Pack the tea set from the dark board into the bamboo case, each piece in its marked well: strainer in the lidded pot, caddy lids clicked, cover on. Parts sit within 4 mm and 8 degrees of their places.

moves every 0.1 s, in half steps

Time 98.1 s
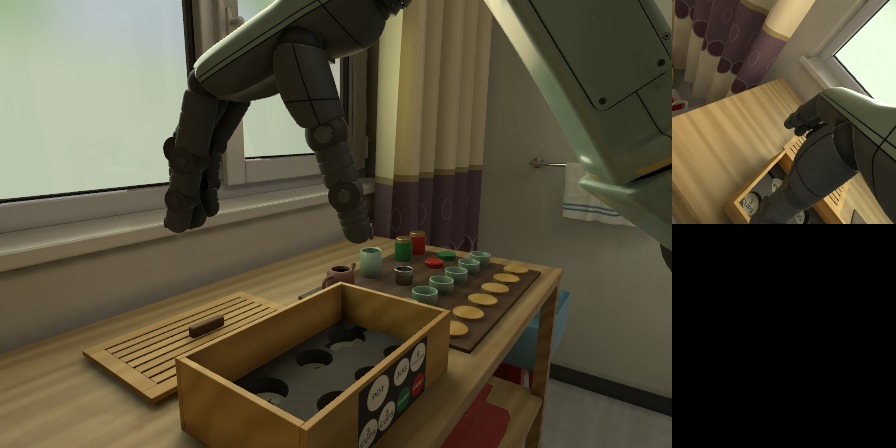C512 R484516322500600500404500529115t519487648i527625649m505626650r484626645e575520319

hold
B504500500
B514500500
B528500500
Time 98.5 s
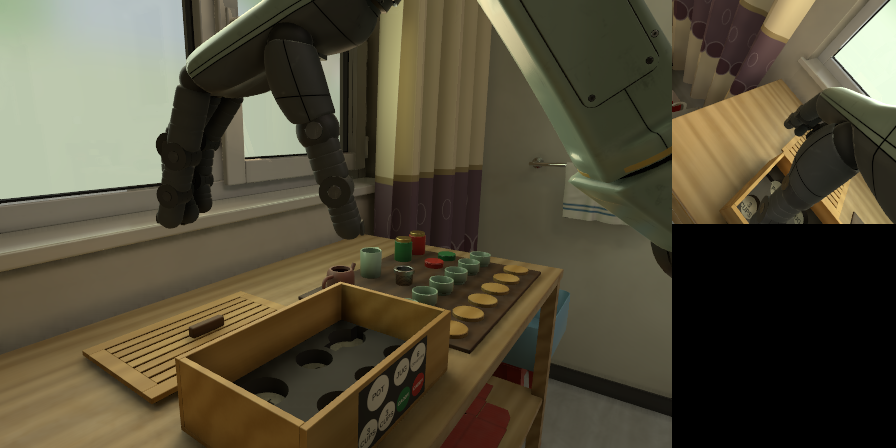C512 R481515323499600500404499529115t519487648i527625649m505626650r484626645e572520320

B539500500
B546500500
B549500500
B548500500
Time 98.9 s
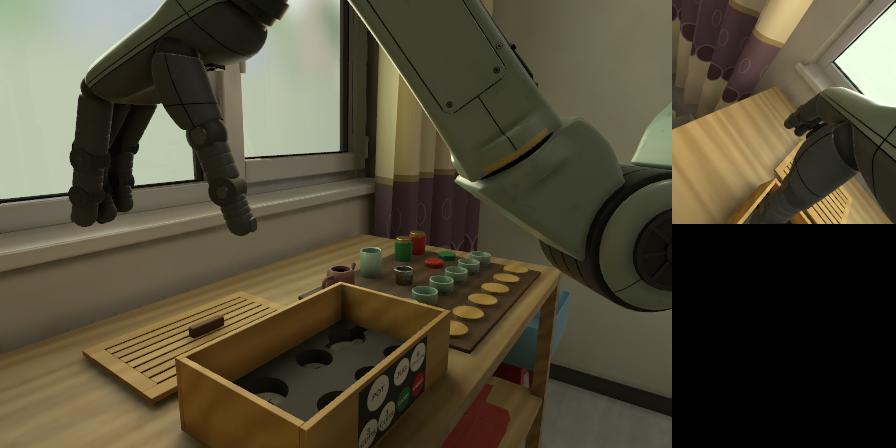C512 R460516330500600500404500529115t519487648i527625649m505626650r484626645e554520326

B543500500
B534500500
B521500500
hold
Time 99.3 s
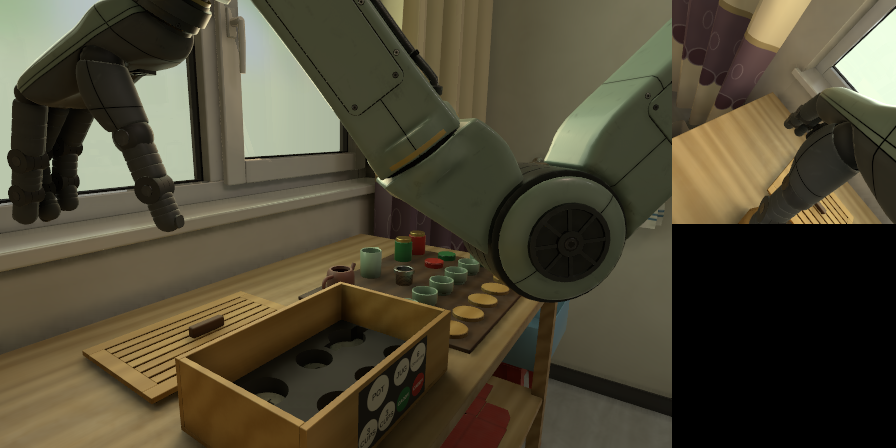C512 R447517334501600500404501529115t519487648i527625649m505626650r484626645e539520330

hold
hold
hold
hold
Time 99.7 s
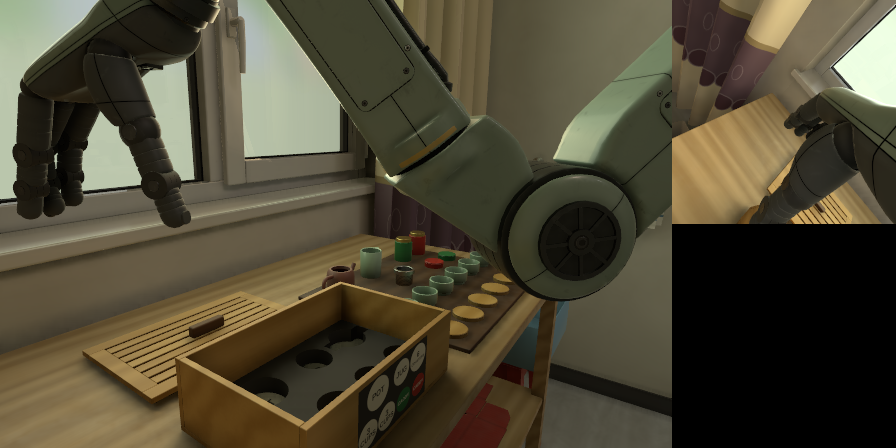C512 R449516333500600500404500529115t519487648i527625649m505626650r484626645e539520330

R498500501
R502486499e500488500
R502468499e500470500
R500458500e500460500
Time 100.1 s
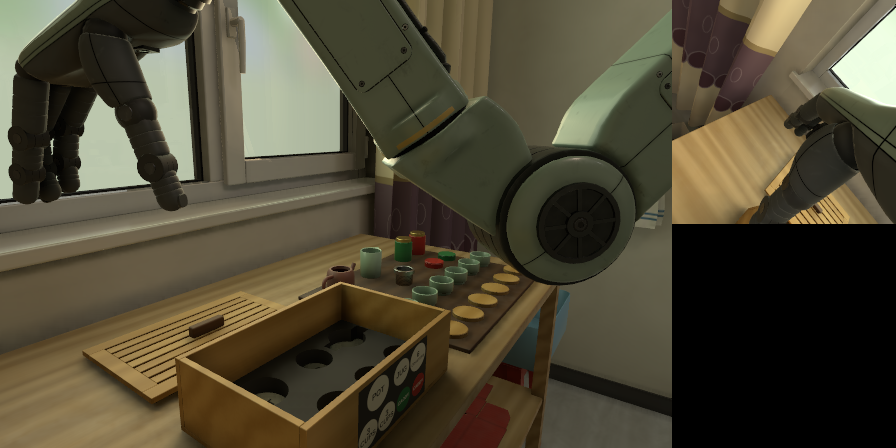C512 R449511333500600500404500529115t519487648i527625649m505626650r484626645e539517330

R500458500e498458501
R500460500e500460500
R500468500e503466501
Re503482501
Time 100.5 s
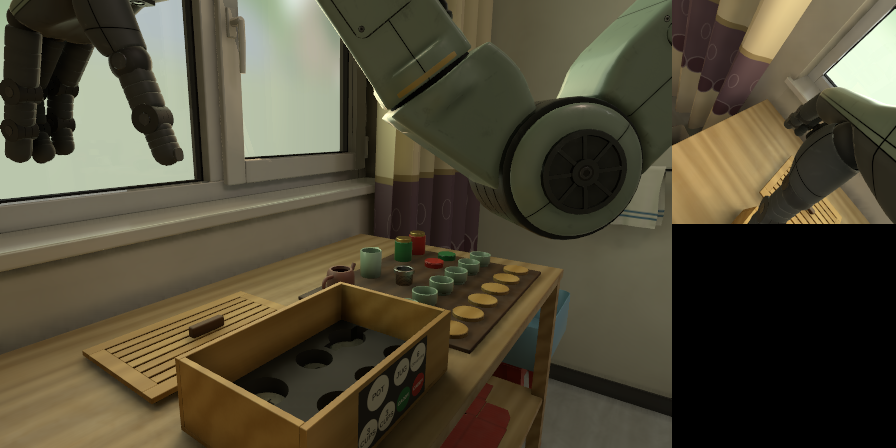C512 R449503333500600500404500529115t519487648i527625649m505626650r484626645e539508330

hold
hold
hold
hold
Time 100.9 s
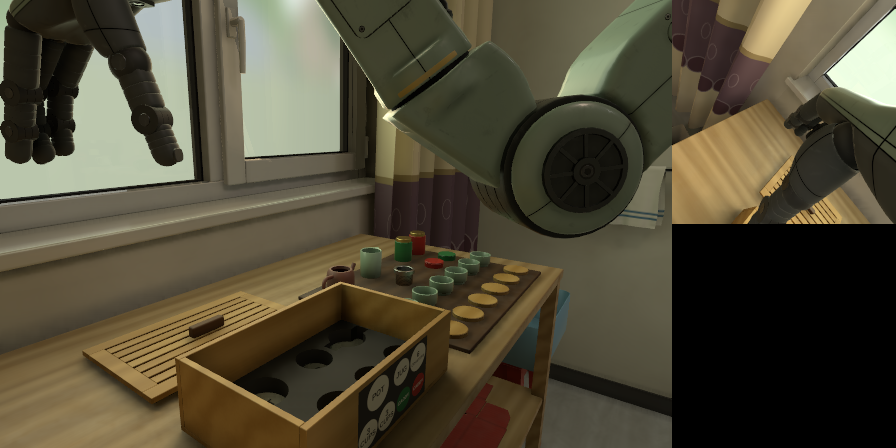C512 R449504333500600500404500529115t519487648i527625649m505626650r484626645e539508330

hold
Ri499500500m500494500r500499500
R500498500i496500500m500466495r500479501
Ri494500500m501437471r500444487
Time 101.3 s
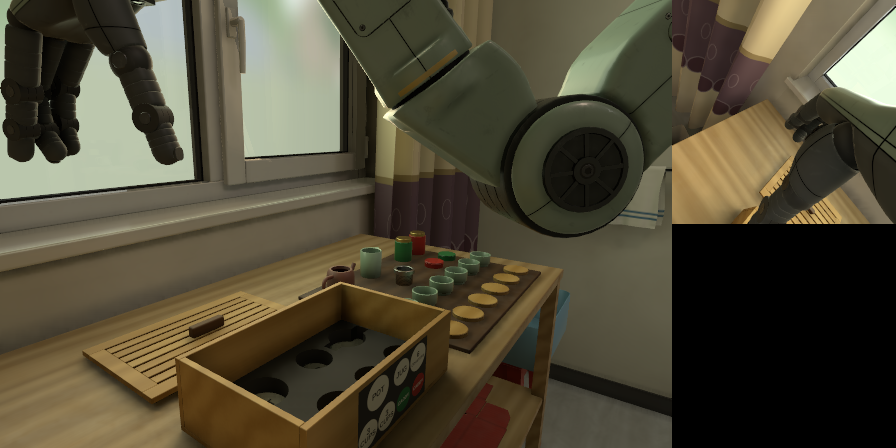C512 R449504333500600500404500529106t519487648i525625649m505601647r484611646e539508330

Ri494500499m502441450r502428452
Rm503467450r503452441
Rm502490470r502482456
hold
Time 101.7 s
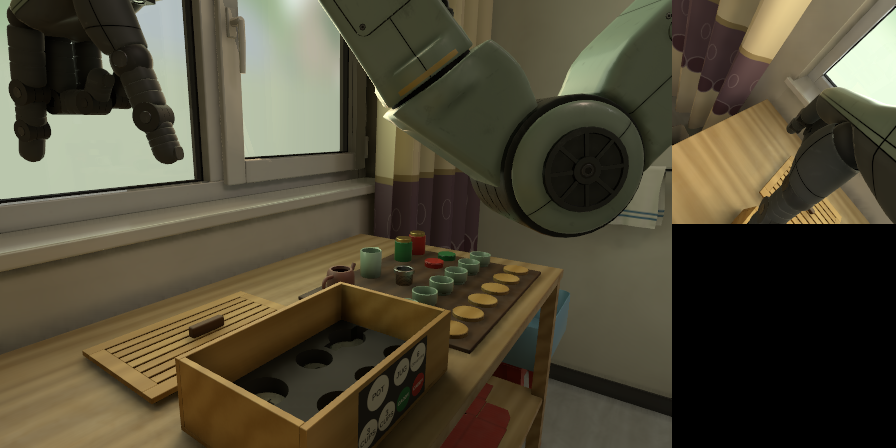C512 R449503333500600500404500529080t519487647i520620650m508553591r486548586e539508330

Rr500499492
R502502503t500501500i499500500
R519510514t500504501i500497500
R536520527t500508501i500494500
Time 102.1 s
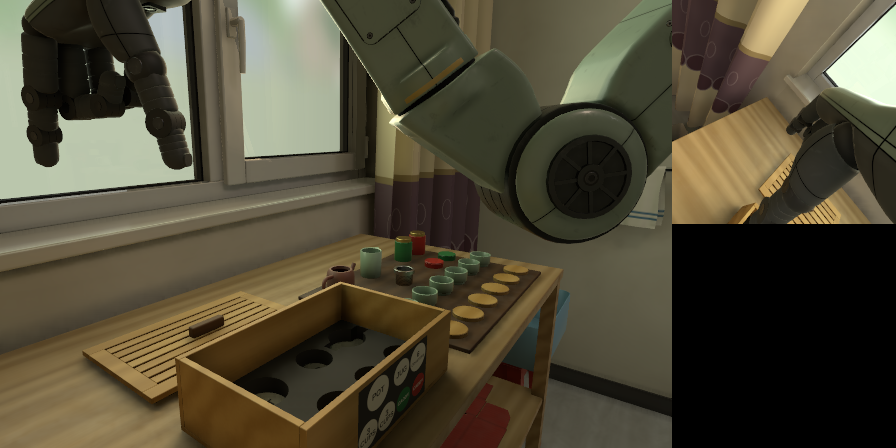C512 R451505335500600500404500529076t520490648i520617650m508552590r486548580e540509331

R556532543t500510501i500491500
R571542554t500510500i500491499
R578546559t500510500i500490500
R579546561t500510500i500490496
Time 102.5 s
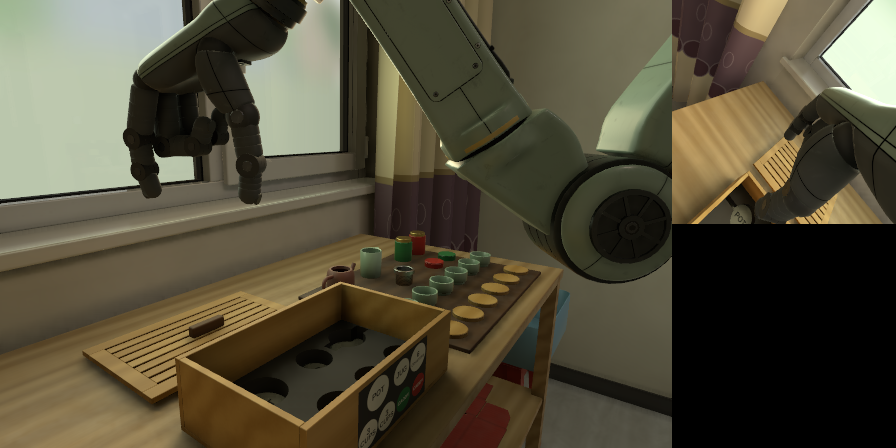C512 R467514347499600500404499529056t520503649i520604650m508552590r486548580e554519336

R577546560t500509499
R577546560t500510493i500495494
R577546560t500508496i500497499m500500499
R578548559t500512501i501486496m500500497r500501497
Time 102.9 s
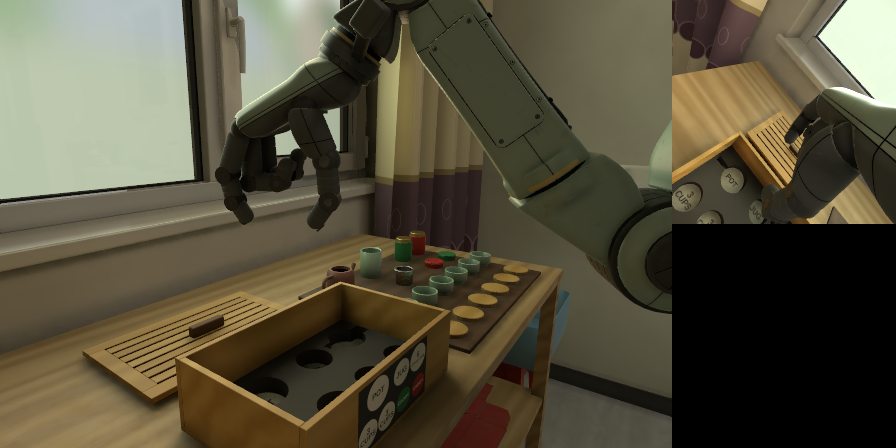C512 R485525361499600500404499529040t520515644i520596645m508552589r486548580e572527341

R576546558t500497503i500499496m499500500r500500499
R576546558t500499495m500500501
R577546560502502499500t500505498i500499500m500499500r501500500
R578546559t499498499i499502500m500500501r500500501
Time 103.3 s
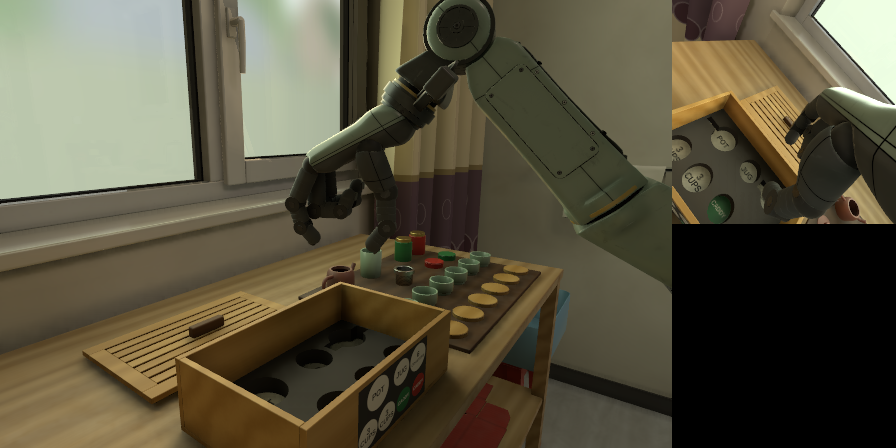C512 R502535374499600500405499530034t520519644i520592642m508552589r487548579e590533340

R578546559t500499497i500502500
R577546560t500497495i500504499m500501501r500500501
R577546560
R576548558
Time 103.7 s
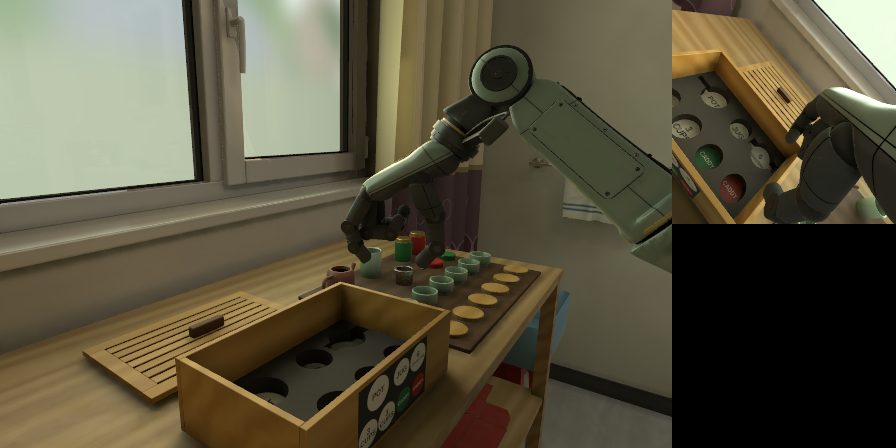C512 R519545387499600500405499530039t520516640i520596641m508553590r487548580e603534336

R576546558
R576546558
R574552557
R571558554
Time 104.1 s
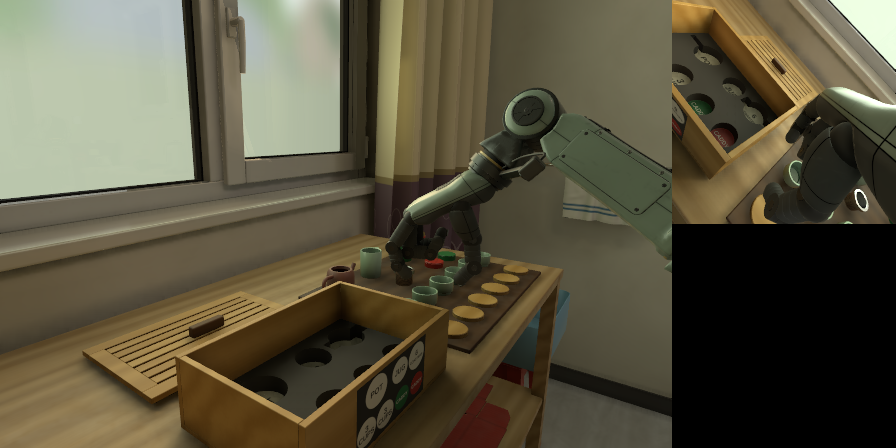C512 R536557400499600500405499530039t520516640i520596641m508553590r487548580e609535330

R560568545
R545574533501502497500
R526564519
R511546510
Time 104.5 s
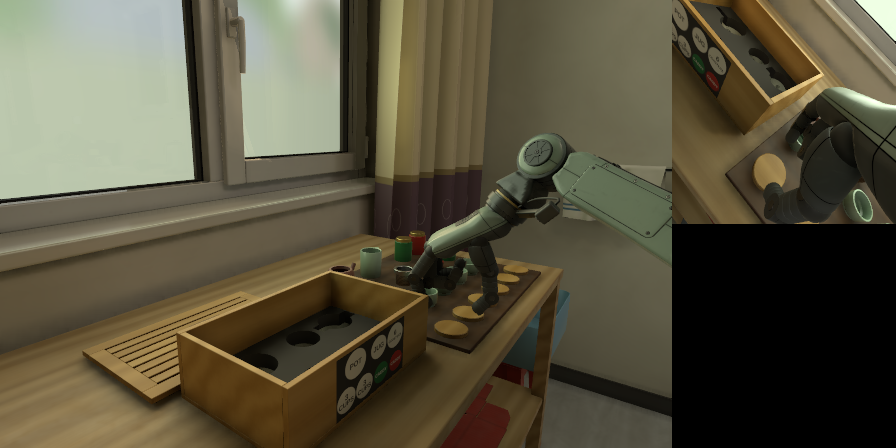C512 R545571406500600500405500531039t520516640i520596641m508553590r487548580e610534327

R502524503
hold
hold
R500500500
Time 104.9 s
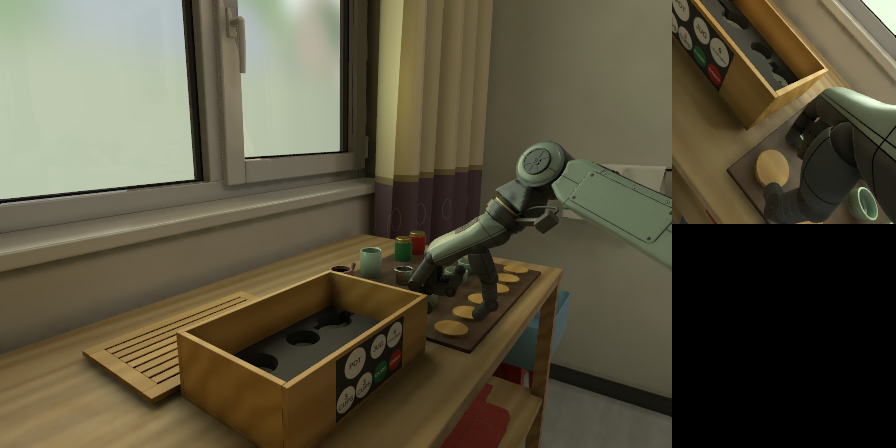C512 R545573407500600500405500531039t520516640i520596641m508553590r487548580e611534326

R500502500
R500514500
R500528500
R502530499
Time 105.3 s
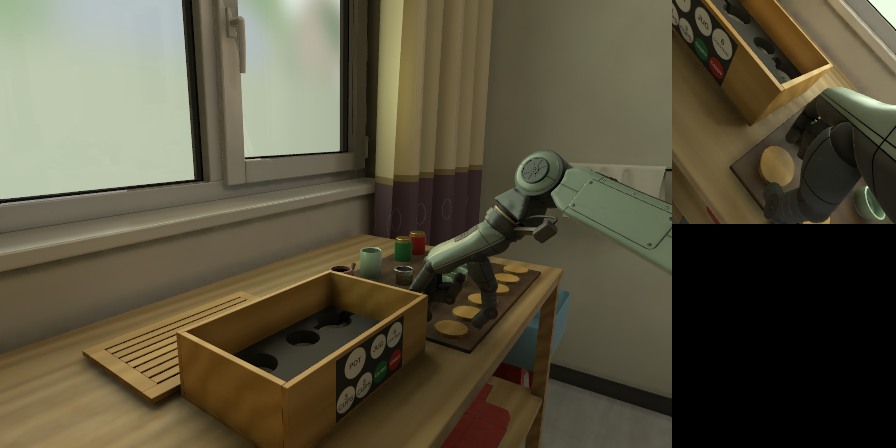C512 R545577407500600500405500531039t520516640i520596641m508553590r487548580e611534326

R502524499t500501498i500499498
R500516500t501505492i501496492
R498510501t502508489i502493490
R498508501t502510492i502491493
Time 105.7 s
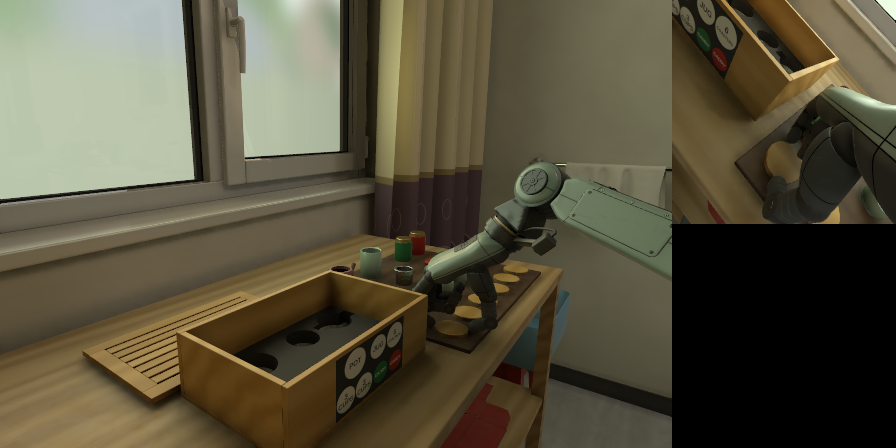C512 R545581407500600500405500531029t521523630i522589631m508553590r487548580e611534325

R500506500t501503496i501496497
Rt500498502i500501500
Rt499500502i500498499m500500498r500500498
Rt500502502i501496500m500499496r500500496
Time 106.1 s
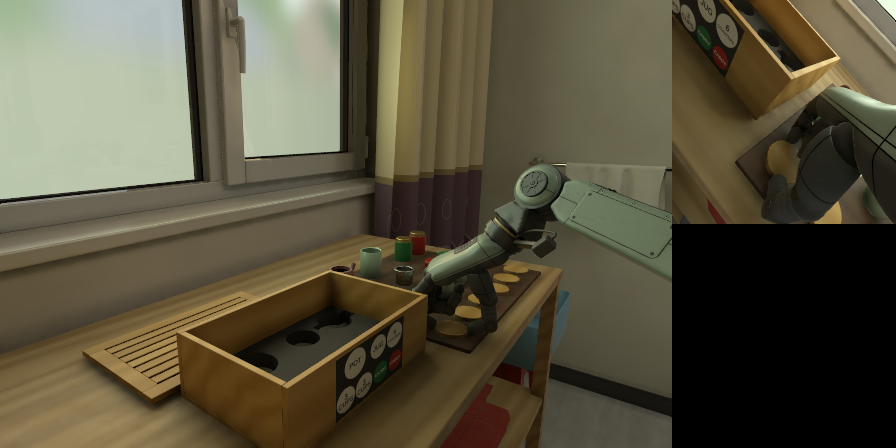C512 R545581407500600500405500531029t521523631i522589630m508553589r487548579e611534325

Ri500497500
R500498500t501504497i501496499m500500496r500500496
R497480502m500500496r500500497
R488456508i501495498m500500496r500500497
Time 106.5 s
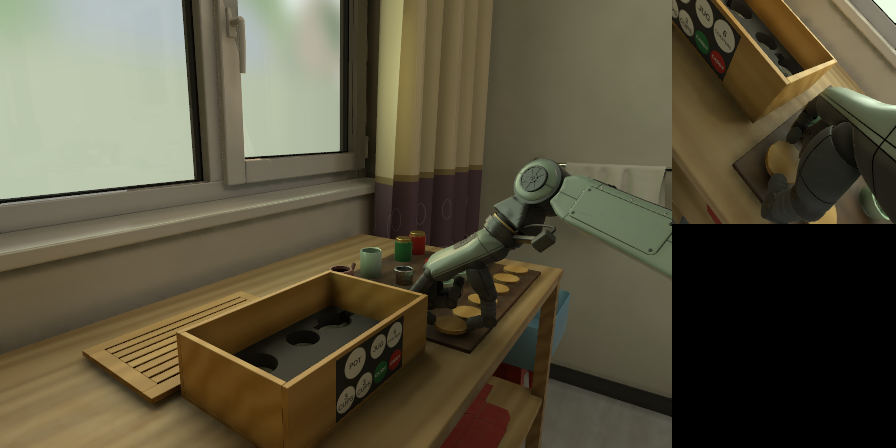C512 R545578407500600500405500531028t522523630i522589631m508552583r487548574e611534325

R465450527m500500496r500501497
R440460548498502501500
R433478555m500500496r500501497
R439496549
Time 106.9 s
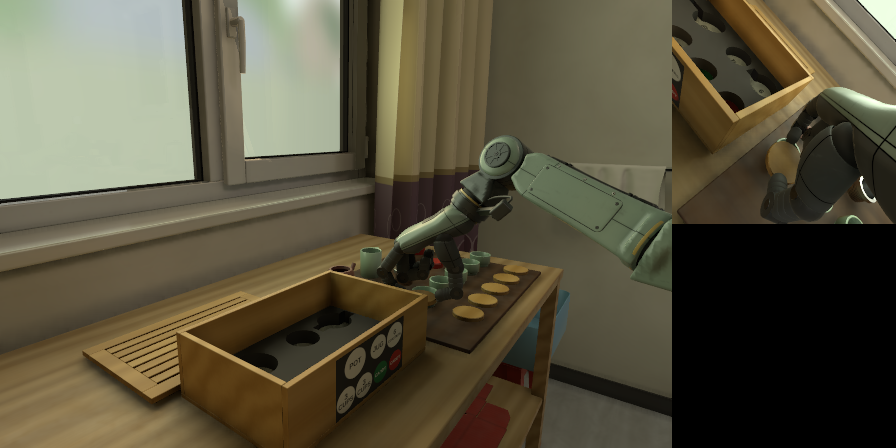C512 R532571417500600499405500532028t522523630i522588631m508552579r487550570e605534338

R460508530m500501497r500501497
R483516511i500496499
R498514501t500501499i500498499m500500501r500500501
Rt500500501i500501500
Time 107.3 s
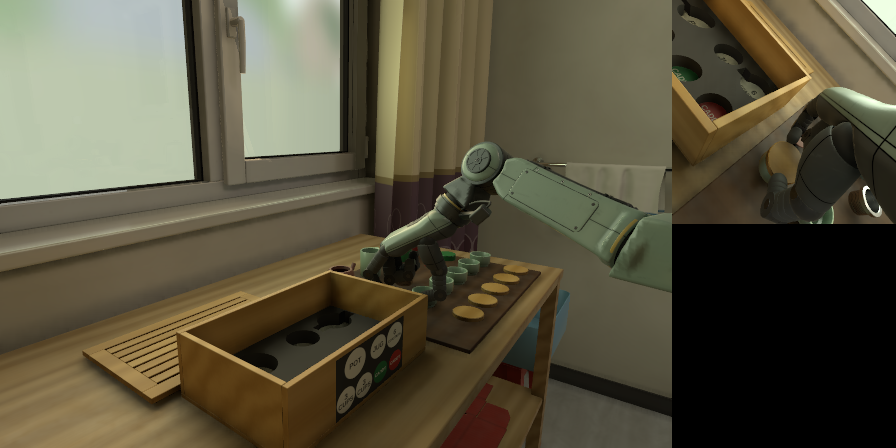C512 R529573420500600499405500532028t522523630i522589631m508553578r487550569e601534343

R500502500t499499502
Rt498499502i500501500
Rt497496507i499505506m500499504r500499504
Rt498493510i498507510m500500507r500499506
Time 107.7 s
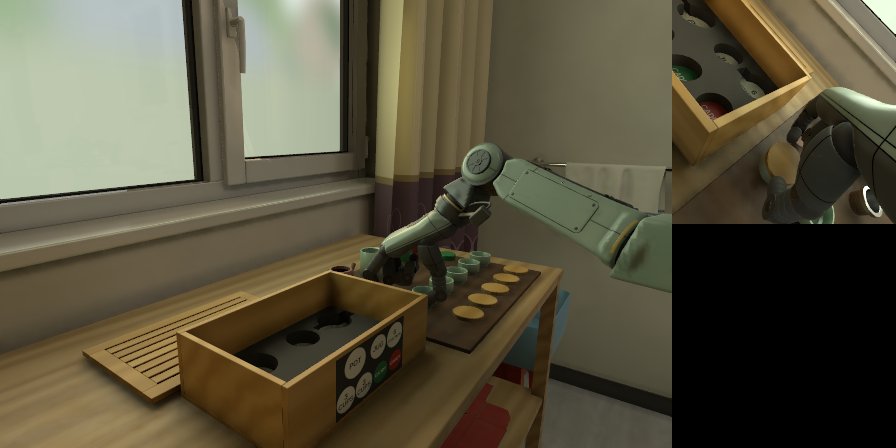C512 R528574420500600500405500532033t520520635i521593635m508552581r487549572e602534343

Rt497495507i498505508m500500507r500499507
Rt500498502m500500506r500500505
Rm500500504r500500503
Rt500500499r500500502
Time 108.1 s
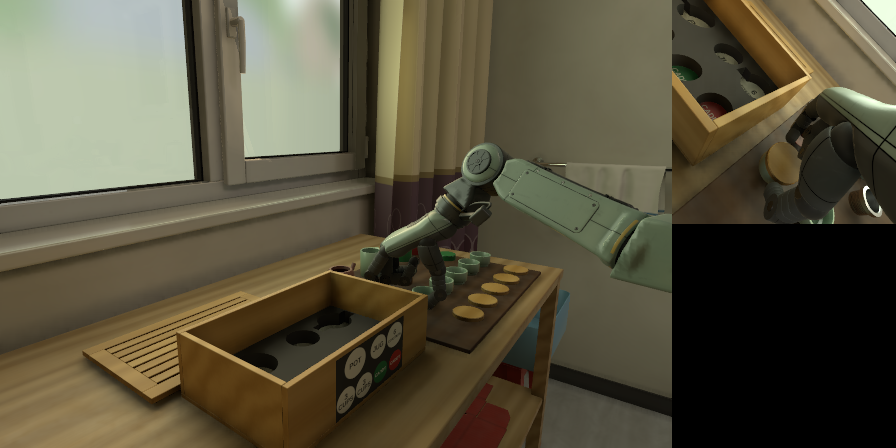C512 R529574420500600500405500532038t520517640i520596641m508552588r487549579e602534343

R503490501t500499500m500500502
R503472501m500500501
R517464501
R552472503500496500500
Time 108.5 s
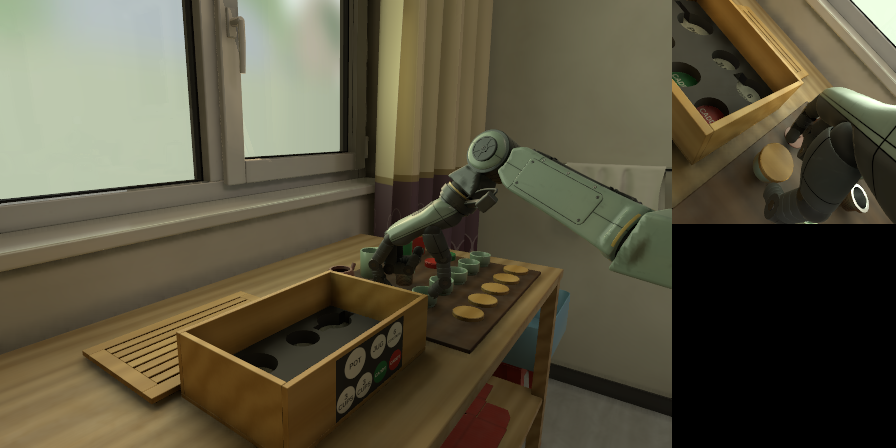C512 R532568420499600500405499531039t519516640i520596641m508552590r487549580e602534343

R579486504500492500500
R587498506500492500500
R584510505499494498500
R576522504499494498500
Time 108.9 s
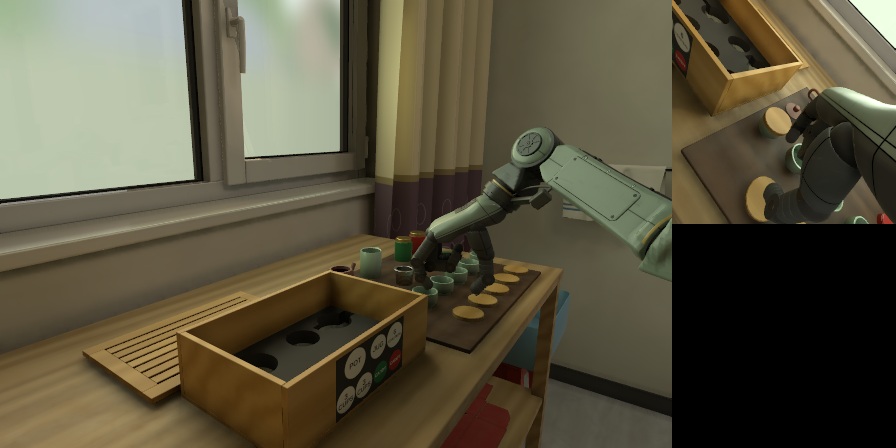C512 R551568421499600500403499526039t519516640i520596641m508552590r487549580e606534339

R557526504499494498500
R533526503
R514522500
hold
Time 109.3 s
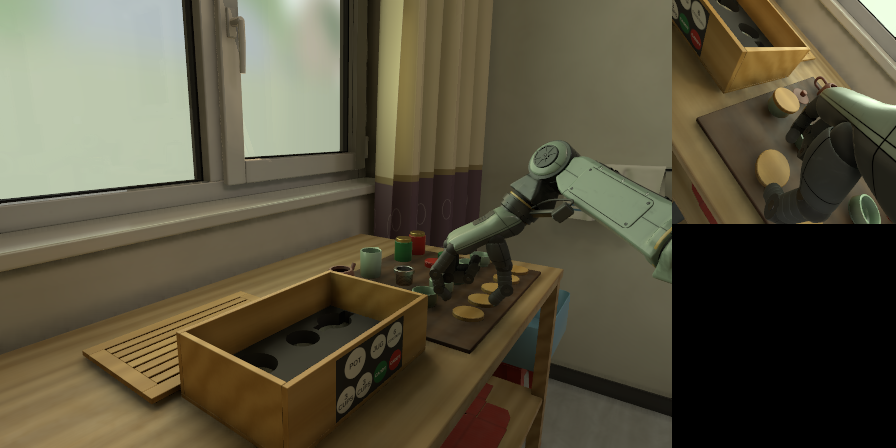C512 R557573421499600500403499524039t519516640i520596641m508552590r487549580e607534337

hold
R500500500
hold
R500506500
R498520501500498500500
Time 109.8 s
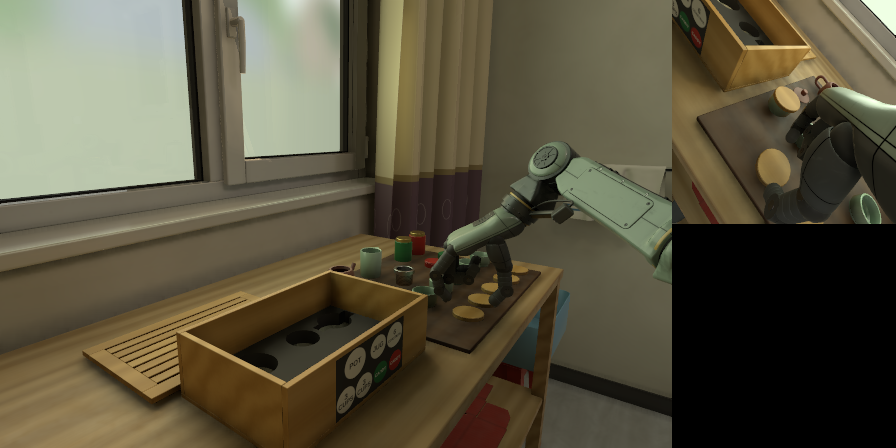C512 R557574421500600500403500524039t519516640i520596641m508552590r487549580e607534337

R498530501
R500528500
R502520499t501503495i501497495
R500512500t502507489i502494490
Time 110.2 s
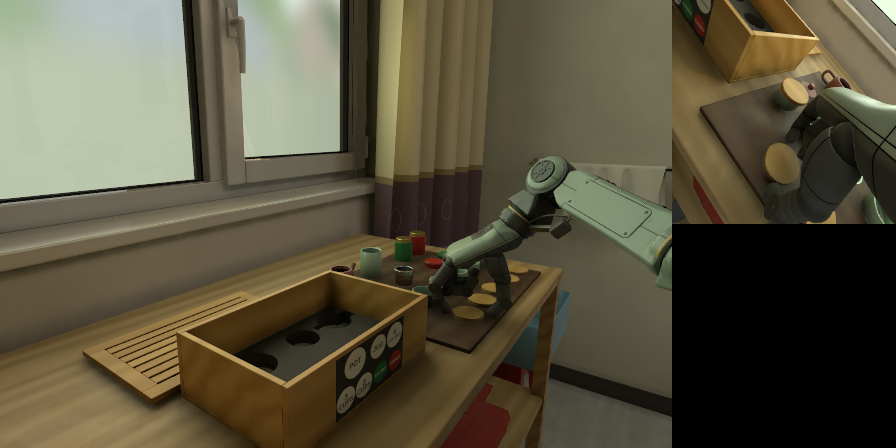C512 R557579422500600500403500523038t520517639i520595639m508552590r487549580e607534337

R500510500t503510490i502491491
R500506500t502505494i501496495
R500504500t501503498i501497499
Rt499499502i500499500
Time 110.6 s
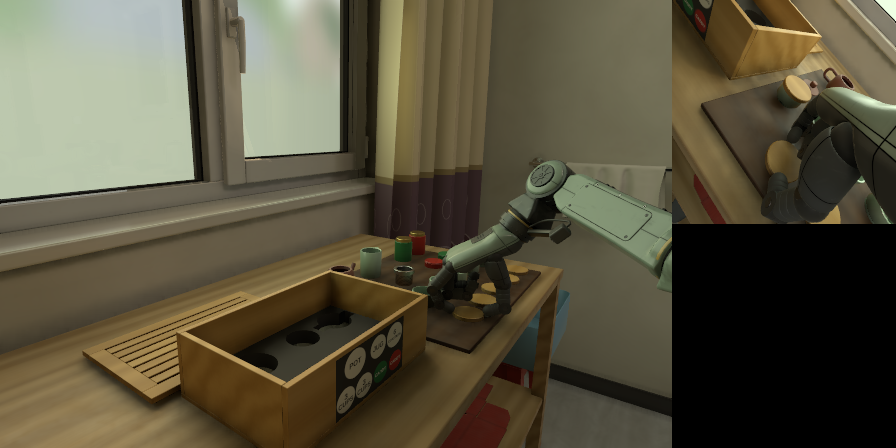C512 R557581422500600500403500523028t522524629i522590631m508552590r487549580e607534336

R500502500t498501502i500496499m500500497r500500497
Rt499502502m500500496r500500496
Rt500503499m500500496
R498490501t501503498i501496499m500500496r500500497
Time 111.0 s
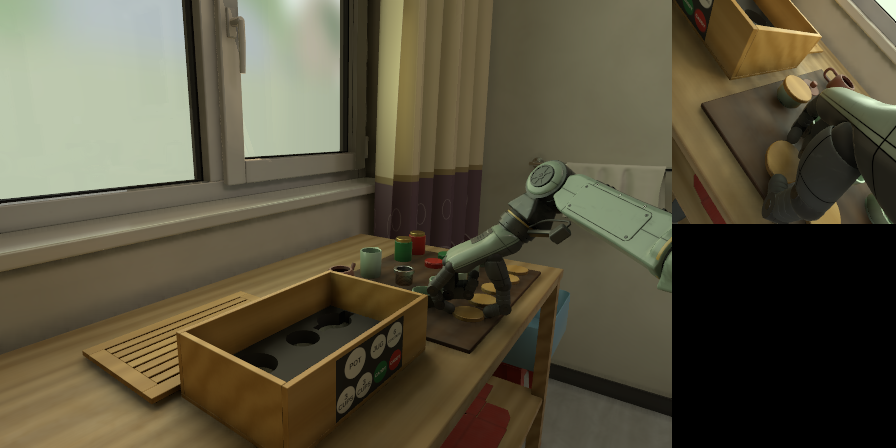C512 R557581421500600500403500523028t521523631i522589631m508552586r487549576e607534336

R493468504m500500496r500500497
R479452518t501504498m500500496r500500497
R451454539i500496498m500500496r500501497
R434468552t500504498m500500496r500501497
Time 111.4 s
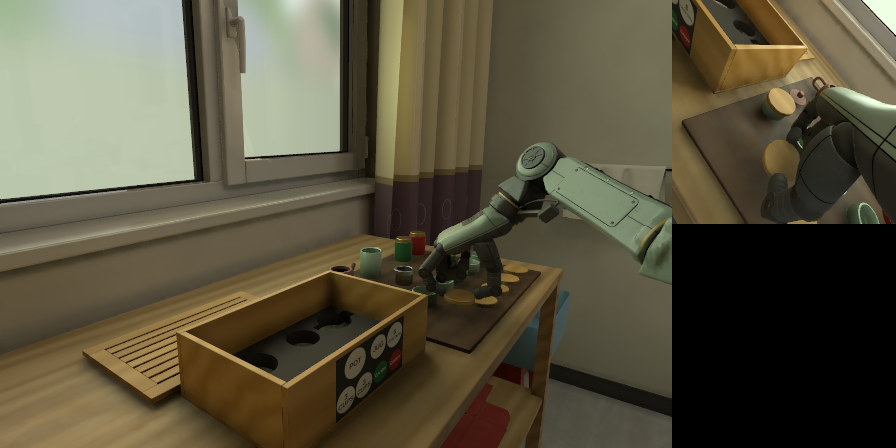C512 R552573426500600500403500523028t522523630i522589631m508552580r487549572e605534343

R434486552500500500500
R448502541i501495499m500501497r500501497
R472514520
R492516505t500502499i501497499m500500499r500500499
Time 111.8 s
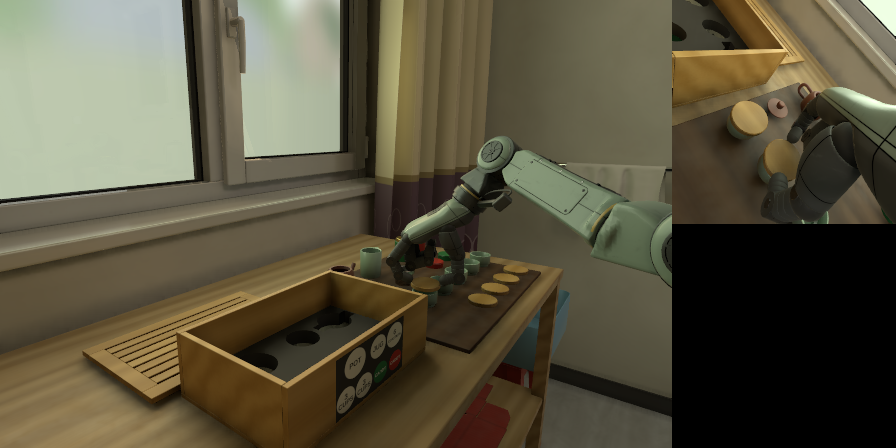C512 R540572435500600499403500523028t522524629i522589631m508553577r487550569e600532354

R498510501t500501500i500499500m500499501r500499502
R500504500t500499500i500501500m500499502
Ri499501501
Rt500498500i499502502
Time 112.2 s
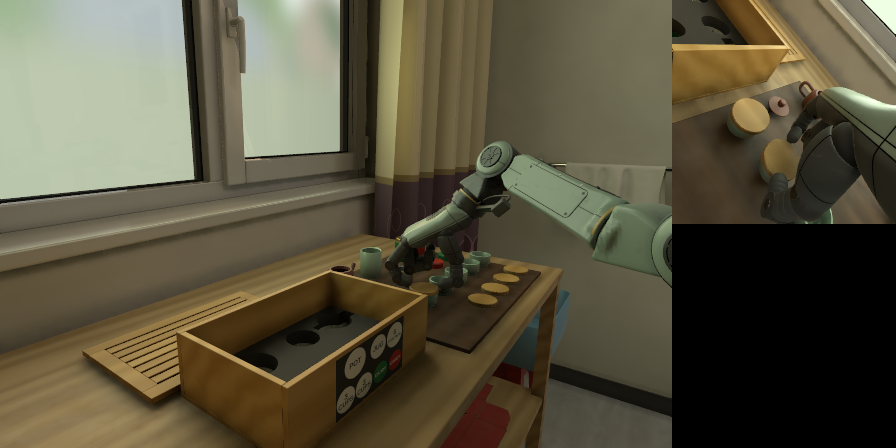C512 R540574435500600500403500523029t522523629i522590631m508552578r487549570e600532354

Rt496495506i498504507m500500505r500499504
Rt497493510i499503508m500500507r500499506
Rt497495509i499504507m500500508r500499507
Rt499498504m500500506r500500505
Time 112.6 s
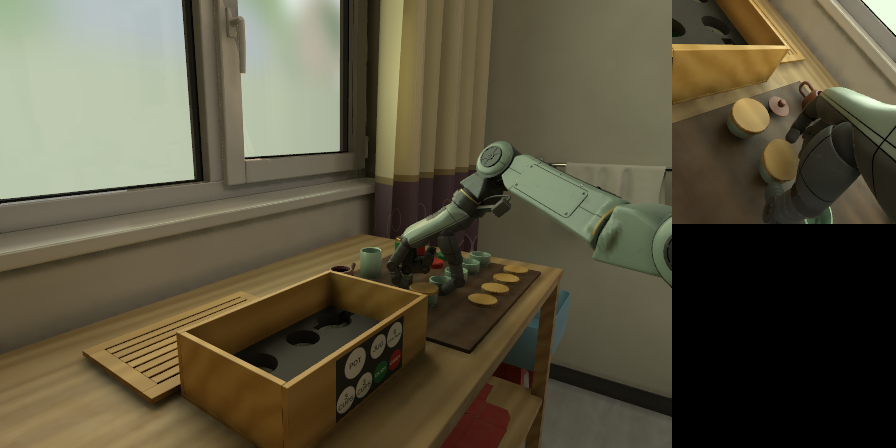C512 R540574435500600500403500523038t519516639i520596640m508552586r487548577e600532353

Rt500500501
Rt501500500m500501502
R502496499r500500501
R502480499
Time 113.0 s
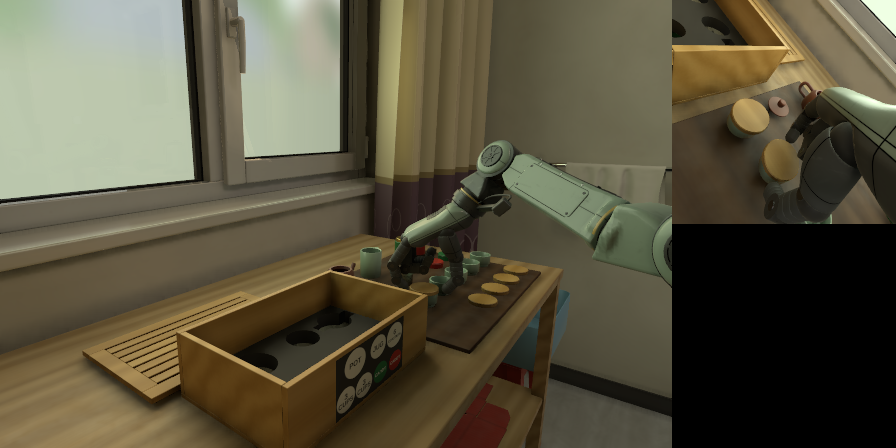C512 R540573435500600500403500523039t520516639i520596641m508553589r487548579e600532353

R507466500
R537468502
R570478505
R587492506
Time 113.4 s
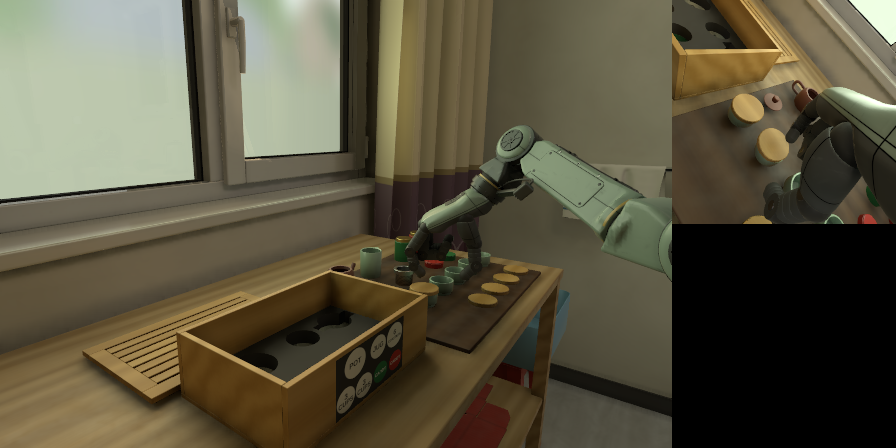C512 R551567436499600500403499523039t520516639i520596641m508553589r487548580e602532353

R589506505
R579518504
R566524503
R543528504
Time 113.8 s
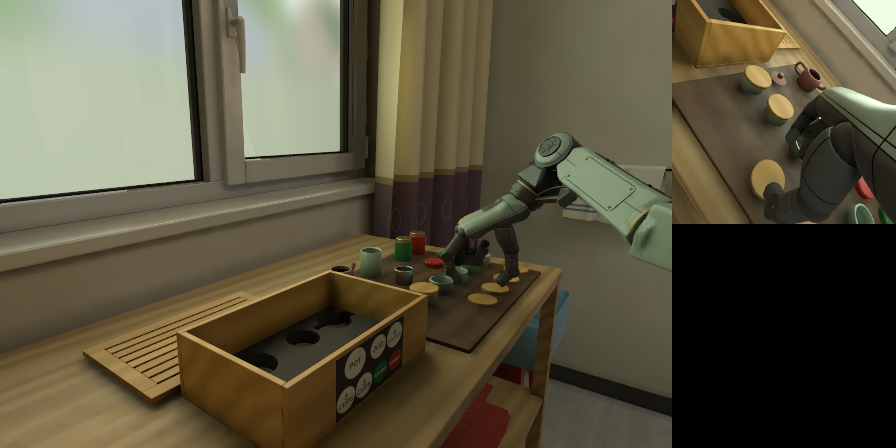C512 R567571436499600500403499523039t520516639i520596641m508553589r487548580e606533351

R523526502
hold
R500504500
hold
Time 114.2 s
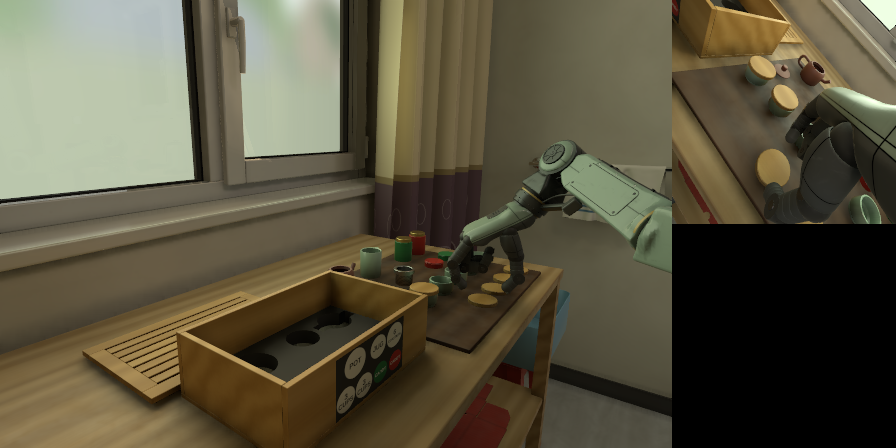C512 R569574436500600500403500523039t520516639i520596641m508553589r487548580e607533350

R500500500
R500502500
R500514500
R499528498
R499530498
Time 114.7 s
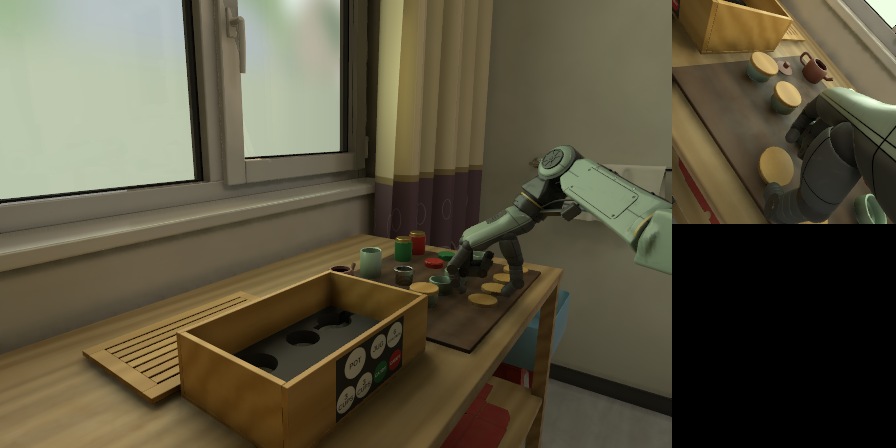C512 R569577436500600500403500523039t520516639i520596641m508553589r487548580e607533350

R500524500t500502497i500498497
R500516500t502505491i502495491
R500512500t502508490i502492490
R498508501t502510493i502491493
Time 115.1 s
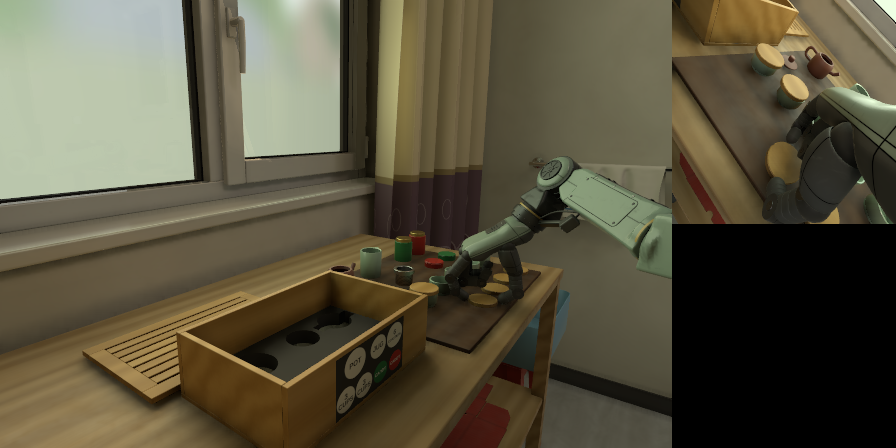C512 R569581436500600500403500523031t521521631i522590633m508553589r487548580e607533349

R500506500t501504497i501496498
Rt499498502i500501500
Rt499500502i500498500m500500499r500500498
Rt499502501i500496499m500500496r500500496
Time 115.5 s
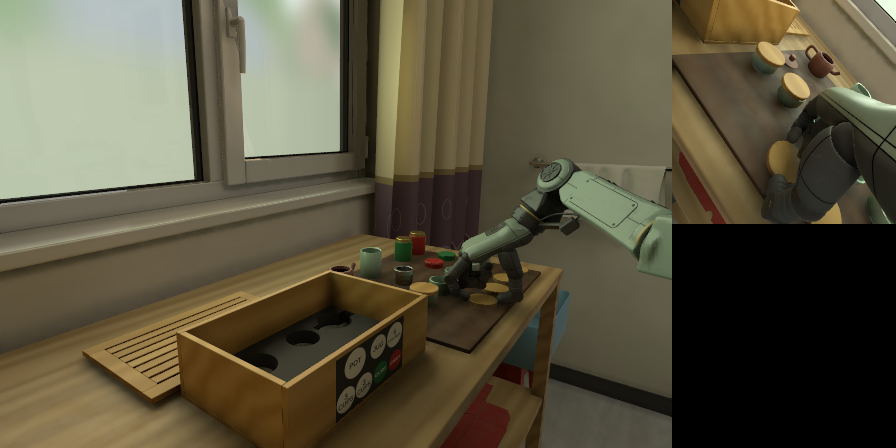C512 R569581436500600500403500523029t521522631i522589631m508553589r487548579e607533349

Ri500497499
R500496500m500500496r500500496
R498476504t501504497i501495498m500500496r500500497
R488456510m500500496r500500497
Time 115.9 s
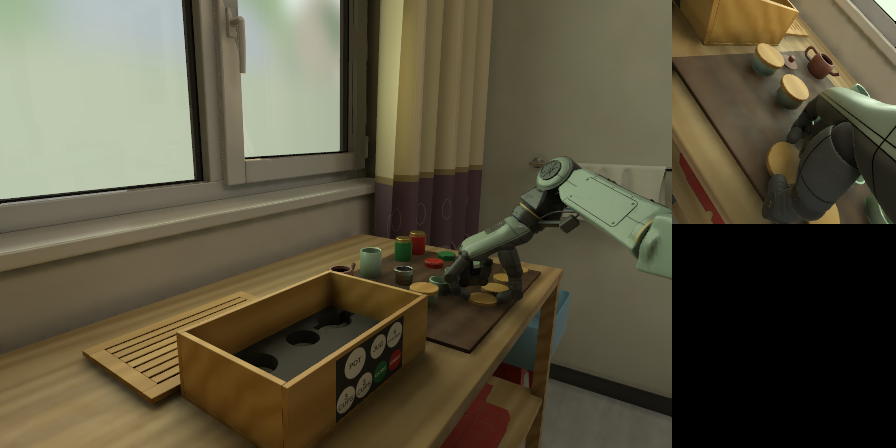C512 R568579437500600500403500523028t521523631i522588630m508553584r487548574e607533350

R462452529m500500496r500501497
R438460547m500500496r500501497
R432478553r500501497
R439496546m500500497r500501497
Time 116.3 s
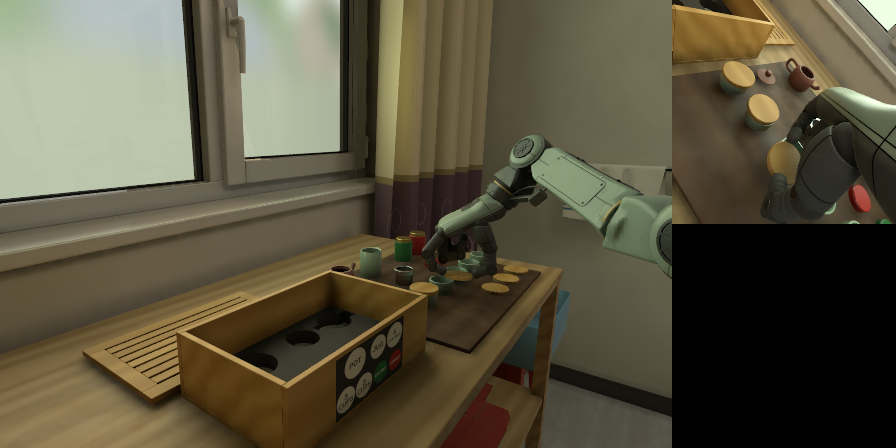C512 R557571446500600500403500523028t522523630i522589630m508553579r487549570e603530361

R463510528
R486516511i500497499m500501499
R498512501t500501500i500499500m500500501r500500501
Rt500500501i500501500
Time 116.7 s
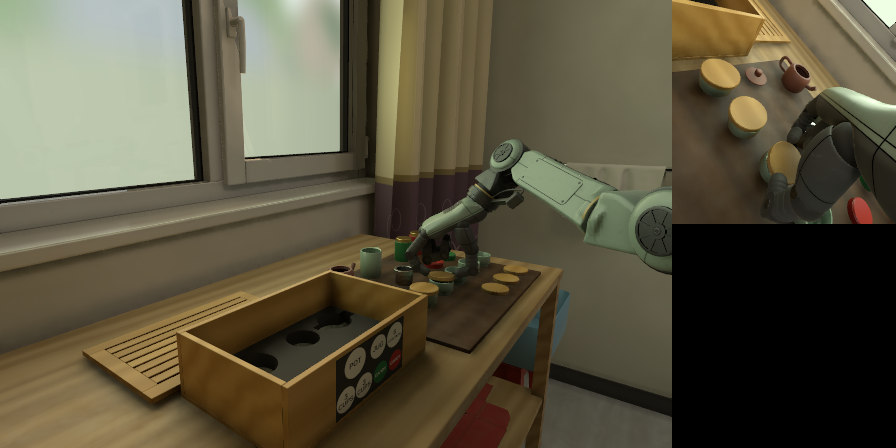C512 R552574450500600500403500523029t522524630i522589630m508553577r487550569e601529365

R500502500t499499502
R500502500t500498503
Rt498495507i498505507m500499505r500499504
Rt498494509i498506510m500500507r500499507
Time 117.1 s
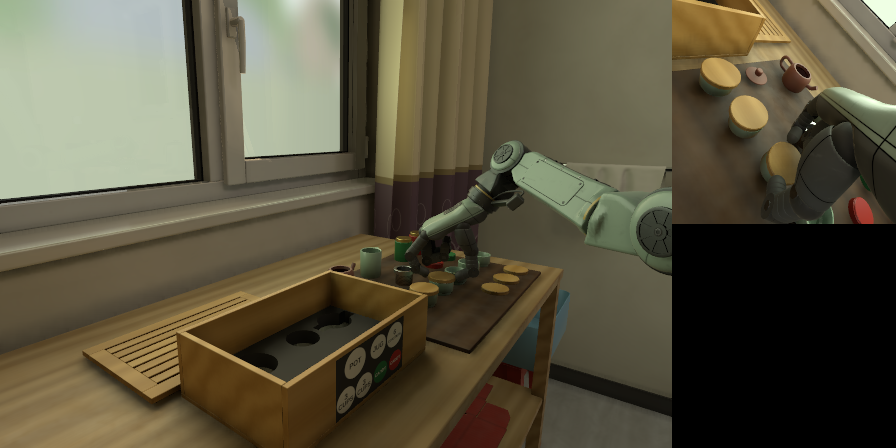C512 R552574449500600500403500523032t521521634i521591633m508552579r487550570e601529364

Rt496496506i498505508m500500507r500499507
Rt499498502m500500506r500499505
Rm500500505r500499503
R500498500r500500502
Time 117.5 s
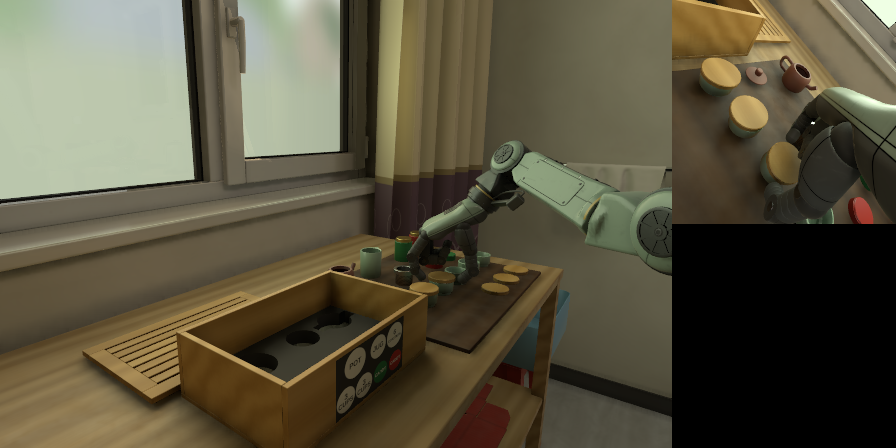C512 R552574449500600500403500523039t519516640i520596641m508552588r487548578e601529364

R500496500
R500484500r500500501
R503468501
R528466503
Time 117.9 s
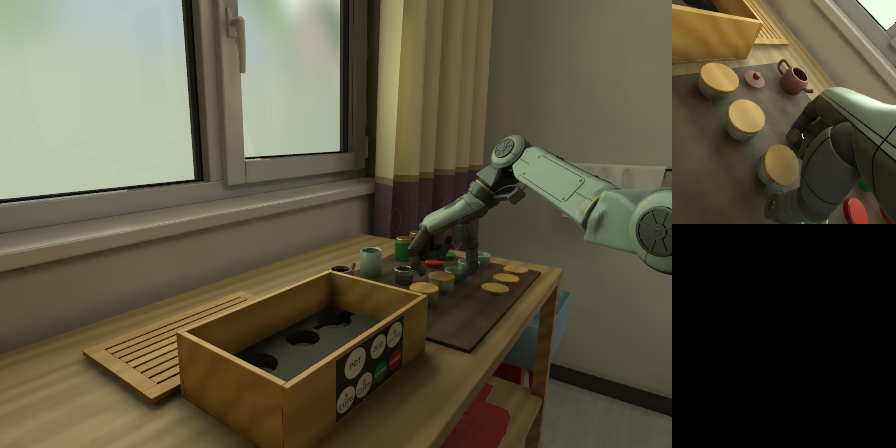C512 R552570450500600500403500523039t520516640i520596641m508552589r487548580e601529365

R562476503
R581490505
R590502507
R583514506
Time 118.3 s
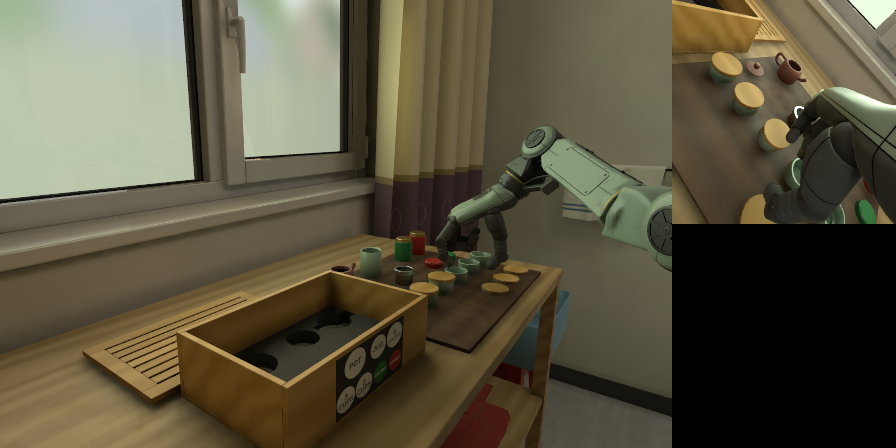C512 R569567451499600500403499523039t520516640i520596641m508552589r487548580e606529365

R570522505
R550524504
R527526502
R510518501
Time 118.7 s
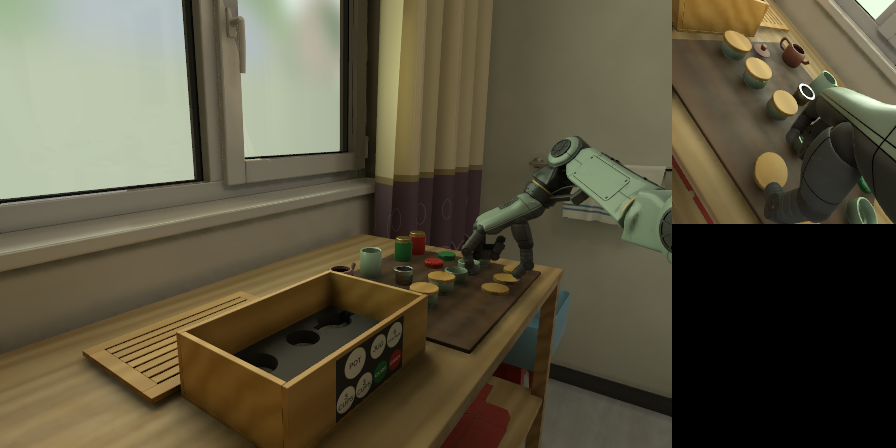C512 R580573451499600500403499523039t520516640i520596641m508552589r487548580e609529365

hold
R500500500
hold
R500500500
R500510500
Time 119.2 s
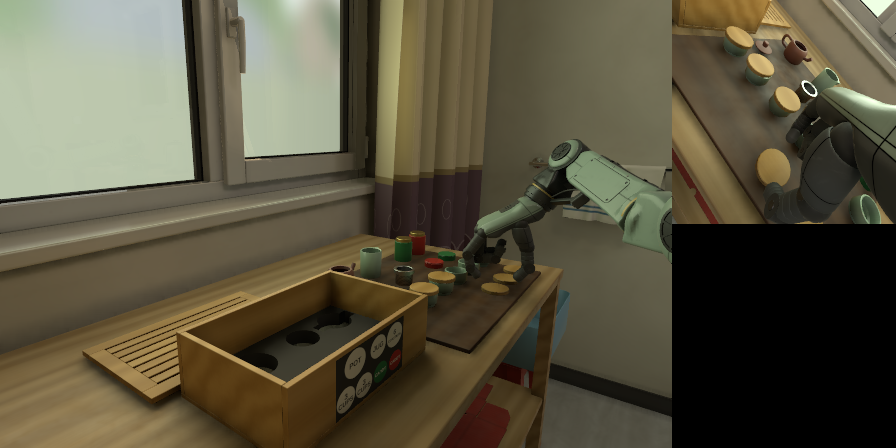C512 R581573451500600500403500523039t520516640i520596641m508552589r487548580e609529364

R500524500
R500530500
R500526500t500501499i500499499
R500518500t501504493i501496493
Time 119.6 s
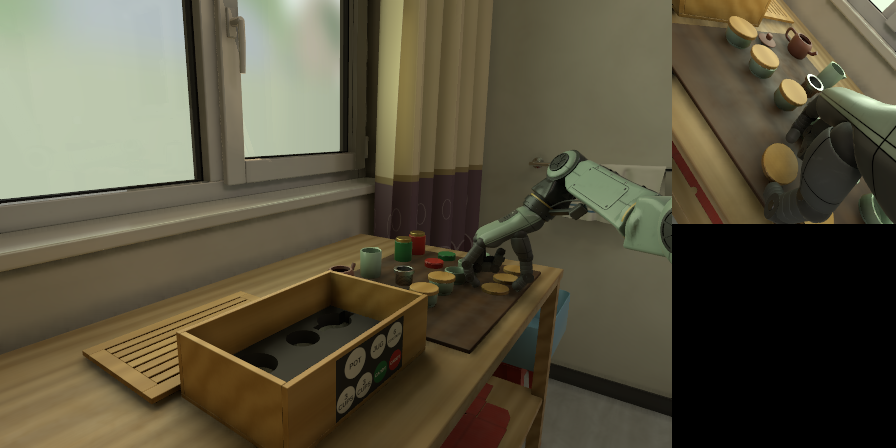C512 R581579451500600500403500523039t520517639i520596640m508552589r487548580e609529364

R499512498t502507489i502493490
R499510498t502509491i502491492
R500506500t501504496i501496497
R500504500t500499501i500501500
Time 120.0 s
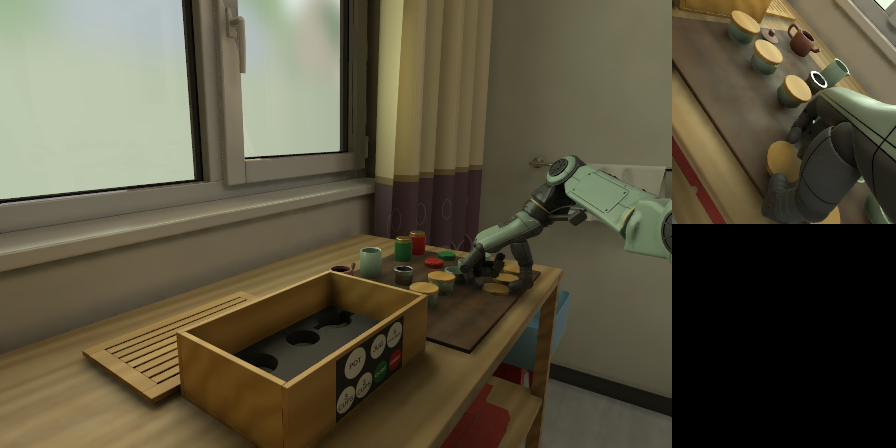C512 R581581451500600500403500523028t522524629i522589631m508552589r487548580e609529364

Rt499499502i500498499m500500499r500500499
Rt500502502i501496499m500500496r500500496
Ri500497500
R500500500t501504498i501496499m500500496r500500496
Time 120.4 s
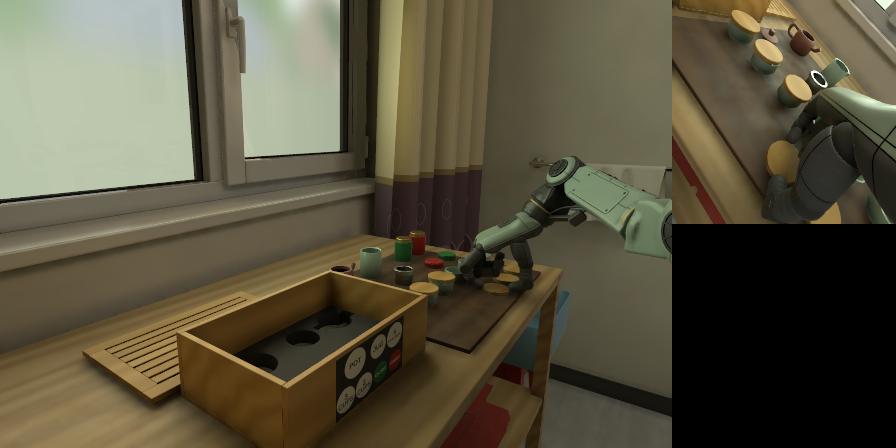C512 R581581451500600500403500523029t521523631i522589631m508553586r487548576e609529364

R497484502m500500496r500500497
R492460505m500500496r500500497
R470450524t500504497m500500496r500501497
R444456546
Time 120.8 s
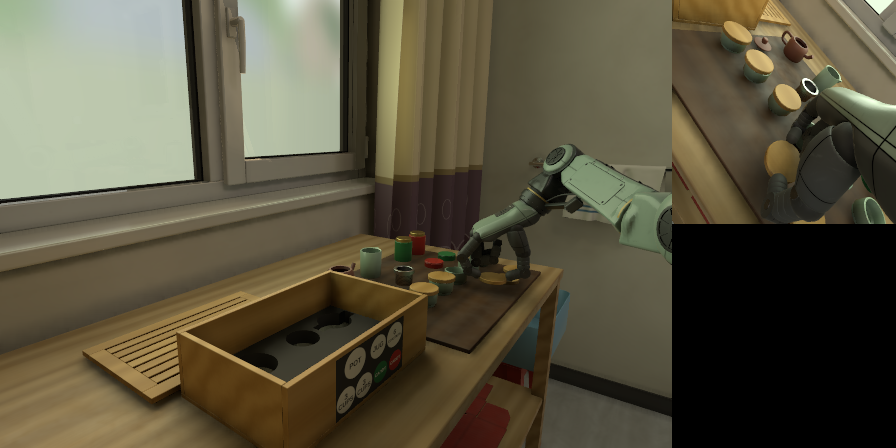C512 R577574454500600500403500523028t522523630i522589631m508553581r487549572e608528367

R432474553i500495498m500500496r500501497
R435492551
R456506535m500501497r500501497
R479514516t500503499i501495498
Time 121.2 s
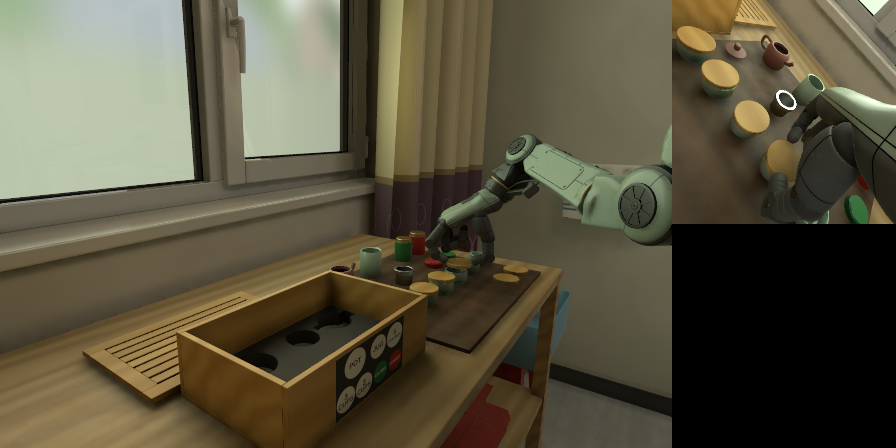C512 R564572464500600499403500523028t522524629i522590631m508553577r487550569e604524378

R495514503t500501499i501498499m500501500r500501500
R499508498t499500500i500500501m500499501r500499502
R500504500t500499500
R500502500i499501502
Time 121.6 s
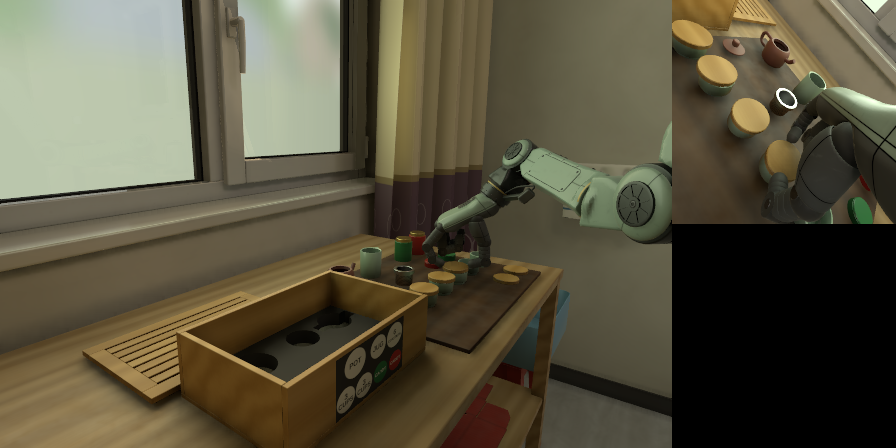C512 R564574465500600500403500523028t522524629i522590632m508553577r487549570e603524378

Rt499496504i499503505m500500503r500500502
Rt495493510i498506510m500500507r500499506
Rt496495509i499504508m500500507r500499507
Rt498498504i499502503m500500507r500500506
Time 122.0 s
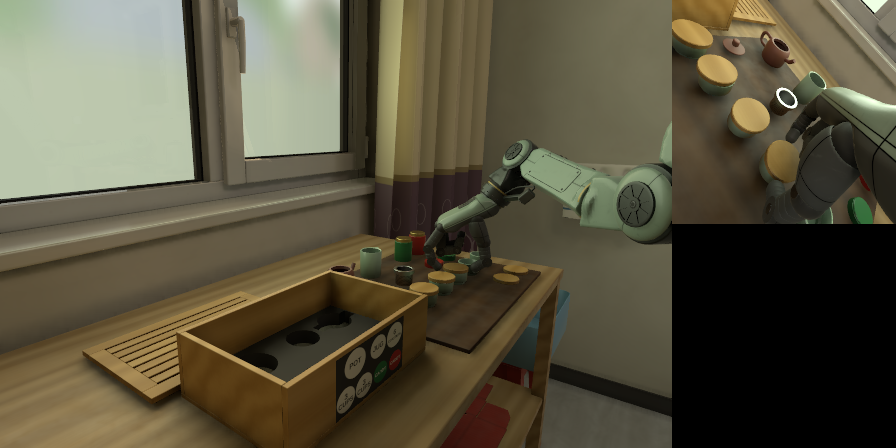C512 R564574465500600500403500523038t518517638i520596641m508552584r487548576e603524378

Rt499500502m500500505
R500498500t500499501m500500504r500500502
R500492500t501499501
R502476499
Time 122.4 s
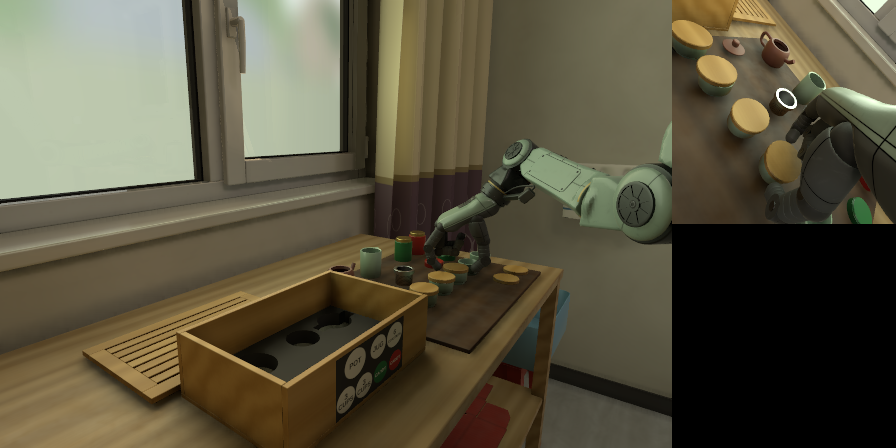C512 R564573465500600500403500523038t518517640i520596641m508552589r487548579e603524378

R513464501
R544468502
R574482505
R587498506
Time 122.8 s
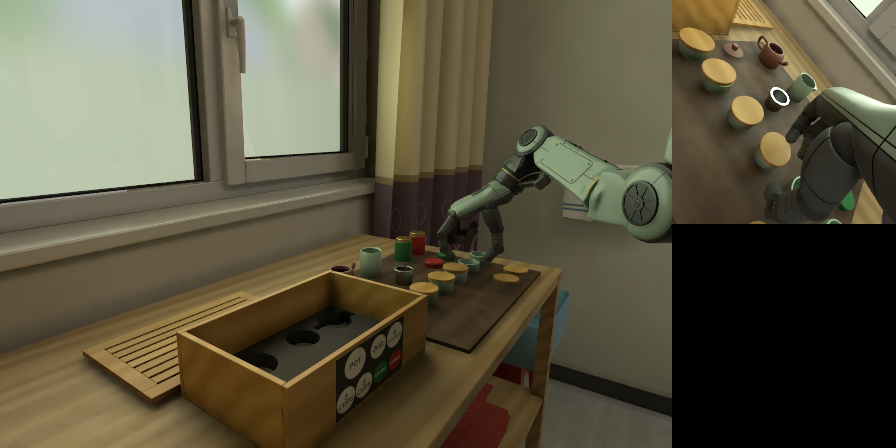C512 R573567465500600500403500523039t519516640i520596641m508552589r487548579e607523378

R587508506
R576518504
R562524503
R539526501
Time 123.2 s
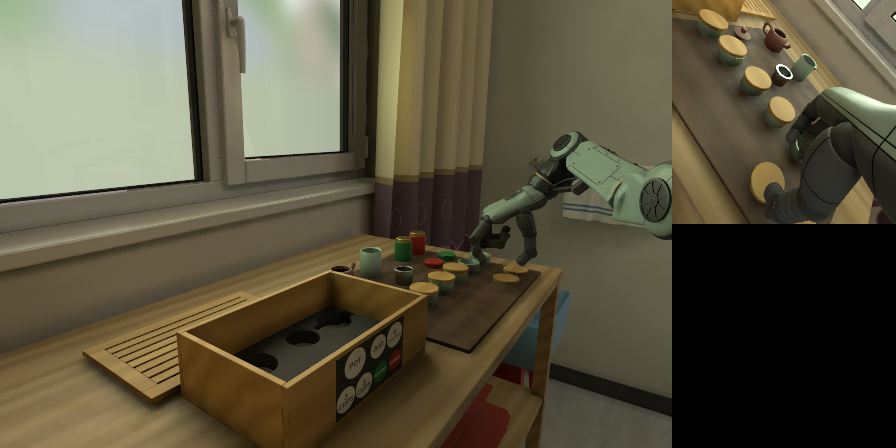C512 R590571466499600500403499523039t519516640i520596641m508552589r487548579e613523379

R518520503
R506512501
hold
hold
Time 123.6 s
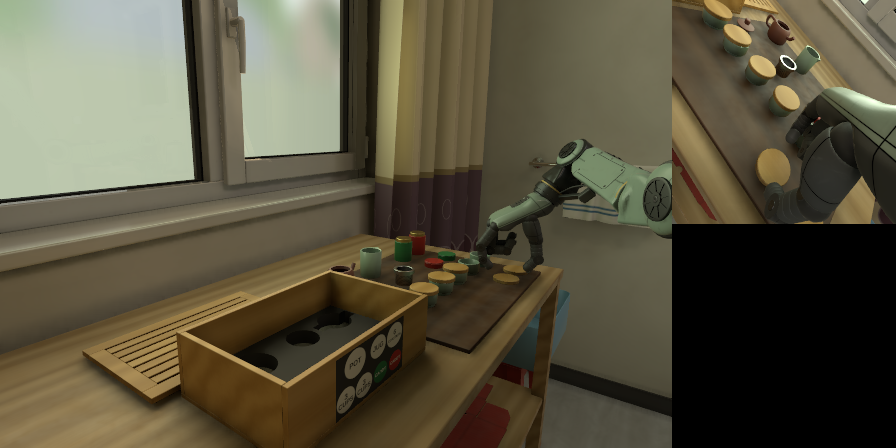C512 R592574466500600500403500523039t519516640i520596641m508552589r487548579e614523379

hold
R500514500
R497528499
R497530499
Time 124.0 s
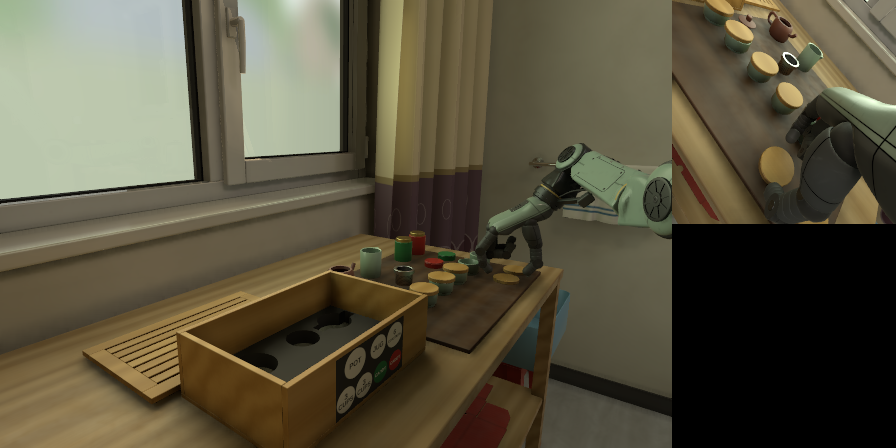C512 R592577466500600500403500523039t519516640i520596641m508552589r487548579e613523379

R500524500t501501497i501498497
R500516500t502505491i502495492
R500510500t502508490i502493490
R500508500t502510493i502491494
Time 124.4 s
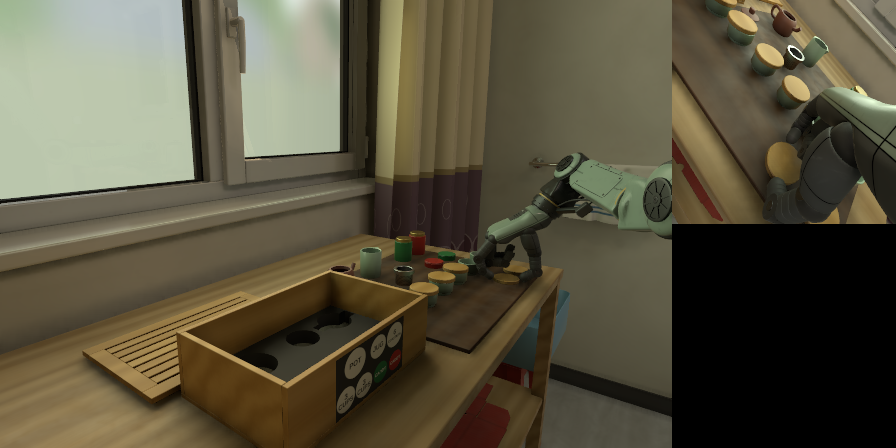C512 R592581466500600500403500523031t521522632i521590633m508552589r487548579e613523379

R500504500t501503497i501496497
R500502500t500498502i500501500
Rt499500502i500498499m500500498r500500499
Rt499502501i500497499m500500496r500500496
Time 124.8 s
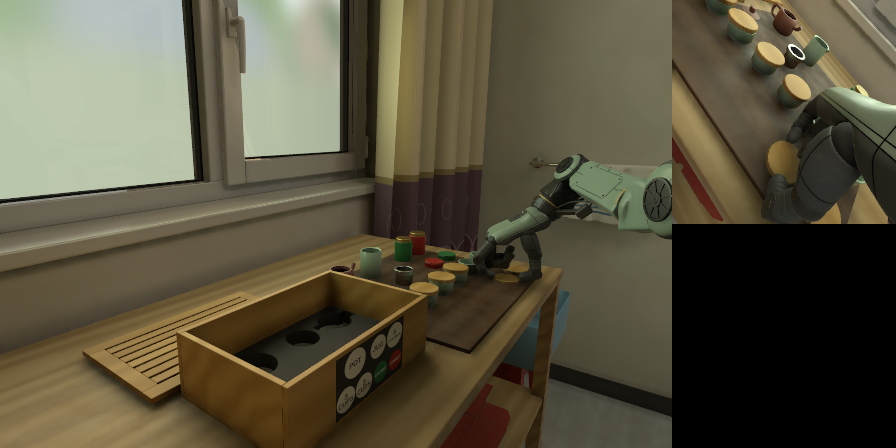C512 R592581466500600500403500523029t521523631i522589631m508552589r487548579e613523379

hold
R500498500t501504497i501496498m500500496r500500496
R497476502m500500496r500500497
R488456508m500500496r500500497
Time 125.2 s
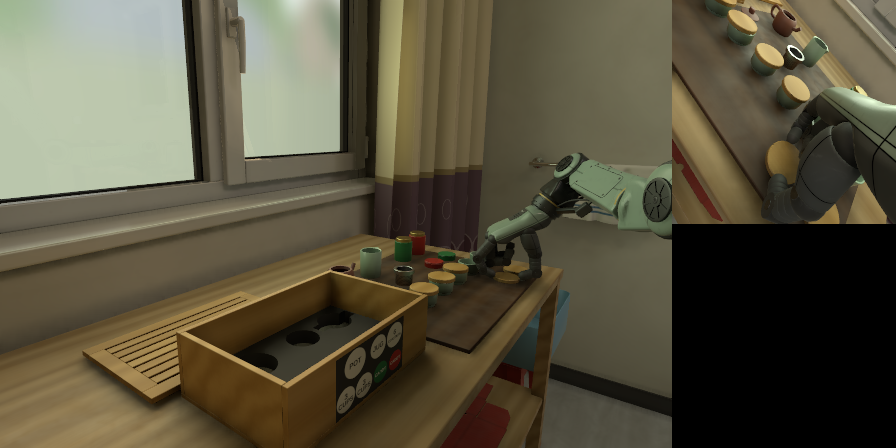C512 R592579467500600500403500523028t522523630i522589630m508553583r487548574e613523379

R462452529m500500496r500501497
R439460549
R432478553i500495499m500500496r500501497
R439498546
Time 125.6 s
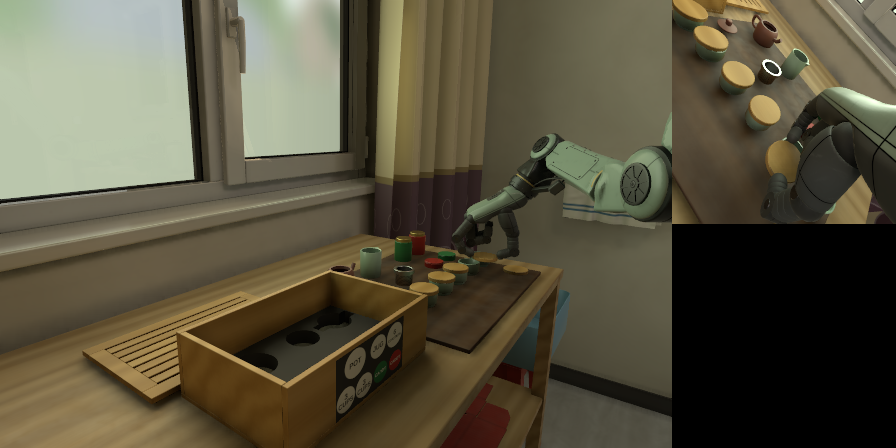C512 R580571476500600500403500523028t522523630i522589630m508553579r487549571e609518388

R463510528m500501497r500501498
R485516510t500503499i501496499m500501499
R496512500t500501500i500499500m500500501r500500501
R500506500t500500501i500501500
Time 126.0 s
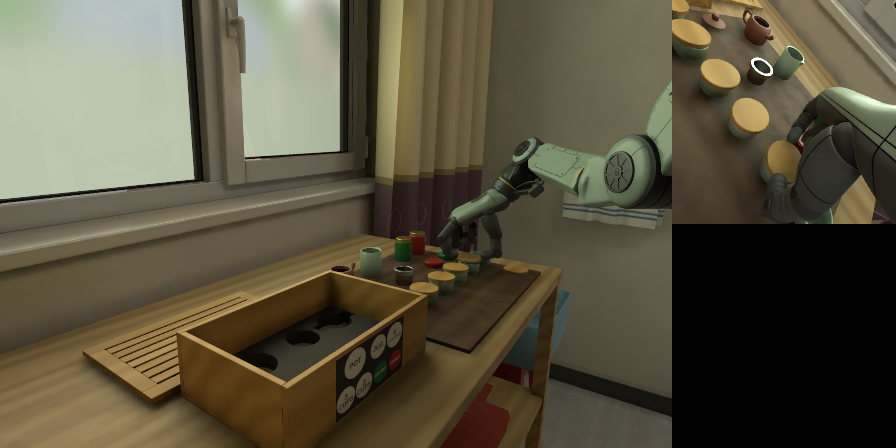C512 R575574479500600500403500523029t522523630i522589631m508553577r487550569e607515392

Rt500499502
Rt500498503i500502501
Rt498495507i498505507m500499505r500499504
Rt496495508i498506510m500500507r500499506
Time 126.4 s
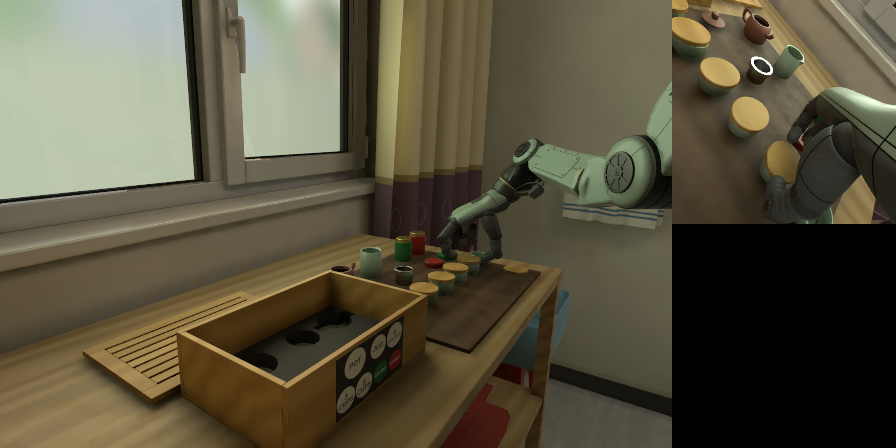C512 R575574480500600500403500523033t522521634i521592633m508552579r487550571e607515392

Rt497497504m500500507r500499507
Rt498499502m500500506r500499505
Rt499499501m500500505r500500503
Rt501499501r500500502
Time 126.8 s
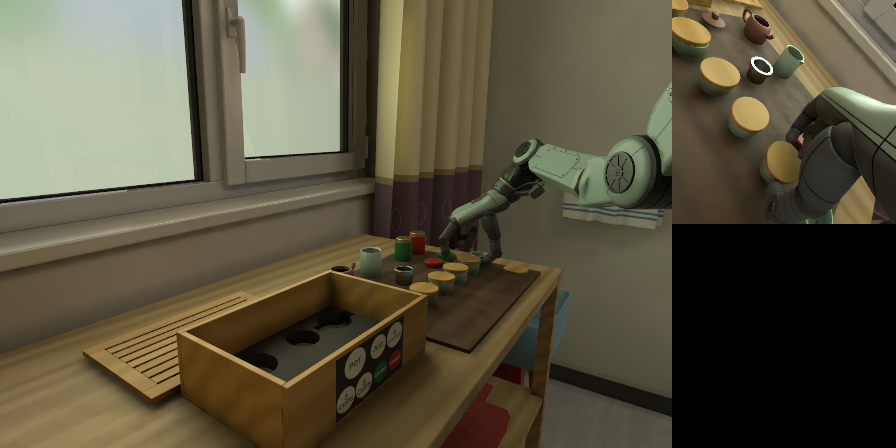C512 R575574480500600500403500523038t518517639i520596641m508552588r487548578e607515392

R502488499
R502470499
R520464501
R554472503
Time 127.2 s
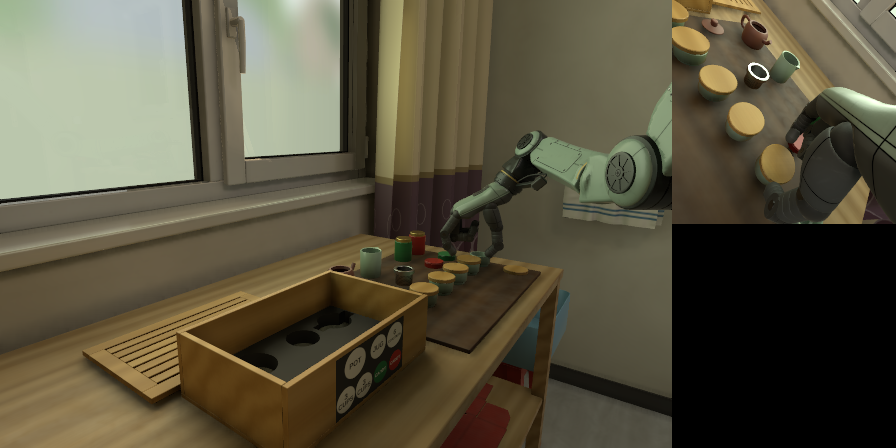C512 R577569480500600500403500523038t520517640i520596641m508552589r487548579e608515392

R580486506
R590500507
R584512505
R573520506
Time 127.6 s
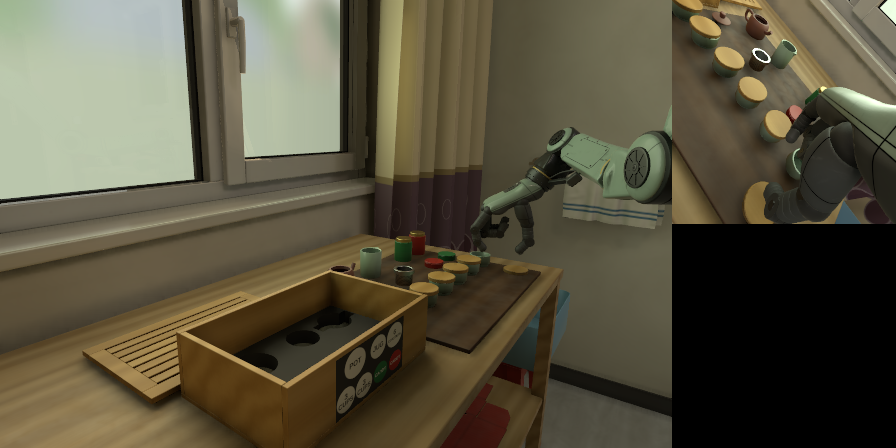C512 R596568481499600500403499523038t520517640i520596641m508552589r487548579e616514393

R554524503
R532526501
R513518501
R503506501
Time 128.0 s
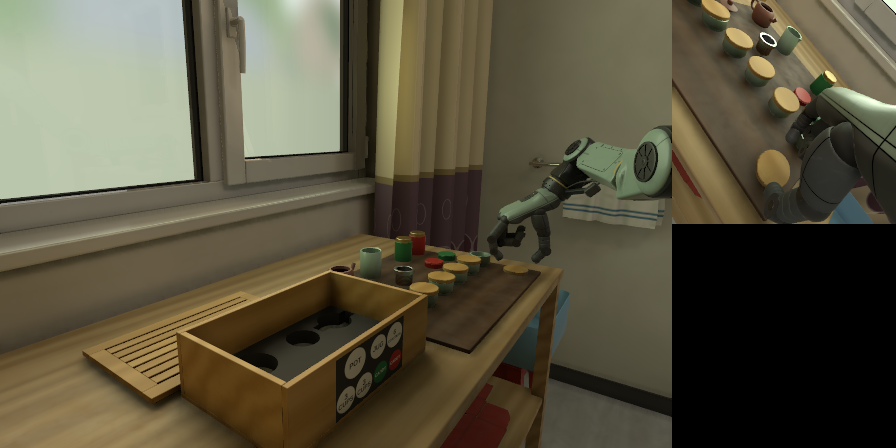C512 R604573481499600500403499523038t520517640i520596641m508552589r487548579e620512395

hold
hold
R500516500
R500530500
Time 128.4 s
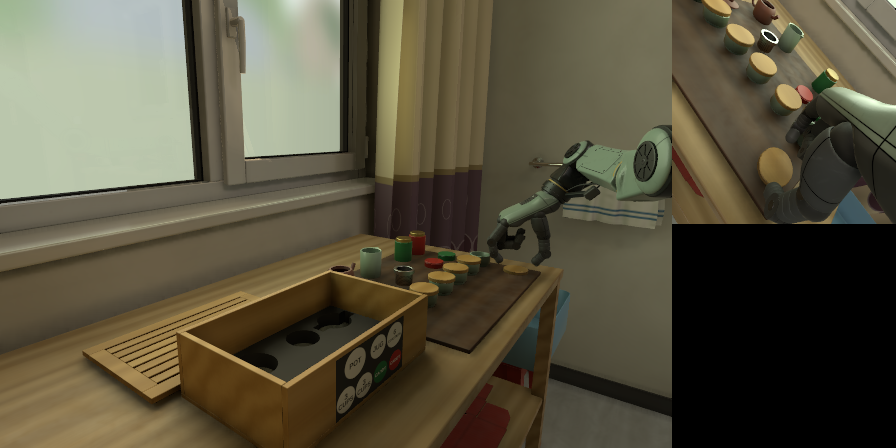C512 R604576481500600500403500523038t520517640i520596641m508552589r487548579e620512395

R500530500
R500524500t500501497i500498497
R500516500t502505491i502495492
R500512500t502508490i502492491
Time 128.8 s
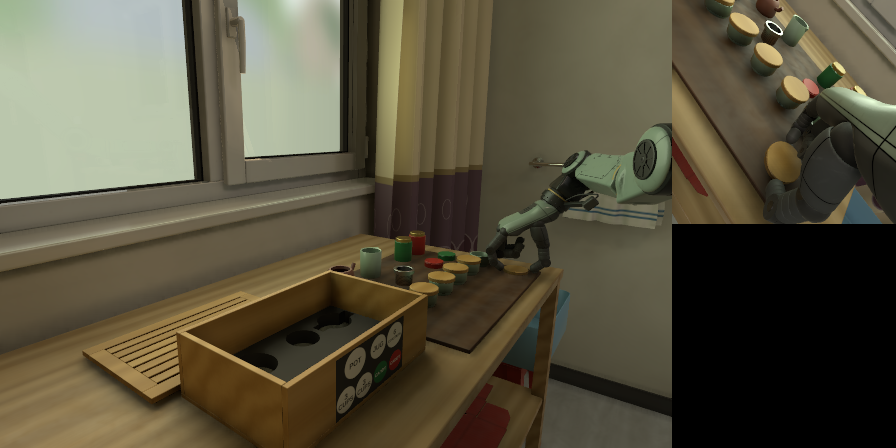C512 R604581481500600500403500523033t521520634i521592635m508552589r487548579e620511396

R500508500t502510493i502491494
R500506500t500501501i500499500
Rt500502501i500498500m500500497r500500497
Rm500500496r500500496
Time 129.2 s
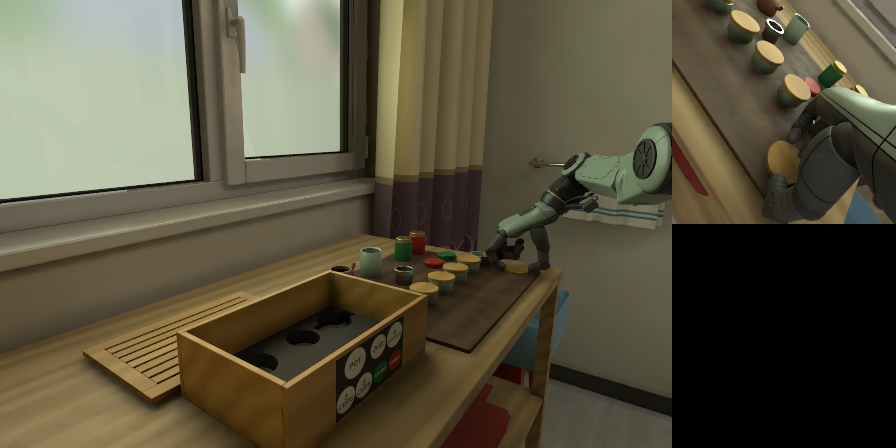C512 R604581481500600500403500523028t522523631i522589632m508553588r487548578e620511396

Rm500500496
Rt500502499i500498499m500500496r500500497
R499500498m500500496r500500497
R497478502m500500496r500500497
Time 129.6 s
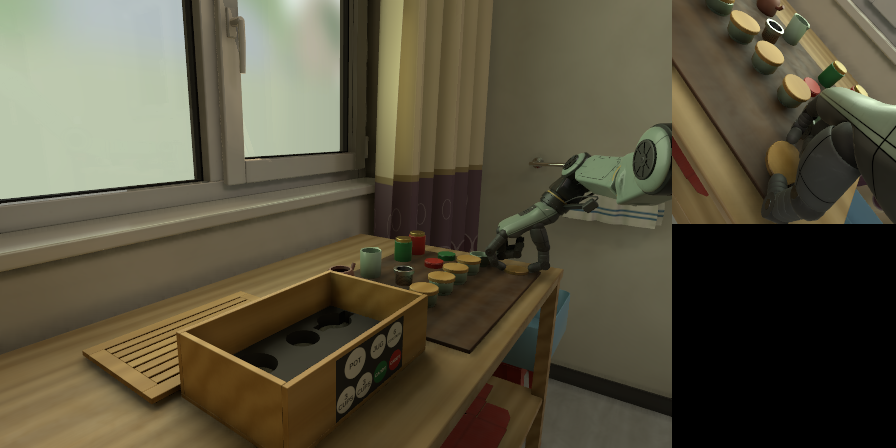C512 R604581481500600500403500523028t522523631i522589632m508553582r487548573e620511396

R487456509t500503499m500500497r500501497
R462450529i501497499m500500497r500501497
R438460547t500503499m500501497r500501497
R432478553m500501497
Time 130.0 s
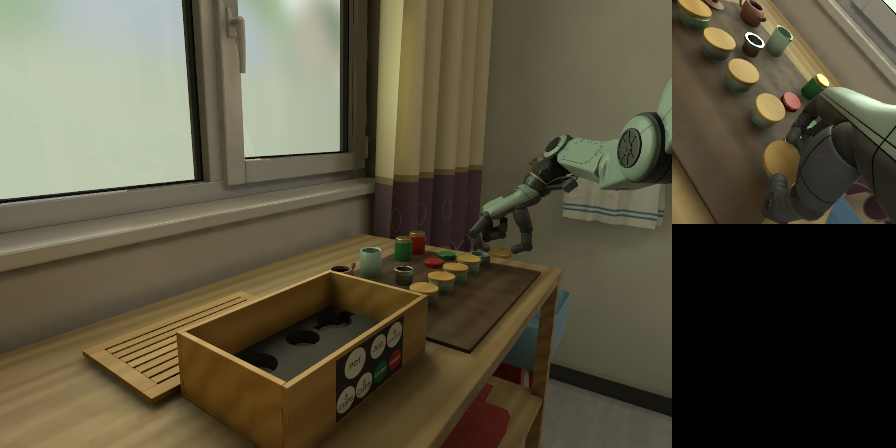C512 R594571489500600500403500523028t522524631i522589632m508553578r487550570e616507401

R439496546i500497499r499501498
R463508528m500501498
R485516510t500502499i500498499m500500499r500501499
R497512502t500501500i500499500m500500501r501500500
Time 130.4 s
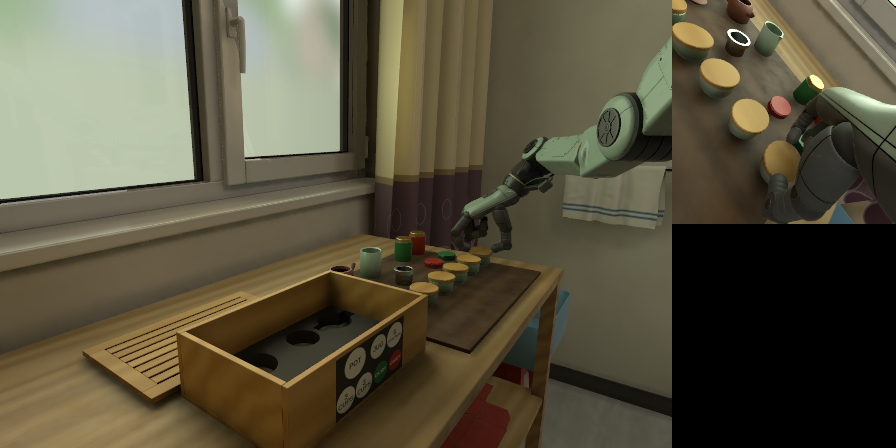C512 R587574494500600499403500523029t521524630i522589631m508554576r486551568e613500408

R500506500t500500501i500500501r501499501
R500502500t499499502i500501502
Rt500498503i500502503
Rt498499502i500502503
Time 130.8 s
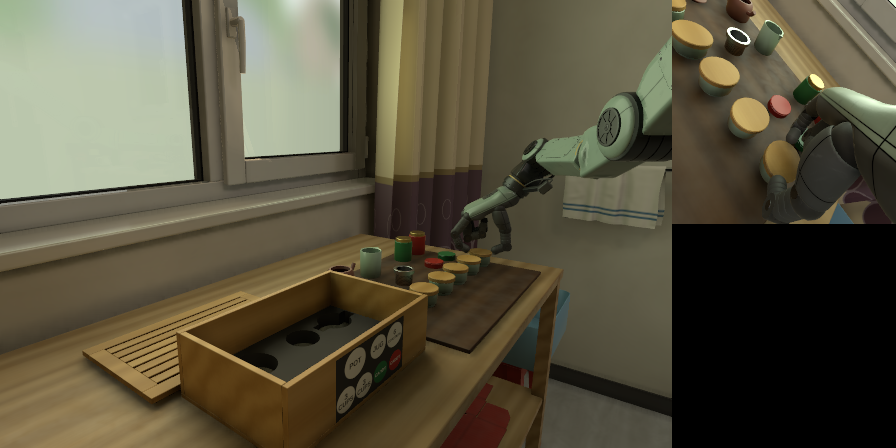C512 R587574495500600500403500523031t521522633i522590634m508554577r487550569e613500408

Rt498497506i499503506
Rt498497506i499503506
hold
Rt500499501i499502501m500499505r500499505
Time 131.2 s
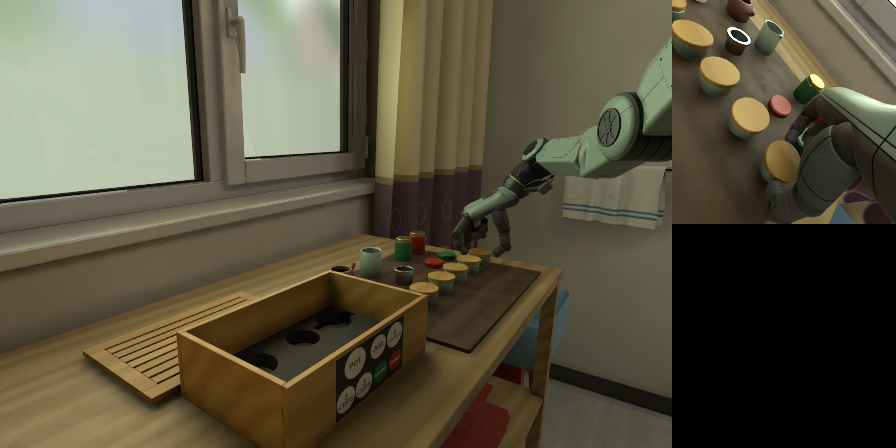C512 R587574494500600500403500523036t519519639i521594641m508554578r487550569e613500408

Rt500498501m500500507r500499507
R500498500t501498500m500500507r500499507
R500488500i500501500m500499506r499500505
R500474500m500499505r499500504
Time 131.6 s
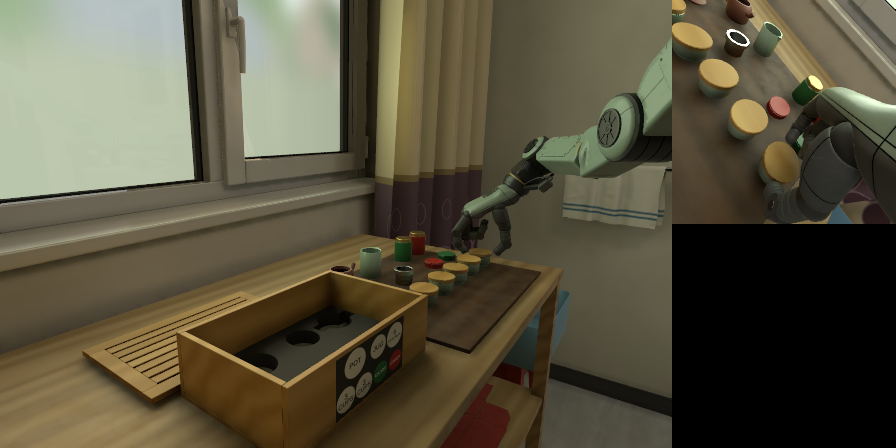C512 R587572495500600500403500523038t520517639i520595641m508553587r487548578e613500408

R502464499t500499500
R502458499r500500501
R500468500m500500501
hold
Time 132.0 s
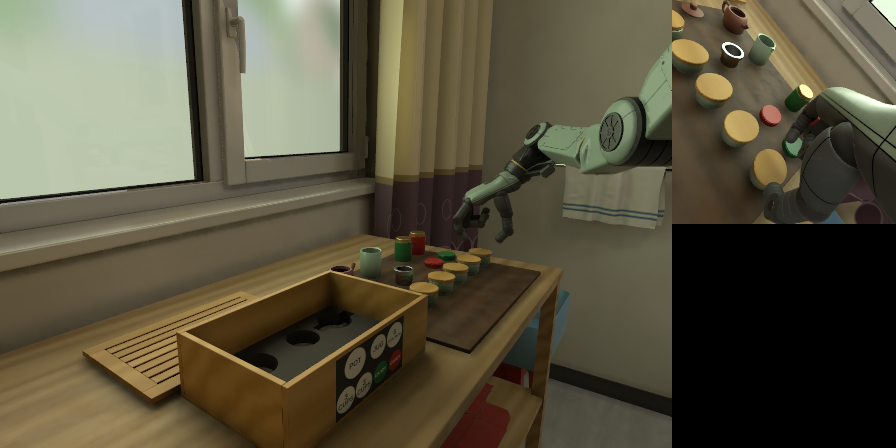C512 R587565494500600500403500523038t520516639i520596641m508552589r486548580e613502407

hold
hold
R500498500
Rt500498501i499503502
Rt501493505i499510507
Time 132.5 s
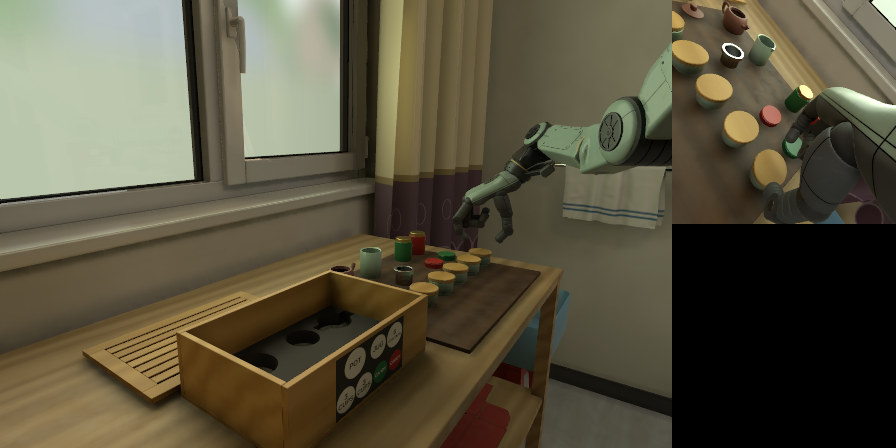C512 R587565494500600500403500523039t520516640i520597641m508552590r486548580e613502407

Rt500482509i499520509
Rt495477507i501522505
Rt496481502i501516500
Rt503491500
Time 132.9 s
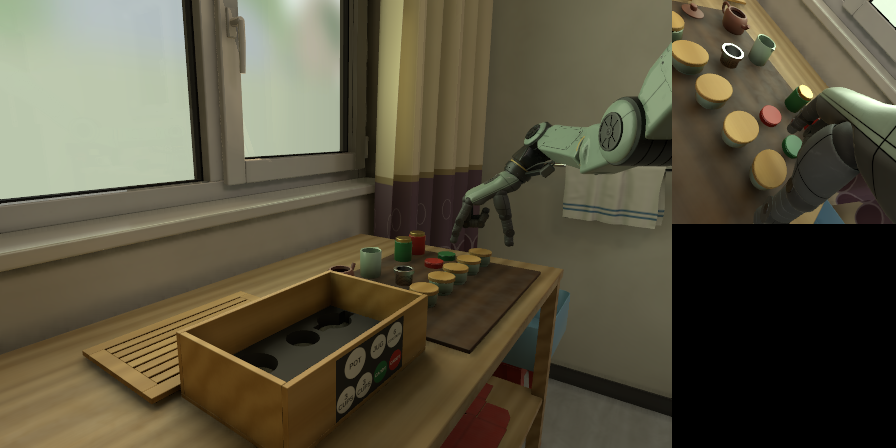C512 R587565494500600500403500523077t516492648i520623649m508552590r486548580e613502407

Rt503495499
hold
hold
R499498498509498499500t499500500i500495502
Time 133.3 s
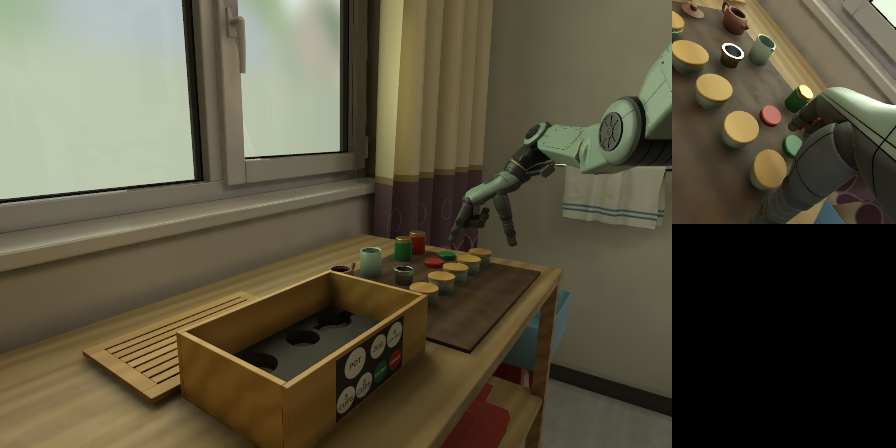C512 R587565494500600500403500523082t520487647i520625648m508552590r486548580e613502407

R500496496518496495500t500504501i500491501
R499496491521494496500t500507501i500488501
R498496494522494498500t500510501i500489500
R500498496522494498500t500510500i500490500
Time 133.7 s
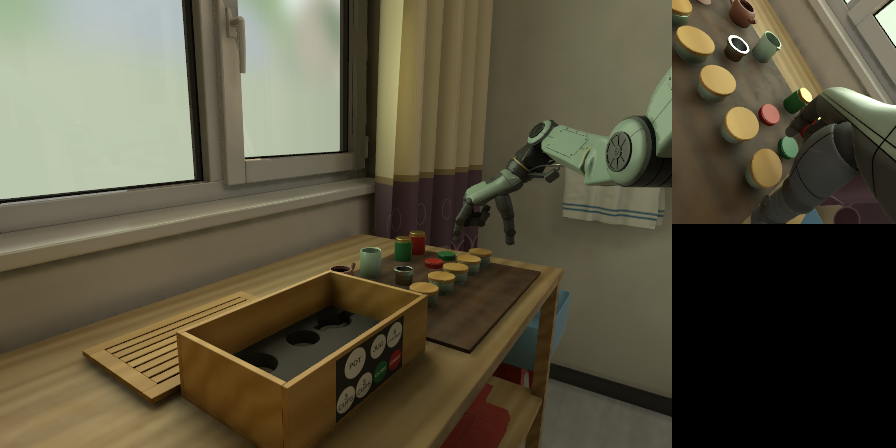C512 R587564494502599516402499519068t520494649i520611650m508552590r486548580e612510399

R500498496522494498500t500510500i500490500
R498498494524494497500t500510500i500490500
R498498494524494497500t500511500i500495500
R498500494524492497500t500506500i500499500
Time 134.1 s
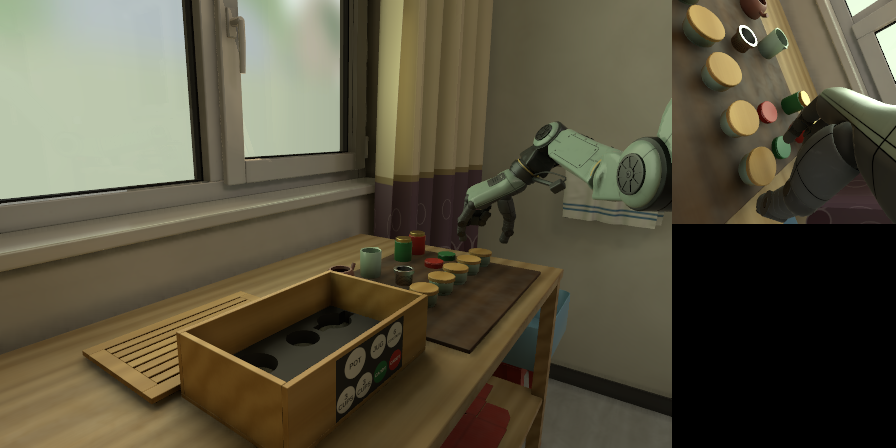C512 R587563494503594533401499515049t520508649i520599650m508552590r486548580e611517390

R500500496524492497500t500503500i500495500m500500499r500500499
R501504494521494496500t500499500i500498500m499500500r500500501
R501506494521494496500t500503500m500500501
R500506496522494498500t500502500i500499500m500500501r500500501
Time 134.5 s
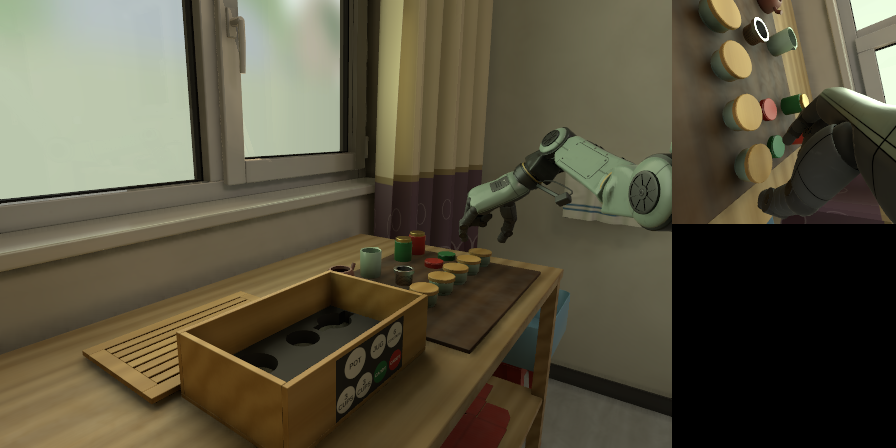C512 R587563493504587549400500509045t520510649i520597650m507552590r486548580e611521382

R500506496519496497500t500506500i500495500m500500498r500500498
R501506497511498498500t500502500i500501500m500500499r500500499
R500502500t500502500
Ri500503500m500500501r500500501
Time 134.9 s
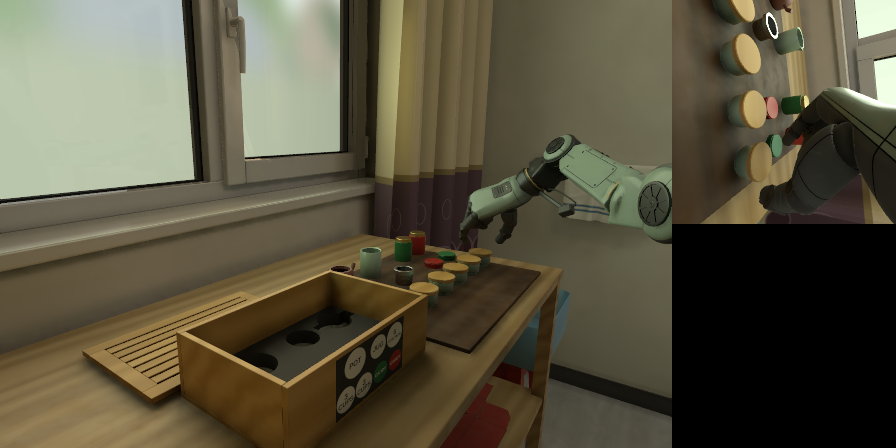C512 R587564493504582557400500507041t520514649i520597650m508552589r486548579e611524377

hold
R500502500
R500520500
R498536501
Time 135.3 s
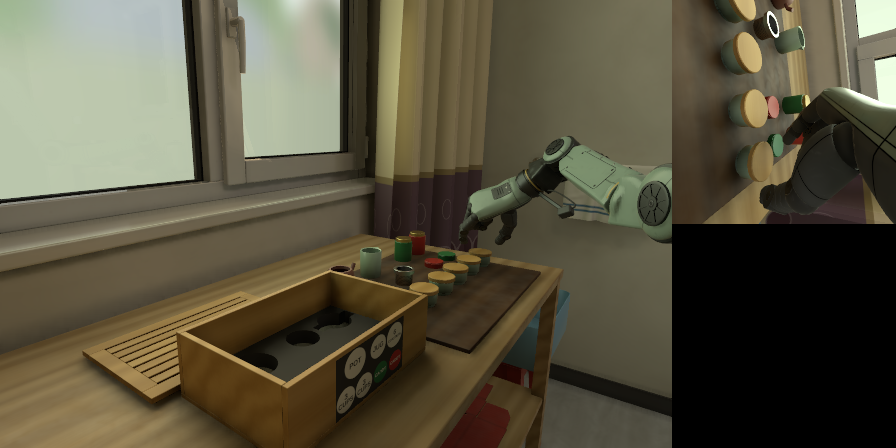C512 R587566493504582557400500507041t520515649i520597650m508552589r486548580e611524378

R498536501
R500526500t500502500i500498500
R499514498t500505500i500495500
hold
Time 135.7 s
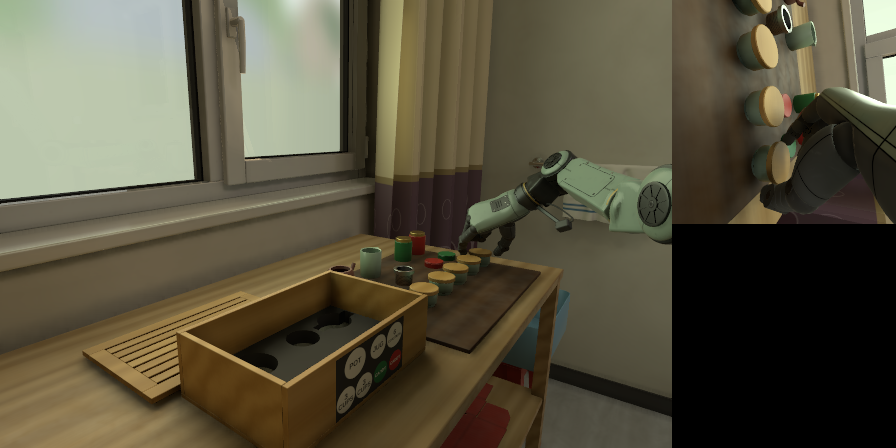C512 R587572494504582557400500507038t520517649i520595650m508552589r486548580e611524377

R500500500t500504500i500495500
Rt500504500i500495500
Rt500504500i500495500
Rt500499500i500499500
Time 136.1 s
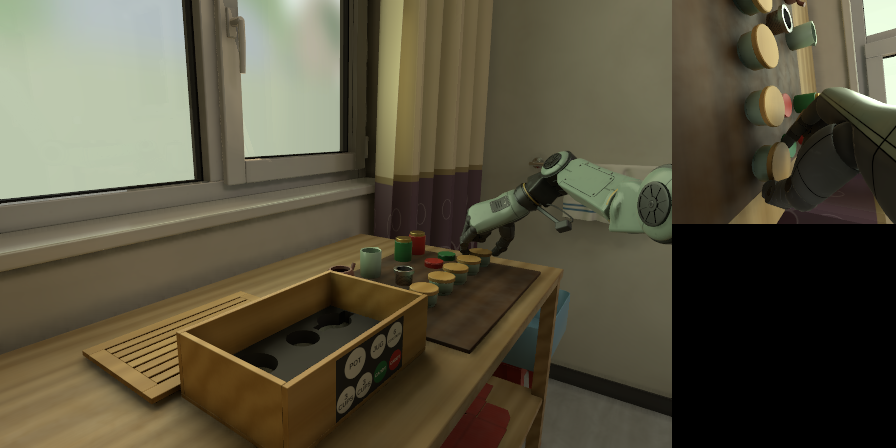C512 R587572494504582557400500507032t519521649i520590650m508552589r486548580e611524377

Rt500505499i500495499m500500499r500500499
Rt501511498i501489498m500500496r500500496
R499496498t501516498i502485498
R492480491500498500500m500500496r500500496
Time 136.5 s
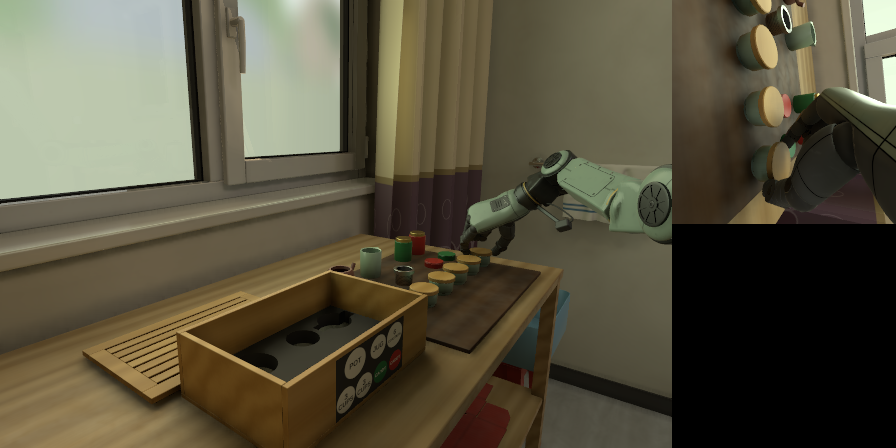C512 R587571493504582557400500507029t520522649i520589650m508552586r486548576e611524377

R479464478t501516498i502485498m500500496r500500497
R456462457500498500500m500500496r500500497
R435470435500496500500m500500496r500501497
R426478426
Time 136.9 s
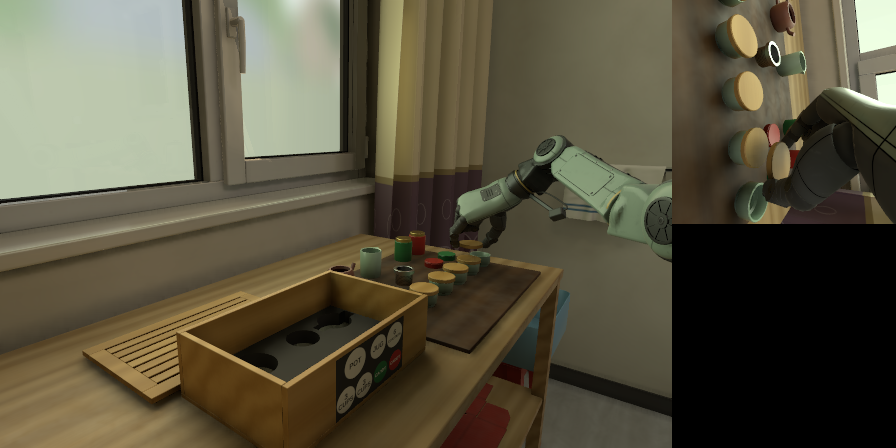C512 R575564482503582557400500504029t520522649i520589650m508552581r486549572e608527369

R425484424500496500500i501484497m500500496r500501497
R424488425
R424488425501496502500m500501497r500501497
R425488424501494502500
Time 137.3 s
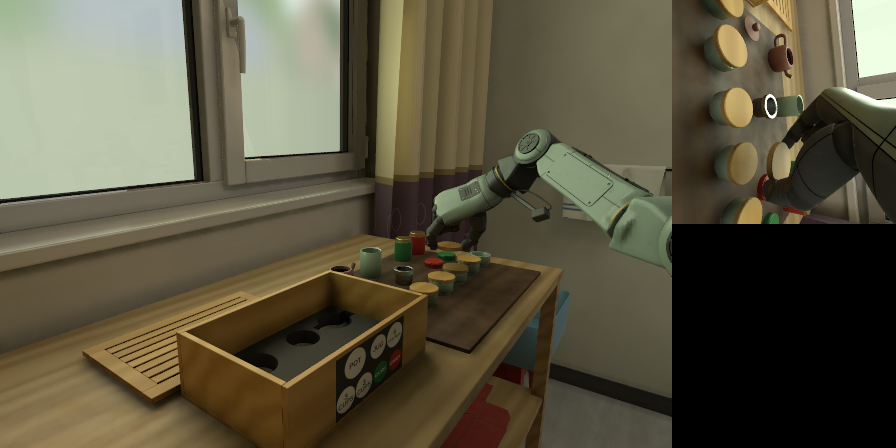C512 R558561465501582558400500502030t520522649i519589650m508553577r486550569e604532356

R425488424500494500500
R424488425498494501500r500501499
R424488425498494501500
R424488425500494500500
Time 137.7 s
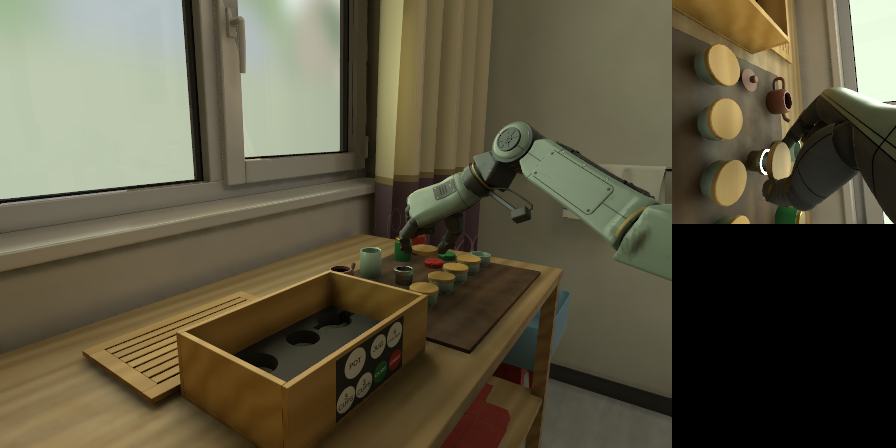C512 R541558449499582558400501498030t520522649i519589650m508553576r486551568e603533346

R425488424500494500500
R425486424499494503500
R425488424499494503500
R424488425498494501500
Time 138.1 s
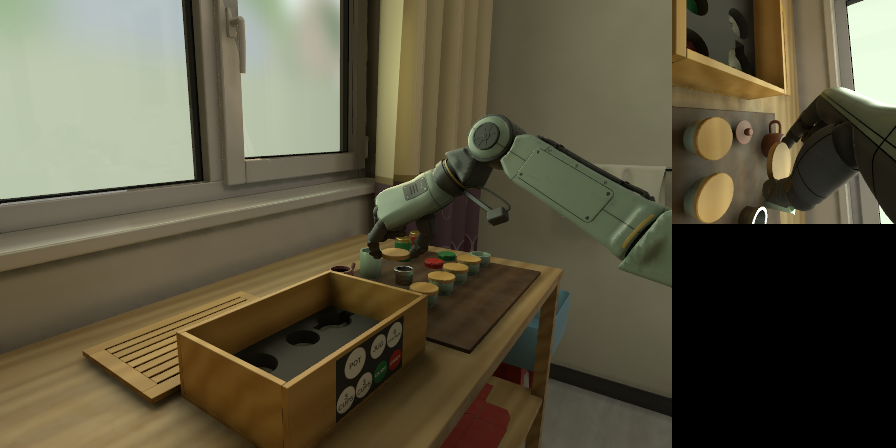C512 R524555432497582558400500494030t520522649i519589650m508553576r486551568e603534339

R424488425498494501500
R425488427
R426490426500496500500
R427494428500494500500
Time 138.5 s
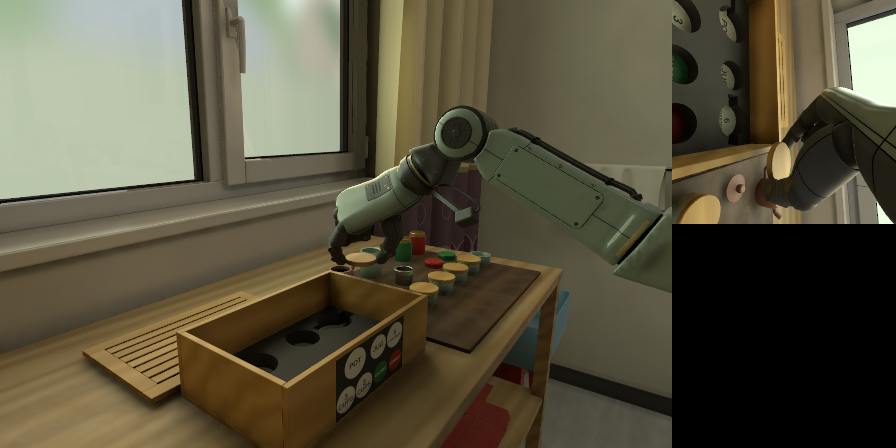C512 R507553415495582558400501491030t520522649i519589650m508553576r486551568e601534338

R433502433
R454514454
R474520474499498503500
R489512490
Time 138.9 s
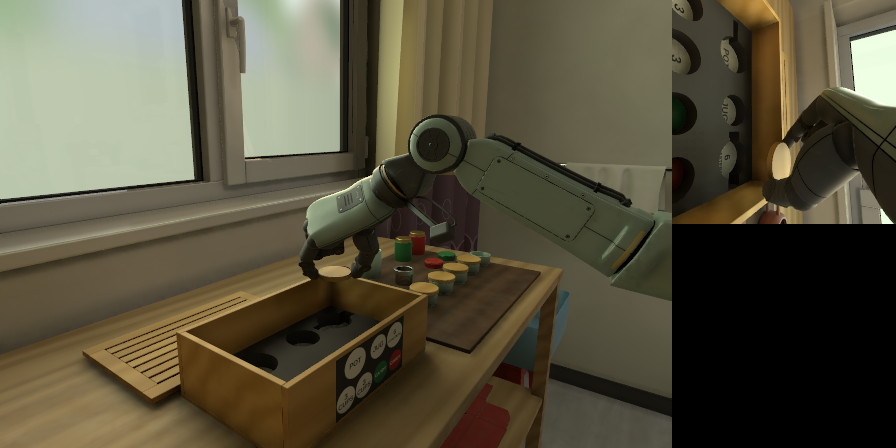C512 R497556406494582557401500489030t520522649i519589650m508553576r486551568e599534337

R499504498
hold
R500500500
R500504500
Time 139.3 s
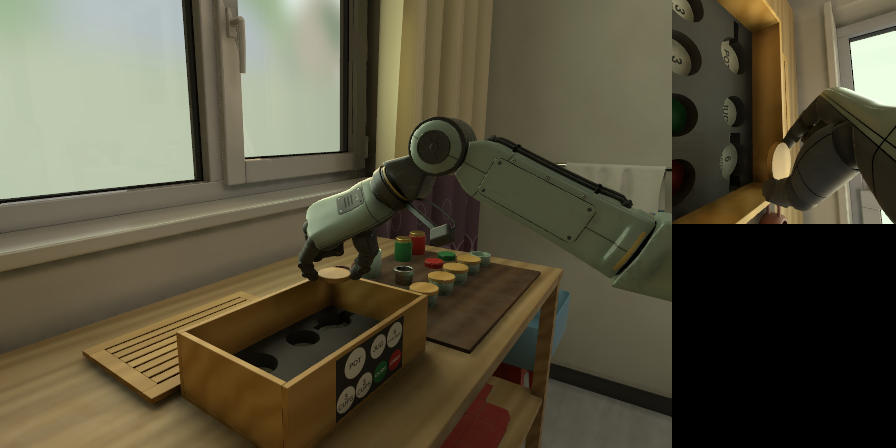C512 R497556406494582557401500489030t520522649i519589650m508553576r486551568e599534337

R502528499t500515497
R502552499
R502562499
R500558500
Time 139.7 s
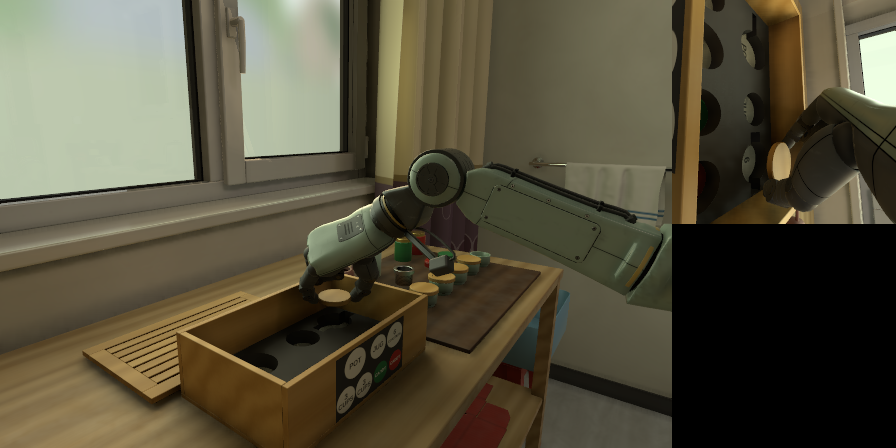C512 R498567406494582557401500489030t519522649i519589650m508553576r486551568e602534336

R500542500
R502526499t501512498i502488498
R502514499t500504500i501496500
R500506500t500499500i500501500
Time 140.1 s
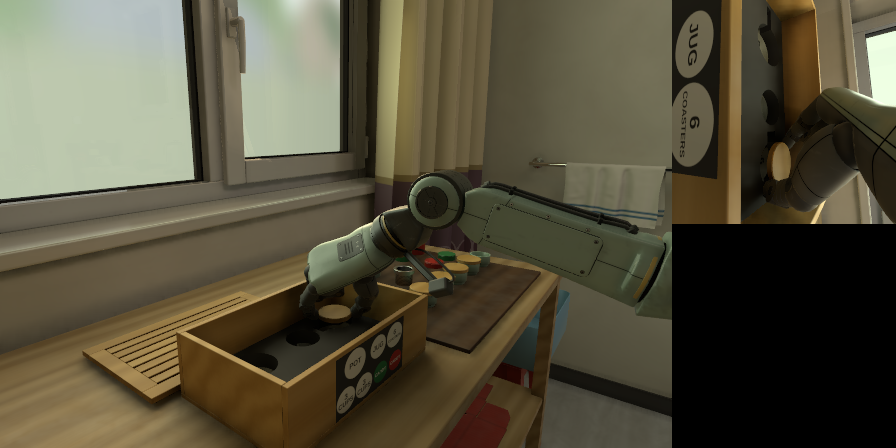C512 R498572406494582557401500489031t519521649i519590650m508553576r486551568e603534335

hold
Ri500501500
Rt500499500
Rt500497500i500503500
Rt500495500i500504500
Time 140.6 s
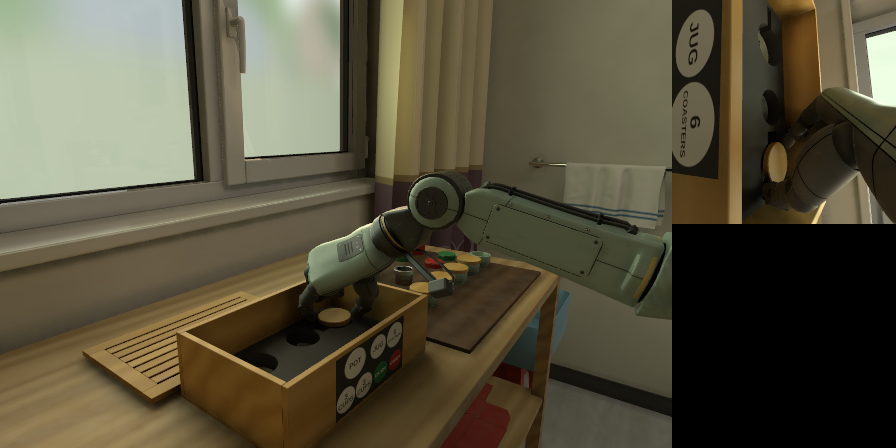C512 R498572406494582557401500489035t519519649i519593650m508553576r486551568e603534335

Rt500497500m500500502r500499502
Rt501499500m500499507r500498506
Rt501501500m500498509r500499506
Rm500499508r500499507
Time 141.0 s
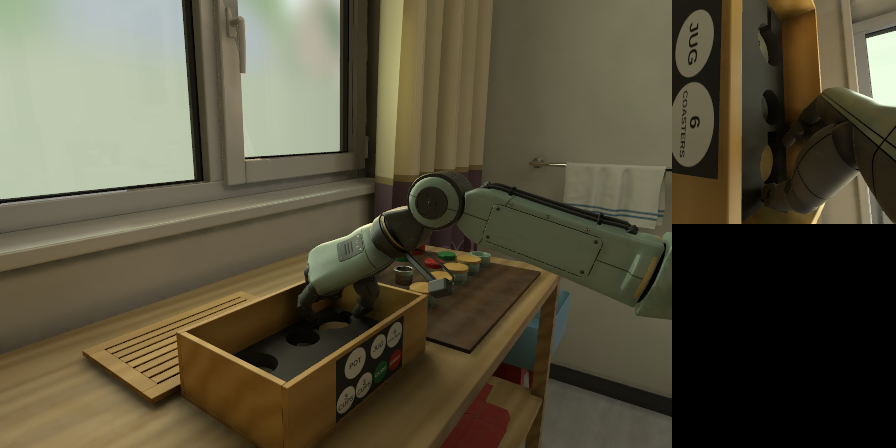C512 R498572406494582557401500489037t519517649i519595650m508552584r486550573e603534335

R500498500m500500506r500499506
R500480500r500499505
R500456500m500501502
R503434501500508500500
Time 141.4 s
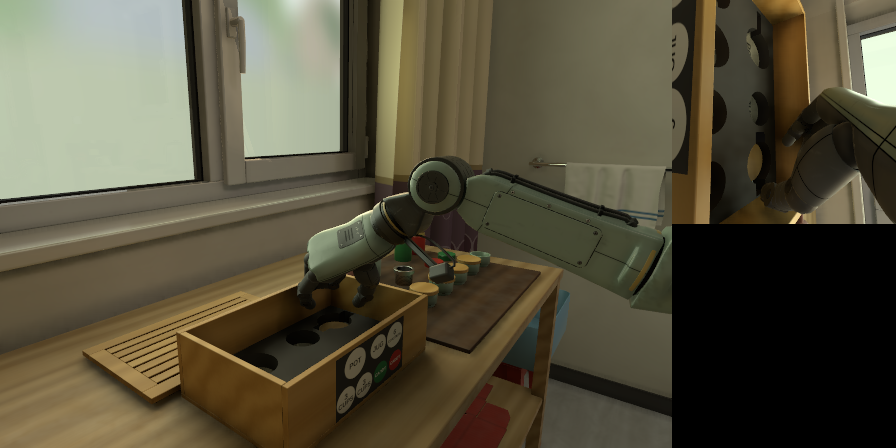C512 R498566406494582557401500490037t520517649i519595650m508552589r486549579e602534335

R508422505500520500500t500499500m500500501
R518432510499530498500t500497500i500503500
R532452517499534498500
R542476521500536500500i500502500
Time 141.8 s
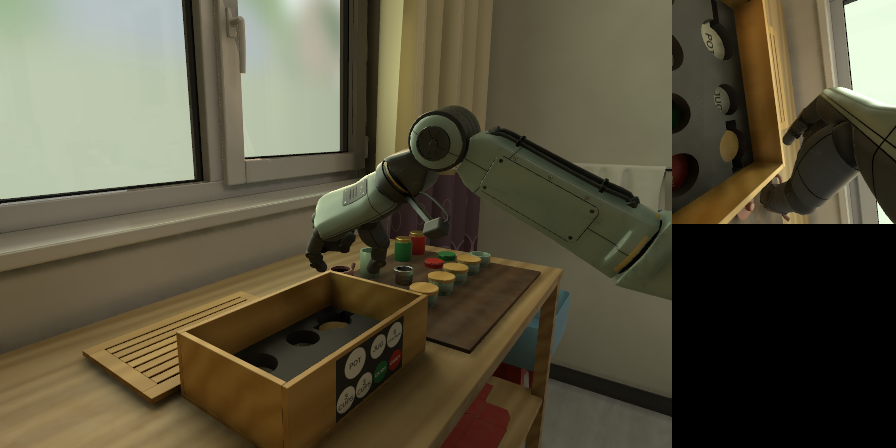C512 R504553409507582557401500513041t520515649i519598650m508552590r486549579e600534337

R546494523500538500500
R546506523502536499500
R543512522502536499500
R543518522502536499500
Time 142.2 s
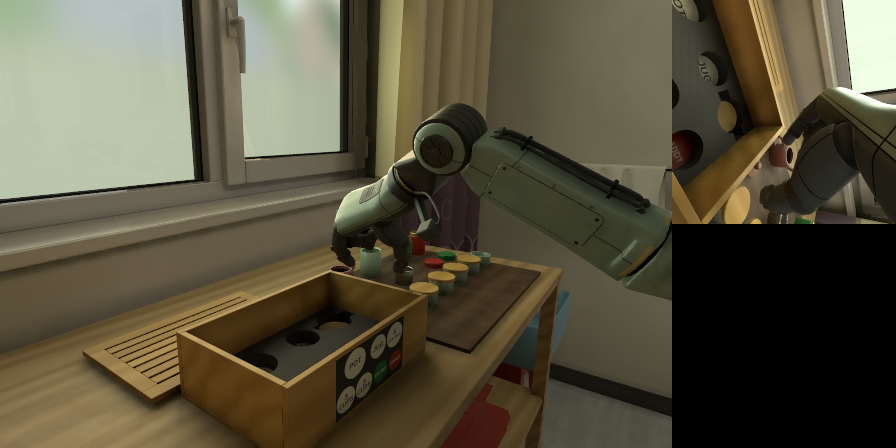C512 R515554413522582552408499540041t520515649i519598650m508552590r486549579e601534336

R544520524502536499500
R547526525500536500500
R548530524499536498500
R539534520501530497500
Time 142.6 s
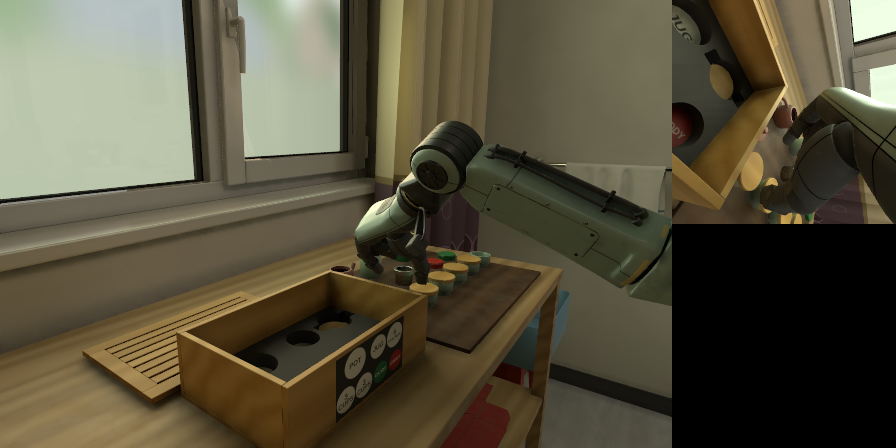C512 R526560418536582544423500563041t520514649i519598650m508552590r486549579e602534335

R523532514502520499500
R512522507502512499500
R504508502
R500500500500500500500
hold
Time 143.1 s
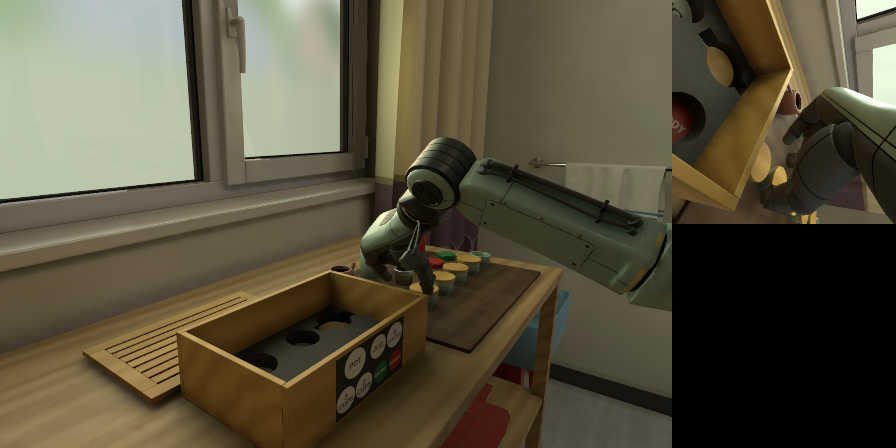C512 R528564420539582542428500569041t520514649i519598650m508552590r486549579e602534335

R500502500
R500516500
R500532500
R500536500
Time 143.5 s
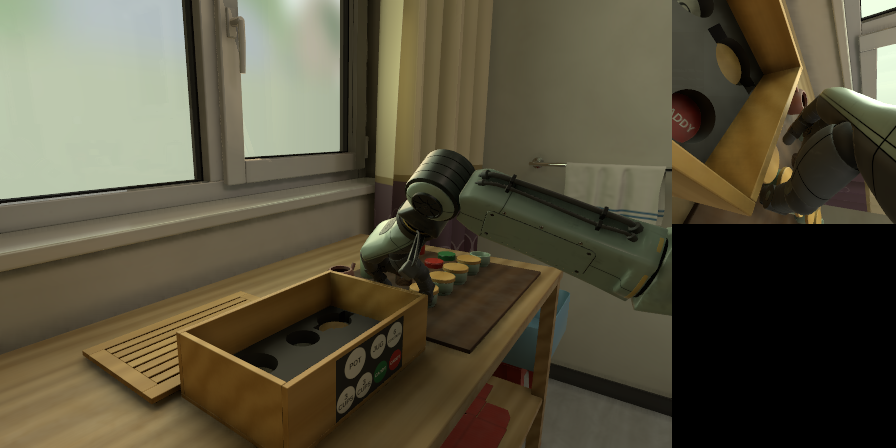C512 R528569420540582542428500569041t520514649i519598650m508552590r486549579e603534335

R500528500t500501500
R499518498t500505500i500496500
R499508498i500495500
R500502500t500505500i500495500
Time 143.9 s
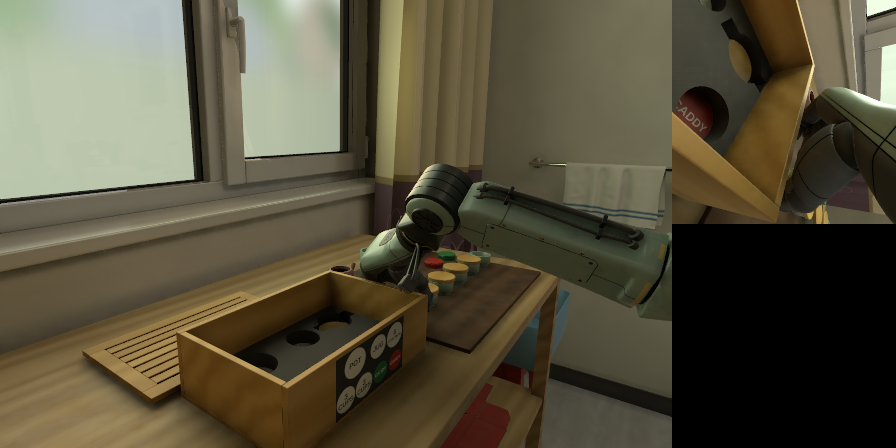C512 R528572420540582542428500569035t520519649i519594650m508552590r486549579e603534335

Rt500504500i500495500
R500500500t500504500i500494500
Rt500503500i500494500
Ri500496499
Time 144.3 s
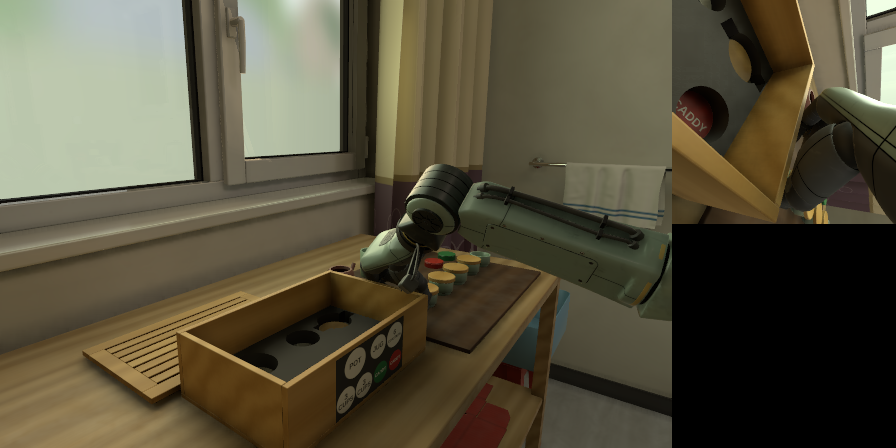C512 R528572420539582542427500569031t519521649i519590650m508552589r486549579e603534335

Rt500509499i501491499m500500497r500500498
Rt501515497i502486497m500500496r500500496
R500484500500496500500t501516497i502486497m500500496
R499464498500490500500t501517497i502484497m500500496r500500497
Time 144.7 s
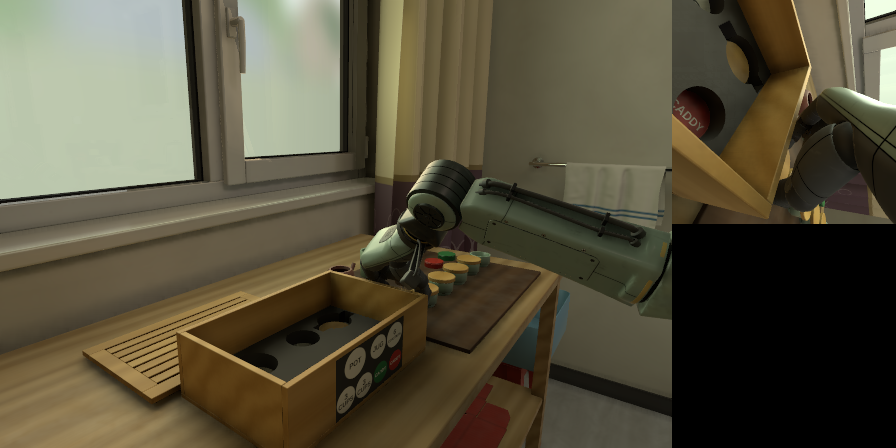C512 R528570420538582543426500567029t519522648i520589650m508552585r486549576e604534334

R494450494500482500500m500500496r500500497
R487444491500474500500m500500496r500500497
R478450488500468500500m500500496r500501497
R470462483500466500500m500500496r500501497
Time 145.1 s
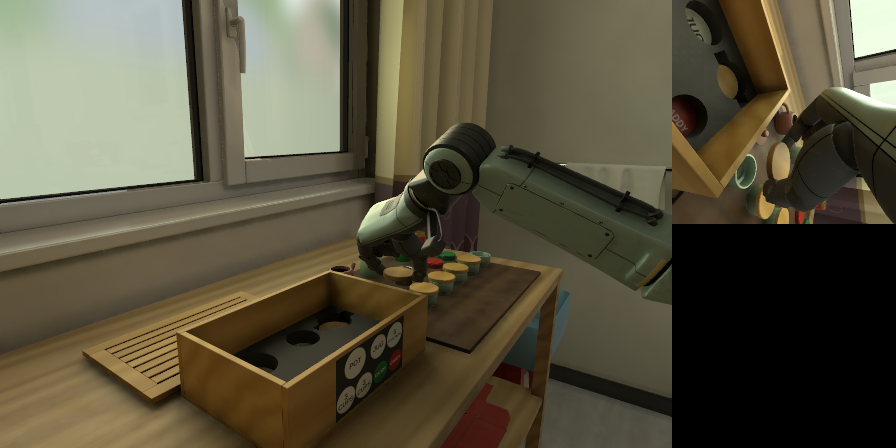C512 R524558418528582550413500550029t519522648i520589650m508552580r486549572e605535334

R466472481500468500500
R464480481500468500500m500501497r500501497
R461488480500466500500
R459494481498466501500
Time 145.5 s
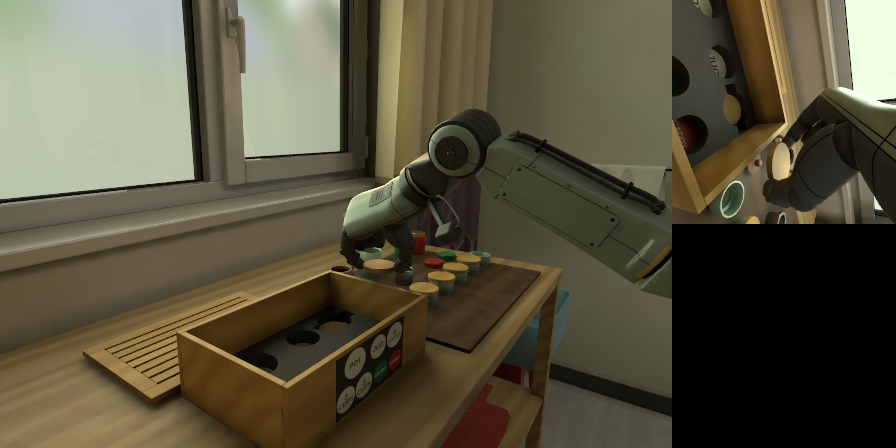C512 R515554413515581556403500526029t519522648i520589650m508553576r486550568e604534334

R459498481498468501500m500501499r500501499
R458498479500468500500
R454500477500466500500
R452502476498468501500
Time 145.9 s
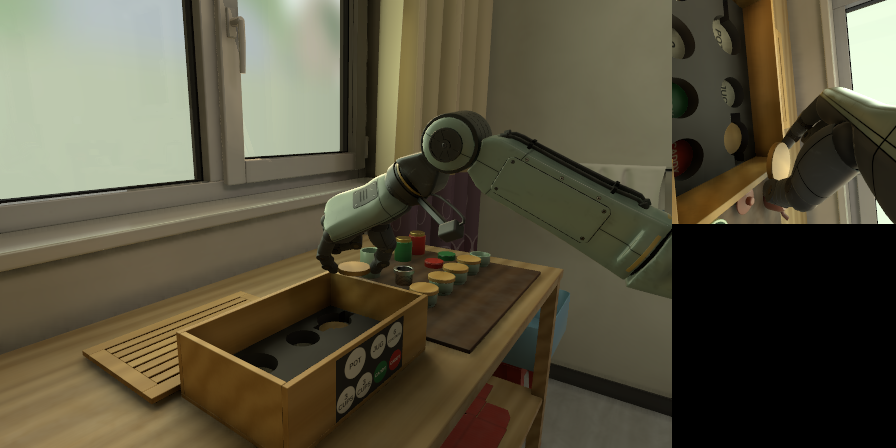C512 R504554409501581558400500501030t519522648i520589650m508554576r486551568e602534335

R457506480498474501500
R467508486498482501500
R483508492498490501500
R493504497
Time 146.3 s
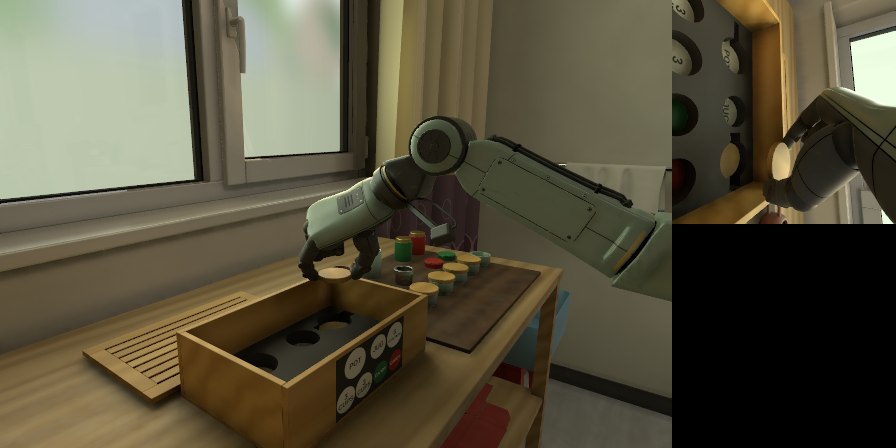C512 R497556406494582557401500489030t519522648i520589650m508554576r486551568e599534337

hold
hold
R500528500
R500556500
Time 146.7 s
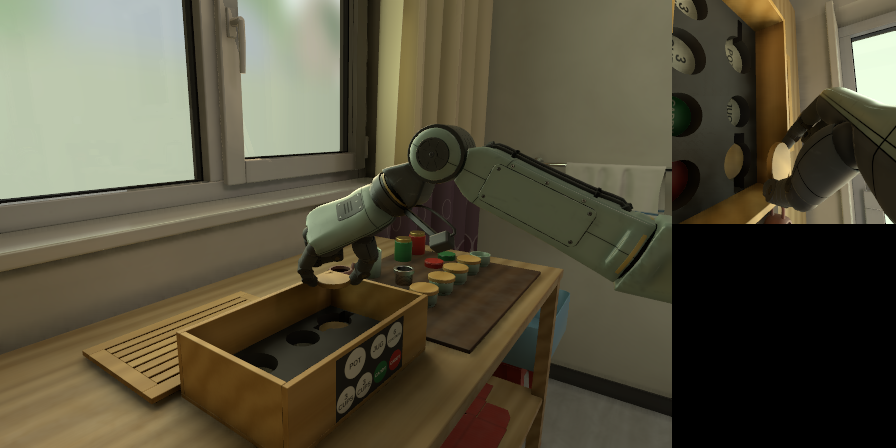C512 R497560406494582557401500489030t519522648i520589650m508554576r486551568e600534337

R500564500
R500558500
R502544499
R502526499t501512498i501488498
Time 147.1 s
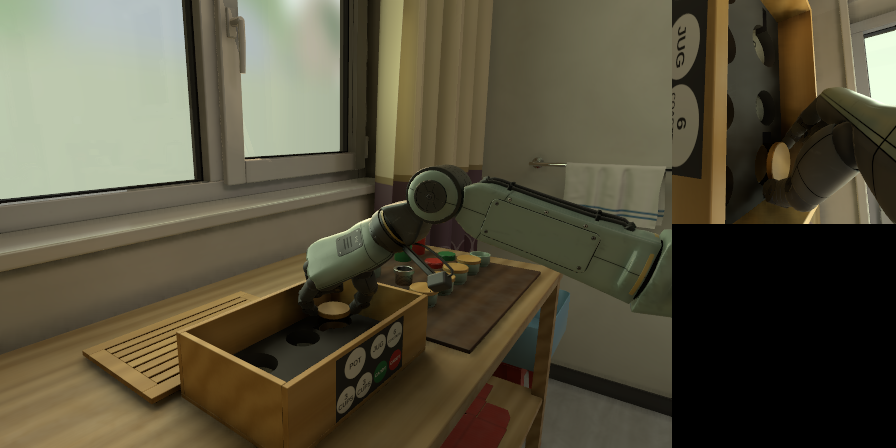C512 R497571406494582557401500489030t519522648i520589650m508554576r486551568e602534335

R500514500t500504500i500496500
Rt500499500i500501500
hold
Rt500499500
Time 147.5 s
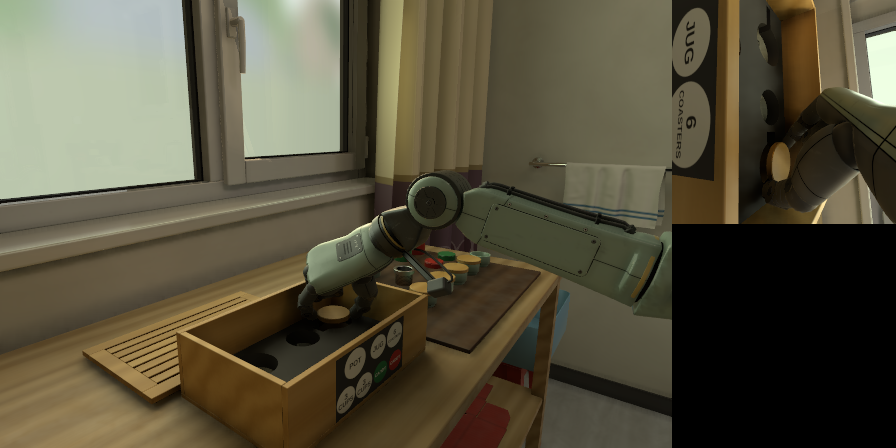C512 R497572406493582557401500489033t519520649i519591650m508554576r486551568e603534335

Ri500501500
Rt500497500i500503500
Rt500497500i500504500
Rm500499502r500499502
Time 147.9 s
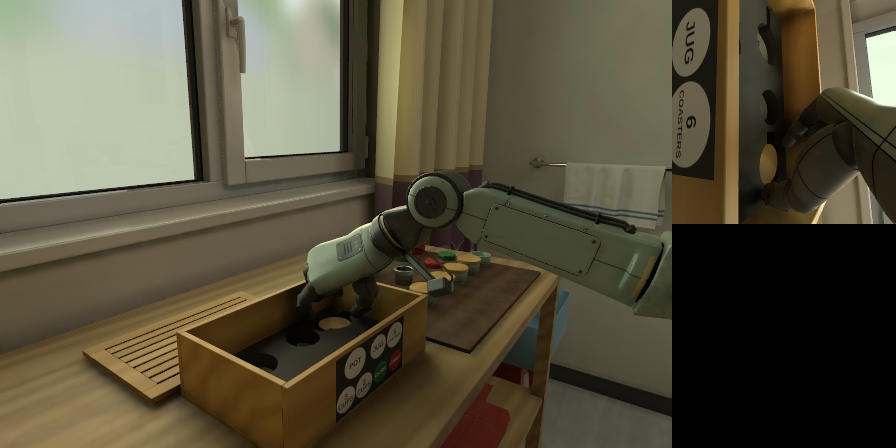C512 R497572406493582557401500489037t519518649i519594650m508554576r486551568e603534335

Ri500501500m500499507r500498506
Rr500499506
R500498500m500500507r500499507
R500480500m500500507r500499506
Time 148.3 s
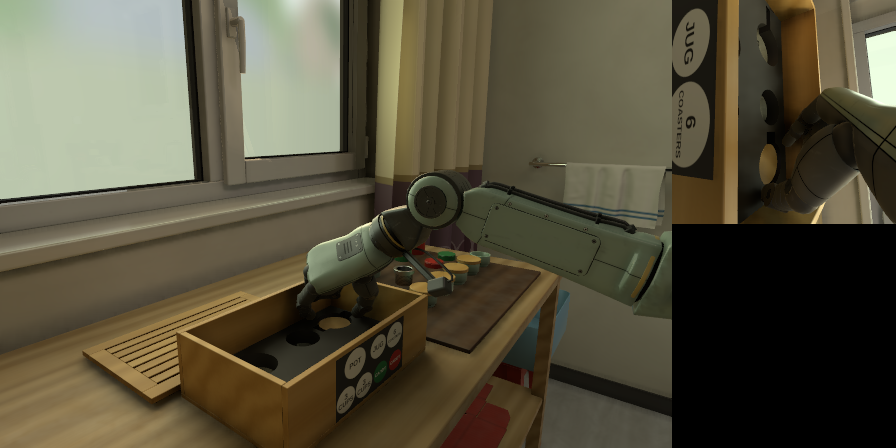C512 R497572406494582557401500489037t519517649i519594650m508553584r486549576e603534335

R500454500
R505428504m500500504
R512410507i500501500r500500501
R537426524t500498500i500503500
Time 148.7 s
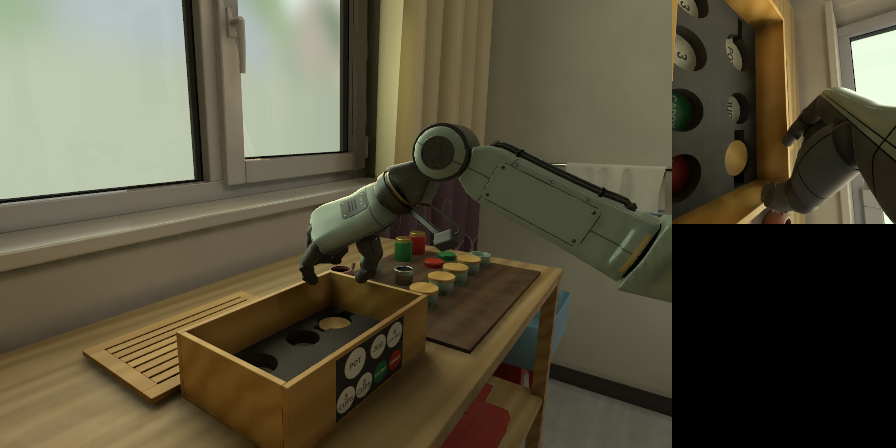C512 R499555407493582557401499489038t519517649i519595650m508553589r486549579e601534337

R567460545
R585494555t500498500
R589516557
R588528555
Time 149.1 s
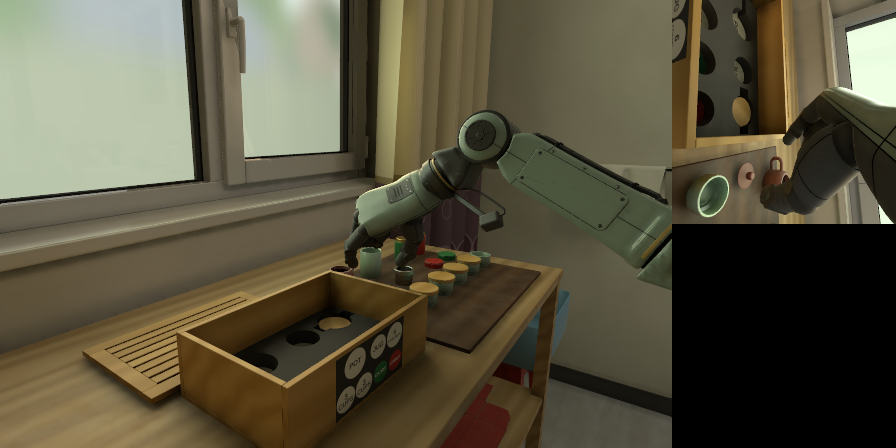C512 R518555419493582557401499489041t519515649i519597650m508553589r486549579e605535335

R586528556501500497500
R582530554
R578530552
R561528539
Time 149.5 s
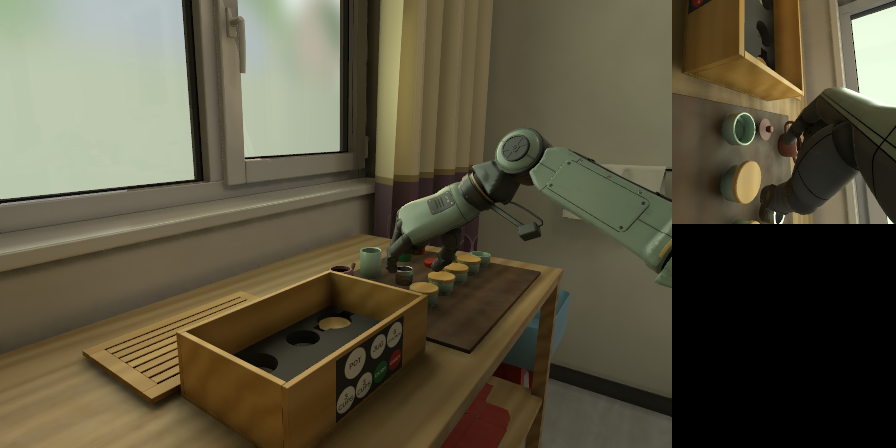C512 R536561431493582557401500488041t519515649i519597650m508553589r486549579e608535332

R540524525
R520516513
hold
hold
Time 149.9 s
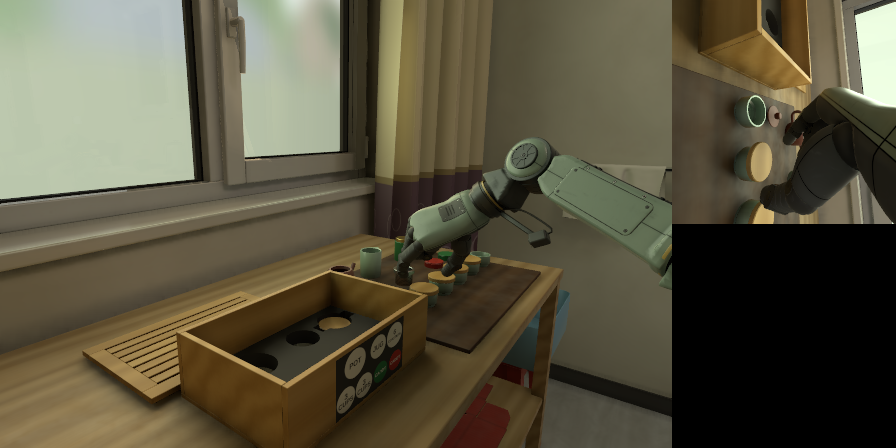C512 R540564433493582557401500488041t519515649i519597650m508553589r486549579e608535332

R501520502
R502538503
R501538502
R500526500t500502500i500498500
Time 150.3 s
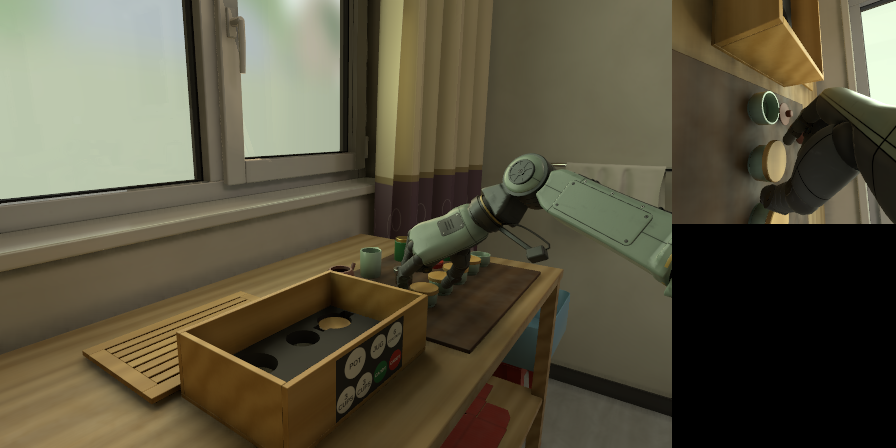C512 R540571434494582557401500489041t519515649i519597650m508553590r486549579e608535331

R501514497t500505500i500495500
R499506498t500505500i500495500
Rt500504500i500495500
Rt500504500i500495500
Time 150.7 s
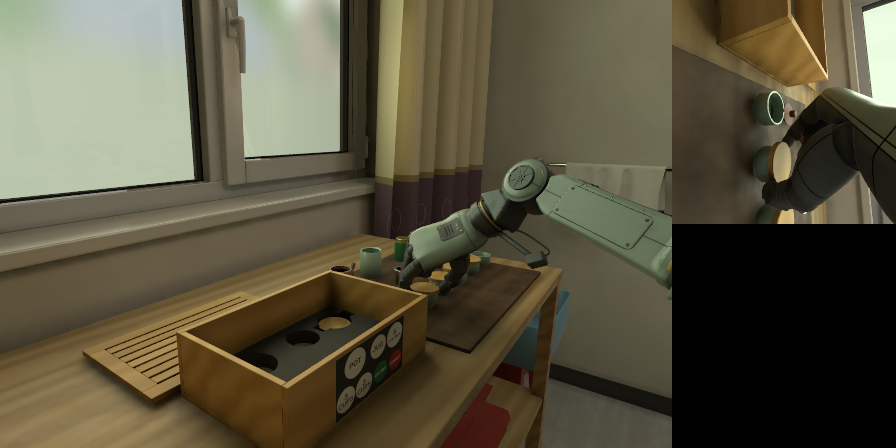C512 R540572433494582557401500489033t519520649i519591650m508553589r486549579e608535331

Rt500504500i500495500
Rt501500500i500499500
Rt501505499i501494499m500500499r500500499
Rt501512498i502488498m500500496r500500496
R500496500t501515498i502485498
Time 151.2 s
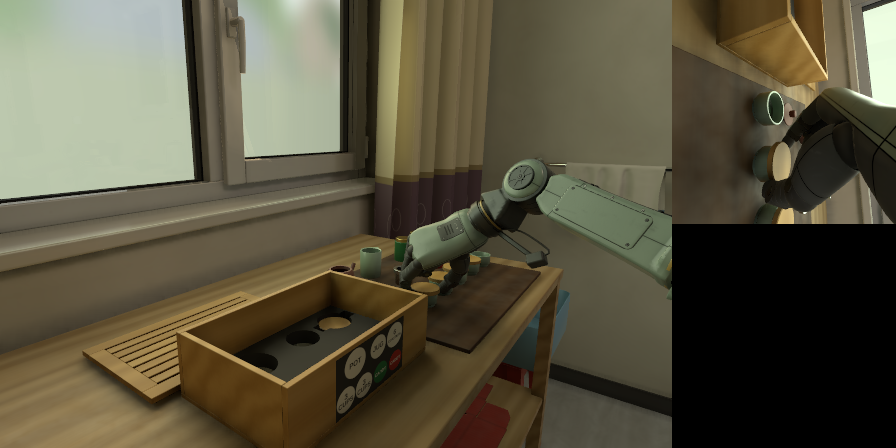C512 R540572433494582557401500489031t520521648i520590650m508553588r486549578e608535331

R499478498t500514498m500500496r500500496
R495458496t500516498i501485498m500500496r500500497
R475444483m500500496r500500497
R452440469m500500496r500501497
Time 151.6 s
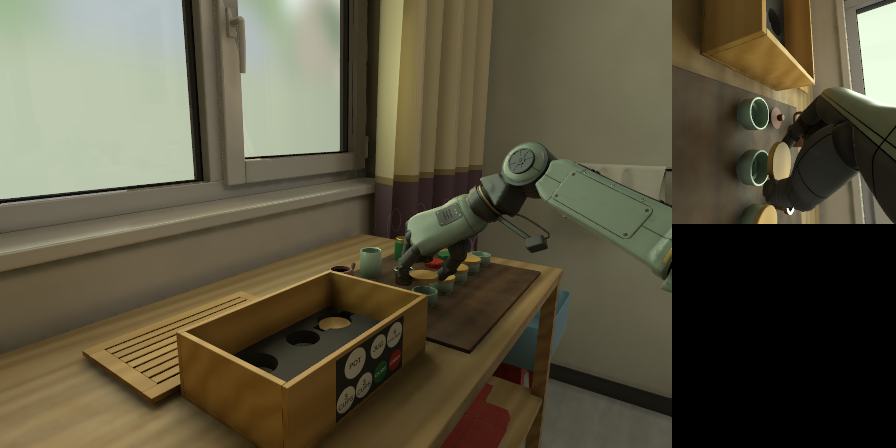C512 R538564432494582557401500489030t519522649i519589650m508553582r486549573e608535332

R435450458i502484497m500500496r500501497
R428466454
R423476450m500500497r500501497
R422482448
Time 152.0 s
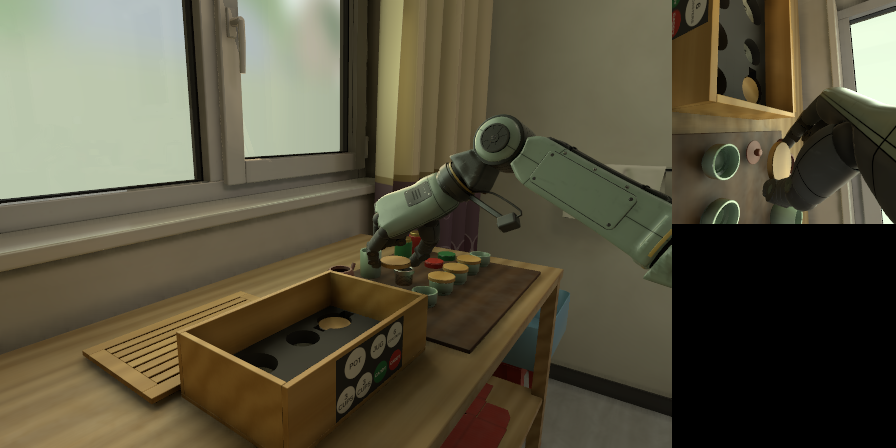C512 R522555422494582557401501489030t519522649i519589650m508553578r486550570e606535334

R420486446m500501498r500501498
R422488448
R426494452
R434502457
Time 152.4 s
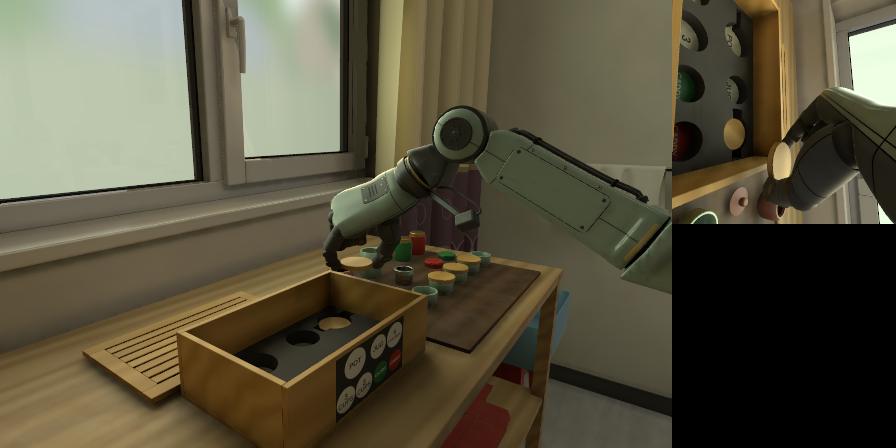C512 R505553410495582557401501489030t519522649i519589650m508554576r486551568e601534337

R454510470
R475518483
R491512494
hold
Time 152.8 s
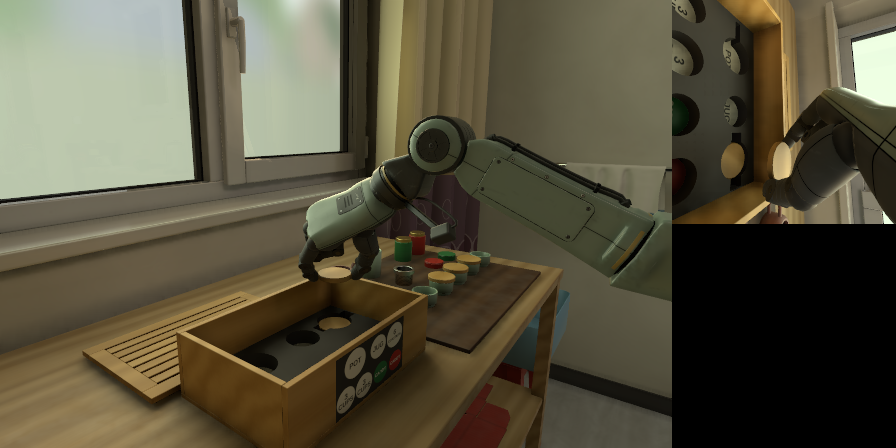C512 R498556406494582557401501489030t519522649i519589650m508554576r486551568e599534337

hold
R500500500
R500504500
R500528500
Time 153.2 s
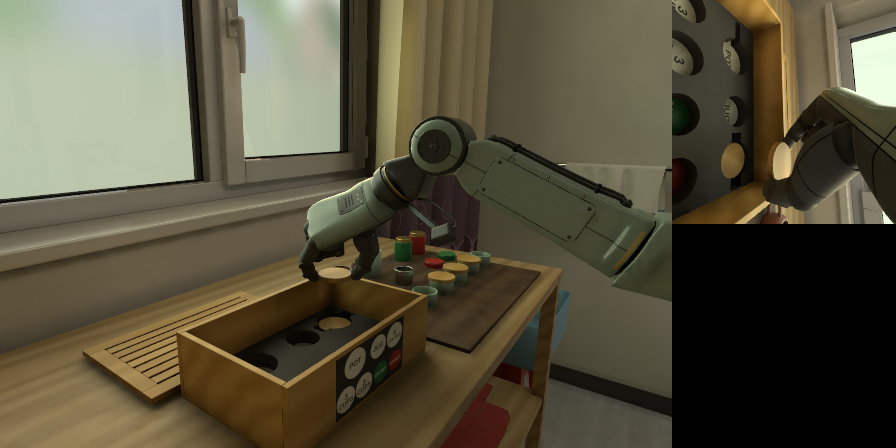C512 R498556406494582557401500489030t519522649i519589650m508554576r486551568e599534337

R501552502501500502500
R500562500
R500558500
R502542499500500500500
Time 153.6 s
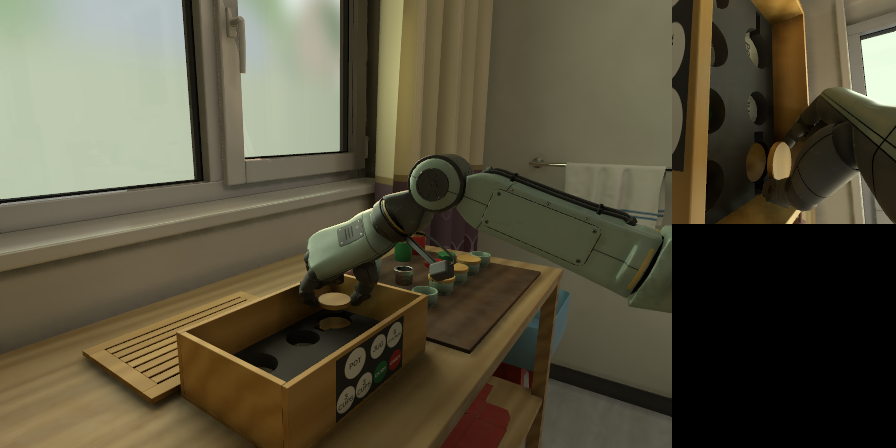C512 R498568406493582557401500489030t519522649i519589650m508554576r486551568e602534335

R502526499t500511498i502488498r500501500
R500514500t500504500i501496500r500501500
R500506500t500499500i500501500r500499500
Rr500499500
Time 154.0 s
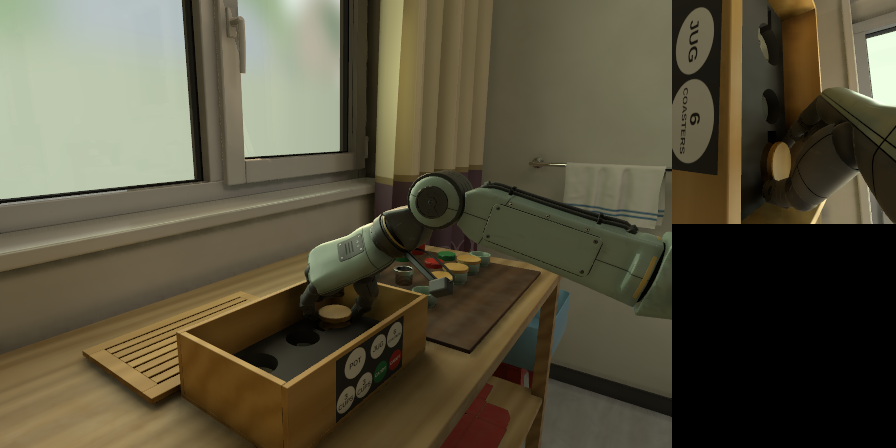C512 R498572406493582557401500489032t519521649i519590650m508554576r486551568e603534335

Ri500501500
Rt500499500
Rt500497500i500503500
Rt500495500i500504500
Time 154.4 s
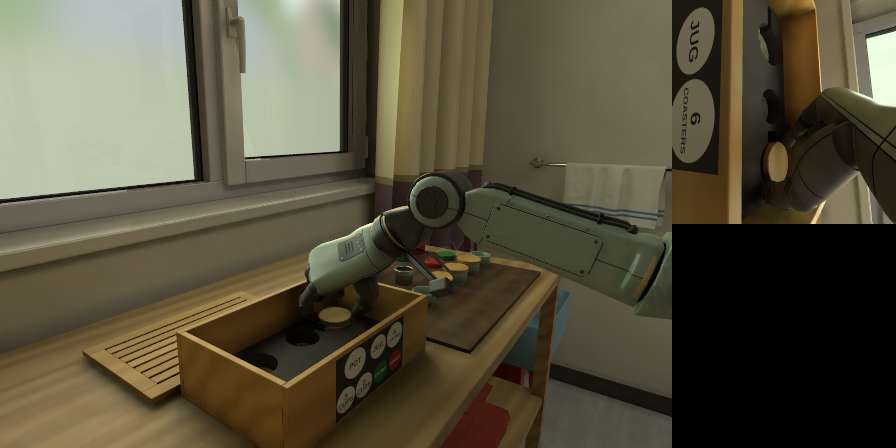C512 R498572406493582557401500489036t519519649i519593650m508554576r486551568e603534335

Rt500497500m500499502r500500502
Rt500499500i500501500m500499507r500499506
Rt500501500r500497508
R500498500m500500507r500498508
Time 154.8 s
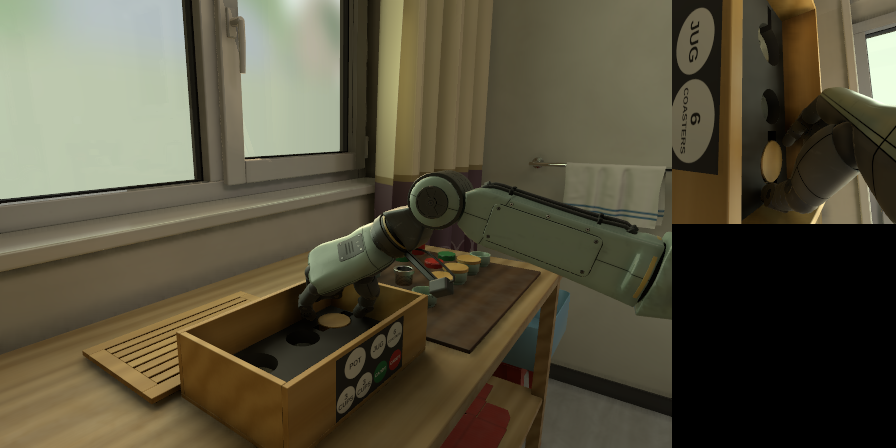C512 R498572406493582557401500489038t519517649i519595650m508553583r486548575e603534335

R500488500m500500507r500499505
R500466500r500500503
R501442502m500500503
R509422506r500500501
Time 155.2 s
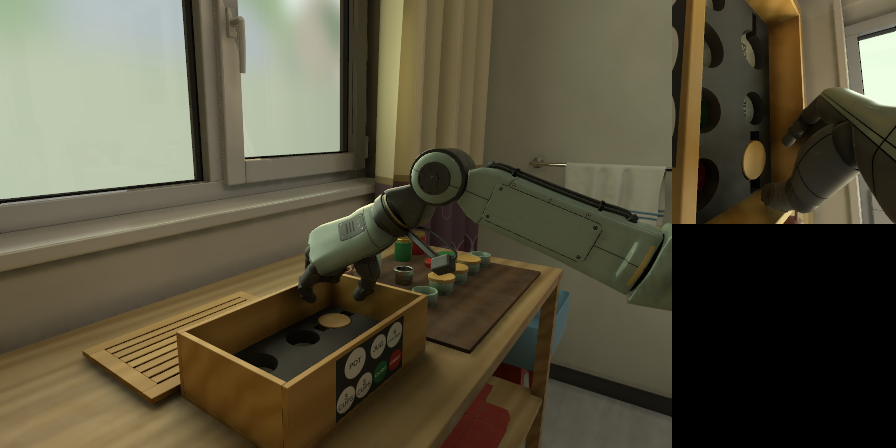C512 R498563406493582557401500489037t519517649i519595650m508553589r486548579e602534336

R526424522t500497500i500503500
R551452543
R571480559
R579498563
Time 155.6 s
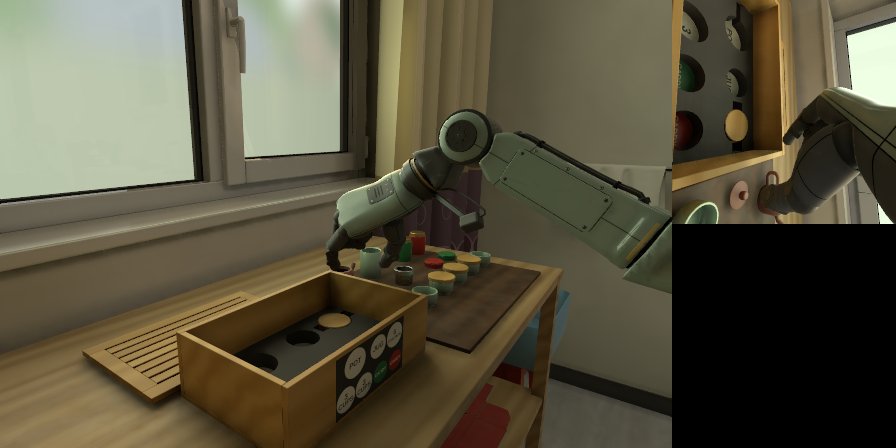C512 R511554416493582557401499488041t519515649i519598650m508553589r486548579e603534336

R579506563
R579510563
R578512562
R578512562
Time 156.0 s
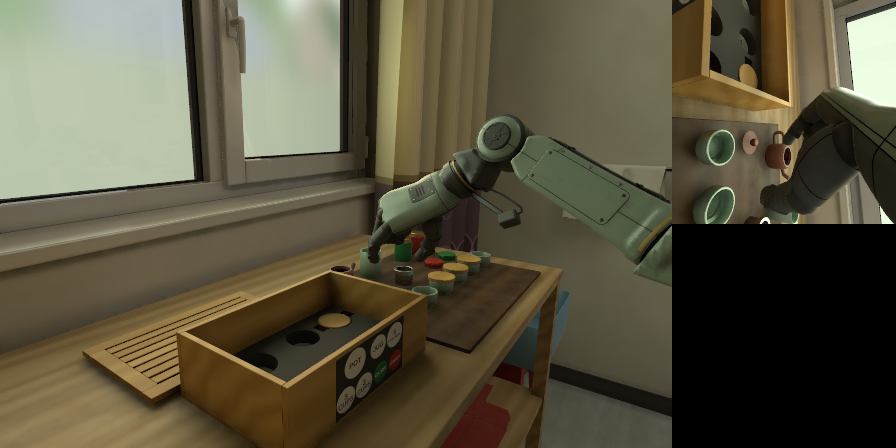C512 R528556430493582557401499488041t519515649i519598650m508553589r486548579e605534336

R577512565
R577512565
R574514560
R569520556
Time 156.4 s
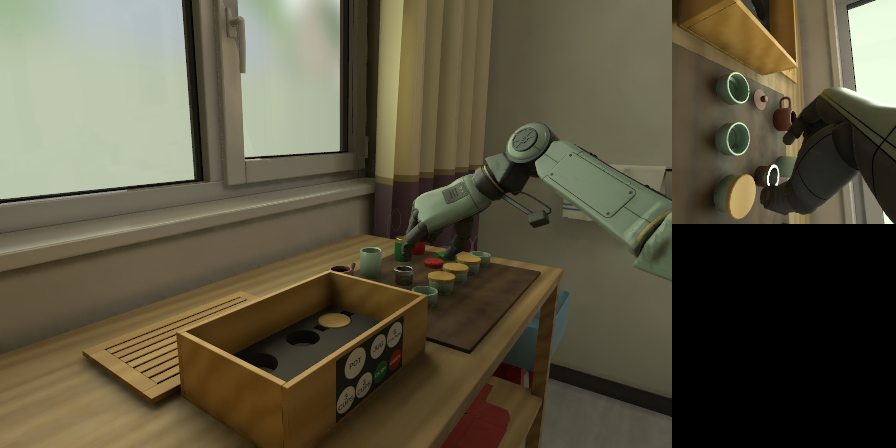C512 R545559444493582557401499488041t519515649i519598650m508553589r486548579e605534340

R555526545
R534528528
R518522513
hold
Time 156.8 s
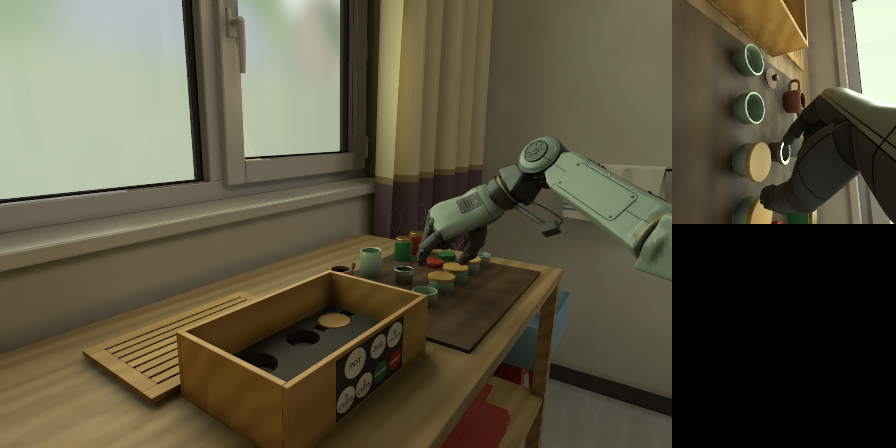C512 R552564449493582557401499489041t519515649i519598650m508553589r486548579e605534343

hold
hold
hold
R498520501
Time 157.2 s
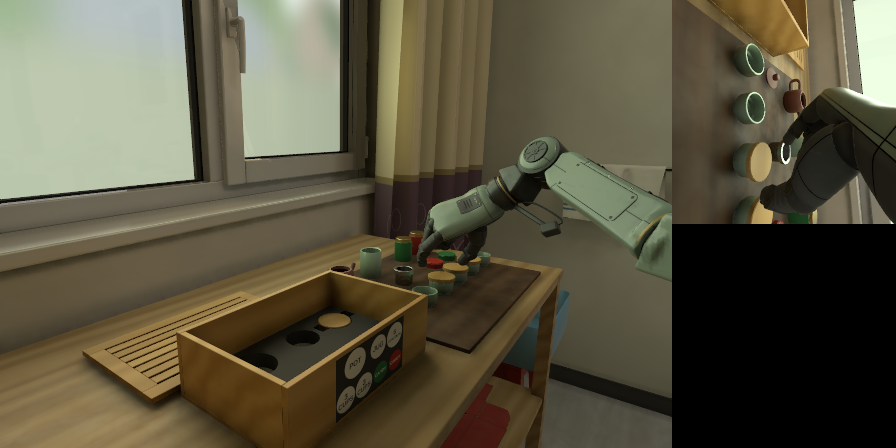C512 R552564449493582557401500489041t519515649i519598650m508553589r486548579e605534343

R498538501
R499536498
R500524500t500502500i500499500
R502514499t500506500i500495500
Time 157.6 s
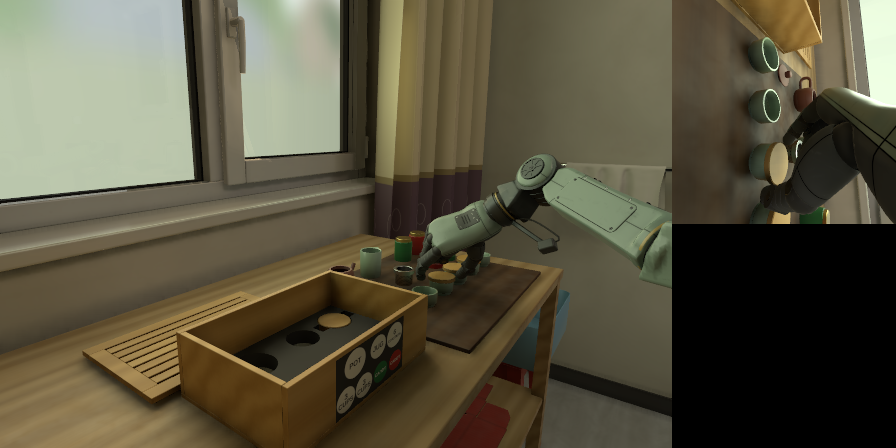C512 R552572449493582557401500489040t519516649i519597650m508553589r486548579e606534342

hold
R500502500i500495500
Rt500504500i500494500
Rt500504500i500494500
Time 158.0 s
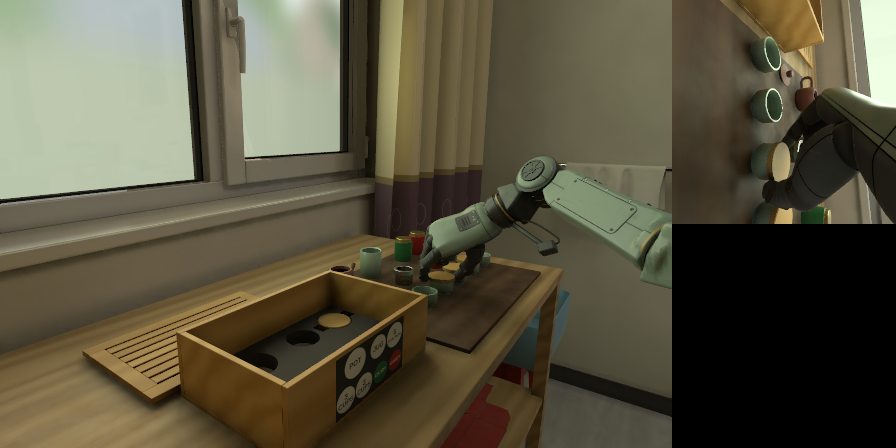C512 R552572449493582557401500489031t519521649i519591650m508553589r486548579e606534342

Rt500499500i500498500
Rt501505499i501494499m500500499
Rt502511498i502488498m500500496r500500497
R499496498t502516497i502485497r500500496
R495478496m500500496
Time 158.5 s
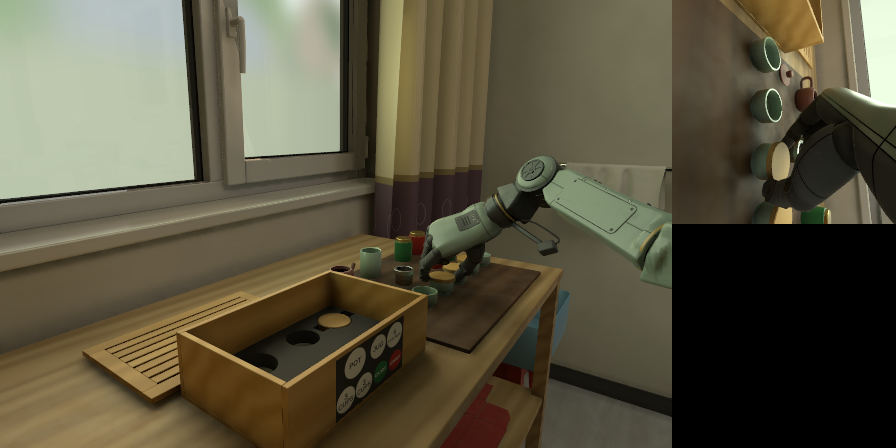C512 R552572449493582557401500489030t520522648i520589650m508553586r486548577e606534342

R488458489t500516497i501484497m500500496r500500497
R464450471i502484497m500500496r500500497
R440452451m500500496r500501497
R426464440m500500496r500501497
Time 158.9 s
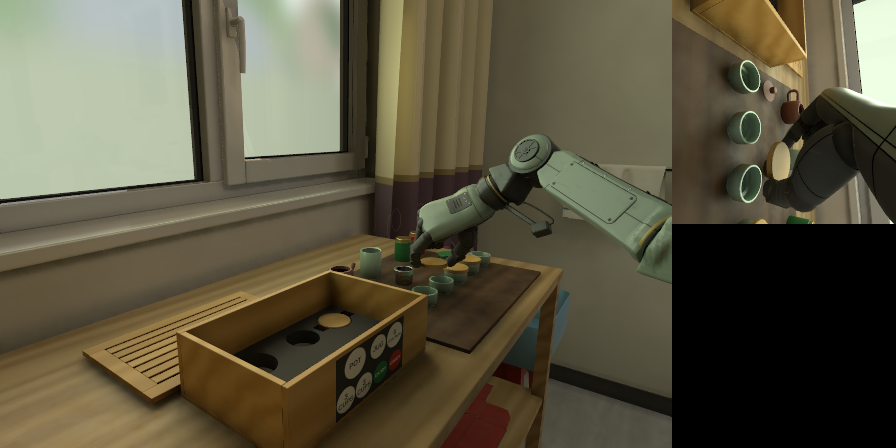C512 R544562443494582557401500489029t519522648i520589650m508553581r486548573e605534339

R421474439
R421480439m500501497r500501497
R422484438
R421484437
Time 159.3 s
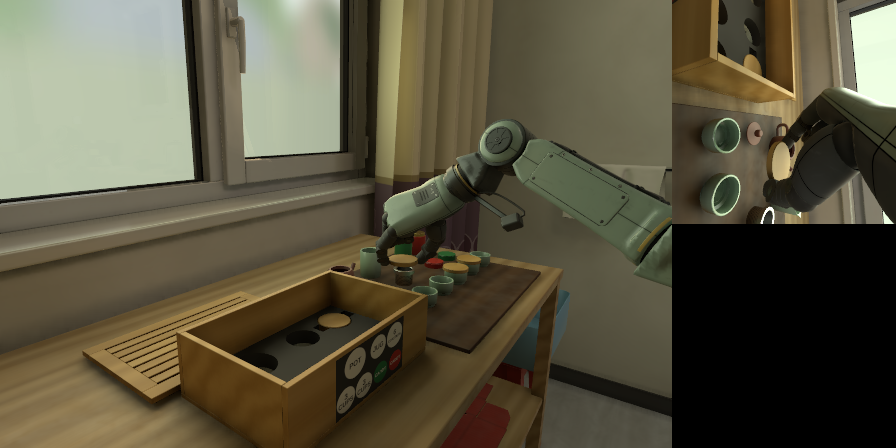C512 R527557429494582557401501489030t519522648i520589650m508554577r486550569e605534336

R421482437m500501499r500501498
R421482437
R421486437
R426492440
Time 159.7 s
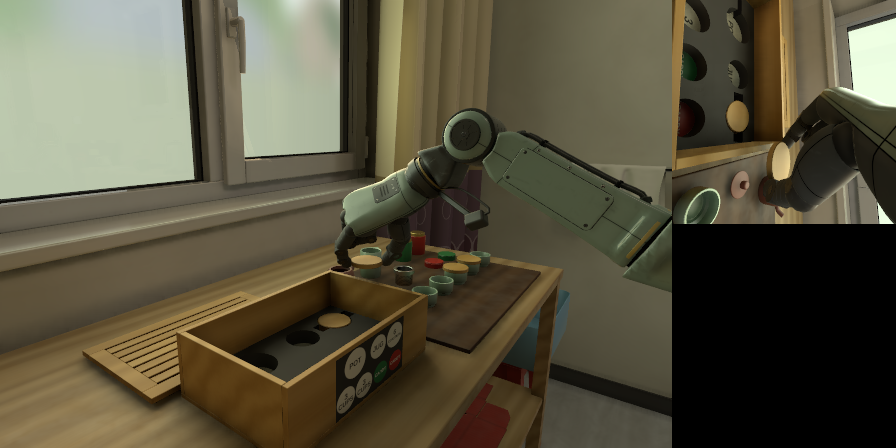C512 R509553415494582557401501489030t519522648i520589650m508555576r486551567e602534337

R432498446
R452510462
R474518478
R489512490
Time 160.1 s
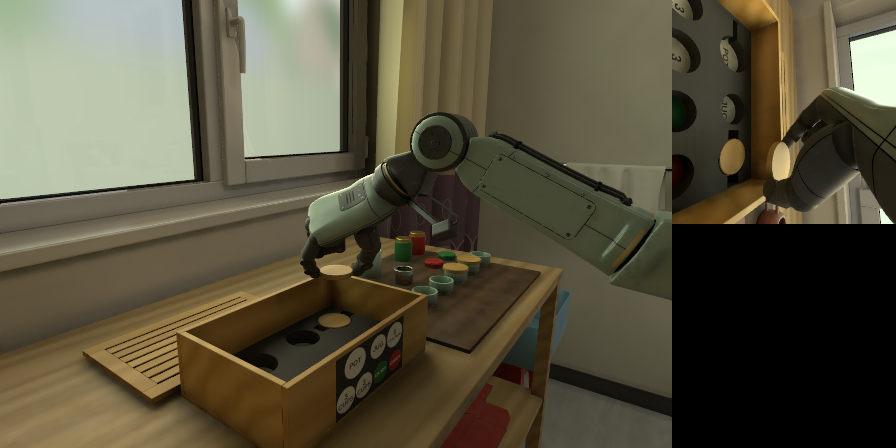C512 R498555406494582557401500489030t519522648i520589650m508555576r486551567e599534337

hold
hold
hold
R501528502
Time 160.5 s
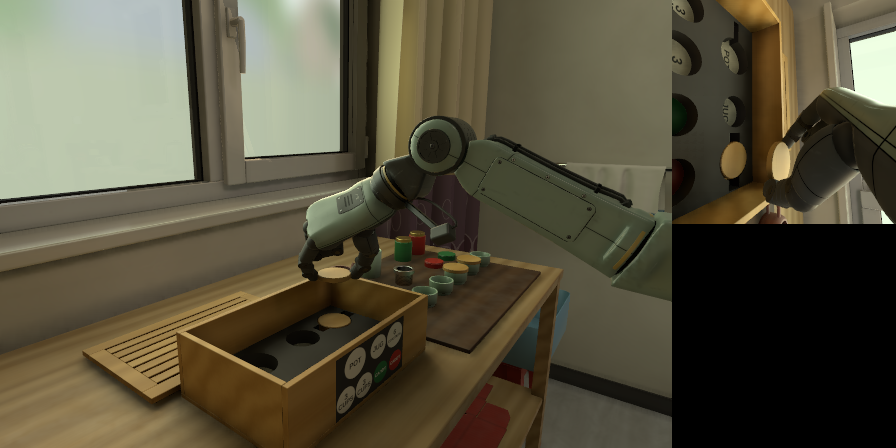C512 R497556406493582557401500489030t519522648i520589650m508555576r486551567e599534337

R501556502
R503566501
R502558499
R500542500
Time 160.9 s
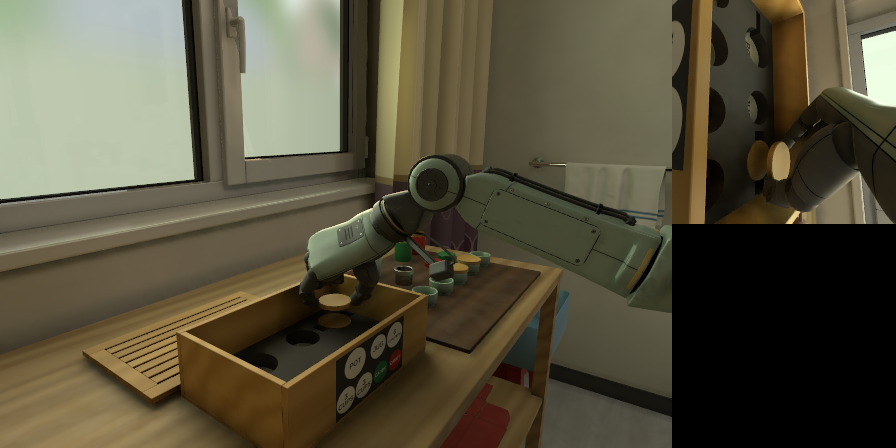C512 R498568406494582557401500489030t519522648i520589650m508555576r486551567e602534336

R500526500t501512498i501488498r500501500
R502514499t500504500i500496500
R500506500t500499500i500501500r500499500
Rr500499500
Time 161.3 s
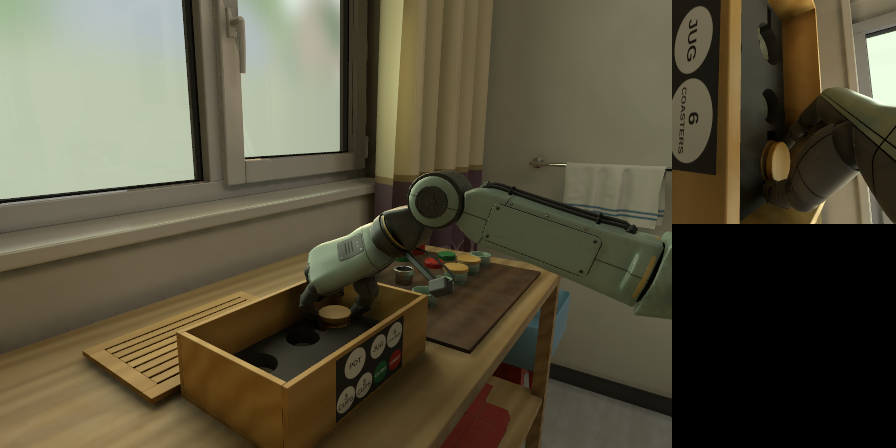C512 R498572406493582557401500489032t519521649i519590650m508555576r486551567e603534335

Ri500501500
Rt500499500
Rt500497500i500503500
Rt500496500i501503500
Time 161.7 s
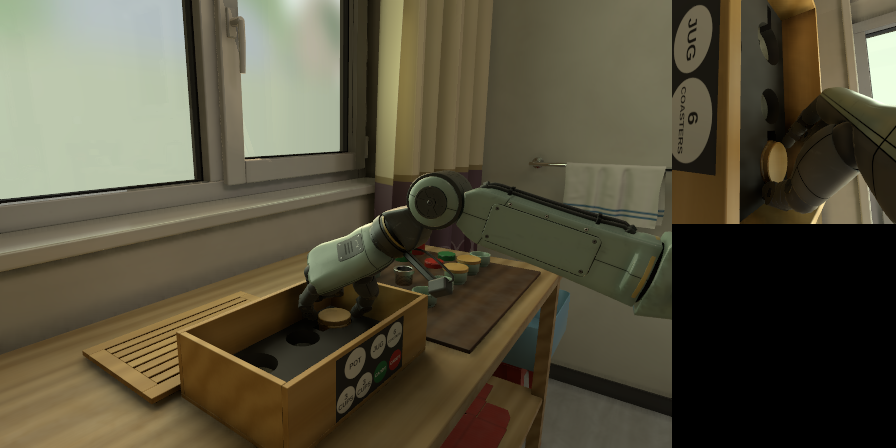C512 R498572406493582557401500489036t519519648i519593650m508555576r486551567e603534335

Rt500498500m500499502r500500502
Ri500501500m500499506r500499506
Rm500499506
R501498497
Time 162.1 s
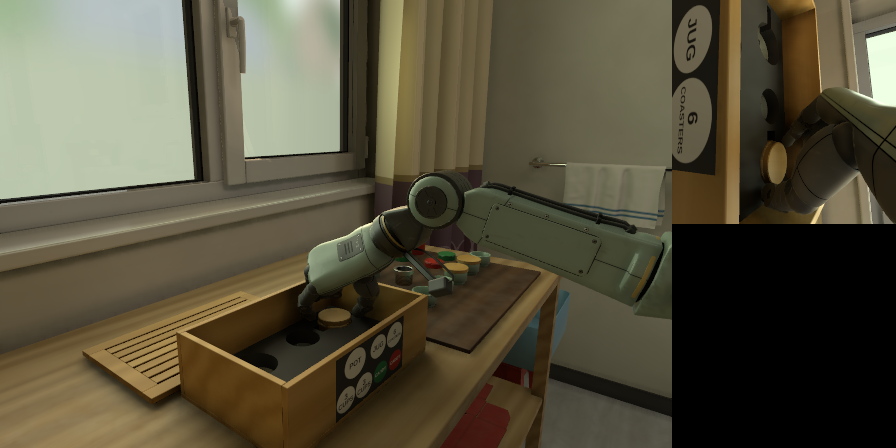C512 R498572406493582557401500489037t519517648i520594650m508553582r486550573e603534335

R501480497m500499505r500499504
R500456500m500499506r500499505
R504432507m500500505r500499505
R514416515i500501500m500500503
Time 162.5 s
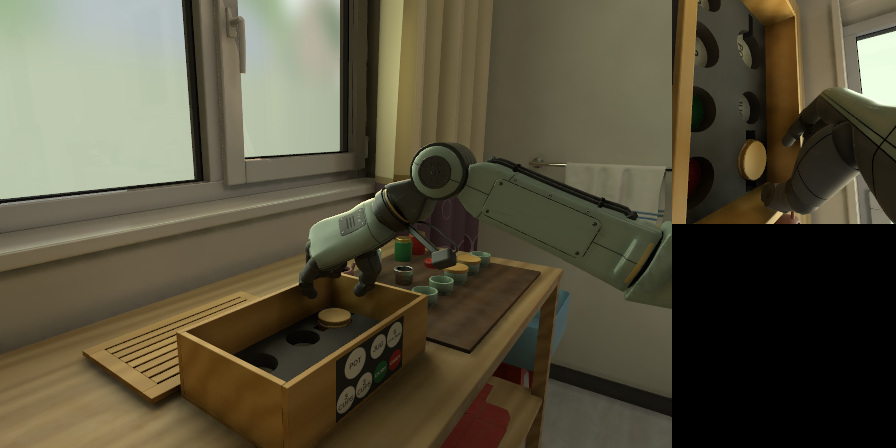C512 R499561407493582557401500489037t519517648i520594650m508552588r486548578e602534336

R539432535t501497500i500504500m500500502
R563466557t500496500i500503500r500500501
R578494569
R580506572
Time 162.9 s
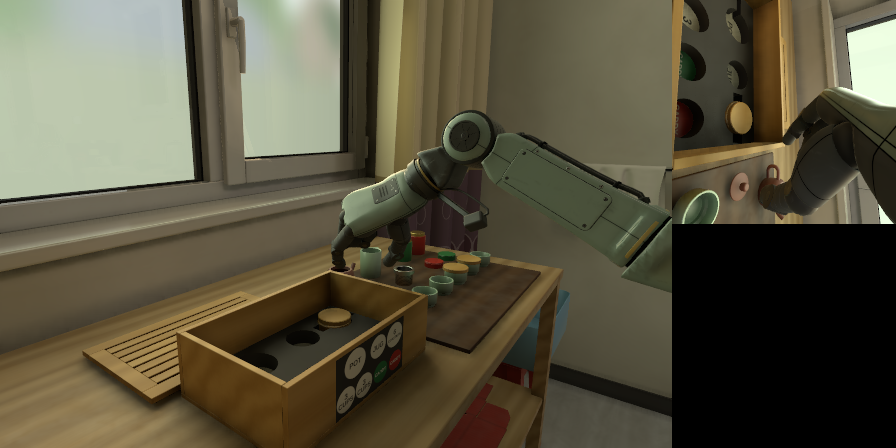C512 R513554419493582557401499488041t520515648i520597650m508552589r486548580e603534337

R579510571
R578512569
R578514569
R579512571
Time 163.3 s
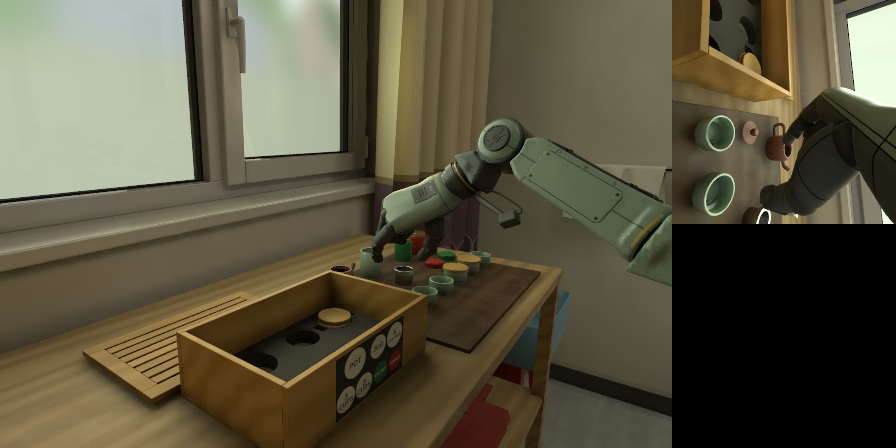C512 R530557435493582557401499488041t520515648i520597650m508552589r486548580e604534338

R579512571
R578512569
R578514569
R578512569
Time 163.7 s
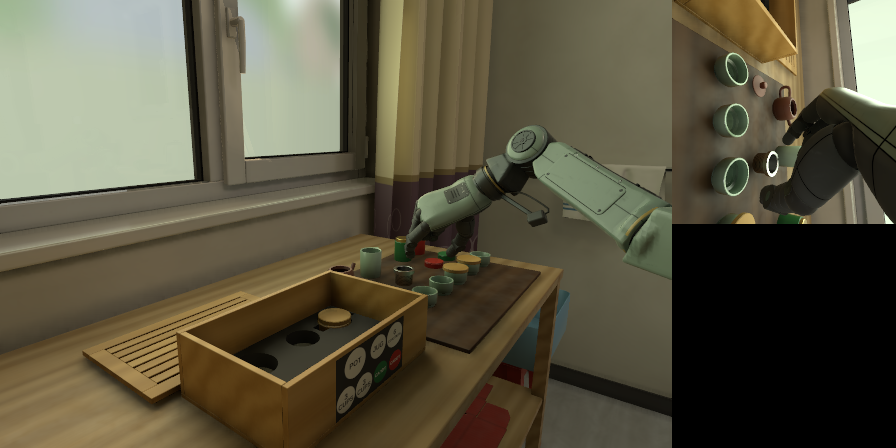C512 R548560450493582557401499488041t520515648i520597650m508552589r486548580e604534345

R575514566
R572516563
R556516550
R535514532
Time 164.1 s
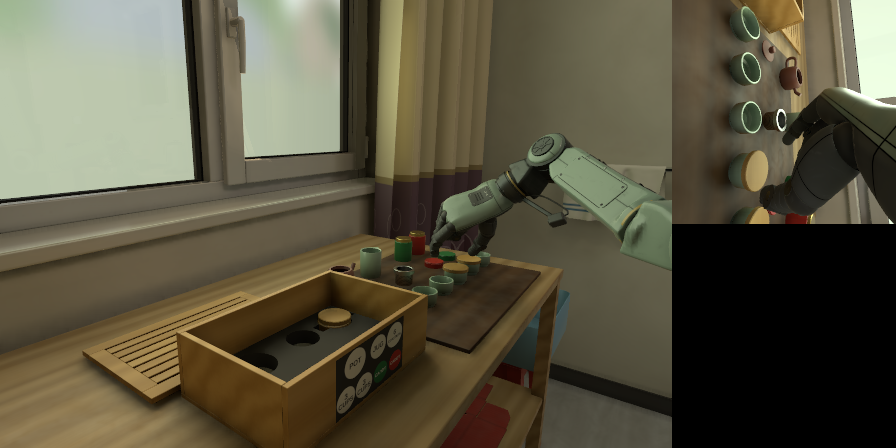C512 R562563463493582557401499488041t520515648i520597650m508552589r486548580e605532354

R517510515
hold
R500500500
hold
hold
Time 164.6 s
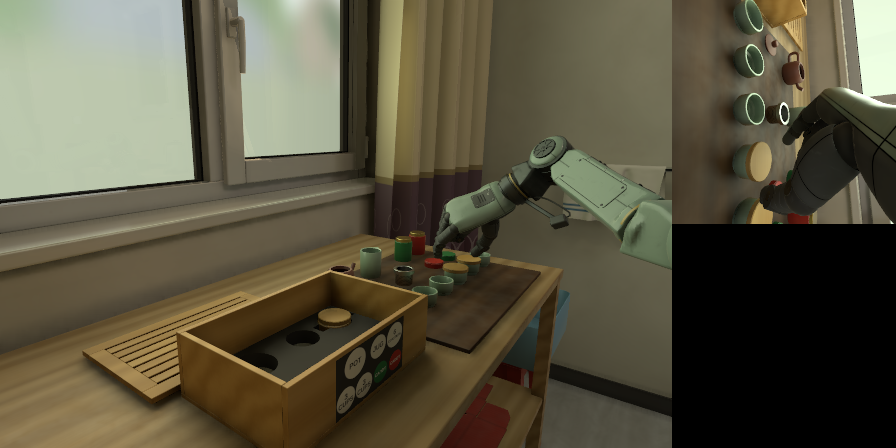C512 R564564464493582557401500489041t520515648i520597650m508552589r486548580e606532355

R500514500
R499532498
R499536498
R500530500t500502500i500499500
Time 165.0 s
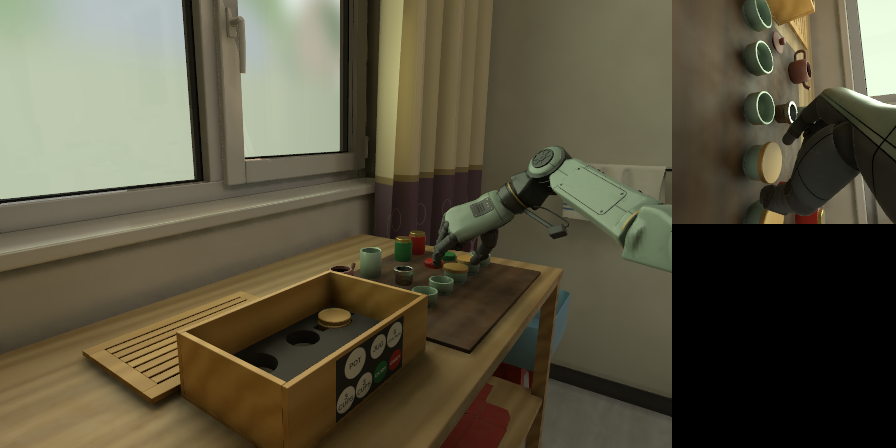C512 R564570464493582557401500489041t520515648i520597650m508552589r486548580e606532354

R500518500t500505500i500496500
R499508498t500506500i500495500
Rt500505500i500495500
Rt500504500i500495500
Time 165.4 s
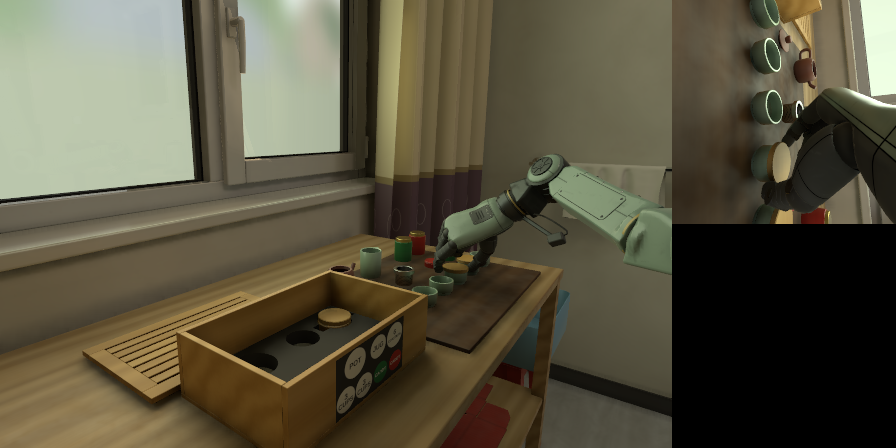C512 R563572464493582557401500489033t520520648i520592650m508552589r486548580e606532354

Rt500503500i500495500
Rt500502500
Rt501508499i501491498m500500497r500501497
Rt501514498i502486497m500500496r500500496
Rt501515498m500500496
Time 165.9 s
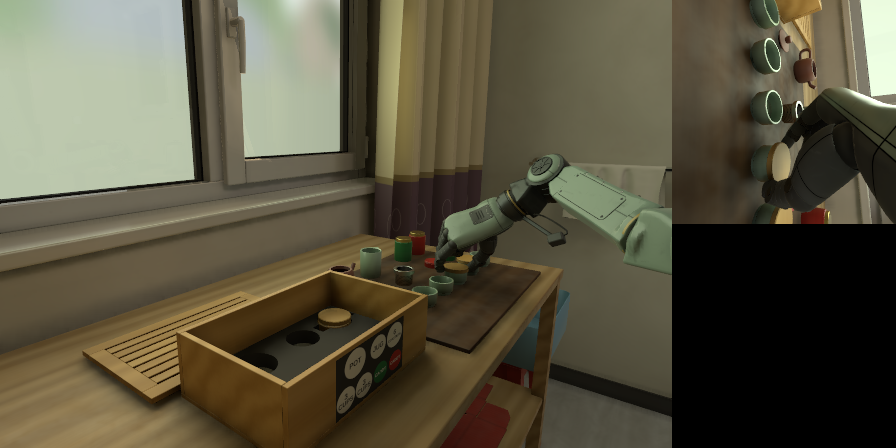C512 R563572464493582557401500489030t520521649i520589650m508552587r486549577e606532354

R494484494t500516498i501485498m500500496r500500497
R486464485m500500496r500500497
R464460466m500500496r500500497
R439464446m500500496r500501497
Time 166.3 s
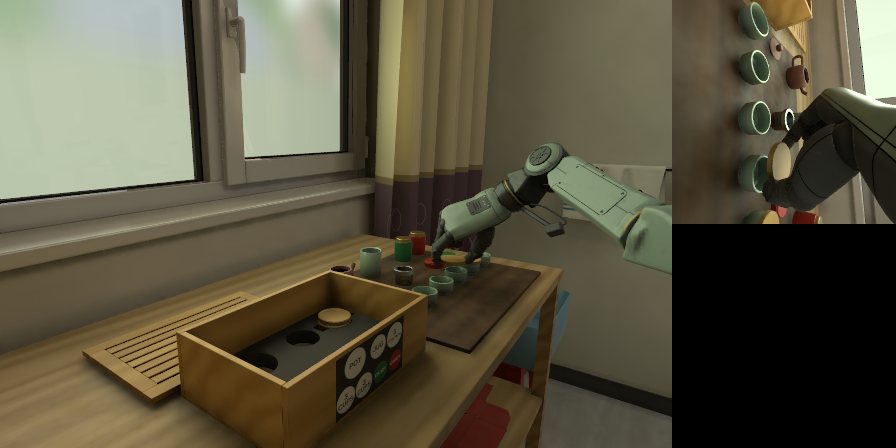C512 R559566460494582557401500489030t520522649i519589650m508552582r486548573e605533351

R425472434m500500496r500501497
R420478430
R420480430m500501497r500501497
R422482431
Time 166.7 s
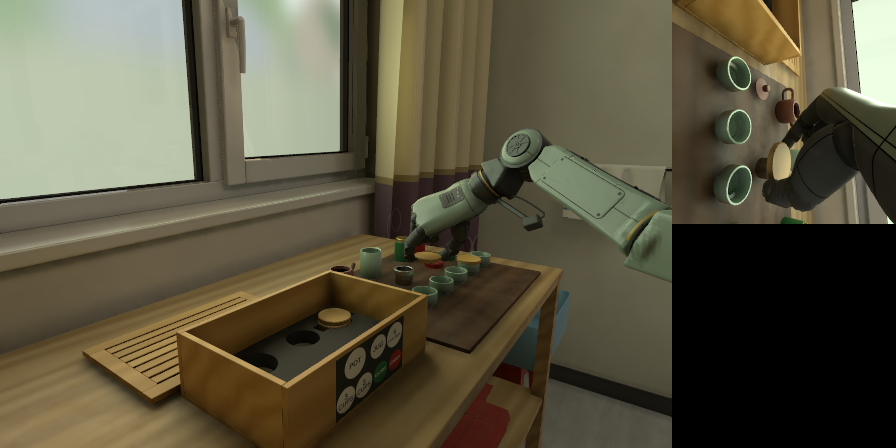C512 R542560445494582557401500489030t520522649i519589650m508553577r486550570e604534342

R422484431
R421482429m500501499r500502499
R421482429
R421482429
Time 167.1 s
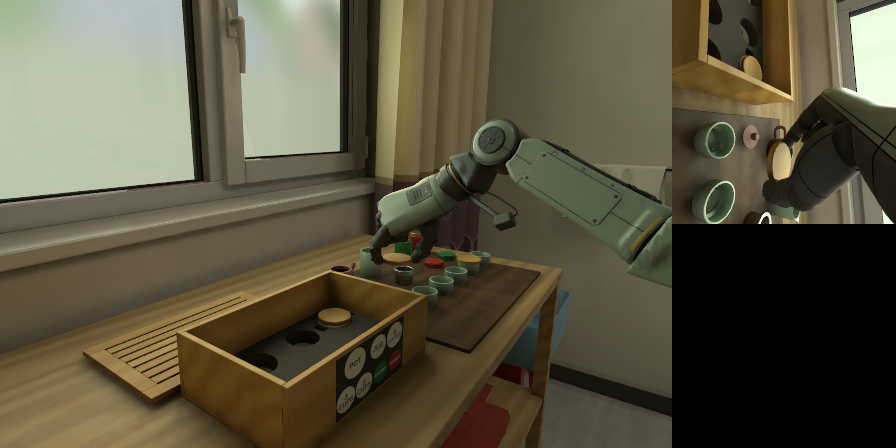C512 R524557429494582558401500489031t520522649i519589650m508554576r486552568e604534337

R421482429
R422482431
R423488433
R426496436
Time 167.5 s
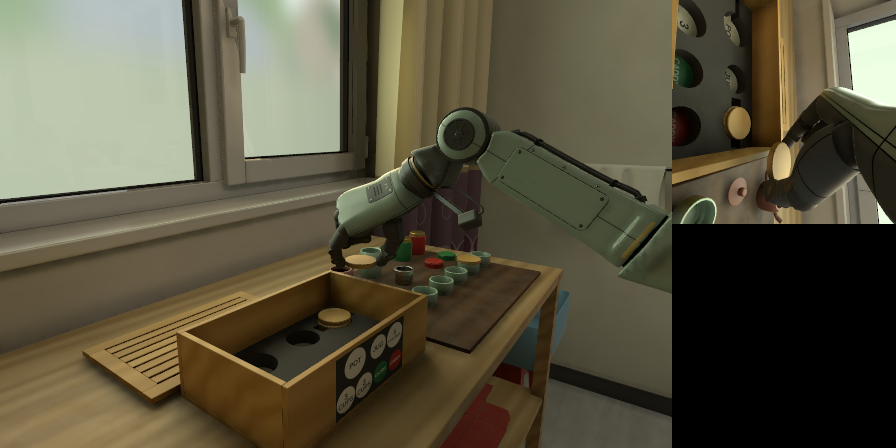C512 R506553414494582558401501489031t520522649i519589650m508554575r486552568e601534337

R444506450
R466516469
R484514486
hold
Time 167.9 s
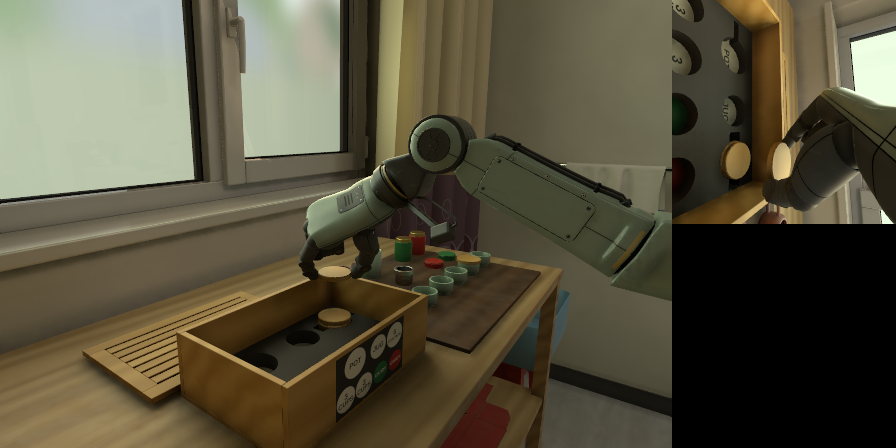C512 R497555406494582557401500489031t520522649i519589650m508554575r486552568e599534337

R500502500
hold
hold
R502518499
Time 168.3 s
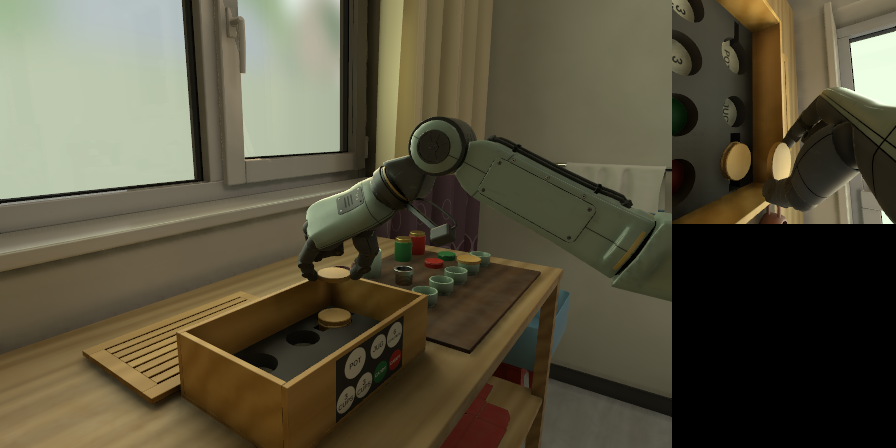C512 R497556406493582557401500489031t520522649i519589650m508554575r486552568e599534337

R502544499
R502558499
R500558500
R500544500
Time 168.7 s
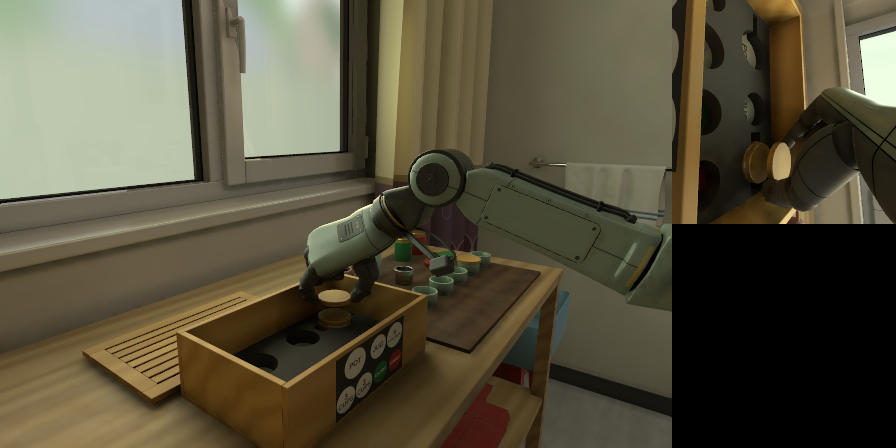C512 R498567406494582557401500489031t520522649i519589650m508554575r486552568e602534336

R500530500t500514498i502486498
R500516500t500506499i501494499
R502508499t500499500i500501500
hold
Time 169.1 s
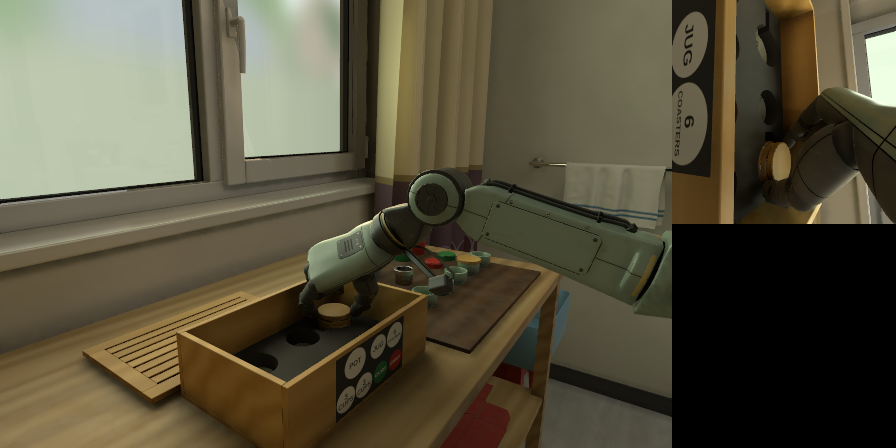C512 R498572406493582557401500489032t519521649i519590650m508554575r486552568e603534335

Rt500499500
Ri500501500
Rt500498500i500502500
Rt500496500i500504500
Rm500500501r500500501
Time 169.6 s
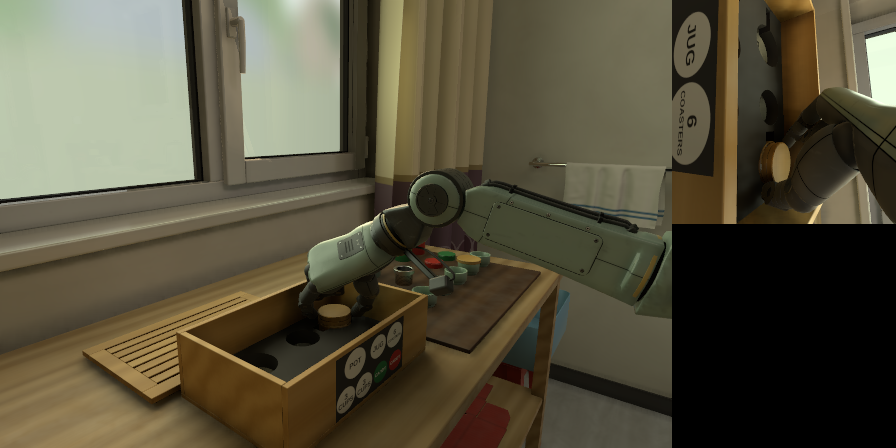C512 R498572406493582557401500489038t519517649i519594650m508554575r486552568e603534335

Rt500499500m500499506r500498505
Rm500499507r500499506
R500498500m500500507r500499506
R500484500m500500507r500499506
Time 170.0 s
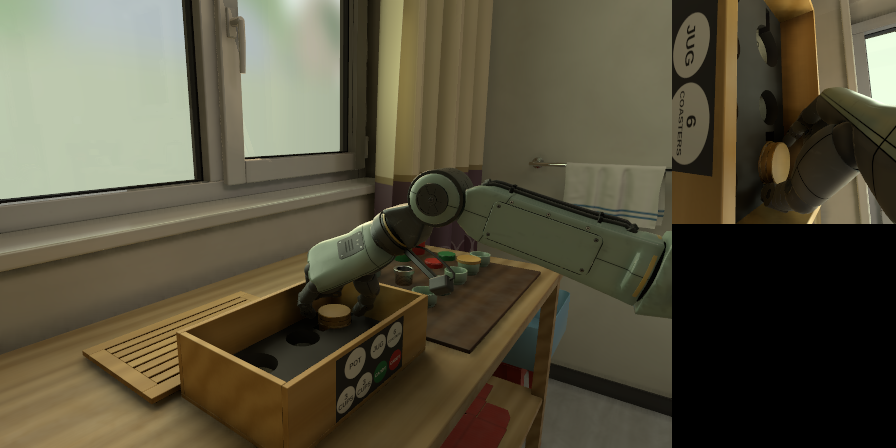C512 R498571406493582557401500489038t519517649i519595650m508553584r486551575e603534335

R500462500i500499500m500499506r500498505
R502438503m500499504r500498504
R507416507m500500502
R525424524t500497500i500503500m500500501
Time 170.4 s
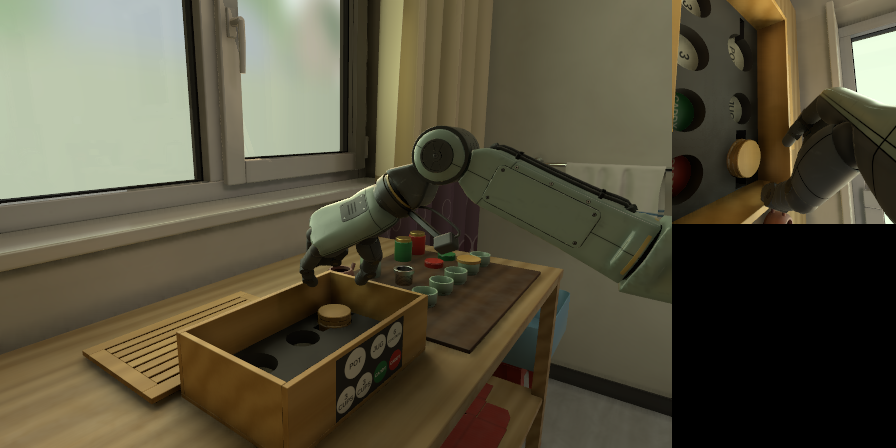C512 R499556407493582557401499489037t519517649i519595650m508553589r486548580e601534336

R550454549499500498500
R568482566t500498500
R574500571
R574508571
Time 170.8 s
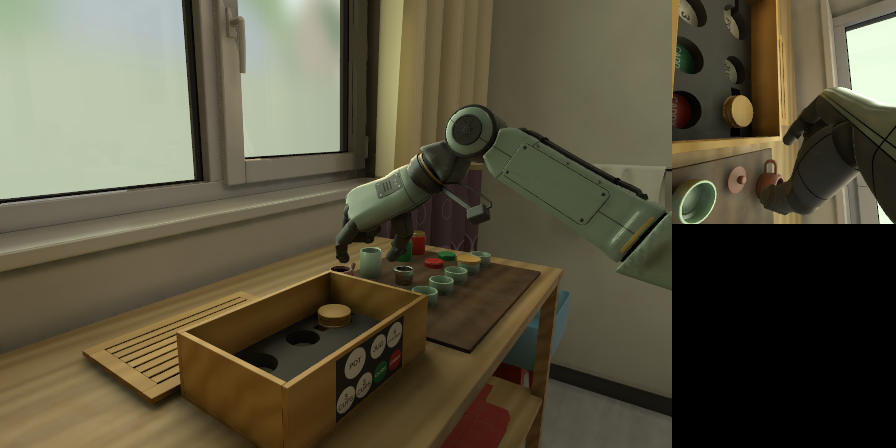C512 R514553421493582557401500488041t519515649i519597650m508552589r486548580e602534338

R574510571
R574512571
R574512571
R573512569
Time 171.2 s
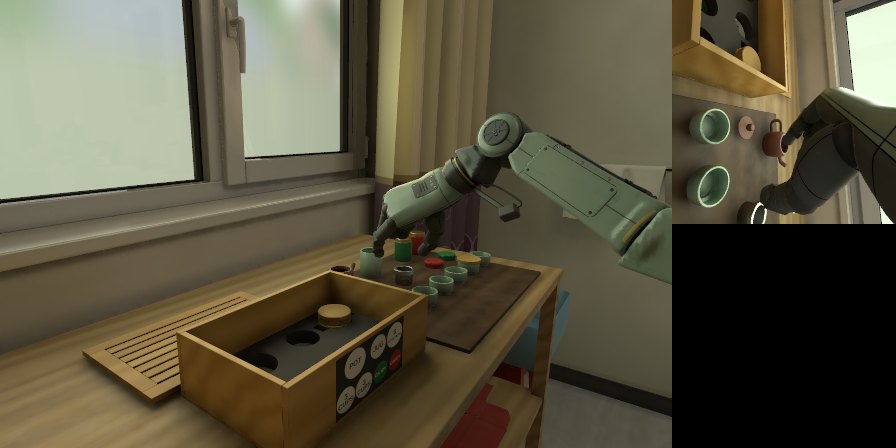C512 R531555437493582557401500488041t519515649i519597650m508552589r486548580e603534340

R573512569
R571510571
R574510571
R574512571
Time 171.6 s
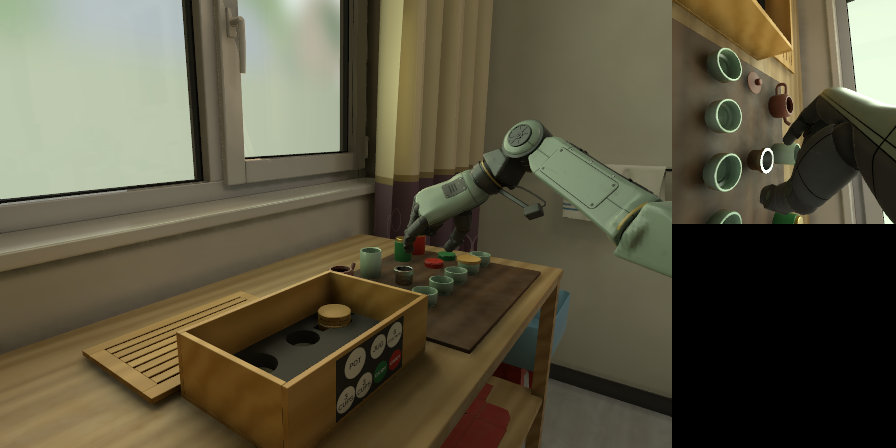C512 R548558453493582557401500488041t519515649i519597650m508552589r486548580e603533348

R573512569
R573512569
R573512569
R572512568
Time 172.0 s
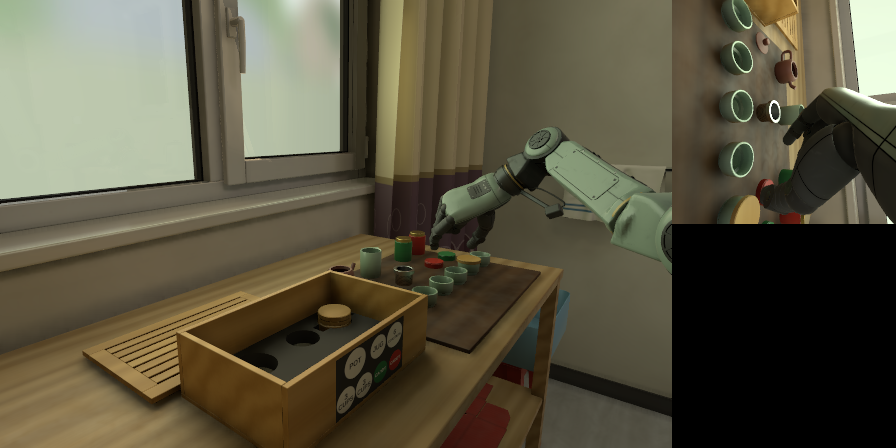C512 R564561469493582557401500488041t519515649i519597650m508552589r486548580e605531359

R567512564
R555514553
R537514536
R521512518
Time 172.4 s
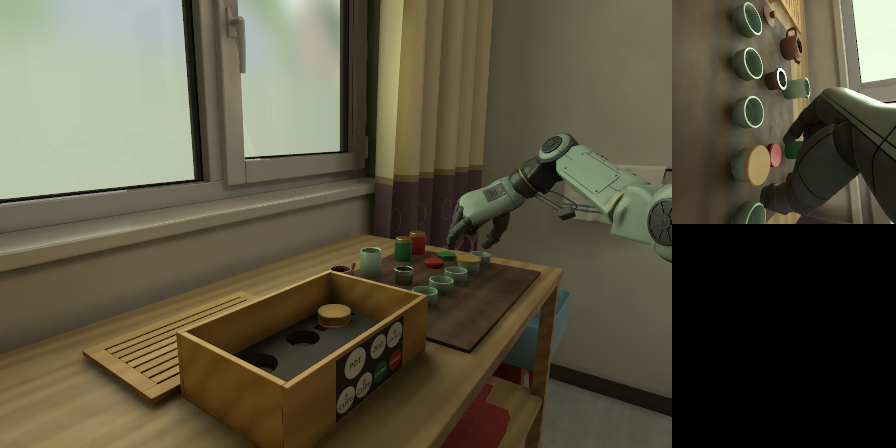C512 R575564479493582557401500488041t519515649i519597650m508552589r486548580e608528369

hold
hold
hold
R500500500
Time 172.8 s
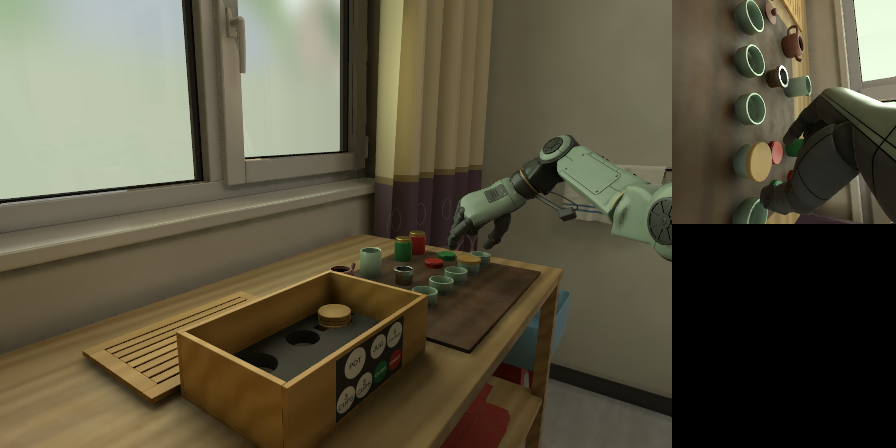C512 R576564479494582557401500489041t519515649i519597650m508552589r486548580e608527369

R500504500
R498520501
R497536499
R499534498
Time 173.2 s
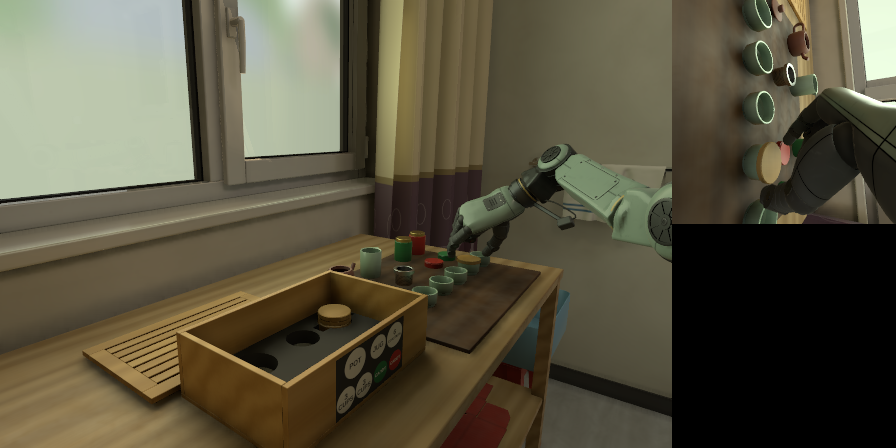C512 R575570479494582557401500489041t519515649i519597650m508552589r486548580e608528369

R500524500t500502500i500498500
R500514500t500506500i500495500
R500506500
Ri500494500
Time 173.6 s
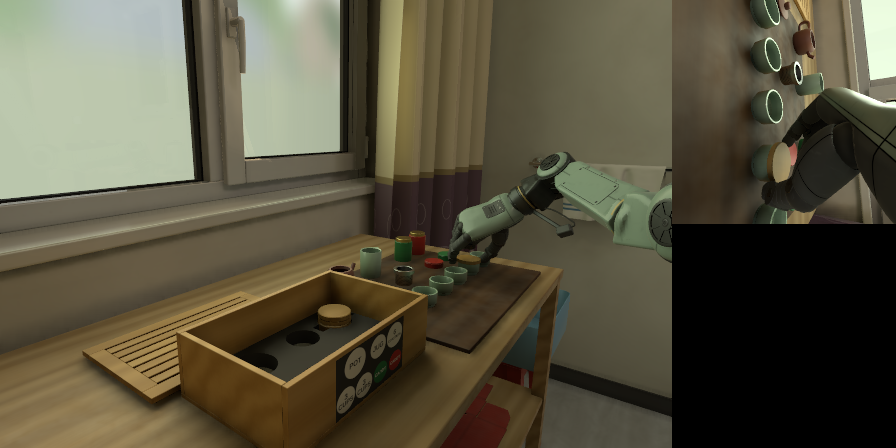C512 R575572479494582557401500489034t519520649i519593650m508552589r486548580e608528368

Rt500504500i500494500
Ri500494500
Rt501502499i501496499
Rt501508499i502491499m500500498r500501498
Rt501514498i502486498m500500496r500500496
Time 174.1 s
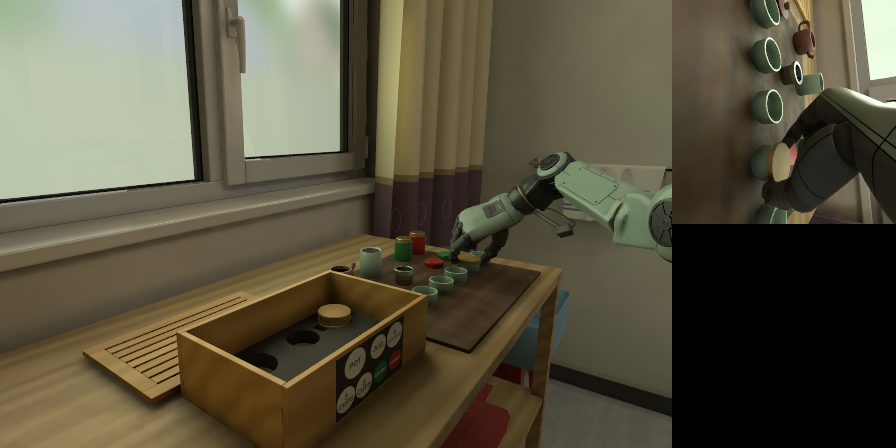C512 R575572479494582557401500489031t520520648i520589650m508552589r486548579e608528368

R499496498t501516498i502485498
R493480493t501517497i502484497m500500496r500500497
R482464483m500500496r500500497
R459462462m500500496r500500497
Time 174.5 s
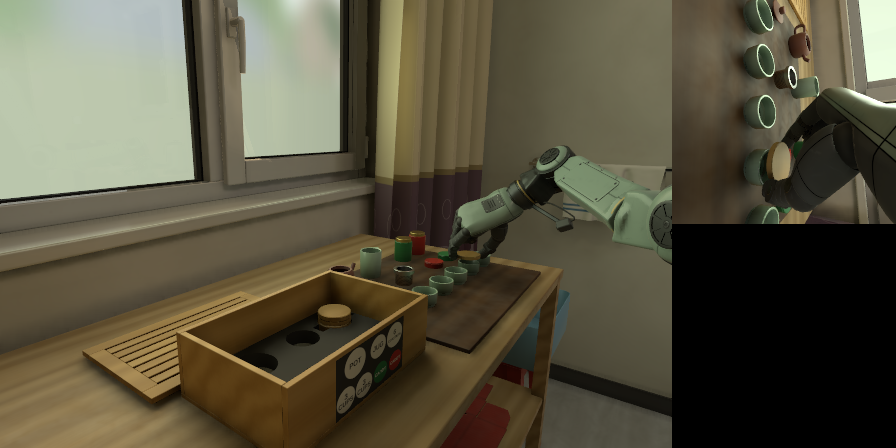C512 R573568477494582557401500489030t520522648i520589650m508553583r486549574e608528367

R438468440m500500496r500501497
R429478429m500500496r500501497
R426484429
R424486430m500501497r500501497
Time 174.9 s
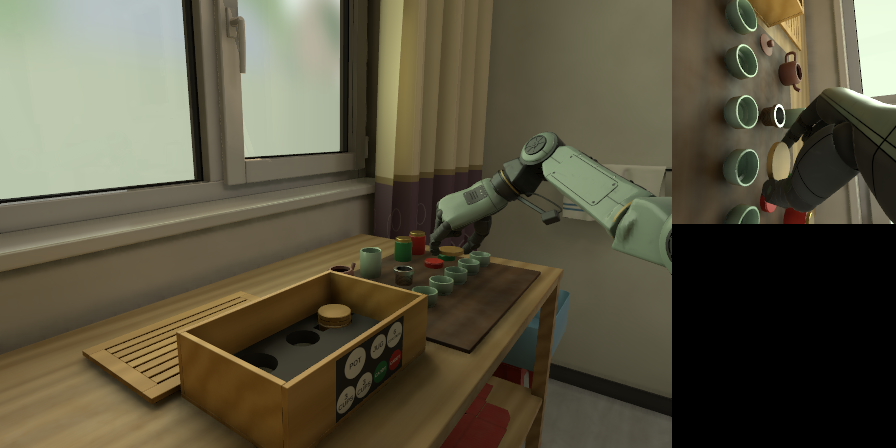C512 R558562463494582557401501489030t520522648i520589650m508553578r486549571e604532355

R427486431
R427486431
R427486431m500501499r500502498
R427486431
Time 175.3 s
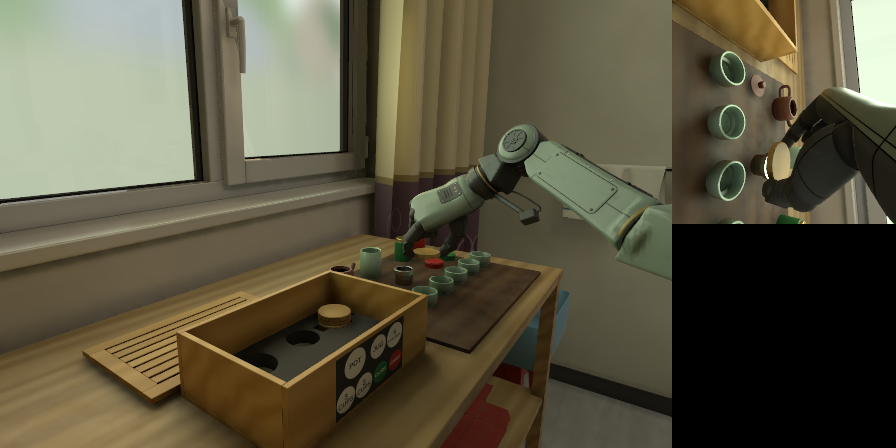C512 R542559447494582557401501489030t520522648i520589650m508554576r486551568e603534345

R427486431
R426486429
R425486432
R427486431
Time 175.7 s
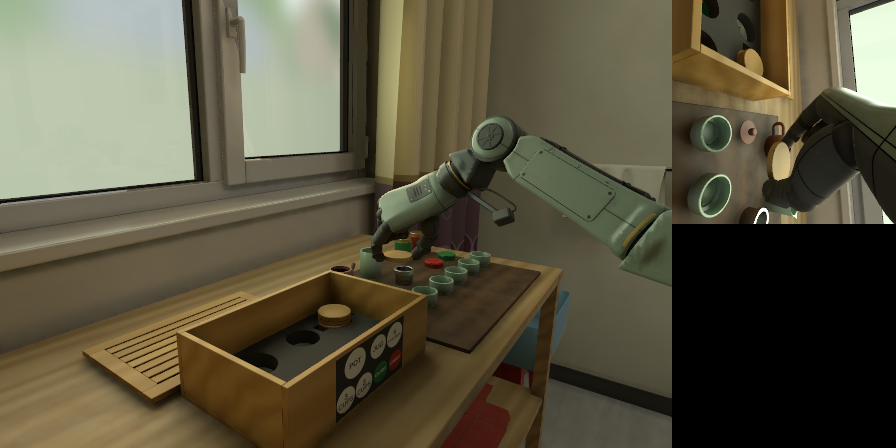C512 R525556432495582557401501489030t520522648i520589650m508554576r486552567e603534339

R426486429
R427486431
R427488431
R429494434
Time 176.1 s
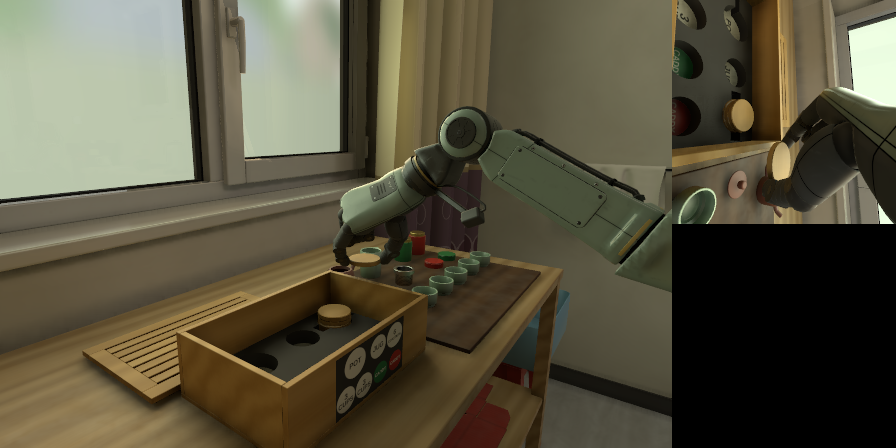C512 R508553416494582557401501489030t520522648i520589650m508554576r486552567e601534338

R438502440
R456512457
R475518476
R489512490
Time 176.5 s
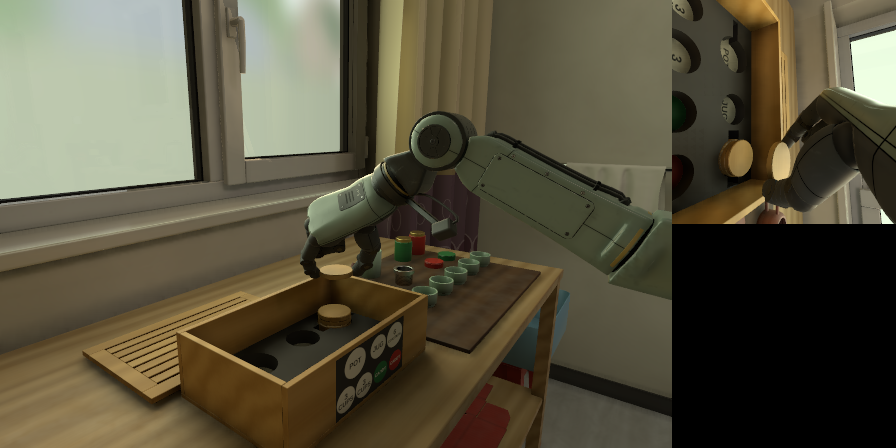C512 R498555406494582557401501489030t520522648i520589650m508554576r486552567e599534338

R499504498
hold
hold
R501524502
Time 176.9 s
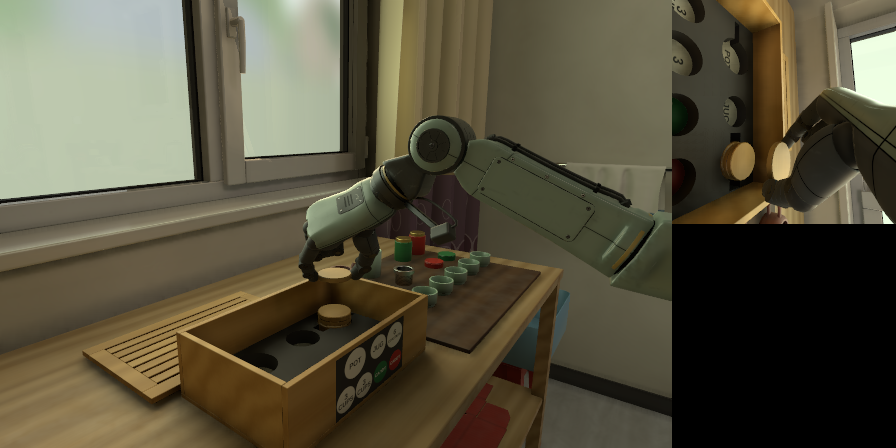C512 R497556406494582557401500489030t520522648i520589650m508554576r486552567e599534337

R501546502
R501552502
R500546500
R500536500
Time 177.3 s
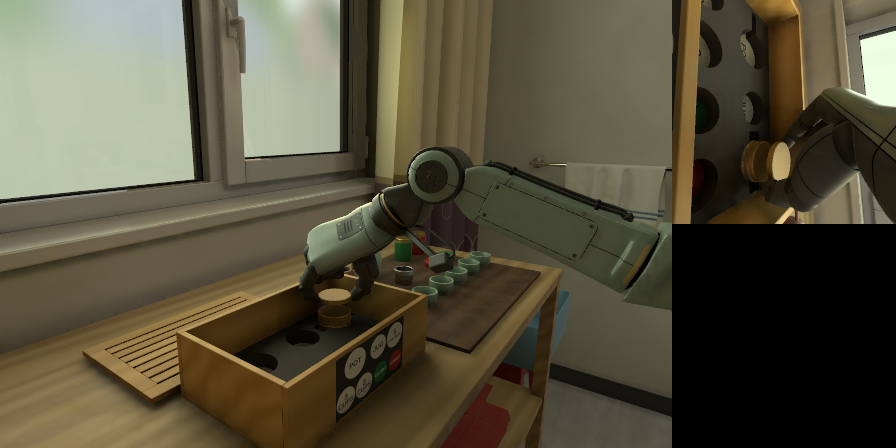C512 R498566406494582557401500489030t520522648i520589650m508554576r486552567e601534336

R502522499t500512499i501488498
R502512499t500504500i500496500
R500504500t500499500i500501500
hold
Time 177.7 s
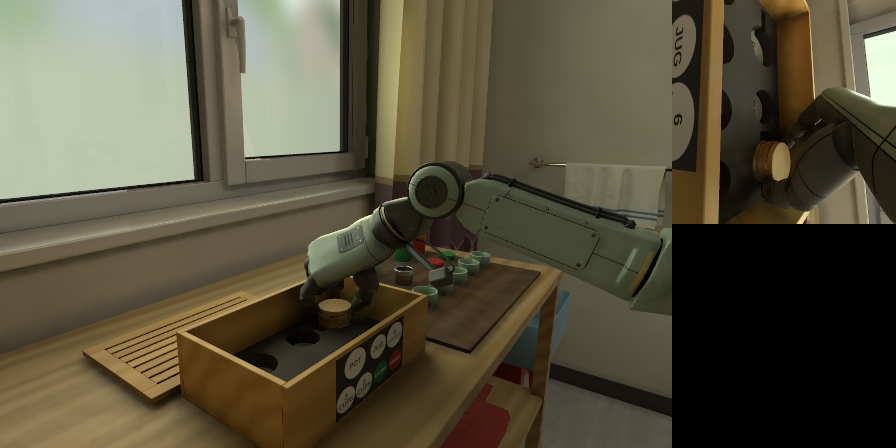C512 R498569406494582557401500489033t520520649i520590650m508554576r486552567e602534336

hold
Rt500499500i500501500
Rt500497500i500503500
Rt500496500i500504500
Rt500498500m500499503r500499502
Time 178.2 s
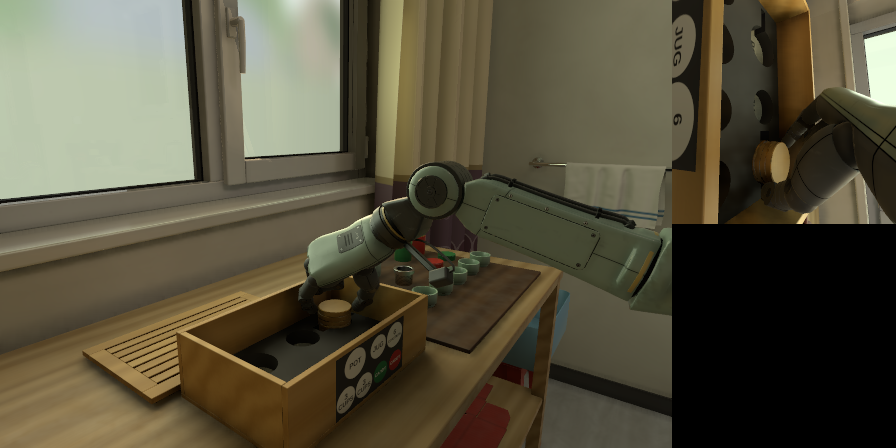C512 R498569406494582557401500489037t520517649i520593650m508554576r486552567e602534336

Rm500498508r500498506
Rt500501500m500498509
R500484500m500499508r500499506
R500462500m500500506r500499506
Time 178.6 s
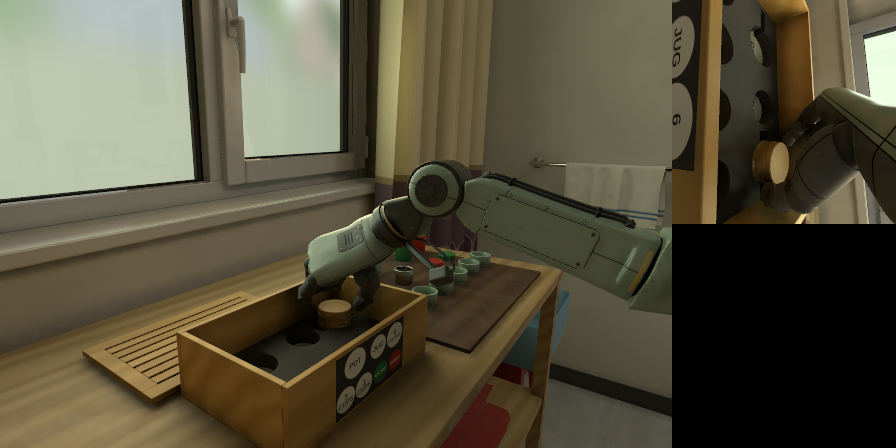C512 R498568406494582557401500489037t520517649i520595650m508552585r486550573e602534336

R502444503491502501500r500499506
R507436507477504501500r500499504
R516440514468504499500
R525454520465504497500m500500501
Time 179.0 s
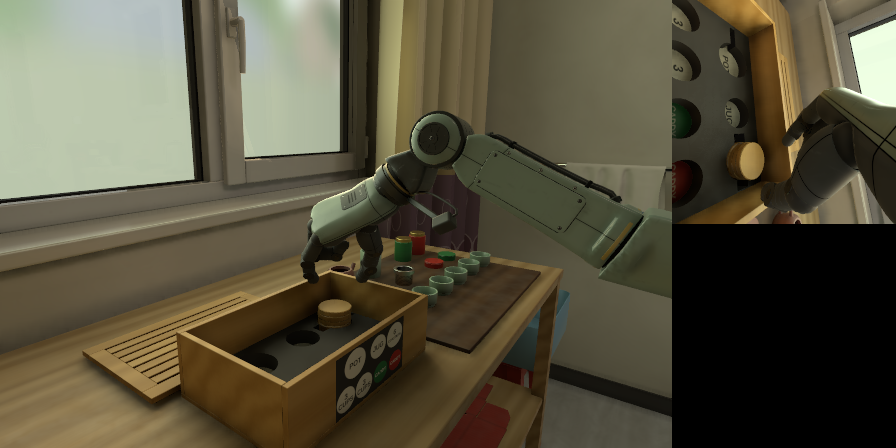C512 R499555407494589545400498491037t520518649i520595650m508552589r486549579e597534340

R531468523463506498500
R537482524463506498500
R540494525463504498500
R540502525463504498500
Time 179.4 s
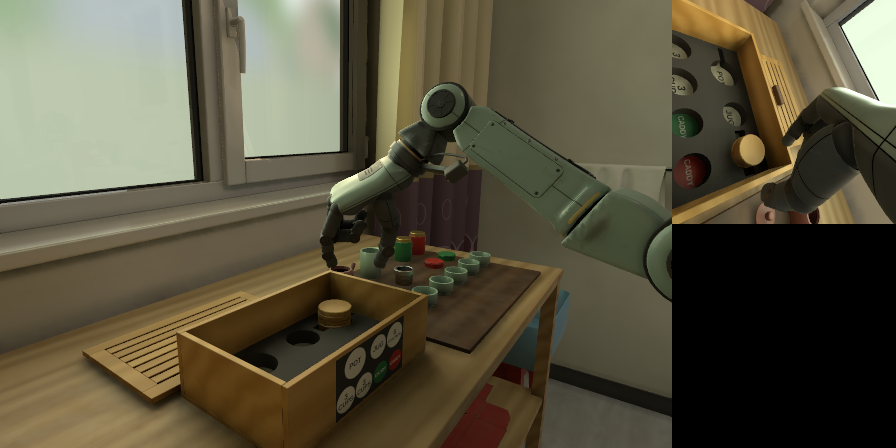C512 R507551411496598519400497495037t520518649i520595650m508552590r486549580e592532350

R540506525465506497500
R537510524466506498500
R537512524464504499500
R537516524463504498500
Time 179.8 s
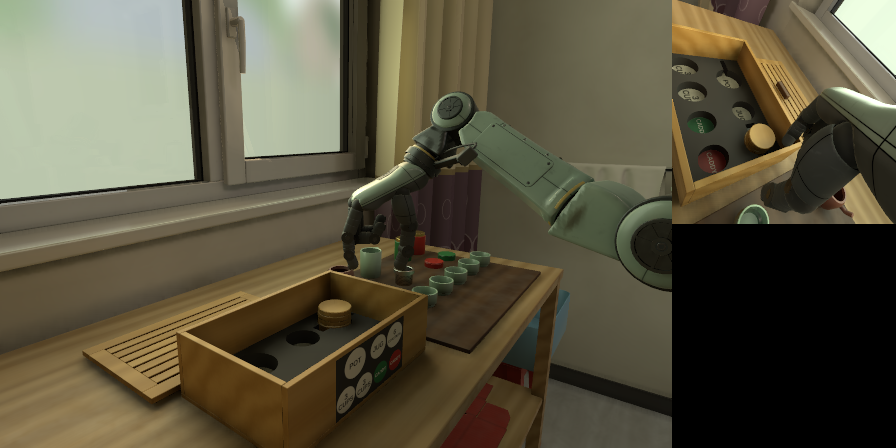C512 R516553415497600491400497499037t520517649i520595650m508552590r486549580e591530358

R537518524465506497500
R537522524466506498500
R536528522466504498500
R535536521466504498500
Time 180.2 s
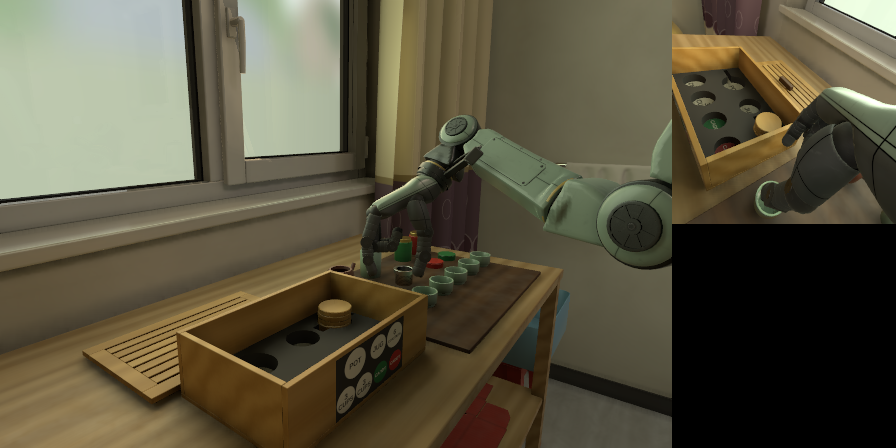C512 R524558419497593464400498503037t520518649i520595650m508552590r486549580e592527367

R528540518470504498500
R519540511477504498500
R509528506486502500500
R503514501
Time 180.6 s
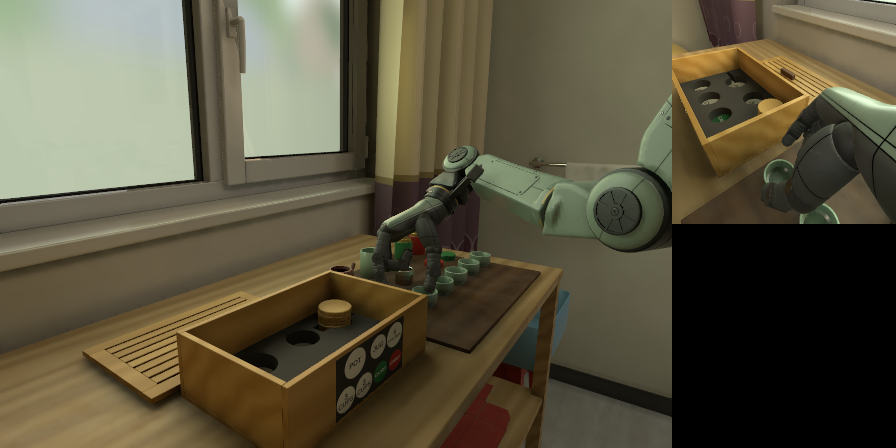C512 R529566421496585447400500506037t520518649i520595650m508552590r486549580e592524374

hold
hold
hold
R498520501
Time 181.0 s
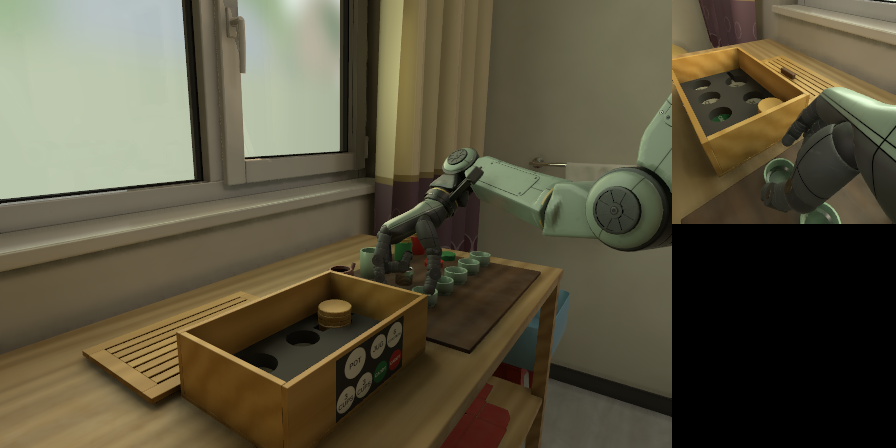C512 R529566421496585447400500506037t520518649i520595650m508552590r486549580e592524374

R499538503
R501536502
R500524500t500502500i500498500
R500514500t500505500i500495500
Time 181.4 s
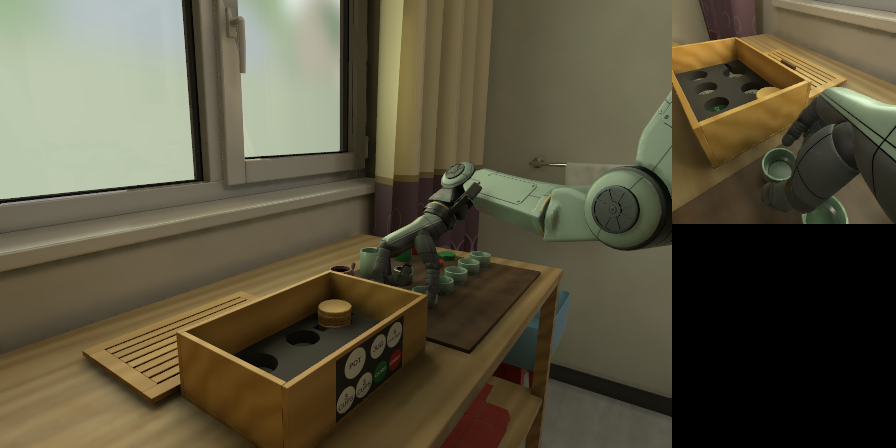C512 R529574421497585447400500506036t520518649i520594650m508552590r486549580e592524374

Ri500495500
Rt500504500i500494500
R500500500t500504500i500494500
Ri500494500
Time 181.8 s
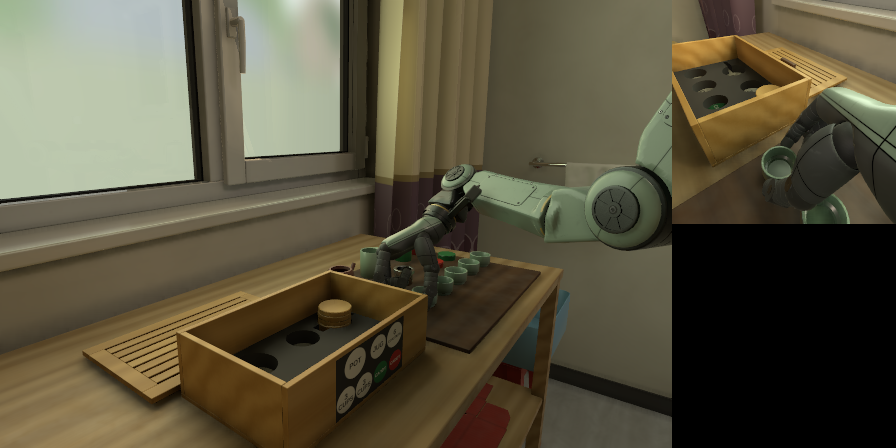C512 R529574421496585447400500506028t520523649i520588650m508552590r486549580e592524374

Rt500499500i500498500
Rt500506499i501492498m500500499r500500499
Rt501513498i502486497m500500496r500500496
R500496500t501519496i502482495
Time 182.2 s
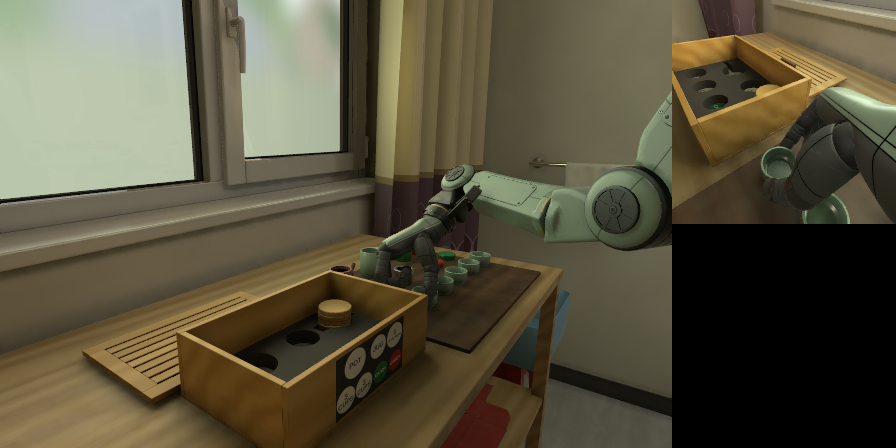C512 R529574421497585447400500506026t520524649i520585650m508552587r487549577e592524374

R500476500i502483496m500500496r500500496
R499454498t501519496i502482496m500500496r500500497
R495428492m500500496r500500497
R487412480m500500496r500501497
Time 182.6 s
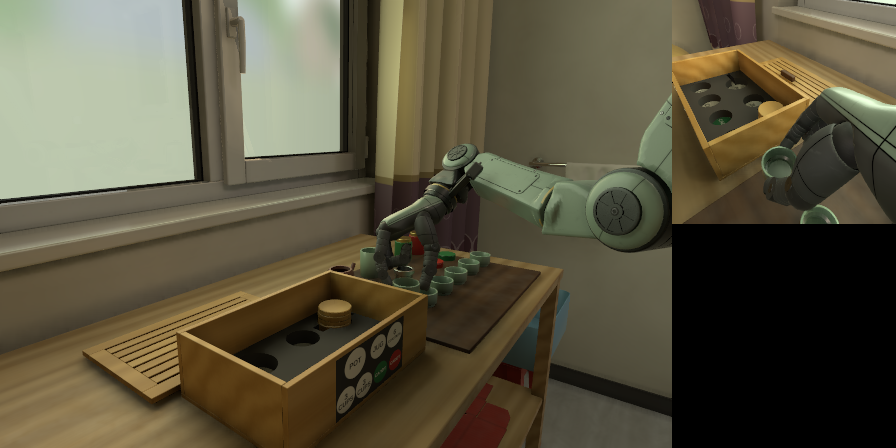C512 R528562420496585448400500506025t520525648i520585650m508552582r487549573e592524373

R473418462
R460436442m500500496r500501497
R451460427
R444480420m500501497r500501497
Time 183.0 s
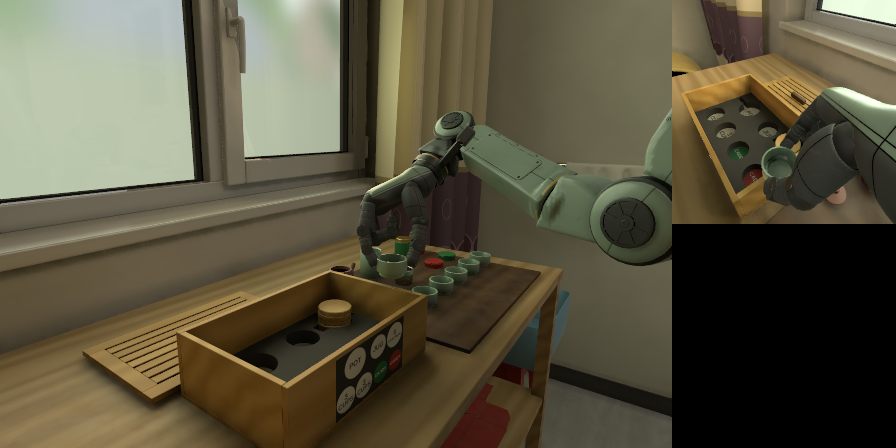C512 R518550407497585448400500506025t520525648i520585650m508552578r486550569e590526368

R442492416
R444498417
R444500417
R443500418498498501500
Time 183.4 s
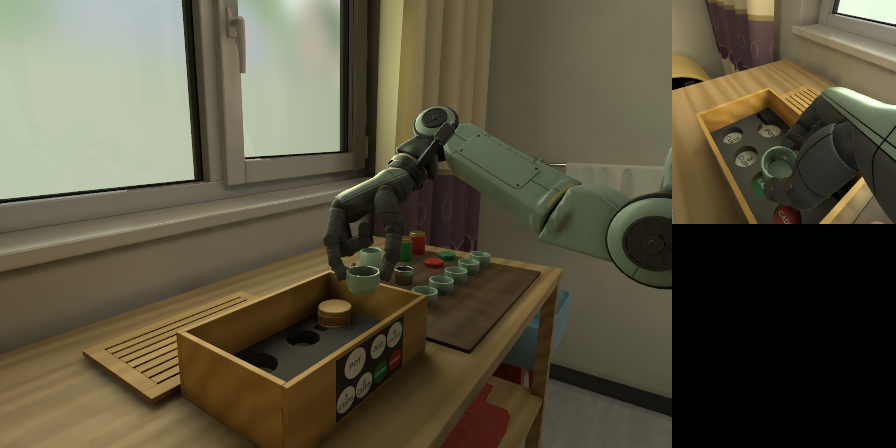C512 R506549388497585447400500505025t520525648i520585650m508553577r486551568e588529358

R443498418
R443500418
R443500418
R444500420
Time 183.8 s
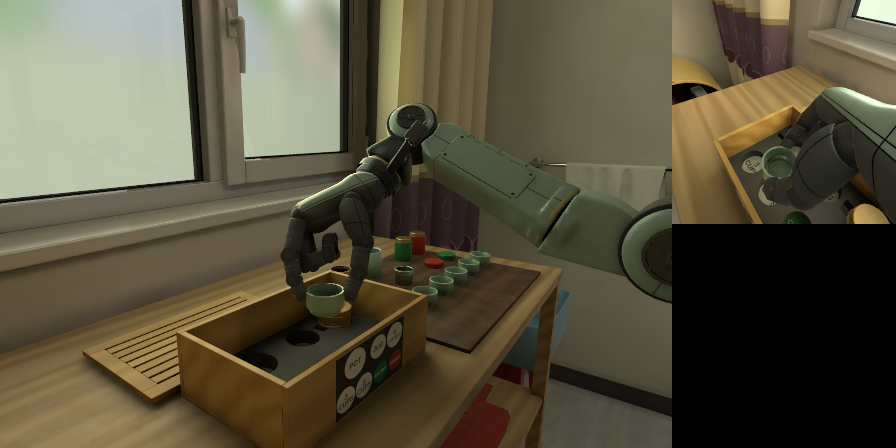C512 R493549370498585447400500505025t520525648i520585650m508553577r486551568e586530351

R448502422
R453504430
R465508449
R478510469
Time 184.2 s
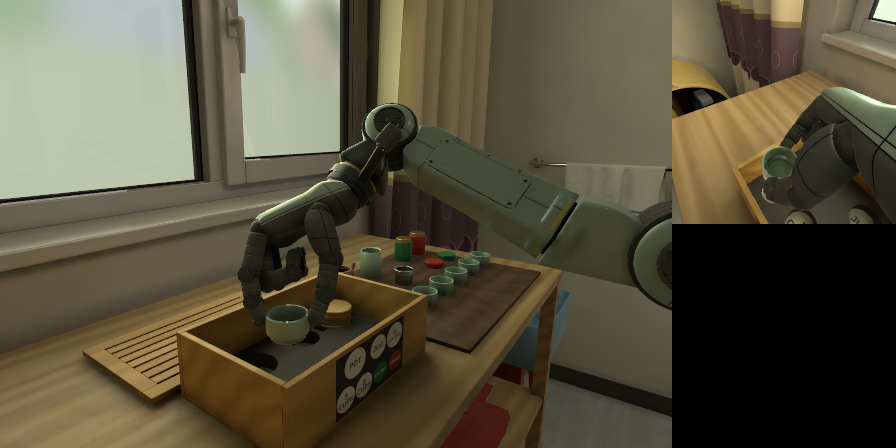C512 R483550356498585447400500505025t520525648i520585650m508553577r486551568e585531347

R489506486
hold
hold
hold
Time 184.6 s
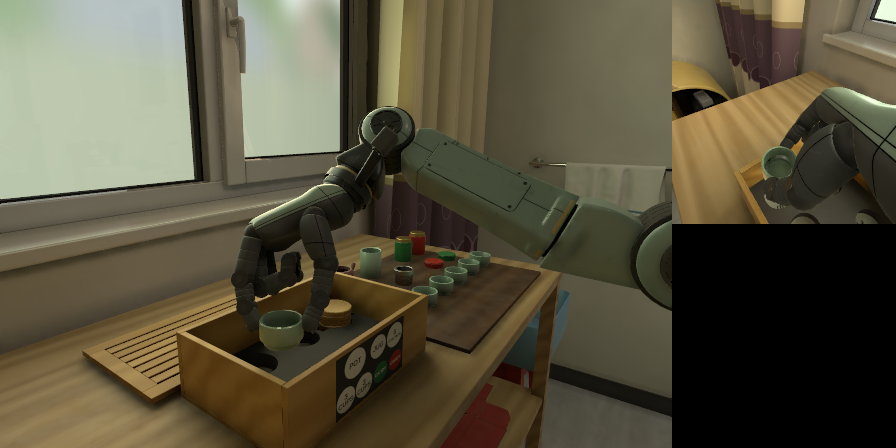C512 R482551355497585447400500505025t520525648i520585650m508553577r486551568e584531346

R500524500
R499552498
R499568498
R500572500
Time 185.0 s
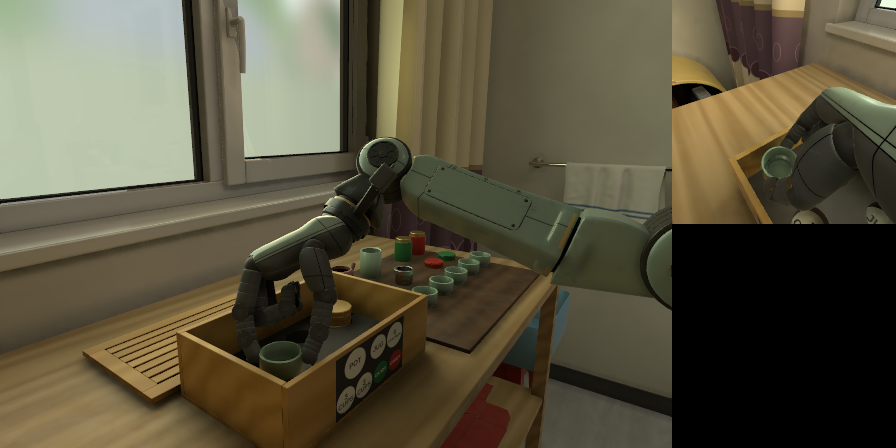C512 R482562355498585447400500505025t520525648i520585650m508553577r486551568e586531345

R500560500
R501542502
R501528502
R500520500
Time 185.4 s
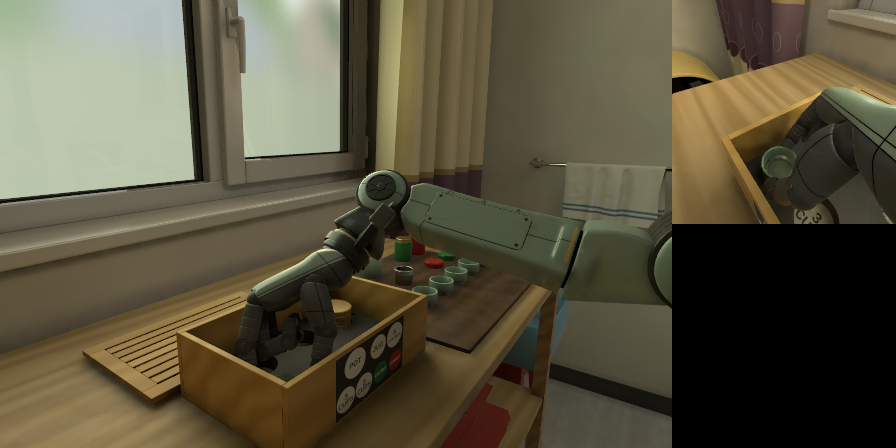C512 R482571355497585447400500505025t520525648i520585650m508553577r486551568e588532344

R500510500
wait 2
Rt501513498i502486497m500501499r500501500
Rt500504499i500495499m500500499
Rt500499500i500501500m500499500r500499500
Rm500499501r500499500
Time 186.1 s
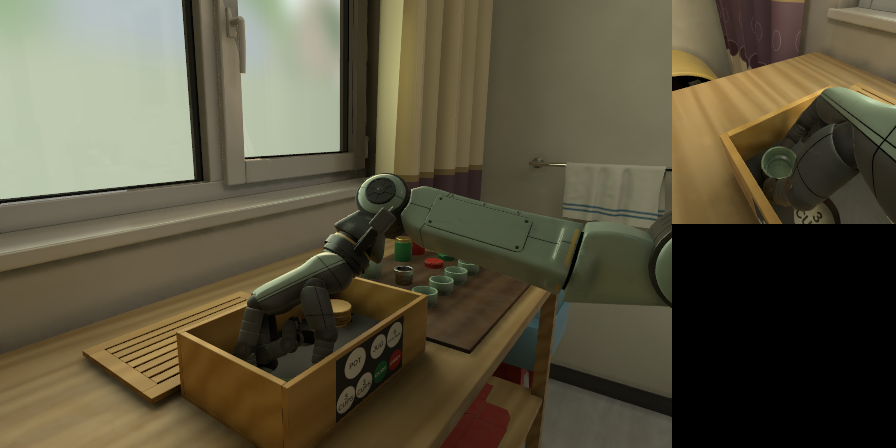C512 R482572355497585447400500505027t520523648i519587650m508553576r486551568e588532344

Ri500501500
Rt500499500
Rt500497500i500503500
Rt500496500i500504500
Rt500496500
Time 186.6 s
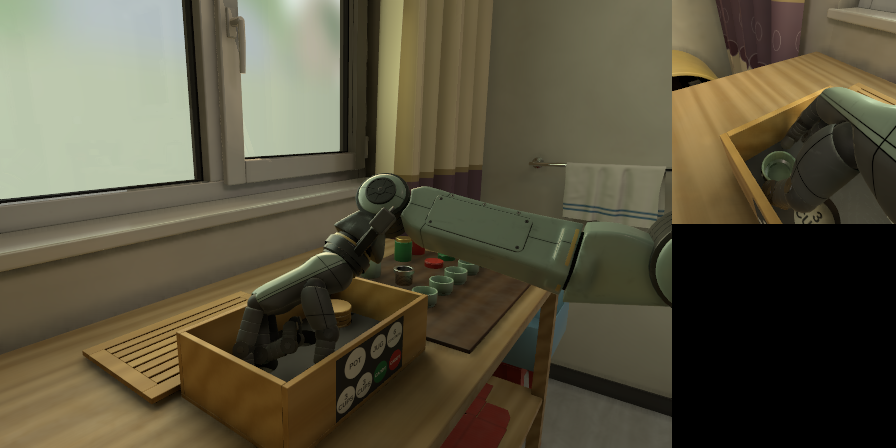C512 R482572355497585447400500505032t520520648i519590650m508553577r486551568e588532344

Ri500501500
Rt500499500
Rt500501500
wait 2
R500494500
R500476500i500499500
R501454502i500501500m500500505r500499504
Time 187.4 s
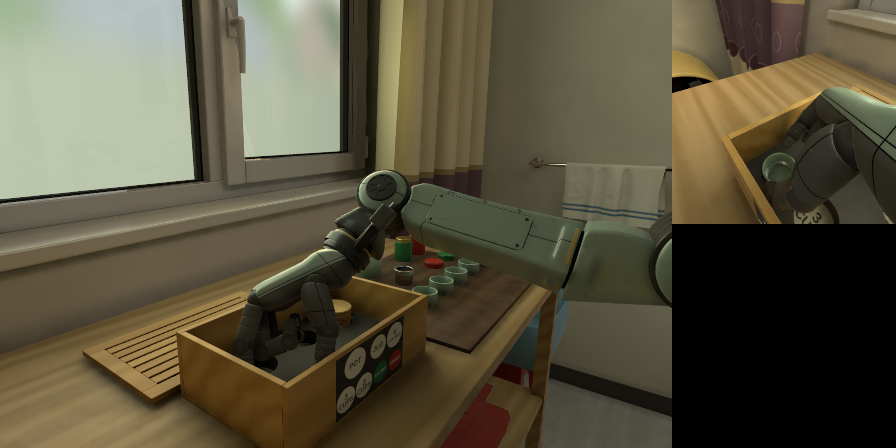C512 R482570355497585447400500505033t520520648i519591650m508553577r486551568e588532344

R505432508t500501500m500500507r500499506
R516424521t499499500i500503500m500499508r500498508
R533446548t499498500i500503500m500500507r500499507
R550474570m500500505
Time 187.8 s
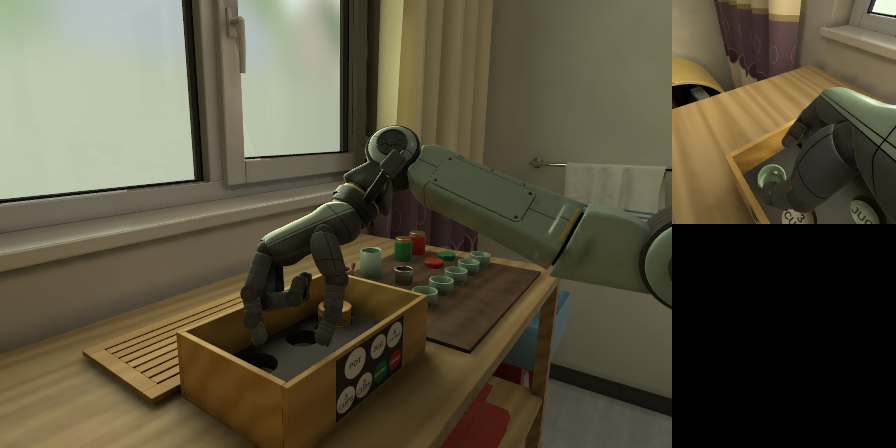C512 R486556361497585448400499505034t520519648i519593650m508552586r487548577e587531346

R557490582r500500503
R558498584i500501500m500500502
R560500583
R559500581
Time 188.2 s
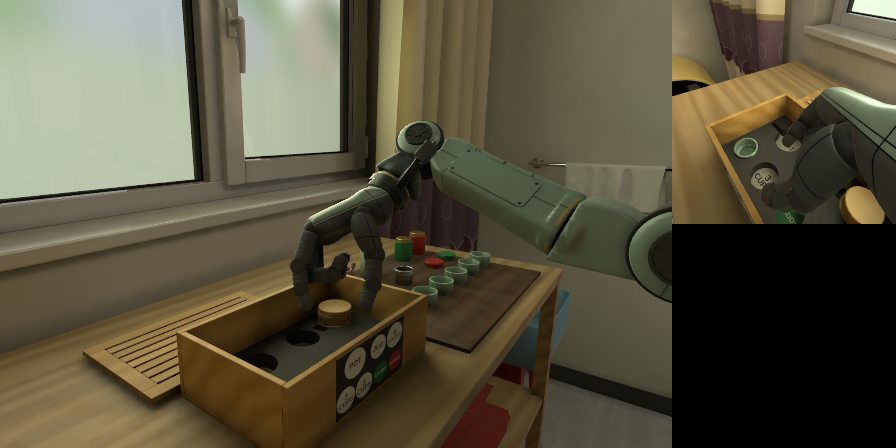C512 R499554379496585447400499505036t519518648i519594650m508552589r487548579e589531352

R557500582
R558502584
R558502584
R558500584501502497500
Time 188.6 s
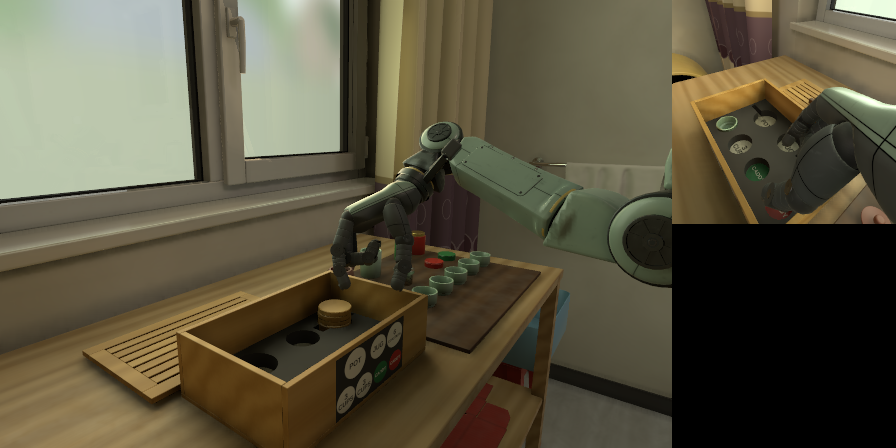C512 R512554397496585447400499505036t519518648i519595650m508552590r487548579e590529360

R558500584
R557500582
R557500582
R557500582
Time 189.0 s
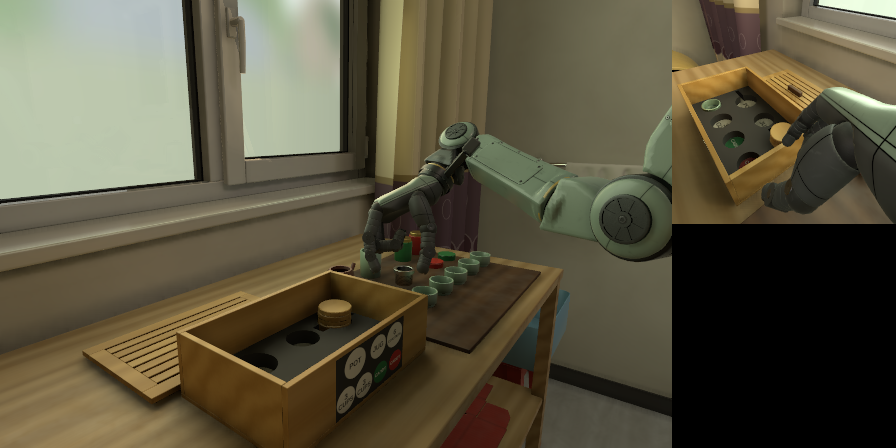C512 R526554415496585447400500506036t519518648i519595650m508552590r487548579e591525371

R557506582500500500500
R555516579
R548536567
R537550550
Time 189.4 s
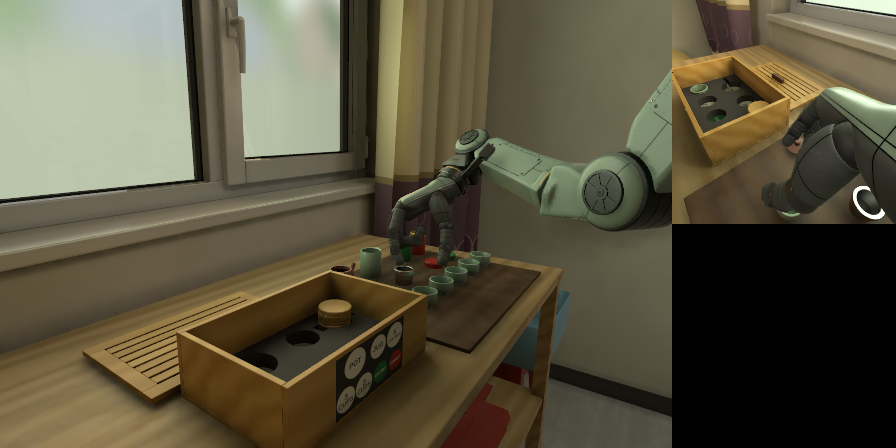C512 R538558432496584446400499506036t519518648i519595650m508552590r487548579e594520383

R520548528
R506536510
R501520502
R500506500
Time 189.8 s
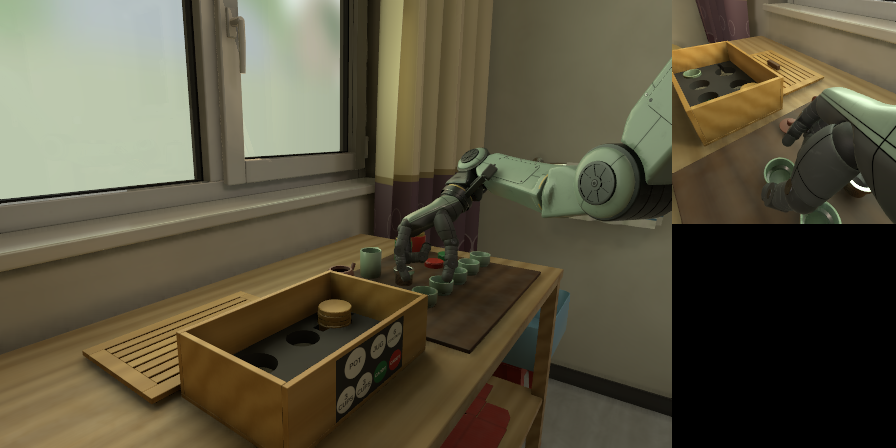C512 R541567436496584446400500506036t519518648i519595650m508552590r487548579e594518386

hold
hold
R498520501
R498542501
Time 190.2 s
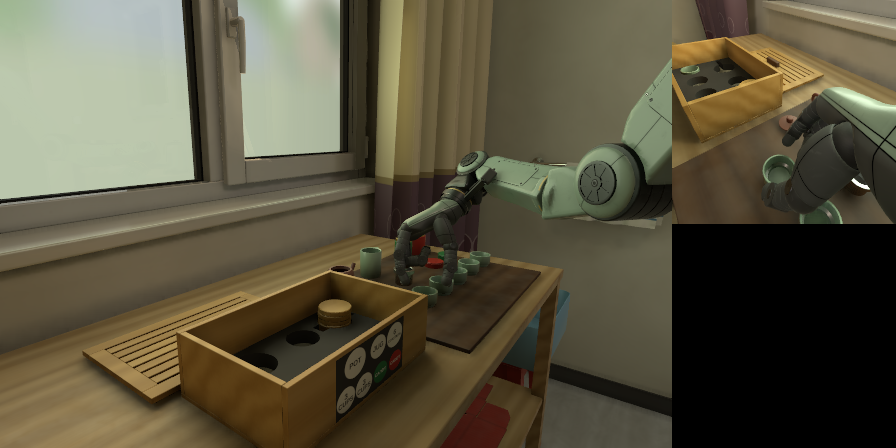C512 R541570436497584447400500506036t519518648i519595650m508552590r487548579e594518386

R500540500
R500528500t500502500i500498500
R500516500t500505500i500495500
Ri500495500
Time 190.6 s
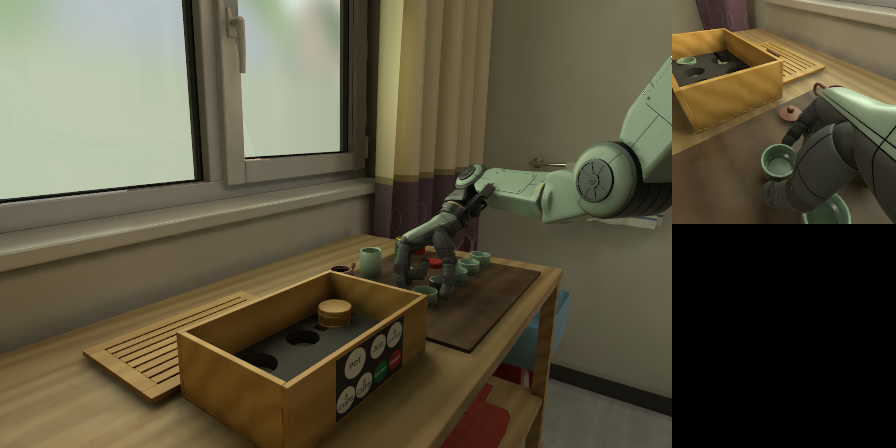C512 R540575436496584447400500506032t519521648i519591650m508552590r487548579e594517387

Rt500504500i500495500
Rt500503500i500495500
Rt500503500i500495500
Rt500499500i500499500
Rt501505499i501494499m500500499r500500499
Rt501513498i502488497m500500496r500500497
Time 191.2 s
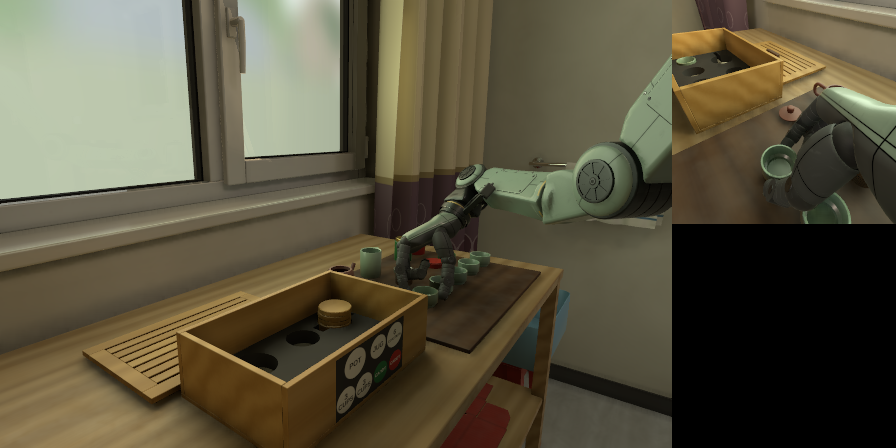C512 R540575436496585447400500506027t519523648i520587650m508552589r487548579e594517387

R500496500t501518497i502483496r500500496
R499476498m500500496r500500496
R497450495t502518497i502483497m500500496r500500497
R489426483m500500496r500500497
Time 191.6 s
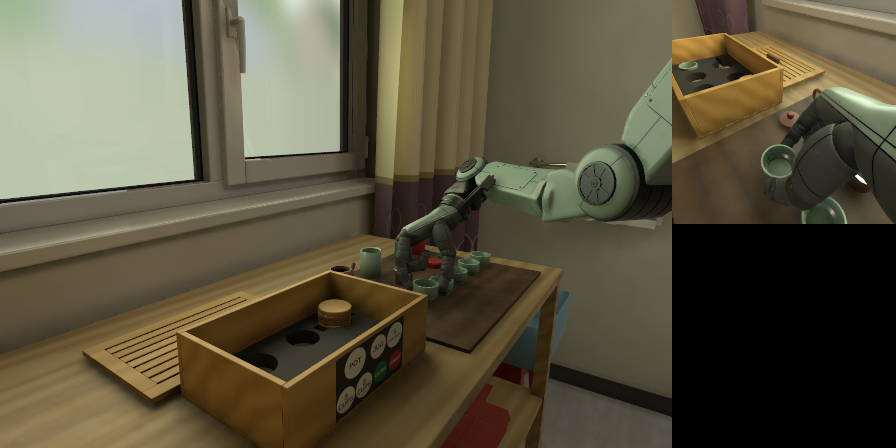C512 R540570436496585447400500507025t519525648i520585650m508552584r487548574e594518386

R478412469m500500496r500501497
R462426448
R450446430m500500496r500501497
R443468418
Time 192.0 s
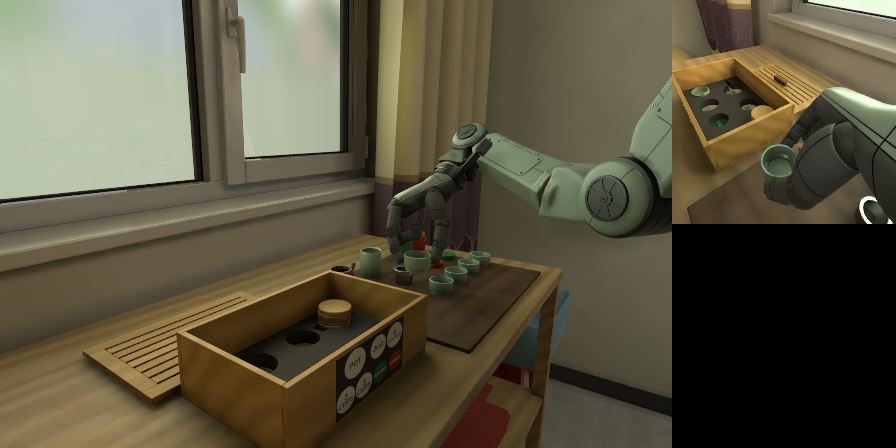C512 R533554425497585448400500507025t519525649i520585650m508552579r487549571e592522378

R439484413m500501497r500501497
R438492411498498501500
R439492413
R438492414t501517496m500501499r500501499
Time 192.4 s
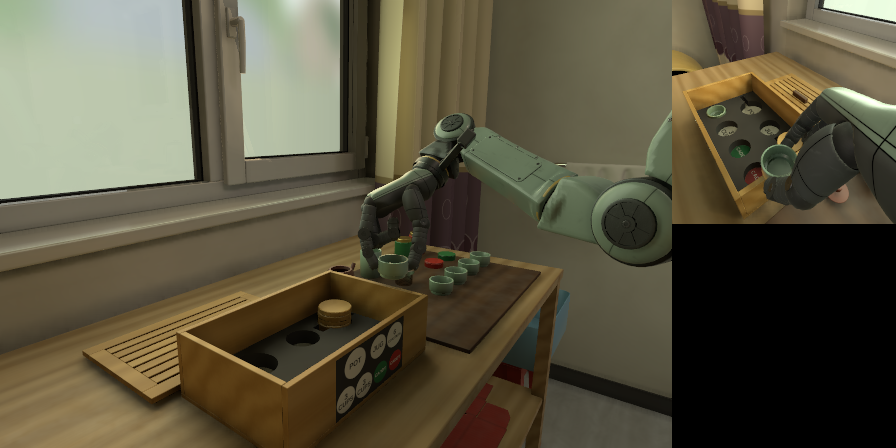C512 R519551406497585448400500506025t519525649i520585650m508553576r486550568e590527366

R438494414
R439494413
R440494415
R439492413
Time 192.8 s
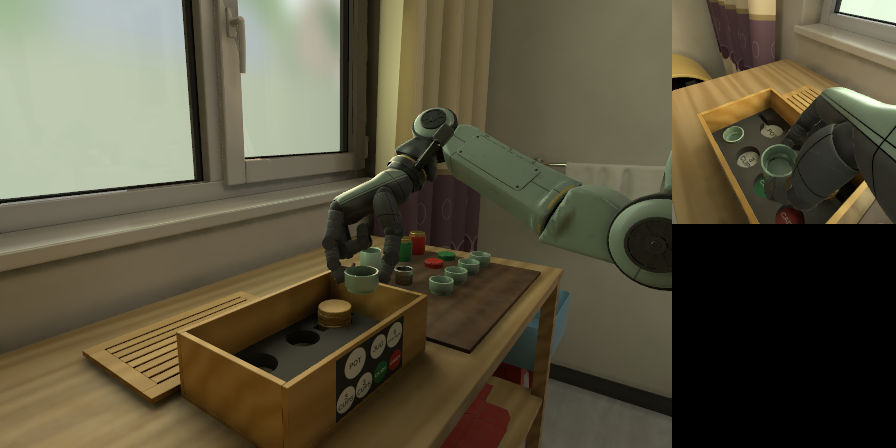C512 R505549387497585447400500505026t519525648i519586650m508554576r486551567e588530356

R439492413
R438494414
R439496416
R443502418
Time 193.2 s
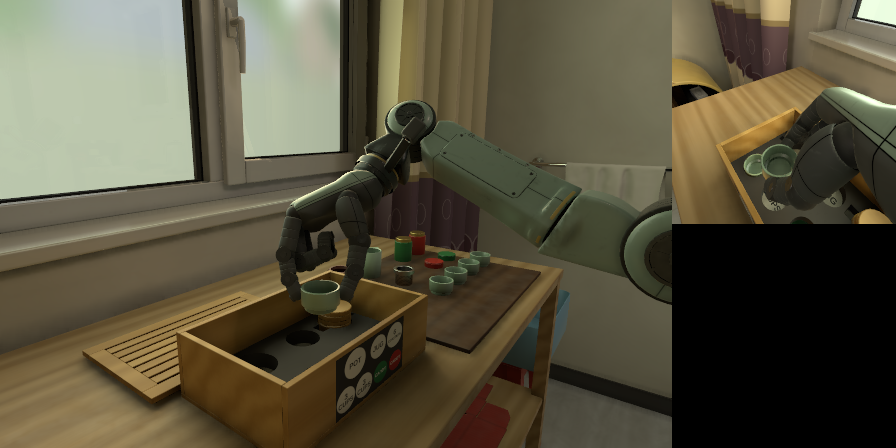C512 R491548368498585447400500505026t519525648i519586650m508554576r486551567e586531350

R448508426500498500500
R462516448
R478522474
R491516489499502503500
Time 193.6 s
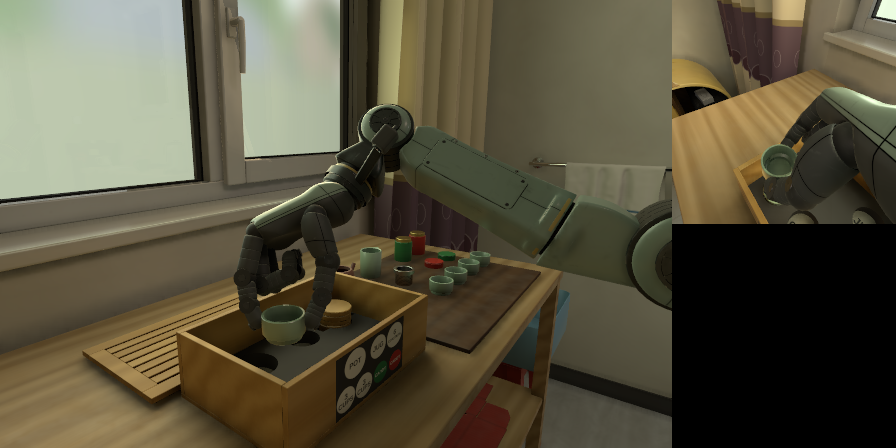C512 R483551356499585447400501504026t519525648i519586650m508554576r486551567e584531346

hold
hold
hold
R500530500
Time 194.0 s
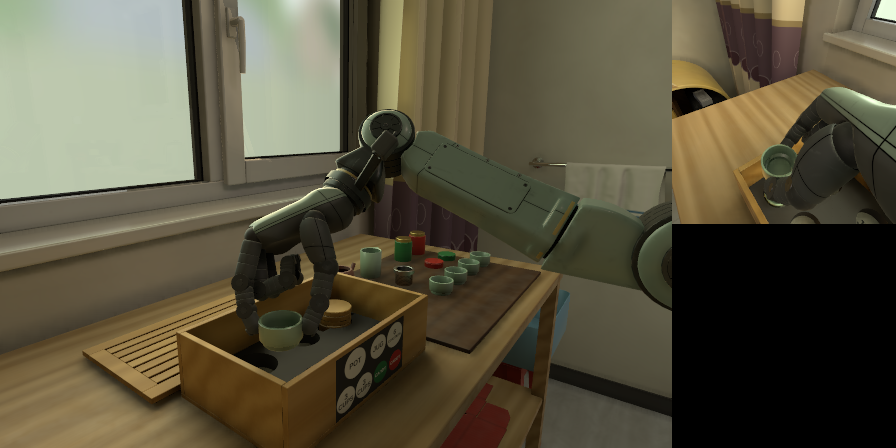C512 R482552355497585447400500505026t519525648i519586650m508554576r486551567e585531346

R501560502
R503570501
R502564499
R502548499500500500500
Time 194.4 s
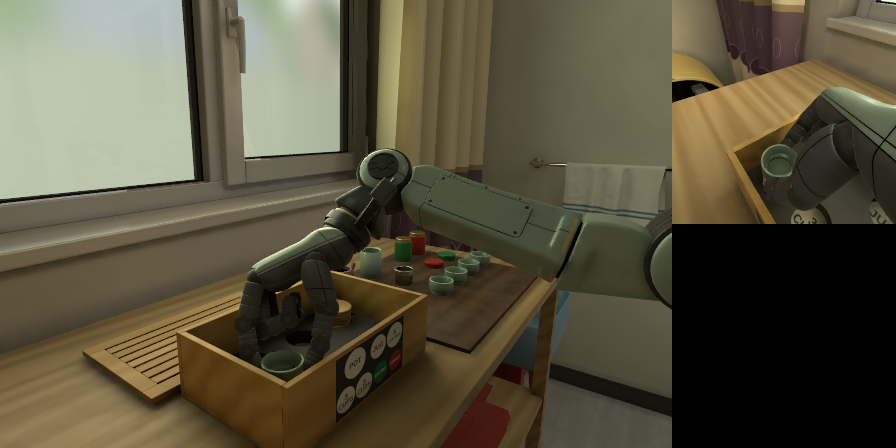C512 R483566355498585447400500505026t519525648i519586650m508554576r486551567e587532344

R500530500t501513498i502487497
R498514501t500504499i500495499
R500504500t500499500i500501500
hold
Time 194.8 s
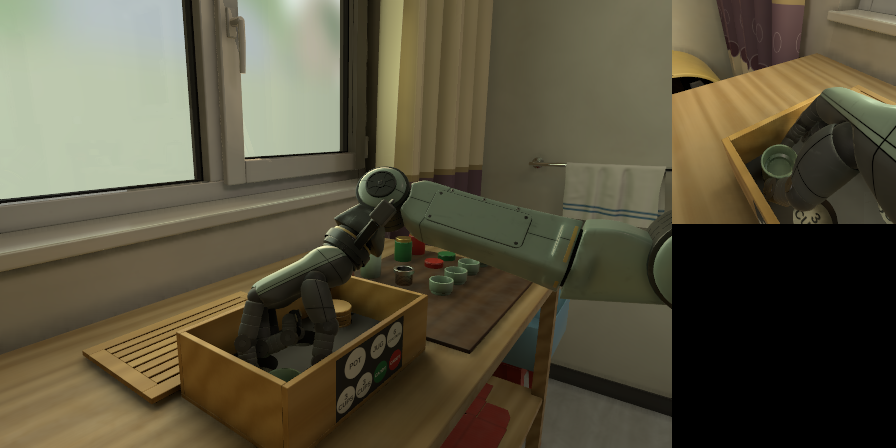C512 R483570355498585447400500505027t519524648i519587650m508554576r486551567e588532344

R500500500i500501500
Rt500499500
Rt500497500i500503500
Rt500496500i500504500
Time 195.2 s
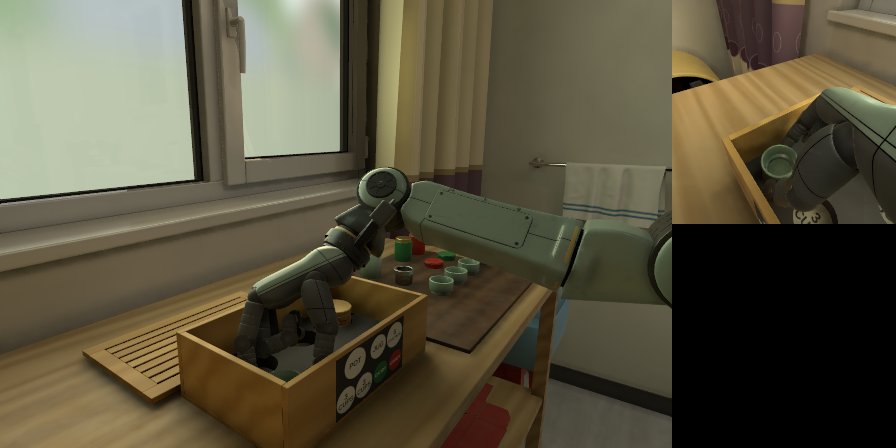C512 R483570355498585447400500505030t519522648i519589650m508554576r486551567e588532344

Ri500504500m500499502r500499502
Rt501500500i500502500m500499506r500498506
R500498500t500501500m500500507r500499506
R500484500t500501500m499500507r500499507
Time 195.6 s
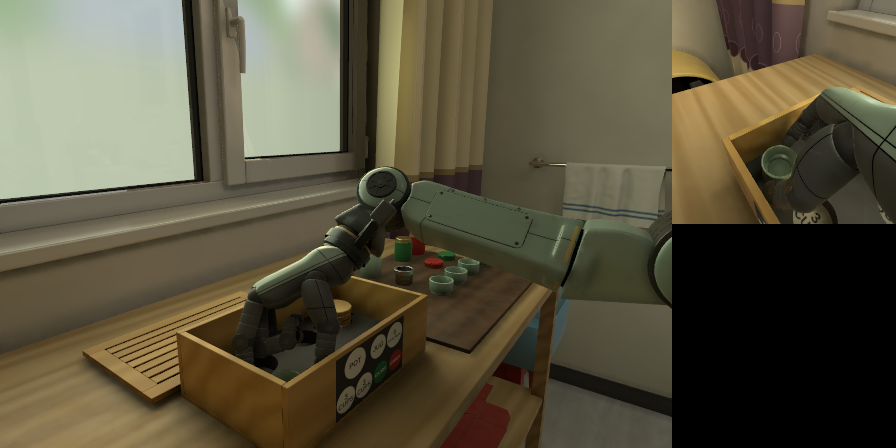C512 R483570355498585447400500505033t519520648i519592650m508553581r487550573e588532344

R501462502i500499500m499500507r500499506
R508442512t500497500i500502500m500499506r500499505
R519426526m500500503
R534432545500502500500i500502500m500500502
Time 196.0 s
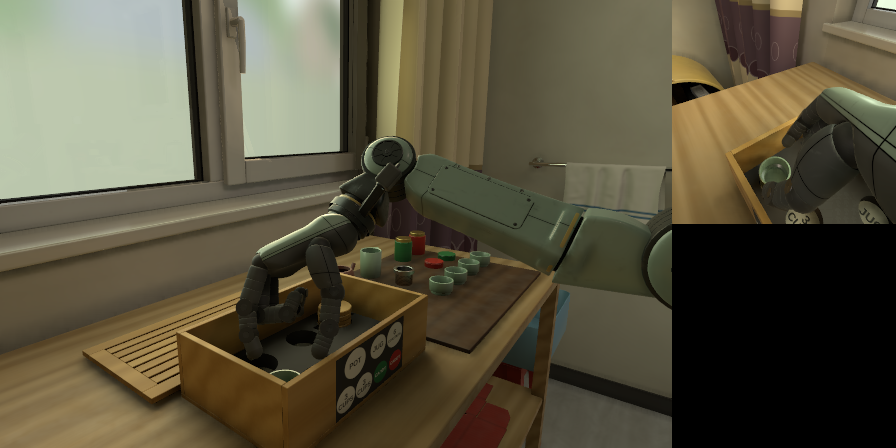C512 R485558358497585447400500505035t519519648i519594650m508553589r487548579e587531346

R548456567
R558480579499502498500
R560496583
R561506584499502498500
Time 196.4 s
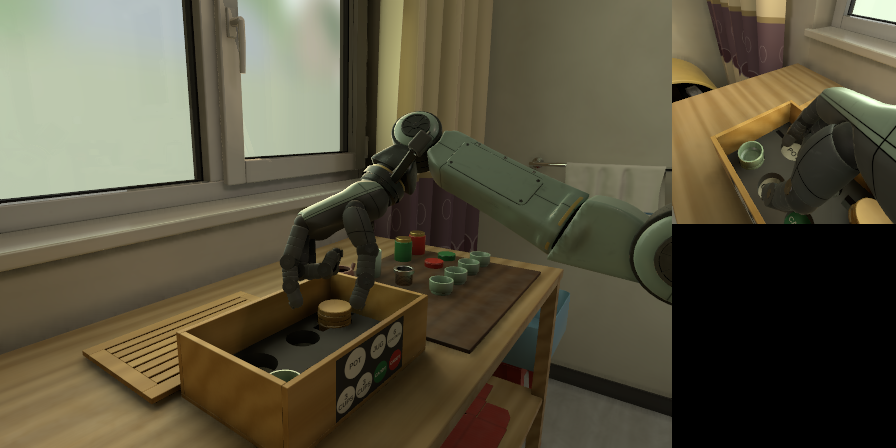C512 R496552374496585447400500507037t519518648i519594650m508553589r487548579e589531350

R561508584
R561508584
R560508585500502500500
R560510583
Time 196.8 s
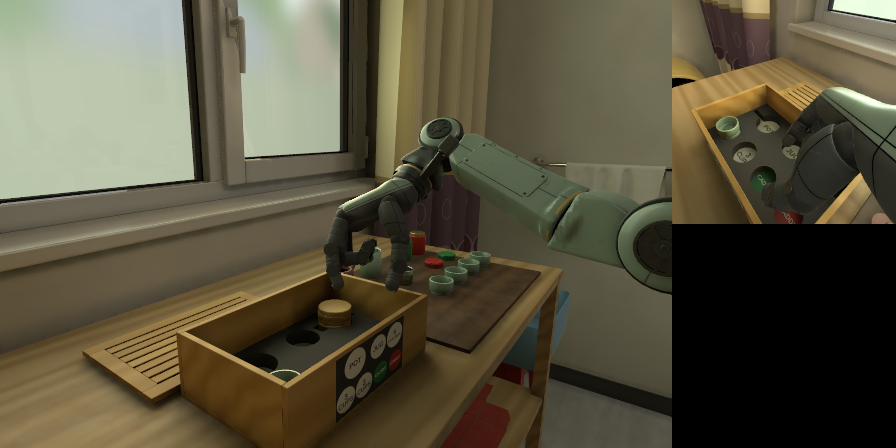C512 R510553393495585447400499509037t519518648i519594650m508553589r487548579e591530357

R560508583501502497500
R561506584501502497500
R560506585502502499500
R561508584502502499500
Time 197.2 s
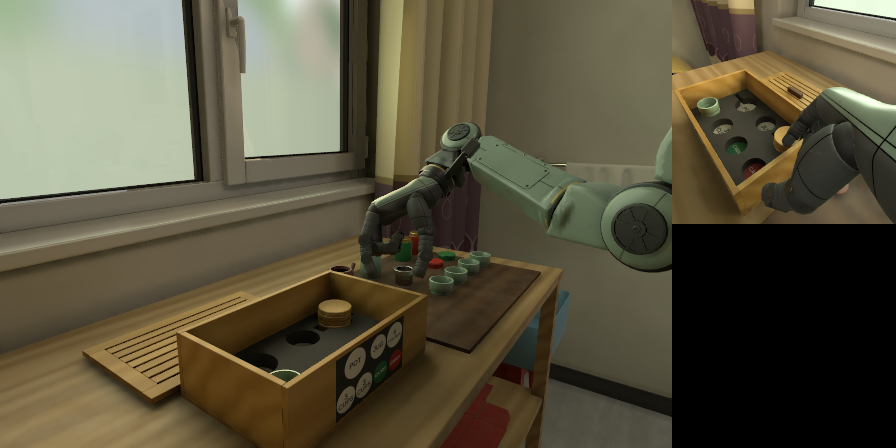C512 R523555412494585447401499511037t519518648i519594650m508553589r487548579e592527367

R560508583501502497500
R558506584502504499500
R560506583
R560508583502502499500
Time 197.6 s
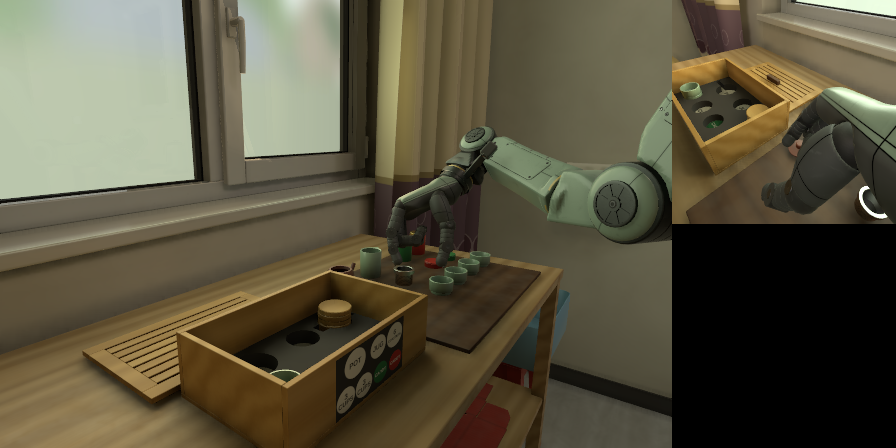C512 R537556430492585447401499513037t519518648i519594650m508553589r487548579e595522379

R558510584
R555520579502502499500
R550532570
R537538550
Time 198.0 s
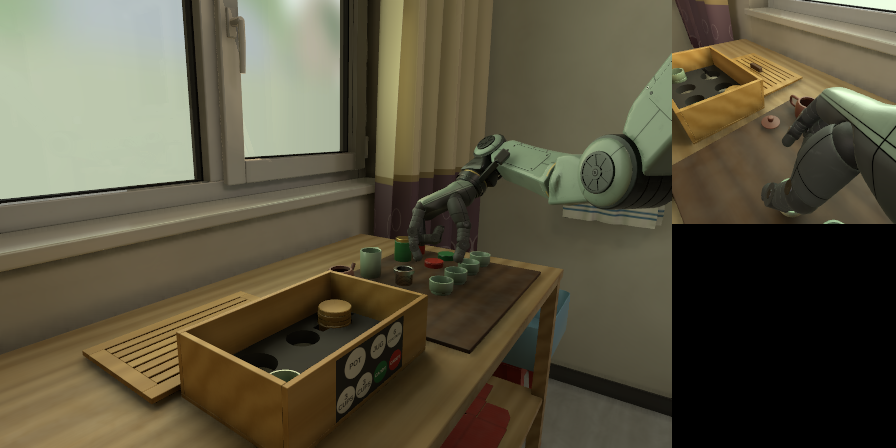C512 R550561448492584447401499515037t519518648i519594650m508553589r487548579e598514393

R519536526
R506526510502502499500
R501512502
R499502498502500499500
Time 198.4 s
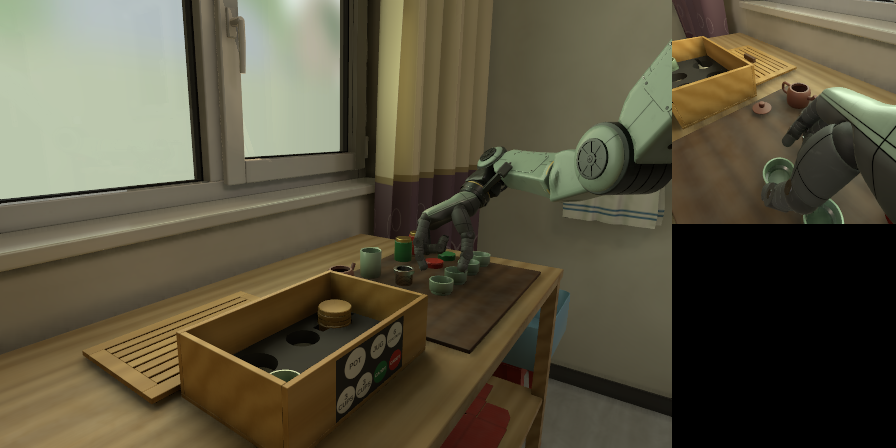C512 R552567451491585447401500516037t519518648i519594650m508553589r487548579e599511397

R499500498
hold
R500512500
R499532498
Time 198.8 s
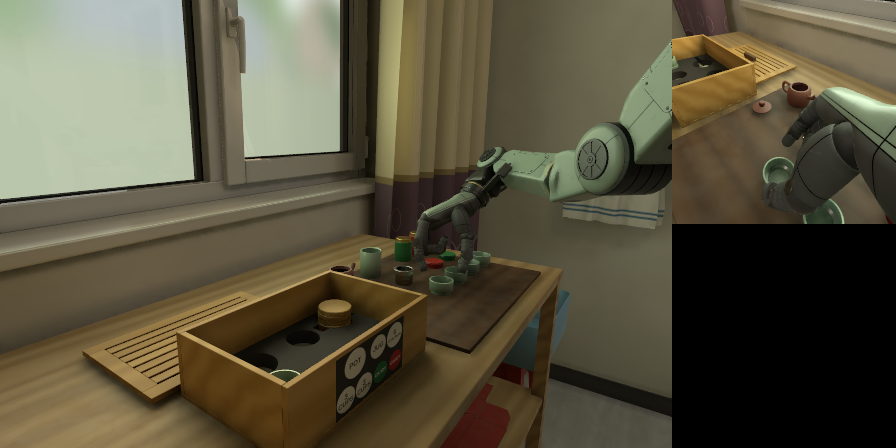C512 R552568451492585448401500515037t519518648i519594650m508553589r487548579e599511397

R499540498
R500532500
R501520502t500504500i500496500
R500510500t500506500i500495500
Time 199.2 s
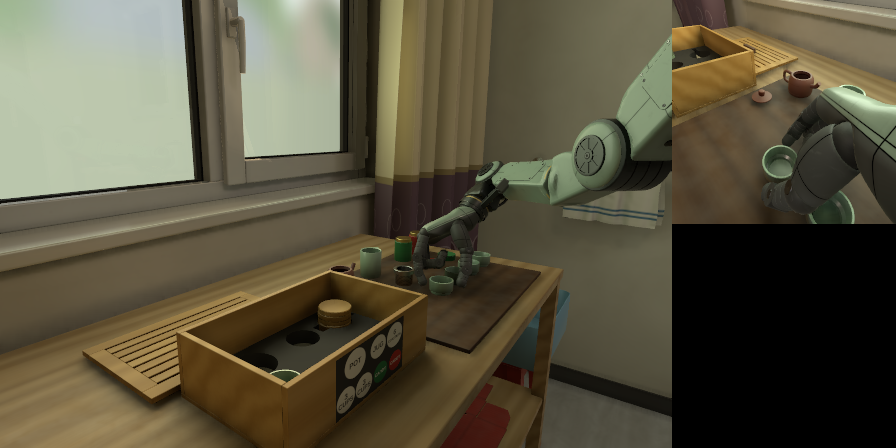C512 R552575451492585447401500515035t519518648i519594650m508553589r487548579e599510398

Ri500495500
Rt500504500i500494500
Rt500503500i500494500
Rt500503500i500494500
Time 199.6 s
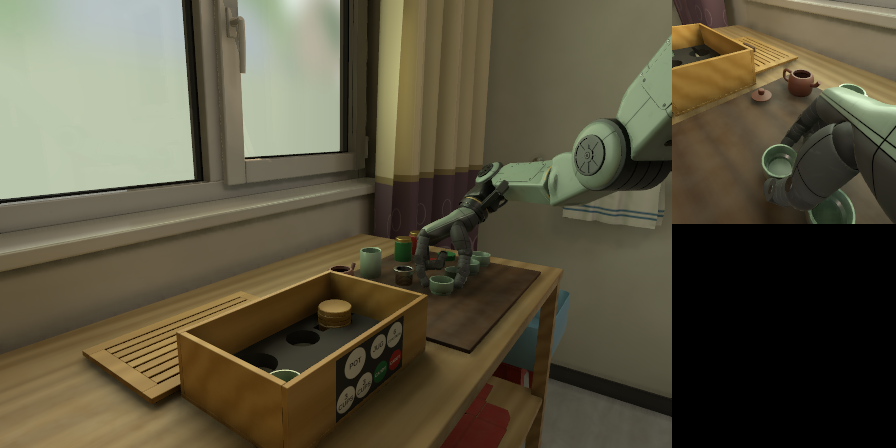C512 R552575451492585448401500515027t519524649i520587650m508553589r487548579e599510398

Ri501496499
R500500500t501510499i501490498m500500497r500500497
Rt502517497i502484496m500500496
R500488500t502518496i502483496r500500496
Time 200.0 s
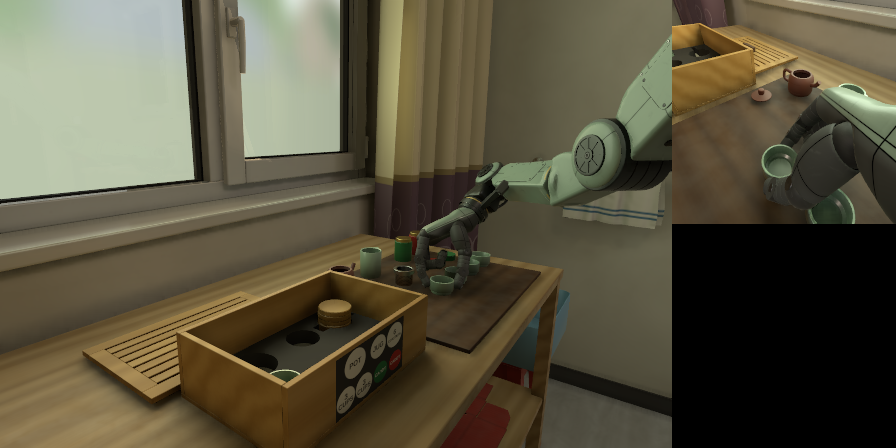C512 R552575451492585448401500515025t519525649i520586650m508553586r487549577e599510398

R499464498t501519496i502482496m500500496r500500497
R495442492m500500496r500500497
R487426480500498500500m500500496r500500497
R476424466m500500496r500501497
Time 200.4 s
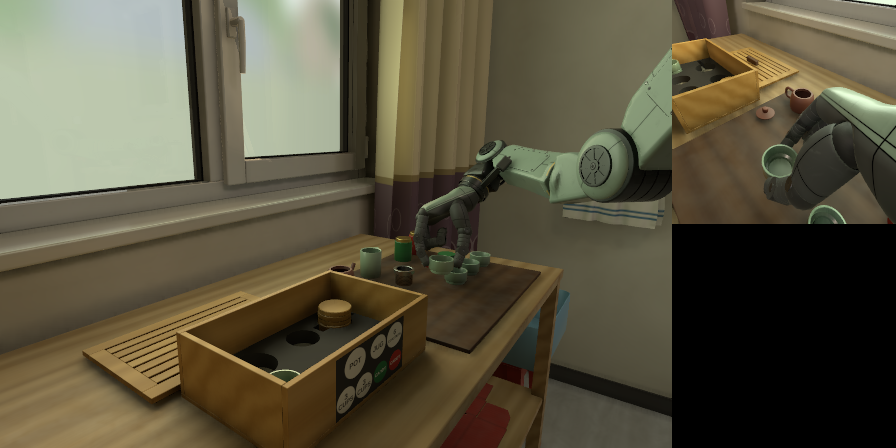C512 R550561448492585448401500515025t519525648i520586650m508553581r487549572e599513394

R462434448497498499500
R451454431m500500497r500501497
R445476421498496501500m500500497r500501497
R440490417498496501500
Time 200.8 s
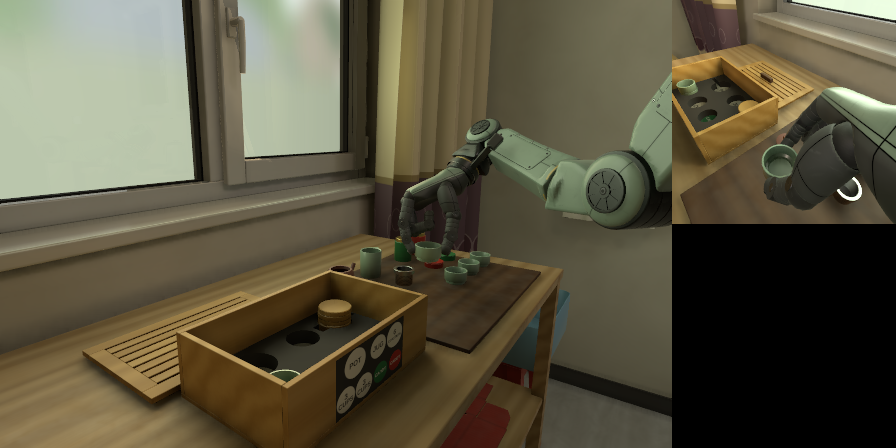C512 R539553433494585448401500513025t519525648i520586650m508553577r487550569e595520383

R439496416m500501498r500501498
R440496417498498501500
R442496416498496501500
R442498416
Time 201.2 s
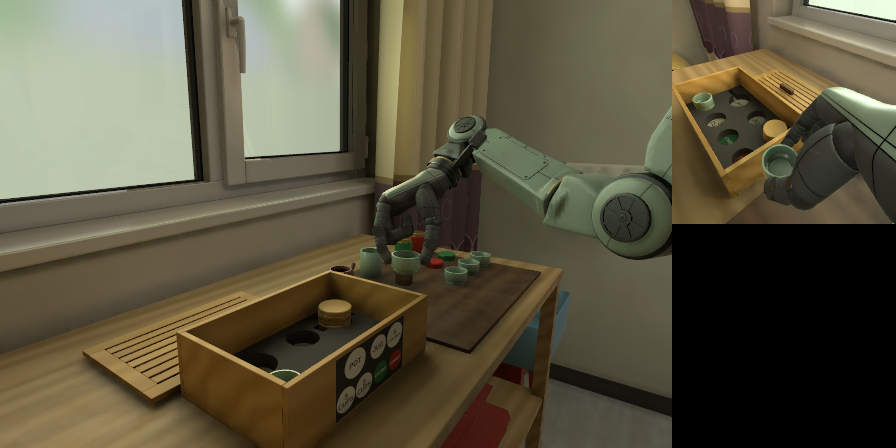C512 R526552414495585448401501510025t519525648i520585650m508554576r486551567e592526370

R440498417498498501500
R440496417498498501500
R441496419498498501500
R443498418498496501500
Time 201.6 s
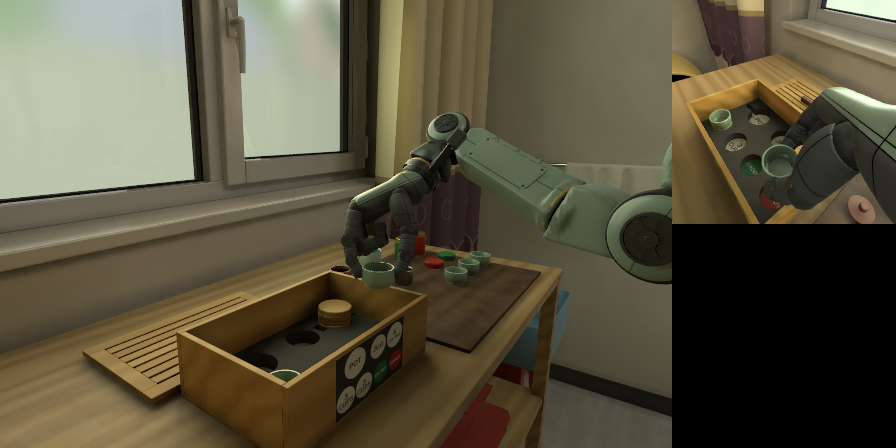C512 R512551396496585447400501509025t519525648i520585650m508554576r486551567e590529360

R443498418
R440496417
R440496417499498503500
R441496419
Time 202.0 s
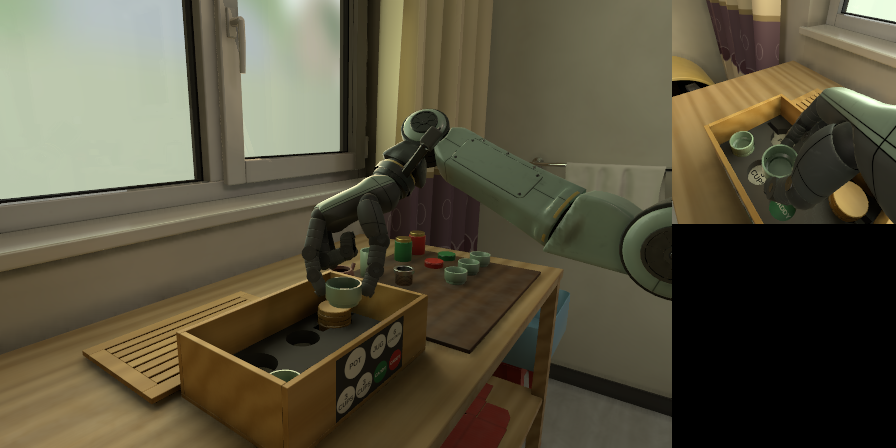C512 R499550377497585447400500506025t519525648i520585650m508554576r486551567e589531353

R441498419500498500500
R442500421
R444500424
R453502435499500503500
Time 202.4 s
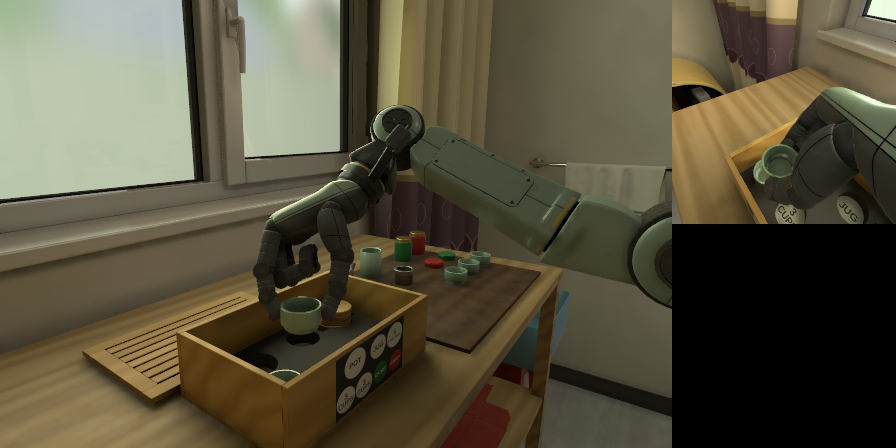C512 R486551360498585447400501505025t519525648i520586650m508554576r486551567e586531348

R466506455
R481508474498500501500
R492504491
hold
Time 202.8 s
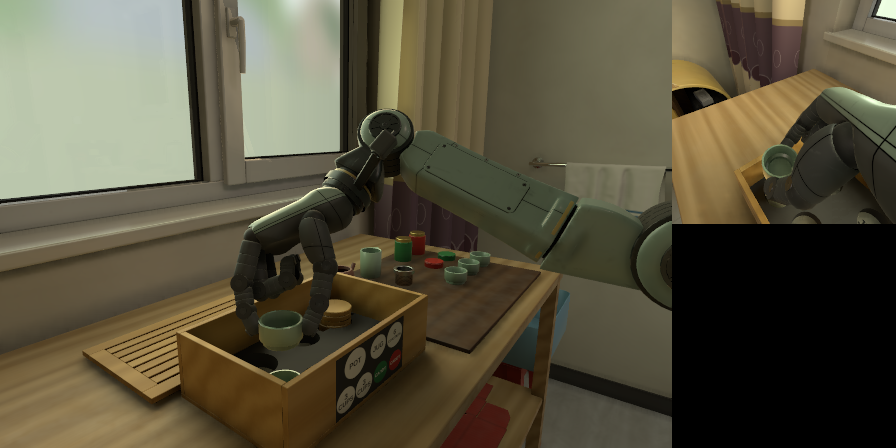C512 R482552355498585447400501505025t519525648i520585650m508554576r486551567e584531346

hold
R500500500
R500508500
R500530500
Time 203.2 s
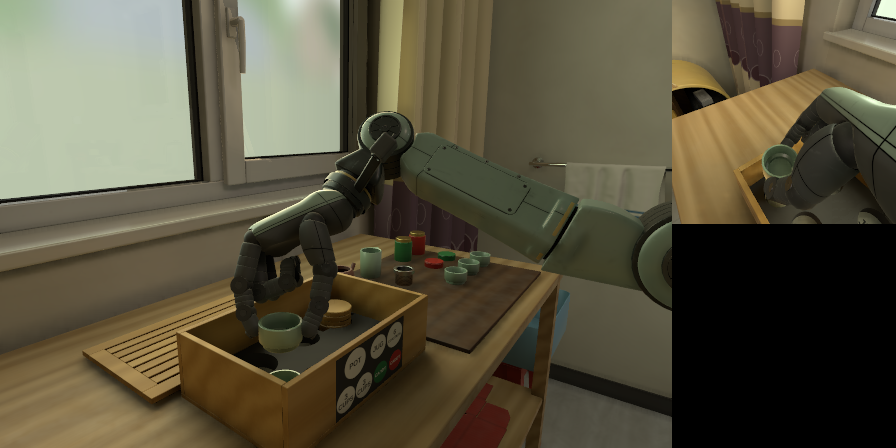C512 R482553355498585447400500505025t519525648i520585650m508554576r486551567e585531346

R500546500
R502548499
R502540499
R501530502501500502500
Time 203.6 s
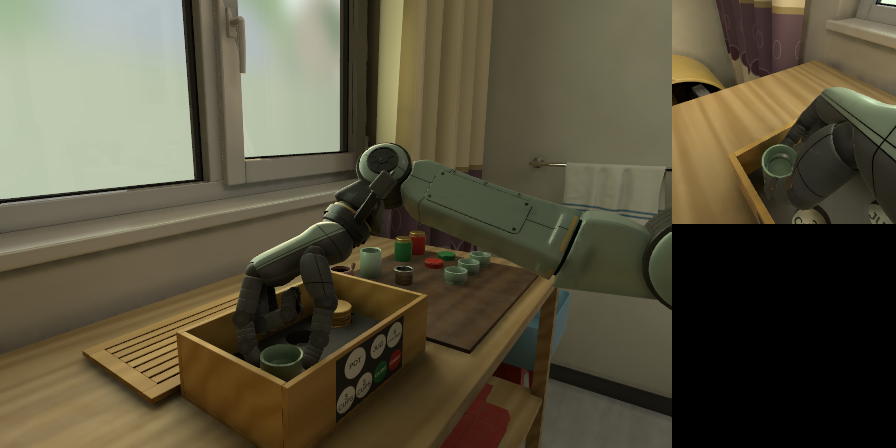C512 R482563355498585447400500505025t519525648i520585650m508554576r486551567e587531345

R501518502t501511498i502489498
R500508500t500502500i500498500
Rt500499500i500501500
hold
R500500500t500499500i500501500
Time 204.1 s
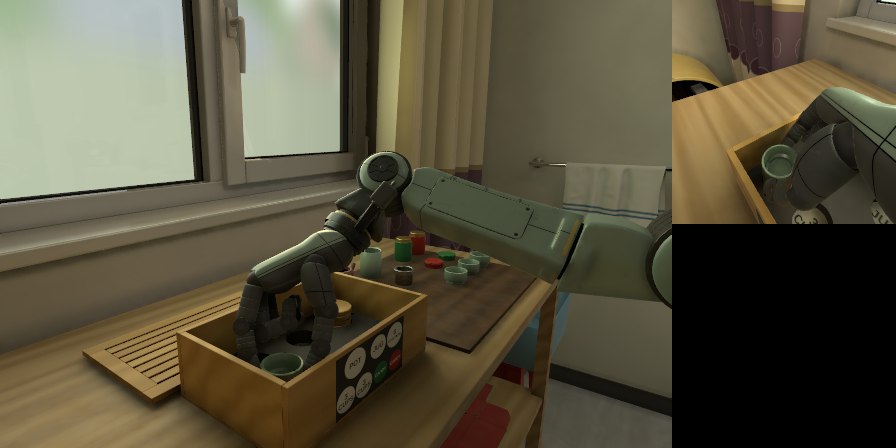C512 R482565355497585447400500505028t519523649i519587650m508554576r486551567e587532344

hold
Rt500497500i500503500
hold
Rm500499502r500499502
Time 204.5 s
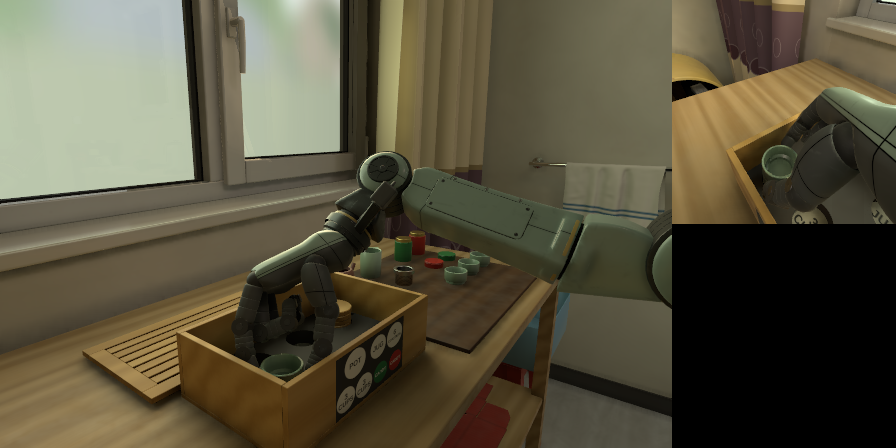C512 R482565355497585447400500505032t519521649i519590650m508554576r486551567e587532344

Ri500501500m500499507r500499506
R500498500i500501500m500498509r500497508
R500494500m500499508r500498508
R500474500m500500506r500499506
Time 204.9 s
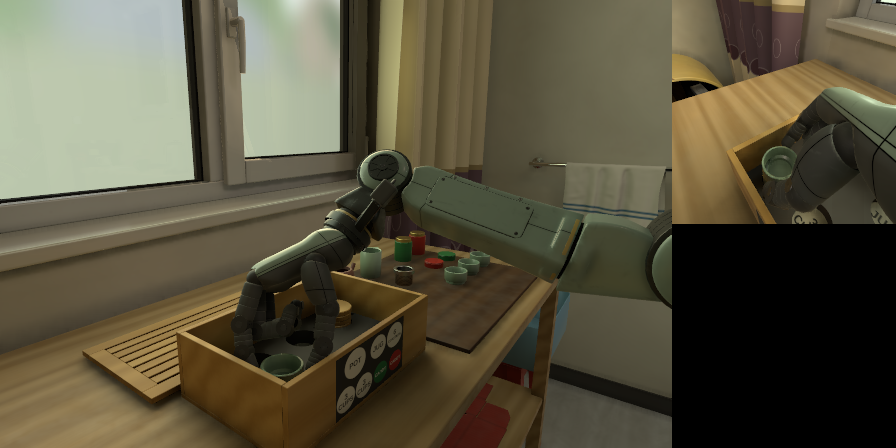C512 R483564355497585447400500505032t519520649i519591650m508552586r487548577e587532344

R502450503t500499500i500502500m500501504
R516430521500502500500t500497500i500503500
R530426540499504498500r500500501
R544450562499504498500m500500501
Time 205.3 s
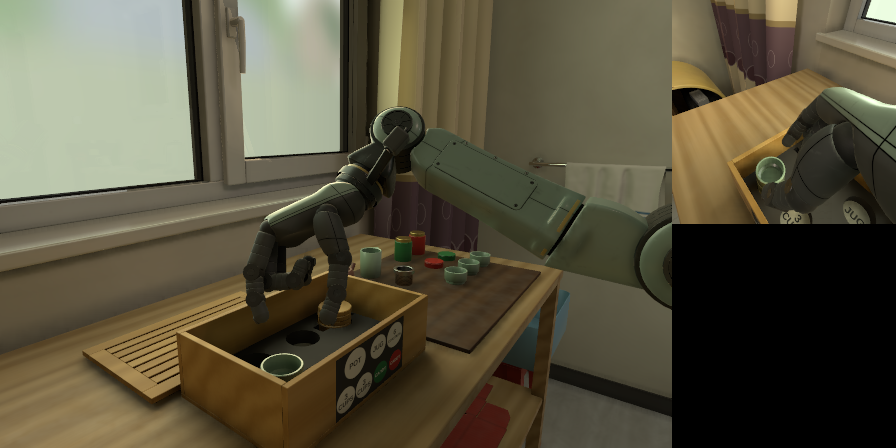C512 R487549361496585447400500507036t519518649i519594650m508553589r487548579e586531346

R557478578500504500500
R562500586500504500500
R562512586499504498500
R562516586499506498500
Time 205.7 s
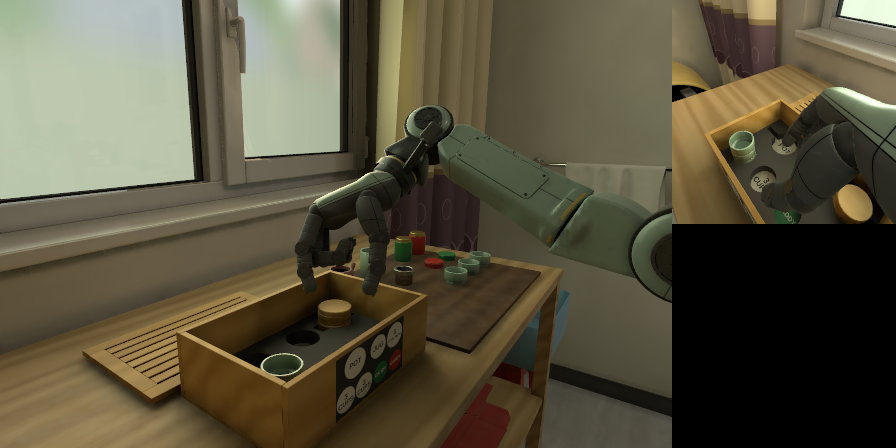C512 R501549380494585447401500511037t519517649i519594650m508552590r487548579e590531351

R562516586499506498500
R562516586502506499500
R562516586502506499500
R564516585501506497500
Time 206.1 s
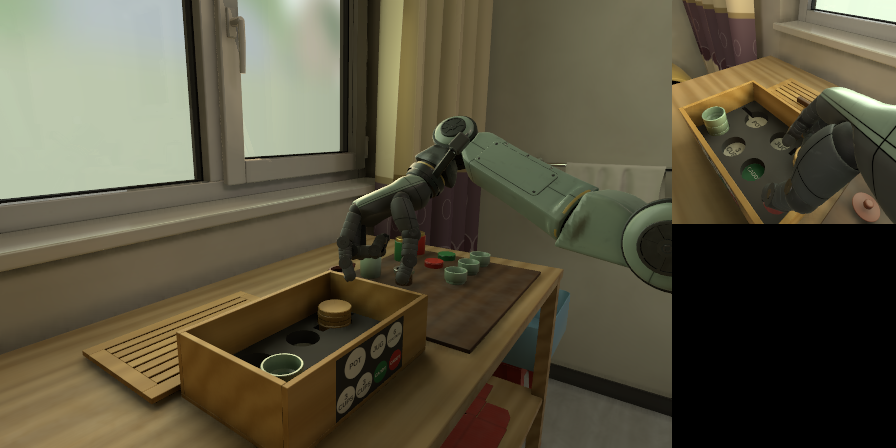C512 R515553399491585447401500516037t519517649i519594650m508552590r487548579e593530356

R564516585501506497500
R563516588502506499500
R562516586500506500500
R562514586502506499500
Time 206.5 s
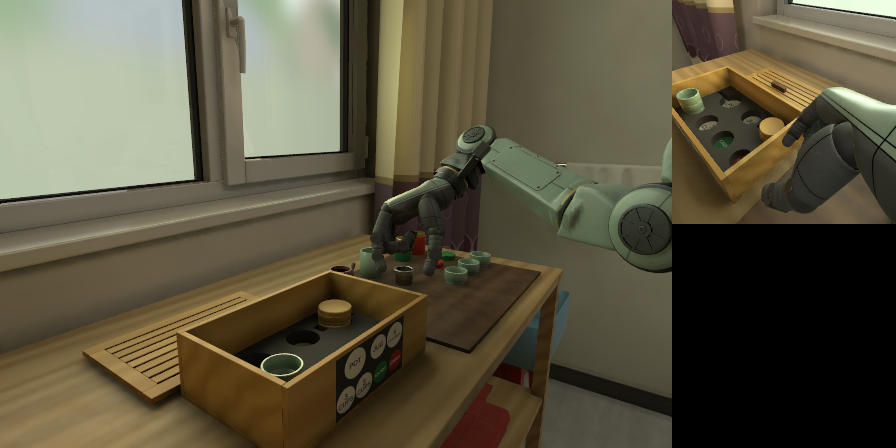C512 R529556418488584448402499521037t519517649i519594650m508552590r487548579e595528365

R562516586502506499500
R561516584502506499500
R561514584501506497500
R561514584501506497500
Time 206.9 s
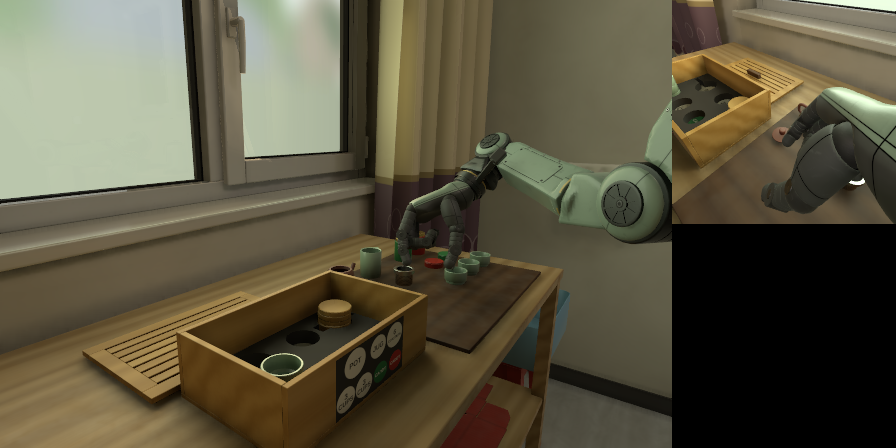C512 R543559437486584448403500526037t519517649i519594650m508552590r487548579e598523378

R563514583502506499500
R563514583502506499500
R560514583502506499500
R555516579502504499500
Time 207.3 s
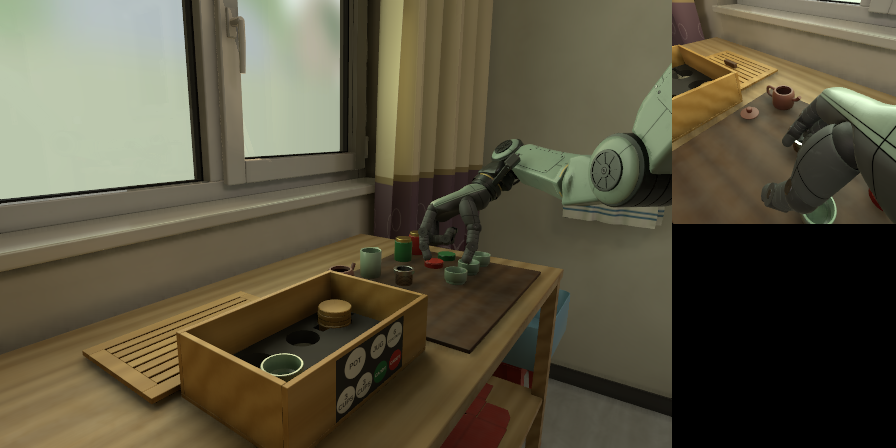C512 R556563455484584448405500530037t519517649i519594650m508552590r487548579e602514392

R550516570502504499500
R539516553
R527516535503502498500
R512510516
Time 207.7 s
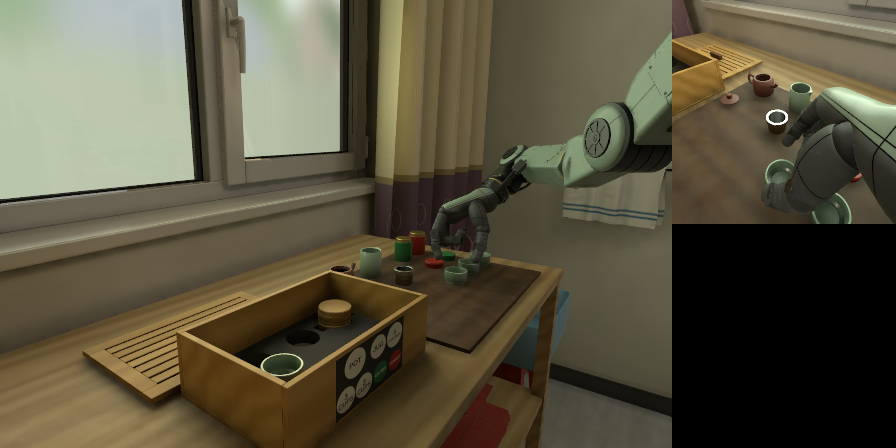C512 R564566466483584449405500532037t519517649i519594650m508552590r487548579e606504405

hold
hold
R498520501
R499538503
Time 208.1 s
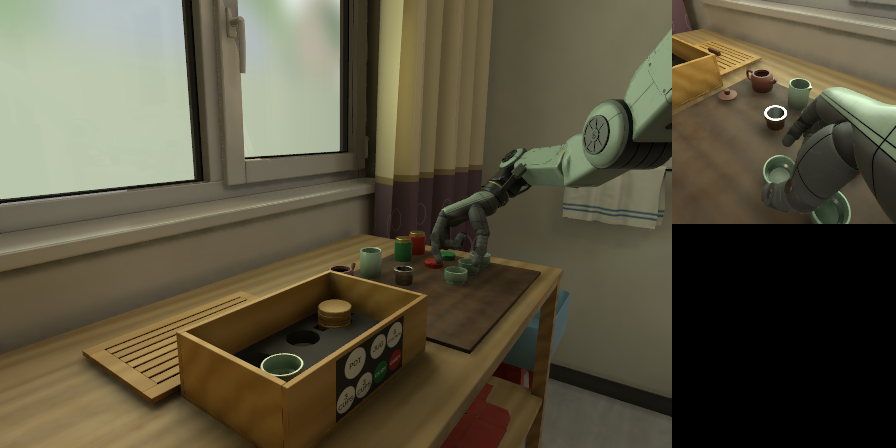C512 R564569466484585450405500532037t519517649i519594650m508552590r487548579e606503406

R501536502
R501526502t500502500i500498500
R500514500t500506500i500495500
Ri500495500
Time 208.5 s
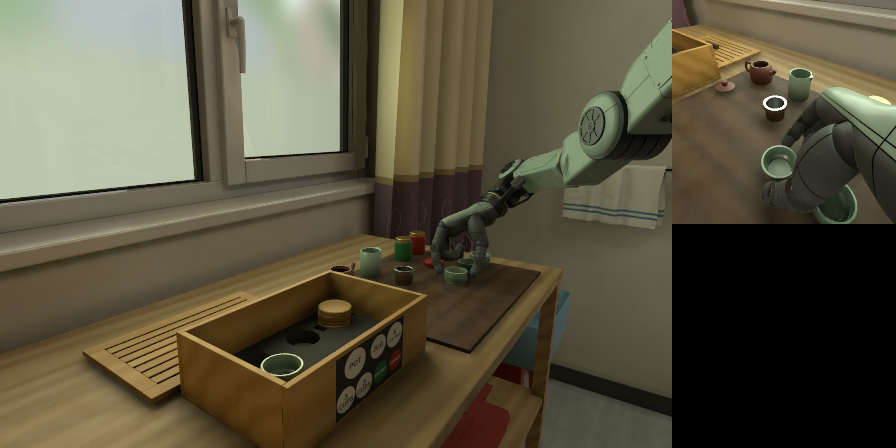C512 R564574466483585450405500532032t519521649i519591650m508552590r487548579e606500409

R500502500i500495500
Rt500504500i500495500
Ri500495500
Rt501500500i500499500
Rt501507499i501493499m500500498r500501499
Rt501514497i502486497m500499496r500500496
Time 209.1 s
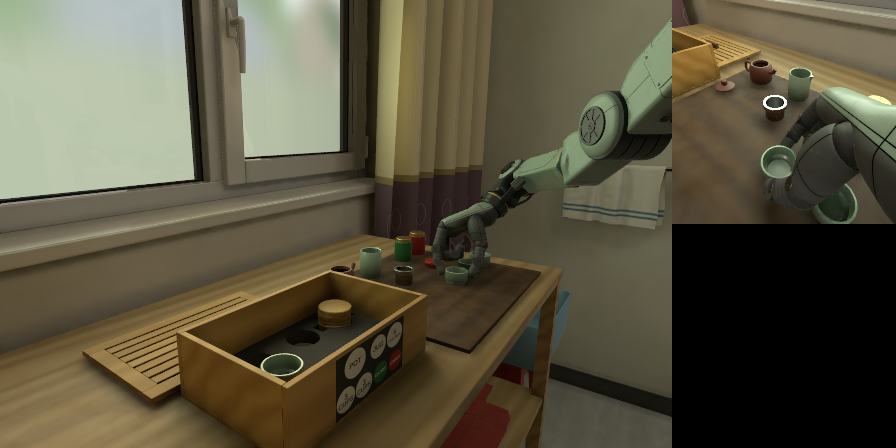C512 R564575466484585450405500532026t519524649i520587650m508552588r487549579e606500409

R499496498t501518496i502482496
R493480493m500500496r500500496
R488464484500498500500t501518497i502482496m500500496r500500497
R476462466500496500500m500500496r500500497
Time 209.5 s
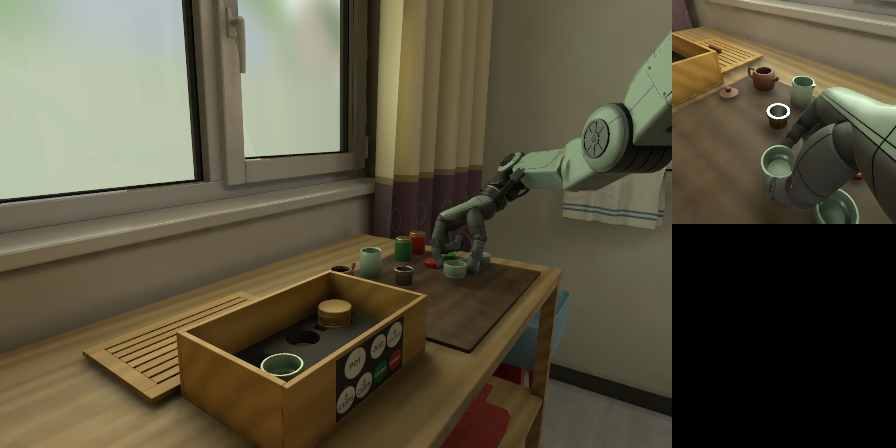C512 R562569464484585450405500531025t519525648i519586650m508552583r487548574e605504405

R464468452498494501500m500500496r500501497
R458472442498492501500
R451474431498490501500m500500496r500501497
R443476422498488501500
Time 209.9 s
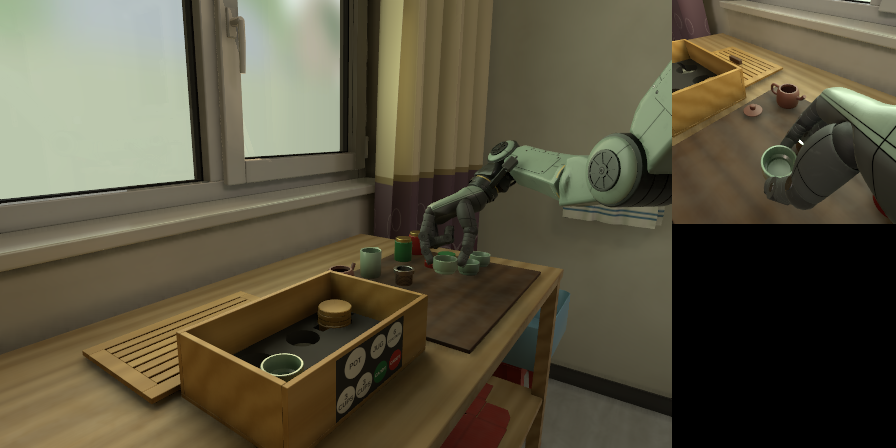C512 R552563450487585449403500525025t519525649i519586650m508552578r487550570e601514392

R439474420498488501500m500501497r500501497
R441476419498486501500
R441478419498486501500
R440476422498486501500m500501499r500501499
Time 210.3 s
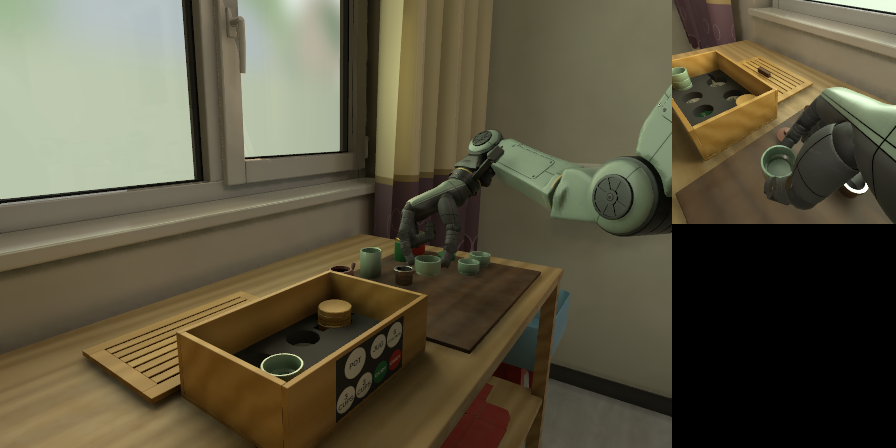C512 R539558432492585448401500515025t519525649i519586650m508553576r486550568e596522380

R441476419498486501500
R441476419498486501500
R442476421497484499500
R442476421497484499500
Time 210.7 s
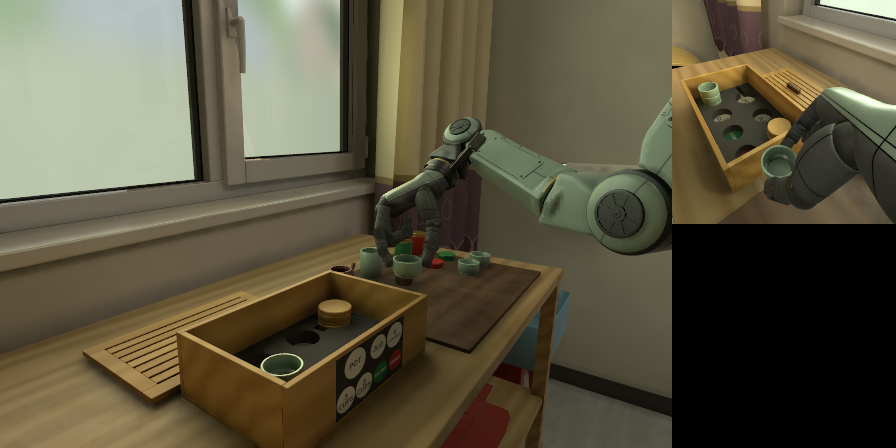C512 R526552414499585448400501503026t519525649i519586650m508554575r486551567e591525372

R440476422498486501500
R440476422498486501500
R442474421498486501500
R442476421498486501500
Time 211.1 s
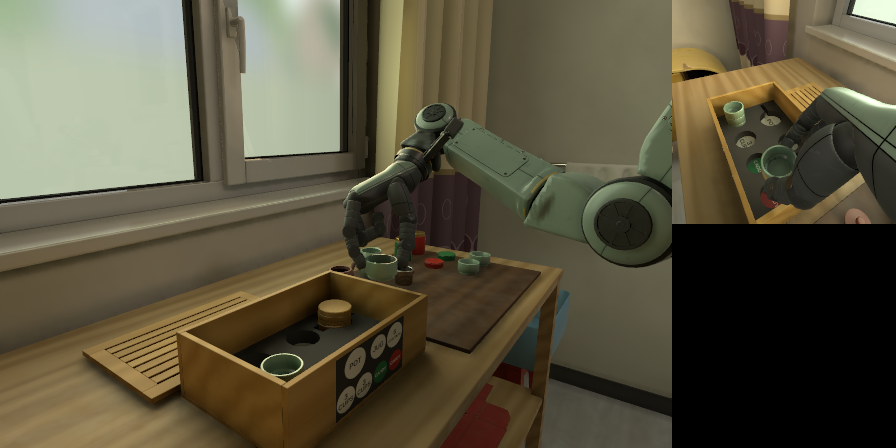C512 R513547396505585448400501492026t519525649i519586650m508554575r486551567e586526366

R442476421498488501500
R442478421498488501500
R441482419498488501500
R443494422498490501500
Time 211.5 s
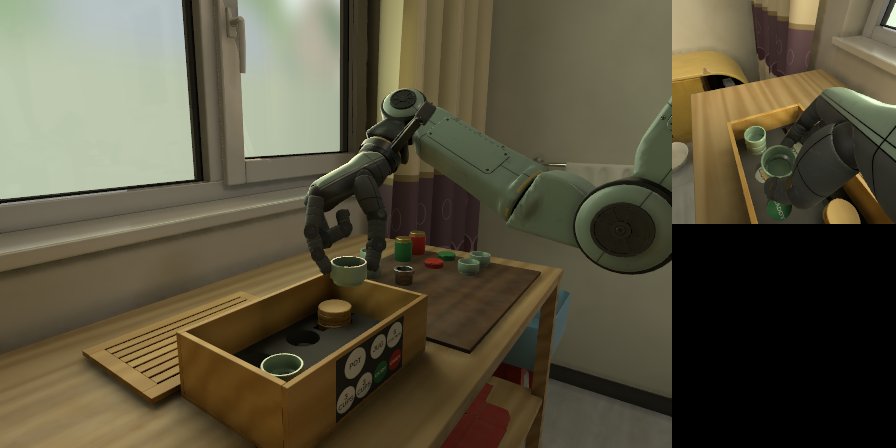C512 R500542378510585448402501482026t519525649i519586650m508554575r486551567e580526361

R450518433499492503500
R460536449499494503500
R479540471498496501500
R492534491498498501500
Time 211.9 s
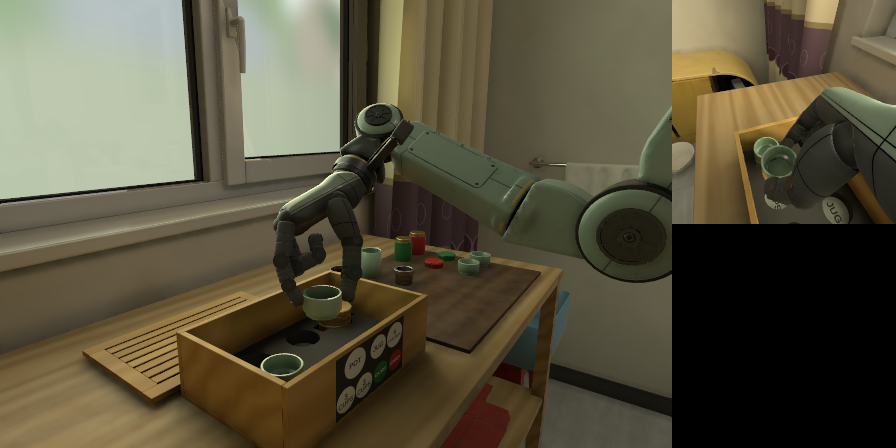C512 R493550369513585448403501477026t519525649i519586650m508554575r486551567e578527357

R498518501
hold
hold
hold
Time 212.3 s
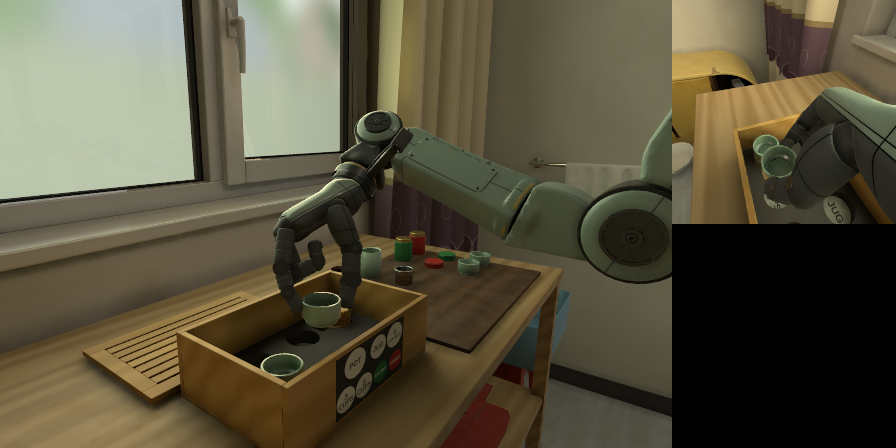C512 R493551369512585448403500477026t519525649i519586650m508554575r486551567e578527357

R501524502
R501550502
R502568499
R502572499
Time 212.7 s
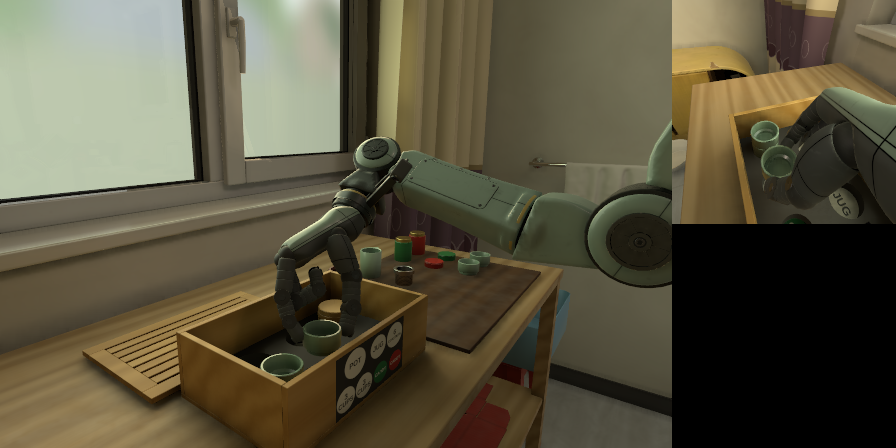C512 R493563369512584448403500477026t519525649i519586650m508554575r486551567e580528355

R500560500
R500542500
R500528500
R500520500
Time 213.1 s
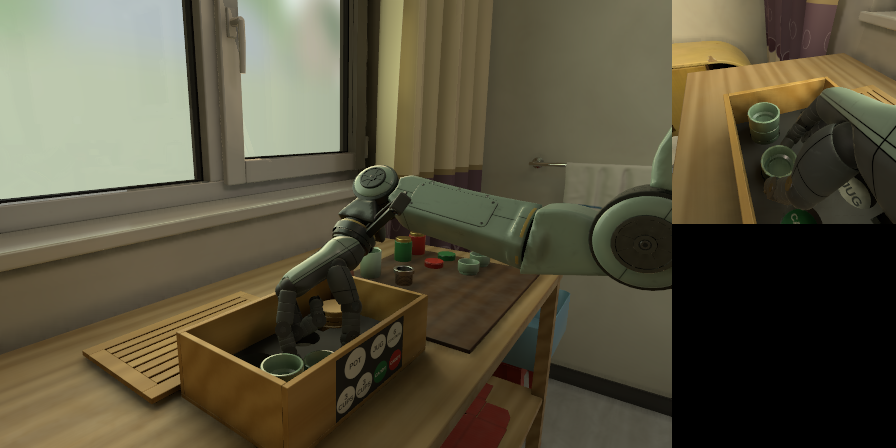C512 R493572369512585448403500477026t519525649i519586650m508554575r486551567e581528355

hold
hold
R500502500
hold
Rt500513497i502486497
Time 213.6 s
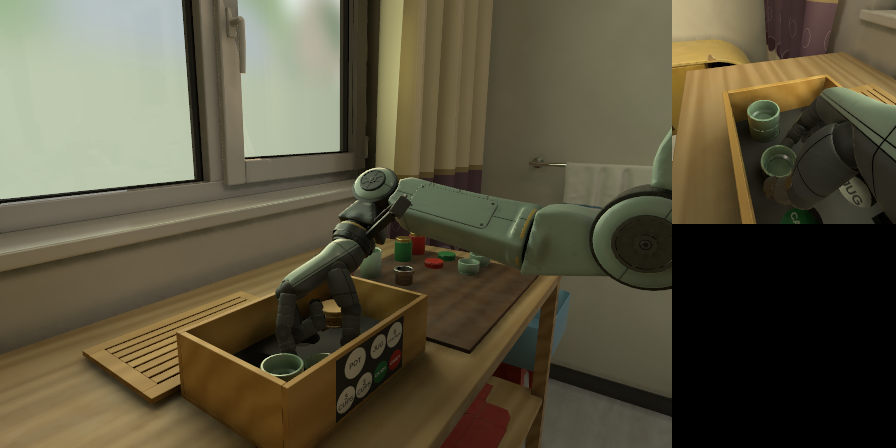C512 R493572369512585448403500477025t520525649i519586650m508554575r486551567e581528355

Rt500504499i501495499
R500500500t500499500i500501500
hold
Rt500499500
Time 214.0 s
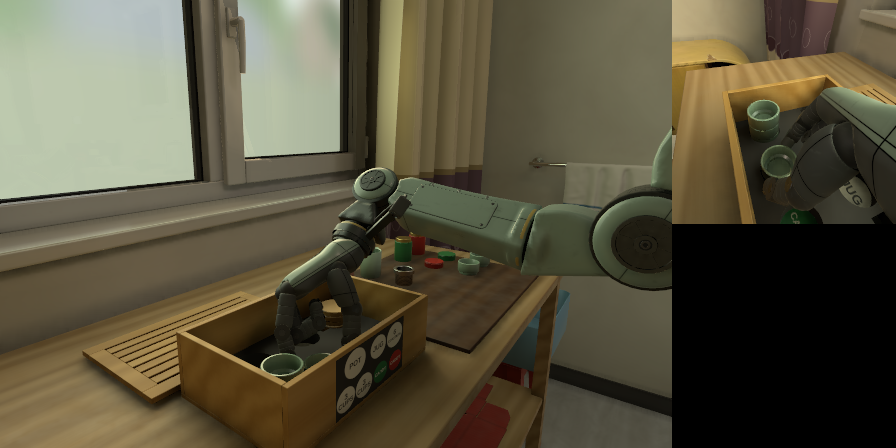C512 R493572369512585448403500477028t520524649i519588650m508554575r486551567e581528355

Ri500501500
Rt499497500i500503500
Rt499496500i500504500
Rt499495500
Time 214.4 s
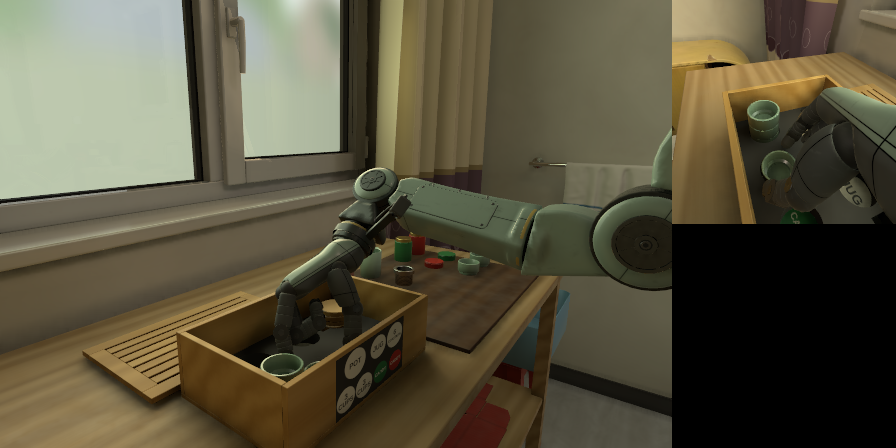C512 R493572369512585448403500477032t519521649i519592650m508554575r486551567e581528355

Ri500501500
Ri500499500
Rt500498500
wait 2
R500494500
R500472500t500500501
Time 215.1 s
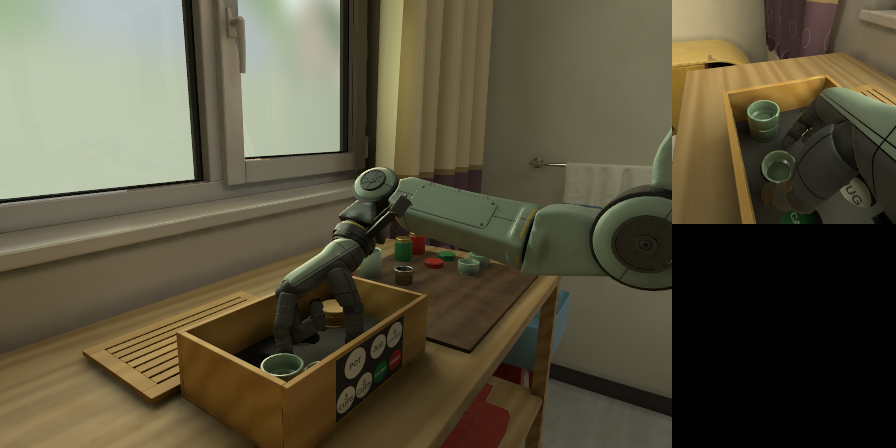C512 R493572369512585448403500477035t519518648i519591650m508554575r486551567e581528355

R504448502500502500500t500499500i500503500m500499505r500498504
R515428516500514500500m500499507r500497507
R529420534500524500500m500501508r500498509
R546438556500530500500m500500507r500499507
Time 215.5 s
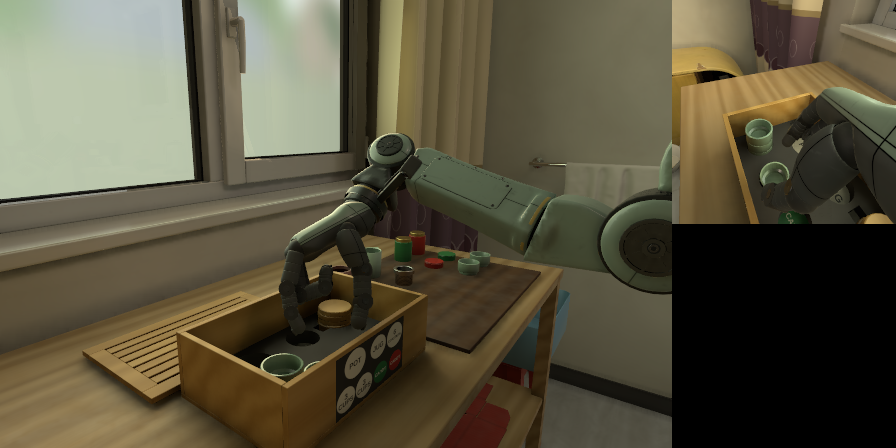C512 R496557373506585448401500487037t519517649i519594650m508553582r487548574e584529354

R559464576499532498500m500499506r500500505
R563488583499534498500m500499505
R565502582499536498500
R562506579499536498500r500500501
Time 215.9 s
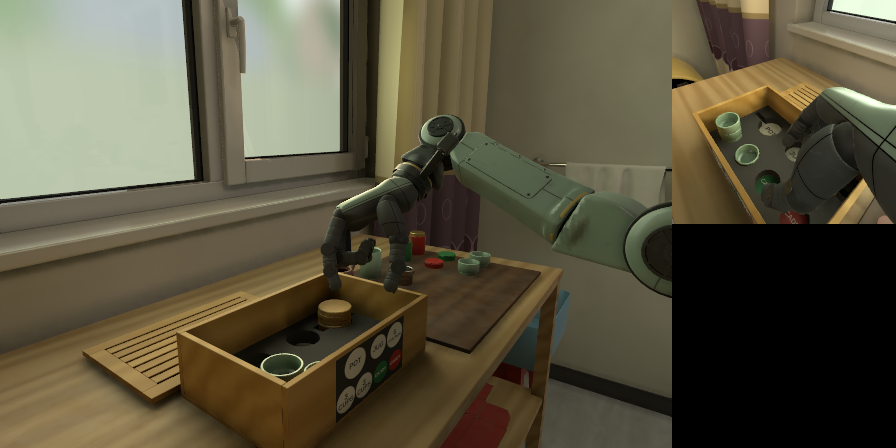C512 R509552390492585448401500514037t519517648i519594650m508552589r487548579e592531354

R559506574500536500500
R557506570500536500500
R556506569502536499500
R554506570501538497500
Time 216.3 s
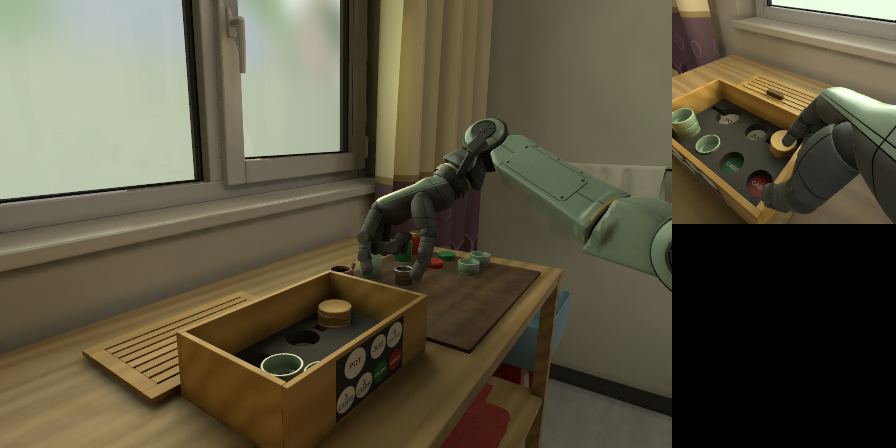C512 R521553406478585452409499541037t519517648i519594650m508552589r487548580e599532351

R553506568499538498500
R554506565500536500500
R554506565502536499500
R553506564502538499500
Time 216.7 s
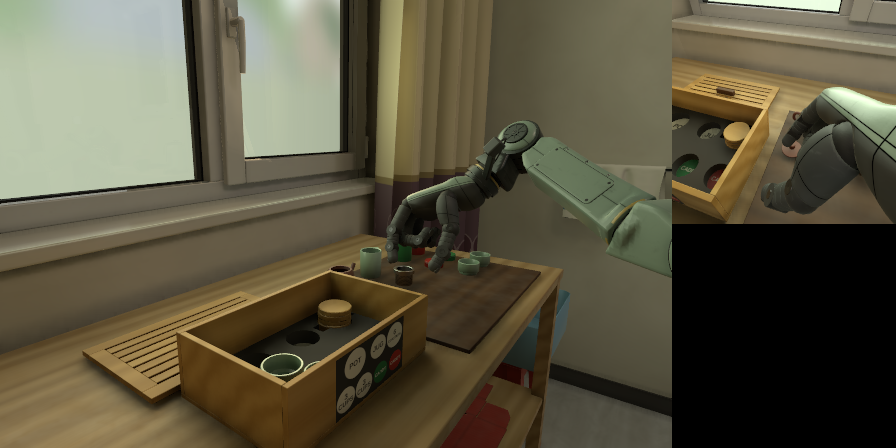C512 R533554421465584459424500565037t519517648i519594650m508552589r487548580e603533350

R550506563502538499500
R551506565502536499500
R552506566502536499500
R552508566499538498500
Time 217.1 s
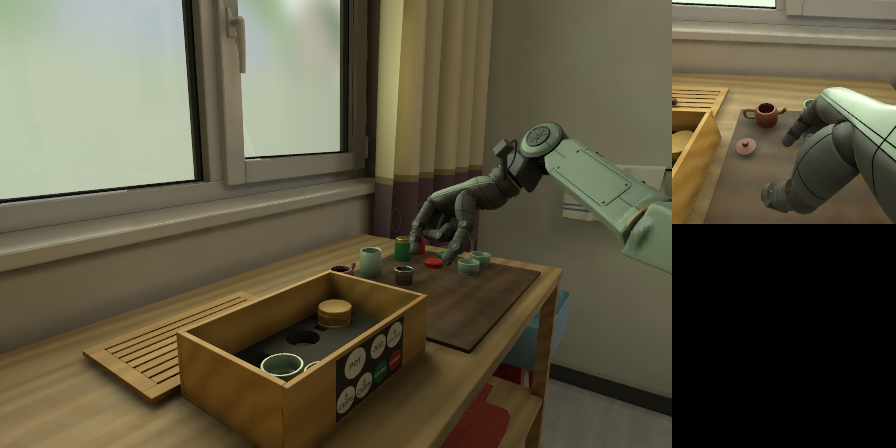C512 R544555436455585471445500584037t519517648i519594650m508552589r487548580e605533349

R552506566500538500500
R553504568502538499500
R554506570502538499500
R556506573502538499500
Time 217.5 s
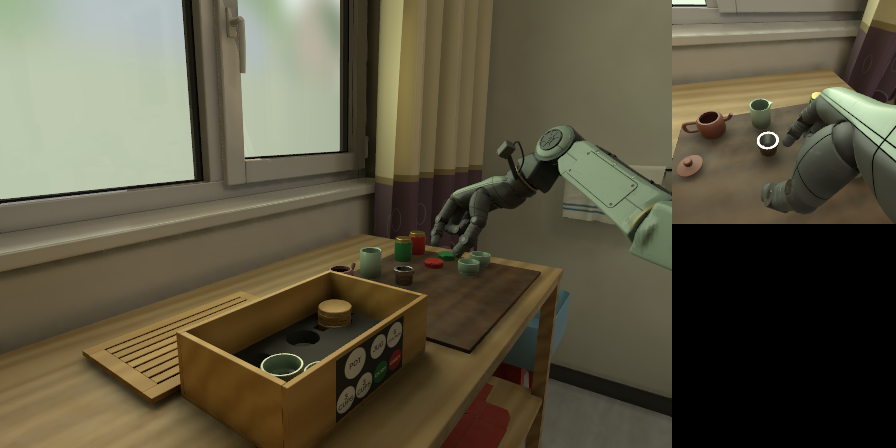C512 R555556452449584484471500596037t519517648i519594650m508552589r487548580e606533350

R559508576501538497500
R561510580501536497500
R562512582502536499500
R559524576502534499500
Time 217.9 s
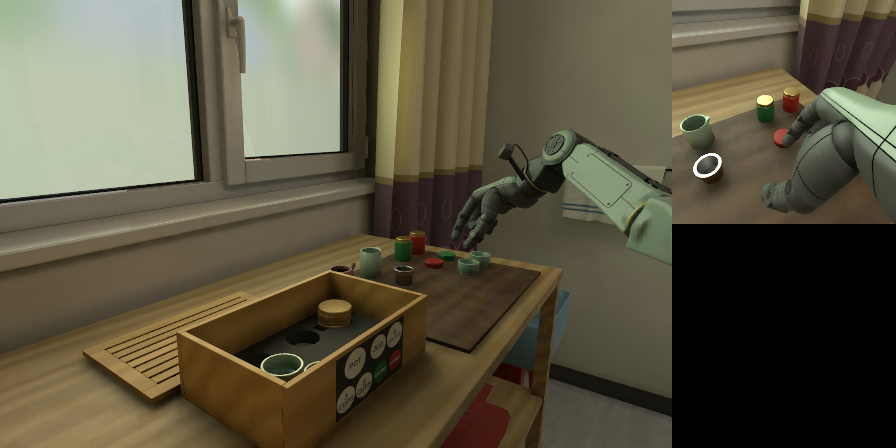C512 R569558470447584499498501600037t519517648i519594650m508552589r487548580e607532357

R549536566502528499500
R531542542502520499500
R515538519501514497500
R505524504
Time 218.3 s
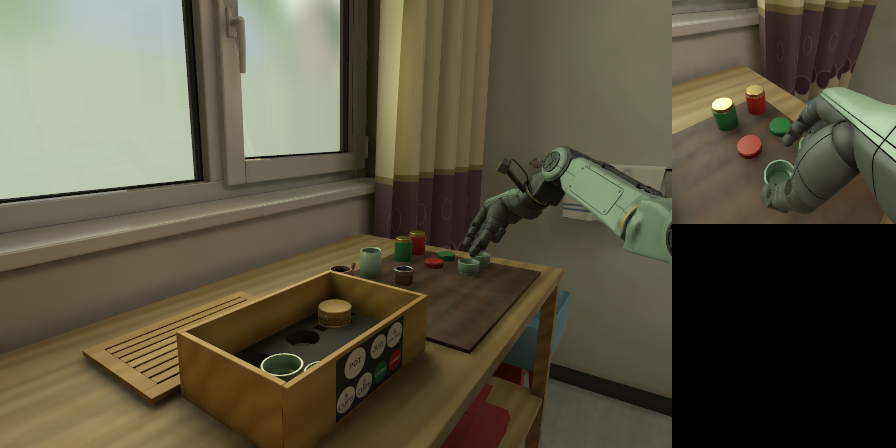C512 R577566480447585507514501599037t519517648i519594650m508552589r487548580e608531360

R500508500
hold
hold
R498522501
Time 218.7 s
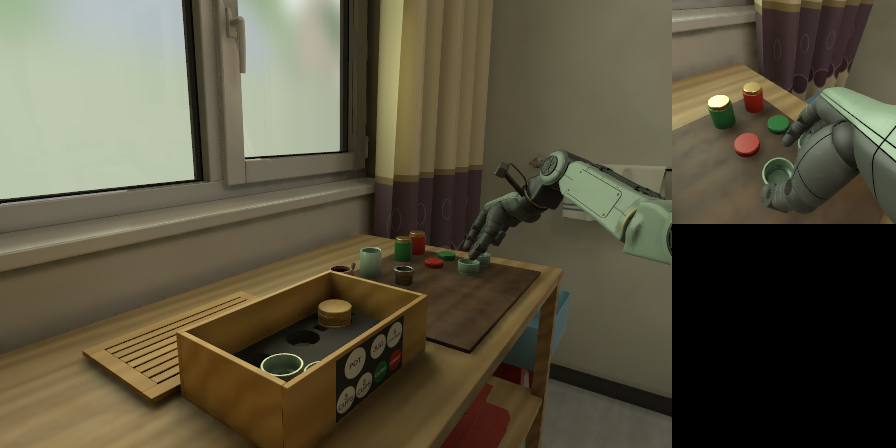C512 R577567480448585508515500599037t519517648i519594650m508552589r487548580e607531360

R497540499
R499538498
R500528500t500502500i500498500
R500516500t500505500i500495500
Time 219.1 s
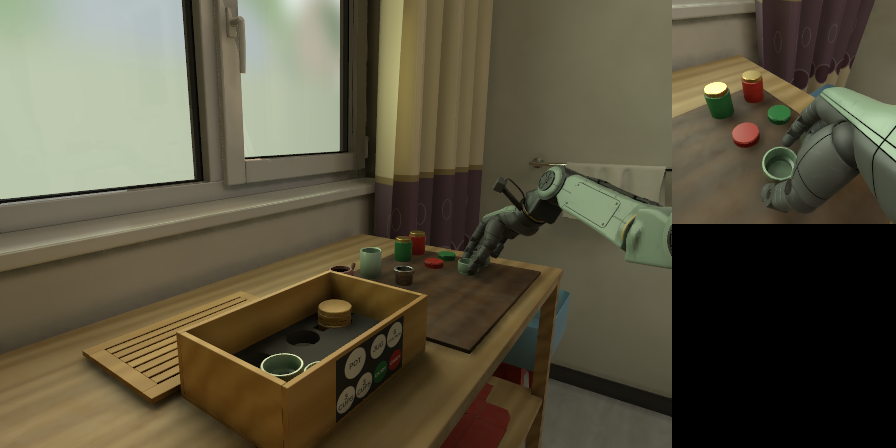C512 R576575480448585508515500599037t519517648i519594650m508552589r487548580e607531359

Ri500495500
R500500500t500504500i500495500
Rt500504500i500495500
Ri500495500
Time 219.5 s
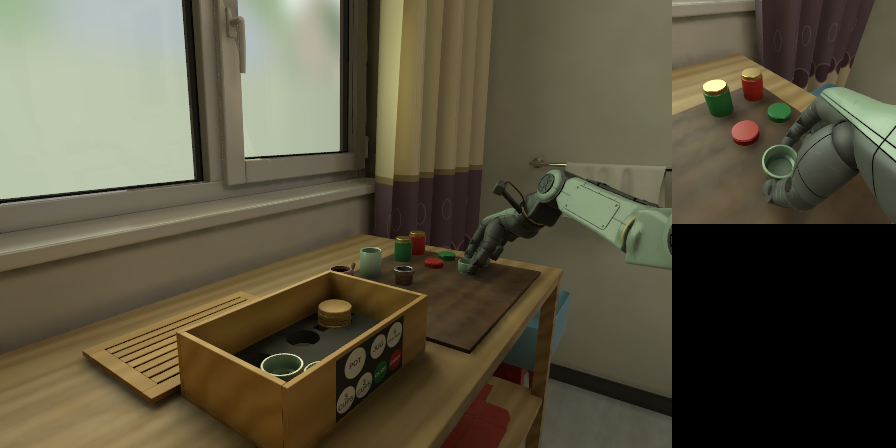C512 R576575480448585508515500599028t519523649i519588650m508552589r487548580e607531359

Rt500504500i500499500
Rt501505499i501494499m500500499r500500499
Rt501512498i502487497m500500496r500500497
R499496498t501517497i502481496r500500496
R497478495501496502500i502483496m500500496r500500496
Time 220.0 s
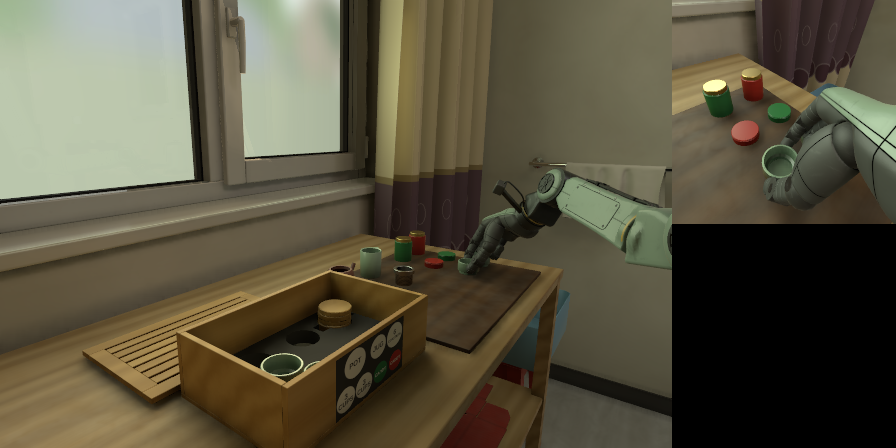C512 R576575480448585508515500599025t520524648i520585650m508553586r487548577e607531359

R491458487501490502500t501518496i502482496m500500496r500500497
R473450462500482500500m500500496r500500497
R453452438500474500500m500500496r500501497
R442464425500468500500
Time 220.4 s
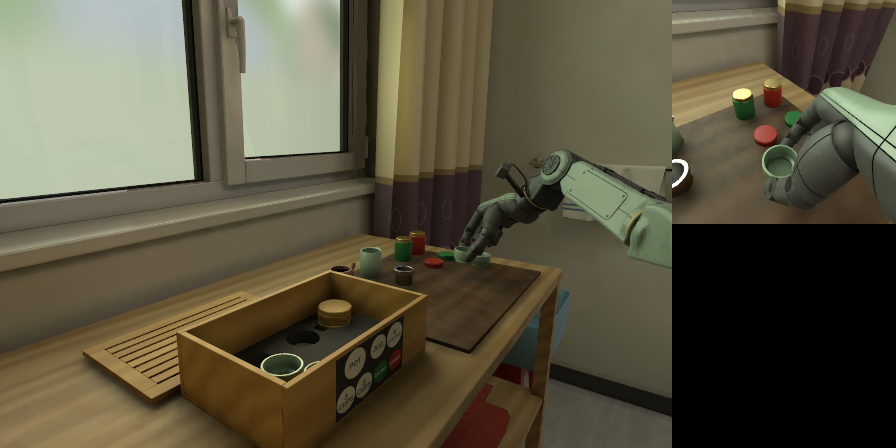C512 R570565472447585502502499600025t519525648i520585650m508553581r487549573e607532355

R441476424498464501500m500500496r500501497
R442484425498462501500
R445486429498462501500m500501497r500501497
R446486430498464501500
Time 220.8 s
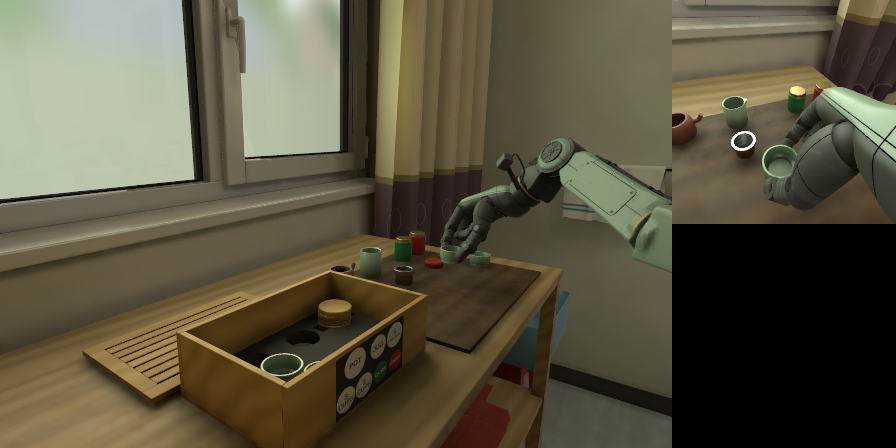C512 R558560455449585487475499597025t519525648i520585650m508553577r486550569e606533350

R447486432498464501500
R449486435498462501500r500501499
R450486437498462501500
R449486440498462501500
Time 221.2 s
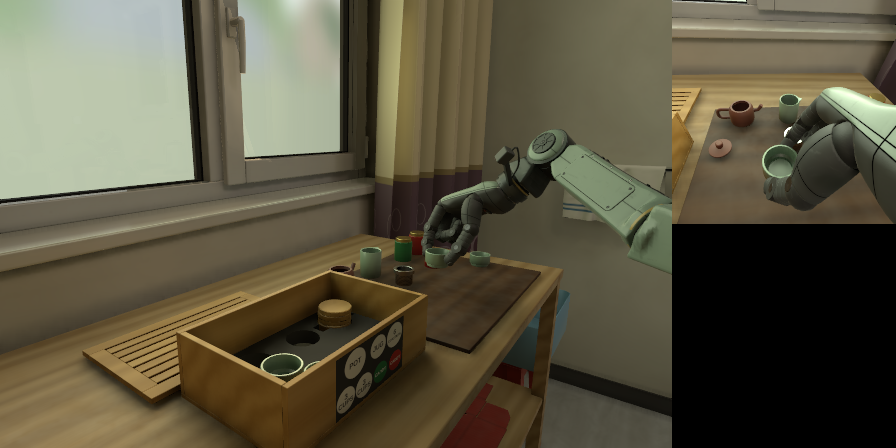C512 R546557440455585474450500586025t519525648i520585650m508554576r486551568e605533349

R449488440498462501500
R451488439498464501500
R451486439498464501500
R449486440498462501500
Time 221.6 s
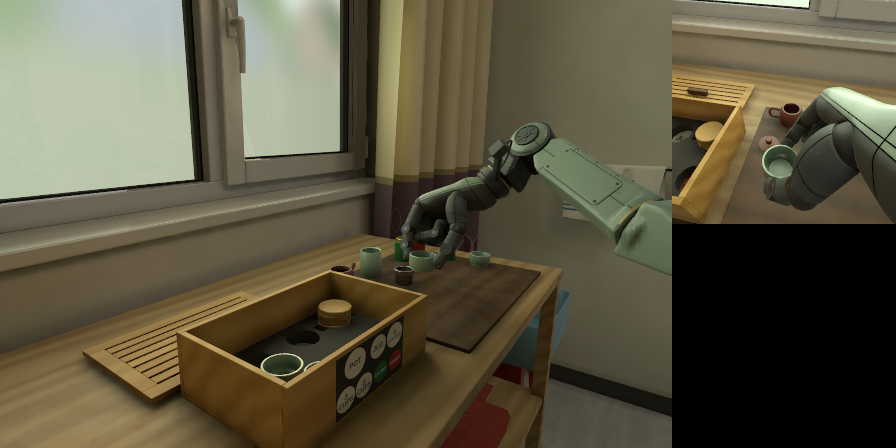C512 R536555426464585462428500569025t519525648i520585650m508554576r486551568e603533350

R449488440498462501500
R451488439498464501500
R450486437498464501500
R448486438498464501500
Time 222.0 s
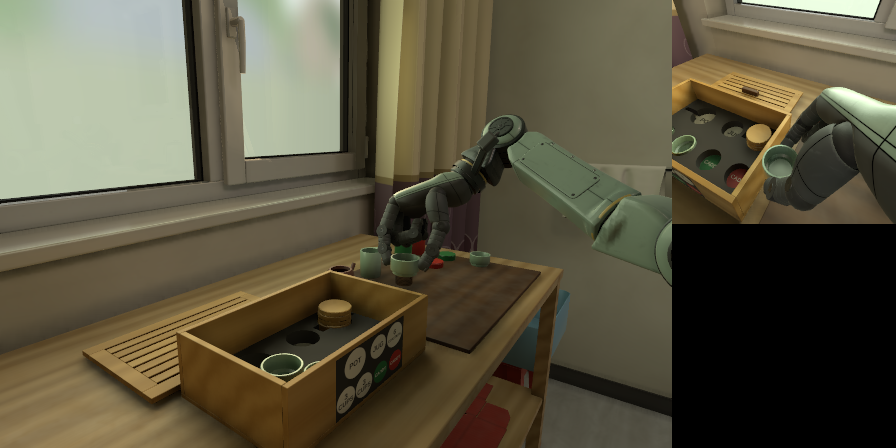C512 R525552411476585453411500546025t519525648i520585650m508554576r486551568e599532353

R447488436498464501500
R446486435500464500500
R446486430500464500500
R444486427498464501500
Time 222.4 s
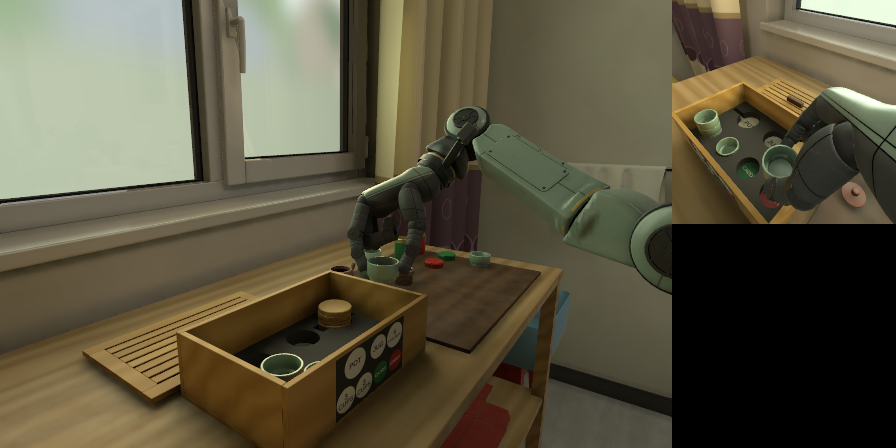C512 R514549397490585449402500520025t519525648i520585650m508554576r486551568e593531355

R441484426498464501500
R438486421498464501500
R436488420498466501500
R440502422498470501500
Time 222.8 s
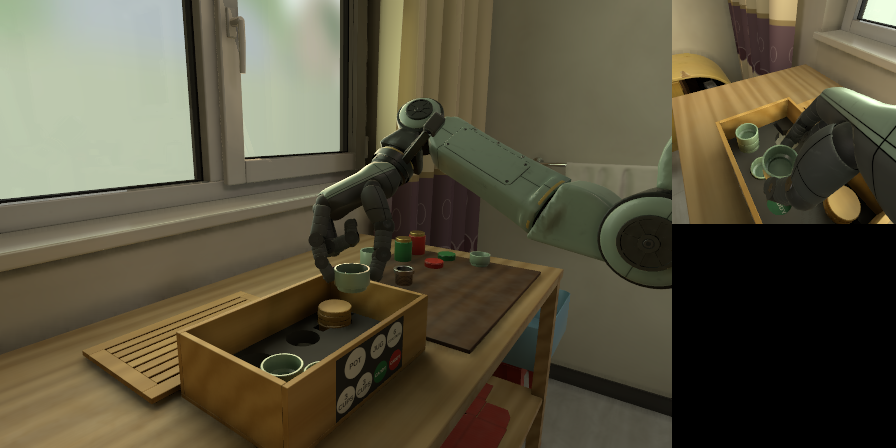C512 R501546379504585447400500492025t519525648i520585650m508554576r486551568e584528357

R446516430498474501500
R464526454498482501500
R483530478501490502500
R496520493501496502500
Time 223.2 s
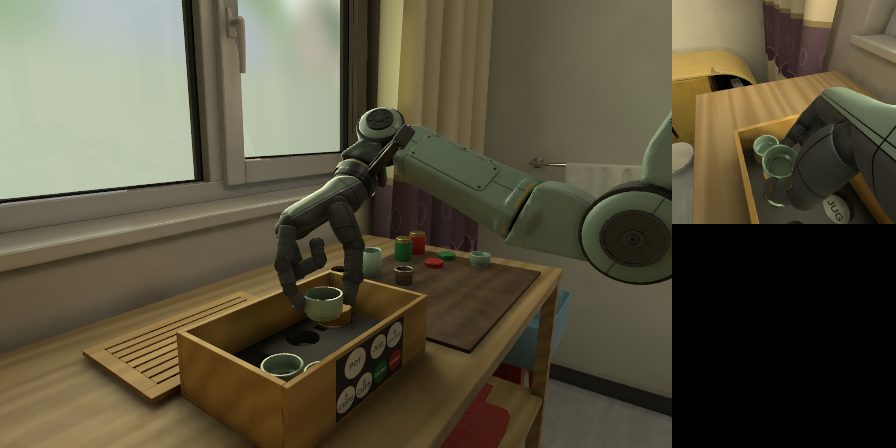C512 R493551369512585449403500477025t519525648i520585650m508554576r486551568e579527356

R499506498
hold
hold
R498532501
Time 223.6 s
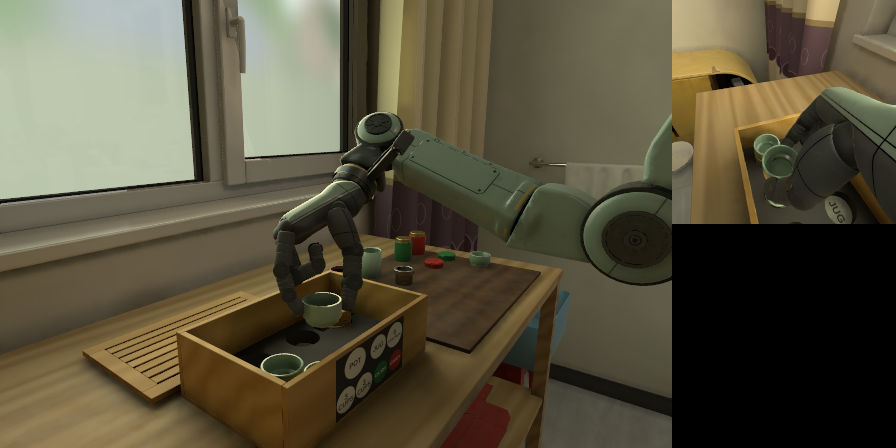C512 R493552368512585449403500477025t519525648i520585650m508554576r486551568e579527356

R498562501
R501570497
R502564499
R500548500
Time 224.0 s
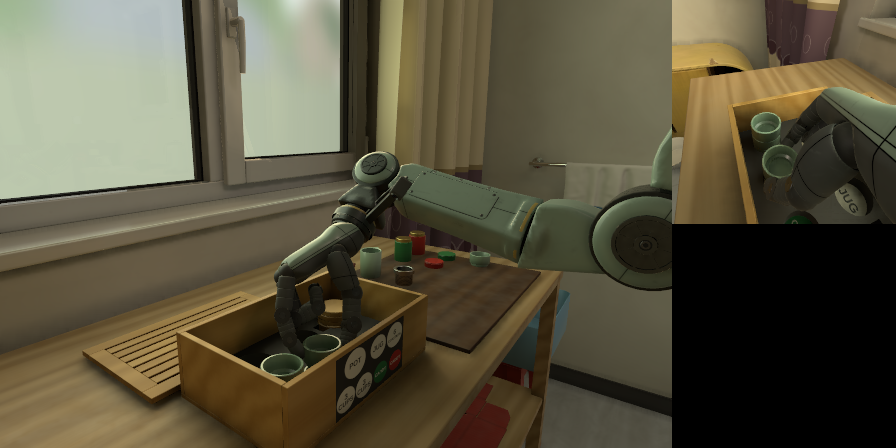C512 R493567368512585448403500477025t519525648i520585650m508554576r486551568e580528355

R500530500t501513498i502487498
R500514500500500500500t500505499i500496499
R500504500t500499500i500500499
Ri500501500
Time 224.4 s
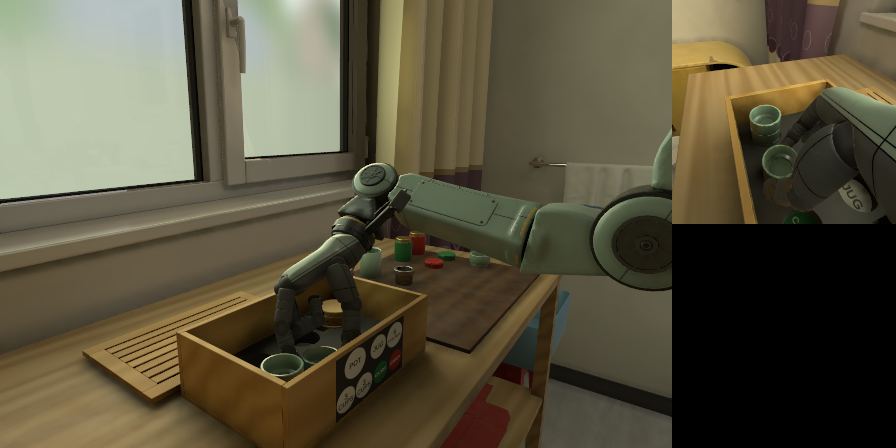C512 R493570368512585448403500477028t519523648i519587649m508554576r486551568e581528354

R500500500t500499500
hold
Rt500497500i500502500
Rt500497500i500503500
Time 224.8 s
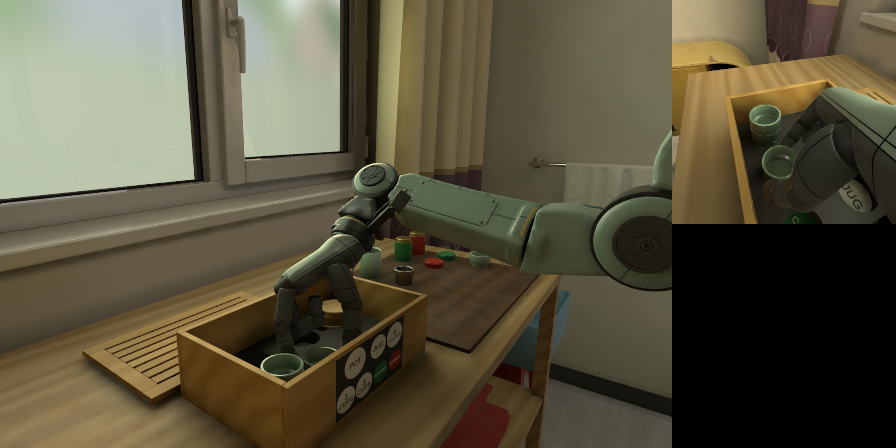C512 R493570368512585448403500477031t519521648i519589650m508554576r486551568e581528354

Rm500500501r500500501
Rt501500500i500502500m500499506r500498505
R500494500m500498509r500499506
R501474502m500499509r500499507
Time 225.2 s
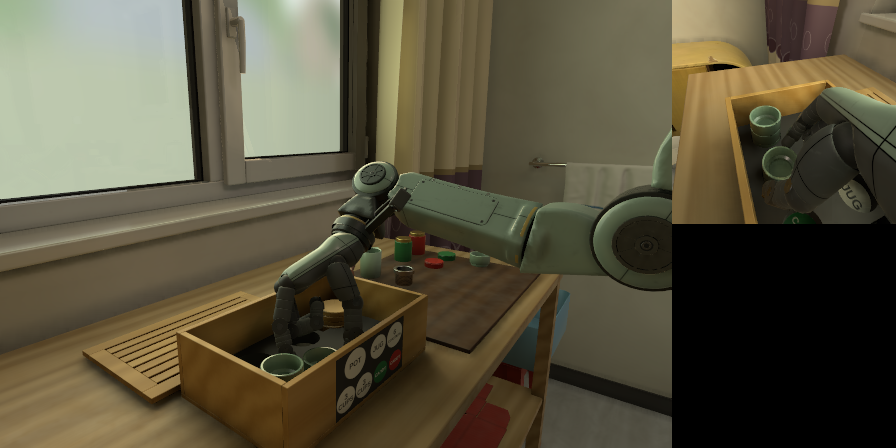C512 R493569368512585448403500477032t520521648i519591650m508552584r486550573e581528354

R503450505500504500500t500499500i500502500m500500506r500499506
R515430519500510500500t499497500i500503500m500501504r500499505
R530424535500514500500i500503500r500499503
R545444559500518500500t500498500
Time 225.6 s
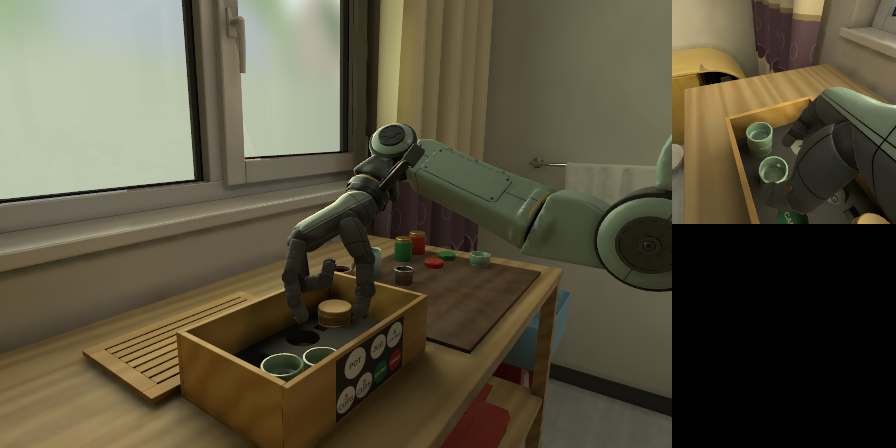C512 R497554374507585448401500486036t519518648i519594650m508553589r487549579e582529355

R559470576499520498500
R563492583497520499500
R564504585499522498500
R564508585499522498500
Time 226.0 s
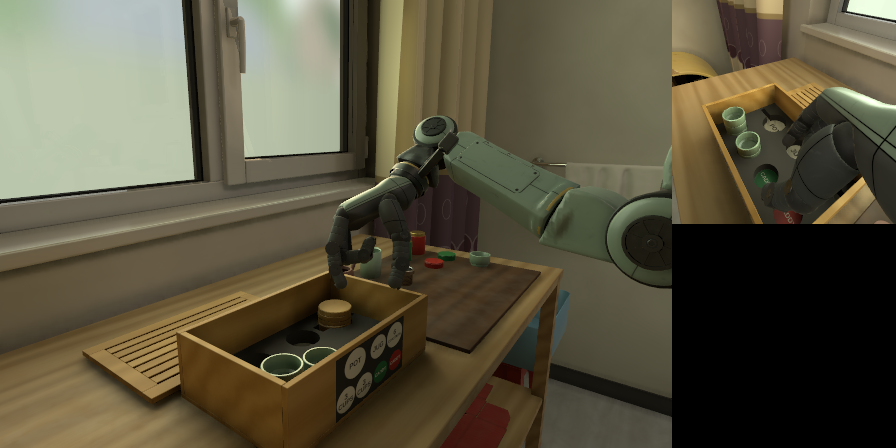C512 R511552393498585447400500503036t519518648i519594650m508553589r487548579e589529358

R564508585500524500500
R566510584502526499500
R566510584501526497500
R567510585501526497500
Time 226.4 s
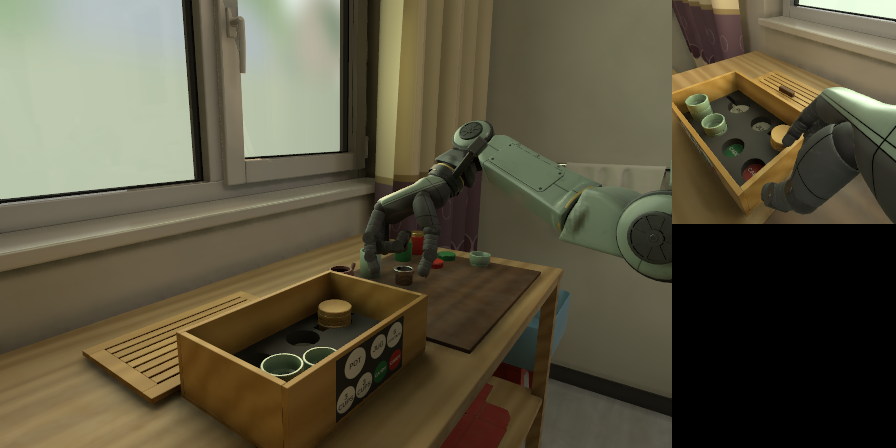C512 R525554411488584448403500523036t519518648i519594650m508553589r487548579e595529361

R565510587502528499500r500500501
R564508585500528500500
R566508584500528500500
R566508584502528499500
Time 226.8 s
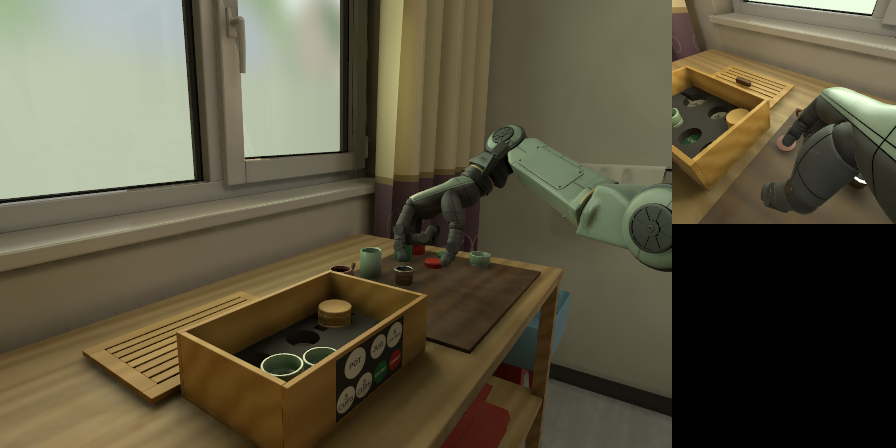C512 R539556430476584452410500543037t520518648i519594650m508553589r487548580e600528366

R564510585502528499500
R564510585502530499500
R565508582501530497500
R565508582501528497500
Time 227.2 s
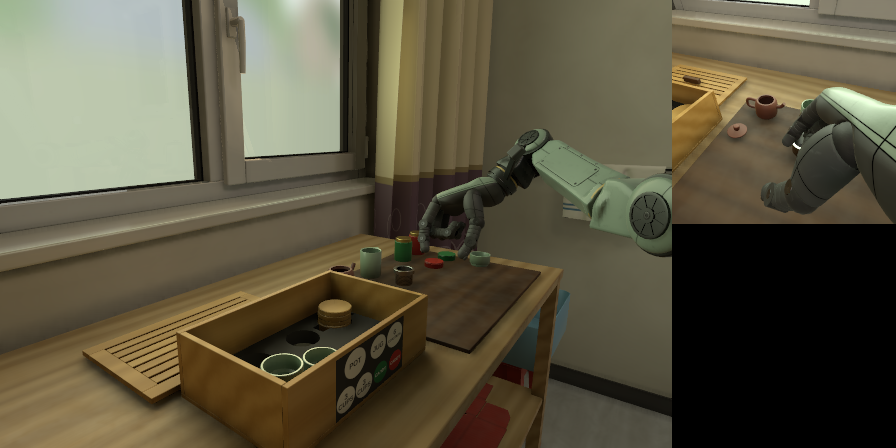C512 R553557449467584458422500562037t520518648i519594650m508553589r487548580e604526372

R563508583502526499500
R563508583502526499500
R563508583502526499500
R563508583502526499500
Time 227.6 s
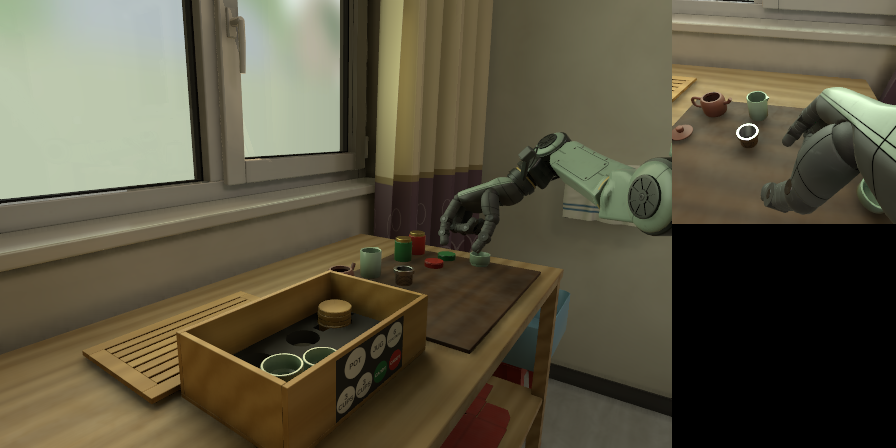C512 R567559468459584465435500576037t520518648i519594650m508553589r487548580e609522381

R562508582502524499500
R563510583502522499500
R563512583502522499500
R559516576502520499500
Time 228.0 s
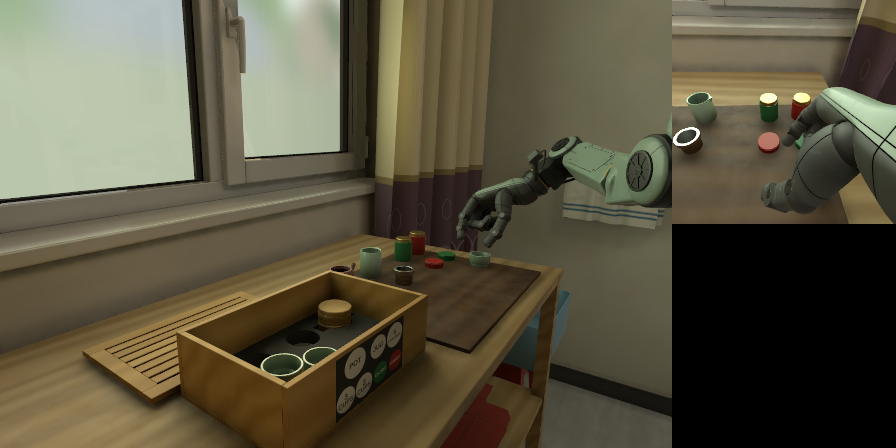C512 R581561486453584472449500586037t520518648i519594650m508553589r487548580e615515392

R552520569503516498500
R536524548502512496500
R519526526501508497500
R506518510
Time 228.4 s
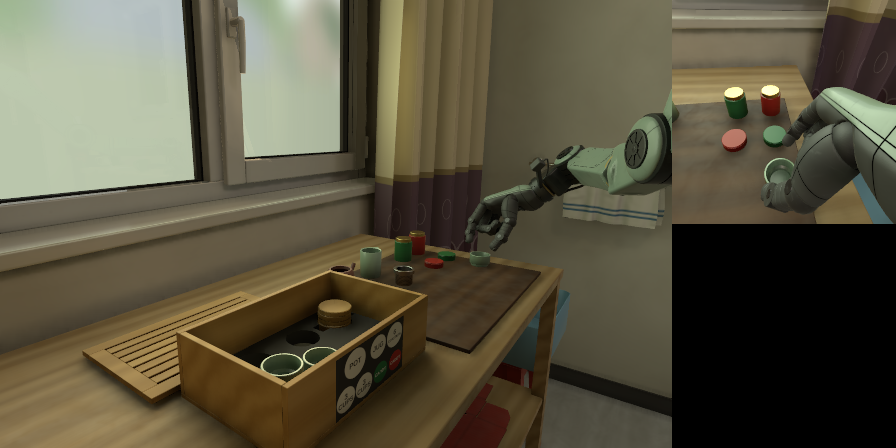C512 R588567495452584476456501590037t520518648i519594650m508553589r487548580e619508400

hold
hold
hold
R500522500
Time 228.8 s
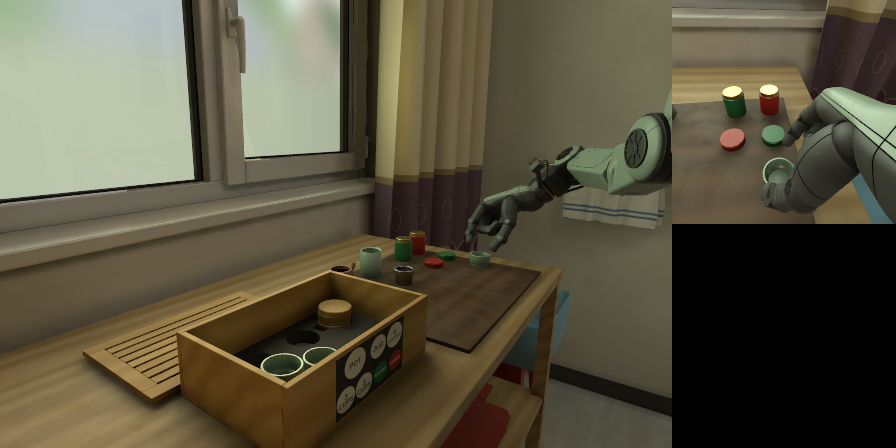C512 R588567496453585476456500590037t520518648i519594650m508553589r487548580e619508400

R500542500
R500540500
R500526500t500502500i500498500
R500514500t500505500i500495500
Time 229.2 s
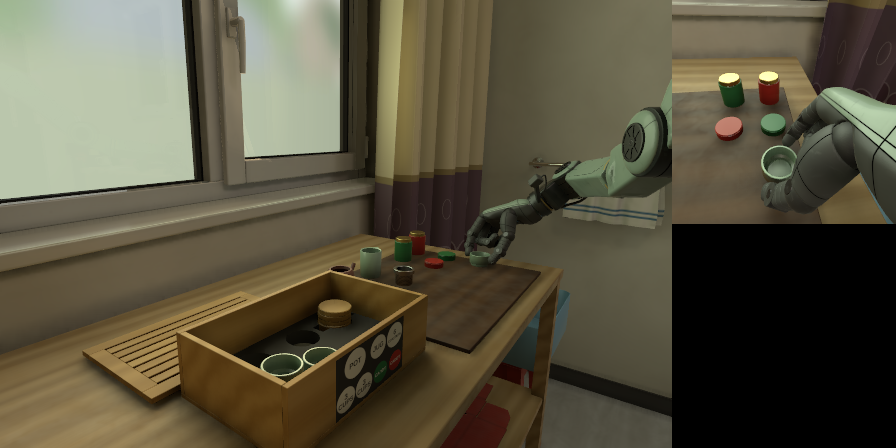C512 R588575496452585476456500590035t520519648i519593650m508553589r487548580e619505402

R500506500i500495500
Rt500504500i500495500
Rt499503500i500495500
Rt500503500i501495500
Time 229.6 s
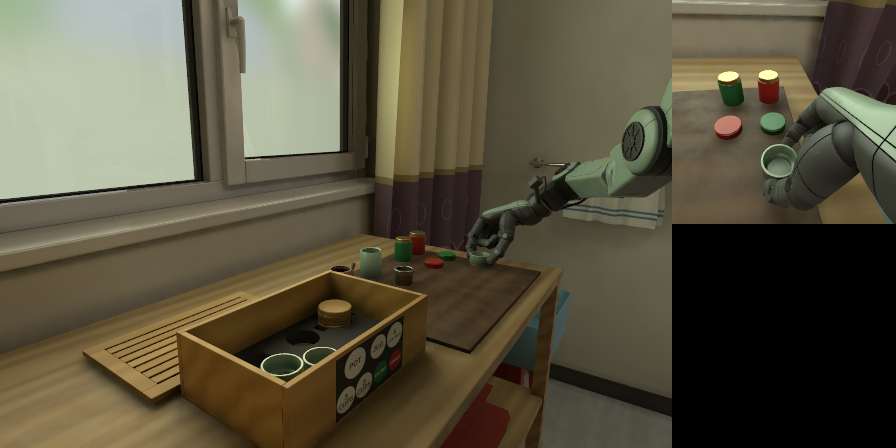C512 R588575496453585476456500590028t519523648i519588650m508553589r487548580e619505403

Rt500499500i500499500
Rt501506499i501494499m500500499r500500498
Rt501513498i501487497m500500496r500500496
R499496498t501518497i502483496
R492478491500498500500m500500496r500500496
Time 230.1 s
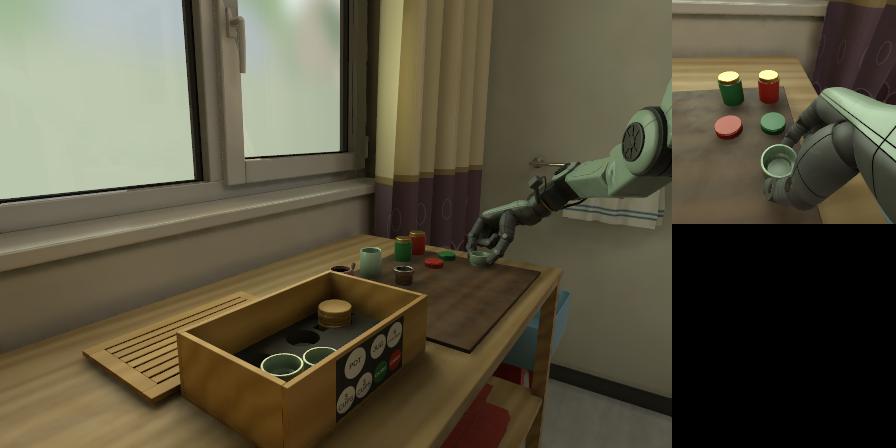C512 R588575496453585476456500590026t520524648i520586649m508553586r487548577e619505402

R484462479501494502500t501518497i502483497m500500496r500500497
R469462458501490502500m500500496r500500497
R453468438500486500500m500500496r500501497
R442476425500482500500t502517497m500500496r500501497
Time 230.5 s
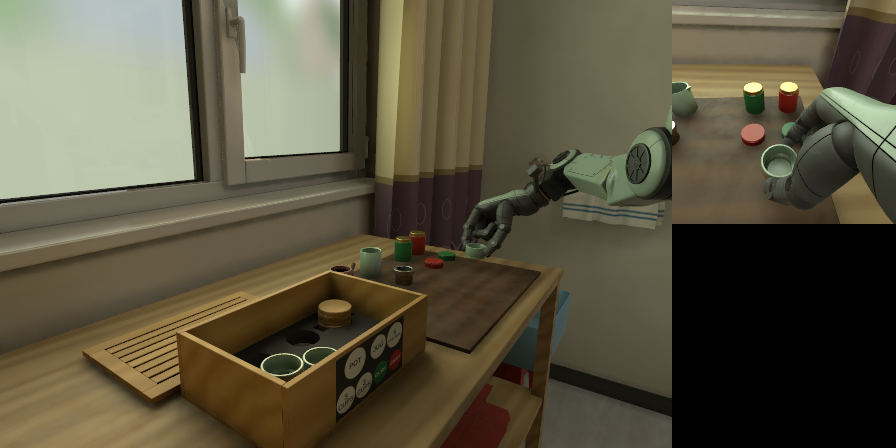C512 R582567487454585474450500586025t519525648i519586650m508553581r487549573e616514393

R438480421498478501500
R434482416498476501500m500501497r500501497
R435482413498474501500
R433484415497472502500
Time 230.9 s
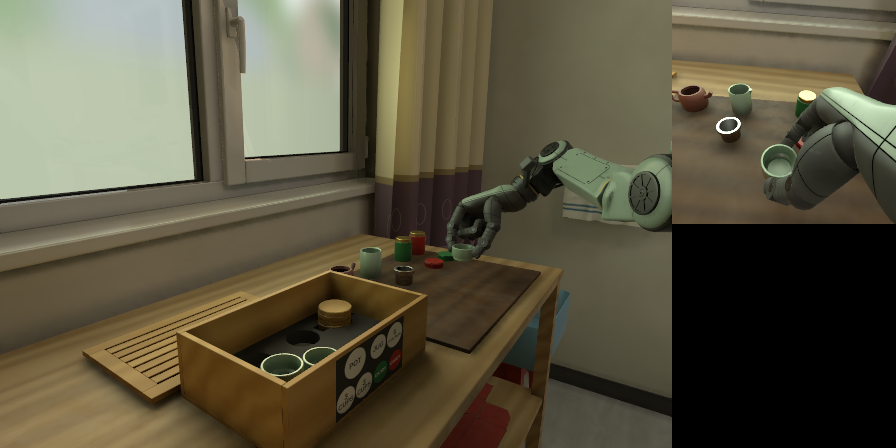C512 R568563468460585467436500576026t519525649i519586650m508554577r487550569e610522381

R434484416497472502500m500500499r500501498
R433484415498472501500
R433482415498470501500
R433482415498468501500
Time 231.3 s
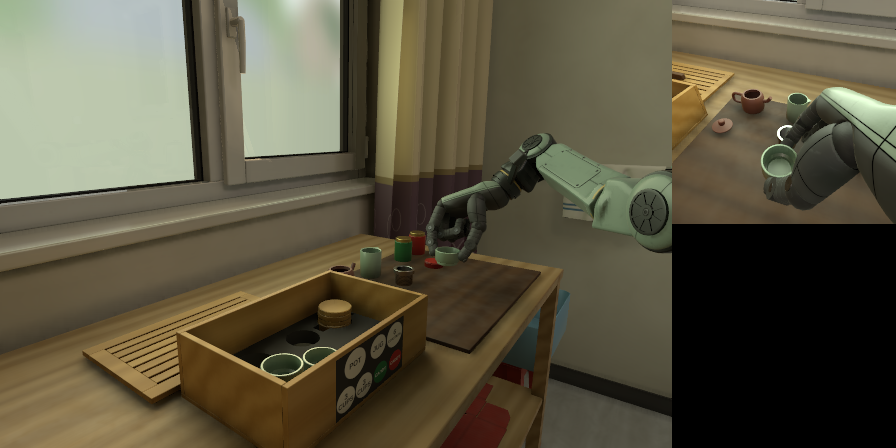C512 R553559449468585459421500561026t519525649i519586650m508554576r486551567e605526373

R432482416498468501500
R430482414498468501500
R433482415498468501500
R433484415498470501500
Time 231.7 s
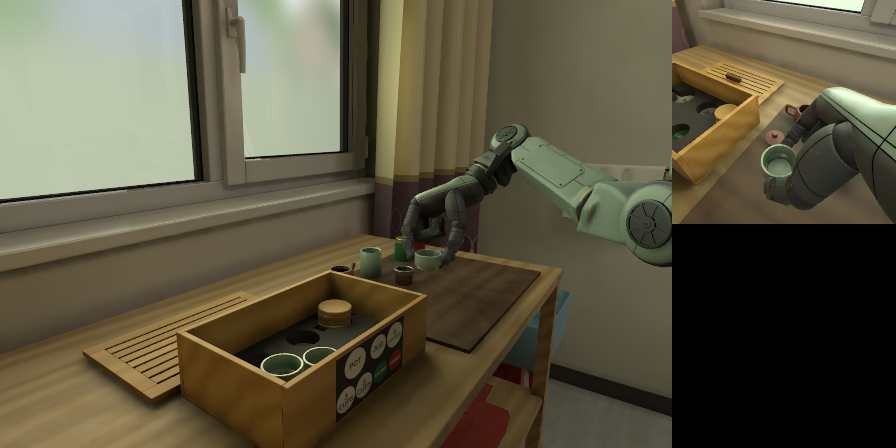C512 R539555430479585452409500541026t519525649i519586650m508554576r486551567e600528368

R432484413497470502500
R432482413497470502500
R430482414498470501500
R430482414498470501500
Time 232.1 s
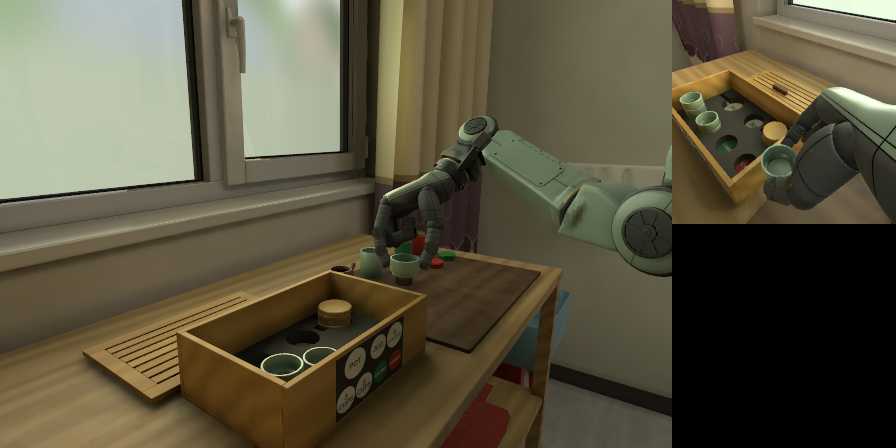C512 R524552411491585448402501519026t519525649i519586650m508554576r486551567e594529363

R433482415498472501500
R432482413498474501500
R432482413499474503500
R432482413498476501500
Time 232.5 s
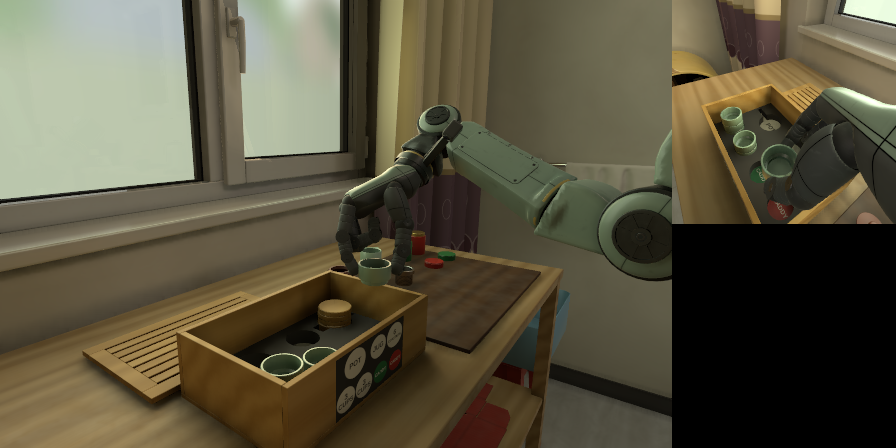C512 R510548392501585448400500498026t519525649i519586650m508554576r486551567e587528361

R432484413498478501500
R436496415498478501500
R439510420498482501500
R452522440498488501500
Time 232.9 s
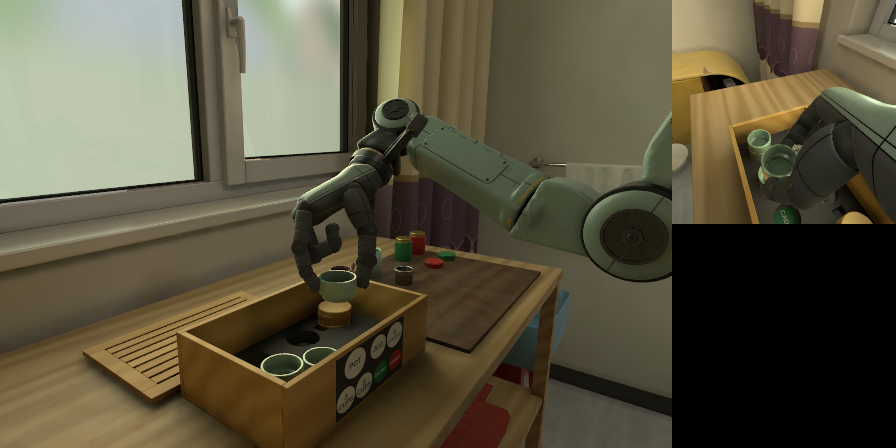C512 R496547373510585448402501481026t519525649i519586650m508554576r486551567e580527358

R475532469498492501500
R490526488499496503500
R496510498499498503500
hold
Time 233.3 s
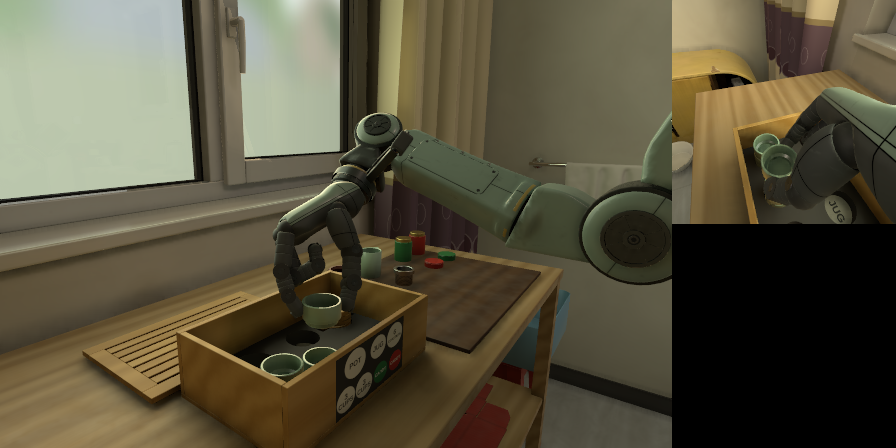C512 R493552369512585448403500477026t519525649i519586650m508554576r486551567e578527356

R500500500
hold
R500514500
R500536500
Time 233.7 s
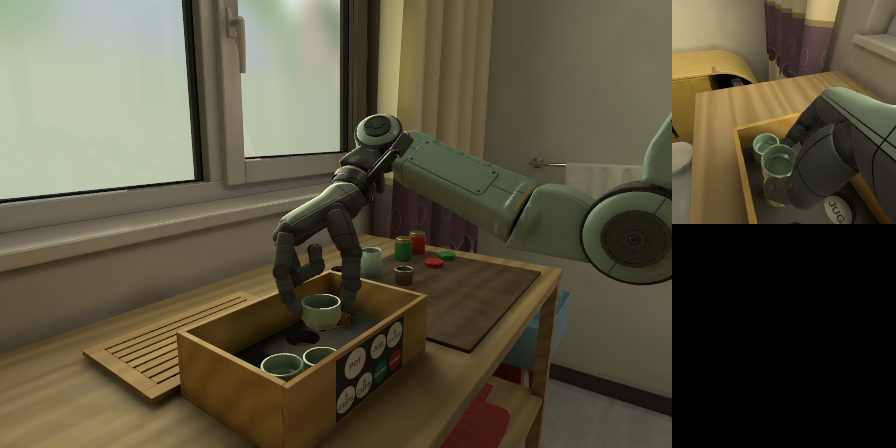C512 R493553369512585448403500477026t519525649i519586650m508554576r486551567e579527356

R500548500
R500546500
R500536500
R500526500t502516497r500501500
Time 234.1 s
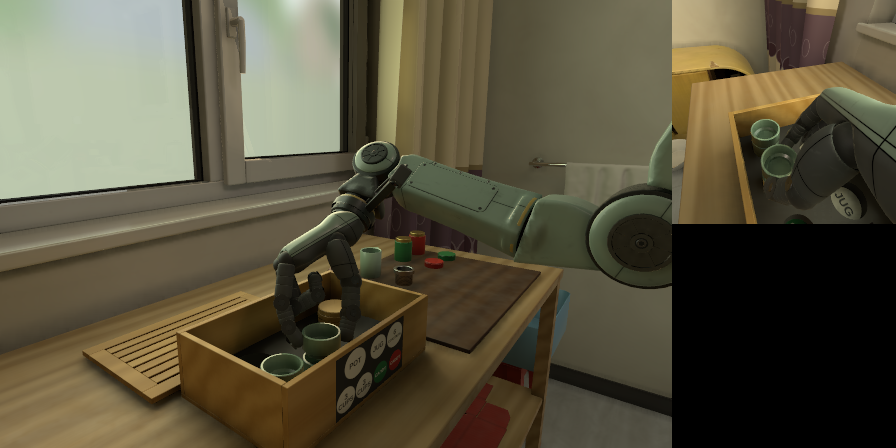C512 R493563369512585448403500477026t519525649i519586650m508554576r486551567e580528355

R500516500t501508499i501492499
Rt499500500i500501500r500499500
R500502500t500499500r500499500
hold
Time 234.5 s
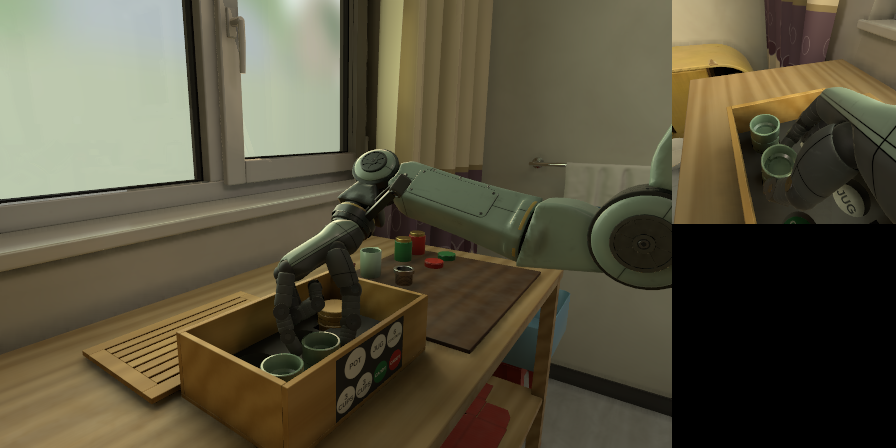C512 R493565369512585448403500477028t519524649i519588650m508554576r487551567e580528355

Rt500499500i500500499
Rt500499500i500501500
Rt500496500i500504500
hold
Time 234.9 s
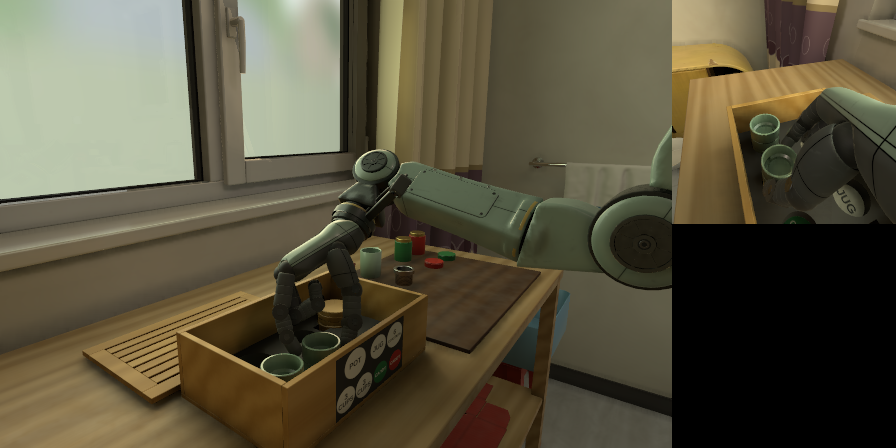C512 R493565369512585448403500477031t519522649i519589650m508554576r487551567e580528355

R500498500t500498500m500499504r500499504
Rm500498508r500499506
R500488500500502500500t500501500m500498509r500499506
R501466502500504500500m499500508r500499507
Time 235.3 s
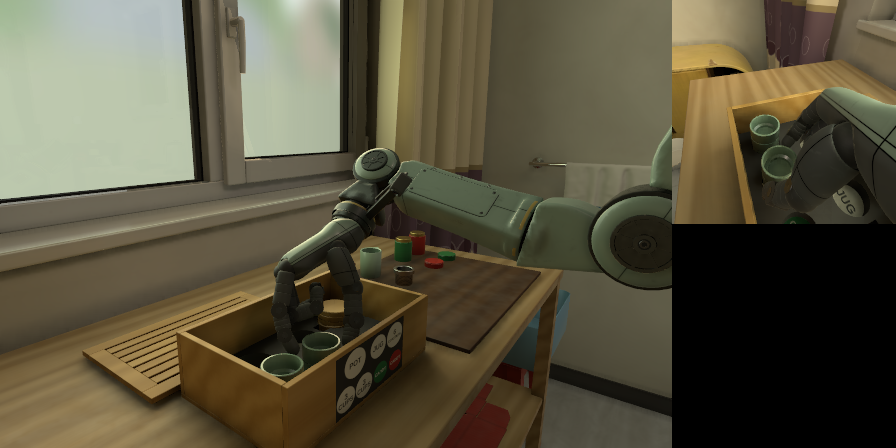C512 R493564369512585448403500478033t519520649i519592650m508552583r487550573e580528355

R503450515502510499500t500498500i500503500m499501505r500499506
R506452539502522496500t500494500i500506500m500501503r500499505
R509462558502532496500t500493500i500507500m500500502
R509478566503534498500
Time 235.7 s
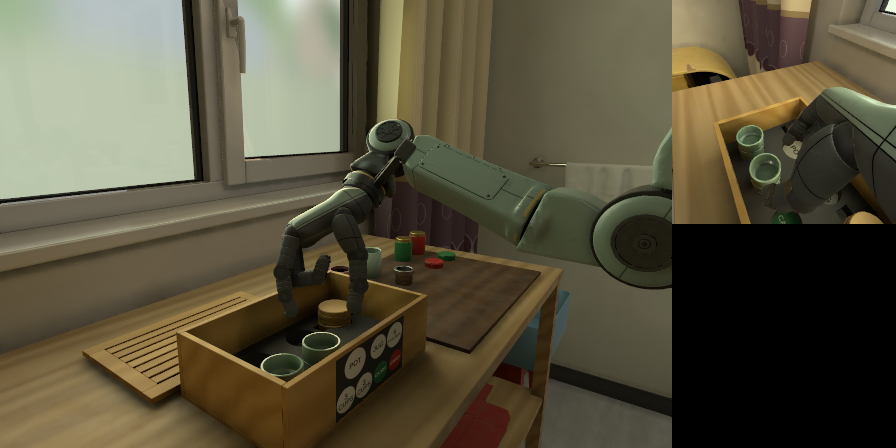C512 R494554376505586448400502493040t519515649i519597650m508552589r487548579e582528356

R509490566505534497500m500500501
R508496561504536495500
R508500557504536495500
R509502554505534497500
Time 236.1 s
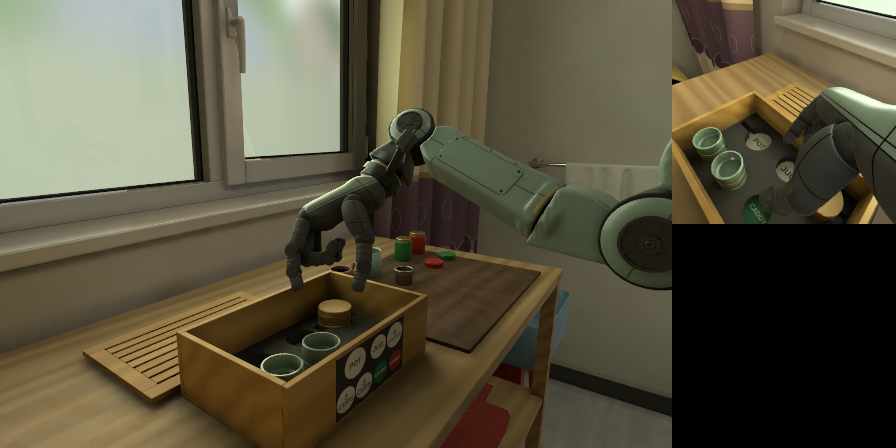C512 R495553391494587451402505521044t519513649i519599650m508552590r487548580e585529356

R509500554505534497500
R507500552505536497500
R506500551507536496500
R507500548507536496500
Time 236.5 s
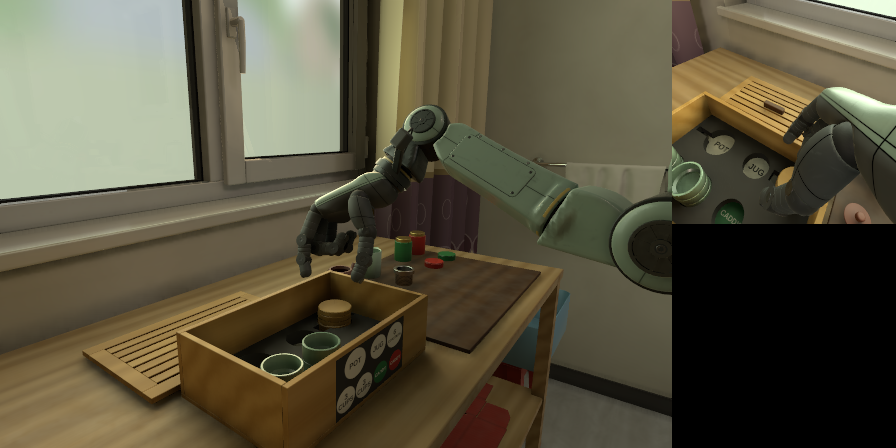C512 R497553403483589457412506547044t519513649i519599650m508552590r487548580e588530355

R507500548505536497500
R507502548505534497500
R507500548505534497500
R507500548505536497500
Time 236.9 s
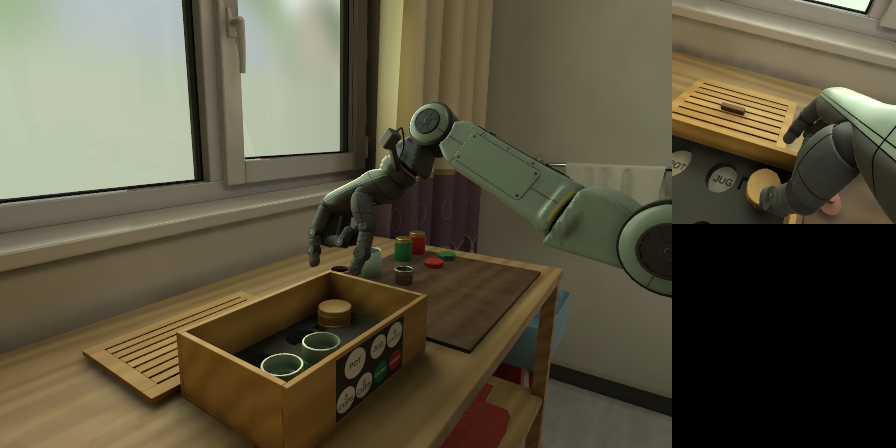C512 R498553414475591466428506569044t519513649i519599650m508552590r487548580e589530354

R504500547505536497500
R504500547504536495500
R505500549506536494500
R506500551507536496500
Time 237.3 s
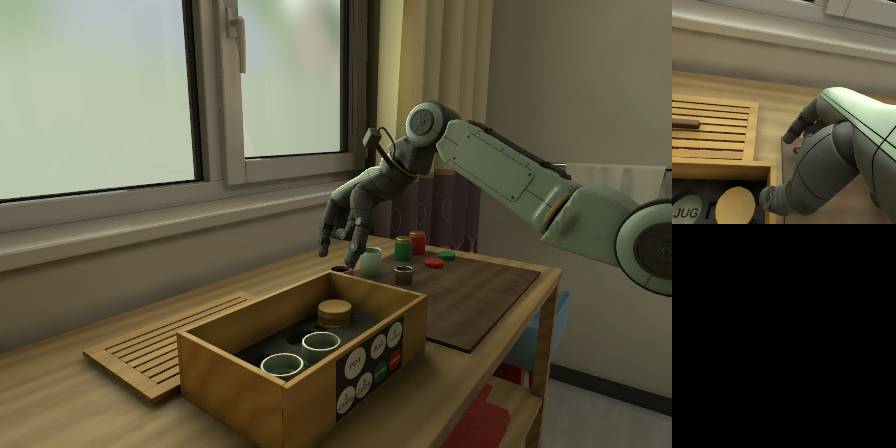C512 R499553426470592476450506587044t519513649i519599650m508552590r487548580e588530354

R505500552505534497500
R505502552505534497500
R506502553507536496500
R505506556506536494500
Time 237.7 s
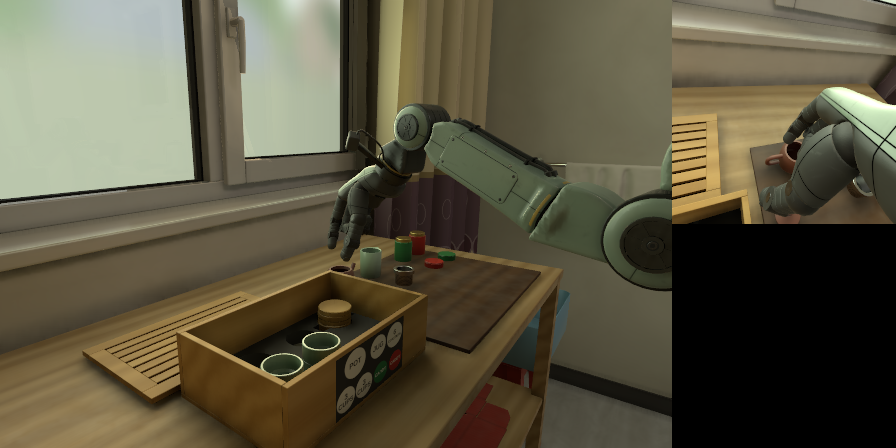C512 R500553438467594488476504597044t519513649i519599650m508552590r487548580e585529357

R505512559504536495500
R506522561505534497500
R504530554505530497500
R503536534503524498500
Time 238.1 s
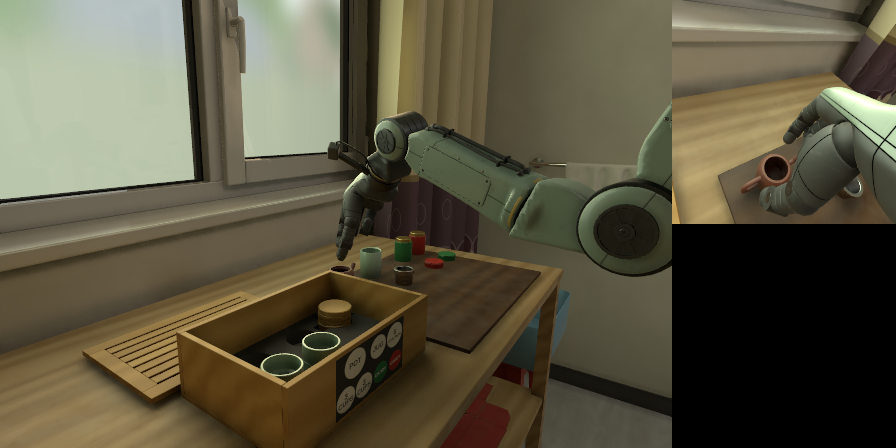C512 R502558452468595499501501600044t519513649i519599650m508552590r487548580e580526361

R501530513503516498500
R501516502
hold
hold
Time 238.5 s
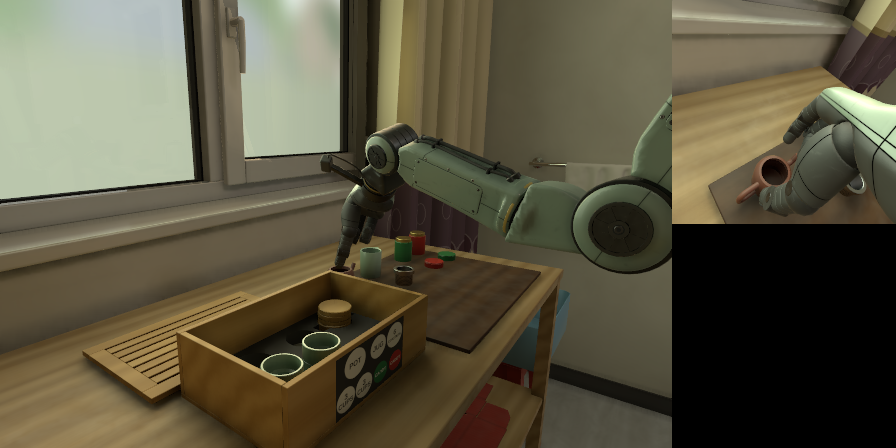C512 R502562454469595503508500600044t519513649i519599650m508552590r487548580e580526361

R500526500500496500500
R498548501500494500500
R500546500
R500532500t500502500i500498500
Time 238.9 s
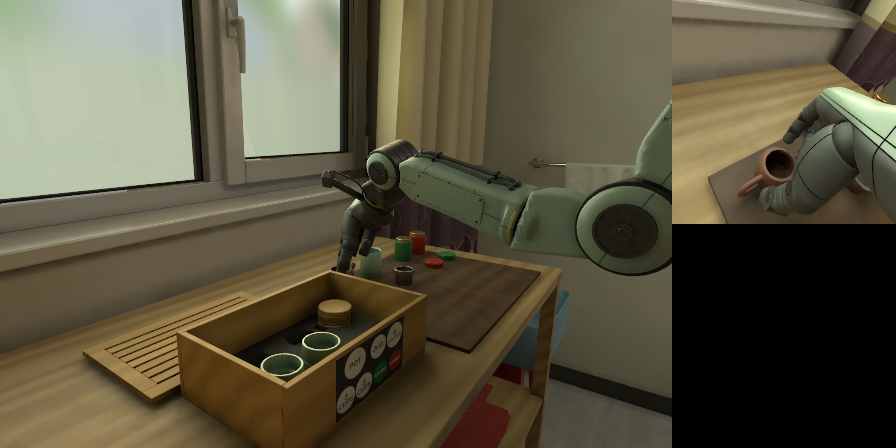C512 R502569454469595502506500600044t519513649i519599650m508552590r487548580e581527360

R500518500t500506500i500495500
Ri500495500
Rt500505500i500495500
Rt500504500i500495500
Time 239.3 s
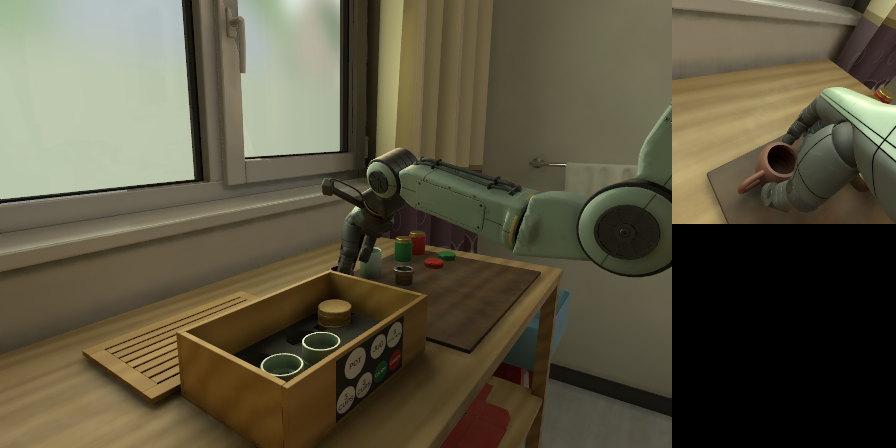C512 R502572454469595502506500600035t519519649i519594650m508552590r487548580e581527360

R500500500t500504500i500495500
Rt501502500i501497500
Rt501509499i501491499m500500497r500500498
Rt501516497i502484497m500499496r500500496
R499496498t501519497i502481497m500500496
R499476498t501520497i502480497m500500496r500500496
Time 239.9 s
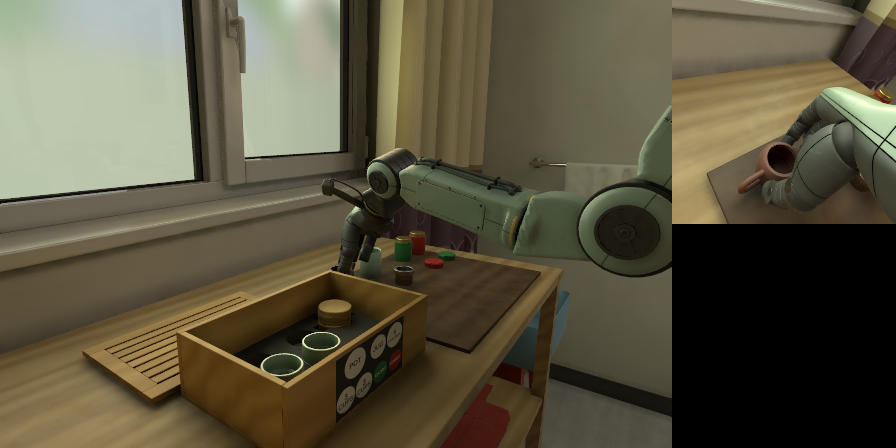C512 R502572454469595502506500600032t519521649i520591650m508552586r487548576e581527360

R500450496m500500496r500500497
R494426483m500500496r500500497
R488416467i503480496m500500496r500501497
R479426445
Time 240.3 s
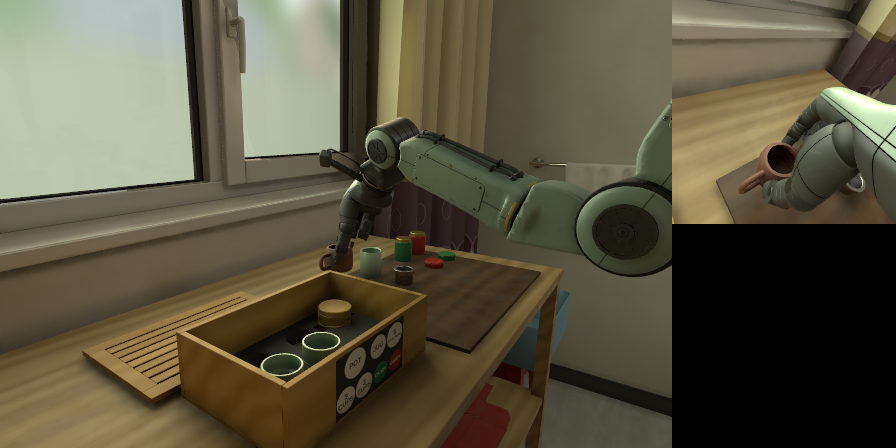C512 R500557450469595502506500600032t519521649i519591650m508552581r487549572e580526360

R473444425m500500496r500501497
R467468412
R464484404m500501498r500501497
R463494402
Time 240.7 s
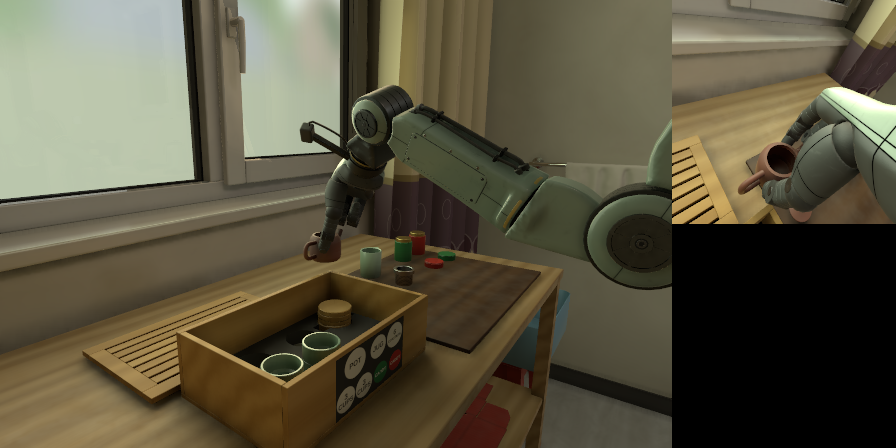C512 R493549431469595502506499600032t519521649i520591650m508553577r487550569e578528353

R464498404m500502499r500502499
R464498404
R463496402
R465496401
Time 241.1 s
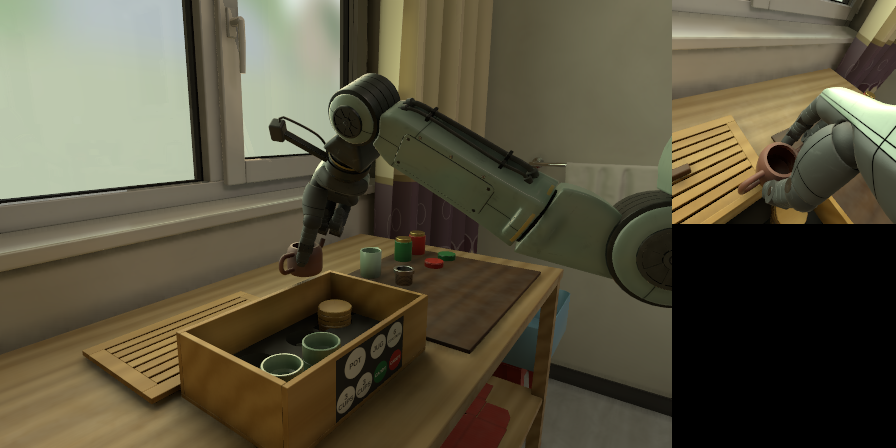C512 R485548410469595503506499600033t519521649i520591650m508554576r487552568e577529346

R465496401
R464496404
R464496407498502501500
R466500410
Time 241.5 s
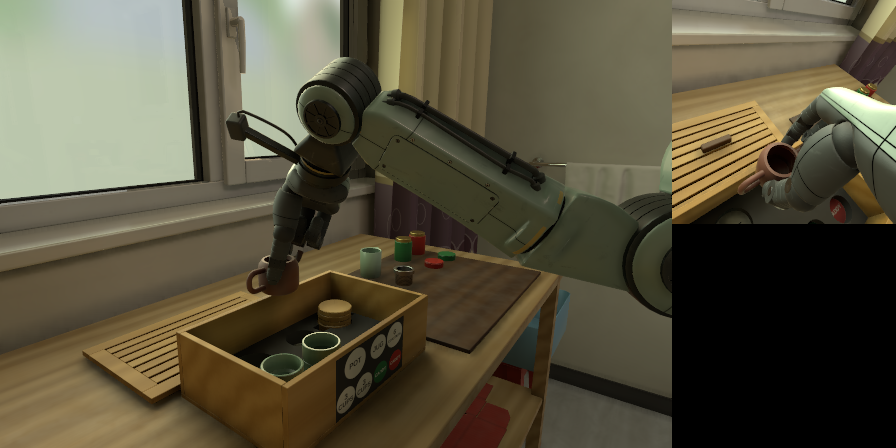C512 R477547389469595503507499600033t519521649i520591650m508554576r487552568e574528339

R469502418
R477504439
R485508462
R495506484
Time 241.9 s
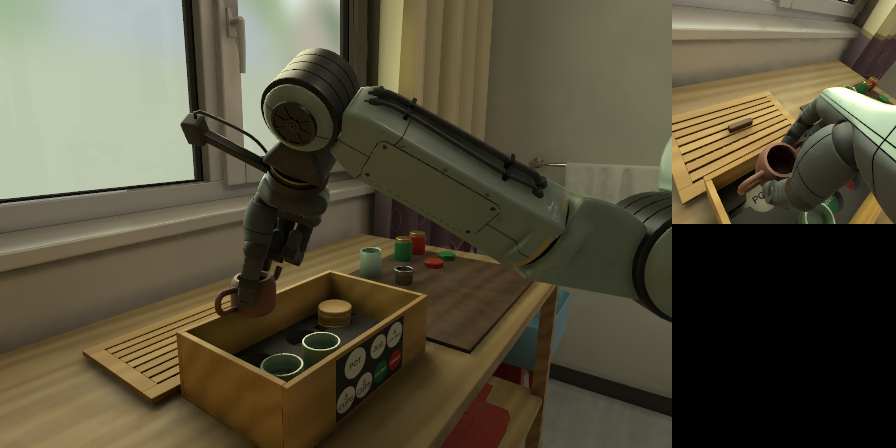C512 R472548374469595503507500600033t519521649i520590650m508554576r487552568e571528335

hold
R500500500
hold
R500504500
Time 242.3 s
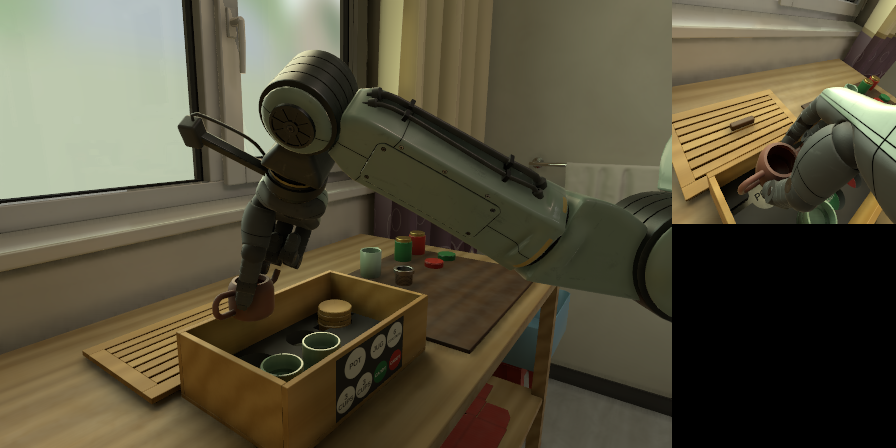C512 R472548374469595502507500600033t519521649i520590650m508554576r487552568e571527335

R500526500
R501552502
R503570501
R502578499500498500500
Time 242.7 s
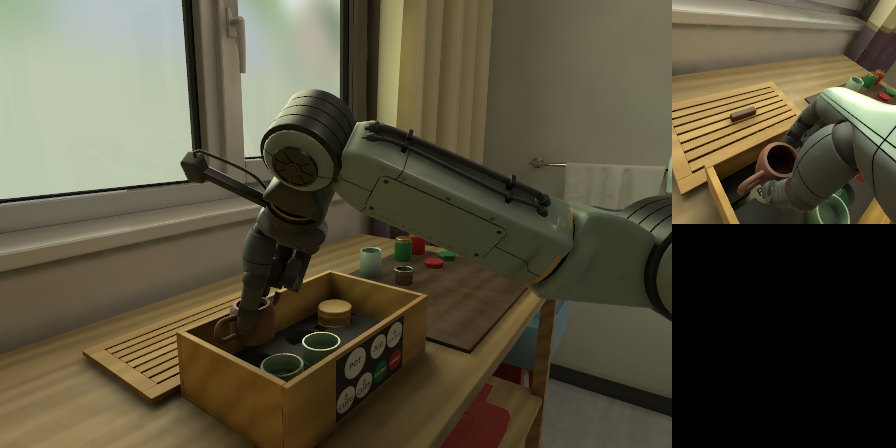C512 R472559374469595502507500600033t519521649i520590650m508554576r487552568e574529335

R502566499
R500546500
R500530500
R502522499
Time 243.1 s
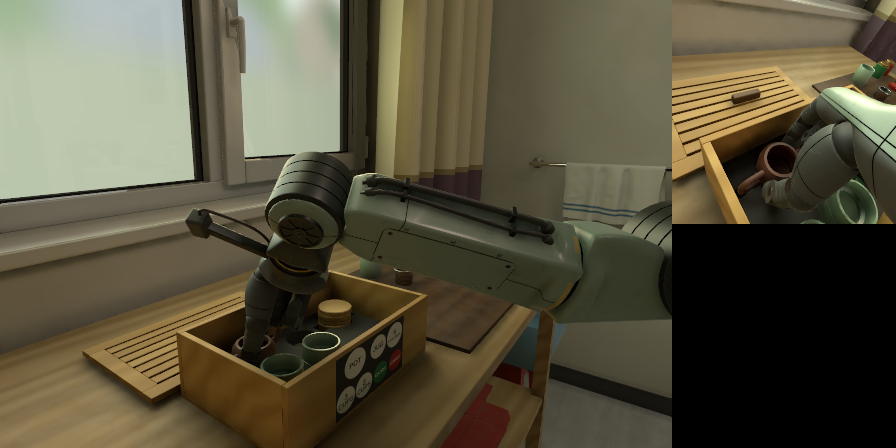C512 R472571374469595502506500600033t519521649i520590650m508554576r487552568e576529335

R500510500
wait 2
Rt502515498i502486498
Rt500505499i500495499
Rt500499500i500501500
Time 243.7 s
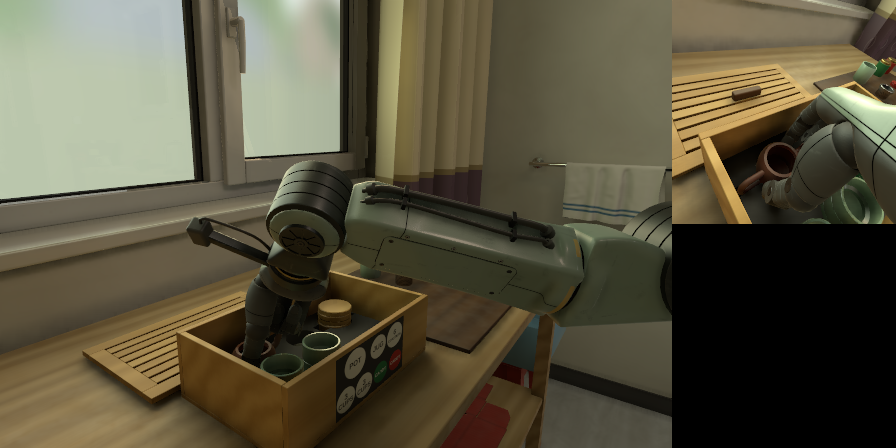C512 R472572374469595502506500600033t519520649i520591650m508554576r487552568e577530334

hold
Rt500499500
Ri500501500
Rt500498500i500503500
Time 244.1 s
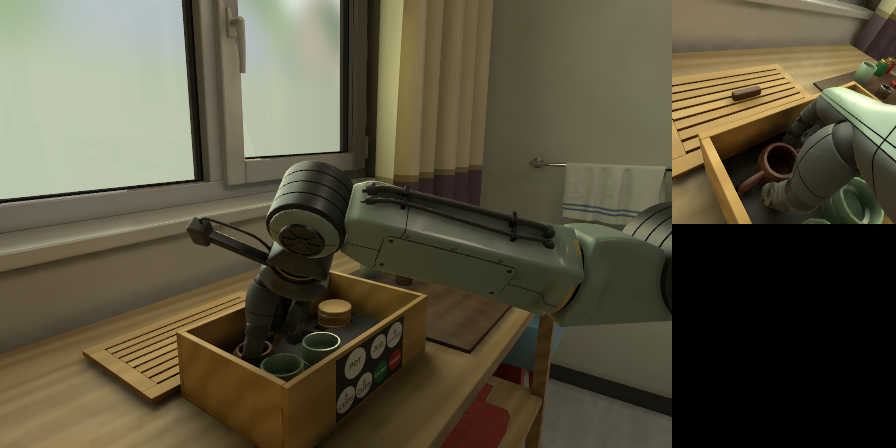C512 R472572374469595502506500600036t519518649i520593650m508554576r487552568e577530334

Rt500495500i500506500m500499504r500499503
Ri500504500m500498508r500499506
Rt501498500m500498509r500499506
Rm500499508r500499506
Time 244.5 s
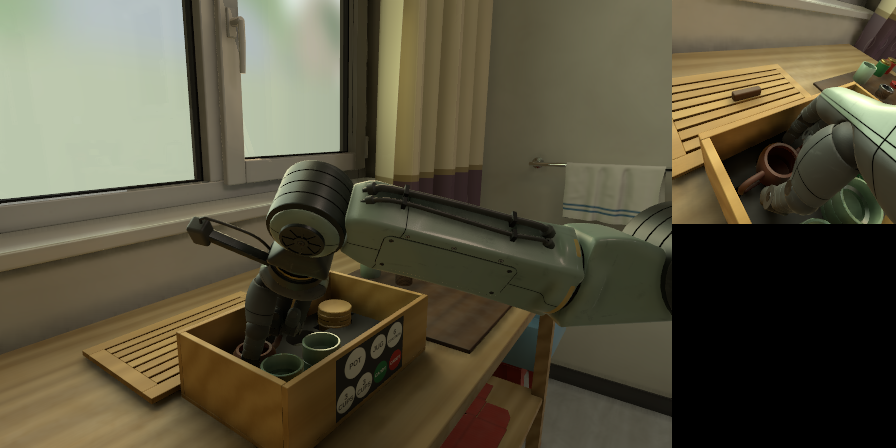C512 R472572374469595502506500600042t519514649i519598650m508552583r487551573e577530334

Rm500500505r500498505
Rm500501503r500498505
R500498500
R500494500m500500501
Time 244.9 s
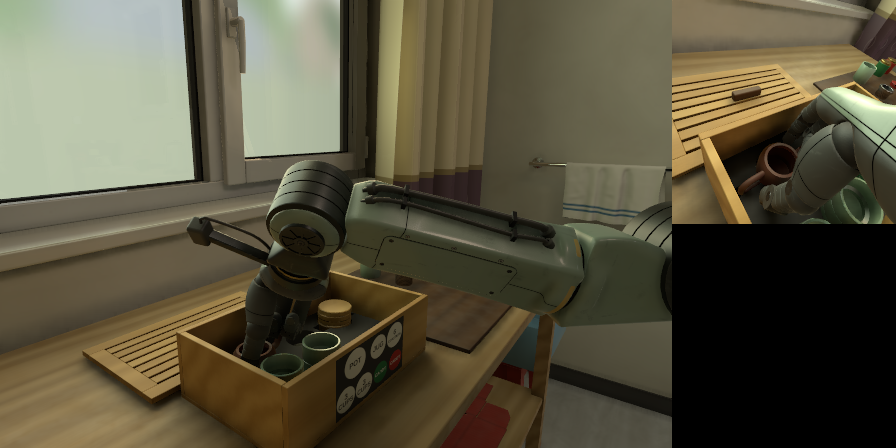C512 R472572374469595502506500600042t520514649i519598650m508553589r487548579e577530334

R500474500m500500501
R502452503t500502500i500498500
R516434521t500501500i500499500
R531428544t500506500i501494500m500500499r500500499
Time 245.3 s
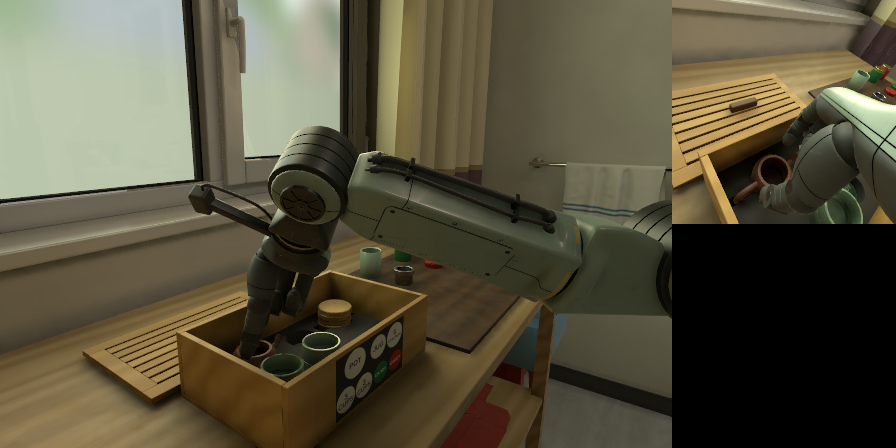C512 R473562376469595502506500600040t520515649i520596650m508553589r487548580e576529335

R547448565t500501500i500499500m500500501r500501500
R556472580t500501500i500499500m500500501r500500501
R560488585t499501500i499500500r500500501
R560494585
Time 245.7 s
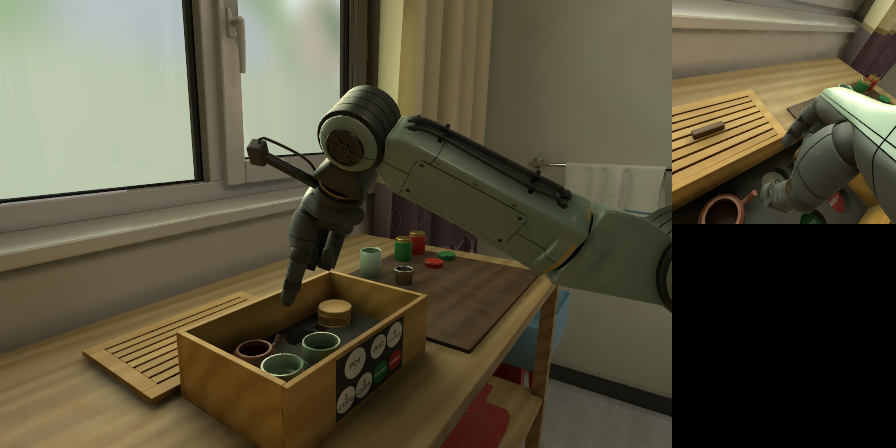C512 R485554392469595501506501600037t520517649i520594650m508553590r487548580e582531339

R561498587t500501500
R561498587
R562498586
R561498584
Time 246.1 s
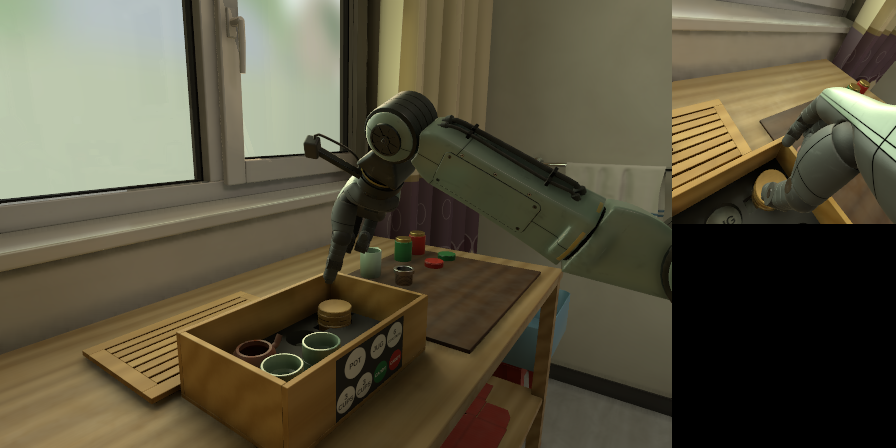C512 R499553412469595501506501600036t519518649i519594650m508553590r487548580e589532342

R561498584
R561496587
R561496587
R560496585
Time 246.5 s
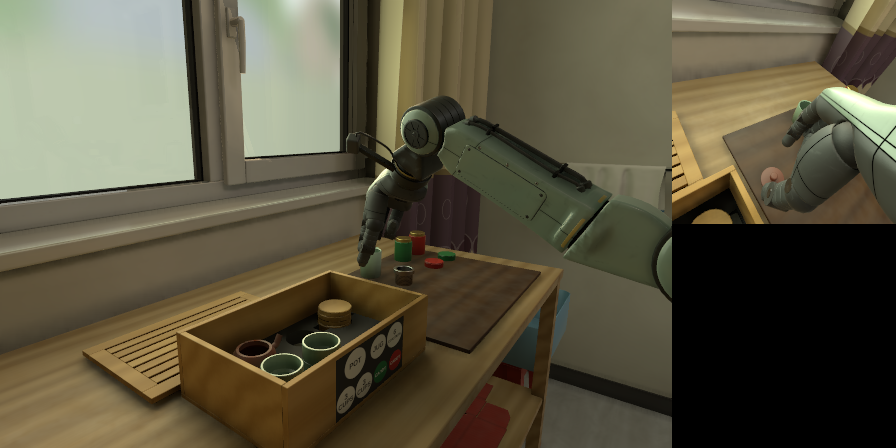C512 R512553431469595501506501600036t519518649i519594650m508553590r487548580e592532346

R560496585
R561498584
R561504584
R560512583
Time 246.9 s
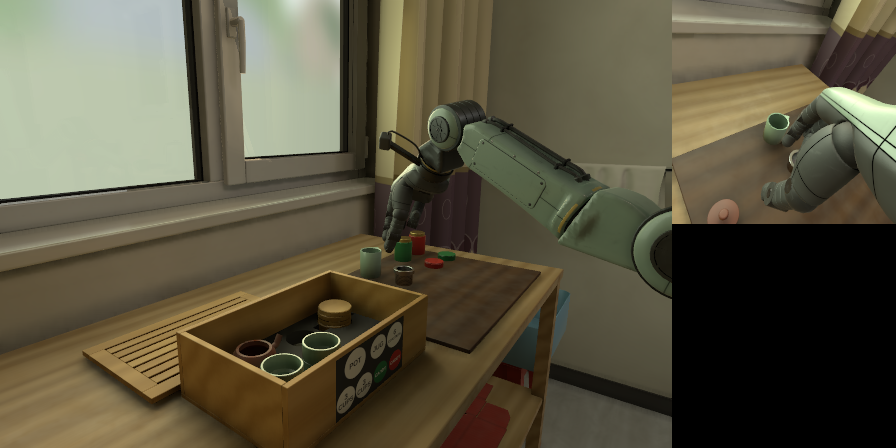C512 R526553450469595501506501600036t519518649i519594650m508553590r487548580e593531354

R551530572
R540546558
R523550533
R508540512
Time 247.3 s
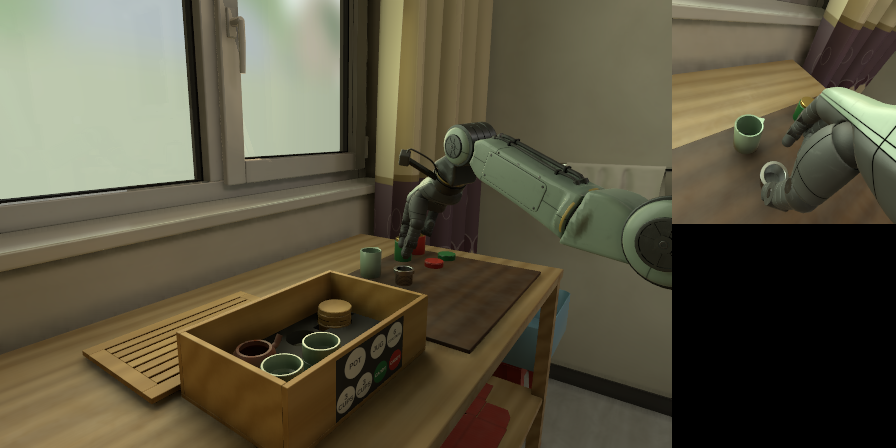C512 R536561463469595501506501600036t519518649i519594650m508553590r487548580e594530358

R500522500
R499506498
hold
hold
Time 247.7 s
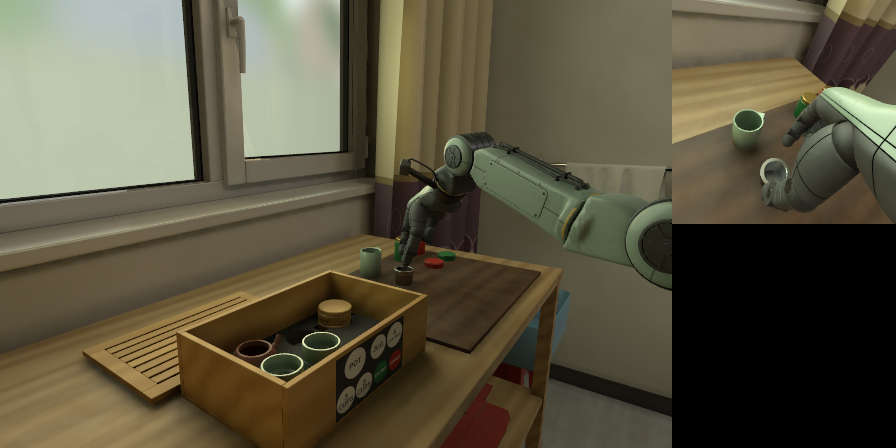C512 R536564463469595502506500600036t519518649i519594650m508553590r487548580e595530357

R502520499
R502538499
R501538497
R500526500t500501500i500498500
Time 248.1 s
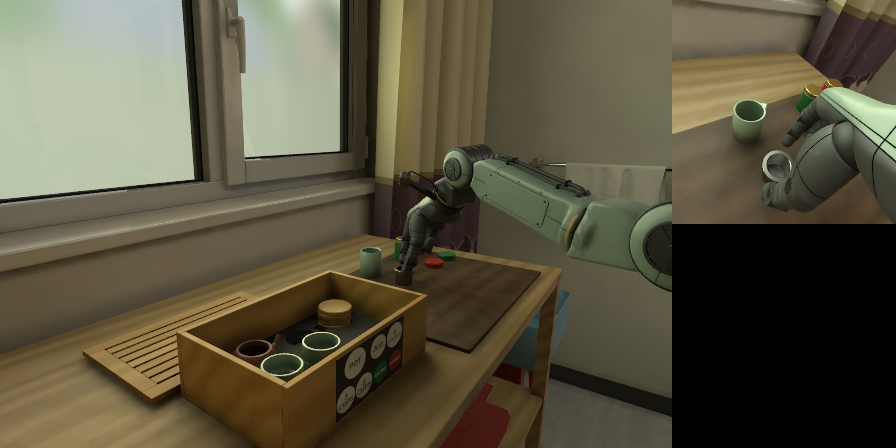C512 R536570463469595502506500600036t519518649i519594650m508553590r487548580e595531356

R500514500t500505500i500494500
hold
Rt500505500i500494500
R500500500t500504500i501494500
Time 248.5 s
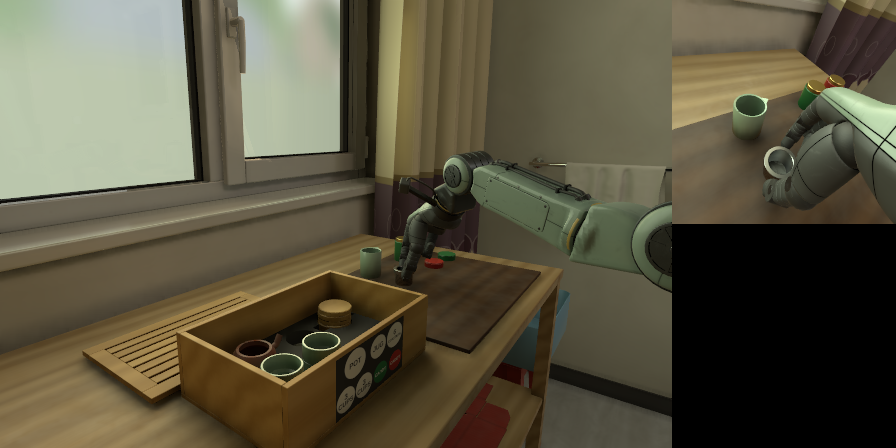C512 R536572463469595502506500600028t520523649i519588650m508553590r487548580e595531356

Rt500504500i501494500
Rt500504500i500497500
Rt500505499i500494499m500500499r500500499
Rt501510498i501489498m500499496r500500496
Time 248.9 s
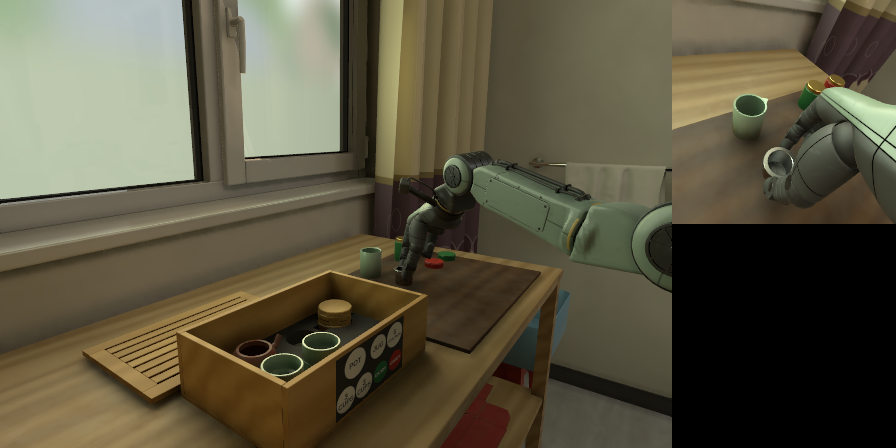C512 R536572463469595502506500600025t520525649i520585650m508553590r487548580e595531356

R500496500t501515497i502484496
R499476498m500500496r500500496
R498450497t501516497i503483496m500500496r500500497
R489428486t501517497i502484497m500500496r500500497
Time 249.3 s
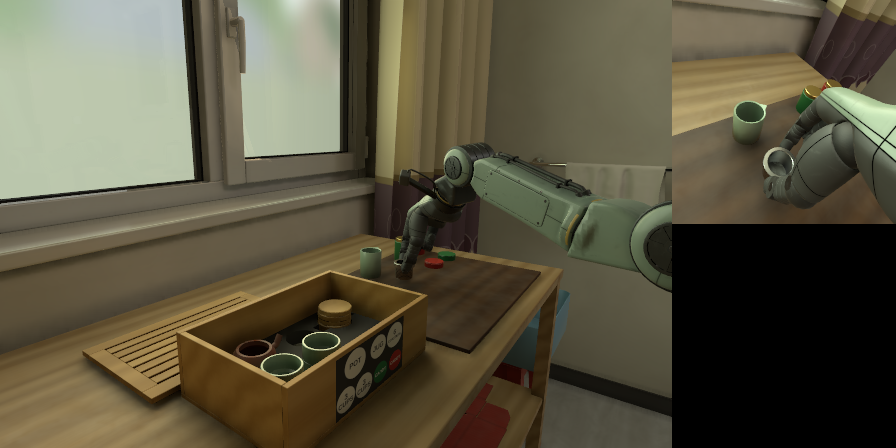C512 R536567463469595502506500600023t520526649i520583650m508552585r487549575e595531356

R479416471m500500496r500500497
R465426449m500500496r500501497
R451446431m500500496r500501497
R445472421
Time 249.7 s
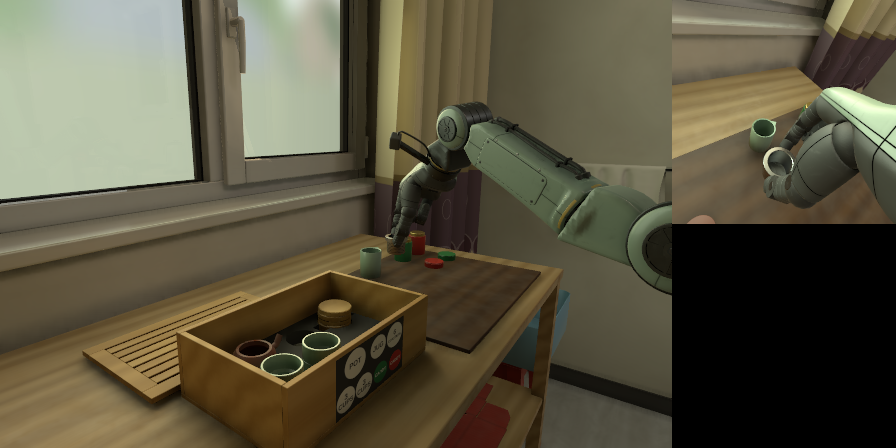C512 R528551452469595503506499600023t520526649i520584650m508552579r487549571e593531354

R440488417m500501497r500501497
R438494414
R439498413
R440498415m500501499r500502499
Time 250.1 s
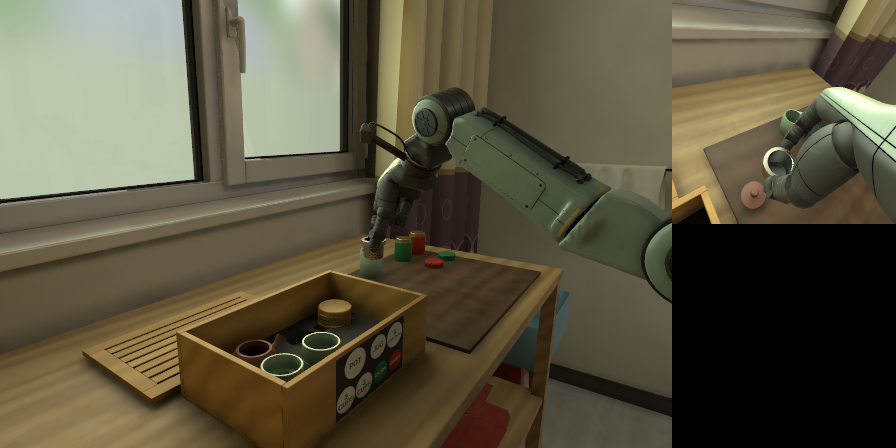C512 R515549434469595503507499600023t520526649i520584650m508553576r487550568e591532348

R439496416
R439496416
R440498417
R440498415
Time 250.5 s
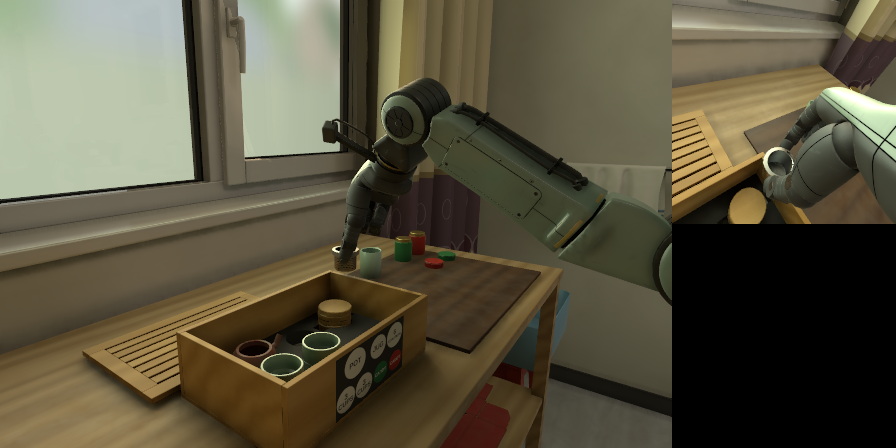C512 R501548415469595503507499600023t520526649i520584650m508554576r487552567e588532343

R440498415
R440496417
R440496417
R439498416
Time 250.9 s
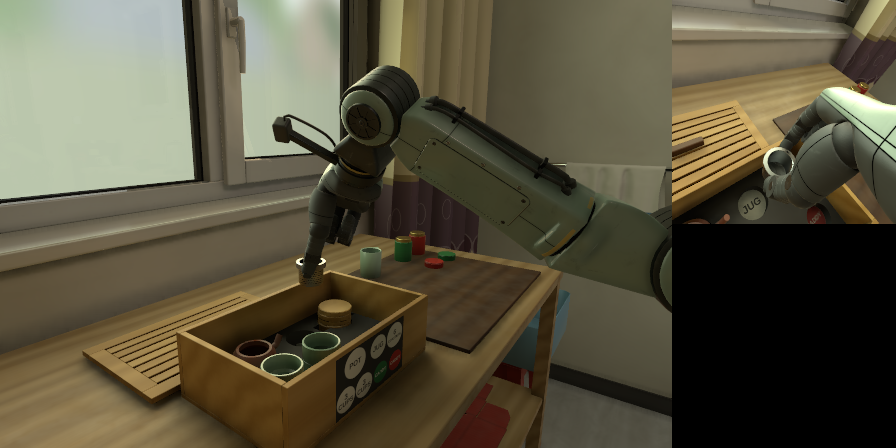C512 R488548396469595503507499600023t520526649i520584650m508554576r487552567e582531340

R440498417
R445500421
R449500428
R463504446
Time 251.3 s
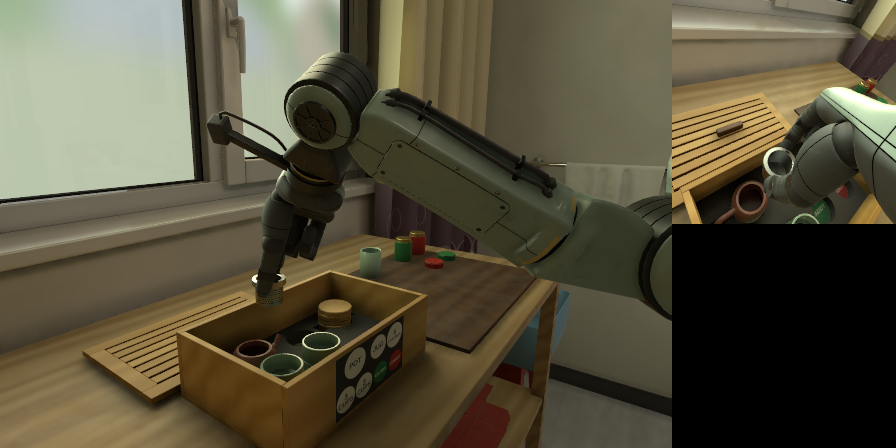C512 R475548378469595502507500600023t520526649i520584650m508554576r487552567e573528336

R476508466
R489506486500500500500
hold
hold
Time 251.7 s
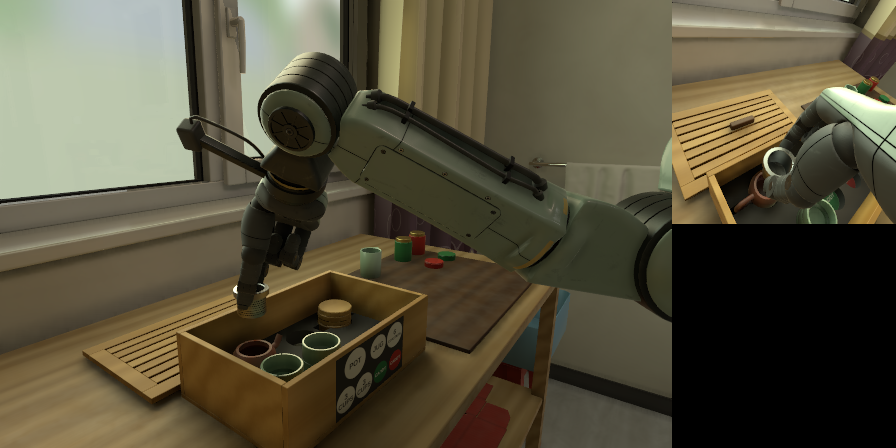C512 R472549374469595503507499600023t520526649i520584650m508554576r487552567e571528335

R501532502
R499562503
R500570500
R500564500
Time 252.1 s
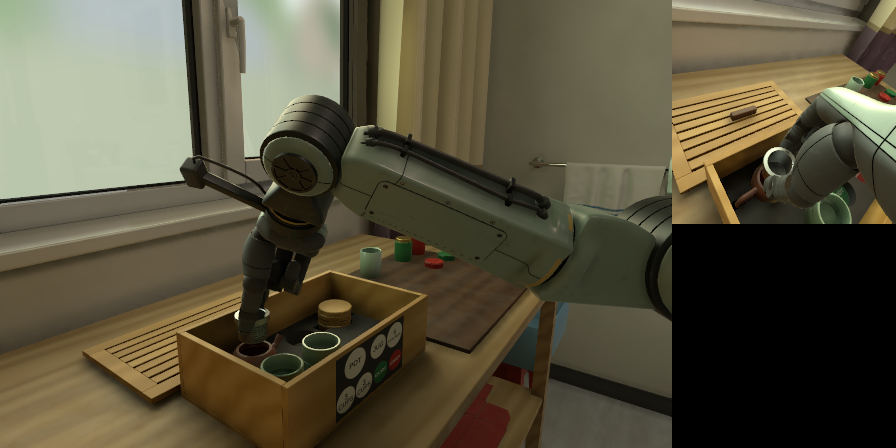C512 R471560374469595502507500600023t520526649i520584650m508554576r487552567e574529335

R500550500
R500530500t500512497i502487497
R502512499t500504499i501496499
R500504500t500499500i500501500
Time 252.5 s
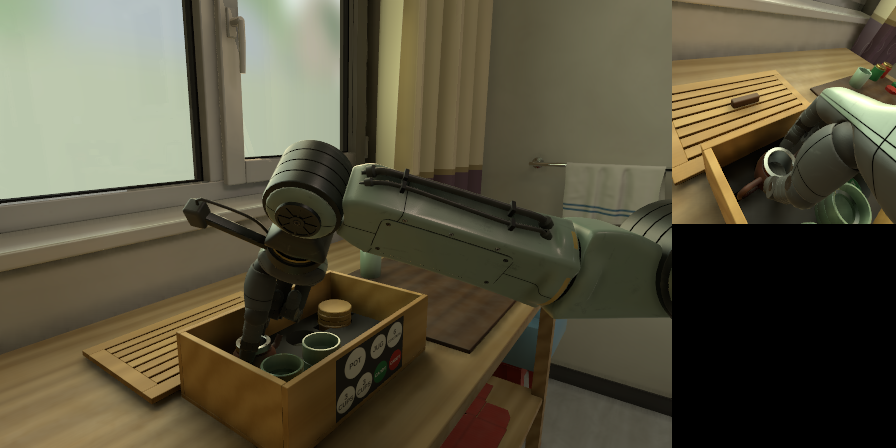C512 R471567374469595502507500600024t520525649i520584650m508554576r487552567e576529334

hold
hold
Rt500499500i500501500
Rt500497500i499503500
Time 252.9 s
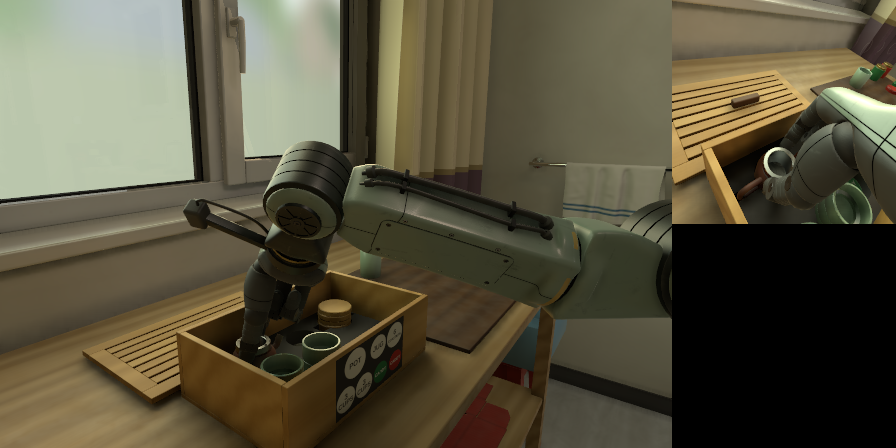C512 R471567374469595502507500600027t520524649i520586650m508554576r487552567e576529334

Rt500494500i499508500m500499504r500498503
Rt500494500i500507500m500499507r500497507
Rt500497500m500500507r500497508
Rt500501500i501500500m500500507r500499507
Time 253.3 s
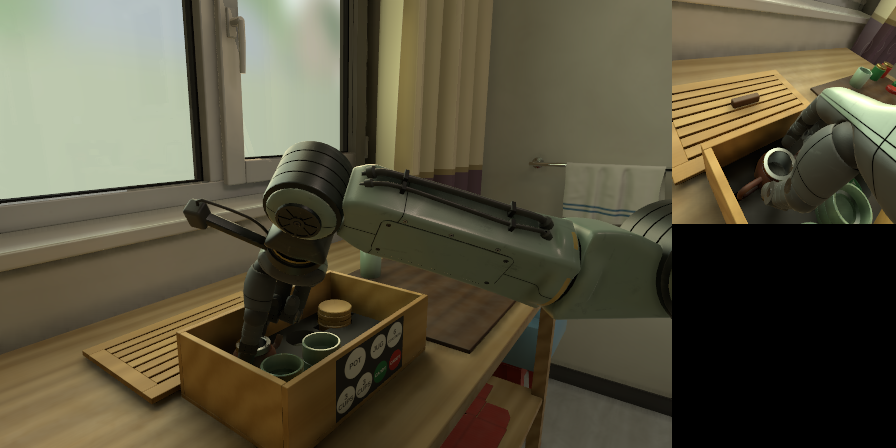C512 R471568374469595502507500600036t520518649i519593650m508553582r487549574e576529334

Rt500501500m500500506r500499505
R501496502t500501500m500499505
R505480504r500500502
R508462509t500501500i500498500m500500502
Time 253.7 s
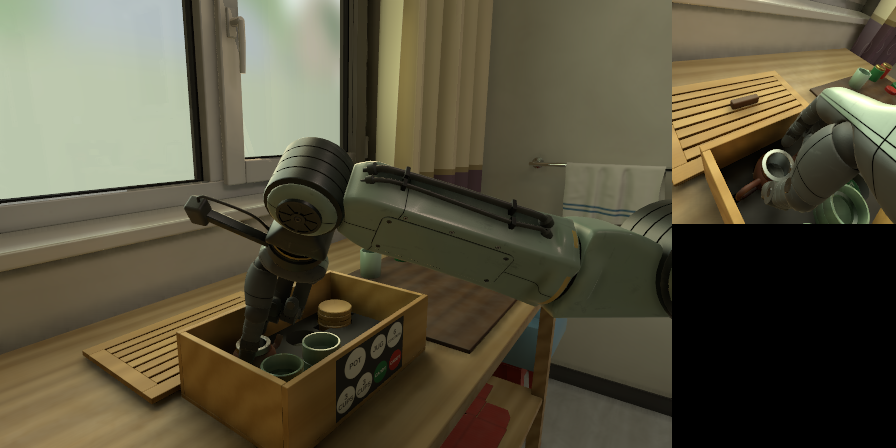C512 R472566375469595502506500600034t520519649i520593650m508552589r487548579e576529335

R522458534499500498500t500505500i500494500
R540464562500500496500t500508500i500491500
R551474576500500496500t500510500i501490500
R555480581500500496500t500511500i500493500
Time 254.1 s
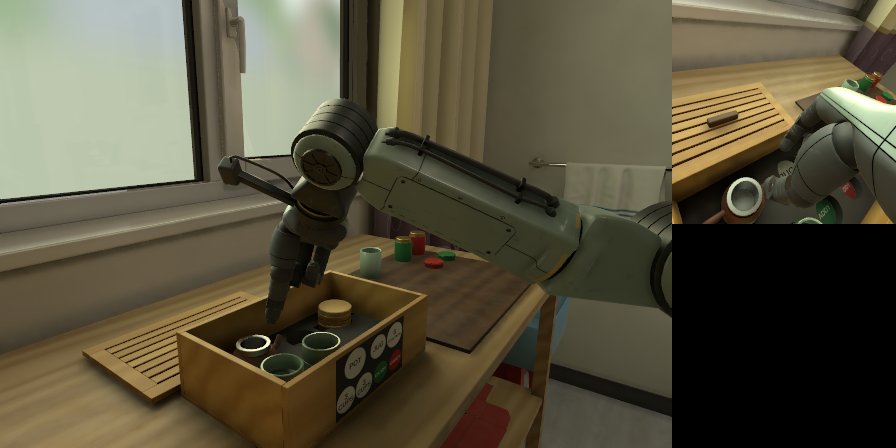C512 R480558386471596502506500600022t520527649i520584651m508553590r487549579e579530338

R555484581500500496500t500504500i500494500
R555486581501500494500t500504500
R555488581500500493500t500502499i501495499
R555486581500502493500t500503500i500499500
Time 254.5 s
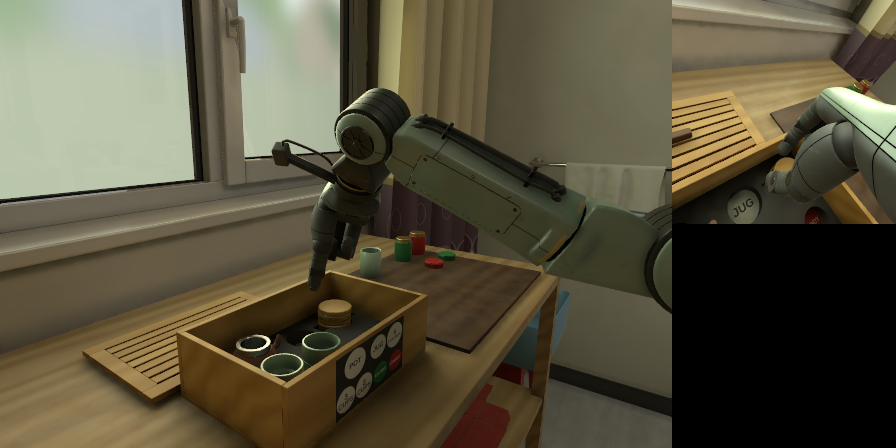C512 R492554404475597501506501600013t520533649i521577650m508553590r487549580e583531342

R556486583501502494500
R553488582501500494500i500501500
R554502580501500494500
R552518578501500494500
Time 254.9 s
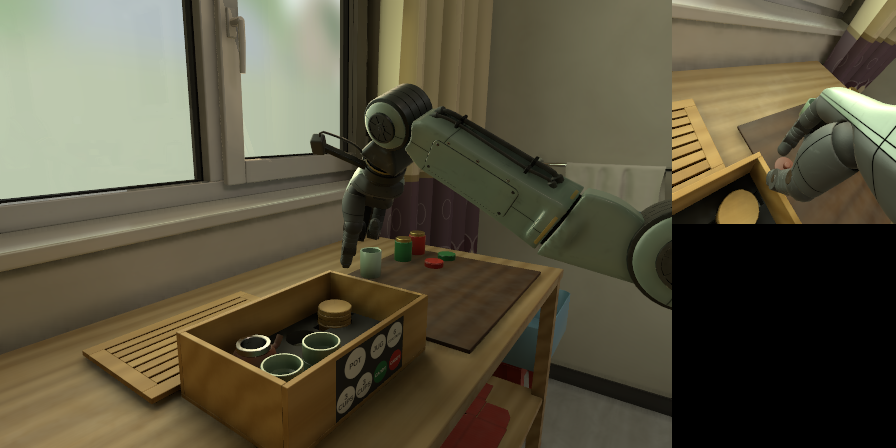C512 R505553423479598501506501600011t520535649i521577650m508553590r487549580e585531347

R543542563501500494500
R527560542
R514560522501502497500
R504544507
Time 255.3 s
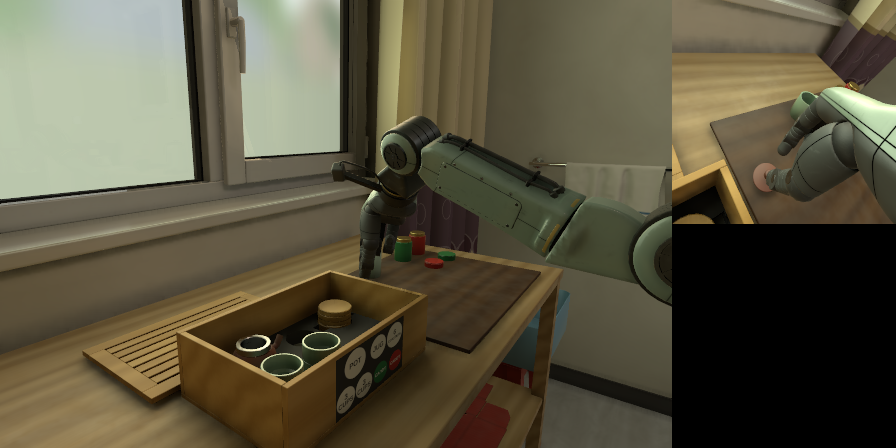C512 R512564433482598500506501600011t520535649i521577650m508553590r487549580e588531349

R500524500
hold
R501502497502500499500
hold
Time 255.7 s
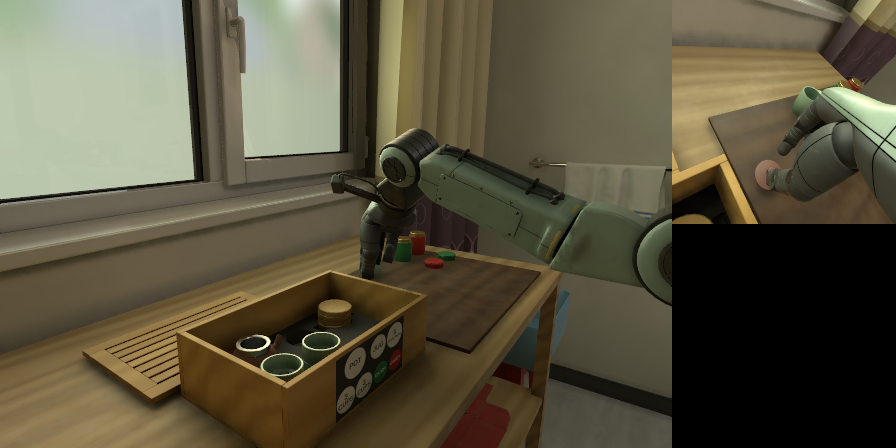C512 R512567433483599501506500600011t520535649i521577650m508553590r487549580e588531348

hold
R500514500
R503534501
R503538501
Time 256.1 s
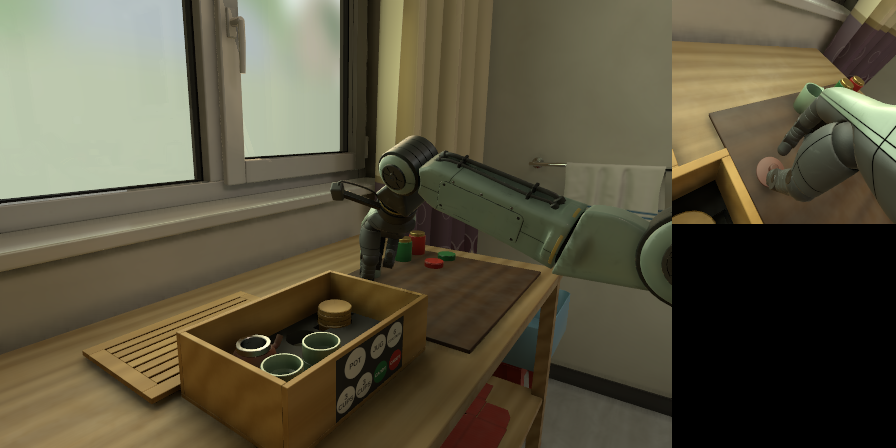C512 R512571433483599501506500600011t520535649i521577650m508553590r487549580e589532348

R500528500t500502500i500499500
R499516498t499506500i500496500
R500506500i500495500
Rt500506500i501495500
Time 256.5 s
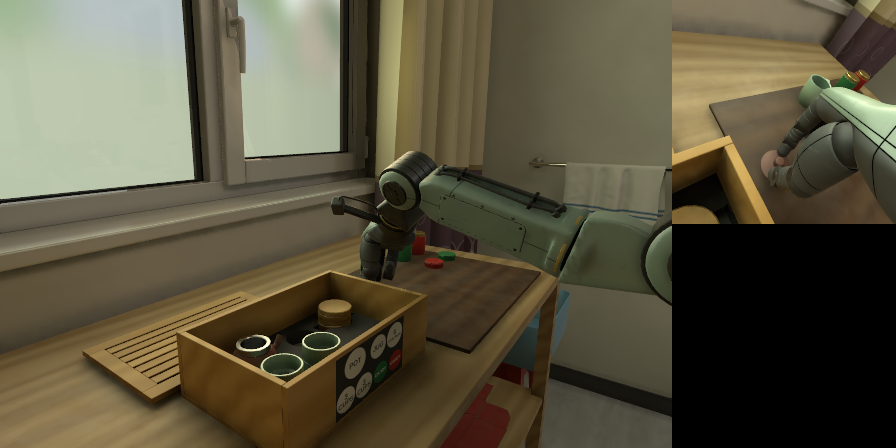C512 R512575433483599501506500600005t519539649i521574650m508553590r487549580e590532347

R500500500t500501499i500495500
Ri500495500
Rt500503499i500498499
Rt501509498i501493497m500500498r500500498
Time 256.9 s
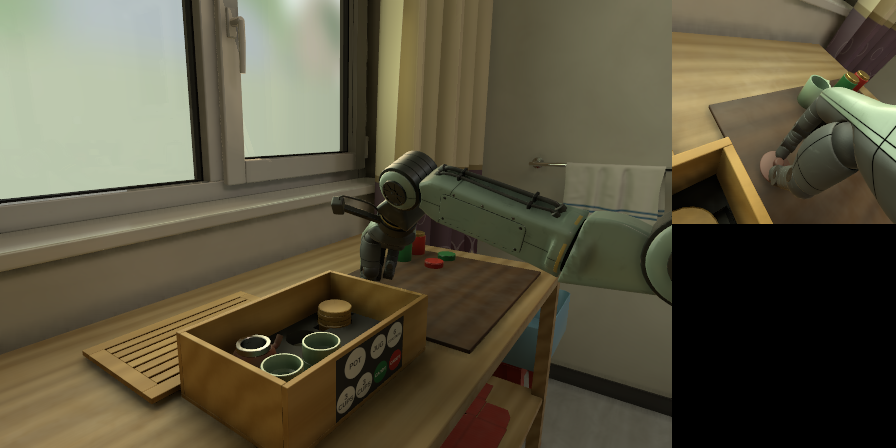C512 R512575433483599501506500600002t519540648i521570651m508553590r487549580e590532347

Rt501514497i502489496m500499496r500500496
Rt501514496i502487496
Rt501512496i502488496m500500496r500500496
R500498500t501506498i501493498m500500496r500500497
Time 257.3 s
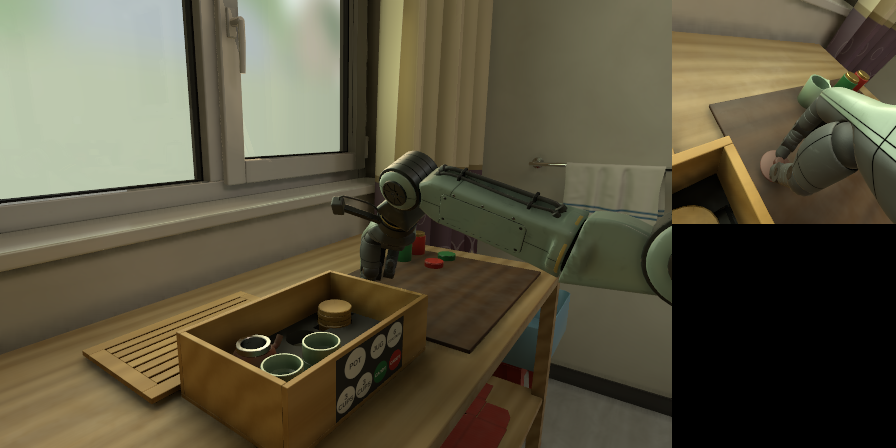C512 R512575433483599501506500600000t519543648i521570650m508552586r487549575e590532347

R500482500t501505499i501494498m500500496r500500497
R500456500m500500496r500501497
R494428494i501495498m500500496r500501497
R486412483t501507498i501494498
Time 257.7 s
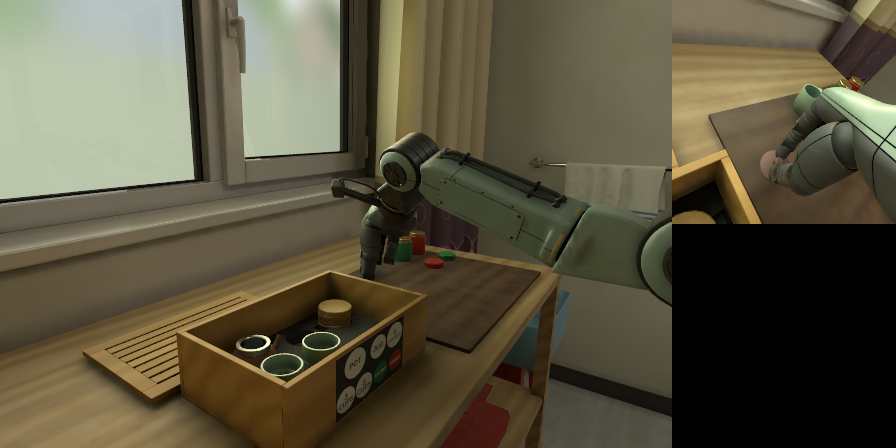C512 R512566433483598501506500600000t519542649i522570650m508552580r487550571e588531348

R473416462t501508498i501493498m500501497r500501498
R460432442t501509497i502491497r500501498
R451456427t501511497i502489497m500501498
R444478417t501512496i502488496m500501498r500501498
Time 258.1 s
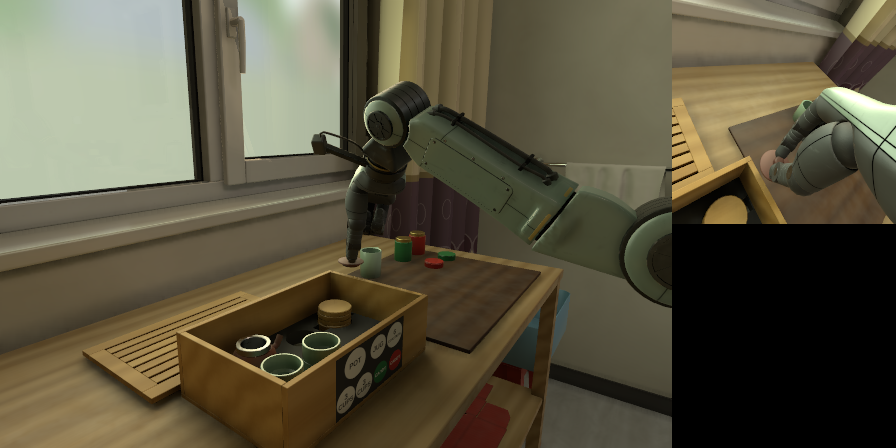C512 R504551421483598502507500600000t520543648i522570650m508554577r487551569e583530348

R440492415t501513496i501487496
R440498415
R442500414
R442500414
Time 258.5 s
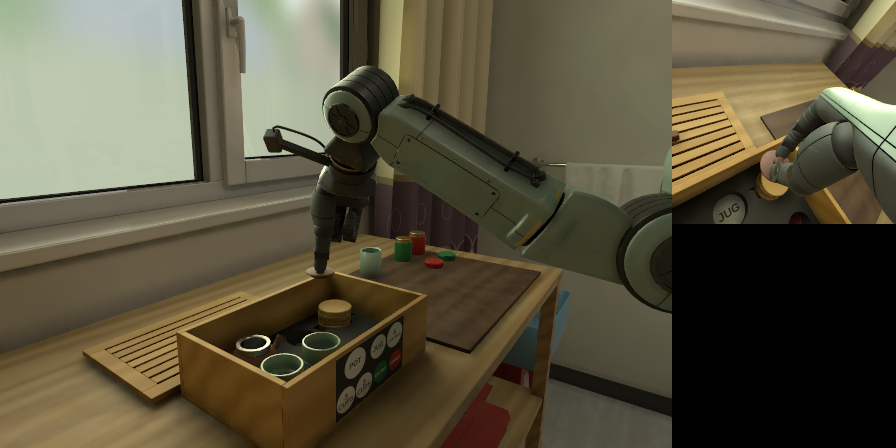C512 R491550402483599502507499600000t519543648i521570650m508554576r487551567e577529343

R440500415
R443500415
R445500419
R449502424
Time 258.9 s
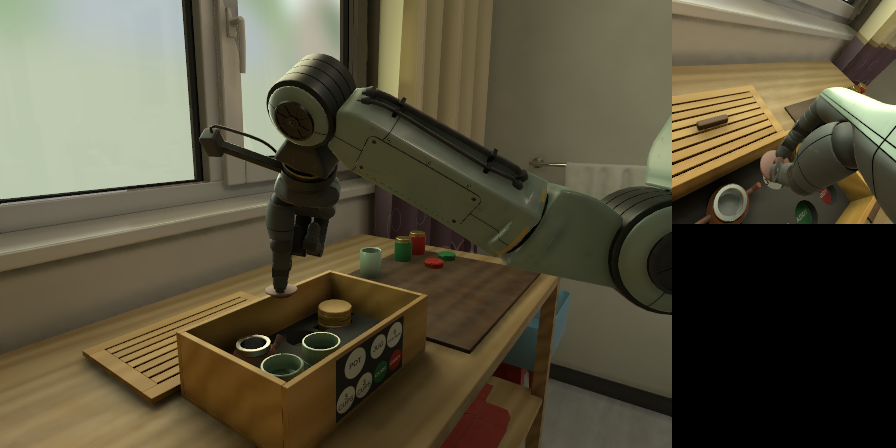C512 R478550383483599502507499600000t519543648i521570650m508554576r487551567e569526338

R460506442
R475510464
R486508483t501511496i502489496
Rt501507498i501493498
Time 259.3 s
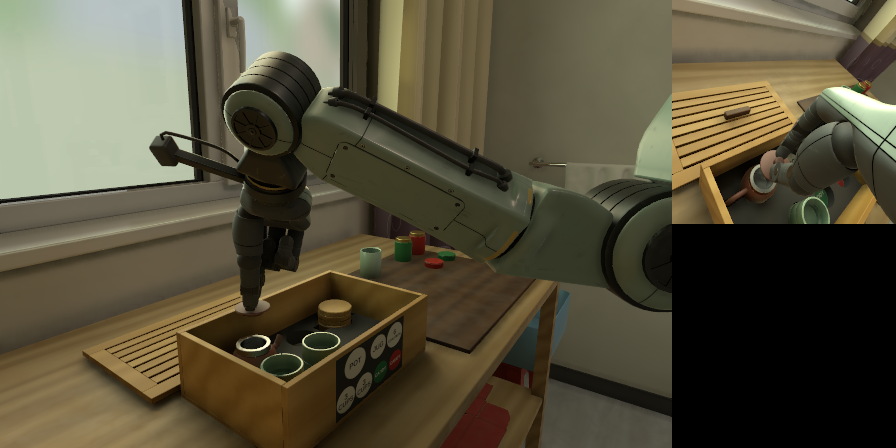C512 R472552374483599501507500600000t519543648i521570650m508554576r487551567e564525335

Rt501505498i501495498
Rm500500501r500500501
hold
R502516499t501506499m500499501
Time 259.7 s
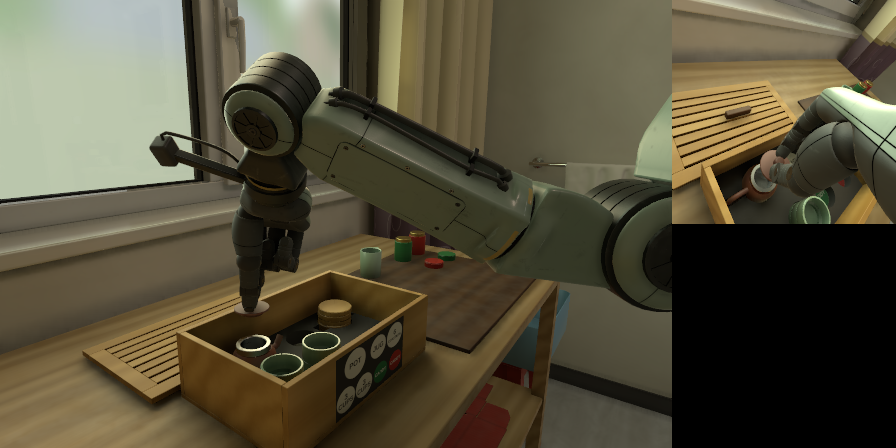C512 R472552374483599501506500600001t519543648i522571650m508554576r487551568e564525335

R501536497
R501542497
R500538500
R500530500
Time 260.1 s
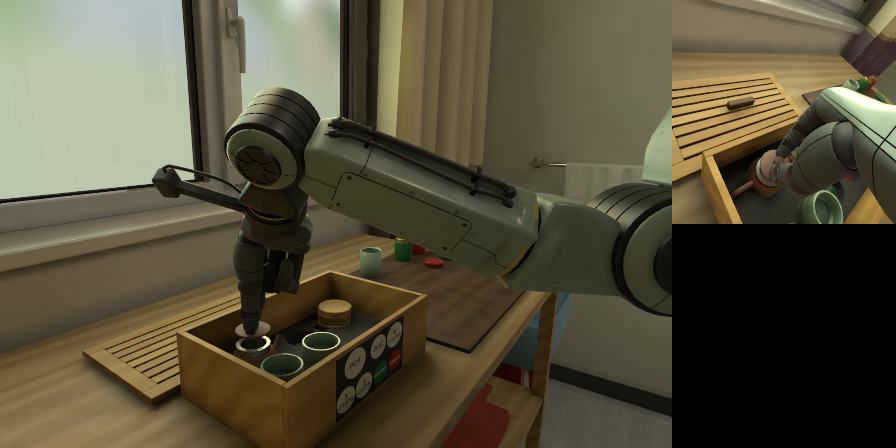C512 R472560374483599501506500600000t520543649i522571650m508553577r487551568e566526335

R500520500501500502500t501505499i501495499m500500501r500500501
R500512500t500502500i500498500
Rt500499500i500500499m500500499r500500499
Ri500500499m500500499r500500499
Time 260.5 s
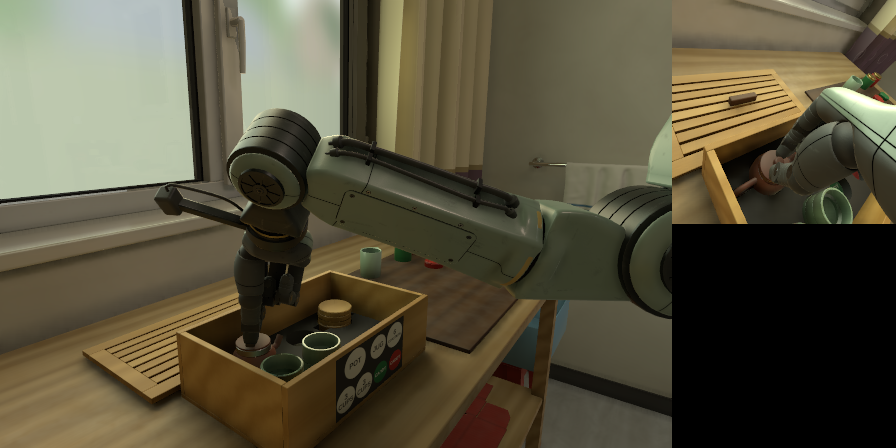C512 R471563374483598501506500600001t519542649i521572650m508553577r487551569e567526335

Rt500499500i500501500
Ri500501500
Rt500498500i499502500
Rt500496500i499504500
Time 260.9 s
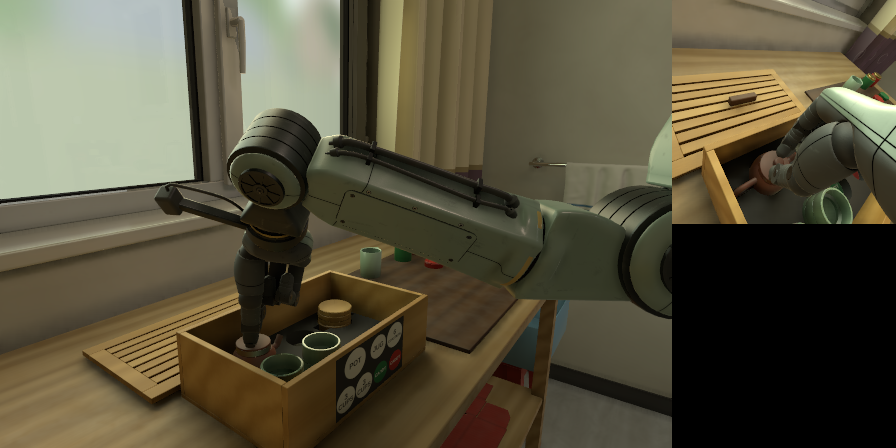C512 R472563374483598501506500600003t519541649i521573650m509553577r487551568e568526335

Rt500495499m500499503r500499504
Rt500496500m500500505r500499506
Rm500500504r500499506
Rm499500508r500499506
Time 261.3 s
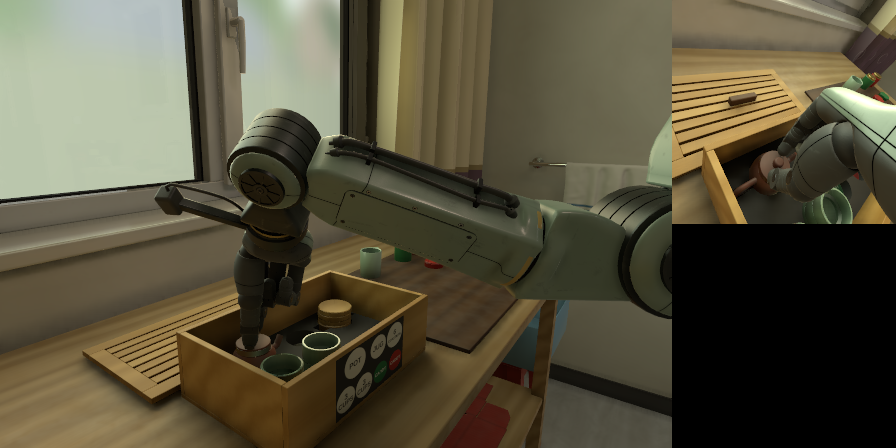C512 R472563374483598501506500600010t519536649i521577650m509553581r487550573e568526335

R501488502r500498505
R502468503m500500506r500499504
R509454521t501497500i500503500
R524454551499500503500t500494500i499506500m500500502
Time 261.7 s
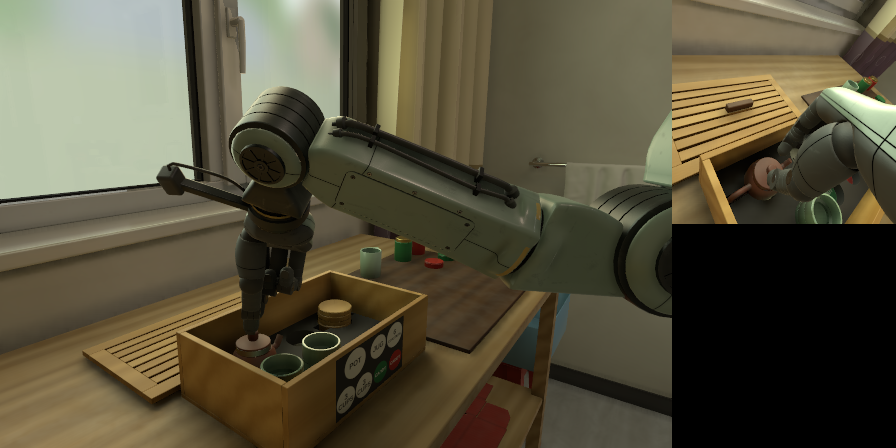C512 R472557375483598502506500600011t519535649i521577650m508552588r487549579e567526336

R535466577t500491500i499509500r500500501
R541484590499500503500t500489500i499511500
R542496592500498504500t500489500i499511500
R542500592500498504500t500491500i499508500
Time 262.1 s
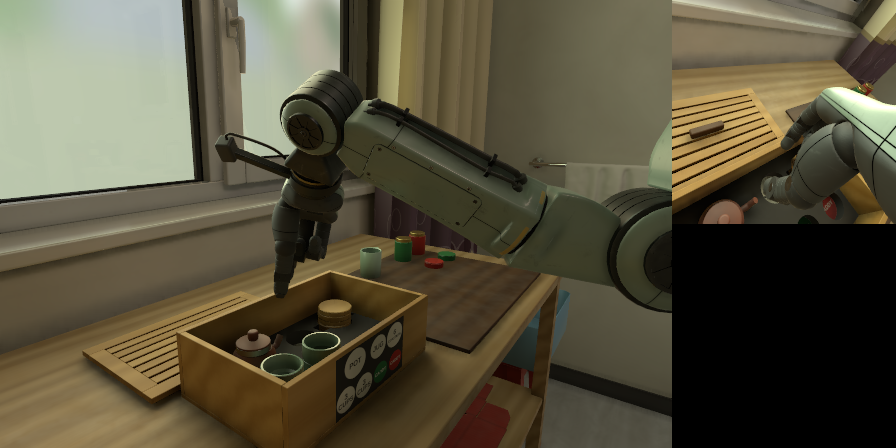C512 R481552394480598500505501600030t519523649i520590650m508552589r487549580e573528342

R542500592500500504500t500495500
R542500592502500506500i500502500
R544502591503500505500
R544502591503500505500
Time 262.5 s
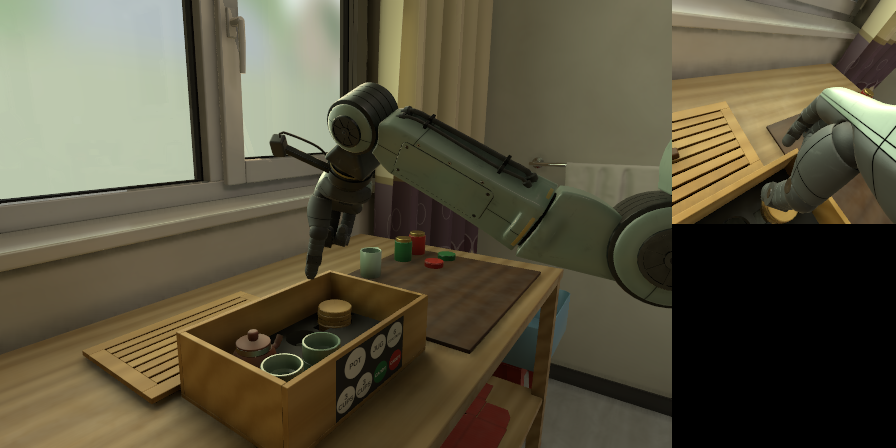C512 R491553415476597500505501600037t519518649i519594650m508552589r487549580e578529347

R541502590502500506500
R542502592
R542500592502500503500
R542500592502500506500
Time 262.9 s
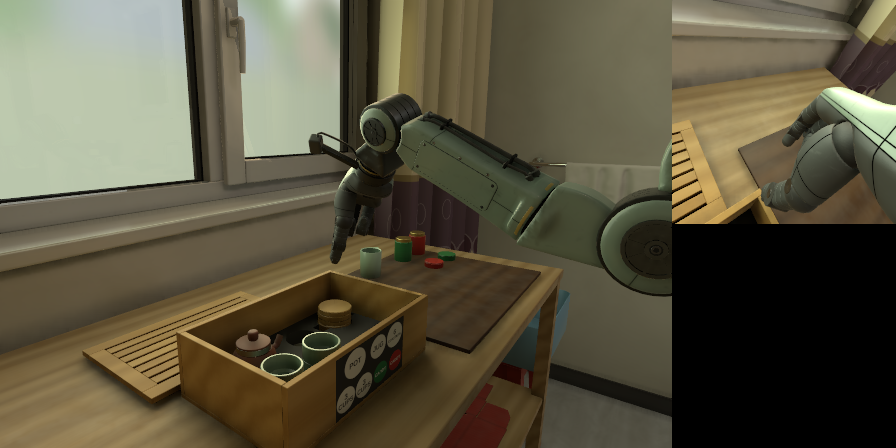C512 R500553435473596500504501600037t519518649i519595650m508552589r487549580e581529353

R542502592502500506500
R542502592503500505500
R541500590502502503500
R543502589500502504500
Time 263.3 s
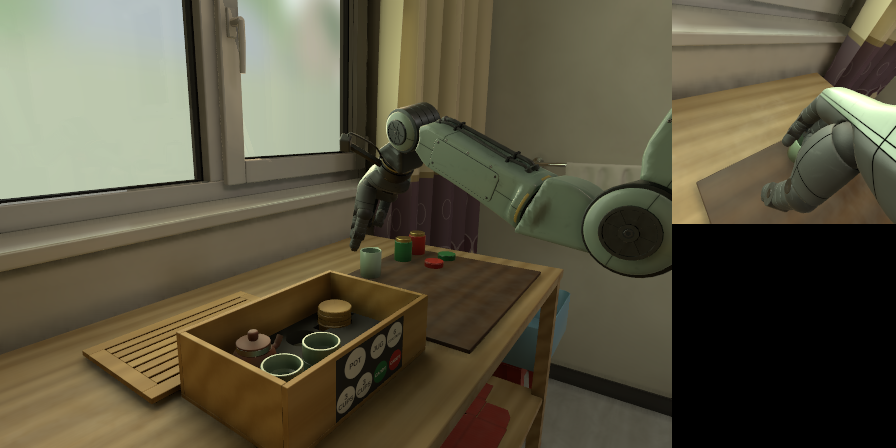C512 R509553456469595501504500600037t519518649i519595650m508552589r487549580e583527362

R540506588500500504500
R540512584502500503500
R532516568
R519522540501500502500
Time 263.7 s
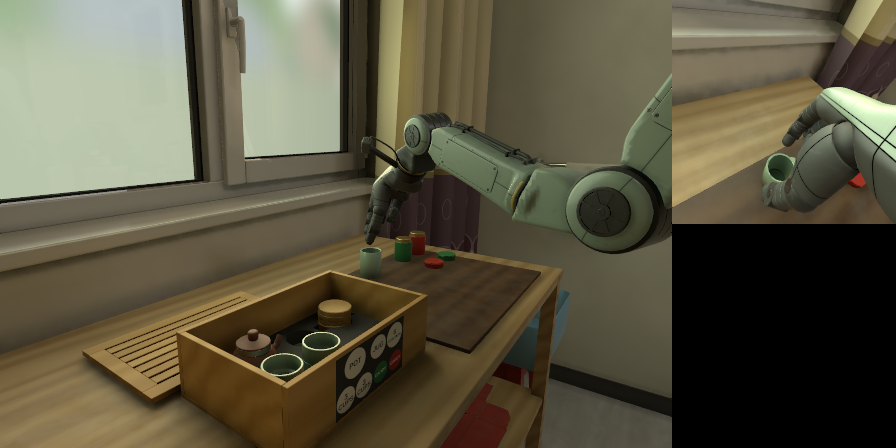C512 R518556474466594501504501600037t519518649i519595650m508552589r487549580e584523372

R509520518
R503510505
R500502500
hold
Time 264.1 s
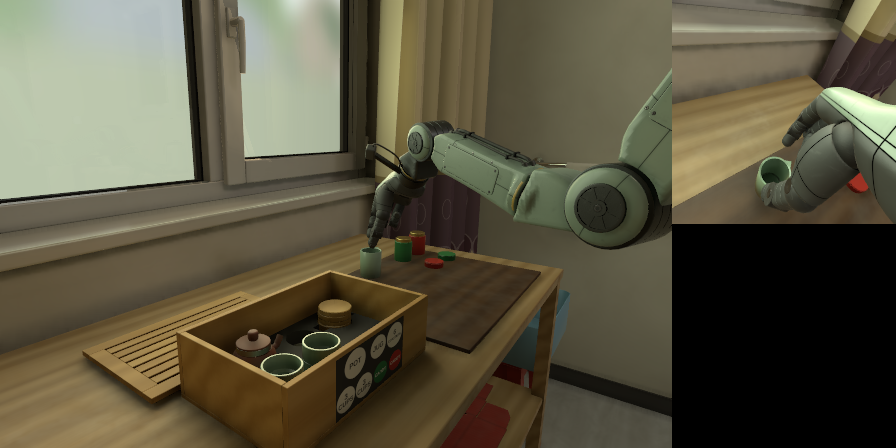C512 R519558477466594501504500600037t519518649i519595650m508552589r487549580e584523373

hold
R499524498
R501546497
R501544497
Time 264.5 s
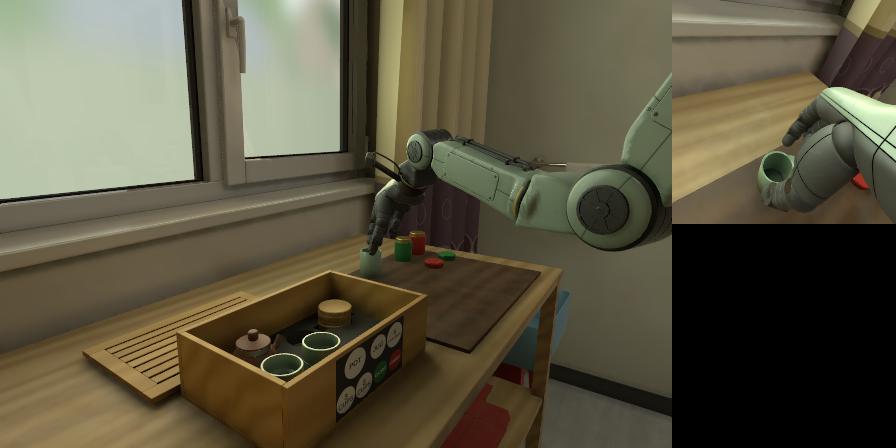C512 R519564476466594501504500600037t519518649i519595650m508552589r487549580e585524372

R500530500t500503500i500498500
R500516500t500506500i500495500
R502506499i500495500
R500500500t500505500i500495500
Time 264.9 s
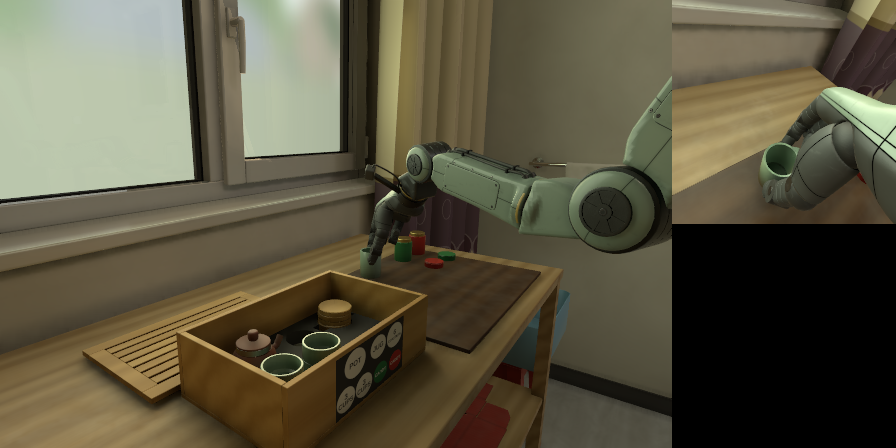C512 R519568476466594501504500600030t519522649i519591650m508552589r487549580e585524371

Rt500504500i500495500
Rt500504500i500495500
Rt500501500i500499500
Rt501508499i501492499m500500499r500500498
Rt501515497i502485497m500500496r500500496
R500496500t502519496i503481496
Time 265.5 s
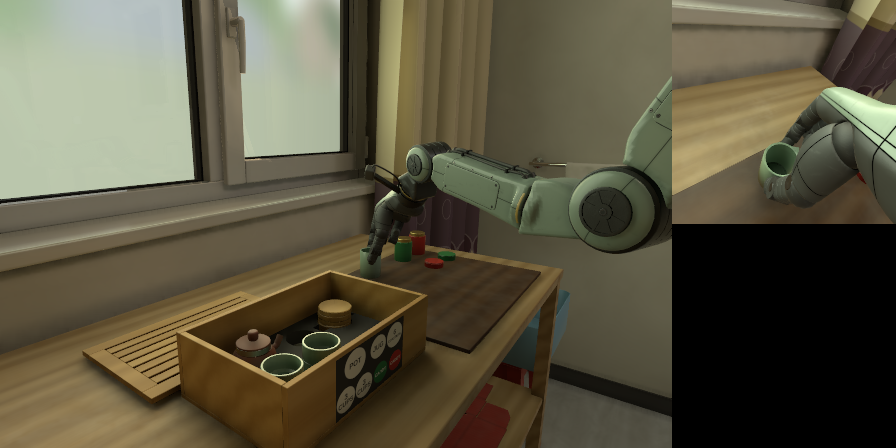C512 R519568476466594501504500600025t519526649i520587650m508552588r487549578e585524371

R499476498m500500496r500500496
R497450492t502520495i503480495m500500496r500500497
R489430472500502500500m500500496r500500497
R481426448m500500496r500501497
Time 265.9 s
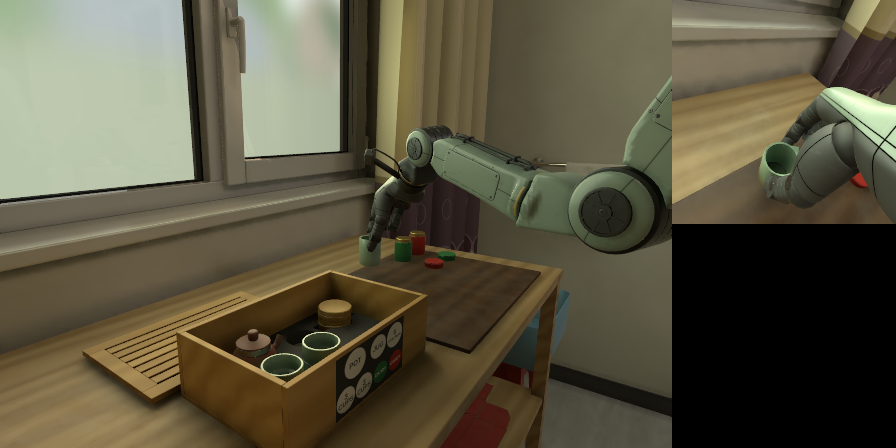C512 R518558474466594502504500600024t519526649i520587650m508552582r487549573e584524370

R472438427
R465458413m500500496r500501497
R462476403
R461484402m500501497r500501497
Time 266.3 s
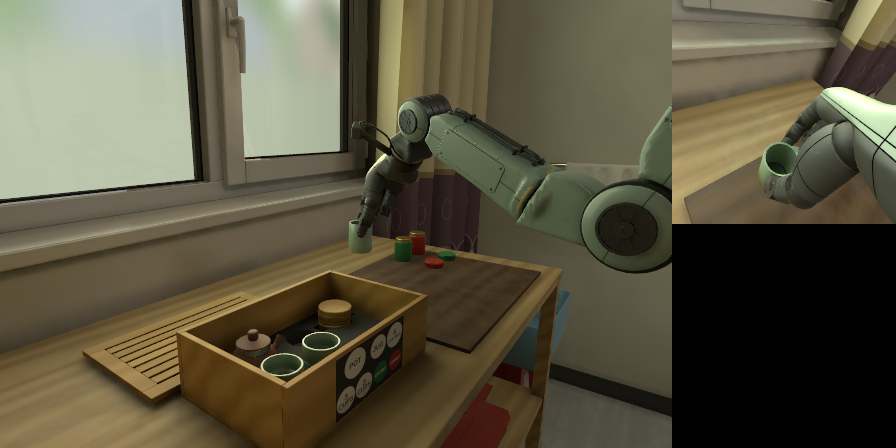C512 R511548455466594502505500600024t519526649i520586650m508552578r487550570e584527361

R462488401
R462488401
R462488401
R461488402
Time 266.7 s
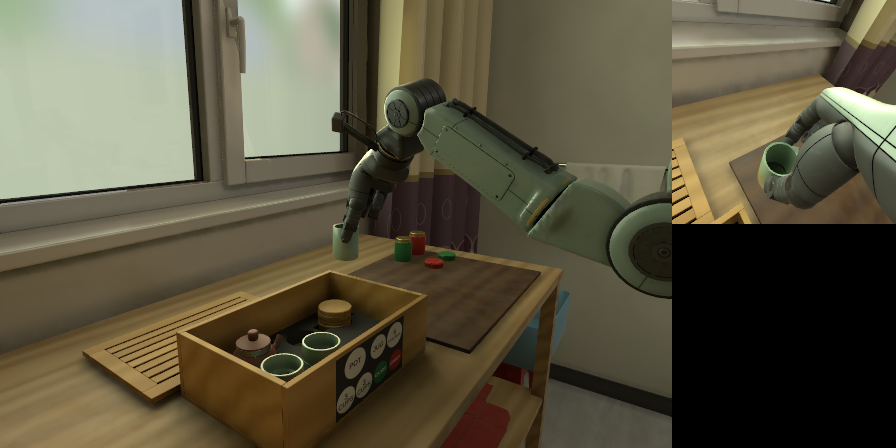C512 R503545434466594502505499600024t519526649i520586650m508553576r487551568e584530352

R461490402
R462488401
R462488401
R461490402
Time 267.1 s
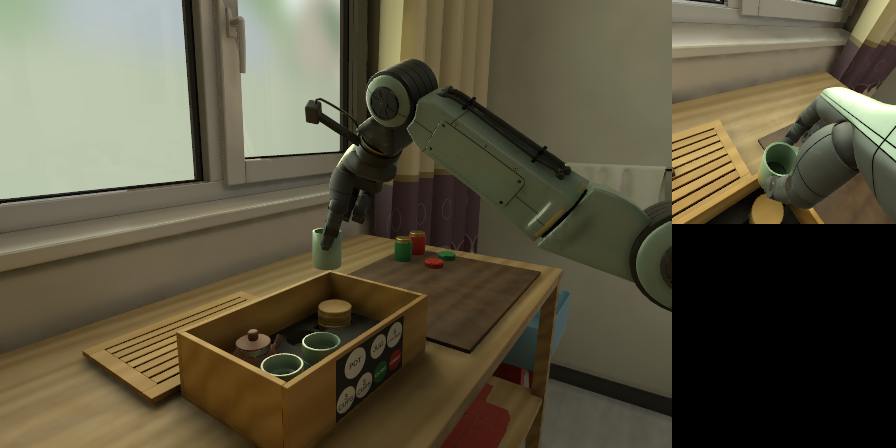C512 R494542412466594502505499600024t519526649i520586650m508553576r487551568e583531345

R463496405
R465504413500500500500
R474514438
R486520464
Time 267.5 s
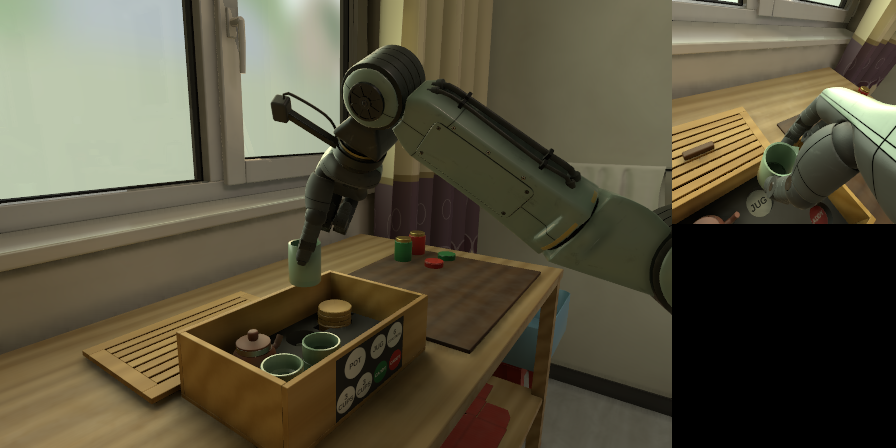C512 R487543394466594503505499600024t519526649i520586650m508553576r487551568e582531340

R496514486
hold
R500500500
hold
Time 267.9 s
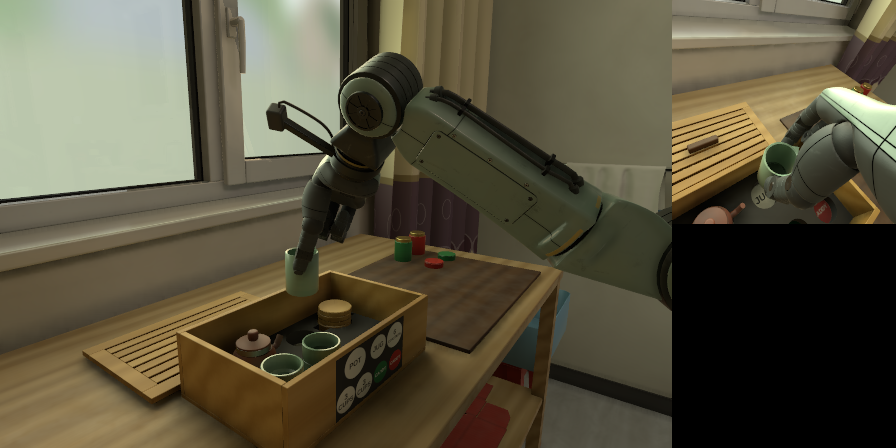C512 R487545392466594502505499600024t519526649i520586650m508553576r487551568e582531339

R499504498
R500526500
R500552500
R502574499498502501500
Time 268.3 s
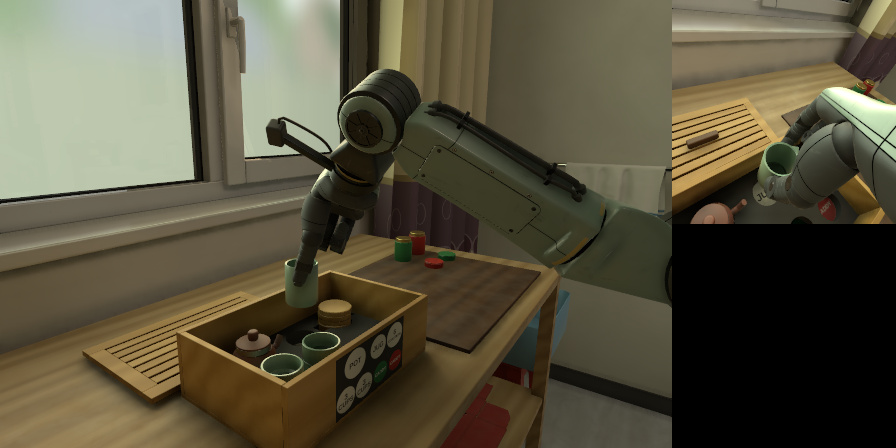C512 R486551392466594502505500600024t519526649i520586650m508553576r487551568e585532338

R502580499
R500566500500500500500
R500548500
R500532500
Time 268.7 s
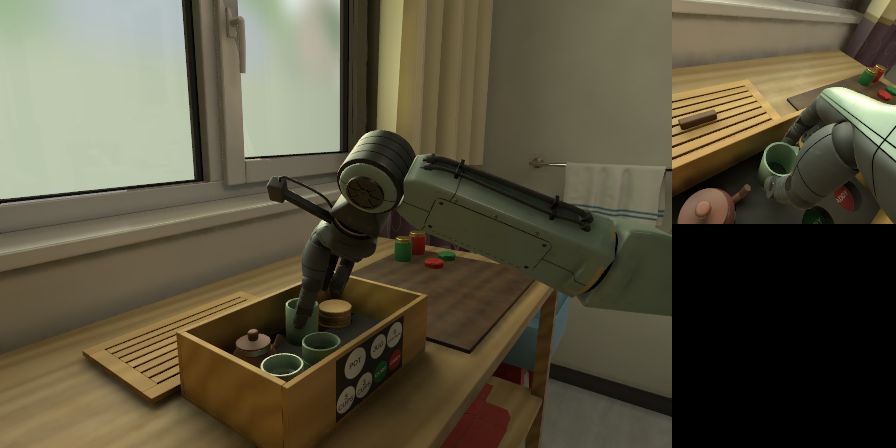C512 R486566392466594502506500600024t519526649i520586650m508553576r487551568e589533337

R502522499
R502510499
hold
hold
Rt502510498i501490498
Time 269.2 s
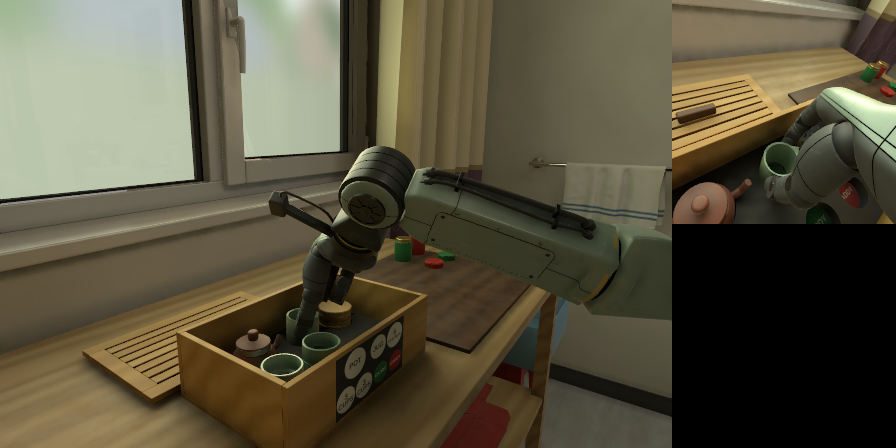C512 R487568392466594502506500600024t519526649i520586650m508553576r487551568e590533337

Rt501500500i500499500
Rt500499500i500501500
hold
Rt499500500i500501500
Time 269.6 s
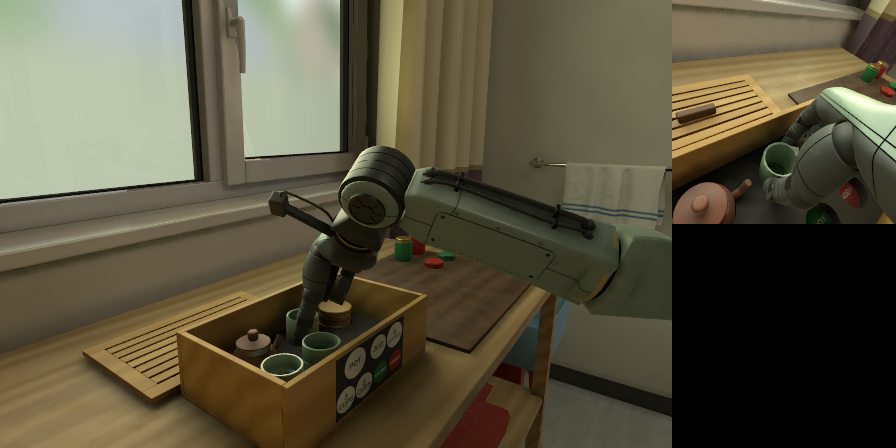C512 R487568392466594502506500600028t520524649i520588650m508553576r487551568e590533337

Rt499499500
Rt500495500i500504500m500500501r500500501
Rt500495500i500504500m500499506r500498506
Rm500498509r500499506
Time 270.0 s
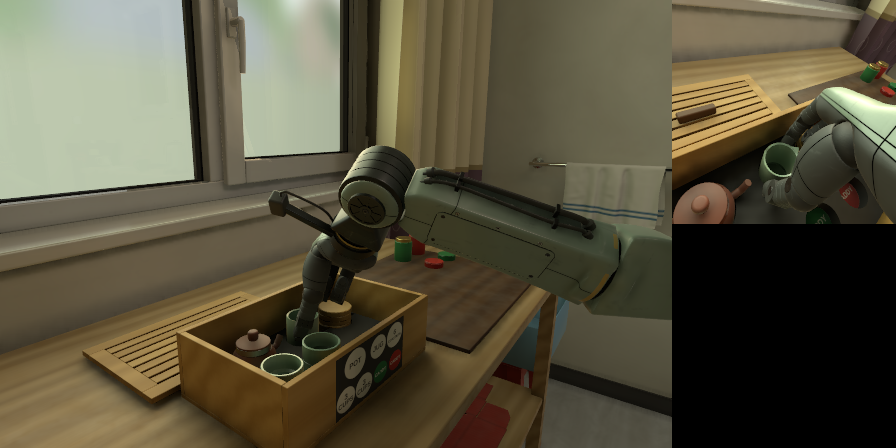C512 R487568392466594502506500600033t519520649i520592650m508553578r487550570e590533337

Rt500499500m500499509r500499507
Rm500500507r500499506
Rm500501504r500499505
hold
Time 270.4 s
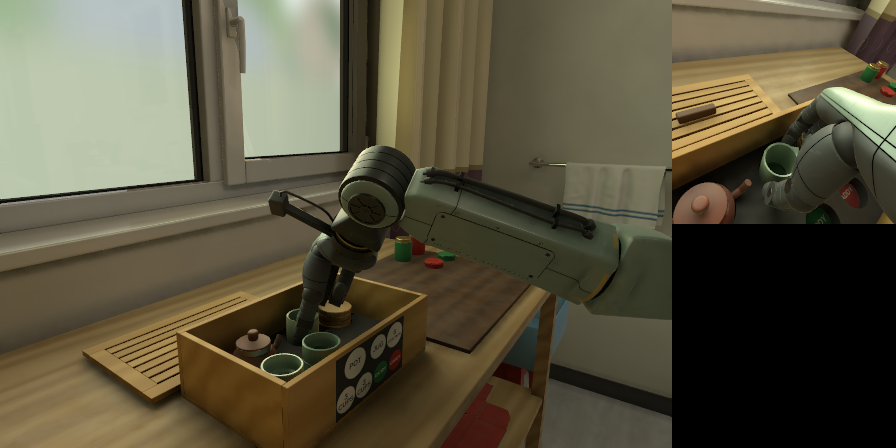C512 R487568392466594502506500600034t519519649i520593650m508552588r487548578e590533337

R500498500m500500501
R500486500m500500501
R500464500
R505440508501500497500t500499500i499501500
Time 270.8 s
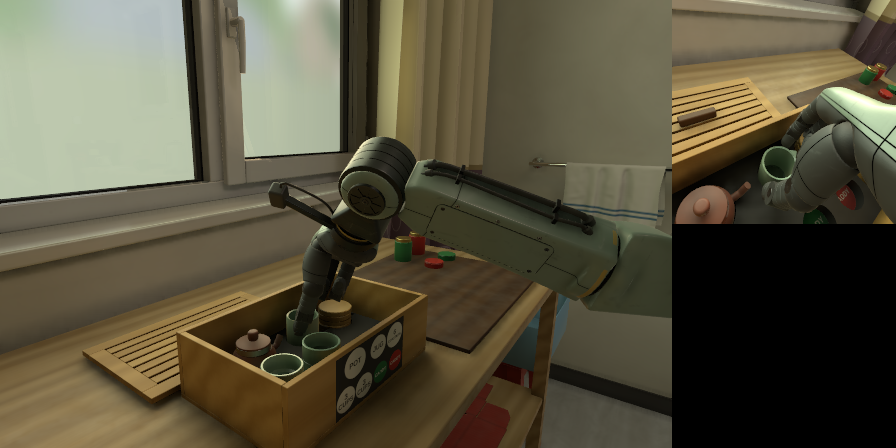C512 R487565392466594502506500600034t519519649i520593650m508552589r487548579e589533337

R515422524500500493500
R528428544499500491500i500501500
R544456565499500491500
R554482580500500488500
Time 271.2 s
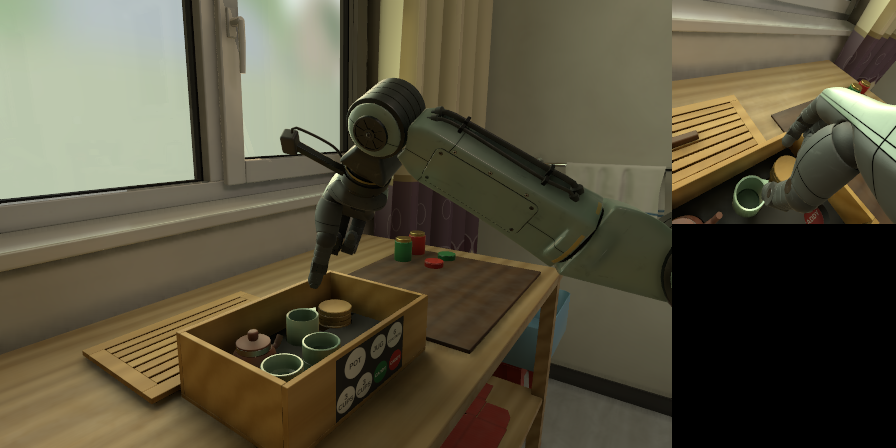C512 R493551401471596501505500600035t519518649i520594650m508552590r487548579e585532341

R557500585500502488500
R556510583500502488500
R556516580501500487500
R557514582500500486500
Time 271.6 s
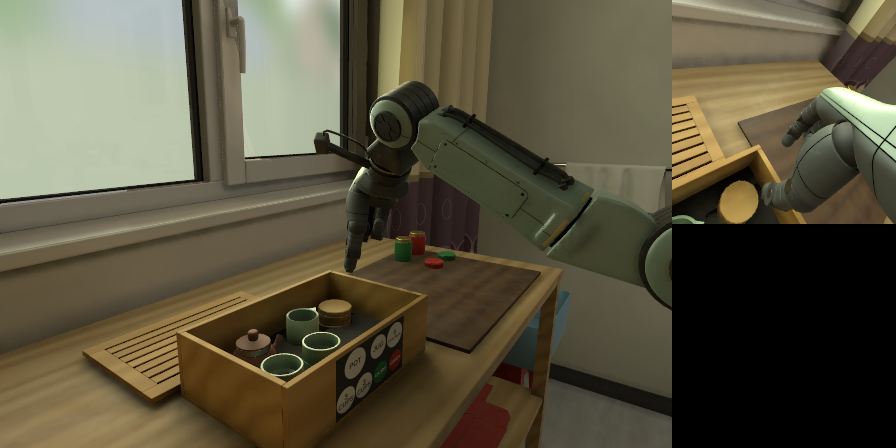C512 R506552420480598501506500600036t519518649i520594650m508552590r487548579e586531346

R557514582500500486500
R556514583500500486500
R556514583500502486500
R556512583502502484500
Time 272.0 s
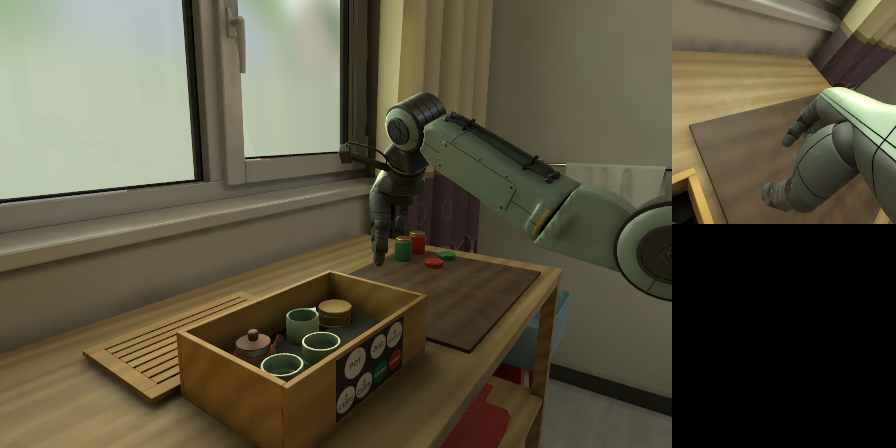C512 R520556438491600499506501600036t519518649i520594650m508552590r487548579e586530353

R555512581502500484500
R556514580500500486500
R556514583500502486500
R556514583502500484500
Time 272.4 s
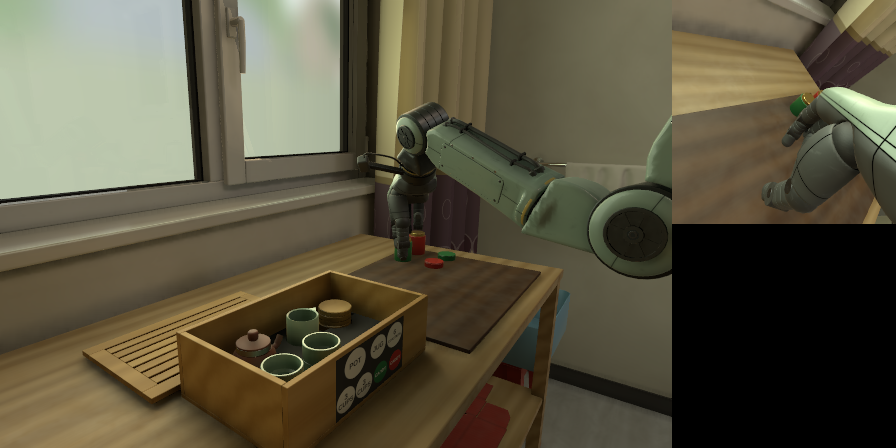C512 R533559457502600499506501600036t519518649i520594650m508552590r487548579e584527362

R555514581503500486500
R555514581501500487500
R555514581500500486500
R556514583501500487500
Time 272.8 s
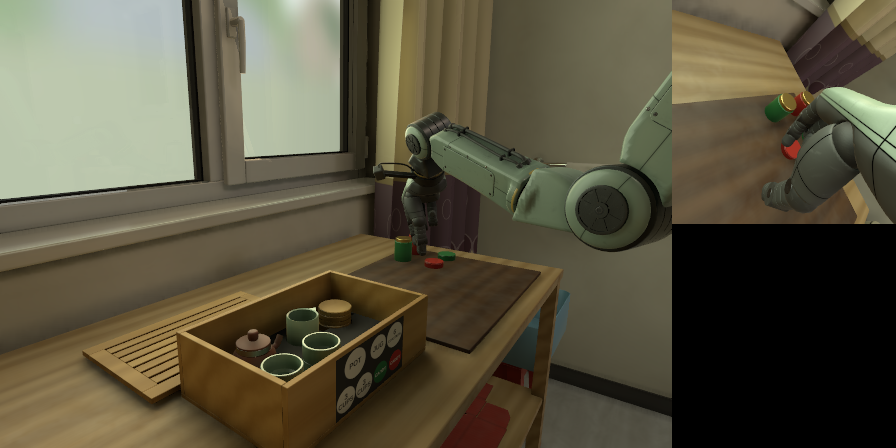C512 R546562475513599498506501600036t519518649i520594650m508552590r487548579e584523373

R556514583501500487500
R555514581501500487500
R555514581502500489500
R552514578503500491500
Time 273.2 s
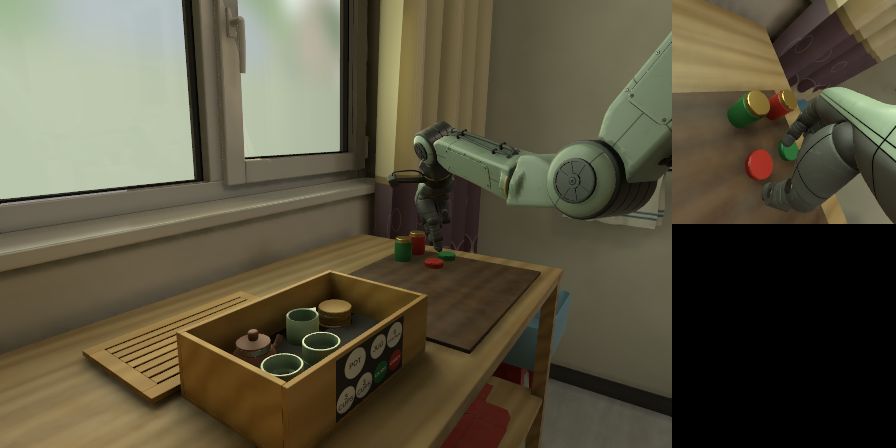C512 R559565494522598498506501600036t519518649i520594650m508552590r487548579e584516386

R550516575502500492500
R540516562502500492500
R527516542
R511512521
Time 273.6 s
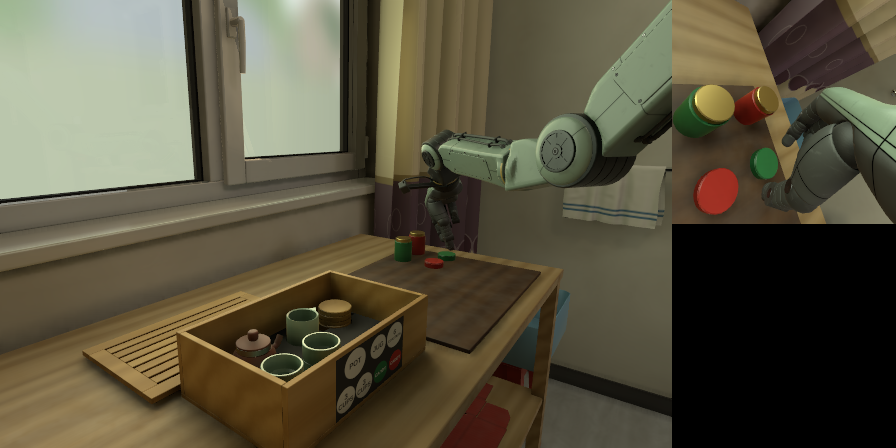C512 R569569507527596497506501600036t519518649i520594650m508552590r487548579e585508397

R503504508
hold
hold
R499520498
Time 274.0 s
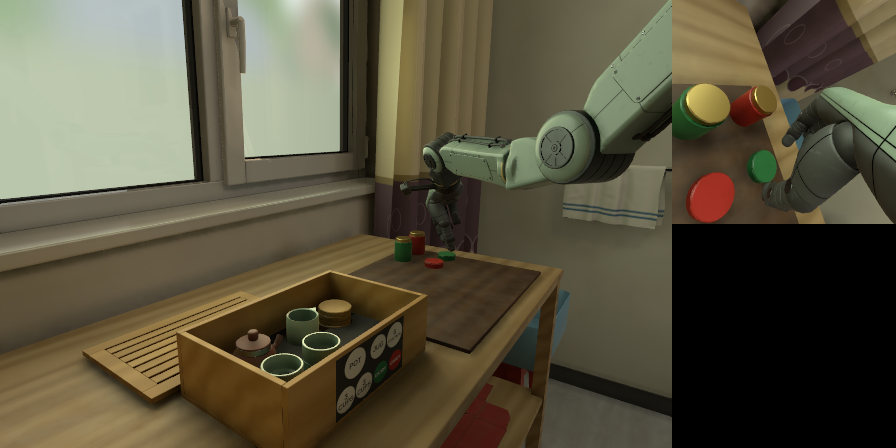C512 R570570508527596498506500600036t519518649i520594650m508552590r487548579e585507398

R500538500
R500534500
R500522500t501502500i500498500
R500512500t501505500i500495500
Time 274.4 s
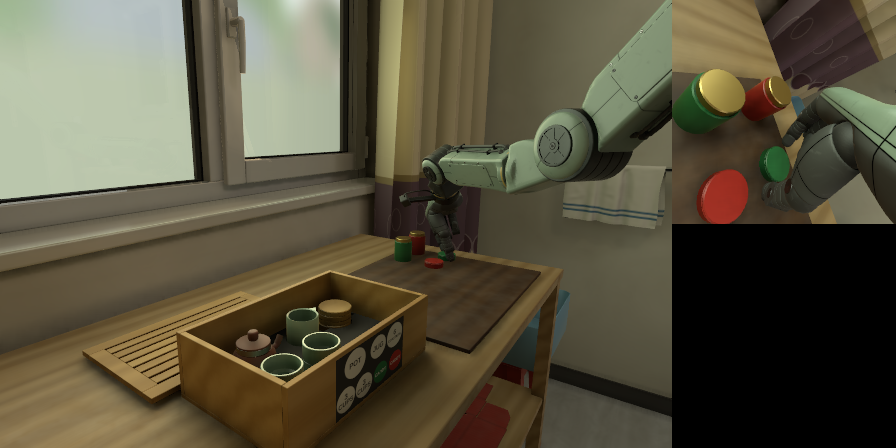C512 R570577508527596498506500600035t519519649i520594650m508552590r487548579e585506398

R500504500
R500502500t500505500i500495500
Ri500495500
Rt500504500i500495500
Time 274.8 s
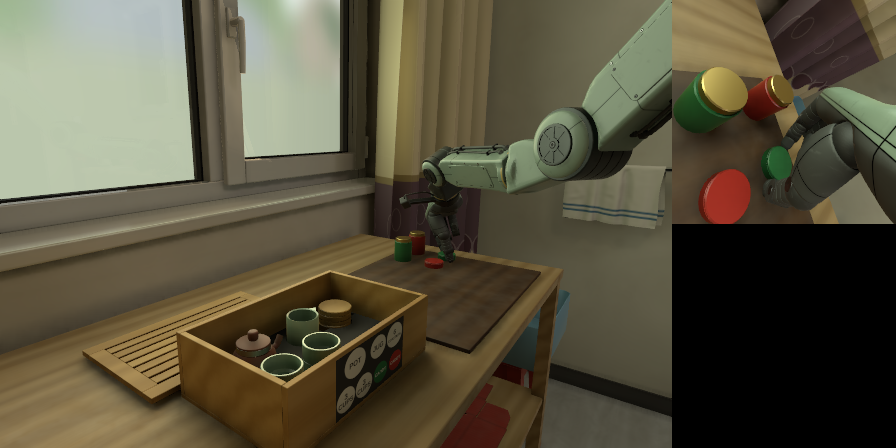C512 R570577508527596499506500600028t519523649i520588650m508552590r487548579e585506399

Rt500505500i500495500
Rt500505500i500494500
Rt500505500i500494500
Rt501504499i501495499
Rt501508498i501490498m500500497r500500498
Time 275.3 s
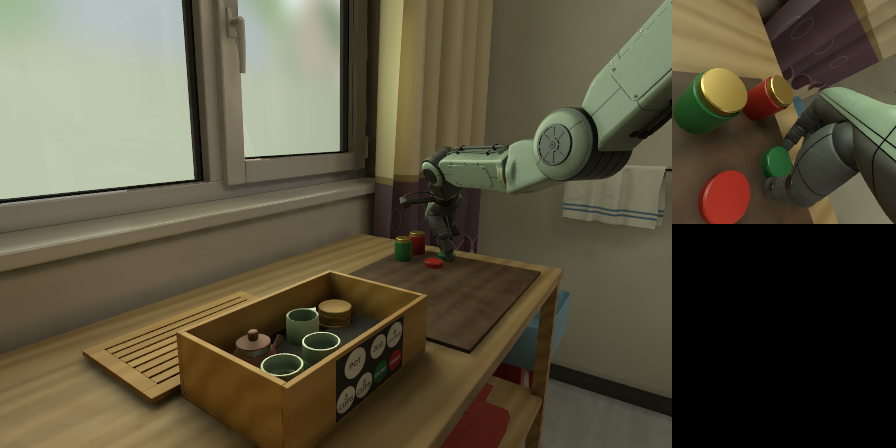C512 R570577508527596499506500600024t519525649i519585651m508552590r487548579e585506399

Rt501513497i502486496m500499496r500500496
Ri502486497
Rt501514498i502486497m500500496r500500496
Rm500500496r500500497
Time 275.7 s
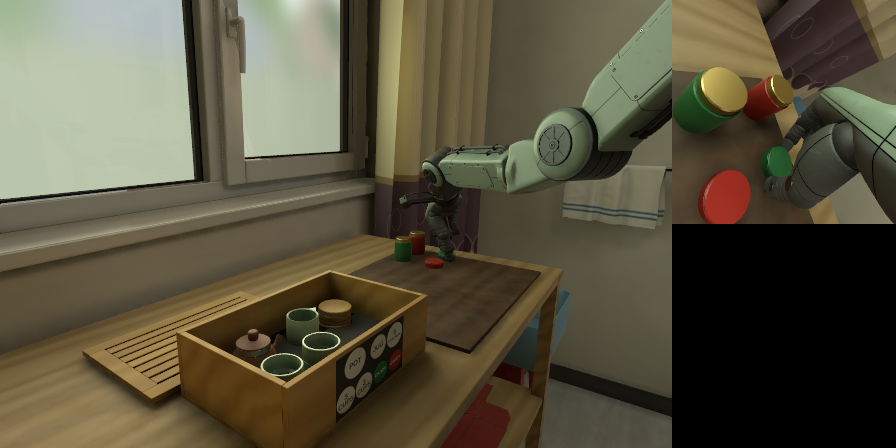C512 R570577508527596499506500600022t519526649i520584650m508552585r487548575e585506399

Rm500500496r500500497
Rm500500496r500501497
hold
R499498498m500500496r500501497
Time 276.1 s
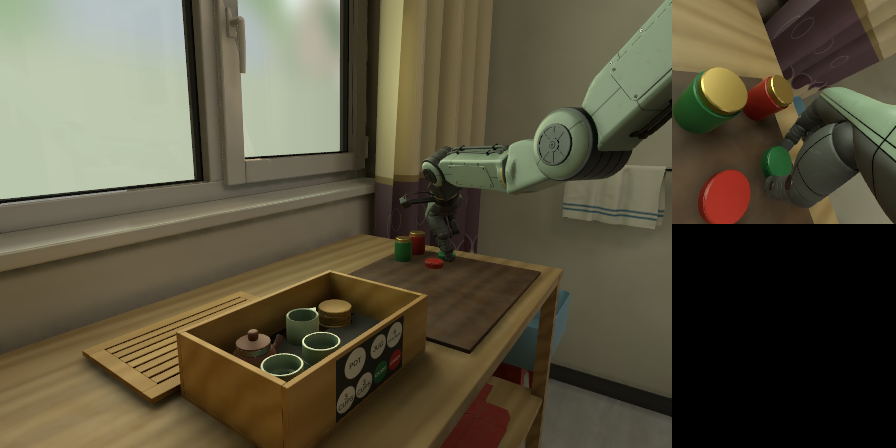C512 R570577508527596499506500600022t519527649i520584650m508552580r487549571e585506399

R499482498
R493460500t501511498i502488498m500501498r500501498
R474440500t500507499i501492499m500502499r500501498
R453432497499500498500t500506499i501493499r500501499
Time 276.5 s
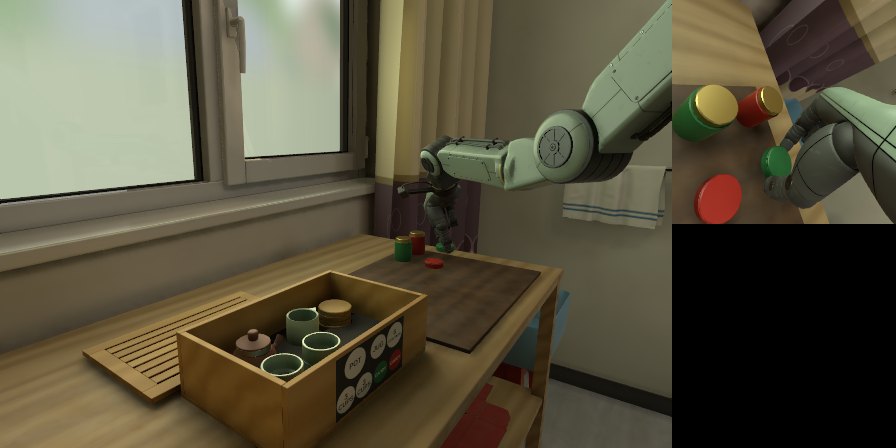C512 R567569508527596499506500600023t519526649i520585650m508553577r487550568e584507398

R430442495m500501501r500501501
R417460494t500508498i501491498m500500501r500501501
R415474493t501507499i501492499
R422482493t501509498i501491498m500500499r500500499
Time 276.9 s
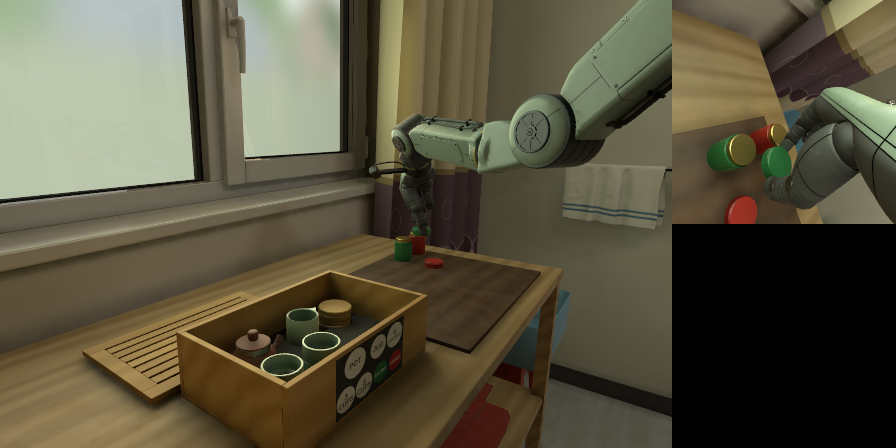C512 R550559507528596498506500600024t519526649i520584650m508554577r487552569e575501400

R445494495t501508499i501493499
R465502497t500509498i501491498
R483502499t500508499i501493499
Rt500507499m500500501r500500501
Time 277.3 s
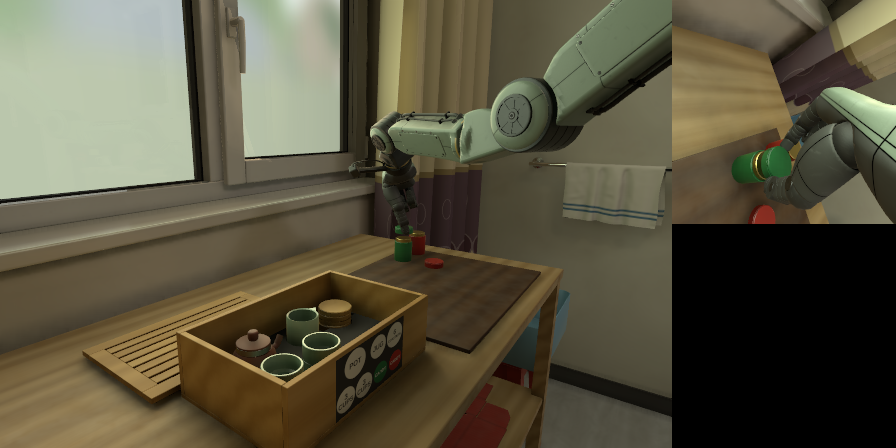C512 R541559506528596498506500600024t519526649i520584650m508554576r487551568e569496402

hold
Rm500500502
R500502500r500499501
R500514500
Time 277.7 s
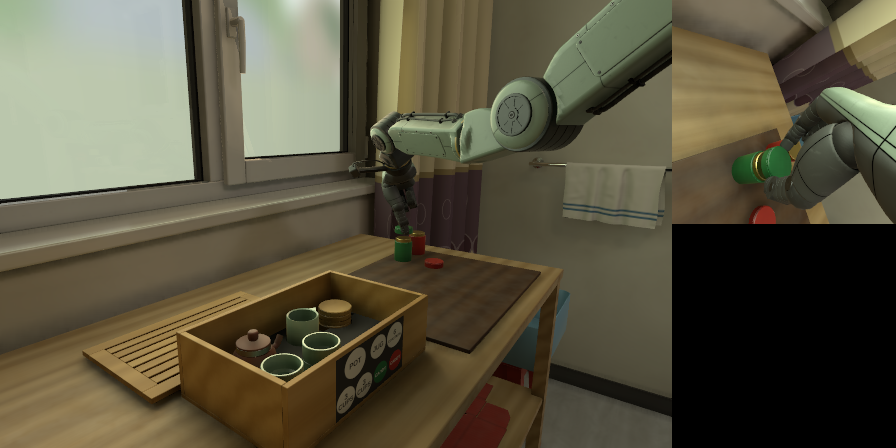C512 R541559506528596498506500600024t519526649i520584650m508554578r487551569e569496402

R501524502
R501524502
R500518500t500505499i501495499
R499510498t500502500i500498500
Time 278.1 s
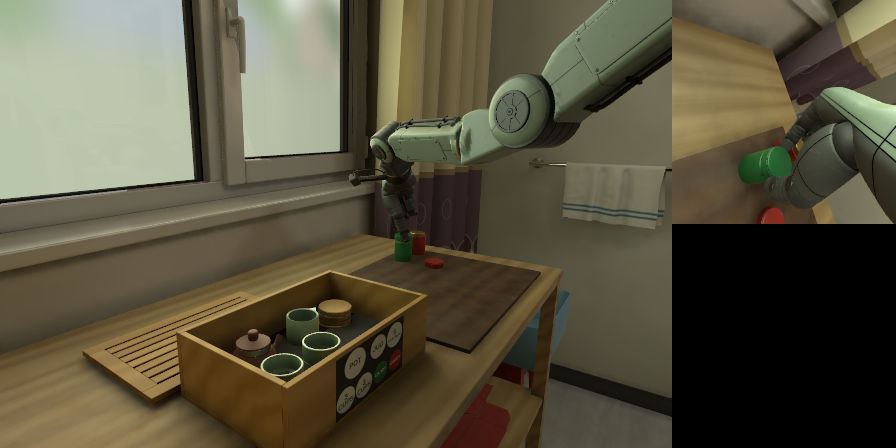C512 R541564507528596498506500600025t519525649i520585650m508554578r487550570e569495403

R499504498t500499500i500501500
hold
Rt500499500i500501500
Rt500499500i500501500
Rt500497500i500503500
Rt500495500i500506500m500499503r500499503
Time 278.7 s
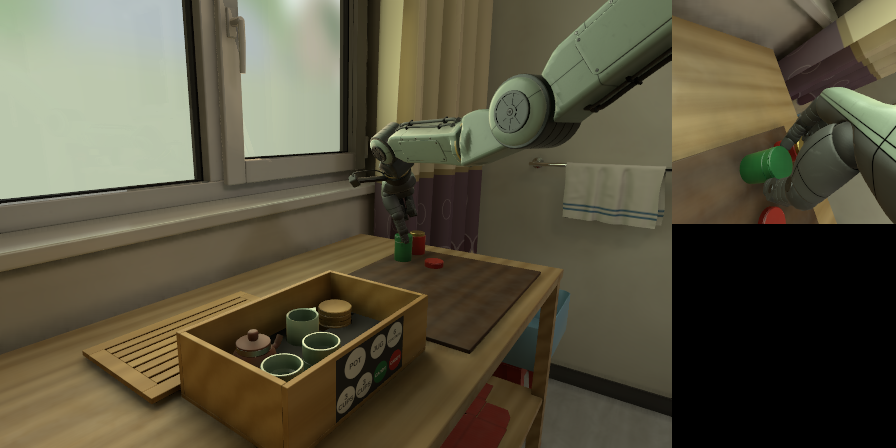C512 R541565506528596498506500600028t519523649i520587650m508554578r487550570e569495402

Rt500496500m500499506r500499506
Rt501499500i500502500m500500507r500499507
Rm500500507r500499506
R501500502t500501500
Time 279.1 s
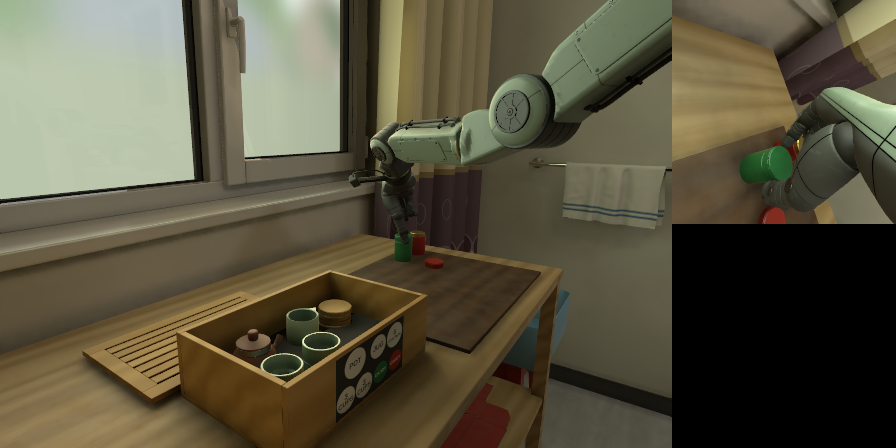C512 R541565506528596498506500600033t520520649i520592650m508553586r487549577e569495402

R500508500504498500500m500500503r500500502
R500518496512494497500
R499526491517490494500r500500501
R497526492519488493500
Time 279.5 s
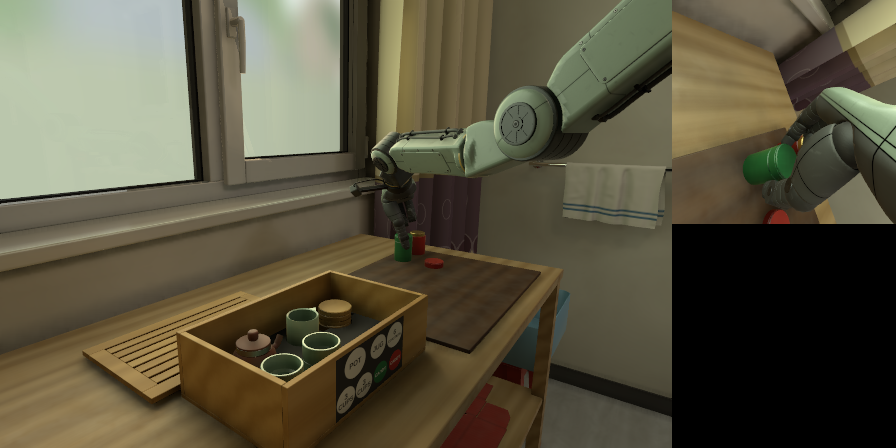C512 R541568506530595507502493600033t519521649i520592650m508553589r487549579e570500398

R497526495515492493500
R499524498
R500522500
R500522500
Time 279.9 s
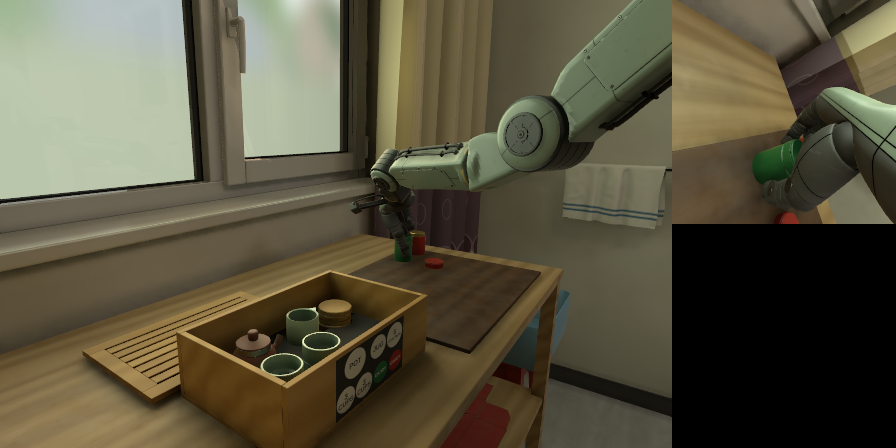C512 R541573506533593514498486599032t519521649i520592650m508553587r487548579e570502396

R501528497m499500502
R502532496
R502534496m499499505
R501534494497500499500m500499507
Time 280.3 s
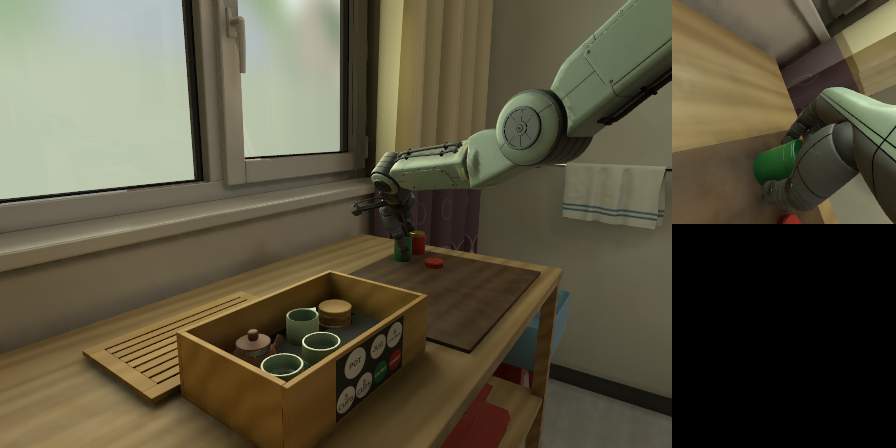C512 R541573507532594515498485599032t519521649i520592650m507553584r487548580e569501397

hold
Rm500500509
Rm500500509
R503520493494498499500m500500510
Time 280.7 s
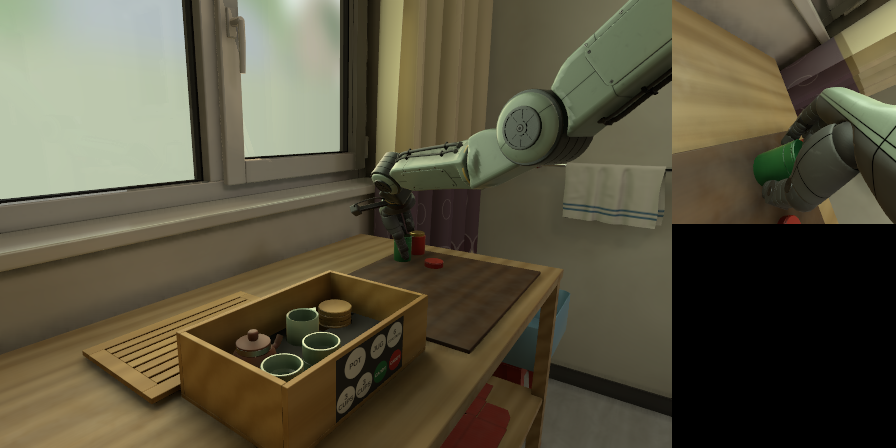C512 R541573507532594515498484599032t519521649i520592650m508552585r487548580e569501397

R503494493494496502500m500501509
R505482497493490504500m500501509
R507480500489480509500
R507480500485472514500m500500502
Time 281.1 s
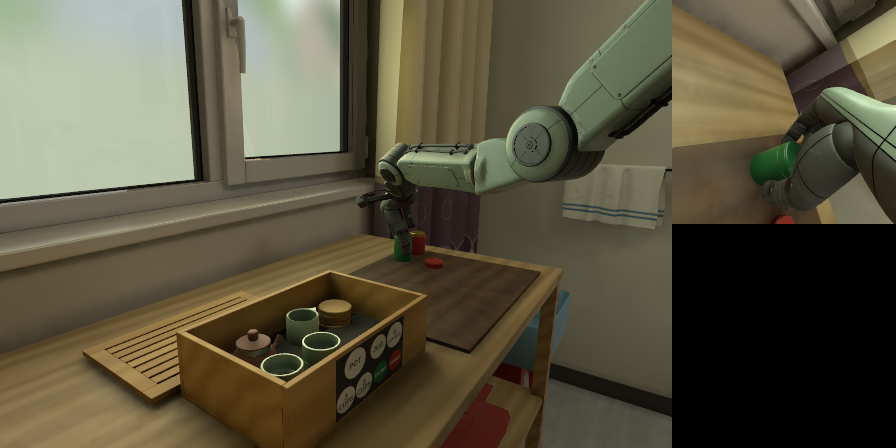C512 R541570506527596513489490599032t519521649i520592650m508552595r487548580e574506394

R507482500485470517500m500499498
R506484501485470517500
R502484503484472515500m500499497
R502484503487478513500t500504500i500495500m500501496
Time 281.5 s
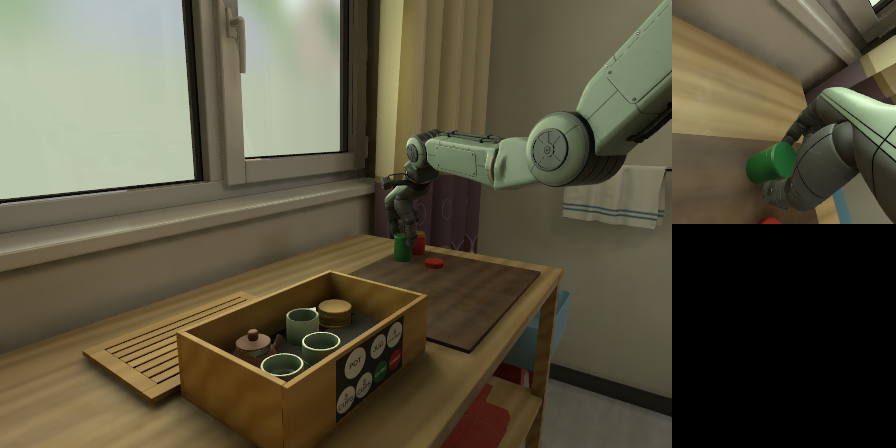C512 R542567506513599506468499595032t519521649i520592650m508551593r487548580e581507396

Rt500505500i500494500
R502496499t500505500i500493500
Rt500504500i500493500
R500500500500500500500t500500499i500497499
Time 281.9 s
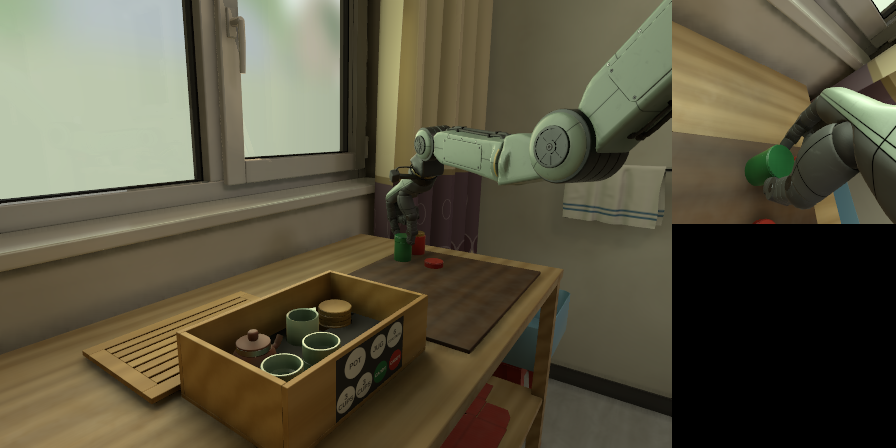C512 R542565506510599504464500593025t519525649i520586651m508552589r487548580e583507397

Rt501507499i501492498m500500499r500500499
R500500500t501514497i502486496m500500496r500500496
Rt501519496i502482496
Ri502483496m500500496r500500496
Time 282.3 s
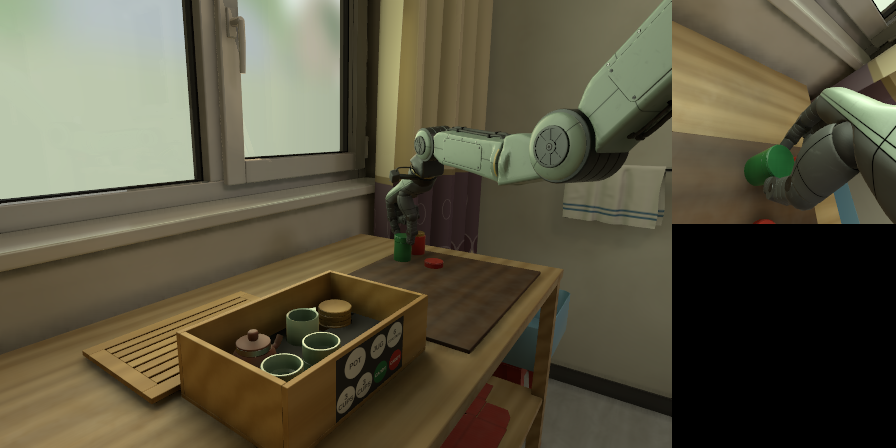C512 R542566506510599504464500593023t520525648i520584650m508552586r487549576e583507397

Rm500500496r500500497
Rm500500496r500500497
R499494498m500500496r500501497
R497472492500496500500
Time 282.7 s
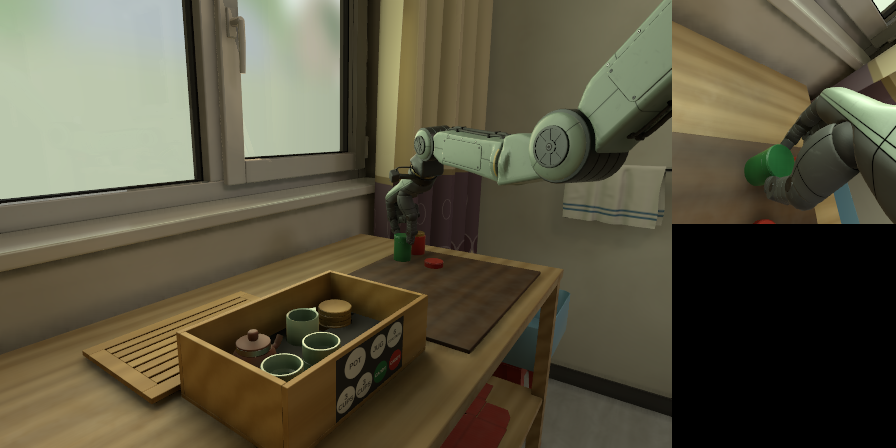C512 R542565506510599504464500593023t519526648i520584650m508553581r487549572e582507397

R494454480500490500500m500500496r500501497
R488452451500484500500
R480458428500480500500m500501497r500501497
R473470410500474500500
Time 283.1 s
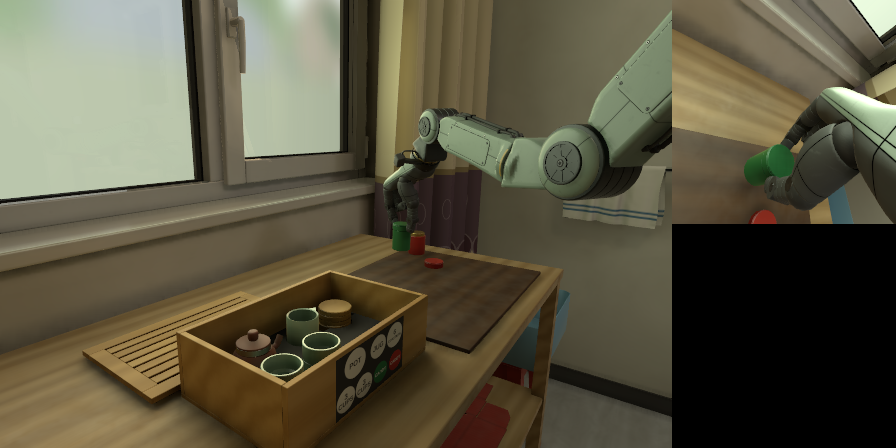C512 R539555496509599506454499589023t519526648i520584650m508553577r487550569e584513390

R470478401497470499500
R470484398497468499500m500501499r499501499
R470486398497466499500
R470486398497464499500
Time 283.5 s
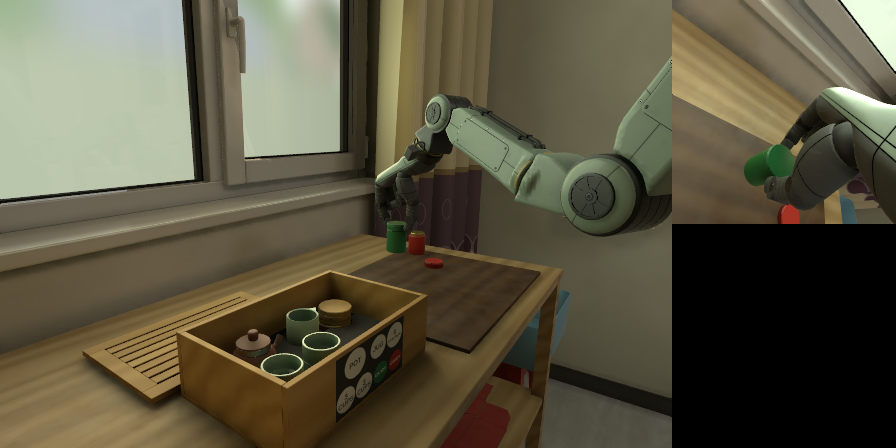C512 R532551474508599508434499575024t519526648i520584650m508554576r486551567e586521377

R470486398497462499500
R472486401497462499500
R472486404498462501500
R473488406498462501500
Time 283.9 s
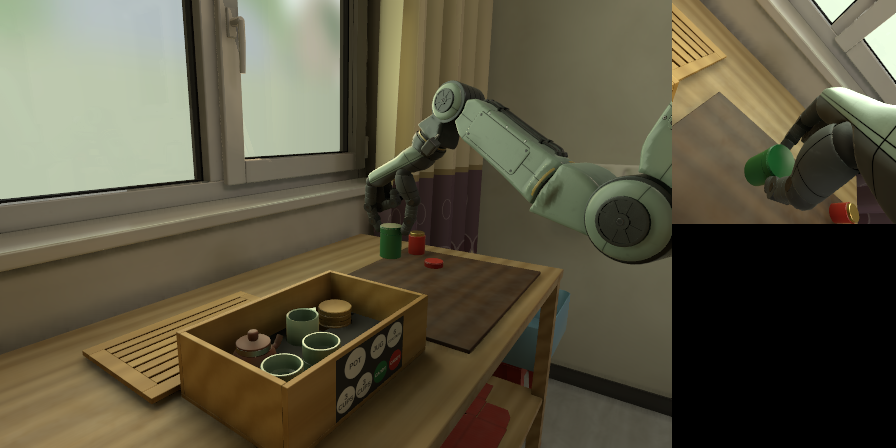C512 R526547452505599510415499553024t519526648i520584650m508554575r486551567e589526367

R473488406497464499500
R471486407497464499500
R470486405497462499500
R472488404497462499500
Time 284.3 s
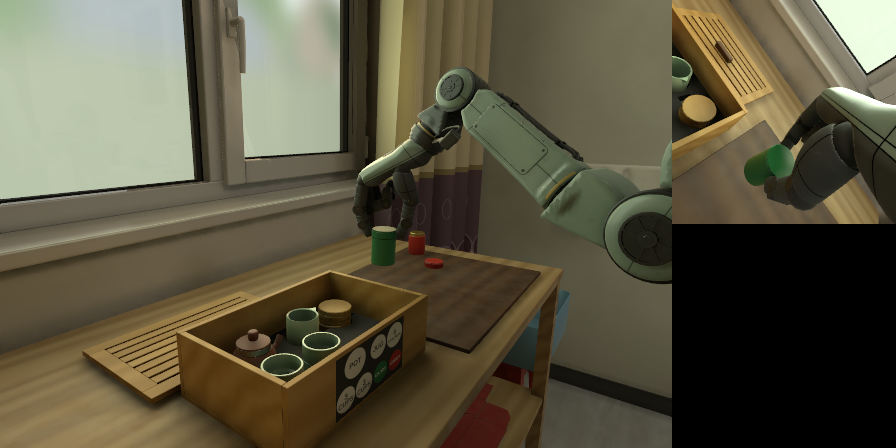C512 R519544432503599511404500527024t519526648i520584650m508554575r486551567e590529359

R472486401497462499500
R470484398497462499500
R470486398497464499500
R469486396498466501500
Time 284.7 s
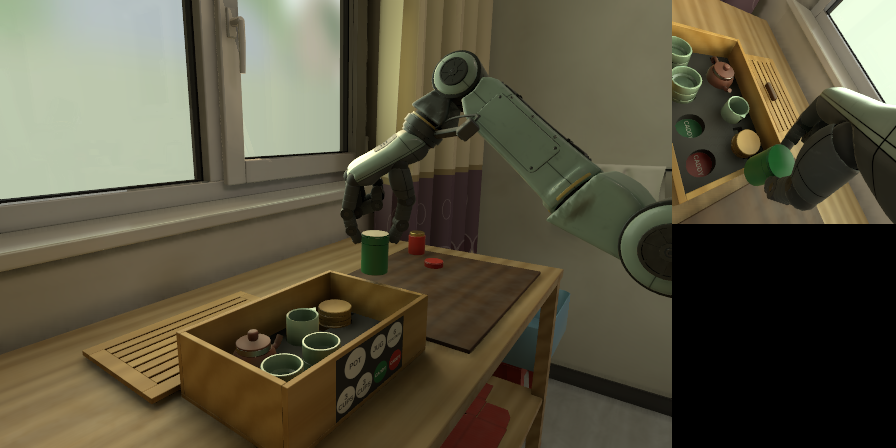C512 R513541409500599512400500499024t519526648i520584650m508554575r486551567e590531353

R469486396498468501500
R470492401497470499500
R471498407497474499500
R479510430497482499500
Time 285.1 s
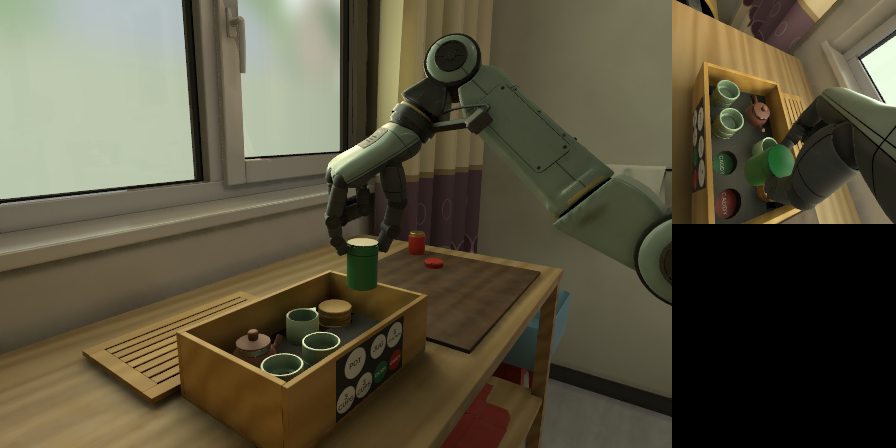C512 R506539388498599512403501477024t519526648i520584650m508554575r486551567e589532348

R487520458497488499500
R494516480
R498506494
R500500500498500501500
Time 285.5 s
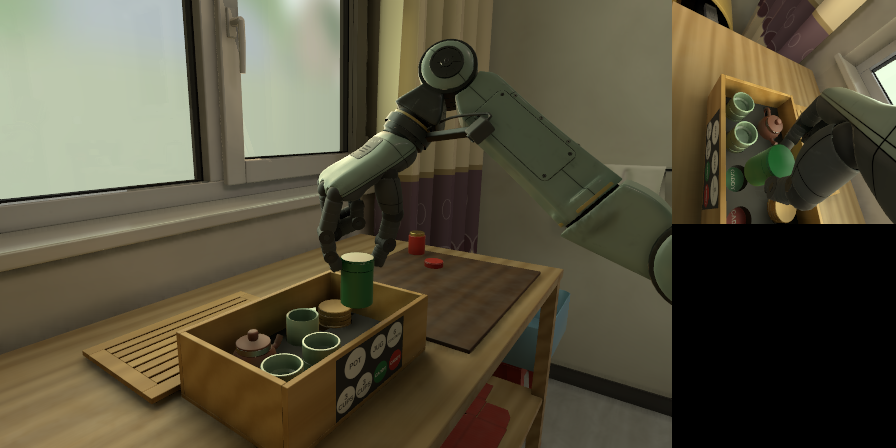C512 R505542382498599510404501472024t519526648i520584650m508554575r486551567e590532346

R500500500
hold
hold
hold
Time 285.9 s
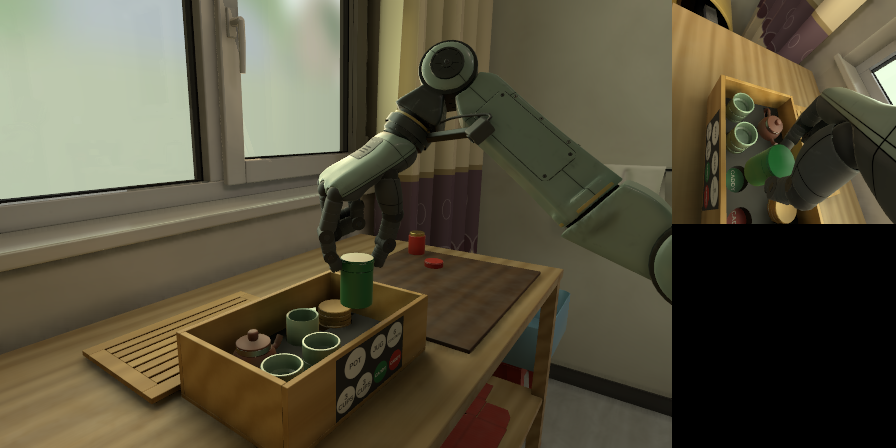C512 R504542382497599510404500472024t519526648i520584650m508554575r486551567e590532346

R500526500
R497556499
R499574498
R500580500
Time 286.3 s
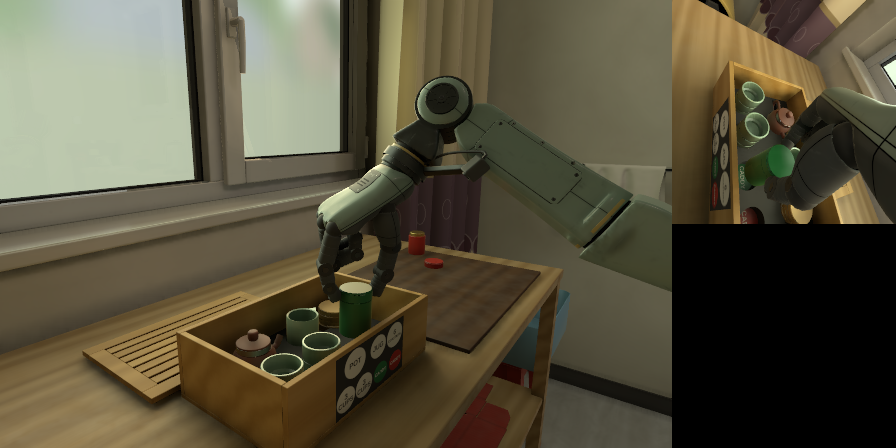C512 R504555382498600510404501472024t519526648i520584650m508554575r486551567e594533342

R500568500
R502548499501500502500
R500532500
R500522500
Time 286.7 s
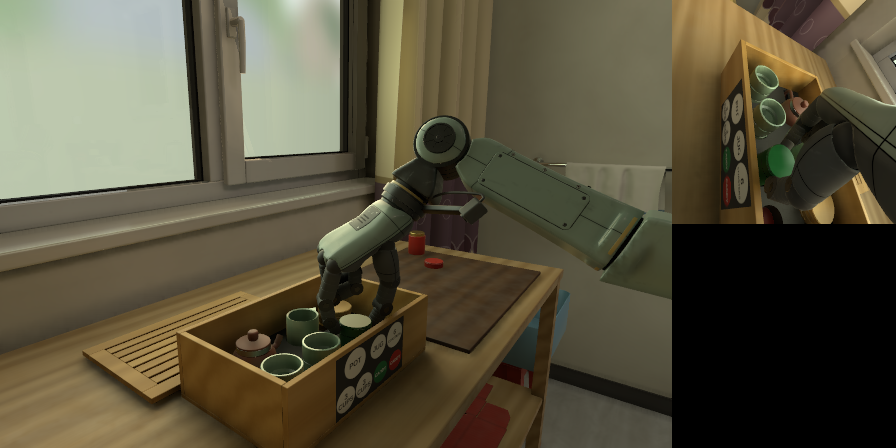C512 R504565382497599510404500472024t519526648i520584650m508554575r486551567e598534339

R502510499
hold
hold
hold
R500500500t502513498i502487498
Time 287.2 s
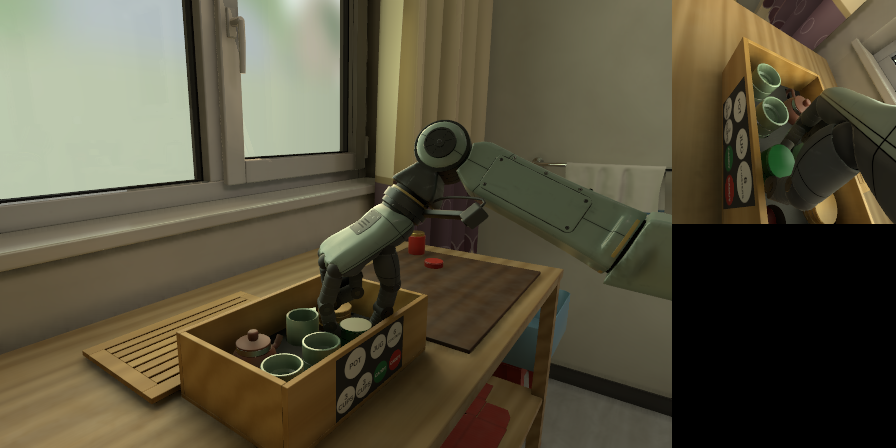C512 R504566382497599510404500472024t519526648i520584650m508554575r486551567e599534339

Rt501504499i501496499
Rt500499500i500500499
Ri500500499
Ri500501500
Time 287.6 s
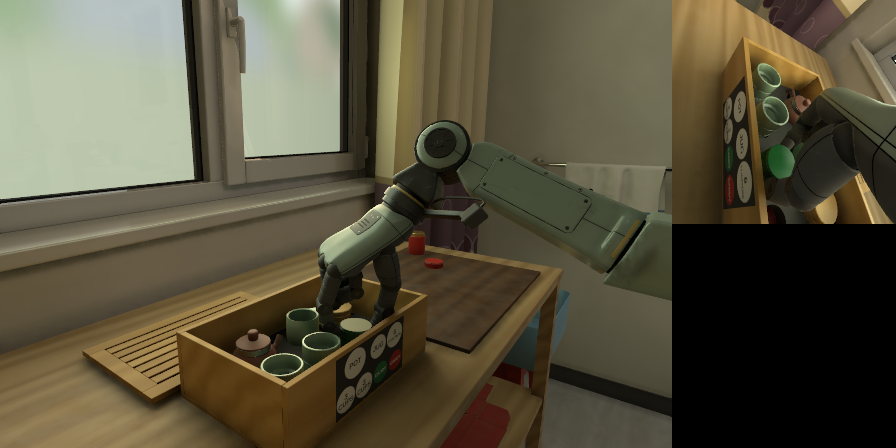C512 R504566382497599510404500472027t519524648i520586649m508554575r486551567e599534339

Rt500499500
Rt500497500i500503501
Rt500496500i500503500
Rt500498500
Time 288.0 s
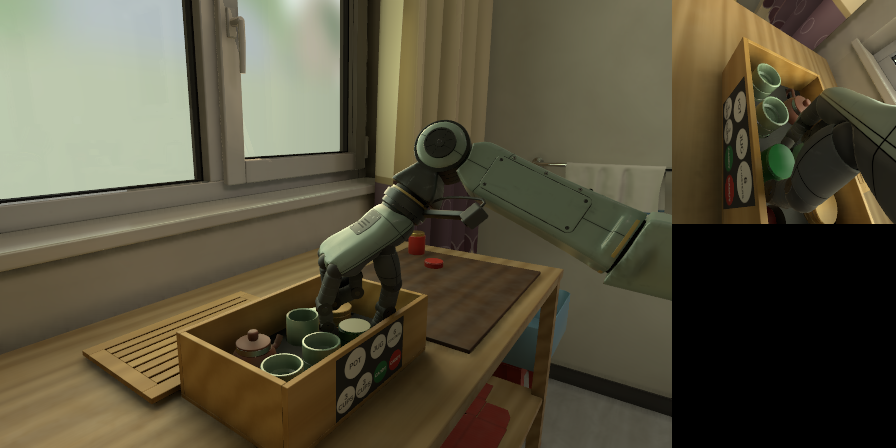C512 R504566382497599510404500472031t519521648i520589650m508554575r486551567e599534339

Ri500502500m500499503r500499502
Ri500502500m500498508r500499506
Rm500498509r501499506
R500498500m500499508r501499507
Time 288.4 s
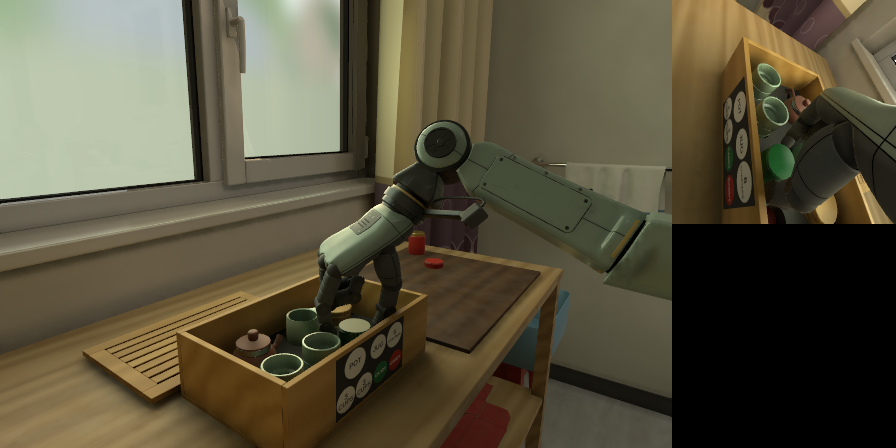C512 R504566382497599510404500472031t519521648i520591650m508552584r486550573e599534339

Rm500500506r500499506
R498494501r500499505
R500476500m500501502r500499503
R503454505t500498500i500502500
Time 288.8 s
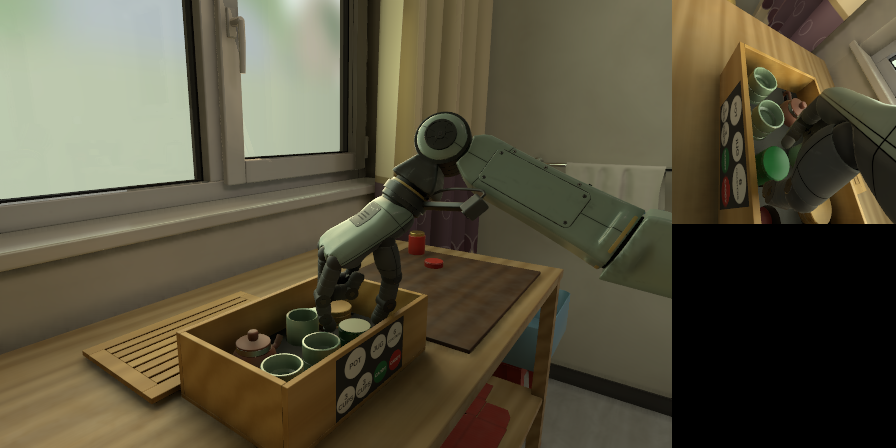C512 R504562382497599510404500472032t519521648i520591650m508552589r487549579e598534339

R514442529i500503500m500500501
R527442556503500501500
R537462576
R542488587503500501500
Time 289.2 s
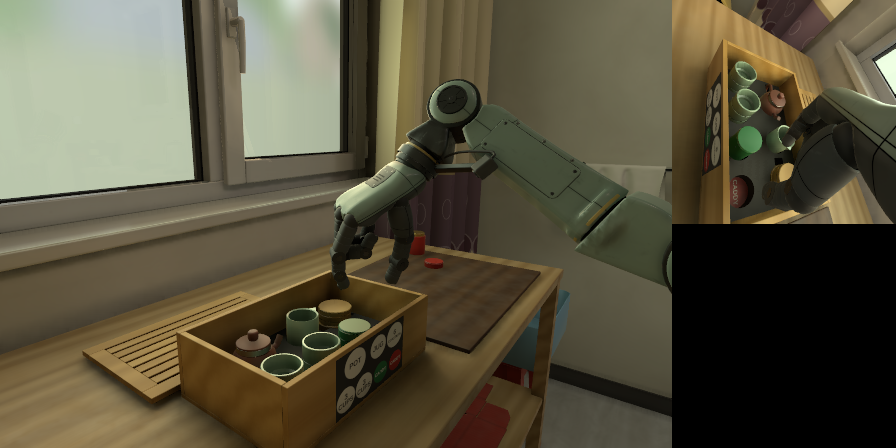C512 R511552395496599512404499472035t519519648i520594650m508552590r487548579e595533345

R545504592504500500500
R545510592504500500500
R545512592504500500500
R544512591504500500500
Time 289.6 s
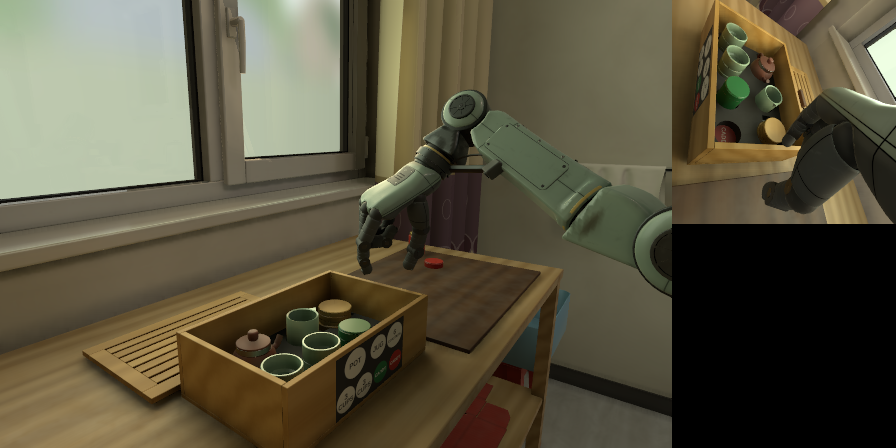C512 R521554416495599514404499472035t519519648i520594650m508552590r487548579e594531353

R544512591506500501500
R544512591506500501500
R544512591506502498500
R544510591507502500500
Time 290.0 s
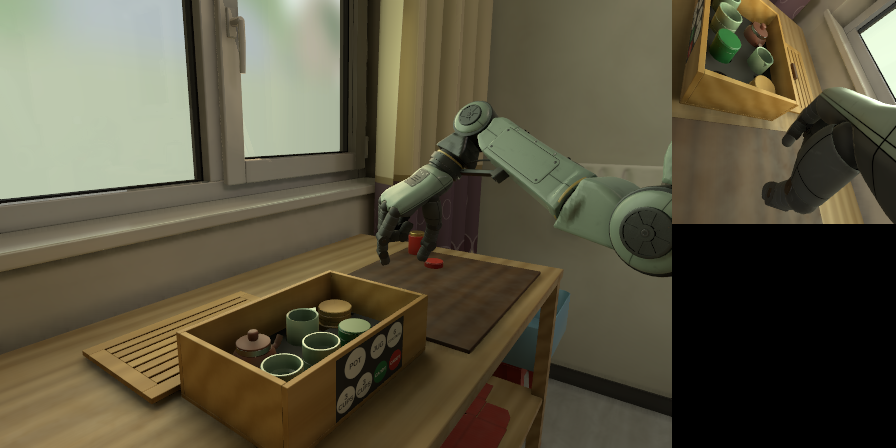C512 R531557437494598518404500472035t519519648i520594650m508552590r487548579e594528364

R545510592506500501500
R544510591506500501500
R544510591506500501500
R544512591506500501500
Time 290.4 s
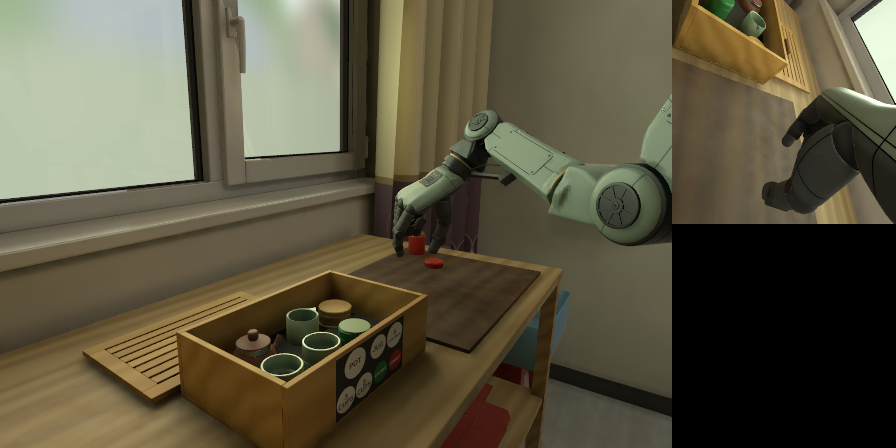C512 R541560457493598521404499472035t519519648i520594650m508552590r487548579e595523376

R544512591506500498500
R546510590506502498500
R546510590506502501500
R543514589506500501500
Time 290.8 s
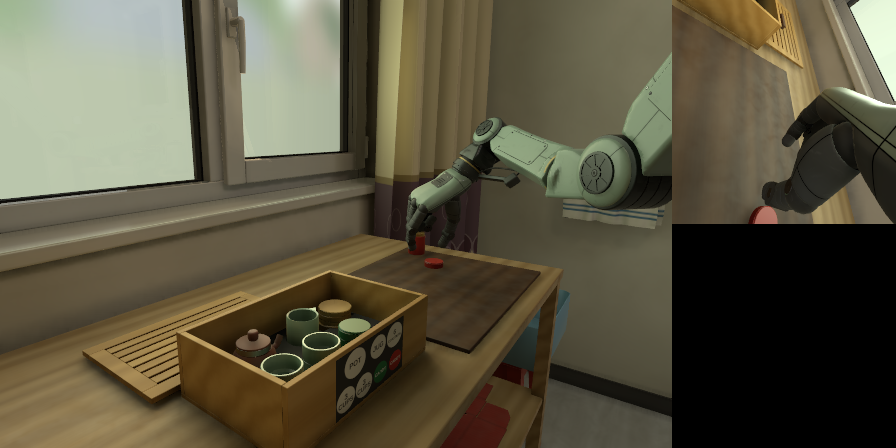C512 R552563478492597524404499472035t519519648i520594650m508552590r487548579e597515391

R537516581
R534520571504500500500
R525524550
R514524529
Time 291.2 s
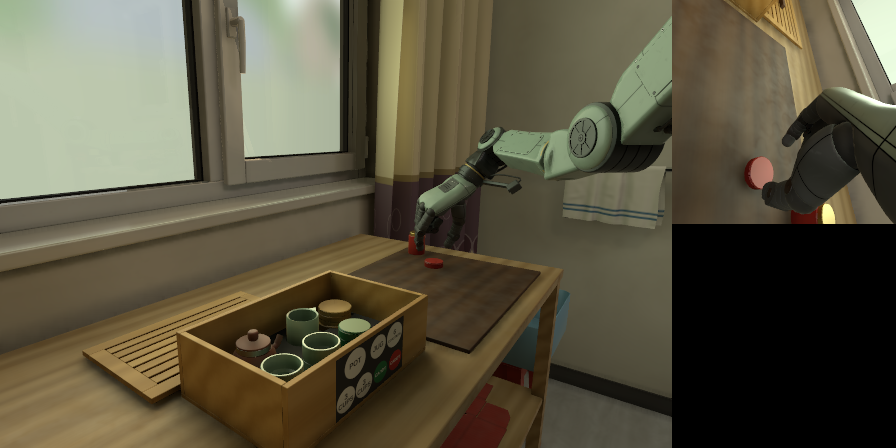C512 R558568491492596526404500472035t519519648i520594650m508552590r487548579e600504404

R506518513
hold
hold
hold
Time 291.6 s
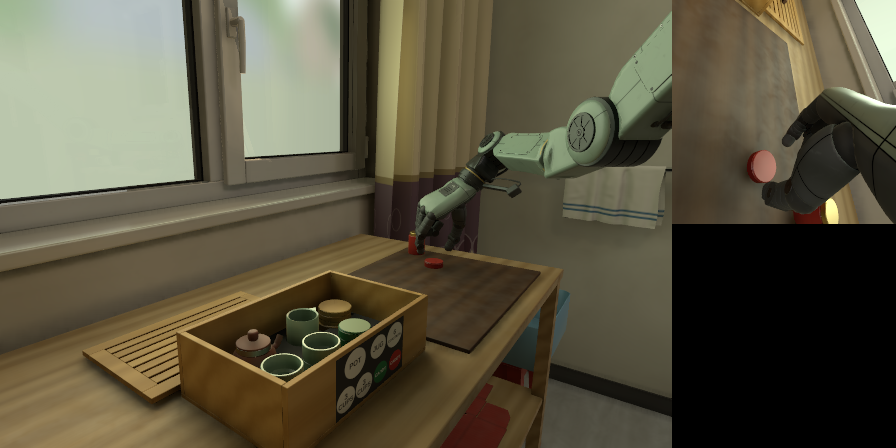C512 R559569493492596526404500472035t519519648i520594650m508552590r487548579e600502406

R500500500
R500506500
R500524500
R498538501
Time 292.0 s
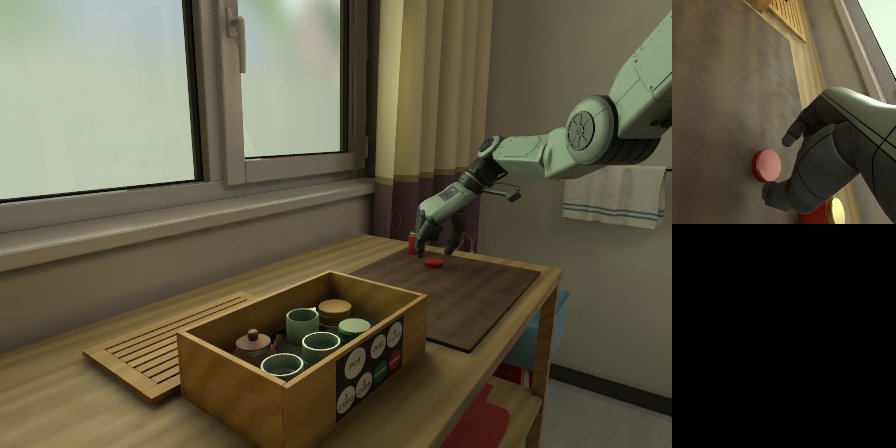C512 R559573493492596526404500472035t519519648i520594650m508552590r487548579e600501407

R498534501
R500522500t500503500i500498500
R501512497t500505500i500495500
hold
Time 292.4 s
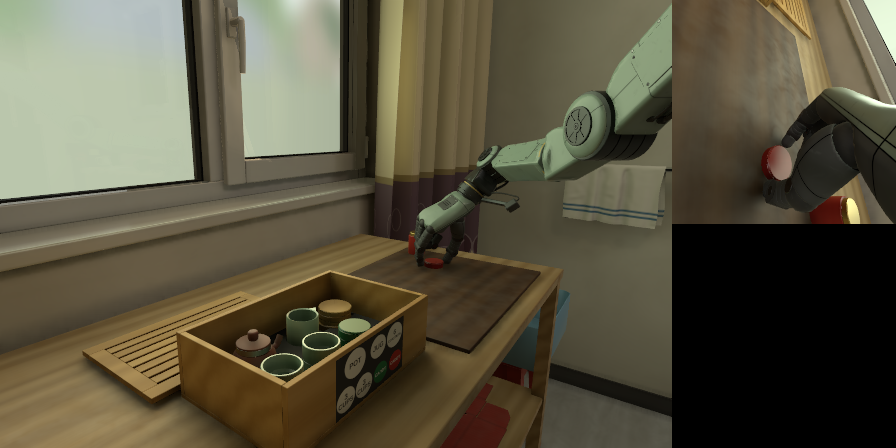C512 R559577493492596526404500472030t519523648i519591650m508552590r487548579e600500408

R500502500t500504500i500495500
Rt500503500i500495500
Rt500503500
Rt500503500i500495500
Rt500503500i500495500
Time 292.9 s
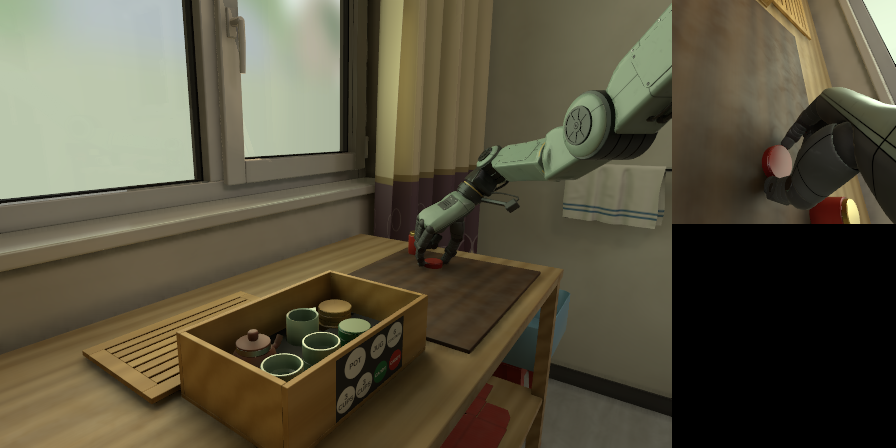C512 R559577493492596526404500472024t519527648i519588650m508552589r487548579e600499408

Rt500503500i500494500
Rt501500500i500497499
Rt500505499i501492498m500500498r500500499
Rt501510498i502488497m500500496r500500496
Rt501512498i502487498
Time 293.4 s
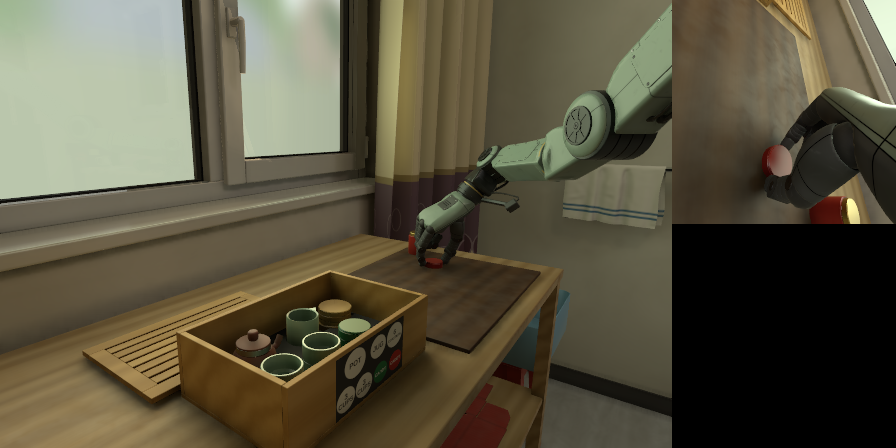C512 R559577493492596526404500472022t520528648i520586649m508552587r487548578e600499408

Rm500500496r500500496
Rm500500496r500500497
Rm500500496r500500497
Rm500500496r500501497
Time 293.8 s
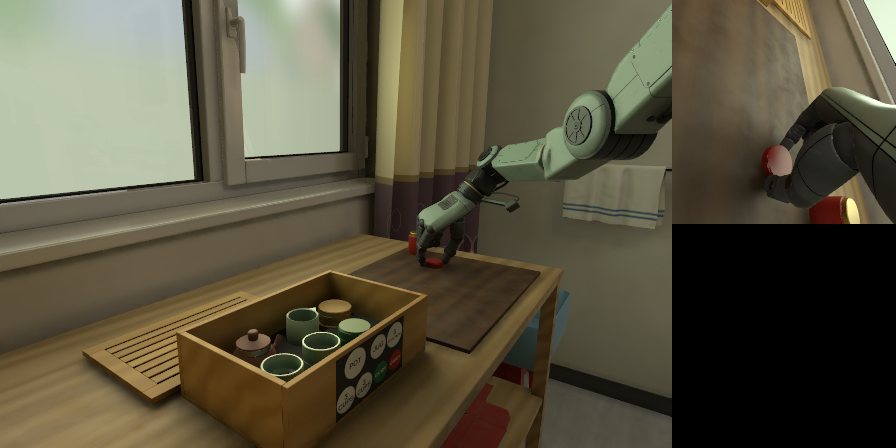C512 R559577493492596526404500472022t520528648i520586650m508552582r487548573e600499408

hold
R500496500500502500500m500500496r500501497
R499476503500508500500
R497456507500516500500m500501497r500501497
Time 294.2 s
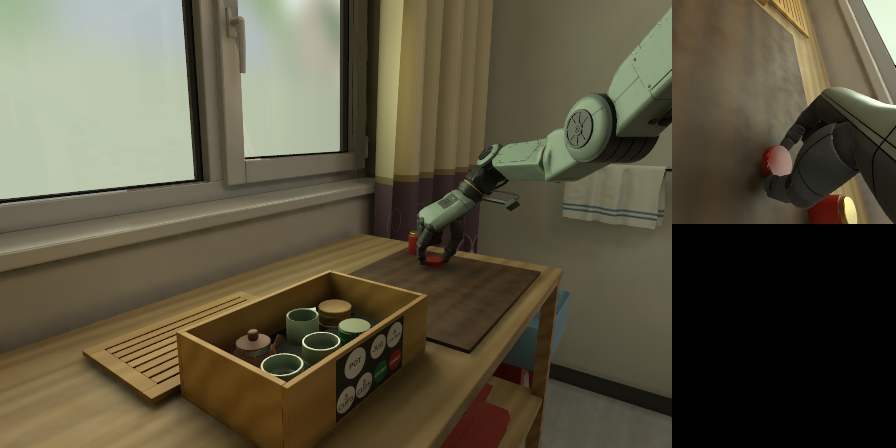C512 R559575493493596526403500474022t520528648i520586650m508552578r487550570e600501407

R495448515500524500500t501510498i501490498
R493452523500530500500t501509498i501492498m500501499r500502498
R491460534500534500500t501508499i501493499
R490470540500536500500t500509499i501491499
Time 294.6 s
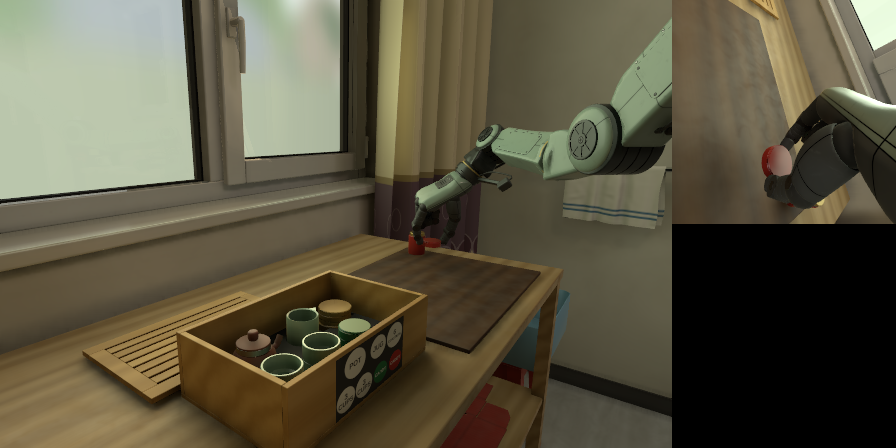C512 R558565498499596527400500496023t520527648i520586650m508554576r487552567e599504404

R491478541503534501500t500510498i501490498
R490482544503534501500t501512498i502488498
R489484545500534500500
R488486548500534500500
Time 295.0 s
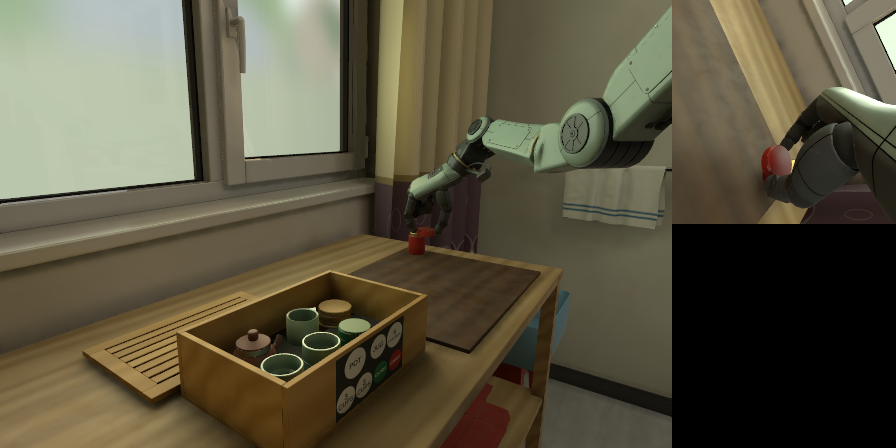C512 R556560508506596526403500523023t519528649i520586650m508554576r487552567e596502406

R489490553502534499500
R489492553502532499500
R490496544502524499500
R493500530503516501500
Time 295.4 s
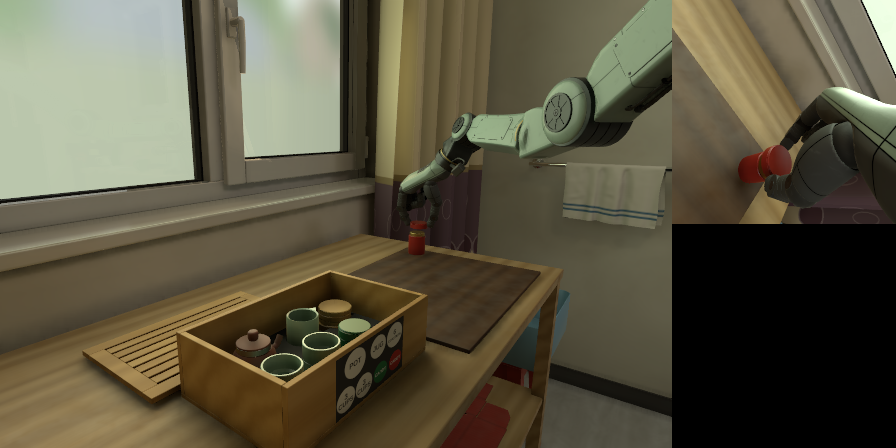C512 R554559519512596524411500545023t520528649i520586650m508554576r487552567e592494412

R497502514
Rt501511498i501489498
R500500500502500499500t501507499i500493499
Rt501504499i500496499r500500501
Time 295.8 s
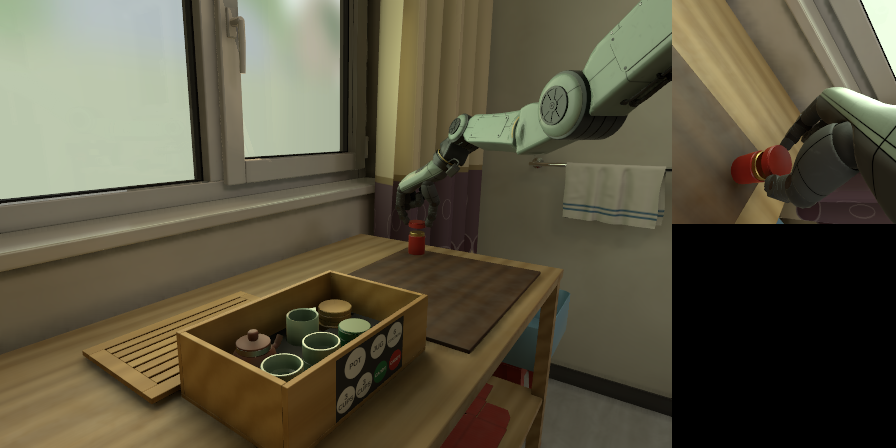C512 R553559521513596524412500548023t520527649i520586650m508554576r487552567e592492413

Rm500500501r500499502
R500504500m500500502
R502516499t500506499i501494500
R502524499t500508498i501493499
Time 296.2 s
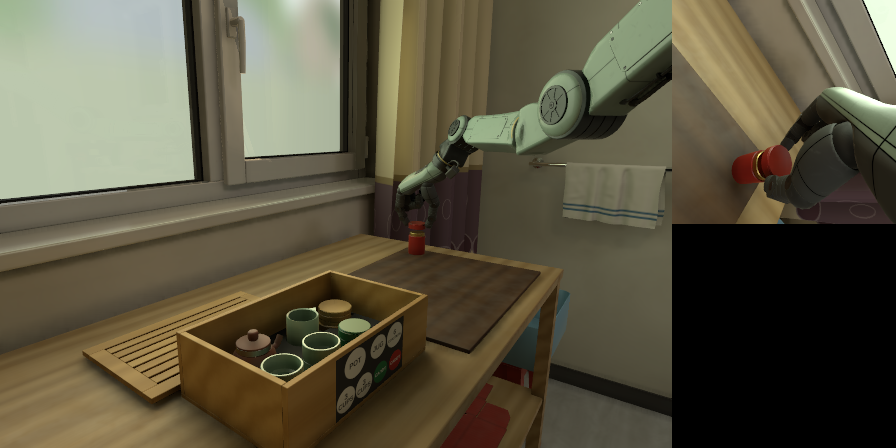C512 R553561521513596524412500548024t520527649i520586650m508554578r487551569e592492413

R500522500t500509499i501492499m500500499r500500499
R498516501t500506499i500494499m500500499
R500508500t500501500i500499500r500501500
R500502500t500499500i500501500m500500501r500500501
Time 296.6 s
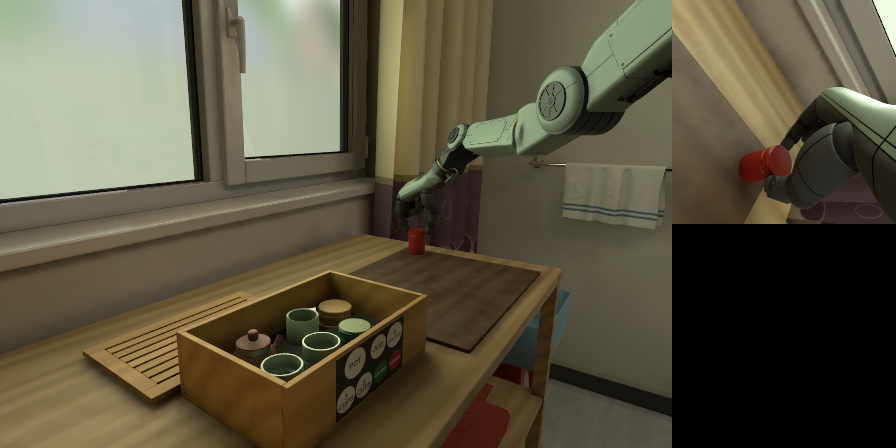C512 R553564521513596525412500548024t520527649i519586650m508554577r487551568e591490414

Ri500501500
R500502500t500499500i500501500
Rt500499500i500501500
Rt500496500i500504500
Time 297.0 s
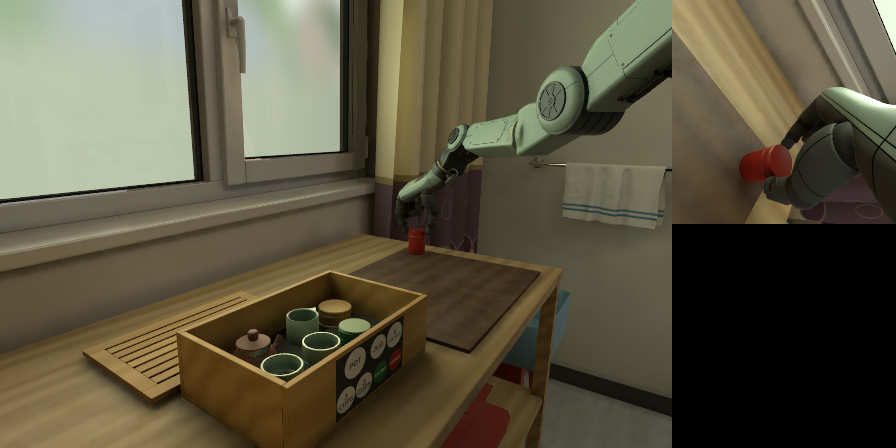C512 R553565521513596524412500548026t519525649i519588650m508554578r487551569e591490414

Rt500495500
Rm500499503r500499503
Rt500498500m500499507r500499506
Rm500499508r500498508
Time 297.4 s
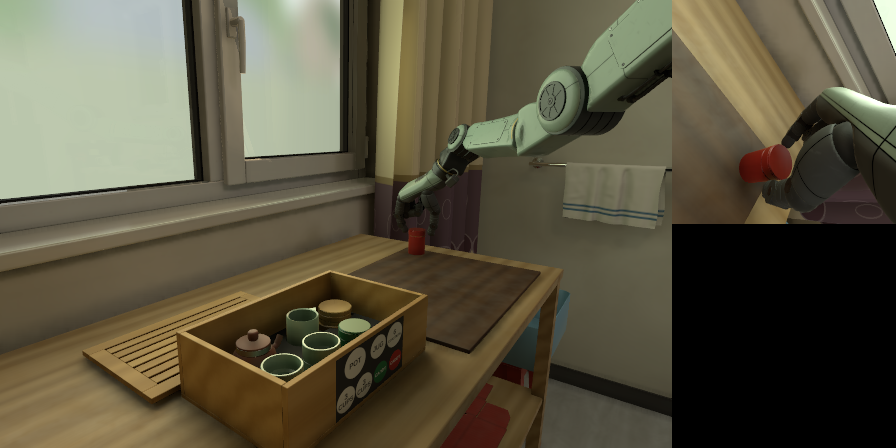C512 R554565521513596525412500548032t519521649i519592650m508553581r487550572e591490414

R500500500m500500507
R500508500504506502500r500499504
R501518497510516508500m500500503
R498526494514522510500
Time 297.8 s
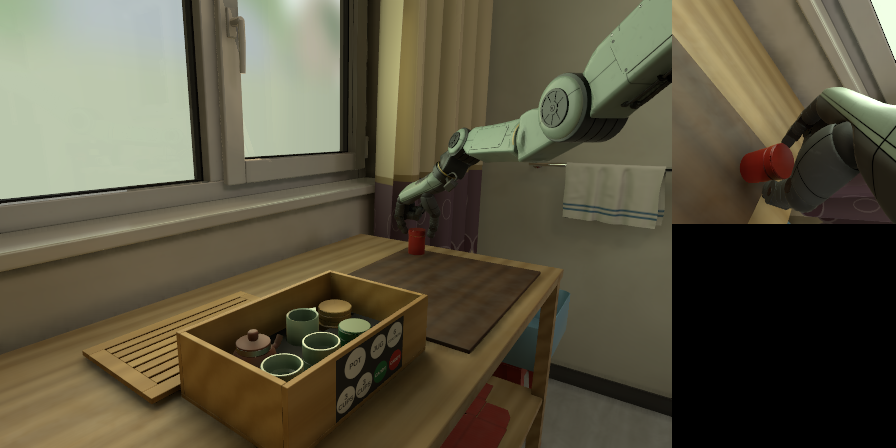C512 R554567521512596527415496553032t519520649i519592650m508552588r487548579e592495411

R498528494516522511500r500500501
R501526497513516509500
R502526499
R500522500
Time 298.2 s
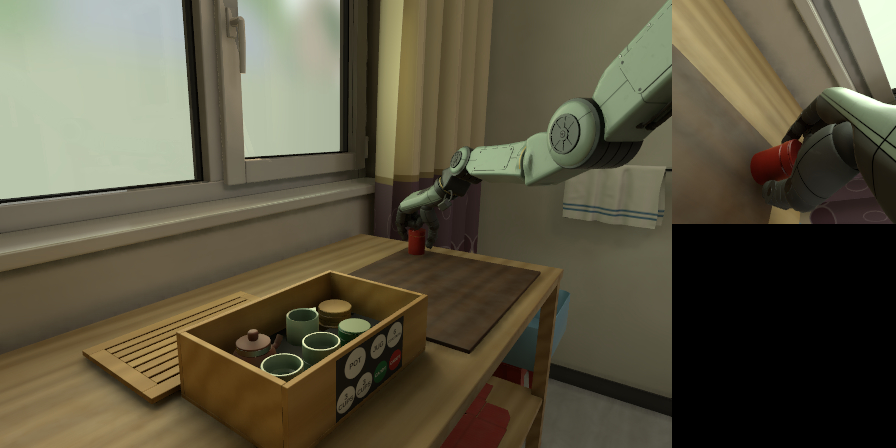C512 R553572521510594533423486562032t519520649i519592650m508552589r487548580e592502405

R502522499500500500500
R502528496
R501534494m499500504
R501536494m499501504
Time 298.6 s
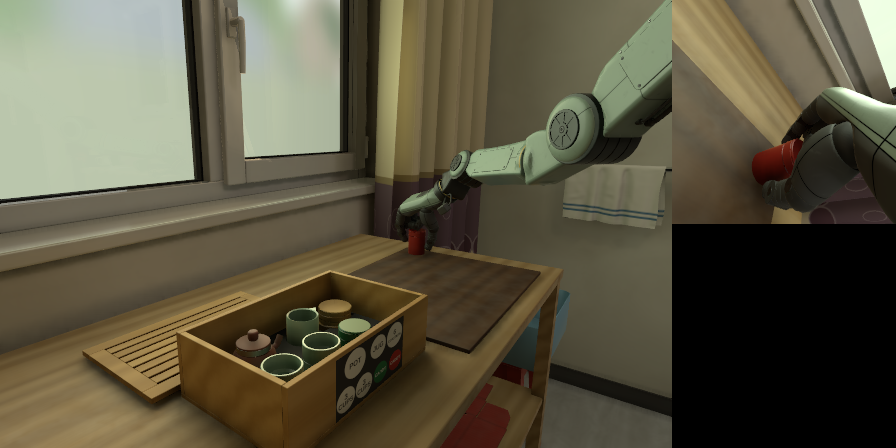C512 R553573521510593535423485562032t519520649i519592650m508552585r487548580e592501406

Rm500501505
Rm500500508
Rm500500509
hold
R503518493496500498500m500500510
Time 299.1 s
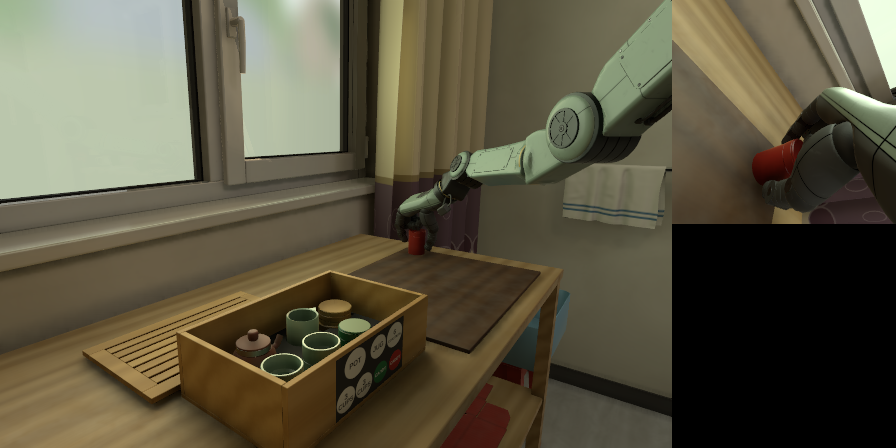C512 R553573522510593535423485562032t519520649i519592650m508552585r487548580e592501406

R503494493496502498500m500501510
R501484497492510498500m500501509
R497482502489522498500
R497480502490528495500
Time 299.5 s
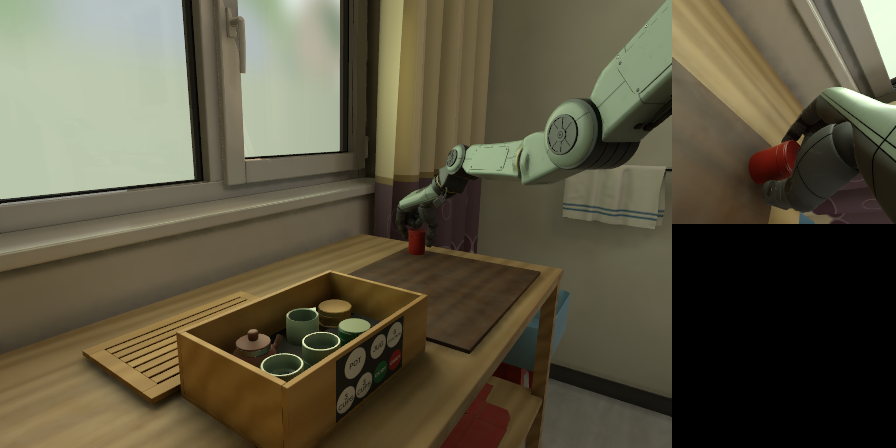C512 R553570521514595529428489569033t519520649i519592650m508553595r487548580e590502404

R497482502488528493500m500499499
R498482504490528495500m500499497
R498482504490528495500i500499500m500500495
R499488503491520497500t500504500i500496500
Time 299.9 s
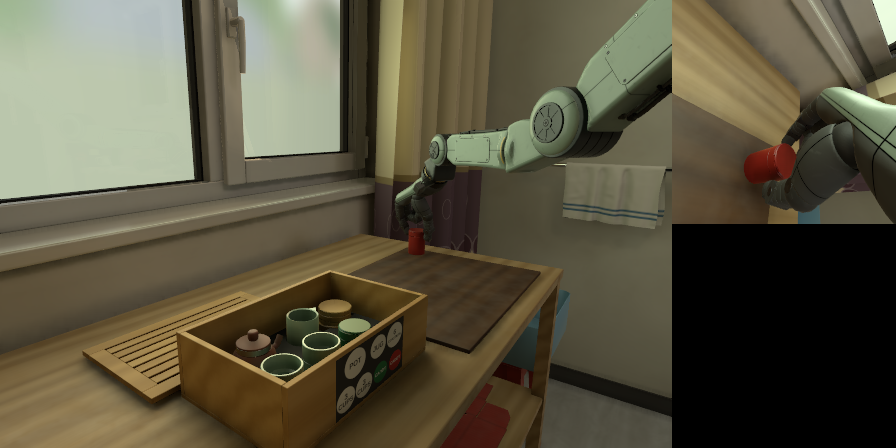C512 R553567521522596517445498583032t519520649i519592650m508552592r487548580e585498407

R498490501496508498500t500505500i500494500
Ri500494500m500500499
Rt500504500i500494500
Rt500504500i500498500
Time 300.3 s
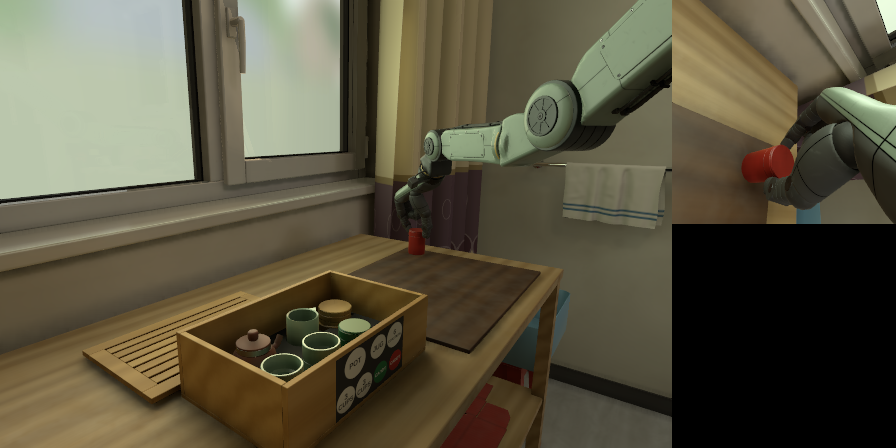C512 R553566521524596514448500585025t519525649i520586650m508552590r487548580e584496408

Rt500501500i500497500
R500500500t500507499i501491498m500500498r500500498
Rt501513497i502484496m500499496r500500496
Rt502517496i503481495
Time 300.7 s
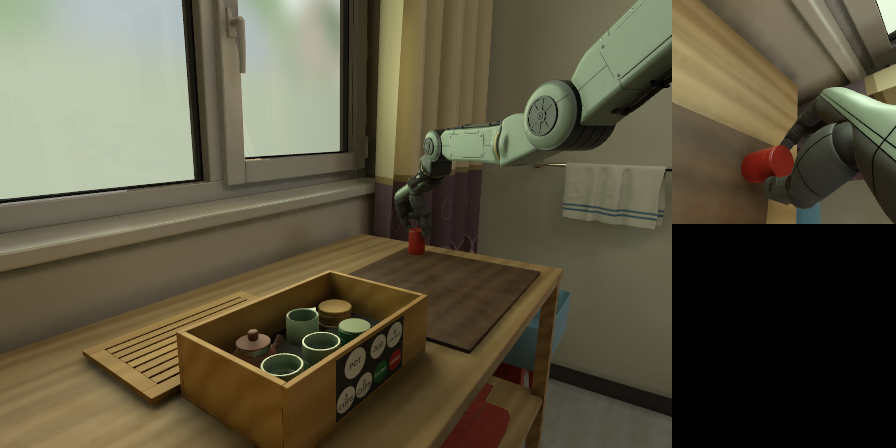C512 R553566521524596514448500585023t519526649i520584650m508552587r487549578e584496408

Ri503483496m500500496r500500496
R498484497t502518496i503482496m500500496r500500497
R496462491500502500500t501518496i502482496m500500496r500500497
R493456474m500500496r500501497
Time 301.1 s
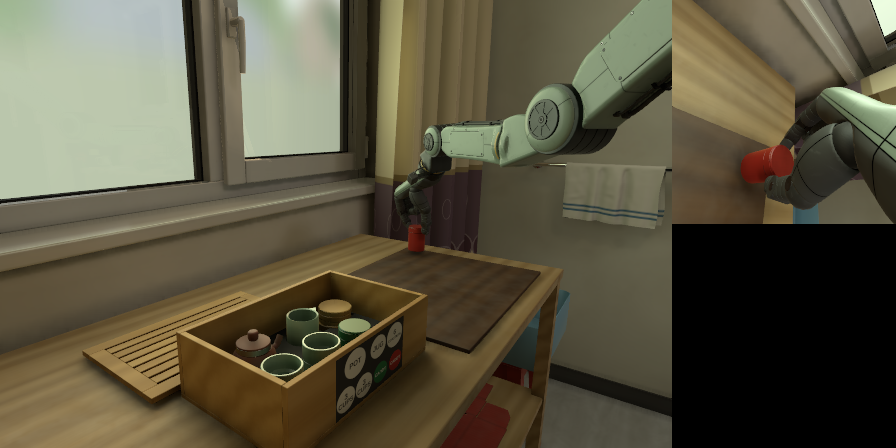C512 R553562520524596514448500586022t520527648i520584650m508552582r487549573e584498407

R488464451500502500500
R483470440m500500496r500501497
R478476429500502500500
R475482416497504499500m500501497r500501497
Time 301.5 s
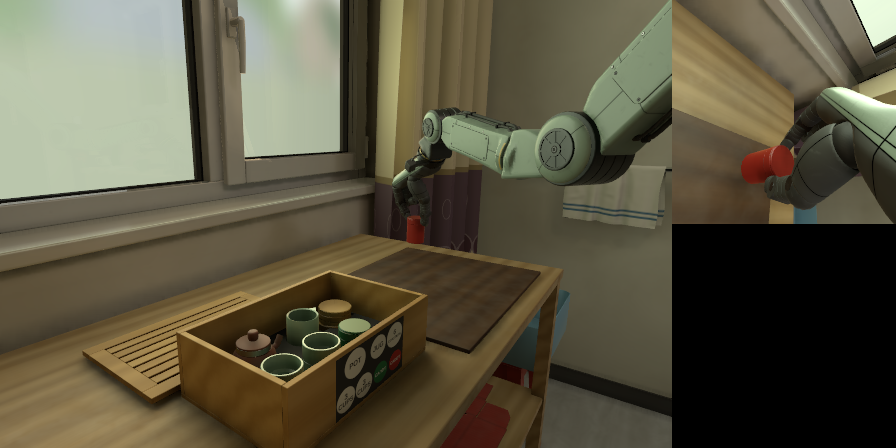C512 R549554507523596515449499586022t519527648i520584650m508552578r487550570e584509395

R473486406497504499500
R471488400499504498500
R470490398499506498500m500501499r500501499
R468488399497506499500
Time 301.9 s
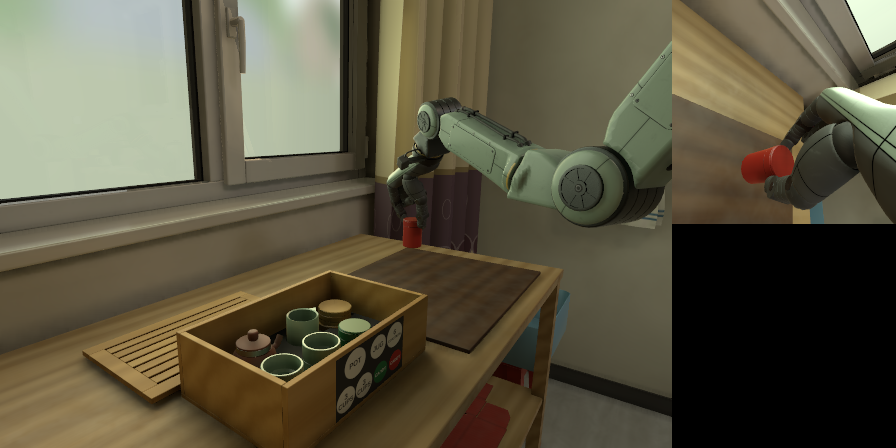C512 R543551486524596514452499588023t519527648i520584650m508553576r487551568e584520380

R470488401497506499500
R470490401
R468490399497504499500
R470488398497506499500
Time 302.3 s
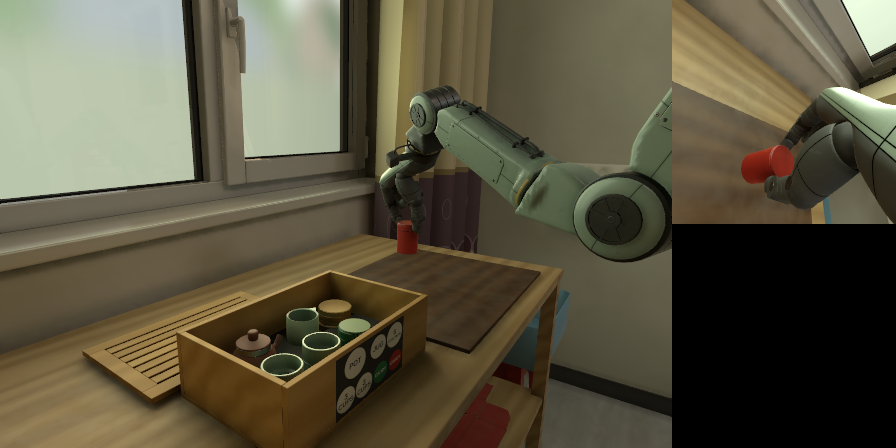C512 R536549464524596513455499590023t519527648i520584650m508554575r487551567e584526366

R471488400499506498500
R470490401499506498500
R468490399497506499500
R468488399497504499500
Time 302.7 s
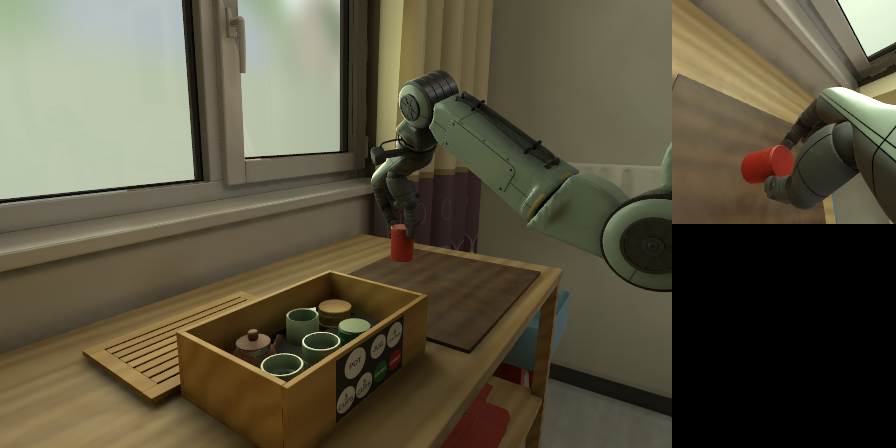C512 R529546441525596512460499591023t519527648i520584650m508554575r487551567e585529355

R468488399497504499500
R468490399499506498500
R470488401
R470488401497504499500
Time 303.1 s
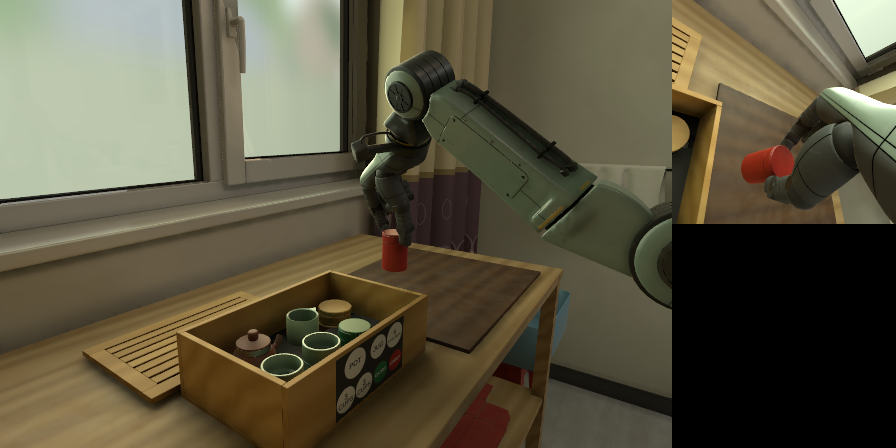C512 R522543419525596512462499593023t519527648i520583650m508554575r487551567e585531346

R470490401497504499500t503518497
R470494405497504499500
R476498422
R484504446
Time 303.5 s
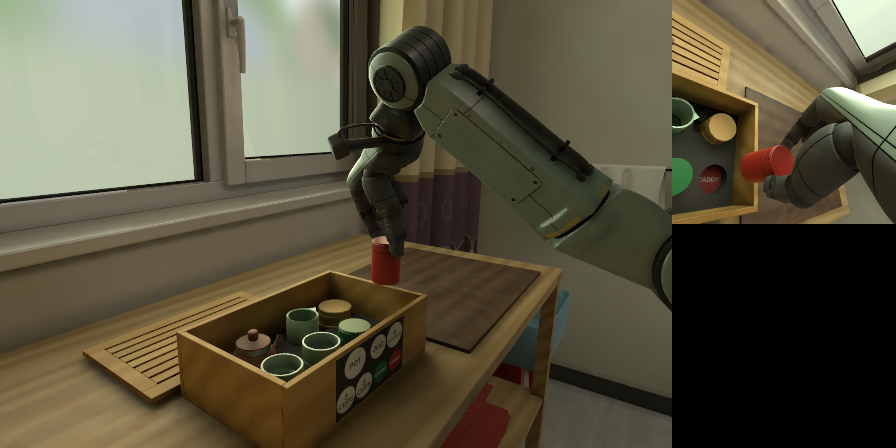C512 R516541399525596510465499594023t520526649i520583650m508554575r487551567e584531341

R491506470
R495504489
hold
hold
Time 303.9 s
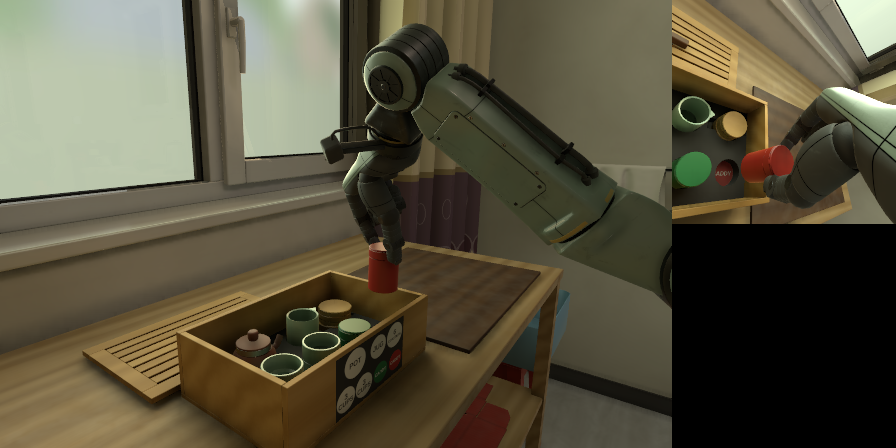C512 R515542395526596510465500594023t520526649i520583650m508554575r487551567e584531340

hold
R500524500500514500500
R498550501500524500500
R499568503500522500500
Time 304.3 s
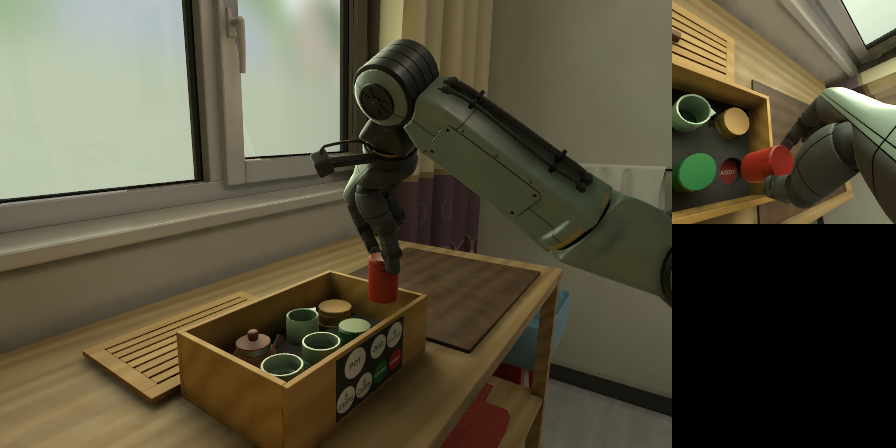C512 R515548395527596507474500597023t520527649i520583650m508554575r487551567e584531339

R500576500500518500500
R500570500
R500554500t501518496
R500536500
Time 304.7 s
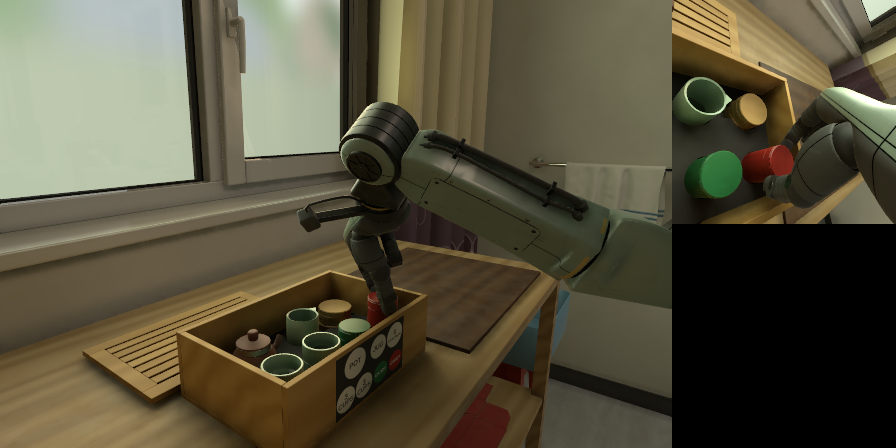C512 R515563395527596505482500598023t520527649i520583650m508554575r487551567e587532338

R500524500
R500512500
hold
hold
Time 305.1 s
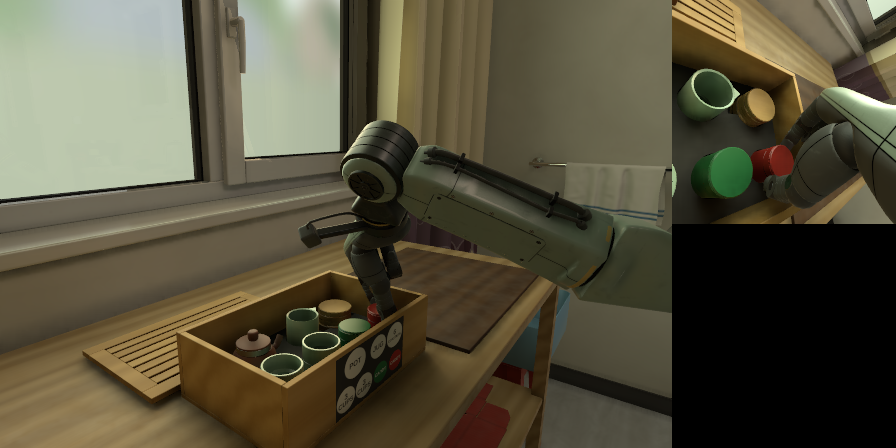C512 R515566395527596505482500598023t520527649i520583650m508554575r487551567e588532338

R500498500500502500500t501514497i502487497
Rt500505499i500495499
Rt500499500i500501500
hold
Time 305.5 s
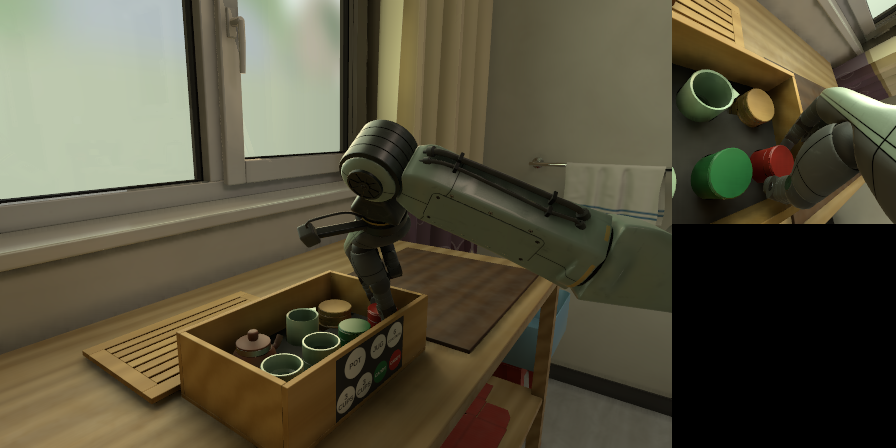C512 R515566395527596505482500598025t520525649i520585650m508554575r487551567e588532338

Rt500499500
Ri500501500
Rt500497500i500503500
Rt500495500i500506500m500499504r500499504
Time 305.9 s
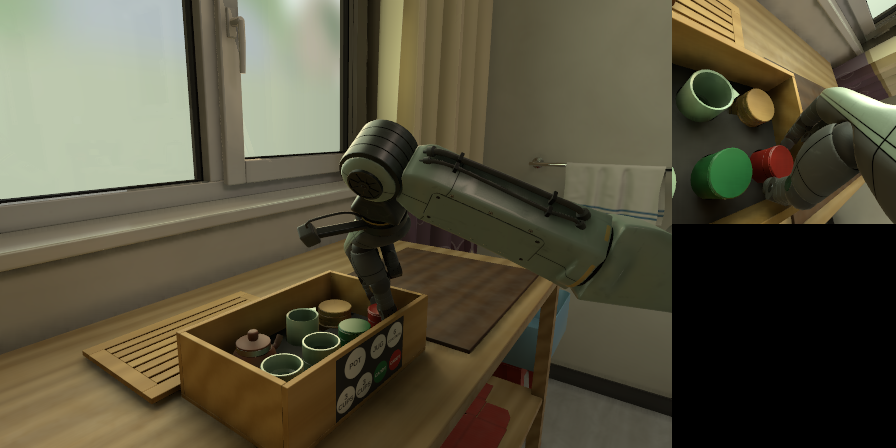C512 R515566395527596505482500598027t520524649i520587650m508554575r487551567e588532338

Rt500496500m500499507r500498506
Rt500499500m500500507r500499506
Rm500500507r500499507
Rm500500507r500499506
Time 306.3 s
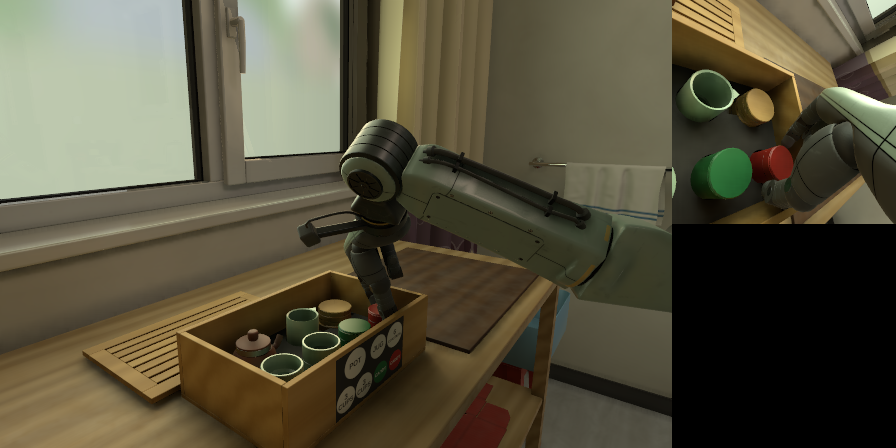C512 R515566395527596505482500598033t520520649i520592650m508553584r487550575e588532338

Rr500499505
R500498500m500500503
R500494500i500499500
R500476500
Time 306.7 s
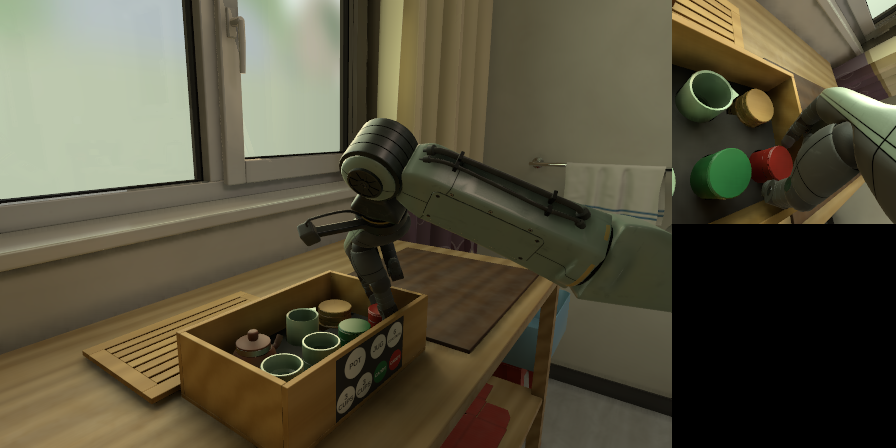C512 R515565395527596505482500598032t520521649i520592650m508553589r487549579e588532338

R500454500
R500440500
R500440500
R500462500
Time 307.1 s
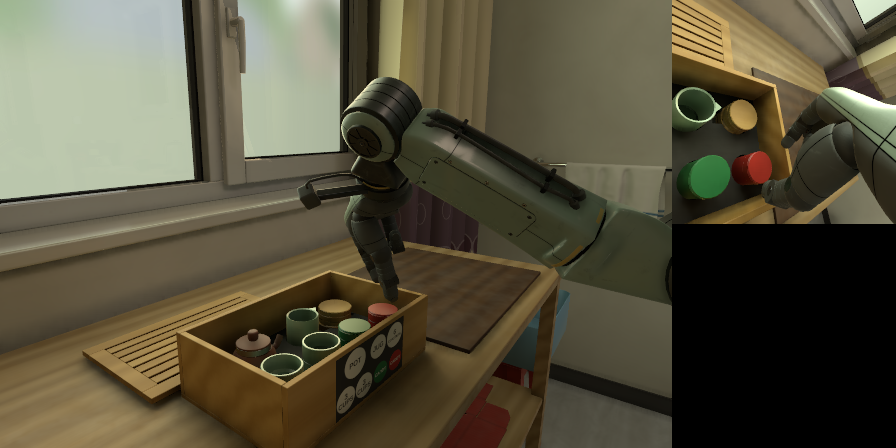C512 R515553395527596505482500598032t520521649i520591650m508552589r487549579e584531339

R500488500
hold
hold
Rt500499500i500502500m500500501
Rt499492501i501510501m499501511
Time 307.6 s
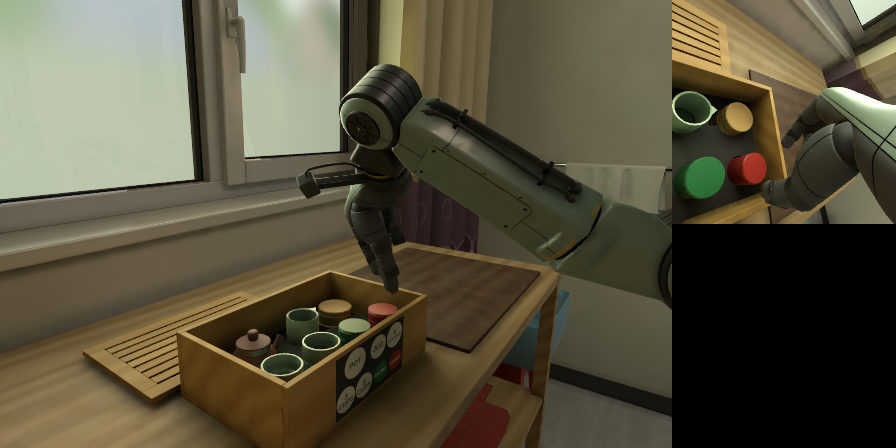C512 R515552395527596505482500598033t520520649i520592650m508552590r487549579e583531339

Rt499480502i505520502m498517541
Rt500474500i506528500m499543555
Rt501476497i507519499m500567543
Ri507513498m502548518
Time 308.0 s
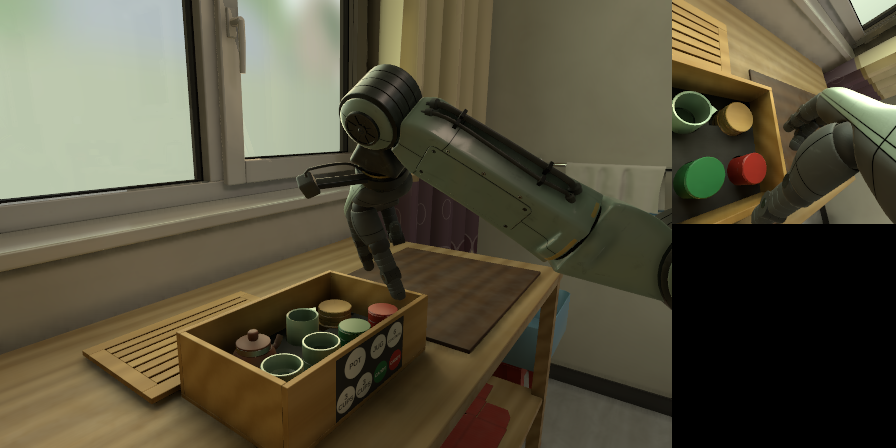C512 R515552395527596505482500598104t520491649i527621650m507607650r487549579e583531339

Rm502529502
Rm501512499
hold
R487498501501496502500t500503501i500497500m500494500
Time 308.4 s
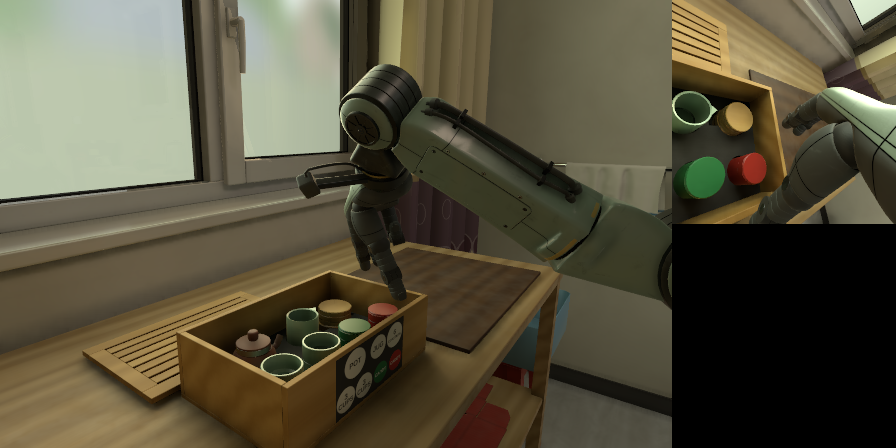C512 R515552395527596505482500598115t520487648i531623650m508625650r487549579e583531339

R464498504499492503500t500506501i500494500m500488500
R436498508498488504500t500509501i500492500m500488500
R412498511495480508500t500510500i500493499m500490500
R400496514494474509500t499510500i500492499m500490500
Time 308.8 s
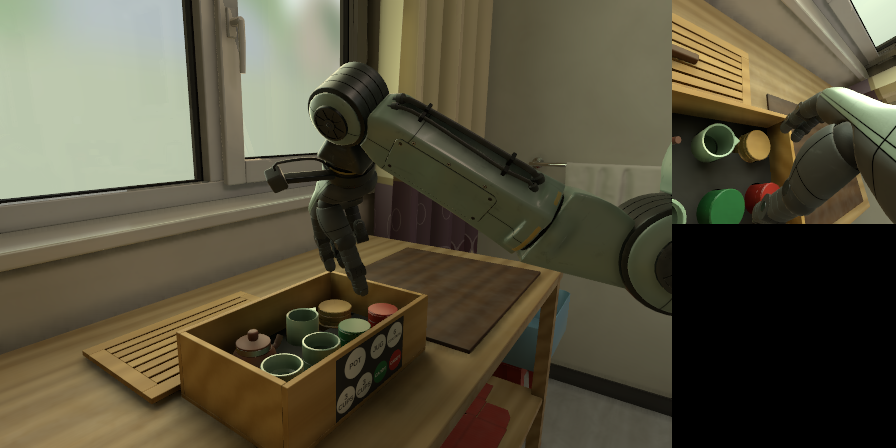C512 R499552397523597505470502595093t520499649i530612650m508609650r487549580e576529342

R398496515495472510500t499510500i500491500m500490500
R398494515494470513500t500511500i500490500m500490500
R398496515494468513500t500511500i500490500m500490500
R398496515494468513500t500510500i500490500m500489500
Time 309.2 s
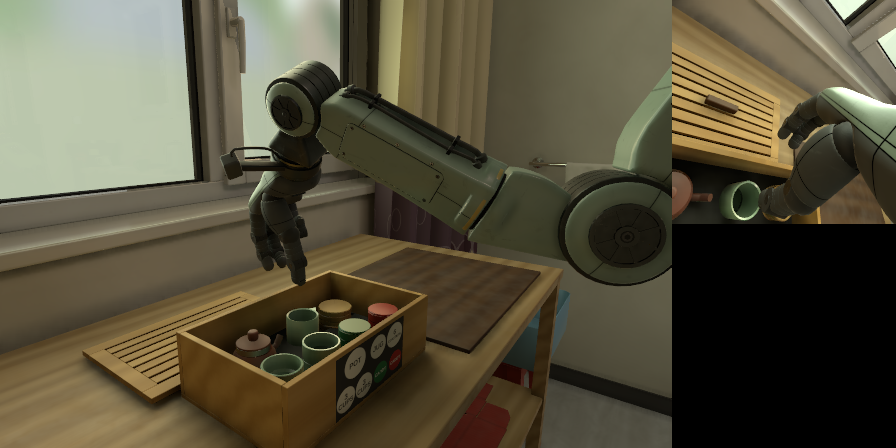C512 R476551401515599505449503586066t519512649i530599650m508596650r487549580e564523347

R398496515493468514500t500510500i500490500m500489500
R398504515493468514500t500510500i500489500m500489500
R403520515494470513500t500509500i500489500m500490500
R418540512494472513500t500510500i500489500m500495500
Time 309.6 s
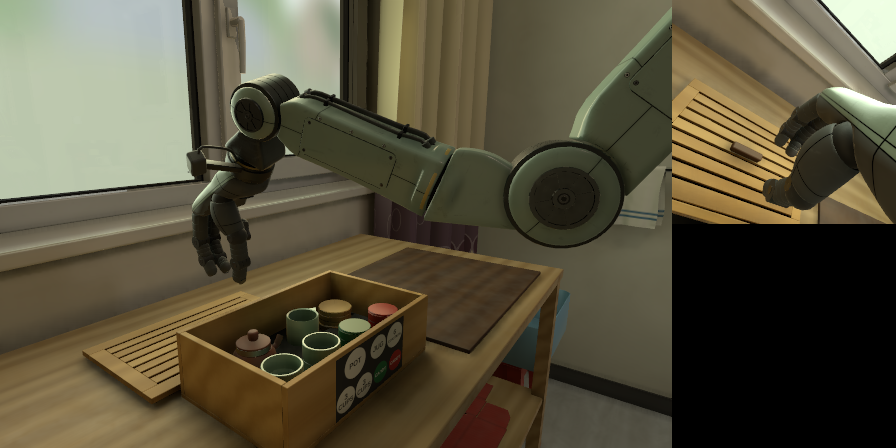C512 R454554404506600502430503571041t519524649i530585650m508582650r487549580e553516353

R438562511496476512500t500510500i500494500m500496500
R464568507497482509500t500500499i500498500
R485554503498488508500t501505499i500495499m500495499r500500499
R497532502499494506500t500502500i500498500m500499500r500500501
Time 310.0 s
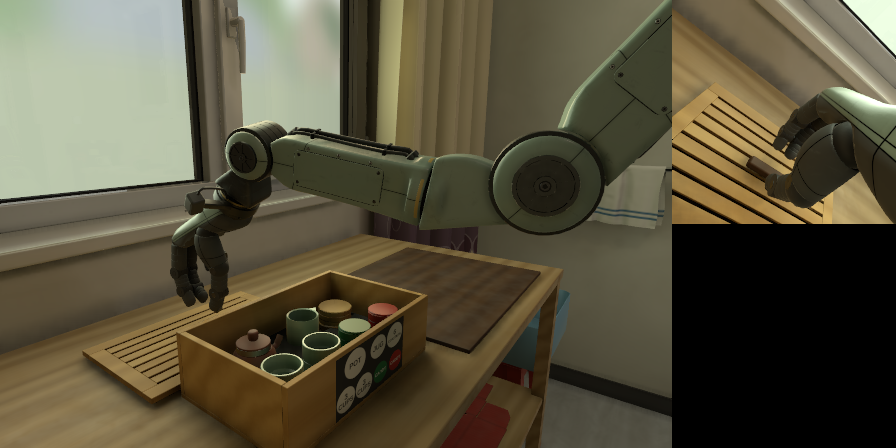C512 R446567405501600500421501562029t520531648i530579650m508578649r487549579e551514356

R503514501t500504499i500498499m500499499r500500499
Rt501510498i500496499m500497499r500500497
R500502500t500500501i500501500m500502500r500500501
Rr500500502
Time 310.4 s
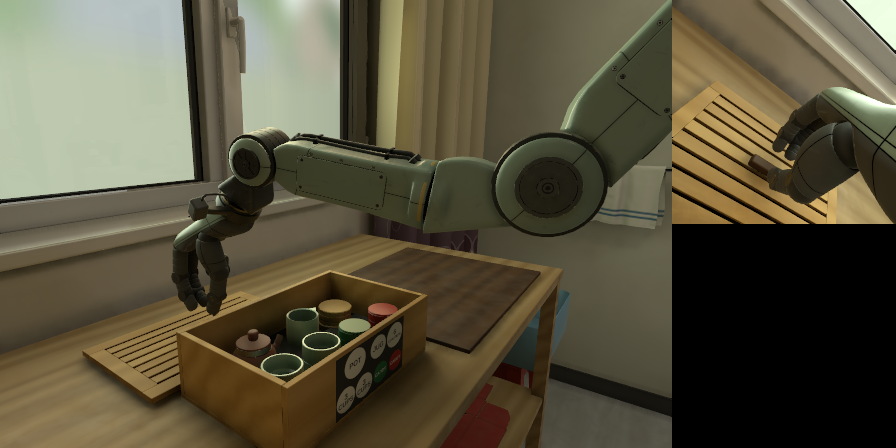C512 R446567405500600500421500562023t520535648i530578649m508578649r487548579e552514356

Rt499496501m500503501r500500502
R500510500
R500530500
R501538502
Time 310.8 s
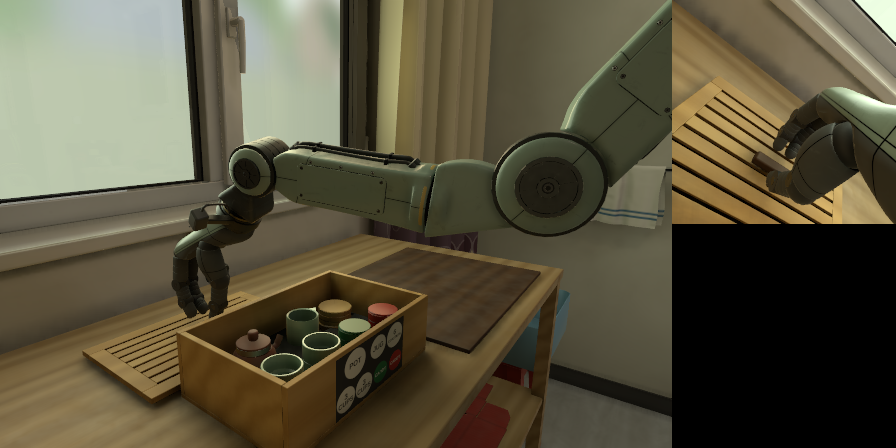C512 R446572405500600500421500562028t519533649i530579650m508580650r487549580e552514356

R501532502
R500520500t500504500i500497500m500497500
R500510500t500505500i500496500m500495500
Rt500505500i500496500m500495500
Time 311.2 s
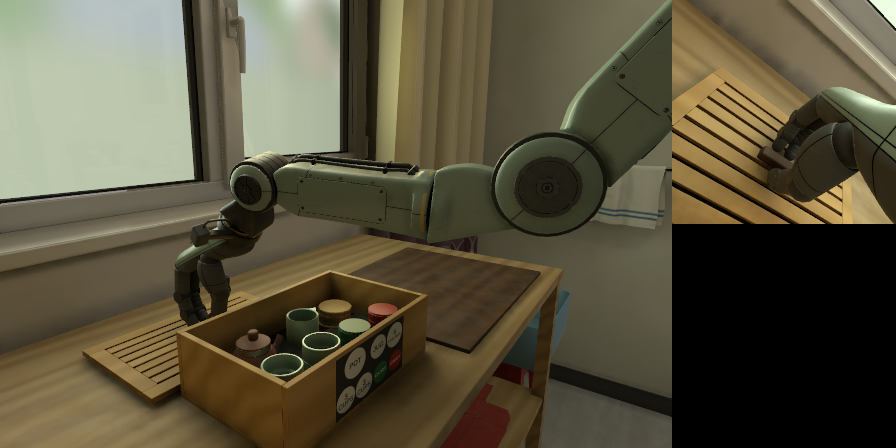C512 R446576405500600500421500562021t520536649i530576650m508576650r487549580e552514356

Rt500504500i500496500m500495500
Rt500504500i500496500m500495500
Rt500504500i500495500m500495500
Rt500504500i500495500m500495500
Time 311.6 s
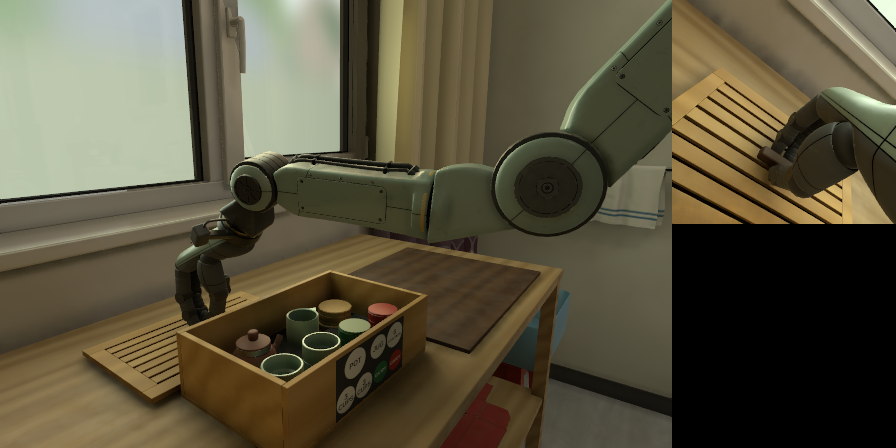C512 R446576405500600500421500562012t520540649i531571650m508571650r487549580e552514356

Rt500499500i500495500m500500499
Rt501508497i499497498m500495497r500500499
Rt502519494i499493497m499492496r500500496
Rt503526490i498490496m499489495
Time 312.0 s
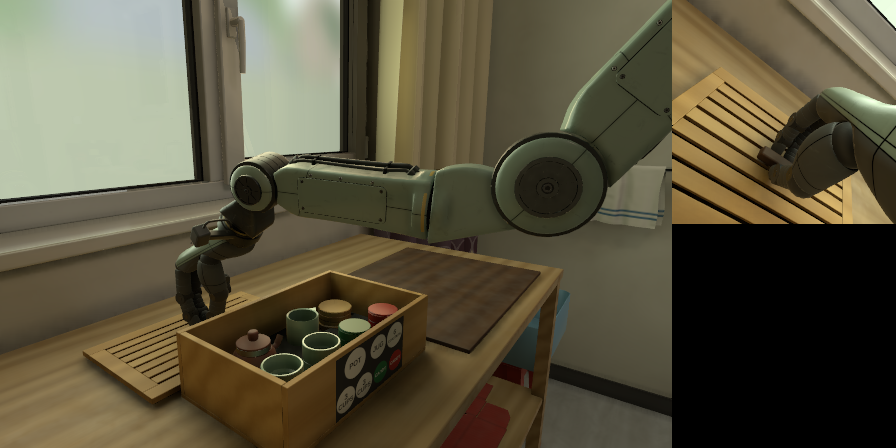C512 R446576405500600500421500562009t520542648i531570650m508570649r487549577e552514356

Rr500500496
Rt502524491i498489496m499488495r500500497
R498486501r500500497
R495462503r500500497
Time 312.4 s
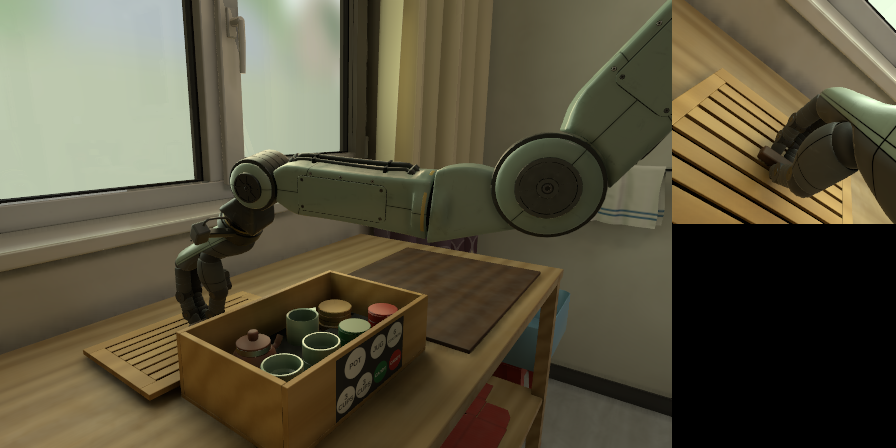C512 R446574405500600500421500562008t520543648i530570650m508570649r487549573e552514356

R490430506r500501497
R488404510
R493392507r500501497
R500390500
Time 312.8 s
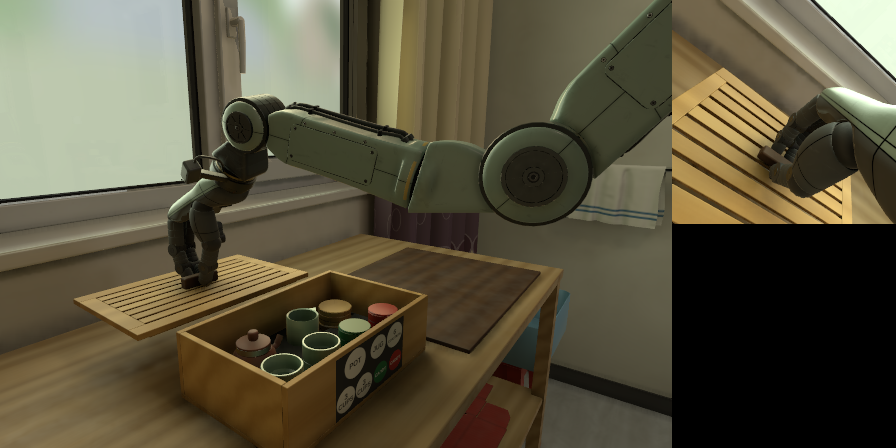C512 R444553407500600500421500562008t520543648i530570650m507570649r487550570e549512358

R523408488
R555440472r500501498
R581474460
R591496453499502498500
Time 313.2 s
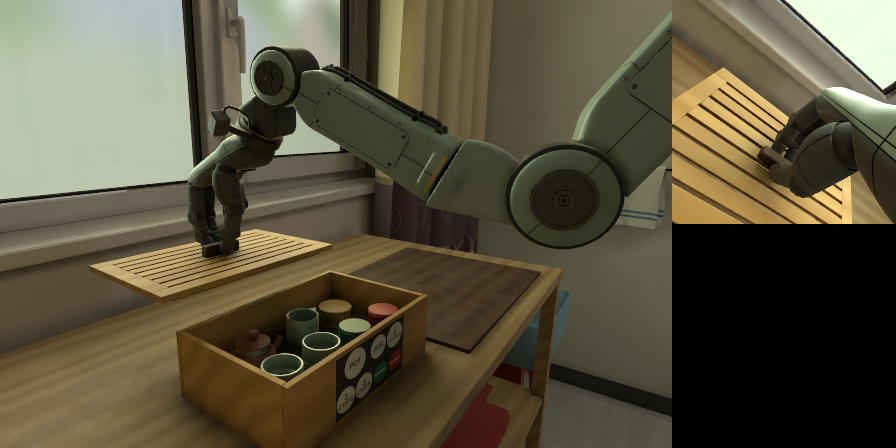C512 R457542400499600500422499562008t520543648i530570650m507570649r487551567e555517355

R593512452
R587520451
R573522458
R550520468
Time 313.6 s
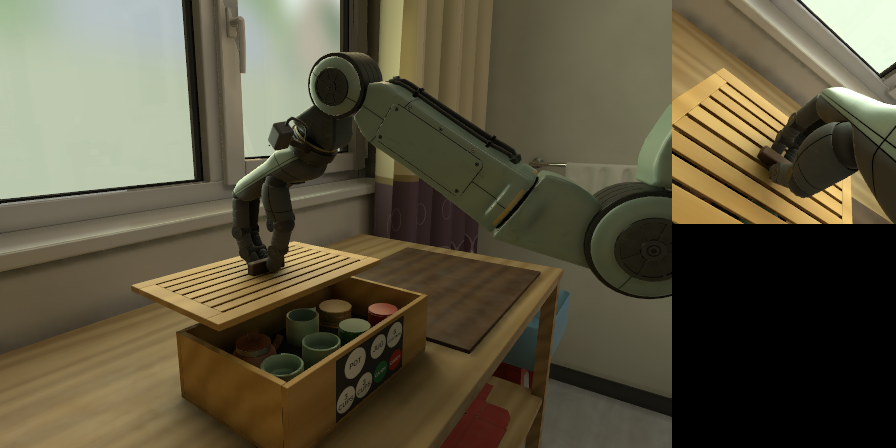C512 R475546391499600500422499563008t520543648i530570650m507570649r487551567e571527347

R529514479
hold
R502502499
R500500500499500498500
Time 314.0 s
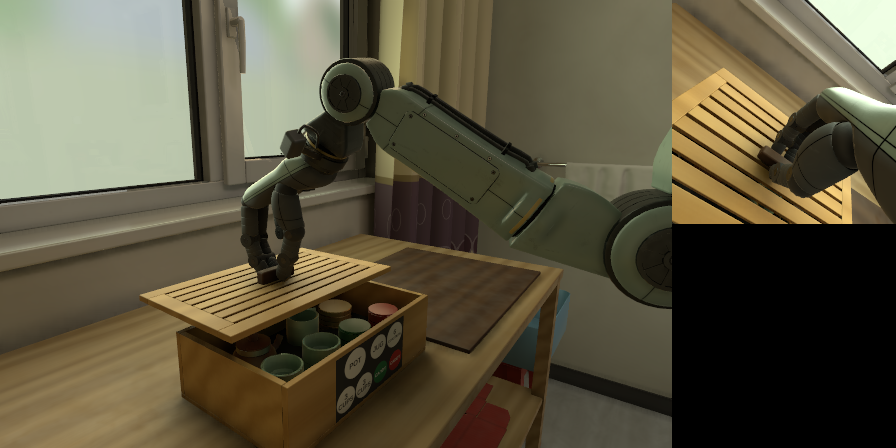C512 R477548389500600500422500563008t520543648i530570650m507570649r487551567e575528345

hold
R511498495
R528502484
R546508475501498502500
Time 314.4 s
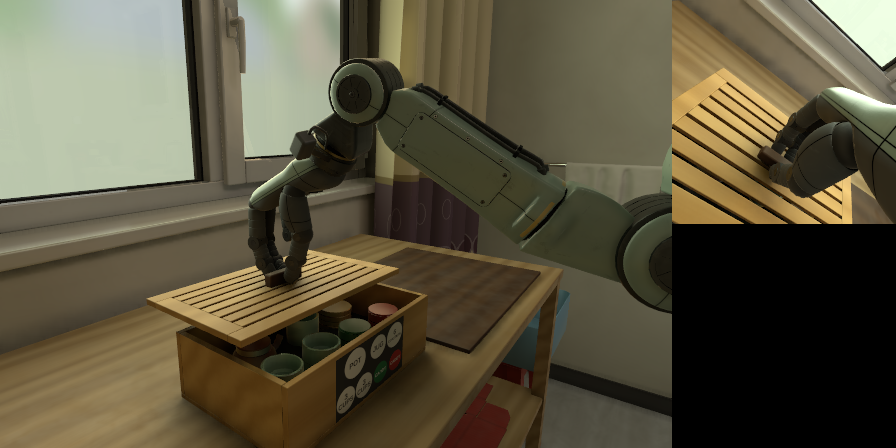C512 R481548386500600500422500562008t520543648i530570650m507570649r487551567e578529344

R555512472501496502500
R551514472501496502500
R533516481
R516520492
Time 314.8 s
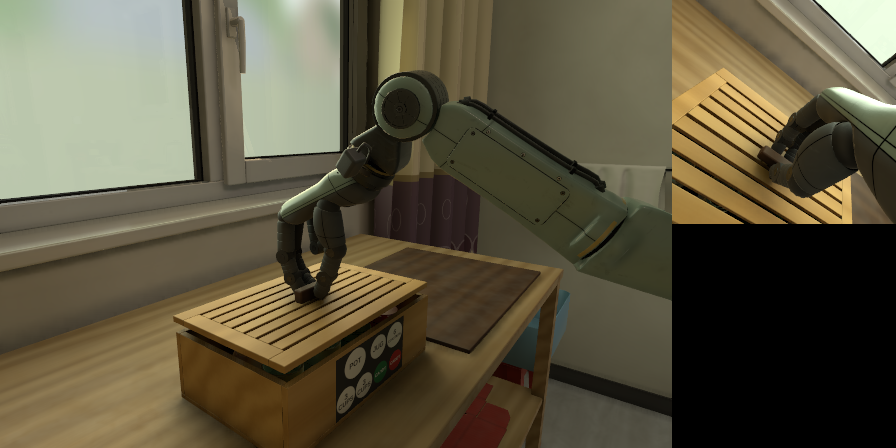C512 R490552381499600501421499561008t520543648i530570650m507570649r487551567e589533339

R505518497
R502514499
hold
R500500500
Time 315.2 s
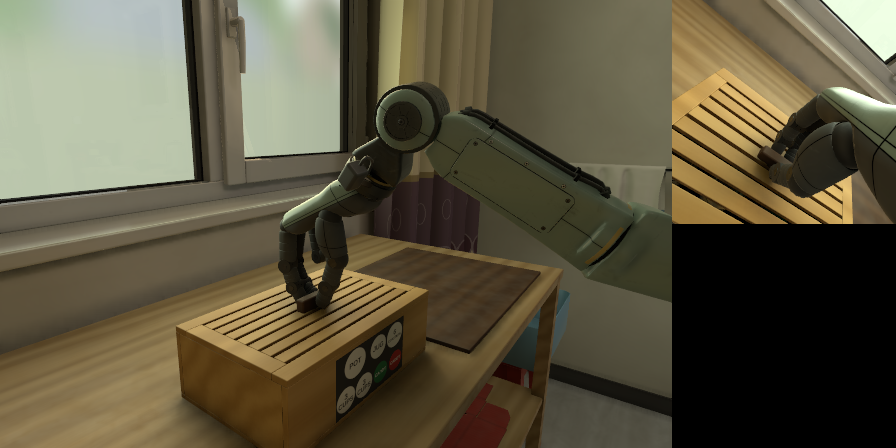C512 R491555381499600501421499561008t520542648i530570650m507570649r487551567e591533338

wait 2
R500500500t501513496i499493498m500494498
Rt500501500i500499500m500499500
Rt500499500i500501500m500501500
hold
Rt500500499i500501500m500501500
Ri500501500m500501500
Rt500496500i500505500m500505500
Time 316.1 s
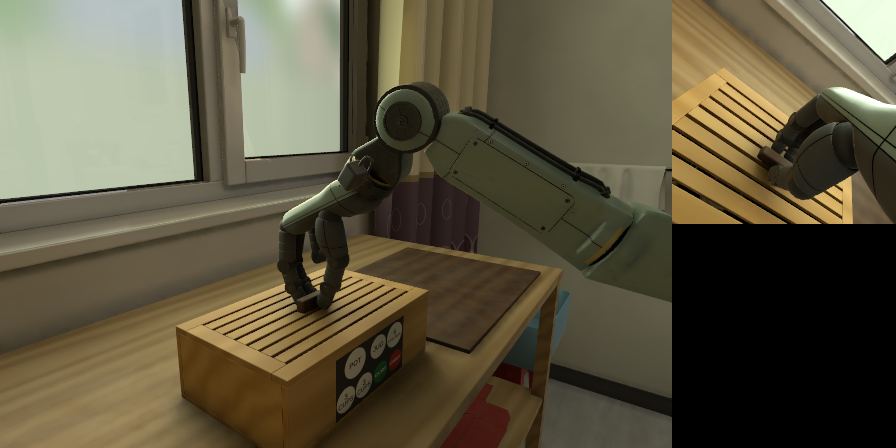C512 R491555381499600500421499561013t520540648i531572650m508572650r487551567e591533338

Rt500492500i500507500m500508500r500498505
Rt500491500r500499506
Rt500492500r500499506
Rt500498501r500499507
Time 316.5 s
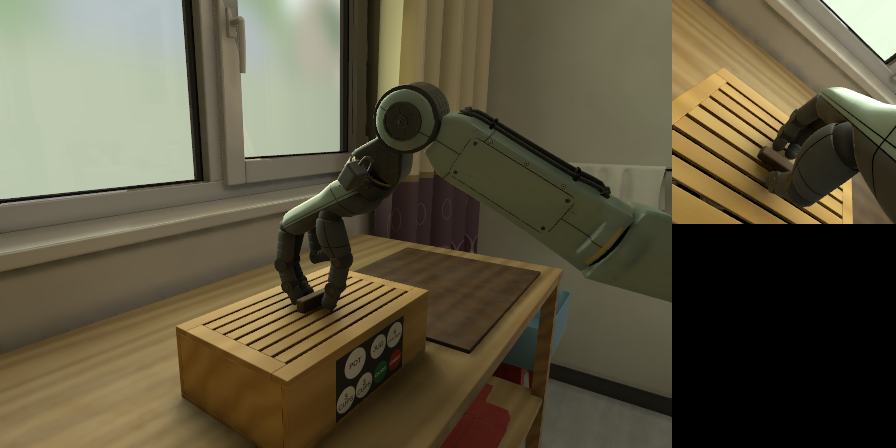C512 R491555381499600500421499561029t520531648i531579650m508579650r487549573e591533338

Rt500501501i500501500r500499506
Rt500503500
Rr500500502
R500498500
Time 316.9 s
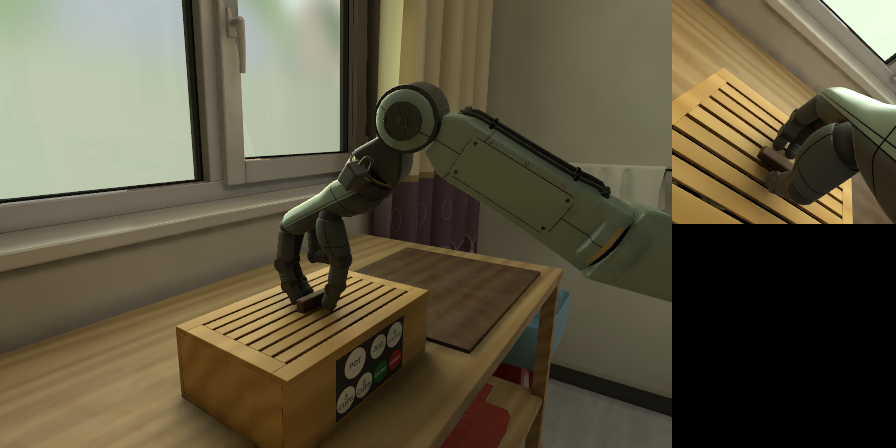C512 R491555381499600500421499561028t520532648i531580650m508580650r487548579e591533338

hold
R500488500t500497500i500503500m500504500
R500468500t500493500i500507500m500507500
R503442498t500490500i500510500m500510500
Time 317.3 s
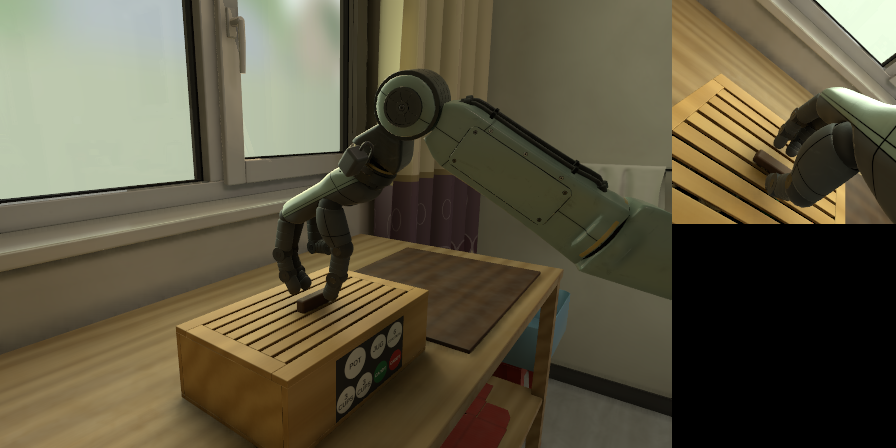C512 R491549381499600501421499561038t520528648i531585650m508585650r487548580e590533339

R515420493t500489500i500511500m500510500
R530414488t500490500i500509500m500509500
R551430479
R559450477
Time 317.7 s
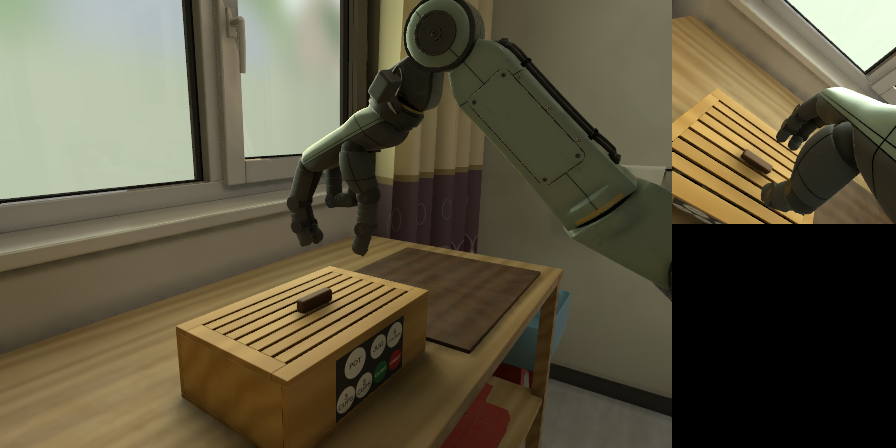C512 R499533378498600501421498561059t519517648i531595650m508595650r487548580e587532340

R547470481
R530484488
hold
R502500499
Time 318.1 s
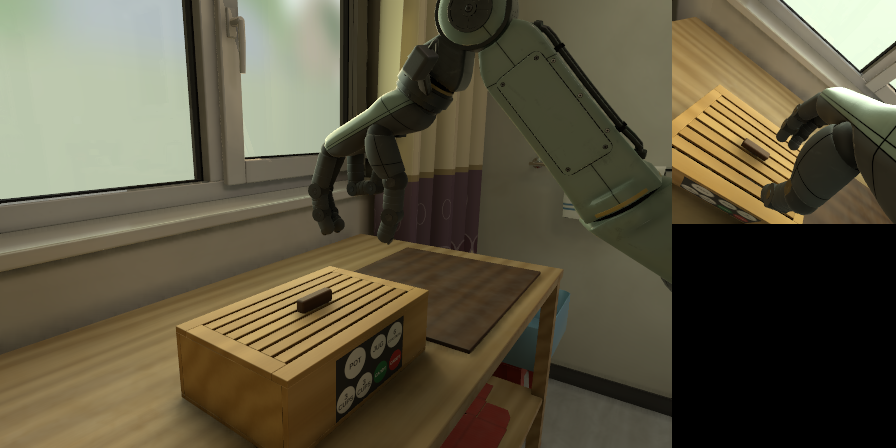C512 R504530376499600501421499561060t519516648i531595650m508596650r487548580e590533339

hold
hold
hold
hold
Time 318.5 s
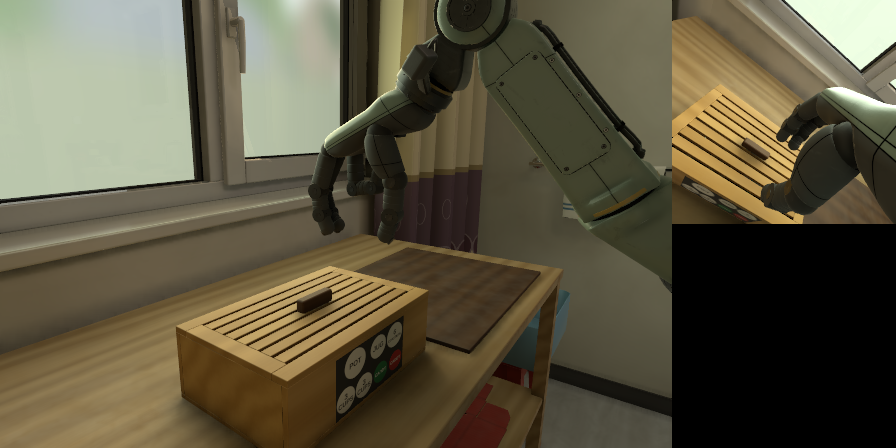C512 R505530376499600501421499561060t519516648i531595650m508596650r487548580e589533339

hold
hold
hold
hold
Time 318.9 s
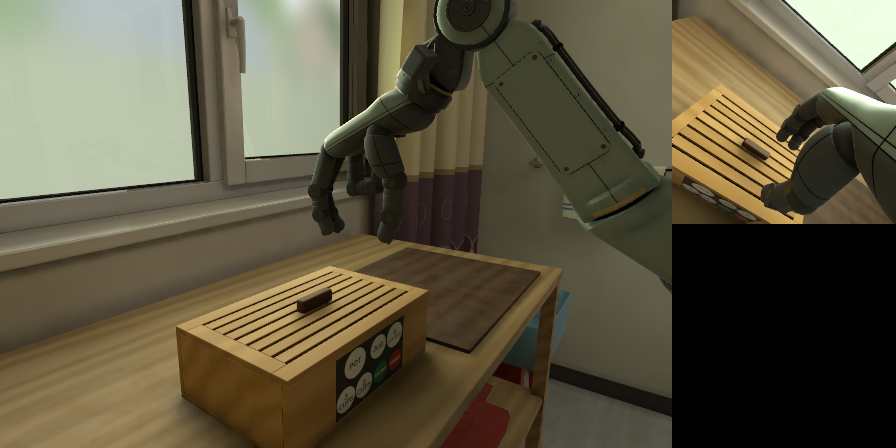C512 R505530376499600501421499561060t519516648i531595650m508596650r487548580e589533339

done
